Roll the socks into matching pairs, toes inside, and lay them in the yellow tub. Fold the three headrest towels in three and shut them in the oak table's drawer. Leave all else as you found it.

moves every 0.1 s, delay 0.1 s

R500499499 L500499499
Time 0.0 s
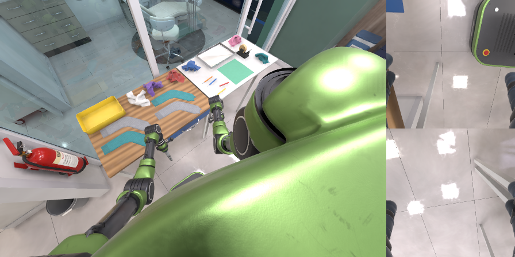C564 R546727369500600500444500583126t500425646i512574647m488574647e538647300 L450727315500600500556500417126t500575645i512426647m488426647e445644247 E466564

E510496
E535488
E568476
E596466
E609461
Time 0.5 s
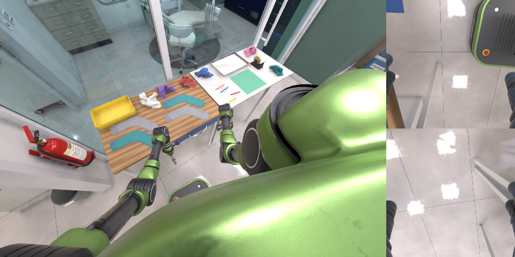C559 R574728354500600500463500593126t500425646i512574647m488574647e552648289 L469728322500600500537500407126t500575645i512426647m488426647e449645257 E478560

E601464
E573474
hold
hold
hold
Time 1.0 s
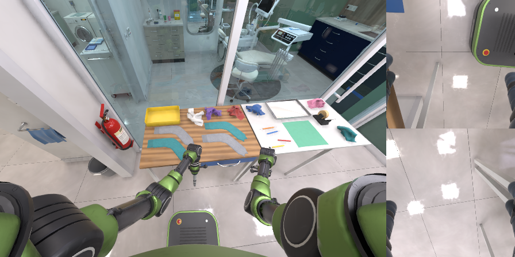C552 R613731317500600500499500600126t500425646i512574647m488574647e569651264 L503731325500600500501500400126t500575645i512426647m488426647e462647271 E499552

hold
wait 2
Rt500501500i500499500m500499500 Lt500499500i500501500m500501500
R499496499503502500500t500509500i500491500m500491500 L499496500503498500500t500491500i500509500m500509500
R498493498507505499500t500512500i500488500m500488500 L499491501505497501500t500488500i500512500m500512500
R497487497512508498500t500511500i500489500m500489500 L498482503509494501500t500489500i500511500m500511500
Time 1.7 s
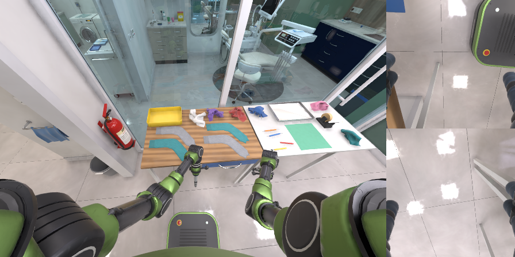C552 R614731316500600501501499600121t500430646i512568647m488568647e569651263 L504730325500600501501501400122t500570646i512431647m488431647e462648271 E500552

R496481496516511498500t500510499i500490499m500490499 L498475505512492501500t500489500i500511500m500511500
R496475495518512497500t500511500i500489500m500489500 L497469504513489501500t500489500i500511500m500511500
R495471496519513497500t500502500i500499500m500499500 L496467504513488500500t500489500i500511500m500511500
R495468499519514497500t500511501i500492501m500492501 L494466503512487500500t500489500i500511500m500511500
R496466503518515497500t500501500i500500499m500500499 L493468502511486501500t500489500i500511500m500511500
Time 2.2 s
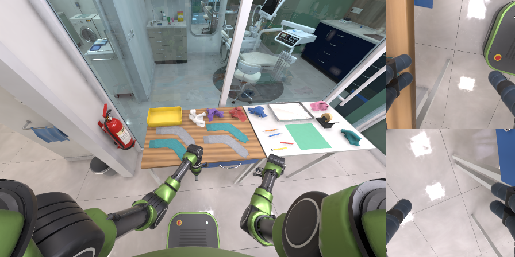C552 R613722315506597524516475596095t500443646i512556647m488556647e562654251 L503719328497598518514518403088t500553646i512448647m488448647e458651263 E500552

R499465508518516497500t500510500i500492500m500492500 L492474501508485502500t500499500i500501500m500501500
R502465514517516496500t500500499i500499499m500499499 L491481500505484503500t500490500i500507500m500507500
R504467519516517497500t500506499i500495500m500495500 L489487500503483504500t500496500i500504500m500504500
R505468522514518498500t500497500i500501500m500501500 L488491500501481505500t500491499i500508499m500508499
R504470523514519499500i500501500m500501500 L488493501500481505500t500500499i500502500m500502500
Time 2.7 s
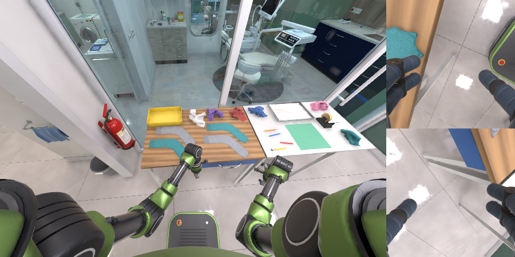C552 R614708321518588544536452580081t500451645i512549647m488549647e556655243 L499710329488596525535528410067t500542646i512458647m488458647e454653257 E500552

R502471523513519500500 L488494501500481504500
R499473521512520501500 L488494502500481503500t500502500
R497473520511520502500 L487494503499481503500
R495475518511521503500 L487493504499481502500
R493476518510521504500 L488493505499481502500
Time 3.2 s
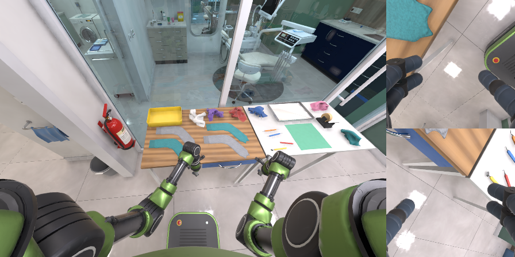C552 R614695331533579551558440555086t500448646i512551647m488551647e556655243 L494707330476595518559530425066t500542645i512459647m488459647e454653258 E500552

R491478517509521505500 L488492506500481501500
R489480515508521506500 L489492508500480500500
R486481514507521507500 L489491509500481499500
R483483513507521507500 L490490510500481499500
R480484513506521508500 L489489512500481498500
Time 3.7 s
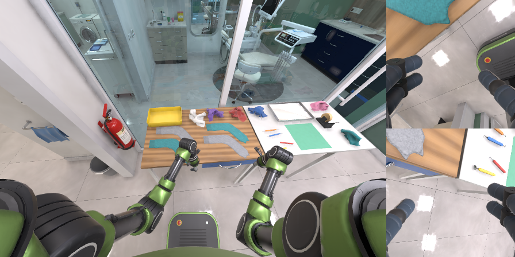C552 R611687338542577549575440530086t500448646i512551647m488551647e557655244 L490704333472595511576529442066t500542645i512459647m488459647e453652259 E500552

R478486512505520509500 L490488513500481498500
R476486511504520511500 L489488514500482497500
R473487510503520512500 L490487515500482497500
R470489509502520512500 L490486517500482497500
R468490508501520512500 L490485518500482496500
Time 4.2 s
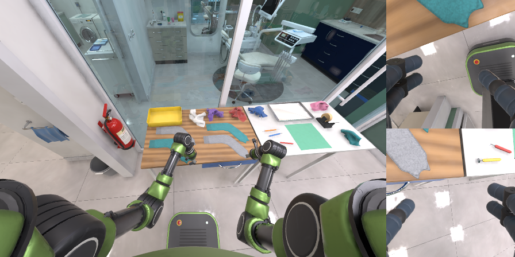C552 R600681343544581539588453499086t500448646i512551647m488551647e557654246 L485699339473596502591526467066t500542645i512459647m488459647e453651264 E500552

R465490508501519513500 L489484519500483496500
R463491507500519514500 L489483521501483496500
R459491506499518514500 L489481522501483495500
R457492505498518515500 L488480523502483495500
R454491504497518515500 L488478524502484494500
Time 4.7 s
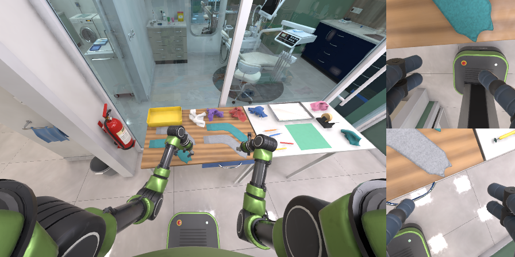C552 R586678346538588528592468476086t500448646i512551647m488551647e557654248 L482693347479598497597520488066t500542645i512459647m488459647e453650268 E500552

R452491503497518515500 L487478525502484494500
R450491502496517515500 L486476526502484494500
R448491501495516516500 L485475527502484494500
R446490500494516517500 L484473527503485494500
R444489499493515516500 L483472527503485494500
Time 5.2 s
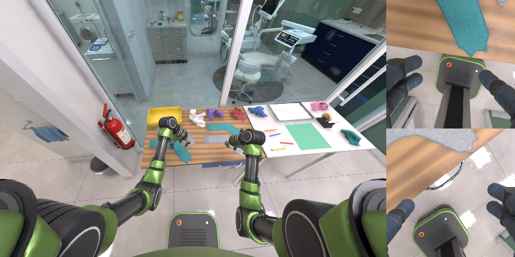C552 R565675347523596515588486454086t500448646i512551647m488551647e557654252 L476683358489599496599512512066t500542645i512459647m488459647e451648275 E500552

R443488497493515516500 L483471527504486493500
R444488496493514515500 L483471527504486494500
R452489495494512513500 L484475522503489494500
R463491495495509510500 L487480517502492496500
R478494496496505507500 L492488509502495497500
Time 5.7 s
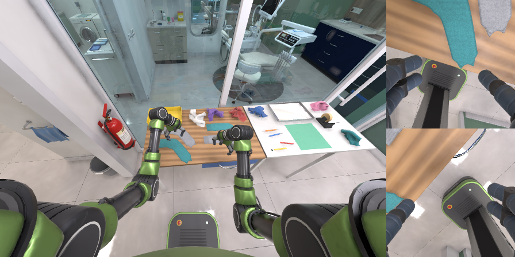C552 R541670346503600501578498437086t500448646i512551647m488551647e555653256 L469671370499600499595501532066t500542645i512459647m488459647e448644283 E500552

R490497498
L500498500
hold
hold
hold
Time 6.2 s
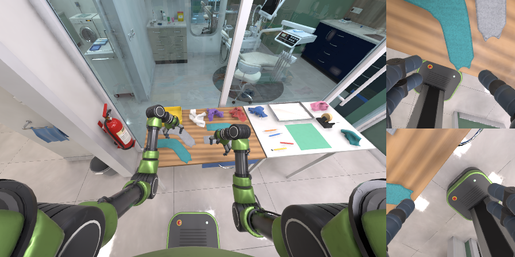C552 R539670345500600499577500436086t500448646i512551647m488551647e554653257 L469670372500600500594500534066t500542645i512459647m488459647e447644284 E500552

hold
hold
R500499498 L500499498
hold
hold
L500499498
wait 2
B502498500
B506493500
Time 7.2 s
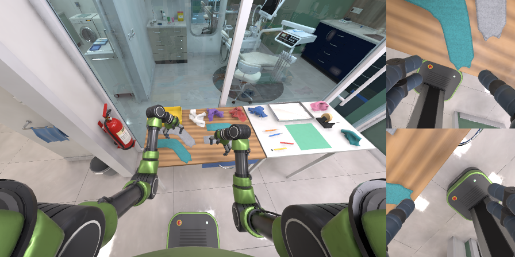C552 R539670345500600499577500436086t500448646i512551647m488551647e555653257 L469670371500600500594500534066t500542645i512459647m488459647e447644284 E500552

R500499499 B513484500
B520475499
L504500502 B527467499
B532461499
B537455499
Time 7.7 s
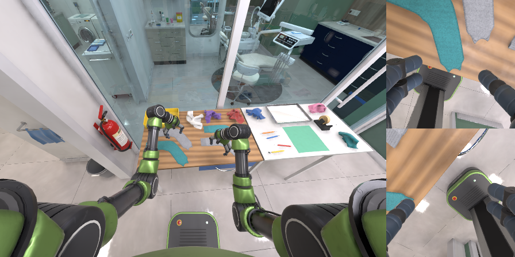C552 R539669346500600500577500436086t500448646i512551647m488551647e558653260 L470670372500600501594499534066t500542645i512459647m488459647e451644287 E500552

B541451499
B543448499
B544447499
B544446499
B543447499
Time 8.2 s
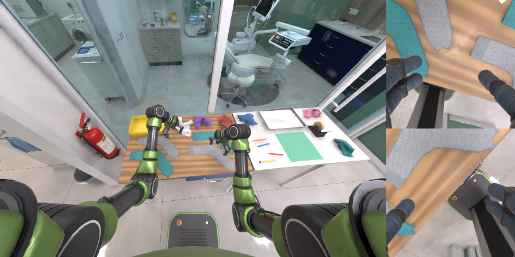C552 R539669345500600499577500436086t500448646i512551647m488551647e555653257 L469670371500600500594500534066t500542645i512459647m488459647e447644284 E500552

B541450498
B538455498
L499499498500500500500 B533460499
B528466500
B522474500
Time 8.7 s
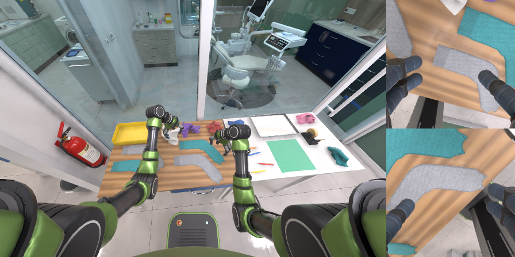C552 R538670344499600499577500436086t500448646i512551647m488551647e555653257 L468670371500600500594500534066t500542645i512459647m488459647e447644284 E500552

L497498497 B515482499
B507491499
hold
hold
hold
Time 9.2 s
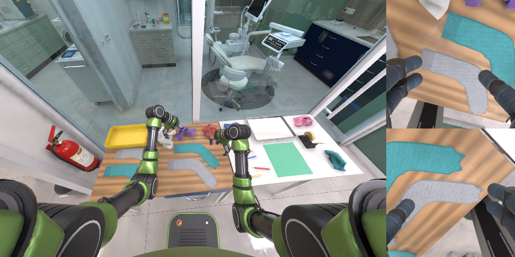C552 R538670344500600499577500436086t500448646i512551647m488551647e553653256 L468670370500600500594500534066t500542645i512459647m488459647e446644282 E500552

L500500500
hold
hold
hold
hold
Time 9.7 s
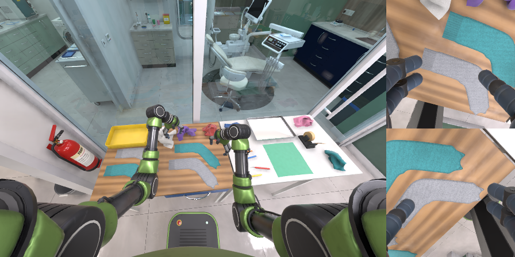C552 R538670345500600499577500436086t500448646i512551647m488551647e554653257 L469670371500600500594500534066t500542645i512459647m488459647e447644284 E500552

hold
hold
hold
hold
L500500499
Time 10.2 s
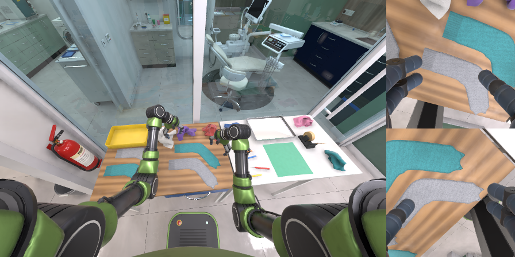C552 R539669345500600499577500436086t500448646i512551647m488551647e555653257 L469670371500600500594500534066t500542645i512459647m488459647e447644284 E500552

R500505499e500506501 L500505499e500505501
R500513498e500514501 L500513498e500514501
R500523498e500522500 L500523498e500522501
R500529499e500526499 L500529499e500526500
R500532499e500527499 L500531499e500527500
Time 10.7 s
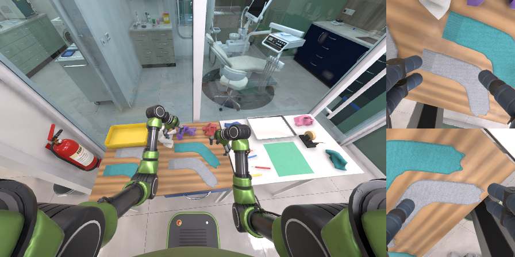C552 R538670345500600499577500436086t500448646i512551647m488551647e554653257 L468670371500600500594500534066t500542645i512459647m488459647e447644284 E500552

R500529499e500527500 L500529499e500527501
R500522499e500527503 L500522499e500526503
hold
hold
hold
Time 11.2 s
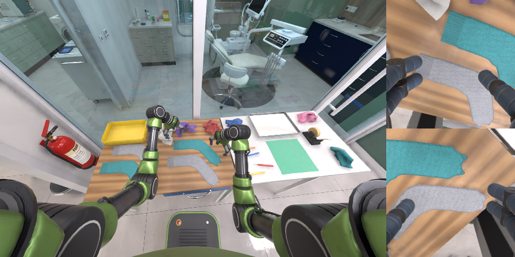C552 R539670345500600499577500436086t500448646i512551647m488551647e554653257 L469670371500600500594500534066t500542645i512459647m488459647e447644284 E500552

hold
hold
R500507500500501500500t500499500 L501507501500502500500
R500516502500502500500t500503500i500496500m500496500 L503516503500504500500t500499500
R500529504500504500500t500502499i500497500m500497500 L505528507500507500500t500496500i500503500m500503500
R500538505500505500500t500503499i500495500m500495500 L506537509500509500500t500498500i500502500m500502500
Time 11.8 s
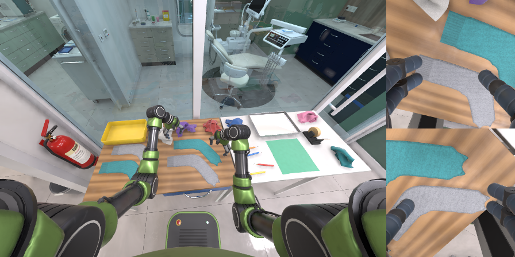C552 R539671346500600499576500435085t500448646i512550647m488550647e555653257 L469672372500600500595500533066t500542645i512459647m488459647e447644284 E500552

R500544505501506500500t500504500i500495500m500495500 L507543511500511500500t500497500i500503500m500503500
R500546506501506500500t500505500i500495500m500495500 L507545511500511500500t500499500i500501500m500501500
R500546506501506500500t500505500i500495500m500495500 L507545511501511500500t500500501
R501546506501506500500t500505500i500495500m500495500 L506545510501510500500t500501500
R501546505501505500500t500505500i500495500m500495500 L506545509501509500500t500501500
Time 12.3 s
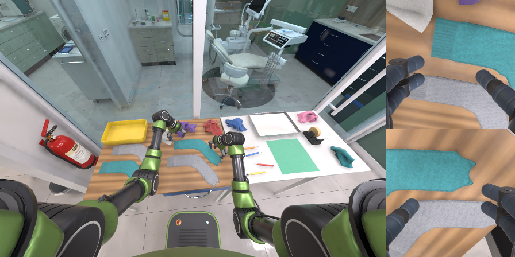C552 R538689348500600499571500429072t500454645i512543647m488543647e555654252 L472689376500600499598500519061t500539645i512461647m488461647e448642288 E500552

R501545504501504500500t500505500i500496500m500496500 L505544508501508500500t500500499
R500538502t500505500i500497500m500497500 L504538504t500499500
R500530501t500509499i500493499m500493499 L502530502
R500517500t500502500i500498500m500498500 L500518499500501499500
R500508499t500499500i500501500m500501500
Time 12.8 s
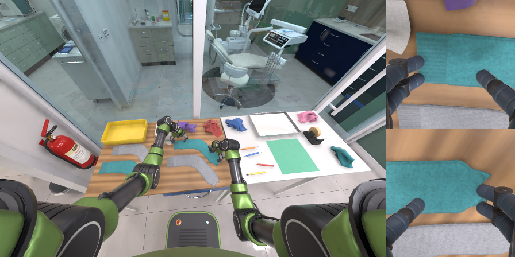C552 R539707350500600500567500426059t500462645i512537646m488537646e554654250 L474707380500600500600500508061t500539645i512461647m488461647e449639292 E500552

hold
R500500498500501500500 L500499499
hold
R500499499
hold
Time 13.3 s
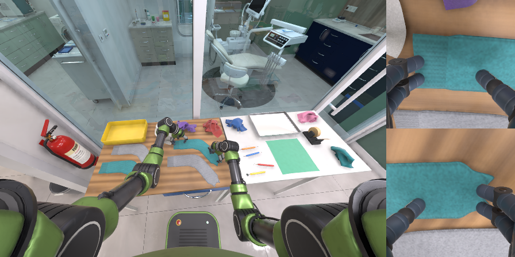C552 R539709350500600500566500425060t500461645i512538646m488538646e555654250 L474709380500600500600500508060t500539646i512461647m488461647e449638293 E500552

R500500499 L500500499
R500502499 L500502499
R500504499 L500504499
R500507499 L500506499
R500508499 L500508499
R500509499 L500509499
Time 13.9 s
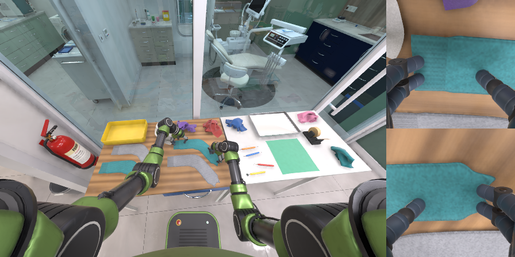C552 R539711350500600500566500425060t500461645i512538646m488538646e555654250 L474711380500600500600500508060t500539646i512461647m488461647e449638294 E500552

R499508499 L500508499
R499507499 L500507499
hold
R500502499
Li500501500m500501500
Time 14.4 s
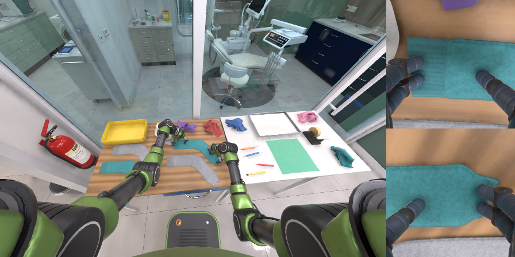C552 R539714350500600500566500425060t500461645i512538646m488538646e555654251 L474713380500600500600500508060t500539646i512461647m488461647e449638295 E500552

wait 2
R499501500t500502500i500498500m500498500 L501502498t500497500i500502500m500502500
R499502501t500509499i500493500m500493500 L502503498t500491499i500507499m500507499
R498502502t500517497i500487498m500487498 L503503499t500483496i500513498m500513498
R498502502t500525493i500480496m500480496 L503503499t500475493i500520496m500520496
R498502502t500523494i500481496m500481496 L503502499500500500500t500478493i500519496m500519496
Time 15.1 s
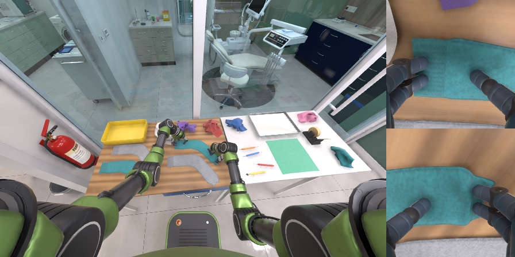C552 R538714351500600500566500425041t500472644i512530645m488530646e554654252 L474714380500600500600500508042t500528644i512469645m488469645e449637295 E500552

R498501502i500485497m500486497 L504501499t500485496i500515497m500515497
R497499502t500505500i500493500m500493500 L504500499t500495500i500507500m500508500
Rt500499502i500498501m500498501 L503499499t500502504i500502502m500502502
R497499501t500495504i500502502m500502502 L503499499t500505504i500499502m500499502
R498499501t500492505i500505503m500505503 L503499499t500504503i500498502m500498502
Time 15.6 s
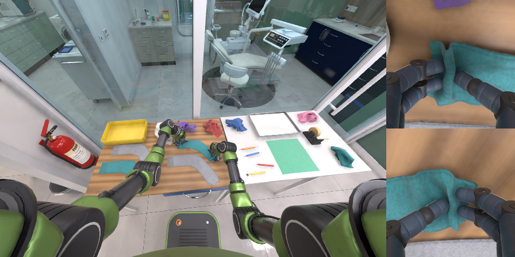C552 R537714352500600500566500425009t500488640i512514643m488514643e554654252 L476714380500600500600500508010t500512641i512485643m488485644e450637295 E500552

R498500502t500490504i500507503m500507503 L503500499t500504502i500497502m500497502
R498500502t500494503i500505502m500505502 L503500499t500506503i500495502m500495502
R498501501t500500501i500500501m500500501 L503501499t500502501i500499501m500499501
R498501501t500506499i500496499m500496499 L504501499t500497499i500502500m500502500
R498502501t500512496i500490497m500490497 Lt500490496i500507498m500507498
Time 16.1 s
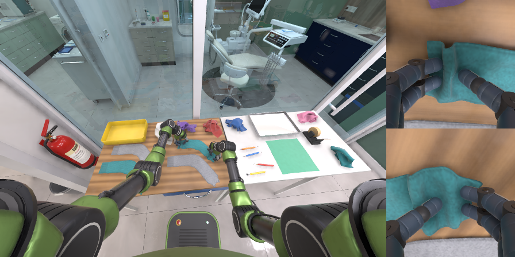C552 R536714353500600500566500425020t500482644i512519646m488519646e554654254 L477714381500600500600500508018t500517644i512482645m488482645e450637296 E500552

R498502501t500518492i500485495m500485495 L504501499t500485494i500512496m500512496
R498501501t500517492i500485495m500485495 L503501499t500484492i500514495m500514495
R498499501t500512494i500489496m500489496 L504500499t500487494i500511496m500511496
R498499501t500510496i500491497m500491497 L503499499i500510497m500510497
R498499501i500491497m500491497 L503499499
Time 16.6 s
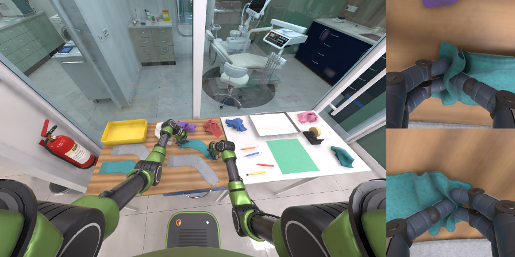C552 R535714354500600500566500425000t500496640i512508643m488508643e554654254 L479714380500600500600500508000t500506640i512491643m488491643e451637295 E500552

Lt500489496i500510497
L501500499t500489495m500510496
Rt500508496i500491497m500492497 Lt500488495i500510496
Rt500511495i500489496m500490496 Lt500488494i500511495m500511496
Rm500489496
R500500500t500512494i500489495 Lt500487494
Rt500513494i500488495m500488495 Li500512496
hold
Li500512495m500512495
Rt500513493 Li500513494
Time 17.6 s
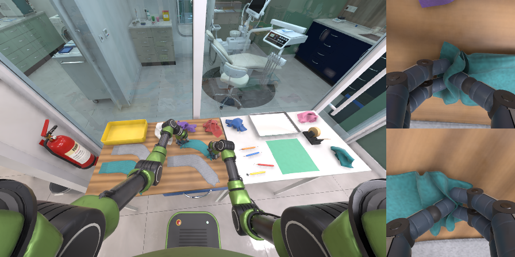C552 R535714354500600500566500425000t500496641i512507645m488507645e554653255 L479714381500600500600500508000t500506641i512491644m488492644e451637296 E500552

Lt500486493
Rm500487495
Ri500487495
hold
Rt500514493i500487494
Ri500487494m500487494
hold
R500499499 L500500499
R500495498i500486494 L500495498
R500489497 L500489497
R500480495 L500480494m500513495
R500473493t500515492 L500472493
R500468491 L500469490
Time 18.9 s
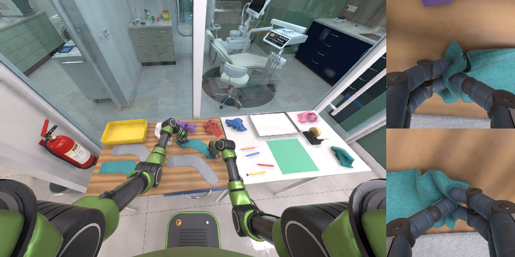C552 R535710353500600500566500425000t500496642i512507645m488507645e554654254 L479710379500600500600500508000t500505642i512491644m488492645e451638294 E500552

R500468489 L500467490
R500468488 L500468488
R500469487 L500469487
R500469486 L500470485
R500470484 L500470484
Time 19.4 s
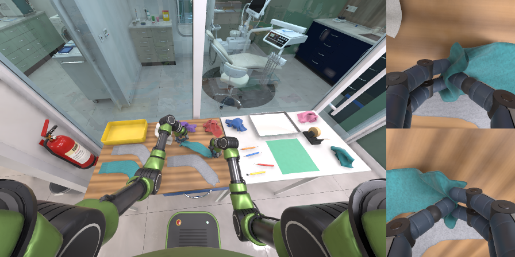C552 R535697349499600500566500425000t500496642i512507645m488507645e554654251 L479697375500600500600500508000t500505642i512491644m488492645e451642288 E500552

R500470483 L500470484
R500470483 L500470484
R500470484 L500470484
R500470484 L500470484
R500470484 L500470483
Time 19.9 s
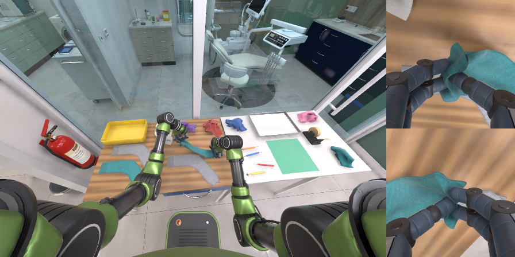C552 R535684343499600500566500425000t500496642i512507645m488507645e554654247 L479685369500600500600500508000t500505642i512491644m488492645e450644283 E500552

R500471484 L500470484
R500475486 L500475486
R500480489 L500480489
R500488493 L500488493
hold
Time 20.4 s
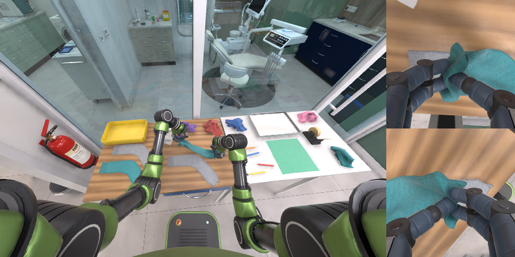C552 R535674337499600500566500425000t500496642i512507645m488507645e555654246 L479674363500600500600500508000t500505642i512491644m488492645e450646281 E500552

hold
hold
hold
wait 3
B500503500
B499509500
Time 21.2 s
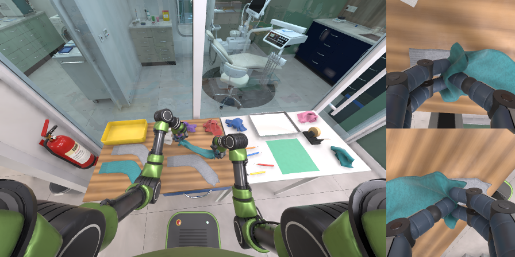C552 R535673337500600500566500425000t500496642i512507645m488507645e554654246 L479673363500600500600500508000t500505642i512491644m488492645e450646281 E500552

B497517500
B495526500
B494534501
B493542501
B492548501
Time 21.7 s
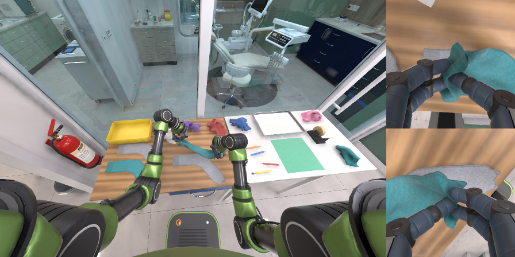C552 R535673337499600500566500425000t500496642i512507645m488507645e555654246 L478673363500600500600500508000t500505642i512491644m488492645e451646281 E500552

B490554501
B489559501
B489564501
L498499498 B489568501
B488570501
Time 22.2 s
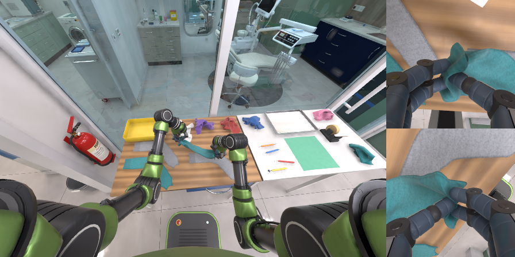C552 R535673337499600500566500425000t500496642i512507645m488507645e557654246 L479673363500600500600500508000t500505642i512491644m488492645e453646281 E500552

B487572501
B487572502
B488572502
B488570501
B489567501
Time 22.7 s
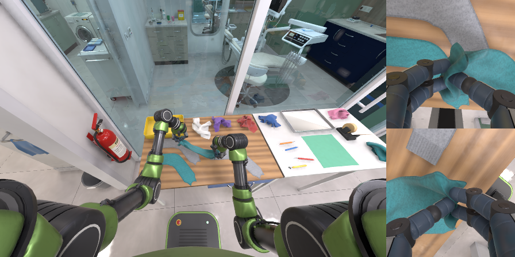C552 R536673337500600500566500425000t500496642i512507645m488507645e559654247 L479673363500600500600500508000t500505642i512491644m488492645e454646281 E500552

B489563501
B490559501
B490554501
B492548501
B493541501
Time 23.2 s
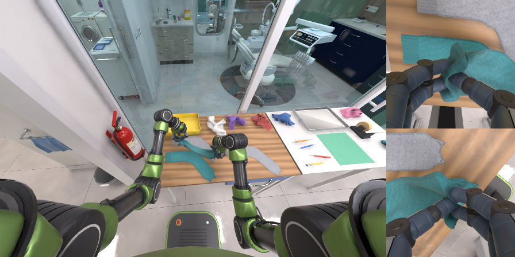C552 R536673337500600500566500425000t500496642i512507645m488507645e558654246 L480673363500600500600500508000t500505642i512491644m488492645e454646281 E500552

B495533500
B496525500
B497517500
B498508500
hold
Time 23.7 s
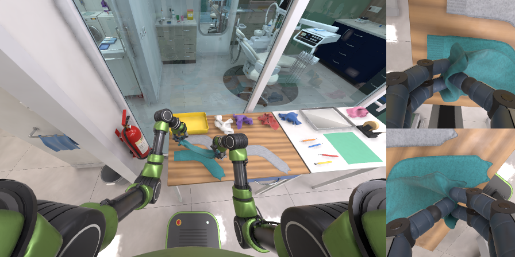C552 R536673337500600500566500425000t500496642i512507645m488507645e556654246 L480673363500600500600500508000t500505642i512491644m488492645e452646281 E500552

hold
hold
hold
hold
hold
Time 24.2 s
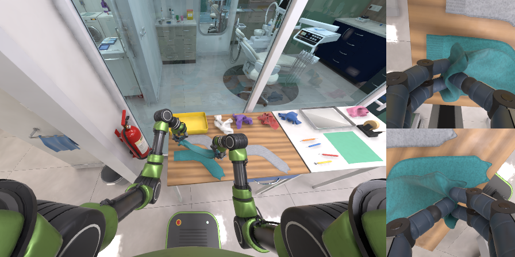C552 R535673337499600500566500425000t500496642i512507645m488507645e554654246 L479673363500600500600500508000t500505642i512491644m488492645e450646280 E500552

hold
hold
hold
hold
R501503500 L501503500
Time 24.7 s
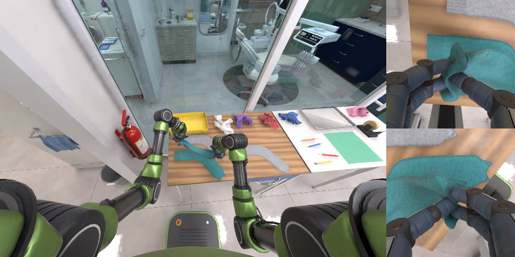C552 R535673337500600500566500425000t500496642i512507645m488507645e554654246 L479673363500600500600500508000t500505642i512491644m488492645e450646281 E500552

R503508501 L503507501
R506514502 L505514502
R508518502 L507518504
R510521503 L508522504
R510522503 L509522505
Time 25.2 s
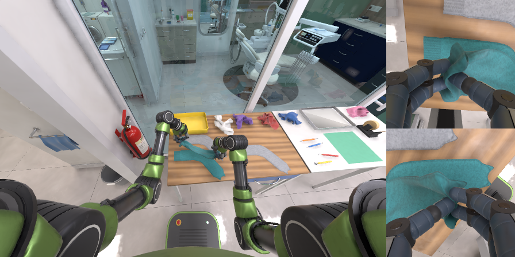C552 R537678338500600500566500425000t500496642i512507645m488507645e555654245 L481678364500600500600500508000t500505642i512491644m488492645e451646280 E500552

R510523503 L508522504
R509523502 L508522504
R507522500 L505522501
R504522498 L503522498
R500521494 L500522494
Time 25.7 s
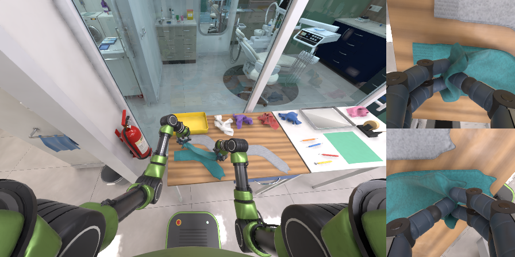C552 R541688339499600499566500425000t500496642i512507645m488507645e555655243 L484688366500600500600500508000t500505642i512491644m488492645e452645281 E500552

R498521491 L498521491
R496520488 L496520489
R495521488 L495521487
R494521487 L494522487
R494522487 L494522488
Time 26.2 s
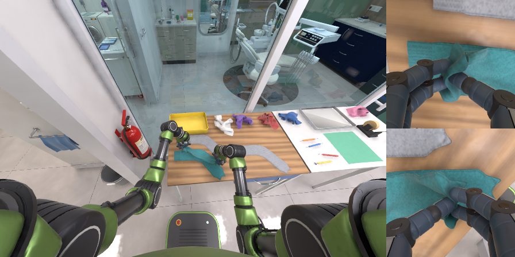C552 R540697336500600500566500425000t500496642i512507645m488507645e555655238 L483697363500600500600500508000t500505642i512491644m488492645e451647277 E500552

R495521488 L495522488
R495522489 L495522489
R496522490 L496522490
R496523491 L496522491
R497520493 L497519493
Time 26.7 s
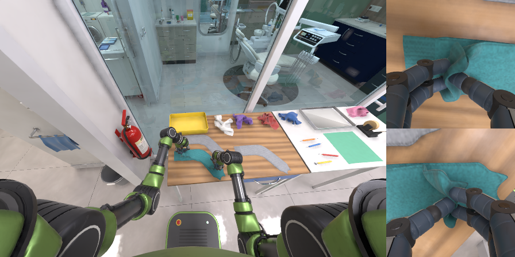C552 R538706331500600500566500425000t500496642i512507645m488507645e555654233 L481707358500600500600500508000t500505642i512491644m488492645e450649272 E500552

R498515495 L498515495
R499509497 L499509497
hold
hold
Lm500513494
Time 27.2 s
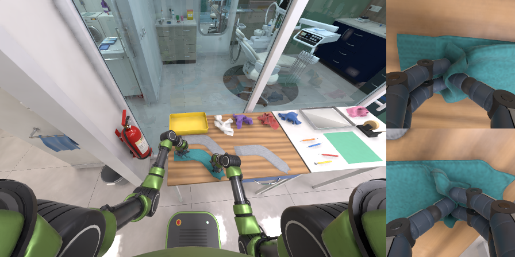C552 R537712330500600500566500425000t500496642i512507645m488507645e556654231 L480712357500600500600500508000t500505642i512491644m488492645e449650270 E500552

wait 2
R501501499t500513493i500488494m500488494 L498501499t500488494i500512495m500511495
R501503498t500503498i500496498m500496498 L497503499t500497499i500504499m500503499
R502503497t500491503i500506501m500506501 L496503499t500508503i500495501m500495501
R502502496t500489504i500507502m500508502 L497502499t500512504i500492502m500492502
R503500496t500483504i500513502m500513502 L497500499t500516504i500488502m500488502
Rt500491502i500507501m500507501 L497500498t500510502i500493501m500493501
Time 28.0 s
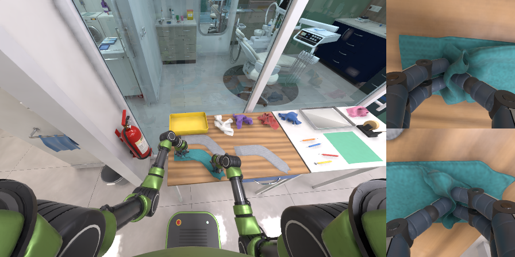C552 R538713329500600500566500425003t500490644i512510646m488510645e556654230 L479713357500600500600500508006t500511644i512488645m488489646e449650270 E500552

R502499496t500491500i500508500m500508500 L496499499t500509500i500493500m500493500
R502499496t500498500i500503500m500503500 L496499499t500506500i500497500
R502500496t500494500i500507500m500506500 L496499499t500508500i500495500m500494500
R502500497t500497500i500504500 L496499499t500508500i500495500
R502500497t500494500i500507500m500506500 L496500499t500508500i500494500m500495500
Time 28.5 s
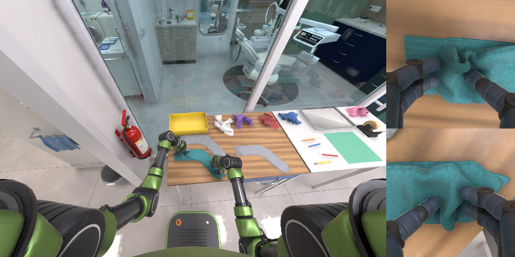C552 R539713328500600500566500425025t500478646i512520647m488520646e556654229 L478713357500600500600500508029t500525645i512479646m488479646e449650270 E500552

R502499497t500497500i500503500m500503500 L497500499t500507500i500495500m500495500
R503499496t500494500i500506500m500506500 L497500499t500507500i500495500m500495500
Rt500497500i500504500m500504500 L497499498t500508499i500494500m500494500
R503499496t500494500i500507500m500506500 L496499498m500495500
Rt500497500i500504500m500503500 L496499498t500507499i500494500m500493500
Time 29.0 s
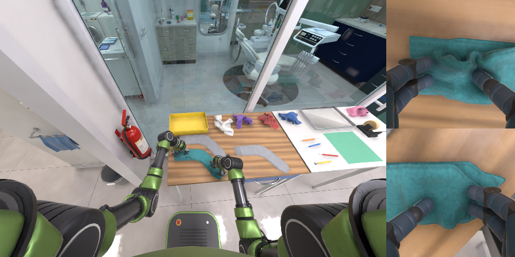C552 R540713327500600500566500425040t500471646i512527647m488528647e555654228 L477713357500600500600500508047t500535645i512471646m488472646e448650270 E500552

R502500496t500494500i500506500m500506500 L496500499t500504500m500495500
R502500496t500497500i500503500m500503500 L496500499t500501501i500494500m500494500
R502500496t500494500i500506500m500506500 Lt500498501
R502499496t500496500i500503500m500503500 L497499499t500500501i500494500m500494500
R502499496t500494500i500506500m500506500 L496499499
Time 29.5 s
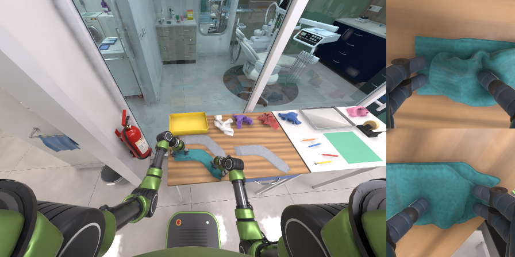C552 R541713326500600500566500425053t500464646i512535647m488535647e555653226 L475713356500600500600500508059t500540645i512463646m488464646e448650269 E500552

R502500497 L496499499t500502500m500497500
R502500498m500504500 Lt500501500
R501499498t500498500
R501494498 L499495499
R501489498 L499489499
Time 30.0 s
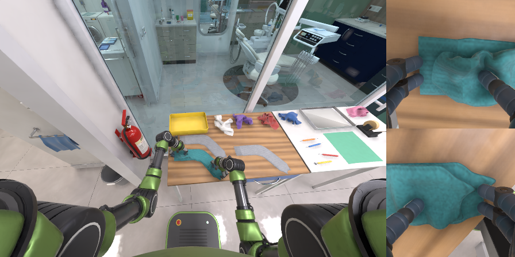C552 R542713325500600500566500425063t500460646i512539647m488539647e555653226 L474713356500600500600500508064t500541646i512460646m488460646e447650269 E500552

R501481499 L498481499
R501475498 L498475499
R501472498 L497471499
R501471498 L497471499
R501475498 L498475499
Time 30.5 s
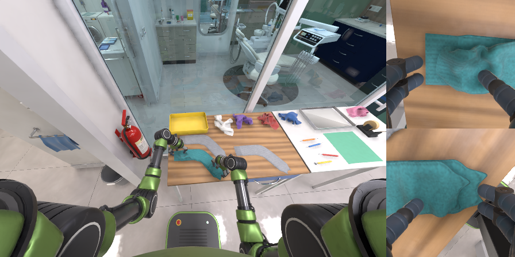C552 R542705325500600500566500425064t500459646i512539647m488540647e555653225 L473705356500600500600500508064t500541646i512460646m488460646e447650269 E500552

R501480498 L498480499
R501488498 L499488499
hold
hold
hold
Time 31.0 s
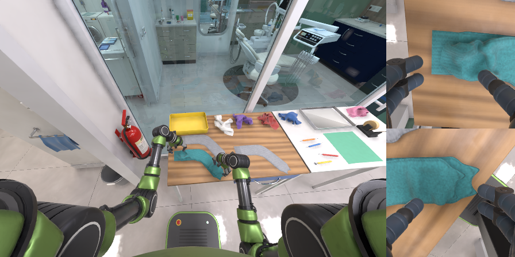C552 R543698324500600500566500425064t500459646i512539647m488540647e555653225 L472698356500600500600500508064t500541646i512460646m488460646e447650269 E500552

R500501499t500501500i500499500m500499500 L496495499500497500500
R500504499500501500500t500503500i500497500m500497500 L491491498500494500500t500499500i500501500m500501500
R500508498500502500500t500504500 L483486496500489500500m500500501
R500512496i500497500m500497500 L477483495500486500500m500501500
R500514496500502499500t500504500i500497500m500497500 L473480494500483500500t500499500
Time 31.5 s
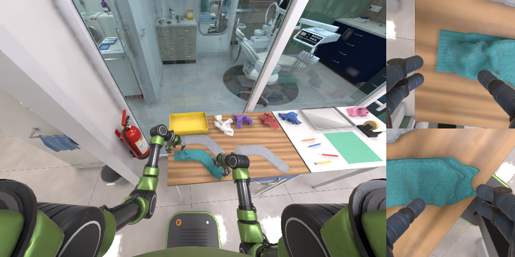C552 R543699324499600500565500424059t500462646i512537647m488538647e555653225 L469695356500600500599500516063t500541646i512460646m488461647e446651268 E500552

R500514496500503499500t500510498i500492499m500492499 L472478495500482500500
R500514496t500502500i500499500m500499500 L472478495500482500500
R500514496501503500500t500507498i500494499m500494499 L472479495500482500500
R501512496t500500501i500499501m500498501 L472479495500482500500t500499500i500501500
R501509497501502500500t500504500i500497500m500497500 L473479495500482501500
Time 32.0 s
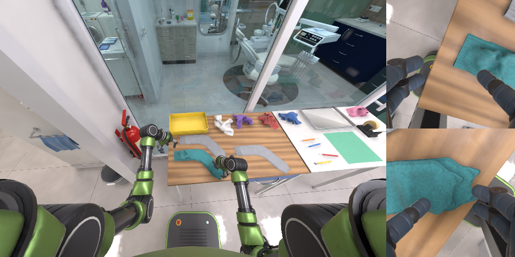C552 R543706323500600500562500422045t500470645i512531646m488531646e555653223 L456685354501600500590499543062t500540646i512461646m488462647e444652263 E500552

R500507499t500498501i500500501m500500501 L477482495500485501500
R500507499 L482486496500488501500
R500508499 L489491497500493500500
R500509499t500499500
R500511499 L499498499
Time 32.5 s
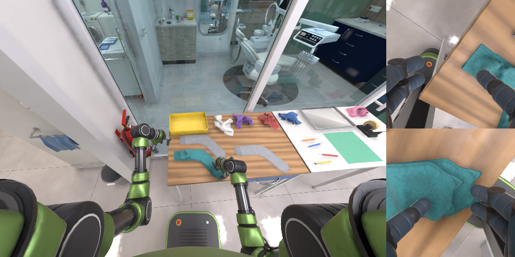C552 R543709323500600500561500421046t500468645i512531647m488531647e555653222 L449680353500600500582500557061t500540646i512461646m488462647e443652262 E500552

R500511499
R500510499
R500507499
R500505499
hold
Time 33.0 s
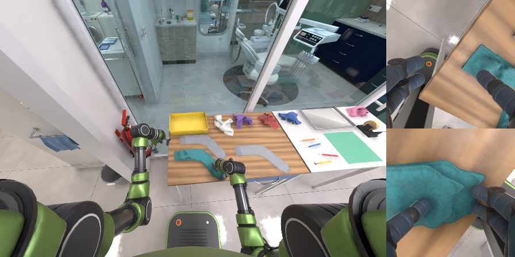C552 R543713323500600500561500421046t500468645i512531647m488531647e555653222 L449680353500600500582500557061t500540646i512461646m488462647e443652261 E500552

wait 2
R500500500t500501500i500498499m500498499
R499500501t500506499i500495499m500495499
Rt500504501i500495500m500495500
R498501501t500503500i500497500m500497500
R498500501t500512497i500490498m500490498
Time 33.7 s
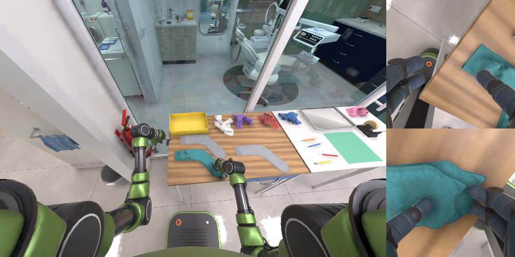C552 R543714323500600500561500421039t500471645i512528646m488528646e556653223 L449680353500600500582500557061t500540646i512461646m488462647e443652262 E500552

R498501501t500521492i500483495m500483495
R498500502t500523491i500482494m500482494
R498500502t500517494i500485496m500485496
R498499502t500509498i500491498m500491498
Rt500505500i500494499m500494499
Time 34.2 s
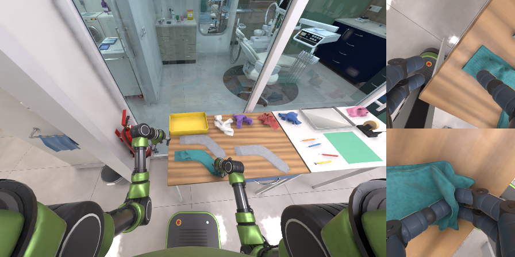C552 R542714324500600500561500421000t500494638i512510642m488510642e556653224 L449680353500600500582500557061t500540646i512461646m488462647e443652261 E500552

R498499501i500494499m500493499
R498500501t500506498i500493498m500492498
R498500502t500507498i500492498
R499500502t500509497i500491497m500491497
R499499502t500510496i500490496m500490496
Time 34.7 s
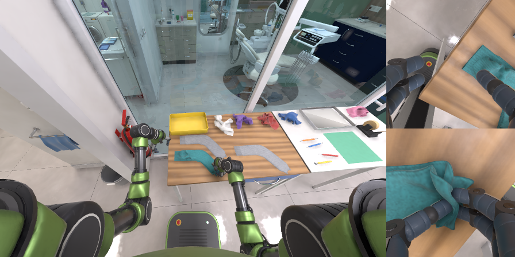C552 R541714325500600500561500421000t500494640i512508643m488509644e556653225 L449680353500600500582500557061t500540646i512461646m488462647e443652261 E500552

R499499501t500511495i500489496m500489496
hold
R499500500t500510496i500490496
Rt500512495i500488495m500488495
hold
Rt500512494m500487495
Rt500512494
Ri500487494m500486494
Rt500513494
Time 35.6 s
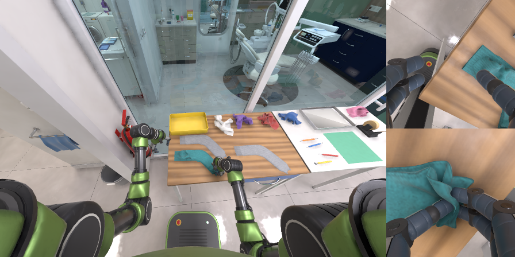C552 R540714326500600500561500421000t500495641i512508645m488509645e556653226 L449680353500600500582500557061t500540646i512461646m488462647e443652261 E500552

hold
hold
Rt500513493i500486494
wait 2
R500498499497500498500
R499496500494500496500
R498492502490500492500
R497490502487500490500m500486494
R497488503485500488500
R497488503484500487500
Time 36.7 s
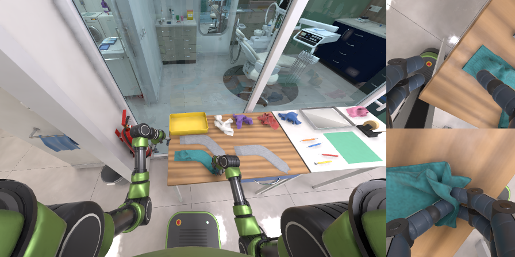C552 R540712326508599491561488422000t500495641i512508645m488509645e556654232 L449680353500600500582500557061t500540646i512461646m488462647e443652262 E500552

R497488503483500487500
R497488504483500487500m500486493
R497490504484500488500
R496492505484500488500
R495494505484500487500t500513493
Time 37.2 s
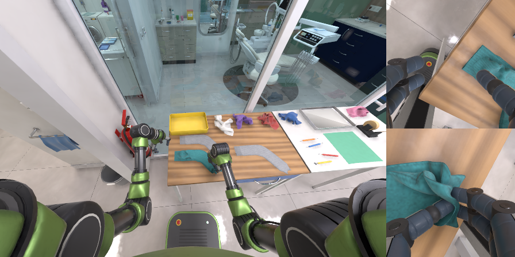C552 R539707327525591468556459428000t500495641i512508645m488508645e554654248 L449680353500600500582500557061t500540646i512461646m488462647e443652261 E500552

R494496506483500487500
R494497507484500487500
R494497507484500488500
R495497507485500488500
R495498506485500488500
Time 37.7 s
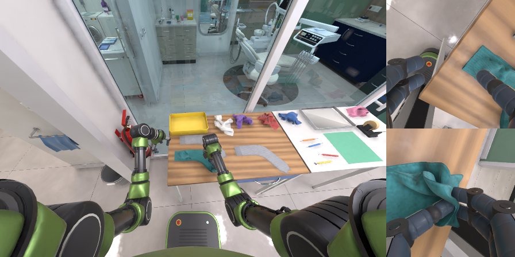C552 R538705329541575448546434441000t500495641i512508645m488508645e548651265 L449680353500600500582500557061t500540646i512461646m488462647e443652261 E500552

R494500507486500489500
R493502507488500491500
R493505509491500493500
R493507509493500494500
R492508509494500495500
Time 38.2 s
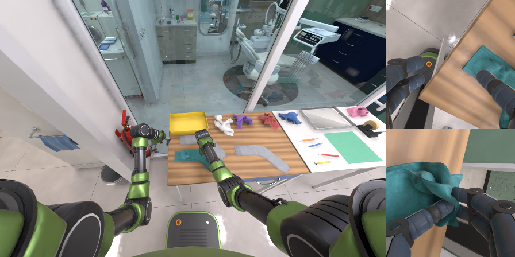C552 R535706333551555434534416457000t500496641i512508645m488508645e540643283 L449680353500600500582500557061t500540646i512461646m488462647e443652261 E500552

R492508509495500496500
R493507508496500497500
R495506506497500498500
hold
hold
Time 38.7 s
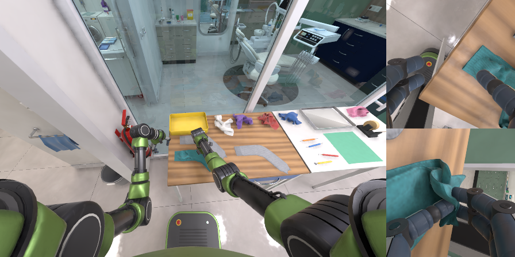C552 R532709336554547430529412463000t500496641i512508645m488508645e535636293 L449680352500600500582500557061t500540646i512461646m488462647e443652261 E500552

hold
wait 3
R501500499
hold
R502499499
hold
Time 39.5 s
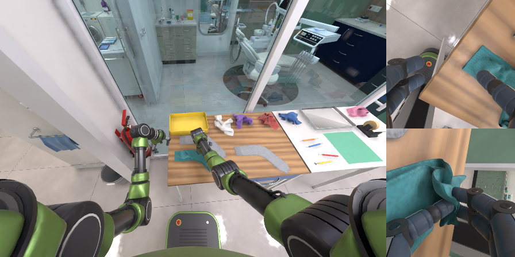C552 R532709336554547430529412463000t500496641i512508645m488508645e535636293 L449680352500600500582500557061t500540646i512461646m488462647e443652261 E500552

hold
hold
R499501500502500501500
R498502502503500502500
R497502503504500503500
R497502503504500503500t500512494
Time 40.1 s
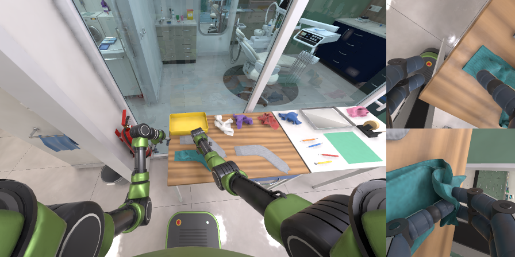C552 R532710337554549431530413462000t500496641i512508645m488508645e536637292 L449680352500600500582500557061t500540646i512461646m488462647e443652261 E500552

R499500501503500503500t500507497i500490496m500490496
Rt500496502i500501499m500500499
R501497498501500501500t500488504i500507501m500507501
R502496498t500487504i500508501m500508501
R502496497t500485504i500511502m500510502
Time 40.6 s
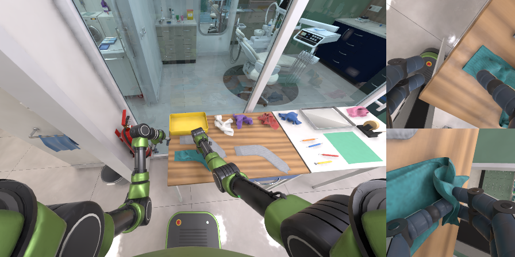C552 R531710338552553433533415458005t500489643i512511645m488511646e537638290 L449680353500600500582500557061t500540646i512461646m488462647e443652261 E500552

R502496497t500493502i500506501m500506501
Rt500495500i500506500m500506500
R501496498t500498500i500503500
R501497498m500502500
hold
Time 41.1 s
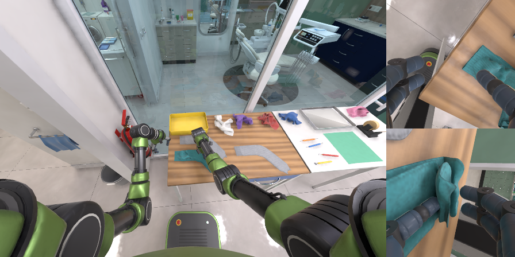C552 R531709337552553433533415458024t500479645i512520646m488520647e537639289 L449680353500600500582500557061t500540646i512461646m488462647e443652261 E500552

R499498501501500500500
R497497504502500501500
R494495508504500503500
R493493509507500505500t500498500i500502500m500502500
R493490508510500508500
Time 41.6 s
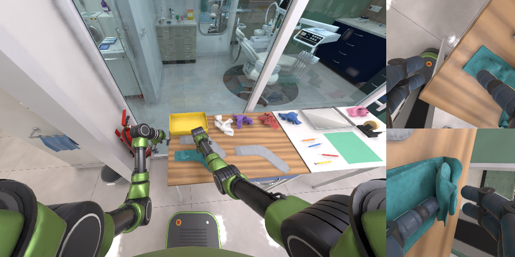C552 R531708339552555434534416457025t500478646i512520646m488521647e537639289 L449680353500600500582500557061t500540646i512461646m488462647e443652261 E500552

R495488506512500509500t500496500i500504500m500504500
R498485503514500511500
R500484500515500512500t500497500i500504500m500503500
R501483498516500513500t500497500i500504500m500503500
R501484497517500513500t500497500i500504500m500504500
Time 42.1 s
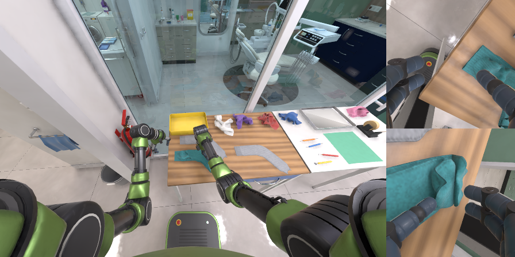C552 R528703342543572445544431443033t500474646i512524646m488525647e541645281 L449680352500600500582500557061t500540646i512461646m488462647e443652261 E500552

R503486496517500513500t500497500
R505489494517500513500t500497500i500503500m500503500
R507493491517500514500m500502500
R509496488517500514500t500497500i500503500m500503500
R510497487517500514500
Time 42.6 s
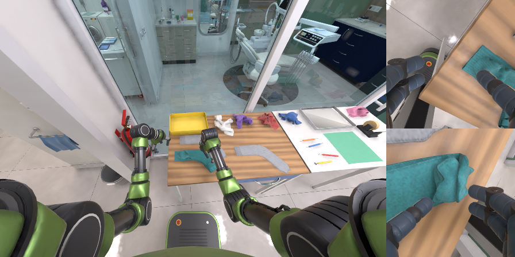C552 R529698340525591468556460428043t500470646i512529647m488529647e550652261 L449680353500600500582500557061t500540646i512461646m488462647e443652261 E500552

R510498486517500513500t500497500i500503500m500503500
R510499486517500513500
R510499486517500513500t500497500i500503500m500503500
R510499486517500513500i500502500
R510499486518500514500t500497500i500502500m500503500
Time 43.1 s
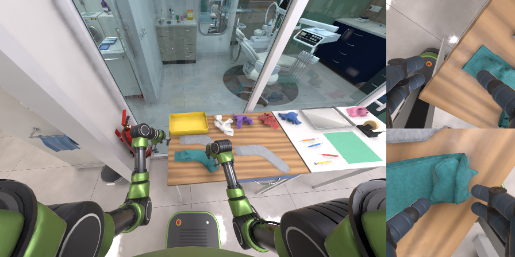C552 R532698336508599490561487422049t500467646i512532647m488532647e554655244 L449680353500600500582500557061t500540646i512461646m488462647e443652261 E500552

R511500486518500514500i500502500m500502500
R510500486517500513500i500502500m500502500
R509500488515500511500
R507499491511501509500
R504499494507501505500
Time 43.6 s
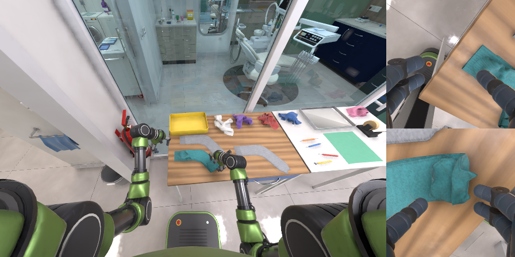C552 R536698332489598514561518423054t500464646i512535646m488535647e555653224 L449680353500600500582500557061t500540646i512461646m488462647e443652262 E500552

hold
hold
hold
R501500499
R502500499 L501499499
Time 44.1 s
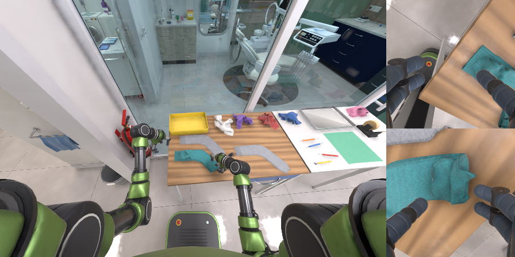C552 R537698331485597520559525423054t500464646i512535646m488535647e555652219 L449680353500600500582500557061t500540646i512461646m488462647e443652261 E500552

R503500498 L503499498 B501503500
R505499498 L506499497 B502505500
R507499497 L507500497 B502507500
R509499497 L509500497 B502509500
R512499495 L511500496 B503511500
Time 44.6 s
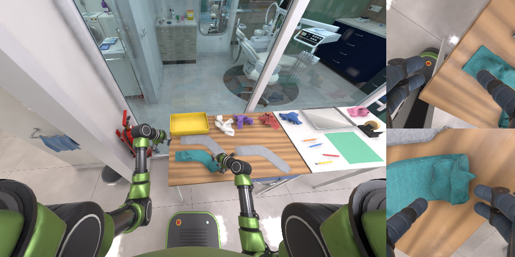C552 R539698330484597520559525424054t500464646i512535646m488535647e554652219 L451680352500600500582500557061t500540646i512461646m488462647e443652261 E500552

R513499494 L513499494 B504512500
R515500494 L515500494 B504513500
R517500494 L517499494 B504514500
R518500494 L518499493 B504515500
R518499493 L519499493 B505516500
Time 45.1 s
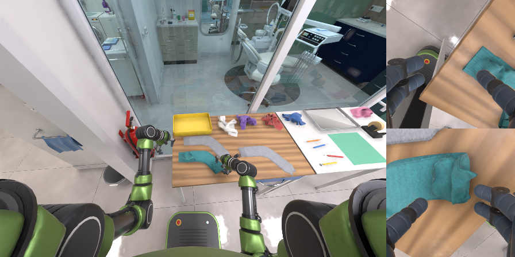C552 R545698328484597520559526423054t500464646i512535646m488535647e553652218 L457680351500600500582500557061t500540646i512461646m488462647e445653259 E500552

R519499493 L519500493 B505516501
R519499494 L519500494 B505516501
R519500494 L519500494 B505515500
R519500494 L519499493 B505515500
R518500494 L518499493 B504514500
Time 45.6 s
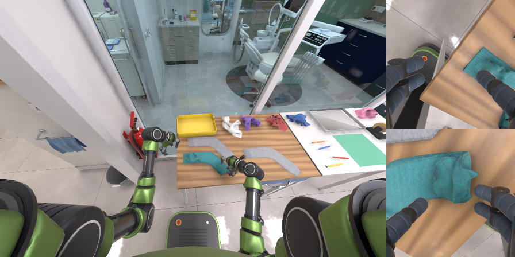C552 R553698326484597520559526424054t500464646i512535646m488535647e550651218 L466680348500600500582500557061t500540646i512461646m488462647e446653257 E500552

R517499494 L516499494 B503514500
R515499494 L515499494 B503512500
R513499495 L513499495 B503511500
R512500496 L512500496 B503509500
R510500497 L510500497 B502507500
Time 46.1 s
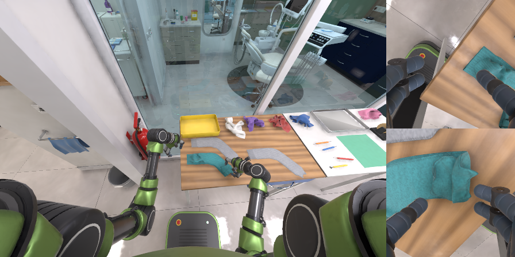C552 R560698324485597520559526423054t500464646i512535646m488535647e547651219 L472680346500600500582500557061t500540646i512461646m488462647e447653256 E500552

R507500497 L507500497 B502505500
R505499498 L505499497
hold
hold
hold
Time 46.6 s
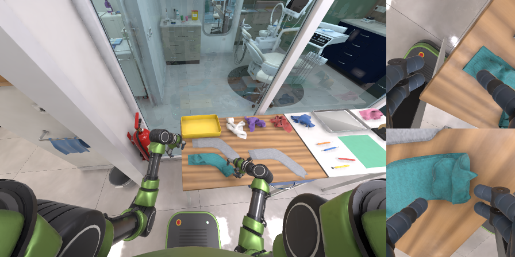C552 R562698323485597520559525423054t500464646i512535646m488535647e545652220 L474680345500600500582500557061t500540646i512461646m488462647e447654255 E500552

hold
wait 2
R500499499 L500499499
R500498499e500506501 Le500506503
Re500512501 L500498499e501511505
Re501518502 Le501517507
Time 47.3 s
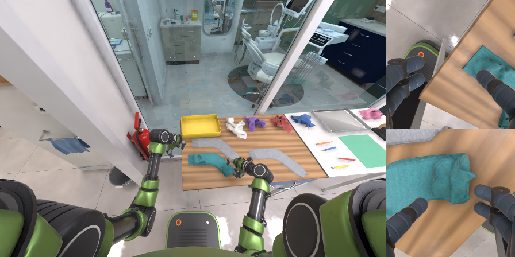C552 R562696323485597520559525424054t500464646i512535646m488535647e545652220 L474679346500600500582500557061t500540646i512461646m488462647e447653256 E500552

Re501521502 Le501519509
Re501521502 L500500499e501519509
R500500499e501519502 Le501517508
R500500499e501514502 L500500499
hold
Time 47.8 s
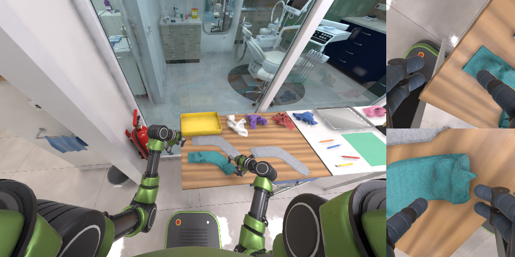C552 R562689323485597520559525423054t500464646i512535646m488535647e545651220 L474671345500600500582500557061t500540646i512461646m488462647e447652258 E500552

hold
hold
hold
R500503499t500501500i500499500m500499500
R500507500499501499500t500504500i500496500m500496500
R500512500498502498500t500505499i500497500m500496499
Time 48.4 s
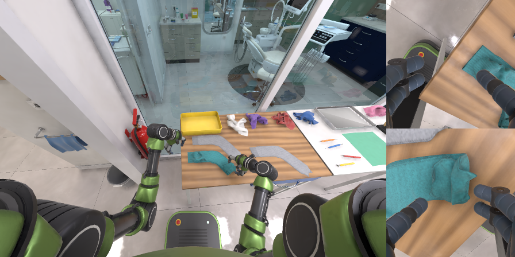C552 R562688323485597520559525423054t500464646i512535646m488535647e546652221 L474670346500600500582500557061t500540646i512461646m488462647e447653259 E500552

R501515500497503498500t500503500i500497500m500497500
R501517500497503498500t500503500i500498500m500498500
R501518500497503498500t500509498i500493499m500493499
R500515500497502498500t500501500i500498500m500499500
R501512500498502498500t500508498i500494499m500494499
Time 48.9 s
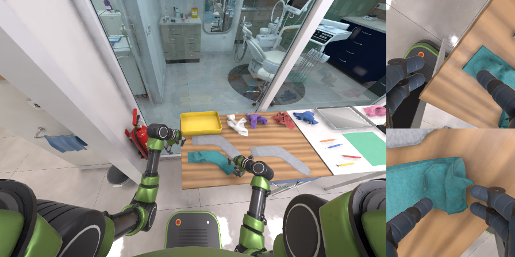C552 R562695324488598517557520420040t500472645i512529646m488529646e546652221 L474670346500600500582500557061t500540646i512461646m488462647e447653259 E500552

R500509499t500499501i500499501m500499501
R500508499t500505500i500496500m500496500
R500508499t500497501i500500501m500500501
R500510499
R500511499i500501500m500501500
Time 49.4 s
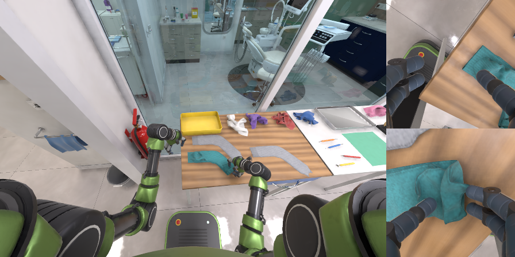C552 R563699324490598515556518419035t500474645i512526647m488526647e547652221 L474670346500600500582500557061t500540646i512461646m488462647e447653259 E500552

R500511499
R500510499
R500507499
hold
hold
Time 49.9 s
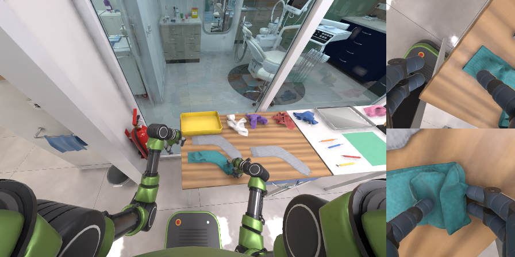C552 R563703324490598515556518419038t500472645i512526646m488527646e547652221 L474670346500600500582500557061t500540646i512461646m488462647e447653259 E500552

R499502499
Ri500502501
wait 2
R499502500501500501500t500501500i500500501m500499500
R499502500502500502500t500506499i500497500m500496500
R498502501t500513496i500491498m500490498
R498502501503500503500t500515495i500489497m500488497
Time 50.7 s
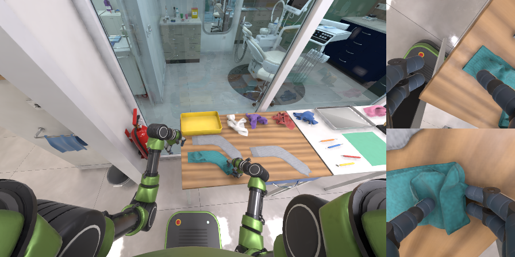C552 R563703324489598516556519419033t500475645i512524646m488525646e547652221 L474670346500600500582500557061t500540646i512461646m488462647e447653259 E500552

R498501501504500503500t500518493i500486496m500485495
R499500501505500503500t500513496i500489498m500489497
R499500500505500503500t500493505i500504503m500503503
R499500501505500504500t500492505i500505503m500505503
R499500501506500504500t500501501i500498500m500498500
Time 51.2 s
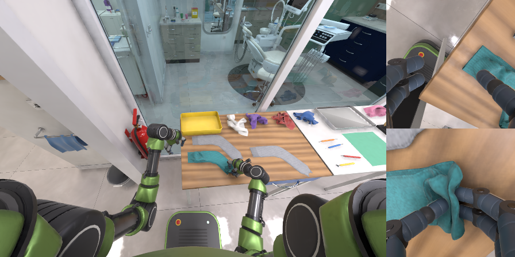C552 R562704325485597522555526421010t500487642i512514644m488514645e546652220 L474670346500600500582500557061t500540646i512461646m488462647e447653259 E500552

R499500501506500504500t500501502i500499502m500498501
R499501500508500505500
R499501500508500506500t500500502i500499502m500499502
R499501500506500505500t500502499i500500501m500499500
Rt500508497i500496499m500495498
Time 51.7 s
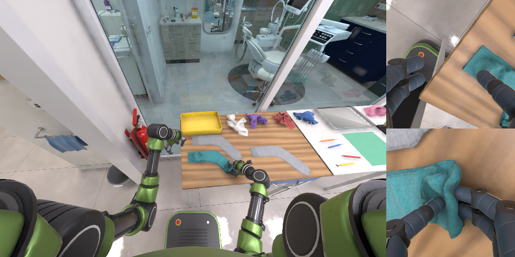C552 R562703326479593531553538424010t500486645i512512646m488513646e543651219 L474670346500600500582500557061t500540646i512461646m488462647e447653259 E500552

Rt500510496i500494498m500493497
Rt500510496i500494498m500492497
Rt500515493i500490496m500489496
Rt500499501i500501501m500501501
Rt500507497i500495498m500495498
Rt500515492i500488495m500488495
Rt500497501i500498501m500497501
Rt500501500i500500501m500499500
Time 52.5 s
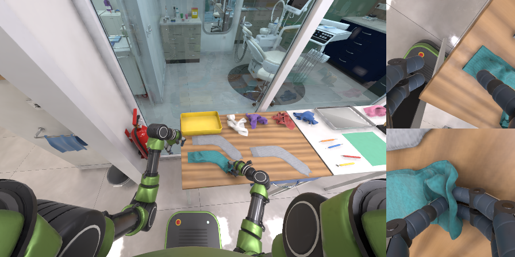C552 R561704326477592533552540424003t500490644i512510645m488510645e543651219 L474670346500600500582500557061t500540646i512461646m488462647e447653259 E500552

Rt500510496i500494498m500493497
Rt500502501i500499501m500497501
Rt500498501i500497501m500497501
Rt500505498i500496499m500496499
Rt500517492i500488495m500488494
Rt500525487i500483491m500482491
hold
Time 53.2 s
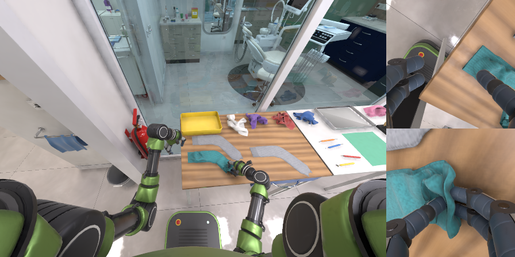C552 R561704326477592533552540424002t500489645i512508646m488508646e543651218 L474670346500600500582500557061t500540646i512461646m488462647e447653259 E500552

Rt500506498i500496499m500495499
Rt500514493i500489495m500489495
Rt500521488i500483492m500482491
Rt500522488
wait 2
R499498500497500498500
R499496500494500495500
R498493502489499492500
R497491503486499490500
R497489504483500488500
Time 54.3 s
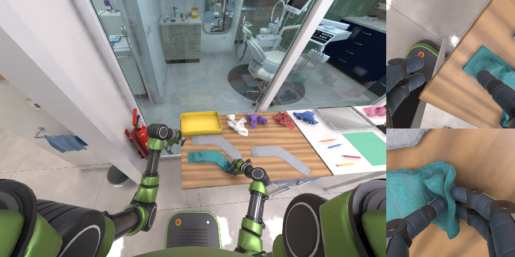C552 R561703326483595525555530422002t500489645i512508646m488508646e544651219 L474670346500600500582500557061t500540646i512461646m488462647e447653259 E500552

R497489504482500487500
R497489504482500487500
R496489504482500487500
R495490505482500487500
R495491507482501487500
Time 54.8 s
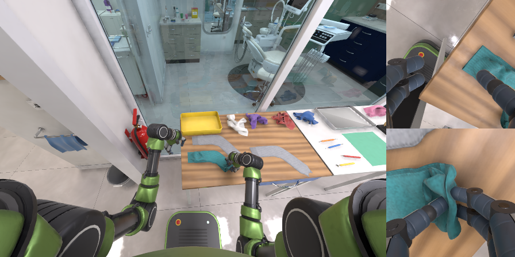C552 R560699327501600499557499418002t500489644i512508646m488508646e552654228 L474670346500600500582500557061t500540646i512461646m488462647e447653259 E500552

R494493508481501488500
R494494508481500488500
R493494508482500487500
R493494509482500487500
R493495509482500487500
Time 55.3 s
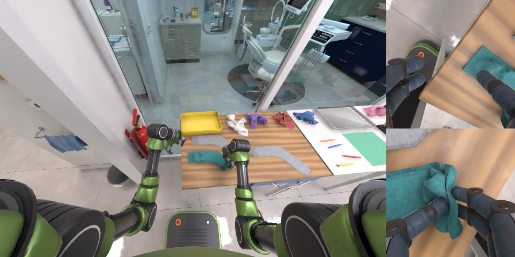C552 R558696330519594473554467423002t500490644i512509647m488508646e555654245 L474670345500600500582500557061t500540646i512461646m488462647e447653259 E500552

R493496509482500488500
R493498510482500487500t500520490
R492500511482500487500
R491502512482500487500
R491504512482500488500
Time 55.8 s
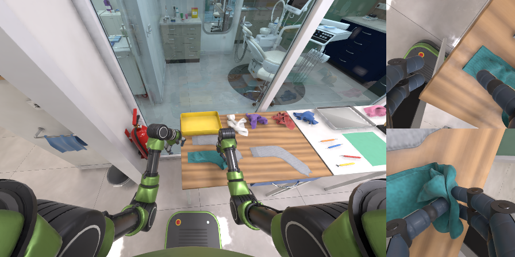C552 R556695334535579449545438435001t500490644i512509647m488508647e553652263 L474670345500600500582500557061t500540646i512461646m488462647e447653259 E500552

R491505512483500488500
R491507511484500489500
R491508511486500490500
R491509510488500492500
R493508509491500494500
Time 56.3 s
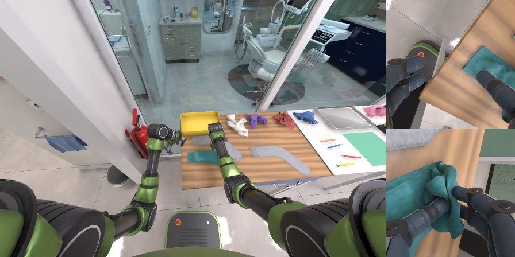C552 R552698339547557433533418453001t500491643i512509647m488509647e548645281 L474670345500600500582500557061t500540646i512461646m488462647e447653258 E500552

R495507506494500496500
R497504503
R499502501
hold
hold
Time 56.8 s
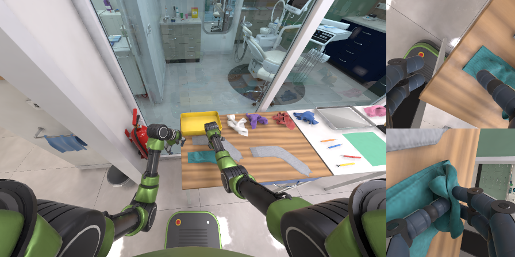C552 R551700341549550429529413459001t500491643i512509647m488509647e545640290 L474670345500600500582500557061t500540646i512461646m488462647e447653258 E500552

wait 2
R500498498t500518491m500482491
R501497498t500511495i500488494m500489494
R501496497t500499500i500500498m500501498
R501496497t500494502i500504499m500505499
R501496497t500488502i500510499m500510499
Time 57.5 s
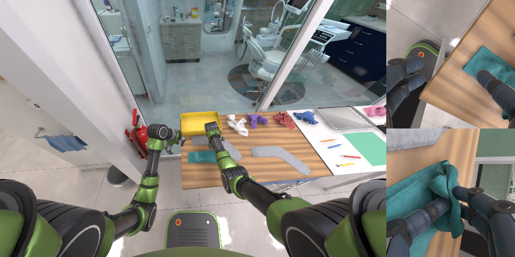C552 R551699341549550429529414459003t500491643i512510647m488510647e545640289 L474670345500600500582500557061t500540646i512461646m488462647e447653258 E500552

R501496498t500491502i500507500m500508500
R502496498t500490501i500510500m500510501
R502496497t500495500i500505500m500505500
R501497497m500503500
R500498498m500501500
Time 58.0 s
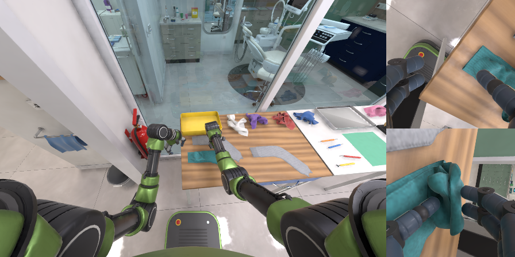C552 R551698340549550429529414459027t500477646i512521646m488521646e546641288 L474670345500600500582500557061t500540646i512461646m488462647e447653258 E500552

R498497502501500501500
R496496505503500502500
R494493509506500504500
R493491510509500506500t500498500i500503500m500503500
R493488508512500508500
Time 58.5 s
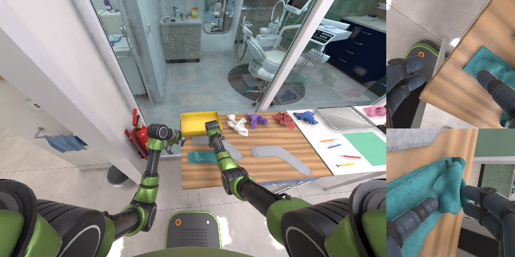C552 R550697341548553430530415456028t500477645i512522646m488522646e546641288 L474670345500600500582500557061t500540646i512461646m488462647e447653258 E500552

R495486505514500510500t500496500i500505500m500504500
R498484502516500511500m500503500
R500482500517500512500t500496500i500504500m500504500
R501482498518500512500t500496500i500504500m500504500
R502483497518500512500t500496500i500504500m500504500
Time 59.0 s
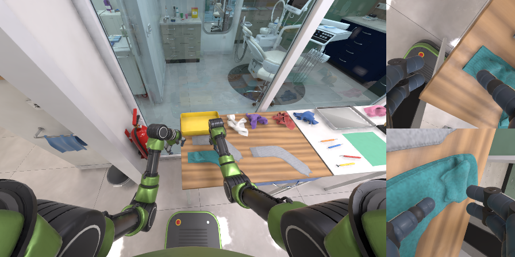C552 R548691345538575445543433439038t500472645i512527646m488527646e549647278 L474670345500600500582500557061t500540646i512461646m488462647e447653258 E500552

R503486494518500512500t500497500m500503500
R504489493517499513500t500497500i500503500m500503500
R506492490517499513500
R507495488517499513500t500498500i500502500m500502500
R508497486517499513500
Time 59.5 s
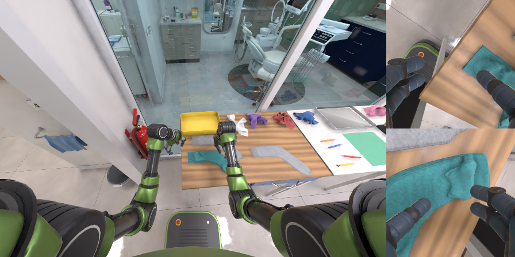C552 R549686343523592467553460425047t500467645i512532646m488531646e553652263 L474670345500600500582500557061t500540646i512461646m488462647e447653259 E500552

R509498485517499513500t500498500i500502500m500502500
R509499485518499512500
R508499485518499512500t500498500i500502500m500502500
R508499485518498513500
R508499485517498513500t500498500i500502500m500502500
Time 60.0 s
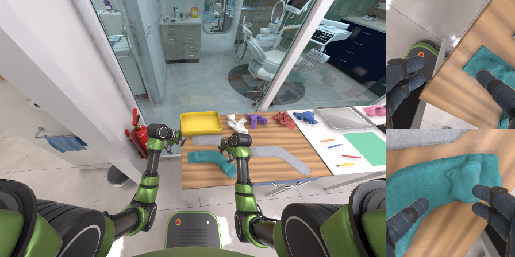C552 R552686338507599490559488420051t500465645i512533646m488533646e555654247 L474670345500600500582500557061t500540646i512461646m488462647e447653259 E500552

R509500485517498513500
R509500486517499512500
R507500488515499511500m500501500
R505499491512500508500
R503499494507500505500
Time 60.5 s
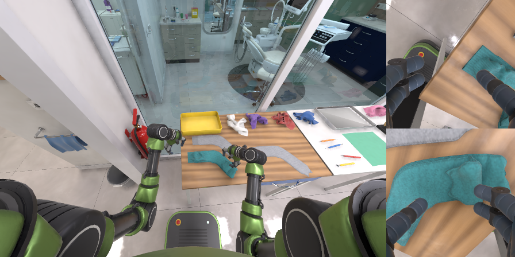C552 R555686333487598516560521423054t500464645i512535646m488535646e551654228 L474670346500600500582500557061t500540646i512461646m488462647e447653259 E500552

hold
hold
hold
hold
hold
hold
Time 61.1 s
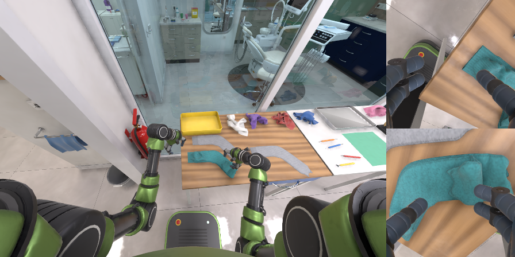C552 R556686332484597520559526423054t500464645i512535646m488535646e550653227 L474670346500600500582500557061t500540646i512461646m488462647e447653259 E500552

R499499499
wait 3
R502502497t500501500
R504505493499500499500t500504500i500497500m500497500
R508509489497500497500t500503500
R510512486496500496500t500504499i500496500m500496500
R512513484495500496500t500512498i500491499m500491499
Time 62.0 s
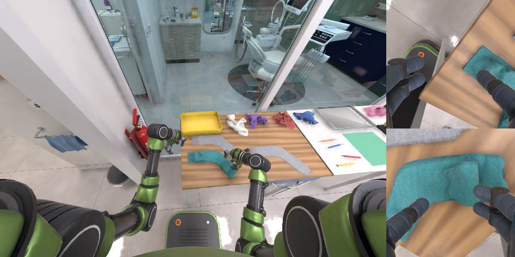C552 R557687331485597519559524423050t500466645i512533646m488533646e550653226 L474670346500600500582500557061t500540646i512461646m488462647e447653259 E500552

R512514483494500496500t500505500i500495500m500495500
R513514483494500496500t500503501i500496500m500496500
R513515483494500496500t500501500i500498500m500498500
R512515483495500496500t500502500i500498500m500498500
R512514483495500496500t500504499i500498500m500498500
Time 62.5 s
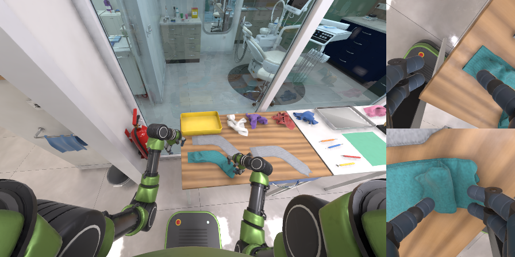C552 R563694323491599511561514422036t500473645i512527646m488527646e548653223 L474670346500600500582500557061t500540646i512461646m488462647e447653259 E500552

R510511486496500496500t500510497i500492498m500492498
R508509488496500497500t500500501i500500501m500499500
R505507493t500506499i500494499m500494499
R503507496t500497502i500500501m500500501
R501508498t500503499i500497499m500497500
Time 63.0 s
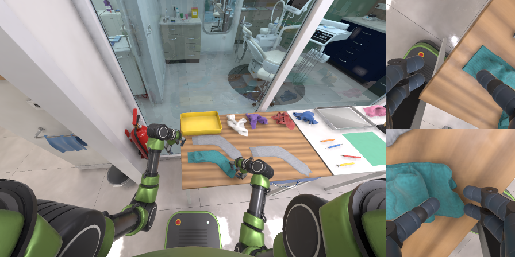C552 R567698319495600505561507421028t500478644i512523646m488522646e547652222 L474670346500600500582500557061t500540646i512461646m488462647e447653259 E500552

R500510499t500497501i500501501m500502501
R499511499m500501501
R499511499t500497501
R500509499
R500507499
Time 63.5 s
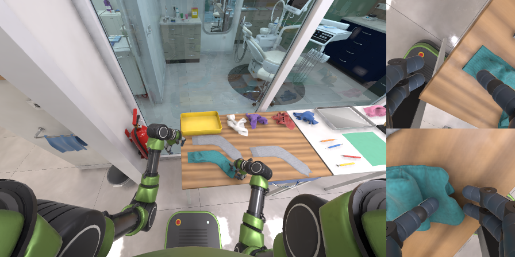C552 R567702319496600505561507421028t500477645i512522647m488522647e547652222 L474670346500600500582500557061t500540646i512461646m488462647e447653259 E500552

R500504499
Rt500502500i500498500m500498500
R499502500501500500500t500503499i500497499m500497499
R499502501t500507498i500494499m500494499
R498502502502500501500t500513495i500489497m500489497
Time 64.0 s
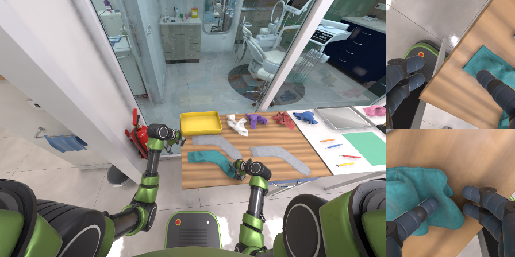C552 R567704319496600505561506421027t500478645i512522646m488522646e547652222 L474670346500600500582500557061t500540646i512461646m488462647e447653259 E500552

R498501502503500502500t500513495i500489497m500489497
R498501502503500502500t500517493i500486495m500486495
R498499501503500502500t500514495i500488496m500487496
R498499501503500503500i500490497
R498499501504500503500t500510496i500491497m500490497
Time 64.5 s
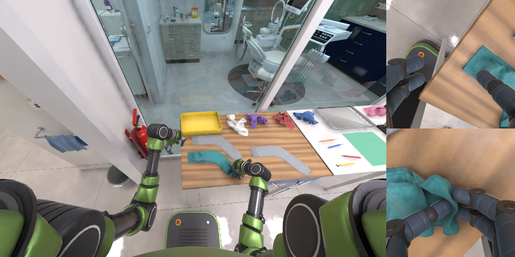C552 R566704320494599508561510421000t500494639i512508643m488508643e547652221 L474670346500600500582500557061t500540646i512461646m488462647e447653259 E500552

R499499501505500504500i500490497
R499499501505500504500t500511495i500490496m500489496
R499499500504500503500
Ri500490496
Rt500511495m500490496
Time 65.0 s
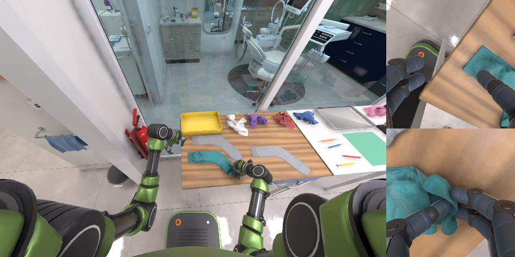C552 R565704321489598514560518422000t500494641i512507644m488507644e545652221 L474670346500600500582500557061t500540646i512461646m488462647e447653259 E500552

hold
R500500499t500512494i500489495m500489495
Rt500513494m500488495
hold
hold
Ri500488495
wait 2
R499499500497500498500t500514493
R498497501494500495500
R497495502490500492500m500487494
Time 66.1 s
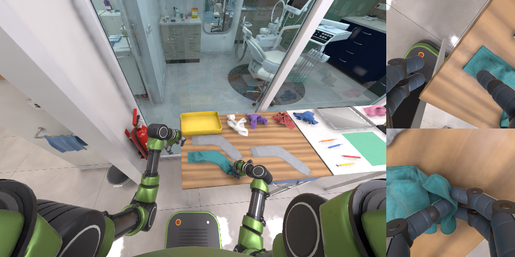C552 R565704321490599512560515422000t500494641i512507644m488507644e546652221 L474670346500600500582500557061t500540646i512461646m488462647e447653259 E500552

R497493503487500489500i500487494
R497491504484500488500
R496491504483500487500
R496491505483500487500
R496492505483500487500
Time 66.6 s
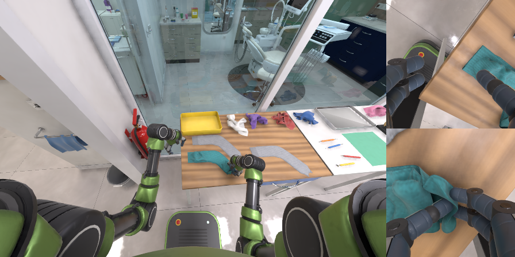C552 R564702322506600493561491421000t500494641i512507644m488507644e551653227 L474670346500600500582500557061t500540646i512461646m488462647e447653259 E500552

R495493506484500487500
R494494506484500487500
R493495507483500487500
R493495508483500487500
R493496509483500487500
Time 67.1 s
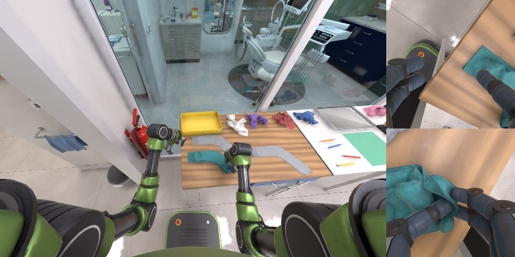C552 R562699324526591467556458428000t500495641i512508645m488507644e555655245 L474670345500600500582500557061t500540646i512461646m488462647e447653259 E500552

R492496509484500487500
R492498509484500487500
R491499510484500488500
R491501510484500488500
R490502512484500488500
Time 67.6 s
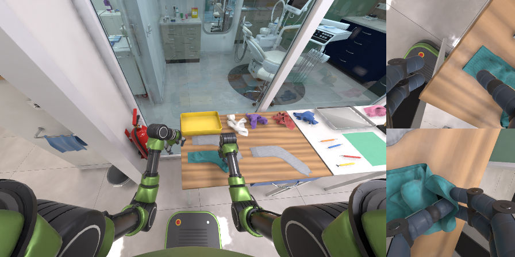C552 R560698328541574447546433442000t500495641i512508645m488508645e553652261 L474670345500600500582500557061t500540646i512461646m488462647e447653259 E500552

R490503512486500489500
R490504513487500490500
R490506512490500492500
R490507511492500493500
R492506509495500495500
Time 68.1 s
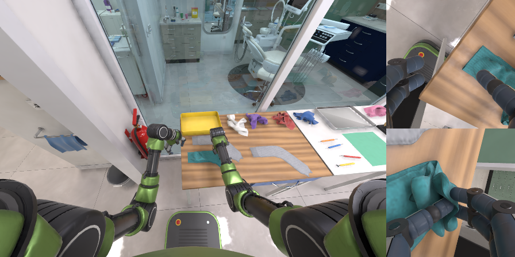C552 R556700332550557435535418455000t500495641i512508645m488508645e549648274 L474670345500600500582500557061t500540646i512461646m488462647e447653258 E500552

R494504506497500497500
R496502504
R498501501
hold
hold
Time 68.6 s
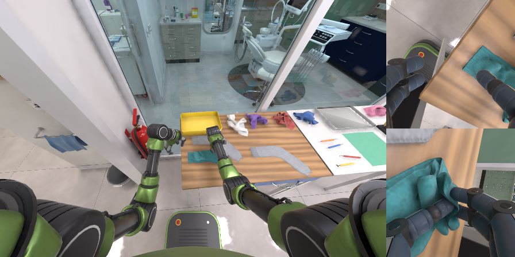C552 R554701335552553433532415458000t500495641i512508645m488508645e547646280 L474670345500600500582500557061t500540646i512461646m488462647e447653259 E500552

R498500502
R496501505
R494501507
R494501507
R496499504t500508496i500491496m500491496
R499498501t500496502i500501500m500501500
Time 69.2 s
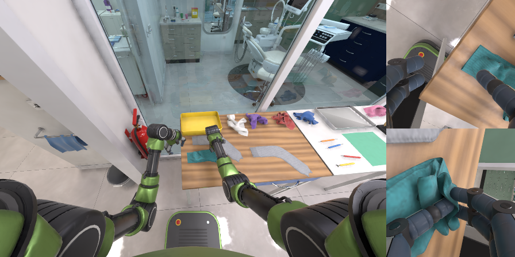C552 R552701337552553433532415458000t500495641i512508645m488508645e546644283 L474670345500600500582500557061t500540646i512461646m488462647e447653259 E500552

R501497498t500488504i500508502m500508502
R502497497t500487505i500508502m500508502
R502496497t500484503i500511501m500511501
Rt500487502i500505500m500505500
R501497498t500484501i500506500m500506500
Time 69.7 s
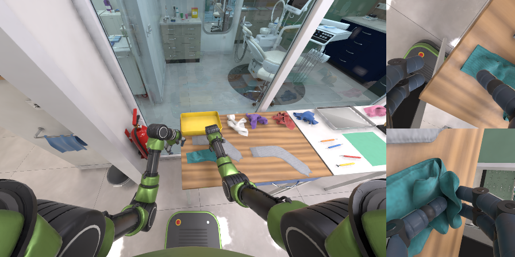C552 R552700337552553433533415458013t500486645i512516647m488516647e546644283 L474670345500600500582500557061t500540646i512461646m488462647e447653259 E500552

R501497498t500485501i500504500m500504500
Rt500486501
Rt500487502
R499500501
R497500504501500501500
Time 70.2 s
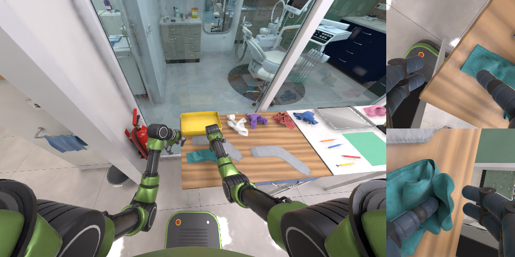C552 R553699337552553433533415458028t500477644i512522647m488522646e547645282 L474670345500600500582500557061t500540646i512461646m488462647e447653259 E500552

R494500507502500502500
R492499510503500503500
R490499511503500503500t500491502
R490498512503500503500t500492502
R490498513503500503500
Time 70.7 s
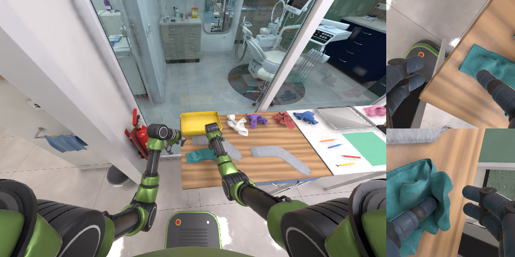C552 R550698340551556435535417455031t500474645i512522647m488522646e546644284 L474670345500600500582500557061t500540646i512461646m488462647e447653259 E500552

R490498513504500502500t500495502
R491498510503500502500
R493499507503500502500t500498501
R496499504t500499500
hold
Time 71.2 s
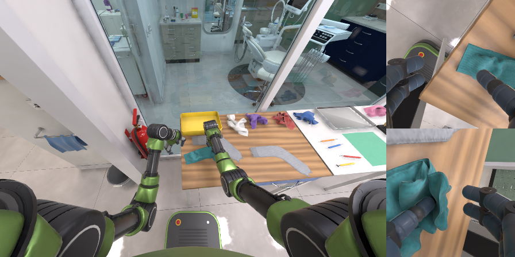C552 R547698345549561437537421452033t500472647i512522647m488522646e545642287 L474670345500600500582500557061t500540646i512461646m488462647e448653259 E500552

Rt500501500
Rt500501500
hold
Rt500501499
R499500500501500501500t500505499i500498500m500498500
R498501501504500503500t500508498i500496499m500496499
R498501502507500505500t500502499i500499500m500499500
R498500502509500507500t500506498i500495499m500495499
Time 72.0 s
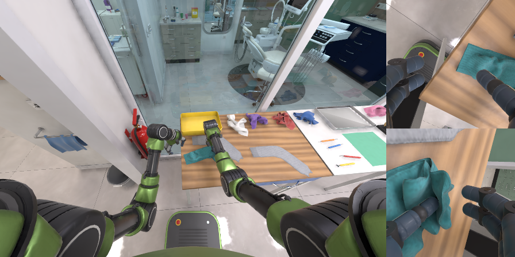C552 R546698346547563439539422450025t500478645i512521646m488521646e545642287 L474670345500600500582500557061t500540646i512461646m488462647e447653258 E500552

R498500502512500509500t500502501i500498501m500498501
R498499501514500511500t500503500i500498500m500498500
R499499501516500512500t500508497i500493498m500494498
R499499501516500513500t500501500i500498500m500499500
R499499501517500513500t500504499i500496499m500496499
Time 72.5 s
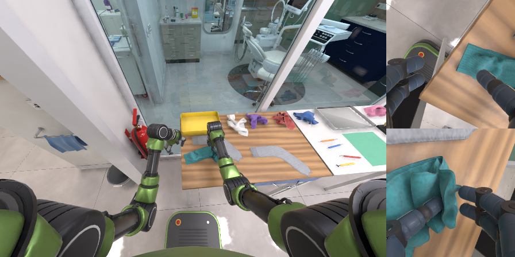C552 R544698347537580453549440436012t500486643i512515645m488515645e549648276 L474670345500600500582500557061t500540646i512461646m488462647e447653258 E500552

R498499501517500513500t500498502i500500501m500500501
R498499501517500513500t500501500i500498500m500498500
R498499502516500513500t500498502i500501501m500500501
R498500502516500513500t500498501i500502501m500501501
R498500502516500513500
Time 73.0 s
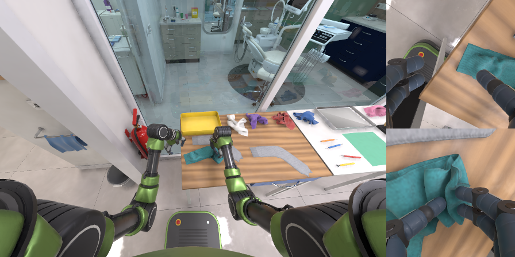C552 R543699349522594472557465426011t500486645i512514646m488514646e552651266 L474670345500600500582500557061t500540646i512461646m488462647e447653259 E500552

R498500502517500512500t500497500i500503500m500503500
R498500502517500512500m500502500
R498501502517500513500t500496500i500504500m500504500
R497501502516500513500
R497501502515500512500t500495500i500505500m500505500
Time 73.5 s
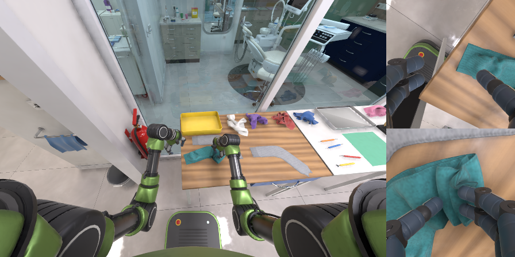C552 R542699351504600495561494421018t500482645i512517647m488517647e554654254 L474670345500600500582500557061t500540646i512461646m488462647e447653259 E500552

R497501502514500510500
R498502502512501509500t500495500i500505500m500505500
R498502502509501507500
R498501502507500505500i500503500
Ri500502500m500502500
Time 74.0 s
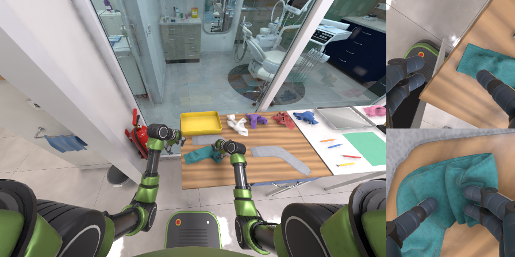C552 R540700352489598514560518422031t500476645i512524647m488523647e555655244 L474670345500600500582500557061t500540646i512461646m488462647e447653259 E500552

R499501500
hold
hold
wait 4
R501496498t500498500i500502500m500502500
R502491496t500495500i500505500m500505500
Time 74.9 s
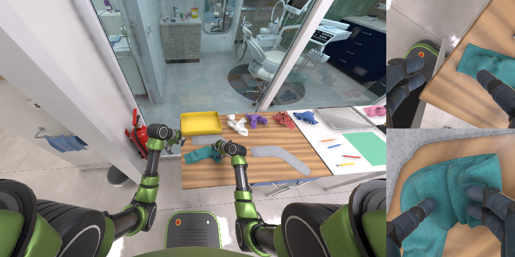C552 R540700353487598518560522423033t500475645i512525646m488525647e555655243 L474670345500600500582500557061t500540646i512461646m488462647e447653259 E500552

R503485493501499501500t500494500i500507500m500507500
R503480490502498502500t500496500m500505500
R503478487502496502500t500496500i500504500m500504500
R503478484501495501500t500496500i500503500m500503500
R502479482501493501500t500496500i500503500m500503500
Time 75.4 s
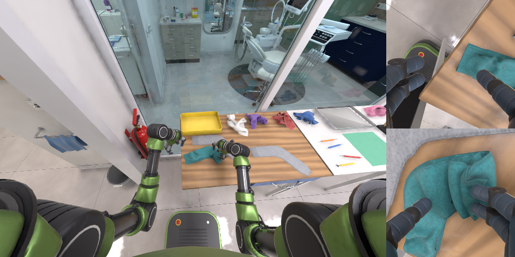C552 R541693350485597519561525425047t500468646i512532646m488532647e555655240 L474670345500600500582500557061t500540646i512461646m488462647e447653259 E500552

R501481482501492501500t500496500i500503500m500504500
R501484483501492501500m500503500
R500488486500494500500
R500492491500496500500
hold
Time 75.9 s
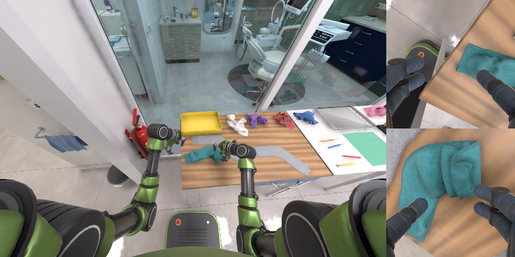C552 R542687344482597519568526432054t500464645i512535646m488535647e554654237 L474670345500600500582500557061t500540646i512461646m488462647e447653259 E500552

hold
hold
R502503500499500499500t500501500m500499500 L495500496500499500500
R505507501498500498500t500503500i500497500m500497500 L491500494500498500500
R509513502496499496500t500504500 L484501490500496500500
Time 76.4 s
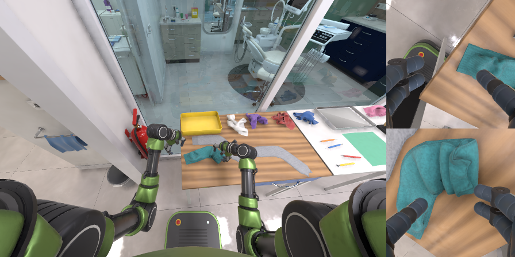C552 R542686343482597518569525432054t500464646i512535646m488535647e554654237 L474670345500600500582500558061t500540646i512461646m488462647e447653259 E500552

R512517502494499494500m500497500 L479502488500495500500
R514519503493499493500t500504500i500497500m500497500 L475503486500494500500
R514520503493499493500t500509498i500493499m500493499 L474503486500494500500
R512517503494499494500t500502500i500499500m500499500 L474503486500494501500
R509514502496499495500t500507498i500495499m500494499 L475503485500494501500
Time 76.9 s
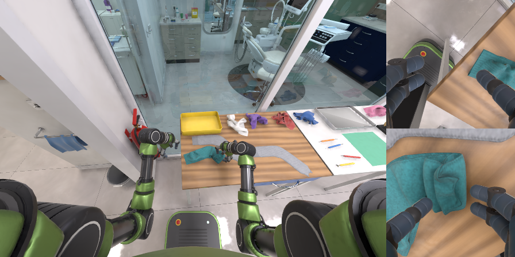C552 R548695344491599508572512432039t500473645i512529646m488529646e555655243 L463671340501600500577499564061t500540646i512461646m488462647e445654251 E500552

R505510501t500498501i500500501m500500501 L475503485500495501500
R503509500499500498500 L475503484500495500500
R501509499 L477504483500495500500
R500512499 L479505481500495500500
R500513499t500499500 L482507479500496500500
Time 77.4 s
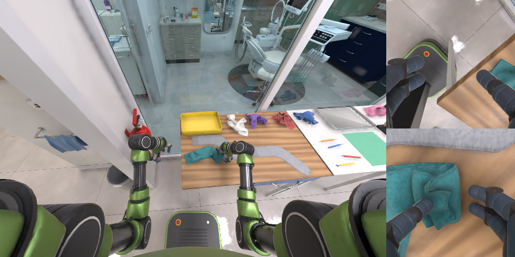C552 R550699345494600506573509432041t500471645i512529647m488529647e555655244 L454673334500600500572500569061t500540646i512461646m488462647e444655245 E500552

R500514499 L485507477500497500500
R500512499 L487509475500497501500
R500509499 L487509475500497501500
R500506498 L488509475
Rt500502500i500497499m500497499 L488509475500498500500
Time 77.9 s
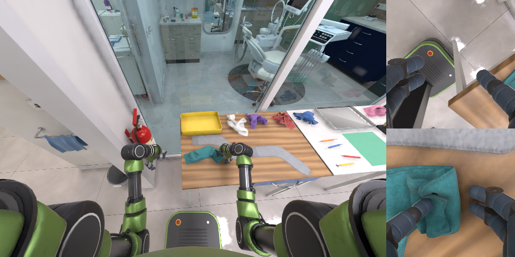C552 R550703345493600506573509432041t500471645i512529647m488529647e555655244 L448677325500600500569500573061t500540646i512461646m488462647e445654234 E500552

R500504499500500500500t500503500m500496499 L488509475500498500500
R499504499i500496500m500496500 L488510475500497500500
R499504500500500501500t500504500i500497500m500497500 L488509475500497500500
R499503499501500501500t500503500 L488509475
R499503499501500502500t500510498i500492498m500492498 L490508479499498500500
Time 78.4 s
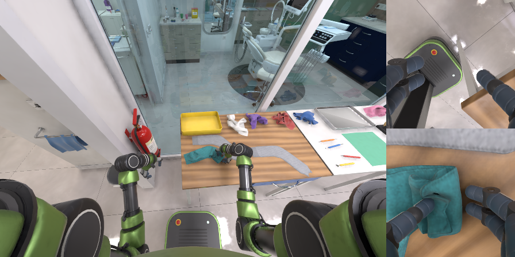C552 R549703346492599508572512432035t500473645i512525646m488525647e555655244 L442681314500600500566499575061t500540646i512461646m488462647e450652221 E500552

R499503499501500502500t500503501i500495500m500495500 L493506483
R499503500501500502500t500503501m500496500 L496503490
R499503500502500502500t500502500i500498500m500498500 L498501495
R499503500502500503500t500512496i500491497m500490497
R499503500503500503500t500520492i500484494m500484494
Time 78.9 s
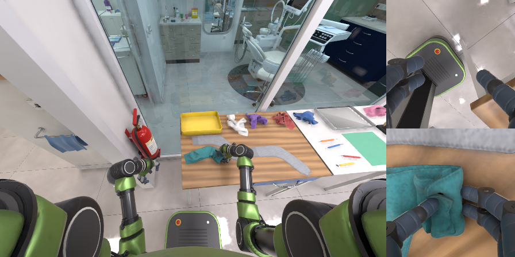C552 R549703346489599511572516432024t500478644i512519646m488519646e555655243 L440683310500600500565500576061t500540646i512461646m488462647e452651217 E500552

R499502500503500504500t500520492i500484494m500484494
R499501500504500504500t500514494i500488496m500488496
R499500499505500505500t500511496i500490497m500490497
R499500499506500506500
Rt500512496i500490497m500489497
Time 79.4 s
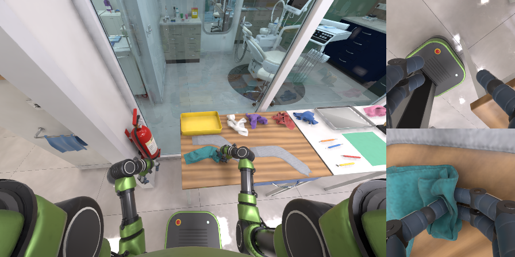C552 R548704346483597516571524434002t500490641i512510643m488509643e555655241 L440683309500600500565500576061t500540646i512461646m488462647e452651217 E500552

Rt500513495i500489496m500489496
hold
Rt500514494i500488496m500488495
hold
Rm500487495
Rt500515493i500487495
hold
Rm500487494
Ri500487494m500486494
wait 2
R501500498
R503499496
R506497493
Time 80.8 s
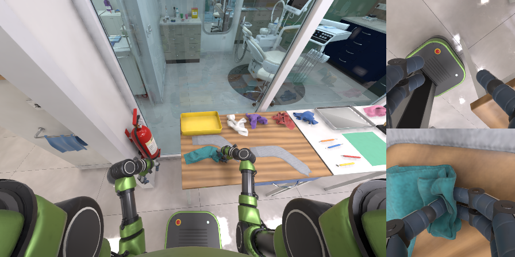C552 R548704346480596519570528434002t500490642i512509645m488509645e555655239 L440683309500600500565500576061t500540646i512461646m488462647e452651217 E500552

R509496491
R510496490499500499500t500516492
R511495490
R510495489
R511495489
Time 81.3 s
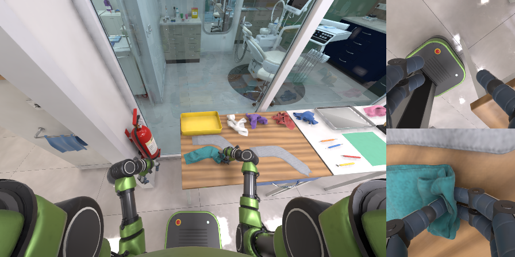C552 R551703343480596518570527434002t500490642i512509645m488509645e554655237 L440683309500600500565500576061t500540646i512461646m488462647e452651217 E500552

R510495489
R510495490
R509496491
R507497493499500499500
hold
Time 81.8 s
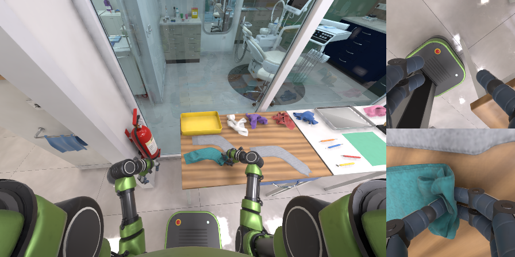C552 R555701339480596518570527434002t500490642i512509645m488509645e553654235 L440683309500600500565500576061t500540646i512461646m488462647e452651217 E500552

R502498498
hold
hold
R499499499498499497500
R498498500495499494500
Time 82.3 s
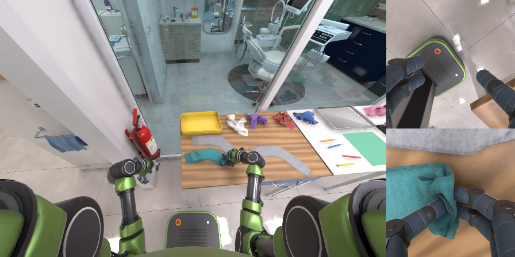C552 R557700338481597517570526434002t500490642i512509645m488509645e553654235 L440683309500600500565500576061t500540646i512461646m488462647e452651217 E500552

R497496501491498490500
R496495503489498487500
R496495503487498484500
R495495504486498483500
R495495503485498483500
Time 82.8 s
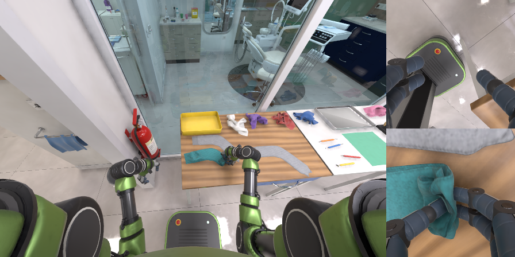C552 R556699339498600503575504434002t500490642i512509645m488509645e555655242 L440683309500600500565500576061t500540646i512461646m488462647e452651217 E500552

R495494503485498483500
R496494503486498483500t500515493
R496494503486498483500
R495495503486498483500
R495495503485498483500
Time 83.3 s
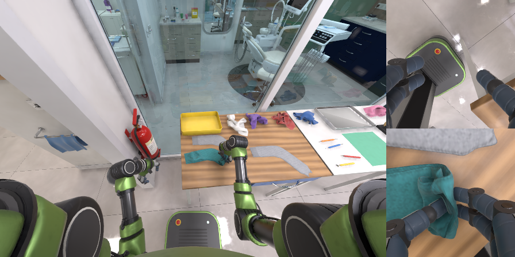C552 R555698340520597485574475438001t500491642i512509645m488509645e555654252 L440683309500600500565500576061t500540646i512461646m488462647e452651217 E500552

R494496503485498483500
R494496504486498483500
R493498504486499483500
R493498505486500483500i500486494
R493499505486500483500m500485493
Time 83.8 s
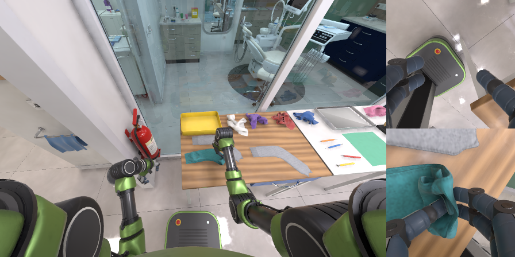C552 R553696341543583466565445448001t500492642i512509645m488510645e552651266 L440683309500600500565500576061t500540646i512461646m488462647e452651216 E500552

R493499505487500483500
R492500505487500483500
R492501505488500484500t500514493
R491502506489500486500
R490503507491499489500
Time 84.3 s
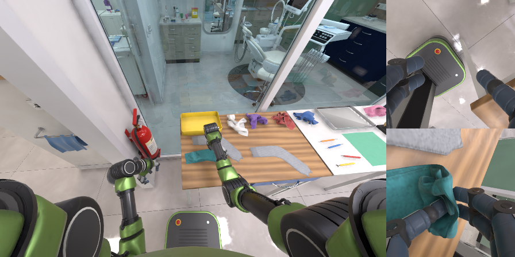C552 R550696343562562451548421462000t500492641i512509645m488510646e545646280 L440683309500600500565500576061t500540646i512461646m488462647e452651216 E500552

R489504508494500492500
R488505509496500495500
R487505509498500497500
R487505509
R487504509
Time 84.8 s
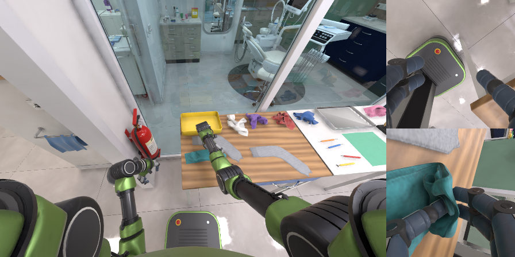C552 R545697347569548446538412470000t500492641i512509645m488510646e539638292 L440683309500600500565500576061t500540646i512461646m488462647e452651216 E500552

R487503509501500501500
R489502508
R492502506502500502500
R495501503
hold
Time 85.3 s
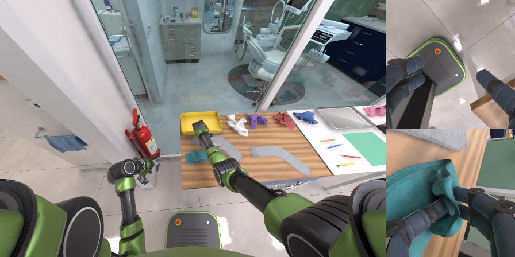C552 R541699351568549446538413470000t500492641i512509645m488510646e536635296 L440683309500600500565500576061t500540646i512461646m488462647e452651216 E500552

hold
hold
R497499502502500503500
R495498504504500506500t500509497i500490496m500489496
R494497505508500510500t500500501i500498499m500497499
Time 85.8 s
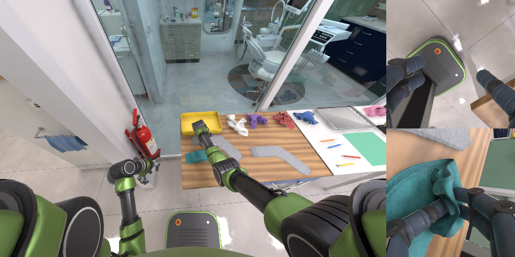C552 R539699351567552447541414468000t500492641i512509645m488510646e536635296 L440683309500600500565500576061t500540646i512461646m488462647e452651216 E500552

R496497503511500513500t500494504i500504501m500503501
R498496501512500516500t500493504i500504501m500504501
R499497500513500516500t500494503i500504501
R499497500513500516500m500502500
R499497500513500516500m500502500
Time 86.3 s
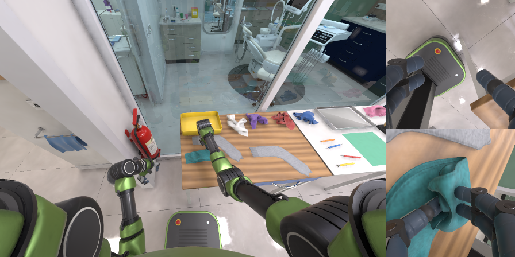C552 R537699353555572457556430456011t500485646i512513647m488513647e541641288 L440683309500600500565500576061t500540646i512461646m488462647e452651216 E500552

R500497500513500516500m500501500
R500498499513500517500t500499500i500502500m500502500
R501499499512500516500
R500499499512500516500t500498500i500502500m500502500
R500499500513500516500
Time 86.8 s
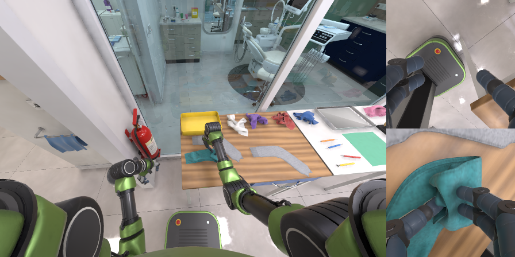C552 R537698354534590474571457444015t500483646i512516647m488516647e548648275 L440683309500600500565500576061t500540646i512461646m488462647e452651216 E500552

R500499499513500517500t500497500i500503500m500503500
R500500499513500517500
R500500499513500516500t500497500i500503500m500503500
R500500499513500516500t500497500i500503500m500503500
R500500500513500516500i500503500m500503500
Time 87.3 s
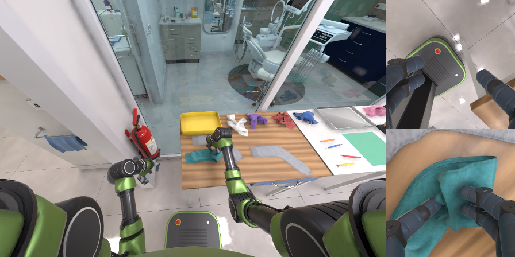C552 R536698355513599490578484439022t500480646i512519647m488519647e552651265 L440683309500600500565500576061t500540646i512461646m488462647e452651216 E500552

R500500500512500516500t500496500i500504500m500504500
R499500500512500515500
R500500500511500514500t500495500i500505500m500505500
R500499500511500513500t500497500i500503500m500503500
R501495498508500510500t500496500i500504500m500504500
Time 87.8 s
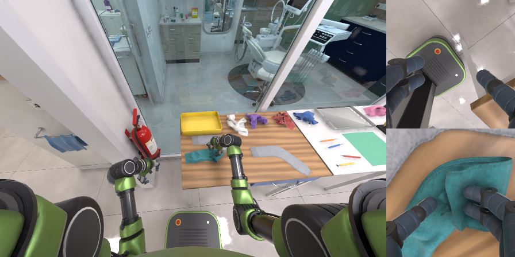C552 R535699355491599507578511439032t500475646i512524647m488524647e555654255 L440683309500600500565500576061t500540646i512461646m488462647e452651217 E500552

R502491497505500506500
R504485495503499504500t500495500i500505500m500505500
R506480494502498503500t500498500i500503500m500503500
R508478490502497503500t500494500i500506500m500506500
R509478488502495503500t500498500i500503500m500503500
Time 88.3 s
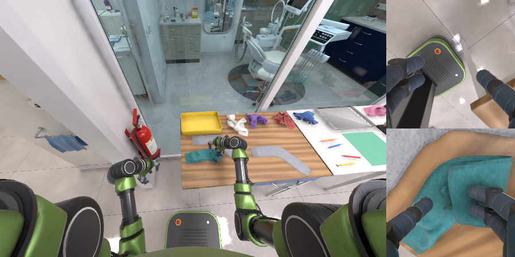C552 R536694354482597514577522441042t500470646i512529647m488529647e555654251 L440683309500600499565500576061t500540646i512461646m488462647e452651217 E500552

R510480485502493502500t500493500i500507500m500507500
R510481485501492502500t500497500i500503500m500503500
R510484486500492501500t500494500i500506500m500506500
R508488489500493501500
R505493493
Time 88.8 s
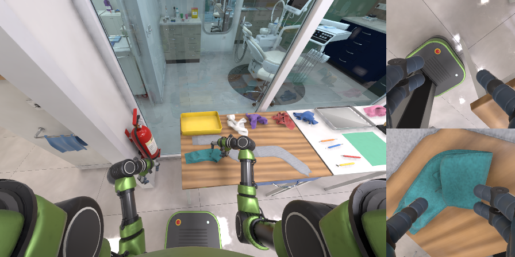C552 R540686349478597514582526449055t500463646i512536647m488536647e556654248 L440683309500600500565500576061t500540646i512461646m488462647e452651217 E500552

hold
hold
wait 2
R501503499499502499500t500501500i500499500m500499500
R503507499498504497500
R506512499497506496500t500504499i500497500m500497500
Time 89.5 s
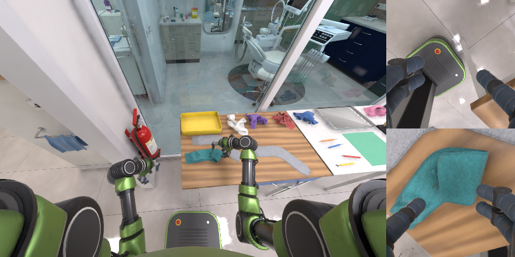C552 R541685348478597513583526450059t500461646i512538647m488538647e556654248 L440683309500600500565500576061t500540646i512461646m488462647e452651217 E500552

R509516500497508494500i500496500m500497500
R511519500496509494500t500504499i500497499m500497499
R511520500496509494500t500509499i500493499m500493499
R509517500496508495500t500502500i500498500m500498500
R507513500497507495500t500505500i500495500m500496500
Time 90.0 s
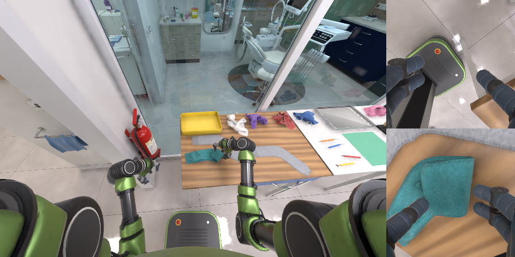C552 R545692348486599510579517441050t500467645i512533646m488533646e556654248 L440683309500600500565500576061t500540646i512461646m488462647e452651217 E500552

R504510500t500497500i500501500m500501500
R502510499t500498500i500501500
R500511499m500501500
R500514499
R500516499
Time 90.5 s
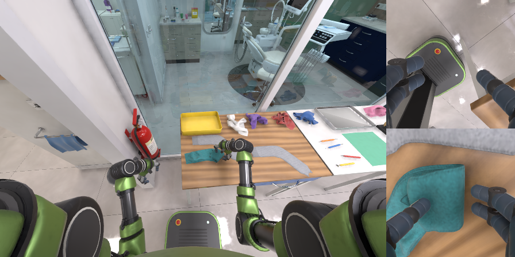C552 R547697348491599508576512436047t500467645i512532646m488532646e556654247 L440683309500600500565500576061t500540646i512461646m488462647e452651217 E500552

R500516499
R500513499
R500510499
R500506499
Rt500502500i500498500m500497500
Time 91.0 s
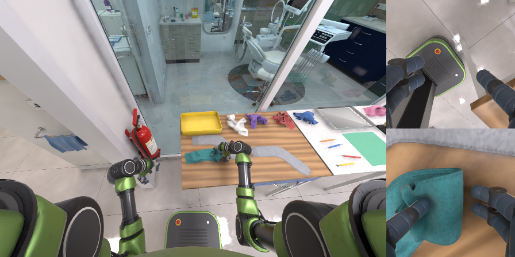C552 R547703348491599508576512436048t500467645i512532646m488532646e556654247 L440683309500600500565500576061t500540646i512461646m488462647e452651217 E500552

R500502499501500501500t500503500i500497500
R499502500501500502500t500508499i500494499m500494499
R498502501502500502500t500516497i500488498m500489498
R498502501502500503500t500517495i500487497m500487497
R498501501503500503500t500520493i500484496m500484496
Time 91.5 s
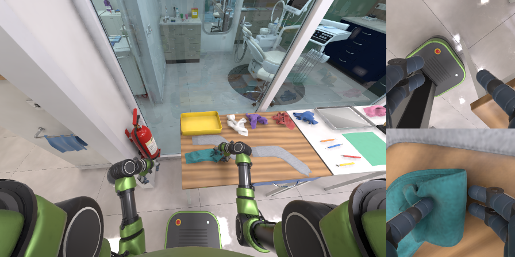C552 R546703348489599509576514436036t500473644i512527646m488527645e556654247 L440683309500600500565500576061t500540646i512461646m488462647e452651217 E500552

R498500500503500503500t500517494i500486496m500486496
R498499500503500503500t500511497i500490498m500490498
R498499500503500504500t500506500
R499500500504500505500t500504500i500494500m500495500
R499500501504500505500t500506499i500493499m500494499
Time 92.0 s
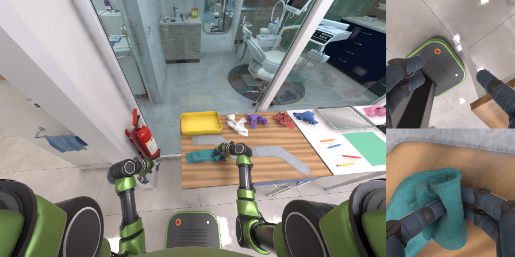C552 R545704349485598513575520437007t500489640i512514643m488514643e556655245 L440683309500600500565500576061t500540646i512461646m488462647e452651217 E500552

R499500500505500506500m500493499
R499500501506500506500t500510496i500491497m500491497
R498500500507500508500t500512496i500489497m500490497
R499500500507500508500t500511496i500490497
R499500500505500506500
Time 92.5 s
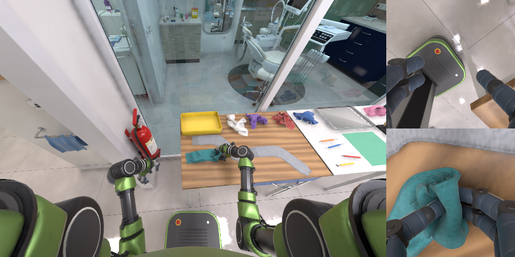C552 R545704350475594521572533439006t500489642i512512644m488512644e555655242 L440683309500600500565500576061t500540646i512461646m488462647e452651217 E500552

hold
Rt500509496i500492497m500492497
Rt500511495i500490496m500490497
Rt500515493i500487495m500487496
Rm500487495
Rt500516493i500487495m500487495
R500500499i500487495
Rt500516492
Rm500487495
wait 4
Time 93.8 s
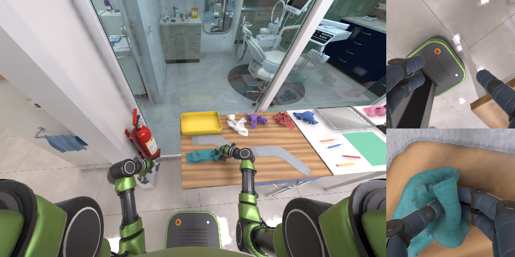C552 R545704350471593524571538440005t500489643i512511645m488511645e555655242 L440683309500600500565500576061t500540646i512461646m488462647e452651217 E500552

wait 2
R499498500498499498500
R498495501496498495500
R497492502493496490500
R496489502490495486500
R495487503488495484500i500486494
R495486503488495484500t500516492
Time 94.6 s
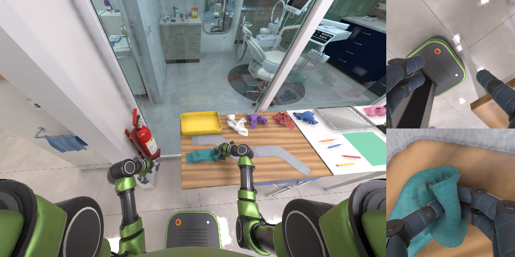C552 R544701351482597515577524441005t500489642i512511645m488512645e556654247 L440683309500600500565500576061t500540646i512461646m488462647e452651217 E500552

R495487503488495484500
R495489503489494483500
R494491502489494483500m500486494
R493492503490493483500
R493493502490493483500
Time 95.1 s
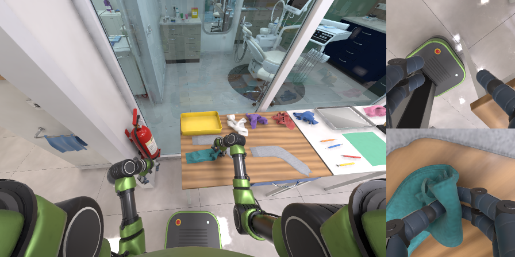C552 R542697351503600499583497445005t500490642i512512645m488512645e555653257 L440683309500600500565500576061t500540646i512461646m488462647e452651217 E500552

R493494502490493482500
R493494502490493482500
R492494502490493482500
R492495502491492482500
R492496502491492482500
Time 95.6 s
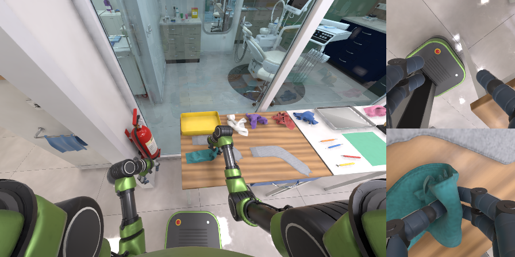C552 R540695352529595486584468456005t500490642i512512645m488512645e551651268 L440683309500600500565500576061t500540646i512461646m488462647e452651216 E500552

R492496501492492482500
R492497501493492483500
R491498500494491483500
R491499500494490482500
R490500499495490482500
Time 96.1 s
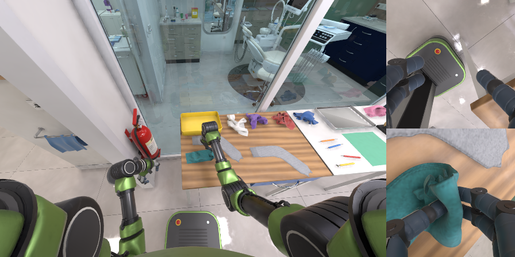C552 R537693353554582481577443471004t500491642i512512645m488512645e545647276 L440683309500600500565500576061t500540646i512461646m488462647e452651216 E500552

R490501499495489482500
R490501499495489483500
R490502499496489484500
R489503499497489485500
R488503498498488487500
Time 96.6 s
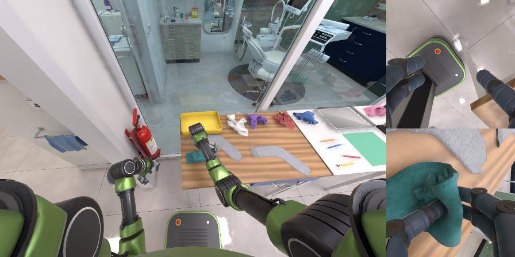C552 R534694353575564485563423487004t500491642i512512645m488512645e538644280 L440683309500600500565500576061t500540646i512461646m488462647e452651216 E500552

R487504498498488489500
R486505497499487492500
R485506497499488494500
R485506496500489496500
R485506496500491498500
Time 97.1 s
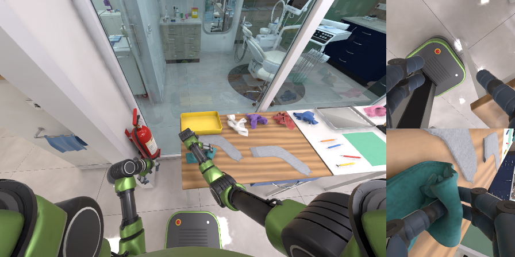C552 R528695353586551498551414499004t500491642i512512645m488512645e533644279 L440683309500600500565500576061t500540646i512461646m488462647e452651216 E500552

R485506496500492499500
R487505497500493500500
R490504497
R495502498500497501500
hold
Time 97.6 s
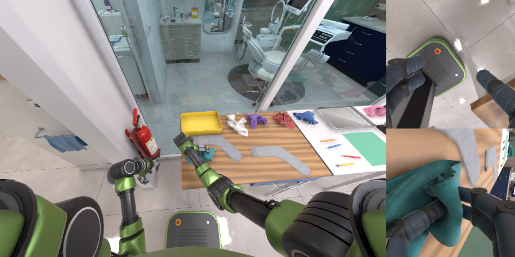C552 R522698352586550508549413504004t500491642i512512645m488512645e531644277 L440683309500600500565500576061t500540646i512461646m488462647e452651216 E500552

hold
hold
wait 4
R498498499499500506500t500513495i500487495m500487495
R495497498499500512500t500505499i500493498m500493498
R494496498498500518500t500496503i500501501m500500501
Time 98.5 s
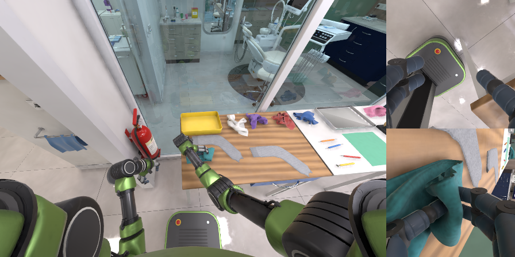C552 R522698352585551509551414505004t500491642i512512645m488512645e531644277 L440683309500600500565500576061t500540646i512461646m488462647e452651216 E500552

R495496498498500520500t500493503i500503501m500503501
R497496499498500521500t500494503i500503501
R498497499498500521500t500494501i500504500m500503500
R498497500498500521500t500496501i500502500m500503500
R499498499498500521500i500502500m500502500
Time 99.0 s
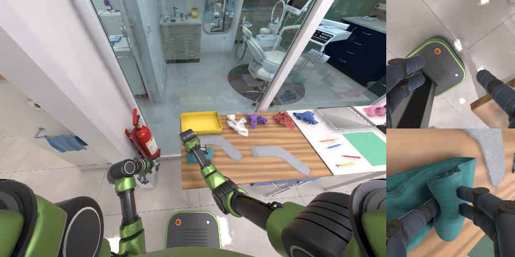C552 R519697352568573507573432507016t500483646i512515647m488516647e537647274 L440683309500600500565500576061t500540646i512461646m488462647e452651216 E500552

R499498499498500521500t500500499
R499498499498500521500t500500499i500502500m500501500
R499498499497501521500
R499498499497500522500t500498500i500503500m500502500
R500499499497500522500i500502500
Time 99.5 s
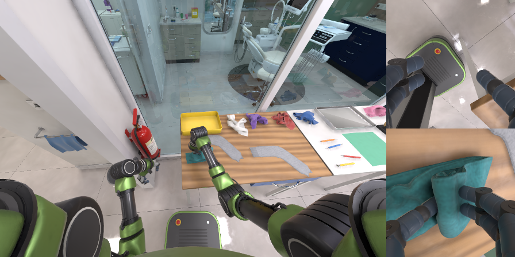C552 R517697352543590505590457509020t500481645i512518647m488518647e543649271 L440683309500600500565500576061t500540646i512461646m488462647e452651216 E500552

R500500499498500522500t500496500i500504500m500504500
R500500499498500521500t500497500
R499499499498500521500t500496500i500504500m500504500
R499500499498500521500t500497500i500503500m500503500
R500500499498500521500t500496500i500504500m500504500
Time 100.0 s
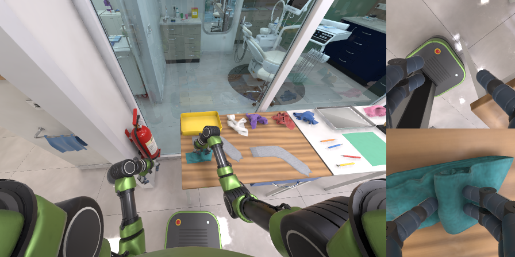C552 R516697351510600501599490510030t500476645i512523647m488523647e549650269 L440683309500600500565500576061t500540646i512461646m488462647e452651216 E500552

R500500499498501521500t500496500i500504500m500504500
R501498499498501520500i500504500
R501495500499500515500t500497500i500503500m500503500
R503491500499500509500t500497500i500504500m500504500
R504486499500500505500t500496500i500504500m500504500
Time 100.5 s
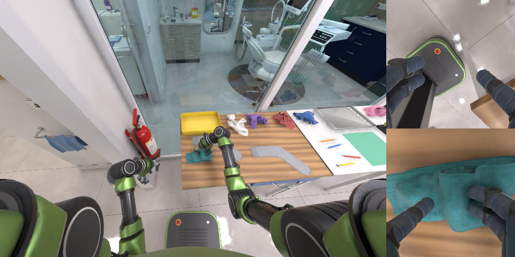C552 R515697351484599498598516510039t500471646i512527647m488527647e552651268 L440683309500600500565500576061t500540646i512461646m488462647e452651216 E500552

R506481500500500504500
R508479500500500504500t500496500i500504500m500504500
R511479500499500504500t500496500
R514481500t500495500i500505500m500505500
R516482501500500502500
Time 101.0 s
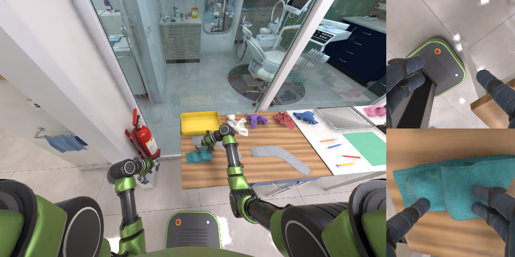C552 R518690352477597498597523510049t500466646i512532647m488532647e553650269 L440683309500600500565500576061t500540646i512461646m488462647e452651216 E500552

R518484501500500501500t500495500i500506500m500506500
R519485501500500501500i500504500m500504500
R517488501t500496500i500504500m500504500
R513491500500500501500
R508495500i500502500
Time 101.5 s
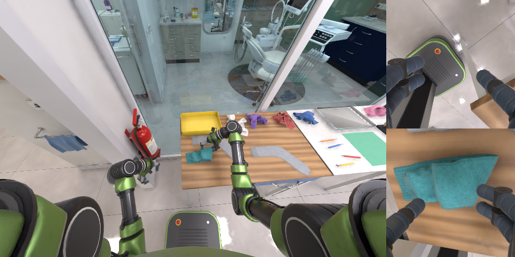C552 R525683352475597498596525510061t500460645i512538647m488538647e555650270 L440683309500600500565500576061t500540646i512461646m488462647e452651216 E500552

R504497499
hold
Rm500501500
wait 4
R499499499
hold
hold
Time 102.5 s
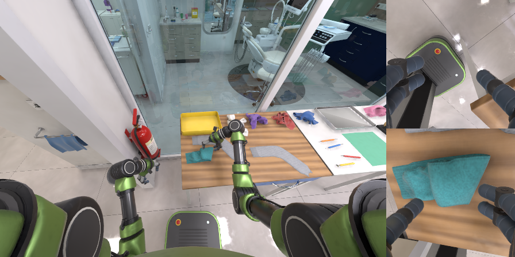C552 R527682353474597498596526510064t500459645i512540647m488540647e556650271 L440683309500600500565500576061t500540646i512461646m488462647e452651216 E500552

hold
R503499499500502499500 L505498505501501500500t500499500
R507498499499504498500t500501500i500499500m500499500 L511496511501503500500
R514497498499508497500t500504500i500497500m500497500 L520493521500506500500t500496500i500503500m500503500
R518497498499511497500t500502500 L527491528500508500500t500498500
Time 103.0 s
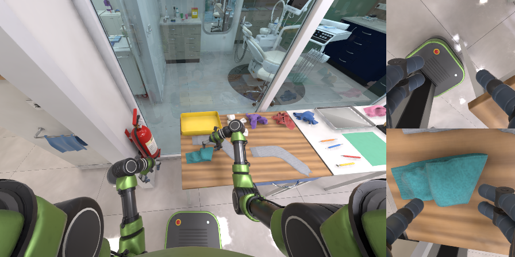C552 R528682353475597498597525507064t500459645i512540647m488540647e556650271 L442682311500600500566500575061t500539646i512461646m488462647e451651217 E500552

R521497498500513496500t500504500i500497500 L531490532500510500500t500497500
R522496499500513496500t500501500m500498500 L533490533500510500500t500499500i500502500
R522496498500513496500t500504500i500497500m500497500 L533489534500510500500t500496500i500502500m500502500
R522496498499513496500t500501500i500498500 L533489534500510500500t500499500i500500501m500501500
R522496498499513496500t500504499i500497499m500497499 L532489534501510500500t500496499i500503500m500503500
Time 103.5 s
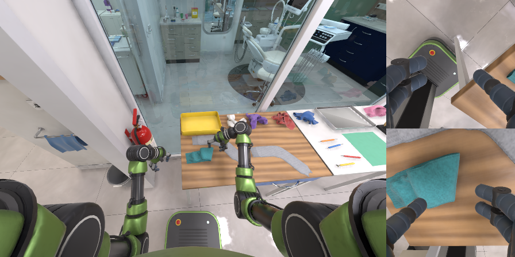C552 R538680352481598501597519487055t500464646i512536647m488536647e557651266 L457678327499600499577501564053t500535646i512465647m488465647e445654236 E500552

R522496498499513495500t500501500i500498500m500498500 L532489534501510499500t500499500i500501500m500501500
R522496498499513495500t500504500i500497500m500497500 L532490534501510499500t500501500i500502500m500501500
R522496498499514495500t500500501i500500501m500499500 L533491534500510499500t500500501
R522497498500513496500t500504500i500497500m500497500 L533493533500510500500t500501500i500501500m500501500
R522498498500513496500t500501500i500499500m500499500 L533496534500511500500
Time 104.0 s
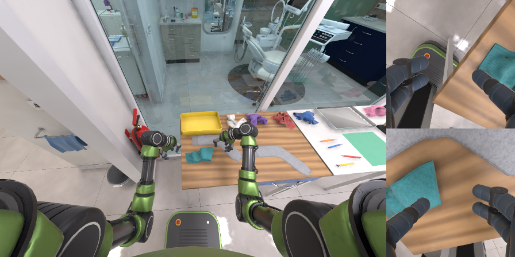C552 R546679352487599503594513470050t500466646i512534647m488533647e558652264 L469674340500600500585501553051t500534646i512466647m488466647e445654250 E500552

R523500497499513496500t500501500 L533499534501511499500
R523502497499514496500t500499500 L533502534501511499500
R524505497498514497500 L533504534501511499500
R525506497499514497500 L532505534500511500500
R525508498499513497500 L532505535500511500500
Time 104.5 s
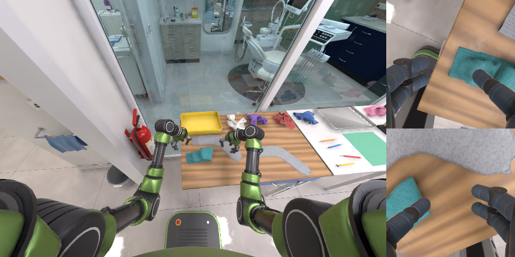C552 R556680351493600503587508452048t500467646i512532647m488532647e559652260 L483675354500600500592500539051t500535645i512467647m488467647e450651267 E500552

R526510497499513497500 L532505535500511499500
R525511497498513498500 L532505534501511499500
R526511497498514498500 L532505534501511499500
R525511497499514498500 L531507533501511500500
R524512497499513497500 L529510531501510500500
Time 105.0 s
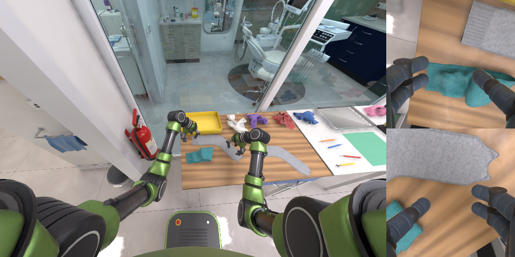C552 R568685350496600502575504434048t500467646i512532647m488532647e560653257 L498678371500600499598501522051t500535645i512467647m488467647e457642286 E500552

R522514497499512497500 L525517527501510499500
R520515497499510498500 L520524524501508499500
R516518497499509498500 L514532519501507499500
R513519498499507498500 L510537515501506500500
R508519498500505499500 L507535511501505500500
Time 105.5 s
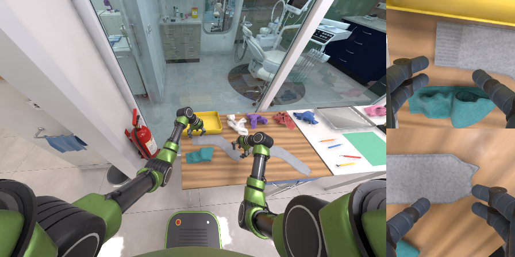C552 R576691349499600500565501424048t500467646i512532647m488532647e560653256 L506687380500600500599500511051t500535645i512467647m488467647e462635295 E500552

R504516499 L504529508500504500500
R500511499 L502517504
R499505499
L499501499501500499500
hold
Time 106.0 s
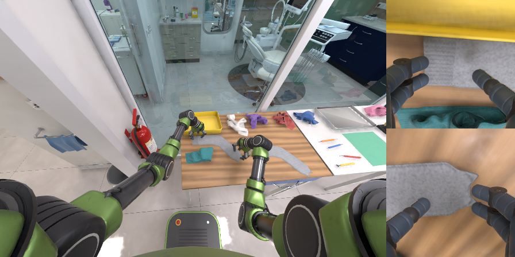C552 R578697349500600500563501422048t500467646i512532647m488532647e560653254 L508697383499600499600501506051t500535645i512467647m488467647e464630300 E500552

hold
hold
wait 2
L499499500
hold
hold
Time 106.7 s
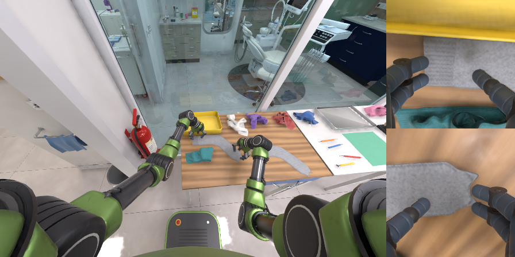C552 R578697349500600500563501422048t500467646i512532647m488532647e560653254 L507697384500600500600500507051t500535645i512467647m488467647e463631300 E500552

hold
R499502499 L500501498
R499505500 L500504498
R498509500 L500509497
R498511501 L500512497
R497513501 L500514496
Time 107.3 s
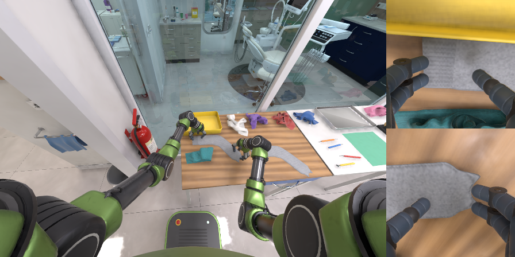C552 R577699349500600500563501422048t500467646i512532647m488532647e560653254 L508699383500600500600500507051t500535645i512467647m488467647e463631300 E500552

R497514501 L500514496
R498512501 L500512496
R498509501 L500509497
R499505500
hold
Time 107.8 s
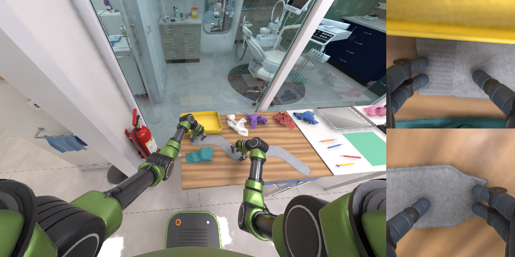C552 R577704351500600501563501422048t500467645i512533647m488532647e560653255 L508704383500600500600500507051t500534645i512466647m488467647e464630301 E500552

Ri500499500
Lt500499500
Li500501500
hold
Rt500501500i500498500m500498500 Lt500498500i500502500m500502500
R499502500t500503500i500497500m500497500 Lt500496500i500503500m500503500
R498502501t500509498i500493499m500493499 L500502499t500491498i500507499m500507499
R498502501t500517495i500487497m500487497 L501502499t500483496i500513498m500513498
R498502501t500523492i500482495m500482495 L502502499t500478493i500518496m500518496
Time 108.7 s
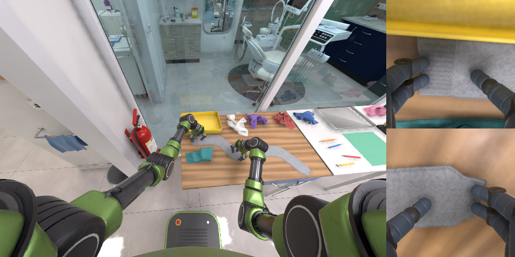C552 R577704351500600501563501422043t500470645i512530646m488530646e560653255 L508704383500600500600500507045t500531645i512469646m488469646e464630301 E500552

R498501501t500520493i500484496m500483496 L503501499t500481494i500516496m500516496
R498500502t500512497i500488498 L503501498t500489497i500512498m500512498
R497499502t500505500m500493499 L503499498t500497501i500505500m500505500
Rt500500503i500498501m500498501 L502499498t500503503i500501502m500501502
R497499501t500498503i500500502m500499502 L502499499t500504504i500498502m500499502
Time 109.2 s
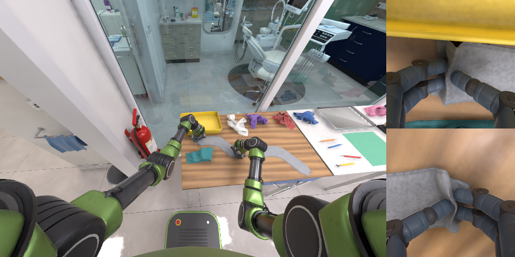C552 R576705352500600500563501422000t500494638i512511642m488511642e560653255 L509704382500600500600500507003t500508639i512488643m488488643e465630301 E500552

R497499502t500497503m500501502 L502499499t500504503i500498502m500498502
R497499502t500499502m500499501 L502500499t500503503
R497499502i500499500 L502500499
R498500502t500505499i500495499m500495499 L503500499t500498500i500502500m500502500
R498500502t500505498m500495499 L503501499t500496499i500504500m500504500
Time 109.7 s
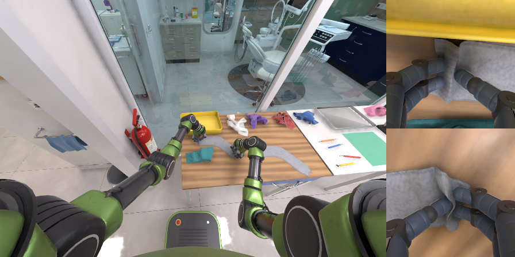C552 R575704353500600500563501422002t500492642i512511644m488510644e560653256 L510704383500600500600500507010t500513644i512486645m488486645e465629301 E500552

R498500502t500511495i500490497m500491497 L503501499t500491496i500508498m500508498
R498499501t500511495i500491497m500491497 L502501499t500489495i500509497m500509497
R498499501t500512494i500489496m500489496 L502500499t500487494i500511496m500511496
Rt500513494 L502500499
Rt500513493i500488495m500489495 Lt500491496
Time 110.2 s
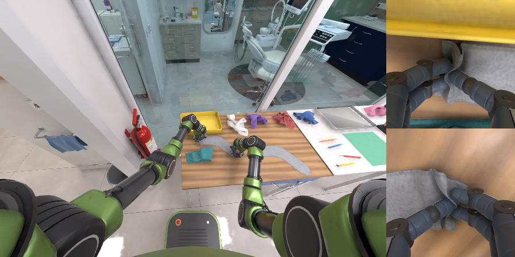C552 R574704354500600500563501422000t500495641i512508644m488507644e560653257 L512704383500600500600500507000t500506641i512492644m488492644e466629302 E500552

Rm500489495 Li500508497m500508497
Rt500514493m500488495 Lt500492497i500507498m500507498
Ri500488495 Lt500489495i500510496m500510496
Lt500487493i500512495m500512495
Ri500487495 Lt500486493i500513495
Lm500512495
hold
Ri500487494 Lm500513495
Rt500515492m500488494 Li500513494
hold
Lt500485492
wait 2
R499495500 L500495498
R499488501 L500488498
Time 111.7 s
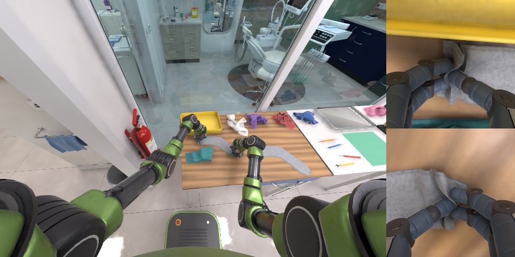C552 R574704354500600500563501422000t500495642i512507645m488506644e560653257 L512704383500600500600500507000t500506642i512492645m488493645e466629302 E500552

R499479503 L500479499
R500471504 L499472499
R500467503 L499467498
R499465501 L499466497
R499466498 L499466496
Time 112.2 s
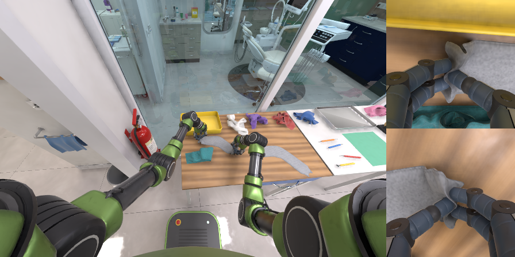C552 R574696355500600501563501422000t500495642i512507645m488506644e560653259 L512696382500600500600500507000t500505642i512493645m488493645e465630300 E500552

R499466496 L499466495
R499467492 L499466493
R499467490 L499466492
R499467488 L499467490
R499467487 L499467490
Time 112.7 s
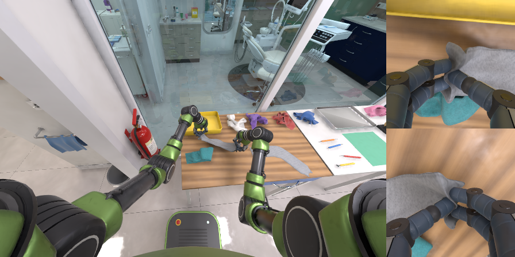C552 R574682353500600501563501422000t500495642i512507645m488506644e561652260 L512682381500600500600500506000t500505642i512493645m488493645e465632298 E500552

R499467487499500500500 L499467490
R499468487 L499468491
R500472489 L499472492
R500478491 L499478494
R499487495 L499486496
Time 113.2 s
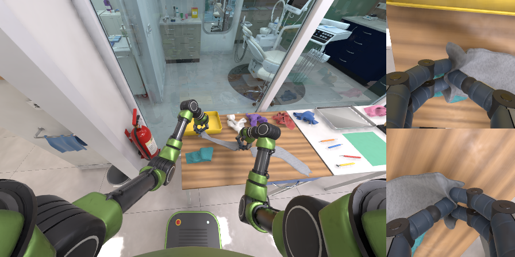C552 R574669349500600500563500422000t500495642i512507645m488506644e561652261 L512669377500600500600500507000t500505642i512493645m488493645e465633297 E500552

R499493497
hold
hold
hold
hold
hold
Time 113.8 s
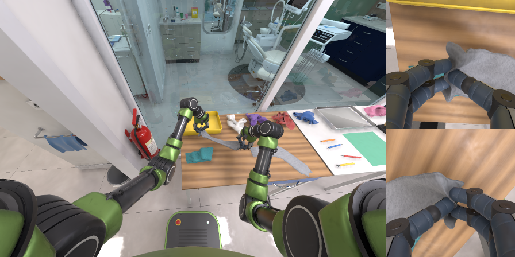C552 R574666347500600500563500422000t500495642i512507645m488506644e562652262 L512666376500600500600500507000t500505642i512493645m488493645e465633297 E500552

hold
B500498500
B501492500
B502484500
B502476500
L504500499 B502468500
B503460500
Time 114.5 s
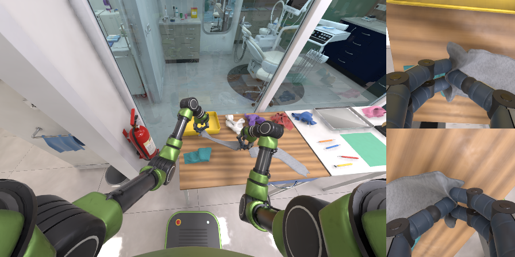C552 R575665347500600500563500422000t500495642i512507645m488506644e563652262 L513666376501600500600499507000t500505642i512493645m488493645e467633297 E500552

B504453500
B505448500
B505443501
B506439501
B506436500
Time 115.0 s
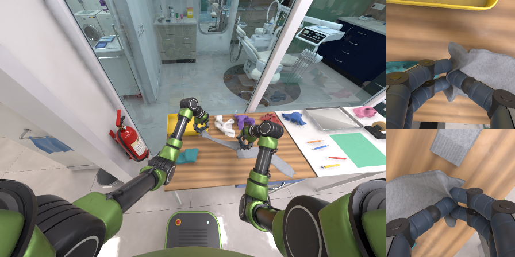C552 R574666347500600500563500422000t500495642i512507645m488506644e562652262 L513666376500600500600500507000t500505642i512493645m488493645e466633297 E500552

B506434500
B506433500
B506433500
B506434500
B506435501
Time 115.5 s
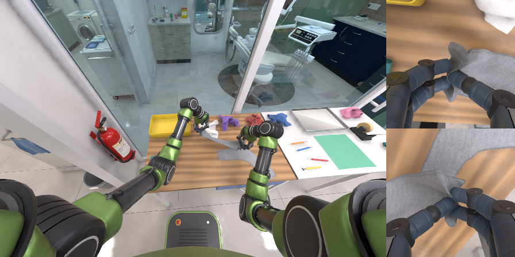C552 R574666347500600500563500422000t500495642i512507645m488506644e561652262 L512666376500600500600500507000t500505642i512493645m488493645e465633297 E500552

B506438501
B505443500
R498499499 B504448500
B504454500
B504460500
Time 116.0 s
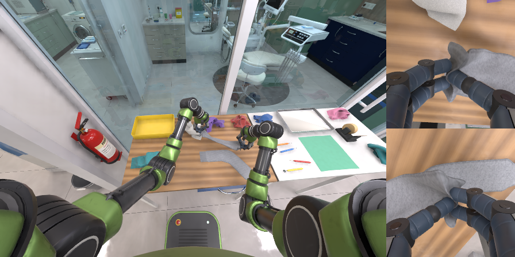C552 R574666347499600500563500422000t500495642i512507645m488506644e561652262 L512666376500600500600500507000t500505642i512493645m488493645e464633296 E500552

B503467500
B502474500
B501483500
B501491500
hold
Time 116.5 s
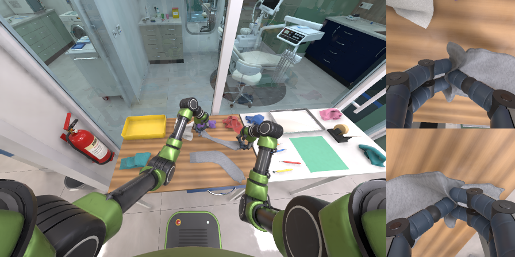C552 R573666347499600500563500422000t500495642i512507645m488506644e560652262 L511666376500600500600500507000t500505642i512493645m488493645e464633296 E500552

hold
hold
hold
hold
R501502495 L501502495
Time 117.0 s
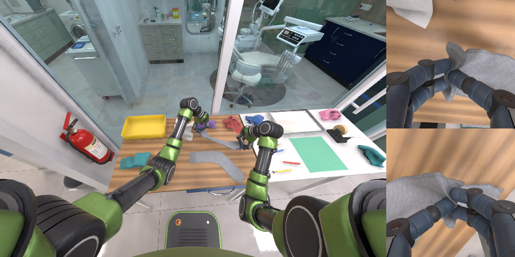C552 R574666347500600500563500422000t500495642i512507645m488506644e562652262 L513666376500600500600500507000t500505642i512493645m488493645e466633297 E500552

R500504490 L500504491
R500507483 L499508485
R500510479 L500511480
R501512476 L501513477
R502513475 L502514477
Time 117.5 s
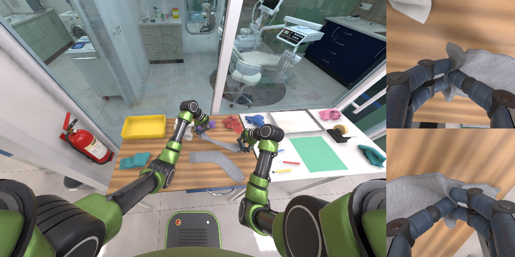C552 R575668343500600500563500422000t500495642i512507645m488506644e561653257 L512668372500600500600500507000t500505642i512493645m488493645e465636293 E500552

R503513475 L502514477
R502513475 L501515477
R502514475 L500515477
R501514475 L500515478
R500515477 L499516480
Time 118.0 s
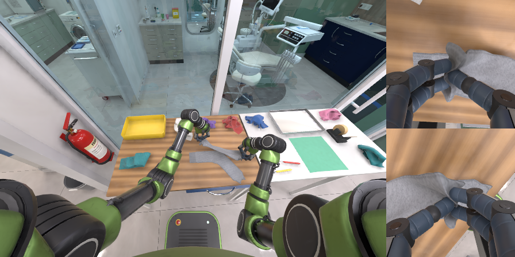C552 R576675332499600500563500422000t500495642i512507645m488506644e556654245 L513675362500600500600500507000t500505642i512493645m488493645e463642283 E500552

R499516479 L498518482
R497519481 L496520483
R495521483 L494521484
R494522484 L493521486
R493523485 L493522486
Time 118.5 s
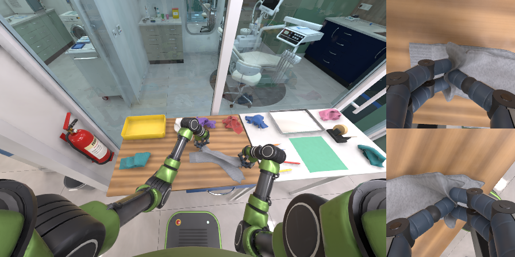C552 R575682325499600500563500422000t500495642i512507645m488506644e553654237 L513682356500600500600500507000t500505642i512493645m488493645e461646278 E500552

R493523486 L493522487
R493524486 L494523487
R494524487 L494522488
R494524487 L494523488
R495524489 L495523489
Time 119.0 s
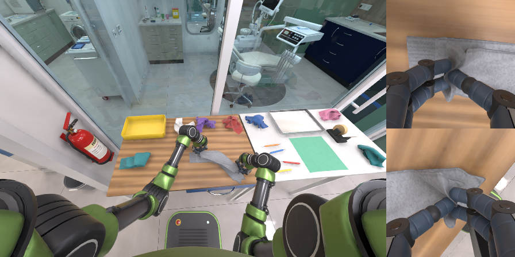C552 R573692320499600500563500422000t500495642i512507645m488506644e549654229 L510692351500600500600500507000t500505642i512493645m488493645e458648272 E500552

R495524490 L495524490
R496521493 L496520493
R497517495 L497516495
R499510497 L499510498
hold
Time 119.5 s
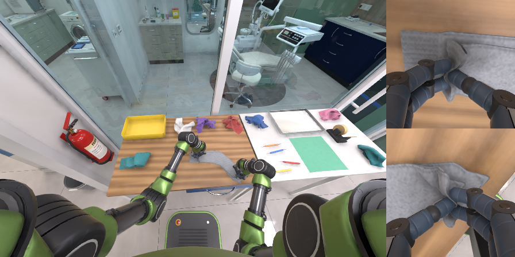C552 R571702316500600500563500422000t500495642i512507645m488506644e547653224 L509702348500600500600500507000t500505642i512493645m488493645e456650267 E500552

hold
R499500499
L499499499
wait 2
R501501498t500514492 L498501499
R501502497t500509496i500492497m500493497 L498502499t500491496i500508497m500507497
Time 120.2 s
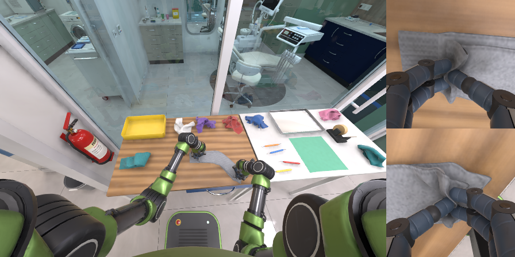C552 R571703316500600500563500422000t500495642i512507645m488506644e547653224 L508702348500600500600500507000t500505642i512493645m488493645e456650267 E500552

R502502497t500497501i500501500m500502500 L497502499t500503501i500499500m500498500
R502501497t500489503i500507502m500508502 L497501499t500510503i500493502m500492502
R502500497t500484504i500512502m500513503 L496500499t500515504i500488502m500488502
R502500496t500488503i500509502m500509502 L496500499t500512503i500491502m500491502
R501499496t500489502i500510501m500509501 L496500499t500510501i500491501m500491501
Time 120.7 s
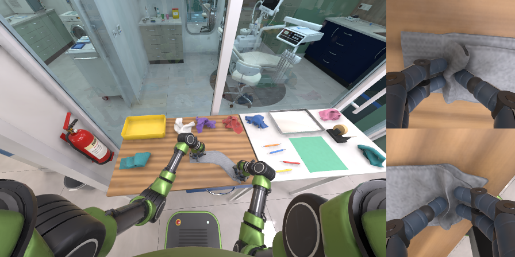C552 R572703315500600500563500422013t500484645i512514646m488515646e546653223 L507703348500600500600500507014t500516645i512485646m488485646e456650267 E500552

R501499496m500504500 L496500498t500504500i500496500m500496500
R501500496t500490500i500510500m500506500 Lt500507500i500494500m500494500
R502500496i500505500m500503500 L497499498i500496500m500495500
R502500496t500490499i500505500m500506500 L496499499t500509500i500494500m500493500
R502499497t500492500i500504500m500505500 L496500499i500496500m500494500
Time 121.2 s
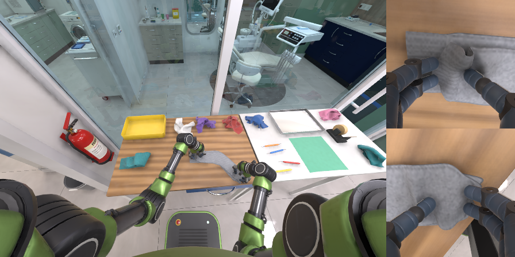C552 R573703314500600500563500422033t500473646i512524647m488522647e546652223 L506703347500600500600500507031t500525645i512477647m488478647e455650267 E500552

R502500497t500492500i500506500m500506500 L496500499t500508500i500495500m500494500
R502500497t500492500i500506500m500506500 L496500499t500503500i500495500m500495500
R502500496 L496499499t500503500i500495500m500496500
R502499496t500494499i500505500m500506500 L496499499t500504500i500494500m500495500
R502499497 L496500499t500503500
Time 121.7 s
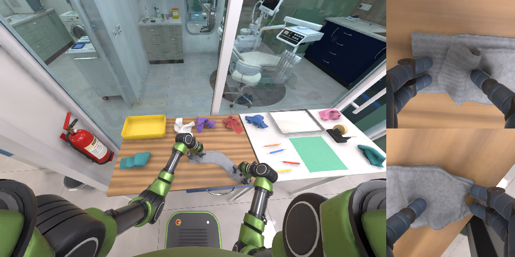C552 R574703313499600500563500422051t500462645i512531647m488530647e545652223 L505703347500600500600500507046t500533645i512470647m488470647e455651266 E500552

R502499497 L496500499t500503500i500496500m500496500
Ri500499500m500498500 Lt500502500i500496500m500496500
Rt500505500i500496499m500495499 L497499499t500502500
R500497499t500510500i500492499m500492499 Lt500502500
R499493499t500503501i500502500m500502500 L498498499
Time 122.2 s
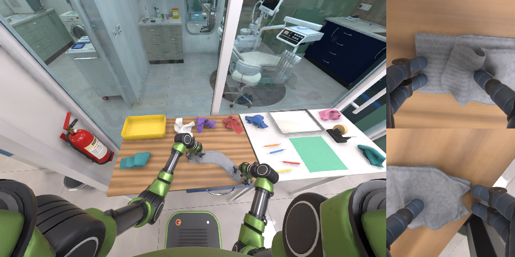C552 R575703312500600500563500422053t500461644i512531646m488531647e545652222 L503703347500600500600500507055t500537645i512465647m488465647e454651266 E500552

R499489499t500502501 L498490499
R499485499 L497481498
R500483499 L491469498500499500500t500499500
R500483499 L484461497500498500500
R500485499 L475459496500496500500
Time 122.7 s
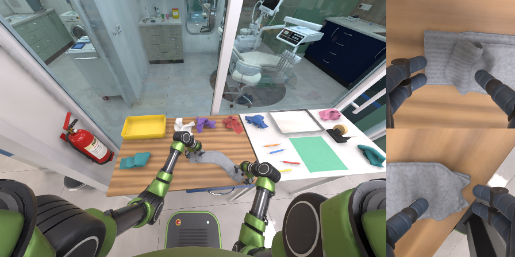C552 R574698312500600500563500422052t500465645i512534646m488533647e545652223 L502696347500600500600500507056t500537645i512464647m488464647e454651265 E500552

R499488499 L468461494500494500500
L462465492500492500500
R499496499 L457467491499491501500
L454470491499491501500
L453472491499491501500
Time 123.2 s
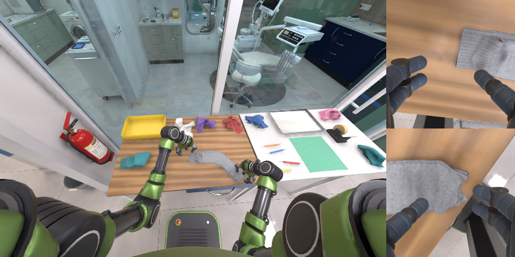C552 R574695312500600500563500422052t500465645i512534646m488533647e545652223 L487681345500600500599499517056t500537645i512464647m488464647e450652262 E500552

L452477490500491501500
L450481490500490501500
L448488488500490501500
L447492488500490500500
L447495487500490500500
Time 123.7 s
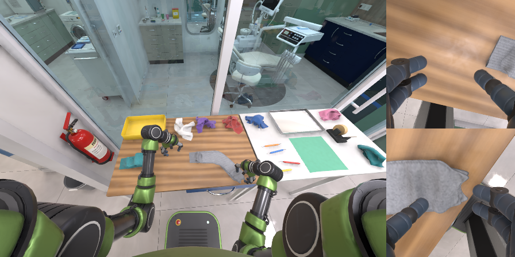C552 R574695312500600500563500422052t500465645i512534646m488533647e545652223 L466673341500600500595500530056t500537645i512464647m488464647e446653258 E500552

L446497487500490500500
L446497487500490501500
L446498487499489501500
L446497487499489501500
L446497487500489501500
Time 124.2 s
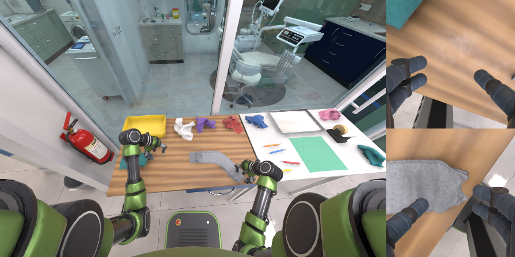C552 R575695312500600500563500422052t500465645i512534646m488533647e545652223 L444671336501600500590499545056t500537645i512464647m488464647e443654252 E500552

L446497487500490501500
L446498487500490501500
L446498487500490501500
L447498487500490501500
L455497489500491501500
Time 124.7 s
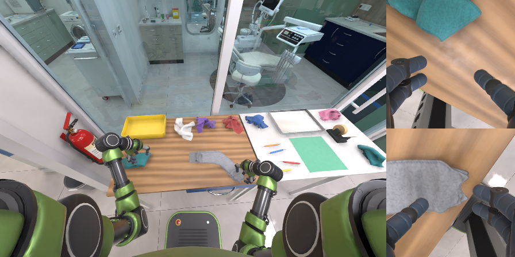C552 R575694312500600500563500422052t500465645i512534646m488533647e545652223 L419671330500600500581499559056t500537645i512464647m488464647e440654251 E500552

L465498491499493501500
L479498494
hold
hold
hold
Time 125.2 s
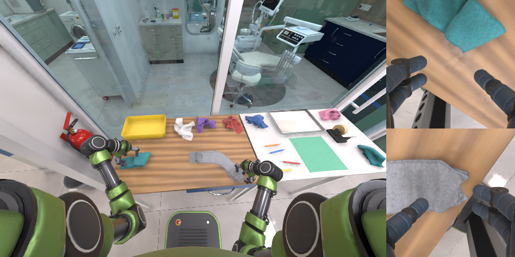C552 R575694312500600500563500422052t500465645i512534646m488533647e546652223 L409670328500600500577500564056t500537645i512464647m488464647e438654252 E500552

L501500499501500500500
hold
L500500499
hold
R501501499t500502500i500498500m500498500
R502503498t500506499i500496499m500495499
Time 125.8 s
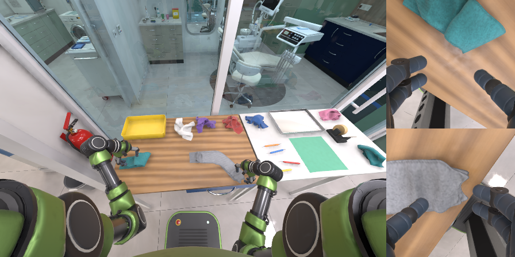C552 R575694312500600500563500422052t500465645i512534646m488533647e545652223 L409670328500600500577500564056t500537645i512464647m488464647e438654252 E500552

R504505497501500501500t500501500i500499500m500499500
R505508495502500501500t500507499i500495499m500495499
R506510494503500502500t500502500i500498500m500497500
R507512494t500504500i500496500m500496500
R507511495502500501500t500503501i500496501m500496501
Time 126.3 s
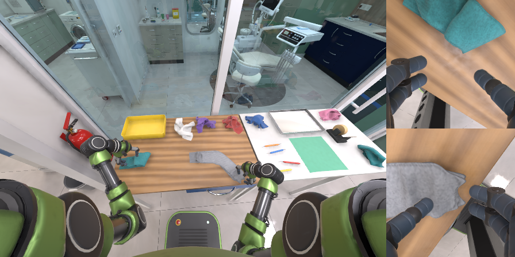C552 R576698311498600502563503422041t500471645i512530646m488528646e544652223 L409670328500600500577500564056t500537645i512464647m488464647e438654252 E500552

R506509496502501501500
R504508497t500502500i500499500m500498500
R502508498t500507498i500495499m500494499
R501510498t500501500i500499500m500499500
R500511498t500499500m500501500
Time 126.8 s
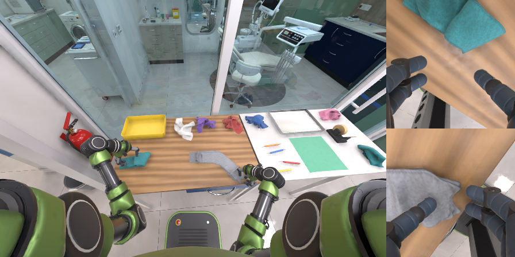C552 R578702310497600504562505422031t500476645i512525646m488523646e542652223 L409670328500600500577500564056t500537645i512464647m488464647e438654252 E500552

R500509499t500497501
hold
Rt500501500i500499500m500498500
R499502500501499501500t500505499i500496499m500495499
R499502501t500511497i500492498m500491498
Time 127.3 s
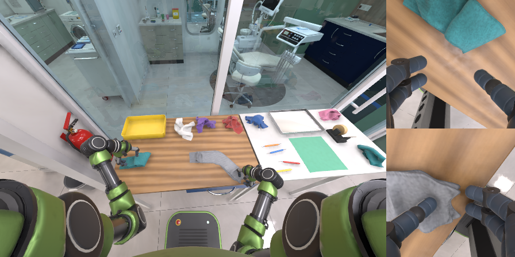C552 R578704310497600504562505422033t500475645i512525646m488524646e542652223 L409670328500600500577500564056t500537645i512464647m488464647e438654253 E500552

R499502501501500502500t500517494i500486496m500486496
R499501501502500502500t500521492i500483495m500483495
Ri500486496m500486496
R499499500502500501500t500511496i500490497m500490497
R499499500502500502500t500505499i500494499m500493499
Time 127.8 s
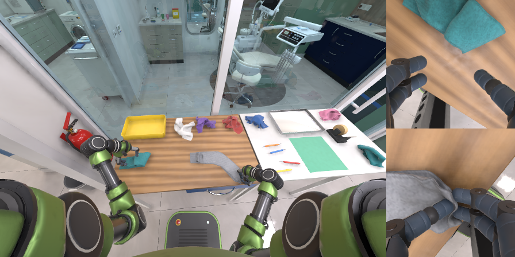C552 R577704310495600506562508422000t500495639i512509642m488509643e542652222 L409670328500600500577500564056t500537645i512464647m488464647e438654252 E500552

R499499501503500502500i500494499
R499499501504500503500t500505499
R499500501504500503500t500509496i500491497m500490496
R499500500504500504500t500509496
R499500500504500503500i500492497m500491496
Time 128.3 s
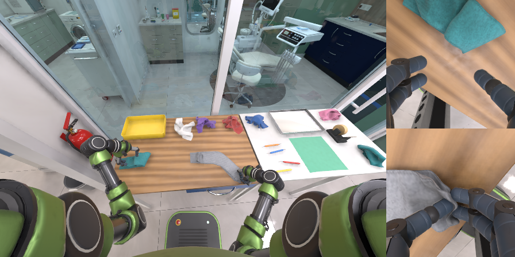C552 R577704311491599511562514423000t500494640i512508643m488508644e541652222 L409670328500600500577500564056t500537645i512464647m488464647e438654252 E500552

Rt500508497i500493498m500492497
Rt500507498
Ri500494498m500493498
Rt500511495i500490496m500489496
Rt500513494i500488495m500487495
Rt500513493m500487494
Ri500488495m500487494
Rt500514493
hold
hold
Ri500487494m500486494
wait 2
R500499499498500498500
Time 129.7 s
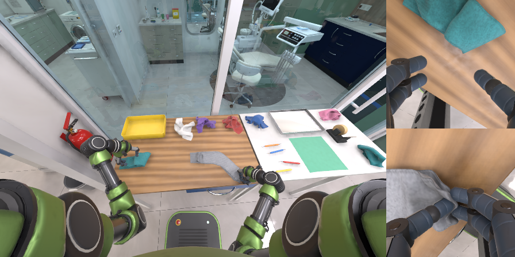C552 R577704312489599513561517423000t500495642i512508644m488507645e540651223 L409670328500600500577500564056t500537645i512464647m488464647e438654252 E500552

R500498500495500496500
R499497501491500493500
R498495502488500490500
R497494503485500488500
R498493503484500487500
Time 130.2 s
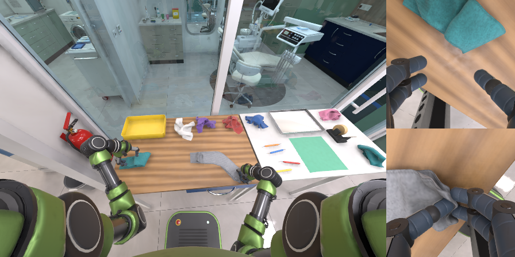C552 R576703312498600503562503422000t500495642i512508645m488507645e543652223 L409670328500600500577500564056t500537645i512464647m488464647e438654252 E500552

R498494503484500487500
R498494503484500487500
R497494503484500487500
R497494503484500487500
R497495503484500487500
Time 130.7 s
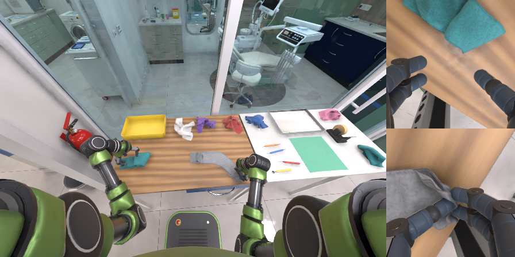C552 R576701313517596479560473425000t500495642i512508645m488507645e551654229 L409670328500600500577500564056t500537645i512464647m488464647e438654252 E500552

R497496504484500487500
R496497505484500487500
R495497505484500487500
R495498506484500487500
R495498506484500487500
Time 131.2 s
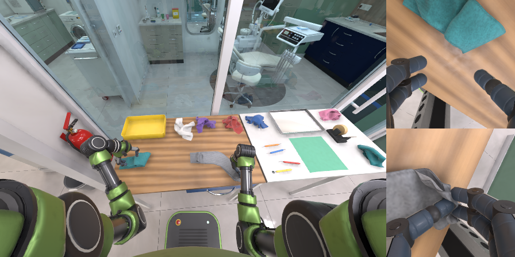C552 R574699314534584458552445435000t500495641i512508645m488508645e555655240 L409670328500600500577500564056t500537645i512464647m488464647e438654252 E500552

R495499506484500488500
R494500506484500488500
R494501507486500489500
R493502507487500489500
R493503508489500491500t500514493
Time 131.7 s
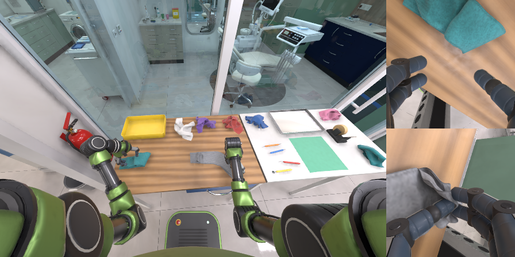C552 R572699317548565440541424450000t500495641i512508645m488508645e555654253 L409670328500600500577500564056t500537645i512464647m488464647e438654252 E500552

R493504508490500492500
R494504508492500494500
R495504506494500495500i500486494m500485493
R497502504
R498501501 L501499499
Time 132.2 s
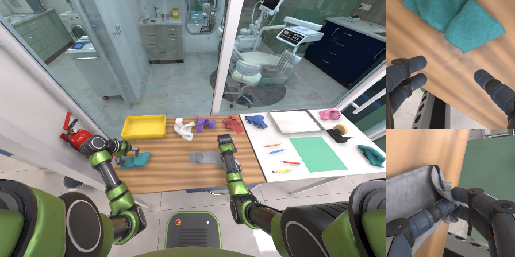C552 R570700320554551433532414460000t500496641i512508645m488508646e553652264 L409670328500600500577500564056t500537645i512464647m488464647e438654252 E500552

hold
R500500499500500500500
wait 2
R500500500
R498499503503500503500t500512494i500487494m500487494
R495498505507500505500t500504499i500494498m500493497
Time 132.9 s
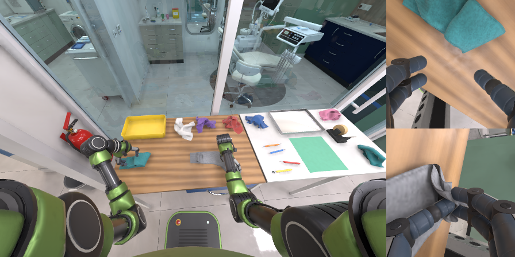C552 R569701320554550432531413461000t500496642i512508645m488508646e553651265 L410670328500600500577500564056t500537645i512464647m488464647e438654252 E500552

R495497506511500509500t500495503i500500501m500501500
R496497504514500511500t500493504i500502501m500502501
R498497503516500513500t500492504i500502501m500503501
R499497501517500513500t500494502i500503501m500503501
R499497501517500513500t500498500i500502500
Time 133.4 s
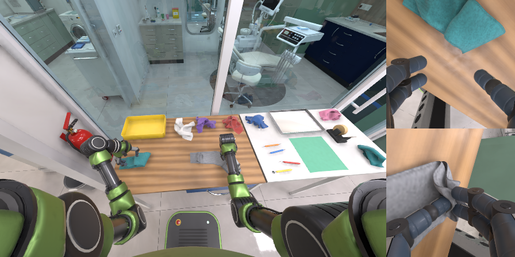C552 R568700323547566441541425449003t500490645i512510646m488509646e554653260 L410670328500600500577500564056t500537645i512464647m488464647e438654252 E500552

R499497500516500513500t500499500
R500498500516500514500
R500498500517500514500t500499500i500501500m500501500
R500498499517500513500
R500498499517500513500t500498500i500502500m500502500
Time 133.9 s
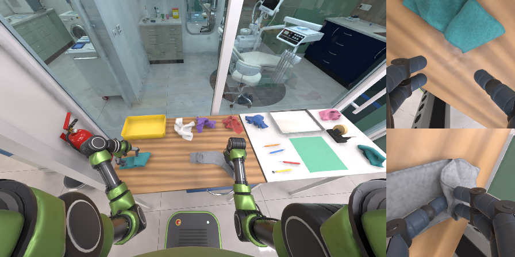C552 R567700324530588462555452432008t500487646i512512646m488512647e555654246 L410670328500600500577500564056t500537645i512464647m488464647e438654252 E500552

R500499499517500513500
R500499499517500513500t500498500i500503500m500503500
R500499499516500513500t500498500
R500499500516500513500t500497500i500504500m500504500
R500500500517500513500t500497500
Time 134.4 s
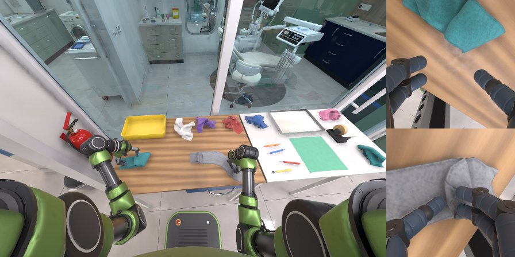C552 R566700325514597482561477424013t500485646i512514646m488514647e554654237 L410670328500600500577500564056t500537645i512464647m488464647e438654252 E500552

R500500500516500513500t500497500i500503500m500504500
R500500500515500512500t500496500i500504500m500504500
R499501501512500510500
R499502501510500508500t500495500i500505500m500504500
R499502501508500506500
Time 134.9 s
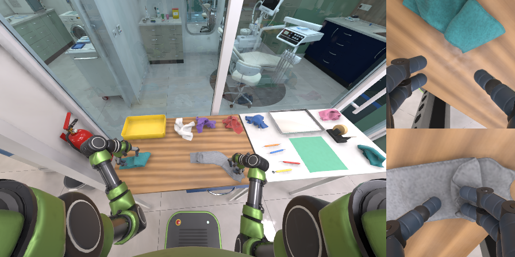C552 R565700326495600506563508422024t500479646i512520646m488520647e550653228 L410670328500600500577500564056t500537645i512464647m488464647e438654252 E500552

R499502501507501505500t500495500i500505500m500505500
R499501500507501505500i500503500
R500497499505500504500t500496500i500504500m500505500
R501492498504500503500i500503500
R502486497503500502500t500494500i500506500m500506500
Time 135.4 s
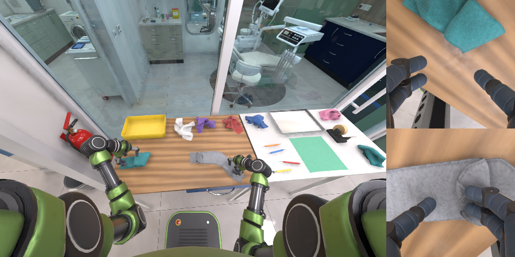C552 R565700326488598515561519423034t500474646i512525646m488525647e548653225 L410670328500600500577500564056t500537645i512464647m488464647e438654252 E500552

R503482495503500502500t500497500i500504500m500503500
R506481492t500493500i500507500m500507500
R508482489502500502500t500497500i500503500m500503500
R511485486t500493500i500506500m500507500
R512488484501500502500t500497500i500503500m500503500
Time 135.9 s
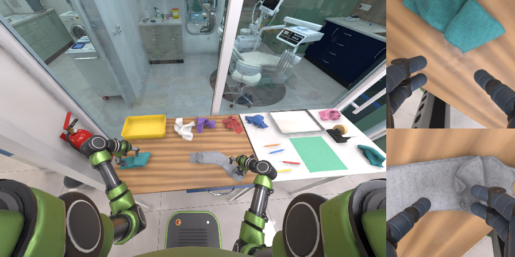C552 R566694325486597519561523424048t500467646i512532647m488532647e546653224 L410670328500600500577500564056t500537645i512464647m488464647e438654252 E500552

R514491482501500501500t500494500i500507500m500507500
R514494481t500497500i500504500m500503500
R513495483t500495500i500505500m500505500
R511496487501500500500
R507498491
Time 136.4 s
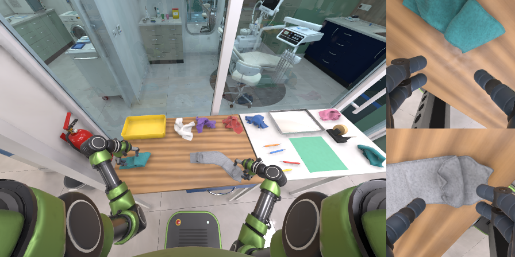C552 R572690318484597520560526424060t500461646i512538647m488538647e542652223 L410670328500600500577500564056t500537645i512464647m488464647e438654252 E500552

R503499495
hold
hold
R502503498498499499500t500503500i500498500m500498500
R503506496496499497500t500504499i500497500m500497499
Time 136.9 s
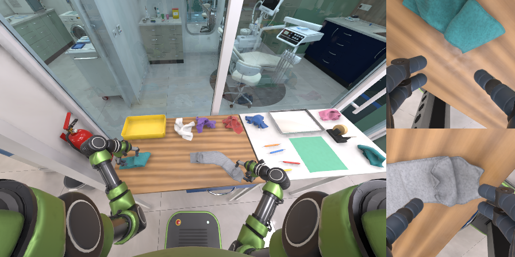C552 R573689316484597521560526424064t500459646i512540647m488540647e541652223 L410670328500600500577500564056t500537645i512464647m488464647e438654252 E500552

R505512494493499495500t500503500m500497500
R506516492492499493500t500508500i500491500m500491500
R508519491491498492500t500502500i500498500m500498500
R508519491491498492500t500509498i500493499m500493499
R507516492492498493500t500505500i500494500m500495500
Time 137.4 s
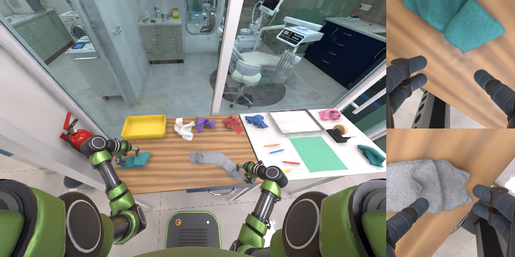C552 R576696313493599509564511424051t500466645i512534646m488533646e543652223 L410670328500600500577500564056t500537645i512464647m488464647e438654252 E500552

R505512493493499495500i500490500m500490500
R503508495496499497500t500504501i500496501m500496501
R502506497t500505500i500495500m500495500
R501507499t500503500i500499500m500499500
R500508499t500507498i500493498m500493498
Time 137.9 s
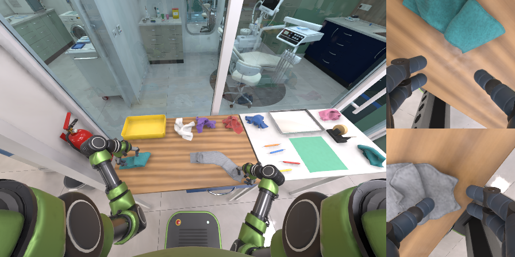C552 R578700311497600503565504424035t500473645i512525647m488526647e544652224 L410670328500600500577500564056t500537645i512464647m488464647e438654252 E500552

R500509499t500502500i500498500m500498500
R500509499t500505499i500496499m500496499
R500508499t500499501i500501501m500501501
R500506499
hold
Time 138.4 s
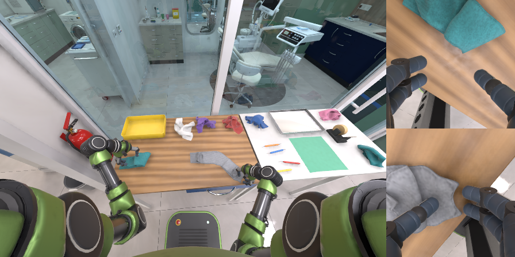C552 R577704311497600503565504424029t500477645i512522646m488523646e544652224 L410670328500600500577500564056t500537645i512464647m488464647e438654252 E500552

R500502499t500499500
R500502500t500503500i500498500m500498500
R499502501t500507498i500495499m500495499
R499502501501500501500t500514495i500490497m500490497
R498502502502500502500t500514495i500488497m500488497
R498501501503500502500t500516493i500486495m500486495
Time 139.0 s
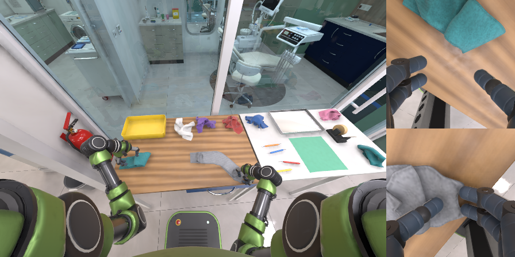C552 R577704311497600503565504424014t500486642i512516645m488517645e544652224 L410670328500600500577500564056t500537645i512464647m488464647e438654252 E500552

R498499501503500502500t500514494i500487496m500487496
R499499500503500502500t500511496i500490497m500489497
R499499501503500503500i500492498
R499500501504500503500t500509497i500491497m500492497
R499499501504500503500t500510496i500490497m500491497
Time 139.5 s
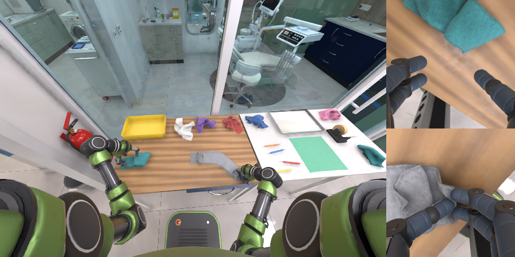C552 R576705312494600507565509424000t500495640i512508643m488507643e543652223 L410670328500600500577500564056t500537645i512464647m488464647e438654252 E500552

R500500500503500502500
Rt500509496
R500500499t500508497i500491497m500492497
Rt500510496i500490496m500491496
Rt500512494i500488495m500489495
Rt500513494m500488495
Ri500487494
hold
Rt500513493i500486494m500487494
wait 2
R500498500497500498500
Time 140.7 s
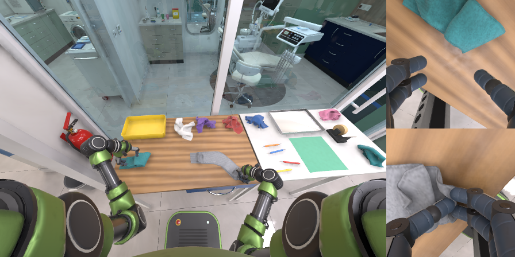C552 R576704313492599510565513425000t500496641i512508645m488507644e542652223 L410670328500600500577500564056t500537645i512464647m488464647e438654252 E500552

R499497501494500496500
R498495502490500492500
R497493503487500489500
R496491503486500487500
R496490504485500487500
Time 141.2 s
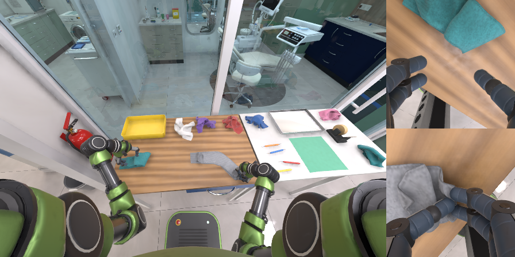C552 R575703313501600498565498424000t500496641i512507645m488507645e546653224 L410670328500600500577500564056t500537645i512464647m488464647e438654252 E500552

R496491504485500487500
R496492504484500486500
R496492504484500486500
R495493505484500486500
R494494506484500487500
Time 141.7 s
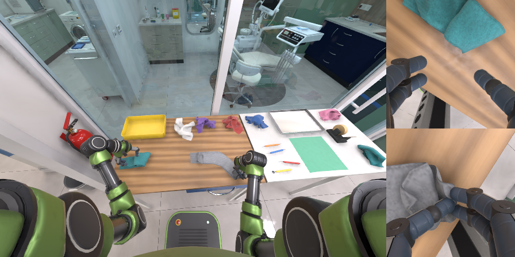C552 R574699315521595476562468428000t500496641i512507645m488507645e552654231 L410670328500600500577500564056t500537645i512464647m488464647e438654252 E500552

R493495507484500487500
R493496508484500487500
R493496509484500486500
R492497509485500487500
R492497509485500487500
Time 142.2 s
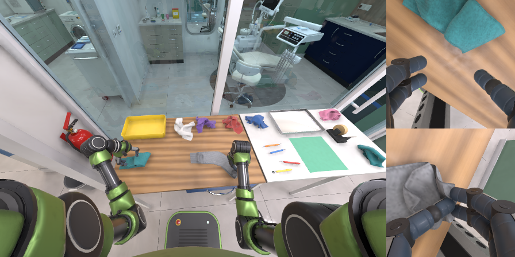C552 R572698317538581455553441439000t500496641i512507645m488507645e555655245 L410670328500600500577500564056t500537645i512464647m488464647e438654252 E500552

R491498509486500488500
R491499510487500489500
R490501511489500490500
R490502511490500491500
R489503512492500492500
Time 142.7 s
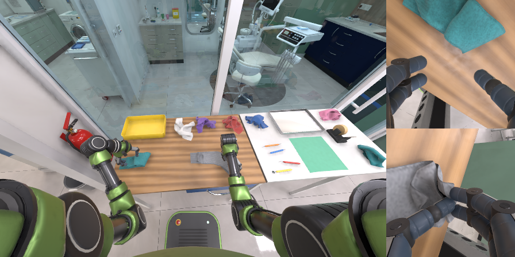C552 R568697321551563441541422452000t500496641i512507645m488507645e554653259 L410670328500600500577500564056t500537645i512464647m488464647e438654252 E500552

R489504512493500494500
R489504512495500496500
R490504511497500498500
R492503509499500499500
R494503507
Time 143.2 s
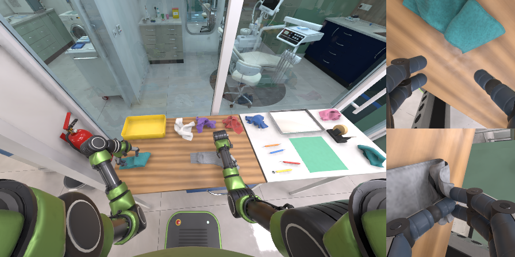C552 R563699327555553436535415460000t500496641i512507645m488507645e551650270 L410670328500600500577500564056t500537645i512464647m488464647e438654252 E500552

hold
hold
hold
R500500499500500500500
hold
hold
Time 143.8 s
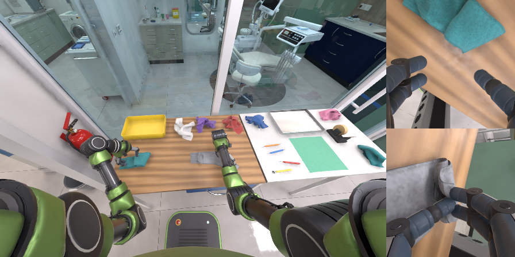C552 R562699328555553436535415460000t500496641i512507645m488507645e551649271 L410670328500600500577500564056t500537645i512464647m488464647e438654252 E500552

R499498502505500504500t500512494i500488494m500489495
R497497504509500508500t500504499i500494498m500495498
R496496504513500511500t500495503i500501501m500502501
R497496502515500513500t500492504i500504502m500504502
R498497501516500513500t500491504m500505502
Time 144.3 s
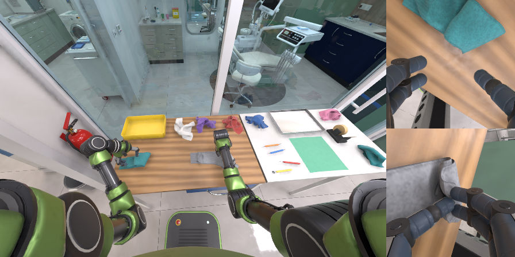C552 R561699330549566443543425450000t500493644i512509646m488508645e552651267 L410670328500600500577500564056t500537645i512464647m488464647e438654252 E500552

R499497500516500514500
R500498500516500514500
R500498500516500514500t500499500i500502500
R500498500516500513500m500501500
R500498500516500513500t500499500m500502500
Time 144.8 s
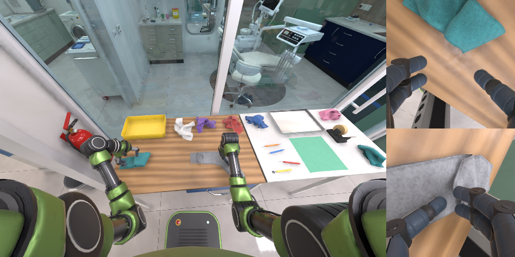C552 R560698331535584459555446436008t500487646i512512647m488512647e554653258 L410670328500600500577500564056t500537645i512464647m488464647e438654252 E500552

R500498500516500514500
R500498499516500514500t500498500i500502500m500502500
R500499499516500514500
R500499499516500513500t500497500i500503500m500502500
R501500499516500513500
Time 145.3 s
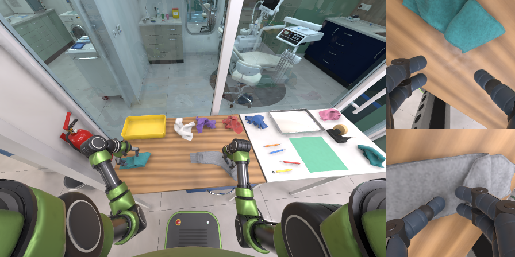C552 R560698332515597483563477426013t500484646i512514647m488514647e555655243 L410670328500600500577500564056t500537645i512464647m488464647e438654252 E500552

R500500499516500514500t500497500i500503500m500503500
R500500499516500514500i500503500m500503500
R500501500515500513500t500497500i500503500m500503500
R500501500514500512500t500496500i500504500m500504500
R500502501512500510500
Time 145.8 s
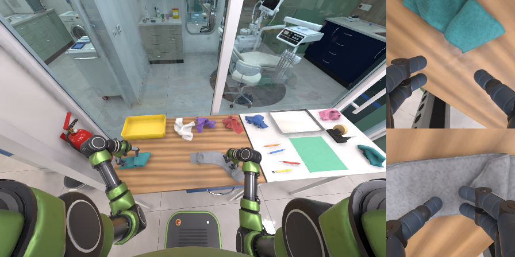C552 R559698332496600505565506424021t500480646i512518647m488518647e553654233 L410670328500600500577500564056t500537645i512464647m488464647e438654252 E500552

R499502501509500508500t500496500i500505500m500505500
R499503501507500505500i500503500m500503500
R498504501504500503500t500495500i500505500m500505500
R498504501503500502500t500497500i500503500m500503500
R499499500t500495500i500505500m500505500
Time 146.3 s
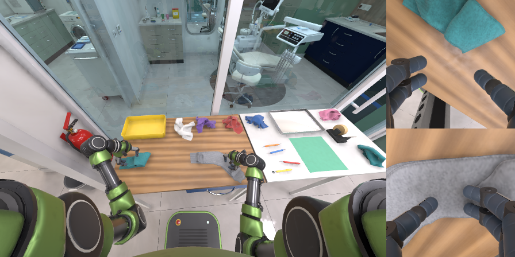C552 R558700333488598514564519426033t500474646i512524647m488524647e552654230 L410670328500600500577500564056t500537645i512464647m488464647e438654252 E500552

R501492498502500502500t500497500i500503500m500503500
R503484496502500502500t500494500i500506500m500507500
R505480494503500502500t500497500i500503500m500503500
R507479491503500502500t500493500i500507500m500507500
R509481488502500502500t500498500i500503500m500503500
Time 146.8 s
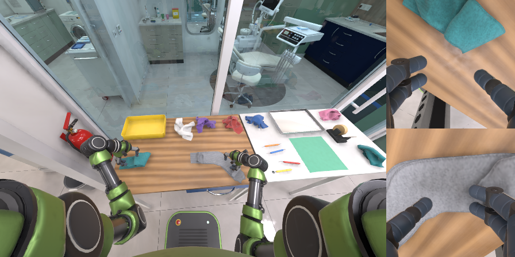C552 R559695332486597517564522426043t500469646i512529647m488530647e551654229 L410670328500600500577500564056t500537645i512464647m488464647e438654252 E500552

R512485485501500502500t500494500i500507500m500507500
R515489482501500501500t500497500i500503500m500503500
R517491480501500501500t500493500i500506500m500506500
R517493480t500497500i500503500m500503500
R515494482t500495500i500505500m500505500
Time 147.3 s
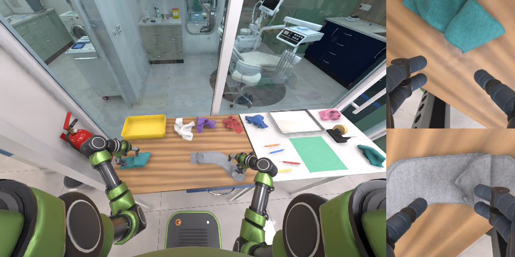C552 R565689325483597519563526427059t500461646i512537647m488537647e547653225 L410670328500600500577500564056t500537645i512464647m488464647e438654252 E500552

R511495486
R507497491500500500500
hold
hold
hold
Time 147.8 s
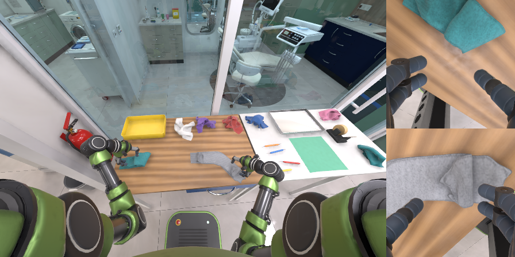C552 R568688322483597520563526427064t500459646i512540647m488540647e545653225 L410670328500600500577500564056t500537645i512464647m488464647e438654252 E500552

R502502497499500499500
R503504496498500498500
R506508493496500497500
R507511491494500495500
R508514490493500494500
R508514490493500494500
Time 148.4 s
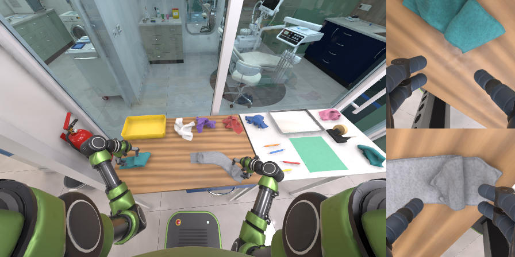C552 R570691320487598515564519426065t500458646i512540647m488540647e545653225 L410670328500600500577500564056t500537645i512464647m488464647e438654252 E500552

R509514490493500494500
R509514490494500494500
R507512491495500495500
R505510492496500496500
R503507495
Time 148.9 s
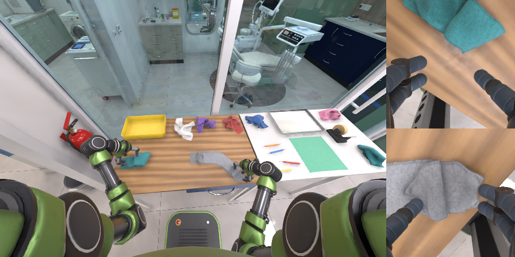C552 R574698315496600505565507424065t500458646i512540647m488540647e546653224 L410670328500600500577500564056t500537645i512464647m488464647e438654252 E500552

R502507497
R501508498
R500510499
R500511499
R500511499500500500500
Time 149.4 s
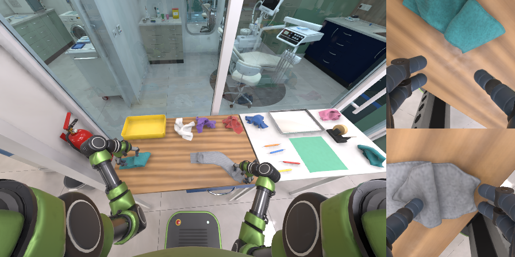C552 R574701315497600504565505424065t500458646i512540647m488540647e545652224 L410670328500600500577500564056t500537645i512464647m488464647e438654252 E500552

R500510499
R500508499
hold
Rt500502500i500498500m500498500
R500503500t500504499i500497499m500497499
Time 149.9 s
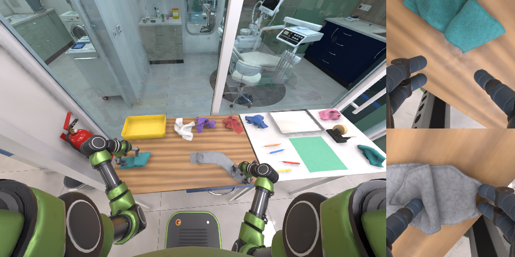C552 R574704315497600504565505424065t500458646i512540647m488540647e546652224 L410670328500600500577500564056t500537645i512464647m488464647e438654253 E500552

R499503501t500509499i500494499m500493499
R499503501501500501500t500516497i500488498m500487498
R498502501t500518496i500486498m500486498
R499502500t500519496i500485498m500485498
R499501501500500501500t500511498i500490499m500491499
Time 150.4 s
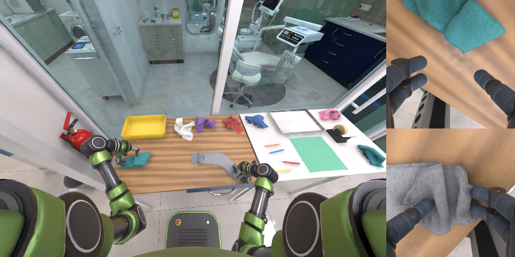C552 R574704316496600505565506424037t500474643i512528645m488528645e546652224 L410670328500600500577500564056t500537645i512464647m488464647e438654252 E500552

R499501501501500501500t500491504i500504502m500505502
R498500501t500488505i500505502m500505502
R498500501501500501500t500487505m500505502
R498501501501500501500t500495502i500502501
R498502502501500501500t500503500i500498500m500498500
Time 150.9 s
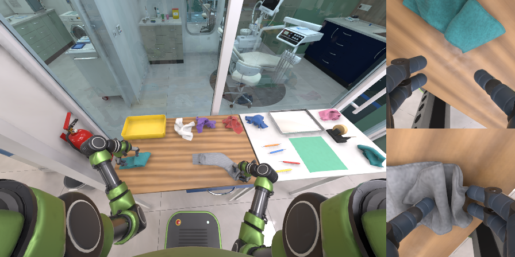C552 R573704317495600506565508424039t500471646i512527646m488527646e546653224 L410670328500600500577500564056t500537645i512464647m488464647e438654253 E500552

R498502502501500501500t500509498i500494499m500494499
R498502502502500501500t500516495i500488497m500489497
R499502501502500502500t500517494i500488497m500488497
R499501501502500502500t500518493i500486496m500486496
R499500501502500502500t500511497i500491498m500490498
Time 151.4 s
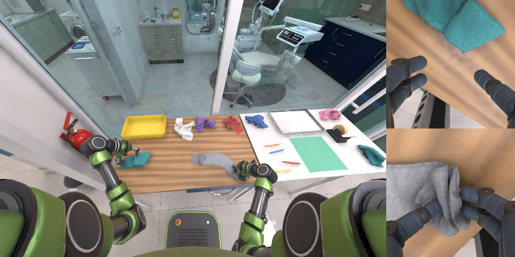C552 R572704317493599508565511425014t500486641i512517644m488517644e546653224 L410670328500600500577500564056t500537645i512464647m488464647e438654252 E500552

R499499501503500502500t500490505i500506503m500505503
R499500501503500502500t500495504i500503502m500503502
R498500501504500503500t500494505i500503503m500503503
R498500501504500503500t500499502i500500501m500500501
R498501501504500504500t500506498i500494499m500494499
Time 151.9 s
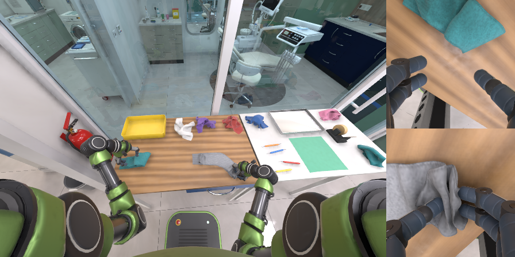C552 R571704319489599513564516425015t500485644i512517646m488517646e545652224 L410670328500600500577500564056t500537645i512464647m488464647e438654252 E500552

R499501501504500504500t500516492i500486495m500486495
R499501500503500503500t500518491i500484494m500484494
Rt500513494i500488496m500488496
R500500499i500491497m500490497
R500500499501500500500t500497502i500502501m500502501
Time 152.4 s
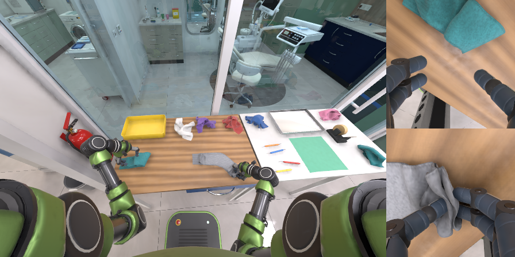C552 R571704319485598517563522426003t500491642i512511644m488511644e544652223 L410670328500600500577500564056t500537645i512464647m488464647e438654252 E500552

Rt500504499i500496499m500496499
Rt500500501i500499500m500499500
Rt500509496i500492497m500491497
Rt500516492i500486494m500485494
Rt500517492i500485494
Rt500516492m500486494
Rt500496502i500502501m500502501
R501500499t500505499i500496499m500495499
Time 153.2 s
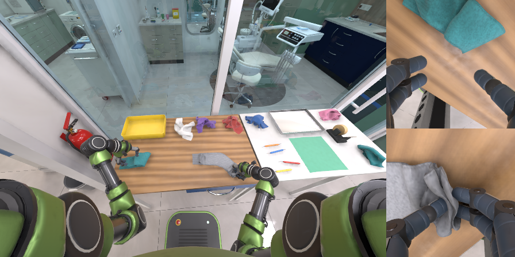C552 R570704319486597517563523426003t500490643i512510645m488510645e544652223 L410670328500600500577500564056t500537645i512464647m488464647e438654252 E500552

Rt500513494i500489496m500488496
Rt500518490i500485493m500485493
Rt500518491i500485494m500485493
Rm500485493
Rt500501500i500498500m500497500
Rt500510496i500491497m500491497
Rt500518491i500485493m500484493
hold
Ri500485493
Rt500498501i500501500m500499500
Rt500506498i500494498m500493498
Rt500515493i500487495m500487494
Rt500519490i500484493m500484492
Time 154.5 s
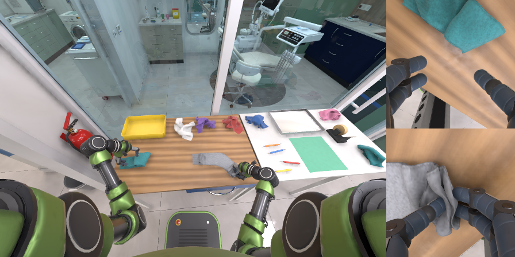C552 R571704319486597517563523426003t500489644i512509646m488509646e544652224 L410670328500600500577500564056t500537645i512464647m488464647e438654252 E500552

Rt500519490i500484493m500484492
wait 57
R500499500497500498500
R499497500494500495500
R498495501490500492500
R498493501487500489500
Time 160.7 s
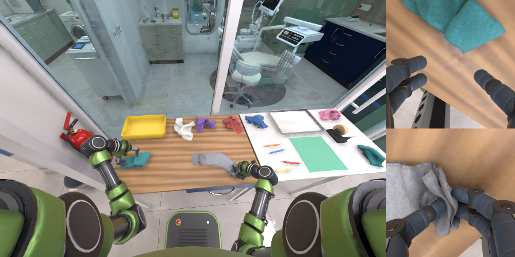C552 R570703319490599512564515425002t500490643i512509646m488509646e545652224 L410670328500600500577500564056t500537645i512464647m488464647e438654252 E500552

R498491502485500487500
R498490502484500486500
R498490502484500486500
R498490502484500486500
R497491503484500486500
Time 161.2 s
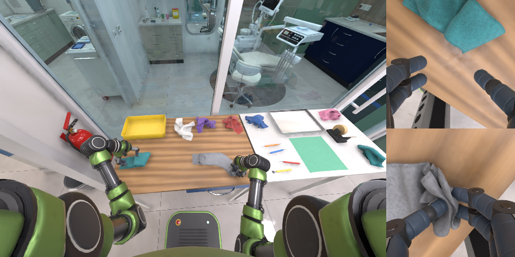C552 R570700319507599491565488425002t500490643i512509646m488509646e551654228 L410670328500600500577500564056t500537645i512464647m488464647e438654252 E500552

R497492503484500486500
R497493504484500486500
R497494504483500486500
R496495505483500486500
R495496505484500486500
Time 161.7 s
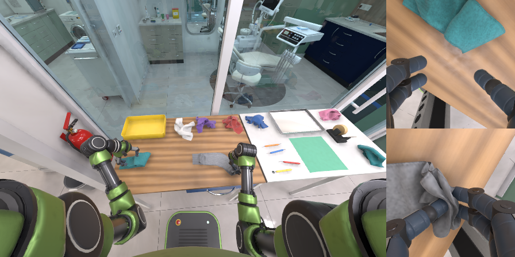C552 R569697321527591468559458431002t500491643i512509646m488509646e555655240 L410670328500600500577500564056t500537645i512464647m488464647e438654252 E500552

R494497505484500486500
R494497505484500486500
R494498505484500486500
R494498506484500487500
R494499507485500488500
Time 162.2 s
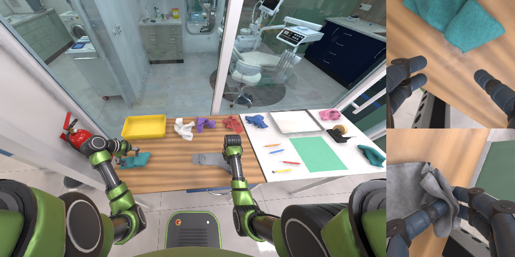C552 R567696322544573449548432444001t500491642i512510646m488509646e555654254 L410670328500600500577500564056t500537645i512464647m488464647e438654252 E500552

R493499508487500489500
R492501508489500490500
R491502509491500492500
R491504510493500494500
R490504512495500496500t500516492
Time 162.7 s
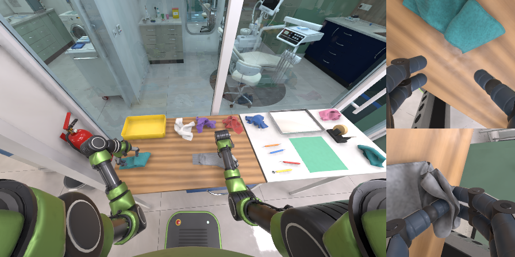C552 R564696326554556437536417458001t500491642i512510646m488509646e552651267 L410670328500600500577500564056t500537645i512464647m488464647e438654252 E500552

R490504512
R489504512499500499500
R490504511
R490505511501500501500
R492504509
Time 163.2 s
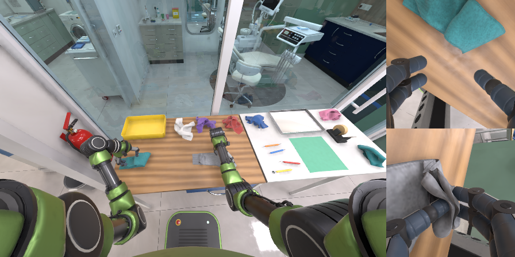C552 R560698331556551435534414461001t500491642i512510646m488509646e549648275 L410670328500600500577500564056t500537645i512464647m488464647e438654252 E500552

R494503507502500501500
R496501504
hold
hold
hold
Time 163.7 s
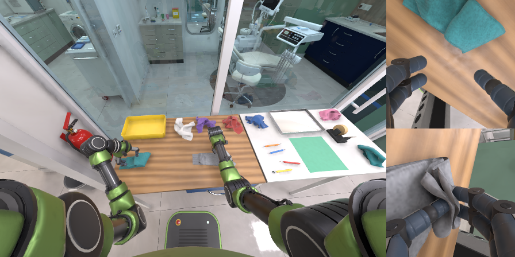C552 R558699334555553436534415460001t500491642i512510646m488509646e548647278 L410670328500600500577500564056t500537645i512464647m488464647e438654252 E500552

R501500499
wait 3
R499498501505500505500t500515493i500485493m500484493
R497497503510500509500t500509497i500490496m500490496
R497496503514500513500t500500501i500498499m500499499
R498496502516500514500t500495503i500503500m500503500
R499497501517500514500i500503500m500503500
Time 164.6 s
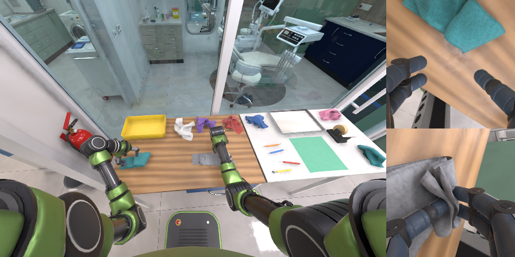C552 R557699335551563441541422452003t500490643i512510646m488510646e550648274 L410670328500600500577500564056t500537645i512464647m488464647e438654252 E500552

R499497501517500514500t500495502i500503500m500503500
R499498500516500514500
R499498500516500514500m500502500
R500498500516500514500m500501500
R500498500517500514500i500501500m500501500
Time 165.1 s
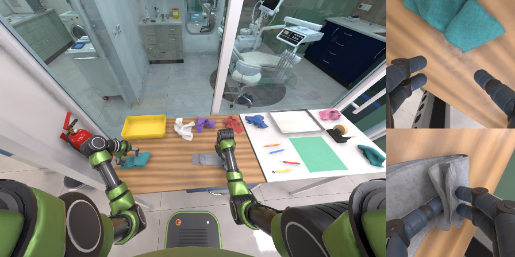C552 R556698336535584459555446437012t500484646i512514647m488514646e553652262 L410670328500600500577500564056t500537645i512464647m488464647e438654252 E500552

R500498500517500514500m500501500
R500499499517500515500t500498499i500502500m500502500
R500499499517500515500i500502500
R501500499517500514500t500497500i500503500m500503500
R500500499517500514500i500503500
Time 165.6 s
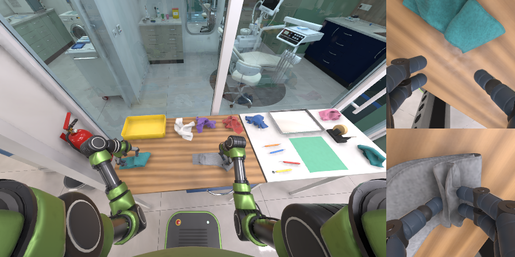C552 R555698337516597481563475427016t500483645i512516647m488516647e555654249 L410670328500600500577500564056t500537645i512464647m488464647e438654252 E500552

R500501499516500514500t500496500i500504500m500504500
R500501499515501513500t500496500i500504500m500504500
R500501500514501512500
R499502501512500510500t500496500i500504500m500504500
R499503501509500508500t500496500i500504500m500504500
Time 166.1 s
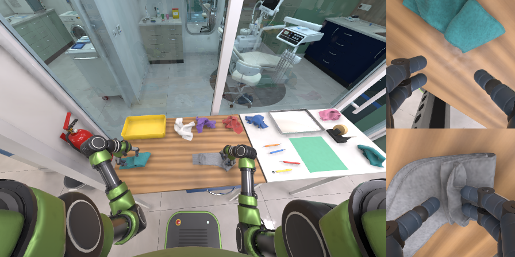C552 R554698338497600504565505424025t500478646i512520647m488520647e555655238 L410670328500600500577500564056t500537645i512464647m488464647e438654252 E500552

R498504501507500506500t500495500i500505500m500505500
R499505501505500504500i500505500m500505500
Rm500504500
Ri500503500m500503500
Ri500503500
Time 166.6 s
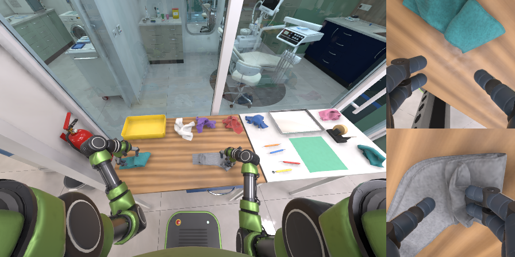C552 R553700339488598514564518425036t500473646i512526646m488526646e554654234 L410670328500600500577500564056t500537645i512464647m488464647e438654252 E500552

Rm500502501
hold
Ri500502501
R500499499500500501500t500499500i500503501m500503501
R500496499501500501500
R500490499t500497500i500506501m500505500
R500485498502500502500m500505500
R501481496502500502500t500495500i500508501m500508500
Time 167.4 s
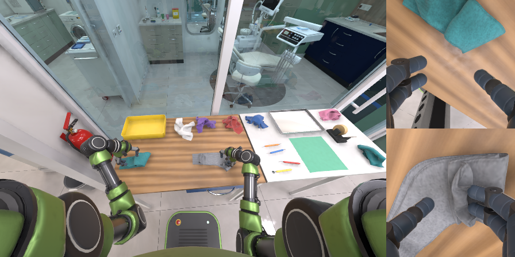C552 R553699339487598515564520426040t500471646i512529647m488529647e553654233 L410670328500600500577500564056t500537645i512464647m488464647e438654252 E500552

R503481494502499502500i500504500m500504500
R506483491502499502500t500493500i500505500m500505500
R509485488502499502500
R511487485502499502500t500492500i500506500m500506500
R512488483502498501500t500494500
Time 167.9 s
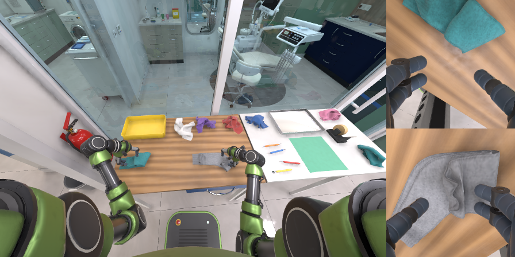C552 R555691337484597518564524427055t500464646i512536647m488536647e552654231 L410670328500600500577500564056t500537645i512464647m488464647e438654252 E500552

R511490484t500494500i500506500m500506500
R510491486501498501500t500496500
R507494490
hold
hold
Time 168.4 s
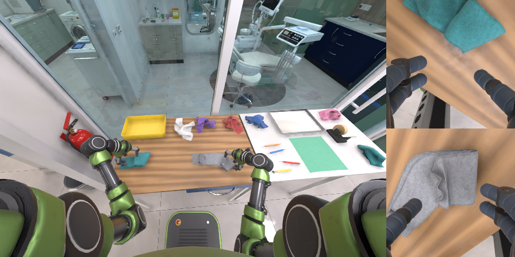C552 R559687331482596519565526429069t500457646i512543647m488542647e550654228 L410670328500600500577500564056t500537645i512464647m488464647e438654252 E500552

hold
R500502500499501499500t500498500m500501500
R500505502497501497500t500496500i500503500m500504500
R500510504495502495500
R500513505493503494500t500496500i500504500m500504500
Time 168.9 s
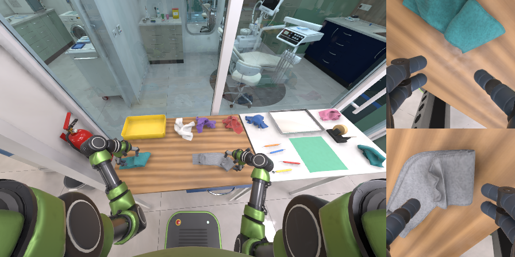C552 R559688331484597518565524428073t500454646i512544647m488544647e550654228 L410670328500600500577500564056t500537645i512464647m488464647e438654252 E500552

R500515506492504493500t500497500i500504500m500503500
R500515506491504493500t500497500i500504500m500503500
R500513505493504493500
R499510504495503495500
R500508501497502497500
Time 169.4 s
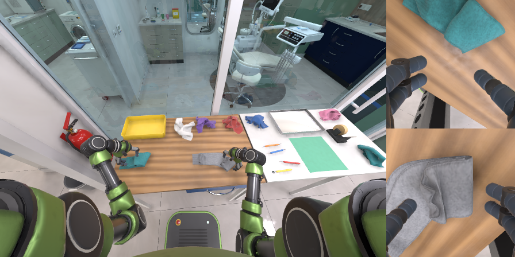C552 R559694333494600507563509423082t500450646i512549647m488549647e553654233 L410670328500600500577500564056t500537645i512464647m488464647e438654252 E500552

R500509500
R500511499
R500514499
R500516499
R500516499
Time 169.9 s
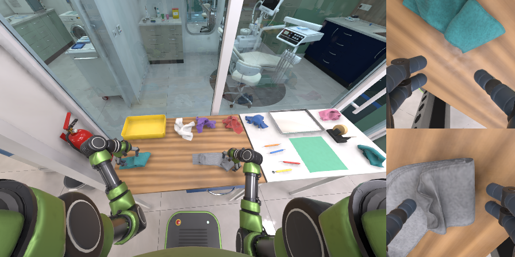C552 R559699334496600505562506422082t500450646i512549647m488549647e553654234 L410670328500600500577500564056t500537645i512464647m488464647e438654252 E500552

R500514499
R500511499
hold
Rt500502500i500497500m500498500
Rt500503500i500498500
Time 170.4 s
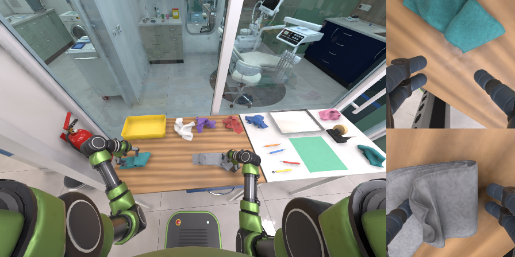C552 R559703334496600505562506422082t500450646i512549647m488549647e553654233 L410670328500600500577500564056t500537645i512464647m488464647e438654252 E500552

R500503500t500509500i500494500m500494500
R499502500501500501500t500517499i500488500m500487500
R499502501t500518498i500485499m500484499
R499502501502500502500t500519496i500481498m500481498
R499502501t500496500i500496500m500498500
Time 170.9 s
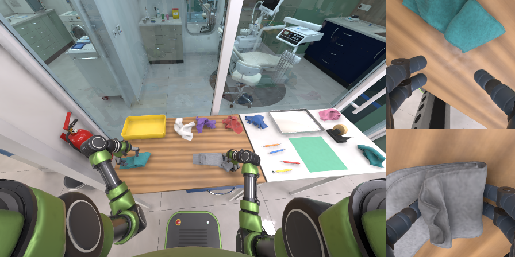C552 R559704334496600505562506422049t500470644i512537646m488535646e553654234 L410670328500600500577500564056t500537645i512464647m488464647e438654252 E500552

R499501500502500502500t500489502m500504501 L500499499
R499500500502500502500t500489503i500502502m500505502
Rt500497501
R499502499502500501500t500504500i500498501m500500501
R499502500502500501500t500506499i500496500m500496500
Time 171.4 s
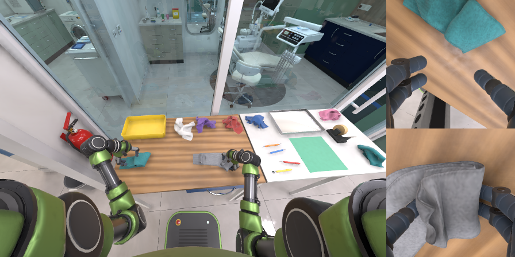C552 R559703335495600507562509422057t500461646i512536647m488535647e553654233 L410670328500600500577500564056t500537645i512464647m488464647e438654252 E500552

R499502500502500502500t500513497i500489498m500490498
R499503500502500502500t500521494i500482496m500482496
R499502501503500502500t500522494i500481496m500479496
R499500500503500502500t500517495i500485497m500484497
R499499500503500502500t500508499i500491499m500490499
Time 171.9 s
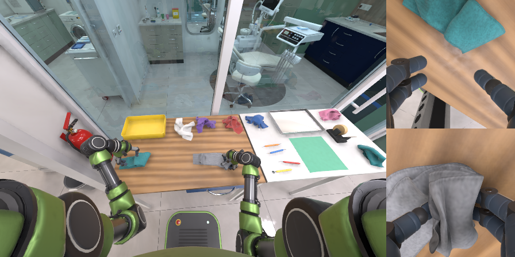C552 R558704335493599509562512422017t500484640i512519643m488518643e553654232 L409670328500600500577500564056t500537645i512464647m488464647e437654252 E500552

R499499500503500502500t500501502i500496501m500496501
R500499500503500502500t500499502i500499501m500498501
R500499500503500503500t500497502i500501501m500501501
R500499501503500503500t500493503i500505502m500505502
R500500501503500503500t500493504i500506503m500507503
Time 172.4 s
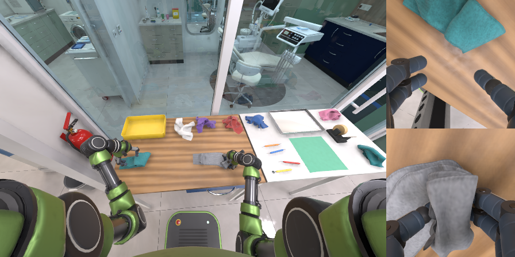C552 R558704336489599513561517423014t500484643i512515644m488515645e553654231 L409670328500600500577500564056t500537645i512464647m488464647e438654252 E500552

R499500500504500503500t500498503i500502502m500503502
R500500499505500503500t500503499i500498500m500498500
R500501499505500504500t500512496i500492498m500491498
Rt500514494i500489496m500488496
Rt500509497i500492498m500492498
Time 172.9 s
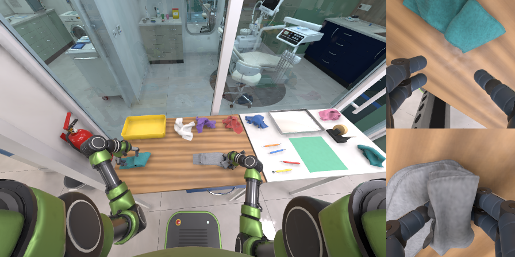C552 R557704336485597519560524424012t500485643i512515645m488514645e552654230 L409670328500600500577500564056t500537645i512464647m488464647e438654252 E500552

Rt500504499i500496499
hold
Rt500508497i500493498m500493498
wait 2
Rt500507498
Ri500495499m500494498
Rt500506498
Ri500496499
Rt500505499m500495499
Rt500504499i500497499m500496499
hold
Rt500503499i500498500m500497499
R500499500499499499500t500502499
R499498500496499496500t500502500i500498500m500498500
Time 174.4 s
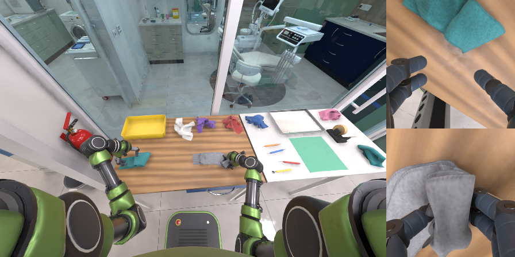C552 R557704336484597520560525424008t500486644i512512646m488512646e551654229 L409670328500600500577500564056t500537645i512464647m488464647e438654252 E500552

R498497502492498493500t500502500i500499500
R497495502488497490500t500502500
R497494503486496488500t500501500
R497493503485496486500m500498500
R497493503485496486500i500499500m500499500
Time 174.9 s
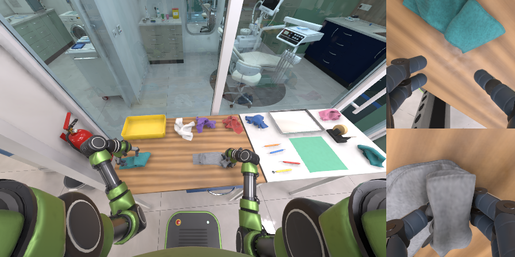C552 R557703337496600506565507425010t500486645i512513646m488512646e554654235 L409670328500600500577500564056t500537645i512464647m488464647e438654252 E500552

R497493503484496486500t500501500
R497493503485496486500
R497494503485495486500i500499500
R496495503486495486500
R495496503486494485500t500501500
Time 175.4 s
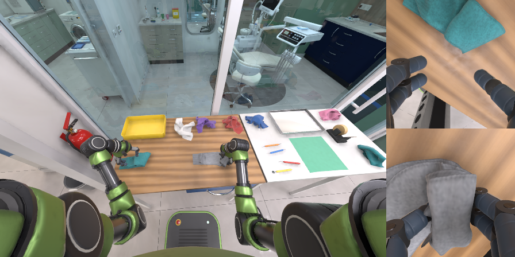C552 R556700338517597484568477431010t500486645i512513647m488512647e555654248 L409670328500600500577500564056t500537645i512464647m488464647e438654252 E500552

R495497503486494485500
R494497503487494485500
R494498503487494485500
R494498503487494485500
R495499502487493484500
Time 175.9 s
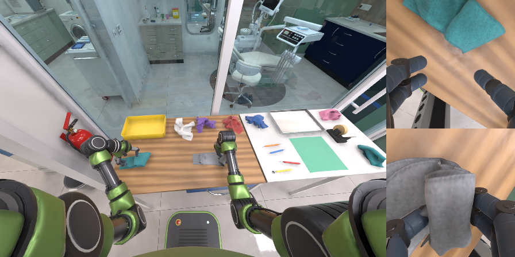C552 R554699339539586468566450444010t500486645i512513647m488512647e553653260 L409670328500600500577500564056t500537645i512464647m488464647e438654252 E500552

R495498502487493484500
R494499502488492484500
R493499503489492485500
R492500502490491485500
R491501502491490485500
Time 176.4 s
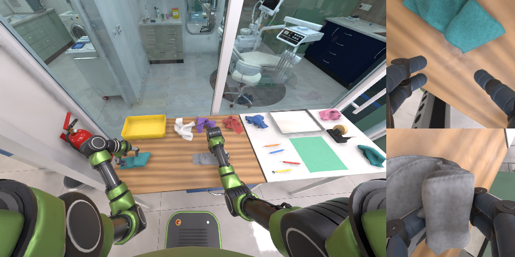C552 R552698340561568460556427462010t500486645i512513647m488512647e549649271 L410670328500600500577500564056t500537645i512464647m488464647e438654252 E500552

R490502502492489485500
R490503502492488486500
R491503502493489487500
R493502501494491490500
R495501500496494493500
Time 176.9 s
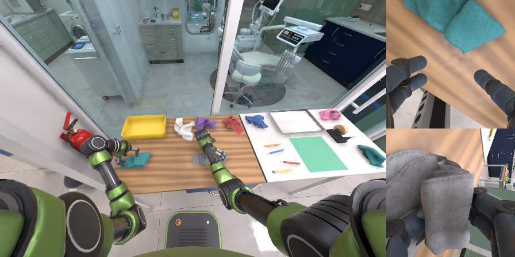C552 R549699341580548464544413479009t500486645i512513647m488512647e542646277 L410670328500600500577500564056t500537645i512464647m488464647e438654252 E500552

R498500500
hold
R501500499
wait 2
R501499499499500497500
R500498499497500494500t500498500i500501500m500501500
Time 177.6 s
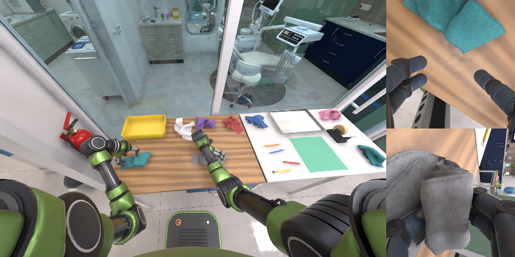C552 R548699342583544466541410483009t500487645i512513647m488512647e540645279 L410670328500600500577500564056t500537645i512464647m488464647e438654252 E500552

R499497499497500493500t500496500i500503500m500504500
R499497500498500494500i500504500
R499497500499500497500t500492500i500507500m500507500
R498496500500499500500t500494500i500503500m500504500
R496496501502499505500t500490500i500505500m500506500
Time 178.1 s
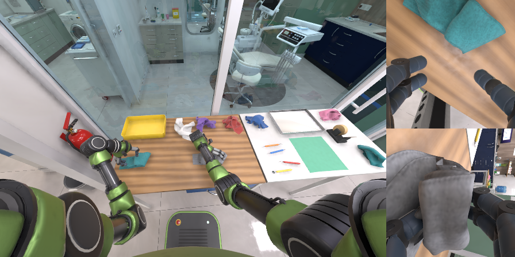C552 R547698342586537464534407486016t500484645i512517647m488516647e538644281 L410670328500600500577500564056t500537645i512464647m488464647e438654252 E500552

R493496502503499508500t500492500
R489497503504498509500t500493500
R486497504503498508500t500497500m500501500
R485498504504497509500t500501500
R486497504505497512500t500503500i500499500m500499500
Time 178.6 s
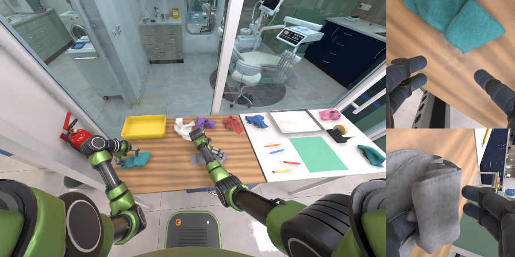C552 R544697343583546468543411483032t500473645i512521647m488522647e539645279 L410670328500600500577500564056t500537645i512464647m488464647e438654252 E500552

R489498503506498516500t500504500
R492499502507498519500t500504500m500498500
R494499501507499520500t500502499i500497499m500497499
R496499500507499521500t500506498i500494498m500494498
R496499500507499521500t500509497i500491497m500491497
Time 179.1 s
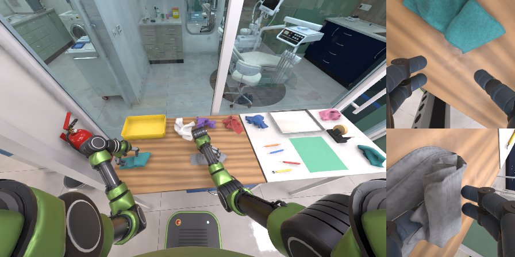C552 R538697345571566475562425478026t500477645i512520647m488520647e542647274 L410670328500600500577500564056t500537645i512464647m488464647e438654252 E500552

R497500500507499521500t500507498i500493498m500493498
R497500500507499521500
R498500499507499521500t500500501i500499500m500499500
R499500499507499521500t500498501i500502501m500502501
R500500499507499521500t500495502i500506502m500506502
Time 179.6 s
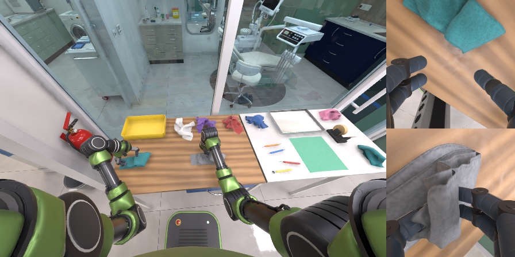C552 R536697346548586484582450473011t500484643i512512644m488512644e548651267 L410670328500600500577500564056t500537645i512464647m488464647e438654252 E500552

R500500499507499521500t500494502i500509502m500509502
R499500499507499521500t500493502i500509502m500509502
R499500499507499521500i500506501m500506501
R499501498507499521500t500496500i500505500m500505500
R500501499507499521500i500503500
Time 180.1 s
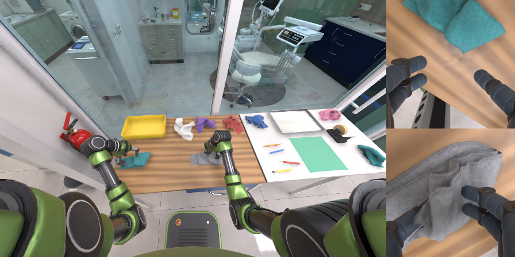C552 R535698346519598494593480470028t500477646i512522647m488522647e553653259 L409670328500600500577500564056t500537645i512464647m488464647e438654252 E500552

R500502498506499521500t500497500i500503500m500504500
R500501499506499521500t500497500i500503500
R500501498506499520500
R500500499505499515500
Rm500501500
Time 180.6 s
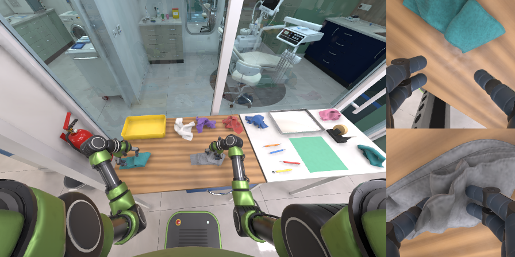C552 R533699346487599504595514472037t500472646i512526647m488526647e556654252 L409670328500600500577500564056t500537645i512464647m488464647e438654252 E500552

hold
hold
R501500499
hold
hold
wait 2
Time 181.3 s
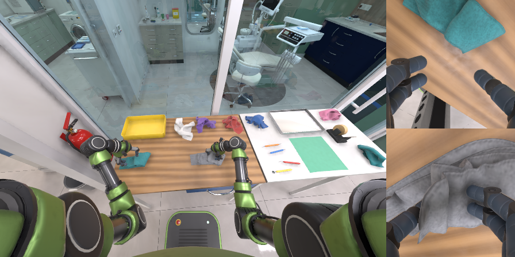C552 R533699346482598505594519472038t500472646i512527647m488527647e556654252 L409670328500600500577500564056t500537645i512464647m488464647e438654252 E500552

hold
Rt500499500i500501500m500501500
R499499500500500499500t500498500i500502500m500502500
R497499500t500496500i500504500m500504500
R496499500500500498500t500496500i500504500m500504500
R496499500i500504500m500504500
R496499500499500499500t500496500i500505500m500505500
R497499500499500499500t500496500
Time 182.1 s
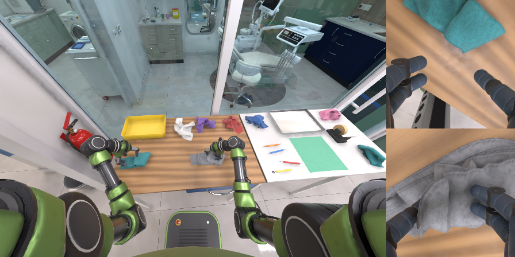C552 R532699346484599505595517472046t500468646i512531647m488531647e556654252 L409670328500600500577500564056t500537645i512464647m488464647e438654252 E500552

R497499500t500494500i500505500m500505500
R497500500500500499500t500496500
R496500500500500499500t500495500i500505500m500505500
R496499500
R496499500500500499500t500495500i500506500m500506500
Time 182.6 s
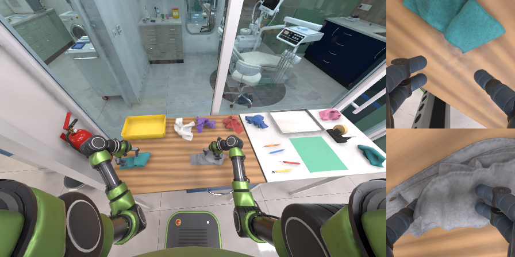C552 R531699347485599504595515472059t500461646i512537647m488537647e555654253 L409670328500600500577500564056t500537645i512464647m488464647e438654252 E500552

R497499500
Ri500503500
R499499499t500498500i500502500
R500495499
R501489499500500501500t500498500i500502500m500502500
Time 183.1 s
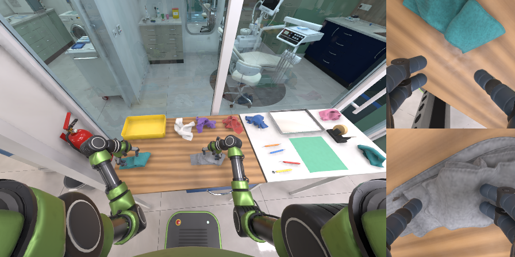C552 R530698347486599504595514472068t500457646i512542647m488542647e555654254 L409670328500600500577500564056t500537645i512464647m488464647e438654252 E500552

R502482499500500502500
R504478498501500502500
R507476497501499503500
R510478495501498503500
R515480494501497503500
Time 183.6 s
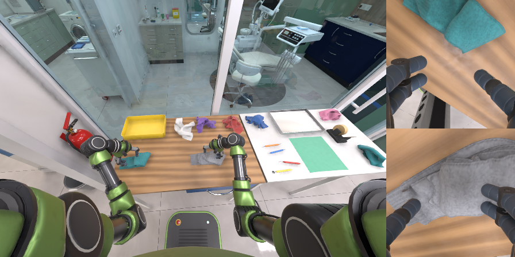C552 R531691346483599505595517473071t500455646i512543647m488543647e555654254 L409670328500600500577500564056t500537645i512464647m488464647e438654252 E500552

R520482493500497502500
R523484492500496502500
R523485492
R520488493500497501500
R516491494
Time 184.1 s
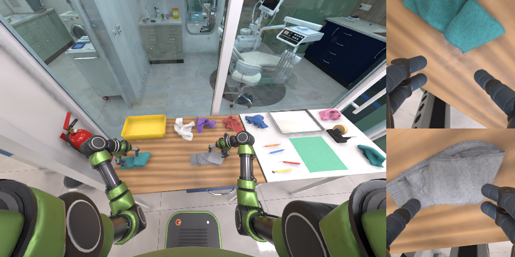C552 R539684344480598505595520477071t500455646i512543647m488544647e557654254 L409670328500600500577500564056t500537645i512464647m488464647e438654252 E500552

R510494496500498501500
hold
hold
hold
R498501499500501498500t500504500i500496500m500496500
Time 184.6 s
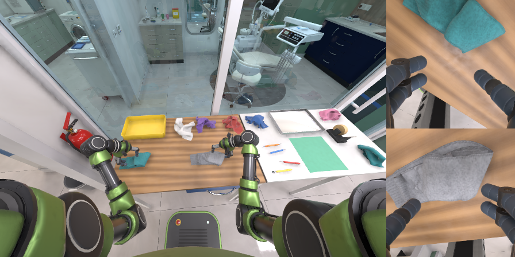C552 R542682343479598504595521479071t500455646i512543647m488544647e557654254 L409670328500600500577500564056t500537645i512464647m488464647e438654252 E500552

R496503500499501496500t500512500i500488500m500488500
R492505501499502494500t500512500i500488500
R490506501498503493500t500512500i500488500m500488500
R489507502498504492500t500512500i500488500m500488500
R489508502497504492500t500512500i500488500m500488500
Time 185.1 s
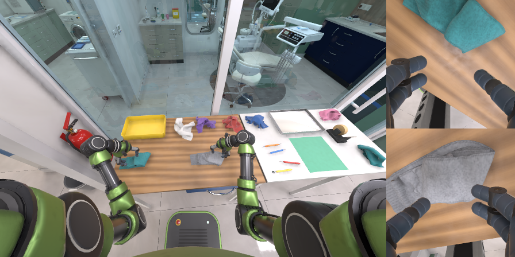C552 R540684343486599503596514476045t500468646i512531647m488531647e557654254 L409670328500600500577500564056t500537645i512464647m488464647e438654252 E500552

R489508502498503491500t500503499i500498499m500498499
R488508502498503491500t500510497i500492498m500492498
R488508502498504491500t500502500i500498500m500498500
R488508502498504492500t500509498i500493499m500492499
R488508502497504492500t500499502i500500501m500499501
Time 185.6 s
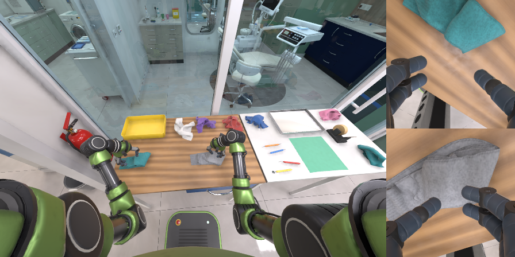C552 R535688345500600499595500470023t500480644i512520646m488520646e555653256 L409670328500600500577500564056t500537645i512464647m488464647e438654252 E500552

R489508501497504492500t500503499i500497499m500497499
R489508502497504491500t500509497i500492498m500492498
R489508502498504491500t500499501i500500501m500500501
R488508502498503491500m500502501
R488508502498503492500
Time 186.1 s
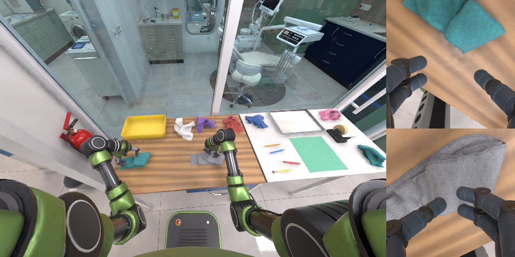C552 R531691346512599495593487466014t500485644i512516646m488516646e553653258 L409670328500600500577500564056t500537645i512464647m488464647e438654252 E500552

R490507501498503493500
R493505501498503494500
R496505500t500499500
R499507500
R500511499
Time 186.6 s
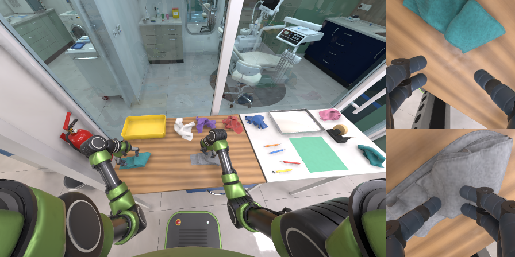C552 R527694346520598492590478463022t500480646i512519647m488519646e551652261 L410670328500600500577500564056t500537645i512464647m488464647e438654252 E500552

R501514498
R501516498
R501516499
R500514499
R500510499
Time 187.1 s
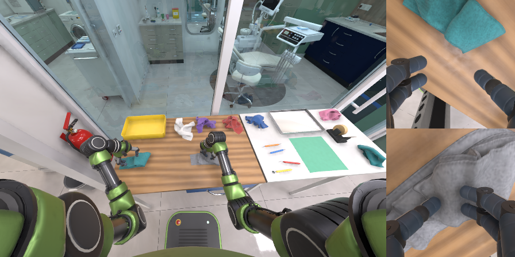C552 R527700346520598491590478463022t500480646i512519647m488519646e551652261 L410670328500600500577500564056t500537645i512464647m488464647e438654252 E500552

R500506499
Rt500502500i500497500m500497500
R500502500501500501500t500504499i500496499
R499502500501500502500t500509497i500492497m500493498
R499503500501500503500t500516494i500487495m500488496
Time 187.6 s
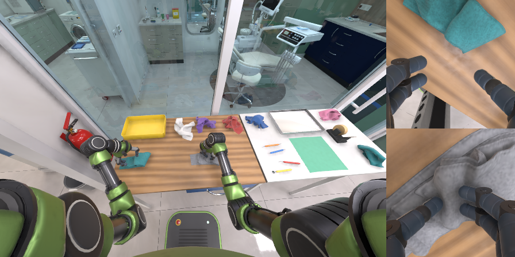C552 R527702347519598492590479462015t500485644i512516646m488517646e551653260 L410670328500600500577500564056t500537645i512464647m488464647e438654252 E500552

R498502500501500504500t500518491i500484494m500485494
R498501500502500505500t500516493i500486495m500486495
R498501500503500506500t500513494i500487496m500488496
R498501500503500507500
R499501500503500508500t500513494i500487495
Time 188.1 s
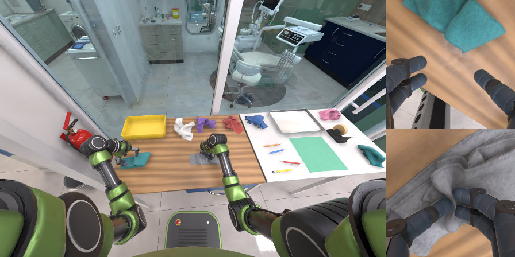C552 R526703347514599495591485462000t500494641i512510644m488510644e551653259 L409670328500600500577500564056t500537645i512464647m488464647e438654252 E500552

R499502500503500506500i500486494m500488495
R500502499t500514493
Rm500487495
hold
hold
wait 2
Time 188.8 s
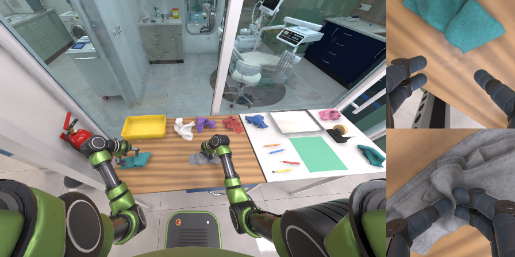C552 R525703347508600497592492462000t500493642i512510645m488509644e552653257 L409670328500600500577500564056t500537645i512464647m488464647e438654252 E500552

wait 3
R501499499
R502495498
R504490497
R506485497
R507482496499500500500
R507480496
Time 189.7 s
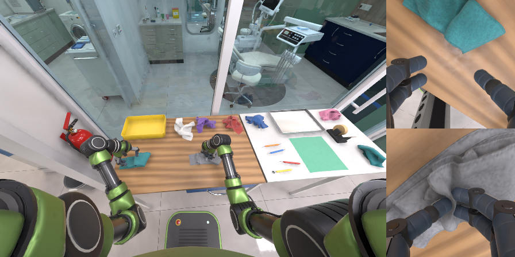C552 R527699346507600497592492462000t500494642i512509644m488508645e553653256 L410670328500600500577500564056t500537645i512464647m488464647e438654252 E500552

R508481496
R509482495500501500500
R510484494501502501500t500514493
R512485492501503502500
R513486491502504503500
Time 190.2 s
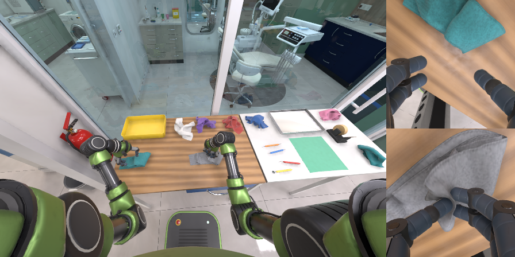C552 R530692345507600497592493461000t500494642i512508644m488508645e553653256 L410670328500600500577500564056t500537645i512464647m488464647e438654252 E500552

R514487490502504503500i500487495
R515489490502505504500
R515490490501505504500m500487494
R513491492501504503500t500515492i500487494
R510492493501503502500
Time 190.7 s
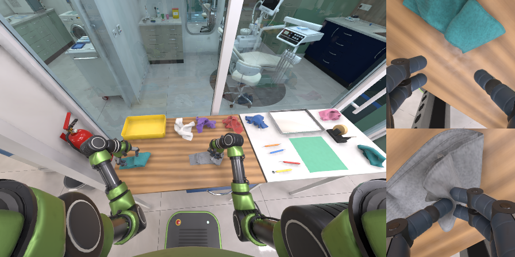C552 R536687341501600499589499454000t500494642i512508645m488508644e555654251 L409670328500600500577500564056t500537645i512464647m488464647e438654252 E500552

R507495495i500487494
hold
hold
hold
hold
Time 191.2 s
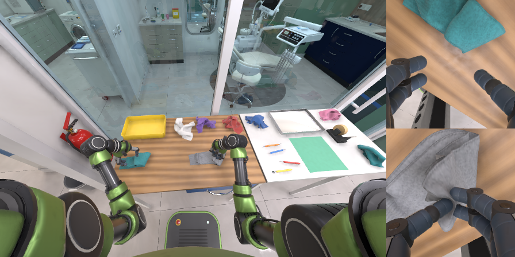C552 R538686340500600500588500453000t500494642i512508645m488508644e555654249 L409670328500600500577500564056t500537645i512464647m488464647e438654252 E500552

hold
R505500498501502501500
R510500495501503502500
R518500492502506504500
R523499489503507505500
R527499488504508505500
R528500488504508506500
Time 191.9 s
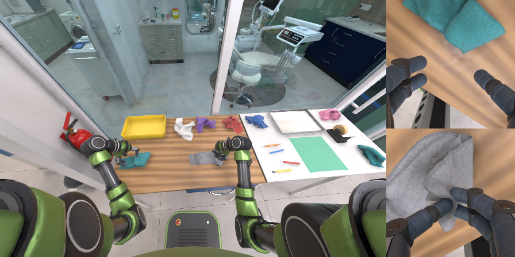C552 R543686338496600503585505447000t500494642i512508645m488508644e555655243 L409670328500600500577500564056t500537645i512464647m488464647e438654252 E500552

R527501488504509506500
R527503487504508506500
R525505486504508505500
R524507484505507505500
R523509483505507505500
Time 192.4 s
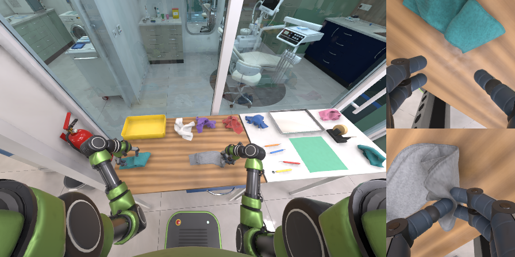C552 R553687334488599509578515439000t500494642i512508645m488508644e554654236 L409670328500600500577500564056t500537645i512464647m488464647e438654252 E500552

R522511482506507506500
R522512482506507506500
R521513482506507506500
R521513482505506505500
R520514482505505505500
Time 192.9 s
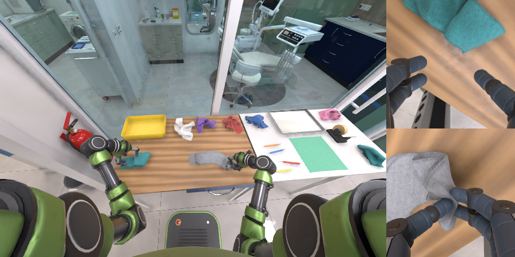C552 R562691327481596519569527433000t500494642i512507645m488508644e549653228 L409670328500600500577500564056t500537645i512464647m488464647e438654252 E500552

R520514482505505505500
R519514482504504504500i500487494
R516512484504503503500
R511510487503502502500
R507506492
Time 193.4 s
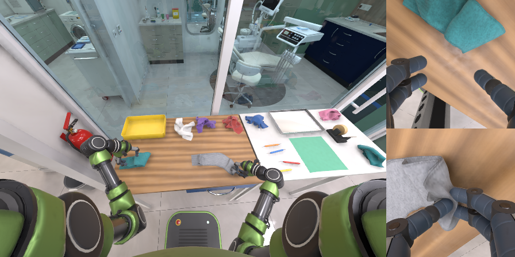C552 R570697320476593527563536431000t500494642i512507645m488508644e542652225 L409670328500600500577500564056t500537645i512464647m488464647e438654252 E500552

hold
hold
hold
R500499499497500498500
R499499500494500495500
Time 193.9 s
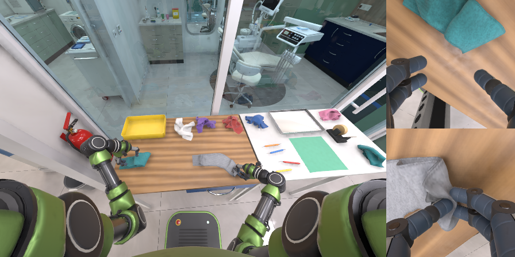C552 R572698318476593528562537431000t500494642i512507645m488508644e541652225 L409670328500600500577500564056t500537645i512464647m488464647e438654252 E500552

R498498501490500492500
R497497502488499489500
R497497503486499487500
R497497503485499486500
R497497503485499486500
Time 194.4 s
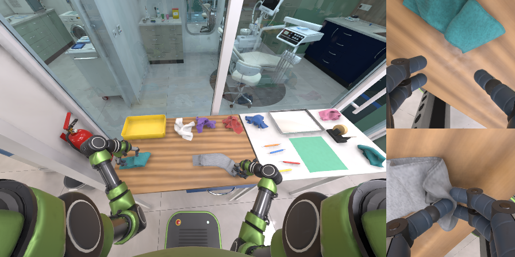C552 R571698319488598513566517427000t500494642i512507645m488508644e545653225 L409670328500600500577500564056t500537645i512464647m488464647e438654252 E500552

R498497503485499486500
R497497503485499486500
R497497503485499486500
R497497503485500486500
R497498503485500486500
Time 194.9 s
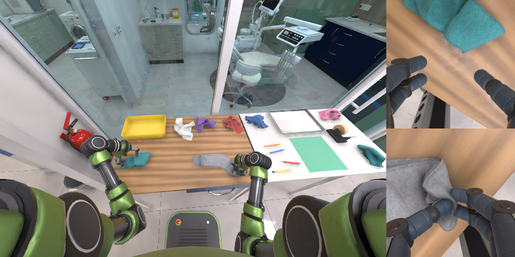C552 R570697320509599491568487428000t500495642i512507645m488508644e551654230 L409670328500600500577500564056t500537645i512464647m488464647e438654252 E500552

R497498503484499486500t500514493
R496498503484499486500
R496498503485499486500
R495499504485500485500
R495500505485500485500
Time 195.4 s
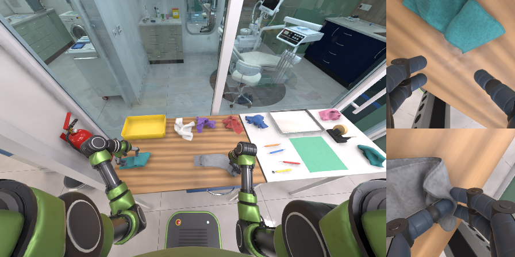C552 R569696321531589467562455435000t500495642i512508645m488508645e555655243 L409670328500600500577500564056t500537645i512464647m488464647e438654252 E500552

R494500505485500485500
R494500505485500486500
R494501505485500486500
R494501506485500486500
R494501506485500486500
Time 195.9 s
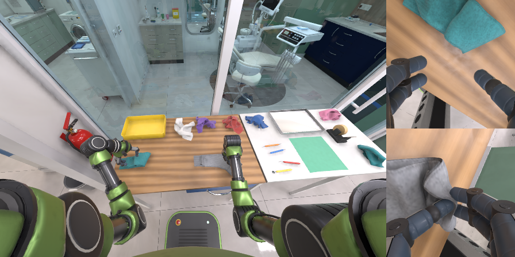C552 R568696323547573451551432447000t500495642i512508645m488508645e555654254 L409670328500600500577500564056t500537645i512464647m488464647e438654252 E500552

R494501506487500487500
R493501507488500488500
R492503508490500490500t500514493
R491503509492500492500
R491504509494500494500
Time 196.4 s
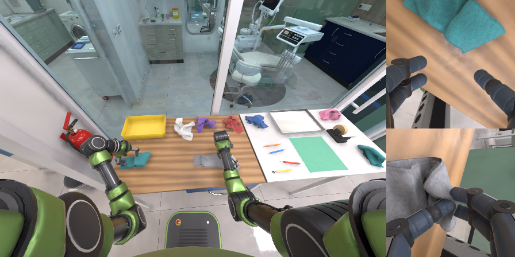C552 R564697326559552438536415462000t500495642i512508645m488509645e551650268 L409670328500600500577500564056t500537645i512464647m488464647e438654252 E500552

R490504510496500496500
R489504510497500498500m500486494
R489504511
R489504511i500486494
R489503511
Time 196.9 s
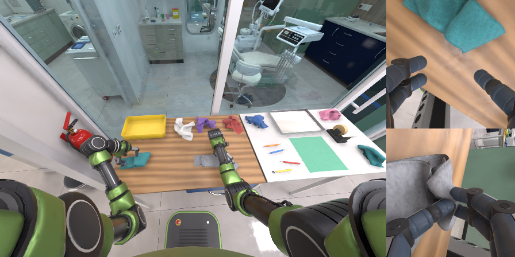C552 R560699331561547436532412466000t500495642i512508645m488509645e548647276 L410670328500600500577500564056t500537645i512464647m488464647e438654252 E500552

R491503509i500486493
R493502507501500500500
hold
Ri500486493
hold
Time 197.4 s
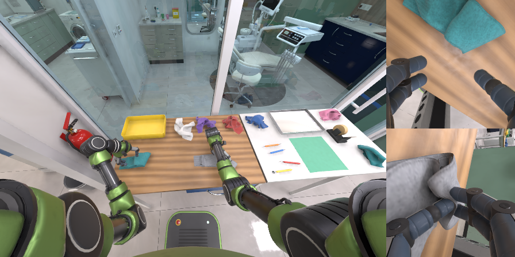C552 R557700334561547436532412466000t500495642i512508645m488508645e547646279 L410670328500600500577500564056t500537645i512464647m488464647e438654252 E500552

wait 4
R499498501505500505500
R498498502510500509500t500511495i500489495m500489495
R498497502514500513500t500501500i500497499m500496499
R498498502515500514500t500493503i500504501m500503501
R498498501515500514500t500491503i500505501m500504501
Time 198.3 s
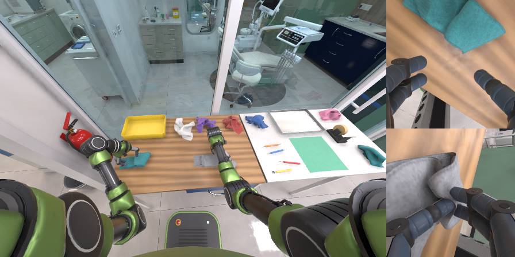C552 R556700334557557441539418458000t500495642i512508645m488509645e549648275 L410670328500600500577500564056t500537645i512464647m488464647e438654252 E500552

R498498502515500514500t500491503i500505501m500504501
R499499501514500514500t500495502
R500499500514500514500t500499500
R500499500515500514500
R500498500515500514500
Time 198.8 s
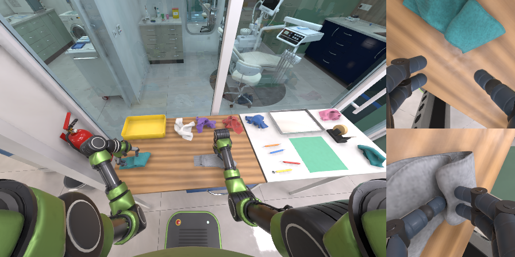C552 R555700336541580457555441442010t500485645i512513647m488513647e553652263 L410670328500600500577500564056t500537645i512464647m488464647e438654252 E500552

R500499499515500514500
R500499499515500514500t500499501i500501500m500501500
R500500499515500514500
R500500499515500514500t500498500i500502500m500502500
R500500499515500514500
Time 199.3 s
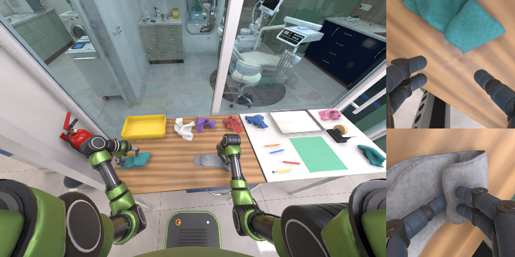C552 R554700337525593474564464432011t500485646i512514647m488514647e555654253 L409670328500600500577500564056t500537645i512464647m488464647e438654252 E500552

R500500500515500515500t500497500i500502500m500503500
R500500500515500515500t500498500i500502500m500502500
R500501499515500514500t500497500i500503500m500504500
R500501499515500514500
R500501499515500514500t500496500i500504500m500505500
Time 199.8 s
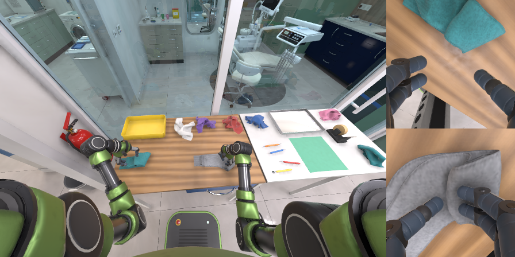C552 R554700337504600495569494428017t500482645i512516647m488517647e555655242 L409670328500600500577500564056t500537645i512464647m488464647e438654252 E500552

R501500500515500514500m500505500
R501501499514500513500i500503500
R501501499510500510500i500503500m500503500
R500501499
R500501499502500502500
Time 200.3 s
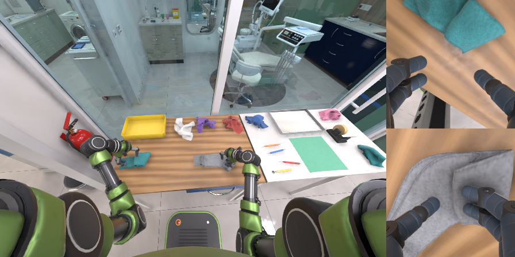C552 R553700338485598515567521429026t500479645i512521647m488522646e553654233 L409670328500600500577500564056t500537645i512464647m488464647e438654252 E500552

hold
Rm500500501
hold
R500499498498500497500t500499500i500501500m500501501
R502497497493500493500
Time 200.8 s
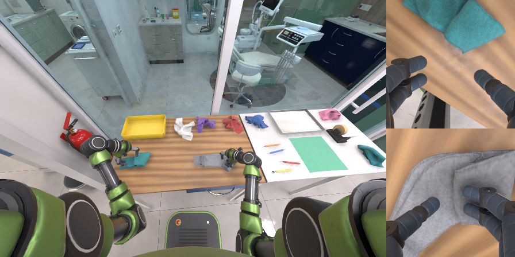C552 R553700338483597517567524430026t500478645i512522646m488522647e553654233 L409670328500600500577500564056t500537645i512464647m488464647e438654252 E500552

R504495495490500490500t500498500i500502500m500502500
R507494493488500489500
R508496491490500491500t500498500i500502500m500503500
R510498490493500494500
R510501488495500496500
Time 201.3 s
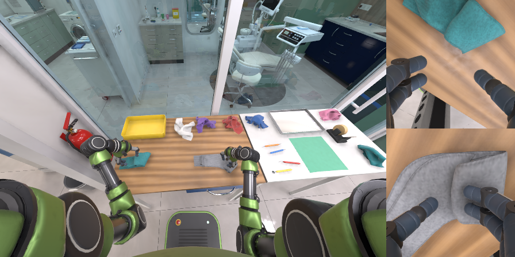C552 R556698335496600504569506428030t500476645i512523646m488524647e554654236 L409670328500600500577500564056t500537645i512464647m488464647e438654252 E500552

R510503489496500496500t500499500m500501500
R508507490496500496500m500499500
R506510493497500497500
R503511496498500498500
hold
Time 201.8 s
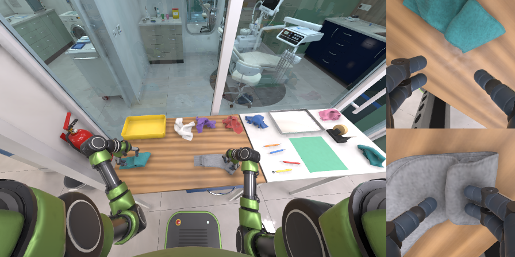C552 R559701332501600498569498427031t500475646i512523646m488523646e554654236 L409670328500600500577500564056t500537645i512464647m488464647e438654252 E500552

Rt500502500i500499500m500499500
Rt500506499i500497500m500497500
R499501500501500501500t500501500i500501501m500500501
R498501501t500507498i500496499m500495499
R498501502t500502501i500498501m500498501
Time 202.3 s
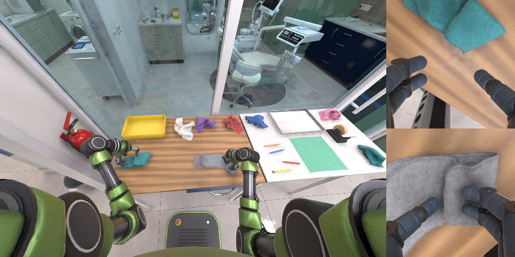C552 R559702332502600498569497427026t500478645i512522646m488521646e554654236 L409670328500600500577500564056t500537645i512464647m488464647e438654252 E500552

R498501501501500501500t500503501i500496501m500497501
R498501501502500502500t500503501i500497501m500497501
R498501501i500495500m500496500
R498501501502500502500t500505500i500494500m500494500
R498500501502500502500
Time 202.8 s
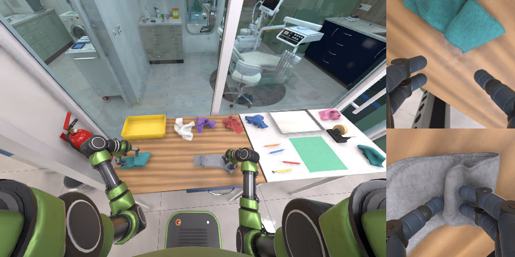C552 R558702333500600500569500427016t500483646i512517647m488517647e554654236 L409670328500600500577500564056t500537645i512464647m488464647e438654252 E500552

R498500501503500503500t500509497i500494498m500493498
R498500501503500503500t500517492i500487495m500486495
Rt500520490i500485493m500484493
R499500501502500501500t500513494i500489496m500489496
R500500500501500501500t500510496i500492497m500491497
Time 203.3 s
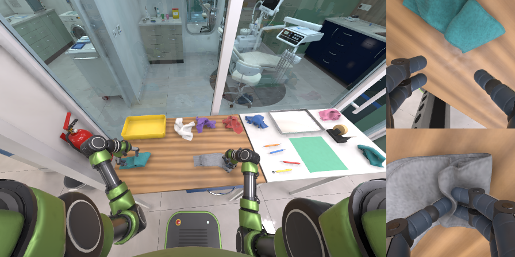C552 R557702333497600503569504428000t500493642i512509644m488508645e554654235 L409670328500600500577500564056t500537645i512464647m488464647e438654252 E500552

Rt500508496i500493497m500493497
Rt500515492i500488495m500488494
Rt500516491i500487494m500486493
Ri500486494
Rt500516491
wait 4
R499500501
R497499502t500511494i500491496m500491496
R496499503501500501500t500499500i500501500m500500499
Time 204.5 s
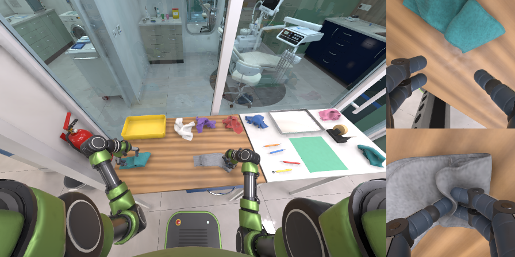C552 R557702334497600503569505428000t500494642i512508645m488508645e554654235 L409670328500600500577500564056t500537645i512464647m488464647e438654252 E500552

R496498503502500502500t500491503i500507502m500507502
R497498503503500503500t500485503i500512502m500512502
R498498502504500503500t500487503i500509502m500509502
R498498501505500504500t500489501i500513501m500514501
R499497501506500505500t500496500i500509500m500509500
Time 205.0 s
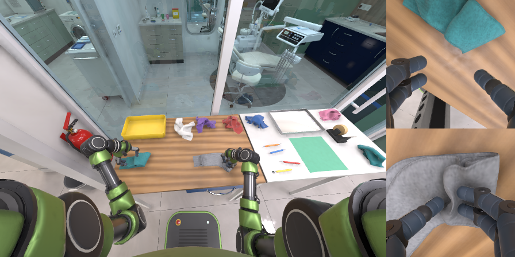C552 R556701335494600507569509428020t500480646i512518647m488517647e554654234 L409670328500600500577500564056t500537645i512464647m488464647e438654252 E500552

R499496501507500507500t500495500i500512500m500513500
R500495500507500507500t500498500
R502493497502500502500t500498500
R504491494496500496500t500501500i500499500m500499500
R507491492493500492500t500501500i500496500m500496500
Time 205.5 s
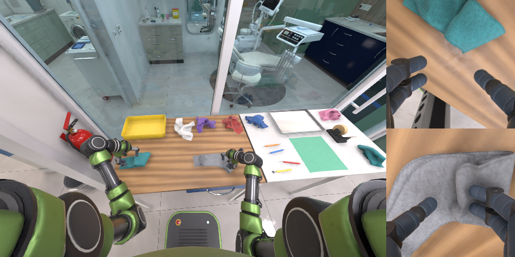C552 R555700336486598514567520429038t500475646i512530647m488530647e553654232 L409670328500600500577500564056t500537645i512464647m488464647e438654252 E500552

R509494490492500492500t500502500i500495500
R510498489492500492500i500495500m500495500
R510501489492500493500i500495500m500495500
R507502492494500495500t500502500i500499500m500499500
Rt500506498i500497499m500497499
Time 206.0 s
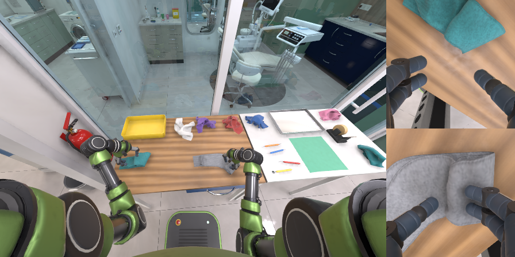C552 R559698332497600503569504428030t500477646i512524647m488524646e553654234 L409670328500600500577500564056t500537645i512464647m488464647e438654252 E500552

Rt500500499i500499500m500498500
Rt500499500
Rt500497501
hold
R501499499t500501500i500499500
R502498498500500499500t500505498i500496499m500496499
R503496497499500499500t500504500i500496500m500496500
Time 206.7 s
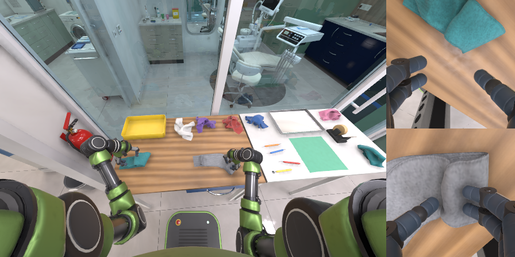C552 R560698331500600500569500428026t500478645i512521646m488521646e554654235 L409670328500600500577500564056t500537645i512464647m488464647e438654252 E500552

R503496496498500498500t500501500i500499500m500499500
R504496495497500497500t500505499i500496499m500496499
R504497495496500496500t500514494i500489496m500489496
R505499494493500494500t500522490i500483494m500483494
R505500494490500490500i500485495m500485495
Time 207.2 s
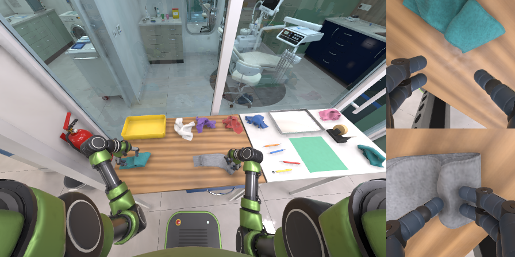C552 R561697330503600497569496428013t500486643i512516645m488515645e554654235 L409670328500600500577500564056t500537645i512464647m488464647e438654252 E500552

R506502493487500488500t500507497i500493498m500493498
R505502494487500487500t500502501i500498500m500497500
R505503495489500489500t500500501i500499500m500498500
R504503495t500495503i500504502m500503501
R504503495t500486504i500511502m500511502
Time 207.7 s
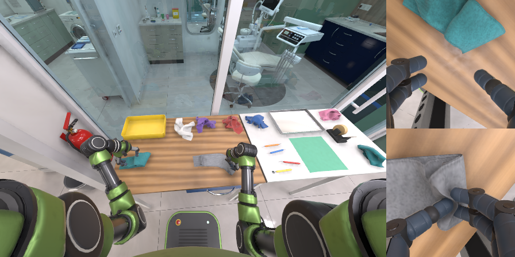C552 R564698327518597481566474430000t500494641i512509644m488509644e555655241 L409670328500600500577500564056t500537645i512464647m488464647e438654252 E500552

R505503494501500501500t500484505i500513503m500513503
R505503494503500503500t500486503i500511502m500512502
R505503494505500505500t500491501i500508501m500508501
R504504495506500506500t500491500i500507500m500507500
R505505494507500507500t500492500
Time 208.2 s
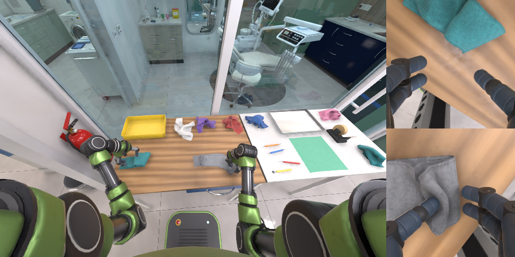C552 R565699325518597481567474430028t500477645i512522646m488522647e555655239 L409670328500600500577500564056t500537645i512464647m488464647e438654252 E500552

R505507494509500508500t500491500i500506500m500506500
R505508494512500511500t500493500m500504500
R505509494514500513500t500494500i500504500m500503500
R504509495515500515500i500502500m500502500
R503508496514500513500t500500501i500499500m500499500
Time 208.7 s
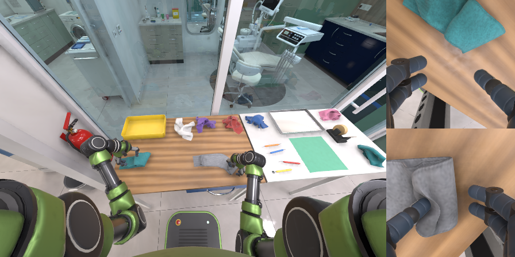C552 R567702324504600495569494428045t500467645i512529646m488529647e552654231 L409670328500600500577500564056t500537645i512464647m488464647e438654252 E500552

R501505498509500509500t500507499i500494499m500494499
R500503500506500505500t500504500i500495500m500496500
R498502501503500503500t500505500m500497500
R498501501502500502500t500504501i500497501m500497501
R498501501502500502500
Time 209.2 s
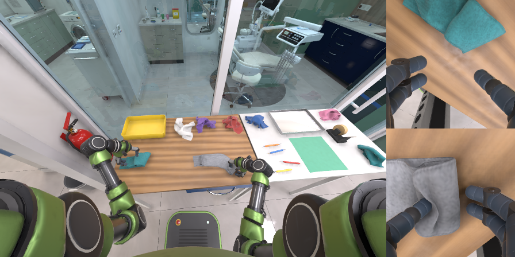C552 R567703324491599509568513428038t500470645i512525646m488526646e549653227 L410670328500600500577500564056t500537645i512464647m488464647e438654252 E500552

R499502501503500503500t500504500i500496500m500496500
R499502501503500503500t500505500i500496500m500496500
R499502501504500504500t500505500i500495500m500495500
R498502501504500504500t500505500i500496500m500496500
R498502501505500504500t500505500i500495500m500496500
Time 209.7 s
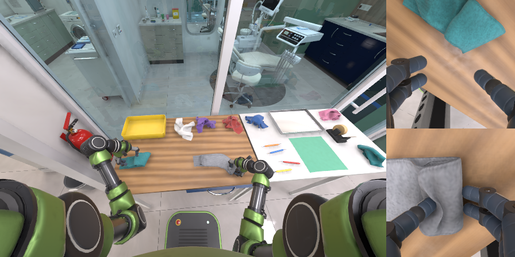C552 R567703325488598513568518429028t500476646i512521646m488521646e548653227 L409670328500600500577500564056t500537645i512464647m488464647e438654252 E500552

R498501501505500505500t500505500m500496500
R499501500506500506500t500505500i500496500m500496500
R499501500506500507500t500505500i500496501m500496501
R499502500506500506500t500502499i500499500m500499500
Rt500511496i500493498m500493498
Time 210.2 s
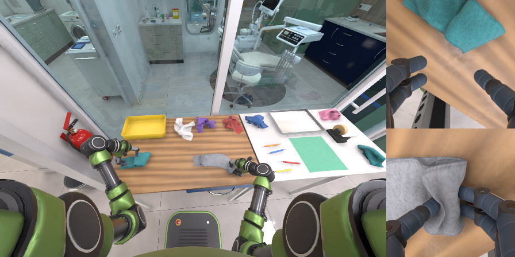C552 R566703325480596521566529430017t500481646i512515646m488516646e547653226 L409670328500600500577500564056t500537645i512464647m488464647e438654252 E500552

R499502499t500518492i500487495m500487495
Ri500487495
Rt500518491i500485494m500486494
Rt500518491i500485493m500485494
Rt500518491
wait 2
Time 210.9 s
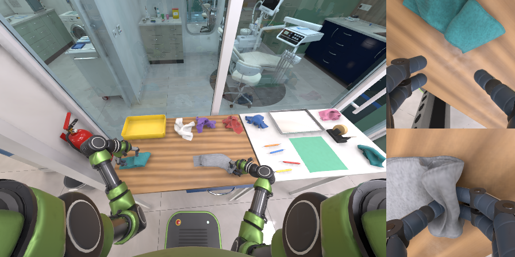C552 R565704325477594524565533431006t500488643i512511645m488512645e546653226 L409670328500600500577500564056t500537645i512464647m488464647e438654252 E500552

Ri500486494
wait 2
R500498500498500498500
R499496501495500495500
R498493502490499490500
R497491502487499487500
R497489503485499485500t500518491
R497489503484499485500
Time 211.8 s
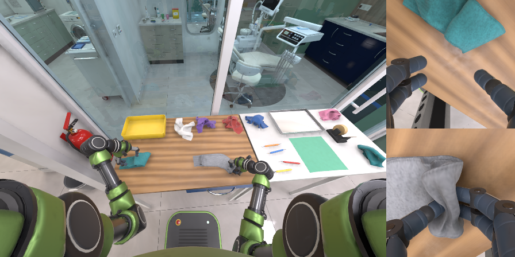C552 R565702326486598515568520430006t500488643i512511645m488512645e548653227 L409670328500600500577500564056t500537645i512464647m488464647e438654252 E500552

R497488504484499485500
R496489503484499485500
R495491503485499484500
R495493504485499484500
R495494504485498484500t500517492
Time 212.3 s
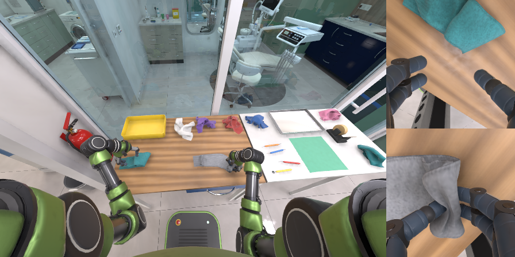C552 R564698327508599492570488430006t500489642i512511646m488512646e554654236 L409670328500600500577500564056t500537645i512464647m488464647e438654252 E500552

R495495505485498484500
R495495505485498484500m500484493
R494496505485498484500i500484493
R494496504485498484500
R494497504485498484500
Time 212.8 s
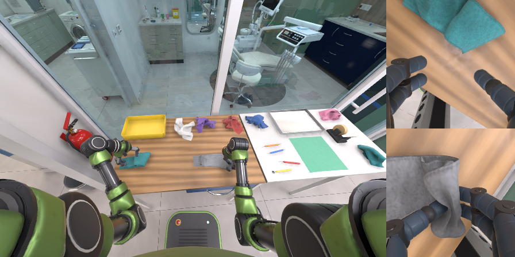C552 R562696329533589469565454439006t500490642i512512646m488513646e555654251 L409670328500600500577500564056t500537645i512464647m488464647e438654252 E500552

R494498504485497484500
R494498505485497484500
R492500505485496484500
R491501506486496484500
R489503507487495484500
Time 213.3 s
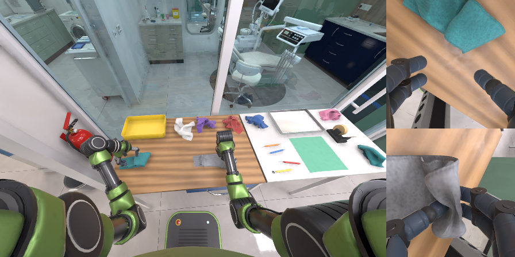C552 R560695330554570453553429454005t500491642i512512647m488513647e551652264 L409670328500600500577500564056t500537645i512464647m488464647e438654252 E500552

R489504509488494485500
R488505509490494487500
R487505509492494490500
R487505508495494493500
R487505507497494496500
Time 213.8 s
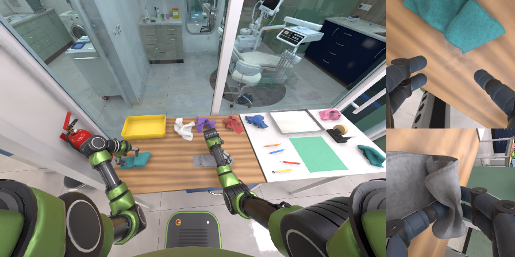C552 R556696334569551449541414469005t500491641i512513647m488514647e547648273 L410670328500600500577500564056t500537645i512464647m488464647e438654252 E500552

R489505506499495498500
R492504505500496500500
hold
R498501501
hold
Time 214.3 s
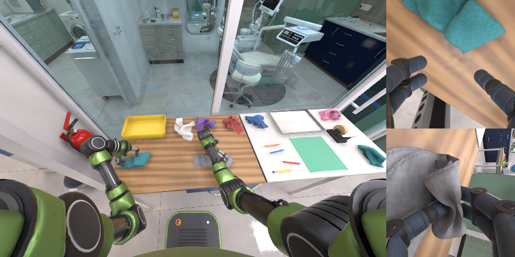C552 R551698337574547452540412474005t500491641i512513647m488514647e544647277 L410670328500600500577500564056t500537645i512464647m488464647e438654252 E500552

hold
hold
R501499499
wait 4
R499499500504500506500t500514494i500484492
R496498502507500512500t500507498i500490495m500490495
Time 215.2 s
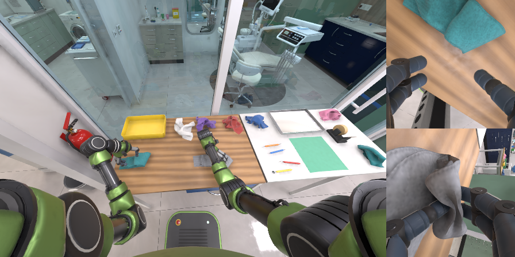C552 R551698337574548453540412474005t500491641i512513647m488513647e544647277 L410670328500600500577500564056t500537645i512464647m488464647e438654252 E500552

R496498502510500517500t500497503i500499499m500498499
R496497502511500518500t500493504i500502500m500502500
R497498501512500518500t500493503i500503500m500502500
R497498501512500518500t500494502m500502500
R498498501512500519500t500496501
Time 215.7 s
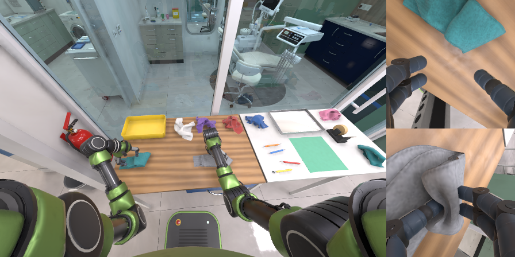C552 R549698338560570462559429462015t500484645i512516647m488515647e547649270 L409670328500600500577500564056t500537645i512464647m488464647e438654252 E500552

R499498500512500519500m500501500
R499499500512500519500t500500499
R499499500512500518500i500501500m500501500
R500499500512500518500
R500499500512500518500t500499500i500502500m500501500
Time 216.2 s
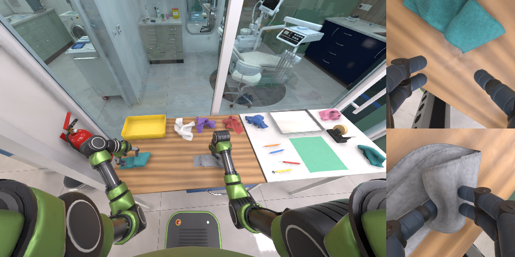C552 R547698339538589476575455452018t500481645i512517647m488517647e552652261 L409670328500600500577500564056t500537645i512464647m488464647e438654252 E500552

R500499499512500519500t500499500m500501500
R500499499512500519500t500498500i500502500m500502500
R500500499512500519500
R501500499512500518500t500498500i500502500m500502500
R501500499512500518500
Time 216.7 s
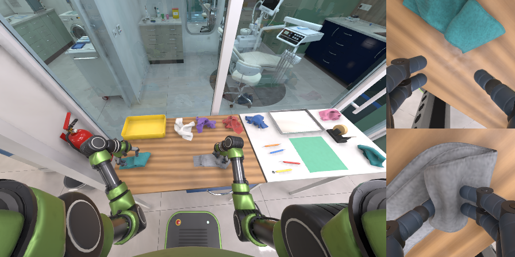C552 R546698340512599492583485447023t500479645i512519647m488519647e555654251 L409670328500600500577500564056t500537645i512464647m488464647e438654252 E500552

R501499499512500518500t500498500i500503500m500503500
R501500498511500519500
R501500498511500518500
R501500499508500513500
R501500499
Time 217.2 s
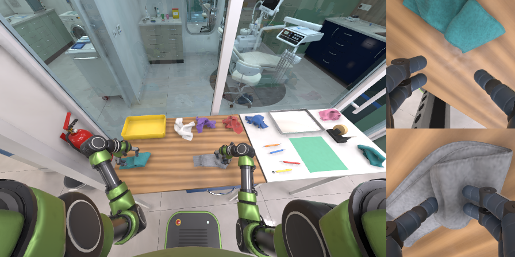C552 R546698340484598509583518447028t500477645i512522647m488522647e555655241 L409670328500600500577500564056t500537645i512464647m488464647e438654252 E500552

hold
hold
hold
R499499500t500497500i500502500m500502500
Rt500496500i500504500m500504500
R498498500501500501500t500495500
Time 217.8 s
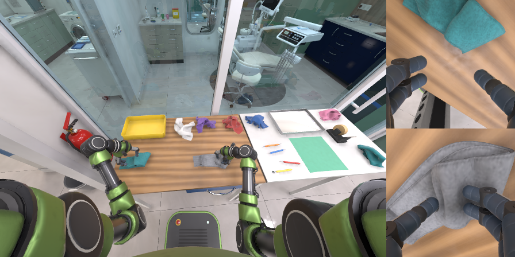C552 R546698340483598511583520447029t500477645i512523647m488523647e555655240 L409670328500600500577500564056t500537645i512464647m488464647e438654252 E500552

R499498500502500502500i500503500m500503500
R500496499503500505500t500497500i500503500m500503500
R502494498504500507500t500499500i500501500m500501500
R503490497
R505487496501500502500i500499500m500499500
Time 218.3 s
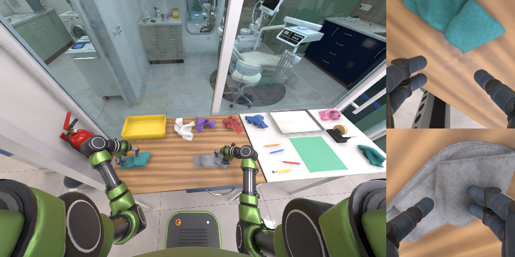C552 R546697340478597513582525448039t500471645i512527647m488527647e555655239 L409670328500600500577500564056t500537645i512464647m488464647e438654252 E500552

R506486496499500497500t500504499i500496499m500496499
R507487495496500493500t500503500
R508489494494500490500t500503499
R509491494493500489500t500507499i500494499m500494499
R507494495495500492500t500501500i500499500m500499500
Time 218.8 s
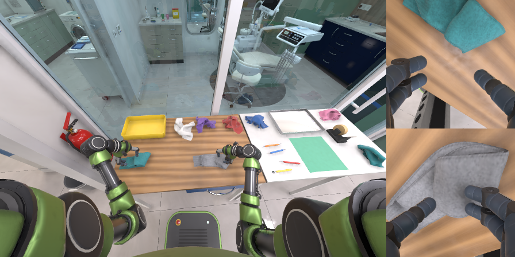C552 R548692339482598511583521448033t500474645i512524646m488524646e555655240 L409670328500600500577500564056t500537645i512464647m488464647e438654252 E500552

Rt500504499i500497499m500497499
Rt500497501i500502501m500502501
Rt500498501
hold
hold
R500505499498500497500t500502499i500498499m500498499
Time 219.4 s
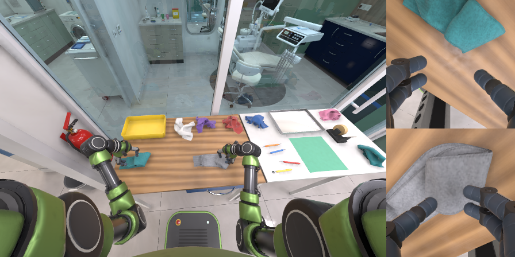C552 R550691338489599507584513447030t500475645i512523647m488523647e555655241 L409670328500600500577500564056t500537645i512464647m488464647e438654252 E500552

R501510499496500494500t500501500i500499500m500499500
R501514499495500492500t500503499i500497499m500497499
R501515499495500492500t500501500i500499500m500499500
R500515499496500493500t500502500i500498500m500498500
R500515499497500494500t500499500i500501500m500501500
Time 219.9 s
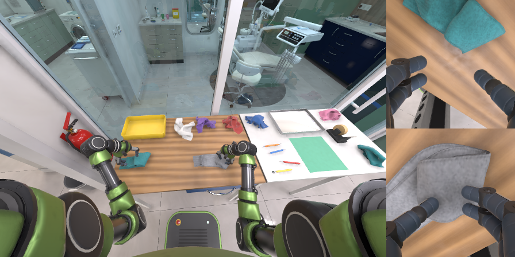C552 R550696337498600501584502446026t500478645i512521646m488521646e555655243 L409670328500600500577500564056t500537645i512464647m488464647e438654252 E500552

R500515499498500496500t500500501
R500515499
R500511499499500499500
Rt500502500i500498500m500498500
R500502500501500501500t500505498i500497499m500497499
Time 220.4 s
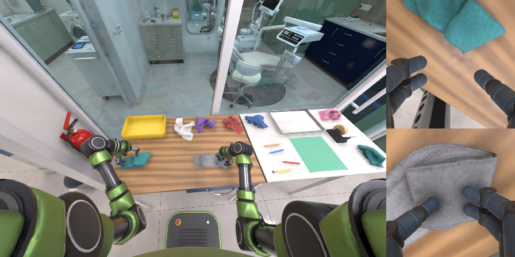C552 R550701338502600498584497446027t500478646i512522646m488521646e555655243 L409670328500600500577500564056t500537645i512464647m488464647e438654252 E500552

R500502500501500502500t500510496i500492498m500492498
R499502500502500503500t500516493i500488496m500488496
R499501500502500504500t500518492i500486495m500486495
R499500500503500505500t500515494i500487496m500487496
R499499500504500506500t500511496i500489497m500489497
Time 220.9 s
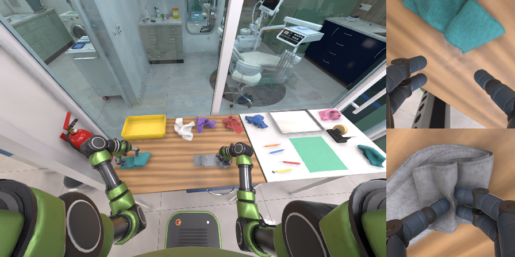C552 R550702338499600500584501447003t500492640i512512643m488512643e555655243 L409670328500600500577500564056t500537645i512464647m488464647e438654252 E500552

R499500500505500506500t500511496
R499500500505500507500t500512495i500489496m500489496
R499500499i500489496m500488496
Rt500512495m500489496
Rt500511496i500490497m500490497
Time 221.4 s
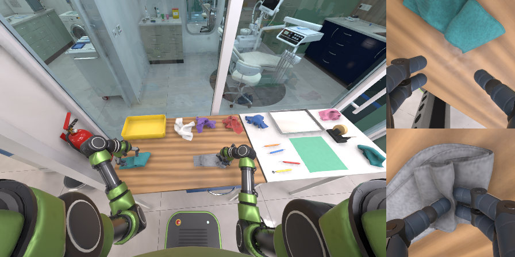C552 R549702338490599506584511447002t500492641i512511644m488511644e555655241 L409670328500600500577500564056t500537645i512464647m488464647e438654252 E500552

Rt500512495i500489496m500489496
Rt500514493i500488495m500487495
Rt500515492i500487494m500486494
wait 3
R501499499498500497500
R502497499496499494500
R503494498493499489500
R504492497491498486500
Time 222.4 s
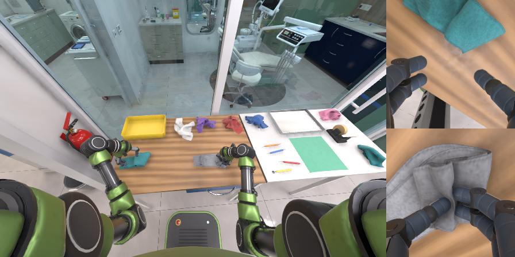C552 R549701338494600504585507447002t500492642i512511645m488511645e555655241 L409670328500600500577500564056t500537645i512464647m488464647e438654252 E500552

R505491497490498483500
R506490497490498482500
R505490497490498482500t500515493
R505490497490498482500
R504492497489498482500
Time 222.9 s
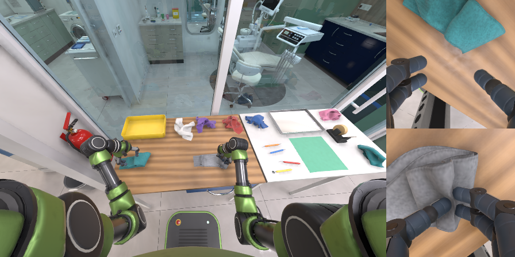C552 R552698337519598490584479451001t500492642i512511645m488511645e555654248 L409670328500600500577500564056t500537645i512464647m488464647e438654252 E500552

R504493497490498482500
R503495498490497482500i500486494
R503496498490497481500
R502497498490497481500
R501497498491497481500
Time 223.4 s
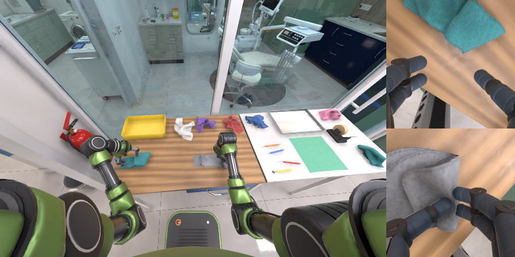C552 R554695336544587477576450459001t500493641i512511645m488511645e554653256 L409670328500600500577500564056t500537645i512464647m488464647e438654252 E500552

R501498499491497482500m500485493
R501498499491496482500
R501498499491496482500
R501499499491496482500
R500500499492495482500
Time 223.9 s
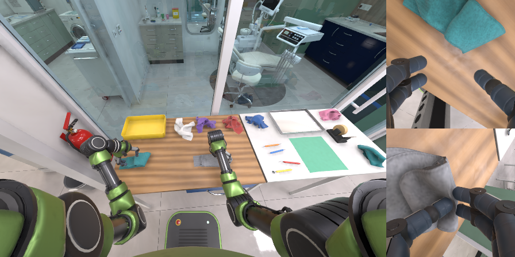C552 R555694335567568469562427471000t500494641i512511645m488512646e550652263 L410670328500600500577500564056t500537645i512464647m488464647e438654252 E500552

R498502500493494483500
R495504502494492485500
R492505504495491488500
R490507505497490491500
R488507506498489494500
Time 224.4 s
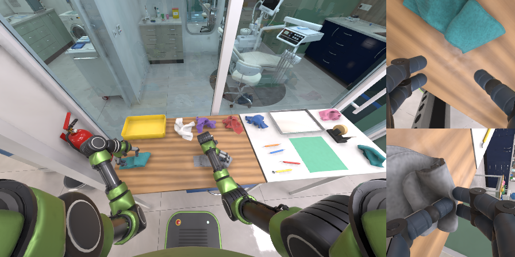C552 R554695336583548471546412484000t500494641i512511645m488512646e546650268 L410670328500600500577500564056t500537645i512464647m488464647e438654252 E500552

R488507505499490497500
R487506505500491499500
R489505504500493501500
R491504503501494502500
hold
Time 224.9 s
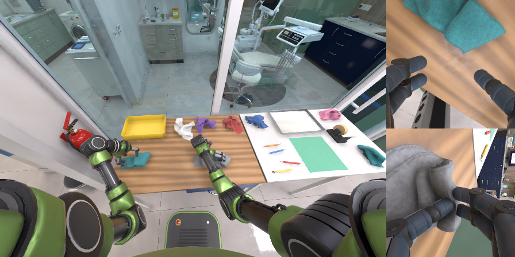C552 R549698339588545482544411491000t500494641i512510645m488511646e543649269 L410670328500600500577500564056t500537645i512464647m488464647e438654252 E500552

hold
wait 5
R502499499
hold
hold
hold
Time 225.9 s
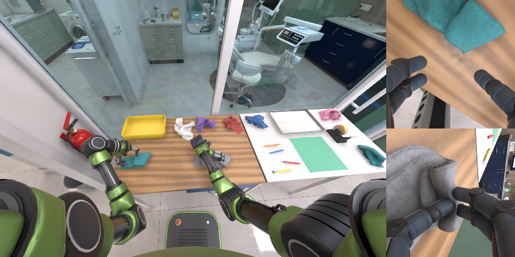C552 R548698340587546484545411491000t500494641i512510645m488511646e543650268 L410670328500600500577500564056t500537645i512464647m488464647e438654252 E500552

R498499500501500507500
R496499500502500514500t500508496i500490496m500489495
R495498500503500520500t500498502i500498500m500497499
R495498500504500521500t500491504i500504502m500503501
R496497500504500522500t500490504i500505501m500504501
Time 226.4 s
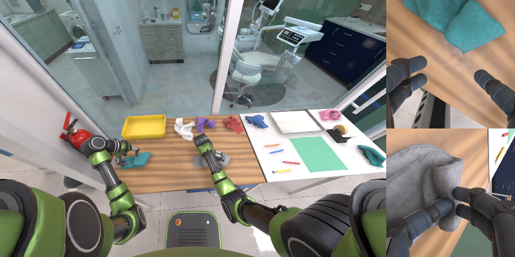C552 R546698340577562486561421489004t500491643i512511646m488512646e546651265 L410670328500600500577500564056t500537645i512464647m488464647e438654252 E500552

R497498500504500522500t500491503i500506501m500505501
R498498500504500522500t500496501i500503500m500503500
R498498499504500522500m500501500
R499498499504500522500
R499498499504500522500t500499500i500501500m500501500
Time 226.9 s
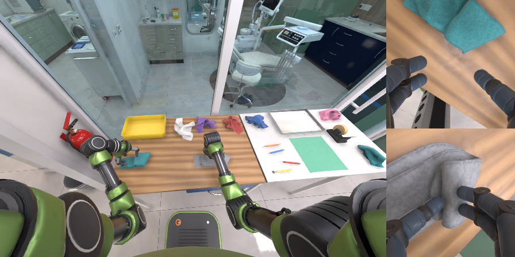C552 R544698340556582490581443486016t500483646i512516646m488516646e549652261 L410670328500600500577500564056t500537645i512464647m488464647e438654252 E500552

R499499500504500522500
R499499499504500522500t500498500i500502500m500502500
R500499499504501522500
R500499499504501522500t500498500i500502500m500502500
R501500499504500522500
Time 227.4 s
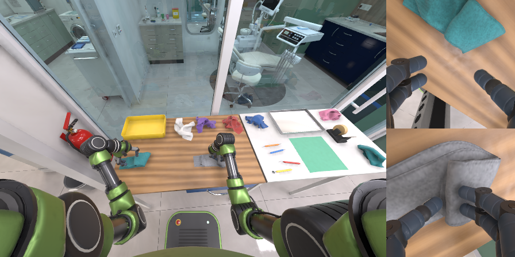C552 R543698341528596495594472483019t500481646i512517646m488518646e553653256 L409670328500600500577500564056t500537645i512464647m488464647e438654252 E500552

R501499500504500522500t500498500i500502500m500502500
R501499499504500522500
R501499499504500522500t500497500i500503500m500503500
R501500499504500522500
R502499499504500521500
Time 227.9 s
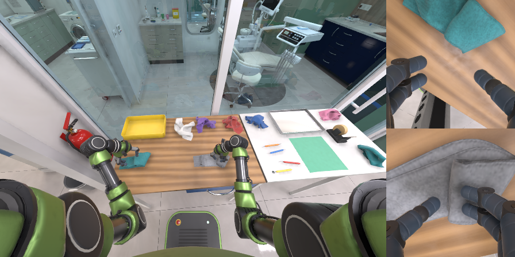C552 R542698341496600500598504482025t500478646i512520647m488521647e556654252 L409670328500600500577500564056t500537645i512464647m488464647e438654252 E500552

R502499499503500515500m500501500
hold
hold
hold
hold
hold
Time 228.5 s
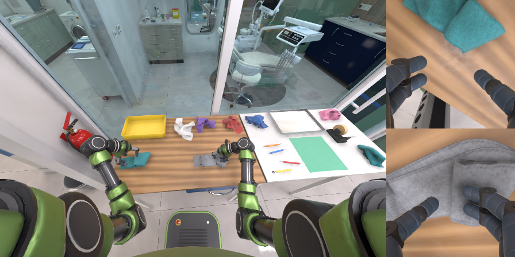C552 R542698341480598503596521482028t500477646i512522647m488522646e557654251 L409670328500600500577500564056t500537645i512464647m488464647e438654252 E500552

hold
R499501499
hold
Rm500499500
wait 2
R499494500500500499500m500500501
R499488500500500497500t500498500i500502501m500502501
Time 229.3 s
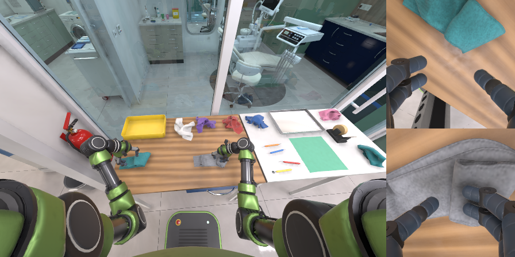C552 R542698341480598503596520482027t500477646i512522646m488521646e557654251 L409670328500600500577500564056t500537645i512464647m488464647e438654252 E500552

R500483499
R503484498t500497500i500504500m500504500
R508486498500500499500t500497500
R512490497
R515492497500500499500t500496500i500504500m500504500
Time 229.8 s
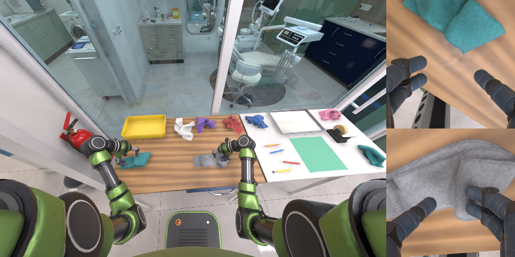C552 R543692341483598503597518482034t500474646i512525647m488525647e557654251 L409670328500600500577500564056t500537645i512464647m488464647e438654252 E500552

R516494497
R516494496499500499500t500495500i500505500m500505500
R515495496i500504500
R511496497500500499500
hold
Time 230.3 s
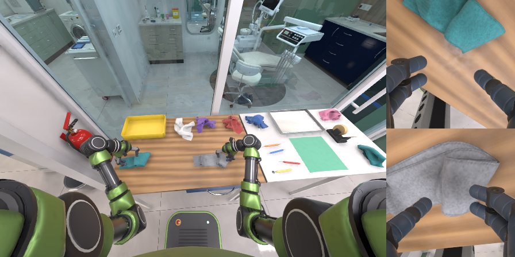C552 R550690339484599503597516482045t500468646i512531647m488531647e558654252 L409670328500600500577500564056t500537645i512464647m488464647e438654252 E500552

hold
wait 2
R502502499500502500500t500499500i500501500
R505504498500504500500t500498500m500501500
R508507497500508500500
R511509496500510499500t500498500i500502500m500502500
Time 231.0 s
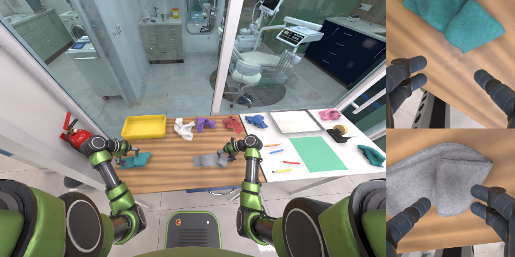C552 R551690339484599503597516481047t500467646i512532647m488531647e558654251 L409670328500600500577500564056t500537645i512464647m488464647e438654252 E500552

R512510496500511499500
R513511496500511499500
R511509497500510499500
R509508497500508500500
R505507498500505500500
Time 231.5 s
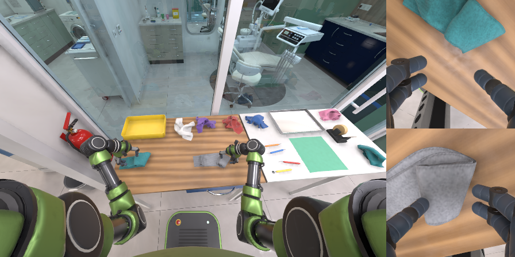C552 R556694338486599505593515466050t500466646i512533647m488533647e557654247 L409670328500600500577500564056t500537645i512464647m488464647e438654252 E500552

R502507498
R501510499
R500512499
R500515499
R500515499
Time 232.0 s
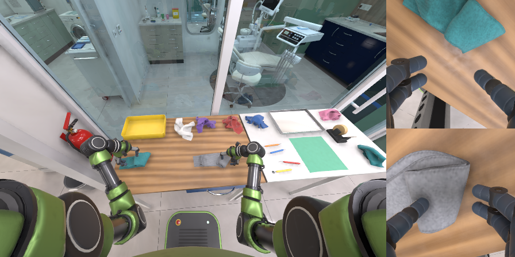C552 R557698338486599505591515462050t500466646i512533647m488533647e556654246 L409670328500600500577500564056t500537645i512464647m488464647e438654252 E500552

R500513499
R500510499
hold
Rt500501500i500499500m500499500
R500504499500500500500t500504499i500497499m500496499
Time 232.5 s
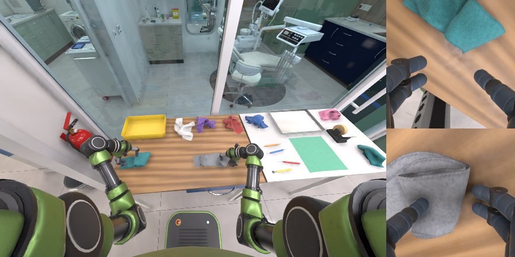C552 R557703338486599506591516463051t500465646i512533647m488533647e557655246 L409670328500600500577500564056t500537645i512464647m488464647e438654252 E500552

R499503500500500501500t500508498i500494499m500493498
R498503500500500502500t500515497i500489498m500488497
R498503500501501503500t500515497i500489498m500489498
R498502499501501503500t500496502i500499501m500499501
R499502499501500504500t500502501i500498501m500499501
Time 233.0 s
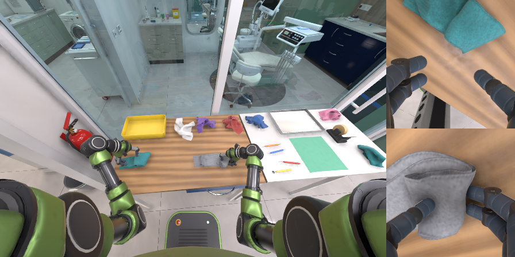C552 R556703339483598507591518463031t500475643i512524645m488523645e557654246 L410670328500600500577500564056t500537645i512464647m488464647e438654252 E500552

R499501499502500504500t500510498i500492499m500492499
R498501500502500505500t500520493i500484495m500485495
R497502500502500505500t500520493i500484495m500484495
R498501500502500506500t500516494i500487496m500487496
R498501499503500507500t500510497i500491498m500491498
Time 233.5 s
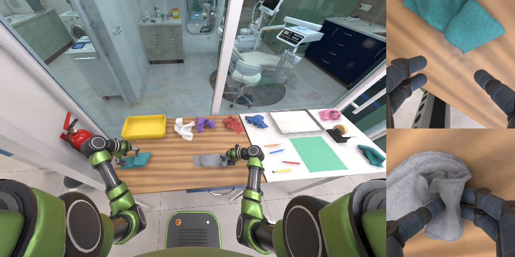C552 R555703339476597510589526463008t500488640i512513643m488512643e556655245 L409670328500600500577500564056t500537645i512464647m488464647e438654252 E500552

R499500499504500508500t500510497i500491498m500491498
R498501499504500509500t500512496i500490497m500490497
R498501500504500510500
Rt500511496i500491497m500491497
Rt500510496i500493498m500492498
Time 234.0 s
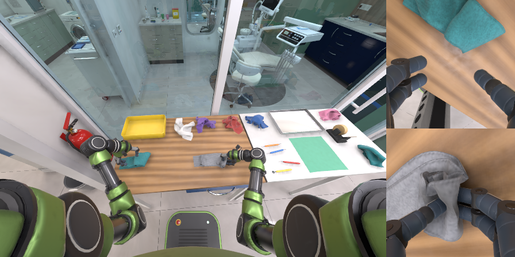C552 R554703339465593514586537464006t500488642i512511643m488511644e556655245 L409670328500600500577500564056t500537645i512464647m488464647e437654252 E500552

Rt500509497m500493498
R500500499500500501500t500511496i500492498m500491498
Rt500515494i500489496m500488496
Rt500516493i500488496m500487495
Ri500488495
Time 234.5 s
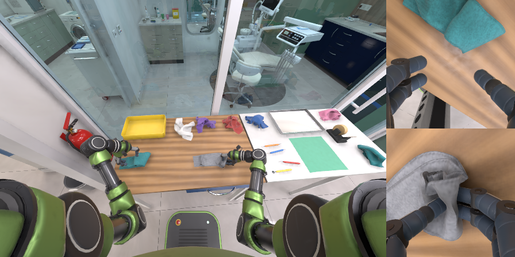C552 R554703340462591516584541465006t500488643i512511644m488510645e557655245 L409670328500600500577500564056t500537645i512464647m488464647e438654252 E500552

Rt500517492
Ri500488495
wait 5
R500501499500500499500
R499499499499499497500
R498497499498499493500
R497494499495498488500
R497491500494498484500
R497489501493497481500m500487494
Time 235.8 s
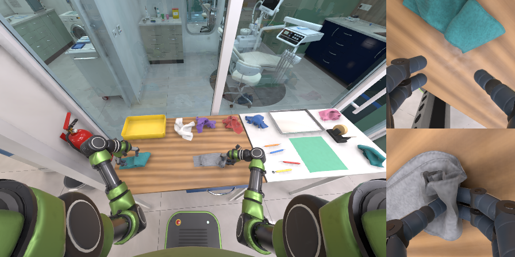C552 R553702339470595512588532465005t500488643i512511644m488511645e556654245 L409670328500600500577500564056t500537645i512464647m488464647e437654252 E500552

R497489501493497480500i500487495
R496488501493497479500
R496489501493497480500m500486494
R496490500493497480500
R496491501493497480500
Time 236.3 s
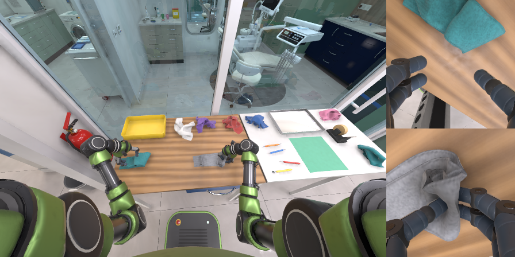C552 R553698340496600502594505467005t500489642i512511645m488511645e556654248 L409670328500600500577500564056t500537645i512464647m488464647e438654252 E500552

R495493501494497479500i500486494
R494494501494496479500
R494495500495496479500
R494495500495496480500
R494496499495496480500
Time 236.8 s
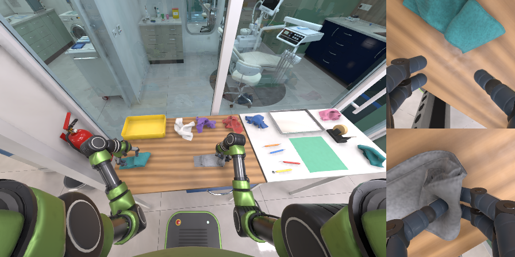C552 R551696340526596493592474473005t500490642i512511645m488511645e555654254 L409670328500600500577500564056t500537645i512464647m488464647e438654252 E500552

R494496500495496480500
R494497500494496479500
R494497500494496479500
R493497500495495479500
R492498500496495480500
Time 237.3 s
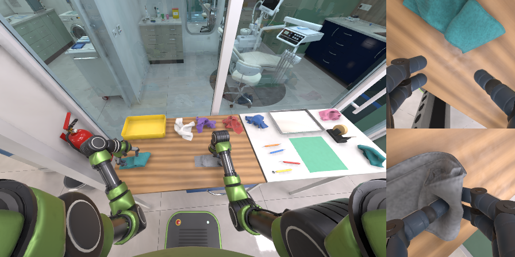C552 R549694340554584488581445481004t500490642i512512645m488511645e551653260 L409670328500600500577500564056t500537645i512464647m488464647e438654252 E500552

R491499500496494480500
R490501499497494480500
R488502499497493480500
R487504499498492480500
R486505499498492482500
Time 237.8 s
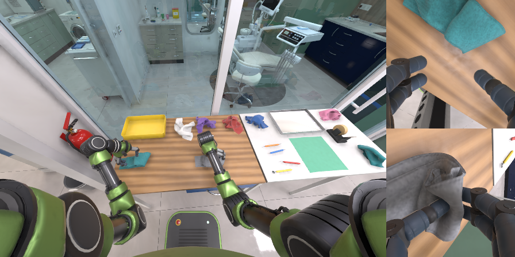C552 R546694340577563490563423491004t500491641i512512646m488512645e546651264 L410670328500600500577500564056t500537645i512464647m488464647e438654252 E500552

R486505499499492485500
R486505498499493489500t500514494
R485505498499494493500
R485505498500495497500i500485493
R485506498500495500500m500484493
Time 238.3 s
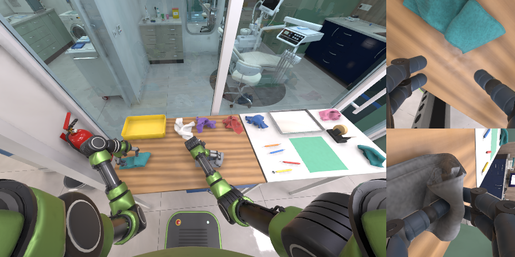C552 R539696340589545498545411499003t500491641i512512646m488512645e540650266 L410670328500600500577500564056t500537645i512464647m488464647e438654252 E500552

R488505498500496501500
R491504498500497501500
R495502499
R497501499500499500500
hold
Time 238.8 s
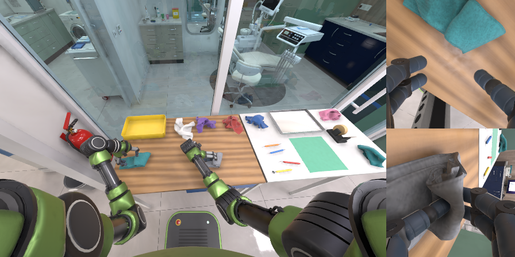C552 R535697340589546502546411501003t500491641i512512646m488512646e539650266 L410670328500600500577500564056t500537645i512464647m488464647e438654252 E500552

hold
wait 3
R502499499
hold
hold
hold
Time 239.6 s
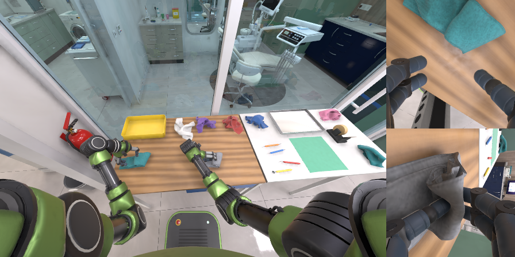C552 R535698340589545502545411501003t500491641i512512646m488511646e539650266 L410670328500600500577500564056t500537645i512464647m488464647e438654252 E500552

R500499499500500507500
R499499499500500514500t500509497i500489496m500489496
R498499499499500520500t500499501i500497499m500498499
R499498499499500521500t500492504i500504501m500504501
R499498499499500522500t500491504i500504501m500505501
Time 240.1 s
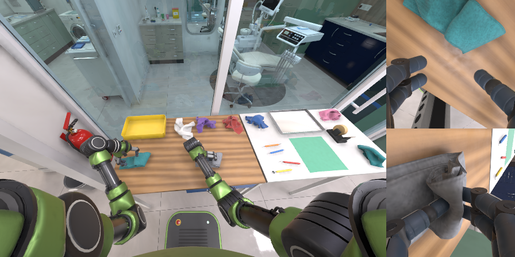C552 R534698340581559502559419502006t500489643i512513646m488512646e542651264 L410670328500600500577500564056t500537645i512464647m488464647e438654252 E500552

R499498499500500522500t500491503i500505501m500506501
R499498499500500522500m500504500
R499498499500500522500t500498500i500503500
R500498499499500522500i500501500
R500499499499500522500t500499499i500502499m500502500
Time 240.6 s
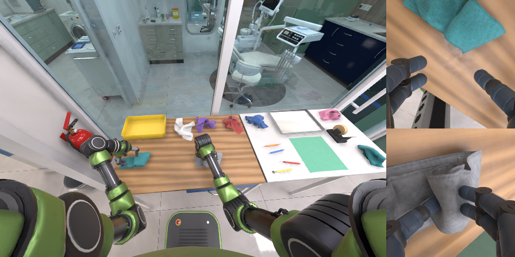C552 R533698340558581502581442502021t500480646i512518647m488518647e547652261 L410670328500600500577500564056t500537645i512464647m488464647e438654252 E500552

R500499499499500521500
R499499499500500521500t500497500i500503500m500503500
R499499499500500522500t500498500
R500500499499500522500t500496500i500504500m500504500
R500499499499500522500t500497500
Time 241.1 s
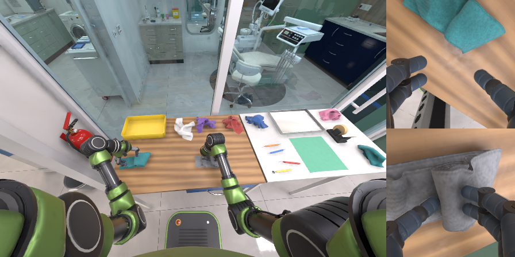C552 R531698340527596501596473503028t500477646i512521647m488522647e552653257 L410670328500600500577500564056t500537645i512464647m488464647e438654252 E500552

R500500499499500522500t500497500i500504500m500503500
R500500499500500522500t500497500i500504500m500504500
R500500499500500521500t500496500i500504500m500505500
R500497499500500520500t500496500i500504500m500506500
R499494499500500517500t500496500i500503500m500506500
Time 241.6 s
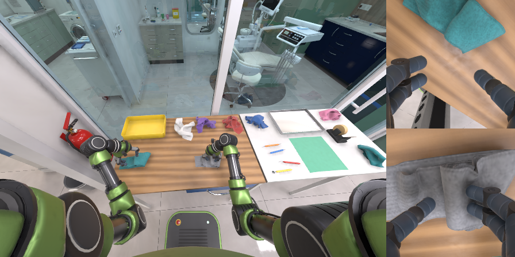C552 R530698340499600500600501503037t500472646i512527647m488527647e554653255 L409670328500600500577500564056t500537645i512464647m488464647e438654252 E500552

R499489499500500511500i500502500
R499486499t500498500i500502500m500504500
R502484499500500502500
R504484499t500498500i500503500m500501500
R509487500499500501500m500499500
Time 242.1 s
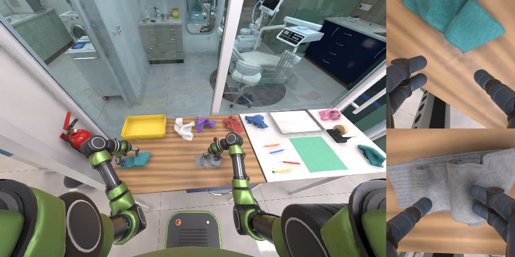C552 R530693340486599500599514503045t500469646i512530647m488533647e555654255 L409670328500600500577500564056t500537645i512464647m488464647e438654252 E500552

R512489500t500497500i500503500m500500499
R515492500m500501500
R516493499t500497500i500503500
R517494499i500502500
R516494499m500501500
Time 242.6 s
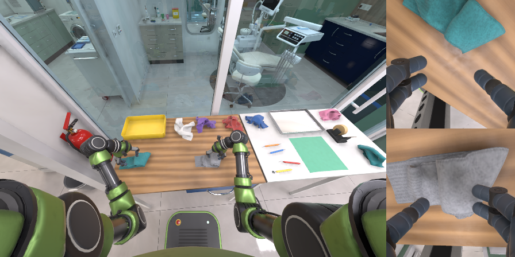C552 R535689340486599499599514503051t500466646i512533647m488534647e556653256 L409670328500600500577500564056t500537645i512464647m488464647e438654252 E500552

R512495499
hold
hold
hold
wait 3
R499500500
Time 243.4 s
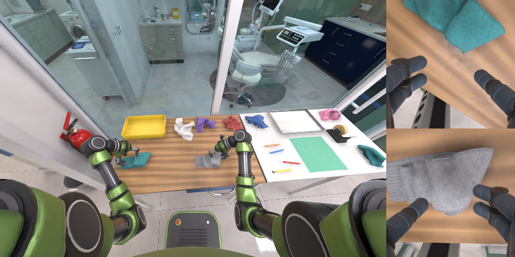C552 R539688340486599499599514503052t500465646i512534647m488534647e557653257 L409670328500600500577500564056t500537645i512464647m488464647e438654252 E500552

hold
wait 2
R503501499501502501500t500499500i500501500m500501500
R505504499501503501500t500496500i500504500m500503500
R508507500500505501500
R509510500500505501500t500496500i500504500m500504500
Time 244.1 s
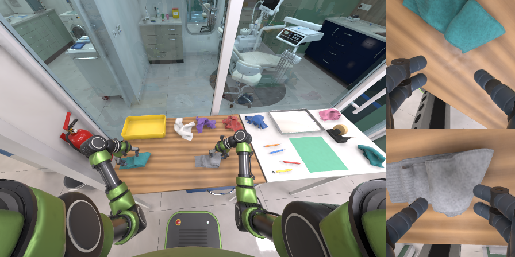C552 R539688340485599500599515501054t500464646i512535647m488535647e557653256 L409670328500600500577500564056t500537645i512464647m488464647e438654252 E500552

R511511501500506501500t500497500i500504500m500504500
R511512500500507501500t500497500i500504500m500504500
R510510501500506501500
R508508500500505501500t500498500
R505507500
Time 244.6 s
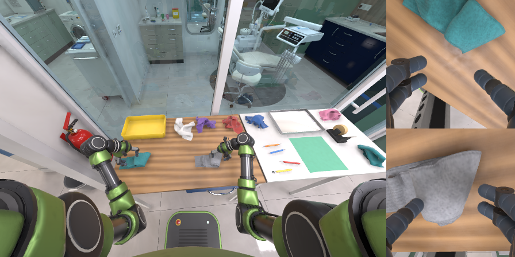C552 R543693341484599501598516493064t500459646i512540647m488540646e557654255 L409670328500600500577500564056t500537645i512464647m488464647e438654252 E500552

R503508500
R501511499
R500514499
R500516499
R500516499
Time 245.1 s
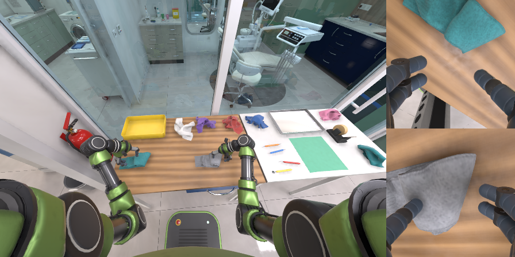C552 R544697341483599501598517490066t500458646i512541647m488540646e557654254 L409670328500600500577500564056t500537645i512464647m488464647e438654252 E500552

R500514499
R500511499
hold
R500503499t500503500i500497500m500498500
R499502499500500501500t500504500m500497500
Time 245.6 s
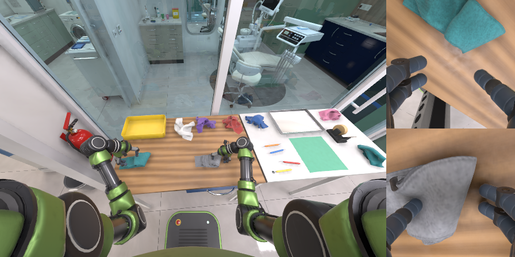C552 R544702342483599501598517491066t500457646i512541646m488540646e557654254 L409670328500600500577500564056t500537645i512464647m488464647e438654252 E500552

R498502499500500502500t500509499i500493500m500493500
R497502499500500503500t500517498i500487499m500487499
R497502499501500503500t500518496i500485498m500486498
R497501499501500503500t500519495i500484497m500485497
R498500499501500503500t500512498i500489499
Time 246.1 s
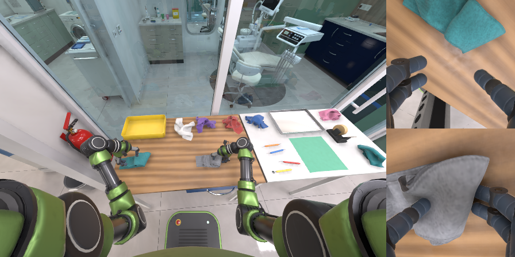C552 R543703342480598502598520491042t500471644i512530646m488529646e557654254 L409670328500600500577500564056t500537645i512464647m488464647e438654252 E500552

R498500499500500504500t500502502i500497501m500497501
R498501499500500504500
R498501499500500505500m500500502
R497501499500500505500i500499501
R497501499500500506500
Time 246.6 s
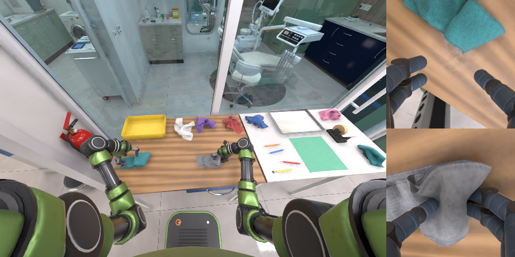C552 R542703342475597502596525491028t500478644i512523646m488523646e557654254 L409670328500600500577500564056t500537645i512464647m488464647e438654252 E500552

R497500499501500506500t500501501i500498500m500498500
R497500499501500507500t500505499i500495499m500495499
R497500499501500507500t500510498i500492498m500492498
R497501499501500508500t500515494i500487496m500487496
R498501499501500509500t500516494i500486496m500486496
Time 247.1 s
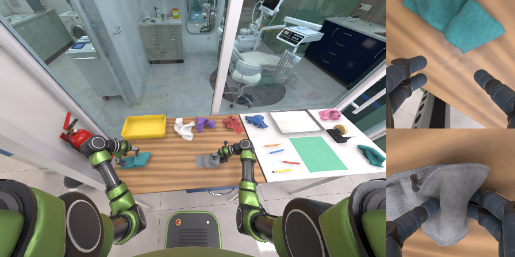C552 R540703342466594503594534491022t500481644i512520646m488520646e558654254 L409670328500600500577500564056t500537645i512464647m488464647e438654252 E500552

R498501499501500511500t500515494i500487496m500487496
R498501499501500512500t500512495i500491497m500490497
Rt500511496i500492498m500491498
Rt500510497i500494499m500493499
Rt500509498m500494499
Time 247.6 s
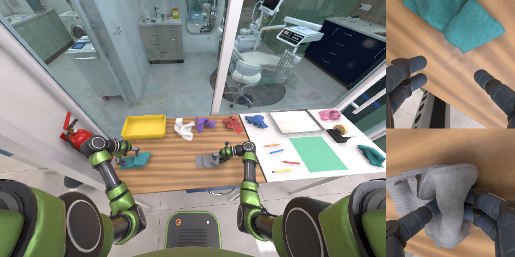C552 R539703342453588504588547492011t500485642i512513644m488513644e559654255 L409670328500600500577500564056t500537645i512464647m488464647e437654252 E500552

R500500500500500501500t500512496i500493498m500492498
Rt500517492i500488495m500487495
Rt500518492i500487495m500486495
Rt500518492i500487495
R500500499
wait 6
R499499499500500496500
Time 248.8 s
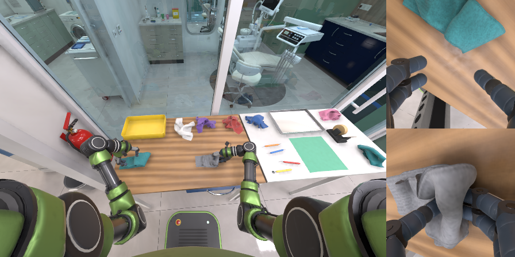C552 R539703342452588504587548492010t500486643i512512644m488512645e559653255 L409670328500600500577500564056t500537645i512464647m488464647e438654252 E500552

R498497499499500492500
R497494499499500486500
R497491499499499482500
R497490499499499480500i500487495
R496489499498499479500m500486494
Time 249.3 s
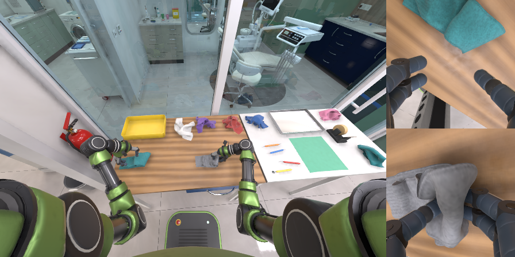C552 R539701342467594503594533492010t500486643i512513644m488513645e558654254 L409670328500600500577500564056t500537645i512464647m488464647e438654252 E500552

R496490499498500478500t500518492
R496489499498500478500m500485494
R497490499498500478500
R496490499499499478500
R495492499499499478500i500485494
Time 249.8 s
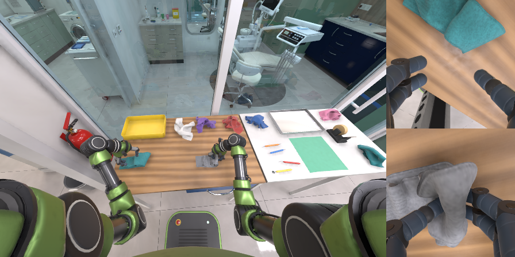C552 R538697342498600500600502492009t500487643i512513645m488514646e556654254 L409670328500600500577500564056t500537645i512464647m488464647e438654252 E500552

R494493499499499478500m500484493
R494494499499499478500t500517492
R494495499499499478500
R494496499499498478500
R493496499499498478500
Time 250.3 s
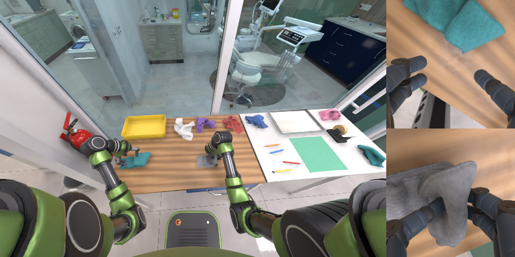C552 R536695341530595499595470494009t500488643i512514646m488514646e553653257 L409670328500600500577500564056t500537645i512464647m488464647e438654252 E500552

R493496499499498478500
R493497498499499477500m500483493
R493497499499499477500
R493497499499498478500
R492498499499498478500
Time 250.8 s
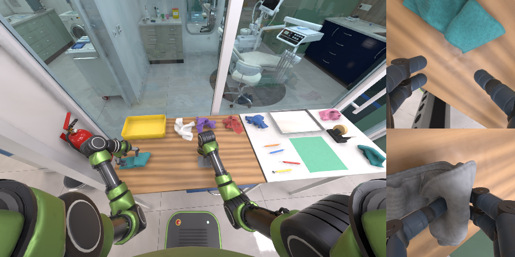C552 R534693341559581498581441497009t500489642i512514646m488515647e547652262 L410670328500600500577500564056t500537645i512464647m488464647e438654252 E500552

R491500498500498478500
R489502498500497478500
R487503497500497478500
R486504497500497480500
R485505497500497482500
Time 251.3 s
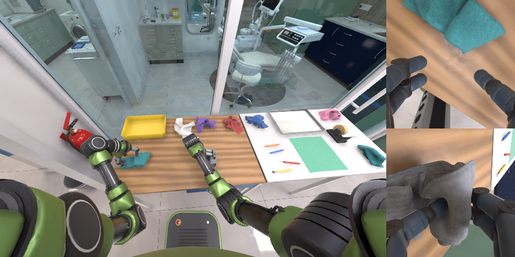C552 R530693341581558500558419500008t500489642i512515646m488515647e540650266 L410670328500600500577500564056t500537645i512464647m488464647e438654252 E500552

R485505498501497486500
R485505497501497490500i500483493
R485504497
R485504497500499499500
R487503498
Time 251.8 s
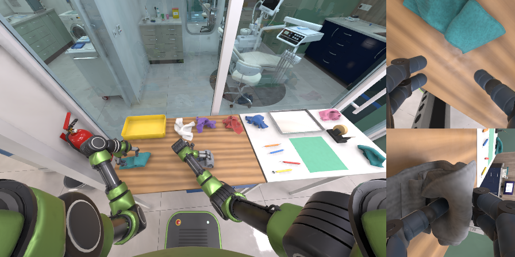C552 R523695340590543504543410501008t500490642i512515646m488515647e533647270 L410670328500600500577500564056t500537645i512464647m488464647e438654252 E500552

R490503499500499501500
R494502498
hold
hold
hold
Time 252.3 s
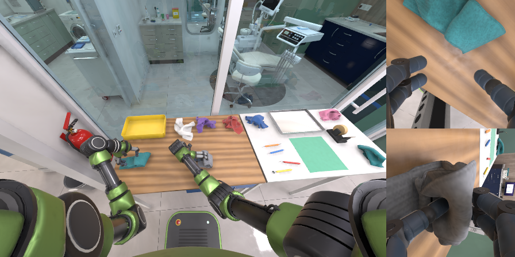C552 R520696340590544504544410502008t500490642i512515646m488515647e532647271 L410670328500600500577500564056t500537645i512464647m488464647e438654252 E500552

hold
hold
hold
R502499499
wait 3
R499499499499500507500
R498499499499500514500t500510497i500487495m500486495
R497499499499500520500t500500501i500495498m500495498
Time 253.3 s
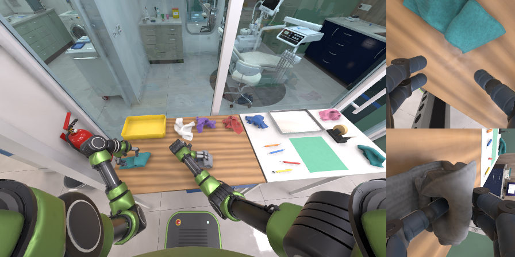C552 R520696340588547504547412502008t500490642i512515646m488515647e532647270 L410670328500600500577500564056t500537645i512464647m488464647e438654252 E500552

R498499499499500521500t500493503i500502500m500501499
R498498499499500522500t500493503i500503500m500502499
R499498500499500522500t500493502i500503500m500503499
R499498499499500522500i500502500m500502500
R499498499499500522500t500496501i500502500m500502500
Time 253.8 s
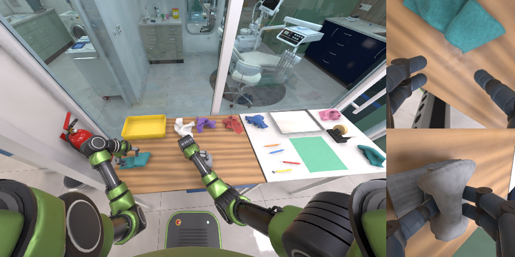C552 R518697340569572503572431503021t500480646i512518647m488518646e538649267 L410670328500600500577500564056t500537645i512464647m488464647e438654252 E500552

R499499499499500522500t500499500i500501500
R499498500499500522500i500501500
R500499499499500522500m500501500
R500499499499500522500t500499500i500502500m500502501
R500499499499500522500m500502500
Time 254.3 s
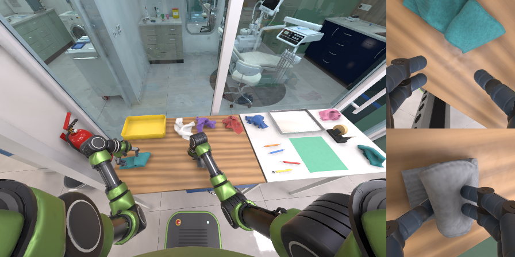C552 R517697340540592502592460505025t500478646i512520647m488520647e546652262 L410670328500600500577500564056t500537645i512464647m488464647e438654252 E500552

R499499499499500522500t500497500i500503500m500503500
R500499499499500522500m500503500
R500500499499501522500t500497500i500503500m500504500
R501500499499501522500t500497500i500503500m500505500
R501500499499500522500t500497500i500504500m500505500
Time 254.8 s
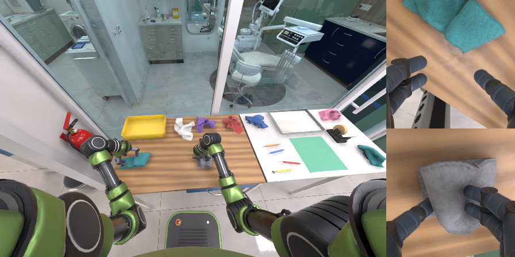C552 R515697340509600500599491504033t500475646i512524647m488525647e551653258 L410670328500600500577500564056t500537645i512464647m488464647e438654252 E500552

R501497499499500521500t500496500i500505500m500506500
R500494499500500518500i500505500m500506500
R500489499500500512500t500497500i500504500m500505500
R499486499t500498499i500504499m500504500
R501484499m500503500
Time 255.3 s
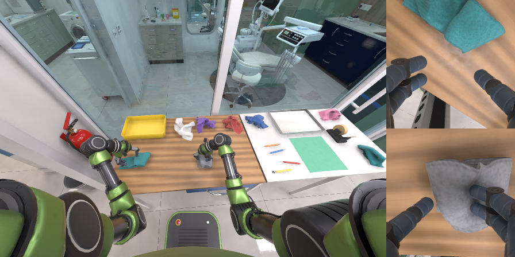C552 R515694340487599500599513504043t500470646i512530647m488531646e553653256 L409670328500600500577500564056t500537645i512464647m488464647e438654252 E500552

R504485499t500497500
R509487499i500500501m500499500
R513489500t500496500i500501500m500501500
R516491500500500501500
R517493500t500497500i500502500m500502500
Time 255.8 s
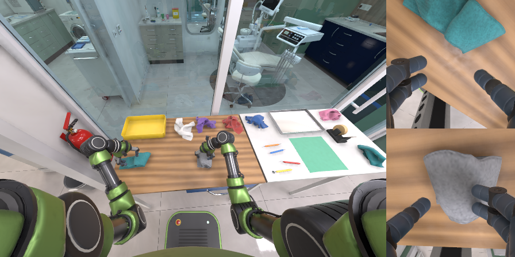C552 R518689340486599500599514504049t500467646i512532647m488533646e553653257 L410670328500600500577500564056t500537645i512464647m488464647e438654252 E500552

R517493500
R516494500
R512496500i500501500
hold
R502499499
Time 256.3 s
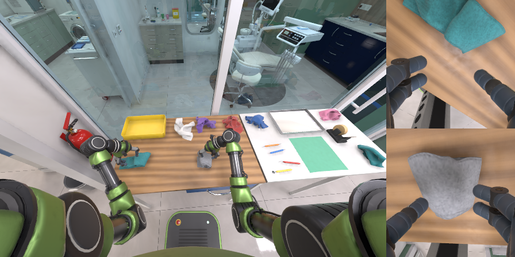C552 R524687340485599500599515504052t500465646i512534647m488534646e554653257 L409670328500600500577500564056t500537645i512464647m488464647e438654252 E500552

hold
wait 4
R502502499500501501500t500499500i500501500m500502500 L505499498500499500500
R504504500500503502500t500497500i500503500m500504500 L510498496
R507508500500504503500 L517497494500498500500
R508510500500506504500t500496500i500504500m500504500 L522496492500497500500
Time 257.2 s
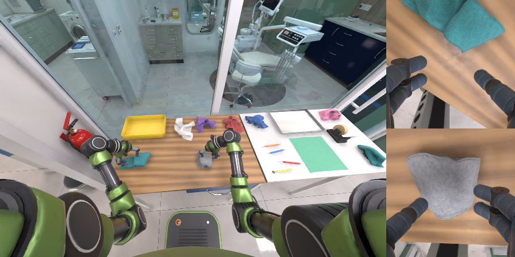C552 R524687340484599499599516503055t500464646i512535647m488535646e555653257 L411670328500600500577500564056t500537645i512464647m488464647e438654251 E500552

R509512500500507505500t500497500 L525495492500496500500
R509512500500507506500t500496500i500504500m500503500 L526496492500496500500
R508511501500506505500 L526496492500496500500
R506509501501504504500i500502500 L526496491500496500500
R504508500 L526496491500496500500
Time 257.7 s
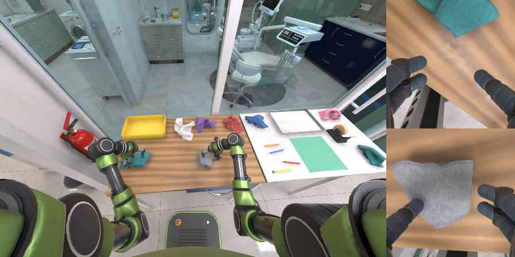C552 R527692341477597501597523495064t500459646i512540647m488540646e555654254 L420669325500600500574500568056t500537645i512464647m488464647e442654246 E500552

R502508499500501501500 L526496491500496500500
R501511499 L526495492500496500500
R500514499 L526495491500497499500
R500516499 L526496492500497499500
R500517499 L526496491500497499500
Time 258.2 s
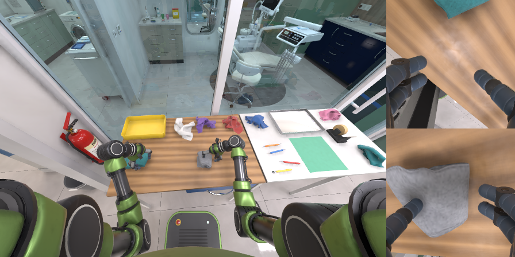C552 R528696341476597501597524492065t500458646i512540647m488540646e556654253 L431667322499600500570501572056t500537645i512464647m488464647e445655239 E500552

R500514499 L526496491500496500500
R500511499 L525496492501496500500
R500506499 L522497492500497500500
Rt500504500i500497500m500498500 L517497494500498500500
R499502499501500501500t500504500m500497500 L510498496
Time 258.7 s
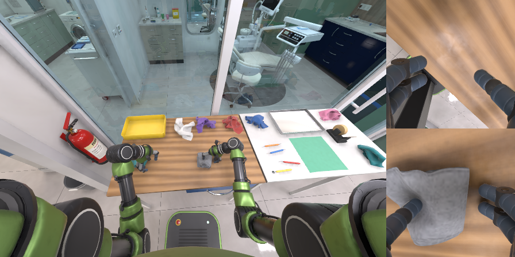C552 R528702341475597501597525492066t500457646i512540646m488540646e556654253 L442665319500600500566500575056t500537645i512464647m488464647e446654233 E500552

R498502499500500502500t500508499i500494500m500494500
R497502499500500503500t500512498i500491499m500491499
R497502499500500504500i500492499m500492499
R497501499501500504500t500513498i500490499m500490499
R498500499501500505500t500513498i500490499m500490499
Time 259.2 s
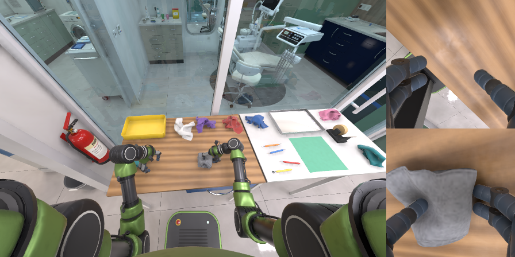C552 R527702341473596502596528493049t500466644i512532646m488532646e556654253 L444665318500600500565501576056t500537645i512464647m488464647e446654232 E500552

R498500499500500505500t500512498i500491499m500491499
R498501500500500505500t500510499i500492499m500492499
R498501500500500506500t500508499i500493499m500493499
R497501500501500506500t500507499i500494499m500493499
R497501499501500507500t500508499i500494499m500493499
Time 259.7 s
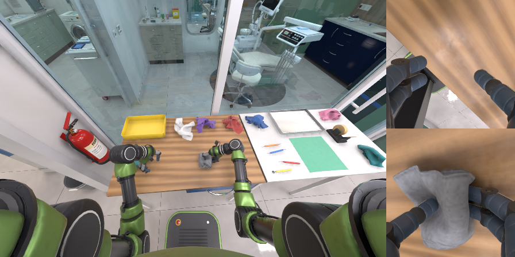C552 R526702342465594502594535493027t500478643i512522645m488522645e556654253 L444665318500600500565501576056t500537645i512464647m488464647e446654232 E500552

R497501499501500508500i500494500
R498501499500500509500t500508499i500495500m500495500
R498502499500501510500t500508498i500495499m500495499
R498502500501500511500t500508498i500494499m500494499
R497502499501500512500t500508498m500493499
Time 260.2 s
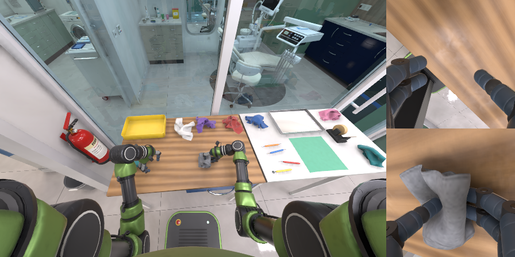C552 R524702342455589503589545493018t500482643i512517645m488517645e556654253 L444665318500600500565501576056t500537645i512464647m488464647e446654232 E500552

R498502500501500514500m500494499
R497502499501500515500i500495499m500494499
R498501499501500512500t500509498i500494499m500494499
R499501499t500509497
Rm500494499
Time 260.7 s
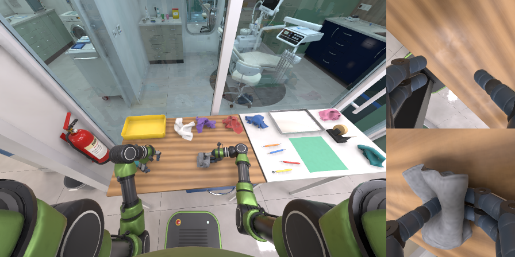C552 R523702342439579504579561494015t500483644i512515645m488515645e557654254 L444665318500600500565501576056t500537645i512464647m488464647e446654232 E500552

Rt500510496i500494498
Rm500494498
Rt500510497
hold
hold
Ri500494498
Rm500494498
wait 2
R499493499500501499500
R499485500500502498500
R499474501500503497500
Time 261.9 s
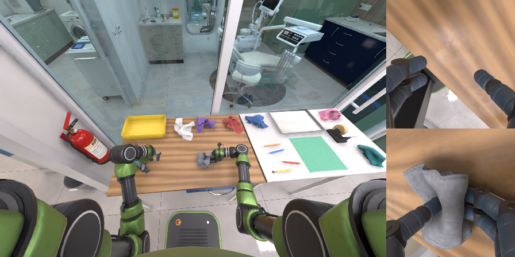C552 R523702342437578505577563494014t500483644i512514645m488514645e557654255 L444665318500600500565501576056t500537645i512464647m488464647e446654232 E500552

R499466503500504496500
R498461506499507496500i500493498m500493498
R497460510499509496500
R497461514499512496500
R497462517499515496500t500510496
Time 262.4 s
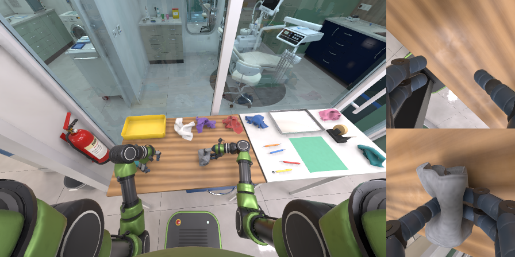C552 R523689344442581508580558487014t500484644i512514645m488515645e557654251 L444665318500600500565501576056t500537645i512464647m488464647e446654232 E500552

R497463520499517496500
R496463521499517496500
R496464521499517496500
R495464522499516496500
R495464523499515497500
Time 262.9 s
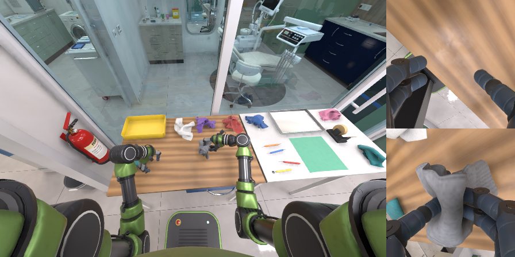C552 R521672354452585520578552466013t500484644i512514645m488515645e556654253 L444665318500600500565501576056t500537645i512464647m488464647e446654232 E500552

R495465523499514498500t500509497
R496465524500513498500
R496466524500512498500
R495466524500511498500
R495467524499511499500
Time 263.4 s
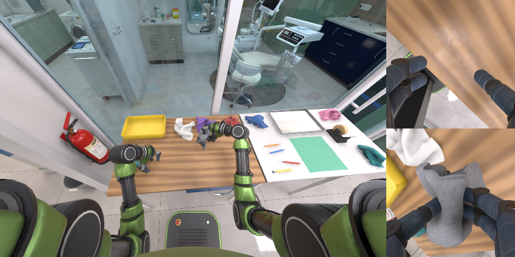C552 R520659363459587527573549452013t500485644i512514645m488515645e555653260 L444665318500600500565501576056t500537645i512464647m488464647e446654232 E500552

R496471520499509499500
R497477516500507499500
R498486509
R499493503500502500500
hold
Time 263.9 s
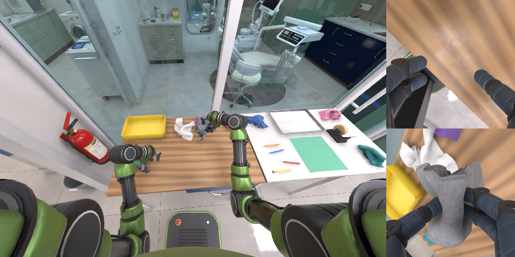C552 R518649371464588531567547443013t500485644i512514645m488515645e554650269 L444665318500600500565501576056t500537645i512464647m488464647e446654232 E500552

hold
hold
hold
hold
R500500499
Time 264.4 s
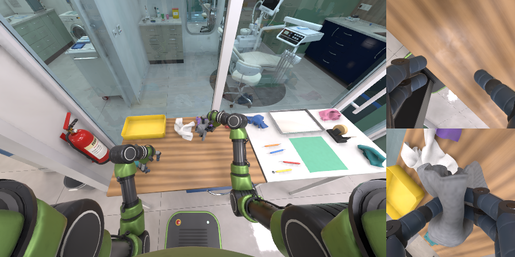C552 R518648372464588530567547443013t500485644i512514645m488515646e554650270 L444665318500600500565501576056t500537645i512464647m488464647e446654232 E500552

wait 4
R500499499
hold
hold
B499505500
B499513500
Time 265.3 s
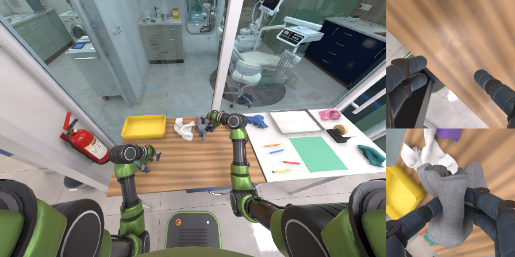C552 R518648372464588530567547443013t500485644i512514645m488515646e553650269 L444665318500600500565501576056t500537645i512464647m488464647e446654232 E500552

B498522500
B497531500
B495540500
B495547500
B494553500
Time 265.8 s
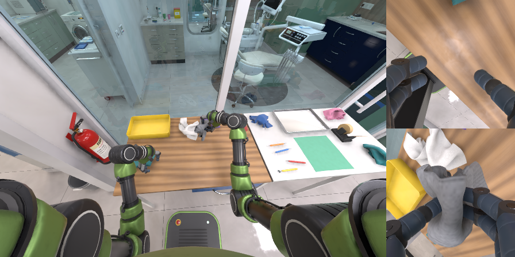C552 R517648372464588530567547443013t500485644i512514645m488515646e552650269 L443665318499600499565501576056t500537645i512464647m488464647e445654232 E500552

B494559500
B493564500
B493567500
B493569501
B493570501
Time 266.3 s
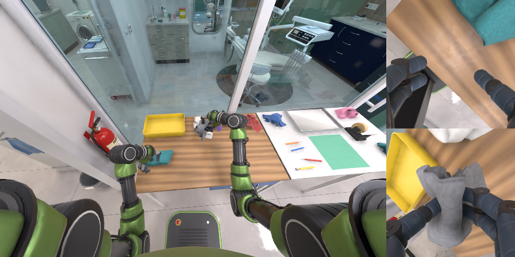C552 R518648372464588530567547443013t500485644i512514645m488515646e553650269 L444665318499600500565501576056t500537645i512464647m488464647e446654232 E500552

B493570500
B493568500
B493564500
B493560500
B494555500
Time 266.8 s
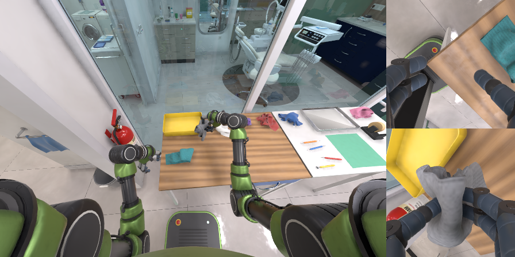C552 R518648372464588530567547443013t500485644i512514645m488515646e555650269 L445665318500600500565501576056t500537645i512464647m488464647e447654232 E500552

B495548500
B496540500
B497533500
B498524500
B498515500
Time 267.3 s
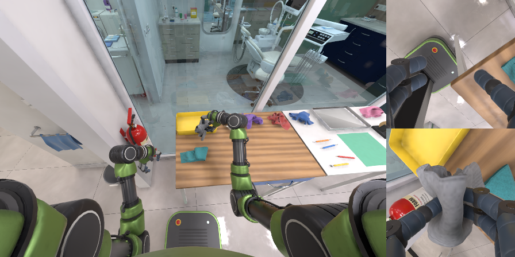C552 R519648372464588531567547443013t500485644i512514645m488515646e555650270 L445665318500600500565500576056t500537645i512464647m488464647e447654232 E500552

hold
hold
hold
hold
hold
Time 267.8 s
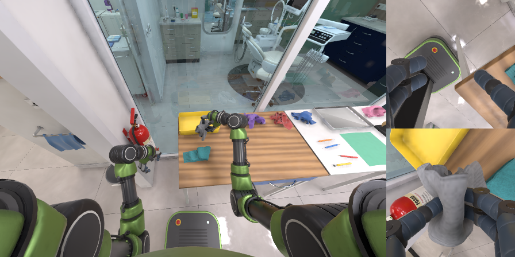C552 R518648372464588531567547443013t500485644i512514645m488515646e554650270 L444665318499600500565501576056t500537645i512464647m488464647e446654232 E500552

hold
hold
hold
hold
hold
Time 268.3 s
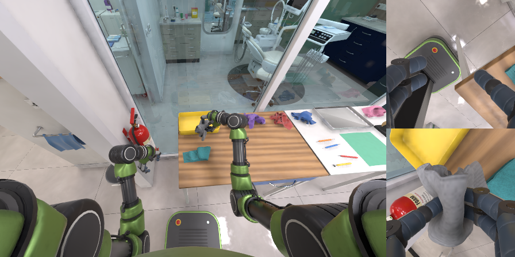C552 R518648372464588530567547443013t500485644i512514645m488515646e554650270 L444665318500600500565501576056t500537645i512464647m488464647e447654232 E500552

hold
R500503499e500504501 L500503499e500504501
R500510499e500511501 L500511499e500511501
R500520499e500520500 L500520499e500520500
R500528499e500525499 L500528499e500525499
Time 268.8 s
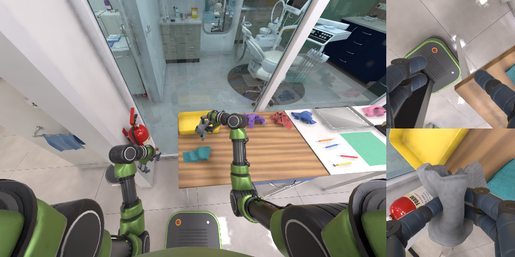C552 R518648372464588530567547443013t500485644i512514645m488515646e554650270 L444665318500600500565501576056t500537645i512464647m488464647e446654232 E500552

R500532499e500528498 L500532499e501527497
R500530499e500528499 L500530499e500527498
R500528499e500527499 L500529499e500527499
R500525499e500526500 L500526499e500527501
R500525499e500526501 L500526499e500527501
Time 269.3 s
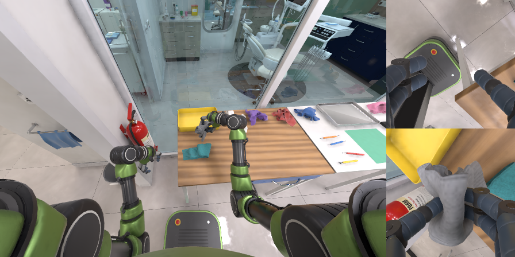C552 R518650372464588530567547443013t500485644i512514645m488515646e554652269 L444667318500600500565501576056t500537645i512464647m488464647e446655231 E500552

R500522499e500526502 L500523499e499527503
R500516499e500523504 L500517499e499525505
hold
hold
hold
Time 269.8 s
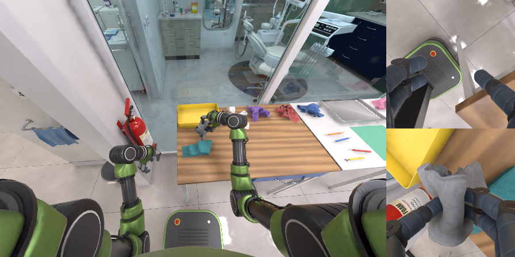C552 R518648372464588531567547443013t500485644i512514645m488515646e554650270 L444665318500600499565501576056t500537645i512464647m488464647e446654232 E500552

hold
hold
hold
hold
R500499505
R500498513500499500500
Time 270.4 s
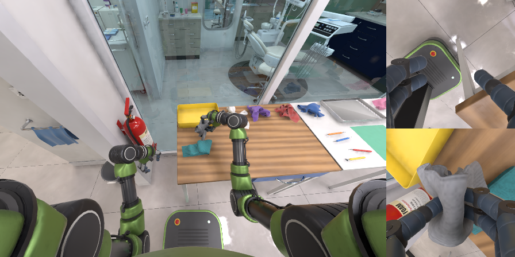C552 R518648372464588530567547443013t500485644i512514645m488515646e554650270 L444665318500600500565501576056t500537645i512464647m488464647e446654232 E500552

R500497523
R499496531500498500500
R499495536500498500500
R499494538500498500500
R499494538500498500500
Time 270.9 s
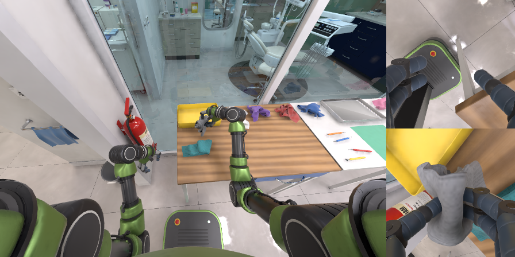C552 R518647383463588529569547444013t500485644i512514646m488515646e553645282 L444665318500600500565501576056t500537645i512464647m488464647e446654232 E500552

R499494537501498500500
R499494537501498500500
R499494537501498500500
R498494538500498500500
R498495537500498500500
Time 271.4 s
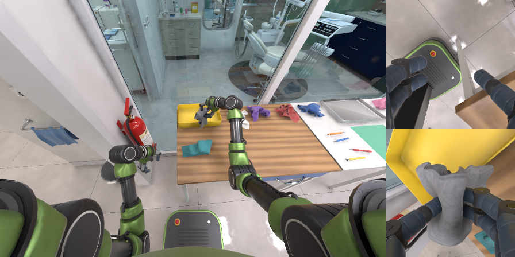C552 R517645398462588528570547447013t500485644i512514646m488515646e553639293 L444665318500600500565501576056t500537645i512464647m488464647e446654232 E500552

R494497535500498500500
R490498532
R484501529501499500500
R479503526
R474506523502500501500
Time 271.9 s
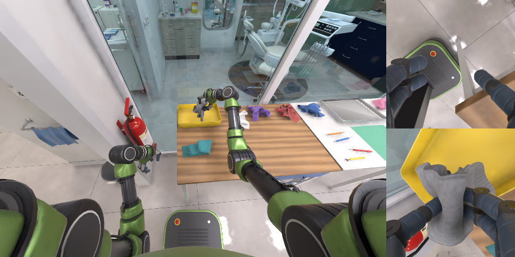C552 R513645414462588527572547449013t500485644i512514646m488515646e551627307 L444665318500600500565501576056t500537645i512464647m488464647e446654232 E500552

R471507522
R470508521
R470509521501500501500
R470510520
R472512519502500502500
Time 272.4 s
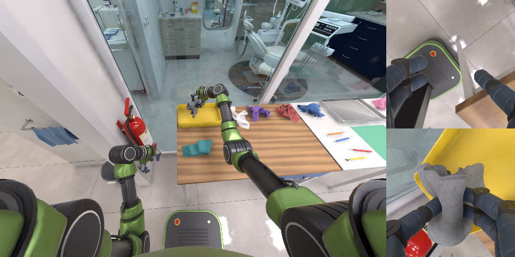C552 R502648423461588528572548449013t500485644i512514646m488515646e547620313 L444665317500600500565501576056t500537645i512464647m488464647e446654232 E500552

R476515516502501502500
R481520513502501502500
R487525508
R493530503502500502500
R500532499501500501500
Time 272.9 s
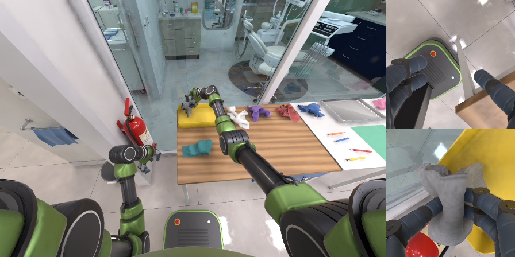C552 R492656430459586529570551450013t500485644i512514645m488515646e542611319 L444665317500600500565501576056t500537645i512464647m488464647e447654232 E500552

R506533494
R512530491500501499500
R517529487499501498500
R521527484498500498500
R522525482498500497500
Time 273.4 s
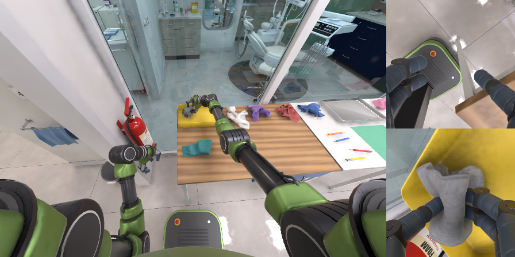C552 R495669428459586530570551450013t500485644i512514645m488515646e543612319 L444665317500600500565501576056t500537645i512464647m488464647e446654231 E500552

R520521484498500497500
R516516487
R510509492
hold
Rt500509497
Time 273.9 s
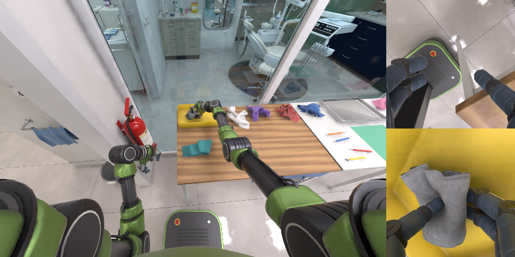C552 R502678423461588528572547449013t500485644i512515646m488515646e546619314 L444665318500600500565501576056t500537645i512464647m488464647e446654232 E500552

hold
hold
R501502498498500498500
R501502497497500496500t500506498i500495498m500495498
R502502497496500495500t500498500i500502500m500502500
R502502497496500494500t500493502i500506501m500506501
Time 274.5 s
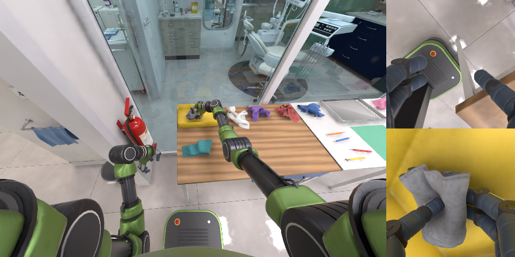C552 R503678423463589526573545448014t500484644i512515646m488515646e546619315 L444665318500600500565501576056t500537645i512464647m488464647e446654232 E500552

R502502497496500495500t500490502i500511501m500510501
R502501496496500495500i500508501m500507501
R502501496496500495500t500489501i500509500m500509500
R501500497496500495500i500504500m500504500
R501500497496500495500t500490500i500506500m500506500
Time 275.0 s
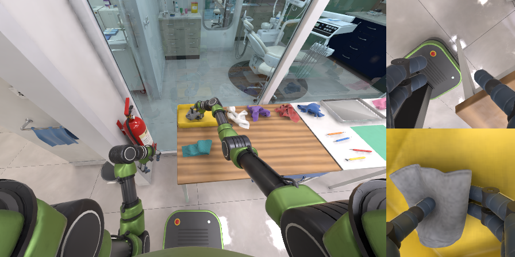C552 R504678422470593522575537446038t500471646i512526647m488526647e545617316 L444665318500600500565501576056t500537645i512464647m488464647e446654232 E500552

R501500497497500495500t500492500
R502500497497500495500t500492499i500505500m500505500
R503499496497500496500t500493499i500505500m500505500
R503499496497500496500t500494500i500506500m500506500
R503499496t500494500i500507500m500507500
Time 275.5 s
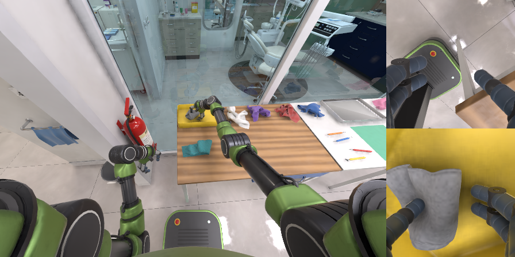C552 R505678421476595517578530444056t500460645i512532647m488532647e544615317 L444665318500600500565501576056t500537645i512464647m488464647e446654232 E500552

R503499497498500497500i500507500
R503498497498500497500t500495500i500508500m500506500
R503498497498500497500t500497500i500508500m500506500
R502496497t500497500i500508500m500505500
R501491498t500499500i500507500
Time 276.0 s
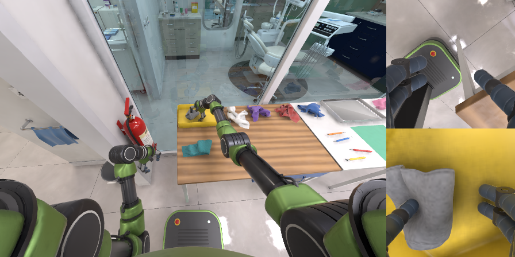C552 R506678420480597514579525444071t500453645i512542647m488540647e544614317 L444665318500600500565501576056t500537645i512464647m488464647e446654232 E500552

R501487498i500503500m500502500
R501484498501500501500i500499500
R501483498t500501500m500502500
R501482498501500502500t500502501
R501481498501499502500
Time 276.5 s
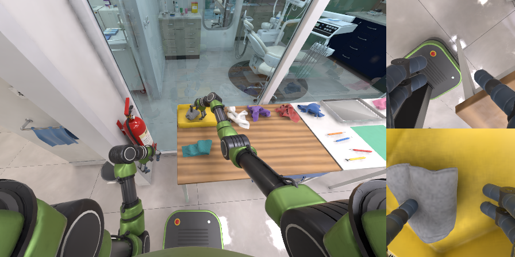C552 R506673420479597515579525444075t500452645i512545647m488543647e544616316 L444665317500600500565501576056t500537645i512464647m488464647e446654232 E500552

R506481496t500502500
R511480493501498501500t500501500
R519474489501497501500
R525468485501496502500
R529463483501495502500
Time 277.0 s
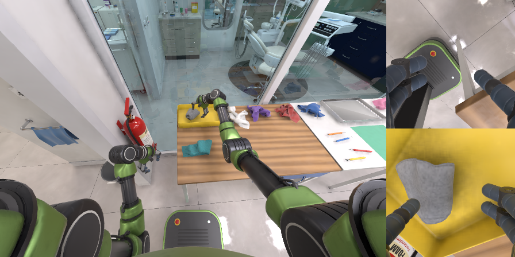C552 R510664417477596516580528446073t500454646i512544647m488544647e546620313 L444665317500600499565501576056t500537645i512464647m488464647e447654232 E500552

R530463482501495502500
R526467485501495502500
R520474488
R512484493
hold
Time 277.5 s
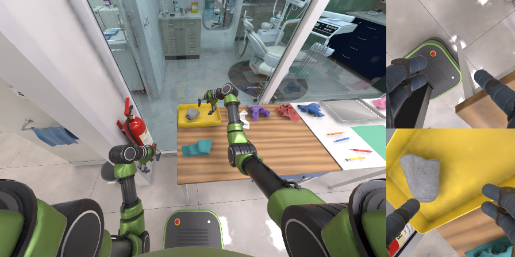C552 R521651412473595516582531452073t500454646i512544647m488544647e552624310 L444665318500600500565501576056t500537645i512464647m488464647e446654232 E500552

hold
hold
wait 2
R500497498 L500497499
R500490498e500490501 L500491499e500492501
R500481499e500481501 L500482499e500482501
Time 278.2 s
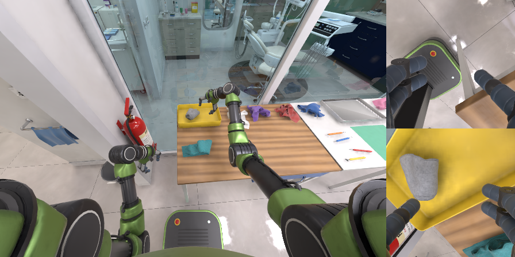C552 R522649411473595516582531452073t500454646i512544647m488544647e553624310 L444665318500600500565501576056t500537645i512464647m488464647e446654232 E500552

R500472499e500472502 L500473499e500475502
R500466499e500469503 L500467498e499473505
R500468498e500470502 L500468499e499473504
R500469499e500470502 L501469499e499473504
R500472499e500471501 L501472499e500473502
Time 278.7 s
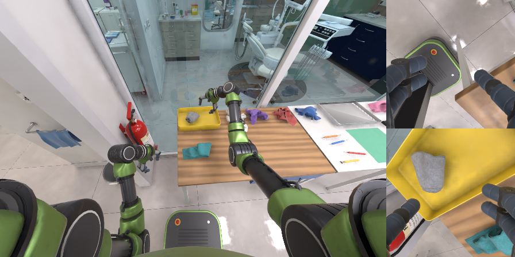C552 R522648411473595516582531452073t500454646i512544647m488544647e553625311 L444663318500600500565501576056t500537645i512464647m488464647e446655233 E500552

R500472499e500471502 L500473499e500473501
R500474499e500472501 L500475499e500473499
R500480499e500474500 L500481499e501474497
L500489498
hold
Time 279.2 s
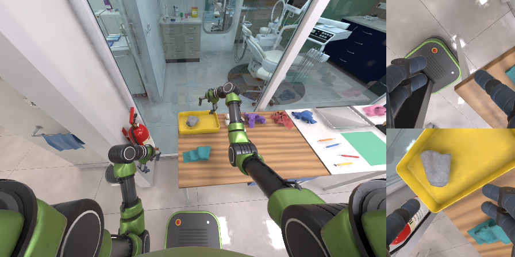C552 R522649411473595516582531452073t500454646i512544647m488544647e553625310 L444665318500600500565501576056t500537645i512464647m488464647e446655232 E500552

L500498499
hold
hold
hold
R500498497500499500500t500501500m500499500
R500500489500498499500t500509500i500491500m500491500
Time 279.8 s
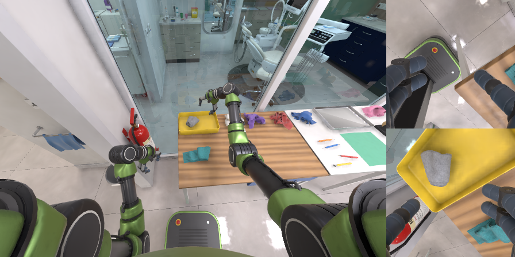C552 R522650411473595516582531452073t500454646i512544647m488544647e553624310 L444665317500600499565501576056t500537645i512464647m488464647e446654231 E500552

R499503480500497498500t500512500i500488500m500488500
R498507466499495497500t500512500i500488500m500488500
R497509455499493497500t500512500i500488500m500488500
R497511448498491496500t500502500i500498500m500498500
R497512446498491496500t500510497i500492498m500492498
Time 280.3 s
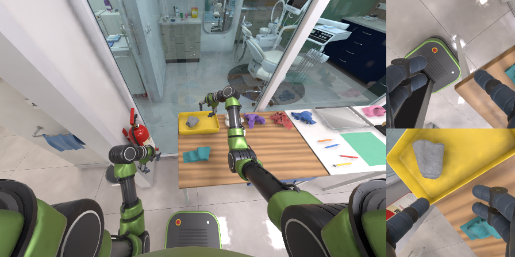C552 R521652402475596514585528456047t500468646i512532647m488531647e553630304 L444665317500600499565501576056t500537645i512464647m488464647e446654231 E500552

R497512446498491496500t500505500i500494500m500495500
R497512445498491496500t500509498i500493499m500493499
R497512445498490496500t500500501i500499501m500499501
R497512445497490496500t500504499i500496499m500496499
R496512445497490496500t500510497i500491498m500492498
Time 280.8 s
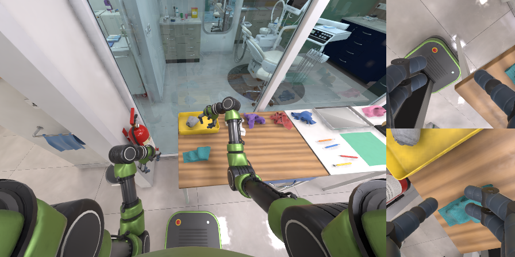C552 R520658377480598509592522468031t500476645i512524646m488524646e552643287 L444665318500600500565501576056t500537645i512464647m488464647e446654232 E500552

R496513446498491496500t500499501i500500501m500500501
R497516450498491495500i500503501m500502501
R497521456498490495500i500505501
R498528467498489495500m500502500
R498535477498489496500
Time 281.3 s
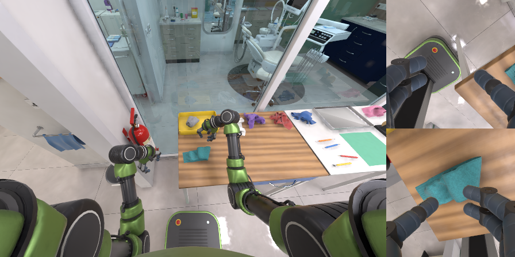C552 R518665357486599504597515481030t500476645i512524646m488523646e552649273 L444665318500600500565501576056t500537645i512464647m488464647e446654232 E500552

R498543488499489496500
R498547495499489495500
R499544500499490496500
R499535501500492497500
R500521501500495498500
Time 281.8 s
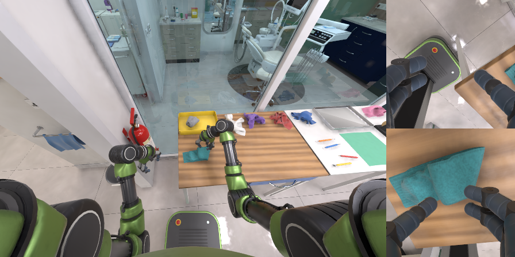C552 R518681353492600500600508495031t500475646i512524646m488524646e551650269 L444665318500600500565501576056t500537645i512464647m488464647e446654232 E500552

hold
hold
hold
R500506499500500498500t500499500m500501500 L498503497
R499514498500500496500i500501500 L496507495
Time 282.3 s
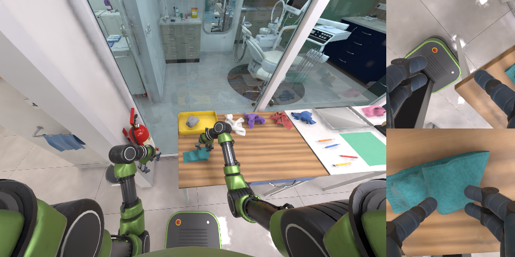C552 R518686353493600500600507499031t500475646i512524646m488524646e551650270 L444665318500600500565501576056t500537645i512464647m488464647e446654232 E500552

R499520498500500495500 L493512492
R499521498500500495500t500499500 L490516489
R499521499501500496500 L489518487
R500521499501500497500 L488519487
R500521499 L488519487
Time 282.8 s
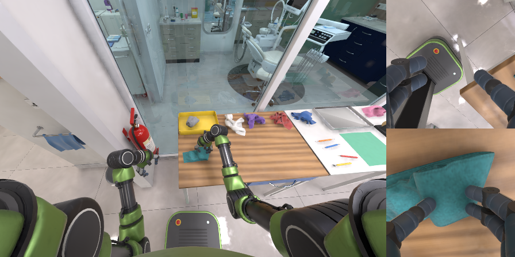C552 R517695353500600500600500499034t500474646i512525646m488524646e550650269 L441671314500600500565500576056t500537645i512464647m488464647e448653227 E500552

R500520499 L488519487
R500515499 L488519487
R500508499500500500500 L488519487
R500503499500500501500t500504499i500497500m500497500 L488520487
R499502499500500502500t500509497i500493498m500493498 L489519488
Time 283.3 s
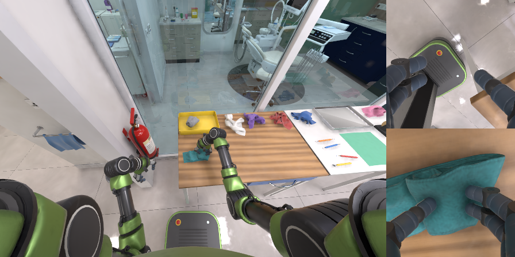C552 R517701353501600500600499499033t500475645i512525646m488524646e550651268 L435679309500600500565500576056t500537645i512464647m488464647e452652221 E500552

R499502499500500503500t500516495i500488497m500488497 L490516490501500500500
R498501499500500504500t500521492i500484495m500484495 L493512492
R498501499500500505500t500518493i500485495m500486495 L495507495
R498500499500500506500t500513495i500488496m500488496 L498503497
R499500498500500507500t500509497i500490497m500490497
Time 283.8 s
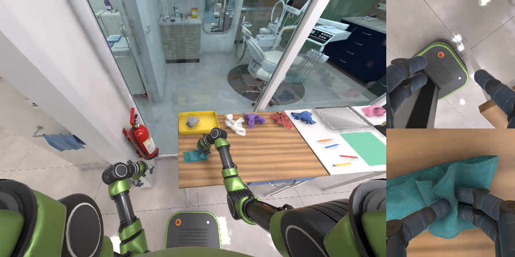C552 R516701353496600500600504500004t500491640i512513643m488512643e551651268 L432685306500600500565500576056t500537645i512464647m488464647e456651217 E500552

R499500499500500507500t500510497
R498500499500500508500t500511496i500489497m500489497
R498500499500500509500
hold
Rt500510496i500490497m500490497
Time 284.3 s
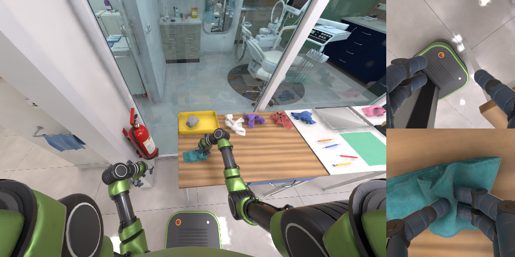C552 R515701353485599500599515500003t500491641i512511644m488511644e552651268 L432685306500600500565500576056t500537645i512464647m488464647e456651217 E500552

Rt500509497i500492498m500492498
Rt500511496i500490497m500490497
Rt500514493i500488495m500488495
Rt500515492i500486494m500486494
Rt500516492
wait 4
R501499498500500497500
R502498498500500493500
R503496499500500487500
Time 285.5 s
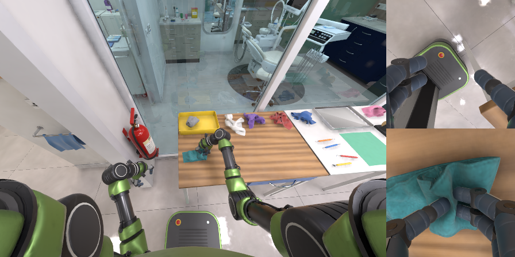C552 R515701353485599500599515500003t500491642i512511645m488510645e552651267 L432685306500600500565500576056t500537645i512464647m488464647e456651217 E500552

R504493499500499482500
R505491499500499479500
R505491499500499478500
R505491500500500478500
R505491500500500478500
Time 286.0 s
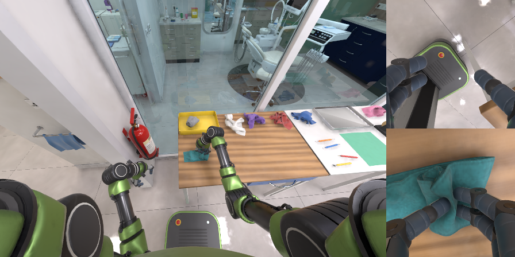C552 R518698353511599500599489501002t500492642i512511645m488511645e549650269 L432685306500600500565500576056t500537645i512464647m488464647e456651217 E500552

R505491500500500478500
R505492499500499478500
R504493500501499478500
R504495499501499478500
R503497499501499477500
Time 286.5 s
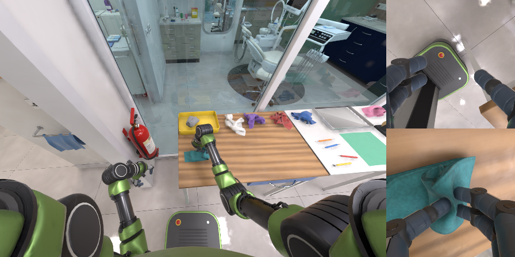C552 R521695353544590501590456501002t500492642i512512645m488511645e543648273 L432685306500600500565500576056t500537645i512464647m488464647e456651217 E500552

R503497500500499477500i500485494
R503498500500499478500
R503498500501499478500
R504498499501499478500m500485494
R503498499501499478500
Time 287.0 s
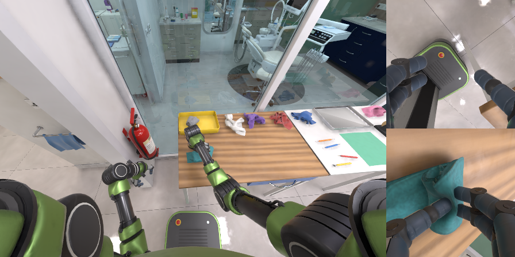C552 R523694354571571502570429502002t500493641i512512646m488511645e536646277 L432685306500600500565500576056t500537645i512464647m488464647e456651217 E500552

R503499500501498478500
R501500500501498478500i500484493
R498502500501498479500
R495504499501497480500
R491506499501497484500
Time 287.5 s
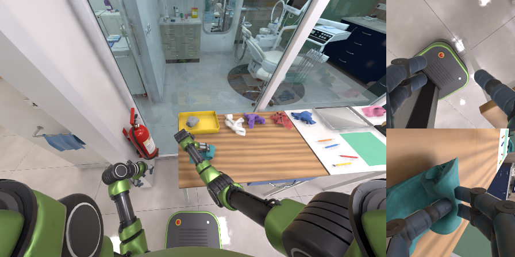C552 R523694354589545504545411503001t500493641i512512646m488511646e529642281 L432685306500600500565500576056t500537645i512464647m488464647e456651217 E500552

R488507499501496488500
R486506499501496495500
R485506499500496500500
R485504498500497504500
R485503498499498506500
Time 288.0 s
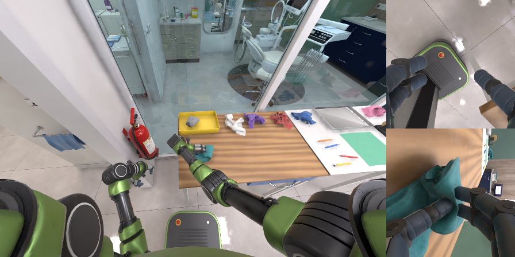C552 R518696354593536509536407504001t500493641i512512646m488511646e524639283 L432685306500600500565500576056t500537645i512464647m488464647e457651217 E500552

R484502498499498507500
R484502498499498507500
R486501498500498505500
R490500498500499504500
R494500498
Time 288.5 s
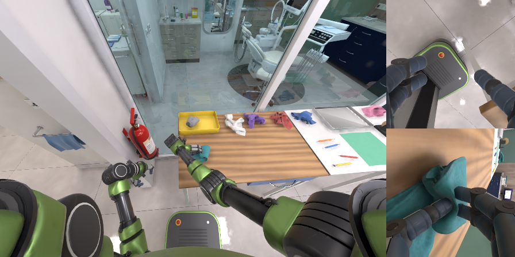C552 R511697354589544511544410506001t500493641i512512646m488511646e522638282 L432685306500600500565500576056t500537645i512464647m488464647e457651217 E500552

hold
hold
R501499499
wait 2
R502499496500499500500
R503499493
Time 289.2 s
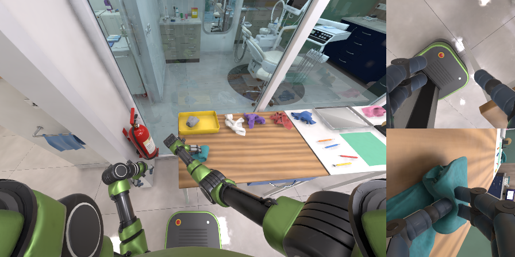C552 R510698353588546511545411506001t500493641i512512646m488511646e522638282 L432685306500600500565500576056t500537645i512464647m488464647e457651217 E500552

R504500491500498500500
R504500491500499501500t500514494
R502500493499499507500t500509497i500488495m500489495
R500499496498500513500t500499501i500496498m500497498
R499498498497500518500t500492503i500502500m500503500
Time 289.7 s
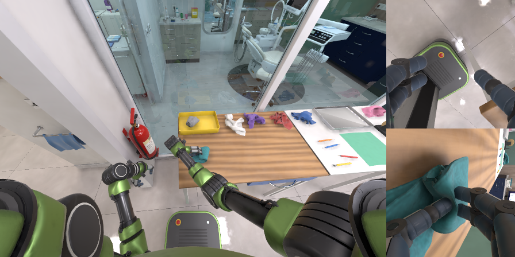C552 R511698351586549513549413507002t500493642i512512646m488511646e525641279 L432685306500600500565500576056t500537645i512464647m488464647e457651217 E500552

R499498499497500521500t500491504i500503501m500504501
R499498498497500522500t500492503
R499498499497500522500t500495502i500503500m500503501
R499498499497500521500t500498500m500501500
R500498499497500521500t500499500m500502500
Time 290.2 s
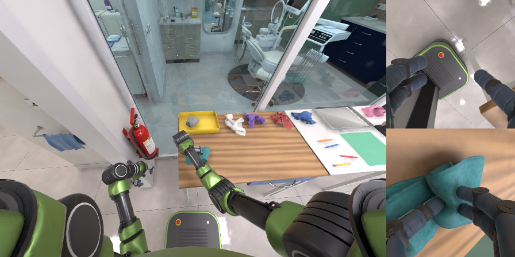C552 R510698350568573510572432511015t500483646i512515647m488515647e532645275 L432685306500600500565500576056t500537645i512464647m488464647e456651217 E500552

R500498499497500522500i500501500m500501500
R499498499497500522500t500498500i500502500m500502500
R499499499497500522500
R499499499497500522500t500497500i500503500m500503500
R499499499496500522500
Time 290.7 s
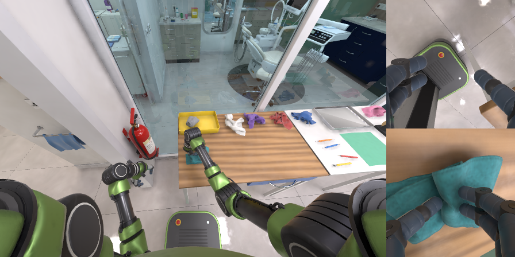C552 R508698350541591507590458514020t500481646i512518646m488518647e539648272 L432685306500600500565500576056t500537645i512464647m488464647e456651217 E500552

R499499499496500522500t500497500i500504500m500504500
R499499499496500522500t500497500
R500499499497500522500t500497500i500503500m500504500
R500499499497500522500t500496500i500504500m500505500
R500499499497500521500m500505500
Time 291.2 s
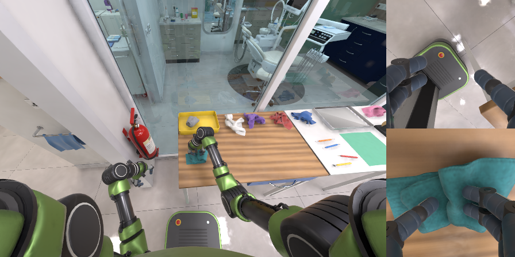C552 R507698350511599501598489515028t500477646i512522647m488522647e545649270 L432685306500600500565500576056t500537645i512464647m488464647e456651217 E500552

R500496499497500520500t500495500i500505500m500507500
R500493499498500517500
R500489499t500497500i500503500m500506500
R499486499499500505500t500497500i500503500m500505499
R501484499i500502500
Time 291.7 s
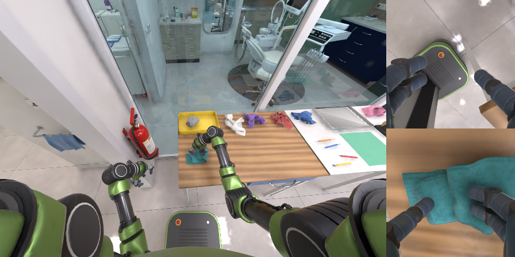C552 R506695350487599498598513515040t500471646i512527647m488530647e549650269 L432685306500600500565500576056t500537645i512464647m488464647e456651217 E500552

R504484500500500501500t500497500i500503500m500501500
R509486500m500499501
R513489500t500497500i500503500m500500501
R515491501
R516493501t500497500i500503500m500502500
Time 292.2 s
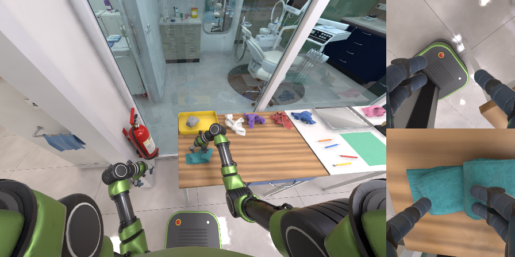C552 R509690350485599498598515515047t500468646i512531647m488532647e550650270 L432685306500600500565500576056t500537645i512464647m488464647e456651217 E500552

R516494502
R516494502
R512496501
hold
hold
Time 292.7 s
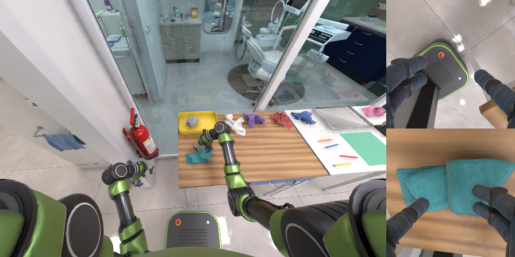C552 R515687351485599498598515515051t500466646i512533647m488534647e551650270 L432685306500600500565500576056t500537645i512464647m488464647e456651217 E500552

R500499499
hold
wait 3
R504504499500503498500t500502500i500499500m500499500
R509508499500506496500t500506499i500496499m500496499
R512511498500508494500t500504500i500497500m500496500
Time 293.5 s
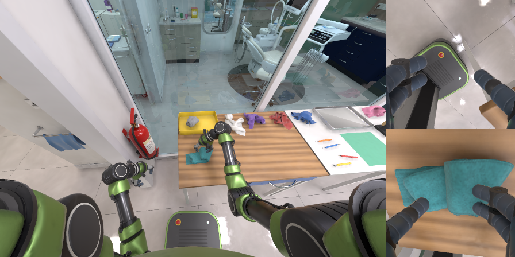C552 R516688351487599498598513514050t500466646i512533647m488534647e551650270 L432685306500600500565500576056t500537645i512464647m488464647e456651217 E500552

R513512499501509493500t500504499i500497499m500496499
R513512499501509493500t500511498i500491499m500491499
R512512499501509493500t500502500i500499500m500499500
R508511498t500508498i500494499m500494499
R504509499t500497501i500500501m500500501
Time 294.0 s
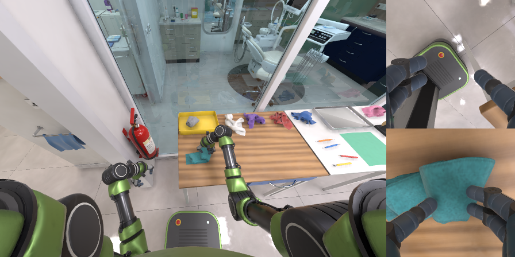C552 R521693351496600500600504501034t500475645i512527646m488527646e552651267 L432685306500600500565500576056t500537645i512464647m488464647e456651217 E500552

R502509499i500500501
R501511499
R500513499
R500513499
R500511499
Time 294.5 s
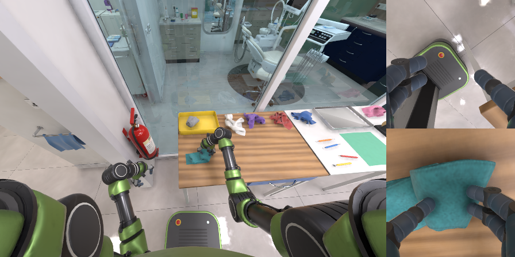C552 R522699351497600500600503500036t500473645i512527647m488526647e552651266 L432685306500600500565500576056t500537645i512464647m488464647e456651217 E500552

R500508499t500499500
R500505499
Rm500499500
R499502499500500502500t500504499i500496499m500496499
R498501499500500503500t500510498i500492498m500492498
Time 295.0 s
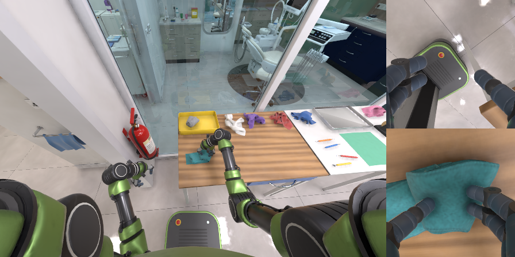C552 R522701351497600500600503500036t500473645i512527647m488526647e552651266 L432685306500600500565500576056t500537645i512464647m488464647e456651217 E500552

R498501499500501505500t500517495i500487496m500487496
R498501499500501506500t500521492i500483495m500483495
R498500499500500507500t500518492i500485495m500484495
R498500499500500508500t500513495i500488497m500488496
R497500499500500509500t500510497m500490497
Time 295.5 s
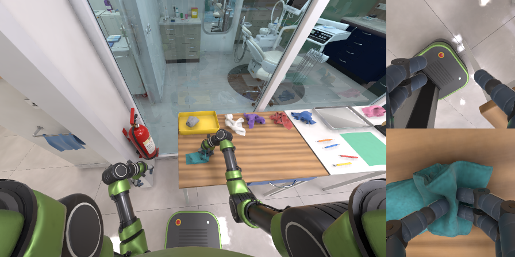C552 R521701351489599500599511499005t500490640i512513643m488512643e553651265 L432685306500600500565500576056t500537645i512464647m488464647e456651217 E500552

R497500499500500510500i500490497m500490497
R498500499500500511500t500511496i500489497m500489497
R499500499500500512500t500512495i500488496m500488496
R499500499500500509500i500489496
Rt500512495i500489496m500489496
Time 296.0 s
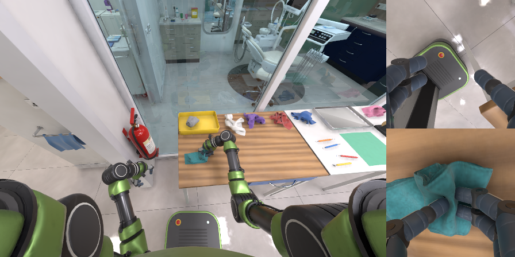C552 R519701351473596500596527499004t500490642i512512644m488511644e554652265 L432685306500600500565500576056t500537645i512464647m488464647e456651217 E500552

Rt500511496i500490497m500490497
Rt500513494i500489496m500489496
Rt500514493i500488495m500487495
Rt500515493i500487495
Rm500487495
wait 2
R500499499500500497500t500516492m500486494
R500498498500500493500
R499496498500500487500
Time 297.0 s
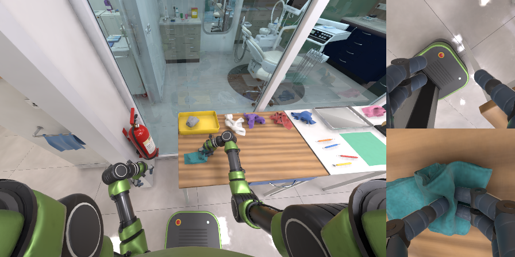C552 R519701351474596500596526499004t500490642i512511645m488511645e554652265 L432685306500600500565500576056t500537645i512464647m488464647e456651217 E500552

R499495498500499483500i500487494
R499493499500499480500
R500492499501499479500
R500492499501499479500
R499492498500499479500t500515493
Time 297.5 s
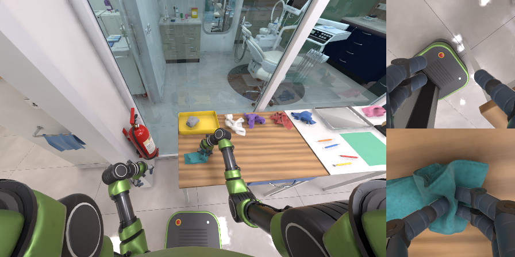C552 R520699351496600500600504500004t500491642i512511645m488511645e552651266 L432685306500600500565500576056t500537645i512464647m488464647e456651217 E500552

R499493499500500479500
R499494498500500479500i500486494
R499495498501500479500
R498496498501499479500t500515493
R497496498501499479500
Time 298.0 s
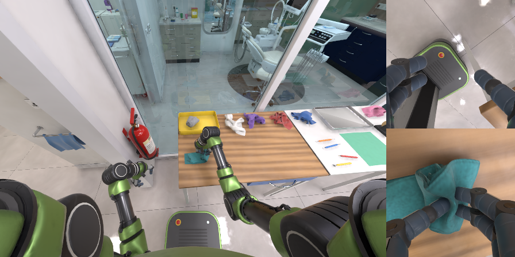C552 R520696350526597500597474501003t500491642i512511645m488511645e547650268 L432685306500600500565500576056t500537645i512464647m488464647e456651217 E500552

R497497498500499479500
R497498498500499479500
R498498498500499479500
R498498497501499479500
R498498498501499479500
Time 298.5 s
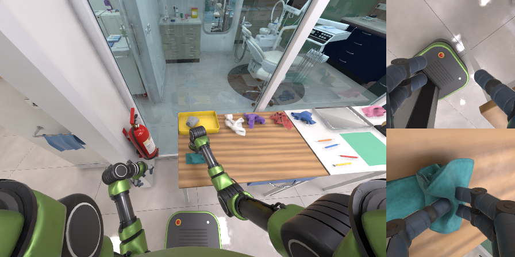C552 R520695350554584501584446502002t500492642i512511645m488511645e541648272 L432685306500600500565500576056t500537645i512464647m488464647e456651217 E500552

R498498497501499479500
R497499498501499479500
R497499498501499479500m500485494
R496499497501498479500
R494500497501498479500
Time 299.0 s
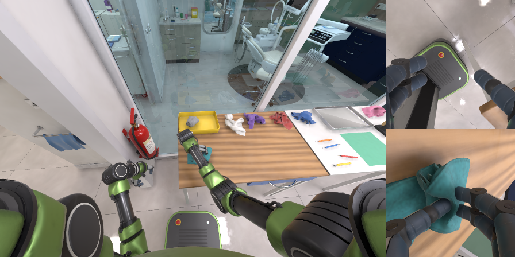C552 R519694349577564503564423503002t500492642i512511645m488511645e534645275 L432685306500600500565500576056t500537645i512464647m488464647e456651217 E500552

R492502496501497480500t500514493i500485494
R489504495501497482500m500485493
R487505495501496485500
R486505495501496490500t500515493
R485504495501496495500m500484493
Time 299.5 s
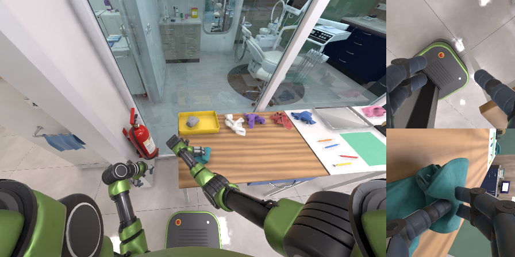C552 R516695348592540507539408503002t500492642i512511646m488511646e525641279 L432685306500600500565500576056t500537645i512464647m488464647e457651217 E500552

R485504495500496500500i500485493
R486503495500497504500
R488503496500498505500
R491502497500499505500
R495501498
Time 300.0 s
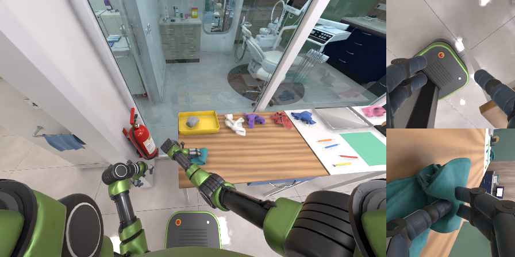C552 R510697347592538511538408505001t500493642i512511646m488511646e522640279 L432685306500600500565500576056t500537645i512464647m488464647e457651217 E500552

hold
hold
hold
R498500499499499503500i500484493
R496500498499499506500
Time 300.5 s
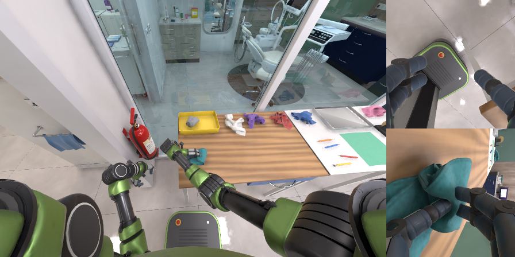C552 R508697347591540512540409505001t500493642i512511646m488511646e521640278 L432685306500600500565500576056t500537645i512464647m488464647e457651217 E500552

R494500498499500507500
R494501497499500508500
R493501497499500508500
R493501497499500509500
R493500498499500511500t500510496i500489495m500488495
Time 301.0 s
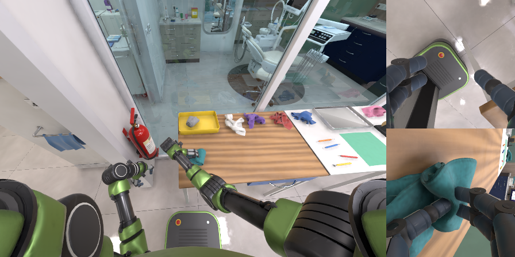C552 R505698346586550512550413507001t500492642i512511646m488511646e523641277 L432685306500600500565500576056t500537645i512464647m488464647e457651217 E500552

R494500498498500514500t500501501i500496499m500496499
R495500498498500518500t500494503i500502501m500502501
R496499498497500520500t500494503i500503501m500503501
R498499498497501521500t500494502m500503500
R499498499497500522500t500495501i500502500m500503500
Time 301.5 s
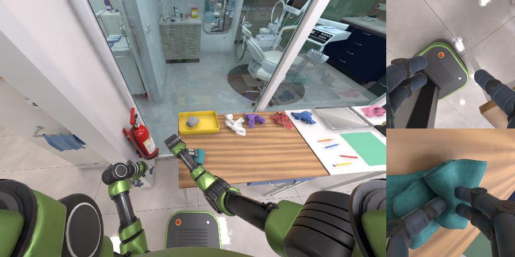C552 R502699345572569510568427510010t500486645i512513647m488513647e527644275 L432685306500600500565500576056t500537645i512464647m488464647e457651217 E500552

R499498499497500522500t500498500
R499498499497500522500i500501500
R499498499497500521500
R499499499497500521500t500499500i500501500m500501500
R498499499497500522500i500502500
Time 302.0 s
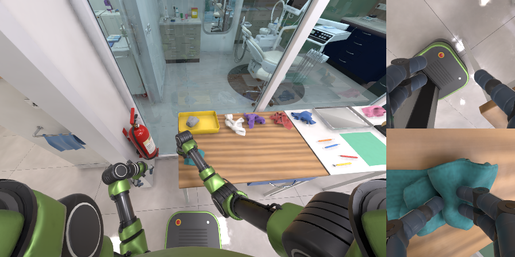C552 R500698345545589506588455513015t500483646i512515647m488516647e537648271 L432685306500600500565500576056t500537645i512464647m488464647e456651217 E500552

R498499499497501522500t500497500i500503500m500503500
R498498499497501522500i500503499m500503499
R499498499498500522500t500497499i500504499m500504499
R500499499498500522500t500497500i500505500m500504499
R500499499497500522500t500496500i500506500m500505500
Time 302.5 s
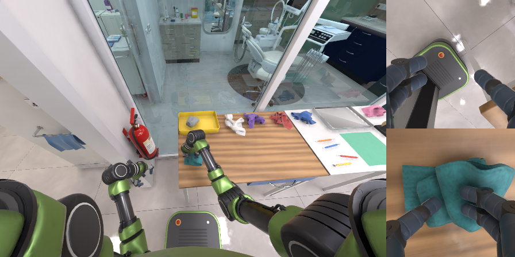C552 R499698345517598502598483513022t500480645i512519646m488520646e542649269 L432685306500600500565500576056t500537645i512464647m488464647e456651217 E500552

R500499499497500521500t500496500i500506500m500505500
R500498499497500521500t500496500i500507500m500506500
R500495499498500517500t500497500m500505500
R500490499499500513500t500497500i500504500m500504500
R500486499499500507500
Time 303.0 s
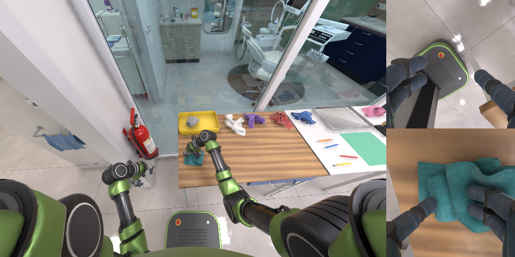C552 R498697345488599498598512513035t500475646i512527646m488527646e547651266 L432685306500600500565500576056t500537645i512464647m488464647e456651217 E500552

R500484499t500497500i500503500m500503500
R504485500i500500501
R508486500t500496500i500501500
R512489501
R514491501500500499500t500495500i500503500m500502501
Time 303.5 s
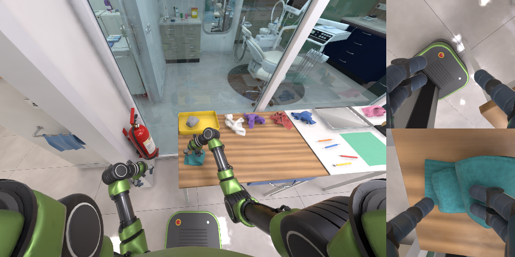C552 R499691345484599498598516513042t500471646i512529647m488530646e548651266 L432685306500600500565500576056t500537645i512464647m488464647e456651217 E500552

R516493501
R516494501t500496500i500504500m500504500
R516494501500500499500t500497500i500503500m500503500
R516495501
R512496501t500498500
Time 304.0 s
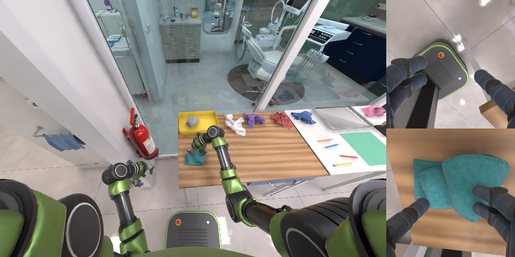C552 R505688346485599498598515513051t500466646i512533646m488534647e549651266 L432685306500600500565500576056t500537645i512464647m488464647e456651217 E500552

Rt500499500i500501500
hold
hold
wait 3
R503501499501503500500t500498500i500502500m500502500
R507503498501506500500t500496500i500504500m500504500
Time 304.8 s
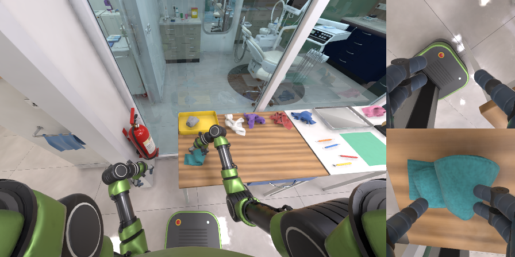C552 R508688346486599498598515513053t500465645i512534646m488534647e550651267 L432685306500600500565500576056t500537645i512464647m488464647e456651217 E500552

R512505498500510501500
R515506498500513502500t500496500i500504500m500504500
R518508498500514502500t500496500i500504500m500504500
R518508498500515502500t500496500i500504500m500504500
R516507498500513501500
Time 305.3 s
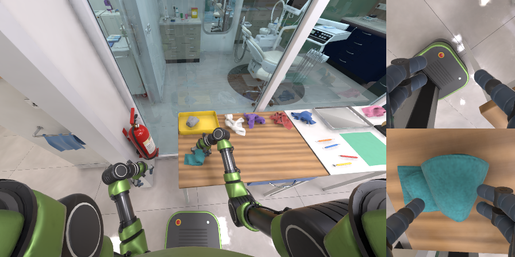C552 R512690346484599500599516500062t500460645i512539646m488539647e552652262 L432685306500600500565500576056t500537645i512464647m488464647e456651217 E500552

R512506498501511501500i500502500m500502500
R507507498
R503509499
R501512500500501500500
R501516499
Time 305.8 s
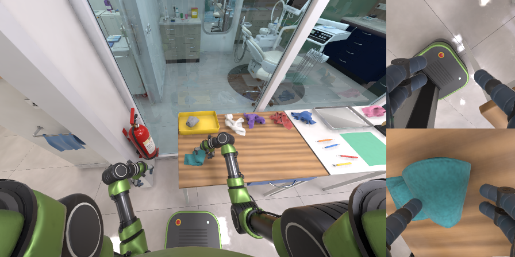C552 R517693346483598503597518486067t500457645i512542646m488541647e553653257 L432685306500600500565500576056t500537645i512464647m488464647e456651217 E500552

R500518499
R500518499
R500516499
R500512499
R500508499
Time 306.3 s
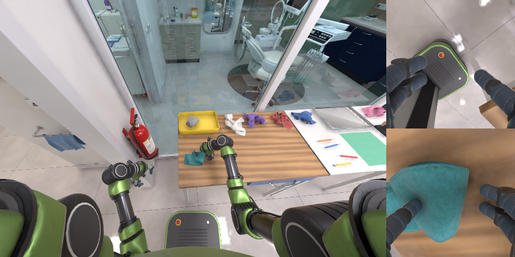C552 R517700346483598502597518486068t500457645i512542646m488542647e553653256 L432685306500600500565500576056t500537645i512464647m488464647e456651217 E500552

hold
R499501499500500501500t500504500i500497500m500497500
Rt500503500
R498501499500500502500t500505500i500496500m500496500
R497501499501500503500t500512499i500491499m500491499
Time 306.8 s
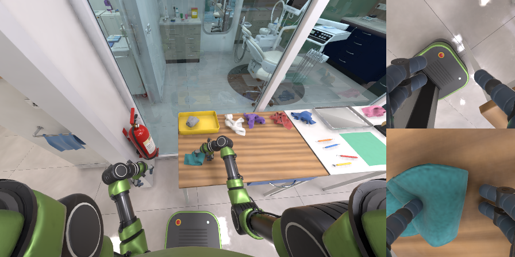C552 R516702346482598503597519486064t500459645i512540646m488540647e553653256 L432685306500600500565500576056t500537645i512464647m488464647e456651217 E500552

R497500499501500503500t500503500i500497500m500497500
R498500499501500503500t500504500i500497500m500497500
R498500499500500503500t500510498i500492499m500492499
R498501500500500504500t500503500i500497500m500497500
R497500500500500504500t500504500i500496500m500496500
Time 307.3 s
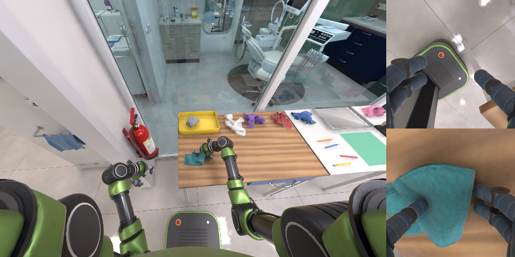C552 R515702346477597504596523486051t500466645i512534646m488534646e554653256 L432685306500600500565500576056t500537645i512464647m488464647e456651217 E500552

R497500500501500504500t500506500i500496500m500496500
R497500499501500505500t500515497i500489498m500488498
R497500499501500505500t500523492i500482495m500482495
R498500500501500506500t500522492i500482495m500482495
R498500500501500506500t500516495i500486497m500486497
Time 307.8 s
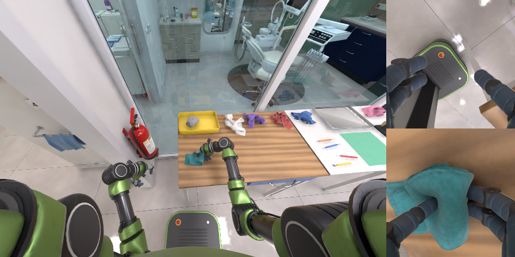C552 R514702346471596504595529486025t500480642i512522644m488522645e554654255 L432685306500600500565500576056t500537645i512464647m488464647e456651217 E500552

R498500500501500507500t500508499
R498500499501500508500i500493500m500492499
R498501499501500509500t500507499
R498501499502500510500t500509498i500493499m500491498
R498501500502500511500i500492498
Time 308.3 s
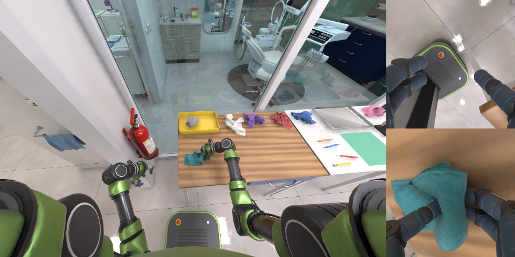C552 R513702347461592506591539487011t500487642i512515644m488515644e554654255 L432685306500600500565500576056t500537645i512464647m488464647e456651217 E500552

R498501500502500511500
R498501499501500508500t500508497i500493498m500492498
R499500499501500505500t500507498i500495499m500494499
Rt500505499i500496500m500495499
Rt500507498i500494499m500493498
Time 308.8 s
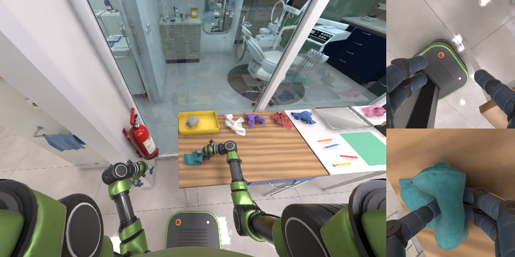C552 R512702347450586508585551487011t500486643i512514645m488515645e555654254 L432685306500600500565500576056t500537645i512464647m488464647e456651217 E500552

Rt500515494i500488496m500487496
Rt500518491i500486494m500485494
Rt500519491i500486494m500485494
Rm500485494
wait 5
R499499499499500496500
R498497499499500492500
R497495499498499487500
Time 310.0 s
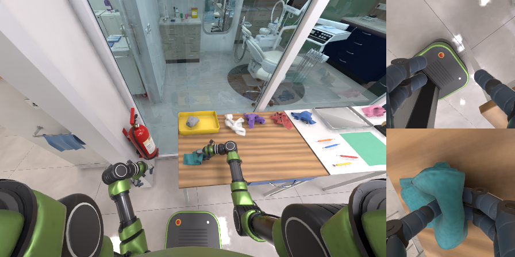C552 R512702347450586508585551488009t500487643i512513645m488514645e555654254 L432685306500600500565500576056t500537645i512464647m488464647e456651217 E500552

R497493499498499483500
R496491500497499481500
R496490500497500479500
R496490500497500479500
R496490499497500479500
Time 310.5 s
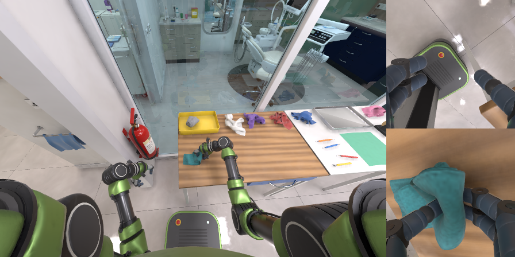C552 R511700347471596504595529487009t500488643i512513645m488514646e553653256 L432685306500600500565500576056t500537645i512464647m488464647e456651217 E500552

R497491499498499479500i500486494
R496490500498499479500
R496492499498499479500
R495492499497499479500
R495494499497499479500
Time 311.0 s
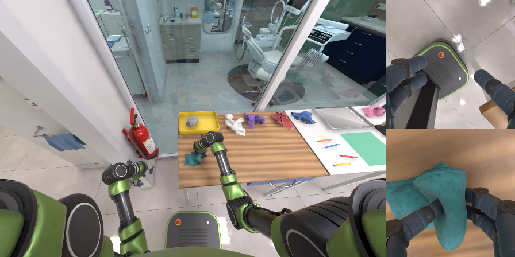C552 R510696347502600500599498487008t500489642i512513645m488515646e549652262 L432685306500600500565500576056t500537645i512464647m488464647e456651217 E500552

R494494499498499479500
R494495499498499479500t500516493m500483493
R494495499498499479500
R494496499498499478500
R494496498498499478500i500485493
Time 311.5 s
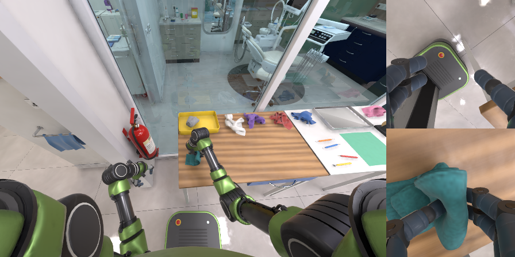C552 R508694346532595497594468490008t500490642i512514646m488515646e543650269 L432685306500600500565500576056t500537645i512464647m488464647e456651217 E500552

R493496498498498479500
R493496498498498479500
R493497498498498479500i500484493
R493498498498498479500
R491500498498498479500
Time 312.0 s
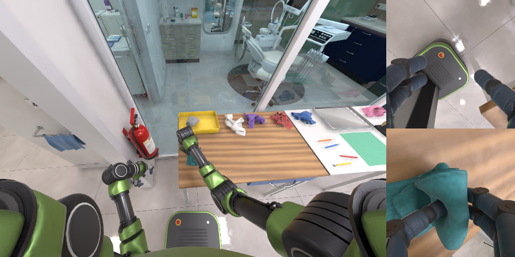C552 R506693346562578495578438493007t500490642i512514646m488516647e532645276 L432685306500600500565500576056t500537645i512464647m488464647e456651217 E500552

R490501497498498479500
R489502497499497479500
R488503497499497480500
R487504496500497481500
R486505496500497484500m500481492
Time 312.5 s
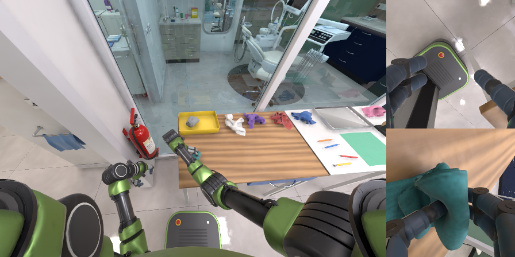C552 R503693345581558495558419497007t500491642i512514646m488516647e523639281 L432685306500600500565500576056t500537645i512464647m488464647e457651217 E500552

R486505496500497488500
R486505497500498492500
R486505497500498496500
R486505497
R488504497500499501500
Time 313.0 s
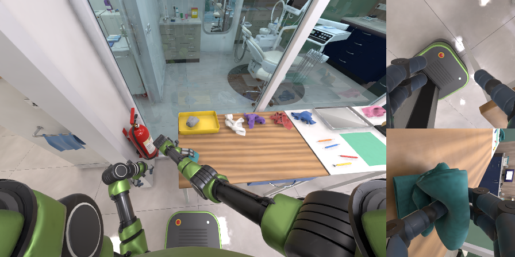C552 R496695344590543498543410499007t500491641i512514646m488516647e511630286 L432685306500600500565500576056t500537645i512464647m488464647e457651217 E500552

R490503498
hold
R498500499
hold
hold
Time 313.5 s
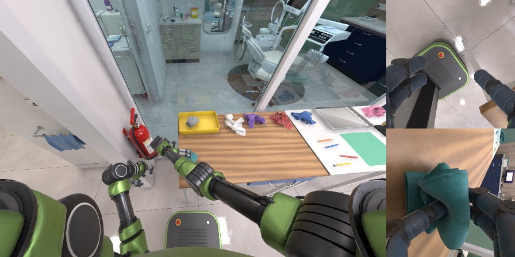C552 R493696344590543499543410500007t500491641i512514646m488516647e509628287 L432685306500600500565500576056t500537645i512464647m488464647e457651217 E500552

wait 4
R502499499
hold
hold
hold
R500499499500500507500i500484493
R499499499500500514500t500509497i500488495m500486494
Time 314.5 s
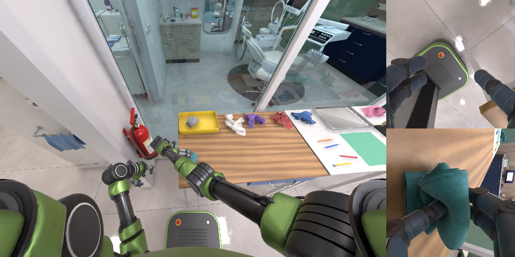C552 R493696344590544499544410500007t500491641i512514646m488516647e509628287 L432685306500600500565500576056t500537645i512464647m488464647e457651217 E500552

R499499499500500520500t500499501i500496498m500494497
R499498499500500521500t500491503i500502500m500501499
R500498499500500522500t500491503i500503500m500502499
R500497499500500522500t500492503i500504501m500503500
R499498499500500522500t500494502
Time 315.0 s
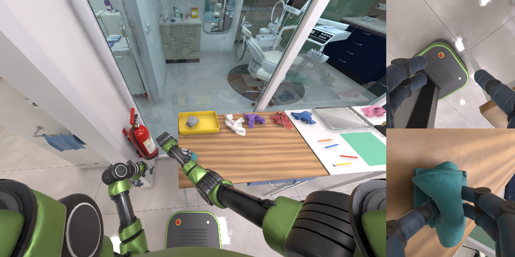C552 R492697344574567499567426500018t500482645i512517646m488517646e519637281 L432685306500600500565500576056t500537645i512464647m488464647e457651217 E500552

R500498499500500521500t500495501i500503500m500502500
R500499499500500521500t500498500i500501500
R500499499501500521500i500502500m500502500
R500498499501500522500t500501499
R499498499500500522500t500499499i500503500m500503500
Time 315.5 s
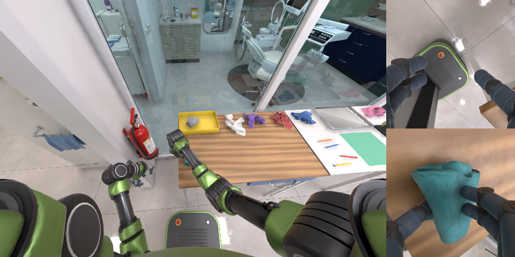C552 R490696344550587500587450500026t500477646i512520647m488520647e529644276 L432685306500600500565500576056t500537645i512464647m488464647e457651217 E500552

R500499499500500522500i500503500
R499500499500500522500t500497500i500504500m500503500
R500500499500500522500m500503500
R500499500500500522500t500496500i500504500m500504500
R500499499500500522500
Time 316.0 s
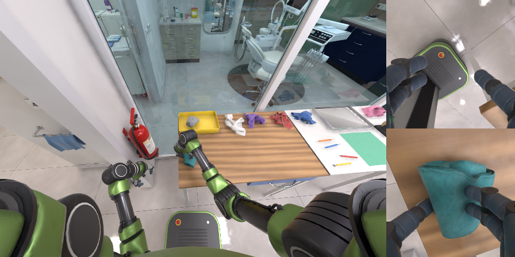C552 R489697344520598500598480500033t500475645i512524647m488525647e538648270 L432685306500600500565500576056t500537645i512464647m488464647e456651217 E500552

R500499499500500522500t500496500i500504500m500503500
R500497499501500521500t500496500i500504500m500504500
R501494499501500518500t500496500i500504500m500504500
R500490499500500512500i500504500m500504500
R500486499i500504500m500504500
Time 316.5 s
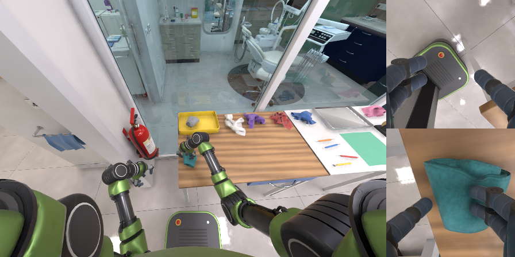C552 R488695344489599500599511500045t500469645i512530647m488530647e545651265 L432685306500600500565500576056t500537645i512464647m488464647e456651217 E500552

R501484500500500502500i500502500m500502500
R503484500t500498500
R508486499500500501500
R512489499t500498500i500501500m500501500
R515491499
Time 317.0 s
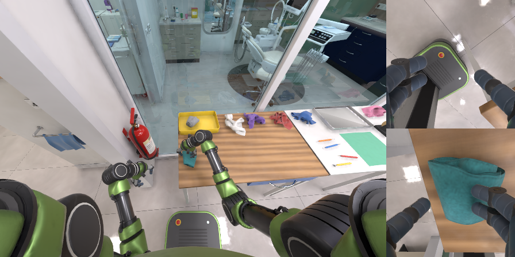C552 R489689344487599500599513500048t500467645i512532647m488532647e546651265 L432685306500600500565500576056t500537645i512464647m488464647e457651217 E500552

R516492499t500498500i500502500m500502500
R517493499
R516494499
R511496498
hold
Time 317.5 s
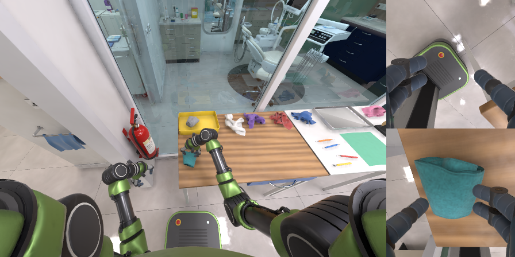C552 R496687344486599500599514500052t500465645i512534647m488534647e548652264 L432685306500600500565500576056t500537645i512464647m488464647e456651217 E500552

hold
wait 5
R500499500
hold
hold
R500500499
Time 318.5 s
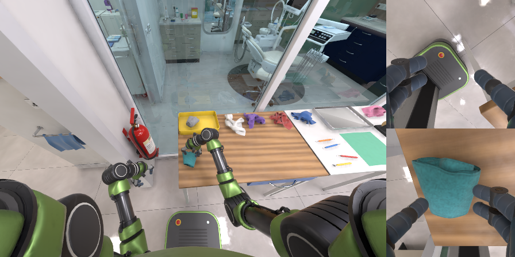C552 R496686344486599500599514500052t500465645i512534647m488534647e548652264 L432685306500600500565500576056t500537645i512464647m488464647e456651217 E500552

hold
Rt500498500i500502500m500502500
R501502498500502501500
R503504497500503501500t500496500i500504500m500504500
R505507496500505501500t500496500i500504500m500504500
R506509496501506501500i500504500m500504500
R506511495501508501500t500495500i500506500m500505500
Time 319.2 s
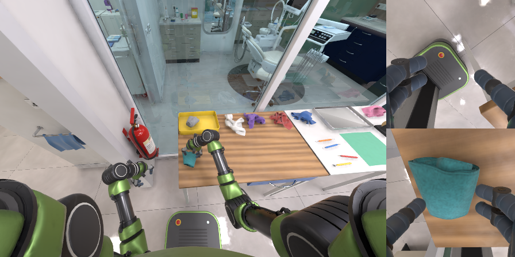C552 R497688343485599500599515496059t500461645i512537647m488538647e548652262 L432685306500600500565500576056t500537645i512464647m488464647e456651217 E500552

R506511495500508501500i500504500
R506509496500507500500t500495500i500505500m500505500
R505508497500505500500
R503508498
R501509498
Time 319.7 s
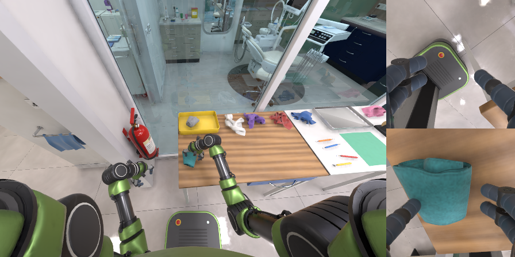C552 R499692342485599502598515486071t500455645i512543647m488543647e550653257 L432685306500600500565500576056t500537645i512464647m488464647e456651217 E500552

R500512499
R500515499
R500518499
R501518499
R501516499
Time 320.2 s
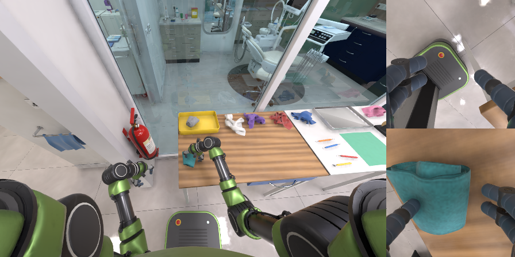C552 R499698342485599502598515486072t500455645i512544647m488544647e551653256 L432685306500600500565500576056t500537645i512464647m488464647e456651217 E500552

R501512499
R500508498
Rt500501500
R500502499501500501500t500505500i500497500m500497500
R499501499t500504500
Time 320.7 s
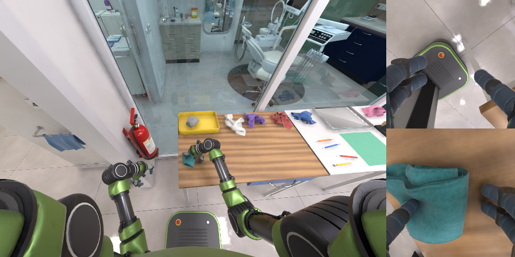C552 R499702342484599502598516486072t500455645i512544647m488544647e551653256 L432685306500600500565500576056t500537645i512464647m488464647e456651217 E500552

R499501499500500502500t500501500i500499500m500499500
R499500499500500502500t500506500i500496500m500496500
R499500499500500503500t500504500
R498500499500500503500t500505500i500495500m500495500
R498500499500500503500t500505500i500495500m500495500
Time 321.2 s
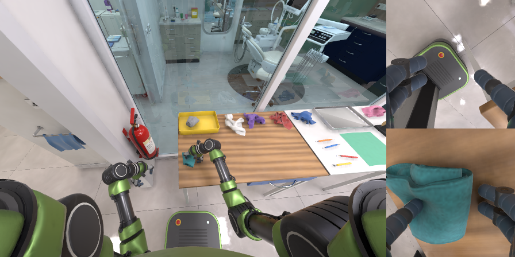C552 R499702342481598503597519486064t500459645i512539647m488539647e551653255 L432685306500600500565500576056t500537645i512464647m488464647e456651217 E500552

R498500499501500503500i500495500m500495500
R499500499501500504500t500505500i500495500m500495500
R499500499501500504500t500505500i500495500m500495500
R499500499501500505500t500505500i500495500m500495500
R499500500501500505500t500508500i500495500m500495500
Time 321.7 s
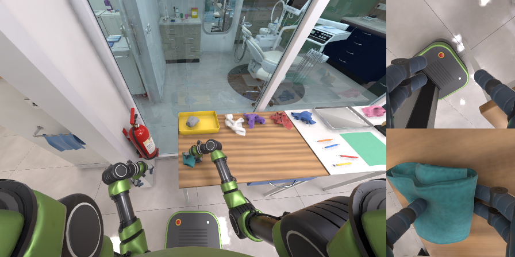C552 R498702342475597504596525486051t500464645i512532647m488532647e552654254 L432685306500600500565500576056t500537645i512464647m488464647e456651217 E500552

R498500500501500505500t500505500i500495500m500495500
R499500500501500505500t500508500i500495500m500495500
R499500499501500506500t500505500i500495500m500495500
R499500499501500507500t500505500i500495500m500495500
R499500499501500508500t500505500i500494500m500495500
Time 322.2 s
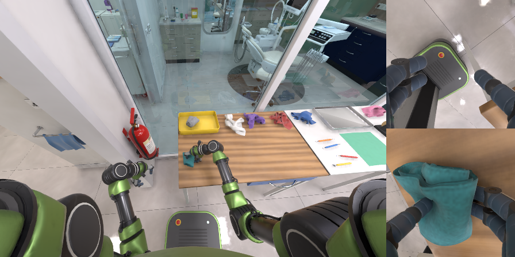C552 R497702342468595505594532486039t500470645i512527647m488526647e552654254 L432685306500600500565500576056t500537645i512464647m488464647e456651217 E500552

R499500499501500509500t500505500i500494500m500495500
R499501499501500510500t500505500i500494500m500495500
R499501499502500511500t500506500i500494500m500494500
R499501500502500512500i500494500m500494500
R499500500502500512500t500506500
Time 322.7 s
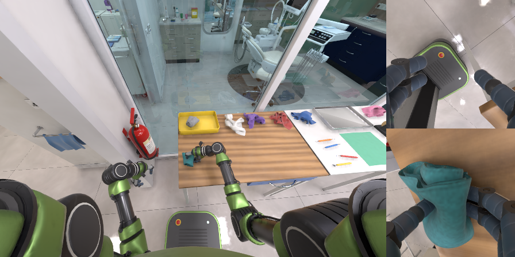C552 R496702342455589507588545487029t500474646i512521647m488520647e553654252 L432685306500600500565500576056t500537645i512464647m488464647e456651217 E500552

R499500500502500509500t500505499i500496499m500496499
Rt500511496i500492497m500493497
R500500499t500516494i500488496m500489496
R500500499500500501500m500489496
hold
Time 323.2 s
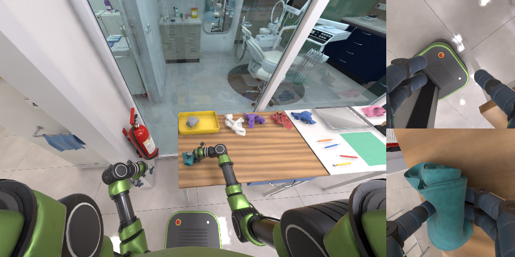C552 R496702343447584508583554488018t500480645i512515646m488515645e554654251 L432685306500600500565500576056t500537645i512464647m488464647e456651217 E500552

Rm500492498
hold
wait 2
R500493499
R500485499500501500500
R501473501500503501500
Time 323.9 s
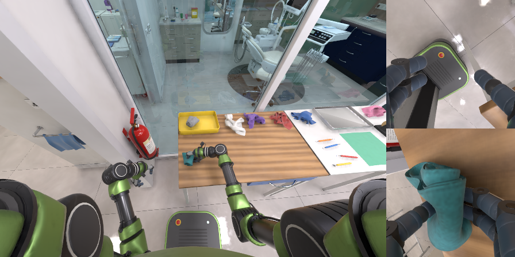C552 R496701343446584508583554488017t500480645i512514646m488514646e554654251 L432685306500600500565500576056t500537645i512464647m488464647e456651217 E500552

R502465503500504501500
R505461507500506501500
R508461511500507500500
R511463515500510500500
R514465519500511499500
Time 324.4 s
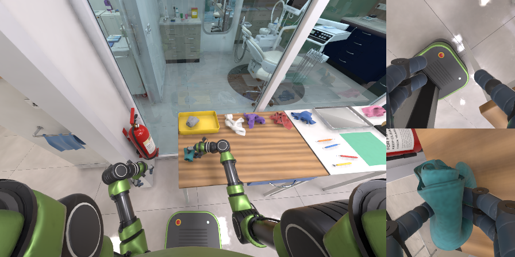C552 R498687346447584512582555482017t500480645i512514646m488514646e554654250 L432685306500600500565500576056t500537645i512464647m488464647e456651217 E500552

R516467521499512498500
R517467522499513497500
R518467522499513497500
R518467522499513498500
R519469523499512498500
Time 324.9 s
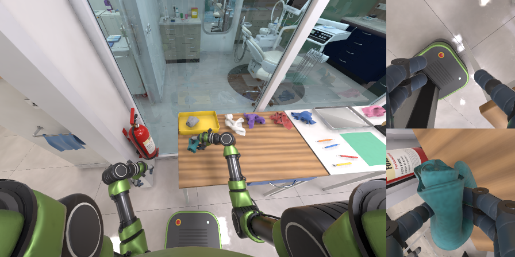C552 R504673355453586520579551467017t500480644i512514646m488514646e554654254 L432685306500600500565500576056t500537645i512464647m488464647e456651217 E500552

R520470523499512498500m500492497
R522472524500511498500i500492497
R524473523500510498500
R525474524500509499500
R526474524499509499500
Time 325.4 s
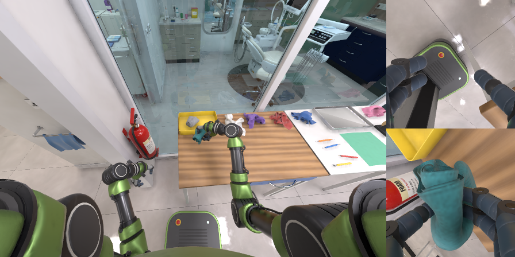C552 R514662365458587526574549454016t500481644i512514646m488514646e554652261 L432685306500600500565500576056t500537645i512464647m488464647e456651217 E500552

R526475524499509499500
R525476524499509498500
R521479520500508499500
R517484515500507499500
R510490508
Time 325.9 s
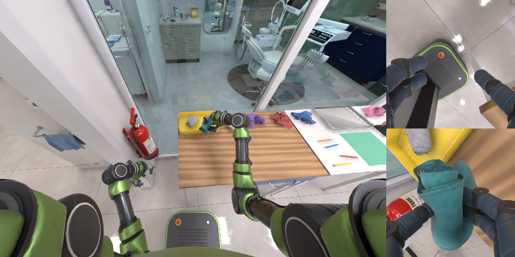C552 R524652375463588530569547445016t500481644i512514646m488514646e555650271 L432685306500600500565500576056t500537645i512464647m488464647e456651217 E500552

hold
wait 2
R500499499
R500500499 L500501499
R500506499e500506501 L500506499e499507501
R500514499e500515501 L500515499e499516501
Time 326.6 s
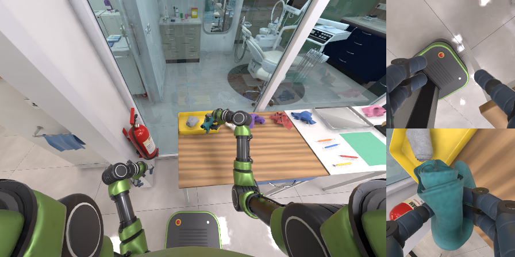C552 R526650377464588531567547443016t500481644i512514646m488514646e556649273 L432685306500600500565500576056t500537645i512464647m488464647e456651217 E500552

R500524499e500523501 L500524499e499524501
R500530499e500527499 L500531499e500527500
R500532499e500528499 L500532499e500527500
R500531499e500528499 L500531499e500527500
R500527499e500527500 L500527499e500527500
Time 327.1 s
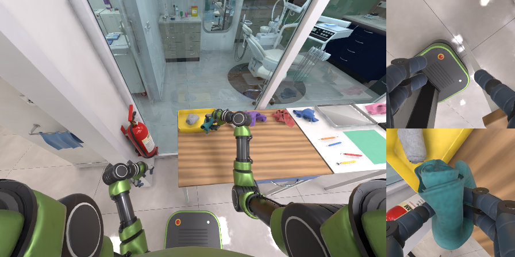C552 R526652377464588531567547443016t500481644i512514646m488514646e556650272 L432687306500600500565500576056t500537645i512464647m488464647e456652216 E500552

R500524499e500526502 L500525499e499527501
R500519499e500525504 L500519499e499527502
Re500517504 L500511499e499519502
hold
hold
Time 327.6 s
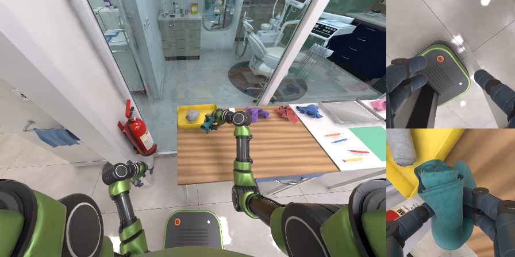C552 R526650377464588531567547443016t500481644i512514646m488514646e556649273 L432685306500600500565500576056t500537645i512464647m488464647e456651217 E500552

hold
hold
hold
hold
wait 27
R503499505500501500500
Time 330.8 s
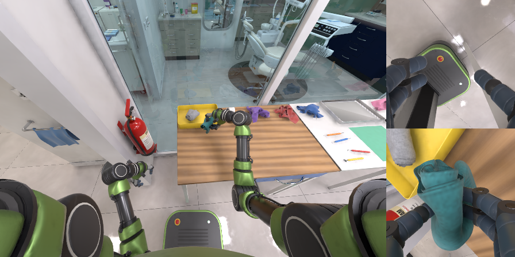C552 R526650377464588531567547443016t500481644i512514646m488514646e556649273 L432685306500600500565500576056t500537645i512464647m488464647e456651217 E500552

R507499511500502500500
R512498521500503500500
R516498528500504500500
R518497533500504500500
R519497535500504500500
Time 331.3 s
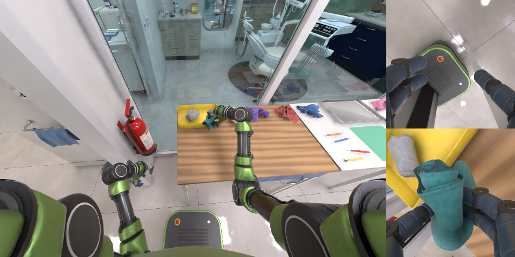C552 R530650385465588532565547441016t500481644i512514646m488514646e557647278 L432685306500600500565500576056t500537645i512464647m488464647e456651217 E500552

R519497535500504500500
R519497534500505500500
R519497534500505500500 L500500499
R519497534501505500500
R517497535501505500500
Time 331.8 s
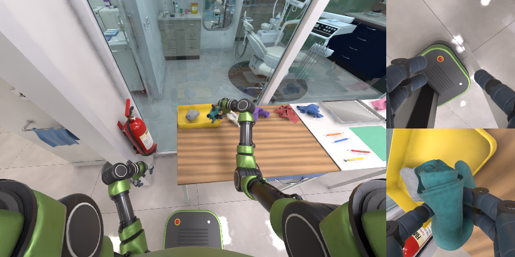C552 R538649401467588533561547436016t500481644i512514646m488514646e560640291 L432685306500600500565500576056t500537645i512464647m488464647e456651217 E500552

R513499534501504500500
R507500533501504500500
R499503531501504500500
R490505530501505501500
R482508529501505501500
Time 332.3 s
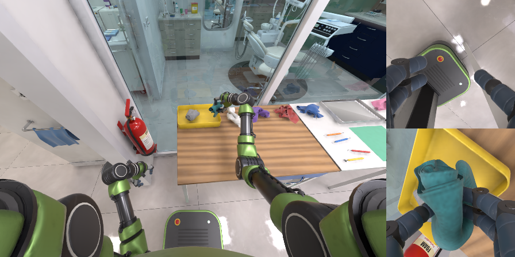C552 R541650414469588535558547434016t500481644i512514646m488514646e561634299 L432685306500600500565500576056t500537645i512464647m488464647e456651216 E500552

R477509529502504501500
R476510529502504501500
R476511527502504501500
R478513525502504501500
R481519521502503501500
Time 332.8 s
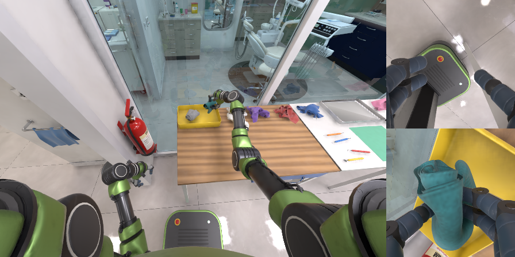C552 R532654427469587538553549431016t500481644i512514646m488514646e557628307 L432685306500600500565500576056t500537645i512464647m488464647e456651216 E500552

R485523517502503501500
R490529511502502501500
R495532504
R502534497500501500500
R506533491499500499500
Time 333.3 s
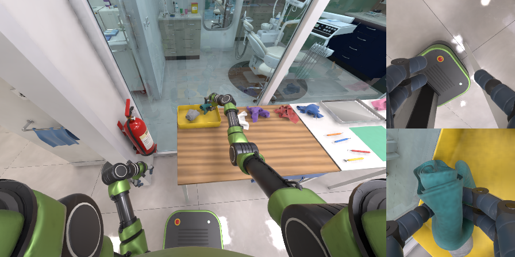C552 R527666433470586541551551431016t500481644i512513646m488514646e554623311 L432685306500600500565500576056t500537645i512464647m488464647e456651216 E500552

R511532485497500498500
R513530482496500497500
R513525481495500496500
R510517484496500497500
R506509490
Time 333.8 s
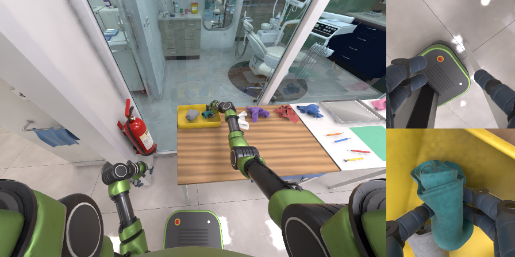C552 R531678427473589537553546429016t500481644i512514646m488514646e555626308 L432685306500600500565500576056t500537645i512464647m488464647e456651216 E500552

R503504494
hold
hold
hold
R501500499496500497500
R501501498493500495500t500507498i500496498m500496498
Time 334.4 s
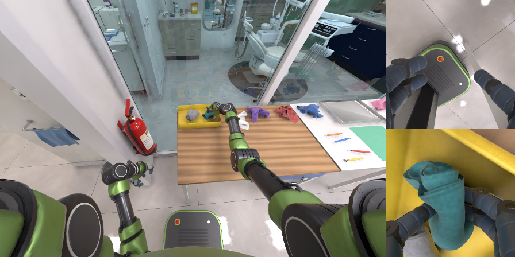C552 R533680425473590535553544428016t500481644i512514646m488514646e556628307 L432685306500600500565500576056t500537645i512464647m488464647e456651216 E500552

R501500498491500493500t500499500i500504500m500503500
R501501497491500493500t500495502i500508501m500507501
R501500497492501494500t500491501i500512500m500511500
R501500497493501495500t500494501i500508500m500508500
R502500497494500495500t500490501i500511500m500510500
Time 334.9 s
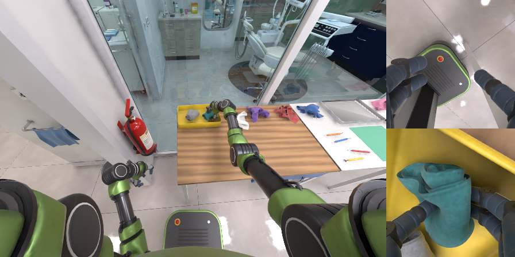C552 R533681424482595524556530423034t500474645i512525646m488525647e554623311 L432685306500600500565500576056t500537645i512464647m488464647e456651216 E500552

R502499497495500496500i500505500m500505500
R502499497495500496500t500490500i500505500m500505500
R501499497495500496500t500491500i500503500m500504500
R502498497495500496500t500491499i500504500m500505500
R501498497494500496500t500492499i500505500m500505500
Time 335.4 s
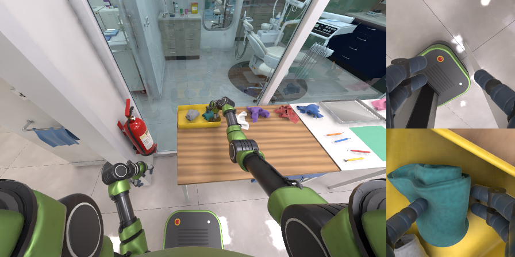C552 R534681423488598517558521421054t500461646i512532647m488532647e553620314 L432685306500600500565500576056t500537645i512464647m488464647e456651216 E500552

R501497497492500495500t500494499i500505500m500505500
R501495497491500493500t500495500i500505500m500504500
R500490498t500498500i500503500
R500486498i500503500m500502500
R500483498500500500500t500501501m500502500
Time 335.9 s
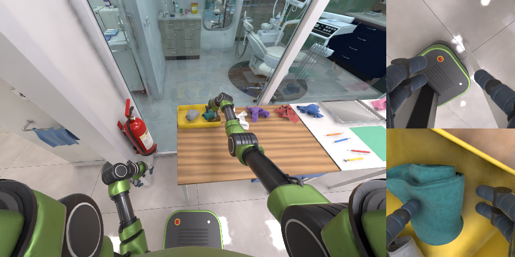C552 R535678422495600507559509420065t500455645i512538646m488537647e552615318 L432685306500600500565500576056t500537645i512464647m488464647e456651216 E500552

R501481498502500502500t500502501m500502500
R501482499503500503500t500504501
R501482498504500503500
R503481497503499502500
R505480493501498501500
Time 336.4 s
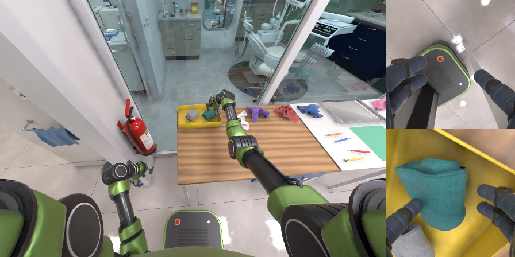C552 R535672422492599511559514420063t500459646i512539646m488539647e552617316 L432685306500600500565500576056t500537645i512464647m488464647e456651216 E500552

R509474489500497500500
R512468486500496500500
R514464484500495500500
R515463484500495500500
R513467486499496500500
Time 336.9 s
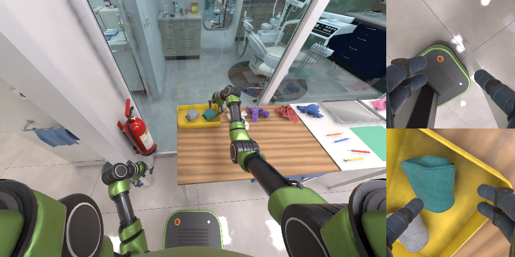C552 R539660418491599511563514423063t500459646i512539646m488539647e555621313 L432685306500600500565500576056t500537645i512464647m488464647e456651216 E500552

R510475489499497500500
R506485493
hold
hold
hold
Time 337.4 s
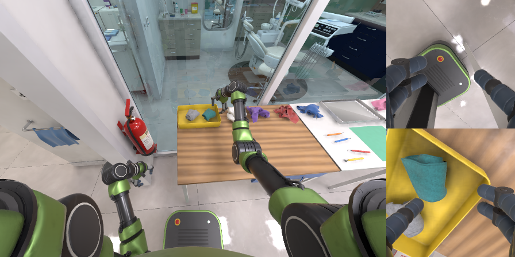C552 R542652414491599510565514425063t500459646i512539646m488539647e557622312 L432685306500600500565500576056t500537645i512464647m488464647e456651216 E500552

hold
R502499490500499499500t500502499i500498500m500498500 L501492501
R505499479499499499500t500506499i500495500m500495500 L503482503
R509500465498499498500t500501500i500499500m500499500 L504469507500501500500
R512500455498499498500t500506500i500495500m500495500 L506460510
R514501448497499497500t500502500i500498500m500498500 L508457514499502500500
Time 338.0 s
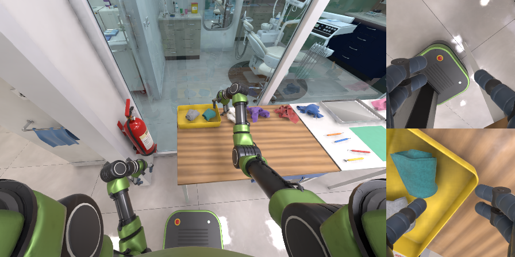C552 R545652405492599509566512426057t500462645i512536647m488536647e558628306 L433677308500600500566500575056t500537645i512464647m488464647e454652220 E500552

R515501445497498497500t500505500i500497500m500497500 L510458518499502499500
R515500445496498497500t500502500i500498500m500498500 L512463524500503499500
R515500445t500505499i500496499m500496499 L515468529500503499500
R514500445496499498500t500502500i500497500m500497500 L518473534500503500500
R514501444496498497500t500504500i500497500m500497500 L520477538
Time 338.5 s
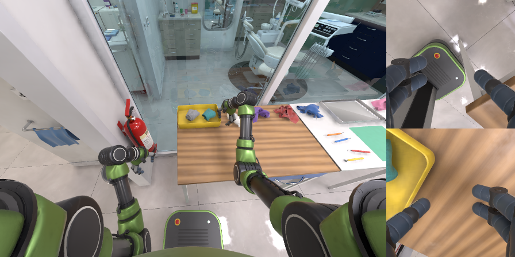C552 R550652385496600506568507427047t500468645i512532646m488532646e559638295 L438663317500600500568500573056t500537645i512464647m488464647e447654233 E500552

R515501445496498497500t500502501i500498501m500497501 L521478540500502500500
R515501446496498497500t500503500i500497500m500497500 L520479539500502500500
R512500454t500508498i500493499m500493499 L517482533500502500500
R510500463497499498500t500502500i500498500m500498500 L514486526501502499500
R506500477t500499500 L509491515
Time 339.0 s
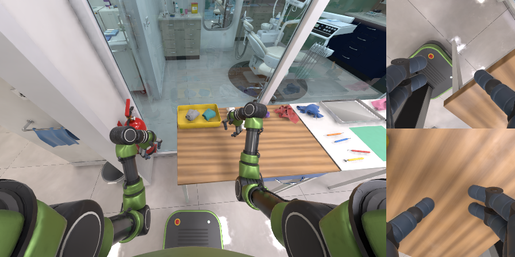C552 R556653363499600502570502428036t500474645i512527646m488527646e560646280 L446654333499600499570501571056t500537645i512464647m488464647e443654253 E500552

Rt500496501
Rm500501500
L500499499500500500500
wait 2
R500497499 L499497499
R500490499e500491501 L499491499e500491501
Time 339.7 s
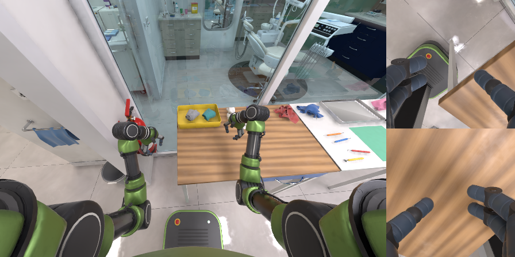C552 R557653359500600500570500429040t500471645i512528647m488528647e560647277 L447653336500600500571500570056t500537645i512464647m488464647e442653258 E500552

R500481499e500482501 L499482499e500482501
R500472499e500474502 L500473499e500474502
R500468499e500472503 L500469499e500472503
R500468499e500472503 L500468499e500472504
R500473499e500473501 L500473499e500473501
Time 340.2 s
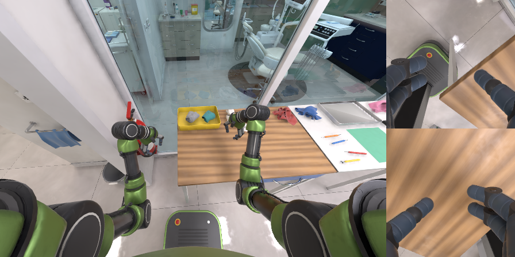C552 R557652359500600500570500429040t500471645i512528647m488528647e560647278 L447652336500600500571500570056t500537645i512464647m488464647e442653259 E500552

R500482499e500477497 L500481499e501477497
hold
hold
hold
hold
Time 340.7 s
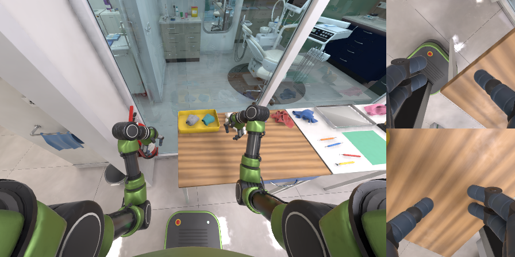C552 R557653360500600500570500429040t500471645i512528647m488528647e560647277 L447653336500600500571500570056t500537645i512464647m488464647e442653258 E500552

hold
B501495500
B502486500
R501499499 B503476500
B505466500
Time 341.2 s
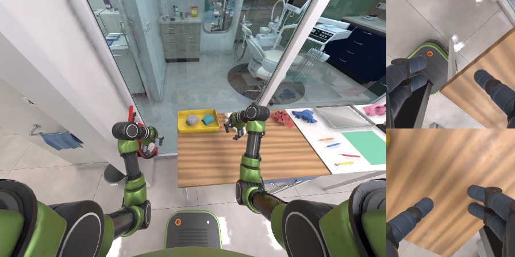C552 R558653360501600500570499429040t500471645i512528647m488528647e564647278 L448653336501600500571500570056t500537645i512464647m488464647e446653258 E500552

B506457500
B507449500
B508443500
B509438501
B509434501
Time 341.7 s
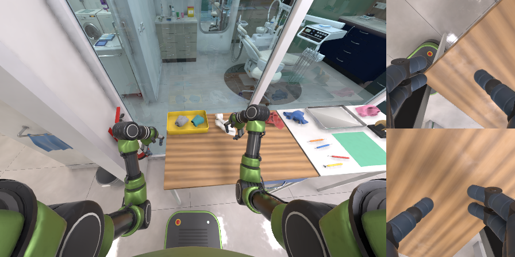C552 R558653360500600500570500429040t500471645i512528647m488528647e561647277 L447653336500600500571500570056t500537645i512464647m488464647e443653258 E500552

B510431500
B510430500
B510431500
B509433500
B509437500
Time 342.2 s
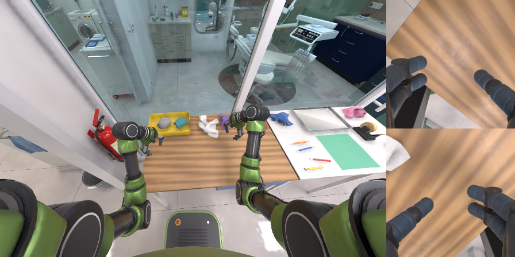C552 R557653360500600500570500429040t500471645i512528647m488528647e560647277 L447653336500600500571500570056t500537645i512464647m488464647e442653258 E500552

B508443500
B507449500
B506457500
B505465500
B504475500
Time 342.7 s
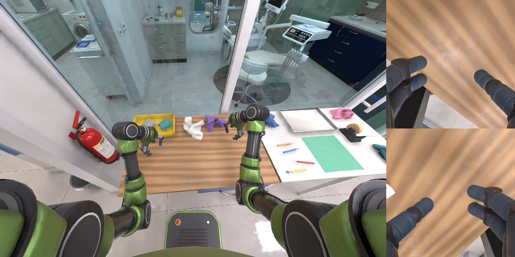C552 R557653359500600500570500429040t500471645i512528647m488528647e560647277 L446653336500600500571500570056t500537645i512464647m488464647e443653258 E500552

B502485500
hold
hold
hold
hold
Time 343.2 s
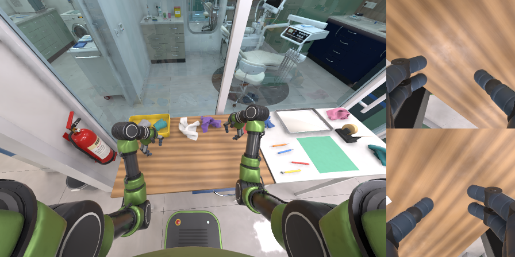C552 R557653359500600500570500429040t500471645i512528647m488528647e559647277 L446653335500600500571500570056t500537645i512464647m488464647e442653258 E500552

hold
hold
hold
hold
hold
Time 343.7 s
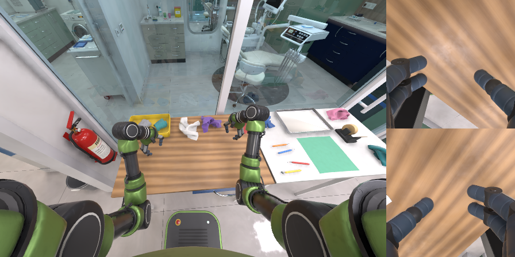C552 R557653360500600500570500429040t500471645i512528647m488528647e560647277 L447653336500600500571500570056t500537645i512464647m488464647e442653258 E500552

L505503504t500494500i500506500m500506500
L513508511t500499500i500501500m500501500
L524514520500499500500t500493499i500506499m500506499
L532519527501498500500t500497500i500503500m500503500
L537522531t500495500i500505500m500505500
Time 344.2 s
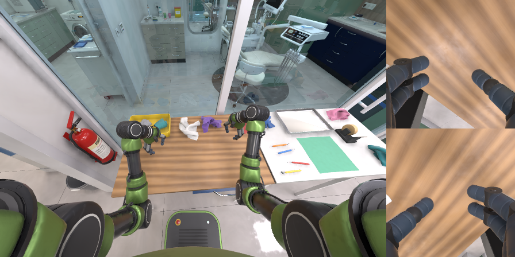C552 R557653360500600500570500429040t500471645i512528647m488528647e560647277 L451655339500600499571500571050t500534645i512467647m488467647e443653259 E500552

L538523532501498499500t500496500i500504500m500504500
L538523532t500498500i500502500m500501500
L538523532501498499500t500491498i500507499m500507499
L538523533t500498500i500503500m500503500
L538523533502498499500t500495499i500504499m500505499
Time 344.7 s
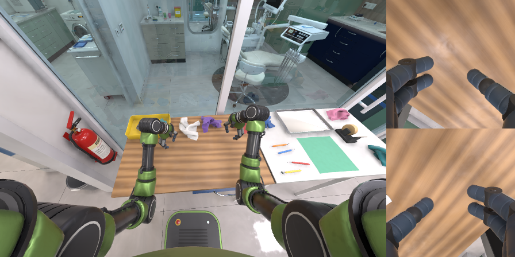C552 R557653360500600500570500429040t500471645i512528647m488528647e560647277 L466665352501600499569500572038t500527645i512473646m488472646e447651265 E500552

L538523533t500502501i500499500m500499500
L539524533t500502501
L538523533502498499500i500499501
L538523533m500499501
L538523532
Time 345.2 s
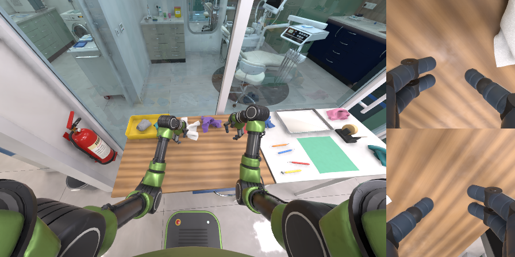C552 R557653359500600500570500429040t500471645i512528647m488528647e560647277 L482675367501600500568499574034t500526645i512475646m488475646e452648274 E500552

L538524532502498500500
L536525531
L533526528
L524525520501499499500
L514524512
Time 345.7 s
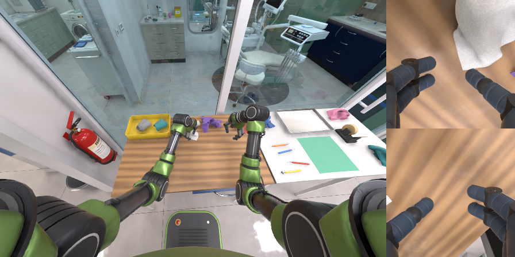C552 R557653359500600500570500429040t500471645i512528647m488528647e560647277 L498686380501600501566498575035t500526645i512475647m488474647e459642284 E500552

L505520505
L501517501
L500515499
L499515499
L499514499
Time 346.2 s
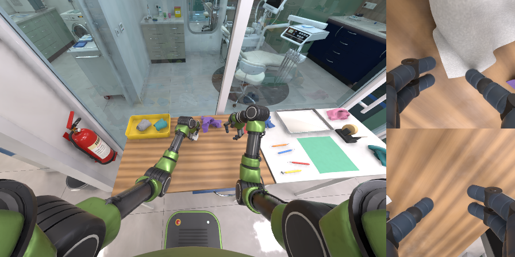C552 R557653359500600500570500429040t500471645i512528647m488528647e560647277 L501694383502600502565498576035t500526645i512475647m488474647e461641287 E500552

L499513499
L500509499
hold
hold
hold
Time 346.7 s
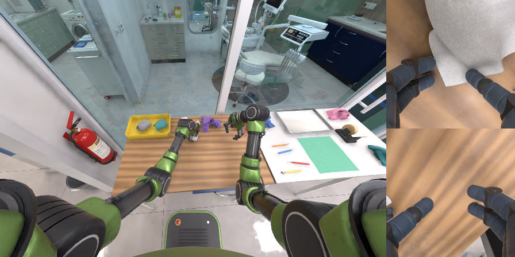C552 R557653359500600500570500429040t500471645i512528647m488528647e560647277 L501699384502600502565497576035t500526645i512475647m488474647e461641287 E500552

hold
L500502500t500498500i500502500m500502500
L501502500501500499500t500492498i500506499m500506499
L501502501t500485495i500512497m500512497
L502502501t500478491i500518494m500519494
L502501502501500499500t500481492i500517495m500517495
L502499502502500499500t500487495i500513496m500513496
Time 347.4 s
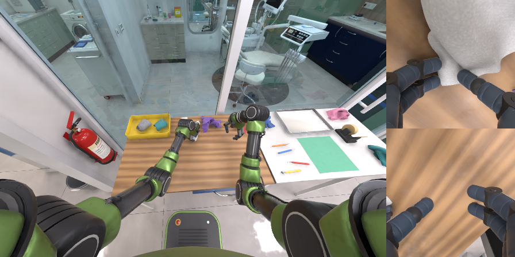C552 R557653359500600500570500429040t500471645i512528647m488528647e560647277 L502699384502600502565497576011t500513641i512485644m488484644e461640288 E500552

L501498501t500493498i500508498m500508498
L501498501502500499500t500513508i500493505m500492505
L501499501502500498500t500510506i500494504m500494504
L501499502t500500502i500501501m500501501
L501500501502500498500t500485493i500512495m500512495
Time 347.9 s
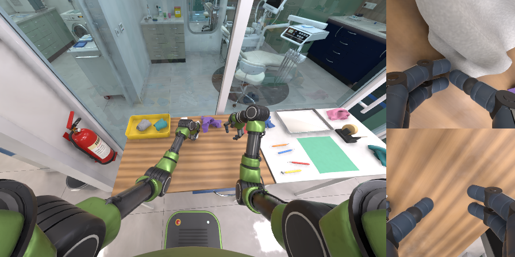C552 R557653359500600500570500429040t500471645i512528647m488528647e560647277 L503699385504600505565494576003t500510642i512490645m488490645e461640287 E500552

L501500501502500498500t500483492i500513495m500513495
L501499500502500498500t500489495i500510496m500510496
Lt500494498i500507498m500507498
L500499499t500496499i500505499m500505499
Lt500494498i500507498m500506498
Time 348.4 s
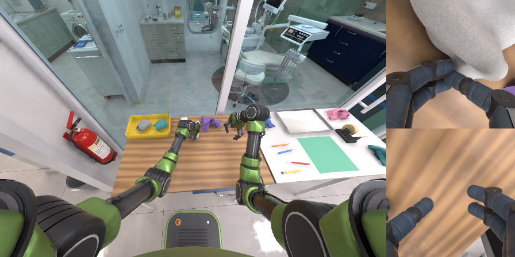C552 R557653359500600500570500429040t500471645i512528647m488528647e560647277 L504699386506600507565491575000t500502640i512496643m488496643e460641287 E500552

Lt500489495i500510496m500510496
Lt500488494i500511495m500511495
Lt500488493m500511495
Lt500505505i500499503m500499503
hold
Lt500503504i500501502m500500502
Lt500499502i500503501m500503501
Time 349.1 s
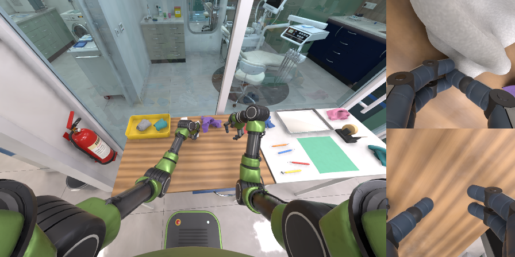C552 R557653359500600500570500429040t500471645i512528647m488528647e560647277 L504699386506600507565490575000t500504644i512496646m488496646e460641287 E500552

Lt500497501i500504500m500504500
Lt500498499i500503499m500503499
Lt500488494i500511495m500510495
L499501499t500491495i500508496m500508496
L500498499499501501500t500503499i500496499m500496499
L500495499499502501500t500514500i500485500m500488499
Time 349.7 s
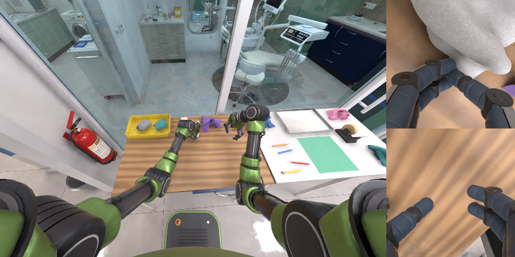C552 R557653359500600500570500429040t500471645i512528647m488528647e560647277 L504699386506600507565490575000t500503645i512498647m488497647e460641287 E500552

L501491499498503502500t500520501m500482500
L501488498498503502500t500518502i500483501m500483501
L501487498497503503500t500511501i500489500
L501487498497504503500
L502487499497504503500
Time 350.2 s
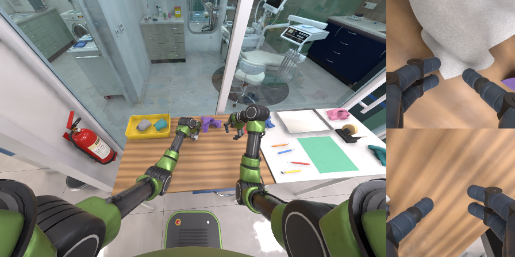C552 R557653359500600500570500429040t500471645i512528647m488528647e560647277 L504696386503600504568495573028t500523646i512479647m488479647e461640288 E500552

L501489499497504503500
L501490499
L500492499498502501500
hold
hold
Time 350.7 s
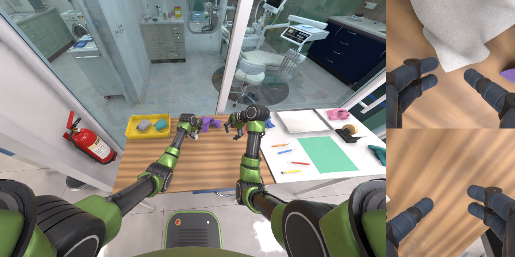C552 R557653359500600500570500429040t500471645i512528647m488528647e560647277 L505692385500600500571500570030t500524646i512477646m488477647e462638291 E500552

L499499499500500500500
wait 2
L499501501500498501500
L498503504499495501500t500499500
L498505506498494501500
L497505507498493501500
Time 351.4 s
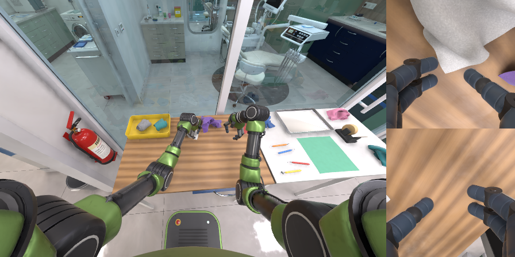C552 R557653359500600500570500429040t500471645i512528647m488528647e560647277 L504692386499600499569501572030t500524646i512477646m488477647e463637292 E500552

L497505507499493502500
L497505506499493502500
L498504504
L498504502
L498506499
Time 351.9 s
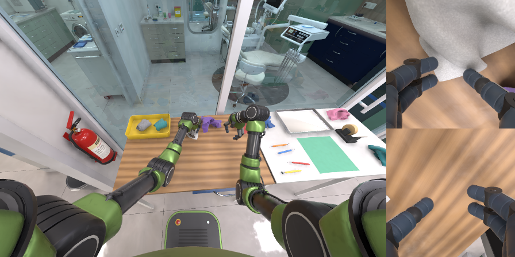C552 R557653359500600500570500429040t500471645i512528647m488528647e560647277 L503695389497600497563504578029t500524646i512477646m488477647e464634295 E500552

L499508499
L499510499
L500510499
L499508499
L499506499
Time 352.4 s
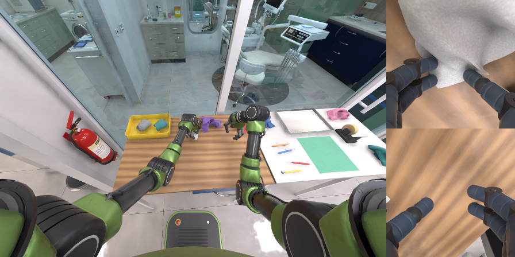C552 R557653359500600500570500429040t500471645i512528647m488528647e560647277 L503699389497600497563504578029t500523646i512477646m488477647e464634296 E500552

L499504498t500501500
L499504498t500501500m500501500
Lt500497499i500502499m500503499
Lt500493498i500505499m500506498
L499503499t500488496i500510497m500510497
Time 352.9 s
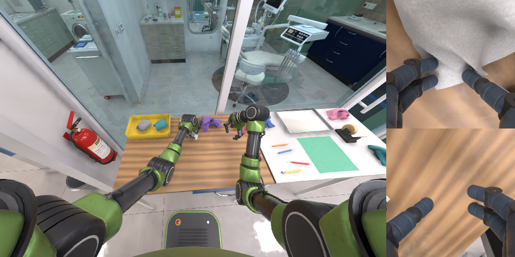C552 R557653359500600500570500429040t500471645i512528647m488528647e560647277 L503699390498600498563503578026t500521644i512478646m488479646e464634296 E500552

L500503499t500483494i500514496m500514496
L500502499499500501500t500484493i500514495m500514495
Lt500487495i500511497m500511497
L500499500t500493498
L500499500t500495499i500505499
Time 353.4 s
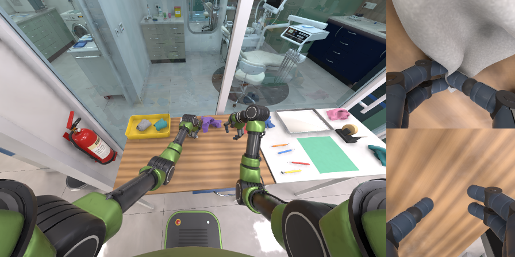C552 R557653359500600500570500429040t500471645i512528647m488528647e560647277 L504700390497600497563505578000t500505639i512491642m488492642e465633297 E500552

L501499501499500500500t500495499m500506499
Lt500494498i500507498m500507498
Lt500493498m500508498
L500500500t500491496i500510497m500510496
L500500500t500490495i500511496m500511496
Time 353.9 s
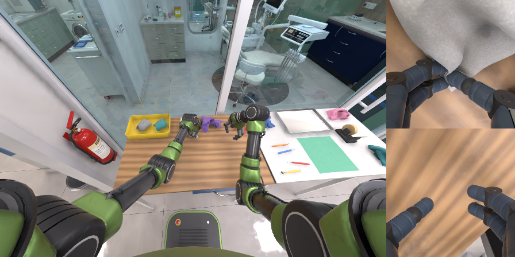C552 R557653359500600500570500429040t500471645i512528647m488528647e560647277 L504700390497600496563506578000t500504640i512491644m488492644e465632298 E500552

L500500500500500501500t500489494m500512495
Lt500488494i500512495
hold
hold
Lm500512495
hold
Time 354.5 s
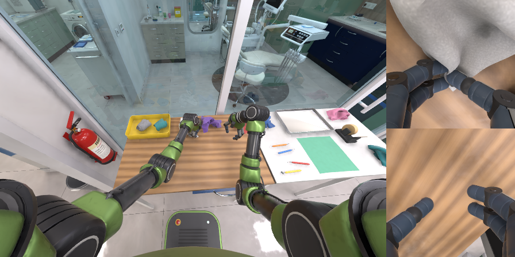C552 R557653359500600500570500429040t500471645i512528647m488528647e560647277 L504700391496600495563506578000t500504641i512492644m488493644e466631299 E500552

hold
L498494497500500499500
L497487495501501498500
L494476491502502498500i500512495
L492469487503503497500
L489466482503503497500
L486468478503503498500t500487494
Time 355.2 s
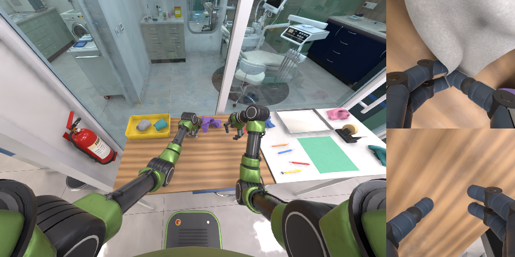C552 R557653359500600500570500429040t500471645i512528647m488528647e560647277 L503693388498600497564503577000t500504641i512492644m488493644e464635294 E500552

L484471474502503499500
L482475471501503499500i500512495
L481478469500503500500t500487493i500513494m500513494
L480479469499503500500
L480479468499503500500
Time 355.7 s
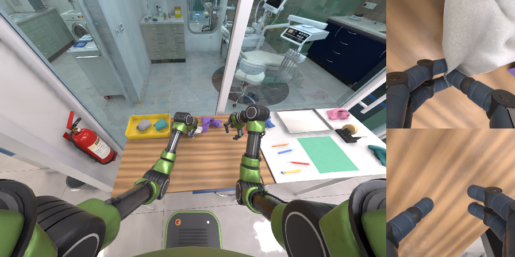C552 R557653359500600500570500429040t500471645i512528647m488528647e560647277 L497682378500600501567499574000t500504641i512492645m488493645e458643284 E500552

L480480468499504500500
L480482467
L479484467499503500500
L478488466499503500500
L478492465499504500500
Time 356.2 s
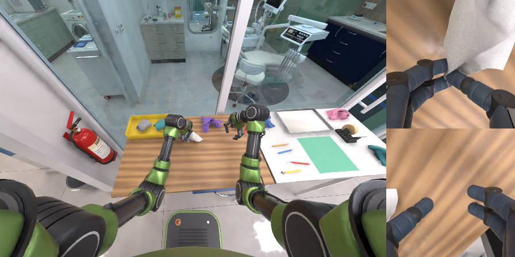C552 R557653359500600500570500429040t500471645i512528647m488528647e560647277 L488674365500600501571499571000t500504641i512492645m488493645e454648274 E500552

L477496464500504500500
L477498464500504500500
L477499464
L477499464499503501500
L477499464499503501500
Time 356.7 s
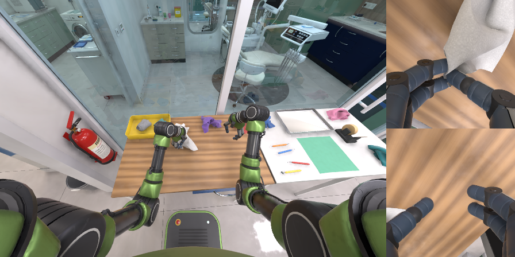C552 R557653359500600500570500429040t500471645i512528647m488528647e560647277 L479672351501600501574499567000t500504641i512492645m488493645e449652262 E500552

L477499465499503500500
L480500470500503500500
L485500476
L491500485
hold
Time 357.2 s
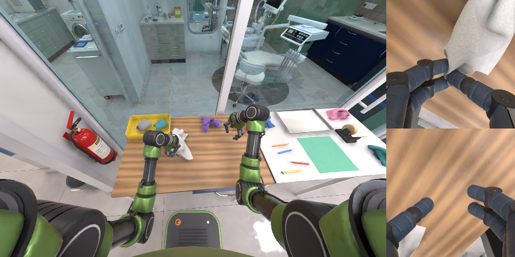C552 R557653360500600500570500429040t500471645i512528647m488528647e560647277 L470672338500600501577499564000t500504641i512492645m488493645e446654249 E500552

hold
hold
hold
R491503496500499500500t500505500i500495500m500495500 L498502498
R481507494500498500500 L496505498
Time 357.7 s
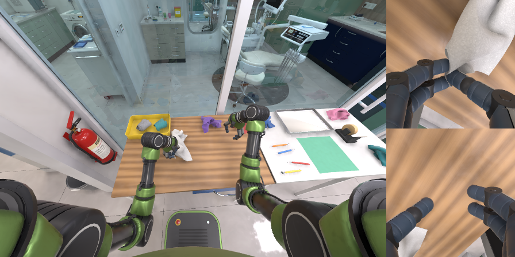C552 R557653360500600500570500429040t500471645i512528647m488528647e560647277 L469672336500600500577500564000t500504641i512492645m488493645e445654248 E500552

R467514490500497499500t500505500i500495500m500495500 L492510497
R457518487500496499500t500501500i500499500m500499500 L490514497
R450522485499496499500t500505499i500496499m500496499 L489516497
R448523485499495499500t500502500i500498500m500498500 L489517497
R448523485499495500500t500504499i500497499m500497499 L488517497
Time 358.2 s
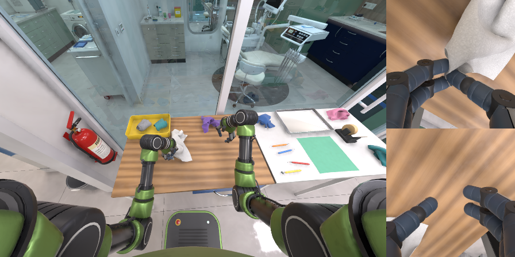C552 R544659356501600499573499432029t500476645i512523646m488523646e555649272 L466676335500600500577500564000t500504641i512492645m488493645e445654245 E500552

R448523485500495500500t500500501i500499500m500499500 L489517497
R449522485500495500500t500503499i500498499m500498499 L489517497
R449523485500495500500t500499501i500501501m500501501 L489517497
R449523485499495499500i500500501m500500501 L490514497
R449524485499495500500 L492511497
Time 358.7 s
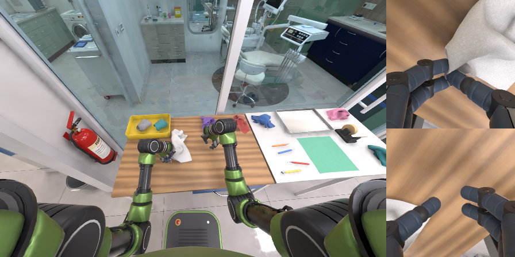C552 R523669350502600498578497437023t500480645i512520646m488520646e550651265 L462683335500600500577500564000t500504641i512492645m488493645e445655241 E500552

R450526487500496500500
R452530490500497500500
R455534493
R459536496
R466532497
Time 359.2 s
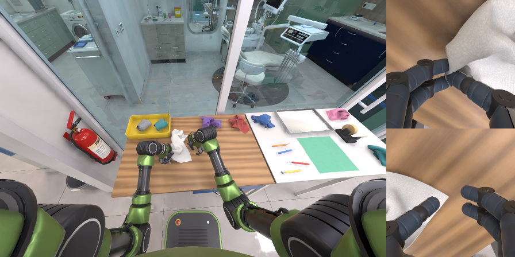C552 R502681346504600497581495441025t500478646i512520647m488520647e546652262 L460686334500600500577500564000t500504641i512492645m488493645e445655240 E500552

R475526498
R485516499
hold
hold
hold
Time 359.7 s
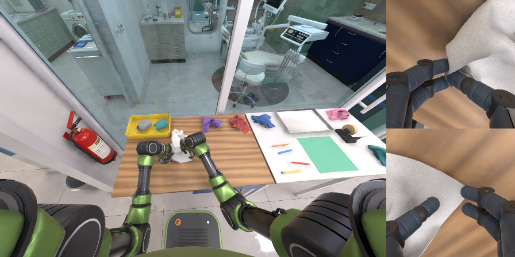C552 R492691345504600497581495441025t500478646i512520647m488520647e544652262 L460686334500600500577500564000t500504641i512492645m488493645e445655240 E500552

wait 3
L501500499
hold
hold
R500502499
R500505499
R499510499
R499514499
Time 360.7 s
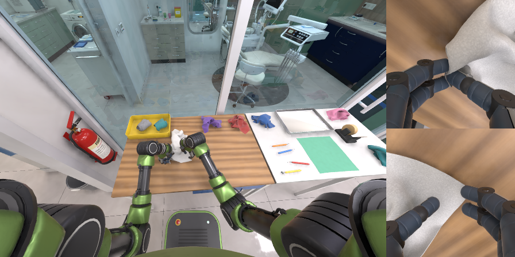C552 R491692346503600498581496441025t500478646i512520647m488520647e544652262 L460687334500600500577500564000t500504641i512492645m488493645e445655240 E500552

R499516499
R499516499
R499514499
R499511499
hold
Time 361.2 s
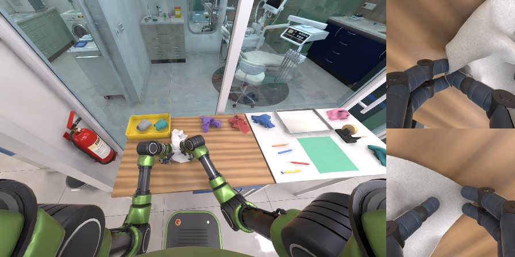C552 R491698346504600498581496441025t500478646i512520647m488520647e544652261 L460687334500600500577500564000t500504641i512492645m488493645e445655240 E500552

Rt500501500i500499500m500499500
Rt500504499i500496499m500496499
Rt500507498i500494498m500494498
R500502499t500511496i500491497m500491497
R500502499499499499500t500513495i500490496m500490496
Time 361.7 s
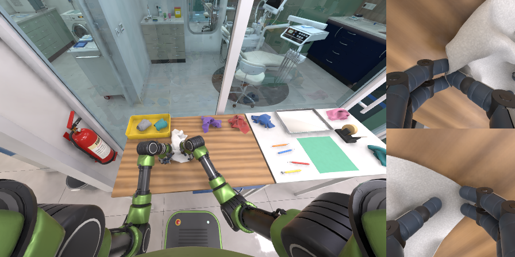C552 R491699346503600498581496441018t500482644i512517646m488517646e544652261 L460687334500600500577500564000t500504641i512492645m488493645e445655240 E500552

R499501500t500512496i500490497m500490497
Rt500510496i500491497m500491497
R499499500
R499499500t500505499i500495499m500495499
R499499500500500499500
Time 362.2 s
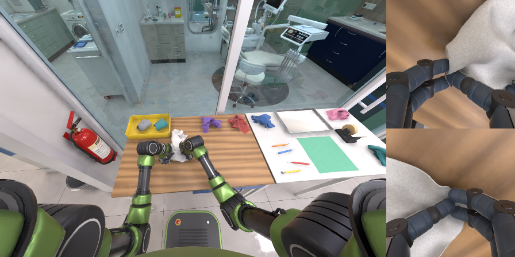C552 R490700346504600497581495442000t500496639i512506642m488506642e544652262 L460687334500600500577500564000t500504641i512492645m488493645e445655240 E500552

Rt500506498i500494499m500494499
R499499500t500507497i500493498m500492498
R499499500499500499500m500493498
Rt500506498i500495498m500494498
R500500500t500504499i500496499m500496499
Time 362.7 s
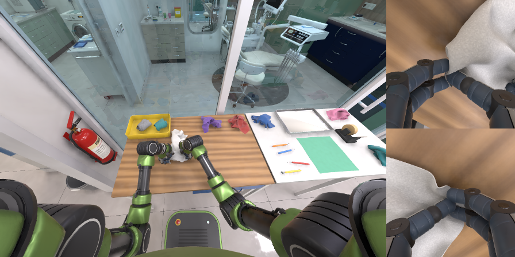C552 R490699346505600497581494442000t500497640i512504643m488505644e543651263 L460687334500600500577500564000t500504641i512492645m488493645e445655240 E500552

Rt500503499i500497499
Rt500505498i500495498m500495498
Rt500512493i500489495m500489495
Rt500513493
Ri500489495m500489495
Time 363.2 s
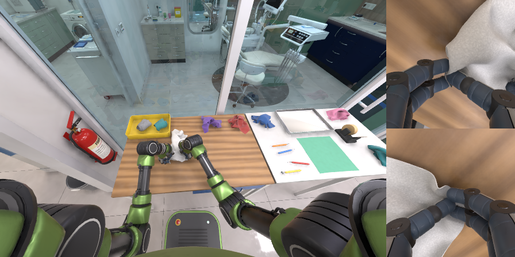C552 R489700346506600496581493442000t500497641i512504644m488504644e543651263 L460687334500600500577500564000t500504641i512492645m488493645e445655240 E500552

hold
Rm500489495
Rt500512493
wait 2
R503494499501501501500 L502496502
R505488499502501503500 L504493505501500499500
R508479499503502504500i500489495 L507487509502500497500
R511474499504502505500 L509483511503500496500
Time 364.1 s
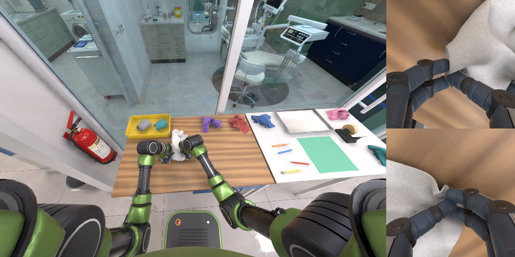C552 R490698346505600497581495442000t500498641i512503643m488503644e543651263 L460686335500600500577500564000t500504641i512492645m488493645e445655240 E500552

R512470499505503506500 L510481512504500496500
R513468500505503507500m500489495 L511480512504500496500
R514468501505503506500 L511480512504500496500
R515469501505503506500 L512480512504500495500
R517470502504503505500t500513494 L512481511503499495500
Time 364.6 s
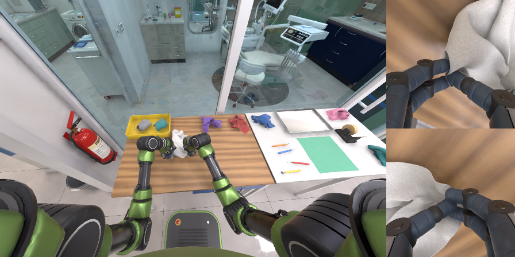C552 R495686347496600504579506439000t500498641i512502644m488502644e547653258 L464678340506600505577492563000t500504641i512492645m488493645e445654245 E500552

R518471502504502505500 L513480511504499495500
R520471502504502505500 L514480511504499496500
R520472502504502505500t500513492i500488494m500488494 L514480510504499496500
R521472503504503505500 L514480509504499496500
R521472503504503504500 L514480509504499496500
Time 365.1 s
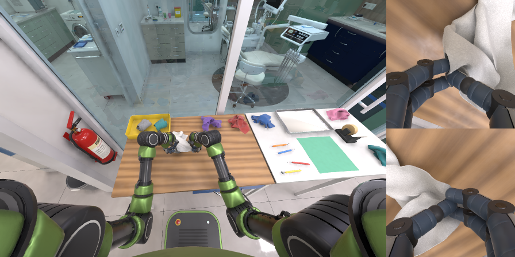C552 R502674348488599510576515437000t500499641i512503644m488503644e550653256 L470670345512599511575484564000t500504641i512492645m488493645e445654250 E500552

R520472503504502504500t500513493 L514480509504499496500
R520473503504502504500 L513480510504499496500
R517477502503502504500 L511482508503499496500
R514482501502502503500 L509486506502499497500
R508489500 L506492503
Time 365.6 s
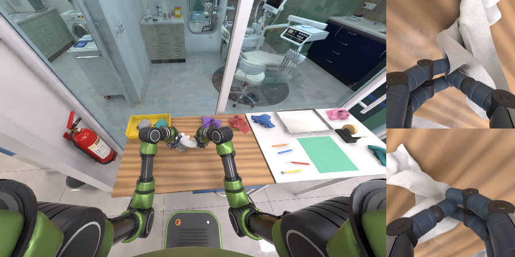C552 R511662350482597517572524435000t500499641i512503644m488503644e552653256 L476662350518597516573475564000t500504641i512492645m488493645e446654255 E500552

L503496501501500499500
hold
hold
R500499499
hold
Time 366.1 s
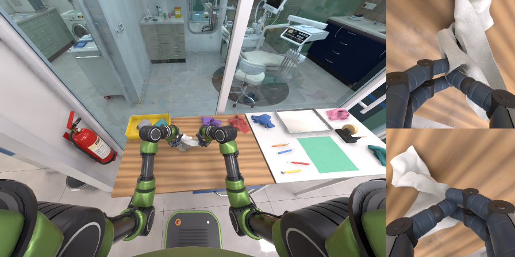C552 R512660350481597517571525434000t500499641i512503644m488503644e552653256 L477660351519597517573474564000t500504641i512492645m488493645e446654255 E500552

R500499499501500500500 L500499499
R500495500 L500495500
R500489502501500501500 L500489502501500499500
R501480505502500502500 L500481505502500498500
R501474508503500503500 L499474508503500497500
R501469509503500504500 L499469509503500496500
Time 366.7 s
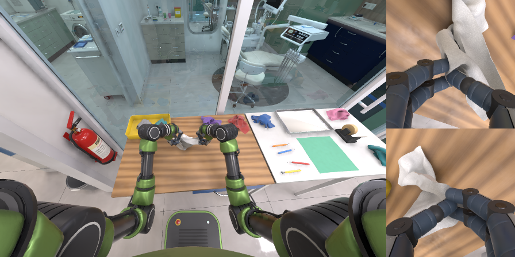C552 R512656352480596519571527435000t500499641i512503644m488503644e551653257 L477656352521596519572472563000t500504641i512492645m488493645e446653257 E500552

R501467510503500504500 L499466510503500496500
R501466510503500503500 L500466509503500496500
R501466510504500503500 L499466510503500497500
R501466510504500503500 L499466509503500497500
R501466509503500504500 L499466510503500497500
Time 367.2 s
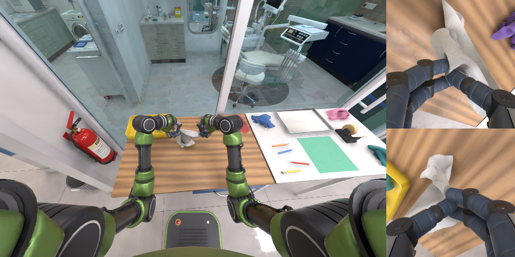C552 R512641357475594524569535437000t500499641i512503644m488503644e550651267 L477641357526594523570465562000t500504641i512492645m488493645e446651267 E500552

R501466510503500504500 L500466510503500496500
R501466509503500504500 L500466510503500496500
R501466510504500504500 L500466509504500496500
R501466509504500503500 L499466509504500496500
R501466509503500503500 L499466509504500496500
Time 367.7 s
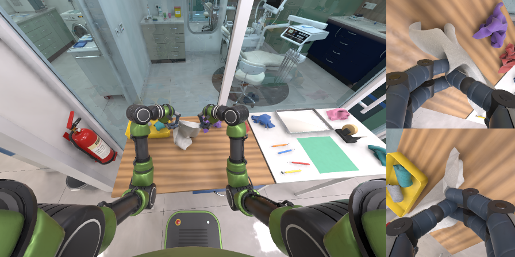C552 R513628361470591528567541438000t500499641i512503644m488503644e550648275 L477629361531591527568459560000t500504641i512492645m488493645e446648275 E500552

R501466509503500503500 L499467509503500496500
R501470509503500503500 L500470508503500497500
R501476507503500503500 L500476507502500498500
R501485504 L500484504
L500492501501500499500
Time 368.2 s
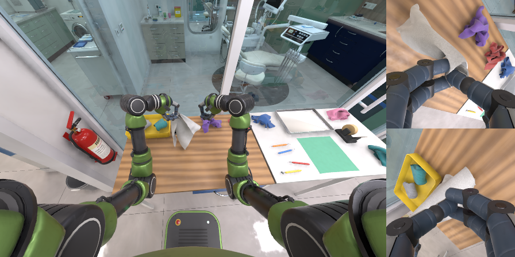C552 R513616365466589532565546440000t500499641i512503644m488503644e550644284 L477616365535589531567454558000t500504641i512492645m488493645e445644284 E500552

R500497499
hold
hold
hold
Rt500508495i500492496m500492496
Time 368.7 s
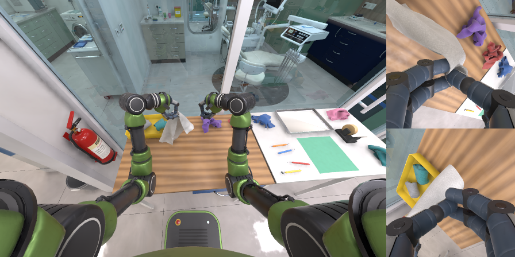C552 R513615365466588532565547440000t500499641i512503644m488503644e550643285 L476615365536588531566453558000t500504641i512492645m488493645e445643285 E500552

Rt500502499i500497499m500497499
Rt500496502i500502501m500502501
Rt500494503i500504502m500504502
Rt500495502m500503501
Ri500502501 L500499499
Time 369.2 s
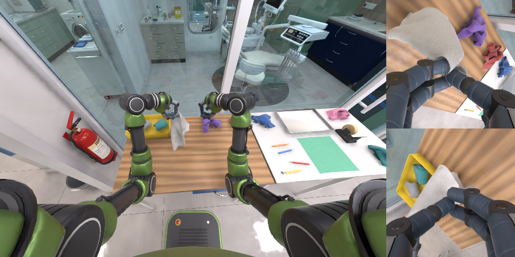C552 R513615365466588532565547440000t500495643i512505645m488505646e550643285 L476615365536588531566453558000t500504641i512492645m488493645e445643285 E500552

Rt500501500i500499500m500499500
Rt500510495i500492496m500492496
Rt500518490i500486493m500486493
Rt500517490i500486493m500486493
Rt500511494i500491496m500491496
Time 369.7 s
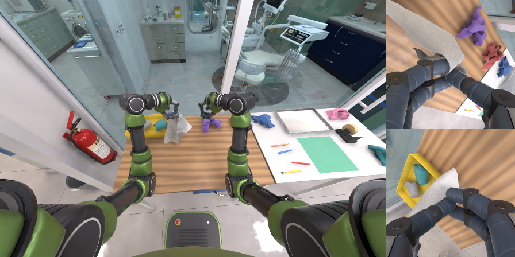C552 R513615365466588532565547440000t500498641i512503644m488503644e550643285 L476615365536588531566453558000t500504641i512492645m488493645e445643285 E500552

Rt500504498i500496498m500496498
Rt500497502i500501501m500502501
Rt500495503i500504502m500504502
hold
Rt500497501
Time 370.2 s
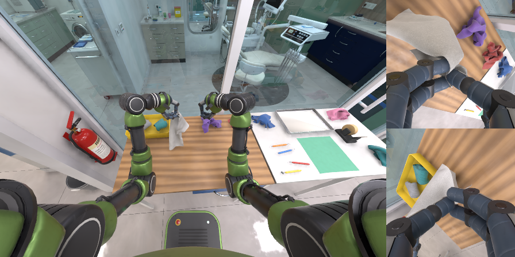C552 R513615365466588532565547440000t500494644i512506646m488506646e550643285 L476615365536588531566453558000t500504641i512492645m488493645e445643285 E500552

Rt500500499i500499499m500499499
Rt500510495i500492496m500492496
Rt500518490i500485493m500486493
Rm500486493
Rt500508496i500493497m500493497
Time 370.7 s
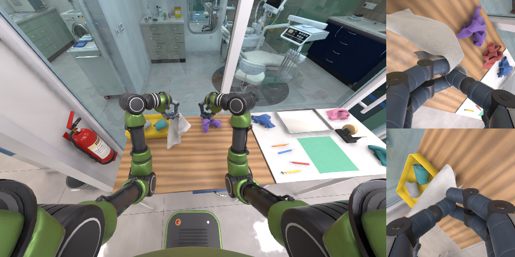C552 R513615365466588532565547440000t500498642i512503644m488503644e550643285 L476615365536588531566453558000t500504641i512492645m488493645e445643285 E500552

Rt500501500i500498500m500498500
Rt500495502i500503501m500503501
Ri500503501m500503501
Rt500497501
hold
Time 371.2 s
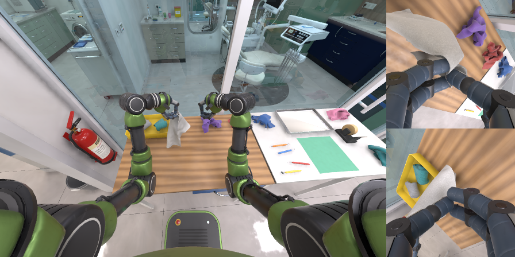C552 R513615365466588532565547440000t500494643i512505646m488505646e550643285 L476615365536588531566453558000t500504641i512492645m488493645e445643285 E500552

Rt500505498i500495498m500495498
Rt500514493i500489495m500489495
Rt500519489i500485492m500485492
Rt500514492i500488494m500488494
Rt500506497i500494497m500494497
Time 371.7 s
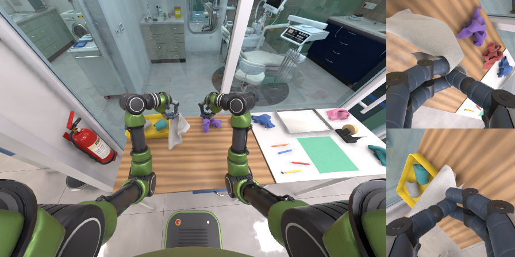C552 R513615365466588532565547440000t500499641i512503644m488503644e550643285 L476615365536588531566453558000t500504641i512492645m488493645e445643285 E500552

Rt500499501i500499500m500499500
Rt500495503i500503502m500503502
Ri500503501
Rt500497501
Ri500501500m500501500
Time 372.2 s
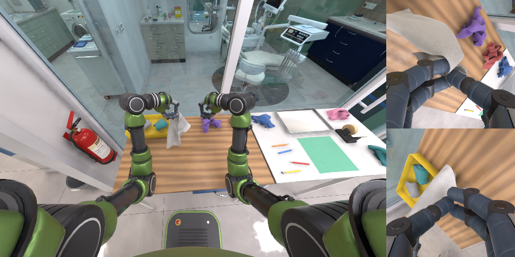C552 R513615365466588532565547440000t500495644i512505646m488505646e550643285 L476615365536588531566453558000t500504641i512492645m488493645e445643285 E500552

Rt500504498i500496498m500496498
Rt500513493i500489495m500490495
Rt500519489i500484492m500485492
Rt500513493i500489495m500489495
Rt500506498i500495498m500495498
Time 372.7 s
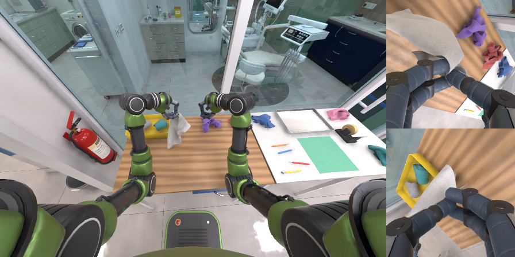C552 R513615365466588532565547440000t500498641i512502644m488503644e550643285 L476615365536588531566453558000t500504641i512492645m488493645e445643285 E500552

Rt500499501i500501500m500501500
Rt500495502i500503501m500503501
hold
hold
hold
Rt500505498i500496499m500496499
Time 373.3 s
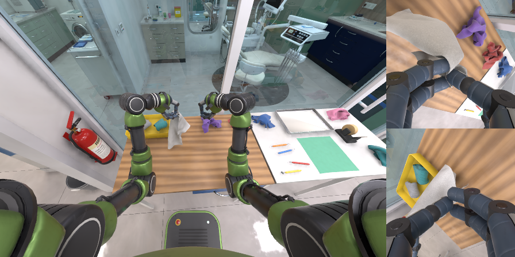C552 R513615365466588532565547440000t500494644i512505645m488505646e550643285 L476615365536588531566453558000t500504641i512492645m488493645e445643285 E500552

Rt500513493i500490495m500490495
Rt500519489i500485492m500485492
Rt500513493i500489495m500489495
Rt500506498i500495498m500495498
Rt500499501i500500501m500500501
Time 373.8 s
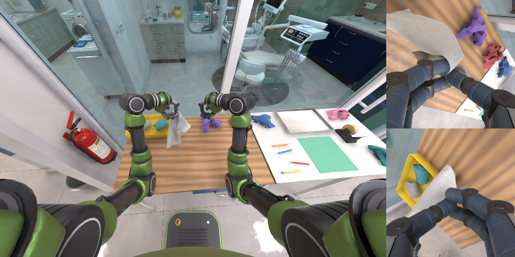C552 R513615365466588532565547440000t500498641i512502644m488503644e550643285 L476615365536588531566453558000t500504641i512492645m488493645e445643285 E500552

Rt500495502i500503501m500503501
hold
hold
hold
Rt500505498i500496498m500496498
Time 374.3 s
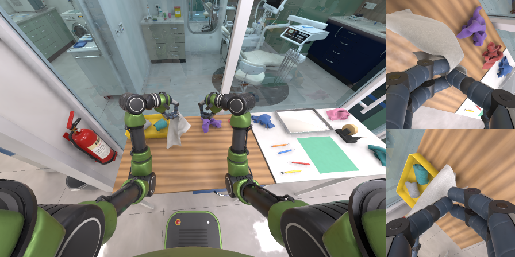C552 R513615365466588532565547440000t500494643i512506646m488506646e550643285 L476615365536588531566453558000t500504641i512492645m488493645e445643285 E500552

Rt500513493i500489495m500490495
Rt500519489i500485492m500485492
Rt500514493i500489495m500489495
R501505498498500501500t500507496i500495497m500495497
R503514497495500502500t500488502i500512502m500512502
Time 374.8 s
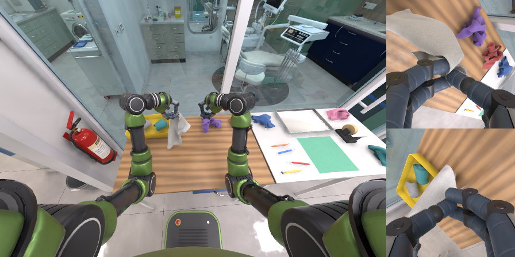C552 R513615365466588532565547440000t500498641i512503644m488503644e550643285 L476615365536588531566453558000t500504641i512492645m488493645e445643285 E500552

R505528495490499505500t500471504i500528503m500528503
R507541493486499507500t500465504i500526503
R509550492484499508500i500523501m500524501
R509554491482499509500t500487500i500514500
R506554493482500510500
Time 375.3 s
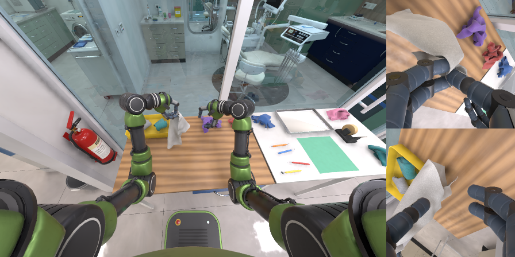C552 R515632362457589514562541433052t500464645i512532647m488533647e553647278 L476615365536588531566453558000t500504641i512492645m488493645e445643285 E500552

R502552495483500511500
R496548499484500512500t500500501i500501500
R490544502485501514500
R485541505486502515500t500501500
R481539507486502516500
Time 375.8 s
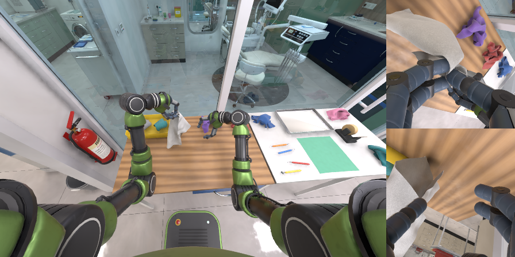C552 R514650362443582495556534424056t500463646i512536647m488536647e555649273 L476615365535588531566453558000t500504641i512492645m488493645e445643286 E500552

R479538508487502516500
R478537508487503517500
R476537507487503517500
R473537506487504517500
R472532505489503514500
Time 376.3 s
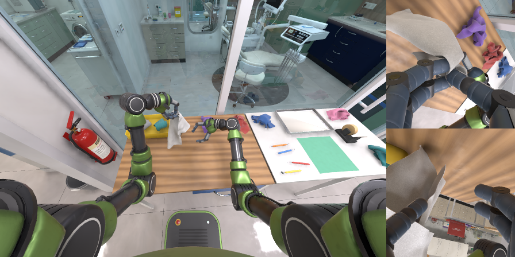C552 R504666365425564483545530416055t500464645i512536647m488536647e555649274 L476615365535588531566453558000t500504641i512492645m488493645e445643285 E500552

R474526503492503511500
R480516500495502507500
R489508499498502504500
hold
hold
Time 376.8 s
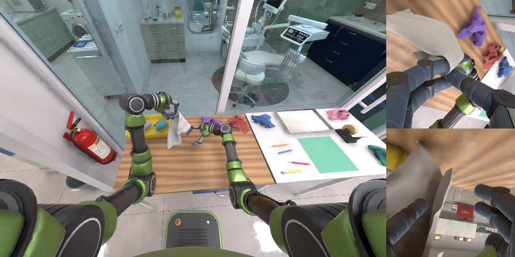C552 R495675366417551480538527412055t500464645i512536647m488536647e553648275 L476615365536588531566453558000t500504641i512492645m488493645e445643285 E500552

hold
R499500499
R496501498
R492503497t500501500i500499499m500499500
R487506496
R483509495
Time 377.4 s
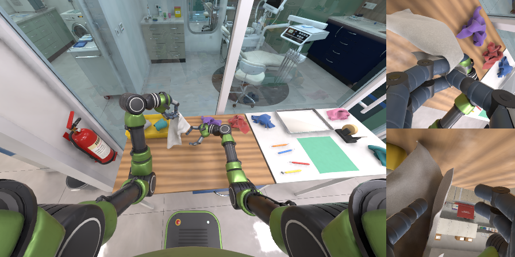C552 R494676366416551480538528412054t500464645i512535647m488536647e553648275 L476615365536588531566453558000t500504641i512492645m488493645e445643285 E500552

R481510495i500499500m500499500
R480510495
R479510495t500504500i500497500m500497500
R479511494t500501500i500500501m500499500
R479511494t500504500i500497500m500497500
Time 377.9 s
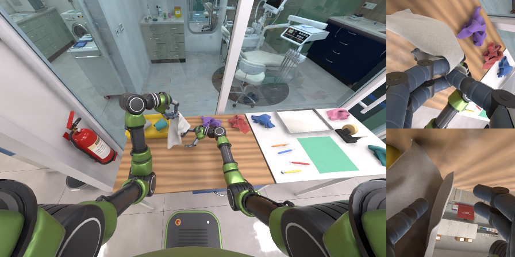C552 R486680364416551480538528412052t500465645i512534646m488534647e551648274 L476615365535588531566453558000t500504641i512492645m488493645e445643285 E500552

R480510495t500499500i500500501m500499500
R482508495i500499500
R486506496i500501500m500501500
hold
hold
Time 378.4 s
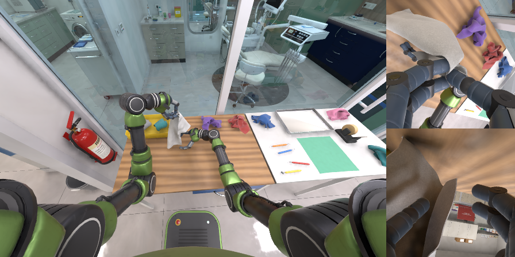C552 R478684363417551480538528412050t500466645i512533647m488533647e548648274 L476615365536588531566453558000t500504641i512492645m488493645e445643285 E500552

R500500499
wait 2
Rt500502500i500498500m500498500
Rt500506499i500495499m500495499
Rt500502500i500498500m500498500
Rt500507499i500494499m500494499
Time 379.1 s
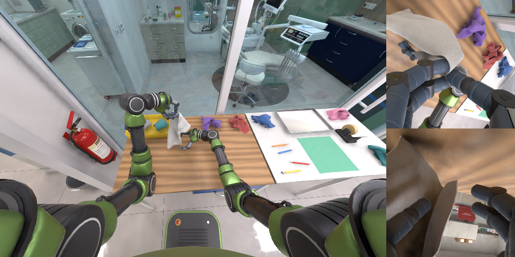C552 R477684362416551480538528412045t500469645i512531646m488531646e548648274 L476615365536588531566453558000t500504641i512492645m488493645e445643285 E500552

Rt500500501i500499500m500499500
Rt500505499i500496499m500496499
Rt500499500i500501500m500501500
Ri500499500m500500501
Rt500500501i500500501m500500501
Rt500506499i500496499m500496499
Rt500501500i500499500m500498500
Rt500507499i500494499m500493499
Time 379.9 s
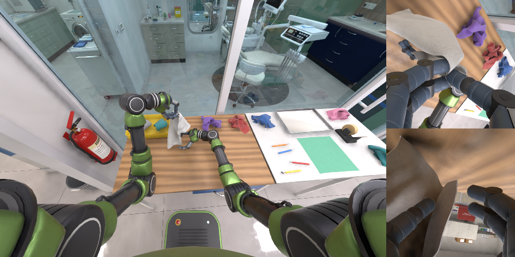C552 R477684362416551480538528412036t500474645i512527646m488527646e548648274 L476615365536588531566453558000t500504641i512492645m488493645e445643285 E500552

Rt500501501i500498501m500498501
Rt500503500i500498500m500498500
Rt500509498i500493499m500493499
Rt500501500i500499500m500498500
Rt500505499i500496499m500495499
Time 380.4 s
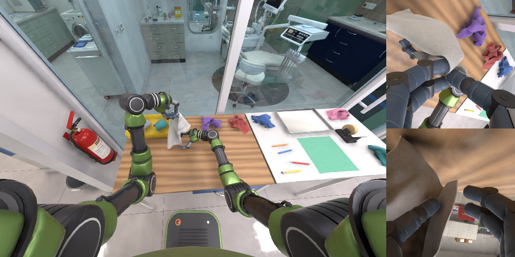C552 R477684362416551480538528412024t500481644i512521646m488521646e548648274 L476615365536588531566453558000t500504641i512492645m488493645e445643285 E500552

Rt500498501i500501500m500501500
Rt500504499i500497499m500497499
Rt500500501i500499501m500499501
Rt500502500i500499500m500498500
Rt500507498i500495499m500494499
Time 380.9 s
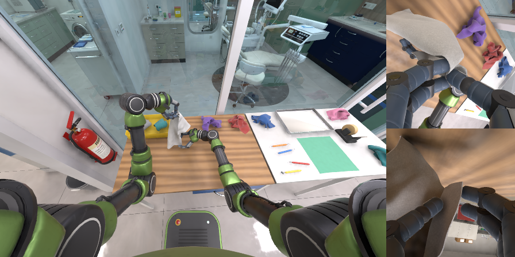C552 R477684362416551480538528412020t500482644i512520646m488519646e548648274 L476615365536588531566453558000t500504641i512492645m488493645e445643285 E500552

Rt500499500i500500501m500499500
Rt500504499i500496500m500496499
Rt500498502i500500501m500500501
Rt500500501i500499500
Rt500505499i500495499m500495499
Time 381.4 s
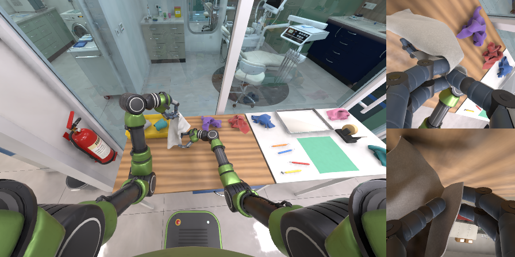C552 R477684362416551480538528412014t500485644i512517646m488515646e548648274 L476615365536588531566453558000t500504641i512492645m488493645e445643285 E500552

Rt500511495i500491497m500491497
Rt500515494i500488496m500488496
Rm500491497
Rt500511495i500490496m500490496
Ri500491497
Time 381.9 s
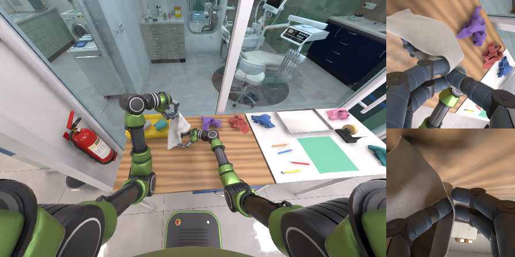C552 R477684362416551480538528412000t500494641i512510644m488508644e548648274 L476615365536588531566453558000t500504641i512492645m488493645e445643285 E500552

Rt500512494i500489496m500489495
Rt500513494i500489496m500489496
Ri500489495m500489495
Ri500489495m500488495
Rt500513493i500488495
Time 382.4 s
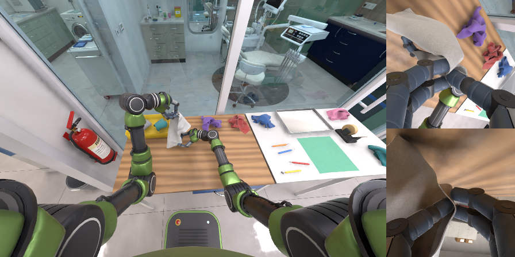C552 R477684362416551480538528412000t500495641i512508644m488507644e548648274 L476615365536588531566453558000t500504641i512492645m488493645e445643285 E500552

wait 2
Rt500514493
Rm500488495
hold
Ri500488495
Rm500487494
Ri500487494
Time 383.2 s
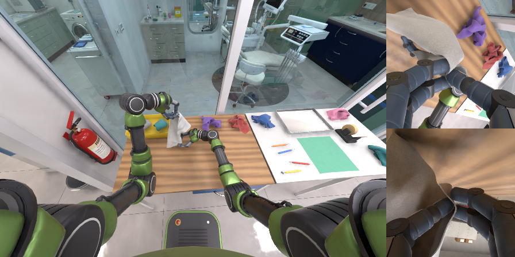C552 R477684362416551480538528412000t500495642i512508644m488507644e548648274 L476615365536588531566453558000t500504641i512492645m488493645e445643285 E500552

hold
hold
hold
hold
hold
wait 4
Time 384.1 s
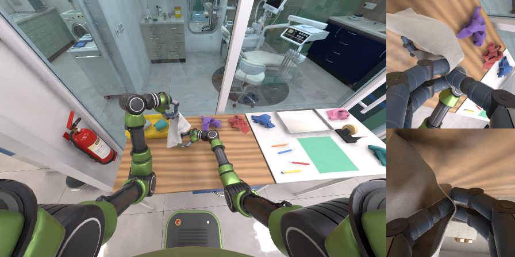C552 R477684362416551480538528412000t500495642i512508644m488507644e548648274 L476615365536588531566453558000t500504641i512492645m488493645e445643285 E500552

R508496498501501498500 L500499498
R517493498503502496500 L499499498500499501500
R527491497504503493500 L498500497
R533490497505504492500 L498500496500498501500
R537488496506504490500 L498501496499498500500
R541485496506505489500 L497502496499497500500
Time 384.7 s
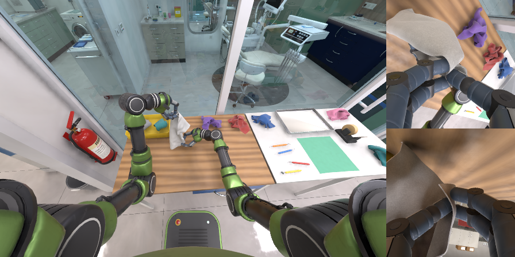C552 R485682362419557485537529412000t500495642i512508644m488507644e550650270 L476616365534588532566453559000t500504641i512492645m488493645e445643285 E500552

R543481496507505488500 L496504496
R545479496507506487500 L496506495500497501500
R545477496508506487500 L496507495500497501500
R545475496508506486500 L496508494500497501500
R544474495509507485500 L495510495499497501500
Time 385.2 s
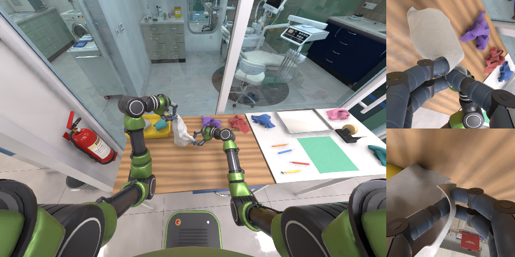C552 R503675361430571497535531412000t500495642i512508644m488506644e554652261 L474618364533589532564454562000t500504641i512492645m488493645e445645283 E500552

R543472496509507485500 L495513495499497501500
R540471495509507485500 L495515495499497501500
R537469496509507485500 L495516495500497501500
R532468495509507485500 L495517495500497501500
R528467495508507485500t500514492 L495518495500497500500
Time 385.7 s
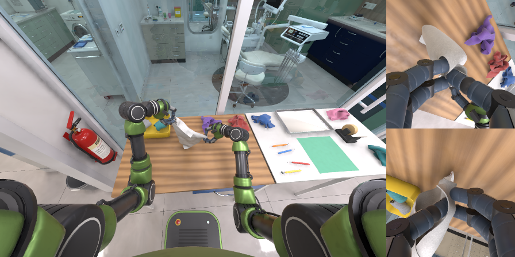C552 R521664360447584514533536413000t500495642i512508644m488506644e555653256 L472623362530590532562456565000t500504641i512492645m488493645e445647277 E500552

R523467496508506485500 L496519495499497500500
R518467497508506486500 L496520495499497500500
R513469497508506487500 L496520495499497501500
R509471497507506488500 L496520495500497501500
R505474496507505489500 L496519496500497501500
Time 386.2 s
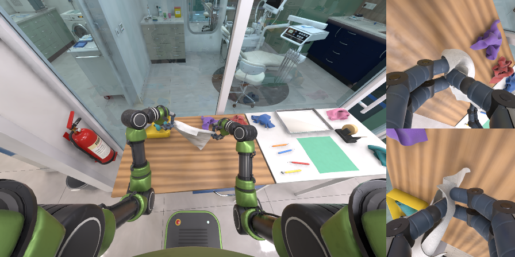C552 R531651359467590529533539414000t500495642i512508644m488506644e555654255 L470631361529590533559457568000t500504641i512492645m488493645e444650270 E500552

R503477497506504490500 L497518496
R500480497505504491500 L497516497500498501500
R499483498504504493500 L497514497
R499489498503502495500 L498509498
hold
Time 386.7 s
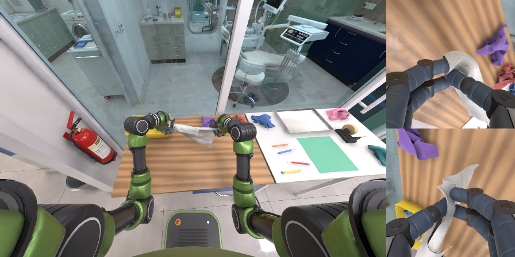C552 R533641359482591538533542415000t500495642i512508644m488506644e554653257 L469639360526590533557457570000t500504641i512492645m488493645e444652263 E500552

hold
hold
hold
hold
hold
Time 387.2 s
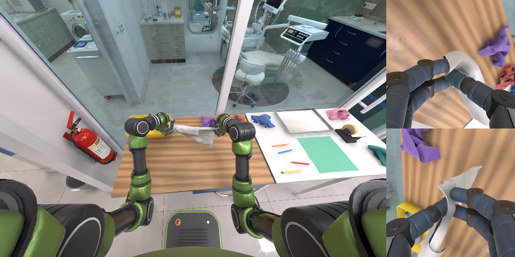C552 R533640359485591539533542416000t500495642i512507644m488506644e553653257 L469640360526591533557458570000t500504641i512492645m488493645e444652262 E500552

hold
hold
hold
hold
hold
hold
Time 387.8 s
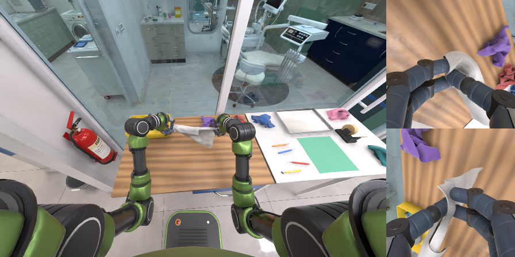C552 R533640359485591539533542416000t500495642i512507644m488506644e553653257 L469640360526591533557458570000t500504641i512492645m488493645e444652262 E500552

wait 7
R498489499501498501500 L503503498499499501500
R496477499502496501500 L507508498498498501500
R492461499504493502500 L513514497496496502500
R489450499505491503500 L517519496495495503500
R483444498507489503500 L519522495494494504500
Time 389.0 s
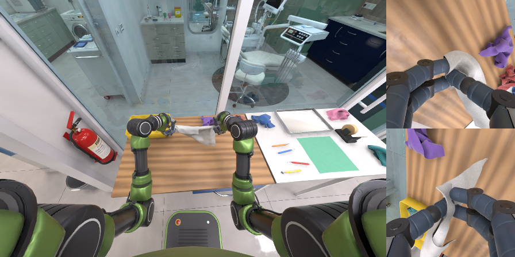C552 R531634359482590541536544418000t500495642i512507644m488506644e553653260 L471643359525592532556460573000t500504641i512492645m488493645e445652261 E500552

R477444498507488504500 L520523495494494504500
R469447498507488504500 L520523495494494504500
R464452499507488505500 L520522495494494504500
R466460499506490504500 L517519496495495504500
R473469499505492504500 L513515497496496503500
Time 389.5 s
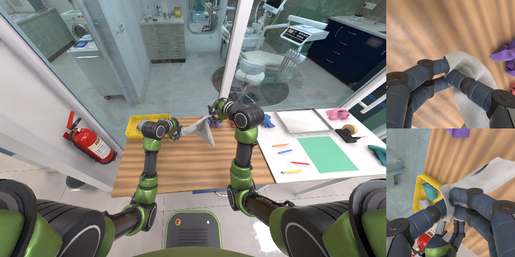C552 R521612359471584545546554429000t500496642i512507644m488507645e551648276 L479652358517595525551470580000t500504641i512492645m488493645e448653259 E500552

R483480499503495502500 L507509498
Ri500488495 L503505498
Rm500486493
hold
R501499498
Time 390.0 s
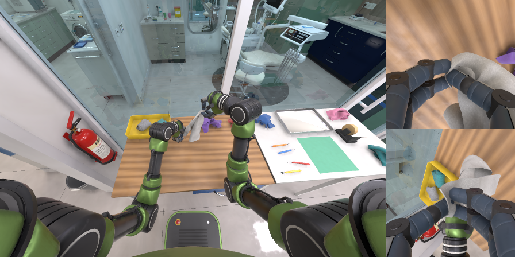C552 R513604359465581546549558435000t500496641i512507644m488507645e548645282 L482656357514597522549474583000t500504641i512492645m488493645e449653258 E500552

hold
hold
hold
hold
hold
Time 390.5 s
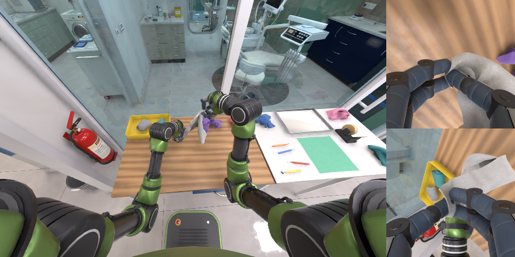C552 R513604359465581546549558435000t500496641i512507644m488507645e548645281 L482656357514597522549474583000t500504641i512492645m488493645e449653258 E500552

hold
hold
hold
hold
hold
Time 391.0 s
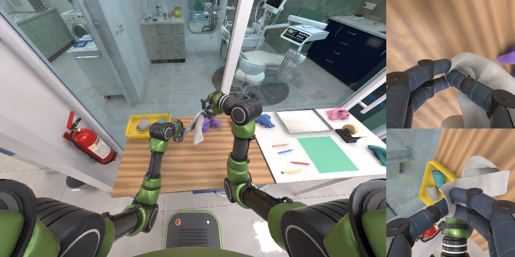C552 R513604359465581547549558435000t500496641i512507644m488507645e548645281 L482656357514597522549474583000t500504641i512492645m488493645e449653258 E500552

hold
hold
hold
hold
hold
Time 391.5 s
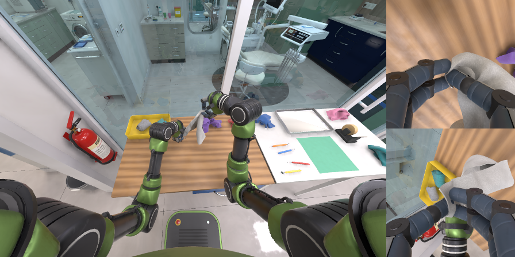C552 R513604359465581546549558435000t500496641i512507644m488507645e548645281 L482656357514597522549474583000t500504641i512492645m488493645e449653258 E500552

hold
hold
hold
hold
hold
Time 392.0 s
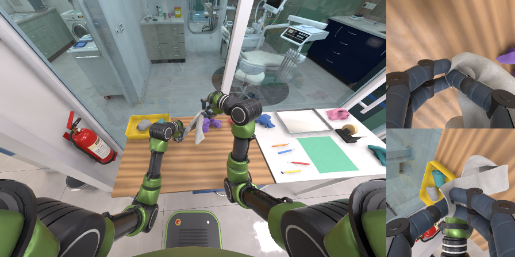C552 R513604359465581546549558435000t500496641i512507644m488507645e548645281 L482656357514597522549474583000t500504641i512492645m488493645e449653258 E500552

hold
hold
hold
hold
hold
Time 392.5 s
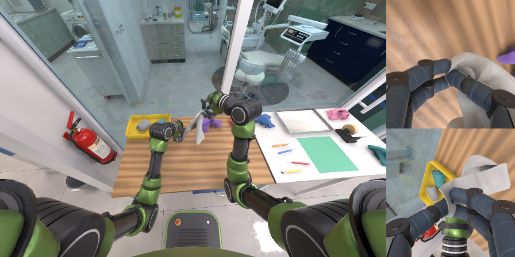C552 R513604359465581546549558435000t500496641i512507644m488507645e548645281 L482656357514597522549474583000t500504641i512492645m488493645e449653258 E500552

hold
hold
hold
hold
hold
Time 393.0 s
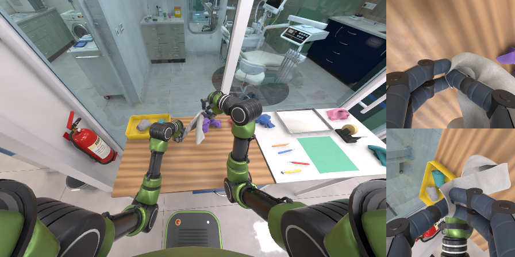C552 R513604359465581546549558435000t500496641i512507644m488507645e548645281 L482656357514597522549474583000t500504641i512492645m488493645e449653258 E500552

hold
hold
hold
hold
hold
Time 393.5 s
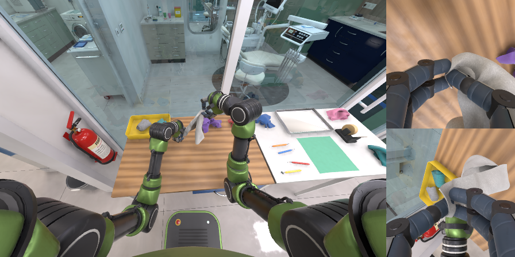C552 R513604359465581546549558435000t500496641i512507644m488507645e548645281 L482656357514597522549474583000t500504641i512492645m488493645e449653258 E500552

hold
hold
hold
hold
hold
hold
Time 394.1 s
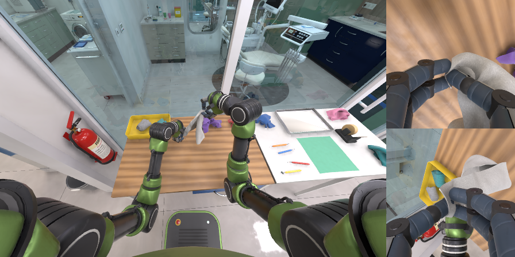C552 R513604359465581546549558435000t500496641i512507644m488507645e548645281 L482656357514597522549474583000t500504641i512492645m488493645e449653258 E500552

hold
hold
hold
hold
hold
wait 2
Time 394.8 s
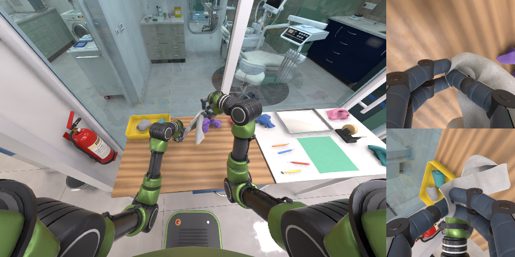C552 R513604359465581546549558435000t500496641i512507644m488507645e548645281 L482656357514597522549474583000t500504641i512492645m488493645e449653258 E500552

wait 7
Lt500491496i500510496m500510496
Lt500501500i500502499m500501499
Lt500510504i500495502m500494502
Lt500511504i500494502m500493502
L500500499t500512504i500493502m500492502
Li500495501m500495501
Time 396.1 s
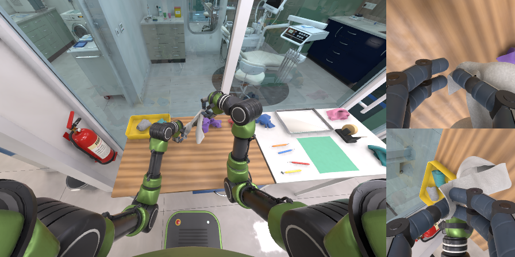C552 R514604359465581547549558435000t500496641i512507644m488507645e548645282 L482657357513597522549474583010t500514645i512487647m488487646e449653258 E500552

L499499499t500510501i500491500m500491500
L496497499t500502500i500497500m500497500
R500499499501498500500 L493495498500501498500t500507500i500492500m500492500
R500499498503495499500 L490493498499501496500t500501500i500498500m500498500
R501499498505491498500 L485491497497502492500t500508500i500491500m500491500
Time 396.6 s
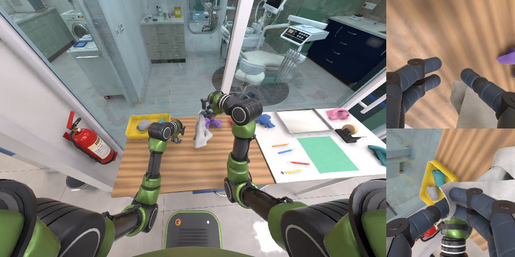C552 R514604359464581547551559437000t500496641i512507644m488507645e549645282 L480655357515596522549473583027t500523646i512479647m488479647e448653258 E500552

R502500498506488498500 L480488496496503489500t500501500i500498500m500498500
R503500498507486497500 L477487495495504487500t500509500i500491500m500491500
R503500497507484497500 L478486494495505486500t500502500i500498500m500498500
R503500497508484497500 L482487495495506486500t500509500i500492500m500492500
R503499497508484497500 L486489495494506486500t500501500i500498500m500498500
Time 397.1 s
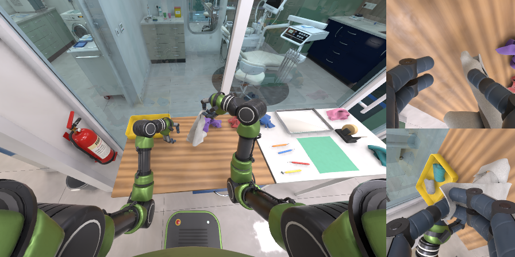C552 R514604358458578547564562454000t500496641i512507644m488507645e552646281 L472651355533593514549470582041t500530646i512472647m488472647e445652261 E500552

R503499498508484497500t500514493 L491491496494506486500t500506500i500494500m500494500
R503499498507484496500 L496493495494506486500t500501500i500498500m500498500
R503500498507484496500 L499493495494506487500t500504500i500496500m500496500
R503499497507484496500m500486493 L501494496493507487500t500502500i500498500m500498500
R503500497508484497500t500514492i500488494 L502494496493507487500t500503500i500497500m500497500
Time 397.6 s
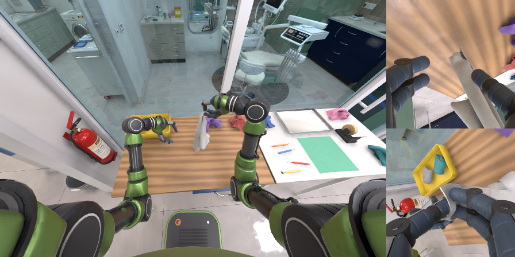C552 R515604358452576545575562475000t500496642i512507644m488507645e555645281 L471648353550586504550467580050t500534646i512467647m488467647e442652264 E500552

R503499497508484497500 L503495496493507487500
R503499498507484497500 L503495496494507487500t500502500i500498500m500498500
R503499498507484496500 L503495496494507487500i500498500m500498500
R503499498507485496500 L503495495494507487500t500502500i500498500m500498500
R503500497508485496500 L504495495493507487500i500498500m500498500
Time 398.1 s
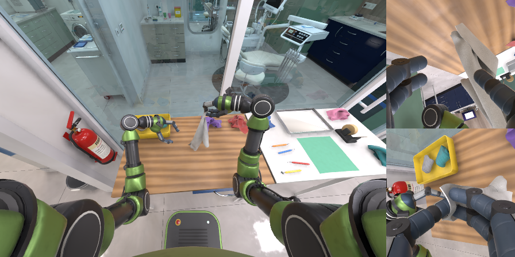C552 R516604357446573541581559500000t500496641i512507644m488507645e557644284 L472645352565575490552466578055t500537646i512464647m488464647e440650268 E500552

R502499497508484497500 L503495496493507487500
R502499497507484497500 L503495496494507487500t500502500i500498500m500498500
R502499498506486497500 L503496496495506488500
R502500498505489497500 L503497497496504490500m500499500
R502499498503493498500 L502498497497503494500
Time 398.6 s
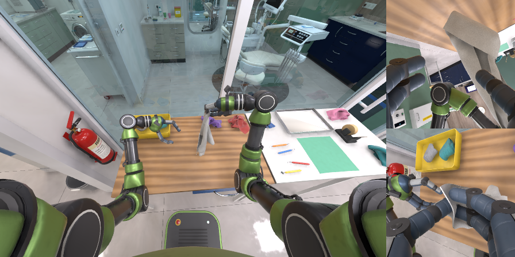C552 R517604356441572537581554523000t500497641i512507644m488507645e559642287 L474643350576560477553463576060t500539646i512462647m488462647e438649271 E500552

R501499498
hold
L500499499
hold
R500500499501500500500
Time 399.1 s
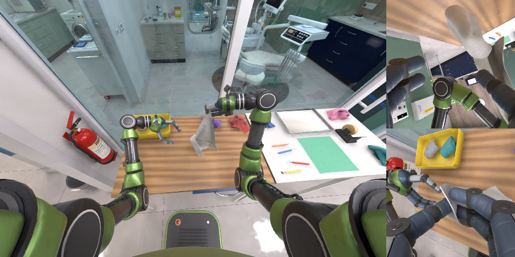C552 R517604356440572535580553528000t500497641i512507644m488507645e560641289 L474643350578557474553462576060t500539646i512462647m488462647e438649271 E500552

hold
hold
hold
hold
hold
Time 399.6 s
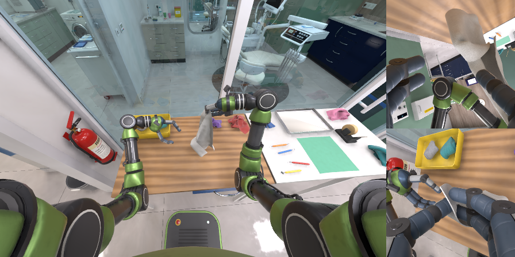C552 R517604356440572536580552528000t500497641i512507644m488507645e560641289 L474643350578557474553463576060t500539646i512462647m488462647e438649272 E500552

R500499499
hold
hold
hold
hold
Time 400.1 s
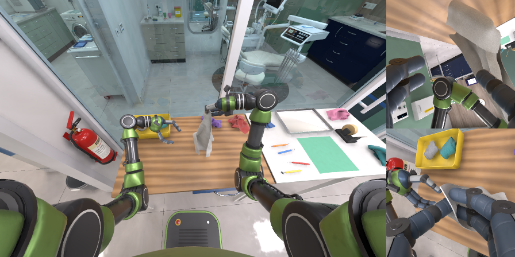C552 R517604356440572536580552528000t500497641i512507644m488507645e560641289 L474643350578557474553463576060t500539646i512462647m488462647e438649272 E500552

hold
hold
hold
hold
hold
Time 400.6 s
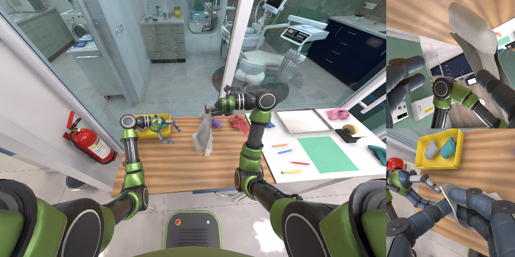C552 R517604356440572536580552528000t500497641i512507644m488507645e560641289 L474643350578557474553463576060t500539646i512462647m488462647e438649272 E500552

hold
hold
hold
hold
hold
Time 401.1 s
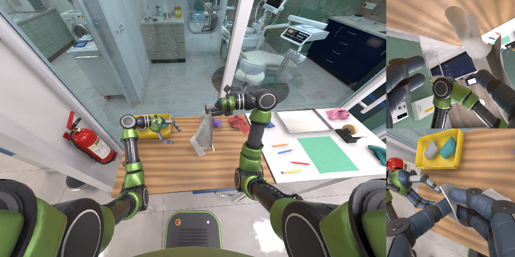C552 R517604356440572536580552528000t500497641i512507644m488507645e560641289 L474643350578557474553463576060t500539646i512462647m488462647e438649272 E500552

hold
hold
hold
hold
hold
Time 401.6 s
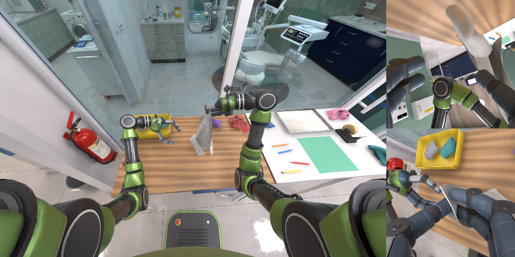C552 R517604356440572536580552528000t500497641i512507644m488507645e560641289 L474643350578557474553463576060t500539646i512462647m488462647e438649272 E500552

hold
hold
hold
hold
hold
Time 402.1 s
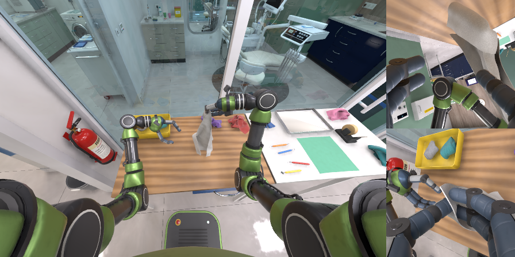C552 R517604356440572536580552528000t500497641i512507644m488507645e560641289 L474643350578557474553463576060t500539646i512462647m488462647e438649272 E500552

hold
hold
hold
hold
hold
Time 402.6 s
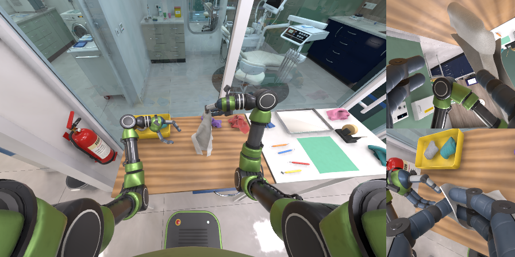C552 R517604356440572536580552528000t500497641i512507644m488507645e560641289 L474643350578557474553463576060t500539646i512462647m488462647e438649272 E500552

hold
hold
hold
hold
hold
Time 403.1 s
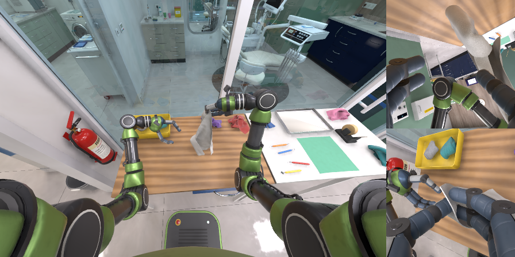C552 R517604356440572536580552528000t500497641i512507644m488507645e560641289 L474643350578557474553463576060t500539646i512462647m488462647e438649272 E500552

hold
hold
hold
hold
hold
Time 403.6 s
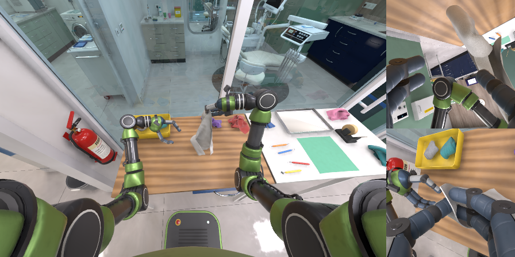C552 R517604356440572536580552528000t500497641i512507644m488507645e560641289 L474643350578557474553463576060t500539646i512462647m488462647e438649272 E500552

hold
hold
hold
hold
hold
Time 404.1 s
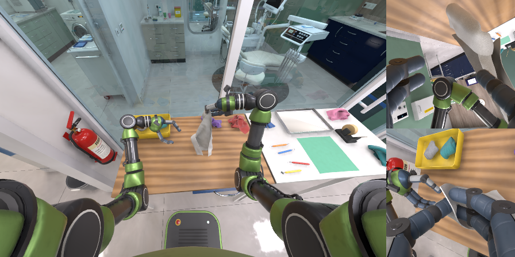C552 R517604356440572536580552528000t500497641i512507644m488507645e560641289 L474643350578557474553463576060t500539646i512462647m488462647e438649272 E500552

hold
hold
hold
hold
hold
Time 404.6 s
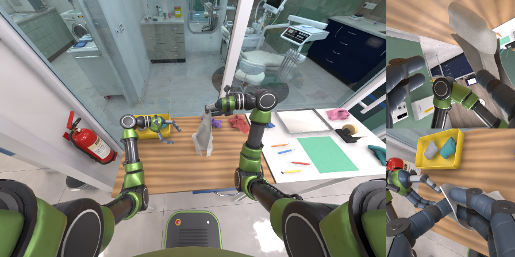C552 R517604356440572536580552528000t500497641i512507644m488507645e560641289 L474643350578557474553463576060t500539646i512462647m488462647e438649272 E500552

hold
hold
hold
hold
hold
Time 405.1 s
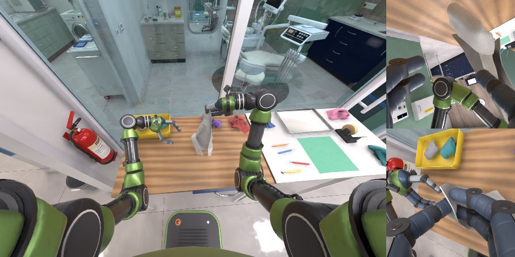C552 R517604356440572536580552528000t500497641i512507644m488507645e560641289 L474643350578557474553463576060t500539646i512462647m488462647e438649272 E500552

hold
hold
hold
hold
hold
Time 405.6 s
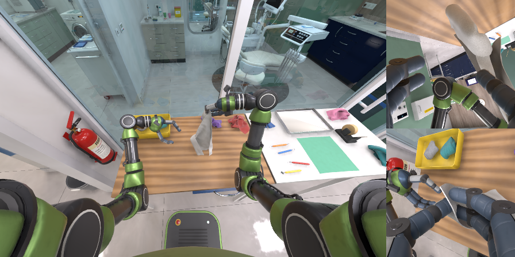C552 R517604356440572536580552528000t500497641i512507644m488507645e560641289 L474643350578557474553463576060t500539646i512462647m488462647e438649272 E500552

hold
hold
hold
hold
hold
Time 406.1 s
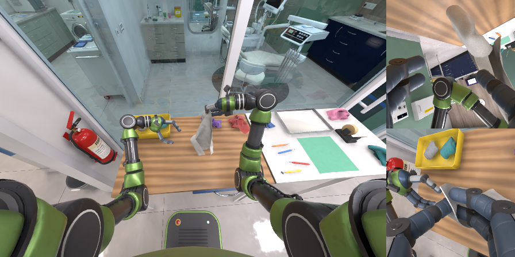C552 R517604356440572536580552528000t500497641i512507644m488507645e560641289 L474643350578557474553463576060t500539646i512462647m488462647e438649272 E500552

hold
R500499498499502501500 L500501498
R500499498498504501500 L500504498499499500500
R500499498496507502500 L500508498
R500499499495509502500 L500510497498498500500
R500498499495511502500 L500512497
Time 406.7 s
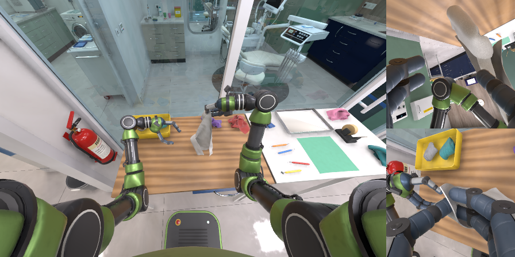C552 R517604356441572537581554523000t500497641i512507644m488507645e560642288 L474645349578557474552463577060t500539646i512462647m488462647e438649271 E500552

R500498499495511502500 L500512497498498500500t500499500i500501500m500501500
R500498498495512503500 L500513497
R500499498494511503500 L500513497498498500500
R500499498494512503500 L500513497
R500499499494511503500 L500512497498499501500
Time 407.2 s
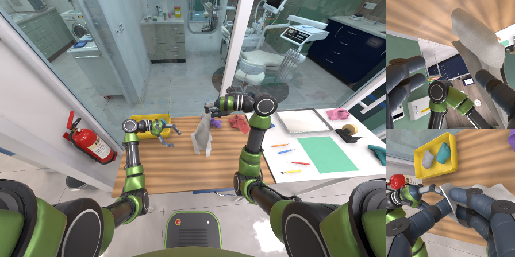C552 R517604356445573540581558505000t500496641i512507644m488506645e559643285 L474650349579556475550465579059t500539646i512463647m488463647e439650268 E500552

R500499499495512503500 L500512497498499501500
R500499498495511502500 L500512497498498500500
R500498498495511502500 L501513497498498500500
R499498498494511502500 L500512497498498500500t500499500i500501500m500501500
R500498499494512503500 L500512497
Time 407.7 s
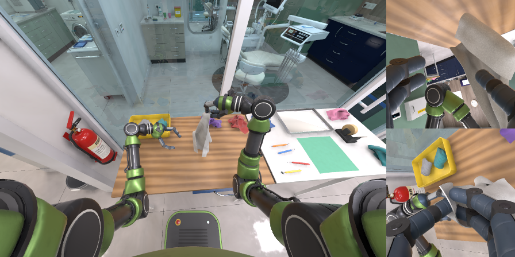C552 R517603356449575543578561487000t500496641i512507644m488506645e557645283 L474656348579556475549468581059t500539646i512463647m488463647e439651266 E500552

R500499499494512503500 L500512497498499500500
R500499499495512503500 L500513497498498500500
R499498498495511503500 L500513497498498500500
R500498498494511502500 L500513497498498501500
R500498498494511502500 L500512497498499501500
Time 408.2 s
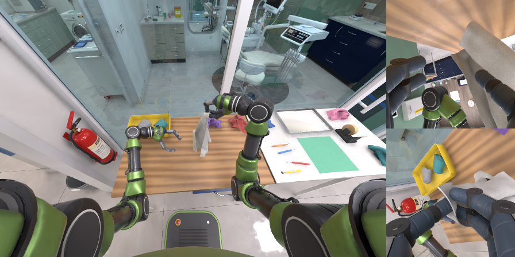C552 R517603356453576544572562469000t500496641i512507644m488506645e556645282 L474661347580555475547470583058t500538646i512463647m488463647e440652263 E500552

R500499499494512502500 L500512498498499501500
R500499499495512503500 L500512498498498500500t500499500i500501500m500501500
R500499499495512503500 L500512497498498500500
R500498498494511503500 L500512497498498500500
R500498498494511502500 L501513497
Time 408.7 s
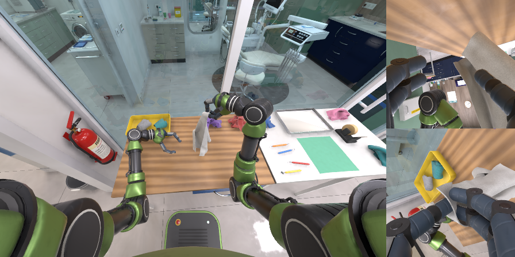C552 R517603356458579545563561452000t500496641i512507644m488506645e554645281 L474667346580555475545473585057t500537646i512464647m488464647e440652262 E500552

R500498499494511502500 L501513497498499500500
R500499499495510502500 L501511497
R500499499497508502500 L500507498499499500500
R500499499498505501500 L500504498
hold
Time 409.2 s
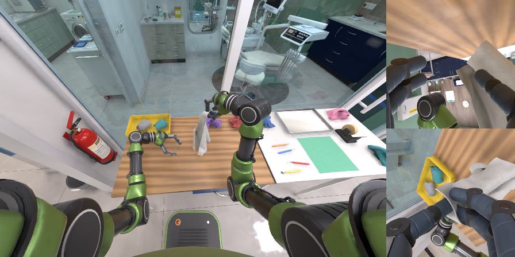C552 R517603356462581545553559439000t500496641i512507644m488506645e552645282 L474671346580554475544475586056t500537646i512464647m488464647e440652260 E500552

hold
hold
hold
hold
hold
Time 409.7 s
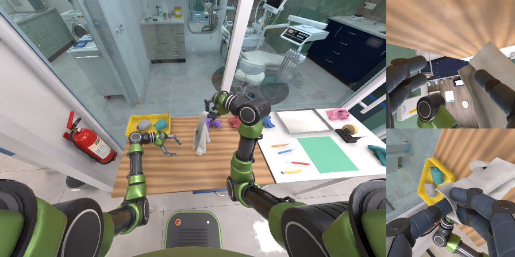C552 R517603356462581545552559438000t500496641i512507644m488506645e551645282 L474672346580554475543475587056t500537646i512464647m488464647e440653260 E500552

hold
hold
hold
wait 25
L506498497500498500500t500499500i500502500m500501500
L513497495501497500500t500497500i500503500m500503500
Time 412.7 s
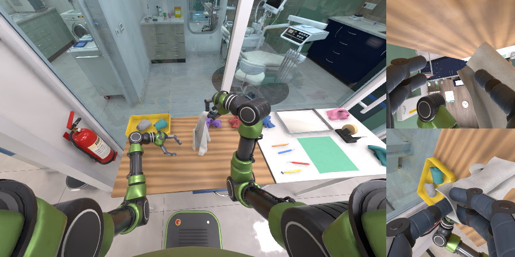C552 R517603356462581545552559438000t500496641i512507644m488506645e551645282 L474672346580554475543475587056t500537646i512464647m488464647e440653260 E500552

L523496491502495500500t500496499i500503499m500503499
L529495489503493499500i500503500m500503500
R501499498 L534494487503492499500t500496499i500503499m500503499
L536493486503492498500t500492498i500506499m500506499
L536494487503493499500t500499500i500501500m500501500
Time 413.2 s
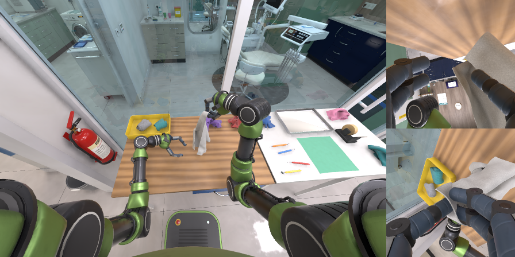C552 R517603356462581545552559438000t500496641i512507644m488506645e551645282 L485670342582554483536473589047t500532645i512468646m488468646e443654252 E500552

L536496488502493499500t500495500i500504500m500504500
L536498491502494499500t500501501i500501501m500501501
L536501492t500498500i500502500m500502500
L537504495501497499500t500502500i500500501m500500501
L536506496
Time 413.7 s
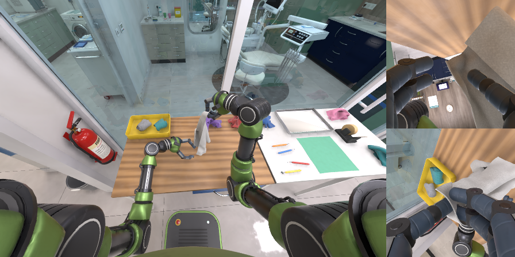C552 R517603357462581545552559438000t500496641i512507644m488506645e551645282 L500669339584554492528470591040t500528645i512472646m488471646e445655242 E500552

L531506498t500502501
L524505499
L514503499
L507501499i500500499
hold
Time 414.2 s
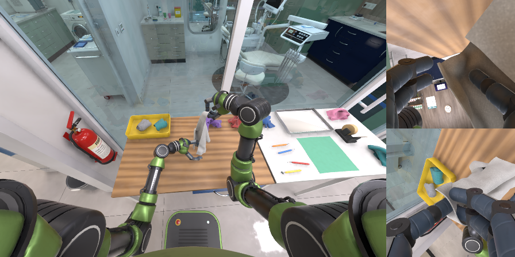C552 R517603356462581545552559438000t500496641i512507644m488506645e551645282 L511671338584553493527469591042t500531646i512471647m488471647e445655241 E500552

hold
hold
hold
hold
hold
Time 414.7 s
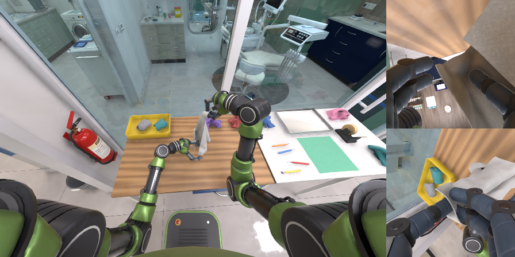C552 R517603356462581545552559438000t500496641i512507644m488506645e551645282 L511671338584553493527469591042t500531646i512471646m488471647e445655241 E500552

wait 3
L501497497t500497500i500503501m500503500
L501494496t500495499i500502500m500504499
L502493495t500496499i500502500m500504499
L501494495t500495500i500505500m500506500
L501496496t500496500m500504500
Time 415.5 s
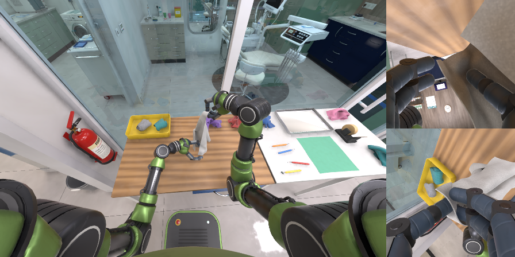C552 R517603356462581545552559438000t500496641i512507644m488506645e551645282 L511670338584553493527469591036t500527645i512473647m488474646e445655241 E500552

Lt500499500i500502500m500501500
Lt500492497i500507498m500507498
Lt500497500i500503500m500503500
Lt500497500i500504500m500504500
Lt500499502i500503501m500502501
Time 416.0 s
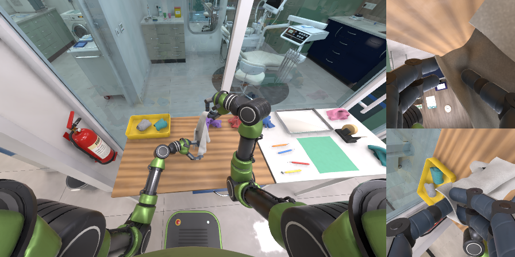C552 R517603357462581545552559438000t500496641i512507644m488506645e551645282 L512669337584553493527469591023t500520644i512480646m488481646e444655240 E500552

Lt500497499i500503499m500503499
Lt500488496i500509497m500509497
Lt500482493i500514495m500514495
Lt500484494m500513496
Lt500487494i500512496m500512496
Lt500491496i500509497m500510497
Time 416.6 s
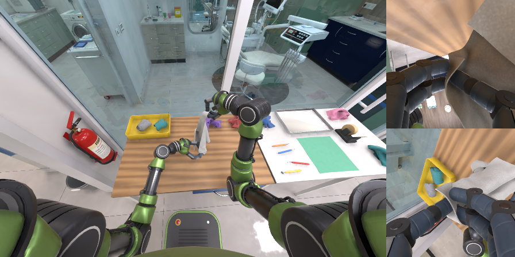C552 R517603356462581545552559438000t500496641i512507644m488506645e551645282 L512669337584553493527469591000t500505640i512493643m488493643e444655240 E500552

Lt500490495i500509497
Li500509497m500510496
Lt500489495m500510496
hold
Lt500488495i500509497m500511496
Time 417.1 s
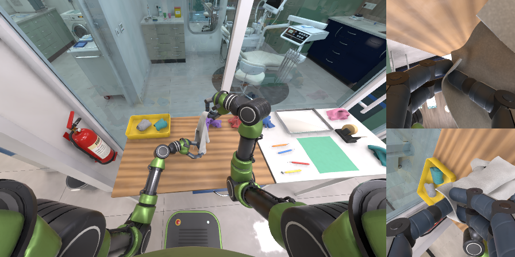C552 R517603356462581545552559438000t500496641i512507644m488506645e551645282 L512669337584553493527469591000t500505640i512495643m488494643e444655240 E500552

Li500510496
Lt500488494
Lt500487493i500511495m500512494
hold
hold
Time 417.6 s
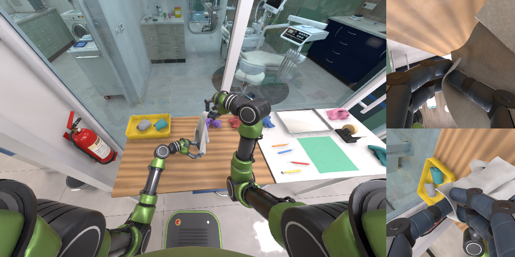C552 R517603356462581545552559438000t500496641i512507644m488506645e551645282 L512669337584553493527469591000t500505641i512495644m488494644e444655240 E500552

hold
hold
hold
hold
hold
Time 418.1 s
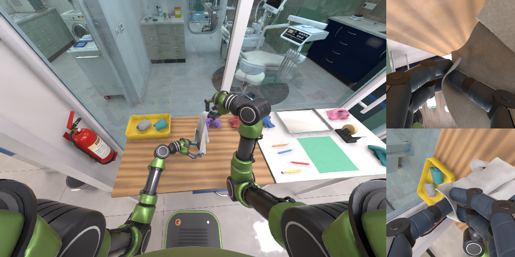C552 R517603356462581545552559438000t500496641i512507644m488506645e551645282 L512669337584553493527469591000t500505641i512495644m488494644e444655240 E500552

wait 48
R501500500 L499497495503501501500
R502501502499501500500 L497494490505501503500
R503502504 L494491486506501505500
R504502505499502499500 L492489484507501506500
R505503506499502499500 L490488483507501506500
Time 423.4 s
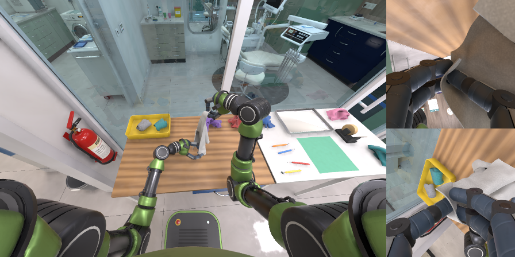C552 R518603357462581544552558437000t500496641i512507644m488506645e551645283 L511668335583556494529466590000t500505641i512495644m488494644e444655237 E500552

R506505507499503499500 L489487482507500507500
R506507508499503499500 L486485483508500508500
R507508508499503499500 L484483483508500509500
R507509508498503499500 L481481485508500510500
R508510507498504498500 L478481487507499510500
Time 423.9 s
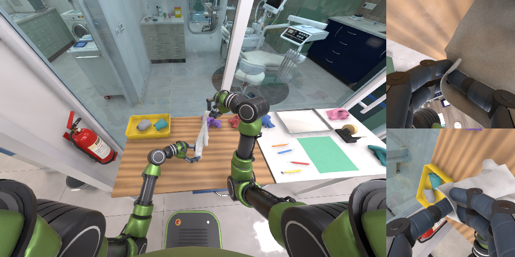C552 R520606361465583544551556435000t500496641i512507644m488506645e552645283 L505663328576565501533460586000t500505641i512495644m488494644e443654230 E500552

R508511507498504498500 L475480491507499511500
R508513506498504498500 L473480493507499511500
R508514505498504499500 L471479496508499511500
R508515504498504499500 L469479499508498511500
R508516503498504499500 L467479503507498512500
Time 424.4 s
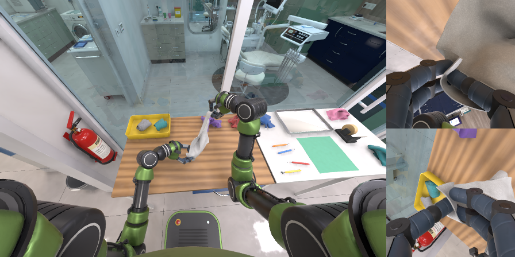C552 R524611364470585543548553430000t500496641i512507644m488506645e552646281 L493654325564576511539456581000t500505641i512495644m488494644e443653225 E500552

R508516501498504498500 L467478507506497512500
R508517499498504498500 L467478512506497512500
R509517498498504498500 L469479516506497512500
R508518496498504499500 L471480520506496512500
R508517495498504499500 L473481523506496511500
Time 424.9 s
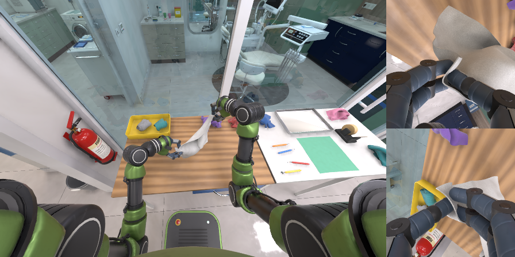C552 R527618365474587542545550426000t500496641i512507644m488506645e553648277 L481646329552583520542455579000t500505641i512495644m488494644e445654231 E500552

R508518494498503499500 L476482526506495511500
R508517493499503498500 L480483528505495510500
R507518492499503498500 L484485530505495510500
R507517492499503499500 L488487531504495509500
R506516492498503499500 L492488531504495508500
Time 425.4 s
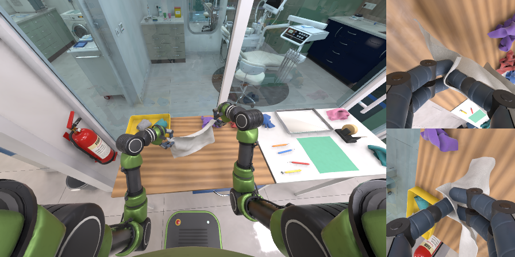C552 R531627363478588541542547422000t500496641i512507644m488506645e554651268 L470639342535589530544456578000t500505641i512495644m488494644e444654248 E500552

R506515492498503499500 L495490531504494507500
R506514492498503499500 L498492529504494507500
R505513492499503499500 L500494527504494506500
R505511493499502499500 L502496524503495505500
R504509494 L503498520502495504500
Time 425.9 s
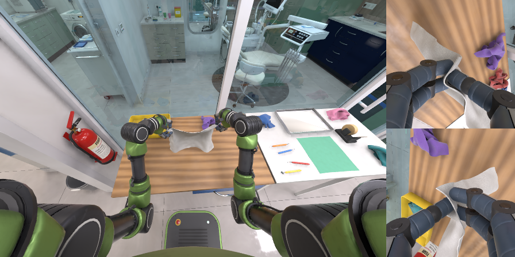C552 R533632360480590540540545420000t500496641i512507644m488506645e554652263 L468635353524590536542456579000t500505641i512495644m488494644e445653257 E500552

R503506496499501500500 L502499513
L501500506501498501500
hold
hold
hold
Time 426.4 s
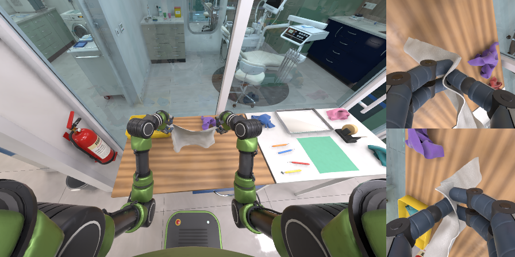C552 R534635359481590539539544419000t500496641i512507644m488506645e554653260 L469635359520590539540456580000t500505641i512495644m488494644e446652261 E500552

hold
hold
hold
hold
hold
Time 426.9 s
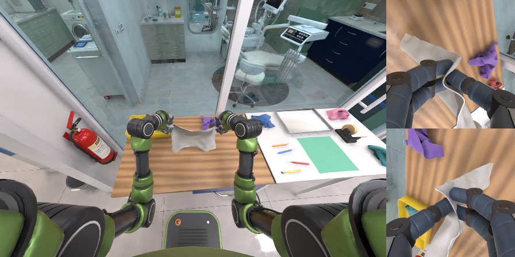C552 R534635359481590539539544419000t500496641i512507644m488506645e554653260 L468635359520590539540456580000t500505641i512495644m488494644e446652261 E500552

hold
hold
hold
hold
hold
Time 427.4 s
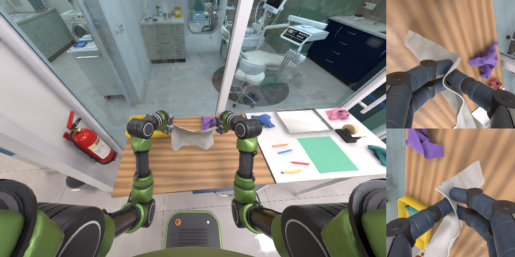C552 R534635359481590539539544419000t500496641i512507644m488506645e554653260 L468635359520590539540456580000t500505641i512495644m488494644e446652261 E500552

hold
hold
hold
hold
hold
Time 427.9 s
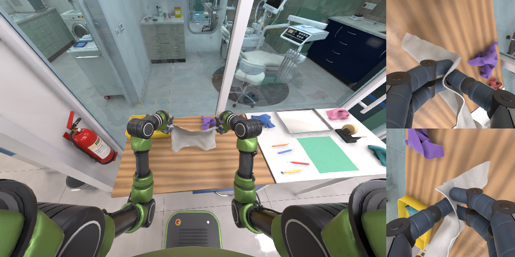C552 R534635359481590539539544419000t500496641i512507644m488506645e554653260 L468635359520590539540456580000t500505641i512495644m488494644e446652261 E500552

hold
hold
hold
hold
hold
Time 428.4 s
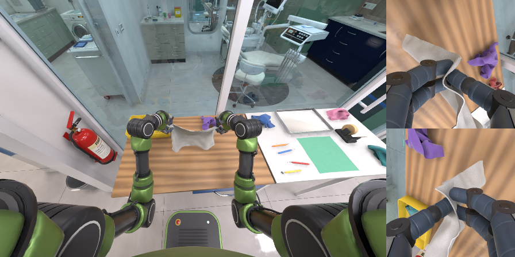C552 R534635359481590539539544419000t500496641i512507644m488506645e554653260 L468635359520590539540456580000t500505641i512495644m488494644e446652261 E500552

hold
hold
hold
hold
hold
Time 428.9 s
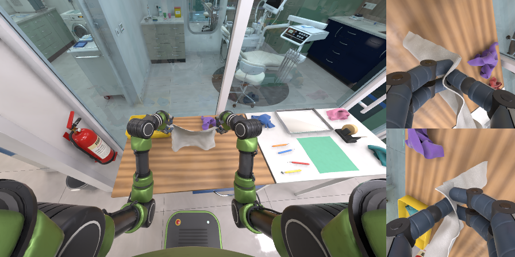C552 R534635359481590539539544419000t500496641i512507644m488506645e554653260 L468635359520590539540456580000t500505641i512495644m488494644e446652261 E500552

hold
hold
hold
hold
hold
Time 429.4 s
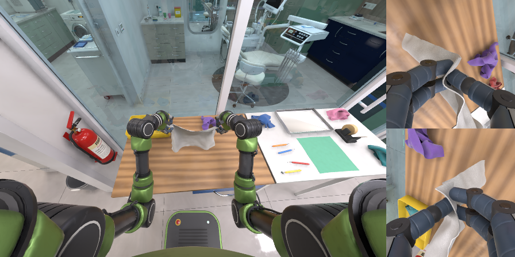C552 R534635359481590539539544419000t500496641i512507644m488506645e554653260 L468635359520590539540456580000t500505641i512495644m488494644e446652261 E500552

hold
hold
hold
hold
R500502503 L499502504
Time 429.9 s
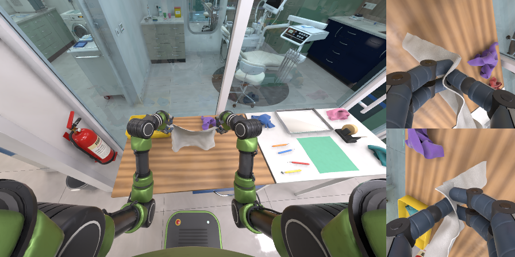C552 R534635359481590539539544419000t500496641i512507644m488506645e554653260 L468635359520590539540456580000t500505641i512495644m488494644e446652261 E500552

R501506508500501500500 L499506509500499500500
R502513513500502500500 L498513513500498500500
R503518515 L497518514
R503522511501502500500 L497522510501498500500
R503523504501502500500 L497523504501498500500
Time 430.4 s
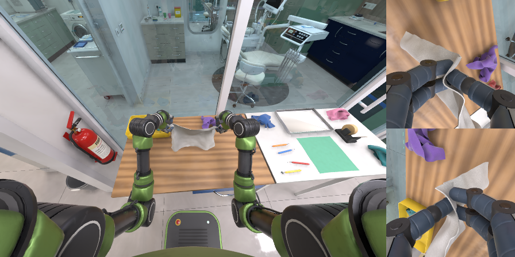C552 R535639363482590539537543418000t500496641i512507644m488506645e554652261 L468639363519590539539456581000t500505641i512495644m488494644e446652261 E500552

R502523495 L498524495
R502523488 L499523488
R501523482 L499523482
R500523477 L500523477
R500522473501500500500 L500522473501500500500
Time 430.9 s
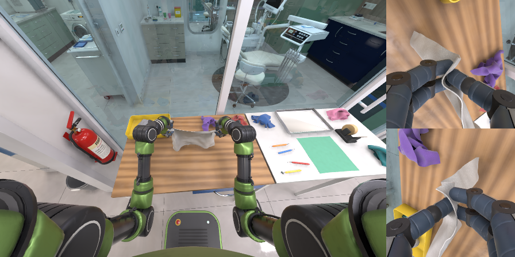C552 R536649361482590540536544418000t500496641i512507644m488506645e555654252 L467649362519590540538456581000t500505641i512495644m488494644e445654253 E500552

R499522471 L500521471
R500521470 L499521470501500499500
R499521470501500501500 L499521470501500499500
R500522471502500501500 L499522471502500499500
R500523471 L500523471
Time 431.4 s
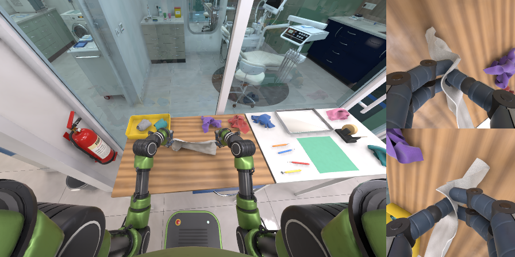C552 R536658350482589541536545418000t500496641i512507644m488506645e555654236 L467658351519589541537455581000t500505641i512495644m488494644e444654236 E500552

R500524472502500501500 L500523472502500499500
R500523472502500501500 L500524472502500499500
R500524472502500501500 L500524473502500499500
R500524473502500501500 L499525473502500499500
R500525473502501501500 L500525473502500499500
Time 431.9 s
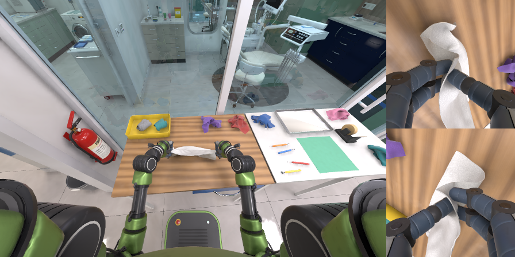C552 R535668339481588544535548420000t500497641i512507644m488506645e556652218 L467668340520588544537452580000t500505641i512495644m488494644e443652219 E500552

R500526474502501501500 L499526473502500499500
R500526474502500501500 L500526474502500499500
R500526474502500501500 L499526474502500499500
R500526475502500501500 L500526475
R500527475 L499527475502500499500
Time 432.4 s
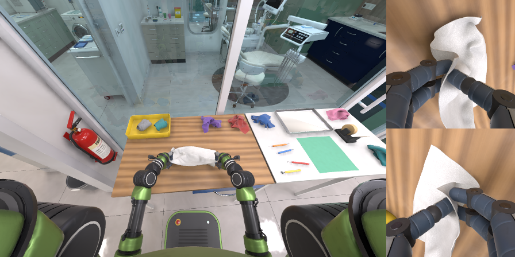C552 R535680327480586547534551421000t500497641i512507644m488506645e557645200 L467680328522586546536449578000t500505641i512495644m488494644e441646201 E500552

R499527476502500500500 L500527475
R499526475502500501500 L500527475502500499500
R499526475 L500526475
R500525475502500501500 L500525476502500499500
R500522479 L500521479
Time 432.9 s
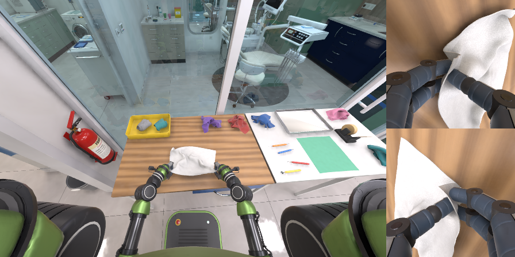C552 R535690318479585549534553422000t500497641i512507644m488506645e558640192 L467690319523585548535447577000t500504641i512495644m488494644e440641193 E500552

R501517483 L499517483
R501510490 L499510490
L499505495
R500502499
hold
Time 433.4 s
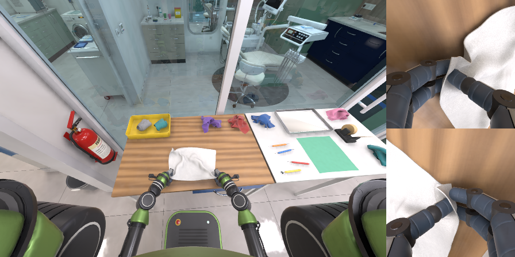C552 R535696312479584550533554423000t500497641i512507644m488506645e559637188 L466697313523584549535445576000t500504641i512495644m488494644e440638189 E500552

hold
hold
hold
hold
R500500501 L500500501
hold
hold
L500500501
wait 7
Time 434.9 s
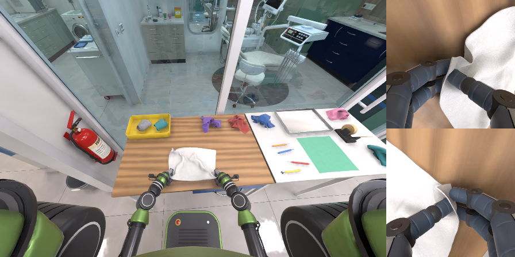C552 R535697312479584550533554423000t500497641i512507644m488506645e559637188 L466697313523584549535446576000t500504641i512495644m488494644e440638189 E500552

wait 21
Lm500512494
hold
hold
hold
hold
hold
hold
hold
hold
hold
hold
L500500499
R500500497 L500500497
R500500494499500499500 L500500493499500501500
R501499489497500499500 L500500488498500502500
R501499485496500498500 L499500484496500502500
R501500483496500498500 L499499482496500502500
R500500483496500498500 L499499482495500502500
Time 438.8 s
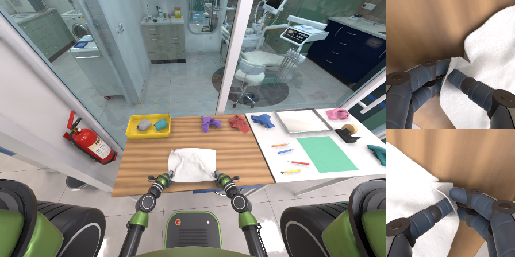C552 R535697309480585548534552422000t500497641i512507644m488506645e560636186 L466697309522585548536448577000t500504641i512495644m488494644e438636186 E500552

R501500485496500498500 L499500484
R501499489 L499500488497499501500
R501500493498500499500 L499500493
R500500497
hold
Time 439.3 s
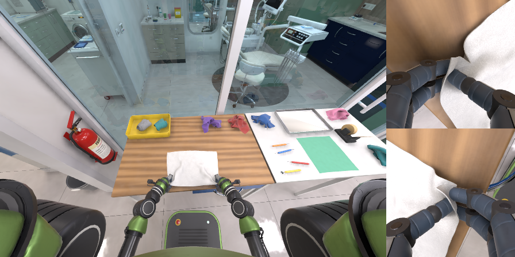C552 R536697303482588544535547419000t500497641i512507644m488506645e563633182 L466697303520588543536452580000t500505641i512495644m488494644e435633183 E500552

L500500500
hold
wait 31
L499499500t500493497i500505498m500507497
L497498496t500506502i500494501m500495501
L494497492t500511504i500490503m500491502
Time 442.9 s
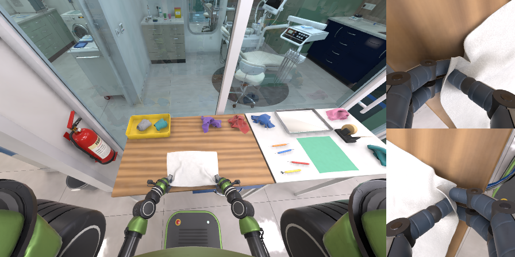C552 R536697303482588543535547419000t500497641i512507644m488506645e563633182 L466697303520588543536452580000t500505641i512495644m488494644e435633183 E500552

L492497488t500522504i500482503m500481502
L492495486499501501500t500511503i500490502m500491502
L495488488497503502500t500512501i500488501m500488501
L500480495495506503500t500503500i500496500m500496500
L511475507492510504500t500508500i500492500m500492500
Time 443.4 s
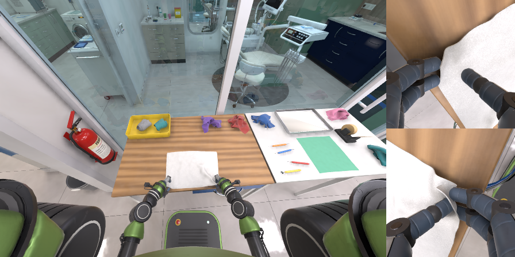C552 R536697303482588543535547419000t500497641i512507644m488506645e563633182 L463695298519589542538454580025t500522645i512480647m488480647e441630178 E500552

L523474520490513506500
L535476531489516507500
L543479537490516507500
L548483540490517507500i500499500
L551487541491517507500
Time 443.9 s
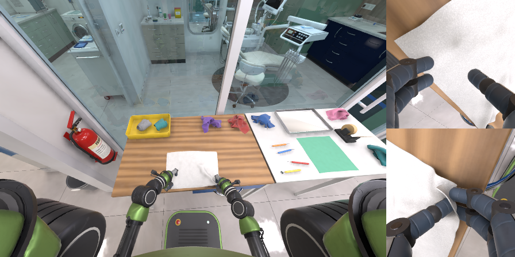C552 R536697303482588543535547419000t500497641i512507644m488506645e563633182 L473685306518595527556467576040t500529645i512472647m488472647e433640193 E500552

L552491541491517508500
L552496540492516508500
L553501540493515507500
L553505539495515507500
L554507539495515506500
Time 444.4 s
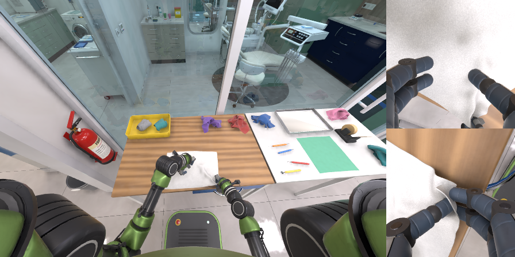C552 R536697303482588543535547419000t500497641i512507644m488506645e563633182 L494682322512599511575484564041t500530645i512472647m488472647e439654229 E500552

L554507539496515507500
L554507538495515506500
L553508538496514506500
L551511537496513506500
L549515534497512505500
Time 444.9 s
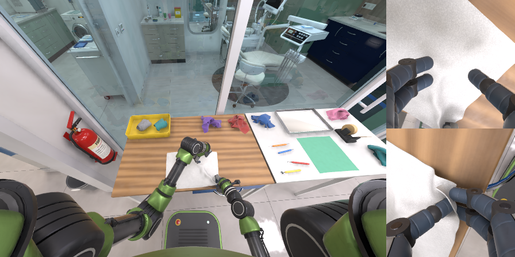C552 R535697303482588543535547419000t500497641i512507644m488506645e563633182 L517686338503600502588497547041t500530645i512472647m488472647e455653258 E500552

L539518527498508504500
L528519518499505502500
L514514509
hold
L500502500
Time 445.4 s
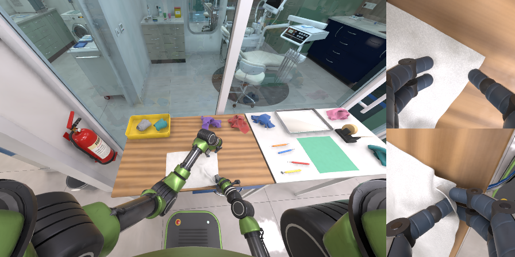C552 R535697302482588543535547419000t500497641i512507644m488506645e563633181 L532693349496600499593504536041t500530645i512472647m488472647e467646273 E500552

hold
hold
hold
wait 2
L499499498
hold
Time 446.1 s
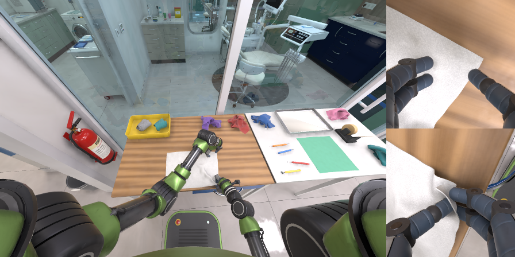C552 R535697303482588543535547419000t500497641i512507644m488506645e563633182 L532693349497600499593503536041t500530645i512472647m488472647e467646273 E500552

hold
hold
L500505500
L500510501
L500514501
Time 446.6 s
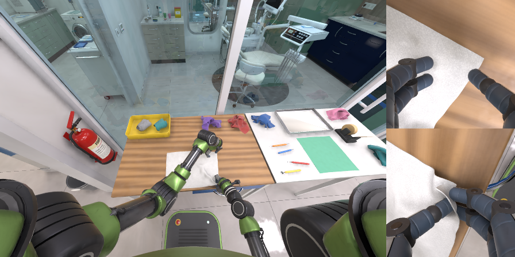C552 R535697303482588543535547419000t500497641i512507644m488506645e563633182 L532694349497600499593503536041t500530645i512472647m488472647e467646273 E500552

L500513500
L500511500
L500508499
L499505499
Lt500499500i500501500m500501500
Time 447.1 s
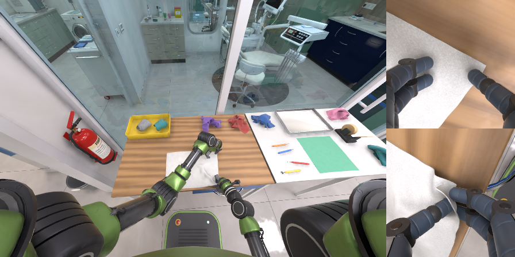C552 R535697303482588543535547419000t500497641i512507644m488506645e563633182 L533699350497600499593503536040t500529645i512472647m488472647e467646274 E500552

Lt500497499i500503499m500504499
L497503498t500498501i500503500m500503500
Lt500497500i500503499m500503499
L496502497t500493499i500506499m500506499
L495503497t500499500i500501500m500501500
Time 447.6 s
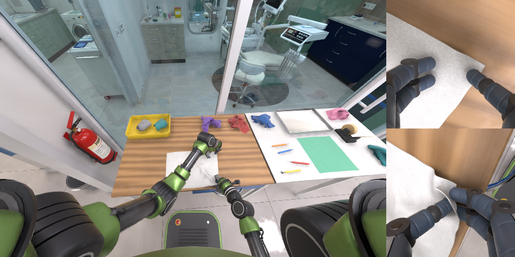C552 R535697303482588543535547419000t500497641i512507644m488506645e563633182 L532699350498600500593502536035t500527645i512475646m488475646e467646273 E500552

L495503497499500501500t500495499i500504499m500505499
L496502498t500500501i500501501m500501501
L496502498t500498500i500502500m500502500
L496502498t500491498i500507499m500507499
L496502497499500502500t500497501i500504500m500504500
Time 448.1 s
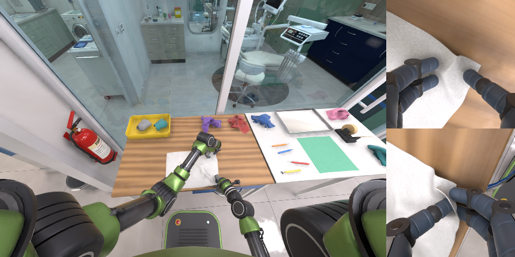C552 R535697303482588543535547419000t500497641i512507644m488506645e563633182 L531699349497600499593503536025t500522644i512479646m488480646e466646273 E500552

L496502497i500503501
L496501497t500500502i500502501m500502501
L496502497t500498501
L496503497t500494498i500505498m500505498
L496503497499500502500t500485494i500512495m500512495
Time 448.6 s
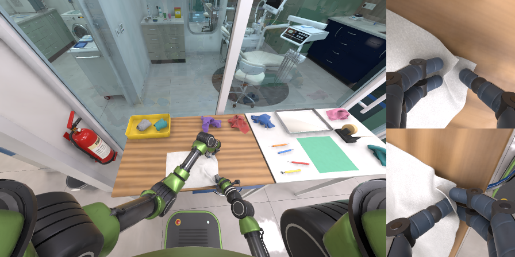C552 R535697303482588543535547419000t500497641i512507644m488506645e563633182 L531699349496600499593504536017t500518645i512483646m488484647e466646273 E500552

Lt500479490i500517493m500517493
L496501498499500502500
Li500511496m500511496
L497499498499500502500t500488495
L497499498
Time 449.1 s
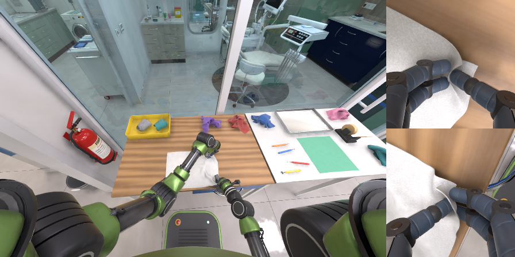C552 R535697303482588543535547419000t500497641i512507644m488506645e563633182 L529700348494600498593506536000t500508641i512492643m488492643e466647273 E500552

L497499498499500502500t500487494
L497500498499500502500i500511496m500512495
hold
hold
Lt500486493i500512495
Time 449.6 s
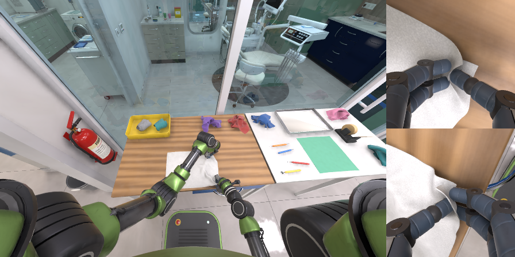C552 R535697303482588543535547419000t500497641i512507644m488506645e563633182 L528700348491600496593509536000t500508642i512492644m488492644e467646273 E500552

Lm500512495
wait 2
R497495499501496498500 L498497499501500499500
R495491499503493495500 L496493499501500497500
R494488500504489493500 L495490500502501495500
R492487499505487492500 L494489500502501494500
R491486500505486491500 L493489500502501493500
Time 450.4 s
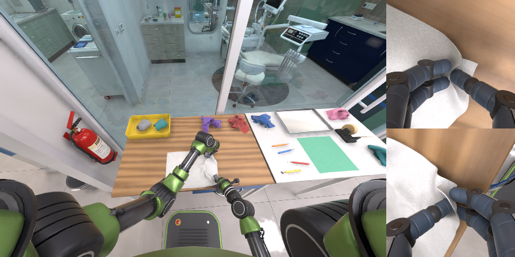C552 R534694303483588544544547424000t500497641i512507644m488506645e564633181 L527698348495600498593506536000t500508642i512493644m488492644e465647272 E500552

R490485499505485490500 L493489499502501493500
R490486499505484490500 L492489499502502493500
R490485499505484489500 L492489499502502493500m500513494
R489486500505483489500 L491489500502501493500
R487486500505483489500 L491489499502501493500
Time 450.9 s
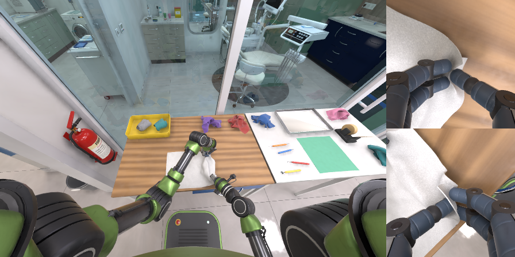C552 R531688303486587547566544439000t500497641i512507644m488506645e565633182 L525693348505600501594495534000t500508642i512493644m488493644e461649269 E500552

R486487500505483489500 L490489500502501493500
R486488499505483488500 L490490499502502492500
R485488499505483487500 L489491499502502492500
R485489499505482487500 L489491500503501492500
R483490499505482487500 L488492500503501492500
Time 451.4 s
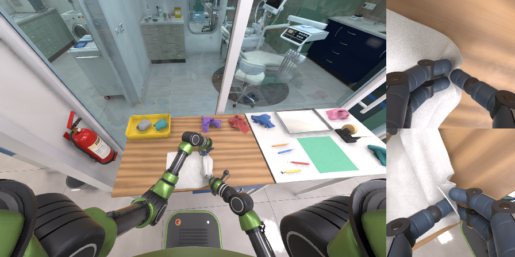C552 R525683303489586550586534462000t500497641i512507644m488506645e571634185 L521689348516599503594484531000t500508642i512493644m488493644e457651265 E500552

R483492499505482487500 L488493500503501492500
R482493499505482486500 L488494499502502492500
R482493499505481486500 L487495499502502492500
R482495499504481486500 L487495500502502492500
R482497499504482486500 L486497500502501492500
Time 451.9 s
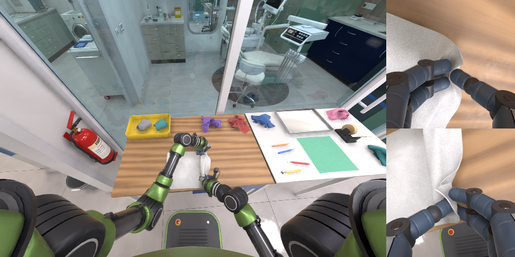C552 R518680303492584554598517488000t500497641i512506644m488506645e578638193 L517686348527596506592472529000t500508642i512493644m488493644e453652261 E500552

R482499499504482485500 L487498500502501492500
R482500499504482485500 L487499500503501492500
R482502499503482485500 L487500500503502492500
R482503499503482485500 L487501499503502492500
R482504498503482485500 L487502499502502492500
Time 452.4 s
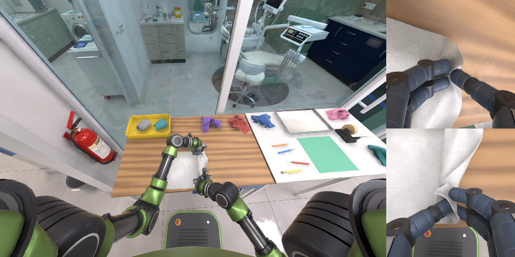C552 R511680304495582557599496515000t500497641i512506644m488506645e581642204 L512686348538592509588461526000t500508642i512493644m488493644e450653258 E500552

R483505498503482484500 L488503499502501492500
R484507498503483484500 L488504499502501492500
R484509499503483485500 L489505500503501492500
R485510499503483485500 L489506500503502492500
R485511499502483485500 L490506500503502492500
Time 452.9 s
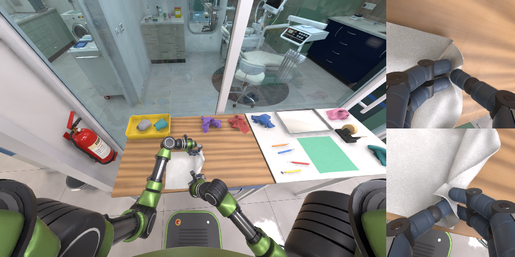C552 R504683304498580560588473538000t500497641i512506644m488506645e581647215 L507687348549586511584450522000t500508642i512493644m488493644e447654254 E500552

R486511499502484485500 L490507499502502492500
R487512499502484485500 L491507499502501493500t500485493
R488512499502485485500 L491508499502501493500
R488513499501485485500 L492508499502501493500
R490513499501485485500 L492508500502501493500
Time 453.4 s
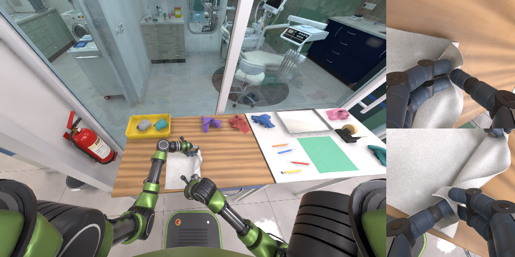C552 R499688304501578563569454555000t500497641i512506644m488506645e577650223 L503690348558580512578440519000t500508642i512492644m488493644e446654253 E500552

R490513499501486486500 L493507500503501493500
R491513499501486486500 L494507500503501493500
R492513499501487487500 L494508499502501494500
R493512499501488487500 L495508500502501494500
R494511499501489488500 L495507500502501495500
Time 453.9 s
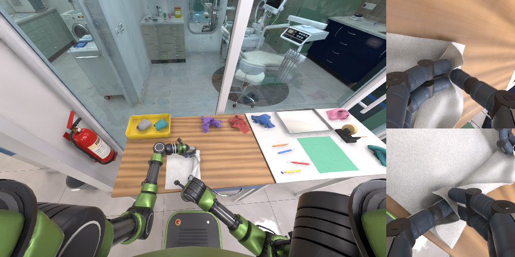C552 R495694304504576565546441566000t500497641i512506644m488506645e571652230 L501694349566574514572432516000t500508642i512492644m488493644e445654253 E500552

R496508499500492491500 L497505500501501496500
hold
L500500499
hold
hold
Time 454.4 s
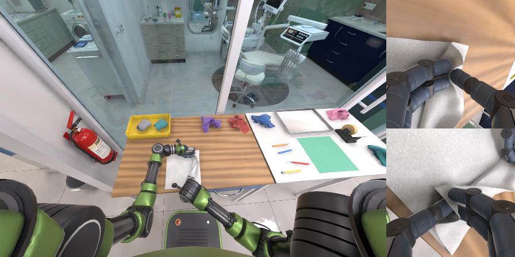C552 R494696304506575565534437570000t500497641i512506644m488506645e568653233 L500695349570571514569429514000t500508642i512492644m488493644e445654254 E500552

hold
hold
R500499498501500500500 L501500499
hold
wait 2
R509490499500503503500 L505494499500500503500
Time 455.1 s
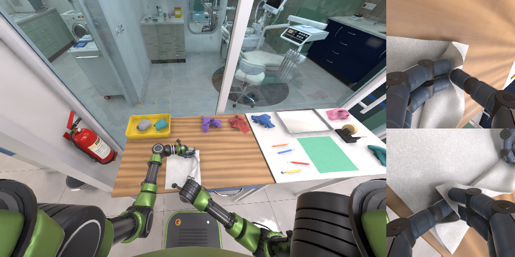C552 R494696304506575566534436569000t500497641i512506644m488506645e569653232 L500695349569571514569429514000t500508642i512492644m488493644e445654253 E500552

R518480499500507506500 L510489499499500506500
R525473499501510508500 L515485499499500508500
R526473499501511509500 L516484499498500509500
R526475499501510509500 L517485500499500509500
R525477500501511509500 L516485500498500510500
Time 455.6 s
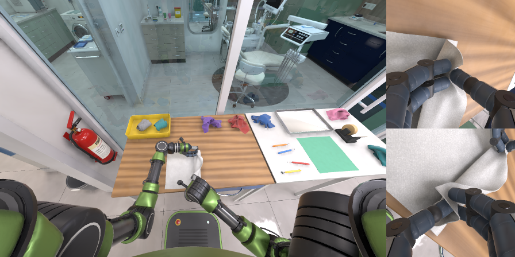C552 R503687304505575566549440564000t500497641i512506644m488506645e575651226 L505691349562578512576437515000t500508642i512492644m488493644e446654254 E500552

R525479500501511510500 L517486500498500510500
R525480500501511510500 L517485500498500511500
R524483499501511509500 L518487500498500510500i500513494
R522486499502510508500 L517489500498500510500
R519492499502509507500 L515494500499500508500
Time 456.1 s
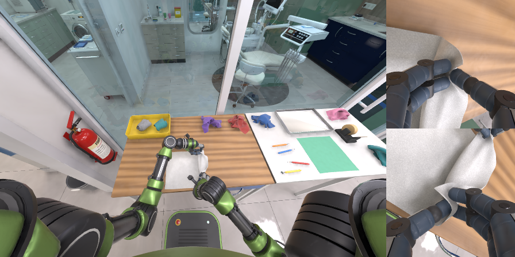C552 R512680304505575566564447556000t500497641i512506644m488506645e579648218 L511686349550586510584449517000t500508642i512492644m488493644e448653256 E500552

R518498499501508507500 L513498500499500506500
R515503499501507506500 L511501500500500505500
R513505499501507505500 L510503499499500504500
R509506498501505504500 L507504499
R505505498 L504504498
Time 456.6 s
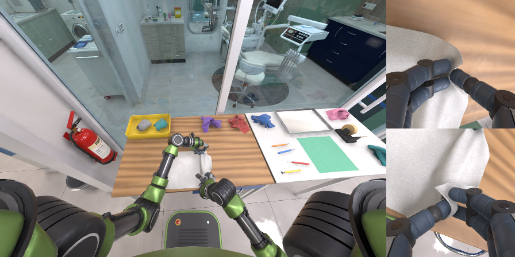C552 R519680304506575566575453547000t500497641i512506644m488506645e580645209 L516686349543590509588457518000t500508642i512492644m488493644e450653259 E500552

R499504498500500500500 L499503499501500499500
R494503498500498498500 L494501499501500497500
R488502498500495496500 L489501499501500495500
R485502497499494495500 L486501499501500493500
R484504498499493494500 L485502499502500492500
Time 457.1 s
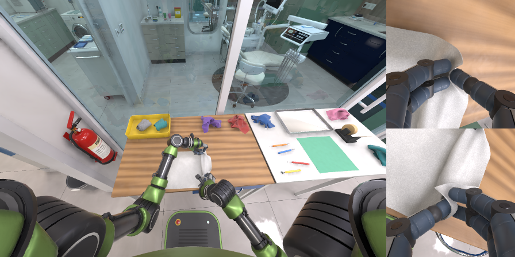C552 R517682304505575566573452548000t500497641i512506644m488506645e581645209 L515687349545589509587454517000t500508642i512492644m488493644e450653259 E500552

R483506498499492493500 L485504499502500492500
R483511497499491492500 L486507499502500491500
R482515497499490491500 L486510499502500490500
R482517497499489490500 L486512499502500490500
R482516497499489490500 L487512499503500490500
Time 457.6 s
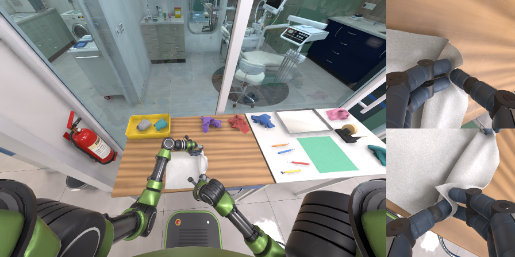C552 R510687303506575566559444558000t500497641i512506644m488506645e579649219 L509690349558581511579441516000t500508642i512492644m488493644e447654255 E500552

R483515497499489491500 L487511498502500490500
R484514497499490492500 L488510498502500491500
R484513497499491492500 L488508498502500491500
R485512498499491492500 L489508499502500492500
R485510498499492493500 L489507499502500493500
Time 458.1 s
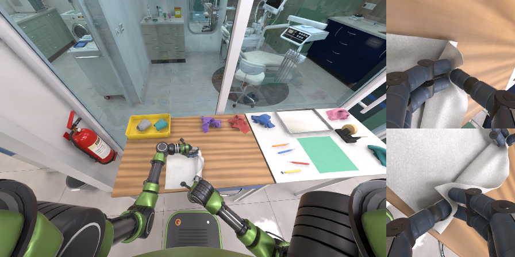C552 R504692302505575566544439566000t500497641i512506644m488506645e577651225 L505694349567573513572432514000t500508642i512492644m488493644e446654254 E500552

R487509498499493494500 L490505499502500494500
R487507498499494495500 L491504499501500494500
R489507498500494495500 L491504499501500494500
R489506498500495495500 L492504499501500495500
R490505498500495496500 L492503499501500496500
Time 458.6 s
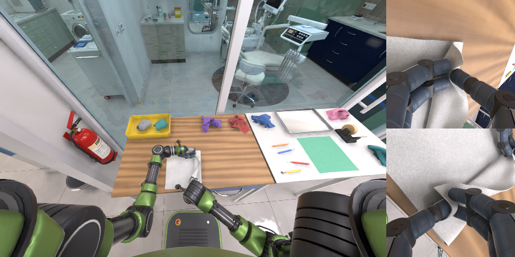C552 R498696302505575566532436570000t500497641i512506644m488506645e572652230 L501696349574566515565425513000t500508642i512492644m488493644e445654254 E500552

R493503499
hold
L500500500m500512495
hold
hold
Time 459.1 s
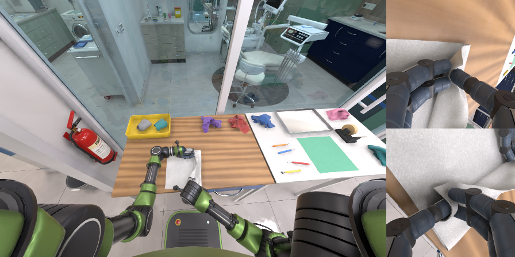C552 R496697302505575566527435571000t500497641i512506644m488506645e570653232 L499697349575564515563423512000t500508642i512492644m488493644e445654254 E500552

Lt500484492
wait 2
Lm500513494
hold
L500499499500500501500
L502498499499500506500t500488494i500510496m500509496
L503497500498500512500t500498499i500501499m500501499
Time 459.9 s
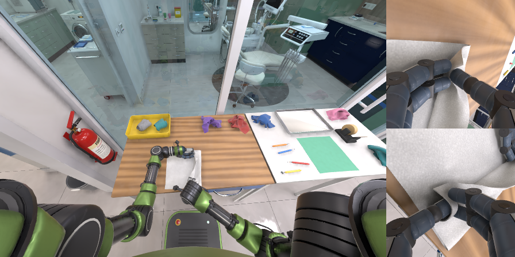C552 R496697302505575566528435571000t500497641i512506644m488506645e570653232 L499697349575564515563423512000t500508642i512492644m488493645e445654254 E500552

L504496500497500517500t500508503i500492502m500491502
L503495500496500520500
L500495500496499520500t500515503i500488502m500486502
L496496499496499520500t500506501i500495501m500495501
L491497499496500519500t500506500i500494500m500494500
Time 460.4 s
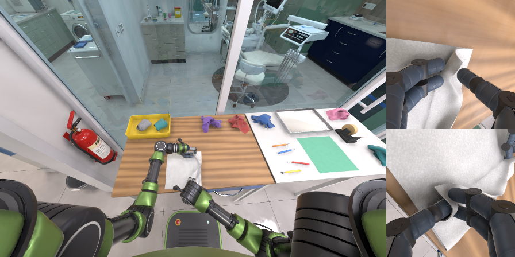C552 R496697302505575566528435571000t500497641i512506644m488506645e570653232 L499696349557582511580442516019t500519645i512483646m488483647e446654254 E500552

L487498498496500518500i500497500
L486499498497500516500
L486500498497500515500m500499500
L486500499498500513500
L485499499498500511500
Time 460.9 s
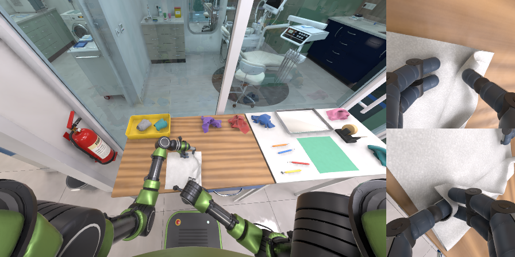C552 R496697302505575566528435571000t500497641i512506644m488506645e570653232 L494696348535593507592464518026t500522645i512480646m488479646e446654255 E500552

L484499498498500510500
L484499498498500509500
L485500498498500509500
L485499498498500509500t500501500i500499500m500499500
L486497498498500509500
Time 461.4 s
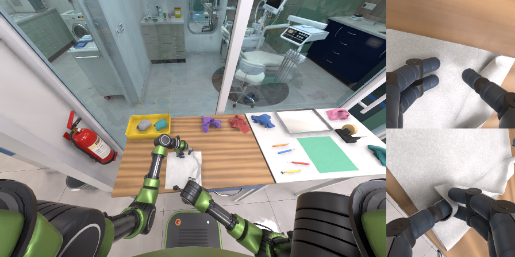C552 R496697302505575566528435571000t500497641i512506644m488506645e570653232 L487696348522597504596478519026t500522645i512479646m488479646e447653257 E500552

L486495498498500509500i500498500
L488492498499500508500m500499500
L489489499499500507500t500501500m500499500
L491486499499500506500m500499500
L492485499499500505500
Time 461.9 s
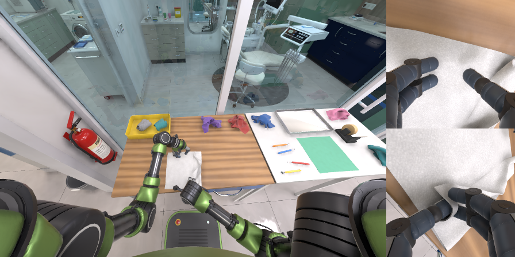C552 R496697302505575566528435571000t500497641i512506644m488506645e570653232 L481693347510599502597489520029t500523645i512478646m488478647e447653258 E500552

L495489499
hold
L499498499500500501500
hold
hold
R498499499500499499500
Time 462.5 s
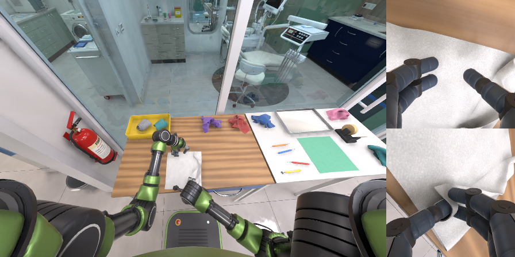C552 R496697302505575566528435571000t500497641i512506644m488506645e570653232 L479690347506600501598493520030t500524645i512477646m488477647e447653259 E500552

R497499498500498498500
R494500498500497497500 L500499499
R492500498500497496500
R491500498500496496500
R490499498499496496500
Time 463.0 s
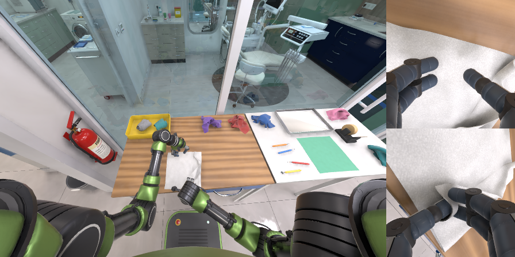C552 R494697302506575566523435572000t500497641i512506644m488506645e569653233 L479690347506600501598493520030t500524645i512477646m488477647e447653259 E500552

R492499498499496497500
R493499498500497498500
hold
R498500499500499499500
R500500499
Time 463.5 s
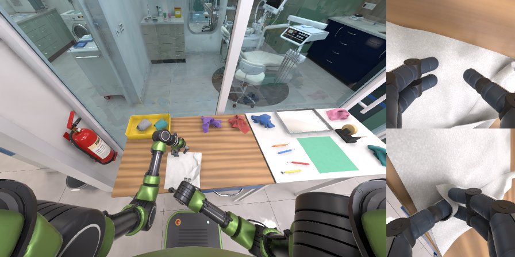C552 R491697301505575566517434573000t500497641i512506644m488506645e566654235 L479690347506600501598493520030t500524645i512477646m488477647e447653259 E500552

hold
hold
R503499498
R506499498t500513493i500489495
R507498497t500508496i500493497m500491496
R507497497t500496502i500502501m500501500
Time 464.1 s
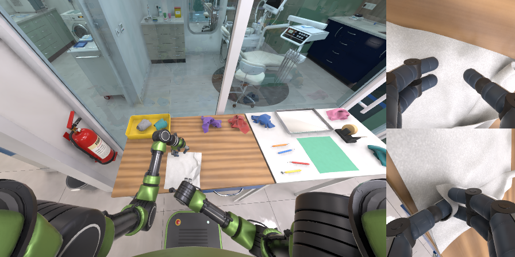C552 R492697301505575566517434574000t500497641i512506644m488506645e566654235 L479690347506600501598493520030t500524645i512477646m488477647e447653259 E500552

R504496494t500484504i500512502m500512502
R502496491t500487504i500509502m500508502
R500495485t500481503i500516501m500515501
R499495481t500494501i500505501m500505500
R500494477t500490500i500510500m500510500
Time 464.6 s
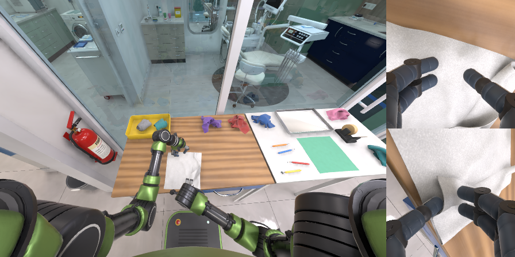C552 R493695298505575566517434573021t500480646i512519646m488518647e568653234 L479690347506600501598493520030t500524645i512477646m488477647e447653259 E500552

R501494476
R503494481499503502500
R505494488498506505500i500503500m500504500
R508493494497510509500t500499500m500502500
R511491496497512512500t500499500i500501500
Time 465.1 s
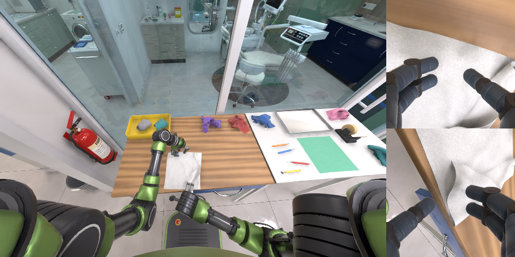C552 R494693290506576564524436573036t500473645i512526646m488526647e574652233 L479690347506600501598493520030t500524645i512477646m488477647e447653259 E500552

R513489496496514513500i500501500m500501500
R514488495496515514500t500499500i500502500
R514488495496515514500i500501500
R514489496496515514500t500499500i500501500m500501500
R515490497495516513500
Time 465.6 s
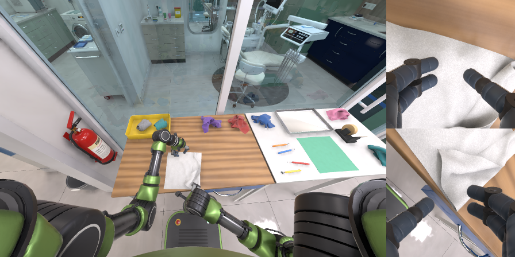C552 R499689289503581559548447570039t500472645i512527647m488527647e580650228 L479690347506600501598493520030t500524645i512477646m488477647e447653259 E500552

R517491498494516512500
R519493499493516510500
R521494501493516509500
R523496503491517507500
R524496505490518506500
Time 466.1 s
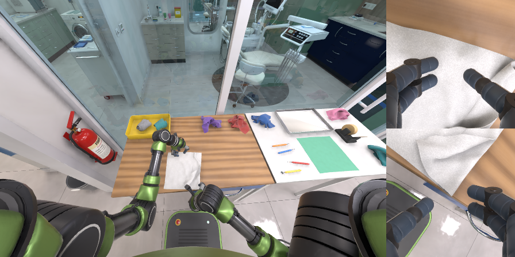C552 R507686288503586550571463560040t500471645i512528647m488528647e584647219 L479690347506600501598493520030t500524645i512477646m488477647e447653259 E500552

R525497506490518505500
R525497506490518505500
R526498505490517505500
R526498505490517505500
R527498505489517505500
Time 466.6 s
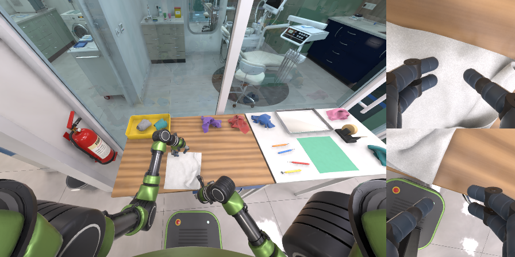C552 R518685291506593535587477544040t500471645i512528647m488528647e578646210 L479690347506600501598493520030t500524645i512477646m488477647e447653259 E500552

R526498505489518505500
R526498506489518505500
R526498506490518505500
R527498506490517505500
R527498505490517505500
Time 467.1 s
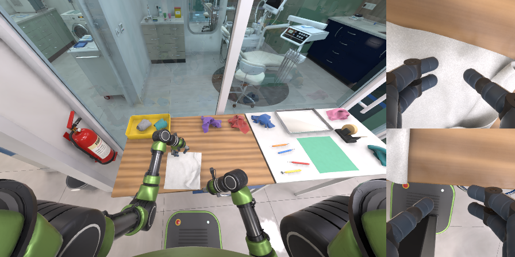C552 R529684293506598518597490523040t500471645i512528647m488528647e566647205 L479690347506600501598493520030t500524645i512477646m488477647e447653259 E500552

R527498505489517505500
R526498505489517504500
R522499505491515504500
R517499503493512503500
R511499501
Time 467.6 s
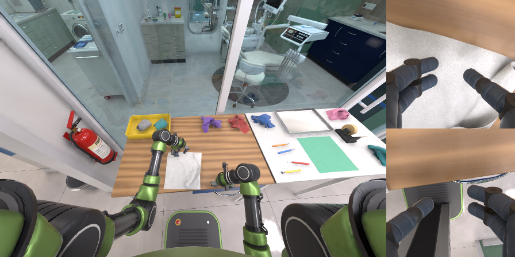C552 R539684295501600503600499500040t500471645i512528647m488528647e555649209 L479690347506600501598493520030t500524645i512477646m488477647e447653259 E500552

hold
hold
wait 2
L502500499500501500500t500503500i500497500m500497500
L504499499500502500500t500504500i500495500m500495500
L506499499500503500500t500507500i500493500m500493500
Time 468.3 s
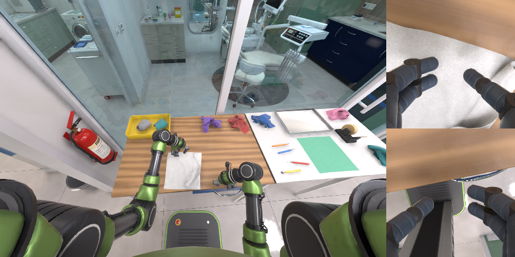C552 R541684295500600500600500496040t500471645i512528647m488528647e553650211 L480690347506600501598494519032t500525645i512476646m488476647e447653259 E500552

L508499499500504501500t500504500i500496500m500496500
L510499499500504501500t500509500i500491500m500492500
L510499499500504501500t500504500i500496500m500496500
L510498499500504500500t500510500i500490500m500490500
L510498500500504500500t500503500i500496500m500496500
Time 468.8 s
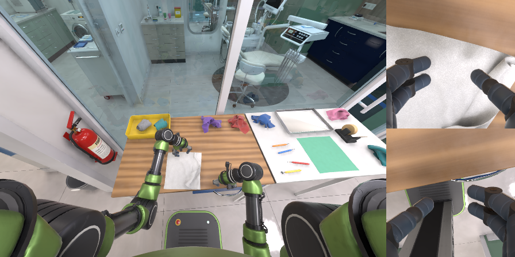C552 R541684295500600500600500496040t500471645i512528647m488528647e553650211 L483690347505600501599495514050t500534645i512467646m488468647e448652261 E500552

L510498500500504500500t500510500i500489500m500489500
L510499499500504501500t500503500i500496500m500496500
L509501499500504501500t500511500i500489500m500489500
L509502499500504501500t500503500i500497500m500497500
L509502499500504500500t500511500i500489500m500489500
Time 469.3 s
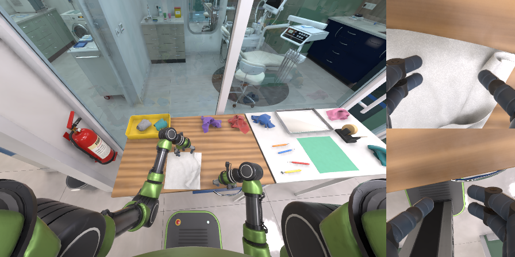C552 R541684295500600500600500496040t500471645i512528647m488528647e553650211 L487690347505600500600495509067t500543646i512458647m488458647e449652263 E500552

L509501499500504500500t500504500i500496500m500496500
L509500499500503500500t500511500i500489500m500489500
L509500499500503500500t500504500i500496500m500496500
L510500499500503500500t500511500i500489500m500489500
L510501499500504500500t500509500i500491500m500491500
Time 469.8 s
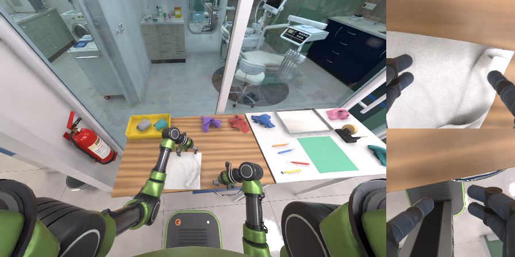C552 R541684295500600500600500496040t500471645i512528647m488528647e553650211 L491690347504600500600496504091t500554646i512447647m488447647e450652264 E500552

L509502499500503501500
L508503499500503501500
L507505499
L506507499
L505507500
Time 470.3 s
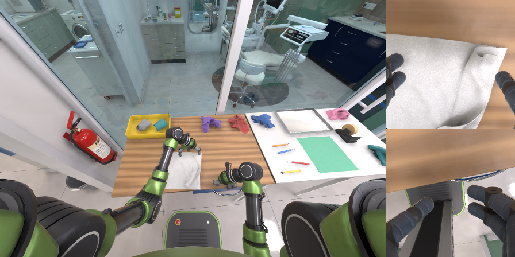C552 R541684295500600500600500496040t500471645i512528647m488528647e552650211 L495692347503600500600497499108t500563646i512438647m488438647e452651266 E500552

L504506500
hold
hold
hold
hold
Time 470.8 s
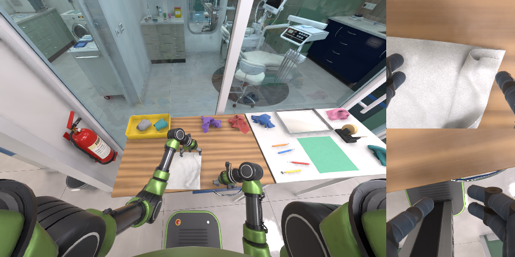C552 R541684295500600500600500496040t500471645i512528647m488528647e553650211 L496694347503600500600497499108t500563646i512438647m488438647e452651266 E500552

L500504500
L500509501500500501500
L500512501
L500511500
L500509499
L499506499t500498500i500502500m500502500
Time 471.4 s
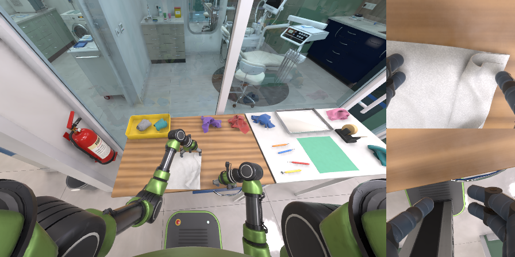C552 R541684295500600500600500496040t500471645i512528647m488528647e552650211 L496698348502600499600498499108t500563646i512438647m488438647e452651266 E500552

L498503499t500496500
L497502499t500498500
L496502499t500497500i500504500m500504500
L496502499500500499500t500495501i500505501
L495501499t500484501i500512501m500511501
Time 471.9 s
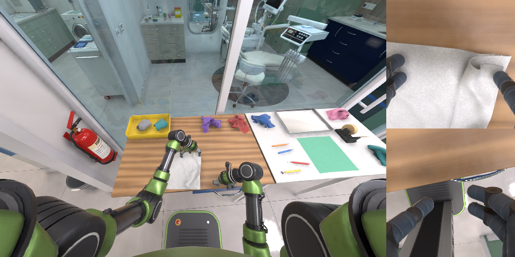C552 R541684295500600500600500496040t500471645i512528647m488528647e552650211 L496699348502600500600498499102t500560646i512441647m488441647e452651266 E500552

L495501499t500474500i500520501m500519501
L495502499t500474499i500521501m500520501
L496502498t500478496i500522499m500521499
L497503498t500484495i500520497m500520497
L497503498t500491497
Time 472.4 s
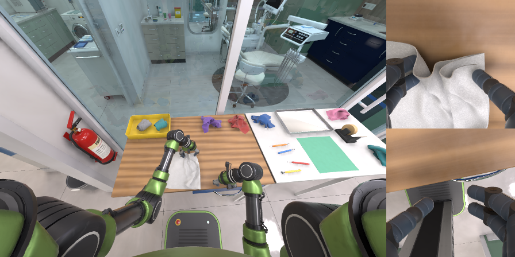C552 R541684295500600500600500496040t500471645i512528647m488528647e553650211 L494699348502600500600498499056t500532645i512459647m488459648e452651266 E500552

L496502499t500502500i500503499m500504499
L496500499t500516503i500489502m500490501
L497500499500500499500t500523503i500482502m500482502
Lt500521502i500481502m500482502
Lt500516500i500483500m500485500
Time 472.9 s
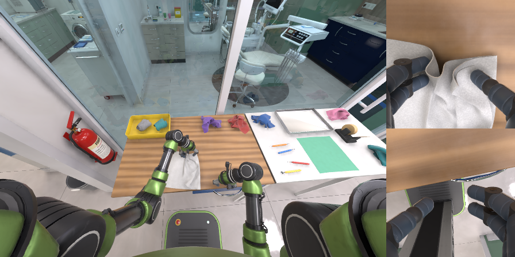C552 R541684295500600500600500496040t500471645i512528647m488528647e552650211 L493699348503600500600497499055t500536645i512465646m488464646e451651266 E500552

Lt500507500i500487500m500488500
Lt500501500i500490500
L499502498t500498500m500494500
Lt500497500i500503500m500503500
Lt500493500i500509500m500509500
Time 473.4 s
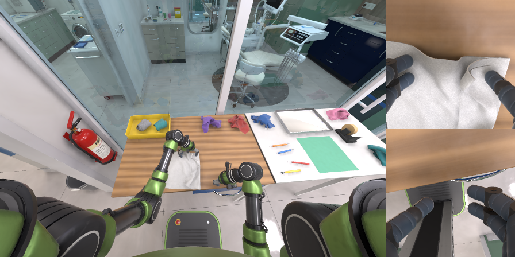C552 R541684295500600500600500496040t500471645i512528647m488528647e552650211 L493699348502600500600498499084t500549646i512448646m488449647e451651266 E500552

Lt500488500i500514500m500513500
Lt500489499i500513500m500513500
Lt500491499i500512500m500511500
Lt500493499i500510500m500510500
hold
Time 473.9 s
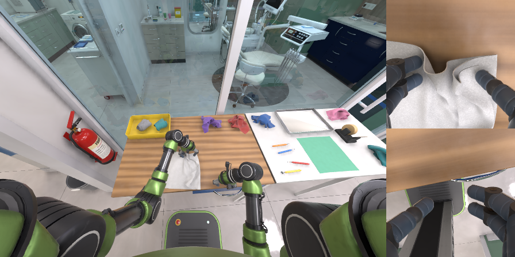C552 R541684295500600500600500496040t500471645i512528647m488528647e553650211 L493699348502600500600498499058t500536645i512462646m488462646e451651266 E500552

Li500505500
Lt500501500i500501500m500501500
L502501498500500500500t500503501
L503501498t500510501i500492501m500492501
L504501498t500513501i500489501m500489501
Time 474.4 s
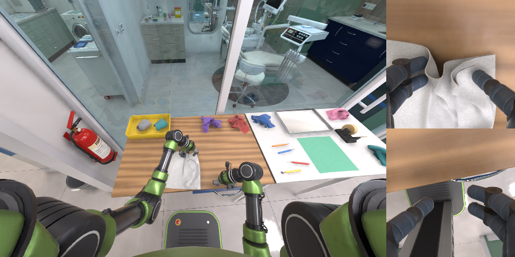C552 R541684295500600500600500496040t500471645i512528647m488528647e553650211 L493699348502600500600498499052t500535645i512466646m488465646e451651265 E500552

L504501498t500510500m500491500
L503501499t500509500i500490500m500490500
L503502499t500508500i500488500m500489500
L502501499t500514500i500479499m500481499
L502500498t500514499i500479498m500481498
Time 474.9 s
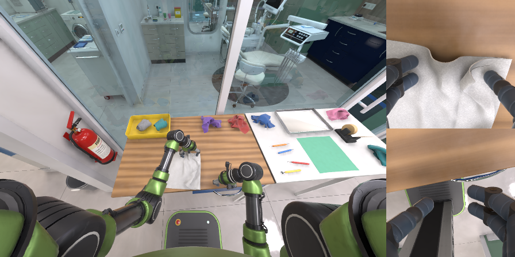C552 R541684295500600500600500496040t500471645i512528647m488528647e552650211 L495699348502600500600498499086t500552646i512450647m488449647e452651266 E500552

L500497498t500512499i500483498m500484498
L500492499500500500500t500507499m500496500
L500488499t500501500i500501501m500503501
L501488499t500488501i500512502m500512502
L502492499500500501500t500477502i500521503m500518502
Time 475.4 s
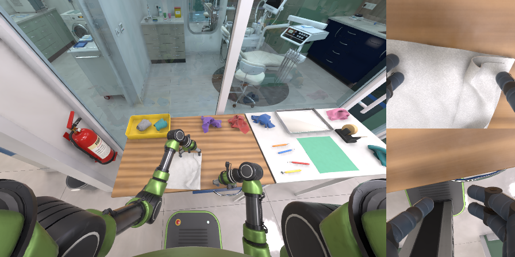C552 R541684295500600500600500496040t500471645i512528647m488528647e553650211 L495696348502600500600498499109t500563645i512435645m488438646e452651266 E500552

L504495499t500494500i500509500m500506500
L506497499500500502500t500498500i500505500m500504500
L508497498500500503500t500500499i500503499m500503499
L509497498500500504500i500505500m500505500
L509497497t500496500i500505500
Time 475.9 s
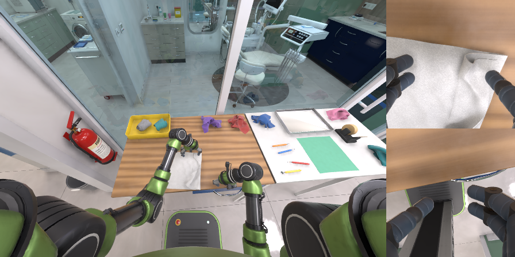C552 R541684295500600500600500496040t500471645i512528647m488528647e553650211 L497694348499600500600501499081t500549646i512451646m488452647e453651267 E500552

L508498497500500503500t500495500i500506500m500506500
L508498497500500503500t500495500i500505500
L508497498500500503500t500495500i500506500m500505500
L508497498500500503500t500494500i500510500m500510500
L509497498500500503500t500493500i500505500m500505500
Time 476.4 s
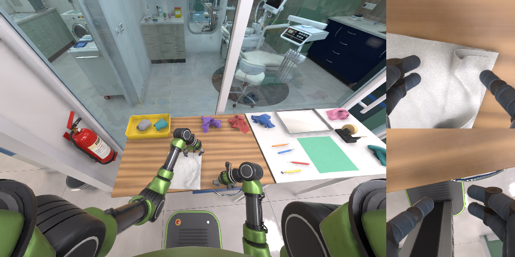C552 R541684295500600500600500496040t500471645i512528647m488528647e552650211 L500694347494600500600506499068t500543646i512458647m488458647e455650268 E500552

L508498498500500503500t500497500i500503500
L507499498500500503500t500494500i500506500m500506500
L507500498500500503500t500489500i500512500m500512500
L507499498501500503500t500493499i500505499m500505499
L507498498501500503500t500497500i500502500m500503500
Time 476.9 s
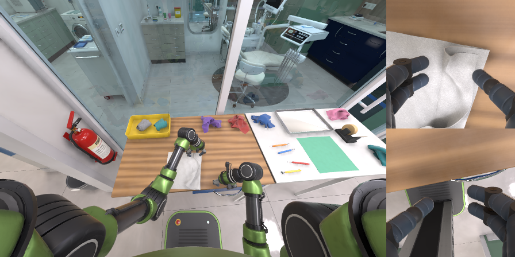C552 R541684295500600500600500496040t500471645i512528647m488528647e552650211 L504693347490599500599510499046t500532646i512469647m488469647e457650269 E500552

L508497498500500503500t500494500i500506500m500506500
L508498498500500503500t500489500i500511500m500511500
L508498498500500503500t500488500i500512500m500512500
L508498498500500503500t500488500i500512500m500512500
L507498498500500503500t500495499i500503499m500504499
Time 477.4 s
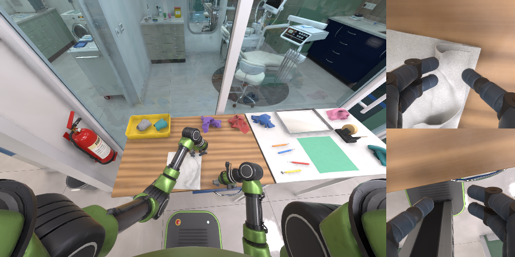C552 R541684295500600500600500496040t500471645i512528647m488528647e552650211 L507693346485599500599515499024t500520645i512479646m488480647e459649270 E500552

L507499498500500503500t500489496i500508497m500508497
L506499498t500496500i500505500m500505500
L505501498500500502500i500502501m500503501
L504503498i500501502m500501502
L502505499t500497499i500502499m500502499
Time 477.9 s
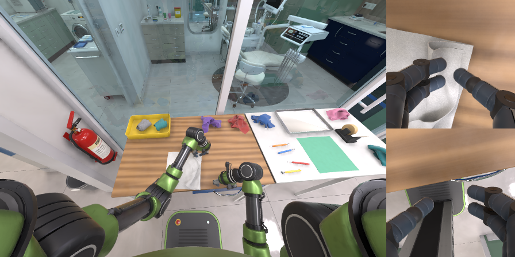C552 R541684295500600500600500496040t500471645i512528647m488528647e552650211 L510693346481598500598519499009t500513645i512486646m488487647e461648271 E500552

L501504499t500490496i500508497m500508497
L500503499t500501500i500502500m500501500
hold
Li500497502
hold
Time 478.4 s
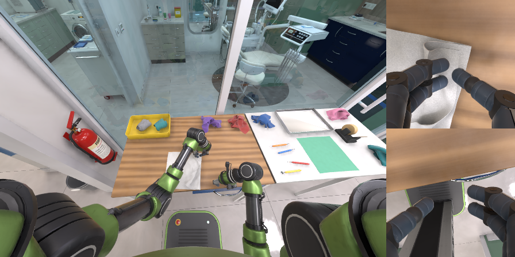C552 R541684295500600500600500496040t500471645i512528647m488528647e552650211 L510694345481598500598519499005t500511645i512489646m488490646e461648271 E500552

hold
hold
hold
L499499499
L498499499
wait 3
L502504501501500502500i500501500
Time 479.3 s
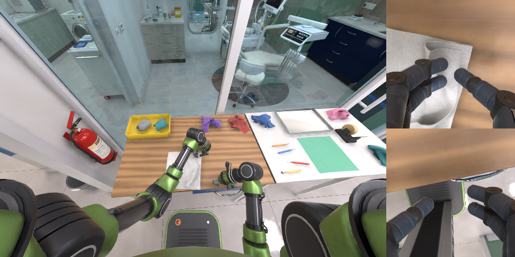C552 R541684295500600500600500496040t500471645i512528647m488528647e552650211 L510694345481598500598519499007t500513645i512488647m488489646e461648271 E500552

L505508501501500503500t500497499i500503499m500503499
L505510501t500499500i500501500m500501500
L503510500t500498499i500502499m500502499
L500508499t500495498i500504498m500504498
L499505499t500500501i500500501m500500501
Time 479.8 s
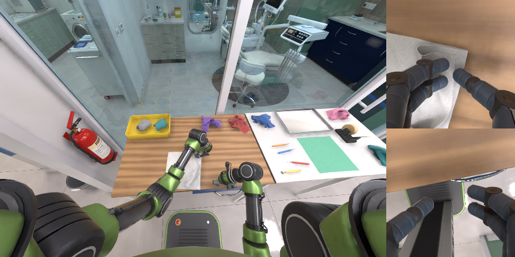C552 R541684295500600500600500496040t500471645i512528647m488528647e552650211 L511698346479598500598521499004t500511644i512490646m488490646e462648272 E500552

L498502499500500498500i500498501m500498501
L497500499500500496500t500506502i500495502m500494502
L496500499500500495500t500506501i500495500m500494500
L495500499500500495500t500506501m500496500
L495501499500500495500t500509501i500494500m500495500
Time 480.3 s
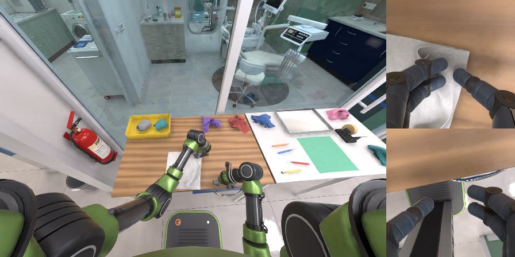C552 R541684295500600500600500496040t500471645i512528647m488528647e552650211 L511698346483598500598517499008t500512645i512487647m488487647e461648271 E500552

L494501499500500495500t500509501i500496500
L495501499500500496500t500512501i500494500m500494500
L495501499500500497500t500511501i500496500m500496500
L495501499500500498500t500513501i500494500m500495500
L495501499500500498500t500512501i500495500m500495500
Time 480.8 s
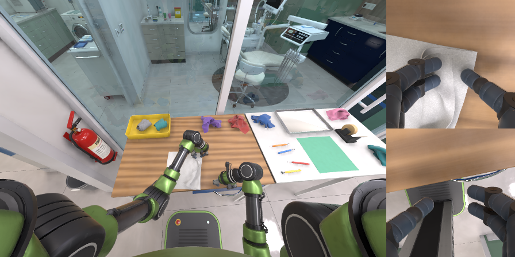C552 R541684295500600500600500496040t500471645i512528647m488528647e553650211 L509698346489599500599511499024t500522645i512481646m488481647e459649270 E500552

L495501499500500498500t500512501i500494500m500495500
L496501499t500512500i500494500m500494500
L496501499500500499500t500511500i500495500m500495500
L496501499500500499500t500511500i500494500m500494500
L495501499500500499500
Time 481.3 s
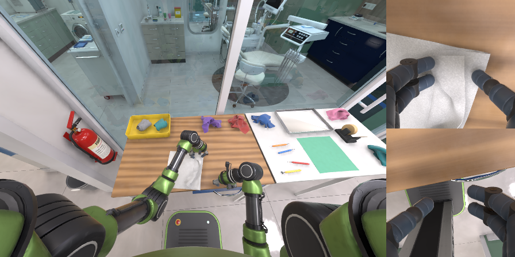C552 R541684295500600500600500496040t500471645i512528647m488528647e553650211 L507698346492600500600508499045t500535645i512473647m488473647e458650269 E500552

L495501499500500499500t500507501i500495500m500494500
L495501499m500496500
L496501499500500499500t500505501i500495500m500495500
L496502499t500503500m500496500
L496502499t500504500i500494500m500494500
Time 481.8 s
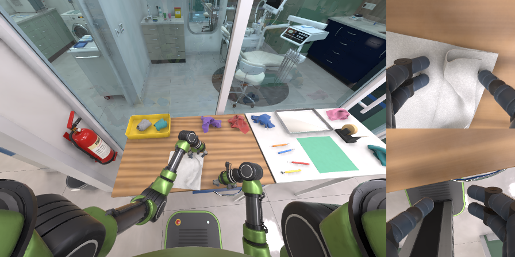C552 R541684295500600500600500496040t500471645i512528647m488528647e553650211 L505698346494600500600506499060t500542645i512466647m488466647e456650268 E500552

L495501499500500500500m500496500
L495501499t500504500i500494500m500494500
L495501499500500500500i500496500m500496500
L495501499t500504500i500495500m500495500
L495501499500500500500m500496500
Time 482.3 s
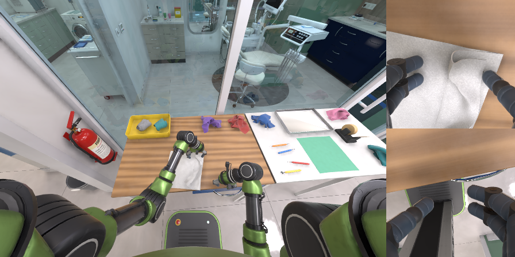C552 R541684295500600500600500496040t500471645i512528647m488528647e552650211 L504698346495600500600505499070t500547645i512460647m488460647e456650267 E500552

L495501499t500504500i500495500m500495500
L495501499500500500500t500502501i500496500m500496500
L495501499t500503501i500494500m500494500
L495501499500500499500m500496500
L495501499t500503500i500494500m500495500
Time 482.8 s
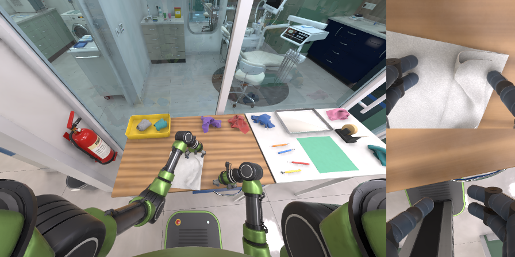C552 R541684295500600500600500496040t500471645i512528647m488528647e552650211 L502698346496600500600504499083t500553646i512453647m488453647e455651267 E500552

L495501499i500496500m500496500
L495501499t500504500i500495500m500495500
L495500499500500500500t500502500m500496500
L496500499t500504500i500495500m500495500
L496501499
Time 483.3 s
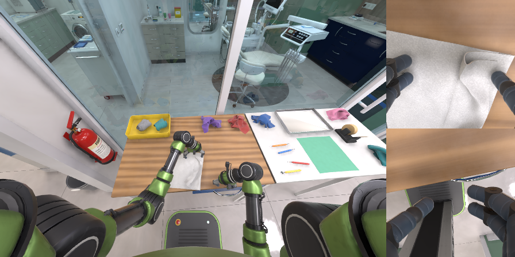C552 R541684295500600500600500496040t500471645i512528647m488528647e552650211 L501699346497600500600503499094t500558645i512447647m488447647e454651266 E500552

L496500499500500500500
hold
L498500499t500499500
Lt500498501
Lt500497501
Lt500496501
Lt500496500
L499497499t500496500
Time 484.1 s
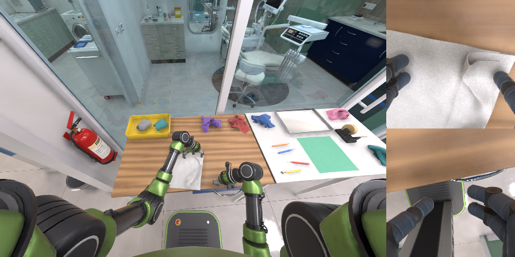C552 R541684295500600500600500496040t500471645i512528647m488528647e552650211 L499699346498600500600502499099t500560646i512444647m488444647e453651266 E500552

L499491499
L496483499i500501500m500501500
L491476497500499500500t500495500i500505500m500504500
L484474495500498499500
L480473494500497499500t500495500i500505500m500504500
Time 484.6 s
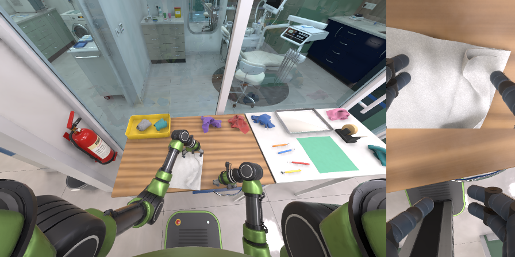C552 R541684295500600500600500496040t500471645i512528647m488528647e552650211 L498694346497600500600503499094t500556646i512445647m488445647e453651265 E500552

L476474493500497499500t500495500i500505500m500504500
L473476492500497499500t500495500i500505500m500504500
L471478491500497499500t500495500i500510500m500511500
L470478491500496499500t500495500i500505500
L472480492t500495500i500505500m500510500
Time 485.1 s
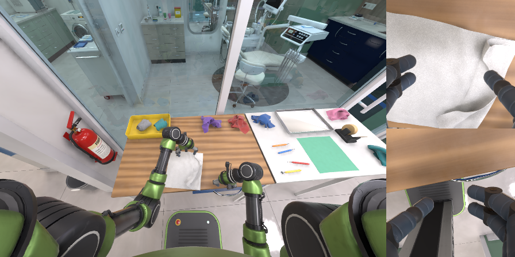C552 R541684295500600500600500496040t500471645i512528647m488528647e553650211 L489684343499600501600501504078t500548646i512454647m488452647e450652262 E500552

L476483493499497499500t500495500i500505500m500505500
L483488495t500495500
Lt500499500i500501500
Lt500494499i500504499m500505499
Lt500498500i500502500m500501500
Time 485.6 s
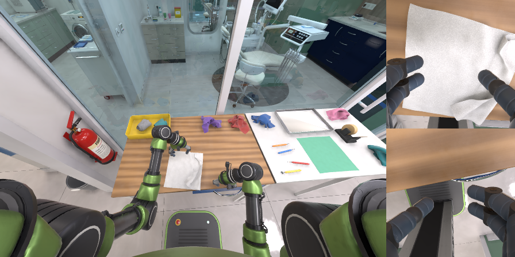C552 R541684295500600500600500496040t500471645i512528647m488528647e553650211 L480678341501600500600499507064t500542646i512460647m488461647e448653260 E500552

Lt500496500i500504500m500503500
Lt500500501i500500501m500498500
Li500499500
Lt500501500 B494498500
B484493500
B472488500
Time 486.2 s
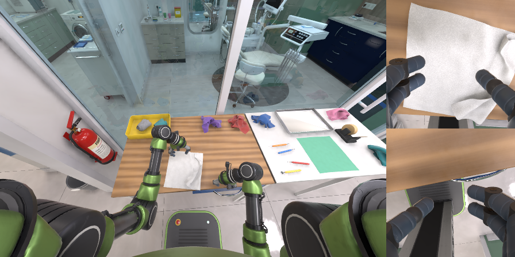C552 R542684295500600500600500496040t500471645i512528647m488528647e553650210 L480678341501600499600499507060t500539646i512462647m488462646e448653260 E500552

B462484500
B452480500
B445477500
B440475500
B438474500
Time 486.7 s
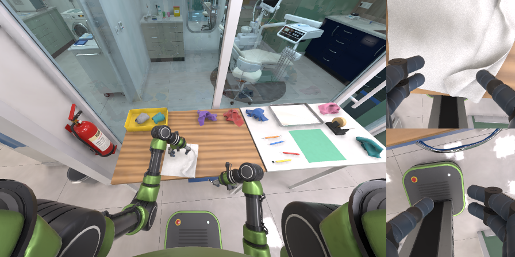C552 R541684295500600501600500496040t500471645i512528647m488528647e554649207 L479677340501600500600499507060t500539646i512462646m488462646e449653257 E500552

B438474500
B441475500
B446477500
B453480500
B462484500
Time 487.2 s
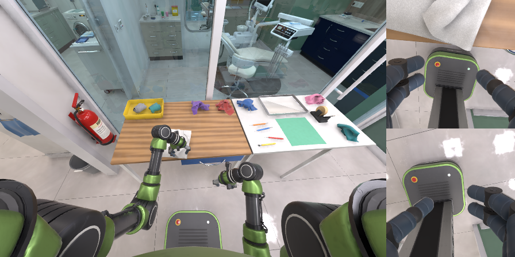C552 R541684296500600501600500496040t500471645i512528647m488528647e552650212 L479677341500600500600500507060t500539646i512462646m488462646e447653261 E500552

B472488500
B483493500
hold
hold
hold
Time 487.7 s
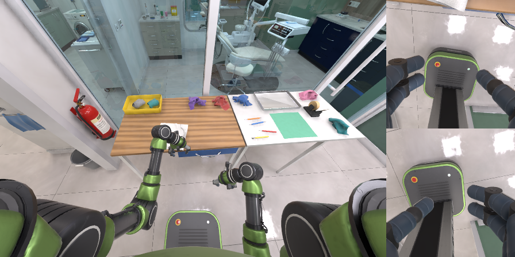C551 R541684296500600501600500496040t500471645i512528647m488528647e552650213 L479677342500600500600500507060t500539646i512462646m488462646e447653262 E500552

R499500501
hold
hold
hold
hold
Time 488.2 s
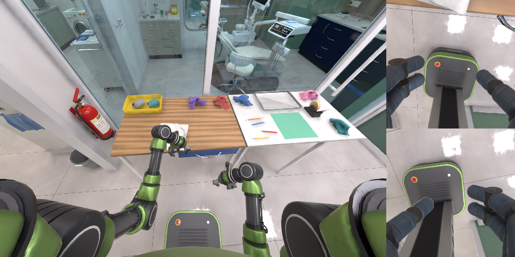C552 R541684295500600500600500496040t500471645i512528647m488528647e553650211 L479677341501600500600499507060t500539646i512462646m488462646e448653260 E500552

hold
hold
hold
hold
R499501502502497499500
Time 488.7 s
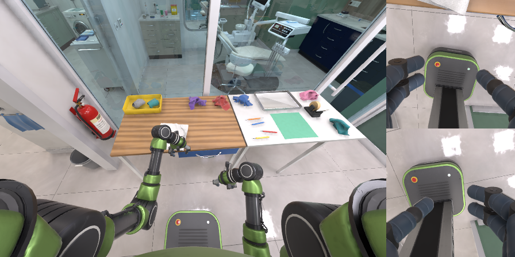C552 R541684295500600500600500496040t500471645i512528647m488528647e553650211 L479678341501600500600499507060t500539646i512462646m488462646e448653260 E500552

R498503505503494497500t500501500i500499500m500499500
R496506510506489494500
R494508514508486492500
R494509516509484491500t500504499i500497499m500496499
R494510516510483491500t500501500i500499500m500499500
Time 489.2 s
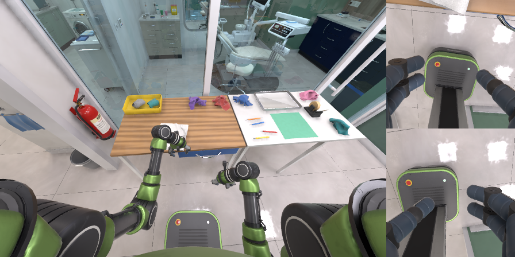C552 R540685299505600506600495506038t500472645i512527647m488527647e555650213 L479678341501600500600499507060t500539646i512462646m488462646e448653260 E500552

R494510516510483491500t500504499i500497499m500497499
R494510517510483491500t500499500i500501500m500501500
R494510517510483491500t500503500i500498500m500498500
R494510517510483491500t500500501i500499501m500499501
R494510516510483491500t500502500i500499500m500498500
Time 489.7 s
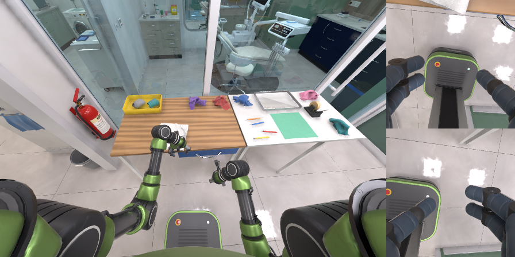C552 R538690306515596522594479528034t500474645i512525646m488525646e559651216 L479678341501600500600499507060t500539646i512462646m488462646e448653260 E500552

R494510516509483491500t500500501i500499500m500499500
R495510516509483491500
R495510516510483491500i500501500
R495510517510483491500i500499500
R494510517510483490500
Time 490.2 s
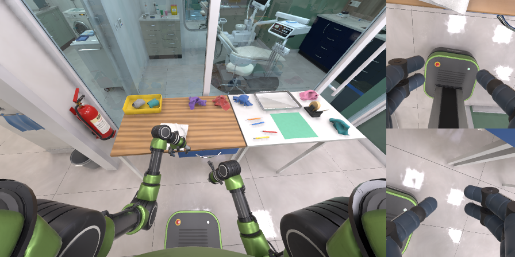C552 R536694314520590539580462546032t500475646i512524646m488524646e561651218 L479678341501600500600499507060t500539646i512462646m488462646e448653260 E500552

R494511517510483490500
R495511516510483491500t500501499i500501500
R495512516510483491500i500499500m500499500
R495512516509483491500
R495512516509483491500
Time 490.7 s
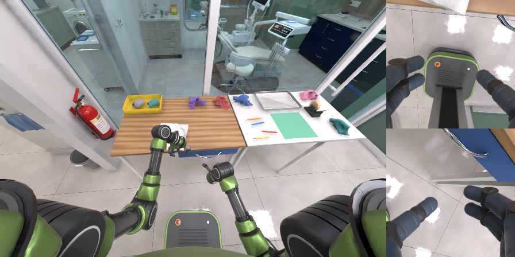C552 R534699322519580557561445557030t500476645i512524646m488524646e563652219 L479678341501600500600499507060t500539646i512462646m488462646e448653260 E500552

R495512516510483491500i500501500
R495512517510483491500t500503500i500499500m500498500
R495513517510482490500t500499500i500501500m500501500
R496512517510482490500t500502500i500498500m500498500
R496512517510483491500t500500501m500499500
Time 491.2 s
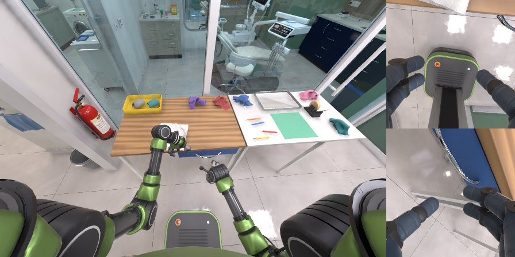C552 R532704330514569571537430561028t500478645i512523646m488522646e563652221 L479678341501600500600499507060t500539646i512462646m488462646e448653260 E500552

R496512517510483491500t500503500m500498500
R496512517509483491500t500506498i500496499m500495499
R496512516509483491500t500499500i500500501m500500501
R496512516509484491500t500498500m500501500
R496510514508486492500t500497501i500501501
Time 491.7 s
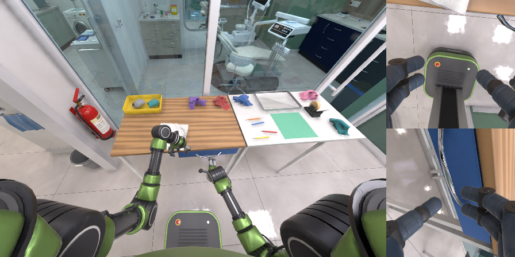C552 R530709338503557582512418557021t500481644i512520646m488519646e563652222 L479678341501600500600499507060t500539646i512462646m488462646e448653260 E500552

R497508511507489494500m500501500
R498504506504493496500
hold
hold
hold
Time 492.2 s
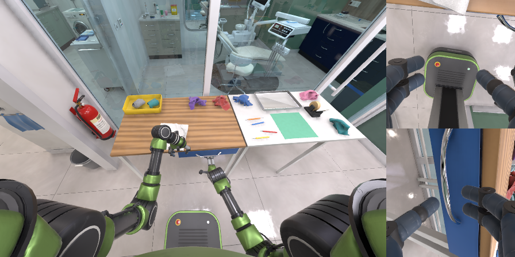C552 R529712342494550586497414550026t500478645i512521647m488521647e562653224 L479678341501600500600499507060t500539646i512462646m488462646e448653260 E500552

R500502502
R500504507
R500508512
R500511516
R500513518
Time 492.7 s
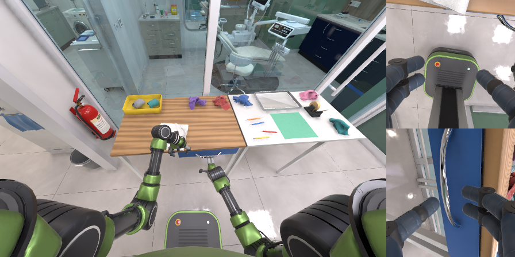C552 R528714345494550586497413550026t500478645i512521647m488521647e561653226 L479678341501600500600499507060t500539646i512462646m488462646e448653260 E500552

R500513519
R500514519
R500513519
R500511516
R500508512
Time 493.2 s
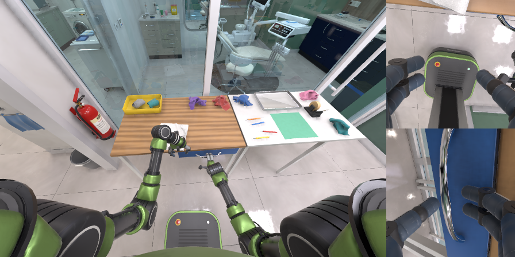C552 R529720354494550586497413550026t500478645i512521647m488521647e557654235 L479678341501600500600499507060t500539646i512462646m488462646e448653260 E500552

R500505507
hold
hold
Rt500504500i500495500m500496500
R500499499i500494500m500495500
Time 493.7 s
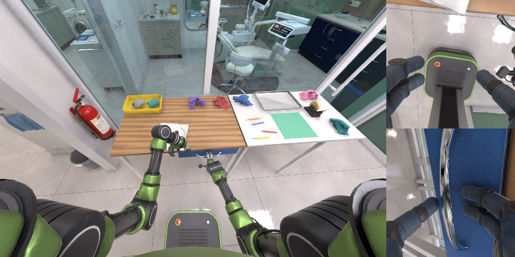C552 R529722356494550586497414550026t500478645i512521647m488521647e556654237 L479678341501600500600499507060t500539646i512462646m488462646e448653260 E500552

Rt500505500m500495500
Rt500502499i500498499m500498499
Rt500507498i500494498m500495498
Rt500501500i500498500m500498500
Rt500504499i500496499m500496499
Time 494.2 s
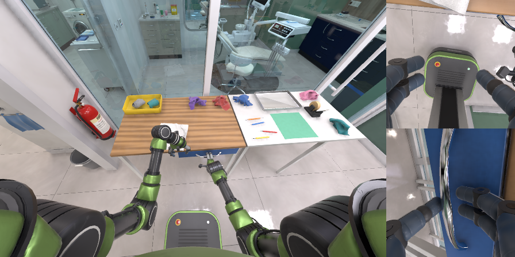C552 R529722356494550586497414550012t500485644i512514646m488515646e556654237 L479678341501600500600499507060t500539646i512462646m488462646e448653260 E500552

Rt500506498i500495499m500495499
Rt500502501i500497501m500498501
Rt500497501i500497501m500498501
Ri500497501m500498501
Ri500495500m500496500
Ri500495500m500496500
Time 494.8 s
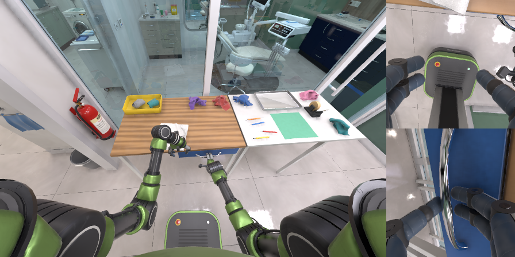C552 R529722356494550586497414550008t500484645i512508647m488510646e556655237 L479678341501600500600499507060t500539646i512462646m488462646e448653260 E500552

Rm500496500
Rm500496500
Rt500502499i500497498m500499499
Rt500509496i500492496m500494497
Rt500517493i500487493m500489494
Rt500520490i500484491m500485492
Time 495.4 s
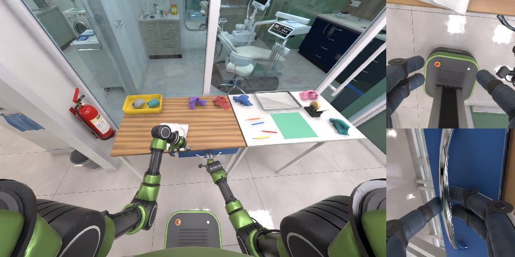C552 R529722356494550586497414550002t500486644i512504646m488506646e556654237 L479678341501600500600499507060t500539646i512462646m488462646e448653260 E500552

Rt500517492
Rt500516493i500487494m500489495
Rt500515493i500489495m500492496
hold
Rt500516492i500489494m500491496
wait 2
R500497494i500488494
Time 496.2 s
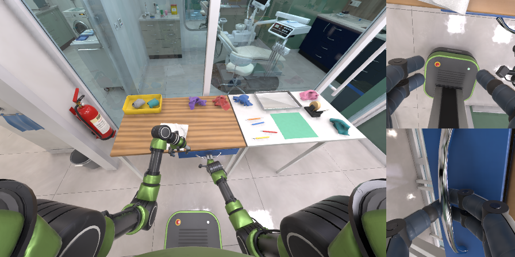C552 R529722356494550586497414550000t500491642i512498644m488499644e556654237 L479678340501600500600499507060t500539646i512462646m488462646e448653260 E500552

R501497488
R501497480
R501497473i500487493
R502497469t500517492
R502497467
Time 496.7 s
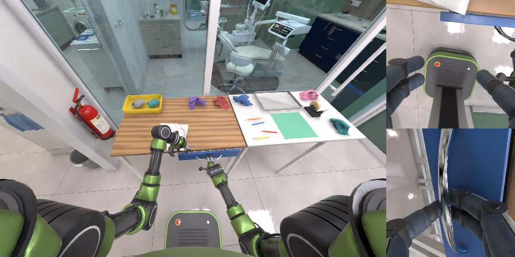C552 R529722350495550586497414550000t500491643i512498644m488499644e558654233 L479678340501600500600499507060t500539646i512462646m488462646e448653259 E500552

R502497468
R501497468
R501497468t500517491i500486492
R501497468
R501497468
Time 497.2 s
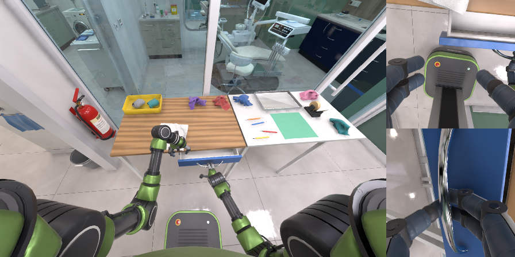C552 R530722337495550586497414550000t500491643i512498644m488499644e562652222 L479678340501600500600500507060t500539646i512462646m488462646e448653260 E500552

R501497468
R501497467
R501497467
R501497468
R501497468
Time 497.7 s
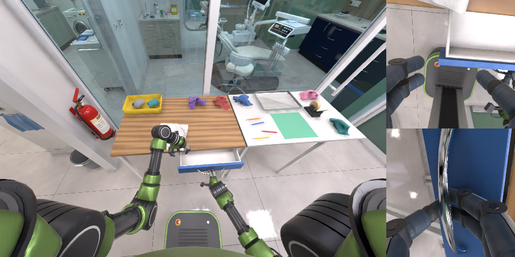C552 R531722325495550586497414550000t500491643i512498644m488499644e568650213 L479678341501600500600500507060t500539646i512462646m488462646e448653260 E500552

R500497468i500485491m500492496
R501497468
R500497468i500488493
R500497468i500488493m500489494
R500497468
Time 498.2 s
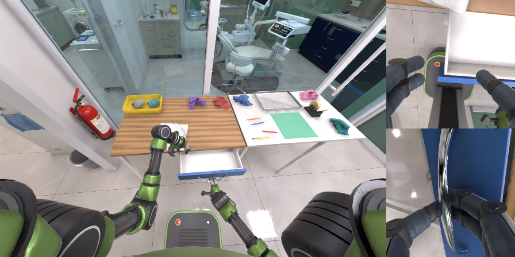C552 R531722313495550586497414550000t500491643i512497644m488499644e576646207 L479678341500600500600500507060t500539646i512462646m488462646e447653260 E500552

R500497469
R500497472
R500497478
R499497486
hold
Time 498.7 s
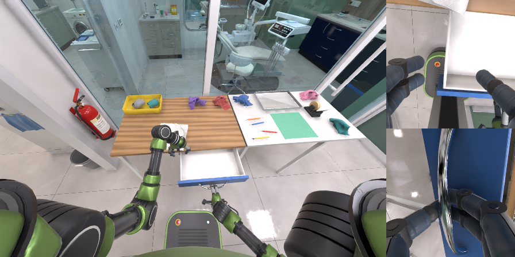C552 R532722302495550586497414550000t500491643i512497644m488498643e587642206 L479678341500600500600500507060t500539646i512462646m488462646e447653260 E500552

hold
hold
R498497493
R499498488
R499498484
R500499483
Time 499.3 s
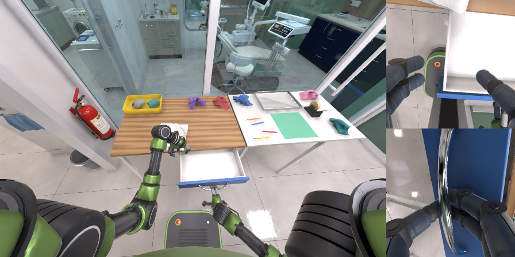C552 R532722300495550586497414550000t500491643i512497644m488498643e590641207 L479678341500600500600500507060t500539646i512462646m488462646e448653260 E500552

R500499483
R500499484
R500499488t500516492
hold
hold
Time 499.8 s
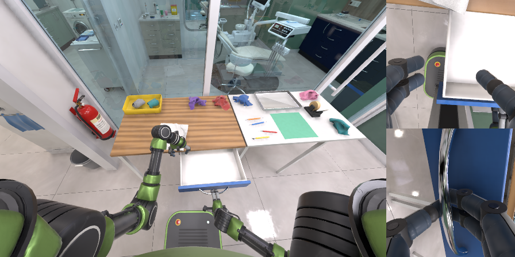C552 R533723294494550586497413550000t500492643i512497644m488498643e598639212 L479678341500600500600500507060t500539646i512462646m488462646e447653260 E500552

Ri500487493
hold
R499499498
R499499495
R499499491
R500499486t500516492
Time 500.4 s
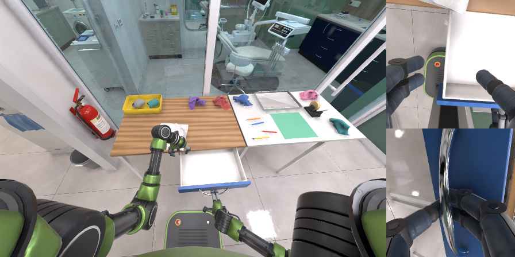C552 R533723293494550586497413550000t500493643i512497644m488498643e598639213 L479678341500600500600500507060t500539646i512462646m488462646e448653260 E500552

R500499484
R500499483
R500498483
R500498486
R500498491
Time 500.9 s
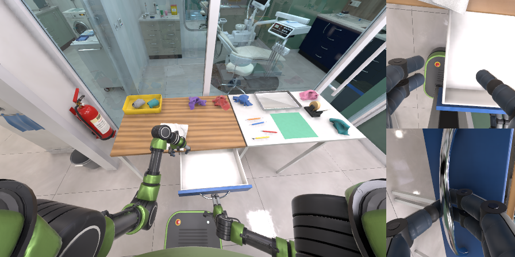C552 R533723288494550586497414550000t500493643i512497644m488498643e605637222 L479678341500600500600500507060t500539646i512462646m488462646e447653260 E500552

Rt500516491
hold
hold
R500499493
R500499488
R500499484m500489494
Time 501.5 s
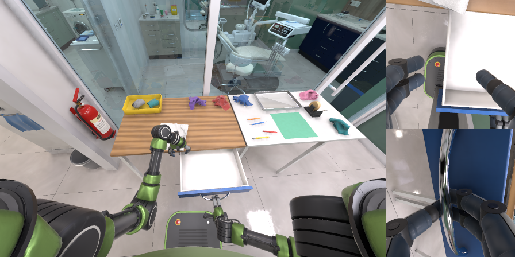C552 R533723286494550586497413550000t500493643i512497644m488498643e608637227 L479677341500600500600500507060t500539646i512462646m488462646e448653260 E500552

R500498483
R500498483
R500498484
R500498488
hold
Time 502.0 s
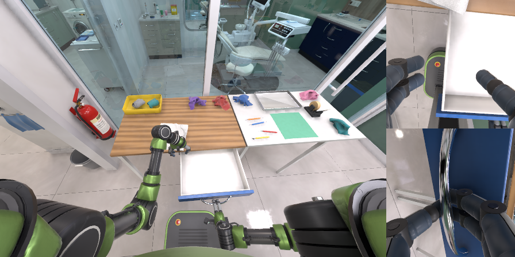C552 R533723280494550586497413550000t500493642i512497644m488498644e610636243 L479678341500600500600500507060t500539646i512462646m488462646e447653260 E500552

hold
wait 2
Rt500508496i500493496m500494497
Rt500501500i500499500m500499500
Rt500492501i500512501m500511501
R499499498t500491502i500516502m500514502
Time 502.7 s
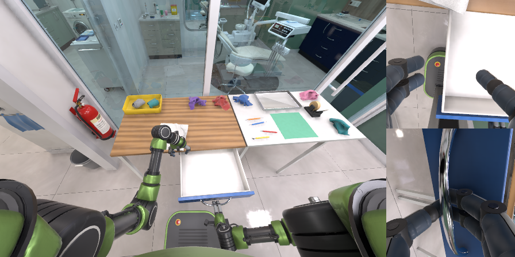C552 R534723279494550586497413550000t500492643i512498645m488499644e610636247 L479678341500600500600500507060t500539646i512462646m488462646e448653260 E500552

Rt500494502i500513501m500514502
Ri500510501
Rm500505501
hold
R500499499499500500500t500493500i500508500m500508500
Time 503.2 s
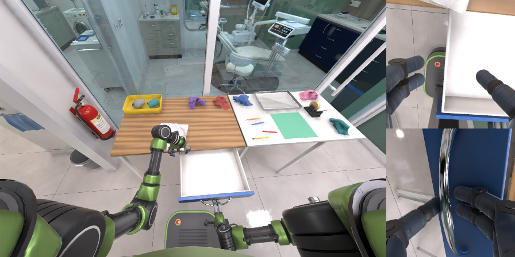C552 R534723279494550586497414550012t500484645i512513646m488514646e610636248 L479678341501600500600500507060t500539646i512462646m488462646e448653260 E500552

R500498497497500500500
R500496494494500500500t500492500i500508500m500508500 L499500501i500501500m500501500
R500494491489500499500t500493500i500509501m500508501 L499500503
R500492489485500499500t500493500i500508500m500508500 L498501507t500497500i500502500m500502500
R501491487483500499500 L497501510500501500500t500494500i500504500m500504500
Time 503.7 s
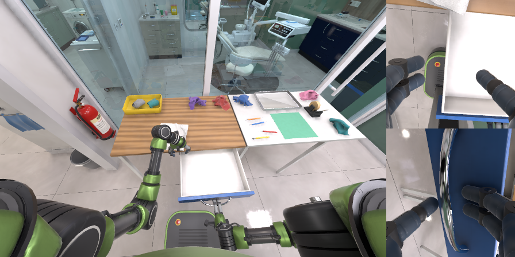C552 R534722277494555583497417555030t500476645i512523646m488523646e612635244 L479678341501600500600500507060t500539646i512462647m488462646e448653261 E500552

R500487488484501499500i500503500m500503500 L496502513t500498500i500501500m500501500
R499482490487503500500 L496503514i500501500
R498475495489506501500 L496503515500501500500t500501500m500501500
R497467498489510502500 L497503515m500501500
R494464502488513503500 L497502515501502500500t500499500i500501500
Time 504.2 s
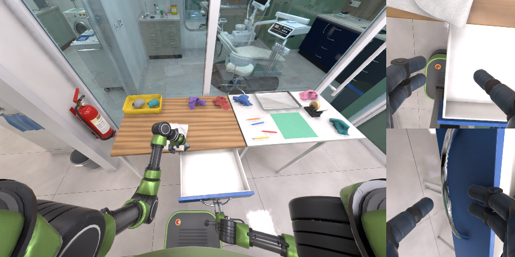C552 R534715273498573568499432573040t500471645i512528646m488528647e612633222 L478679348501600499600500506055t500536646i512464647m488464647e448651267 E500552

R490464507488514505500 L497502515m500501500
R487468512489515507500 L496502514t500498500i500502500m500502500
R484471517490515509500 L496503514500501500500t500494499i500504499m500504499
R483473519492516510500 L496503515500501500500t500498500i500501500m500501500
R482475521492516510500 L496503515t500495500i500504500m500504500
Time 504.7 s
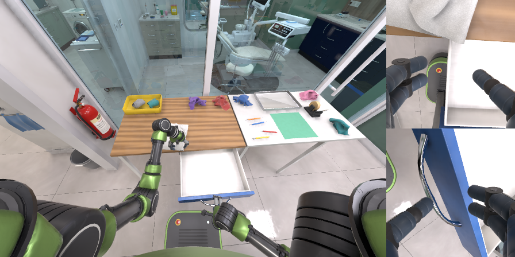C552 R530702276503583556518445581040t500471645i512528647m488528647e600636208 L477680354500600500600500504051t500534645i512466646m488466646e448650271 E500552

R482476521492516510500 L497503515501501500500t500501500i500501500m500501500
R481477522492516510500 L497503515t500501500i500501500
R480479521492517510500 L497503515500501500500t500501500
R478482522493517509500 L497502515500502500500
R475487523493518508500 L497502514t500498500i500501500m500501500
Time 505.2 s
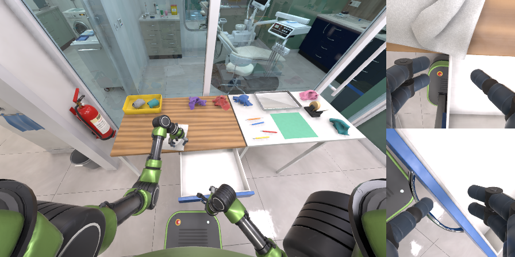C552 R523693285502589545545459579040t500471645i512528647m488528647e583643206 L476682360500600500600500503047t500533645i512468646m488468646e448648277 E500552

R472491524493518506500 L497502515t500495499i500504500m500504500
R470494524493519505500 L497503515501501500500t500499500i500501500m500501500
R468495525493519505500 L497503515t500496500i500504500m500503500
R468496525493519505500 L497503514t500501500i500501500m500500501
R467496525493519505500 L496502514500501500500t500501500
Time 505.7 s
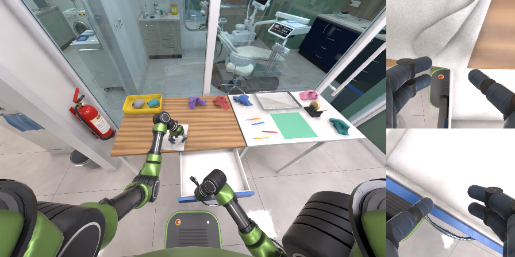C552 R511689294505594534568472568040t500471645i512528647m488528647e571651220 L475683367501600500600500501042t500530645i512470646m488470646e449645282 E500552

R468496525493519505500 L497502515t500501500m500501500
R468496524493519504500 L497502515500502500500
R468496525493519504500 L498502514t500498500i500501500m500502499
R468496525493519505500 L498502511t500495499i500504499m500504499
R468496525493519505500 L499501507t500499500i500501500m500501500
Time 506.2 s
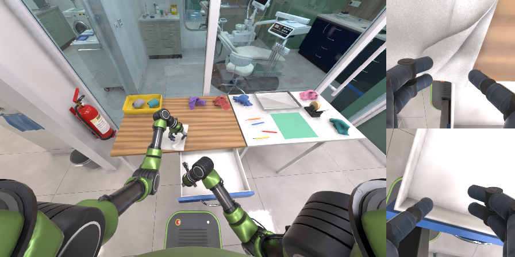C552 R498688305507597523586483548040t500471645i512528647m488528647e560654235 L474685373500600499600499499041t500529645i512471646m488472646e449642288 E500552

R469496524493519505500 L499500503t500501501m500500501
R469496524493519505500
R469496524493519505500
R468496525493519505500
R468496525493519505500
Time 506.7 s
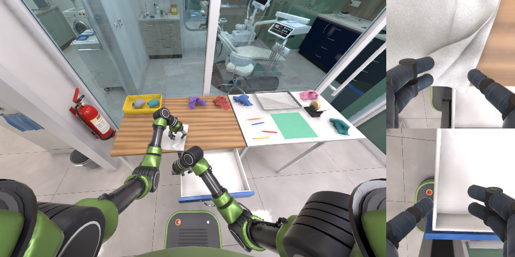C552 R485686315505599510597493523040t500471645i512528647m488528647e550654248 L473685375500600500600500499040t500529646i512473646m488472647e449641290 E500552

R471497523494517504500
R477497519495514504500
R484498512497510503500
R492498506
hold
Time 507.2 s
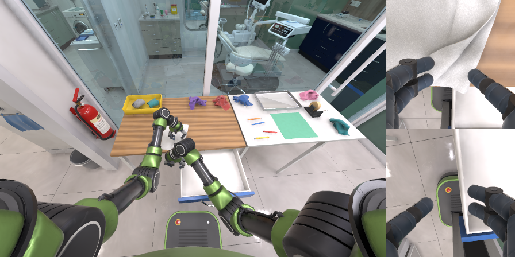C552 R473685324501600500600499501040t500471645i512528647m488528647e542652258 L473685375501600500600499499040t500529646i512473646m488472647e449641290 E500552

hold
hold
R501500499500500500500
hold
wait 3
B506502500
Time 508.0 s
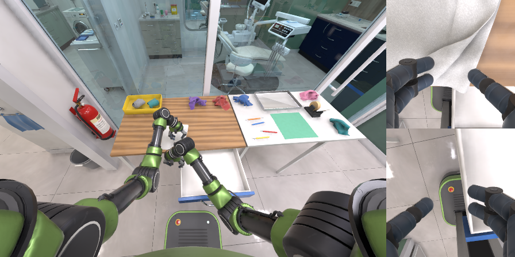C552 R472685325500600500600500499040t500471645i512528647m488528647e541652259 L473685375501600500600499499040t500529646i512473646m488472647e449641290 E500552

B517505500
B530509500
B539512499
B546515499
B550516499
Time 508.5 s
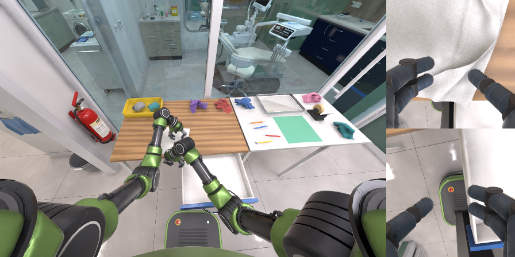C552 R472685326500600500600500499040t500471645i512528647m488528647e542652258 L473685376500600500600500499040t500529646i512473646m488472647e449641289 E500552

B551516500
B547514500
B540512500
B530510499
B518506500
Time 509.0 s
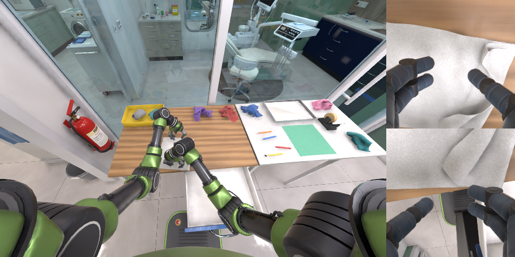C552 R473685324500600500600500499040t500471645i512528647m488528647e542652255 L473685374501600499600499499040t500529646i512473646m488472647e450641286 E500552

B507502500
hold
hold
hold
hold
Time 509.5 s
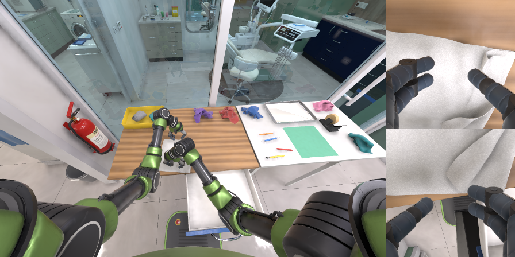C552 R472685325500600500600500499040t500471645i512528647m488528647e541652259 L473685375500600500600500499040t500529646i512473646m488472647e448641291 E500552

hold
hold
hold
hold
hold
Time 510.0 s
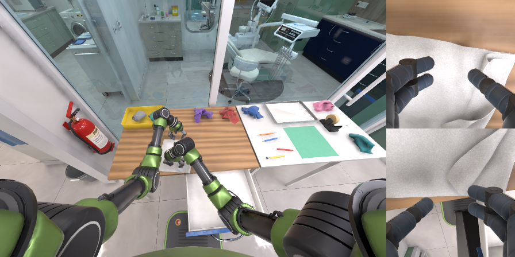C552 R472685325500600500600500499040t500471645i512528647m488528647e541652258 L473685375501600500600499499040t500529646i512473646m488472647e449641290 E500552

hold
hold
R498507499500501499500 L500507500500501501500
R495514499500502499500t500501500i500499500m500499500 L499514500500502501500t500499500
R493519498500503498500 L499520500500503502500
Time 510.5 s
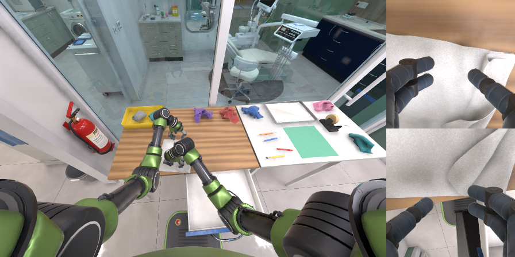C552 R472686325501600500600499498040t500471645i512528647m488528647e541652259 L473686375500600500600500499040t500529646i512473646m488472647e449641290 E500552

R493520499 L499521500501503502500m500501500
R493521498500503499500 L499521500501503502500
R493521498500503499500 L499521500501503502500
R495519498 L499518500
R498515499 L500515500
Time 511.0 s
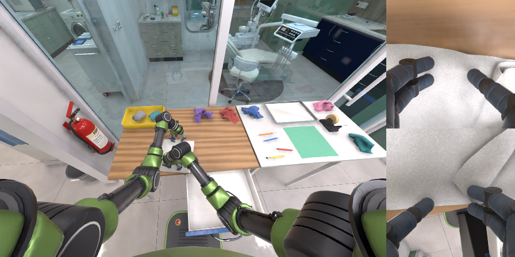C552 R469695325503600499600497494039t500472645i512527646m488527647e540652258 L472695376497600500600503494039t500528646i512473646m488473647e449640290 E500552

R500512499 L500511499
R501509499 L501508499500500500500
L501505499
L500504499t500498500i500502501m500502500
R501503499500500499500t500504499i500497499m500497499 Lt500497499i500502500m500503499
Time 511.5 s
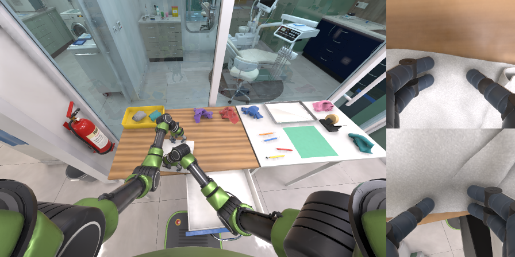C552 R468699325502600500600498493038t500472645i512527646m488527647e540652259 L472699376497600501600503494037t500527645i512473646m488473647e449640291 E500552

Rt500509498i500493499m500493499 Lt500493498i500505499m500506498
Rt500516495i500488497m500487497 Lt500488497i500509498m500510498
Rt500520493i500484495m500484495 Lt500485496i500512497m500512497
R501502499t500517494i500485496m500485496 L500502498500500502500t500484494i500513496m500514496
R500501499500500499500t500510497 Lt500488496i500510497m500511497
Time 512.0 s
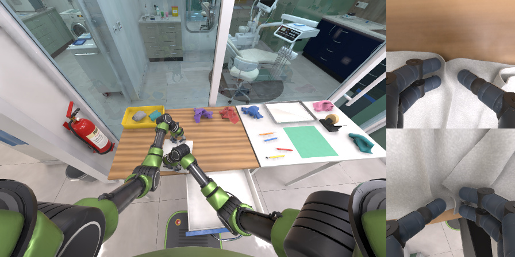C552 R469700325503600500600497493003t500492639i512513642m488512642e540652258 L472700376497600500600503494010t500512641i512485644m488486644e449640291 E500552

Rt500503501i500495500m500496500 Lt500494499i500506499m500507499
Rt500499503i500498502m500499502 Lt500499502i500502501m500503501
Rt500497503i500500502m500501502 Lt500501502m500501501
R501500499500500499500t500497503i500501502 L500500499500500501500t500501502i500502501
Rt500497502m500501501 L500500499
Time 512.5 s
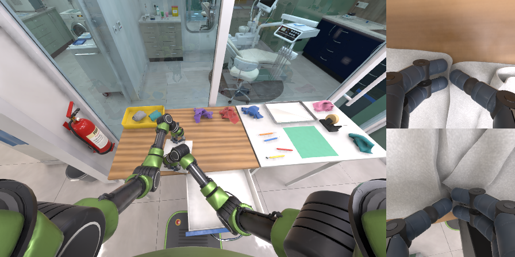C552 R468700325504600500600496493000t500493641i512509643m488509644e540652259 L472700376496600501600504494002t500508641i512488644m488490644e449640291 E500552

Lt500500501m500502500
R501501499500500499500t500499501m500500501 L501500499500500501500t500498500i500503500m500503500
Rt500501501i500500501m500499501 Lt500496499i500504499m500505499
R500501499500500498500t500505499i500496500m500496499 L501501499500500502500t500494498i500507498m500507498
Rt500508496i500494498m500493497 L500501499t500492497i500509497m500509497
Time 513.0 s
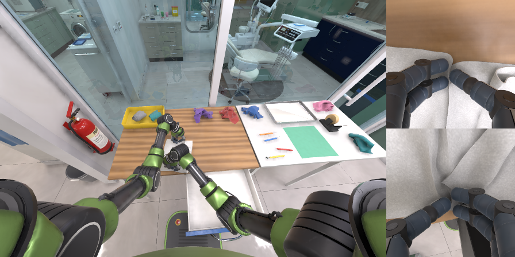C552 R469699325505600500600495493000t500492643i512509644m488509645e540652259 L472699376494600501600506494000t500507642i512489645m488491645e450640291 E500552

R500501499500500498500t500510495i500491497m500491496 L500501499500500502500t500490495i500510496m500510496
R500501499499500498500t500511495i500490496m500489496 L500501499500500502500t500488494i500511496m500511495
R500501499499500498500t500512494i500489495m500488495 L500501499500500502500t500486493i500511495m500512494
R500501499500500497500t500512494i500490495m500488495 L500501499500500503500
Ri500489496 Lm500513495
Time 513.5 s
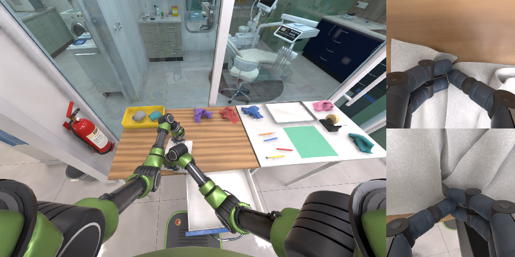C552 R468700325509600499599491493000t500497641i512505643m488506644e538651260 L472699376491600501599509494000t500505641i512493643m488493644e450640291 E500552

Li500510496
hold
Rt500513494i500489495m500488495
Lt500486493
Rt500513493 Lm500513494
Rt500514492i500488494m500488494
Li500510496
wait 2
R501499499 L500499499
R501497499 L500497499m500514494
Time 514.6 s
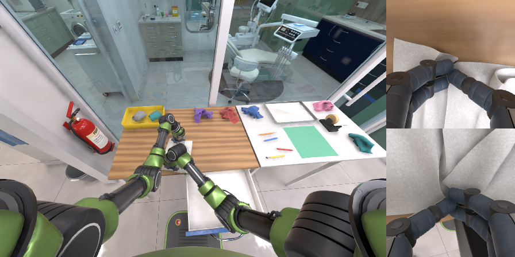C552 R468699325510599500599490493000t500497641i512505644m488505644e538651260 L472699376490599501599510494000t500505641i512495644m488493644e451640291 E500552

R501496499 L500494499
R500495499m500488494 L500492499
Rt500513493i500489495 L500492499t500487493i500508496
hold
hold
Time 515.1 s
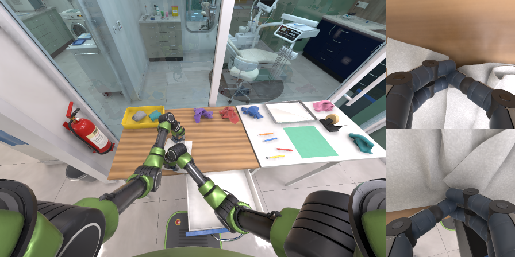C552 R468698324510599500599490493000t500499641i512503644m488504644e538651260 L472697376490599501599510494000t500503641i512497643m488493645e451640290 E500552

Rm500488495 Lt500487493
L501499499
hold
Ri500488494 Lm500515493
hold
Rt500513493 L501499499
L502499499
hold
Rm500488494
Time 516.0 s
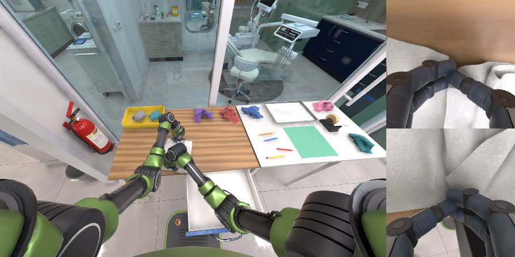C552 R468698325510599500599490493000t500499641i512503644m488503644e538651260 L473697376490599500599510494000t500503641i512497643m488493645e451640290 E500552

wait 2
R501498502500499501500t500511494i500490495m500490495 L500501498
R501497505499499502500t500503499i500496499m500496498 L500503498
R501499507t500494503i500504502m500504501 L500506497500500499500
R501502507500500502500t500491504i500506502m500506502 L500506496500500498500t500489495i500506497m500513495
R501505504i500505502 L500506496t500493497i500503498m500510496
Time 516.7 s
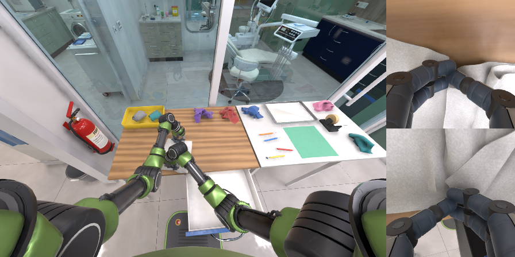C552 R468698326509600499599491494000t500497642i512504645m488504645e538651261 L473698375490600500599510494000t500503641i512497643m488493645e451640290 E500552

R501505502t500492502i500506501m500506501 L500504497t500494498i500502499m500508497
Rt500495501m500505501 L500502498500500498500t500498499i500499500m500505497
R501502499500500501500t500494501i500505501m500506501 Lt500506502i500493502m500498500
R501502499500500502500t500493501i500506500m500506500 L499501499500500498500t500511503i500489503m500493501
R501502499500500502500t500491501i500507500 L499501499500500498500t500512504m500493502
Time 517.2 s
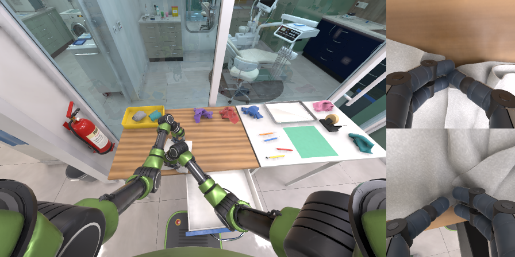C552 R468699328507600499600493494005t500489645i512511646m488512646e538651261 L473699375493600501600507494000t500504642i512495643m488492645e450641290 E500552

R501502499500500502500t500489501i500508500m500504500 Lt500513503i500488503m500489502
Rt500488502i500508501m500504501 L500501499500500498500t500512503i500490502m500490501
R501502499500500501500t500487502m500506501 Lt500514502i500493501m500488500
R501502499500500501500t500487501i500505500m500508500 L500502499t500513502m500491500
Rt500487501i500503500m500508500 L500502499499500499500t500515501i500495500m500493500
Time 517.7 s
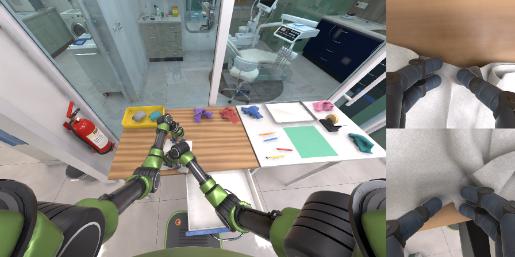C552 R469699328504600499600496494021t500480645i512520647m488517647e539651261 L472699375496600501600504494019t500517645i512481647m488480647e449641290 E500552

Rt500487501i500505500m500507500 Lt500514501i500495500m500498500
R500502499500500500500t500489501i500505500m500503500 Lt500514501m500499500
Rt500489501i500507500m500504500 L501503498500500500500t500513501i500495500m500498500
R500502499500500500500i500507500 Li500495500
Rt500490501i500510500m500505500 L501503498500500500500t500511500i500492500m500495500
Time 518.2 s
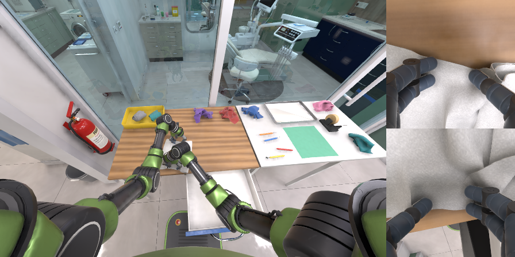C552 R469699328503600500600497494039t500469645i512525646m488525647e539651261 L472699375497600500600503494039t500531645i512476647m488474647e449641290 E500552

R501502499500500500500 Li500495500
Rt500491500i500510500m500505500 Lt500510500i500494500m500494500
R501502499500500500500t500493500i500504500 L501502499500500500500t500507500i500494500m500495500
Rt500492500i500505500m500505500 Lt500509500i500491500m500492500
Rt500494501i500503501 Lt500507501i500491500m500493500
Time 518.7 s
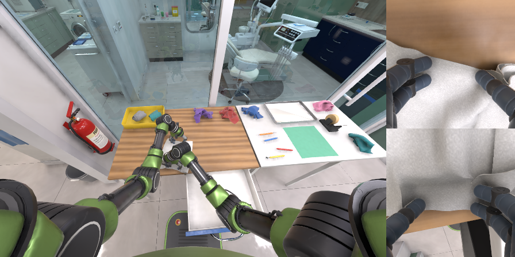C552 R469699328502600500600498494056t500461645i512535646m488531647e539651260 L472699375498600500600502494052t500539645i512469646m488469647e449641290 E500552

Rt500493501i500506501m500506500 Lt500509501i500489500m500490500
Ri500506501 Li500490500m500491500
Rt500493500i500508500m500506500 L500502498t500508500m500493500
R500502499500500500500t500496500i500506500 Li500498500m500498500
Ri500502500m500499500 Lt500499500i500503500m500503500
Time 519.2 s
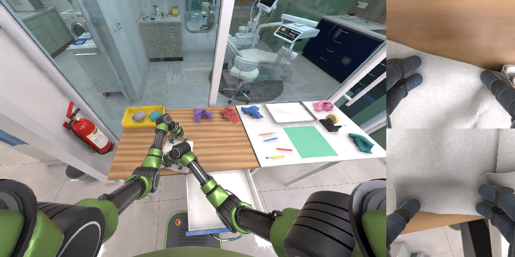C552 R469699328502600500600498494068t500455646i512541647m488538647e540651260 L472699375498600501600502494070t500545645i512458646m488458646e449641290 E500552

Rt500505500i500495500m500495500 Lt500491500i500507500m500507500
Rt500511499i500490499m500491499 Lt500485499i500511500m500511499
Rt500516498i500487498m500488498 Lt500485498i500510499m500510499
Ri500489499 Lt500489499i500508499m500508499
Ri500492500m500493500 L500502499500500500500t500494500i500506500m500506500
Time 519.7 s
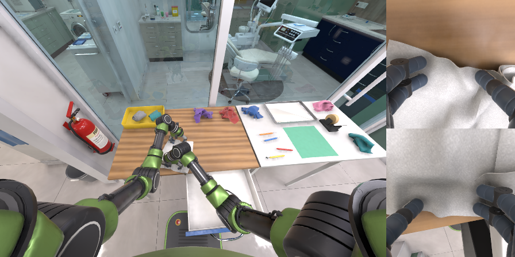C552 R468699328501600500600499494055t500462645i512535646m488532646e540651260 L472699375498600501600502494052t500535644i512466646m488467646e449641290 E500552

R501501498t500504501m500496501 Lt500498501
Rt500501501
hold
Ri500498500m500498500
L499500499499500496500t500500501m500500501
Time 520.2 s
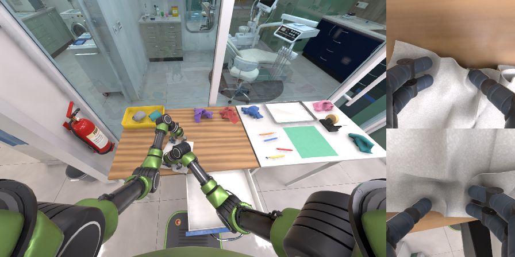C552 R468699328502600500600498494040t500469644i512528646m488525646e540651260 L472699375499600501600501494042t500530645i512471646m488473646e449641290 E500552

Rt500499501i500499501m500500501 L498498499499500489500t500501501i500500501m500498501
L495496499498500482500t500506501i500494501m500493501
L493495499499500479500t500503500i500498500m500496500
Ri500499500 L489495499499500481500t500507500i500491501m500489500
Rm500499500 L486496500499500486500i500490501m500490500
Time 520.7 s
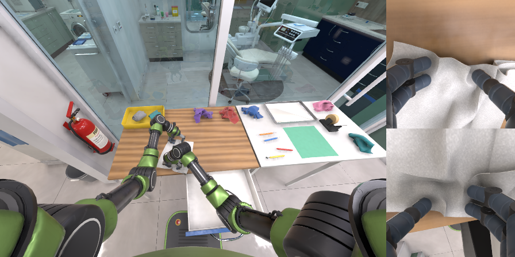C552 R469699328501600500600499494040t500469645i512527646m488524647e540651260 L471698375520598499598480494049t500535646i512469646m488469646e444641290 E500552

L483497500499500491500i500489501m500489500
L483499500t500501500i500492500m500494500
L482500500t500501500i500492500m500494500
L483501500i500492500m500495501
L485499501500500503500
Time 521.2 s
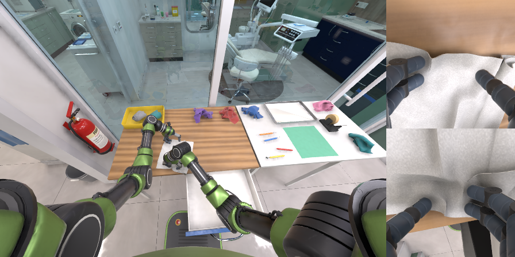C552 R468699328501600500600499494039t500469645i512527646m488523647e540651260 L465696375527596498596473494060t500538646i512462646m488461646e441640291 E500552

L489497500500500507500t500501500i500494501
L496493499501500511500
L503489499501500514500t500501500i500496500m500498500
L508486499501500514500t500501500i500503500m500503500
Rt500499500 L511485499501500513500t500502500i500500499m500501500
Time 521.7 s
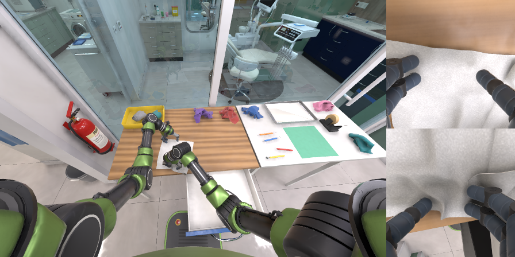C552 R469699328501600500600499494039t500469645i512527646m488523647e540651260 L462694375513599499599487494066t500539645i512455647m488457647e442640290 E500552

L513486498501500510500t500498500i500502500m500502500
L515488498501500509500t500502500i500503500
L516490498500500507500m500501500
L517492498500500505500
L517494498500500504500
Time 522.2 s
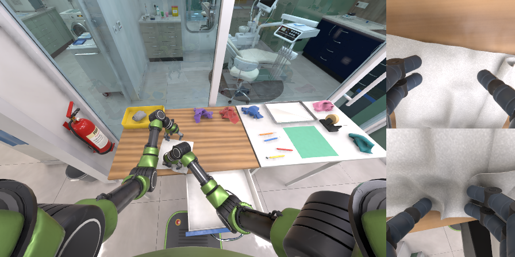C552 R469699328502600500600498494039t500469645i512527646m488523647e540651260 L467689375501600500600499494065t500541646i512459647m488459647e446641290 E500552

L517496498
L514497498
hold
hold
hold
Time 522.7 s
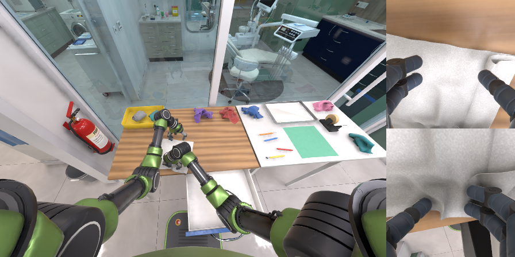C552 R469699328502600500600498494039t500469645i512527646m488523647e540651260 L472688375498600500600502494066t500542645i512459647m488459647e449641290 E500552

R501501499
R501498499m500501500 L500501500
R500494499i500502500m500505500 L500502500500501500500t500499500i500501500
R499493499500501500500t500498500i500505500m500508500 L499503500m500501500
R498492499500502500500i500506500m500508500 L499504499500502500500
R497492499500503500500t500495500i500507500m500508500 L498505499500502500500
R496490499500504500500 L498506499500503500500
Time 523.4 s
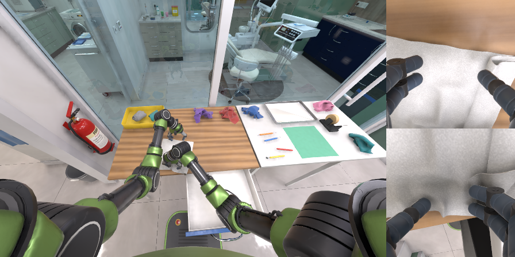C552 R468697327502600500600498493047t500467645i512531646m488530647e539651260 L472690375498600500600502493064t500541645i512460647m488459647e449641290 E500552

R495490499500504500500t500494501i500506501m500507500 L498506499
R494490499500505500500i500504500m500505500 L499506499501502500500
R495491499500504500500t500496500i500504500m500505500 L499505500501502500500
R496493500500503500500i500503500 L499504499
R498495499500502500500
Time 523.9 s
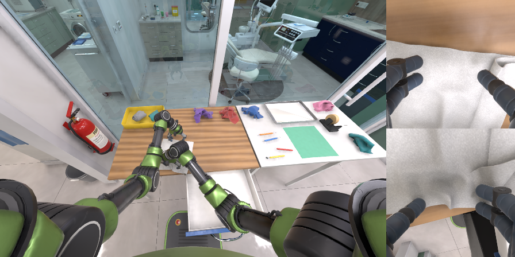C552 R466694327502600499599498487059t500461646i512537647m488538647e538651260 L471692375498600500599502490064t500541645i512460647m488460647e449640290 E500552

hold
hold
R501500499
hold
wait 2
R500505499 L500505499
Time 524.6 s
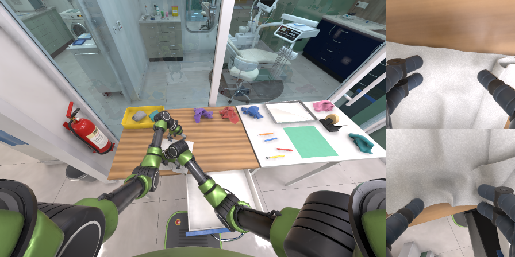C552 R466693327502600499599498485063t500460645i512539647m488539647e538651261 L471693375498600501599502489064t500541645i512460647m488460647e448640290 E500552

R500510499 L500510498
R501515499 L500515498
R501515499 L500515498
R501513499 L500513499
R500509499 L500509499
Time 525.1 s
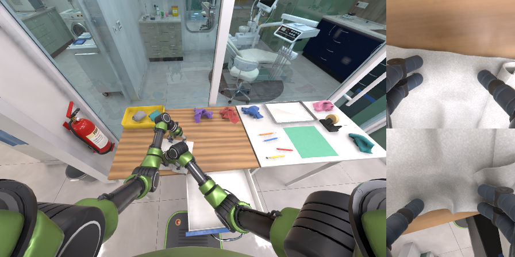C552 R466697327502600499599498485063t500460645i512539647m488539647e538651260 L471698375498600500599502489064t500541645i512460647m488460647e448641290 E500552

R500506499 L500505499
Lt500498500i500503500m500503500
Rt500504500i500496500m500497500 Lt500495500i500504500m500504500
Rt500509499i500493499m500493499 Lt500488499i500509499m500509499
Rt500516497i500487498m500488498 Lt500480497i500514498m500514498
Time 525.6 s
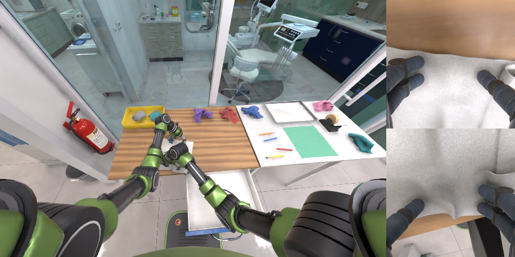C552 R465699328502600499599498485061t500461645i512539647m488538647e538651261 L471699375499600501599501489060t500539645i512462647m488462647e448641290 E500552

Rt500523495i500481497m500482497 Lt500476494i500518496m500518496
Ri500484498m500485498 L500502499t500482495i500515497m500515497
Rt500510499 L501501499500500501500t500491498i500509499m500509499
Rt500502501i500495500m500495500 Lt500501502i500501501m500501501
Rt500499502i500498501m500498501 Lt500510504i500494502m500495502
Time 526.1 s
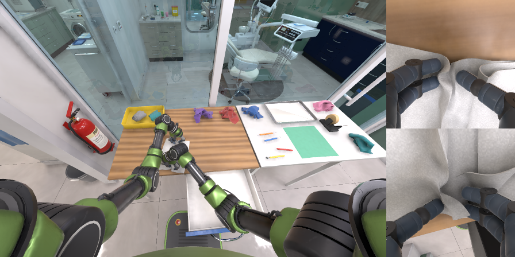C552 R466699328502600499599498485019t500484641i512520644m488520644e538651260 L471700375498600500599502489017t500515640i512481643m488481644e448641290 E500552

Rt500496502i500501501m500501501 Lt500514505i500491503m500492503
R501500499500500499500t500493503i500504502m500505502 Lt500510504i500493503m500494503
Rt500490503i500506502m500507502 L500501499500500501500t500509503i500495502m500495502
Rt500494503i500504502m500504502 Lt500503502i500501501m500500501
Rt500494502i500503502m500503501 Lt500498500i500503500m500503500
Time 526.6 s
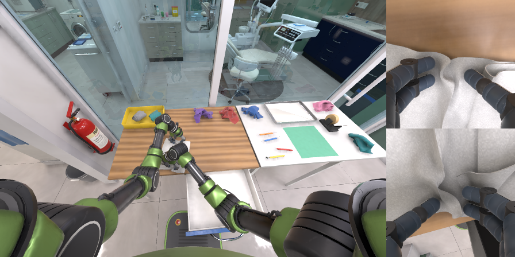C552 R466699328503600499599497485028t500478644i512522646m488523646e538651261 L471699375498600501599502489034t500525645i512474647m488474647e448641291 E500552

Rt500499501i500499501m500498500 Lt500493498i500506498m500507498
Rt500503499i500497499m500496499 Lt500487496i500511497m500512497
R500502499500500499500t500508498i500493498m500492498 Lt500483494i500514496m500514496
Rt500515495i500489496m500488496 L500501499500500501500t500484494i500514496m500514496
R500501499t500518493i500486495m500486495 Lt500488496i500511497m500511497
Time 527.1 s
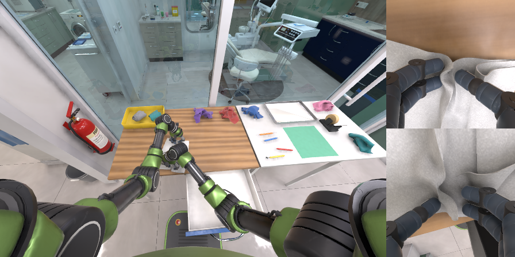C552 R466699328503600499599497485021t500482644i512519645m488519645e538651260 L471700375497600501599503489008t500511641i512486644m488486644e448640290 E500552

R500500499500500499500t500516494i500487496m500487496 L501499499500500501500t500494499i500507499
Rt500511496i500490498m500490498 L501498498500500501500t500496500i500505499m500505499
R501499499500500499500 Li500505499m500505499
Rt500509496i500491497m500491497 L500499499500500501500t500494498i500507498m500507498
R501500499500500499500t500510496i500490497m500490497 L500500499500500502500t500493498
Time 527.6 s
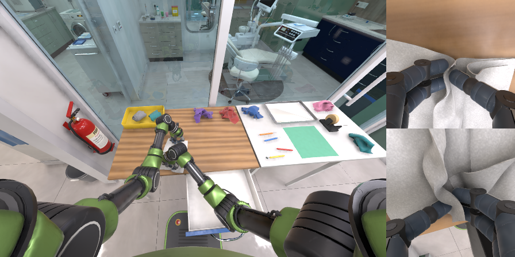C552 R466699327504600499599496485000t500493641i512510643m488510644e538651261 L471699375496600501599504489000t500507641i512489644m488490644e449641290 E500552

R500500499500500498500t500511495 Lt500490496i500510497m500510497
Rt500512494i500489496m500489496 L501500499500500502500t500488495i500512496m500511496
R500500499499500498500t500513494 L501500499501500502500t500487494i500513495m500513495
R500500499499500498500m500488496 L501500499501500502500
R500499499500500500500i500489496 L500499499500500500500
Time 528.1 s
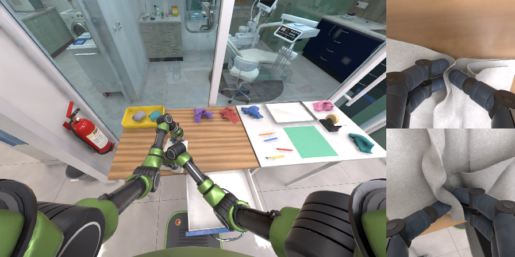C552 R466699328507600499599493485000t500492641i512509644m488509644e537650261 L471699375493600501599507489000t500506641i512490645m488490645e449641290 E500552

Rt500514493i500488495m500488495 Lm500513494
R501500499 Li500513494
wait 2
Rm500488495
R501498499501500502500 L501498499500500498500
R502496499501499505500 L501495499500500496500
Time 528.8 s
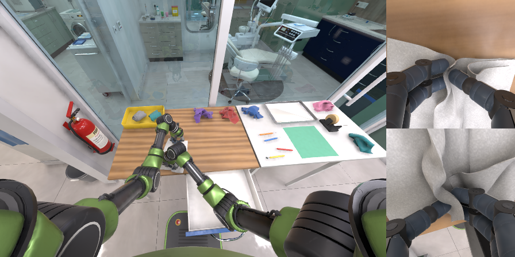C552 R466699327506600499599493485000t500492642i512509644m488509644e537650261 L471699375493600501599507489000t500506641i512490645m488491645e449641290 E500552

R503492499501499508500 L501491499500499493500
R504488499501498510500t500515493 L501487499499499491500
R505484498502498510500 L501483499499498490500
R507482498502497510500i500488495 L502480499499498491500
R508479498501497509500m500487494 L503477499499498492500
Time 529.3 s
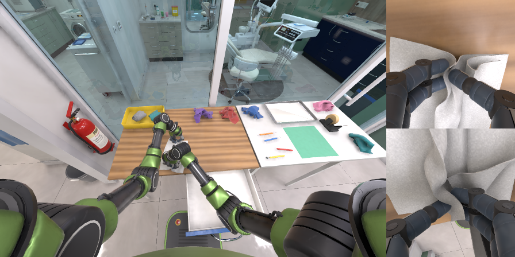C552 R466696327496600500599504487000t500492642i512509644m488509645e541652258 L471696375503600500599497490000t500506641i512490645m488491645e447641290 E500552

R509476498501497508500 L504476498499498493500t500486493
R511474497500496506500 L504473499500498494500
R512472496500496505500t500515492 L505472498500498495500
R513470496500496504500 L506470498500498496500
R513468496500496503500 L506469498500497497500
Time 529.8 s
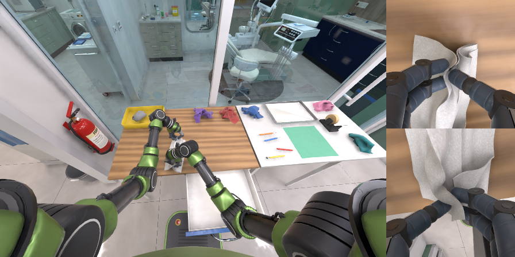C552 R470686327485599501599515492000t500492642i512509644m488509645e545653256 L473686374513599500599487493000t500506641i512490645m488491645e446641290 E500552

R513468496500496503500 L507468498500497497500
R513467496500496503500 L507467498500497497500
R513468496500496503500 L507467498499498497500
R513468496500496503500 L506467498499498497500
R513468496500496503500 L506467498500497497500
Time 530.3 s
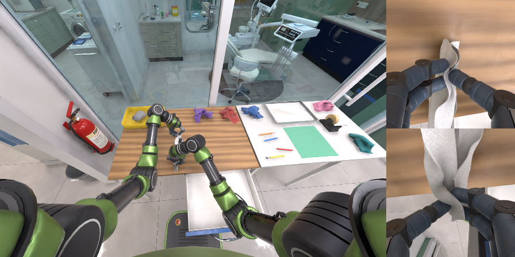C552 R475673325480598501598520498000t500492642i512508644m488509645e546653256 L476672374518598500598482497000t500506641i512490645m488491645e446641290 E500552

R513468497500496503500 L506468498500497496500
R511472497500496502500 L505473498
R509479497500497502500 L504479498500499498500
R505487497 L503487499500499499500
hold
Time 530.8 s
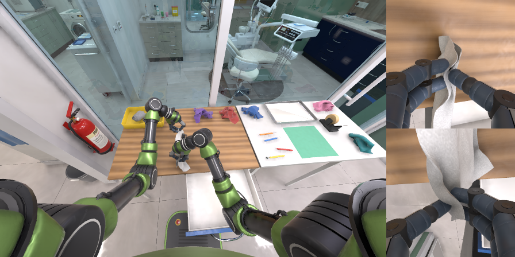C552 R480661324476597500597524503000t500492642i512508644m488509645e546652258 L478660374522598500598478500000t500506641i512490644m488491645e446639292 E500552

hold
Ri500488495 L500499499
hold
hold
hold
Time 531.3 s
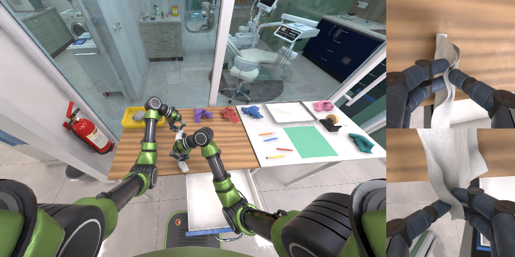C552 R480659324476597499597524504000t500492642i512508644m488509645e546652259 L478659374522597500597478501000t500506641i512490644m488491645e446639292 E500552

hold
R500498499 L500498499
R500493499e499493502 L500493499e500492501
R500484499e500484501 L500484499e500484501
R501475499e499476502 L501474499e500475502
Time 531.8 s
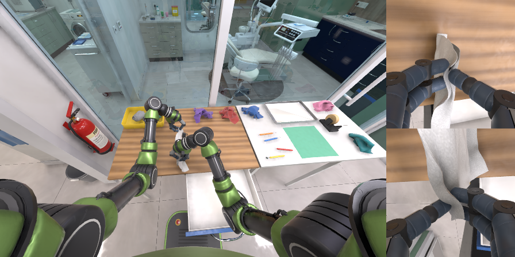C552 R480659324476597499597524504000t500492642i512508644m488509645e546652259 L478659373522597500597478501000t500506641i512490644m488491645e446639292 E500552

R501468499e499473503 L501467499e500471503
R501467498e498472504 L501466499e500471503
R500469499e499473503 L500469499e500472503
R500473499e499473502 L500473499e500473502
R500475499e500474501 L500475499e500473501
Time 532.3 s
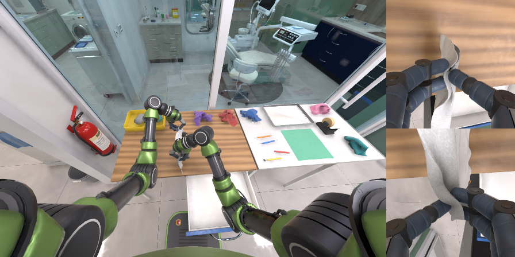C552 R480657324476597499597524504000t500492642i512508644m488509645e545652260 L478657374522597500597478501000t500506641i512490644m488491645e446639293 E500552

R501479498e501474498 L500479499e500474500
R501487498e502481498 L501486499e500481499
hold
hold
L500499499
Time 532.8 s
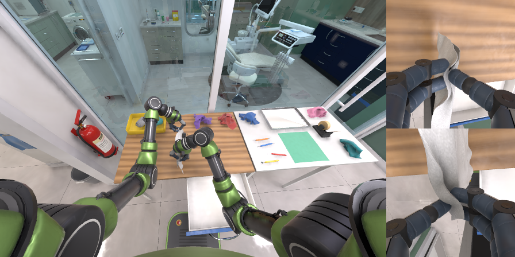C552 R480659324476597499597524504000t500492642i512508644m488509645e546652259 L478659374522597500597478501000t500506641i512490644m488491645e446639292 E500552

hold
hold
hold
hold
hold
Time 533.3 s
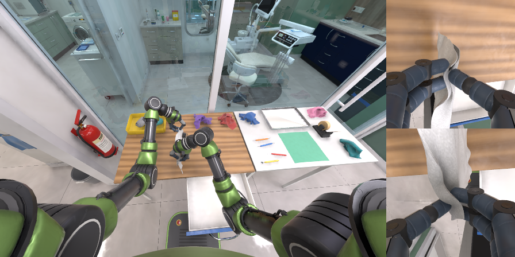C552 R480659324476597499597524504000t500492642i512508644m488509645e546652258 L478659373522597500597478501000t500506641i512490644m488491645e446639292 E500552

hold
hold
hold
R500499499 B498495500
B494485500
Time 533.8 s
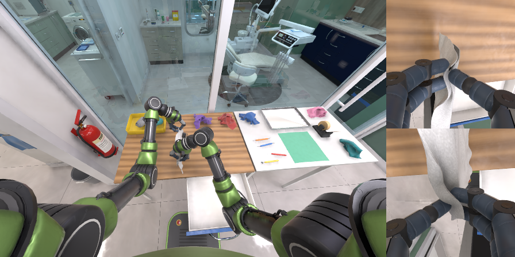C552 R480659324476597499597524504000t500492642i512508644m488509645e546652258 L478659373522597500597478501000t500506641i512490644m488491645e447639292 E500552

B489472500
B485461500
B481452500
B478445500
B476440500
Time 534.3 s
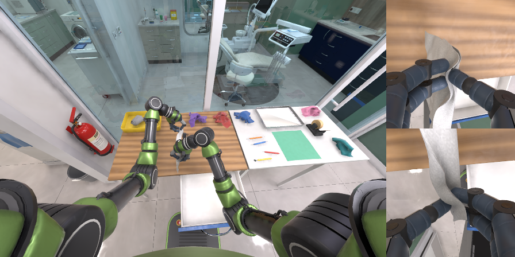C552 R482659323476597499597524504000t500492642i512508644m488509645e548652258 L479659373522597500597478501000t500506641i512490644m488491645e448639291 E500552

B475438500
B476438501
B477441501
B479447500
B481454499
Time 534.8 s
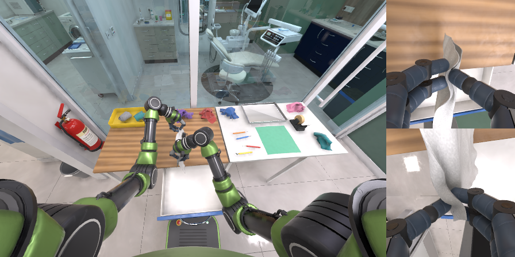C552 R480659324476597499597524504000t500492642i512508644m488509645e545652259 L478659374522598500598478501000t500506641i512490644m488491645e446639293 E500552

B485463500
B490474500
B495487500
hold
hold
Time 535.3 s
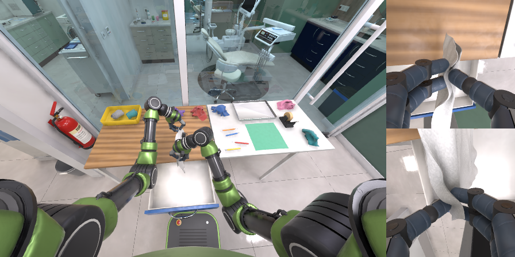C552 R479659325475597499597525504000t500492642i512508644m488509645e543652260 L477659374522598501598478501000t500506641i512490644m488491645e444639293 E500552

hold
hold
L504498497500500500500
hold
hold
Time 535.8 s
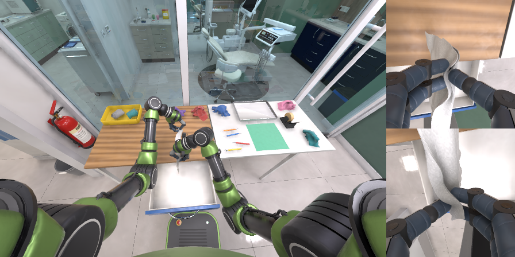C552 R480659324476597499597524504000t500492642i512508644m488509645e546652258 L478659373522597500597478501000t500506641i512490644m488491645e446639292 E500552

hold
hold
hold
hold
hold
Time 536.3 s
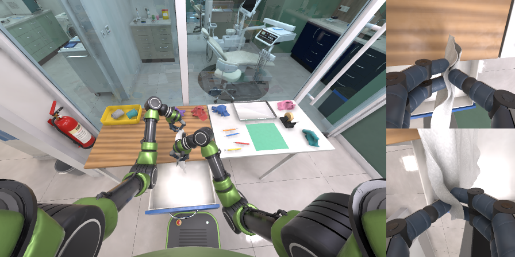C552 R480659324476597499597524504000t500492642i512508644m488509645e546652258 L478659374523597500597477501000t500506641i512490644m488491645e446639292 E500552

hold
hold
hold
hold
hold
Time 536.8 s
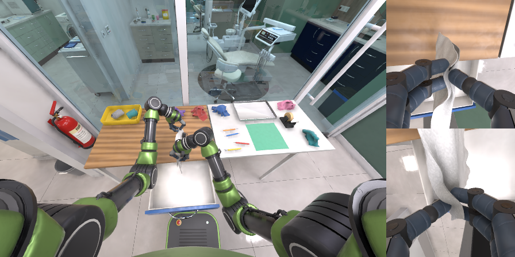C552 R480659324476597499597524504000t500492642i512508644m488509645e546652259 L478659374522597500597478501000t500506641i512490644m488491645e446639292 E500552

hold
hold
hold
hold
hold
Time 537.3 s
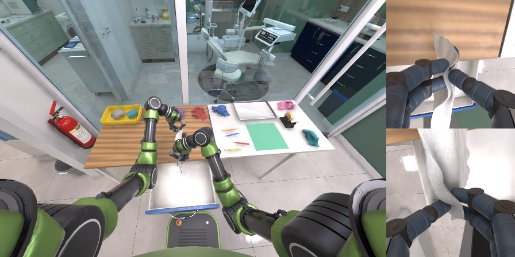C552 R480659324476597499597524504000t500492642i512508644m488509645e546652259 L478659374522597500597478501000t500506641i512490644m488491645e446639292 E500552

hold
hold
hold
hold
hold
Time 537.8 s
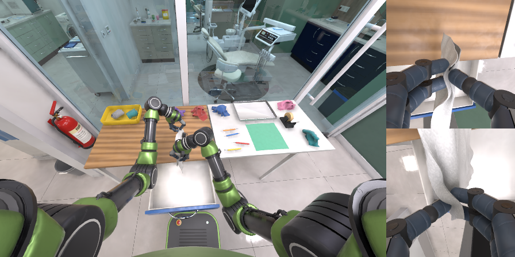C552 R480659324476597499597524504000t500492642i512508644m488509645e546652259 L478659374522597500597478501000t500506641i512490644m488491645e446639292 E500552

hold
hold
hold
hold
hold
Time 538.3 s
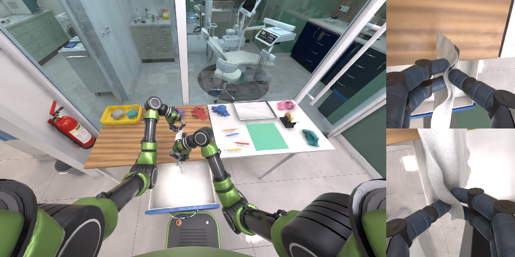C552 R480659324476597499597524504000t500492642i512508644m488509645e546652259 L478659374522597500597478501000t500506641i512490644m488491645e446639292 E500552

hold
hold
hold
hold
hold
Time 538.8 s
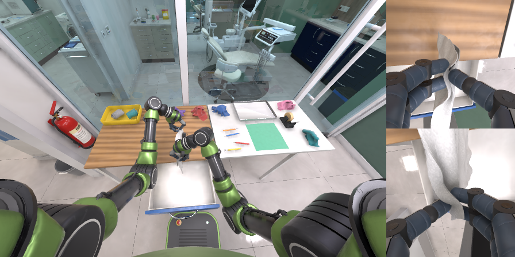C552 R480659324476597499597524504000t500492642i512508644m488509645e546652259 L478659374522597500597478501000t500506641i512490644m488491645e446639292 E500552

hold
hold
hold
hold
hold
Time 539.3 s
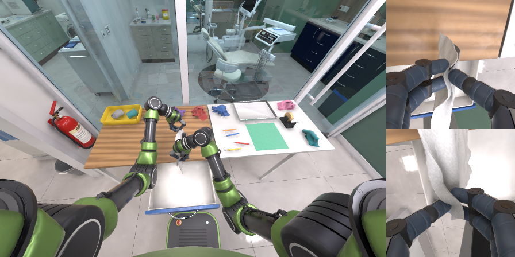C552 R480659324476597499597524504000t500492642i512508644m488509645e546652259 L478659374522597500597478501000t500506641i512490644m488491645e446639292 E500552

hold
R500500494 L500500494
R500501489 L500500488
R500501480 L499501480500499501500
R500501474500499500500 L499501475
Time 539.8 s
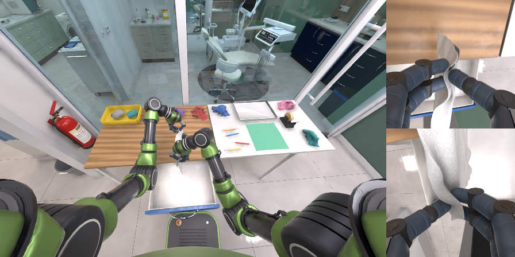C552 R480659322476597499597524504000t500492642i512508644m488509645e546653257 L478659371522597500597478501000t500506641i512490644m488491645e446640291 E500552

R500502470 L499502471500498502500
R500503469500499500500 L499502470
R500504469 L499503469500498502500
R500503470500499500500 L498503470
R500502470 L498503470500498501500
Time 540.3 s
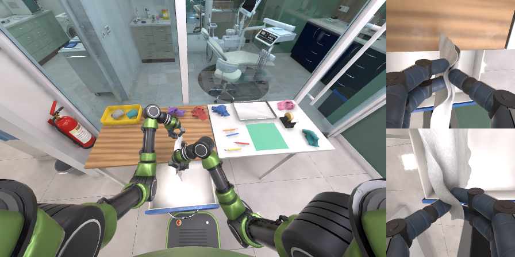C552 R480660311476597499597524505000t500492642i512508644m488509645e550654250 L477660360520598501598480503000t500506641i512490644m488490645e446645282 E500552

R500503470 L498503470
R500504470499499500500 L499504470499498501500
R500505471 L499505471
R500508473 L499507473499499502500
R500510474500499500500 L499509475
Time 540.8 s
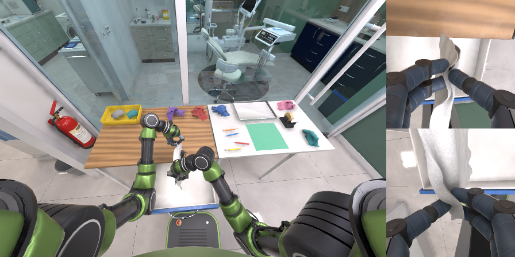C552 R480663298476597498597524506000t500492642i512508644m488509645e556655240 L476663347519598501598481506000t500506641i512490644m488490645e446650269 E500552

R500512476 L500512477500499501500
R500514477 L500514478
R501517480 L500517480
R501520483 L500520483
R501520487 L501519487
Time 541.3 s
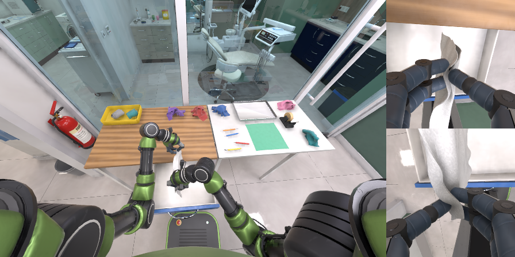C552 R480668290476597498597524507000t500492642i512508644m488509645e562654234 L476668339518598501598482507000t500506641i512490644m488490645e446653260 E500552

R501517490 L501516491
L501510495
L500505497
R500501498
hold
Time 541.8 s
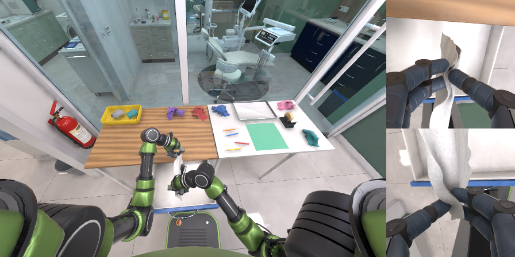C552 R480673287476597498597524507000t500492642i512508644m488509645e566653230 L476674336518598501598482506000t500506641i512490645m488490645e445654255 E500552

hold
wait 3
R501508499 L501508499500500501500
R502516499 L502516499
R503523499 L504522499
R505523499 L505523499500500501500
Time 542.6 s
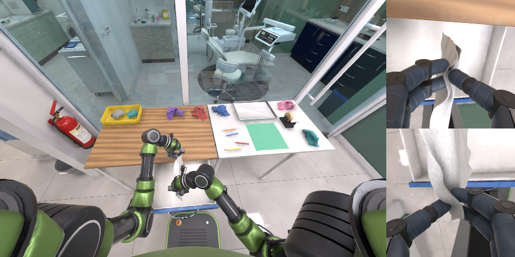C552 R480677287476597498597524507000t500492642i512508644m488509645e567653229 L477677336517599501598483507000t500506641i512490645m488490645e445654254 E500552

R507523499 L507522500
R508521500 L508521500
R510520500 L510519500500499502500
R512519500500500501500 L512518500
R515517499 L515517500500500502500
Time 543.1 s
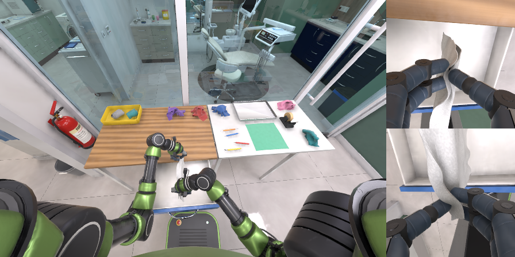C552 R484687287476597498597524507000t500492642i512508644m488509645e569652224 L480687337515599501599485507000t500506641i512490645m488490645e446654252 E500552

R517516500 L517517500500500502500
R520517500500500501500 L520516500501500502500
R522517501 L522516501501500502500
R525517500500500502500 L524516501500500503500
R527517500 L527517501500500503500
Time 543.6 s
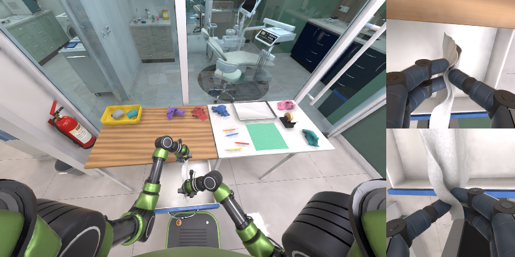C552 R491693288474597498596526507000t500492642i512508644m488509645e570651219 L487693337512599501599488507000t500506641i512490645m488490645e447654252 E500552

R529518501 L529517501500500503500
R531518501 L531517501500500503500
R531517501500500500500 L531517501500500503500
R531517501 L531516501
R530516501 L531516501500500502500
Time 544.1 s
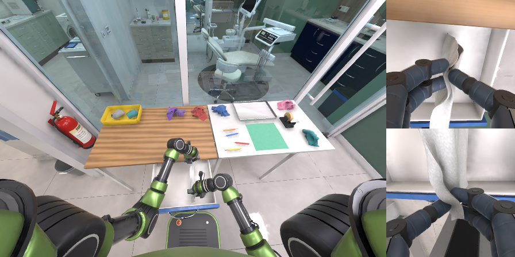C552 R504701289473596498596527507000t500492642i512508644m488509645e567649211 L500701338507600500600493507000t500506641i512490645m488490645e449653255 E500552

R530516501500500500500 L531515501500500502500
R530516500 L530515501
R528515501 L529514501501500502500
R525514500 L526513501
R522512500 L523512501500500502500
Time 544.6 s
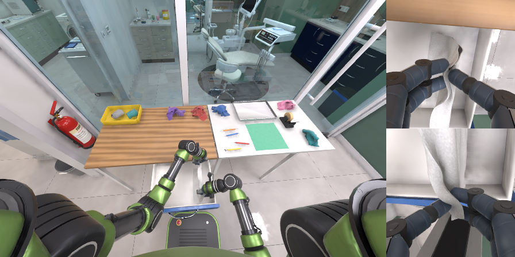C552 R516708289472596498596528507000t500492642i512508644m488509645e560648207 L512708339504600500600496507000t500506641i512490645m488490645e454652260 E500552

R520511500 L520511500500500502500
R518510500 L518509501500500502500
R516510500 L515509500
R513510500 L513509500500500501500
R509511500 L509510500m500514494
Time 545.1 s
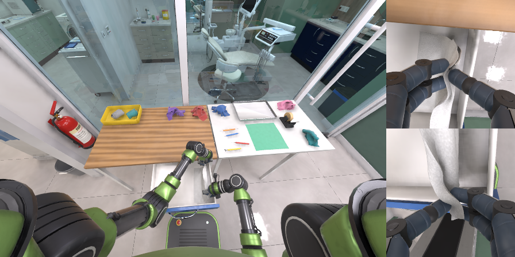C552 R524712290472596498596528507000t500492642i512508644m488509645e554648207 L521712339501600500600499507000t500506641i512490645m488490645e458651264 E500552

R506511499 L506511500
R504512499500500498500 L504512500
R503512499 L503512499501500499500
R502513500501500497500 L502512499501500497500
R501513499501500497500 L501513499
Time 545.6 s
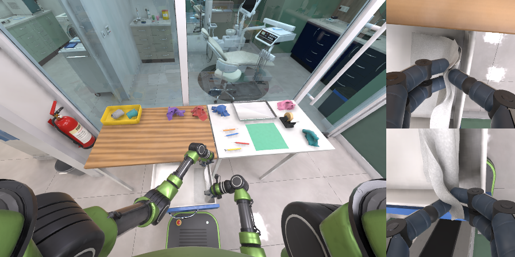C552 R527717290474596498596527507000t500492642i512508644m488509645e553649208 L523717340501600500600499507000t500506641i512490645m488490645e460650266 E500552

R500509499 Li500514494
R500505499 L500505499500499499500
hold
L499500499500500499500
hold
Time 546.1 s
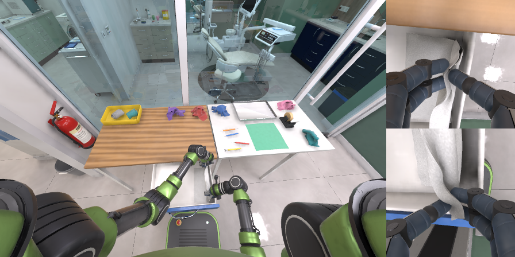C552 R527721290476597499597524507000t500492642i512508644m488509645e553649209 L523721340503600500600497507000t500506641i512490645m488491645e460650266 E500552

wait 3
R499499499
L499499500
hold
R499500499
hold
hold
R502500499500501497500 L503500500502499498500
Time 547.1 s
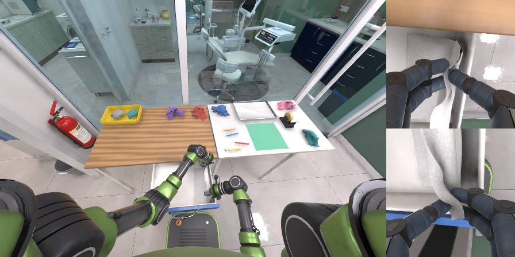C552 R527721290476597499597524507000t500492642i512508644m488509645e553649209 L523721340504600500600496507000t500506641i512490645m488490645e459650266 E500552

R504501500500503494500 L506500501504499496500
R505502500501503492500 L508501501506499495500
R505502499501502492500 L508501501507499494500
R504502499501501492500 L507502499507499495500
R503503499500500492500 L506503499507499495500
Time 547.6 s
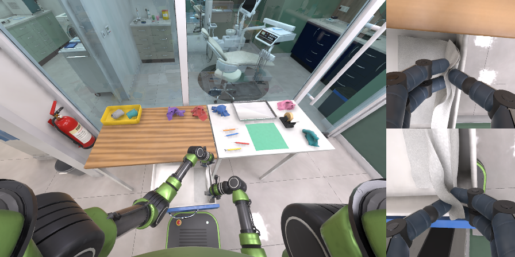C552 R528721290483599500598517504000t500492642i512508644m488509645e554648208 L526721341508599506599491507000t500506641i512490645m488490645e459651264 E500552

R502503499500500491500m500486494 L505503499507499495500
R501504499500500491500 L504504499507499495500
R500504499500500491500 L502504499506499495500
R499504498500500491500 L501505499507499495500
R497505498501500491500 L498506499507499495500
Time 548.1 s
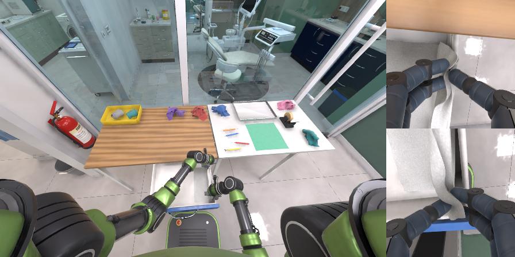C552 R530723291496600500600504504000t500492642i512508644m488509645e558648208 L528723341515598515598484508000t500506641i512490645m488491645e456652260 E500552

R494507498501500491500 L495508498507499496500
R491509498501500490500 L491509498508499496500
R489510498501500490500 L489510498508498496500
R488510498500500490500 L487512497508498495500
R486511498500500491500 L487512497508498495500
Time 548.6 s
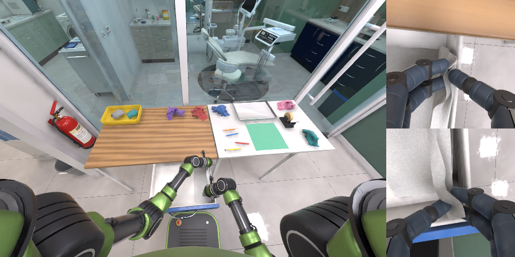C552 R528726290510600500599490504000t500493642i512508644m488509645e564649210 L526726340521594526597477507000t500506641i512490645m488491645e453653255 E500552

R485512498501500491500 L485513497508498494500
R485513498501500491500 L485513498508497494500
R485513498501500490500 L485514498508497494500
R485513498500500490500 L486513498507497495500
R484513498500500490500 L486513497507498495500
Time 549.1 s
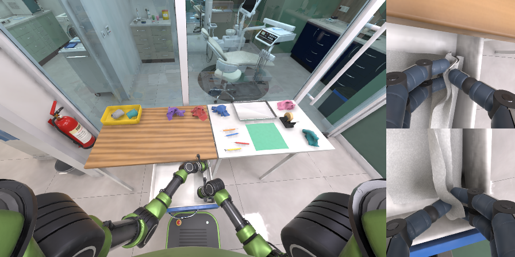C552 R523732290524597501597476504000t500493642i512508644m488509645e568651218 L521731340527589537595468507000t500506641i512490644m488491645e449654249 E500552

R485513498500500491500 L485513498507498495500
R485512498501500491500 L486513498507498495500
R486511498501500491500i500488494 L486512497506498496500
R486510498501500491500 L487510498506497496500
R486509498500500491500 L487509498505498496500
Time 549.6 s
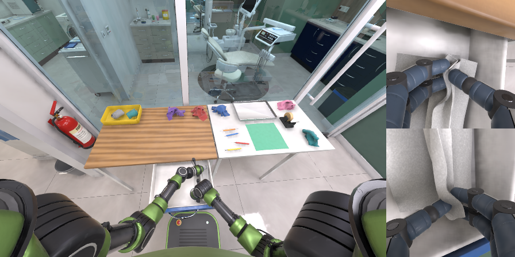C552 R517737290537593502593463504000t500493642i512508644m488509645e567653228 L515737339532583546592461507000t500506641i512491644m488491645e447654246 E500552

R487508497500500492500 L488508498505498496500
R488507498500500493500 L488506498504498496500
R489506498500500494500 L489505498503498497500
R490505498500500494500 L490503499503498498500
R490503498500500495500t500515493 L492503499502499498500
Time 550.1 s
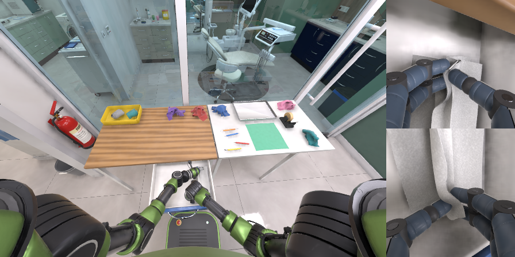C552 R512740289548588502588452504000t500493642i512508644m488510645e562654235 L510740339535578552589455507000t500506641i512491644m488491645e446655245 E500552

R492503498500500495500 L493502499502499498500
R493502498 L494502499
R494502498500500497500 L495501499
Ri500487495m500485493 L497500499501500500500
hold
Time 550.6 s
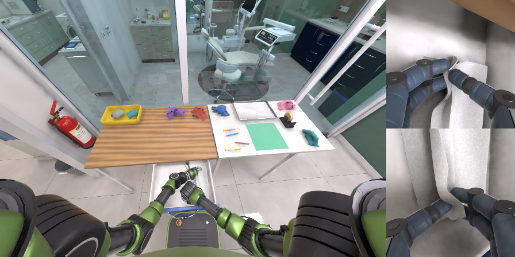C552 R508742289554584502584446504000t500493642i512508644m488510646e557655240 L507741339536576554588453507000t500506641i512491644m488491645e446655244 E500552

Rt500515492i500487494
hold
Ri500487494
hold
R499499499 L499500499
R497499499 L497499499
R495498499t500513494i500489495m500486494 L495498499t500488494i500511495m500512495
R494497499t500505498i500496498m500494497 L494497499t500497499i500504499m500504498
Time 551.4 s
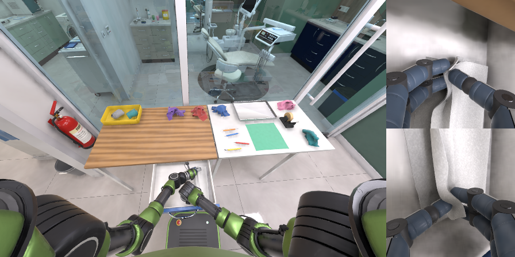C552 R508742289554584502584446504000t500493642i512508645m488510646e557655240 L506741339536576554588453507000t500506641i512491644m488491645e446655244 E500552

R493496498t500492502i500507501m500505500 L493496499t500510503i500494501m500493501
R492496498t500487503i500510502m500508501 L492496499t500514504i500491502m500490502
R489496498t500484503i500513502m500512501 L489496498t500518504i500487502m500487502
R486496499t500489502m500509501 L487496497t500511502i500491501m500491501
R483496498t500493501i500507500m500507500 L483496497t500506500i500494500m500494500
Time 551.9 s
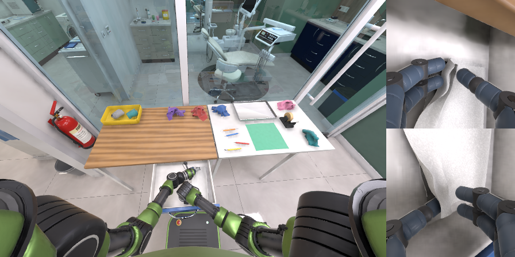C552 R505741289554584502584446504017t500482645i512516646m488516646e555655241 L503740339536576554588453507018t500518645i512483646m488483646e445655242 E500552

R480496498 L480496498t500502500i500497500
R477495498t500497500i500503500m500503500 L478496497t500502500i500497500m500497500
R476494499m500502500 L476494496
R478491499500500502500t500498500i500502500m500502500 L478491495499500501500t500502500i500498500m500498500
R483487500501501505500i500502500 L481487496497500502500
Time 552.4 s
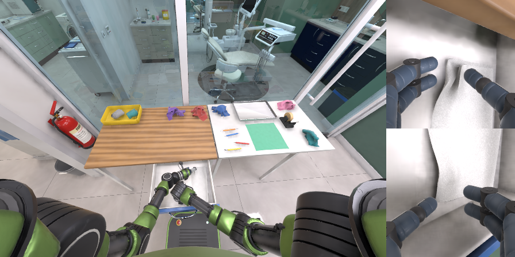C552 R496739288555584502584445504032t500475646i512523647m488523646e550654245 L495739338536576554588453507032t500525646i512476646m488476646e444655238 E500552

R487480501500503509500t500498500i500503500m500503500 L483482496493501504500t500502500i500498500m500498500
R488473501500505514500 L481476497490502507500t500502500i500498500
R487469502500506517500t500497500i500503500m500503500 L478471497487502509500t500503500i500497500m500497500
R487467503501507518500 L475469497486501510500
R488466503501507518500t500498500i500502500m500502500 L474467498485500509500t500502500i500498500m500498500
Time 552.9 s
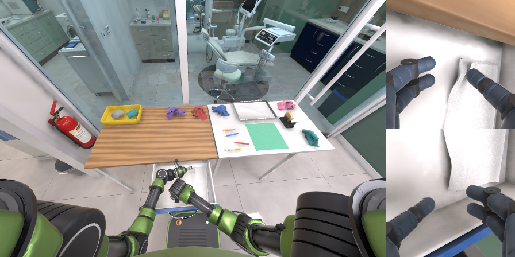C552 R489731289542591500591458500037t500472646i512527647m488527646e553655243 L486731336532583546591460509037t500528646i512474647m488474646e444654232 E500552

R489466504502508518500 L474465500486498508500
R490467505502509518500t500498500i500502500m500502500 L474464501486497508500t500502500i500498500m500498500
R492468506502510517500t500499500i500501500 L474463503486496508500t500501500
R492468507503511517500t500498500i500502500 L474462504485495507500t500502500i500498500m500498500
R493468507503511517500t500499500i500501500m500501500 L474462505485494507500t500501500
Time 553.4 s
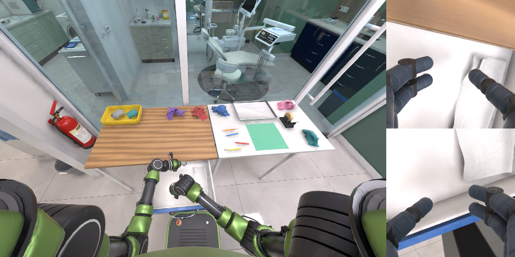C552 R484717291517599499598483487042t500470646i512529647m488529647e560654238 L475717336521594528595474518042t500530646i512471647m488471647e445654232 E500552

R494471506503510515500t500499500i500501500m500501500 L476465505487494506500t500501500m500499500
R495476505502508512500 L480471504489495505500
R497484503501505508500 L486480502493497503500
R498491501501503505500 L493489501496498502500
hold
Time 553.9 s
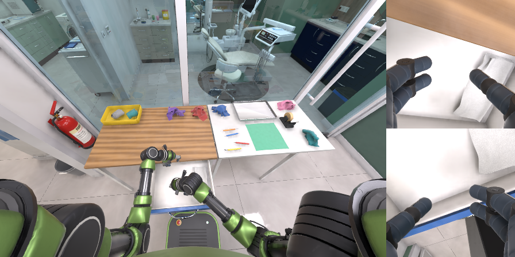C552 R481706294497600501597503474044t500469646i512530647m488530647e565654233 L465704338512599512595485529044t500531646i512470647m488470647e445655240 E500552

hold
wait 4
R501500499 L501499499
hold
hold
R500500499 B502502500
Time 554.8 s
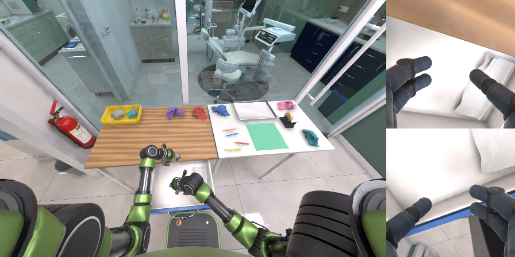C552 R481705294495600502596505473044t500469646i512530647m488530647e566654232 L465703338511599511594486530044t500531646i512470647m488470647e445655240 E500552

B510509500
B520519500
B530529500
B538536500
B544541500
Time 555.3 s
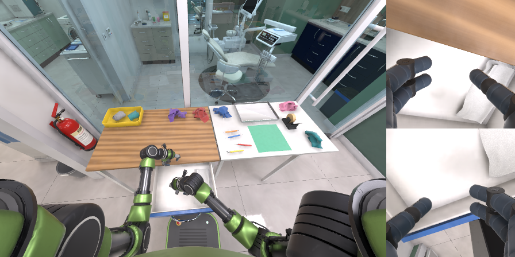C551 R479705295494600502596506473044t500469646i512530647m488530647e563654235 L464702339510599511595487530044t500531646i512470647m488470647e442655243 E500552

B547543500
B545542500
B541538500
B535533500
B527525500
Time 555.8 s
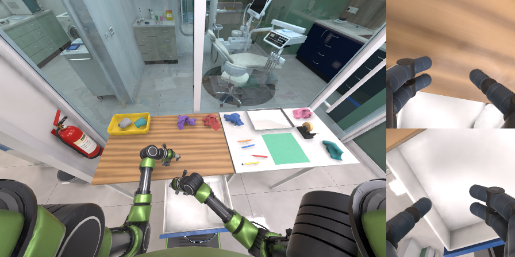C552 R481705293495600501596505473044t500469646i512530647m488530647e567653231 L465703337511599511594486530044t500531646i512470647m488470647e446655239 E500552

B517515500
hold
hold
hold
hold
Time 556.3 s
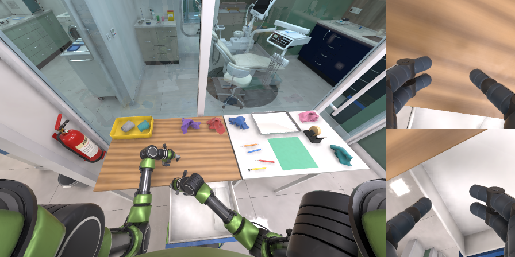C552 R481705293495600501596505473044t500469646i512530647m488530647e567653231 L466703337511599511594486530044t500531646i512470647m488470647e446655239 E500552

hold
hold
hold
hold
hold
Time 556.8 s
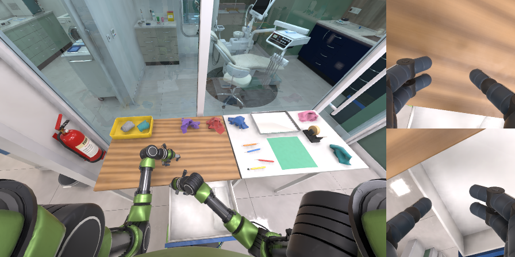C552 R481705294495600501596505473044t500469646i512530647m488530647e566654232 L465703338511599511594486530044t500531646i512470647m488470647e445655240 E500552

R508494504499502502500 L503494505500497500500
R516489511497504504500t500499500i500501500m500501500 L504489515499494500500
R527481521495508506500 L506482528499490499500
R536475527493510508500i500502500 L508477537499487499500t500501500i500499500m500499500
R541470531492512509500t500499500i500501500m500501500 L510473542499485499500
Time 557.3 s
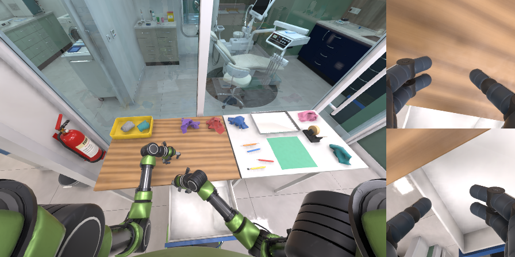C552 R485702297491600499595508469045t500468646i512531647m488531647e566653231 L466700342511599511593486535044t500531646i512470647m488470647e445655245 E500552

R543469532492512510500t500499500i500501500m500501500 L511472544498484499500
R544469532492512510500 L511471544498484499500
R544469532492512510500t500499500i500501500m500501500 L511471544499484499500
R544469532492512510500t500499500m500501500 L510471544499484499500
R543469532492512510500i500501500 L510472544499484499500
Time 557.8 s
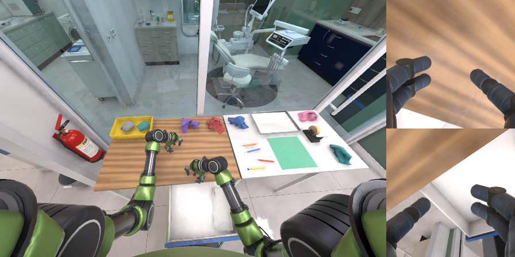C552 R502690310476596490586517452047t500467646i512532647m488532647e560653228 L470689361510599510582486555046t500532646i512469647m488469647e446653261 E500552

R541470533491512510500t500499500i500501500m500501500 L510474545498483499500
R538471533491511511500 L510476546498484500500
R535472535490511513500 L511480548498484501500
R531473535490510515500 L511483549497484502500
R528474536489510516500 L511487550496484502500
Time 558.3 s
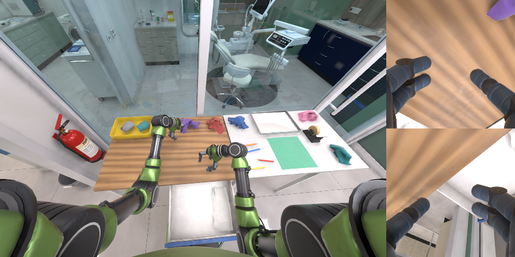C552 R518677324458589484573523435049t500466646i512533647m488532646e555655239 L474679380508599509567488573046t500532646i512469647m488469647e449647279 E500552

R526475536489510517500 L512489550496485503500
R525475537489510518500 L511491551496485503500
R525475537490510518500 L511492551496485504500
R524475537490509518500 L511492551495484503500
R523476535490509517500 L511492550496485503500
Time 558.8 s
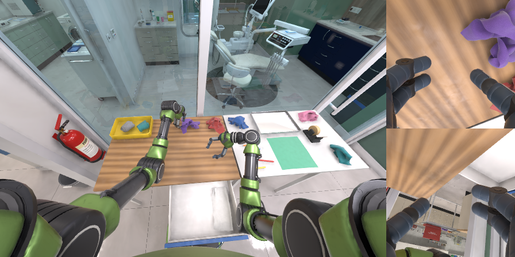C552 R529666340434572478556528422049t500466646i512533647m488533646e558653256 L479675401503600503549496587046t500532646i512469647m488469647e454633300 E500552

R519480530491508515500 L509492543497487503500
R515484523493506512500 L507493533498490503500
R509490513496504507500 L504495518
L501497507
hold
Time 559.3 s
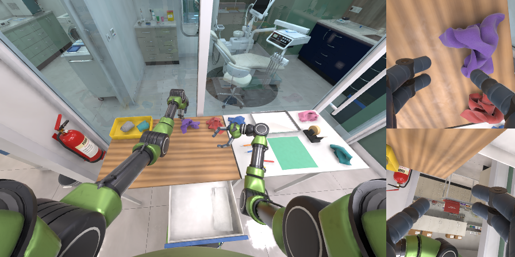C552 R536658352419554478542528413049t500466646i512533647m488533646e563650267 L482672418499600497533503594046t500532646i512469647m488469647e460611318 E500552

hold
hold
hold
hold
hold
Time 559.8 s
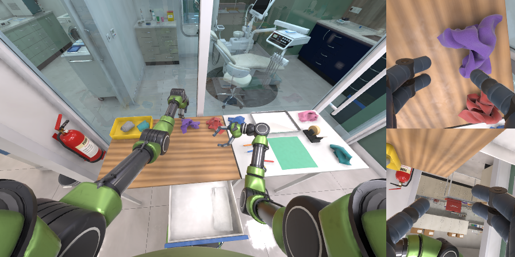C552 R537658352418554479541528413049t500466646i512533647m488533646e564650268 L482672419498600498532503595046t500532646i512469647m488469647e460611318 E500552

R498498499 L498498497
hold
hold
hold
hold
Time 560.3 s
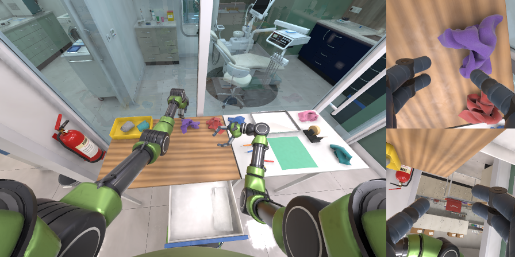C552 R536657352418554479541528413049t500466646i512533647m488533646e563650268 L482672419498600498532503595046t500532646i512469647m488469647e460611318 E500552

R500500499 L499499499
R500503499e500503502 L499502499e500498504
R499509499e500509502 L499508498e500504503
R499516499e500517502 L499516498e500513503
R499524499e500523502 L499524498e500519503
R499531499e500526501 L499530498e500521503
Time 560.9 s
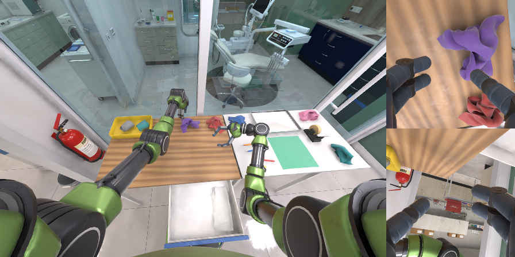C552 R536658352418554479541528413049t500466646i512533647m488533646e563650268 L482672419498600498532503595046t500532646i512469647m488469647e460611318 E500552

R499530499e500526501 L499530499e500521503
R499528499e500526501 L499527498e500521503
R500525499e500525502 L500525498e500521503
R500524498e501525502 L500523498e500521503
R500524498e501525502 L500524498e500521503
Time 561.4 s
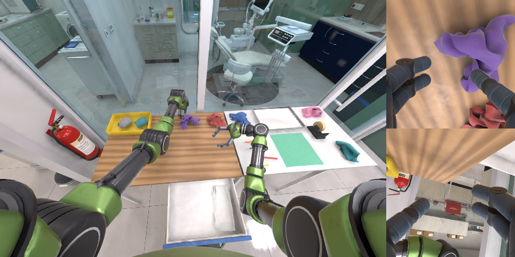C552 R536660352418554479541528413049t500466646i512533647m488533646e563649267 L482674419498600498532503595046t500532646i512469647m488469647e460610318 E500552

R499524499e500525502 L499524498e500521503
R499523499e500525502 L499523498e500521503
R499523499e500525502 L499523498e500521503
R499524499e500525502 L499524498e500521503
R499524499e500525502 L499524498e500521503
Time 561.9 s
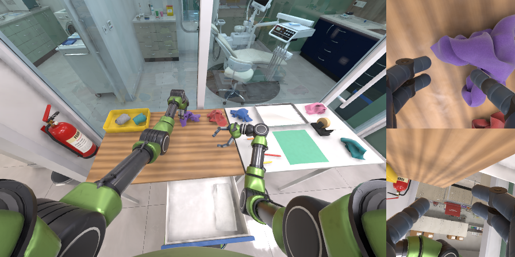C552 R536659352418554479541528413049t500466646i512533647m488533646e563649267 L482674419498600498532503595046t500532646i512469647m488469647e460610318 E500552

R499524499e501525502 L499524498e500521503
R500523499e501525502 L499523499e500521503
R500520499e501525503 L499519499e500522502
R500514499e501521503 L499513498e500519502
L500506498
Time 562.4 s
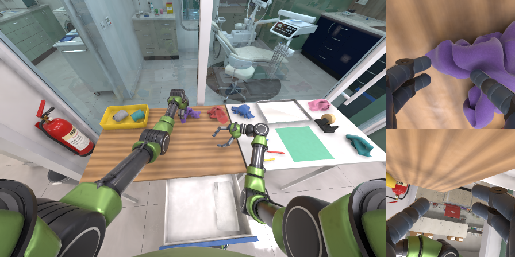C552 R536659352418554479541528413049t500466646i512533647m488533646e563649268 L482673419498600498532503595046t500532646i512469647m488469647e460610319 E500552

hold
hold
hold
L499500498503500498500
L499500497507501496500
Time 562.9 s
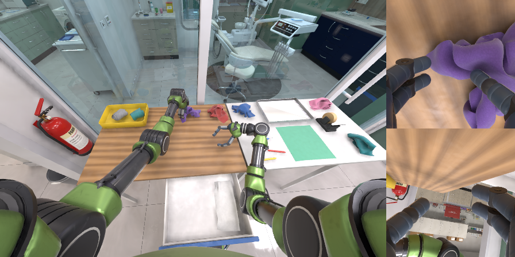C552 R536658352418554479541528413049t500466646i512533647m488533646e563650268 L482672419499600498532503595046t500532646i512469647m488469647e460611318 E500552

L499501496513501494500
L499500494518502493500t500501500i500499500m500499500
L499500493521502492500
L499500493522502491500
L500501494523503491500
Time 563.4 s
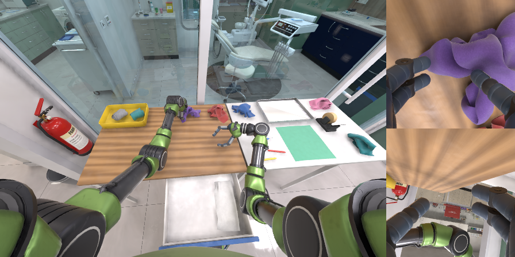C552 R536658352418554479541528413049t500466646i512533647m488533646e563650268 L482672418509597522534476591047t500533646i512469647m488468647e456629304 E500552

L500501494523503491500
L500501494523503491500
L500501494522502491500
L500501495522502491500
L500502495522502491500
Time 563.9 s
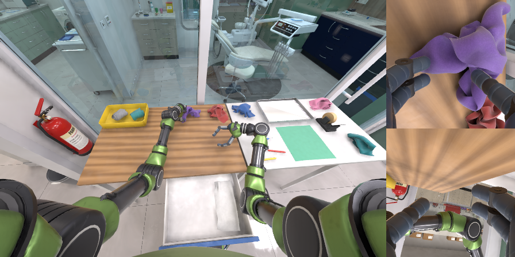C552 R536658353418554479541528413049t500466646i512533647m488533646e564650268 L483672417521585548532447579048t500533646i512468647m488468647e453639292 E500552

L499501496519502492500
L499502496515501494500
L499506498509500496500
L499511498
L499511499
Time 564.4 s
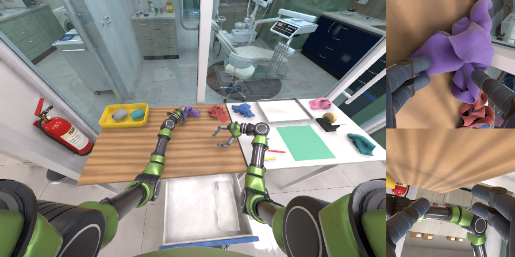C552 R536658353418554479541528413049t500466646i512533647m488533646e564650268 L483674416529570565528428564048t500533646i512468647m488468647e450644283 E500552

L499508499
L499504497
L499501495499500500500
L497500492498500501500
L496500491497500502500i500499500
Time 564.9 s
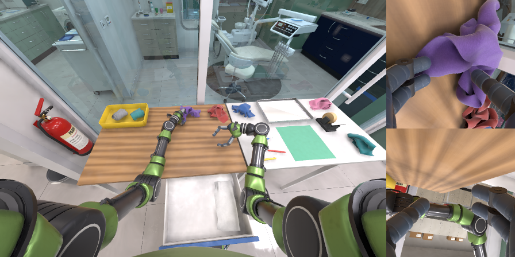C552 R536658353418554479541528413049t500466646i512533647m488533646e564650268 L483677416529570565528428564047t500533646i512469646m488469646e450645282 E500552

L495500488496500502500i500498500m500499500
L494500486495500502500
L493500484495500502500
L492500483494500502500
L492501482494500503500i500498501
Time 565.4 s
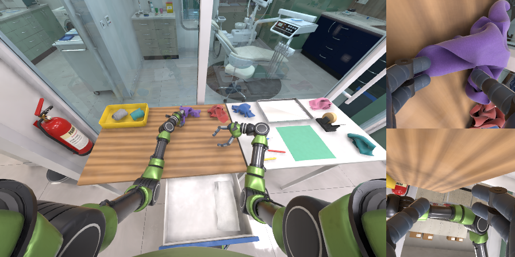C552 R536658353418554479541528413049t500466646i512533647m488533646e564650268 L481677411527574561530433568047t500533646i512469646m488469646e449646279 E500552

L492501481494500503500
L492501482494500503500
L492501482494500502500
L493501482495500502500
L493501483496500501500m500499501
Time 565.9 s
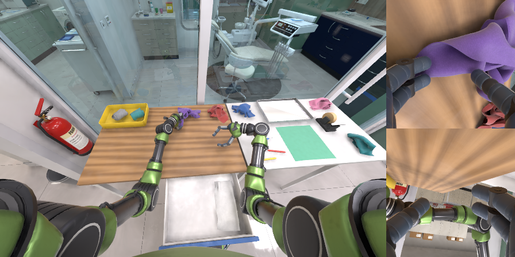C552 R536658353418554479541528413049t500466646i512533647m488533646e563650268 L477677403524580554532441574047t500533646i512470647m488469646e448648274 E500552

L494501486497500501500
L495500489498500501500
Li500496500
hold
hold
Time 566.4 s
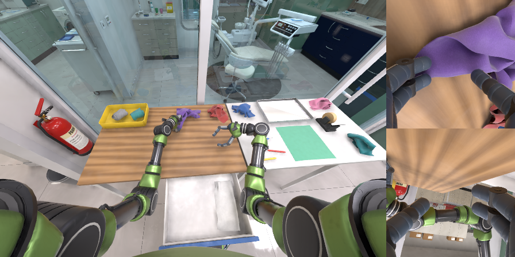C552 R536658353418554479541528413049t500466646i512533647m488533646e564650268 L475678399523583551533444576047t500533646i512469647m488470647e448650271 E500552

Lm500498500
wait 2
L501501501494500502500
L502502503487500505500i500496501m500497500
L502503505482500508500m500496500
L502504505481500509500i500495501
L502505504480500509500
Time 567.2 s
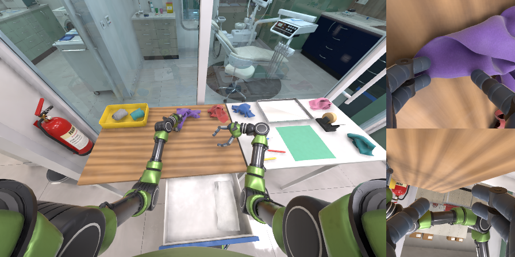C552 R536658353418554479541528413049t500466646i512533647m488533646e564650269 L476678399519589542536454581047t500533646i512469646m488469646e449648276 E500552

L502505503480500508500i500495501m500496501
L501506503480500508500
L501506503480500508500i500494501
L501507503480500509500
L501507502482500508500
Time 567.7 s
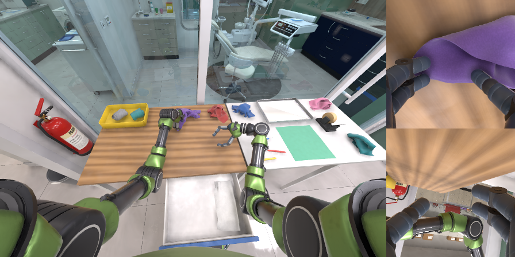C552 R536658353418554479541528413049t500466646i512533647m488533646e563650268 L476680401507599515539484590048t500533646i512469646m488468646e452639292 E500552

L501505500487500506500
L500504499t500499500i500497501m500498501
Lt500496500i500503500m500503500
L499503497t500491498i500509498m500508498
Lt500483496i500515497m500514497
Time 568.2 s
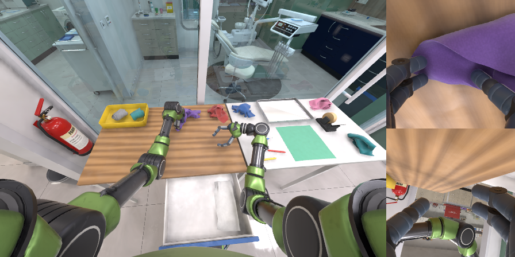C552 R536658353418554479541528413049t500466646i512533647m488533646e563650268 L476681401499600498540502592050t500533645i512465647m488466647e455632301 E500552

L499503497t500477492i500519495m500519495
Lt500481494i500516496
L499500498499500500500t500489497i500511498m500511498
Lt500498502i500504501m500504501
Lt500503504i500500502m500501502
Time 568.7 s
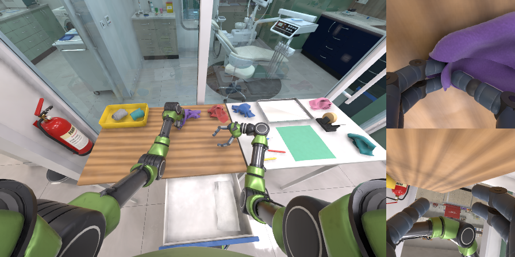C552 R536658353418554479541528413049t500466646i512533647m488533646e564650268 L476682400499600497540503592005t500508638i512486642m488486642e455632300 E500552

L499499498t500506504i500497502m500498502
Lt500508504i500496502m500495502
Lt500509503i500494502m500494502
L499500498499500501500t500506503m500496502
L499501498t500501501i500499501m500500501
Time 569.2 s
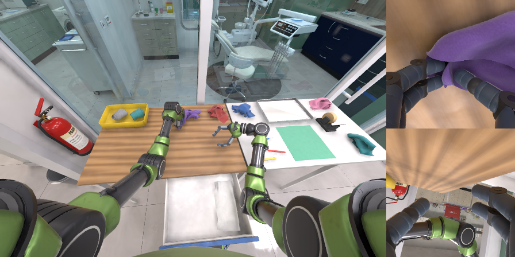C552 R536658353418554479541528413049t500466646i512533647m488533646e563650268 L476682400499600497540503592013t500514643i512484645m488484645e455632301 E500552

Lt500496499i500504499m500505499
L499502498499500500500t500490496i500510497m500510497
Lt500484493i500514495m500514495
L499501498499500500500t500484493i500514495m500514495
L499500498499500501500t500487494i500511496
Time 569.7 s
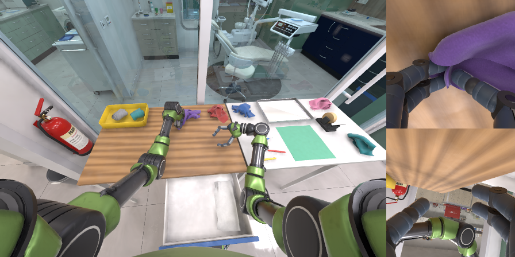C552 R536658353418554479541528413049t500466646i512533647m488533646e563650268 L476682400499600495540505592001t500508641i512489644m488490644e455632301 E500552

L499499498498500501500i500511496m500512495
L499500498498500501500t500486494i500512496
L499500498498500501500
L499500498498500501500t500486493
L499500498498500501500m500513495
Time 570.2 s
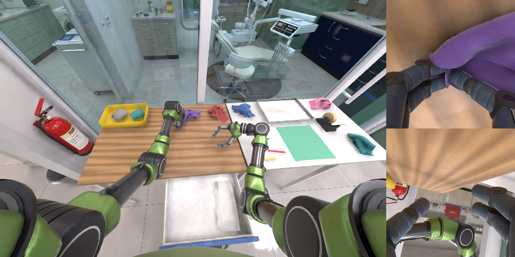C552 R536658353418554479541528413049t500466646i512533647m488533646e563650268 L476682399497600493540508591001t500508642i512490644m488490644e455631302 E500552

Lt500485493i500512495
hold
Lm500514494
Li500513495
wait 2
L499495498502501499500
L499489498504502498500
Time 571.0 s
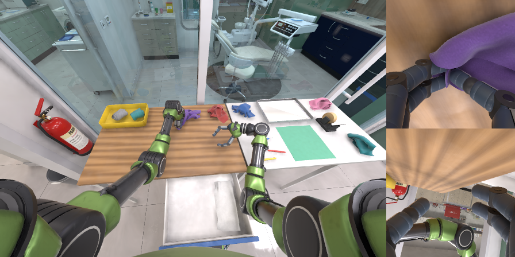C552 R536658353418554479541528413049t500466646i512533647m488533646e563650268 L476682399496600491540510591001t500508642i512490645m488490645e455630303 E500552

L499480497508504496500
L499472496511505494500
L500467494512505494500
L500465493512505494500t500484492
L502464492511505494500
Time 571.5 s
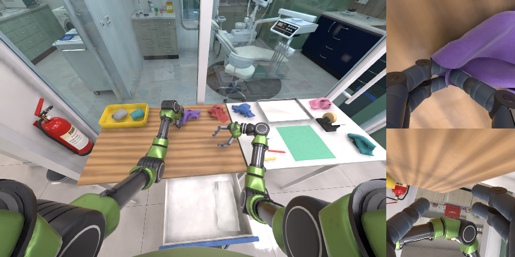C552 R536658353418554479541528413049t500466646i512533647m488533646e563650268 L476674398502600502544497590001t500508642i512490645m488490645e453635297 E500552

L502464491510506494500m500514494
L504463490509506494500
L505462489507506495500
L506461488507506495500i500513494
L506461488506506496500
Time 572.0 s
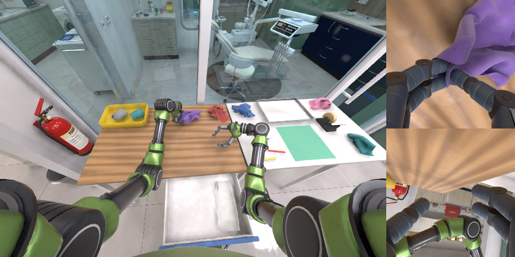C552 R536658353418554479541528413049t500466646i512533647m488533646e564650268 L478657395511598517551479583001t500508643i512490645m488490645e451640291 E500552

L506461487506506495500
L506460488506505495500
L505460487507505495500
L505461487507506495500
L505461486507506495500
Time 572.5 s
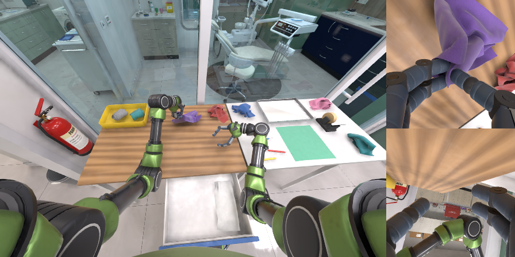C552 R536658353418554479541528413049t500466646i512533647m488533646e564650268 L480642391519595524555469577001t500508643i512490645m488490645e451640290 E500552

L504461486506506495500
L503461486506506495500
L502461485506506495500
L501461485506506495500
L501461484506506495500
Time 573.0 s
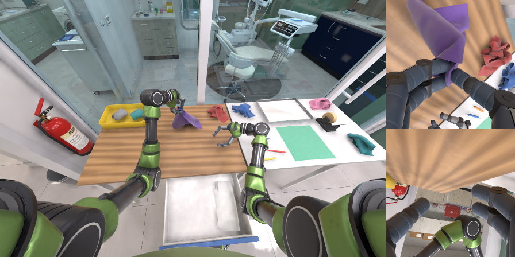C552 R536658353418554479541528413049t500466646i512533647m488533646e564650268 L482626385528591531559458569001t500508643i512490645m488490645e450640291 E500552

L500461484505506494500
L501462484505506494500
L500467486505505495500
L500474489504504496500
L500485493
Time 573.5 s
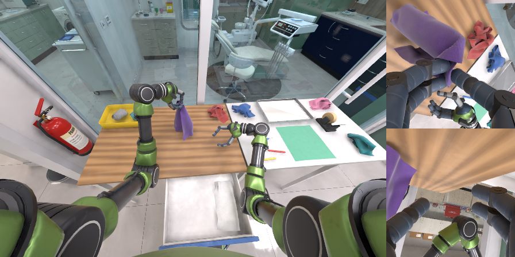C552 R536658353418554479541528413049t500466646i512533647m488533646e564650268 L483610380537585536561448560001t500508643i512490644m488490645e448638294 E500552

hold
hold
hold
hold
R499498499 L500498499
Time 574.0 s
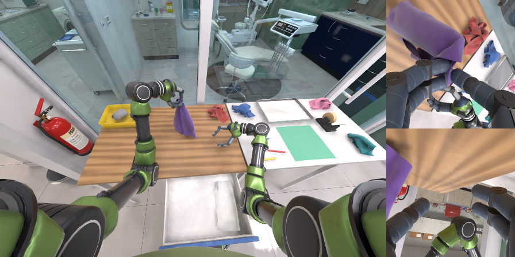C552 R536658353418554479541528413049t500466646i512533647m488533646e564650268 L483607378540584537561446558001t500508643i512490644m488490645e447638295 E500552

R499492499e500493501 L499492499e500493501
R500483499e500484501 L499483499e500484501
R500474499e500476502 L499473498e500475502
R500468499e501473502 L500467498e500471504
R500468499e501473502 L500467498e500471504
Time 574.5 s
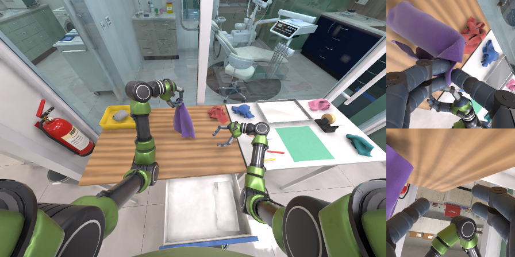C552 R536657353418554479541528413049t500466646i512533647m488533646e564650268 L483606378540584537561446558001t500508643i512490644m488490645e447637295 E500552

R500470499e500473502 L500470499e500472502
R500474499e500473501 L500474499e500474500
R499479499e500473500 L500480499e500476496
hold
hold
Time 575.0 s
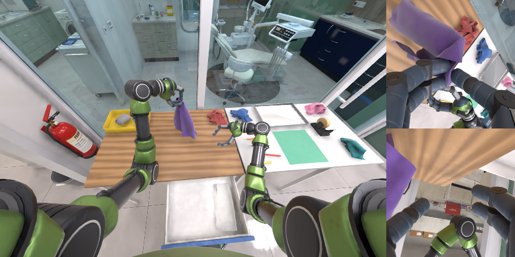C552 R536656353419554479541528413049t500466646i512533647m488533646e564650268 L483605378540584537561446558001t500508643i512490644m488490645e447637296 E500552

hold
hold
hold
hold
hold
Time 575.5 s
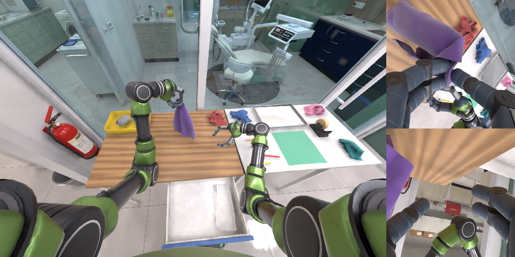C552 R536658353418554479541528413049t500466646i512533647m488533646e564650268 L483606378540584537561446558001t500508643i512490644m488490645e447637295 E500552

hold
hold
L499499499
hold
hold
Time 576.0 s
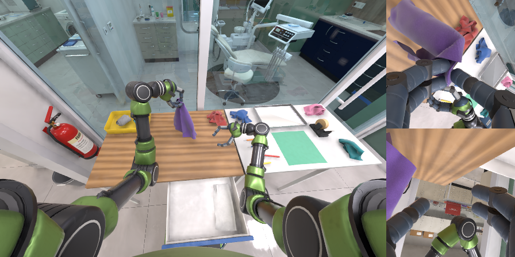C552 R536658353418554479541528413049t500466646i512533647m488533646e564650268 L483606378540584537561446558001t500508643i512490644m488490645e447637295 E500552

hold
hold
hold
hold
hold
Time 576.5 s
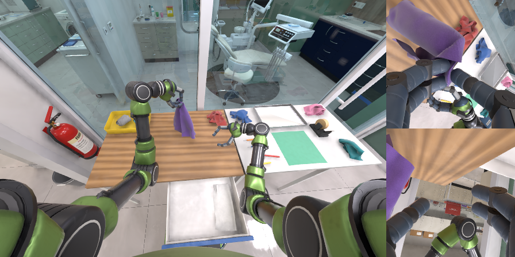C552 R536658353418554479541528413049t500466646i512533647m488533646e564650268 L483606378540584537561446558001t500508643i512490644m488490645e447637295 E500552

hold
hold
hold
hold
hold
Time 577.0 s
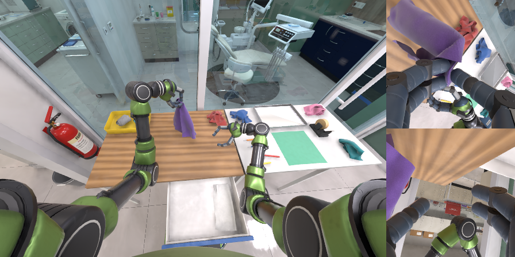C552 R536658353418554479541528413049t500466646i512533647m488533646e564650268 L483606378540584537561446558001t500508643i512490644m488490645e447637295 E500552

hold
hold
hold
hold
hold
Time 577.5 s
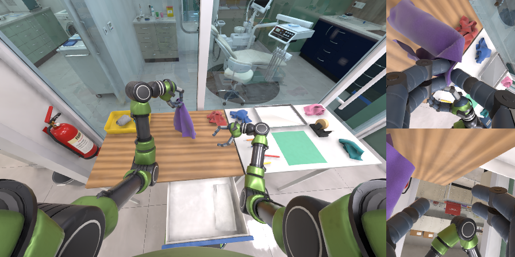C552 R536658353418554479541528413049t500466646i512533647m488533646e564650268 L483606378540584537561446558001t500508643i512490644m488490645e447637295 E500552

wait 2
R499499498503500498500
R499499497507500496500 L500499498500501500500
R498499495512500494500 L501499498
R498499494515500492500 L502499498
R497500493517500491500 L503499499501501500500
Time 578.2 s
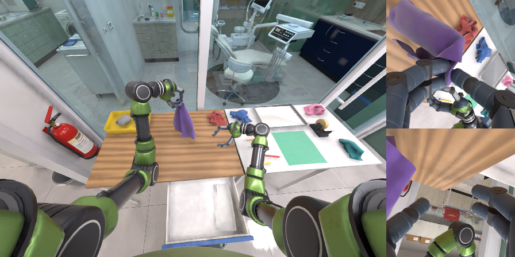C552 R536658352421559484542533416049t500466646i512533647m488533646e563651266 L483606378540584536561446558001t500508643i512490644m488490645e447637295 E500552

R497500493518500490500 L504499499
R496500493519500490500 L505499499
R496500493519500489500 L506499498
R496500492519500490500 L507499498500501500500
R497500492518500490500 L507499498
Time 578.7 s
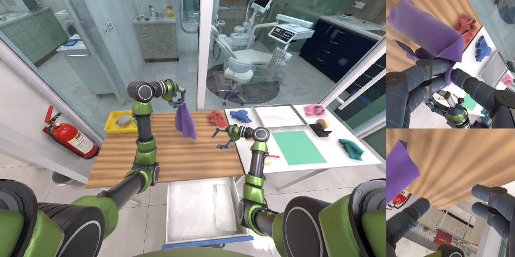C552 R535658350431572501548548426049t500466646i512533647m488533646e560653258 L485606378540584537562446557001t500508643i512490644m488490645e448637295 E500552

R497500493519501490500 L508499498
R497500493519501490500 L509499498
R497501493519500490500 L510499498500501500500
R497501492518500489500 L510499498
R497501493518500489500 L510499499
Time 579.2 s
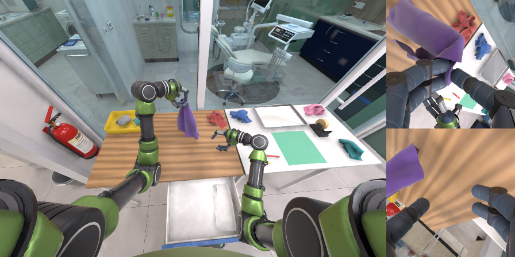C552 R534659348442579523556558441049t500466646i512533647m488533646e557654247 L489606378541584536563446556001t500508643i512490644m488490645e450637295 E500552

R496501493519500490500 L511499499
R497501493519500490500 L512499498
R496501492519500490500 L513499498501501500500
R497501492518500490500 L513499498
R497502493518500490500 L512499498
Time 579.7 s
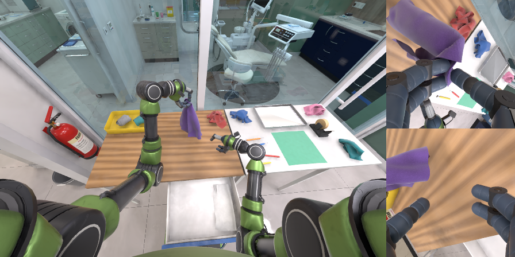C552 R533659346455578544565562457049t500466646i512533647m488533646e554654235 L494606378541584536563446555001t500508643i512490644m488490645e452637295 E500552

R497502493518500490500 L513499498500501500500
R497502493519500490500 L513500498
R497502493519500490500 L513500498
R497502493519501490500 L513500498500501499500
R497502493519501490500 L512499498
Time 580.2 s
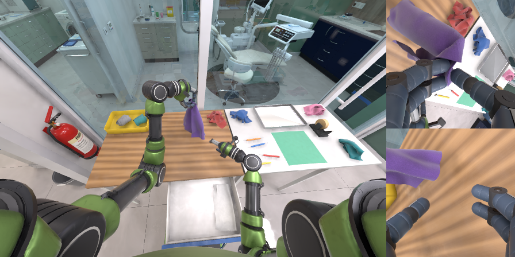C552 R532660344467568566575561475049t500466646i512533647m488533646e552652219 L500606377541584535564446555001t500508643i512490644m488490645e455636295 E500552

R497502493519500490500 L512499498
R496502493518500489500 L512499498501501500500
R495502494517501489500 L512499498
R492502496515503488500 L512499498
R489502498512505487500 L511499498500501500500
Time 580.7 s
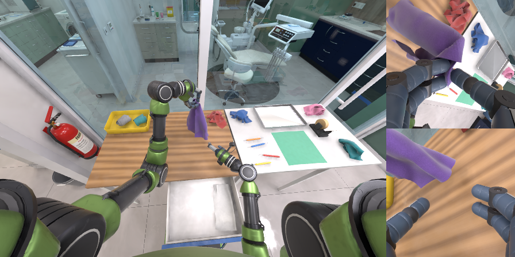C552 R531661342476555580583554488049t500466646i512533647m488533646e552649211 L505606377542584535564445554001t500508643i512490644m488490645e457636295 E500552

R485503499508507486500 L510499498
R482502501504509485500 L510499498
R481501502502511486500 L508500498
R481500503501511487500 L507500498
R481499504501511488500 L506500499500501500500
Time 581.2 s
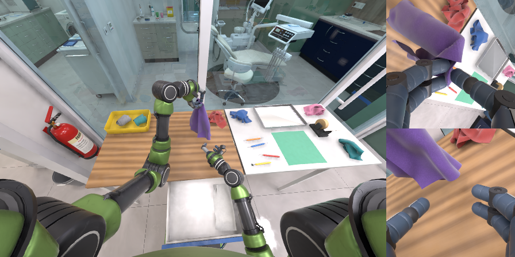C552 R525663343497550586591537482049t500466646i512533647m488533646e562648208 L509606377542584535565445553001t500508643i512490644m488490645e459636296 E500552

R481499504501510488500 L505499499
R481498504501510488500 L505499499
R480499504500511487500 L504499498
R479500506500513486500 L504499498
R478500508500514485500 L504499498
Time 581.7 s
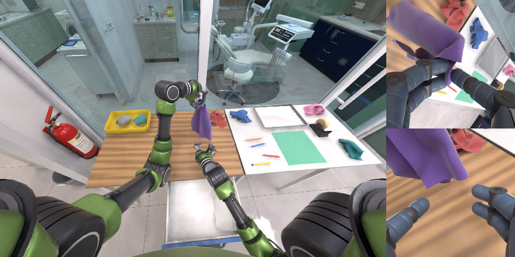C552 R516663345521548585593518467049t500466646i512533647m488533646e568651221 L512606377542584534565446553001t500508643i512490644m488490645e461635295 E500552

R477500511499515485500 L503499499501501500500
R478499513499514487500 L502499499
R481499515498512490500 L501499499
R487499511498508494500 L501499499500501500500
R494499506
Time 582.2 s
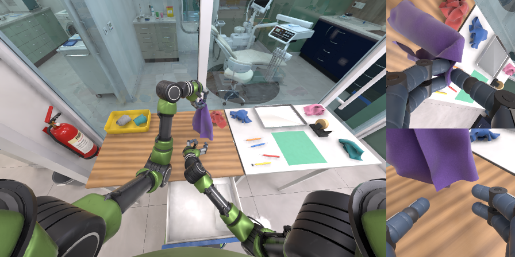C552 R509663350543544579587502451049t500466646i512533647m488533646e560654235 L513606377543584534566445552001t500508643i512490644m488490645e461635295 E500552

R498500501499501499500
hold
L500499498
hold
hold
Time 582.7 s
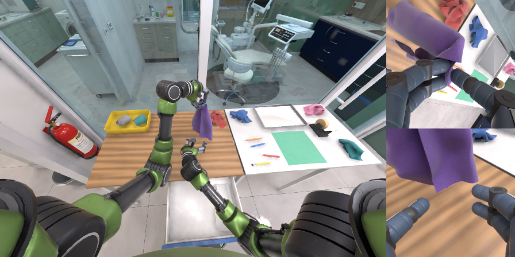C552 R508663351546544577586500449049t500466646i512533647m488533646e557655239 L513606377543584534566445552001t500508643i512490644m488490645e461635296 E500552

hold
hold
hold
hold
hold
R500499499
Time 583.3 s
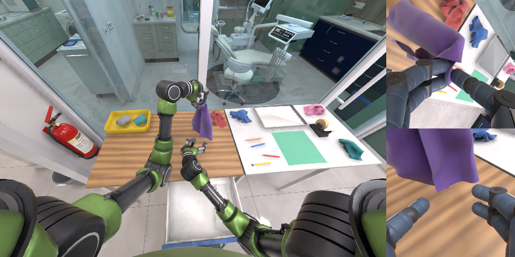C552 R508663351546544577586500449049t500466646i512533647m488533646e557655239 L513606377543584534566445552001t500508643i512490644m488490645e461635296 E500552

hold
hold
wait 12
R501501503500502500500
R501502508500503500500t500499500i500501500m500501500
R502504514500506500500
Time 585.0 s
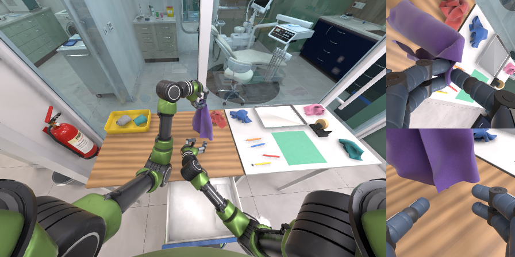C552 R508663352546544577586500449049t500466646i512533647m488533646e557655239 L513606377543584534566445552001t500508643i512490644m488490645e461635296 E500552

R503505519500508500500
R504505521500509500500
R506506522500510500500
R507506520500509500500
R510505519501509500500
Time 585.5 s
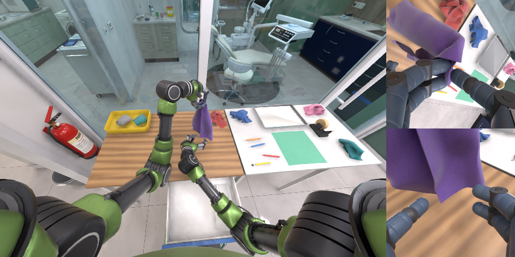C552 R510665359554544571580500440051t500465646i512533647m488533646e551654245 L513606377543584534566445552001t500508643i512490644m488490645e461635295 E500552

R513504517501508500500
R515504515500508500500
R514503513500507500500
R511503509500505500500
R507501505
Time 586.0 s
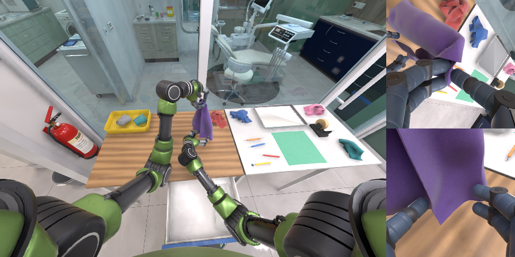C552 R515668367563544564572500430051t500465646i512533647m488533646e547654251 L513606377543584534566445552001t500508643i512490644m488490645e461635295 E500552

hold
hold
hold
hold
hold
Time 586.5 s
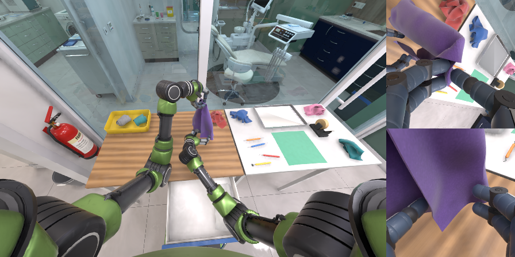C552 R517668368564544563570500429051t500465646i512533647m488533646e546653252 L513606376543584534566445552001t500508643i512490644m488490645e461635295 E500552

hold
hold
hold
hold
Rt500502500i500498500m500499500
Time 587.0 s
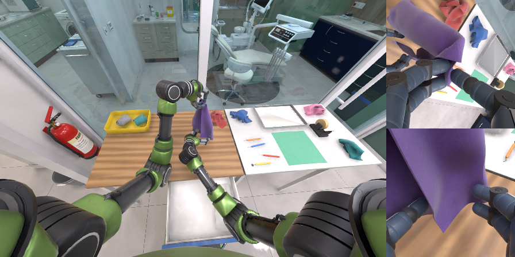C552 R517668368564544563570500429051t500465646i512533647m488533646e546653252 L513606377543584534566445552001t500508643i512490644m488490645e461635295 E500552

Rt500505499i500496499m500497499
Rt500512497i500491498m500491498
Rt500518495i500486497m500485497
Rt500515496i500488498
Rt500497503i500500502m500500502
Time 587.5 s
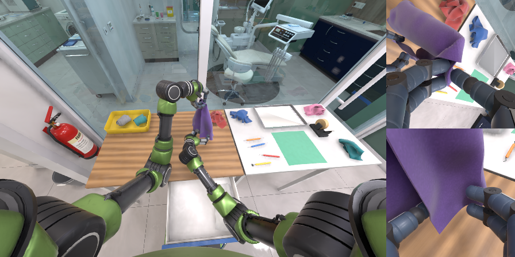C552 R517668368564544563570500429022t500482641i512521644m488521644e546653252 L513606377543584534566445552001t500508643i512490644m488490645e461635295 E500552

Rt500493504i500503502m500503502
Rt500495503i500503502
Rt500499501m500501501
Rt500504500i500496500m500496500
Ri500495500
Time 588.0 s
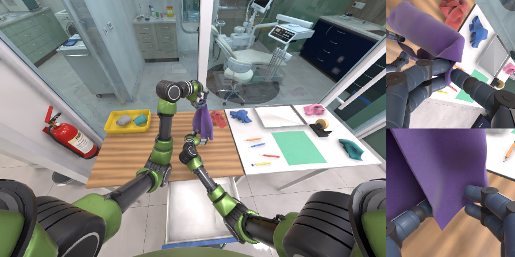C552 R517668368564544563570500429030t500476645i512524646m488524646e546653252 L513606377543584534566445552001t500508643i512490644m488490645e461635295 E500552

Rt500503500i500496500m500496500
Rt500505498i500496499m500497499
Rt500511497i500493498m500493498
Rt500512495i500491497m500491497
Rt500516494i500487496m500487496
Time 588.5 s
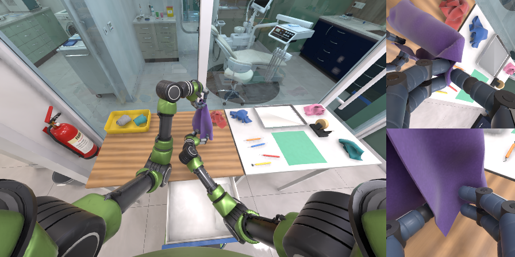C552 R517668368564544563570500429014t500486643i512516645m488517645e546653252 L513606377543584534566445552001t500508643i512490644m488490645e461635295 E500552

Rt500512495m500489497
Rt500507498m500493498
Rt500503500i500496499m500497500
Rm500497500
Rt500504499i500495499m500496499
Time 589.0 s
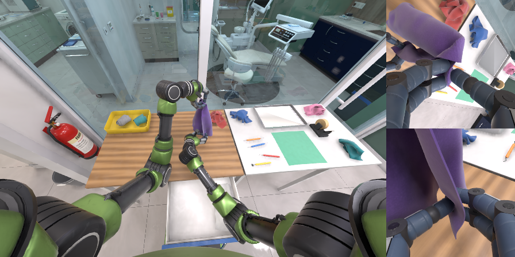C552 R517668368564544563570500429000t500495640i512508643m488509643e546653252 L513606377543584534566445552001t500508643i512490644m488490645e461635295 E500552

Rt500510495i500490496m500490496
Rt500512495i500489496m500489496
Rt500512494i500488495
Rm500489495
Rt500512494i500488495m500488495
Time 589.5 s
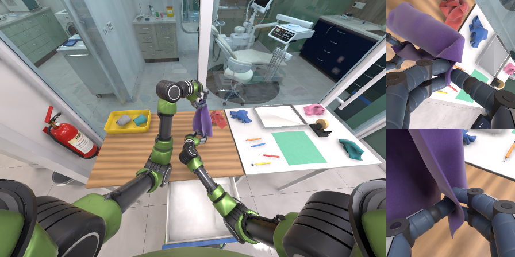C552 R517668368564544563570500429000t500496641i512507644m488507644e546653252 L513606377543584534566445552001t500508643i512490644m488490645e461635295 E500552

hold
hold
Ri500487495
Rt500513493
hold
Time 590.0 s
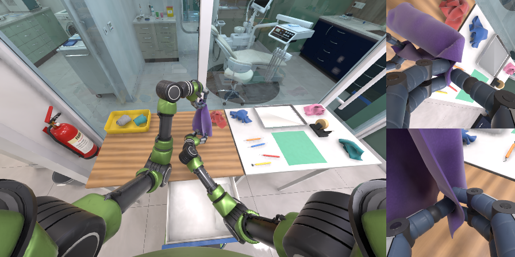C552 R517668368564544563570500429000t500496641i512507645m488507644e546653252 L513606377543584534566445552001t500508643i512490644m488490645e461635295 E500552

R501499498i500487494m500488495
hold
hold
hold
hold
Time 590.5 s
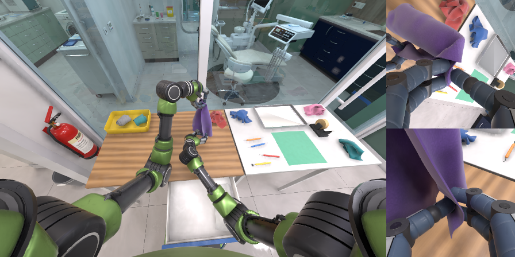C552 R517668368564544563570500429000t500496641i512507645m488507644e546654252 L513606377543584534566445552001t500508643i512490644m488490645e461635295 E500552

hold
hold
hold
hold
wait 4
R504498494499497498500 L498499499
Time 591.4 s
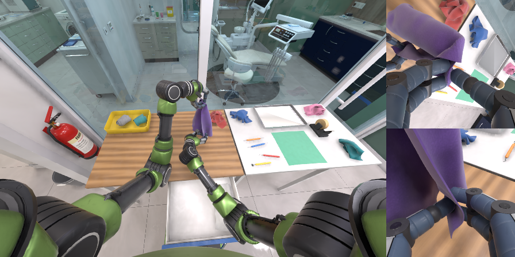C552 R517668368564544563570500429000t500496641i512507645m488507644e546654252 L513606377543584534566445552001t500508643i512490644m488490645e461635295 E500552

R508497488497494497500 L496499499500499500500
R512495484496491495500 L495499498
R514494483495490495500 L495499498500498500500
R514493484495490494500 L494500498
R514492486495489493500 L493500499500498500500
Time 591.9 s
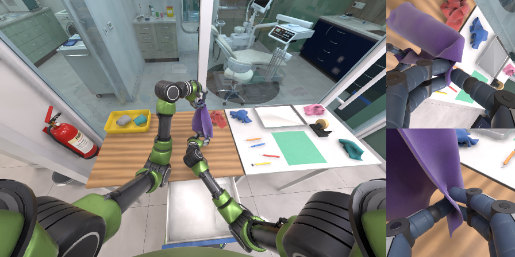C552 R521667363560544567577493436000t500496641i512507645m488507644e551654246 L511606376542584534565445553001t500508643i512490644m488490645e461636295 E500552

R513492487495489492500 L492500499499498501500
R513491489495488492500 L492500499
R514491490495488492500 L492500499499498501500
R514490492495488492500m500488494 L492500499
R515490494495488491500 L492500499500498500500
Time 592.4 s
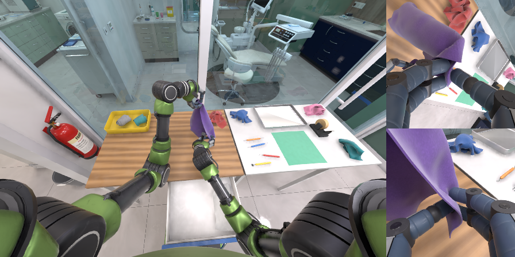C552 R527663359553543573585480451000t500496641i512507645m488507644e557655238 L508607377541585535564447555001t500508643i512490644m488490645e460636295 E500552

R514489496495488490500 L492500499500498500500
R515488498494487489500 L491501499500498501500
R515486499494486488500 L490501499500498501500
R516485499494485487500 L489501499499498501500
R516483499494484486500 L488501499499497501500
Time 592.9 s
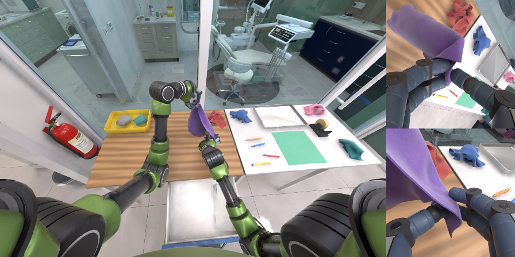C552 R533659358545542579588463470000t500496641i512507645m488507644e558654234 L504607377539585535563447557001t500508643i512490644m488490645e458636295 E500552

R516482499494484486500 L488501498499497501500
R515481499495484485500 L488502498500497501500
R514482499495484485500t500513493 L488502499499497501500
R513482499495484485500 L487503499499497501500
R512482500496485485500 L487503499499497501500
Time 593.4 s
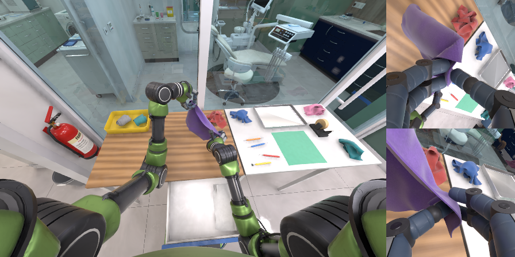C552 R539651358534540585582444494000t500497641i512506645m488507644e557654234 L499608377536586536561449560001t500508643i512490644m488490645e457637294 E500552

R510482501496485485500 L488503499499497501500
R509483502496486485500 L488504499499497501500
R508483503496487486500t500513493 L488505499499497501500
R507484505497487486500 L487507499499497501500
R507484507497487486500 L487509499499497501500
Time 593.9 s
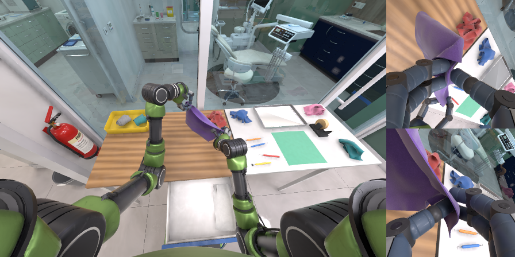C552 R543644359523539589568428514000t500497641i512506645m488507644e555655239 L494610377534587536559451564001t500508643i512490644m488490645e455638293 E500552

R506484510498487485500 L487510499499497501500
R506484511498487485500 L487511499499497501500
R506484512498487486500 L488512499499497501500
R506485512498488487500 L488513499499497501500
R505487512499489488500 L489513499499498501500
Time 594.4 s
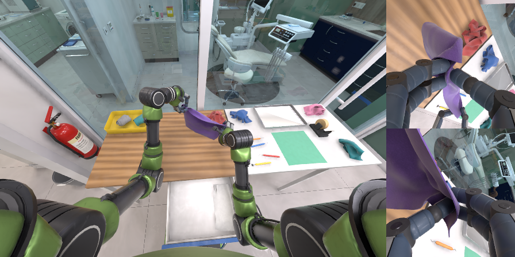C552 R545638364514538591547416528000t500497641i512506645m488507644e554654248 L489615377531588536557453567001t500508643i512490644m488490645e453640290 E500552

R504488511499490488500 L490512499499498501500m500515494
R503490510499492490500 L492511499499498501500
R502491508499493491500 L493510499499498501500
R501492507500494492500 L494509499499498501500
R501493506500494492500 L494508499499498501500
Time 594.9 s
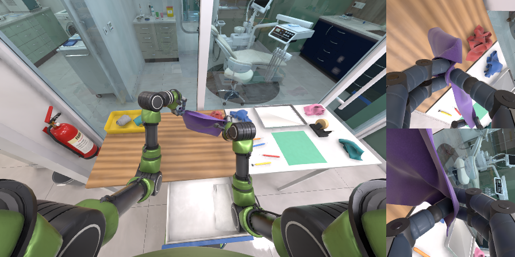C552 R547634369507538592530411534000t500497641i512506645m488507644e554653257 L485620377529589535556454569001t500508643i512490644m488490645e451642287 E500552

R501493505500494493500 L494508499500498501500
R502494505500494493500 L494508499500498501500
R501494505500495494500 L495508499500498500500
R501495505500495494500 L496507499500498500500
R501495504500496494500 L496507499500498500500
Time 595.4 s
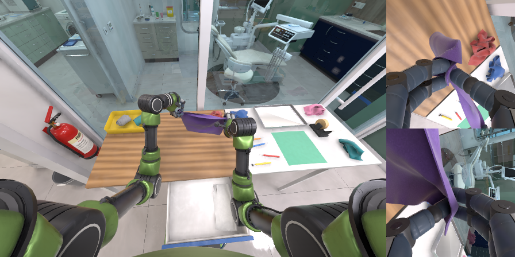C552 R547631371503537593517408536000t500497641i512506645m488507644e553652262 L483624377527589536554455571001t500508643i512490644m488490645e450643285 E500552

R501496503500496495500 L497507499
R501497503500497496500 L497507499500498500500
R501498502500498497500 L498506498
hold
R500499500
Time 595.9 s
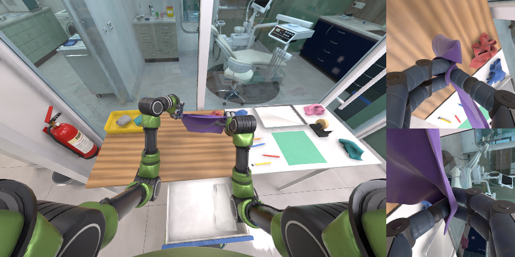C552 R547630373501537593510408537000t500497641i512506645m488507644e553651265 L482627377526590536553456573001t500508643i512490644m488490645e450645283 E500552

R500499499
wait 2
R486501499 L485502498497498502500
R472503499 L471505496495496504500
R461505499 L460507497493494505500
R458506499 L457508498493493505500
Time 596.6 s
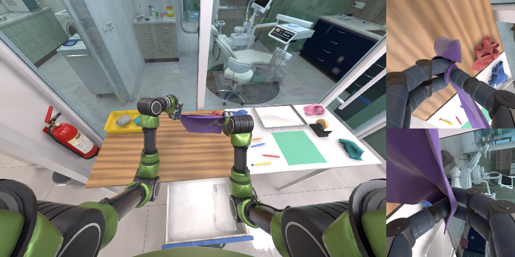C552 R542631374501538593509408537000t500497641i512506645m488507644e551651265 L476628376523591534552459575001t500508643i512490644m488490645e448645283 E500552

R457507499 L457509499492493505500
R458508500 L458511500492492505500
R457509499 L458512500492492505500i500513494
R456509499 L457514500491491505500
R455510499499499500500 L456515500491491505500
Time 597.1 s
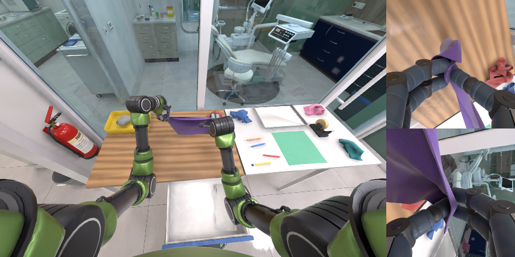C552 R526634374502538593509408537000t500497641i512506645m488507644e547651265 L461633376514596526546470584001t500508643i512490645m488490645e445644284 E500552

R456511499 L456516500490490505500
R461512500 L461517500491491504500
R466512499499500500500 L467516500492491504500
R474512499 L475515500493493503500i500514494
R481510499499500500500 L481513500493494503500
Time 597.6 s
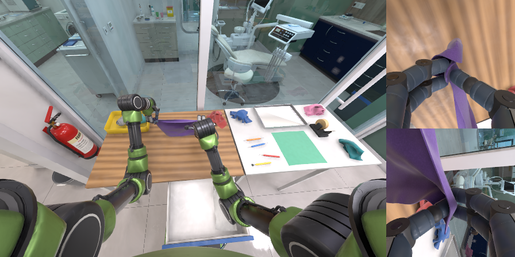C552 R508640374502539592509408539000t500497641i512506645m488507644e542650266 L442641377505599513535486593001t500508642i512490645m488490646e440642287 E500552

R486510499 L486512499494495503500
R489509499499500501500 L488511499495495503500m500515493
R492509499 L491510499496496502500t500484492
R494508499499500500500 L494509500497497501500
R497505499499499500500 L497506500498498501500
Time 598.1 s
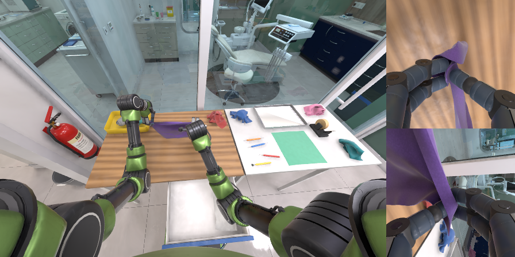C552 R502644374502540592509409540000t500497641i512506645m488507644e540650266 L436646377502600505528495596000t500507642i512489645m488490646e439642288 E500552

hold
hold
R502500499
hold
hold
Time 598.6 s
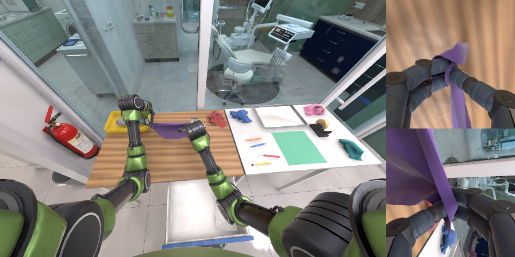C552 R501645374501541591509409541000t500497641i512506645m488507644e540650266 L436647377501600504527496596000t500507642i512489645m488490646e439642288 E500552

hold
hold
hold
hold
hold
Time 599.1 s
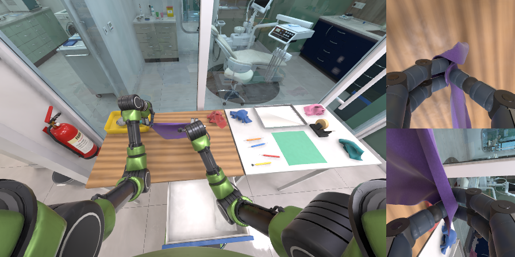C552 R501645374501541591509409541000t500497641i512506645m488507644e540650266 L436647377501600504527496596000t500507642i512489645m488490646e439642288 E500552

hold
hold
hold
R502504499 L505505498
R503508499499500500500 L508510498499500500500
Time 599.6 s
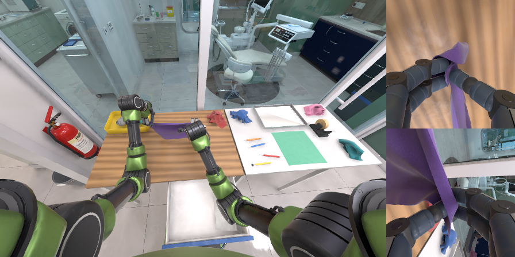C552 R501645374501541591509409541000t500497641i512506645m488507644e540650266 L436647377501600504527496596000t500507642i512489645m488490646e439642288 E500552

R505512499 L510514498499501500500
R506512498 L510514499
R507511498499500500500 L510513499499501500500
R509510498 L510512499499501500500
R513509498 L513511498499502501500
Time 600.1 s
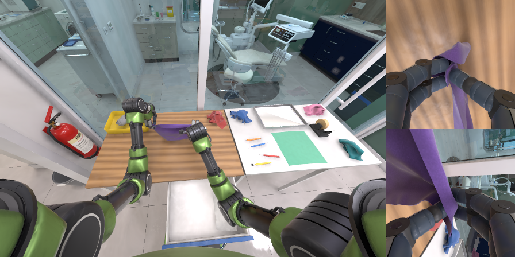C552 R503650374501542591509410542000t500497641i512506645m488507644e542651264 L439652377501600502528497596000t500507642i512489645m488490646e440643286 E500552

R517509497499500500500 L517511497499503501500
R523508496 L523510495499503501500
R528508494 L529509494499504500500
R533508493499500500500 L532508493500504500500
R534507492 L534507492500505500500
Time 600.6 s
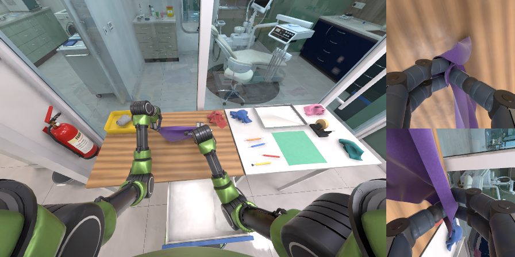C552 R510654373501543590509410543000t500497641i512506645m488507644e546652260 L446657376500600500532500595000t500507642i512489645m488490646e443644283 E500552

R535506491499500500500 L534506491500505500500
R535506491 L535506491500505500500
R535505491499501500500 L535505491500505500500
R535505491 L536504490500505500500
R535505490499501500500 L535503490500505500500
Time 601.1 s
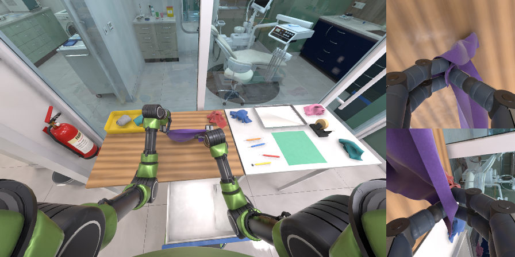C552 R525657370501544590509411544000t500497641i512506645m488507644e551654254 L460660373500600500538500592000t500507642i512489645m488490646e448646280 E500552

R534505489499500500500 L534504490500505499500
R532505489 L531504490500505499500
R529505490499500500500 L529504489500504500500
R527505490 L527503489500504500500
R525505490499500500500 L526503490500504500500
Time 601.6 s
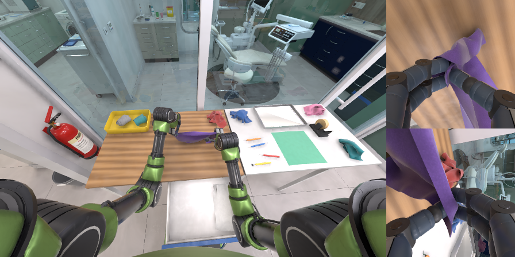C552 R538659366501546589509411545000t500497641i512506645m488507644e554654247 L474662369500600500545500589000t500507642i512489645m488490646e452647278 E500552

R524505490 L524503490500504499500
R521505490499500500500 L521503490500504500500
R515503493 L515502493
hold
R502500498
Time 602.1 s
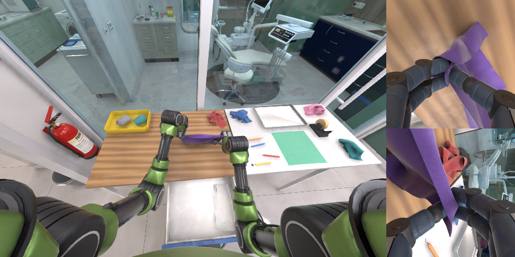C552 R548661362501547588509412547000t500497641i512506645m488507644e555655242 L484664365500600500550500587000t500507642i512489645m488490646e454647276 E500552

hold
L499499499
hold
R500499499
R500492501
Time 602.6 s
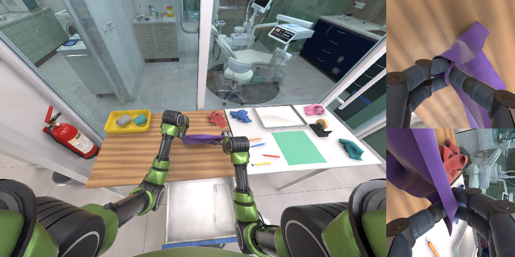C552 R548662362501547588509412547000t500497641i512506645m488507644e555655242 L484664365500600500550500587000t500507642i512489645m488490646e455647276 E500552

R499484505502500500500 L500498499
R498476508 L500498500
R497474510503500500500 L500497500
R497474511503500500500
R497475513504500500500 L499497500
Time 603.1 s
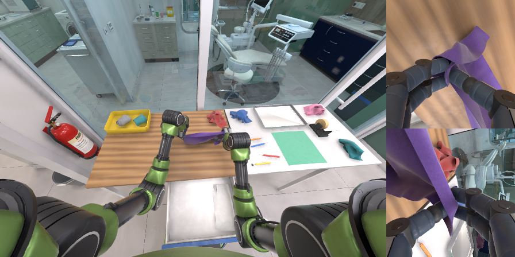C552 R548653366501545590509411544000t500497641i512506645m488507644e554654248 L485663365500600500550500587000t500507642i512489645m488490646e455647276 E500552

R496476514504500500500 L499497500
R496479514 L499497500
R496483512502500500500 L500497500
R497487510
R498491508 L500498500
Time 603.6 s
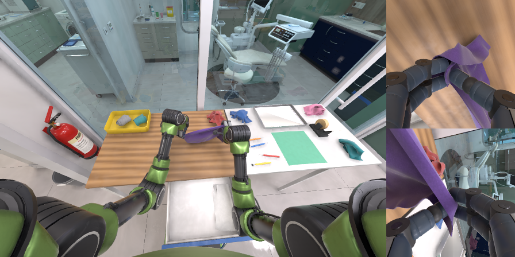C552 R546646371501541591509409541000t500497641i512506645m488507644e554654254 L485662366500600500550500587000t500507642i512489645m488490646e455647277 E500552

R499494506 L499498500
R499496504
hold
hold
hold
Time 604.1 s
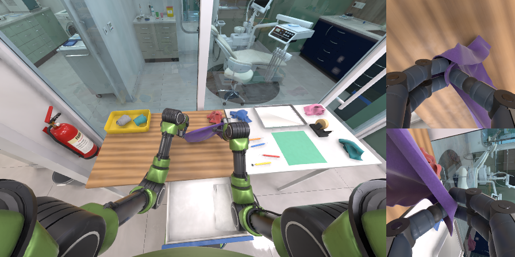C552 R546644374501541591509409541000t500497641i512506645m488507644e553653258 L484662366500600500550500587000t500507642i512489646m488490646e455647277 E500552

hold
hold
hold
hold
hold
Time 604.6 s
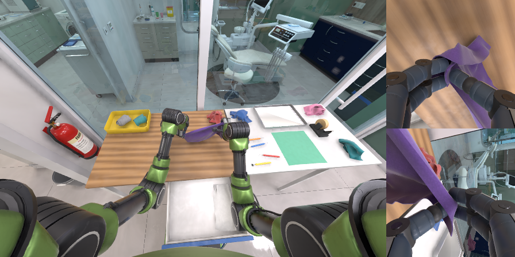C552 R546644374501541591509409541000t500497641i512506645m488507644e553653258 L484662366500600500550500587000t500507642i512489646m488490646e455647277 E500552

hold
hold
hold
hold
R501503498
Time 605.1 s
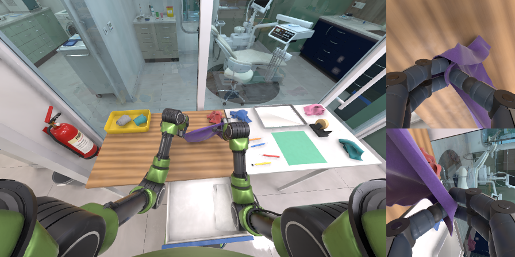C552 R546644374501541591509409541000t500497641i512506645m488507644e553653258 L484662366500600500550500587000t500507642i512489646m488490646e455647277 E500552

R501508498499500500500 L499500498
R502512497498500500500 L499501497500501500500
R501513496 L498503496
R502514495498500500500 L498503496
R502515494498500500500 L498504495500502500500
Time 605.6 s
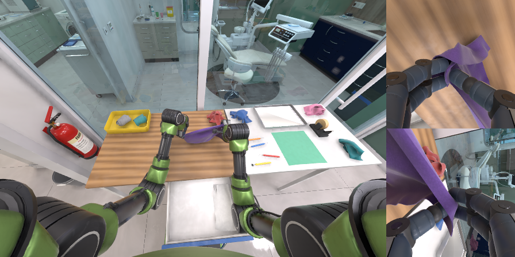C552 R546648373501543591509410542000t500497641i512506645m488507644e554653257 L484663365500600500550500586000t500507642i512489646m488490646e455647277 E500552

R502516490497500500500 L499504492
R502517485497500500500 L499505488500502500500
R502517479497500500500 L499507484500502500500
R503518474497500500500 L498508480500502500500
R502519471497500500500 L498509478500502500500
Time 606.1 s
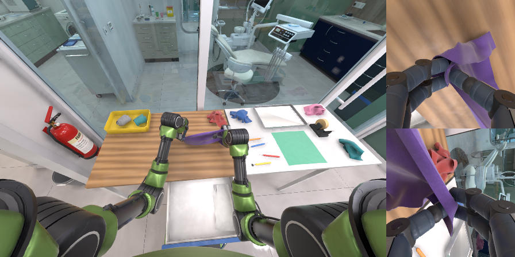C552 R547655368501546589509412546000t500497641i512506645m488507644e554654251 L484665361500600500553500585000t500507642i512489645m488490646e454648273 E500552

R502522469496500500500 L498511476500502500500
R501524467496500500500 L498514475500503500500
R500527466496500500500 L498518473500503500500
R500529464496500500500 L498522471500504500500
R500530464496500500500 L498524469
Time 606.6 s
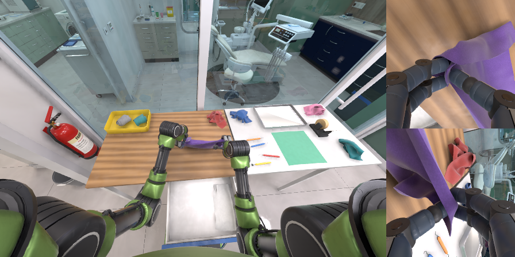C552 R548665355501551586509414551000t500497641i512506645m488507644e555655237 L483671352500600500556500583000t500507642i512489645m488490646e451652263 E500552

R500530464496500500500 L498525469500503500500
R499531466496500500500 L498526470500503500500
R499531467495500500500 L498527471500504500500
R500532469495500500500 L498529471500504500500
R500530470495500500500 L499529472500504500500
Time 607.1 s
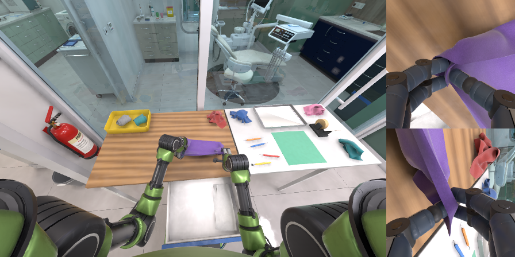C552 R548680339501557582509418556000t500497641i512506645m488507644e557652220 L483683339500600500560500580000t500507642i512489645m488490646e446654247 E500552

R500529471496500500500 L499527473500503500500
R500527473496500500500 L499524475500503500500
R500525475496500500500 L499522476
R500522477496500500500 L499520478500503500500
R500519479497500500500i500487494 L499518479
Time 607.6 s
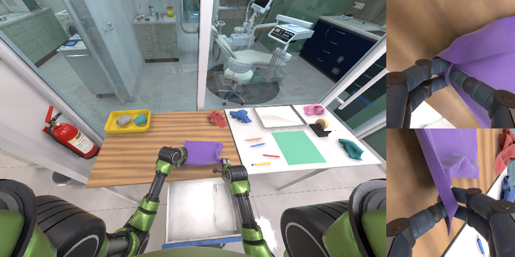C552 R548691330501561579509421561000t500497641i512506645m488507645e558650211 L482693329500600500563500577000t500507642i512489645m488490646e443655237 E500552

R500517480497500500500 L499516481500502500500
R500515482497500500500 L499513482500502500500
R500510487m500487494 L499508488
L499504493
hold
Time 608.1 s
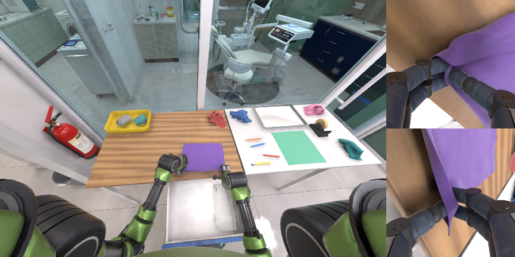C552 R548697323501564577509424564000t500497641i512506645m488507645e560647206 L482698323500600500565500576000t500507642i512489646m488490646e440654230 E500552

L500501499
hold
hold
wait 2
L499499500504500497500
L499499500508500493500t500488494i500512494m500512494
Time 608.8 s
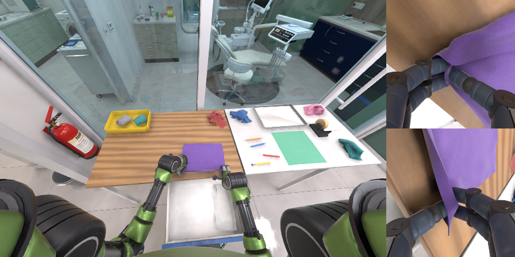C552 R548697322501564577510424564000t500497641i512506645m488507645e560647205 L482699322500600500566500576000t500507642i512489646m488490646e440654229 E500552

L497498499512500490500t500499499i500504498m500503498
L495498498512500490500t500509503i500496501m500495501
L493497498512499490500t500514503i500491501m500490501
L492497498511499491500t500513503i500492501m500491501
L493497498510500491500t500511502i500491501m500491501
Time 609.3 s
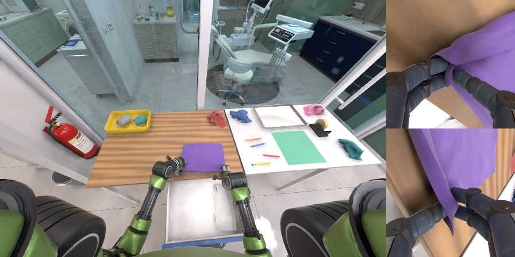C552 R548697322501564577510424564000t500497641i512506645m488507645e560647206 L481698322512598514565482574010t500514644i512487646m488487646e438652220 E500552

L493498498510500492500t500505500i500495500m500496500
L493497498509500492500t500505500i500494500m500495500
L492497497509500493500m500496500
L492497498508500493500t500505500i500493500m500494500
L492497498508500494500i500495500
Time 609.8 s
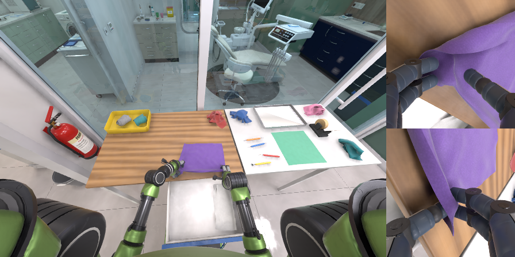C552 R548697322501564577510424564000t500497641i512506645m488507645e560647205 L479697322523593527561465571031t500525645i512477646m488477647e438649210 E500552

L494498499504500497500t500505500i500495500m500495500
L494499500500500500500t500503500
L494499500
L493498499
L492493498499500501500
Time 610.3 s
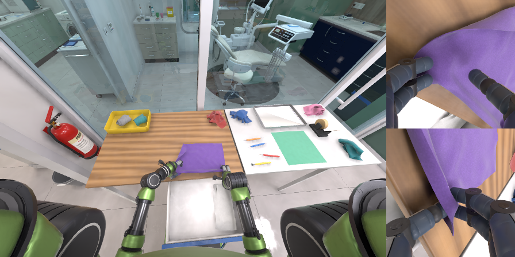C552 R548697322501564577510424564000t500497641i512506645m488507645e560647206 L476696322527591531560459569042t500530645i512471646m488471647e441648207 E500552

L491486499499501501500t500502500i500497500m500497500
L490476500496504504500
L489469501493507507500t500504500i500496500m500496500
L487464502491509510500t500504500i500496500m500496500
L486465502489511511500t500504500i500496500m500496500
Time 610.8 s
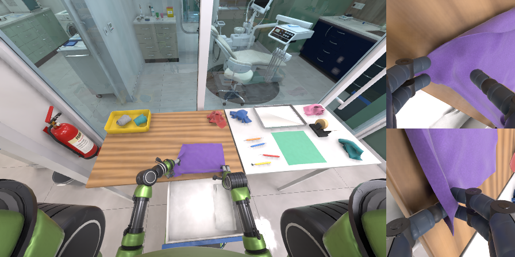C552 R548697322501564577510424564000t500497641i512506645m488507645e560647206 L472689322525593527564463568047t500532645i512469646m488469647e443649209 E500552

L487469501490510510500t500503500
L490476500491508509500
L494485499494505506500
hold
hold
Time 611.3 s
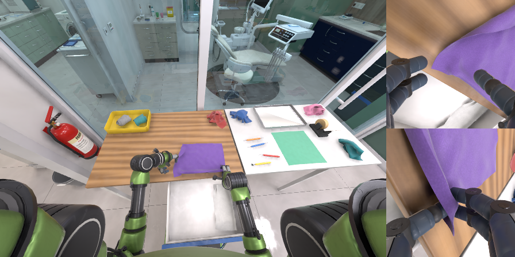C552 R548697322501564576510424564000t500497641i512506645m488507645e560647205 L467678321514598512576481563054t500536645i512465646m488465647e444652221 E500552

hold
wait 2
L501500500
L501500501
L501500501
hold
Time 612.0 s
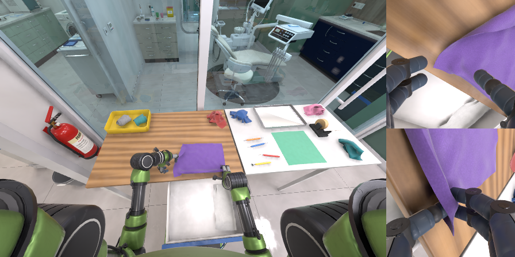C552 R548697322501564576510424564000t500497641i512506645m488507645e560647205 L467677322513598511576483562055t500536645i512465646m488465647e444653223 E500552

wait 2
R500499500t500511495i500489495m500489495
R500497501t500502499i500497498m500496498
R500496502t500489504i500507501m500507501
R500496502t500487505i500508502m500508502
R501496501t500480505i500514502m500514502
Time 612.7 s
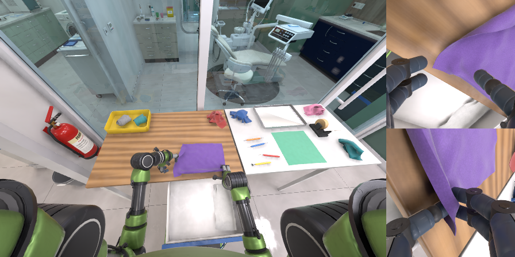C552 R548697323501564576510424564000t500493643i512509645m488509645e559648206 L467677322513598511576483562055t500536645i512465646m488465647e444653223 E500552

R503496498t500487502i500510501m500510501
R505497494t500494500i500506500m500506500
R507498489t500498500i500502500
R512497484i500501500m500501500
R516495481500501501500t500496500i500504500m500504500
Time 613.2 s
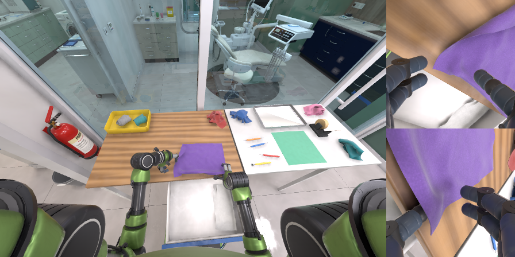C552 R549696322501564576509424564025t500478646i512520647m488520646e559647204 L467677322513598511576483562055t500536645i512465646m488465647e444653223 E500552

R519491482500502503500i500505500m500505500
R520488486499504504500i500504500m500503500
R519484494498505506500t500495500i500506500m500506500
R518483502497507508500t500496500i500504500m500504500
R516483512496508510500t500494500i500506500m500507500
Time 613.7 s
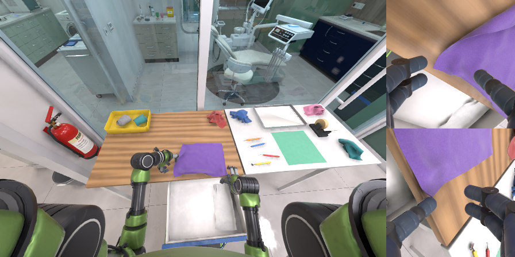C552 R556692315501565576515425564034t500474646i512525647m488525646e551644199 L467677322513598511576483562055t500536645i512465646m488465647e444653223 E500552

R513484518495509511500t500497500i500503500m500503500
R511485524494509512500t500494500i500506500m500506500
R509486527493510513500t500497500i500503500m500503500
R508486529493510514500t500494500i500506500m500506500
R508487529494510514500t500497500i500503500m500503500
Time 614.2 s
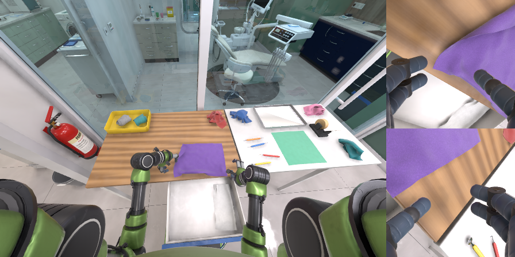C552 R562685323499571571535434566048t500467646i512532647m488532647e548650213 L467677322513598511576483562055t500536645i512465646m488465647e444653223 E500552

R507489525495508512500t500495500i500505500m500505500
R506491519496506509500
R503494511497504505500
hold
Ri500501500
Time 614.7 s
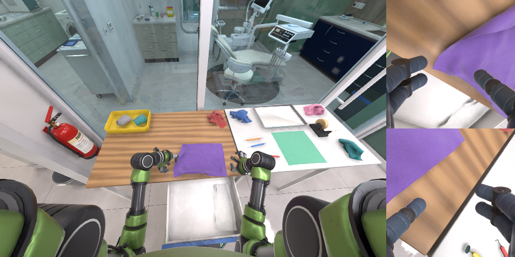C552 R565681332495576565552446566059t500461646i512537647m488537646e551654229 L467677322513598511576483562055t500536645i512465646m488465647e444653223 E500552

hold
hold
R500497499 L500497499
R500490499e500491500 L500491499e500491500
R500481499e500482500 L500482499e500482500
R500473499e500475500 L500474499e500475500
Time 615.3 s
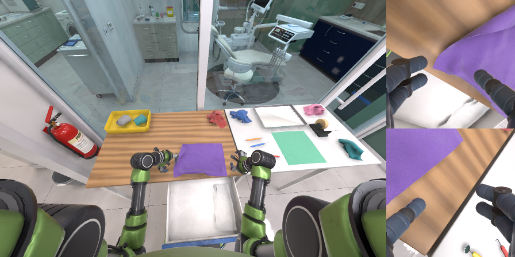C552 R564681332496576565553446566059t500461646i512538647m488538646e551654229 L467677322513598511576483562055t500536645i512465646m488465647e444653223 E500552

R500471499e500473501 L500471499e500473501
R500473499e500473500 L500473499e500473500
R500479499e500476499 L500479499e500476499
R500489499
hold
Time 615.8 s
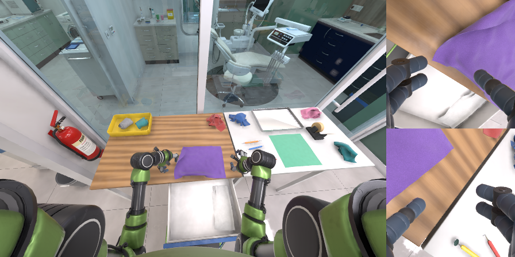C552 R565681333496576565553446566059t500461646i512538647m488538646e551654229 L467677322513598511576483562055t500536645i512465646m488465647e444653223 E500552

hold
hold
R496502505500501503500 L504500499500501500500
R492505513499502507500t500499500i500501500m500501500 L509502499500503500500t500501500i500499500m500499500
R487511523497504512500 L516505498500506500500
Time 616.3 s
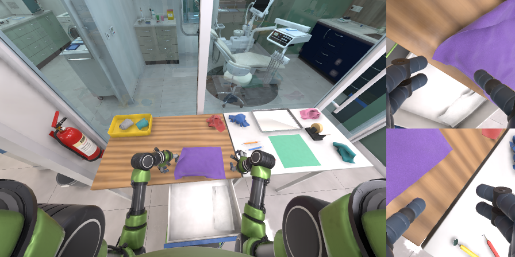C552 R564682333495576565554447566059t500461646i512538647m488538646e551654229 L468678322514598511577483562055t500536645i512465646m488465647e444653223 E500552

R483514529496506516500t500498500i500502500m500502500 L521507498500508500500i500498500m500498500
R482515531494508517500 L525509498500509500500t500501500m500499500
R482514530493509517500 L526509498500509499500t500501500m500499500
R484511524492510515500 L526509497500509499500m500499500
R486509519490511513500 L526509496500509499500t500501500i500499500
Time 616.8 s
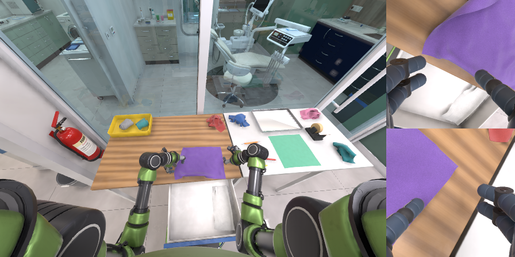C552 R557688345484578560570466563063t500459646i512539647m488539646e554655240 L477681321515599509583483552057t500538645i512463646m488464646e442653224 E500552

R488506514488512511500 L526508496500509500500t500501500m500499500
R489504511487512509500 L526508497500509500500t500502500i500499500m500499500
R490503510486513508500 L525508498500509500500t500501500
R490503509485513508500 L525509498500509499500t500501500i500498500m500498500
R491503509485513508500 L525509497500509499500t500501500
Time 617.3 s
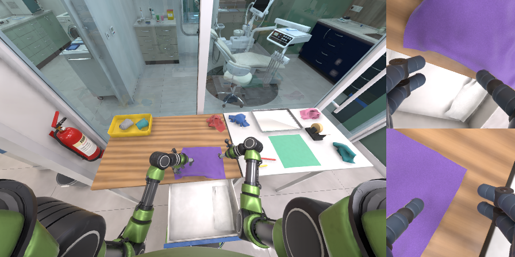C552 R552691351482586548584488553063t500459646i512539647m488539646e557654250 L488685320515599507590483541059t500539645i512463646m488463646e441654228 E500552

R491503508485513508500 L526509497501509500500
R491503509486513508500 L526509498501509500500
R491503509486513508500 L525510498500509500500
R491504509485513508500 L524510498500509500500
R491504509485513507500 L524511498500509501500
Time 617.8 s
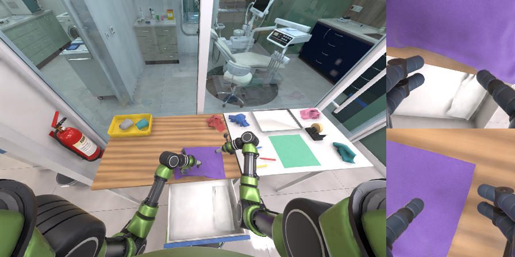C552 R548693355479593531593510534063t500459646i512539647m488539646e559653260 L500690320516599505595483528062t500540645i512461646m488461646e441654234 E500552

R491504509485513507500 L524512498500509501500
R490503509486513508500 L524512499500508501500
R491503509486513508500 L524512499499508502500
R491503508486513508500 L524513499499508502500
R490504509486513506500 L523513500500508502500
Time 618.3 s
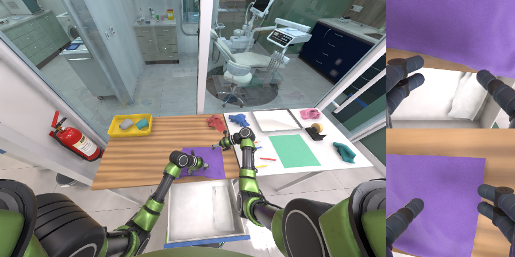C552 R544694359474595516596524515063t500459646i512539647m488539646e560651266 L509694319514599503597486517062t500540645i512461646m488461646e443655239 E500552

R489505509487512505500 L523514500500508503500
R485507511489509501500 L522514500500507503500
R481509511491506497500 L521514499500507504500
R476512513494502491500 L520514499500506504500
R472515513497498486500 L519514499500506504500
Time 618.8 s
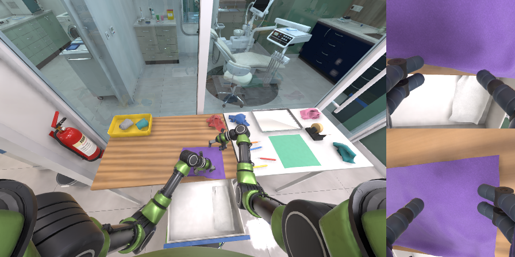C552 R538698363473596503596528496063t500459646i512539647m488539646e559649274 L518701319509600501599491506062t500540645i512461646m488461646e447654245 E500552

R469518513499496482500 L517515499499505505500
R470519511500496481500 L515514499499504506500
R475518507500497483500 L512512499500502507500
R482516503500498486500 L509509499500501506500
R490510500
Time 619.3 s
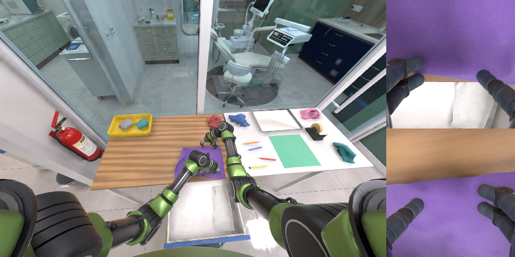C552 R528706368496600500600504500063t500459646i512539647m488539646e553646281 L525707319501600500600499501062t500540645i512461646m488461646e453654251 E500552

R495505499 L502502499
R498501499501500499500
hold
R500499499
hold
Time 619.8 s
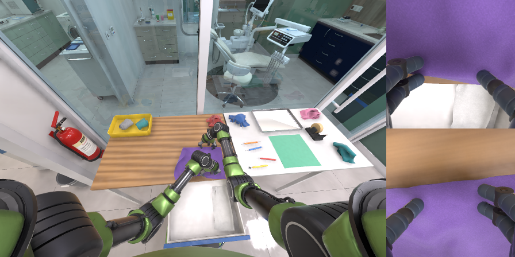C552 R526708368502600501600498501063t500459646i512539647m488539646e551645282 L526708319499600500600501500062t500540645i512461646m488461646e454653253 E500552

hold
hold
hold
L499499498
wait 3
R499505499 L499505501
R500510499 L499510503
R500511499 L500512503
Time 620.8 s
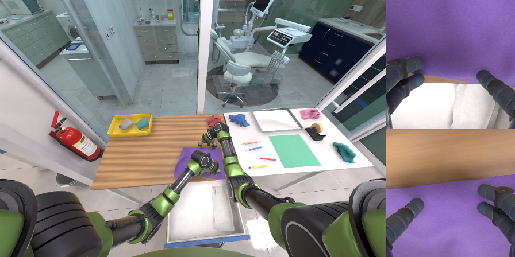C552 R526708368502600501600498501063t500459646i512539647m488539646e551645282 L526708319499600500600501500062t500540645i512461646m488461646e454653252 E500552

R500509499 L500510502
hold
R499502499 Lt500499500
Rt500505500i500496500m500496500 Lt500496500i500503500m500503500
Rt500510498i500492499m500492499 Lt500492499i500506500m500506500
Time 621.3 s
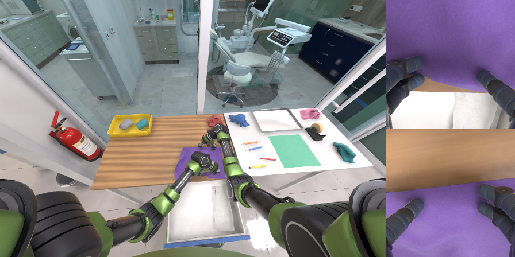C552 R526711368502600501600498501063t500460646i512539647m488539646e551645282 L526711320499600500600501500062t500540645i512461646m488461646e454653253 E500552

Rt500517497i500487498m500487498 Lt500486498i500511499m500511499
Rt500523495i500482497m500482497 L500501499500500501500t500480496i500516498m500517498
R500500499500500499500 Lt500483496i500515497m500516497
Rt500509499m500491499 Lt500490499i500510499m500511499
R500499499500500499500t500487504i500508502m500508503 Lt500498501
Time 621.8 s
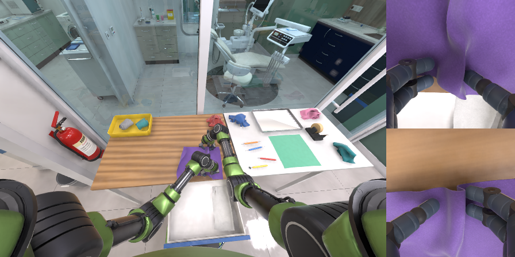C552 R526712368502600501600498501024t500481641i512522644m488522644e551645282 L526712320498600500600502500028t500520642i512476645m488476645e455653253 E500552

Rt500487505i500508503m500508503 Lt500501502i500502501m500502501
Rt500489503 Lt500504502i500499501m500499501
Rt500495502i500500501m500500501 Lt500506502i500496502m500496502
Rm500499500 Lt500509503i500494502m500494502
Rt500501501i500496500m500496500 Lt500506502i500497501m500496501
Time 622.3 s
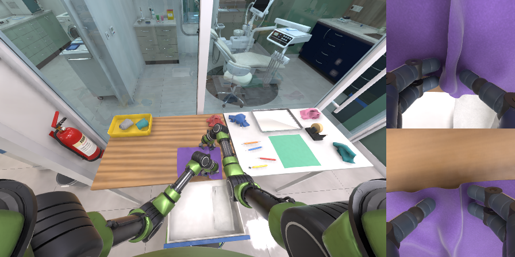C552 R526711368502600501600498501037t500474645i512528647m488527647e551645282 L526712320498600500600502500023t500519644i512479645m488479645e455653254 E500552

R500501499500500499500t500505499i500496499m500496499 L499501499500500501500t500505502i500498501m500497501
Rt500511497i500491498m500491498 Lt500501501i500502500m500502500
Rt500518494i500486496m500486496 Lt500497500i500503500
R500501499500500499500t500519493i500485495m500485495 Lt500491497i500507498m500507498
R499500499500500499500i500488496m500488496 Lt500484494i500512496m500512496
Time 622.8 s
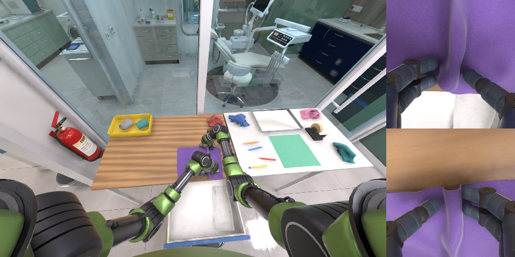C552 R526712368503600501600497501018t500483643i512518645m488518645e551645282 L526711320498600500600502500029t500523645i512477647m488477646e455653254 E500552

R499499499t500507498i500493498m500493498 L499501499500500501500t500481492i500515495m500516495
R499499499500500499500t500502501i500496500m500496500 L500500499501500501500t500485494i500513496m500514496
Lt500490496i500510497m500510497
R500499499500500499500t500503500i500496500m500495500 L500499499500500501500t500494498m500507498
R500499499500500499500t500506498i500494499m500493498 L499499499500500502500t500493498i500507498m500508498
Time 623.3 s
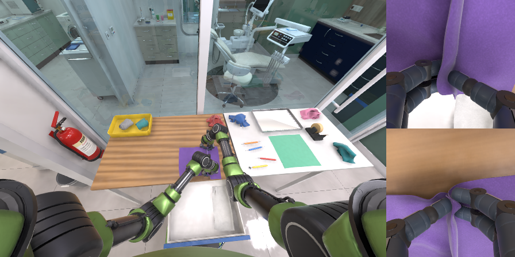C552 R526712368504600500600496501000t500493640i512510643m488510643e550645282 L526712320496600500600504500000t500505639i512491642m488491643e455653253 E500552

Rt500507498m500492498
R499500499500500498500t500510496i500491497m500490496 L500500499500500502500t500491497i500508498m500509497
Rt500511495i500490496m500488496 Lt500490496i500509497m500510496
R499500499500500498500t500512494i500489496m500487495 L500499499500500502500i500510497m500511496
R499500499500500497500t500512494i500489496 L500499499500500502500t500489495i500511496m500512496
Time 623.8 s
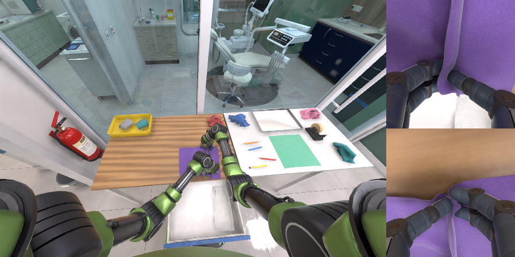C552 R526712368506600500600494501000t500494641i512508644m488510644e550645282 L526712320494600500600506500000t500504640i512492644m488491644e456653254 E500552

R499500499500500497500i500488495 L500499500500500503500
Rt500513494m500487494 Lt500488494i500511495m500512495
L500500499i500512495m500513494
hold
hold
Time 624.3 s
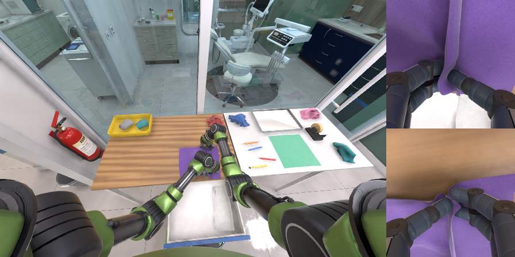C552 R526711368509600500600491501000t500495641i512508644m488509645e549645282 L526712320491600500600509500000t500505641i512493644m488492644e457653255 E500552

Lt500487494
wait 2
R500497499501500506500 L499496499500500494500
R501493499501500511500 L498492499500500489500i500513494
R501489499501500512500 L497488499501500488500m500514494
R500485499501500510500 L497485499501500492500
R498483499502500507500 L497484499500500495500t500487493
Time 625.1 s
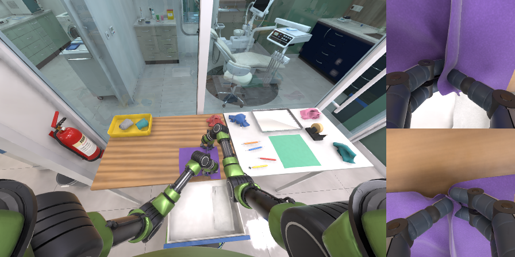C552 R526710368500600501600500500000t500495641i512508644m488509645e551645281 L526710320500600500600500500000t500504641i512493645m488492645e454653252 E500552

R498482499502500506500 L497482499500500496500
R496480499502500506500 L496480500500500496500
R495477500502500507500 L494477499500500495500
R492474499503500507500 L491474499500500494500
R490471499503501508500 L488471499500500494500
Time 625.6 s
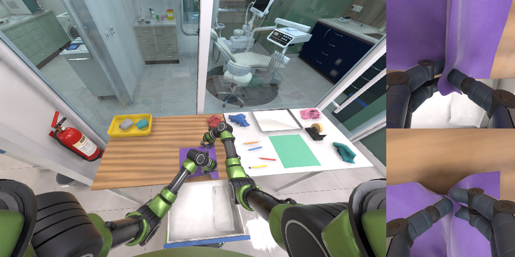C552 R525702368490599504600510501000t500495641i512508644m488509645e552646279 L524702320507600500600493500000t500504641i512493645m488492645e452654250 E500552

R488468498503501509500 L487468499500500494500
R488466499503501509500 L486467499500500494500
R487464499503500508500 L486465499500500495500
R487463500502500507500 L486463499500500495500
R487461499502500507500 L486461499500500496500
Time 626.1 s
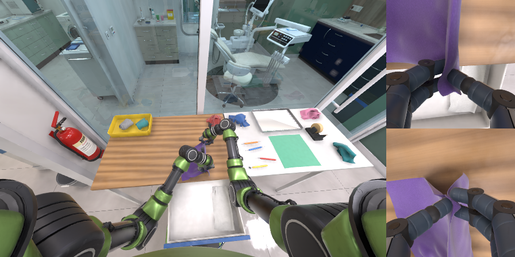C552 R520689368479597508598521500000t500495641i512508644m488509645e553647277 L519689320516599500599484500000t500504641i512493645m488492645e449654248 E500552

R487459499502501506500 L486459499500500496500
R488459499502501506500 L487460499500500496500
R489460499502501505500 L488460499
R490463499501500504500 L490463499499500498500
R492466499501500503500 L492466499499500498500
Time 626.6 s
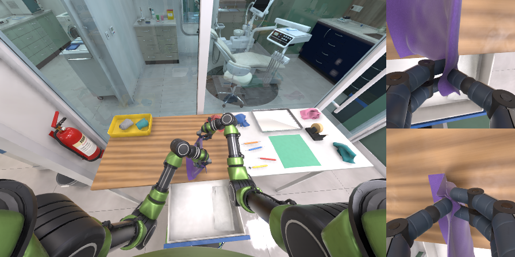C552 R515673368470595511595530500000t500495641i512508644m488509645e553647278 L514673320522598501598478500000t500504641i512493645m488492645e448654248 E500552

R493468499 L493469499
R494470499500500502500 L494470499500500499500
R495471499 L495471499
R497474499 L497474499
R498482499 L498483499
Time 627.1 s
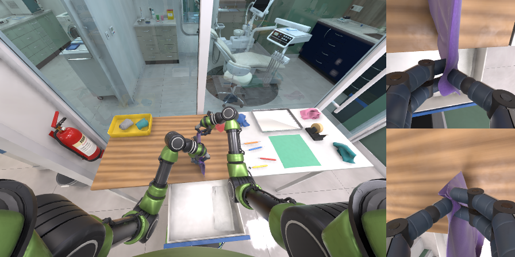C552 R512659368467594512594533500000t500495641i512508644m488509645e552645281 L511659320524597500597476501000t500504641i512493645m488492645e450654253 E500552

L499490499
hold
hold
hold
hold
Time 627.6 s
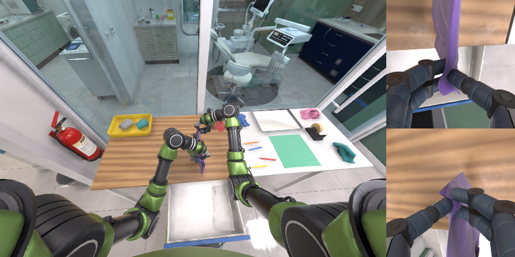C552 R511655368467594512594533500000t500495641i512508644m488509645e552645283 L511655320524597500597476501000t500504641i512493645m488492645e451653255 E500552

hold
hold
hold
hold
hold
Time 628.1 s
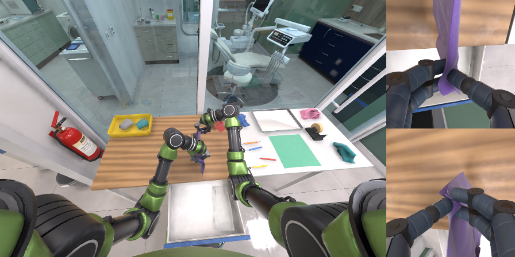C552 R511655368467594512594533500000t500495641i512508644m488509645e552645283 L511655320524597500597476501000t500504641i512493645m488492645e451653255 E500552

hold
hold
hold
hold
hold
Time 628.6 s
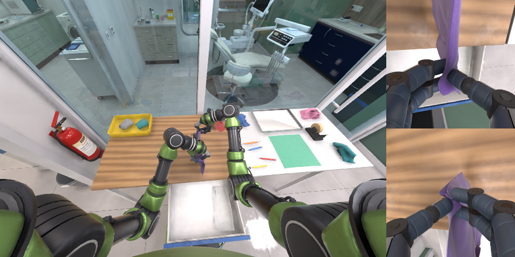C552 R511655368467594512594533500000t500495641i512508644m488509645e552645283 L511655320524597500597476501000t500504641i512493645m488492645e451653255 E500552

hold
hold
hold
B493500500
B479500500
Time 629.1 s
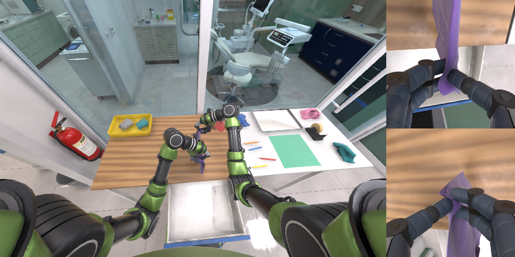C552 R511655368467594512594533500000t500495641i512508644m488509645e552645282 L511655320524597500597476501000t500504641i512493645m488492645e451653254 E500552

R500498497501500500500 B462500501
B450500501
B443500501
B443500500
B448500500
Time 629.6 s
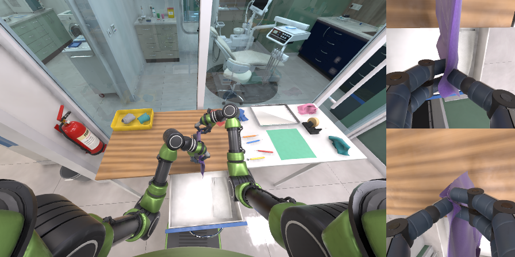C552 R511654367467594512594533501000t500495641i512508644m488509645e552645281 L511654319524597500597476500000t500504641i512493645m488492645e451653253 E500552

B460500500
B475500501
hold
hold
hold
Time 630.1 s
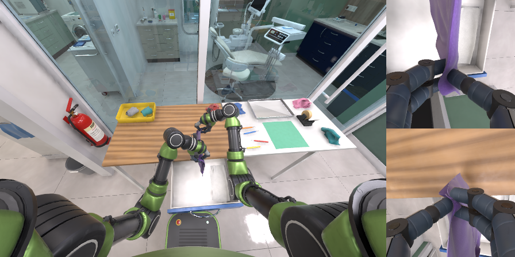C551 R511654369467594513594533501000t500495641i512508644m488509645e552645285 L511654322524597501597476500000t500504641i512493645m488492645e451653258 E500552

hold
hold
hold
hold
hold
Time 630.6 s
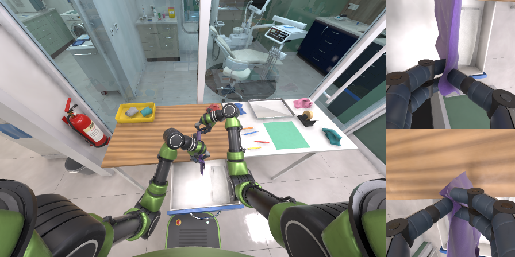C552 R511655368467594512594533501000t500495641i512508644m488509645e552645283 L511655320524597500597476501000t500504641i512493645m488492645e451653255 E500552

hold
hold
hold
hold
hold
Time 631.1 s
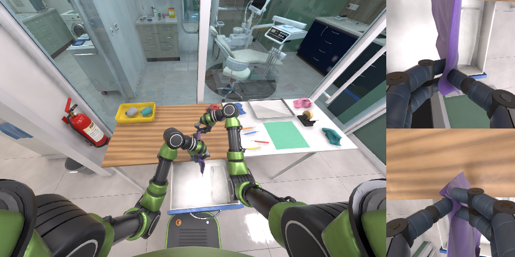C552 R511655368467594512594533501000t500495641i512508644m488509645e552645282 L511655320524597500597476501000t500504641i512493645m488492645e451653255 E500552

R500499498
R501500495 L501500495
R502500491 L502500491
R503500484501499500500 L504500484500499500500
R504500478 L506500478
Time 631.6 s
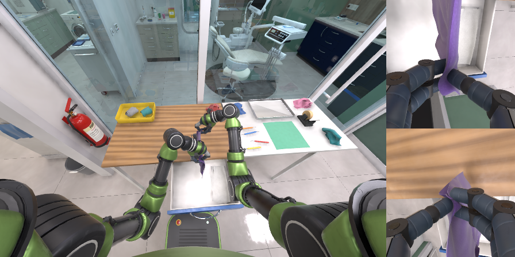C552 R512655367467594512594533501000t500495641i512508644m488509645e552645282 L511655319524597500597476501000t500504641i512493645m488492645e451653254 E500552

R504501474501499500500 L507500475500498500500
R505500473501499501500 L507501474
R505501474501499501500 L507501474500498500500
R505501475501499500500 L507502474
R504502475501499500500 L507501475500498500500
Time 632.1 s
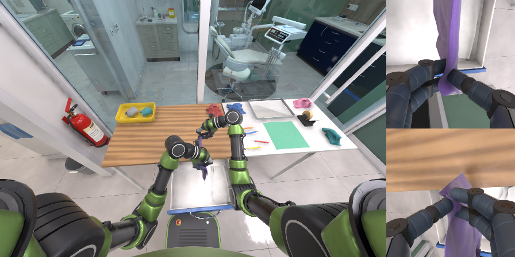C552 R513655358466593514594534503000t500495641i512508644m488509645e553649274 L514655310524597501597476503000t500504641i512493645m488492645e448654248 E500552

R504502475501499500500 L507502475
R504503475501499500500 L507503475500499499500
R505504476501499500500 L507505476500499499500
R504507477501499500500 L506507477
R504509478501499501500 L506508478500499500500
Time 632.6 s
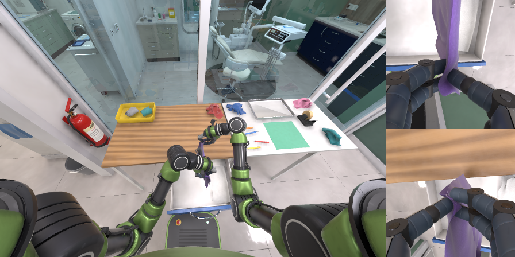C552 R515656348466593515594534504000t500495641i512508644m488509645e554652264 L517657300524597501597476505000t500504641i512493645m488492645e444655241 E500552

R504510479 L506510478500499500500
R504511480 L506511479
R503513481 L505514481
R503516483 L504516483
R502515487 L503516486
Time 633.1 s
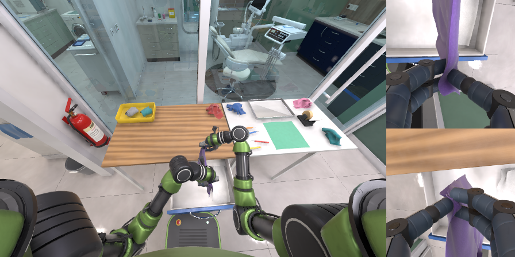C552 R517661339465592515594535505000t500495641i512508644m488509645e555654254 L519661292524597502597476506000t500504641i512493645m488492645e439654235 E500552

R502513490 L502513489
R501508494 L501508493
hold
hold
L500500499
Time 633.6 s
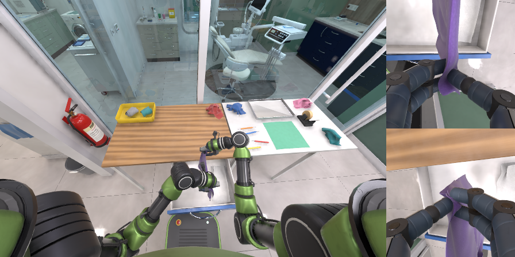C552 R518666336465592515594535505000t500495641i512508644m488509645e555654249 L520666288524597502597476506000t500504641i512493645m488492645e435654232 E500552

hold
hold
hold
hold
L501499498
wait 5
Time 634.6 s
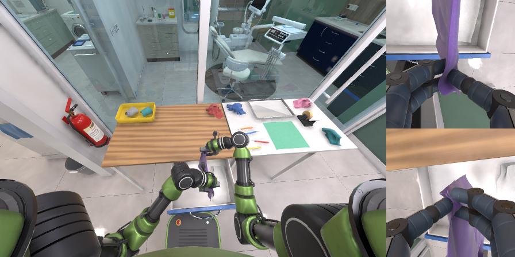C552 R518666336465592515594535505000t500495641i512508644m488509645e555654249 L521666288524597501597476506000t500504641i512493645m488492645e435654232 E500552

R499507499501500499500 L499508499
R498515499 L498516499500500501500
R496521498500500498500 L496522498
R495522498500500498500 L495522498
R494522498500500498500 L494521498
R493520499501500498500 L493520499500499501500
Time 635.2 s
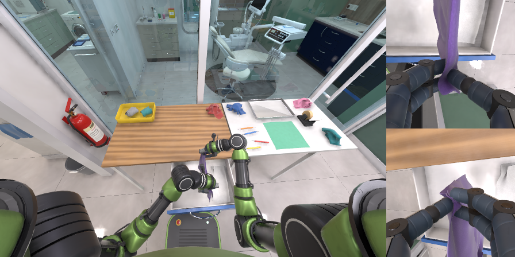C552 R517672335467593515594533506000t500495641i512508644m488509645e555654246 L520672288523597501597477506000t500504641i512493645m488492645e433653229 E500552

R491519499501500498500 L492519499
R490517499501500498500 L490518498500500501500
R487517498500500498500 L487517498
R485516498500500498500 L485516497501500501500
R482515497500500498500 L482515498
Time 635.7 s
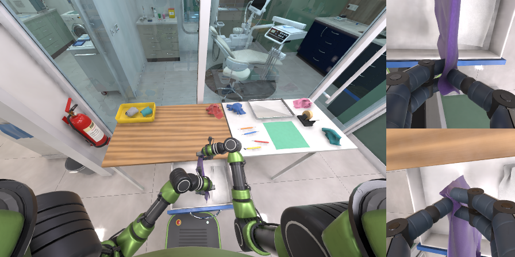C552 R513680335469594516595530506000t500495641i512508644m488509645e555655244 L516680288522597501597478506000t500504641i512493645m488492645e430652225 E500552

R480515497501500498500 L481515497500500502500
R478515497501500498500 L479515498
R476516498501500498500 L477516497500500502500
R474516498501500498500 L474516497
R472516498501500498500 L472517496500500502500
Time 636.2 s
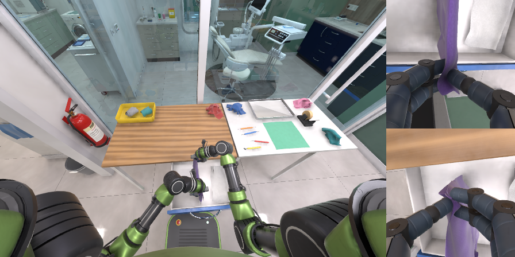C552 R505687335473595516596527506000t500495641i512508644m488509645e555655244 L508687288520598501598480506000t500504641i512493645m488492645e427650219 E500552

R471516497 L471517497500500502500
R470515497502500499500 L471516497500500503500
R471515497i500488495 L471516497
R471515497502501500500 L471515497500500503500
R471515497502501500500 L471515497500500503500
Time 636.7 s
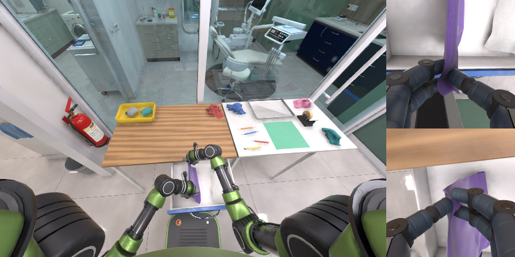C552 R492695334475595518597524506000t500495641i512508644m488509645e554654245 L495695287517598501598482506000t500504641i512493645m488492645e428647208 E500552

R471515496502501500500m500486494 L472515497500500504500
R473514497503500500500 L474514497
R475513497503500501500t500513493 L475514497500500504500
R478512498 L478512497
R481511498502501501500 L480511498500500504500
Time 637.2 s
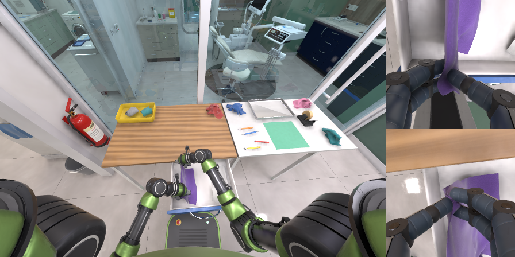C552 R481700333476595520597524506000t500495641i512508644m488509645e552654247 L484700286514599501599486506000t500504641i512493645m488492645e432645202 E500552

R483510498502501501500 L483510498
R485509498502501500500 L485510498499500504500
R487509498502500500500 L487509498
R489509498502500500500 L490509498500500504500
R492510499503500501500 L492510498500500504500
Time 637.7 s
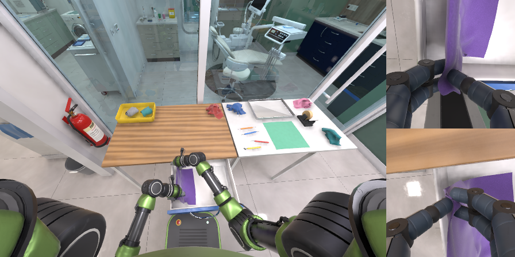C552 R473705333475594523597524506000t500495641i512508644m488509645e551654248 L476705286509600500599491507000t500504641i512493645m488492645e436645200 E500552

R494510499 L495511498500500504500
R497511499502501501500 L497512499500500504500
R497512499502501500500 L498512499500500504500
R498513499502501500500 L499512499500500504500
R499512499502501500500 L499512499500500504500
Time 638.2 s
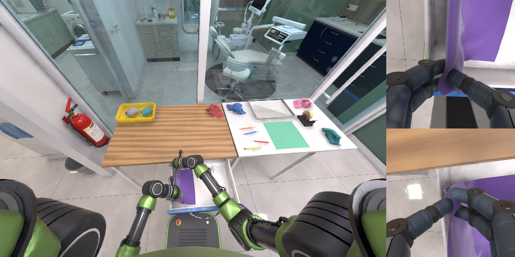C552 R471709333475593526597524506000t500495641i512508644m488509645e551654248 L474710285504600500600496506000t500504641i512493645m488492645e435645200 E500552

R500508499 L500509499
R500504499501500500500
R500501500 L500501499
hold
hold
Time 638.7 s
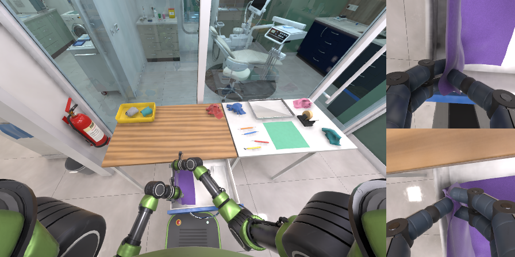C552 R471713333475593528597524506000t500495641i512508644m488509645e551654248 L474713285500600500600500506000t500504641i512493645m488492645e434645201 E500552

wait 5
R498500500501500501500 L496500499500500502500
R495501499 L493501499500500504500
R493502499502501501500 L491502498499500506500
R494502499502501501500 L492502498499500506500
R495503499503501502500 L493503499500500507500
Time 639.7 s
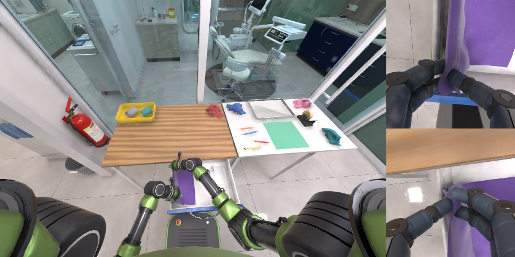C552 R469713333475592529597525506000t500495641i512508644m488509645e550654248 L471714285496600500600504506000t500504641i512493645m488492645e434645201 E500552

R497503499 L495504499500500506500
R499504499502500502500 L498504499500500506500
R500504499502501502500 L499504499500500506500
R502505499503501503500 L502505499500500506500
R504506500503501503500 L504506499500500506500
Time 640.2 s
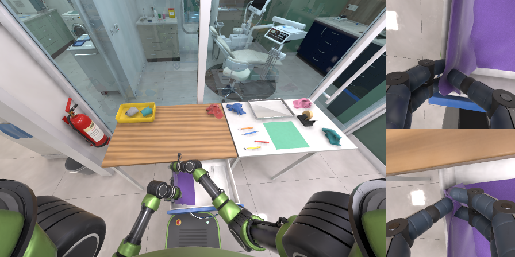C552 R468715332472590533596528506000t500495641i512508644m488509645e551654247 L469716285486599500599514506000t500504641i512493645m488492645e431646204 E500552

R507507500503501503500 L508507500500500505500
R510508500503501503500 L510508500499500505500
R513509500503501503500 L513510500499500505500
R514509500503501503500 L515510500500500505500
R515509500503501503500 L516510500500500505500
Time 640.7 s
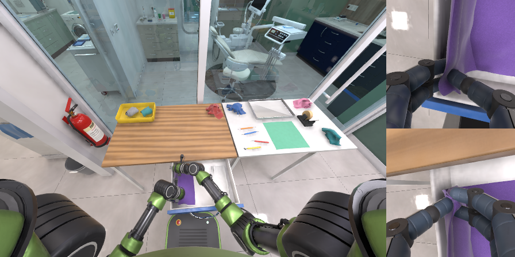C552 R471718333469588536595531506000t500495641i512508644m488509645e553655245 L473719285479598499598521506000t500504641i512493645m488492645e429647208 E500552

R514510500503501504500 L515509500500500505500
R513510500503501504500 L514509500500500505500
R513509500503501503500 L514509500500500505500
R513508500503501503500 L514509500500500505500
R513509500503501503500 L514509499499500505500
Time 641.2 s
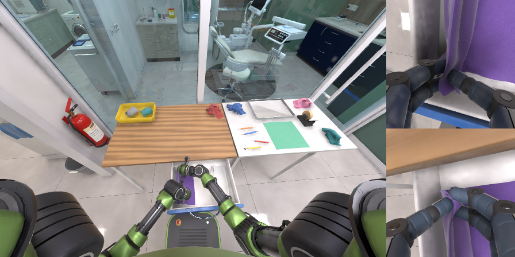C552 R477722333465585540593535506000t500495641i512508644m488509645e555655242 L479723286472596499596528506000t500504641i512493645m488492645e427649216 E500552

R512509500503502503500 L514509499499500505500
R512509500503502503500 L513509499500500505500
R512508500503501503500 L513509500500500505500
R512509500502501503500 L513509500500500505500
R512508500502501503500 L514508500500500504500
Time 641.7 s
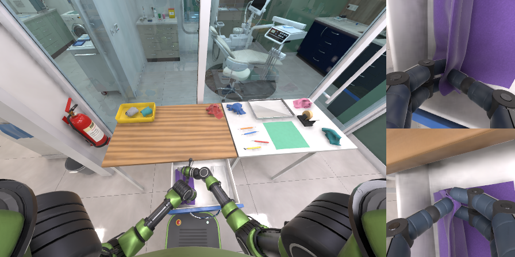C552 R482726333462582544592539506000t500495641i512508644m488509645e556655239 L484727286464593498593536506000t500504641i512493645m488492645e428652224 E500552

R512508500502501503500 L514508500500500504500
R513508500502501503500 L513508500500500504500
R512508500502501503500 L513509499500500504500
R512508500502501504500 L513508500500500504500
R512508500502501503500 L513508500500500503500
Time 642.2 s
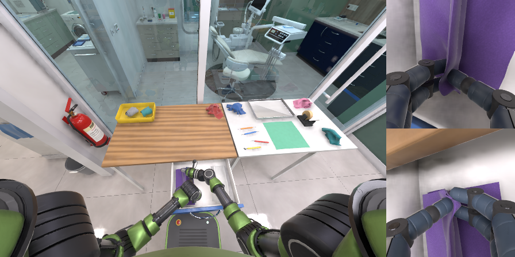C552 R487730333459578547590544506000t500495641i512508644m488509645e556655238 L490731286458591498590542506000t500504641i512493645m488492645e433653232 E500552

R513508501502501503500 L513508500499500503500
R512507501502501503500 L512508499499500503500
R508505500 L509505500
R504502500501501501500
hold
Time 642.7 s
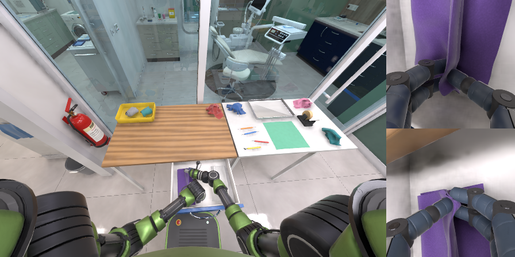C552 R491733334456576549588547506000t500495641i512508644m488509645e556655238 L494734287455589497589546505000t500504641i512493645m488492645e437654236 E500552

hold
hold
R502499499t500511495i500489496m500488495 L502499499t500489495i500511495m500512495
R504498500t500502499i500497498m500496498 L504498499t500498499i500503498m500504498
R506498500t500489503i500508501m500507501 L507497499t500511503i500492501m500493501
R508497500t500488504i500509502m500508502 L508497499t500512504i500492502m500492501
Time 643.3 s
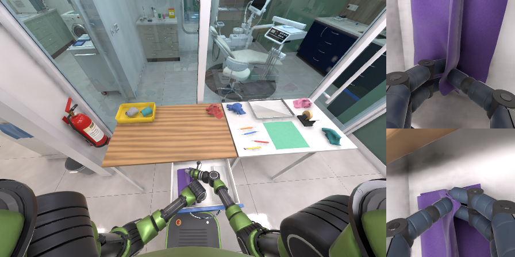C552 R492732334457576549588547505000t500494641i512508645m488509645e556655237 L495734287455589497589545506000t500505641i512492645m488492645e438654236 E500552

R509498500t500481504i500515502m500515502 L510498500t500520504i500485502m500485501
R511498499t500491502i500507501m500507501 L511498500t500509502i500493501m500493501
R513498499t500492501i500508501m500508501 L514498500t500509501i500491501m500491501
R516498500m500504500 L516498500t500503500i500496500m500496500
R519498500t500496500i500504500m500504500 L518498500t500504500i500495500m500495500
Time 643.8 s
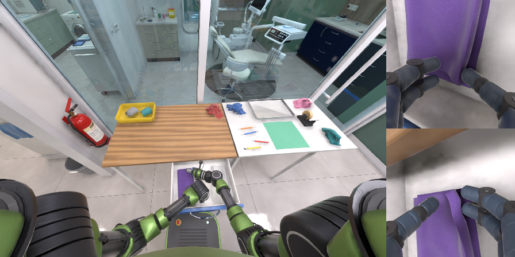C552 R497732334457576549588547505028t500477646i512522647m488521647e557654236 L499733287455589497589545505027t500523646i512479647m488479647e441654238 E500552

R521497501 L520497501t500503500
R521493501 L521493501
R519489501t500499500i500502500m500502500 L519490501
R516486499 L513486501501500497500i500499500
R514483498t500498500i500502500m500502500 L506484501501500495500t500502500i500498500m500498500
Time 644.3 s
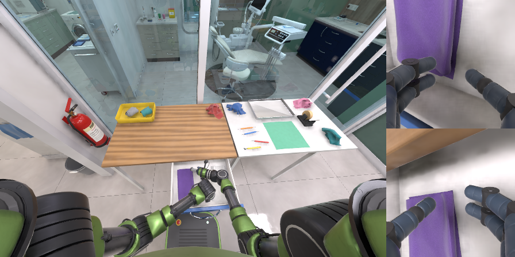C552 R505729335457575549588547505034t500474646i512525646m488525647e556654234 L507730287455589497589545506034t500526646i512475647m488475647e446655242 E500552

R515478497i500502500m500502500 L500479502501500491500
R518473497t500497500i500503500m500502500 L496474503501499488500t500503500i500497500m500497500
R522471498500501499500i500502500m500502500 L492472505501498486500i500498500
R524471498t500498500i500502500m500502500 L489471507502498486500t500502500i500498500m500498500
R527472500500502499500 L486473510502497486500
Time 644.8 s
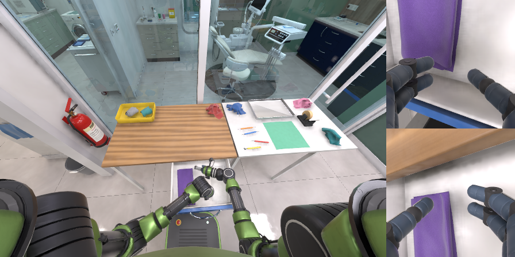C552 R513719334457576549588547505040t500471646i512528647m488528647e556654228 L508721289469595498595531507040t500529646i512472647m488472647e440654238 E500552

R529474500t500499500i500502500m500502500 L483475512502496486500t500501500i500498500m500499500
R531476502500502499500t500499500i500501500 L478477515502495486500i500499500m500499500
R532478502t500498500i500502500 L474478517503494487500t500502500i500498500m500498500
R533479502499502498500i500501500m500501500 L472479518503494487500i500499500
R534479502i500502500m500502500 L471480519503493487500i500498500
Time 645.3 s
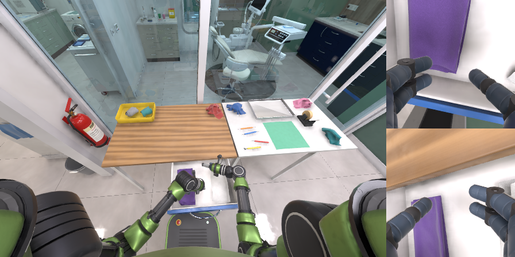C552 R526709335459576550589546503044t500469646i512530647m488530647e553653225 L500711295489599500598511514044t500531646i512470647m488470647e433653229 E500552

R534479503499502498500t500499500i500501500 L471480519503493487500i500499500m500499500
R534479503t500499500i500502500 L471480519503493488500t500501500i500498500m500498500
R534479503500502498500i500501500 L471480519503494488500i500499500
R534479503t500498500i500502500m500501500 L471480519503494488500t500502500i500498500
R534479503500502498500i500501500 L471481519503493487500
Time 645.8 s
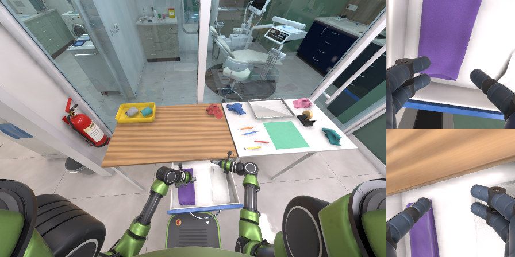C552 R540700336462577550590544500047t500468646i512532647m488531647e550653227 L488703304508600503597492524047t500532646i512468647m488468647e434651218 E500552

R533480503i500501500m500502500 L472481518503493487500m500499500
R528483502 L476484516503494489500t500501500
R522486502499501499500m500501500 L481487512502496492500
R513491501 L488492507
L494496503501499498500
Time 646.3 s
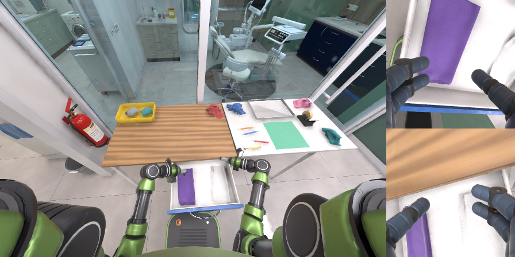C552 R552693337464578551590543499049t500466646i512532647m488533647e550654231 L478696311524597508592475531049t500534646i512467647m488467647e442651215 E500552

hold
hold
hold
hold
hold
B505494500
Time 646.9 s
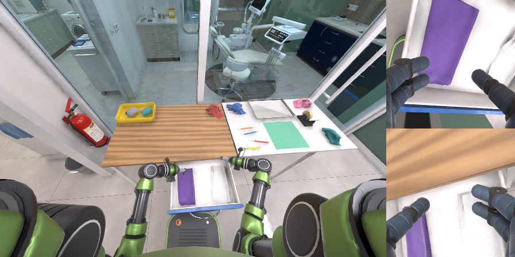C552 R553693338464579550590543498049t500466646i512532647m488533647e550654232 L477695311525597509591474531050t500534646i512467647m488467647e443651215 E500552

B513485500
B523474500
R505502503500500500500 B532465500
B538457500
B542453500
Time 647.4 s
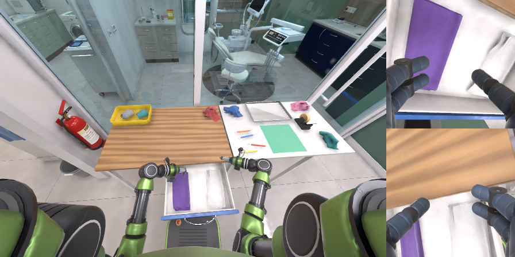C551 R554692338465578551591542498049t500466646i512532647m488533647e549654232 L478695312525596509591474531050t500534646i512467647m488467647e442651214 E500552

B542452500
B541454500
R498499497 B536459501
B530467501
B521476500
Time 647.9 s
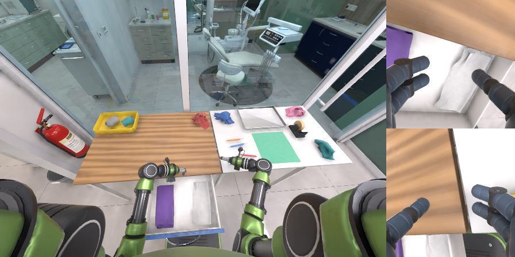C552 R552693337464579550591542498049t500466646i512532647m488533647e547654229 L477695311524597508591474531050t500534646i512467647m488467647e440651212 E500552

B512487499
hold
hold
hold
hold
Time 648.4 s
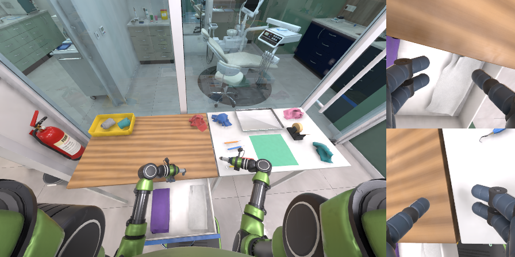C552 R553692337465579551591542498049t500466646i512532647m488533647e550654231 L477695311525597509591474531050t500534646i512467647m488467647e444651214 E500552

L502500502
hold
hold
hold
hold
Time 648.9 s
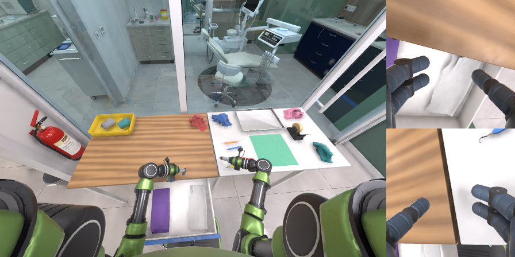C552 R553693337464579551591542498049t500466646i512532647m488533647e550654231 L477695311524597509591474531050t500534646i512467647m488467647e443651214 E500552

hold
R500499499 L500499499
Re500506500 Le500506501
Re500511500 Le500511501
R500499499e500516500 L500499499e500517502
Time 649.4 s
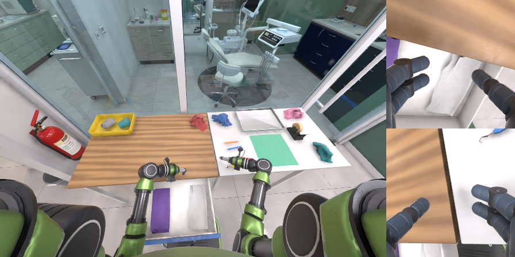C552 R553692337464579551591542498049t500466646i512532647m488533647e550653232 L477694311525597509591474531050t500534646i512467647m488467647e443650215 E500552

Re500519500 Le500520502
Re501522501 Le500523503
Re501525502 Le500526504
Re501526502 Le500527506
Re502526503 Le500528506
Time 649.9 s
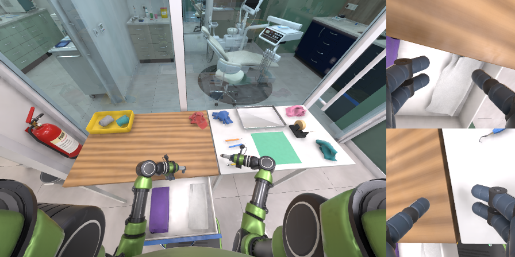C552 R553683337465579551591542498049t500466646i512532647m488533647e550653232 L477685311525597509591474531050t500534646i512467647m488467647e443650216 E500552

Re502525504 Le500526507
Re502523504 Le500524507
Re502520504 L500500500e500521507
Re502516503 Le500517506
R500500499 L500501499
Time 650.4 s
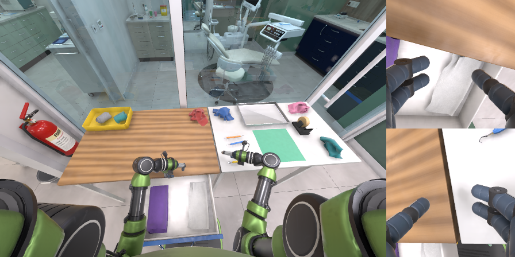C552 R553673337465579551591542498049t500466646i512532647m488533647e551653233 L477676311524597509591474531050t500534646i512467647m488467647e443651218 E500552

hold
hold
hold
L503499508500499499500
L507498519501497499500t500499500i500501500m500501500
L513497534501495498500
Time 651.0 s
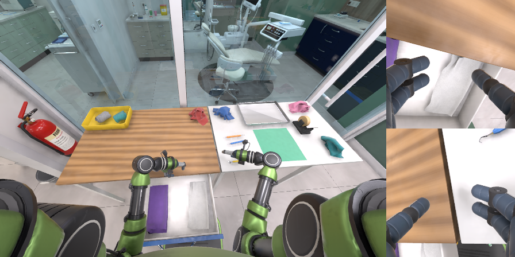C552 R553672337464579551591542498049t500466646i512532647m488533647e551654234 L478674313525596509591474532050t500534646i512467647m488467647e443652220 E500552

R499500500 L517496545502493497500
L520495551502492496500t500496499i500503499m500503499
L521494554503492496500t500498500i500502500m500502500
L521494554503492496500t500497500i500503500m500503500
L521494554503492496500t500499500
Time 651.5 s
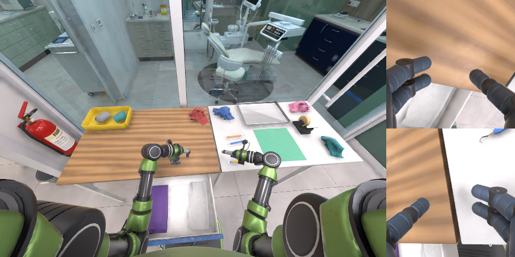C552 R553672337465579551591542498049t500466646i512532647m488533647e551654233 L486673334528595514586469541044t500531645i512470646m488470646e444655239 E500552

L521494554503492496500t500497500i500502500m500502500
L521494554503492495500t500499500i500500501m500500501
L521494554503492495500t500496500i500502500m500502500
L521495554503492496500t500499500i500501500m500501500
L521495553503491496500i500502500
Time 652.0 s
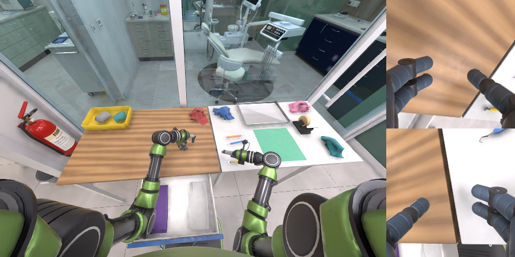C552 R553672337465579551591542498049t500466646i512532647m488533647e551654233 L495670358532593520578462549038t500527645i512472647m488472647e448653257 E500552

L521495553503491496500t500499500i500501500m500501500
L521497553503492496500t500500501i500501500
L522499553503493497500t500500501i500501500m500501500
L523503552502494498500t500501500m500501500
L524506551502494498500
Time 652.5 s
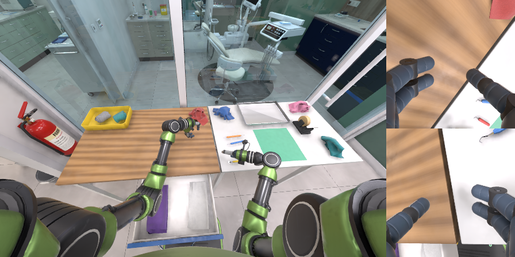C552 R553672337465579551591542498049t500466646i512532647m488533647e551654233 L504670378534590526571457556038t500528646i512473647m488473647e452649271 E500552

L526509550502495499500t500500499
L526511550502495499500
L526513549501496499500
L526515549501496499500
L524518547
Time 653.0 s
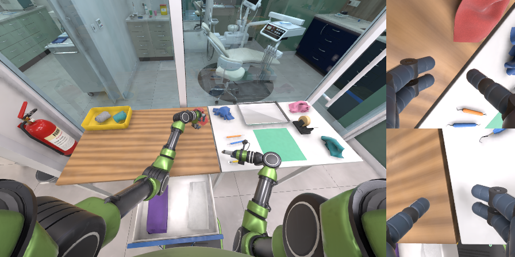C552 R553672337465579551591542498049t500466646i512532647m488533647e551654233 L515674400534590529567456560037t500528645i512473647m488473647e459640289 E500552

L523520544501497500500
L518522535
L513521525501498500500
L506515513
hold
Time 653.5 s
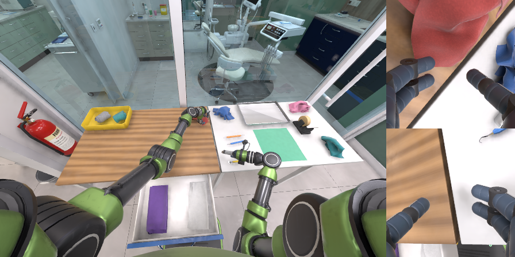C552 R553672337464579551591542498049t500466646i512532647m488533647e551654233 L523683416533589531565455562037t500528645i512474647m488473647e466624306 E500552

hold
hold
hold
hold
L497505500
L495511501e500494507
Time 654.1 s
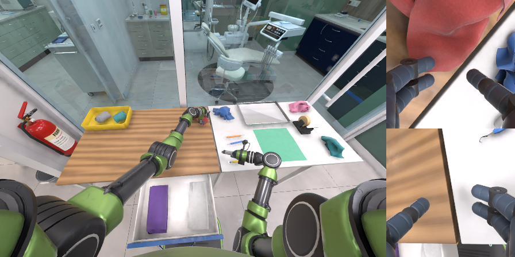C552 R553672337464579551591542498049t500466646i512532647m488533647e551654233 L524684417533589531564455562037t500528645i512474647m488473647e467621309 E500552

L495513501
L497510500
L498505499
L499502498
L499501495
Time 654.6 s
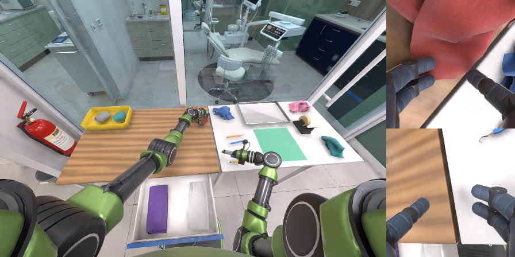C552 R553671337464579551591542498049t500466646i512532647m488533647e551654233 L523688418533589531564455562036t500528645i512474646m488474646e467619311 E500552

L498501491500501500500
L498501488500502500500i500498500
L496500485500503500500m500498500
L496500484500504500500i500497501m500497501
L495500483500504500500i500496501
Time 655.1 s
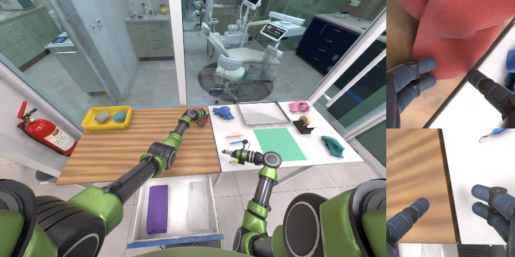C552 R553671337464579551591542498049t500466646i512532647m488533647e551654233 L522688415533589531566455560035t500528645i512475646m488475646e466625306 E500552

L495500483500505500500m500497501
L494501482500507500500m500497501
L493501481500509499500m500497501
L491501480500510499500i500497501
L490501480500511500500i500496501m500496501
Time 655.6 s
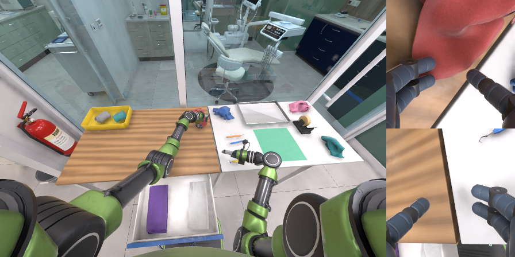C552 R553671337464579551591542498049t500466646i512532647m488533647e551654233 L520688408536589528571454554036t500528645i512474646m488475647e462631301 E500552

L489501480500511500500
L489501480500512500500
L489501480499512500500
L488501481499513500500
L487501482499513500500m500496500
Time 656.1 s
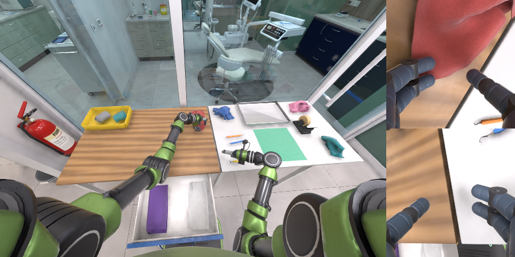C552 R553671337464579551591542498049t500466646i512532647m488533647e551654233 L516687401540589523578454543037t500528645i512474647m488474647e459634298 E500552

L486501482499513500500
L486501483500512500500
L485501484500511500500
L485501485500510500500m500497501
L485501486499509500500
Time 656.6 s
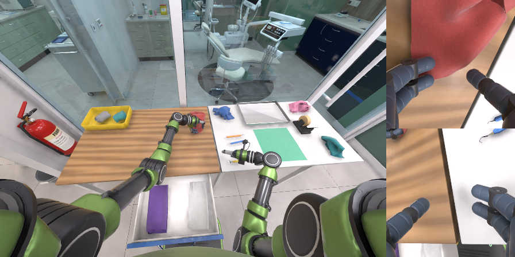C552 R553671337464579551591542498049t500466646i512532647m488533647e551654233 L511687395543589516584455529037t500528645i512474647m488473646e456635297 E500552

L485502486499509500500
L484502486499508500500
L484502487499507500500
L488501491500505500500
Lm500497501
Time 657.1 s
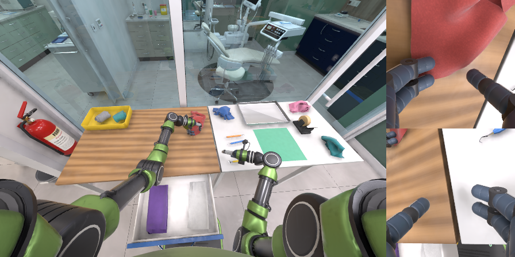C552 R553671337464579551591542498049t500466646i512532647m488533647e551654233 L505687390544589510587455519037t500528645i512474647m488473646e452637296 E500552

hold
hold
L499501498
hold
L499498498
L499495498499500500500
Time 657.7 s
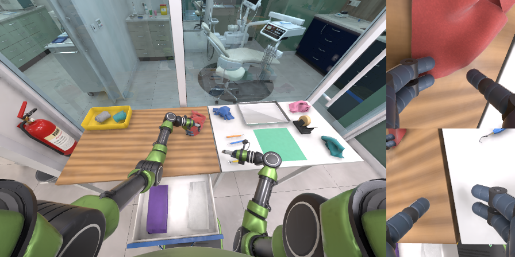C552 R553671337464579551591542498049t500466646i512532647m488533647e551654233 L504687389545589509588455517037t500528645i512473647m488473647e452637295 E500552

L499492498499499500500i500497500
L499490499499497501500t500501500m500499500
L500491501499492502500i500501499m500501499
L500494502498487504500
L500498503497483506500
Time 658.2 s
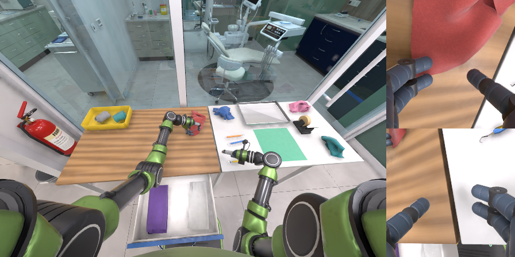C552 R553671337464579551591542498049t500466646i512532647m488533647e551654233 L504684389542590511587457524040t500528645i512471646m488472647e452638293 E500552

L500499503496481506500t500501500m500499500
L500499504496480507500m500499500
L500500504497480506500t500502500i500499500
L500500503497480507500m500499500
L500499504497480507500m500499500
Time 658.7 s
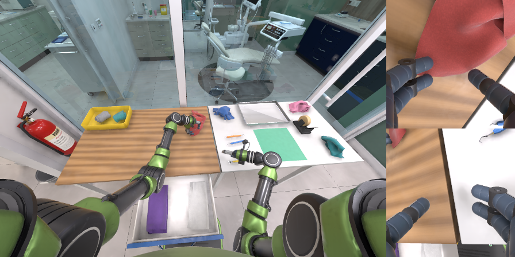C552 R553671337464579551591542498049t500466646i512532647m488533647e551654233 L503685391531594515581466547041t500530645i512472646m488472646e454640290 E500552

L500499504497480507500i500499500
L500500504496481507500t500501500i500498500m500498500
L500500504495482507500
L499500504494482507500t500502500m500498500
L499501504493483508500
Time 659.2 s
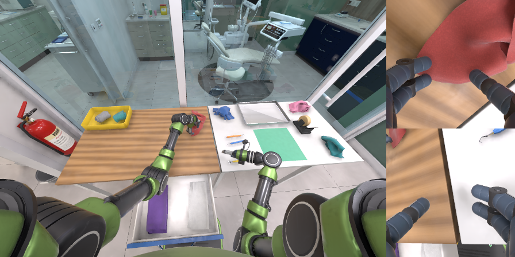C552 R553671337464579551591542498049t500466646i512532647m488533647e551654233 L503685393517597515568477570044t500531645i512470646m488470646e458640289 E500552

L499503504491484508500t500502500i500498500m500498500
L499504504489485509500
L499504505488486508500
L499504504490488507500
L498502502492491506500
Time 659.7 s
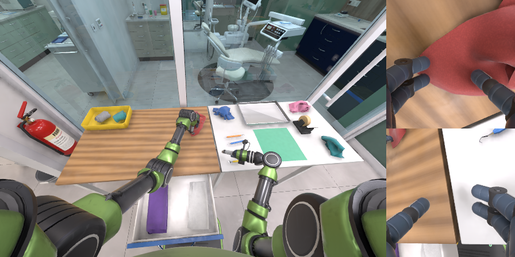C552 R553671337464579551591542498049t500466646i512532647m488533647e551654233 L502687395503600503551496586048t500533645i512468646m488468646e463635295 E500552

L499501500
L499499499498497502500
hold
hold
hold
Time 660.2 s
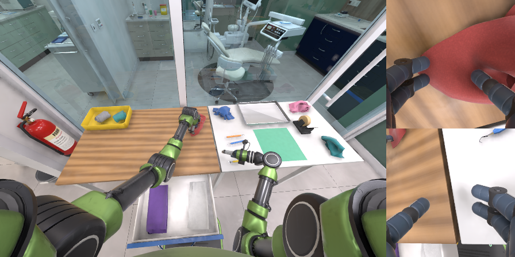C552 R553671337464579551591542498049t500466646i512532647m488533647e551654233 L502687395499600498545503589048t500533645i512468646m488468646e465631299 E500552

L499504499500502500500
L499508498500504500500
L499510498
L500508499
L500505499
hold
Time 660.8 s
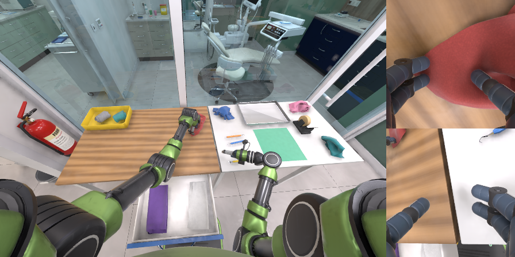C552 R553671337464579551591542498049t500466646i512532647m488533647e551654233 L502690395499600498548503587048t500532645i512468646m488468646e465631299 E500552

Lt500497500i500503500m500503500
Lt500492499i500506499m500507499
L499503498t500486497i500512498m500512498
Lt500479494i500517496m500517496
Lt500482495i500515497m500515497
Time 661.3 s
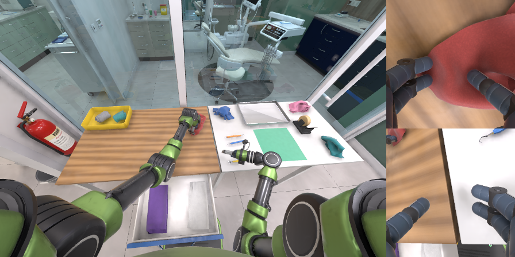C552 R553671337464579551591542498049t500466646i512532647m488533647e551654233 L502690396499600498548502587036t500526644i512473645m488473646e465631300 E500552

Li500511498m500511498
Lt500497501i500505500m500505500
Lt500501502i500501501m500501501
L500499499499500500500t500505503i500497502m500498502
Lt500507504i500495503m500495503
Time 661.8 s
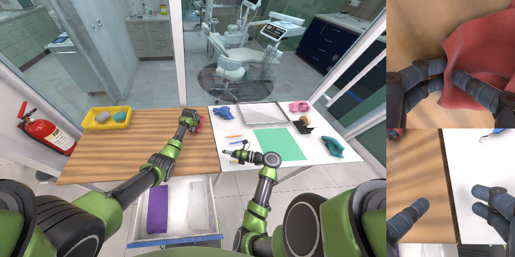C552 R553671337464579551591542498049t500466646i512532647m488533647e551654233 L502691395499600497548503587005t500510641i512488643m488488643e465631300 E500552

L499500499t500509504i500494503m500494503
hold
L499502498499500501500t500501501i500499501m500499501
Lt500496499i500503499m500504499
Lt500490497i500508498m500508498
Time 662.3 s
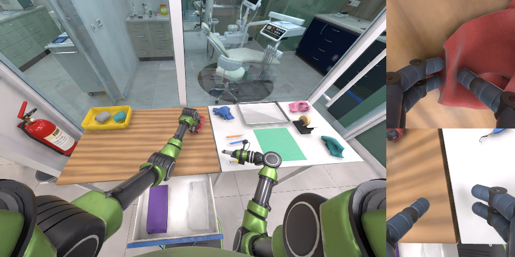C552 R553671337464579551591542498049t500466646i512532647m488533647e551654233 L502690396498600496548504587014t500516644i512484646m488484646e466630301 E500552

Lt500484493i500513495m500513495
L499501498499500501500t500483492i500514495m500514495
L499500499t500487494i500511496m500511496
L499500499498500501500
Li500509496m500511496
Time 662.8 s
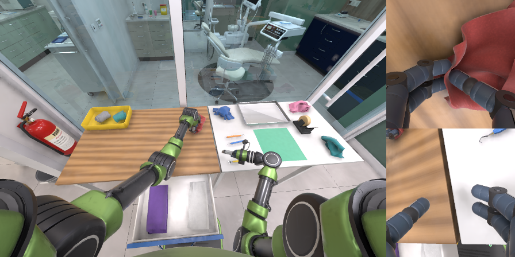C552 R553671337464579551591542498049t500466646i512532647m488533647e551654233 L502691395497600495548506587000t500506641i512493643m488492643e466630301 E500552

L499500500498500501500t500487494i500510496
L499500500498500501500m500512496
L499500499498500501500
Li500511496m500512495
Lm500512495
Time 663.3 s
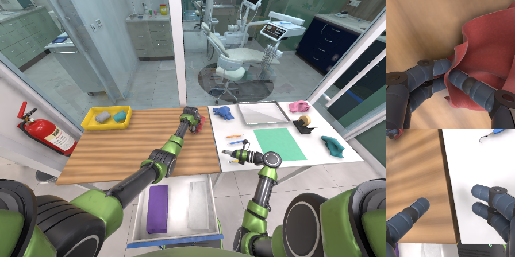C552 R553671337464579551591542498049t500466646i512532647m488533647e551654233 L502691395496600492548509587000t500506641i512493644m488492644e467628303 E500552

Lt500486493
Lm500513495
hold
Li500511495
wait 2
L499497499506501497500
L499494499511501494500
L499489499512501493500
L499485499509501495500
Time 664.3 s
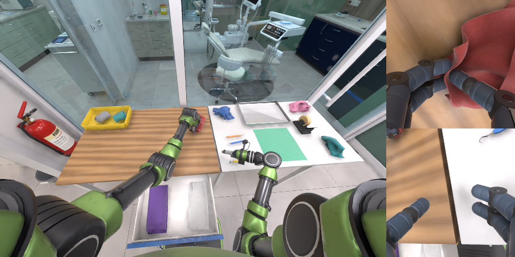C552 R553671337464579551591542498049t500466646i512532647m488533647e551654233 L502690395499600499549501587000t500507642i512493644m488492645e465630300 E500552

L499482499506502496500
L500481500505502497500
L500479500505502497500
L501477500506503497500
L501473500506504496500
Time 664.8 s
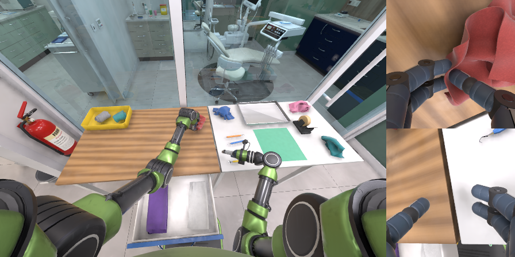C552 R553671337464579551591542498049t500466646i512532647m488533647e551654233 L502683396505600508551491586000t500507642i512493644m488492645e463635295 E500552

L501471500506504496500
L502467500507504495500
L502465501507505495500
L503463500507506495500
L503462500507506495500
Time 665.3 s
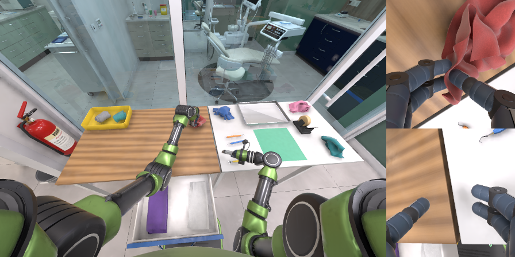C552 R553671337464579551591542498049t500466646i512532647m488533647e551654233 L504668397513598518556478580000t500506642i512493644m488492645e461638292 E500552

L504460498507506494500
L504459496507506494500
L505458493507507494500
L505457491507507494500
L505456489507507494500
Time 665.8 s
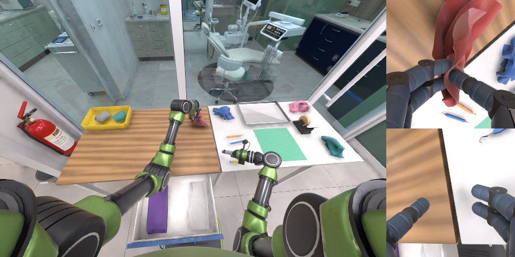C552 R553671337464579551591542498049t500466646i512532647m488533647e551654233 L506653396522594526560466572000t500506642i512493644m488492645e460638292 E500552

L505456488506507494500
L505458487506507495500t500486493i500512495
L505460486505507495500
L505463484505507495500
L504464483504506495500m500513494
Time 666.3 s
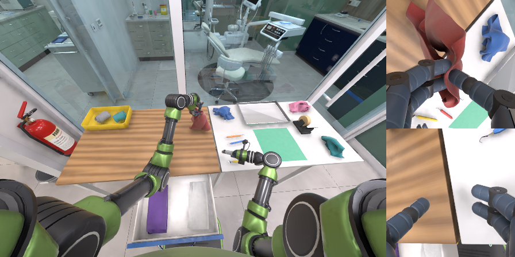C552 R553671337464579551591542498049t500466646i512532647m488533647e551654233 L508635391532590531564455563000t500506642i512493644m488492645e459638291 E500552

L504466480504506495500t500485493
L504467478504506495500
L504470475504506495500
L504472475503506496500t500485492i500513494m500514494
L502481481
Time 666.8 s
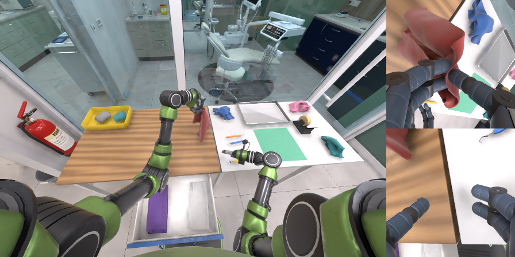C552 R553671337464579551591542498049t500466646i512532647m488533647e551654233 L511622383541585534566447554000t500506642i512493645m488492645e458639291 E500552

hold
L500497496500501499500
hold
hold
hold
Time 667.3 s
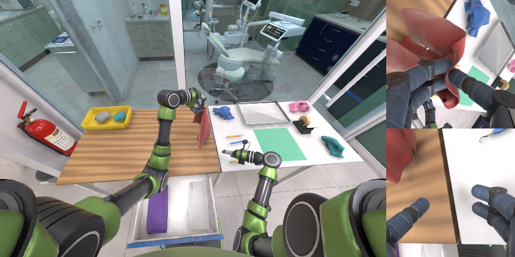C552 R553671337464579551591542498049t500466646i512532647m488533647e551654233 L511618379543584533566445551000t500506642i512493645m488492645e458639290 E500552

hold
R500496499e500497501 L499496499e500496501
R500489499e500490501 L499489499e500489501
R500480499e501481501 L499479499e500480501
R500471499e501475501 L500470498e501473502
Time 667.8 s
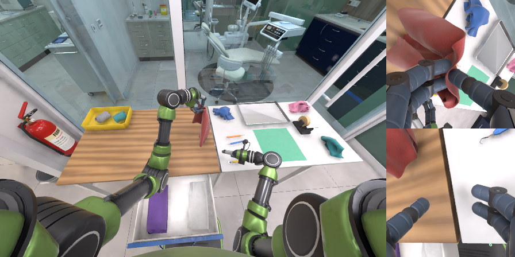C552 R553671337464579551591542498049t500466646i512532647m488533647e551655233 L511618379543584533566445551000t500506642i512493645m488492645e458640290 E500552

R499467499e501473502 L500466498e501470503
R499467499e501473502 L500467498e501471503
R499471499e501474501 L499471499e500472502
R500473499e500474501 L499473499e500473501
R500475499e500474501 L499474499e500474500
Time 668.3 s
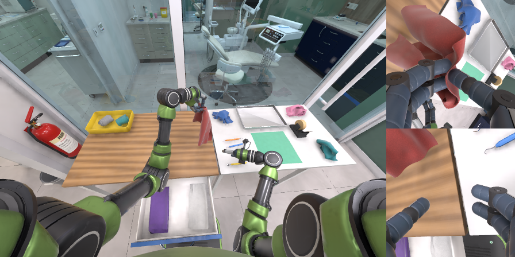C552 R553670337465579551591542498049t500466646i512532647m488533647e551655234 L511616379543584533566445551000t500506642i512493645m488492645e459640291 E500552

R500478499e500474500 L499478499e499475498
R499486499e500480499 L499486499e499482497
hold
hold
hold
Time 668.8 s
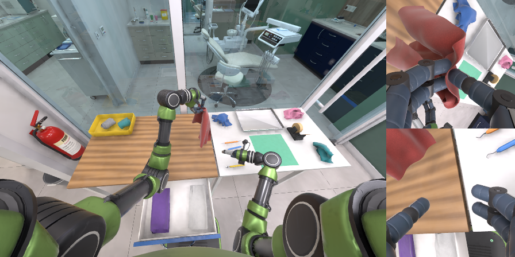C552 R553672337464579551591542498049t500466646i512532647m488533647e551654233 L511618379543584533566445551000t500506642i512493645m488492645e458639290 E500552

hold
hold
L500498498
hold
hold
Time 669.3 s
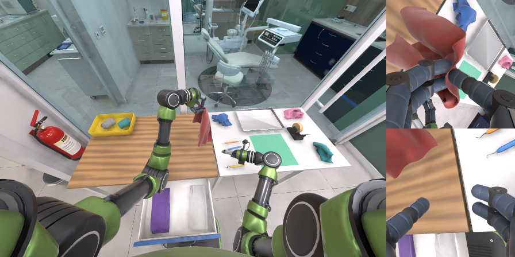C552 R553671337464579551591542498049t500466646i512532647m488533647e551654233 L511618379543584533566445551000t500506642i512493645m488492645e458639290 E500552

hold
hold
hold
hold
hold
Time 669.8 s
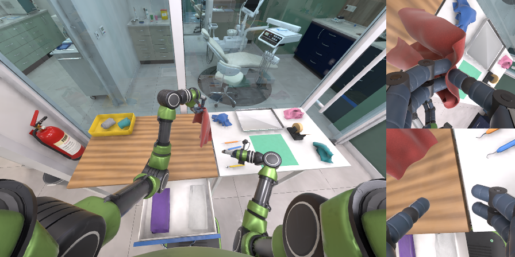C552 R553671337464579551591542498049t500466646i512532647m488533647e551654233 L511618379543584533566445551000t500506642i512493645m488492645e458639290 E500552

hold
hold
hold
hold
hold
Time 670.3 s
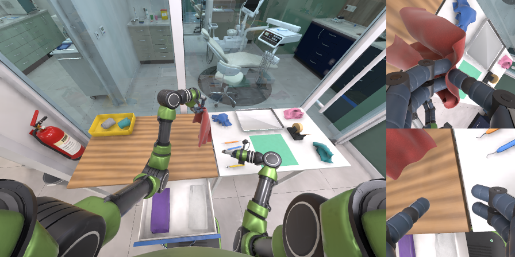C552 R553671337464579551591542498049t500466646i512532647m488533647e551654233 L511618379543584533566445551000t500506642i512493645m488492645e458639290 E500552

hold
hold
hold
hold
hold
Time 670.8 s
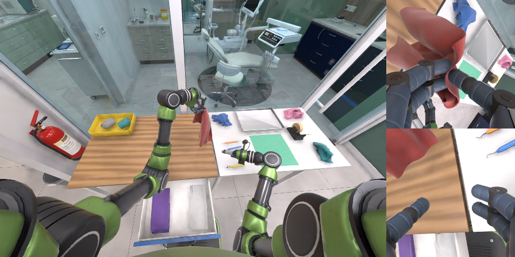C552 R553671337464579551591542498049t500466646i512532647m488533647e551654233 L511618379543584533566445551000t500506642i512493645m488492645e458639290 E500552

hold
hold
hold
hold
hold
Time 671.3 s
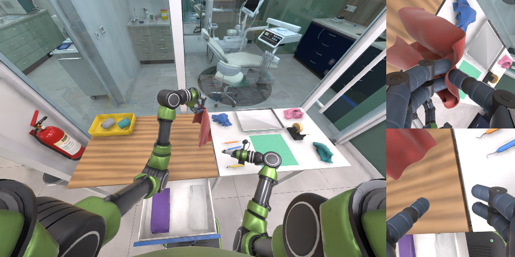C552 R553671337464579551591542498049t500466646i512532647m488533647e551654233 L511618379543584533566445551000t500506642i512493645m488492645e458639290 E500552

hold
hold
hold
hold
hold
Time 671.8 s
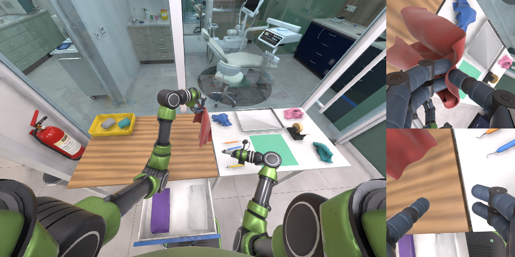C552 R553671337464579551591542498049t500466646i512532647m488533647e551654233 L511618379543584533566445551000t500506642i512493645m488492645e458639290 E500552

hold
hold
hold
hold
hold
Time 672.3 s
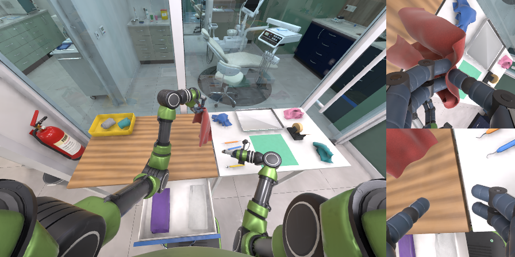C552 R553671337464579551591542498049t500466646i512532647m488533647e551654233 L511618379543584533566445551000t500506642i512493645m488492645e458639290 E500552

hold
hold
hold
hold
hold
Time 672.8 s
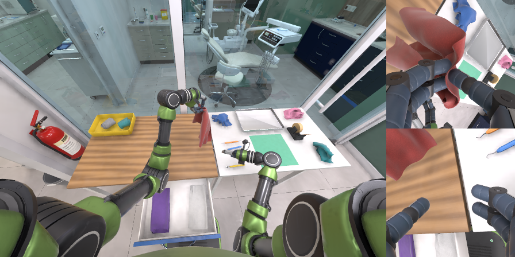C552 R553671337464579551591542498049t500466646i512532647m488533647e551654233 L511618379543584533566445551000t500506642i512493645m488492645e458639290 E500552

hold
R497499498502500498500 L499499499500499500500
R494500497504499496500t500499500i500501500m500501500 L499499499500498500500
R490500495507499494500 L499499498500496500500
R487501494510499492500t500498500i500502500m500502500 L499499498500495500500
R484501493511499490500m500501500 L499499498500494500500
R483501494512498489500i500502500m500501500 L500499498500494500500
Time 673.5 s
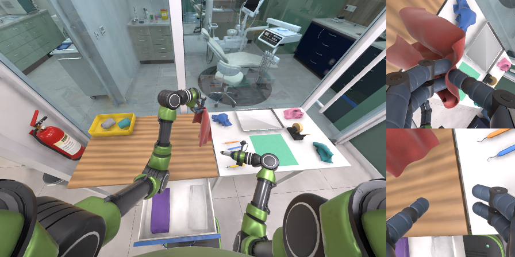C552 R551672336469577555593537502051t500465646i512533647m488534647e549654229 L511618379542584535564446554000t500506642i512493645m488492645e459640290 E500552

R484501494512498489500m500501500 L500500498501494500500
R484502494512498490500t500499500 L500500499501494500500
R484502494512498490500i500501500m500501500 L500499499501494500500
R484501494512498490500t500498500i500501500m500502500 L500499499500494500500
R484501494512499489500 L500499498500494500500
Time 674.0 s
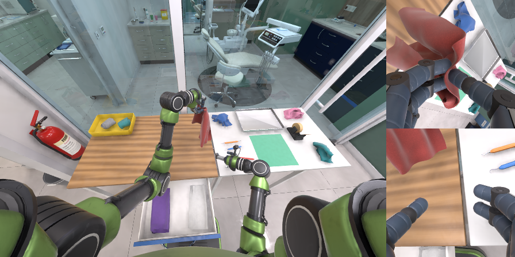C552 R544672335478571567597521509054t500464646i512535646m488535647e547651217 L511618379539584539559445559000t500506642i512493645m488492645e460641288 E500552

R484501494512499489500i500502500 L499499498500494500500
R484502494512498490500 L499499498500494500500
R484502494512498490500t500499500m500501500 L500499499500494500500
R484502494512498490500 L500499499500495500500
R484502494511499490500t500498500i500501500m500502500 L500499499500496500500
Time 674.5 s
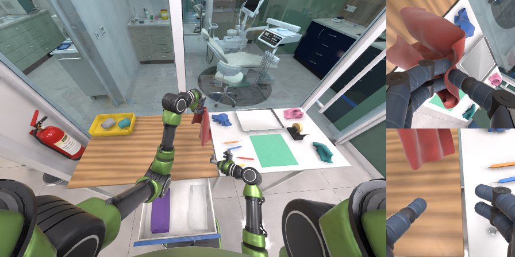C552 R538673333487561578599504513057t500463645i512537646m488536647e550648207 L511618379535584542554445564000t500506642i512493645m488492645e461641287 E500552

R484502495511500490500t500499500
R483502497511502491500t500498500i500502500m500502500
R482502498510504492500i500502500m500502500
R482502500509506493500t500497500i500503500m500503500
R482503501508508494500
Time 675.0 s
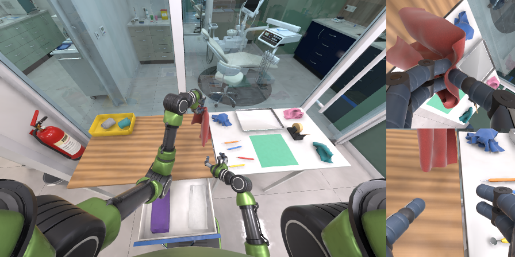C552 R531674332496549587599488512060t500461645i512538646m488538647e559645200 L511618379534584543552445566000t500506642i512493645m488492645e462641286 E500552

R482503502508510495500t500497500i500503500m500503500
R481502504508512496500i500503500
R479501505508513496500t500497500i500504500m500503500
R478501505508512497500
R478501505508512497500t500497500i500503500m500503500
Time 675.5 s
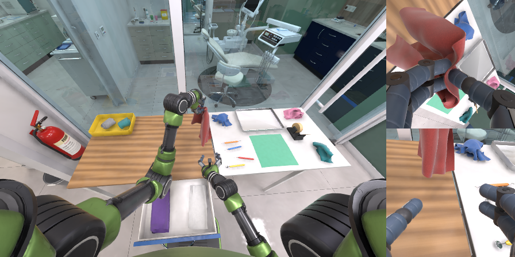C552 R523675334515538591597479493068t500457645i512542646m488542647e575646208 L511618379534584543552446566000t500506642i512493645m488492645e461641286 E500552

R479501505508513497500
R480500506508514497500t500497500i500503500m500503500
R480500506508514497500
R481501507508514497500t500497500i500503500m500503500
R480501509508514497500m500503500
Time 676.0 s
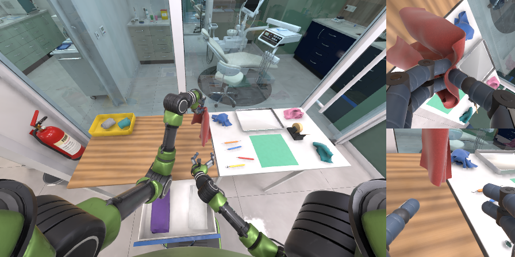C552 R516676336531528591594476475075t500454645i512545646m488545647e576650220 L511618379534584543552446566000t500506642i512493645m488492645e461641286 E500552

R481501511507514497500t500497500i500503500m500503500
R481501515506514497500i500502500
R481501518506514496500t500498500i500502500m500502500
R481501522505514496500
R481501525505515496500t500498500i500502500m500502500
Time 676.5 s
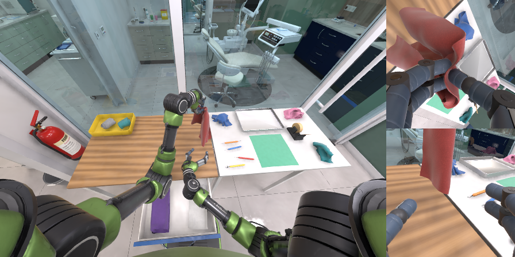C552 R509677342550517585585475454081t500450646i512548646m488548647e564654234 L511618379534584543552446566000t500506642i512493645m488492645e462641286 E500552

R482501528504515496500t500499500
R482501529503515496500t500499500
R484501525503512497500
R488500520502510498500
R493500511
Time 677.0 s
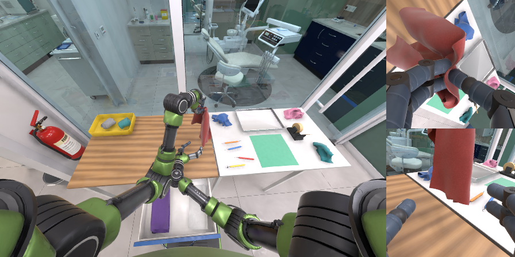C552 R502677353568508573572474436084t500449646i512550646m488550647e544654249 L511618379534584543552446566000t500506642i512493645m488492645e462641286 E500552

R497499505
hold
hold
hold
hold
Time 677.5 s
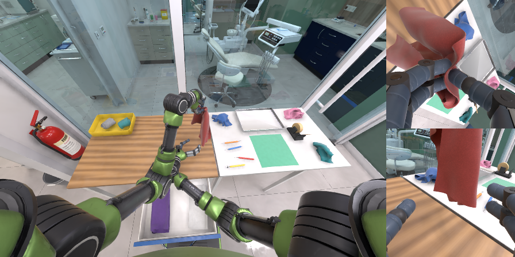C552 R500677356572507569568474432084t500449646i512550646m488550647e539652253 L511618379534584543552445566000t500506642i512493645m488492645e462641286 E500552

hold
hold
hold
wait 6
R500499500
R501499506500501500500
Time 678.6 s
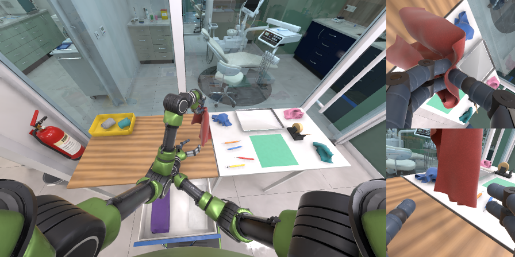C552 R500677356572507569569474432084t500449646i512550646m488550647e539652253 L511618379534584543552445566000t500506642i512493645m488492645e462641286 E500552

R502499512
R503499516
R504499517500501501500
R505498516
R506498514499501501500
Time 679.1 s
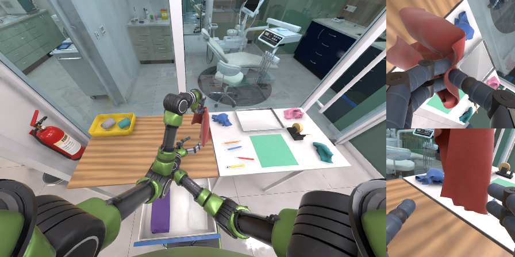C552 R501677362573508568568474431084t500449646i512550646m488550647e537651257 L511618379534584543552445566000t500506642i512493645m488492645e462641286 E500552

R508499512499501501500
R509499512t500501500i500499500m500499500
R511499510500501501500
R512499509m500499500
R513498507499501501500t500504500i500496500m500497500
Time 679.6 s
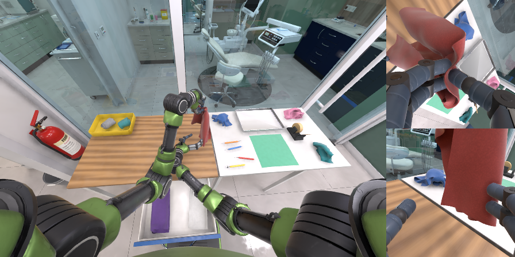C552 R505677367574509567567474430083t500449646i512550646m488549647e536651258 L511618379534584543552445566000t500506642i512493645m488492645e462641286 E500552

R514498506t500502500i500497500
R515498505499502501500t500504500i500497500m500497500
R515499504t500502500i500498500m500497500
R515499504t500504500i500497500
R515499505500501500500i500497500m500497500
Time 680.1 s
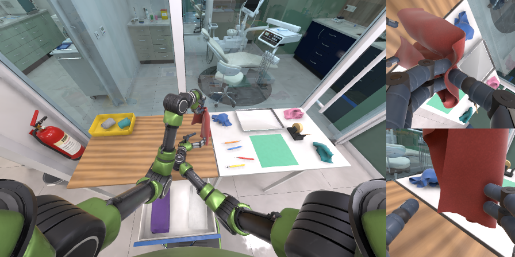C552 R510677370575511566566474429076t500453646i512546646m488546647e538651259 L511618379534584543552445566000t500506642i512493645m488492645e462641286 E500552

R514499505t500503500i500497500
R514499506499502501500t500508500i500494500m500494500
R513499507t500502500i500499500m500499500
R512499508t500507500i500494500m500494500
R508499506t500498500i500499500m500499500
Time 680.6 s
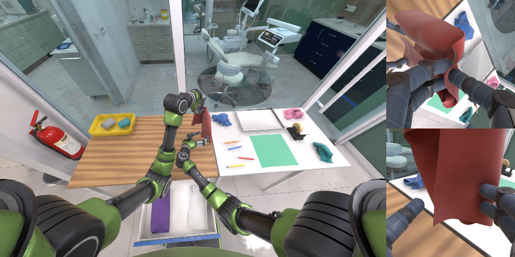C552 R516677373576512564565474428065t500460646i512541646m488542647e540652259 L511618379534584543552445566000t500506642i512493645m488492645e462641286 E500552

hold
Ri500501500m500501500
hold
Ri500501500
hold
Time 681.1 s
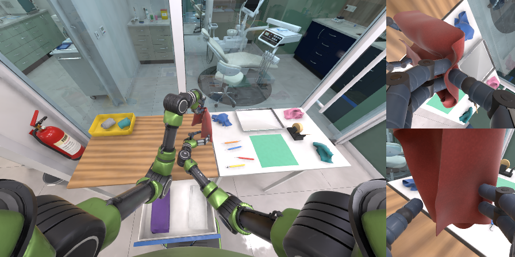C552 R518677374576512564565474428065t500458646i512540646m488540647e540652259 L511618379534584543552445566000t500506642i512493645m488492645e462641286 E500552

hold
hold
hold
hold
hold
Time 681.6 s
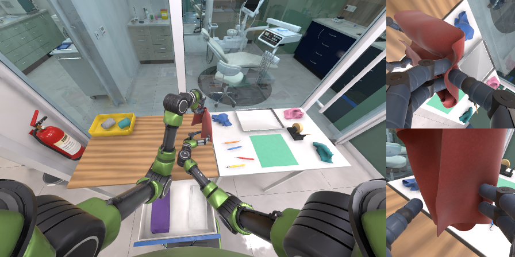C552 R518677374576512564565474428066t500458646i512540646m488541647e540652259 L511618379534584543552445566000t500506642i512493645m488492645e462641286 E500552

hold
hold
hold
hold
hold
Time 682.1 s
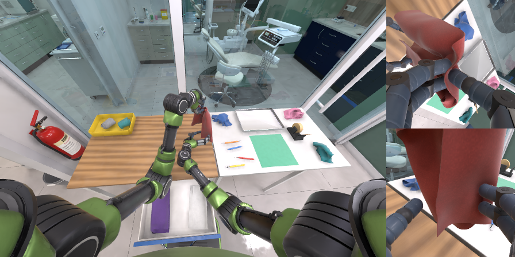C552 R518677374576512564565474428066t500458646i512540646m488541647e540652259 L511618379534584543552445566000t500506642i512493645m488492645e462641286 E500552

hold
hold
hold
hold
hold
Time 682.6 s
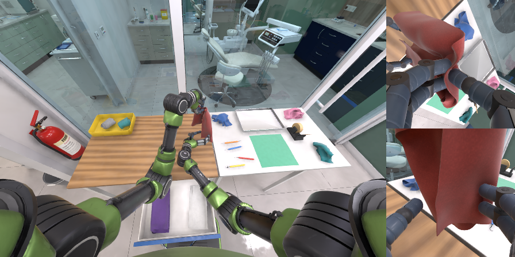C552 R518677374576512564565474428066t500458646i512540646m488541647e540652259 L511618379534584543552445566000t500506642i512493645m488492645e462641286 E500552

R501499498t500502500i500498500m500499500
R502499497t500507500i500495500m500495500
R503499496t500505500
R503499495t500505500i500495500m500495500
R503498495t500505500i500495500m500495500
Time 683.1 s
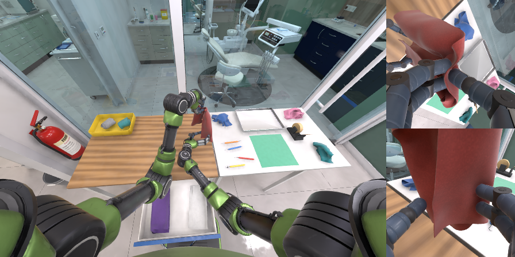C552 R518677373576512564565474428057t500463646i512537646m488537647e541652258 L511618379534584543552445566000t500506642i512493645m488492645e462641286 E500552

R503498495t500505500i500495500m500495500
R503499496t500505500i500495500m500495500
R503499496t500505500i500495500m500495500
R503499496t500505500i500495500m500495500
R503499496t500505500i500492500m500491500
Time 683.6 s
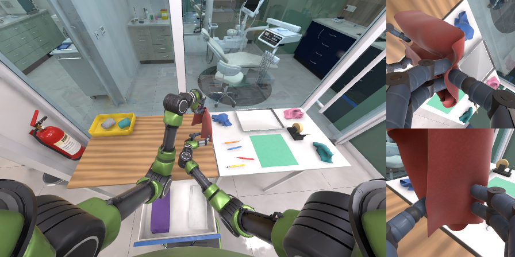C552 R519676372576512564565474428043t500470646i512530647m488530647e542652257 L511618379534584543552445566000t500506642i512493645m488492645e462641286 E500552

R501499497t500506500i500495500m500495500
R500499499t500505500i500492500m500494500
R498500500t500505500i500495500m500494500
R498500501t500505500i500495500
R498500501t500505500i500495500m500494500
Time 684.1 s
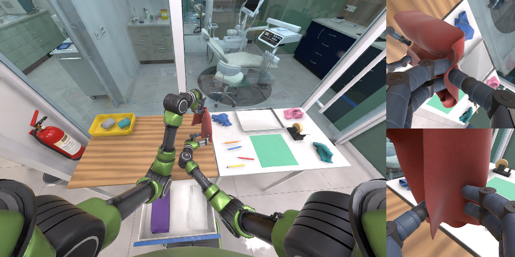C552 R520676372576512564565474428025t500478646i512520647m488520647e542652257 L511618379534584543552445566000t500506642i512493645m488492645e462641286 E500552

R498500501t500505500i500495500m500494500
R498500501t500505500i500495500m500494500
Rt500505500i500495500m500495500
Rt500505498i500497499m500496498
Rt500513495i500490497m500490496
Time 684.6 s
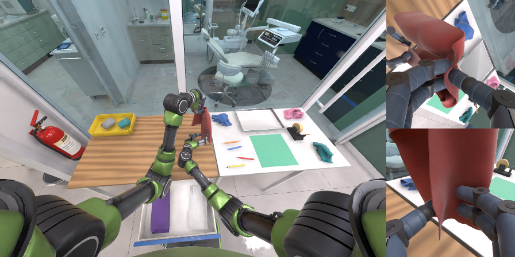C552 R519677373576512564565474428012t500485646i512514647m488514647e542652257 L511618379534584543552445566000t500506642i512493645m488492645e462641286 E500552

Rt500519491i500485494m500484494
Rt500519490i500484493m500484493
Rt500514493i500487495m500487495
Rt500514493i500488495
hold
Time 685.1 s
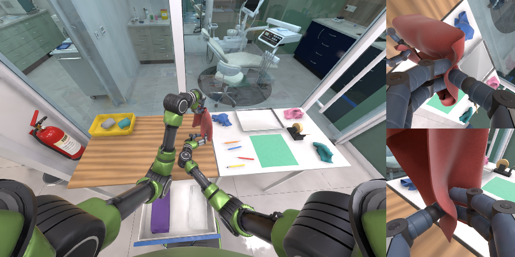C552 R519677373576512564565474428000t500494642i512507644m488506644e542652257 L511618379534584543552445566000t500506642i512493645m488492645e462641286 E500552

Rt500515492
Ri500488494m500487494
hold
hold
hold
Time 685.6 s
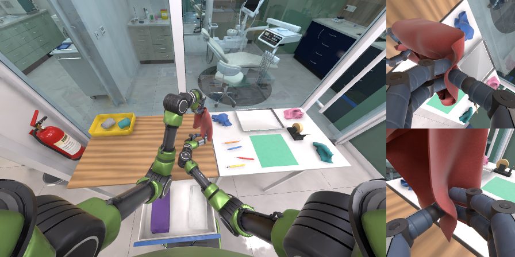C552 R519677373576512564565474428000t500494642i512507644m488506644e542652257 L511618379534584543552445566000t500506642i512493645m488492645e462641286 E500552

hold
hold
hold
hold
hold
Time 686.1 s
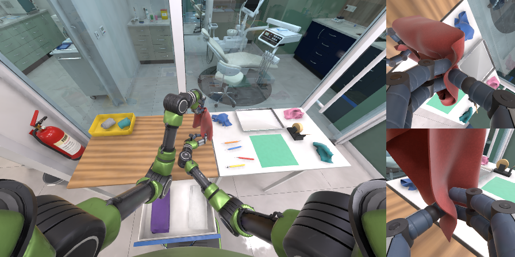C552 R519677372576512564565474428000t500494642i512507644m488506644e542652257 L511618379534584543552445566000t500506642i512493645m488492645e462641286 E500552

hold
hold
hold
hold
hold
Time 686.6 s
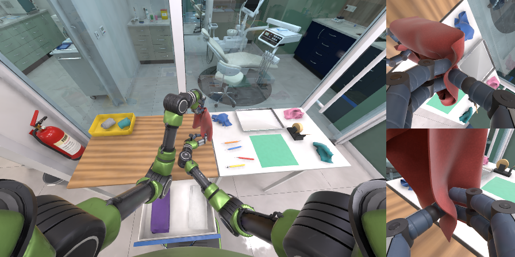C552 R519677373576512564565474428000t500494642i512507644m488506644e542652257 L511618379534584543552445566000t500506642i512493645m488492645e462641286 E500552

R502498494498498500500 L498500498
R505497488497496500500 L497500498
R507495483495494499500 L494500498500499500500
R507494482495493499500 L493499498
R506493483494493499500 L491499498500499501500
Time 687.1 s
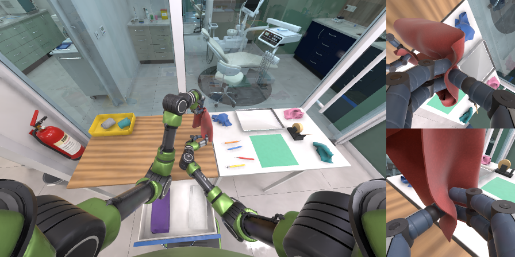C552 R520676369573515567568471432000t500494642i512507644m488506644e545653253 L510618379534584543551446566000t500506642i512493645m488492645e461642285 E500552

R506492485494492498500 L490499498
R505492487493492497500 L489500499
R505491488493492497500 L488500499
R504491489493491497500 L488500499499499500500
R503490490493491496500 L487500498
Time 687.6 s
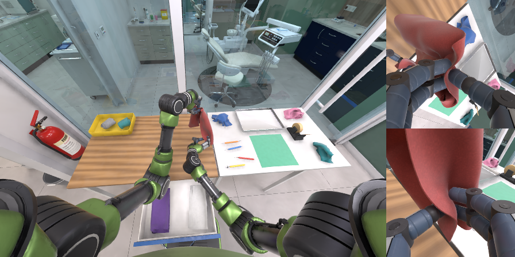C552 R522673364565519573574463444000t500494642i512507644m488506644e551654245 L506618379533584543551446567000t500506642i512493645m488492645e460642285 E500552

R502489493493490495500 L486500498499499501500
R501489495492490495500 L485501498499499501500
R501488497492490495500 L483501499499499501500
R501487497492490494500 L481501499499499501500
R501485498491489493500 L478501498499499501500
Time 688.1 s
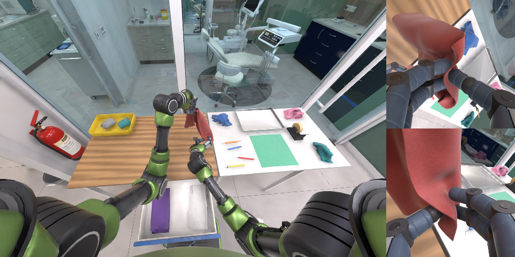C552 R523669362556524580578452460000t500494642i512507644m488506644e555655240 L499619379531585542551448568000t500506642i512493645m488492645e457642285 E500552

R500484498491488492500 L476501498499498501500
R500483498491487491500 L475502498498498501500
R500482497491486491500 L474502499498498502500
R500482498491486490500 L473502499498498502500
R500482498491486490500 L473502499498498502500
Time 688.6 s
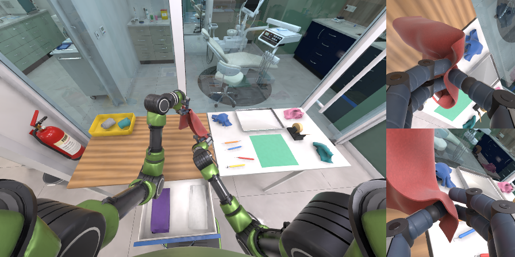C552 R523662361544529585577439481000t500494642i512507644m488506644e556655239 L489620379529587541550450571000t500506642i512493645m488492645e454643285 E500552

R499483499492487489500 L474503498498498501500
R499483499493487489500 L474503498498498502500
R498484500493487489500 L475504498498498502500
R498484501494487489500 L475505499497498502500
R496484503494487489500 L475507499497498502500
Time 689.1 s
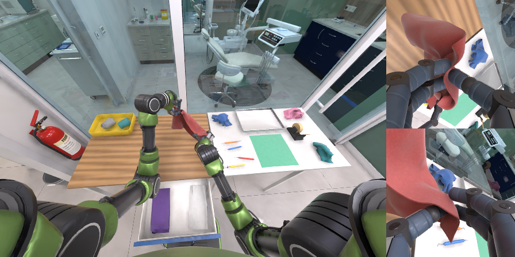C552 R522655361530533590566425505000t500494642i512506644m488506644e555655241 L477622378525589539549454574000t500506642i512493645m488492645e449644285 E500552

R494484505494487489500 L474509499497498502500
R492484508495487489500 L474510499497498502500
R491484510495487488500 L474510499497498502500
R490485510496488488500 L474511498497498502500
R490486511496488488500 L475512498497498502500
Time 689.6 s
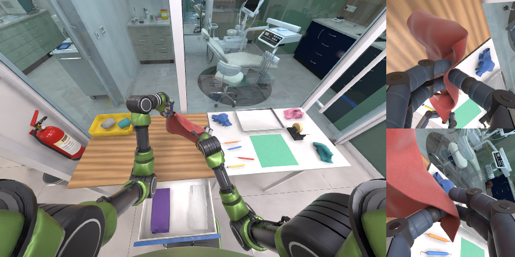C552 R519649364519536591552417521000t500494642i512506644m488506644e552654247 L467625378522591536548458577000t500506642i512493645m488492645e446644284 E500552

R490488510497489489500 L476512498497497502500
R490489510497489490500 L478511499
R490492508497491491500 L480510499498498502500
R490493507498492491500 L482510499498498501500
R491495506499493492500 L483509498498498502500
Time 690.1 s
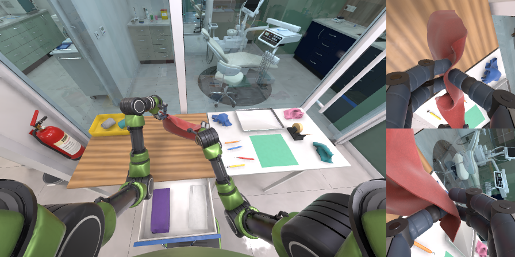C552 R514645369511538592535412532000t500494642i512506644m488506644e548653256 L458631378519593533547462580000t500506642i512493645m488492645e443645283 E500552

R491495505500493492500 L484509498498498501500
R492496505500493493500 L485509498498498502500
R491496504500493493500 L485509498498498501500
R492497504499494494500 L486509499498498501500
R491497504499495494500 L487508499498498501500
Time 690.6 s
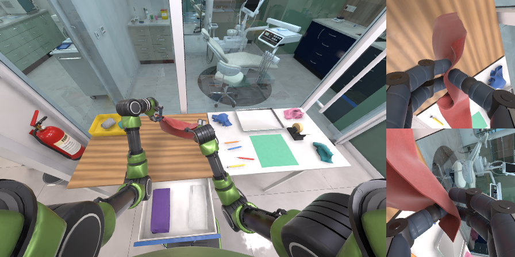C552 R510643372505537593520409536000t500495642i512506644m488506644e545652261 L450635378516594530545466582000t500506642i512493645m488492645e440645281 E500552

R492497504500495494500 L488508499498498501500
R491498504500495494500 L488508498498498501500
R491498503500496495500 L489508498498499501500
R492498502500497496500 L491508498498499501500
R494499501
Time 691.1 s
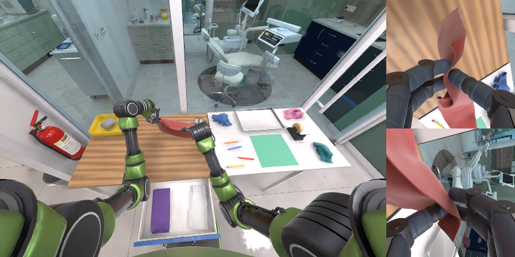C552 R506643374502538593511408537000t500495642i512506644m488506644e542651264 L445639378515595528543469584000t500506642i512493645m488492645e439646280 E500552

hold
R500499499
hold
hold
hold
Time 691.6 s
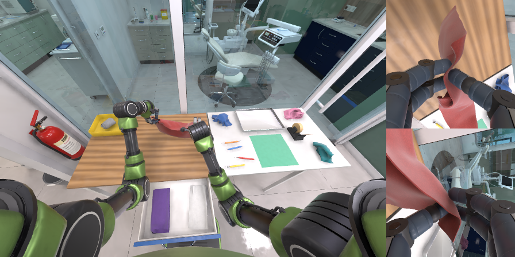C552 R505643374502538593509408537000t500495642i512506644m488506644e542651264 L444640378514595527543469585000t500506642i512493645m488492645e439646280 E500552

hold
hold
R502499498
hold
hold
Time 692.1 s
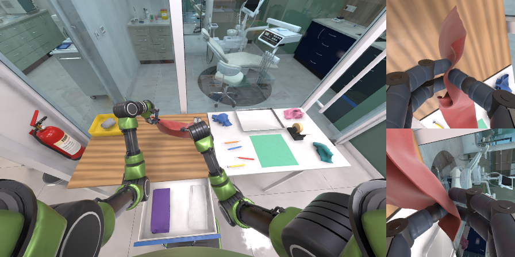C552 R505643374502538593509408537000t500495642i512506644m488506644e542651264 L444640378514595527543469585000t500506642i512493645m488492645e439646280 E500552

hold
L501499499
R500500499
hold
hold
hold
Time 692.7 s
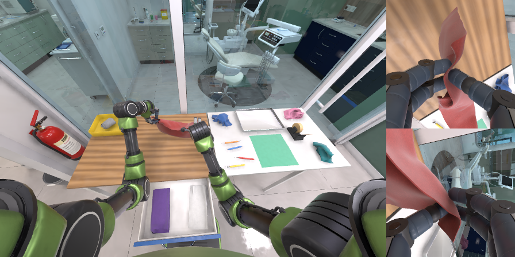C552 R505643374502538593509408537000t500495642i512506644m488506644e542651264 L444640378514595527543469585000t500506642i512493645m488492645e439646280 E500552

hold
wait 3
R497506505 L496508504498499502500
R493514511 L491518510495498503500
R490519515 L488526514493498504500
R490521515499500500500 L488528514492498504500
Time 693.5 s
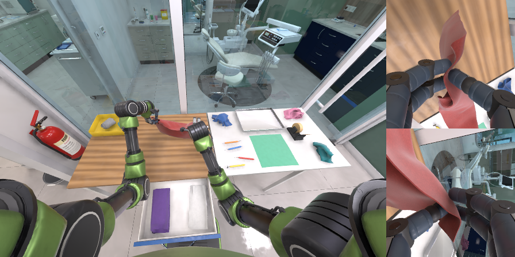C552 R504645376502538593509408537000t500495642i512506644m488506644e542650265 L443643380512596524543473586000t500506642i512493645m488492645e439645281 E500552

R492520512 L490527510493498504500
R494519508499500500500 L493525507493498504500
R497518503499500500500 L496523503494499503500
R499516499 L499522500494500503500
R501516497498500500500 L501521497495500503500
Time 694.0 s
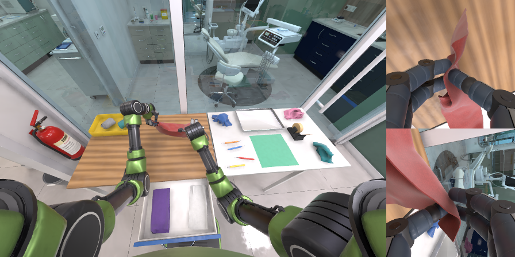C552 R501654380502539592509408539000t500495642i512506644m488506644e541650266 L439655383507599514542485590000t500506642i512493645m488492645e439644284 E500552

R502516496 L502521496495501503500
R502515496498499500500 L502520495495501503500
R503515494498499500500 L502519494495501502500
R503515492498500500500 L502519491496501502500
R504516489498500500500 L503518488496502502500
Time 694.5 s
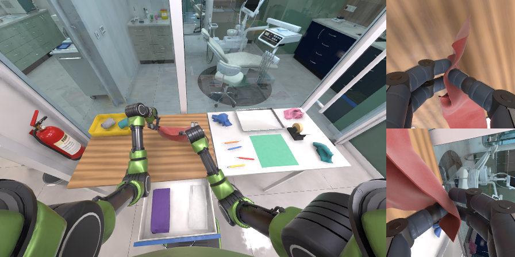C552 R501661379501542591509409541000t500495642i512506644m488506644e542650265 L439664382503600506543493590000t500506642i512493645m488492645e439644284 E500552

R505517483497500500500 L505518483497502502500
R507517476 L507517478497502502500
R509517470497500501500 L509518472497503502500
R510518466497500501500 L510518469497503501500
R510519465497500500500 L509518468498503501500
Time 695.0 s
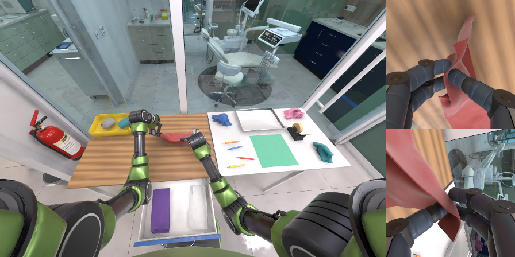C552 R504668371501545589509411545000t500495642i512506644m488506644e545652258 L441672374500600501546499589000t500506642i512493645m488492645e441647278 E500552

R508521466497500500500 L508519469499503500500
R507523468497500500500 L507521470499503500500
R506525468497500500500 L506523471500503500500
R506526468497500500500 L506524471500503500500
R505527468 L505525471500503500500
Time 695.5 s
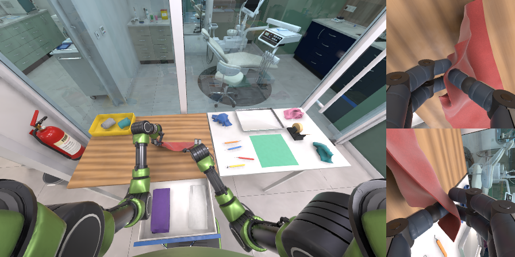C552 R507678357501549587510413549000t500495642i512506644m488506644e552654247 L444681362500600500550500587000t500506642i512493645m488492645e443651266 E500552

R505526469497500500500 L505525471500503500500
R504526469 L504525472500503500500
R503526470497500500500 L503524472
R502526470497500500500 L502524472500502500500
R502525471497500500500 L501523472500503500500
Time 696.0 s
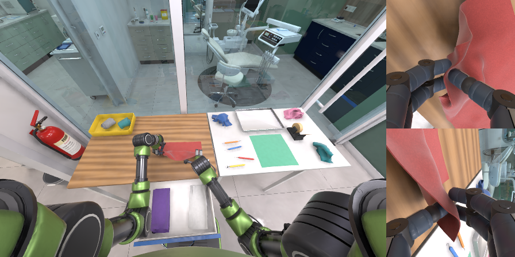C552 R508689345502552585509415552000t500495642i512506644m488506644e558654237 L446691350500600500554500584000t500506642i512493645m488492645e444654252 E500552

R501525471497500500500 L501523472500503500500
R501525472497500500500 L501522473500503500500
R501523474497500501500 L501521474500503500500
R501516481 L501514482
hold
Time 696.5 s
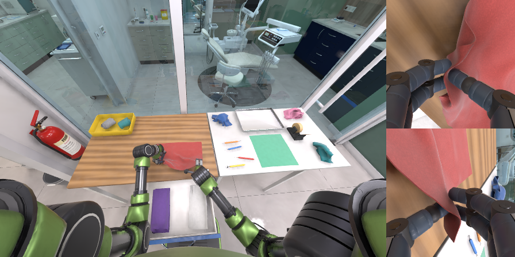C552 R509700334502556583510417555000t500495642i512506644m488506644e564654231 L446701339500600500557500582000t500506642i512493645m488492645e445655240 E500552

R500503496 L500502497
hold
hold
hold
hold
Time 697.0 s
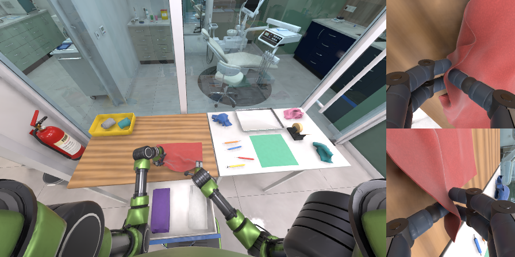C552 R509701332501556583510418556000t500495642i512506644m488506644e565653229 L446702338500600500558500582000t500506642i512493645m488492645e445655238 E500552

hold
R499499499
hold
hold
R500499499
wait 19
R500502498 L497502492500501500500
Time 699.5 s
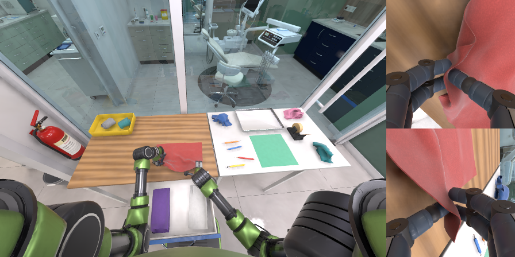C552 R508701332501556583510418556000t500495642i512506644m488506644e565653230 L446702338500600500558500582000t500506642i512493645m488492645e445655238 E500552

R501504497499500500500 L495504486500502500500
R501506495498500500500 L494506483500503500500
R501506495497500500500 L495506485500504500500
R501507495497500500500 L496506490500504500500
R501507497497500500500 L498507495500504500500
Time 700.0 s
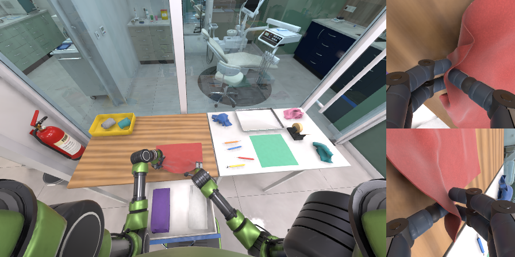C552 R509704331501558581510419558000t500495642i512506644m488506644e565653230 L444704333500600500561500579000t500506642i512493645m488492645e446654234 E500552

R501507497497500500500 L499508498500504500500
R501507497 L500508499500504500500
R501507497498500500500 L501507499500504500500
R502507498498500500500 L502507499500503500500
R501506499497500500500 L503507500500503500500
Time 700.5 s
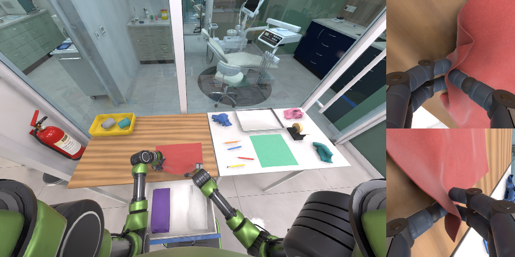C552 R509707330501561579510421561000t500495642i512506644m488506644e565653230 L444708333500600500565500576000t500506642i512493645m488492645e446654234 E500552

R501506499497500500500 L503508501500503500500
R501506499497500500500 L504508503500503500500
R501505499 L505507504
R501503499 L504504503501502500500
R500501499499500500500
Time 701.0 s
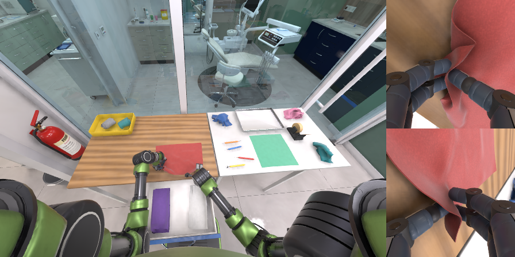C552 R509709330502564577510423564000t500495642i512506644m488506644e564654231 L445711334500600500568500573000t500506642i512493645m488492645e446654236 E500552

hold
hold
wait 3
L500500500
hold
hold
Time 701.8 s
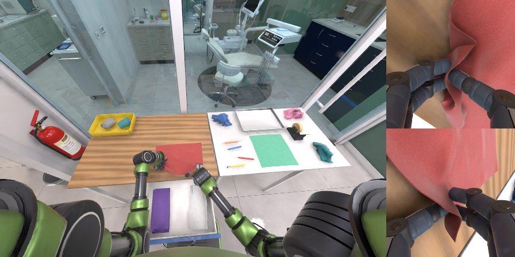C552 R509710330502565576510424564000t500495642i512506644m488506644e563654231 L446711334500600500569500573000t500506642i512493645m488492645e445654236 E500552

hold
L500499499504500497500
L500498499507500493500t500491496i500508497m500509496
L499498497510499491500t500503501i500498500m500499500
L498497495510499491500t500510503i500492502m500493501
L497498492510500491500t500515504i500488502m500488502
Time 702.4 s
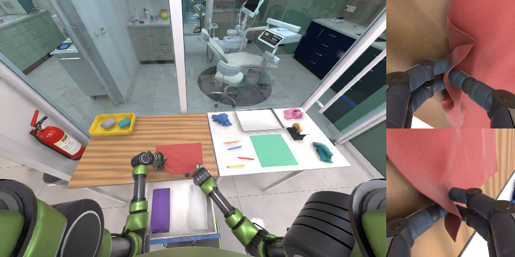C552 R509710330502565576510424564000t500495642i512506644m488506644e563654231 L446711334506600506568491573000t500506642i512492645m488492645e446654233 E500552

L497498492509500491500t500511503i500492502m500492502
L497498492508500492500t500509501i500492501m500491501
L496498492508500493500t500503500m500495500
L496498492508500493500t500505500i500492500m500491500
L496498492508500493500t500503500i500493500
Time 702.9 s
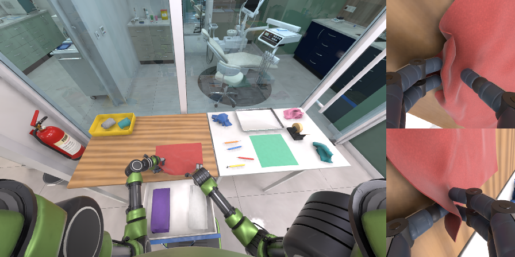C552 R509710330502565576510424564000t500495642i512506644m488506644e563654231 L444710332518596519566474571023t500521646i512482647m488481647e449653227 E500552

L496497492507500494500t500505500i500490500m500491500
L497498492506500495500i500492500m500492500
L497498493503500497500t500504500i500491500m500491500
L498499494500500500500t500503500i500493500m500493500
L497500494
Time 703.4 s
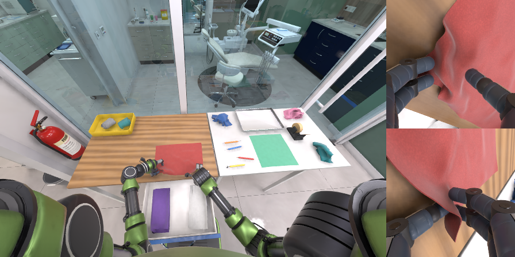C552 R509710330502565576510424564000t500495642i512506644m488506644e563654231 L443709329526592528563462567037t500526646i512472646m488472646e453653224 E500552

L497500493
L496500492i500497501
L496500492i500498501m500498501
R501498500t500509496i500493497m500492497 L496498494i500499501m500499501
R501497501t500498501i500502500m500502500 L497495496i500500501m500500501
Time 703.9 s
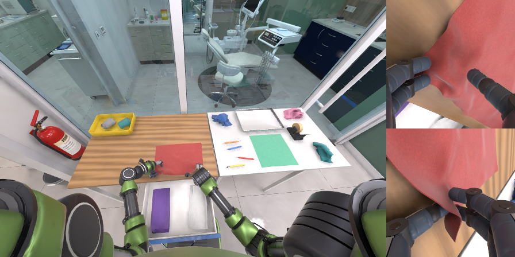C552 R509710330502565576510424564000t500495642i512506644m488506644e563654231 L442709327525593527563463568043t500529646i512469646m488469646e454652223 E500552

R501497502t500488503i500510502m500510502 L497492498m500501501
R501496502t500488504 L496488499499501501500i500502500m500502500
R501496500t500485503i500512502m500513501 L495487500499502501500t500501500i500503500m500503500
R503496498t500494501i500506501m500506500 L494486500498503502500t500502500i500501500m500501500
R505497492t500495500i500505500m500505500 L494487500498503502500
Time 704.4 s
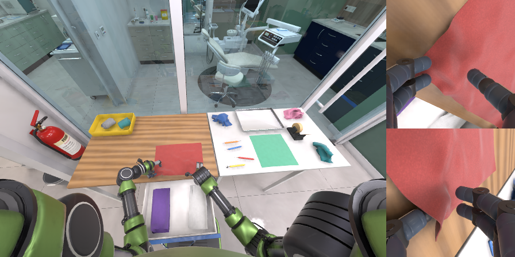C552 R510708331502565576510424564015t500483645i512516646m488515646e563654231 L440706326525593526564464567042t500529646i512470647m488470647e454652223 E500552

R509497487i500503500m500503500 L494487500498504502500t500503500i500498500m500498500
R515495481500501501500 L495488499498504502500
R520491479500502502500t500496500i500504500m500505500 L495488499498504502500t500503500i500498500m500497500
R523487482499503504500t500494500i500506500m500506500 L495487499498504503500
R523485487498504506500t500496500i500504500m500504500 L494487500498504503500t500503500i500498500m500498500
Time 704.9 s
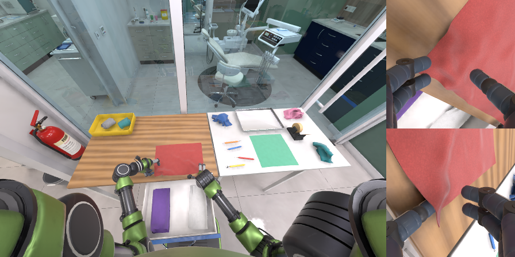C552 R514707325502565576511424564027t500478645i512521646m488521646e567652225 L438701326523595523569468565046t500532646i512469647m488469647e453653226 E500552

R522483496497505507500t500494500i500507500m500506500 L494488500498505503500t500502500i500498500
R521483503497506509500i500504500 L494488500498505502500t500503500i500497500m500497500
R518483510496507510500t500494500i500506500m500506500 L494489500498505502500t500502500m500498500
R516484515495507511500 L494489500498504502500t500503500i500497500m500497500
R513484519495507511500t500495500i500505500m500505500 L494489500497505503500t500502500
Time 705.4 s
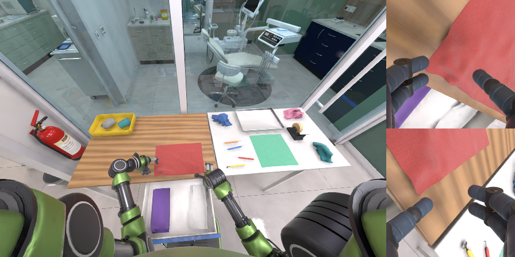C552 R523700324500568573524429566042t500470645i512529646m488529646e567651218 L435696326521596518574472561052t500535646i512466647m488466647e451654230 E500552

R512486521494507512500i500504500m500504500 L494488500497505503500t500503500i500497500m500497500
R511486522494507512500t500495500i500505500m500505500 L494488500498505503500t500502500
R511487521494507512500i500504500 L494488499498504502500i500497500m500498500
R510489518495506510500t500496500i500504500m500504500 L495490500498504502500i500498500
R508492514496505508500 L496492500m500499500
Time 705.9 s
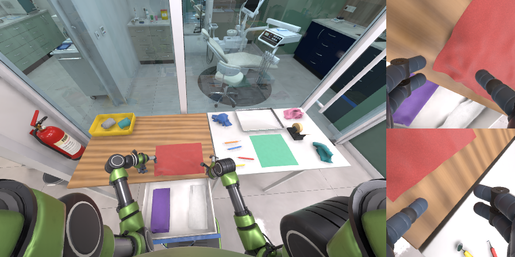C552 R528694333494574567544442568056t500463645i512536646m488536646e559653225 L432690326518597514579477556059t500538646i512463647m488463647e449654234 E500552

R505495508 L498495499499502501500
hold
hold
hold
hold
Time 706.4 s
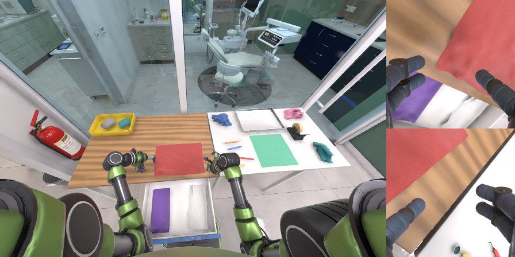C552 R530692336492576565549446569059t500461645i512537646m488538646e557654228 L431689326517598512581479555059t500539646i512462647m488463647e448654235 E500552

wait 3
R500500499
hold
hold
R495500506499502503500 L505500499500502500500
R490500514497503506500t500499500i500501500m500501500 L510501499500503501500
R483499526495505511500 L517502499500505501500
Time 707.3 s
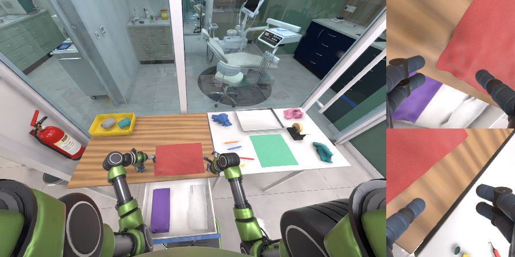C552 R529693337492576565550447568059t500461645i512537646m488538646e557654228 L431689326517598512581479555059t500539646i512462647m488463647e448654236 E500552

R478499533494507514500t500498500i500502500m500502500 L522502499500506501500t500501500m500499500
R476499537493509516500t500499500 L526502499500507500500
R477500534491510516500 L527502499500507500500
R480500528490510514500 L527503499500507500500
R483500522489511512500 L527503499500507500500t500501500i500499500m500499500
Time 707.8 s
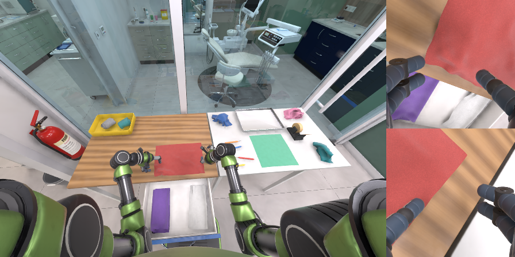C552 R520693351483580558567466566062t500460645i512539646m488539646e554654247 L441690326517598510586480547060t500539646i512462647m488462647e448654233 E500552

R486500517488512510500 L528503499500507500500
R488501513486512509500 L528502499500507500500
R490502510485513508500 L527502499500507501500
R491502509485513507500 L527502499500507501500i500499500
R491502509485513507500 L527503499500507501500
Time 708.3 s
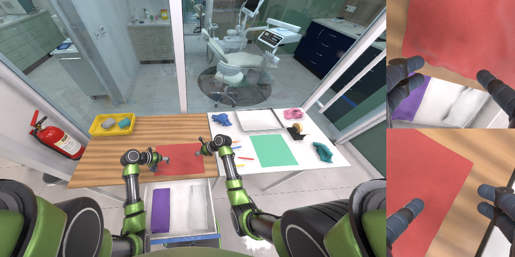C552 R514694357481586547580486558063t500460645i512539646m488539646e553653256 L452691326517598508590481538061t500540646i512462647m488461647e447654232 E500552

R491501509486513507500 L527503499500508500500
R491502509486513507500 L527504499500507500500
R491502509486513507500 L527504500500507500500
R491502510485513507500 L527505499499507501500
R491502509485513508500 L526506499499507501500
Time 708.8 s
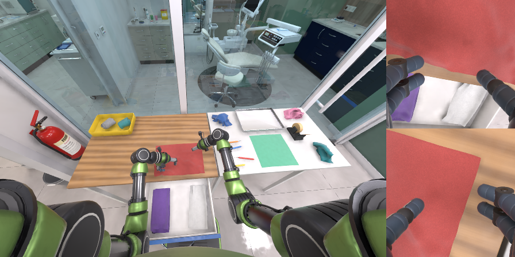C552 R511695361480593531590506542063t500460645i512539646m488539646e551651266 L463693326517598506594483529062t500540646i512461647m488461647e446654232 E500552

R492502509485513508500 L526507499500507502500
R492502509486513507500 L526508500500506502500
R492502509486513507500 L526508500500506502500
R491502509486513507500 L525508500500506502500
R491503509486512506500 L525509500500506502500
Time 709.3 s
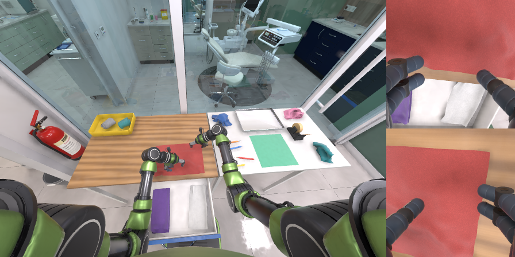C552 R507696364474595515595523521063t500460645i512539646m488539646e550648274 L474696326514599503597486520062t500540646i512461647m488461647e444654235 E500552

R489504510487511504500 L524510500499506502500
R486505511490508500500 L524511500499505503500
R482507512493505496500 L522511500500505504500
R478509513496501490500 L522511500500505505500
R474512514498498486500 L521511499500505505500
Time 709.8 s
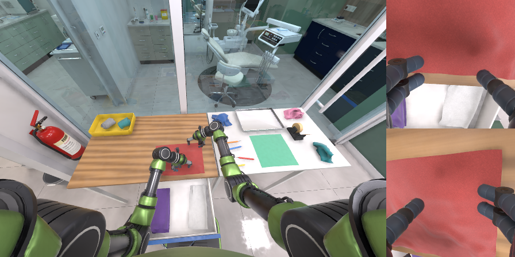C552 R501699369472596502596528503063t500460645i512539646m488539646e548644283 L484701326510600501599490512062t500540646i512461647m488461647e444655239 E500552

R472515513500496482500 L519512500499503505500
R472517511500496481500 L516513500499502506500
R477516507501497483500 L512512499499502506500
R483514503501499487500 L509509499500501506500
R491509500501500492500
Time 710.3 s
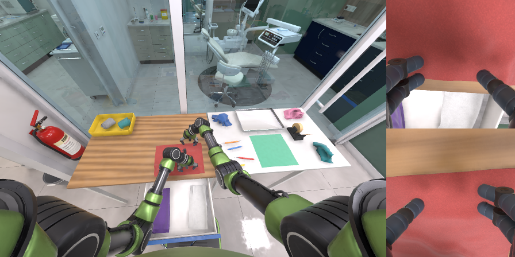C552 R491705374495600499600505506063t500460645i512539646m488539646e538636294 L491706326501600500600499507062t500540646i512461647m488461647e446655243 E500552

hold
R499501499501500499500
hold
L500500499
hold
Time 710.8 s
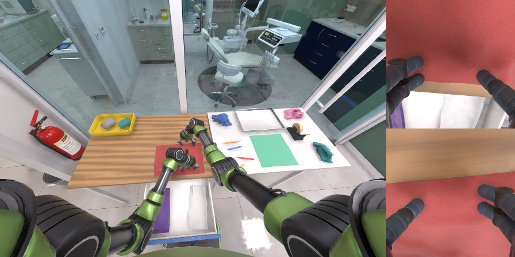C552 R489708375502600500600498506063t500460645i512539646m488539646e535634296 L492707327498600500600502507062t500540646i512461647m488461647e446655244 E500552

R501502499 L500503498
R501507500 L500508496
R501510500 L500511496
R501510500 L500511497
R500507500 L501507499
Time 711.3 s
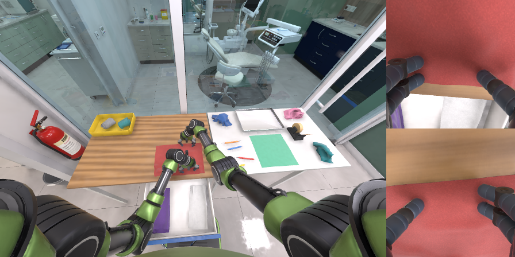C552 R489710375502600500600498506063t500460645i512539646m488539646e535633297 L492710326498600500600502507062t500540646i512461647m488461647e446655243 E500552

hold
Rt500502500i500498500m500498500 Lt500498500i500502500m500502500
Rt500506500i500496500m500496500 L500502499t500494499i500505499m500505499
Rt500502500i500498500m500498500 Lt500489498i500509499m500509499
Rt500511499i500492500m500493500 Lt500483497i500513498m500513498
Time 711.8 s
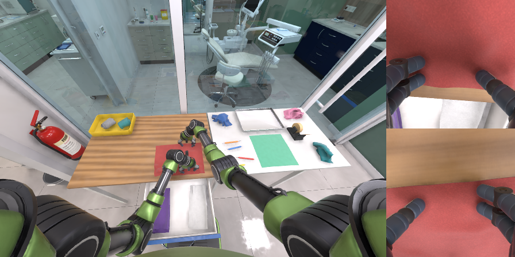C552 R489711376501600500600499506058t500462645i512537646m488537646e534632298 L493711326499600500600501507057t500537645i512464646m488464646e446655244 E500552

R501501498500500499500t500518496i500486498m500486498 Lt500482496i500514498m500515498
Rt500523495i500483497m500483497 L500500499500500501500t500488498
Rt500520494i500483496m500483496 Lt500494500i500507500m500507500
Rt500510498i500490498m500490498 Lt500500502i500503501
Rt500502501i500496500m500496500 Li500501501m500500501
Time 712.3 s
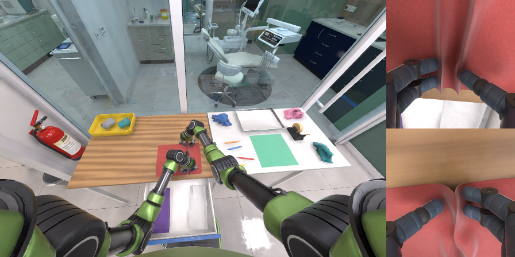C552 R489712375502600500600498506016t500486640i512519643m488519643e534633298 L492712326498600500600502507023t500519642i512479645m488479645e446655243 E500552

Rt500493504i500504502m500504502 Lt500505502i500497501m500497501
R500499499500500499500t500488505i500507503m500508503 Lt500507502i500496501m500496501
Rt500488504i500508503m500508503 L500500499500500501500t500507502i500495501m500495501
Rt500493503i500503502m500503502 Lt500504502i500499501m500499501
Rt500495502i500501501 Lm500499500
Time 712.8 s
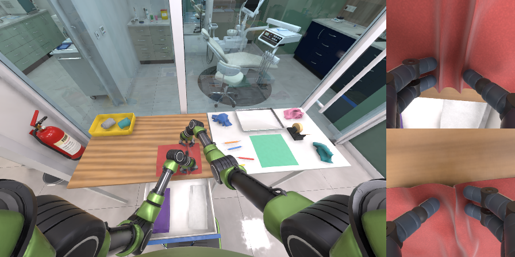C552 R489711375503600500600497506030t500477645i512524646m488525646e534632298 L492711326497600500600503507032t500524645i512475646m488475646e446655244 E500552

Rt500500501i500499500m500499500 Lt500496499i500504499m500504499
R501502499500500499500t500506499i500494499m500494499 Lt500490497i500509498m500508498
Rt500513496i500489497m500489497 L501502499500500501500t500483494i500514496m500514497
Rt500519492i500485495m500485495 Lt500481493i500516495m500515496
R501501498500500499500t500518492i500485495m500485495 L501500499500500501500t500484494i500514496m500514496
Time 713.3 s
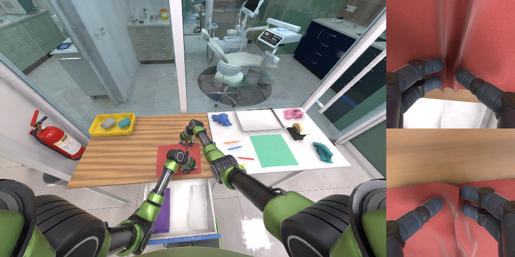C552 R489712375503600500600497506015t500485643i512517645m488517645e534632298 L492712326497600500600503507010t500512641i512485644m488485644e446655244 E500552

Rt500511496m500490497 Lt500491497
R500498498500500499500t500506499i500493499m500493499 L500499499500500501500m500509498
R500499499 Lt500493498i500508498m500508498
R500499499500500499500t500509497i500490497m500491497 L500499499500500501500t500490496i500510496m500510496
R500500499500500499500 L500500499500500502500i500511496m500511496
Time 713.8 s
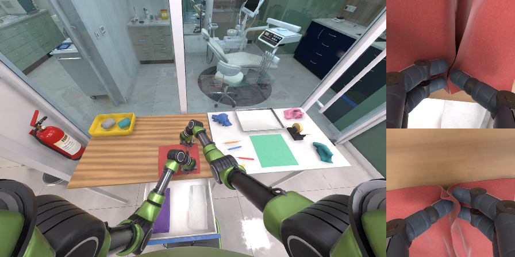C552 R489712375504600500600496507000t500494640i512510644m488510644e534632298 L492712326495600500600505507002t500508641i512489644m488489644e446655244 E500552

R500500499501500498500t500511495i500489496m500489496 Lt500487494i500512495m500512495
R500500499501500498500t500511495i500488495 L501500499500500502500
R500500499501500497500t500512495m500488496 L501500499500500502500i500513495m500512495
R500500499500500497500i500487495 L501500499500500503500t500487494
Rt500512494m500488495 Lm500513495
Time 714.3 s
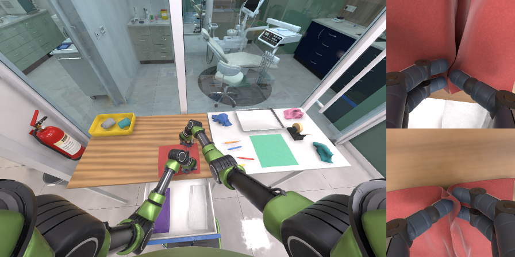C552 R489712375507600501600492506000t500494641i512510644m488510644e533632298 L493712326493600500600507507001t500507641i512489645m488489644e446655244 E500552

Rt500513494
Ri500486494m500487494 Lt500486494
Li500513494
Lt500486493i500514494m500514494
hold
Lt500486493
hold
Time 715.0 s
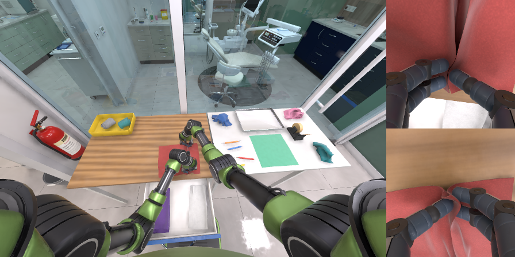C552 R489712375509600500599491507000t500495641i512510645m488510645e532631298 L493712326491600500599509507001t500507642i512490645m488489645e446654245 E500552

hold
R501499499 L499500499500500498500t500488494i500513495m500513495
R501498499 L497499499500500495500t500497499i500505498m500505498
R501497498 L496499499t500508503i500496501m500497501
R500497498 L496500499500500497500t500512503i500493501m500493501
R500496498 L497500499t500515503i500489501m500490501
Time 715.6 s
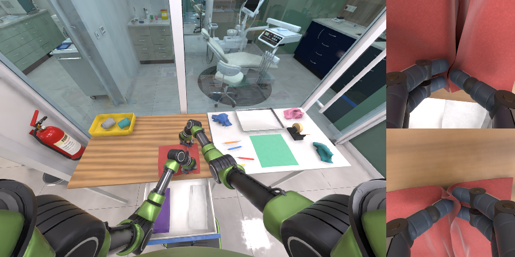C552 R489711375509600500599491507000t500495641i512510645m488510645e532632298 L492711326495600500600505507003t500509642i512489645m488489645e446655244 E500552

R500495499 L497500499500500499500t500509502i500493501m500493501
L497500499500500499500t500511502i500493501m500492501
R501496499 L497501499t500510501
R501496498 L497501499t500512501i500495500m500495500
R500496498 L497501499t500510501
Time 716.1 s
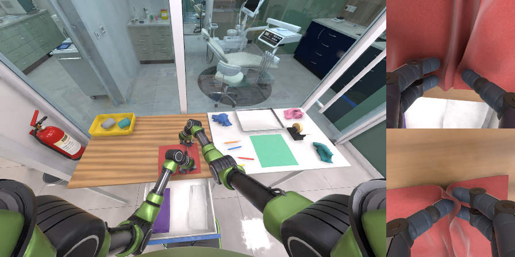C552 R489710375509600500599491507000t500495641i512510645m488510645e533632298 L491711326497600500600503507028t500523645i512478647m488478647e446655243 E500552

R500496499 L498501499500500500500t500510501i500496500m500495500
R500496499 L498501499t500510500i500495500m500495500
R501496499 L498501499t500509500
R501496498 L497501499500500500500t500509500i500494500m500495500
R501496498 L497501499i500496500
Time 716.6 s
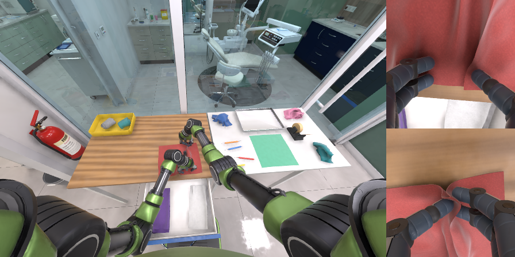C552 R489708375509600501599491507000t500495641i512510645m488510645e533633297 L489711326498600500600502507046t500535645i512472647m488472647e445655242 E500552

R500496498 L497501499t500506500i500495500m500494500
R500496499 L497501499i500496500m500494500
R500496499 Lt500503501i500496500
L498501499i500501500m500499500
Lt500495500i500504499m500504500
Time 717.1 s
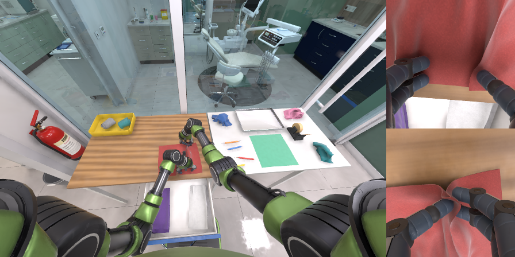C552 R489707374509600500599491507000t500495641i512510645m488510645e533633296 L488711326498600500600502507056t500540645i512467647m488467646e445655242 E500552

Lt500490499i500508499m500508499
L500501499t500485497i500510498m500511498
hold
Lt500494500i500506500m500506500
hold
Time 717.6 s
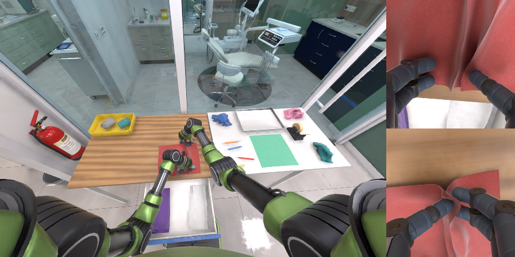C552 R489707374509600500599491507000t500495641i512510645m488509645e533633296 L488712325498600500600502507035t500528643i512476645m488476645e445655242 E500552

Lt500501502i500501501
R501498498 Li500501501
hold
Lm500501501
hold
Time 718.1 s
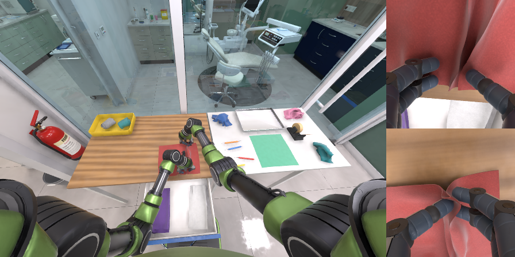C552 R489707374509600500599491506000t500495641i512510645m488509645e533633296 L488711325498600500600502507031t500526645i512479646m488478646e445655242 E500552

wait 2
L501499499501500496500
L501498499501500491500i500498500m500498500
L500497499501500486500t500499500i500496500m500497500
L499497499501500483500t500501500i500493500m500494500
L497496499502500482500m500494500
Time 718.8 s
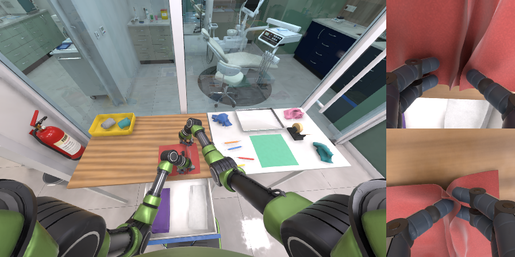C552 R489707374509600500599491507000t500495641i512510645m488509645e533634296 L488711325506600500600494506032t500527645i512478646m488478646e445655240 E500552

L497496499502500483500t500504500i500494500m500492500
L496496499501500486500t500504500i500494500m500491500
L495496499501500490500t500504500m500491500
L495497499500500494500t500505500i500495500m500490500
L495498499t500505500i500496500m500491500
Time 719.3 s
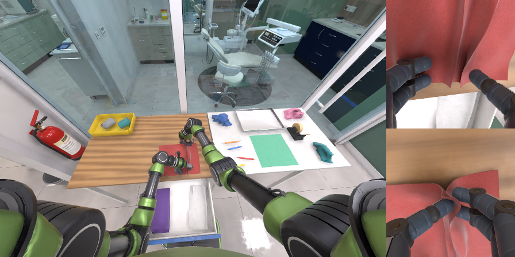C552 R489707374509600500599491507000t500495641i512510645m488509645e533634296 L487709325528596502596472506045t500531645i512470646m488469646e444655237 E500552

L496499499500500500500t500505500i500495500m500490500
L496500499500500503500t500505500i500495500m500491500
L497500499500500504500t500505500i500494500m500490500
L498500499500500504500t500505500m500491501
L499500499500500504500i500496500m500491501
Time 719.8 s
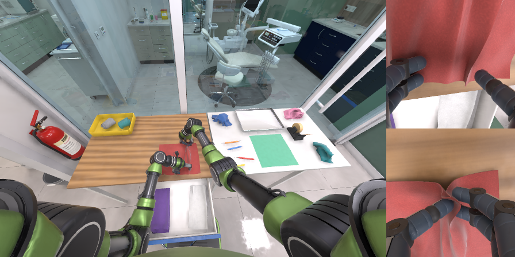C552 R489707374509600500599491507000t500495641i512510645m488509645e533634296 L485709325528596502596472506060t500538645i512463646m488460646e444655237 E500552

L500501499500500504500
L501501499m500494501
Lm500496501
hold
Lm500497500
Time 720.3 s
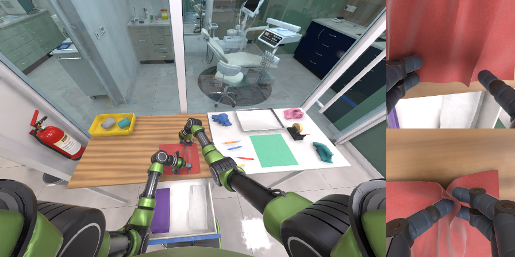C552 R489707374509600500599491507000t500495641i512510645m488509645e533633296 L485709325523597502597477506067t500541645i512460646m488456647e444654237 E500552

Lm500498500
hold
L501500499500500500500t500498500i500501500m500500501
L502498499500500502500t500495500i500504500m500503500
L504497499500500505500t500499500i500501500m500501500
L506497499500500508500t500501500m500504499
L508498500499500511500m500503500
L509500500499500513500
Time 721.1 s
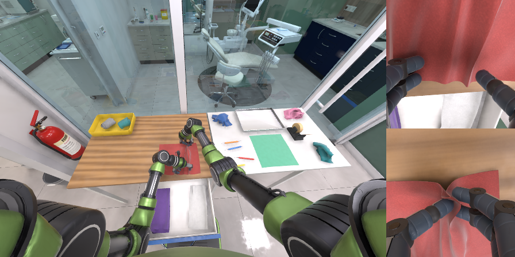C552 R489707374509600500599491507000t500495641i512510645m488509645e533633296 L485708325519598502598481506063t500539645i512461646m488458646e444655237 E500552

L508503500499500514500
L506507499499500513500
L504508499500500510500
L502508499500500506500
L501506499
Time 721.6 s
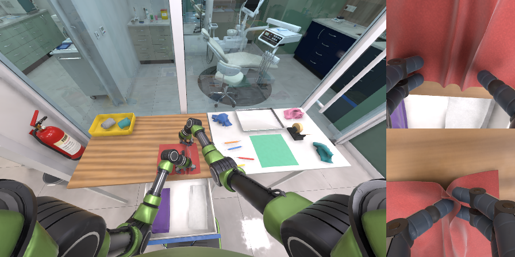C552 R489707374509600500599491507000t500495641i512510645m488509645e533634296 L488710325500600500600500507063t500540645i512461646m488461647e445655241 E500552

hold
Lt500498500i500502500m500502500
L501502499t500494500i500505500m500505500
L502501499t500487499i500510499m500510499
L502501499t500480497i500515498m500515498
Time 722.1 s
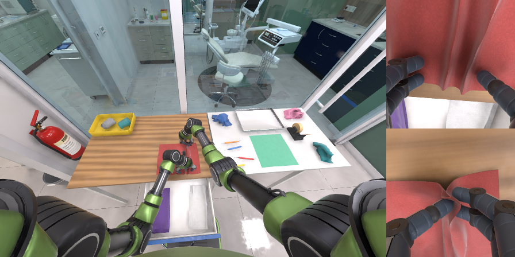C552 R489707374509600500599491507000t500495641i512510645m488509645e533633296 L488711326498600500600501507058t500538645i512464646m488463647e445655242 E500552

L502501499t500478495i500517497m500517497
L502501499500500501500t500486497m500513498
L502500499t500494500i500507500
L502500499t500500502m500503501
L502499499t500502502i500500501m500500501
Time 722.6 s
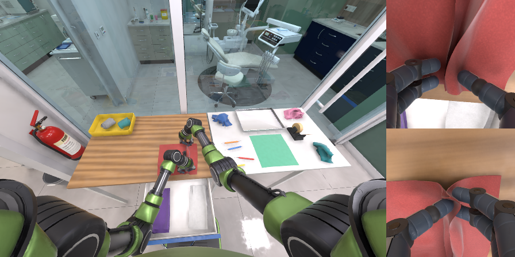C552 R489707374509600500599491506000t500495641i512510645m488509645e533634296 L489712325498600500600502507019t500516642i512481644m488480644e445655242 E500552

L502500499t500506502i500496501m500497501
L503500499t500509503i500494502m500495502
Lt500509503i500493502m500494502
L503500499500500501500t500506502i500498501m500497501
Lt500505502m500499501
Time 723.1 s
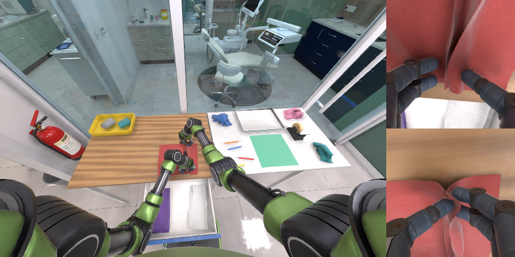C552 R489707374509600500599491507000t500495641i512510645m488509645e533634296 L490711326498600500600502507028t500522644i512476646m488477646e445655242 E500552

L502502499t500500501m500501500
L502502499t500495499i500505499m500505499
L502502499t500490497i500509498m500510498
Lt500490497i500509498m500510498
Li500506499m500506499
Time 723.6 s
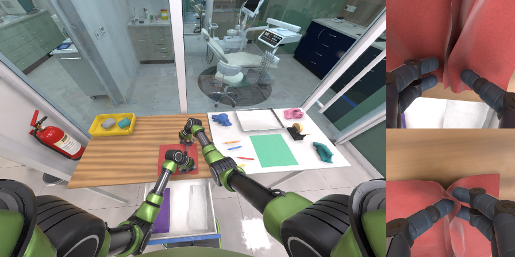C552 R489707374509600500599491507000t500495641i512510645m488509645e533633296 L490711326497600500600503507022t500519644i512480646m488479646e445655243 E500552

Lt500498500i500502500
Lt500501501i500499501m500501500
L501500499t500502502m500500501
Lt500503502i500498501
Lm500499501
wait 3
Lt500503501
L501501499500500501500i500499501
L502501499t500500501i500501500m500502500
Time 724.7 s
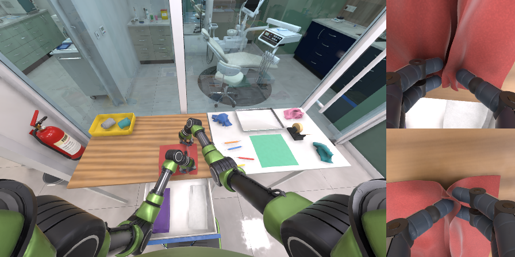C552 R489707374509600500599491507000t500495641i512510645m488509645e533633296 L491711326497600500600503507015t500515644i512483646m488483646e446655243 E500552

L503501499t500497499i500504499m500504499
L503501499500500501500t500492497i500508497m500508497
Lt500487495i500512496m500512496
L502500499500500502500t500485493i500513495m500514495
L502500499t500486494i500511496m500512496
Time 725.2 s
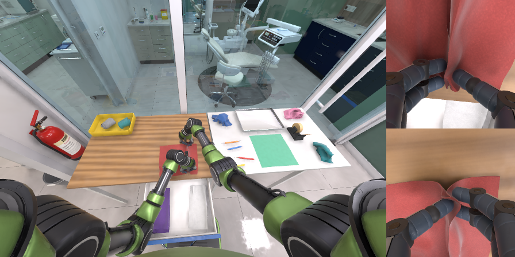C552 R489707374509600500599491507000t500495641i512510645m488509645e533633296 L491712326495600500600505507004t500509642i512489644m488488644e446655243 E500552

L503500499500500502500t500486493i500511496m500513495
L503500499500500502500
L503500499500500502500
L503500499500500503500t500486493
Lm500514495
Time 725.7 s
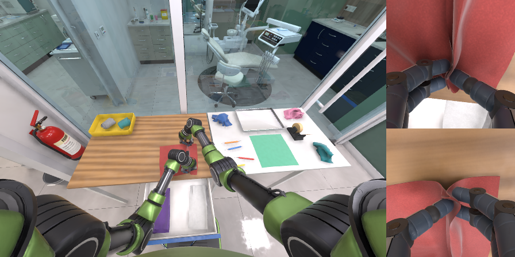C552 R489707374509600500599491507000t500495641i512510645m488509645e533634296 L492712326493600500600507507000t500507642i512491644m488489644e446654244 E500552

hold
hold
Li500511496
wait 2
R501498499500500506500 L499496500500500494500t500485492i500511495
R502496499500500511500 L499493500501500489500
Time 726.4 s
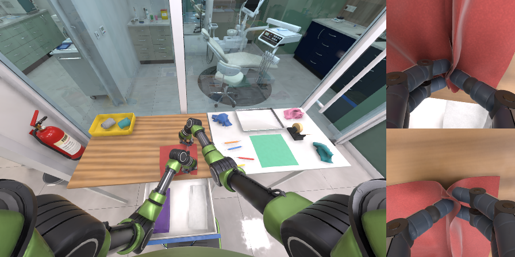C552 R489707374508600500599492507000t500495641i512510645m488509645e533634296 L493711326492600500599508507000t500507642i512492644m488489645e446654245 E500552

R502494498501500512500 L498489499501500488500
R501492498501500509500 L498486499501500492500i500511495m500514494
R500490498501500507500t500513493 L498483499500500495500
R499487498501500506500 L498482499500500496500
R498485498501500506500 L496479499500500496500
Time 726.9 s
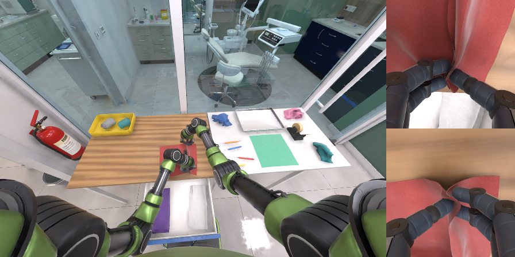C552 R489703374494600502600506507000t500495641i512510645m488509645e537637293 L492706326504600501600496507000t500507642i512492644m488489645e445655242 E500552

R497482499502500507500 L494477499500500495500
R495478499502500508500 L493473499501500495500
R493476498503501509500 L491471499501500494500
R492473498503501509500 L491469499500500494500
R492470498503501509500 L490467500500500494500
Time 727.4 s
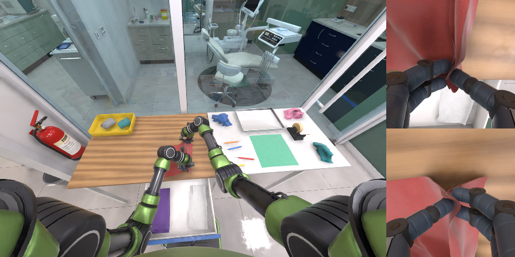C552 R486696374484599505599516506000t500495641i512510645m488509644e539639290 L489696326511599501599489506000t500507642i512492644m488489645e445655240 E500552

R492466499502500508500 L491465500500500495500
R492464499502500508500 L491463500500500495500
R492460499502500507500 L491461499500500495500
R493459499501501507500 L492459499500500496500
R494459499501501506500 L493459499500500496500
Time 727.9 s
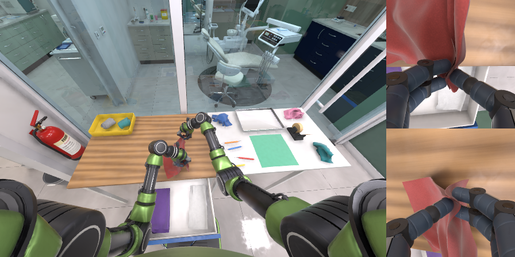C552 R483681374473596508596526507000t500495641i512510645m488509644e540640288 L485681326519598502598481507000t500507642i512492644m488489645e445655241 E500552

R495460499501501505500 L494461499
R495463499 L495463499500500498500
R496465499501500503500 L496466499500500498500
R497468499 L497468499
R498470499 L497470499
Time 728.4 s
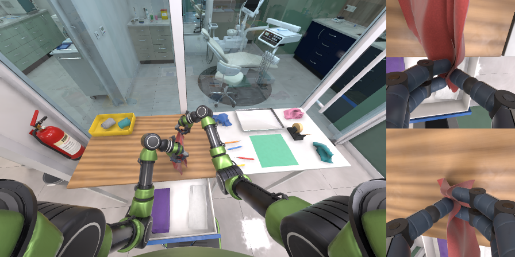C552 R480665374467594510595532506000t500495641i512510645m488509644e540640289 L483665326523597502597477507000t500507642i512492644m488489645e445654246 E500552

R498472499500500501500 L498471499
R498474499500500501500 L498474499
R499481499 L499482499500500499500
hold
hold
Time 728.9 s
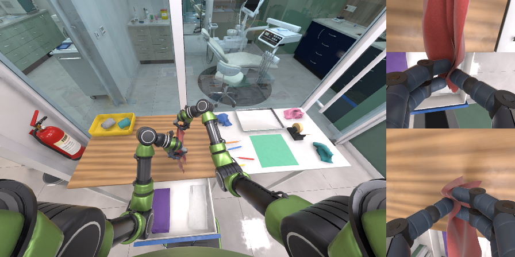C552 R479655374466594510594533506000t500495641i512510645m488509644e539638292 L482655326524597502597476507000t500507642i512492644m488489645e446654252 E500552

hold
hold
hold
hold
hold
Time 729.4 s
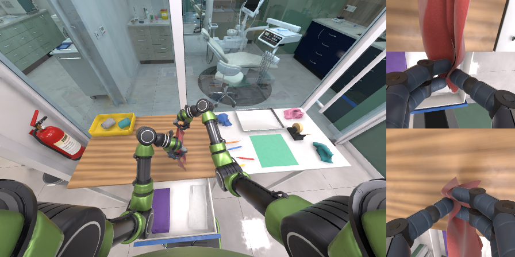C552 R479655374466594510594534506000t500495641i512510645m488509644e539638292 L482655326524597502597475507000t500507642i512492644m488489645e446654252 E500552

hold
hold
hold
hold
hold
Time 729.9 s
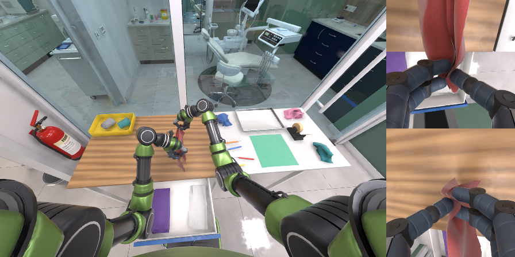C552 R479655374466594510594534506000t500495641i512510645m488509644e539638292 L482655326524597502597475507000t500507642i512492644m488489645e446654252 E500552

hold
hold
hold
hold
hold
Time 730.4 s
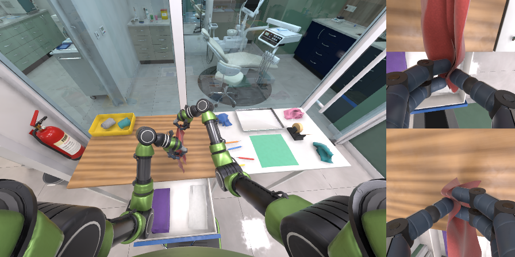C552 R479655374466594510594534506000t500495641i512510645m488509644e539638292 L482655326524597502597475507000t500507642i512492644m488489645e446654252 E500552

B494500500
B482500500
B466500500
B452500500
B444500500
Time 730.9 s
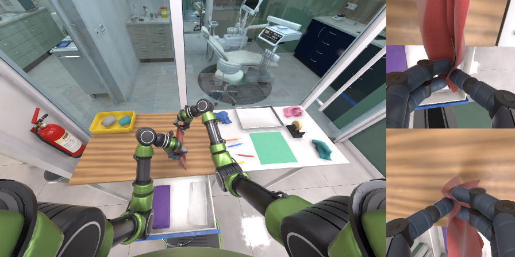C552 R480655372466594509594534506000t500495641i512510645m488509644e539638290 L482655324524597501597476507000t500507642i512492644m488489645e446654251 E500552

B443500500
B448500500
B459500500
B474500500
hold
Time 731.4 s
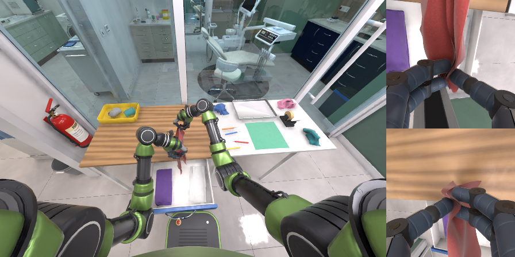C551 R479654376466593510594533506000t500495641i512510645m488509644e539638295 L482654327524597502597475506000t500507642i512492644m488489645e446654256 E500552

hold
hold
hold
hold
hold
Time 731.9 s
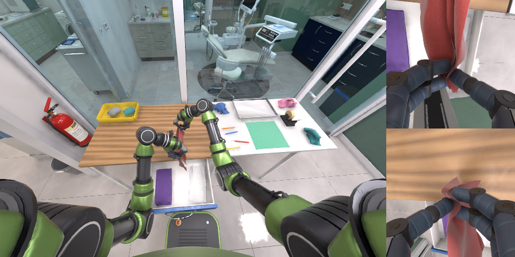C552 R480655374466594509594534506000t500495641i512510645m488509644e539638291 L482655325524597501597475507000t500507642i512492644m488489645e446654251 E500552

hold
hold
hold
hold
hold
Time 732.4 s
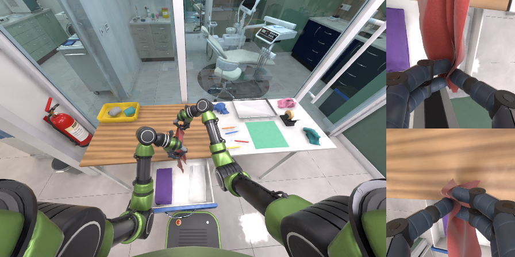C552 R479655374466594510594534506000t500495641i512510645m488509644e539638292 L482655326524597502597475507000t500507642i512492644m488489645e446654252 E500552

hold
hold
hold
R502499495 L502500496
R504500491 L503500491
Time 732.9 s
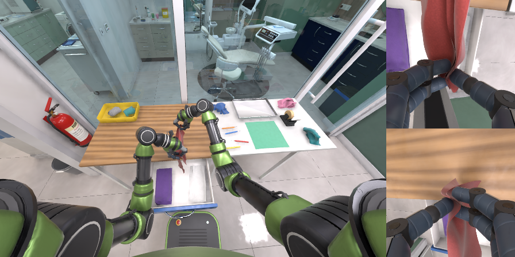C552 R480655374466594510594534506000t500495641i512510645m488509644e539638292 L482655326524597502597475507000t500507642i512492644m488489645e446654252 E500552

R506500484501500500500 L506500484
R508500479 L508500478
R508500475502501500500 L509500475
R509500474 L509500474
R509501474501501501500 L509500474
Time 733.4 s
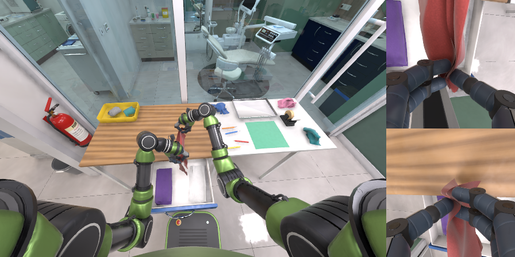C552 R482655367466593511594533506000t500495641i512510645m488509644e541642286 L485655319524597502597476507000t500507642i512492644m488489645e445654247 E500552

R509501475 L509501475
R509501475501500501500 L509501475
R509501475501500500500 L509501475500501500500
R509501475501500500500 L509501474
R509502475501501500500 L509501475
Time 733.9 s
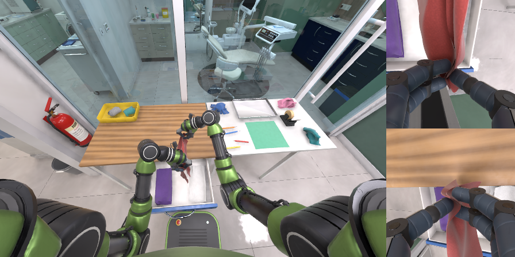C552 R486656356465593513594534506000t500495641i512510645m488509644e545648275 L489656308524597502597476506000t500507642i512492644m488489645e444654235 E500552

R509503476 L508503475
R508505476 L508505477
R508507478501500500500 L508507478
R507508478 L508508478
R507509479 L507509479
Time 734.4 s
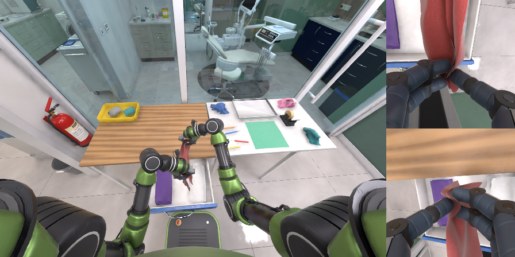C552 R489658347465593515594534506000t500495641i512510645m488509644e547650267 L492658299524597502597476506000t500507642i512492644m488489645e441654228 E500552

R507511479 L507511479
R507514481 L506514481
R506516483 L506516482
R505515486 L505516486
R504513489 L504513489
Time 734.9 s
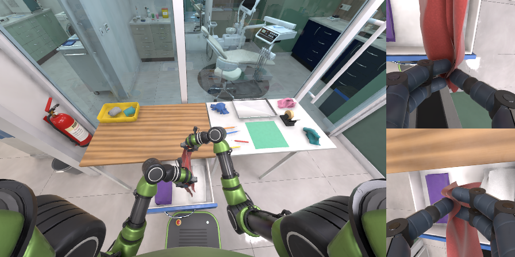C552 R492663340465593515594534506000t500495641i512510645m488509644e550653258 L494663292524597502597476506000t500507642i512492644m488489645e436651218 E500552

L502508493
hold
hold
hold
hold
R500499498
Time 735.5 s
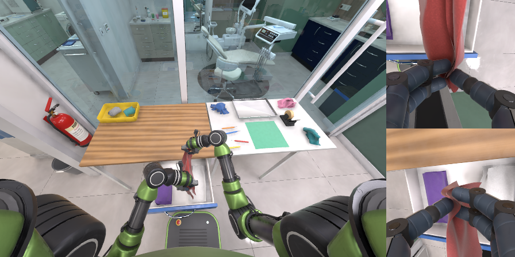C552 R493666338465593515594534506000t500495641i512510645m488509644e551654254 L495666290524597502597476506000t500507642i512492644m488489645e433650215 E500552

hold
hold
hold
hold
hold
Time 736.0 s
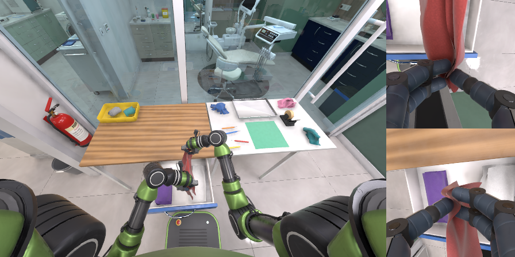C552 R493666338465593515594534506000t500495641i512510645m488509644e551654254 L495666290524597502597476506000t500507642i512492644m488489645e433650215 E500552

hold
R501504499501500498500 L499504499500500503500
R502509499501500496500 L499509498500500505500
R503514499501500494500 L498513498500500507500
R503514499500500493500 L498514498500500507500
R503514499500500493500 L497514499500500507500
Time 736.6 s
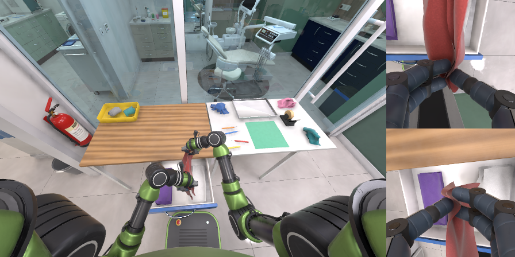C552 R493669338470594516595530506000t500495641i512510645m488509644e551654254 L495669289519598502598481506000t500507642i512492644m488489645e433650215 E500552

R503513499501500493500 L497514499499500506500
R503513499501500493500 L498514499499500506500
R503513499501500493500 L498513498500500506500
R504513499501500494500 L498513498500500507500
R504513499500500494500 L498513498500500506500
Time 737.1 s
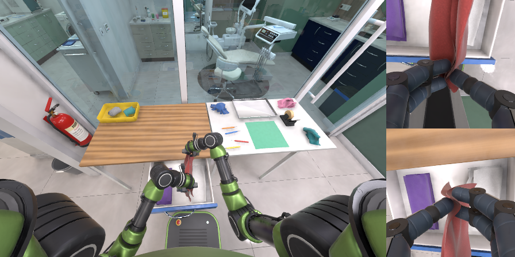C552 R495675338479597516598520506000t500495641i512510645m488509644e551654254 L493675289510600501599490506000t500507642i512492644m488489645e431650217 E500552

R504513499500500494500 L498512499500500506500
R503512499500500494500 L498512499500500505500
R502508499 L499508499500500504500t500485493
hold
hold
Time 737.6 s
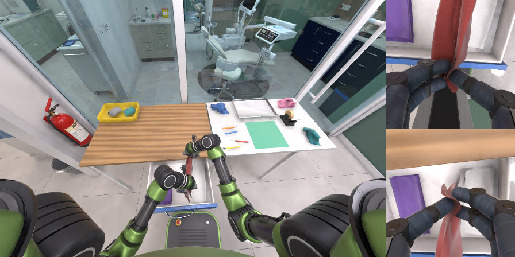C552 R496680338487598516599512506000t500495641i512510645m488509644e550654253 L492680289502600500600498506000t500507642i512492644m488489645e430651218 E500552

hold
Lt500485492i500512495
Lm500515494
hold
hold
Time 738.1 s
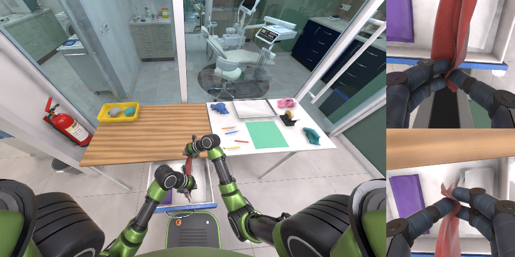C552 R496680338487598516599512506000t500495641i512510645m488509644e550654253 L492680289502600500600498506000t500507642i512492644m488489645e430651218 E500552

Lm500515493
hold
hold
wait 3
R505503500 L501505499
R508506500501500499500 L503510500
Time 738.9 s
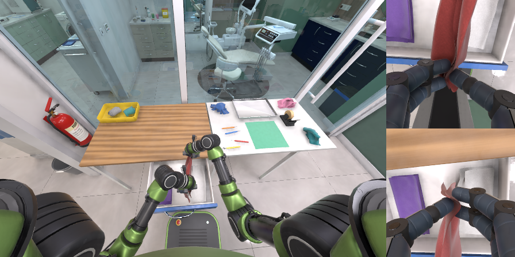C552 R496680338487598516599512506000t500495641i512510645m488509644e551654253 L492680289502600500600498506000t500507642i512492644m488489645e430651218 E500552

R511508500 L503515500
R510508501 L503516500
R508508501500501499500 L502516500
R504509501 L502515500
R502509501 L500513500
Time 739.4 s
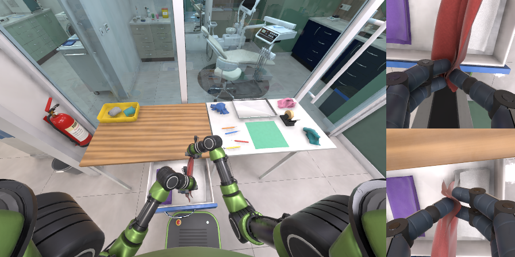C552 R500683339488598517599511506000t500495641i512510645m488509644e551654252 L493686290502600500600498506000t500507642i512492644m488489645e430650218 E500552

R500509500 L499511499
R498508499 L497510499
R496508499500500501500 L496509498
R494509499 L495509498
R493509499 L494509498
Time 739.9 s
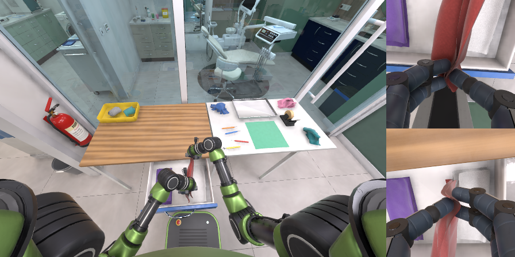C552 R499687339488598517599511506000t500495641i512510645m488509644e552654251 L493691290502600500600498506000t500507642i512492644m488489645e429650216 E500552

R489509499501500502500 L492509499
R486508498 L490509498
R480509497501500502500 L487509498
R476509497501500502500 L484509497
R472509497501500503500 L482509498
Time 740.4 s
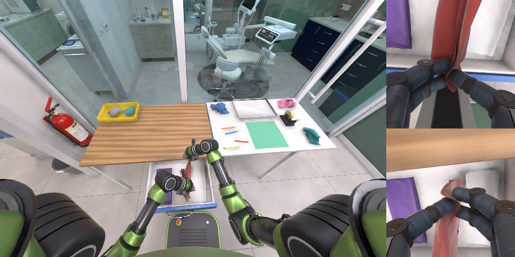C552 R495691339486598517599513506000t500495641i512510645m488509644e551654251 L489695290502600500600498506000t500507642i512492644m488489645e429649213 E500552

R471510497501500503500 L481510498
R471510497501500503500 L480511498
R471512497502500503500 L480512497
R472513497502500503500 L479513497
R472513497502500504500 L479514497
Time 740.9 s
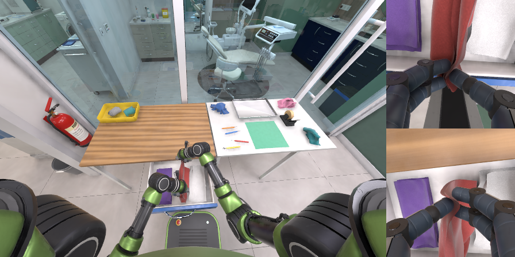C552 R482696338483597519599516506000t500495641i512510645m488509644e549654253 L481699289502600500600498506000t500507642i512492644m488489645e432647207 E500552

R473513497502500504500 L479514498
R475513497502501504500 L481513498
R477512497502501503500 L482512498
R479512497502501503500 L484512498500500501500
R481511497502500503500 L485511498
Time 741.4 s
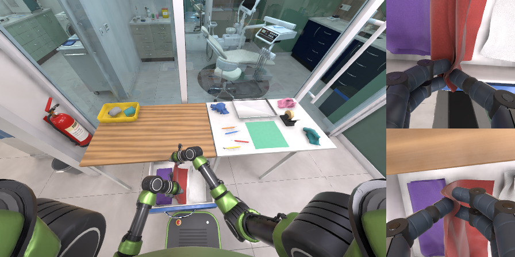C552 R470702337478595521598521506000t500495641i512510645m488509644e547653254 L472706289502600500600498506000t500507642i512492644m488489645e438646202 E500552

R483511498502500503500 L487511498
R486510498502500502500 L489510498500500502500
R489510498502500502500 L491510499
R491510498502500501500 L493510499500500502500
R494510499503501501500 L494510499500500502500
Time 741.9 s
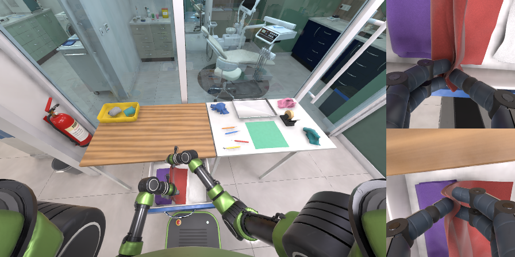C552 R464706337476594524597523506000t500495641i512510645m488509644e545653255 L467710288500600500600500506000t500507642i512492644m488489645e441646202 E500552

R496510499 L496510499500500502500
R497510499502501501500 L497511499500500502500
R498510499502500501500 L498511499500500502500
R499510499502500500500 L499510499500500502500
R500507499 L500507499
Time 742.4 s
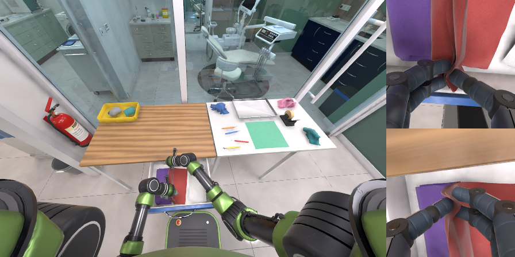C552 R462711337475593527597524506000t500495641i512510645m488509644e545653255 L465714289498600500600502506000t500507642i512492644m488489645e442646202 E500552

L500504499
R500501499
hold
hold
hold
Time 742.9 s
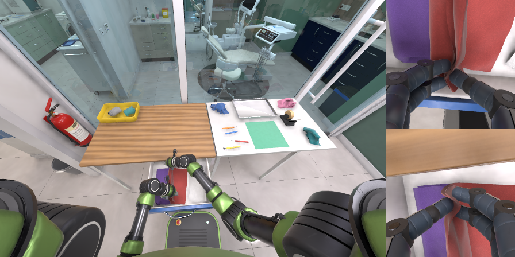C552 R461713337475593528597524506000t500495641i512510645m488509644e545653255 L464716288497600500600503506000t500507642i512492644m488489645e441646203 E500552

hold
hold
R496500499501501501500 L493500499500501502500
R493501499502502501500 L486501499500501504500
R491502499502503501500 L482501500500502505500
R492502499502503501500 L482502500500502505500
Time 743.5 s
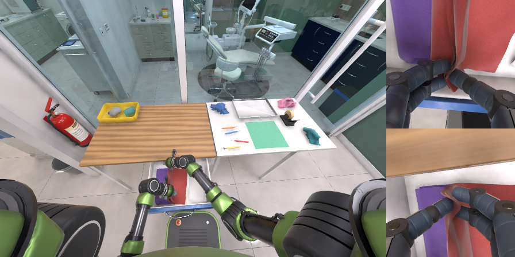C552 R460713337475592529597524505000t500495641i512510645m488509644e544653255 L462717288494600500600506505000t500507642i512492644m488489645e442646202 E500552

R494503499502502502500 L485502500500502505500
R496503499502502502500 L488503500500502506500
R498504499502502502500 L492504500500502506500
R499504499503503502500 L495504500500502506500
R501505499503503502500 L499505499500502506500
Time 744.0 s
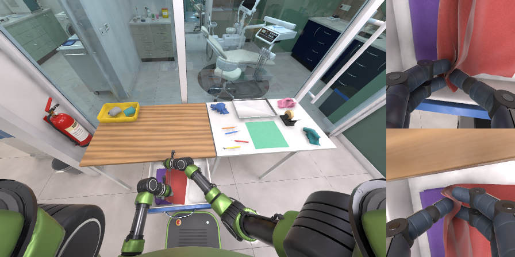C552 R458715337474591532596527502000t500495641i512510645m488509644e544653255 L456718289487599500599513502000t500507642i512492644m488489645e444646203 E500552

R503506499503503503500 L502505499500502506500
R507507499503502503500 L506506499500502505500
R510508499503502503500 L508507499500501505500
R513509499503502503500 L511507499500501505500
R514510499503503503500 L512508499500501505500
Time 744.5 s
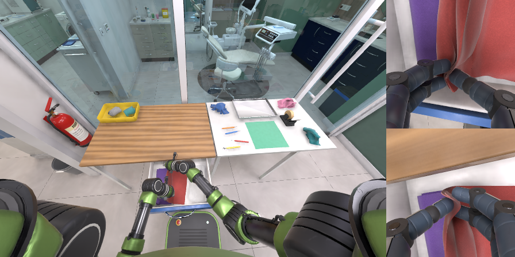C552 R460718337472589537595530500000t500495641i512510645m488509644e546653252 L457721289479598500598521500000t500507642i512492644m488489645e440647204 E500552

R515510499503503503500 L513508499500502505500
R515510498503502503500 L512508499501502505500
R514509498503502503500 L512508498501501504500
R513508499503502503500 L512508498501501504500
R512508498503502503500 L512507498500501504500
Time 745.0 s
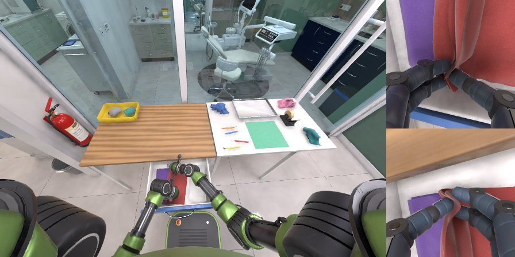C552 R465722337469586542594534498000t500495641i512510645m488509644e549654249 L462724289472596501596528498000t500507642i512492644m488489645e434648208 E500552

R512509498503502503500 L512507499500501505500
R512509498504502503500 L512507498500501504500
R513509498503502503500 L512508498500501504500
R513509498503502503500 L512508498500501504500
R513508499503502503500 L512507498500500504500
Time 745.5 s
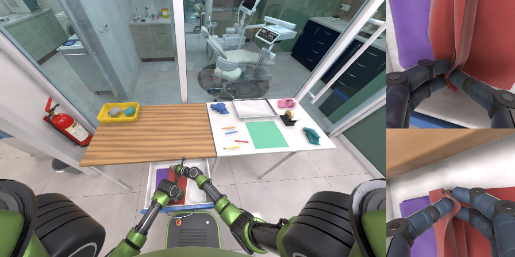C552 R470726336467582546592538497000t500495641i512510645m488509644e552654246 L466728288466594502594534497000t500506642i512492644m488489645e430649213 E500552

R513508499503502503500 L512507498500500504500
R513508498503502503500 L512507499500500504500
R513508498503501503500 L512507499500500504500
R512508498503501503500 L511506499500500504500
R512507498502501503500 L512506499500500503500
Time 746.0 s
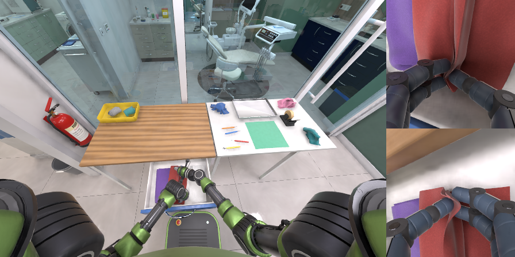C552 R476729336464579550590543497000t500495641i512510645m488509644e554655243 L472731288459591502591541496000t500506642i512492645m488489645e429651220 E500552

R512507498502501503500 L512506499500500503500
R513507499502501503500i500486494 L511506498500500503500
R512507498502501503500 L510506499501500503500
R509505499 L508504499
L504502499500500501500
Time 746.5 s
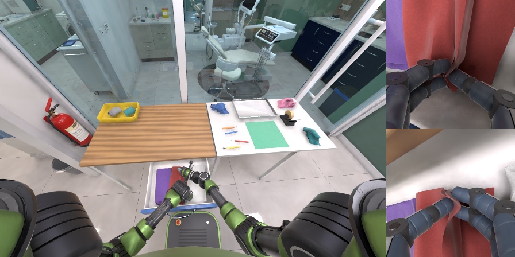C552 R480732336462576553588546497000t500495641i512510645m488509644e555655242 L476733288455589502589545497000t500506642i512492645m488489645e430652224 E500552

hold
hold
hold
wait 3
R499500500
hold
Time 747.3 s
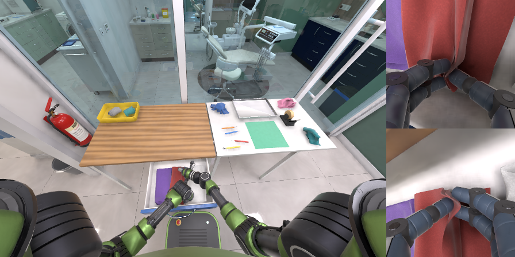C552 R481733336462576553588547497000t500495641i512510645m488509644e555655241 L476734288455589502589545496000t500506642i512492645m488489645e431652225 E500552

hold
hold
R501499499 L504500499
R503499499m500488495 L507500499
R504499499t500507497i500490496m500492497 L509499500t500491496i500508497m500510496
R505499499t500496502i500500499m500501501 L508498500t500503501i500498500m500501499
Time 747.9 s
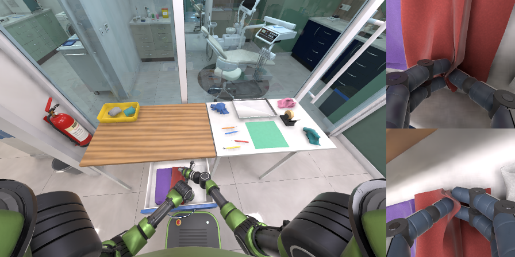C552 R481733336462576553588547497000t500495641i512510645m488509644e555655241 L478734288455589502589545496000t500506642i512492645m488489645e431652226 E500552

R505498500500500497500t500487504i500508501m500509502 L508498500500500499500t500512504i500491502m500493501
R506498500500500494500t500486504i500508502 L508498499500500497500
R507498500500500491500t500485503i500511502m500512501 L509498500500499494500t500515503i500488502m500489501
R508498500500500489500t500494501i500505501m500505501 L510499500500498492500t500506501i500495501m500495501
R510498500500500488500t500495500i500505500m500506500 L511499500500497491500t500506500i500494500m500495500
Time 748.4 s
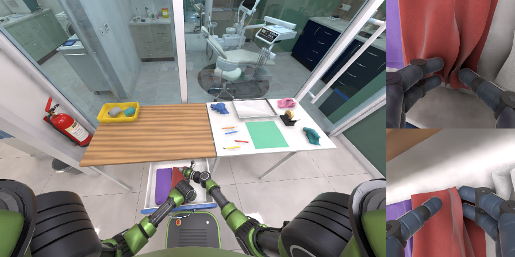C552 R484732336467578553591541497022t500480645i512519647m488519646e556655240 L481733288459591501591541497022t500520646i512482647m488481646e431653227 E500552

R512496500500500488500t500497500i500504500 L513498500500497491500m500497500
R514494500500500489500i500503500 L515495500500497491500
R516492500499500490500 L516492500500497491500
R517491500499500493500 L517490501500497492500
R517489500500500495500 L517489501500497493500
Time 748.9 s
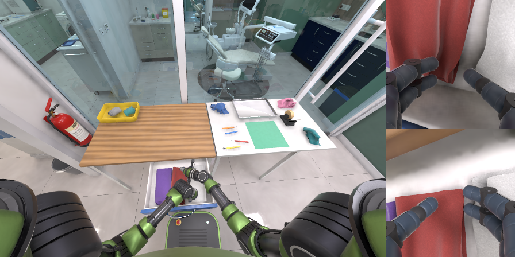C552 R489731336480583552597526497030t500476645i512523647m488523646e557655238 L487732288471596500596529501030t500524646i512477647m488477647e431652226 E500552

R516487499 L516486502501497493500
R514484498t500499500i500501500m500501500 L513484502501497494500t500502500i500498500m500498500
R511483498500500501500 L506482502501498494500
R510481497500500502500t500496500i500504500m500503500 L500479502500498493500t500504500i500496500m500496500
R511478495500499504500t500497500i500503500m500503500 L491475503500498492500i500496500m500496500
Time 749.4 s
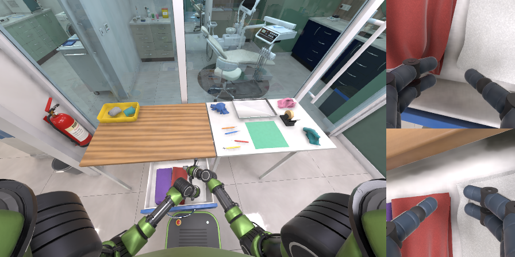C552 R495725336482583552597523497031t500475646i512524647m488524646e559654234 L493726289480598499598520505033t500526646i512476647m488476647e430652226 E500552

R514473494500499505500t500496500i500504500m500504500 L484471505501497490500m500497500
R518471493500499505500i500503500m500503500 L477470506501496490500
R522471492500499505500t500497500i500503500m500503500 L473472507502496490500t500501500
R525473492500499504500 L469475508502495491500
R527475492500500504500t500498500i500502500m500502500 L465479509502494492500
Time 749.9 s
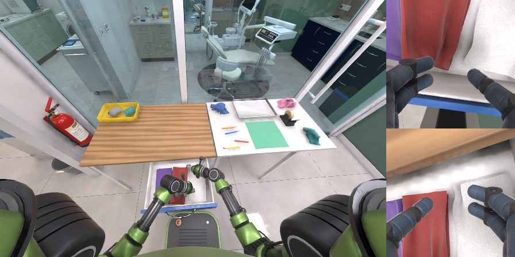C552 R502714334475582552595530498041t500470646i512528647m488528647e561653226 L485714292494600500599506510039t500529646i512472647m488472647e430650216 E500552

R529478492500500503500 L462482509502493492500
R531480491t500498500i500502500m500502500 L460483509501493493500
R532482491500500502500 L460484509501493493500
R533482491t500498500i500502500m500502500 L459484510502493493500
R533482491500500502500 L459484510502493493500
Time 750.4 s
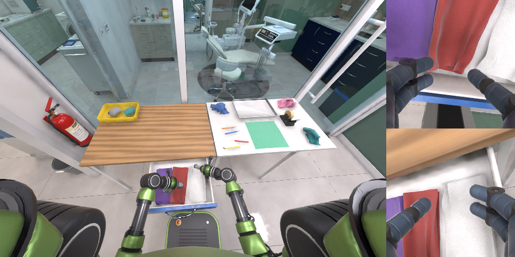C552 R515705330472581552594534498045t500468646i512531647m488530647e559651218 L469706296506600502598493519040t500529646i512472647m488472647e440648206 E500552

R533482491499500502500t500498500i500502500m500502500 L460484510502494493500
R533482491499500502500t500499500 L468487508501495495500
R531483492 L480492505
R522488494500500501500
hold
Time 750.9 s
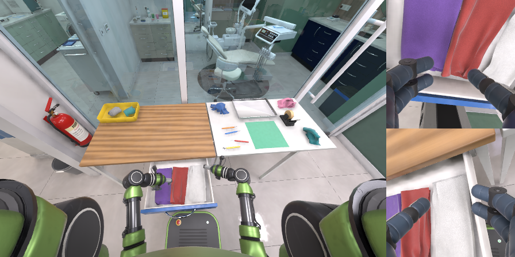C552 R528697327469580551593537498049t500467646i512532647m488532646e552650213 L456701300514599505595485527040t500529646i512472647m488472647e453648209 E500552

hold
hold
hold
R499500495499500499500 L500499500t500501500i500499500m500499500
R498500491498499498500
R498500491
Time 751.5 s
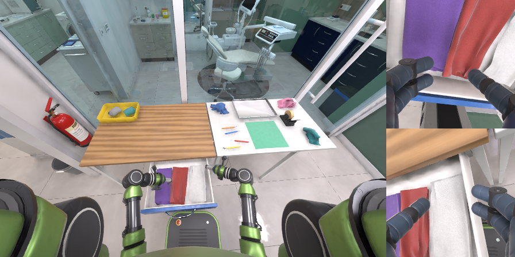C552 R530697325469581551593537498049t500467646i512532647m488532646e550650212 L456701300514599505595485527040t500529646i512472647m488472647e453648209 E500552

Li500499500m500499500
hold
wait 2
R499500495499500499500t500505500i500495500m500495500 L500498502500499499500t500508500i500492500m500492500
R498500490499499498500 L500497504500498499500t500517500i500484500m500484500
R496500482497499496500t500505500i500495500m500495500 L499494507501497499500t500523500i500477500m500477500
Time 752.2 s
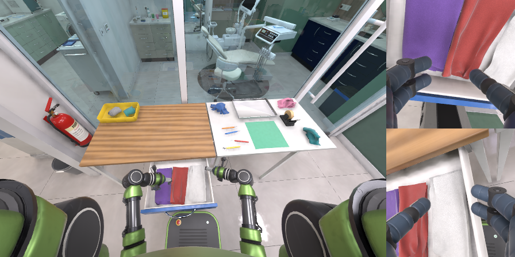C552 R529697323470582549594535498045t500469646i512531647m488531647e551649211 L456701300514599505595485527049t500533646i512468647m488468647e453649209 E500552

R494501476497498495500t500508500i500492500m500492500 L499493509501497499500
R493501473496498494500t500512500i500488500m500488500 L499491511501497498500
R493501472496498494500t500512500i500488500m500488500 L499491511500497498500
R494500473495498494500t500506500i500495500m500495500 L499491511500497498500
R494501472495498494500t500506498i500495499m500495499 L500492512501496499500
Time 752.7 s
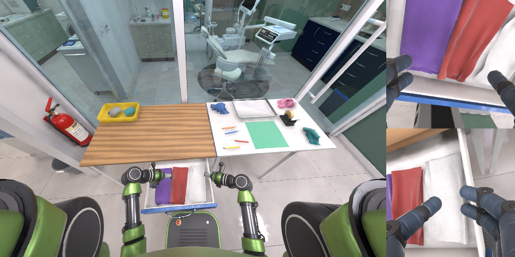C552 R527697313476586544596528499018t500482646i512518647m488517647e552647204 L456698305516598506593483531089t500554646i512448647m488447647e453650212 E500552

R494501472495497494500t500503500i500496500m500497500 L500492512501496498500
R493501472496497494500t500504499i500497499m500497499 L500492512501496498500
R493501472496497495500t500505498i500495498m500496498 L499491511500497498500
R493501472496498495500t500497500i500501500m500501500 L499491512501497499500
R493501471495498494500t500496501m500502501 L499491512501496499500
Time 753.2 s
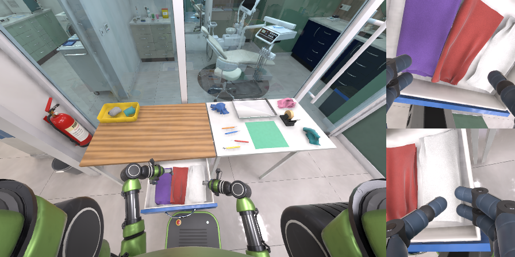C552 R525698301482591537598519501008t500488644i512513645m488513645e558643196 L455694310518598508591480536090t500554646i512447647m488447647e452651216 E500552

R493501472495498494500t500494501i500504501m500504501 L500492512501496498500
R493502472495498494500t500497501 L500492511500496498500
R494503473496498495500t500497500i500503500m500503500 L499491512500497498500
R493504473496498495500 L499491512501497498500
R493505473496498496500t500500501i500500501m500501500 L499491512501497498500
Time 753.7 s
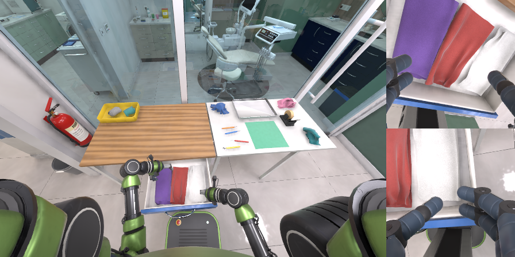C552 R522699290489594531599511503018t500482645i512517646m488517646e569639191 L455690315520597509589478540090t500554646i512447647m488447647e451652220 E500552

R493506473496498496500t500504499i500497499m500497499 L500492511501496499500
R493507473497498496500t500502500i500497500m500498500 L500491512500496499500
R493509474497499496500t500503499i500497499m500498500 L500491512501496499500
R493509475497499497500t500506498i500495499m500495499 L499491512501496498500
R493511475497499497500t500500501i500500501m500501500 L499493510
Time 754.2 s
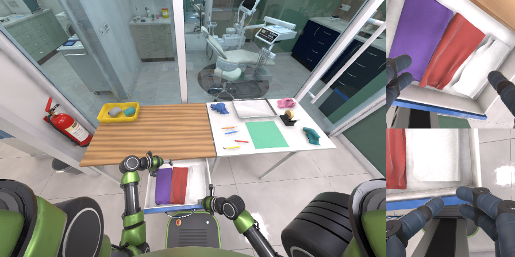C552 R519702279494596526600505505014t500484645i512514646m488516646e584635193 L455687320522597512586475545090t500554646i512447647m488447647e449653223 E500552

R493512475498499497500t500505499i500496499m500497499 L499494508500498499500
R492514477498499498500t500500501i500499501m500499501 L500497504500499499500
R493515480498500498500t500503501i500497500m500497501
R494517482m500497501
R495518485499500498500t500504500i500495500m500496500
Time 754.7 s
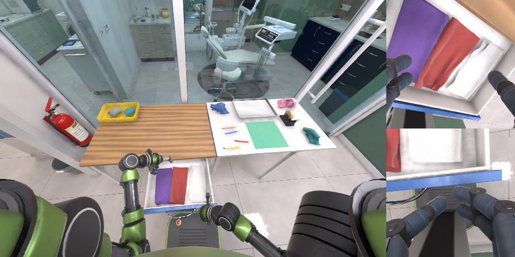C552 R516708269497597522600501506007t500488645i512511646m488513646e600634204 L455685323523597513584474547090t500554646i512447647m488447647e449653226 E500552

R496521487t500505500m500495500
R497522490499500499500t500505500i500495500m500495500
R498524492t500504500i500496500m500495500
R498525495t500502499i500498499m500498499
R499527497t500508496i500494497m500494497
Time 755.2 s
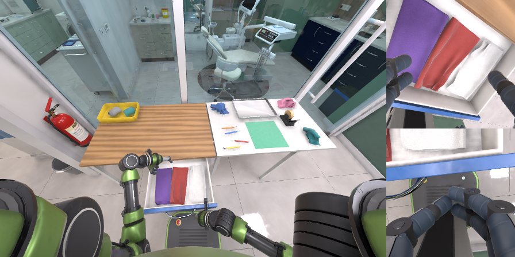C552 R515717264499598521600500506000t500494646i512505647m488506647e605635214 L455685322523597513584474547090t500554646i512447647m488447647e449653226 E500552

R499527498t500515492i500488495m500489495
R499524499t500521488i500483492m500484492
R500518499t500514492i500488494m500489495
R500511500t500507497i500494497m500495498
R500505500t500499500i500500499m500501500
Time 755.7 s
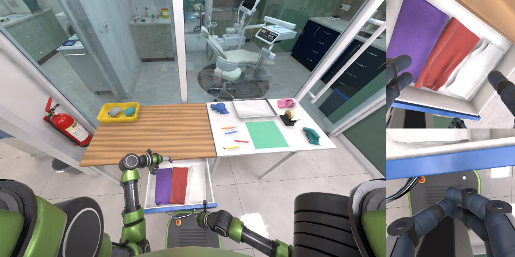C552 R515727264499598521600500506000t500498643i512502645m488503645e603637217 L455685322523597513584474547090t500554646i512447647m488447647e449653226 E500552

Rt500498501i500501501m500502501
hold
hold
R500500503
R499501507i500499499
R499501510
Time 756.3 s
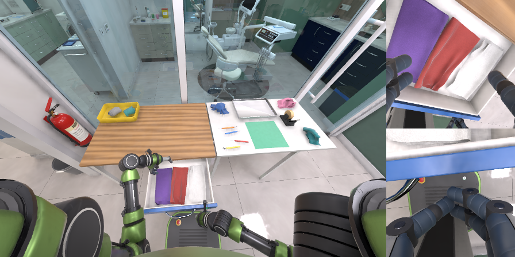C552 R515727264499598521600500506000t500496644i512504647m488505646e602638216 L455685322523597513584474547090t500554646i512447647m488447647e449653226 E500552

R499500510m500499500
R499500508
R500500507
R500500508
R500500508501499500500
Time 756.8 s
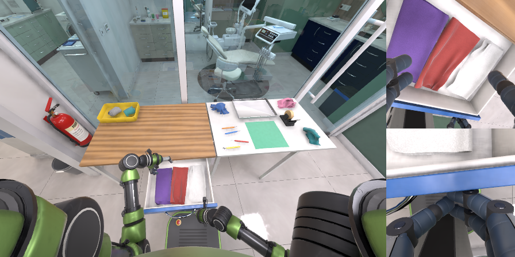C552 R515728268499598521600500506000t500496644i512504646m488505646e598639212 L455685322523597513584474547090t500554646i512447647m488447647e449653226 E500552

R499499511502499500500
R498500513503500500500
R498500516503500500500
R498500518504500500500
R498500521504500500500
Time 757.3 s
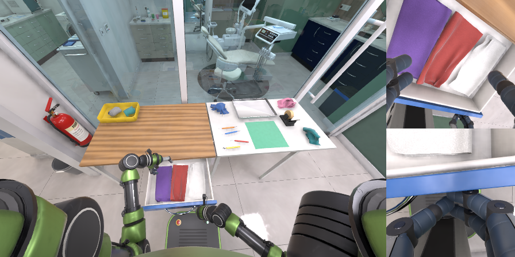C552 R514728273499597523600500506000t500496644i512504646m488505646e593640210 L455685323523597513584474547090t500554646i512447647m488447647e449653226 E500552

R498500524505500500500
R498500527506500501500
R498500529506500501500
R498500530506500500500
R498500530506500500500
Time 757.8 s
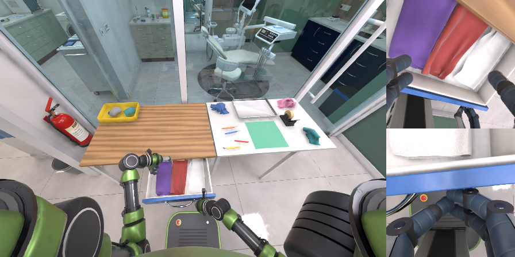C552 R514728283498595530600500506000t500496644i512504646m488505646e586643208 L455685323523596513584474547090t500554646i512447647m488447647e449653226 E500552

R498500530507500500500
R498500530507500501500
R498500531507500500500
R498500531506500500500
R498500531506501500500
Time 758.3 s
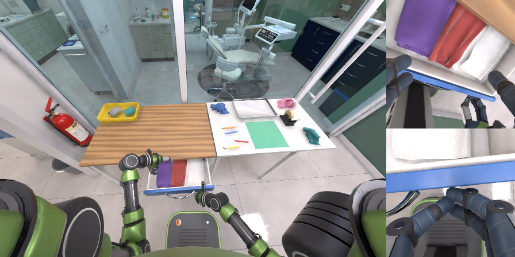C552 R513729296498592538600500506000t500496644i512504646m488505646e578646209 L455685323523596513584474547090t500554646i512447647m488447647e449653226 E500552

R499500530507501500500
R499500530507500501500
R498500530507500501500
R498500530506500500500
R498501530506500500500
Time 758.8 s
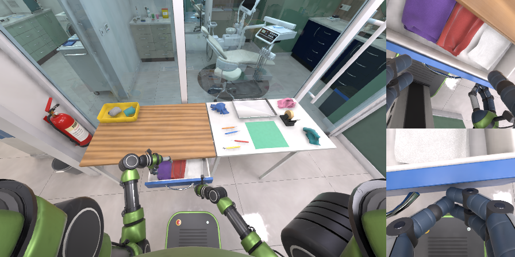C552 R512729308497588547600500506000t500496644i512504646m488505646e572648213 L455685323523596513584474547090t500554646i512447647m488447647e449653226 E500552

R498501530506500500500
R498501529506500500500
R498500529506500500500
R499500529506500500500
R499500530506500501500
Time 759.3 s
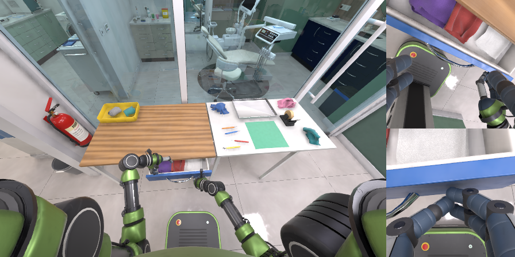C552 R511729321497584554600500506000t500496644i512504645m488505646e567651219 L455685322523596513584474547090t500554646i512447647m488447647e449653226 E500552

R499500530505500501500
R498500529
R498500528502500500500
R498500525
R499500523
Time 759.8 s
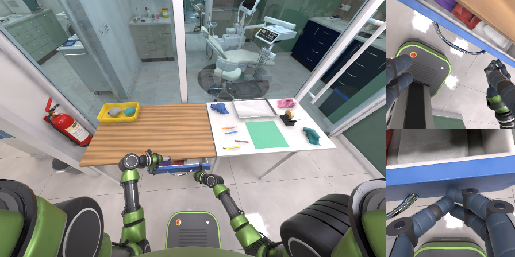C552 R511729333496581558600500506000t500496644i512503645m488505646e562653226 L455685322523596513584474547090t500554646i512447647m488447647e449653226 E500552

R499500520
R499500518
R499499515i500501501
R499499512
R500500509
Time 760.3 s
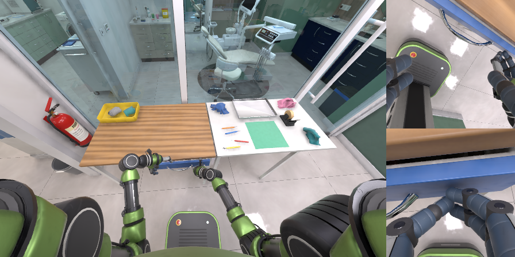C552 R510729341496581559600500506000t500496644i512503646m488505646e558654234 L455685322523596513584474547090t500554646i512447647m488447647e449653225 E500552

R500500507
Ri500501500
hold
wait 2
R500499501
R500499503
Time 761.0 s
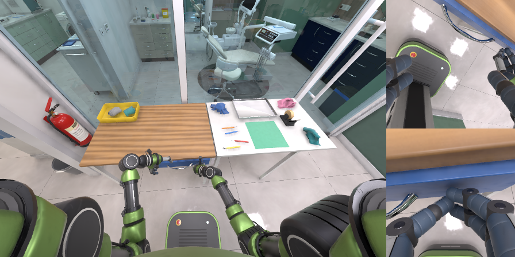C552 R510729343497581559600500506000t500496644i512504645m488505646e557654235 L455685322523596513584474547090t500554646i512447647m488447647e449653225 E500552

R500499505
R500500505
R500500505
R500500504
R500500503
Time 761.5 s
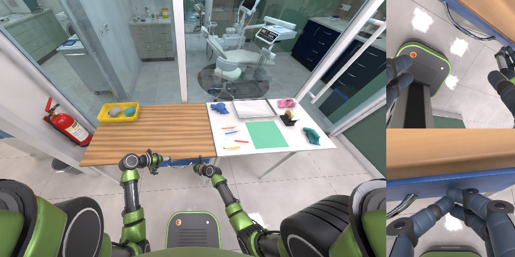C552 R510729345497581559600500506000t500496644i512504645m488505646e557654237 L455685322523596513584474547090t500554646i512447647m488447647e449653225 E500552

R499500503
hold
hold
R500500500
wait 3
R500500501
R500500502
hold
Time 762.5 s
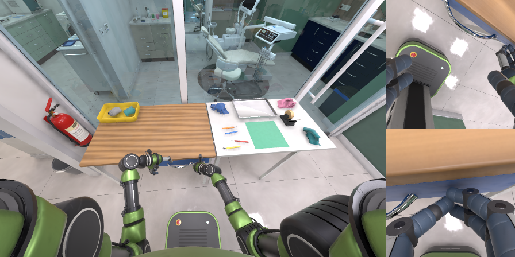C552 R510729346497581559600500506000t500496644i512503645m488505646e556655238 L455685323523596513584474547090t500554646i512447647m488447647e449653226 E500552

hold
R500499499t500500499 Lt500503500i500497500m500497500
R501499496t500498500i500503501m500501500 Lt500505500i500495500m500495500
R502498490t500493501i500507502m500505501 Lt500505500i500495500m500495500
R504498484t500492501i500508502m500506501 Lt500504500i500496500m500496500
R505497480t500489501i500511501m500509500 L500499499t500504500i500496500m500496500
R506496480500500501500t500495500i500505500m500505500 Lt500505500i500495500m500495500
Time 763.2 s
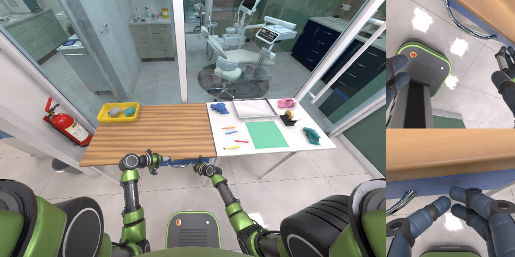C552 R511729344497581559600500506001t500490645i512508646m488508647e557654235 L455685322523597512584474547099t500559646i512442647m488442647e449653225 E500552

R506494482t500493500i500508500m500508500 Lt500505500i500495500m500495500
R507493484499501502500t500496500i500504500m500505500 Lt500505500i500495500m500495500
R508492485499501502500t500493500i500508500m500508500 Lt500504500i500495500m500496500
R508491485499501503500t500496500i500504500m500505500 Lt500505500i500495500m500495500
R509491485t500493500i500507500m500508500 Li500496500m500496500
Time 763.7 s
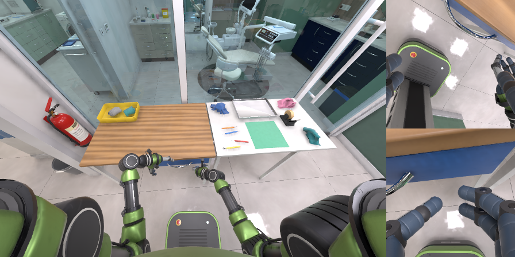C552 R513727337495581558600502505020t500481645i512518647m488517646e560654228 L455685322523596512584474547114t500566646i512435647m488435647e449653226 E500552

R509490486499501503500t500496500i500504500m500504500 Lt500505500i500496500m500495500
R509489487499501503500t500493500i500507500m500508500 Li500496500
R509488488499501504500t500496500i500504500m500504500 Lt500504500i500496500m500496500
R509487488499501504500t500493500i500508500m500508500 Lt500504500i500496500m500497500
R509486488499501504500t500496500i500504500m500504500 Li500498500
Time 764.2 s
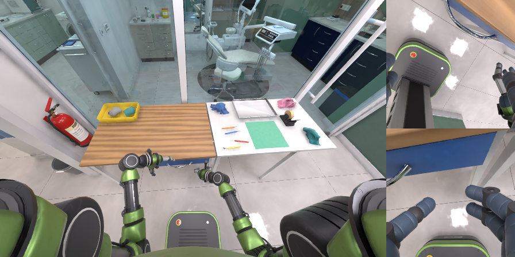C552 R517722332493582557600506504037t500472645i512526647m488526647e561652221 L455685323523596513584474547126t500572646i512428647m488429647e449653226 E500552

R510486489499501504500t500492500i500508500m500508500 Lt500501500m500499500
R510486489499501504500t500496500i500504500m500504500
R511486490499501504500t500492500i500508500m500508500
R511486490499501503500t500497500i500504500m500504500
R511486491499501503500t500492500i500508500m500508500
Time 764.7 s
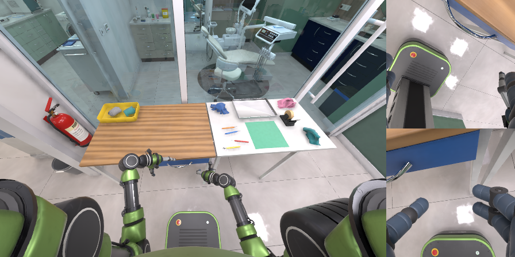C552 R521717327488582556599512503053t500464645i512534647m488534647e560650214 L455685323523596513584474547126t500575646i512426647m488426647e449653226 E500552

R511485491499501503500t500497500i500504500m500504500
R511485492499501504500t500492500i500508500m500508500
R510485492499501504500t500497500i500504500m500504500
R511485493499501503500t500492500i500508500m500508500
R511486493499501503500t500496500i500503500m500503500
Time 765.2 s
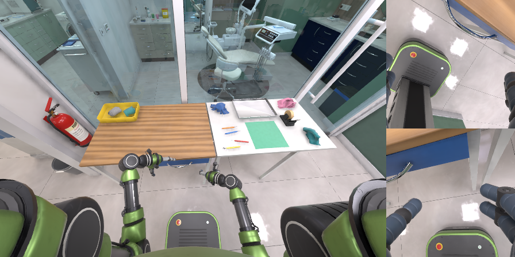C552 R526710323484582554598518501071t500456645i512544647m488544647e557649208 L455685323523596513584474547126t500575646i512426647m488426647e449653226 E500552

R512485494499501503500t500492500i500507500m500507500
R512485494499501503500t500496500i500504500m500504500
R512485494499501503500t500493500i500507500m500507500
R512485495499501503500t500497500i500504500m500504500
R512485495499501503500t500493500i500507500m500507500
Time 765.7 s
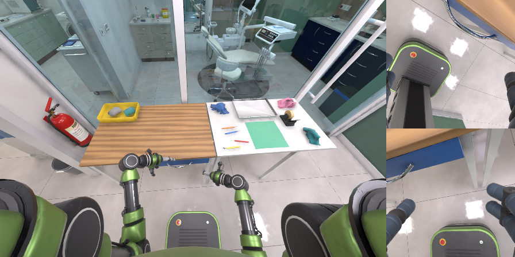C552 R530704321482582554598522499085t500448645i512550647m488550647e553648206 L455685323523596513584474547126t500575646i512426647m488426647e449653226 E500552

R512484495499501503500t500496500i500504500m500504500
R512484495t500493500i500507500m500507500
R512484495499501503500t500496500
R511486495t500494500i500507500m500507500
R508490497
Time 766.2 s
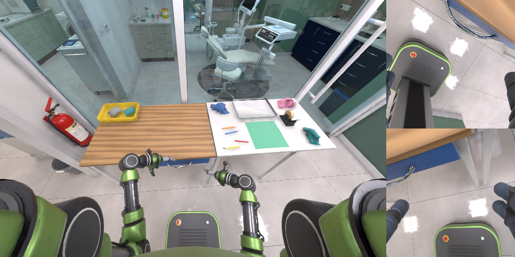C552 R535698319479582553597526498102t500440646i512559647m488559647e548647205 L455685323523596513584474547126t500575646i512426647m488426647e449653226 E500552

R504495498500500501500
hold
Rt500499500
hold
hold
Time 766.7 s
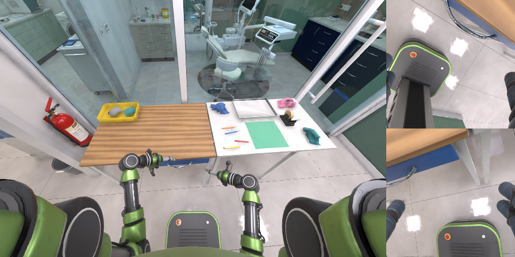C552 R537696318477582553596528498110t500436646i512563647m488563647e546647205 L455685323523596513584474547126t500575646i512426647m488426647e449653226 E500552

hold
hold
hold
hold
hold
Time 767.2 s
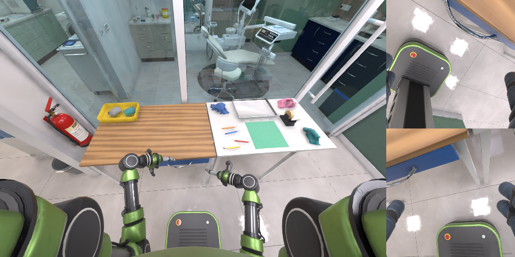C552 R537696318477582553596528498111t500435646i512563647m488563647e546647205 L455685323523596513584474547126t500575646i512426647m488426647e449653226 E500552

hold
hold
hold
hold
hold
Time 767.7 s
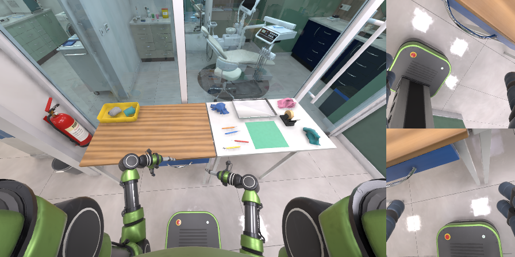C552 R537696318478582553596528498111t500435646i512563647m488563647e546647205 L455685323523596513584474547126t500575646i512426647m488426647e449653226 E500552

done
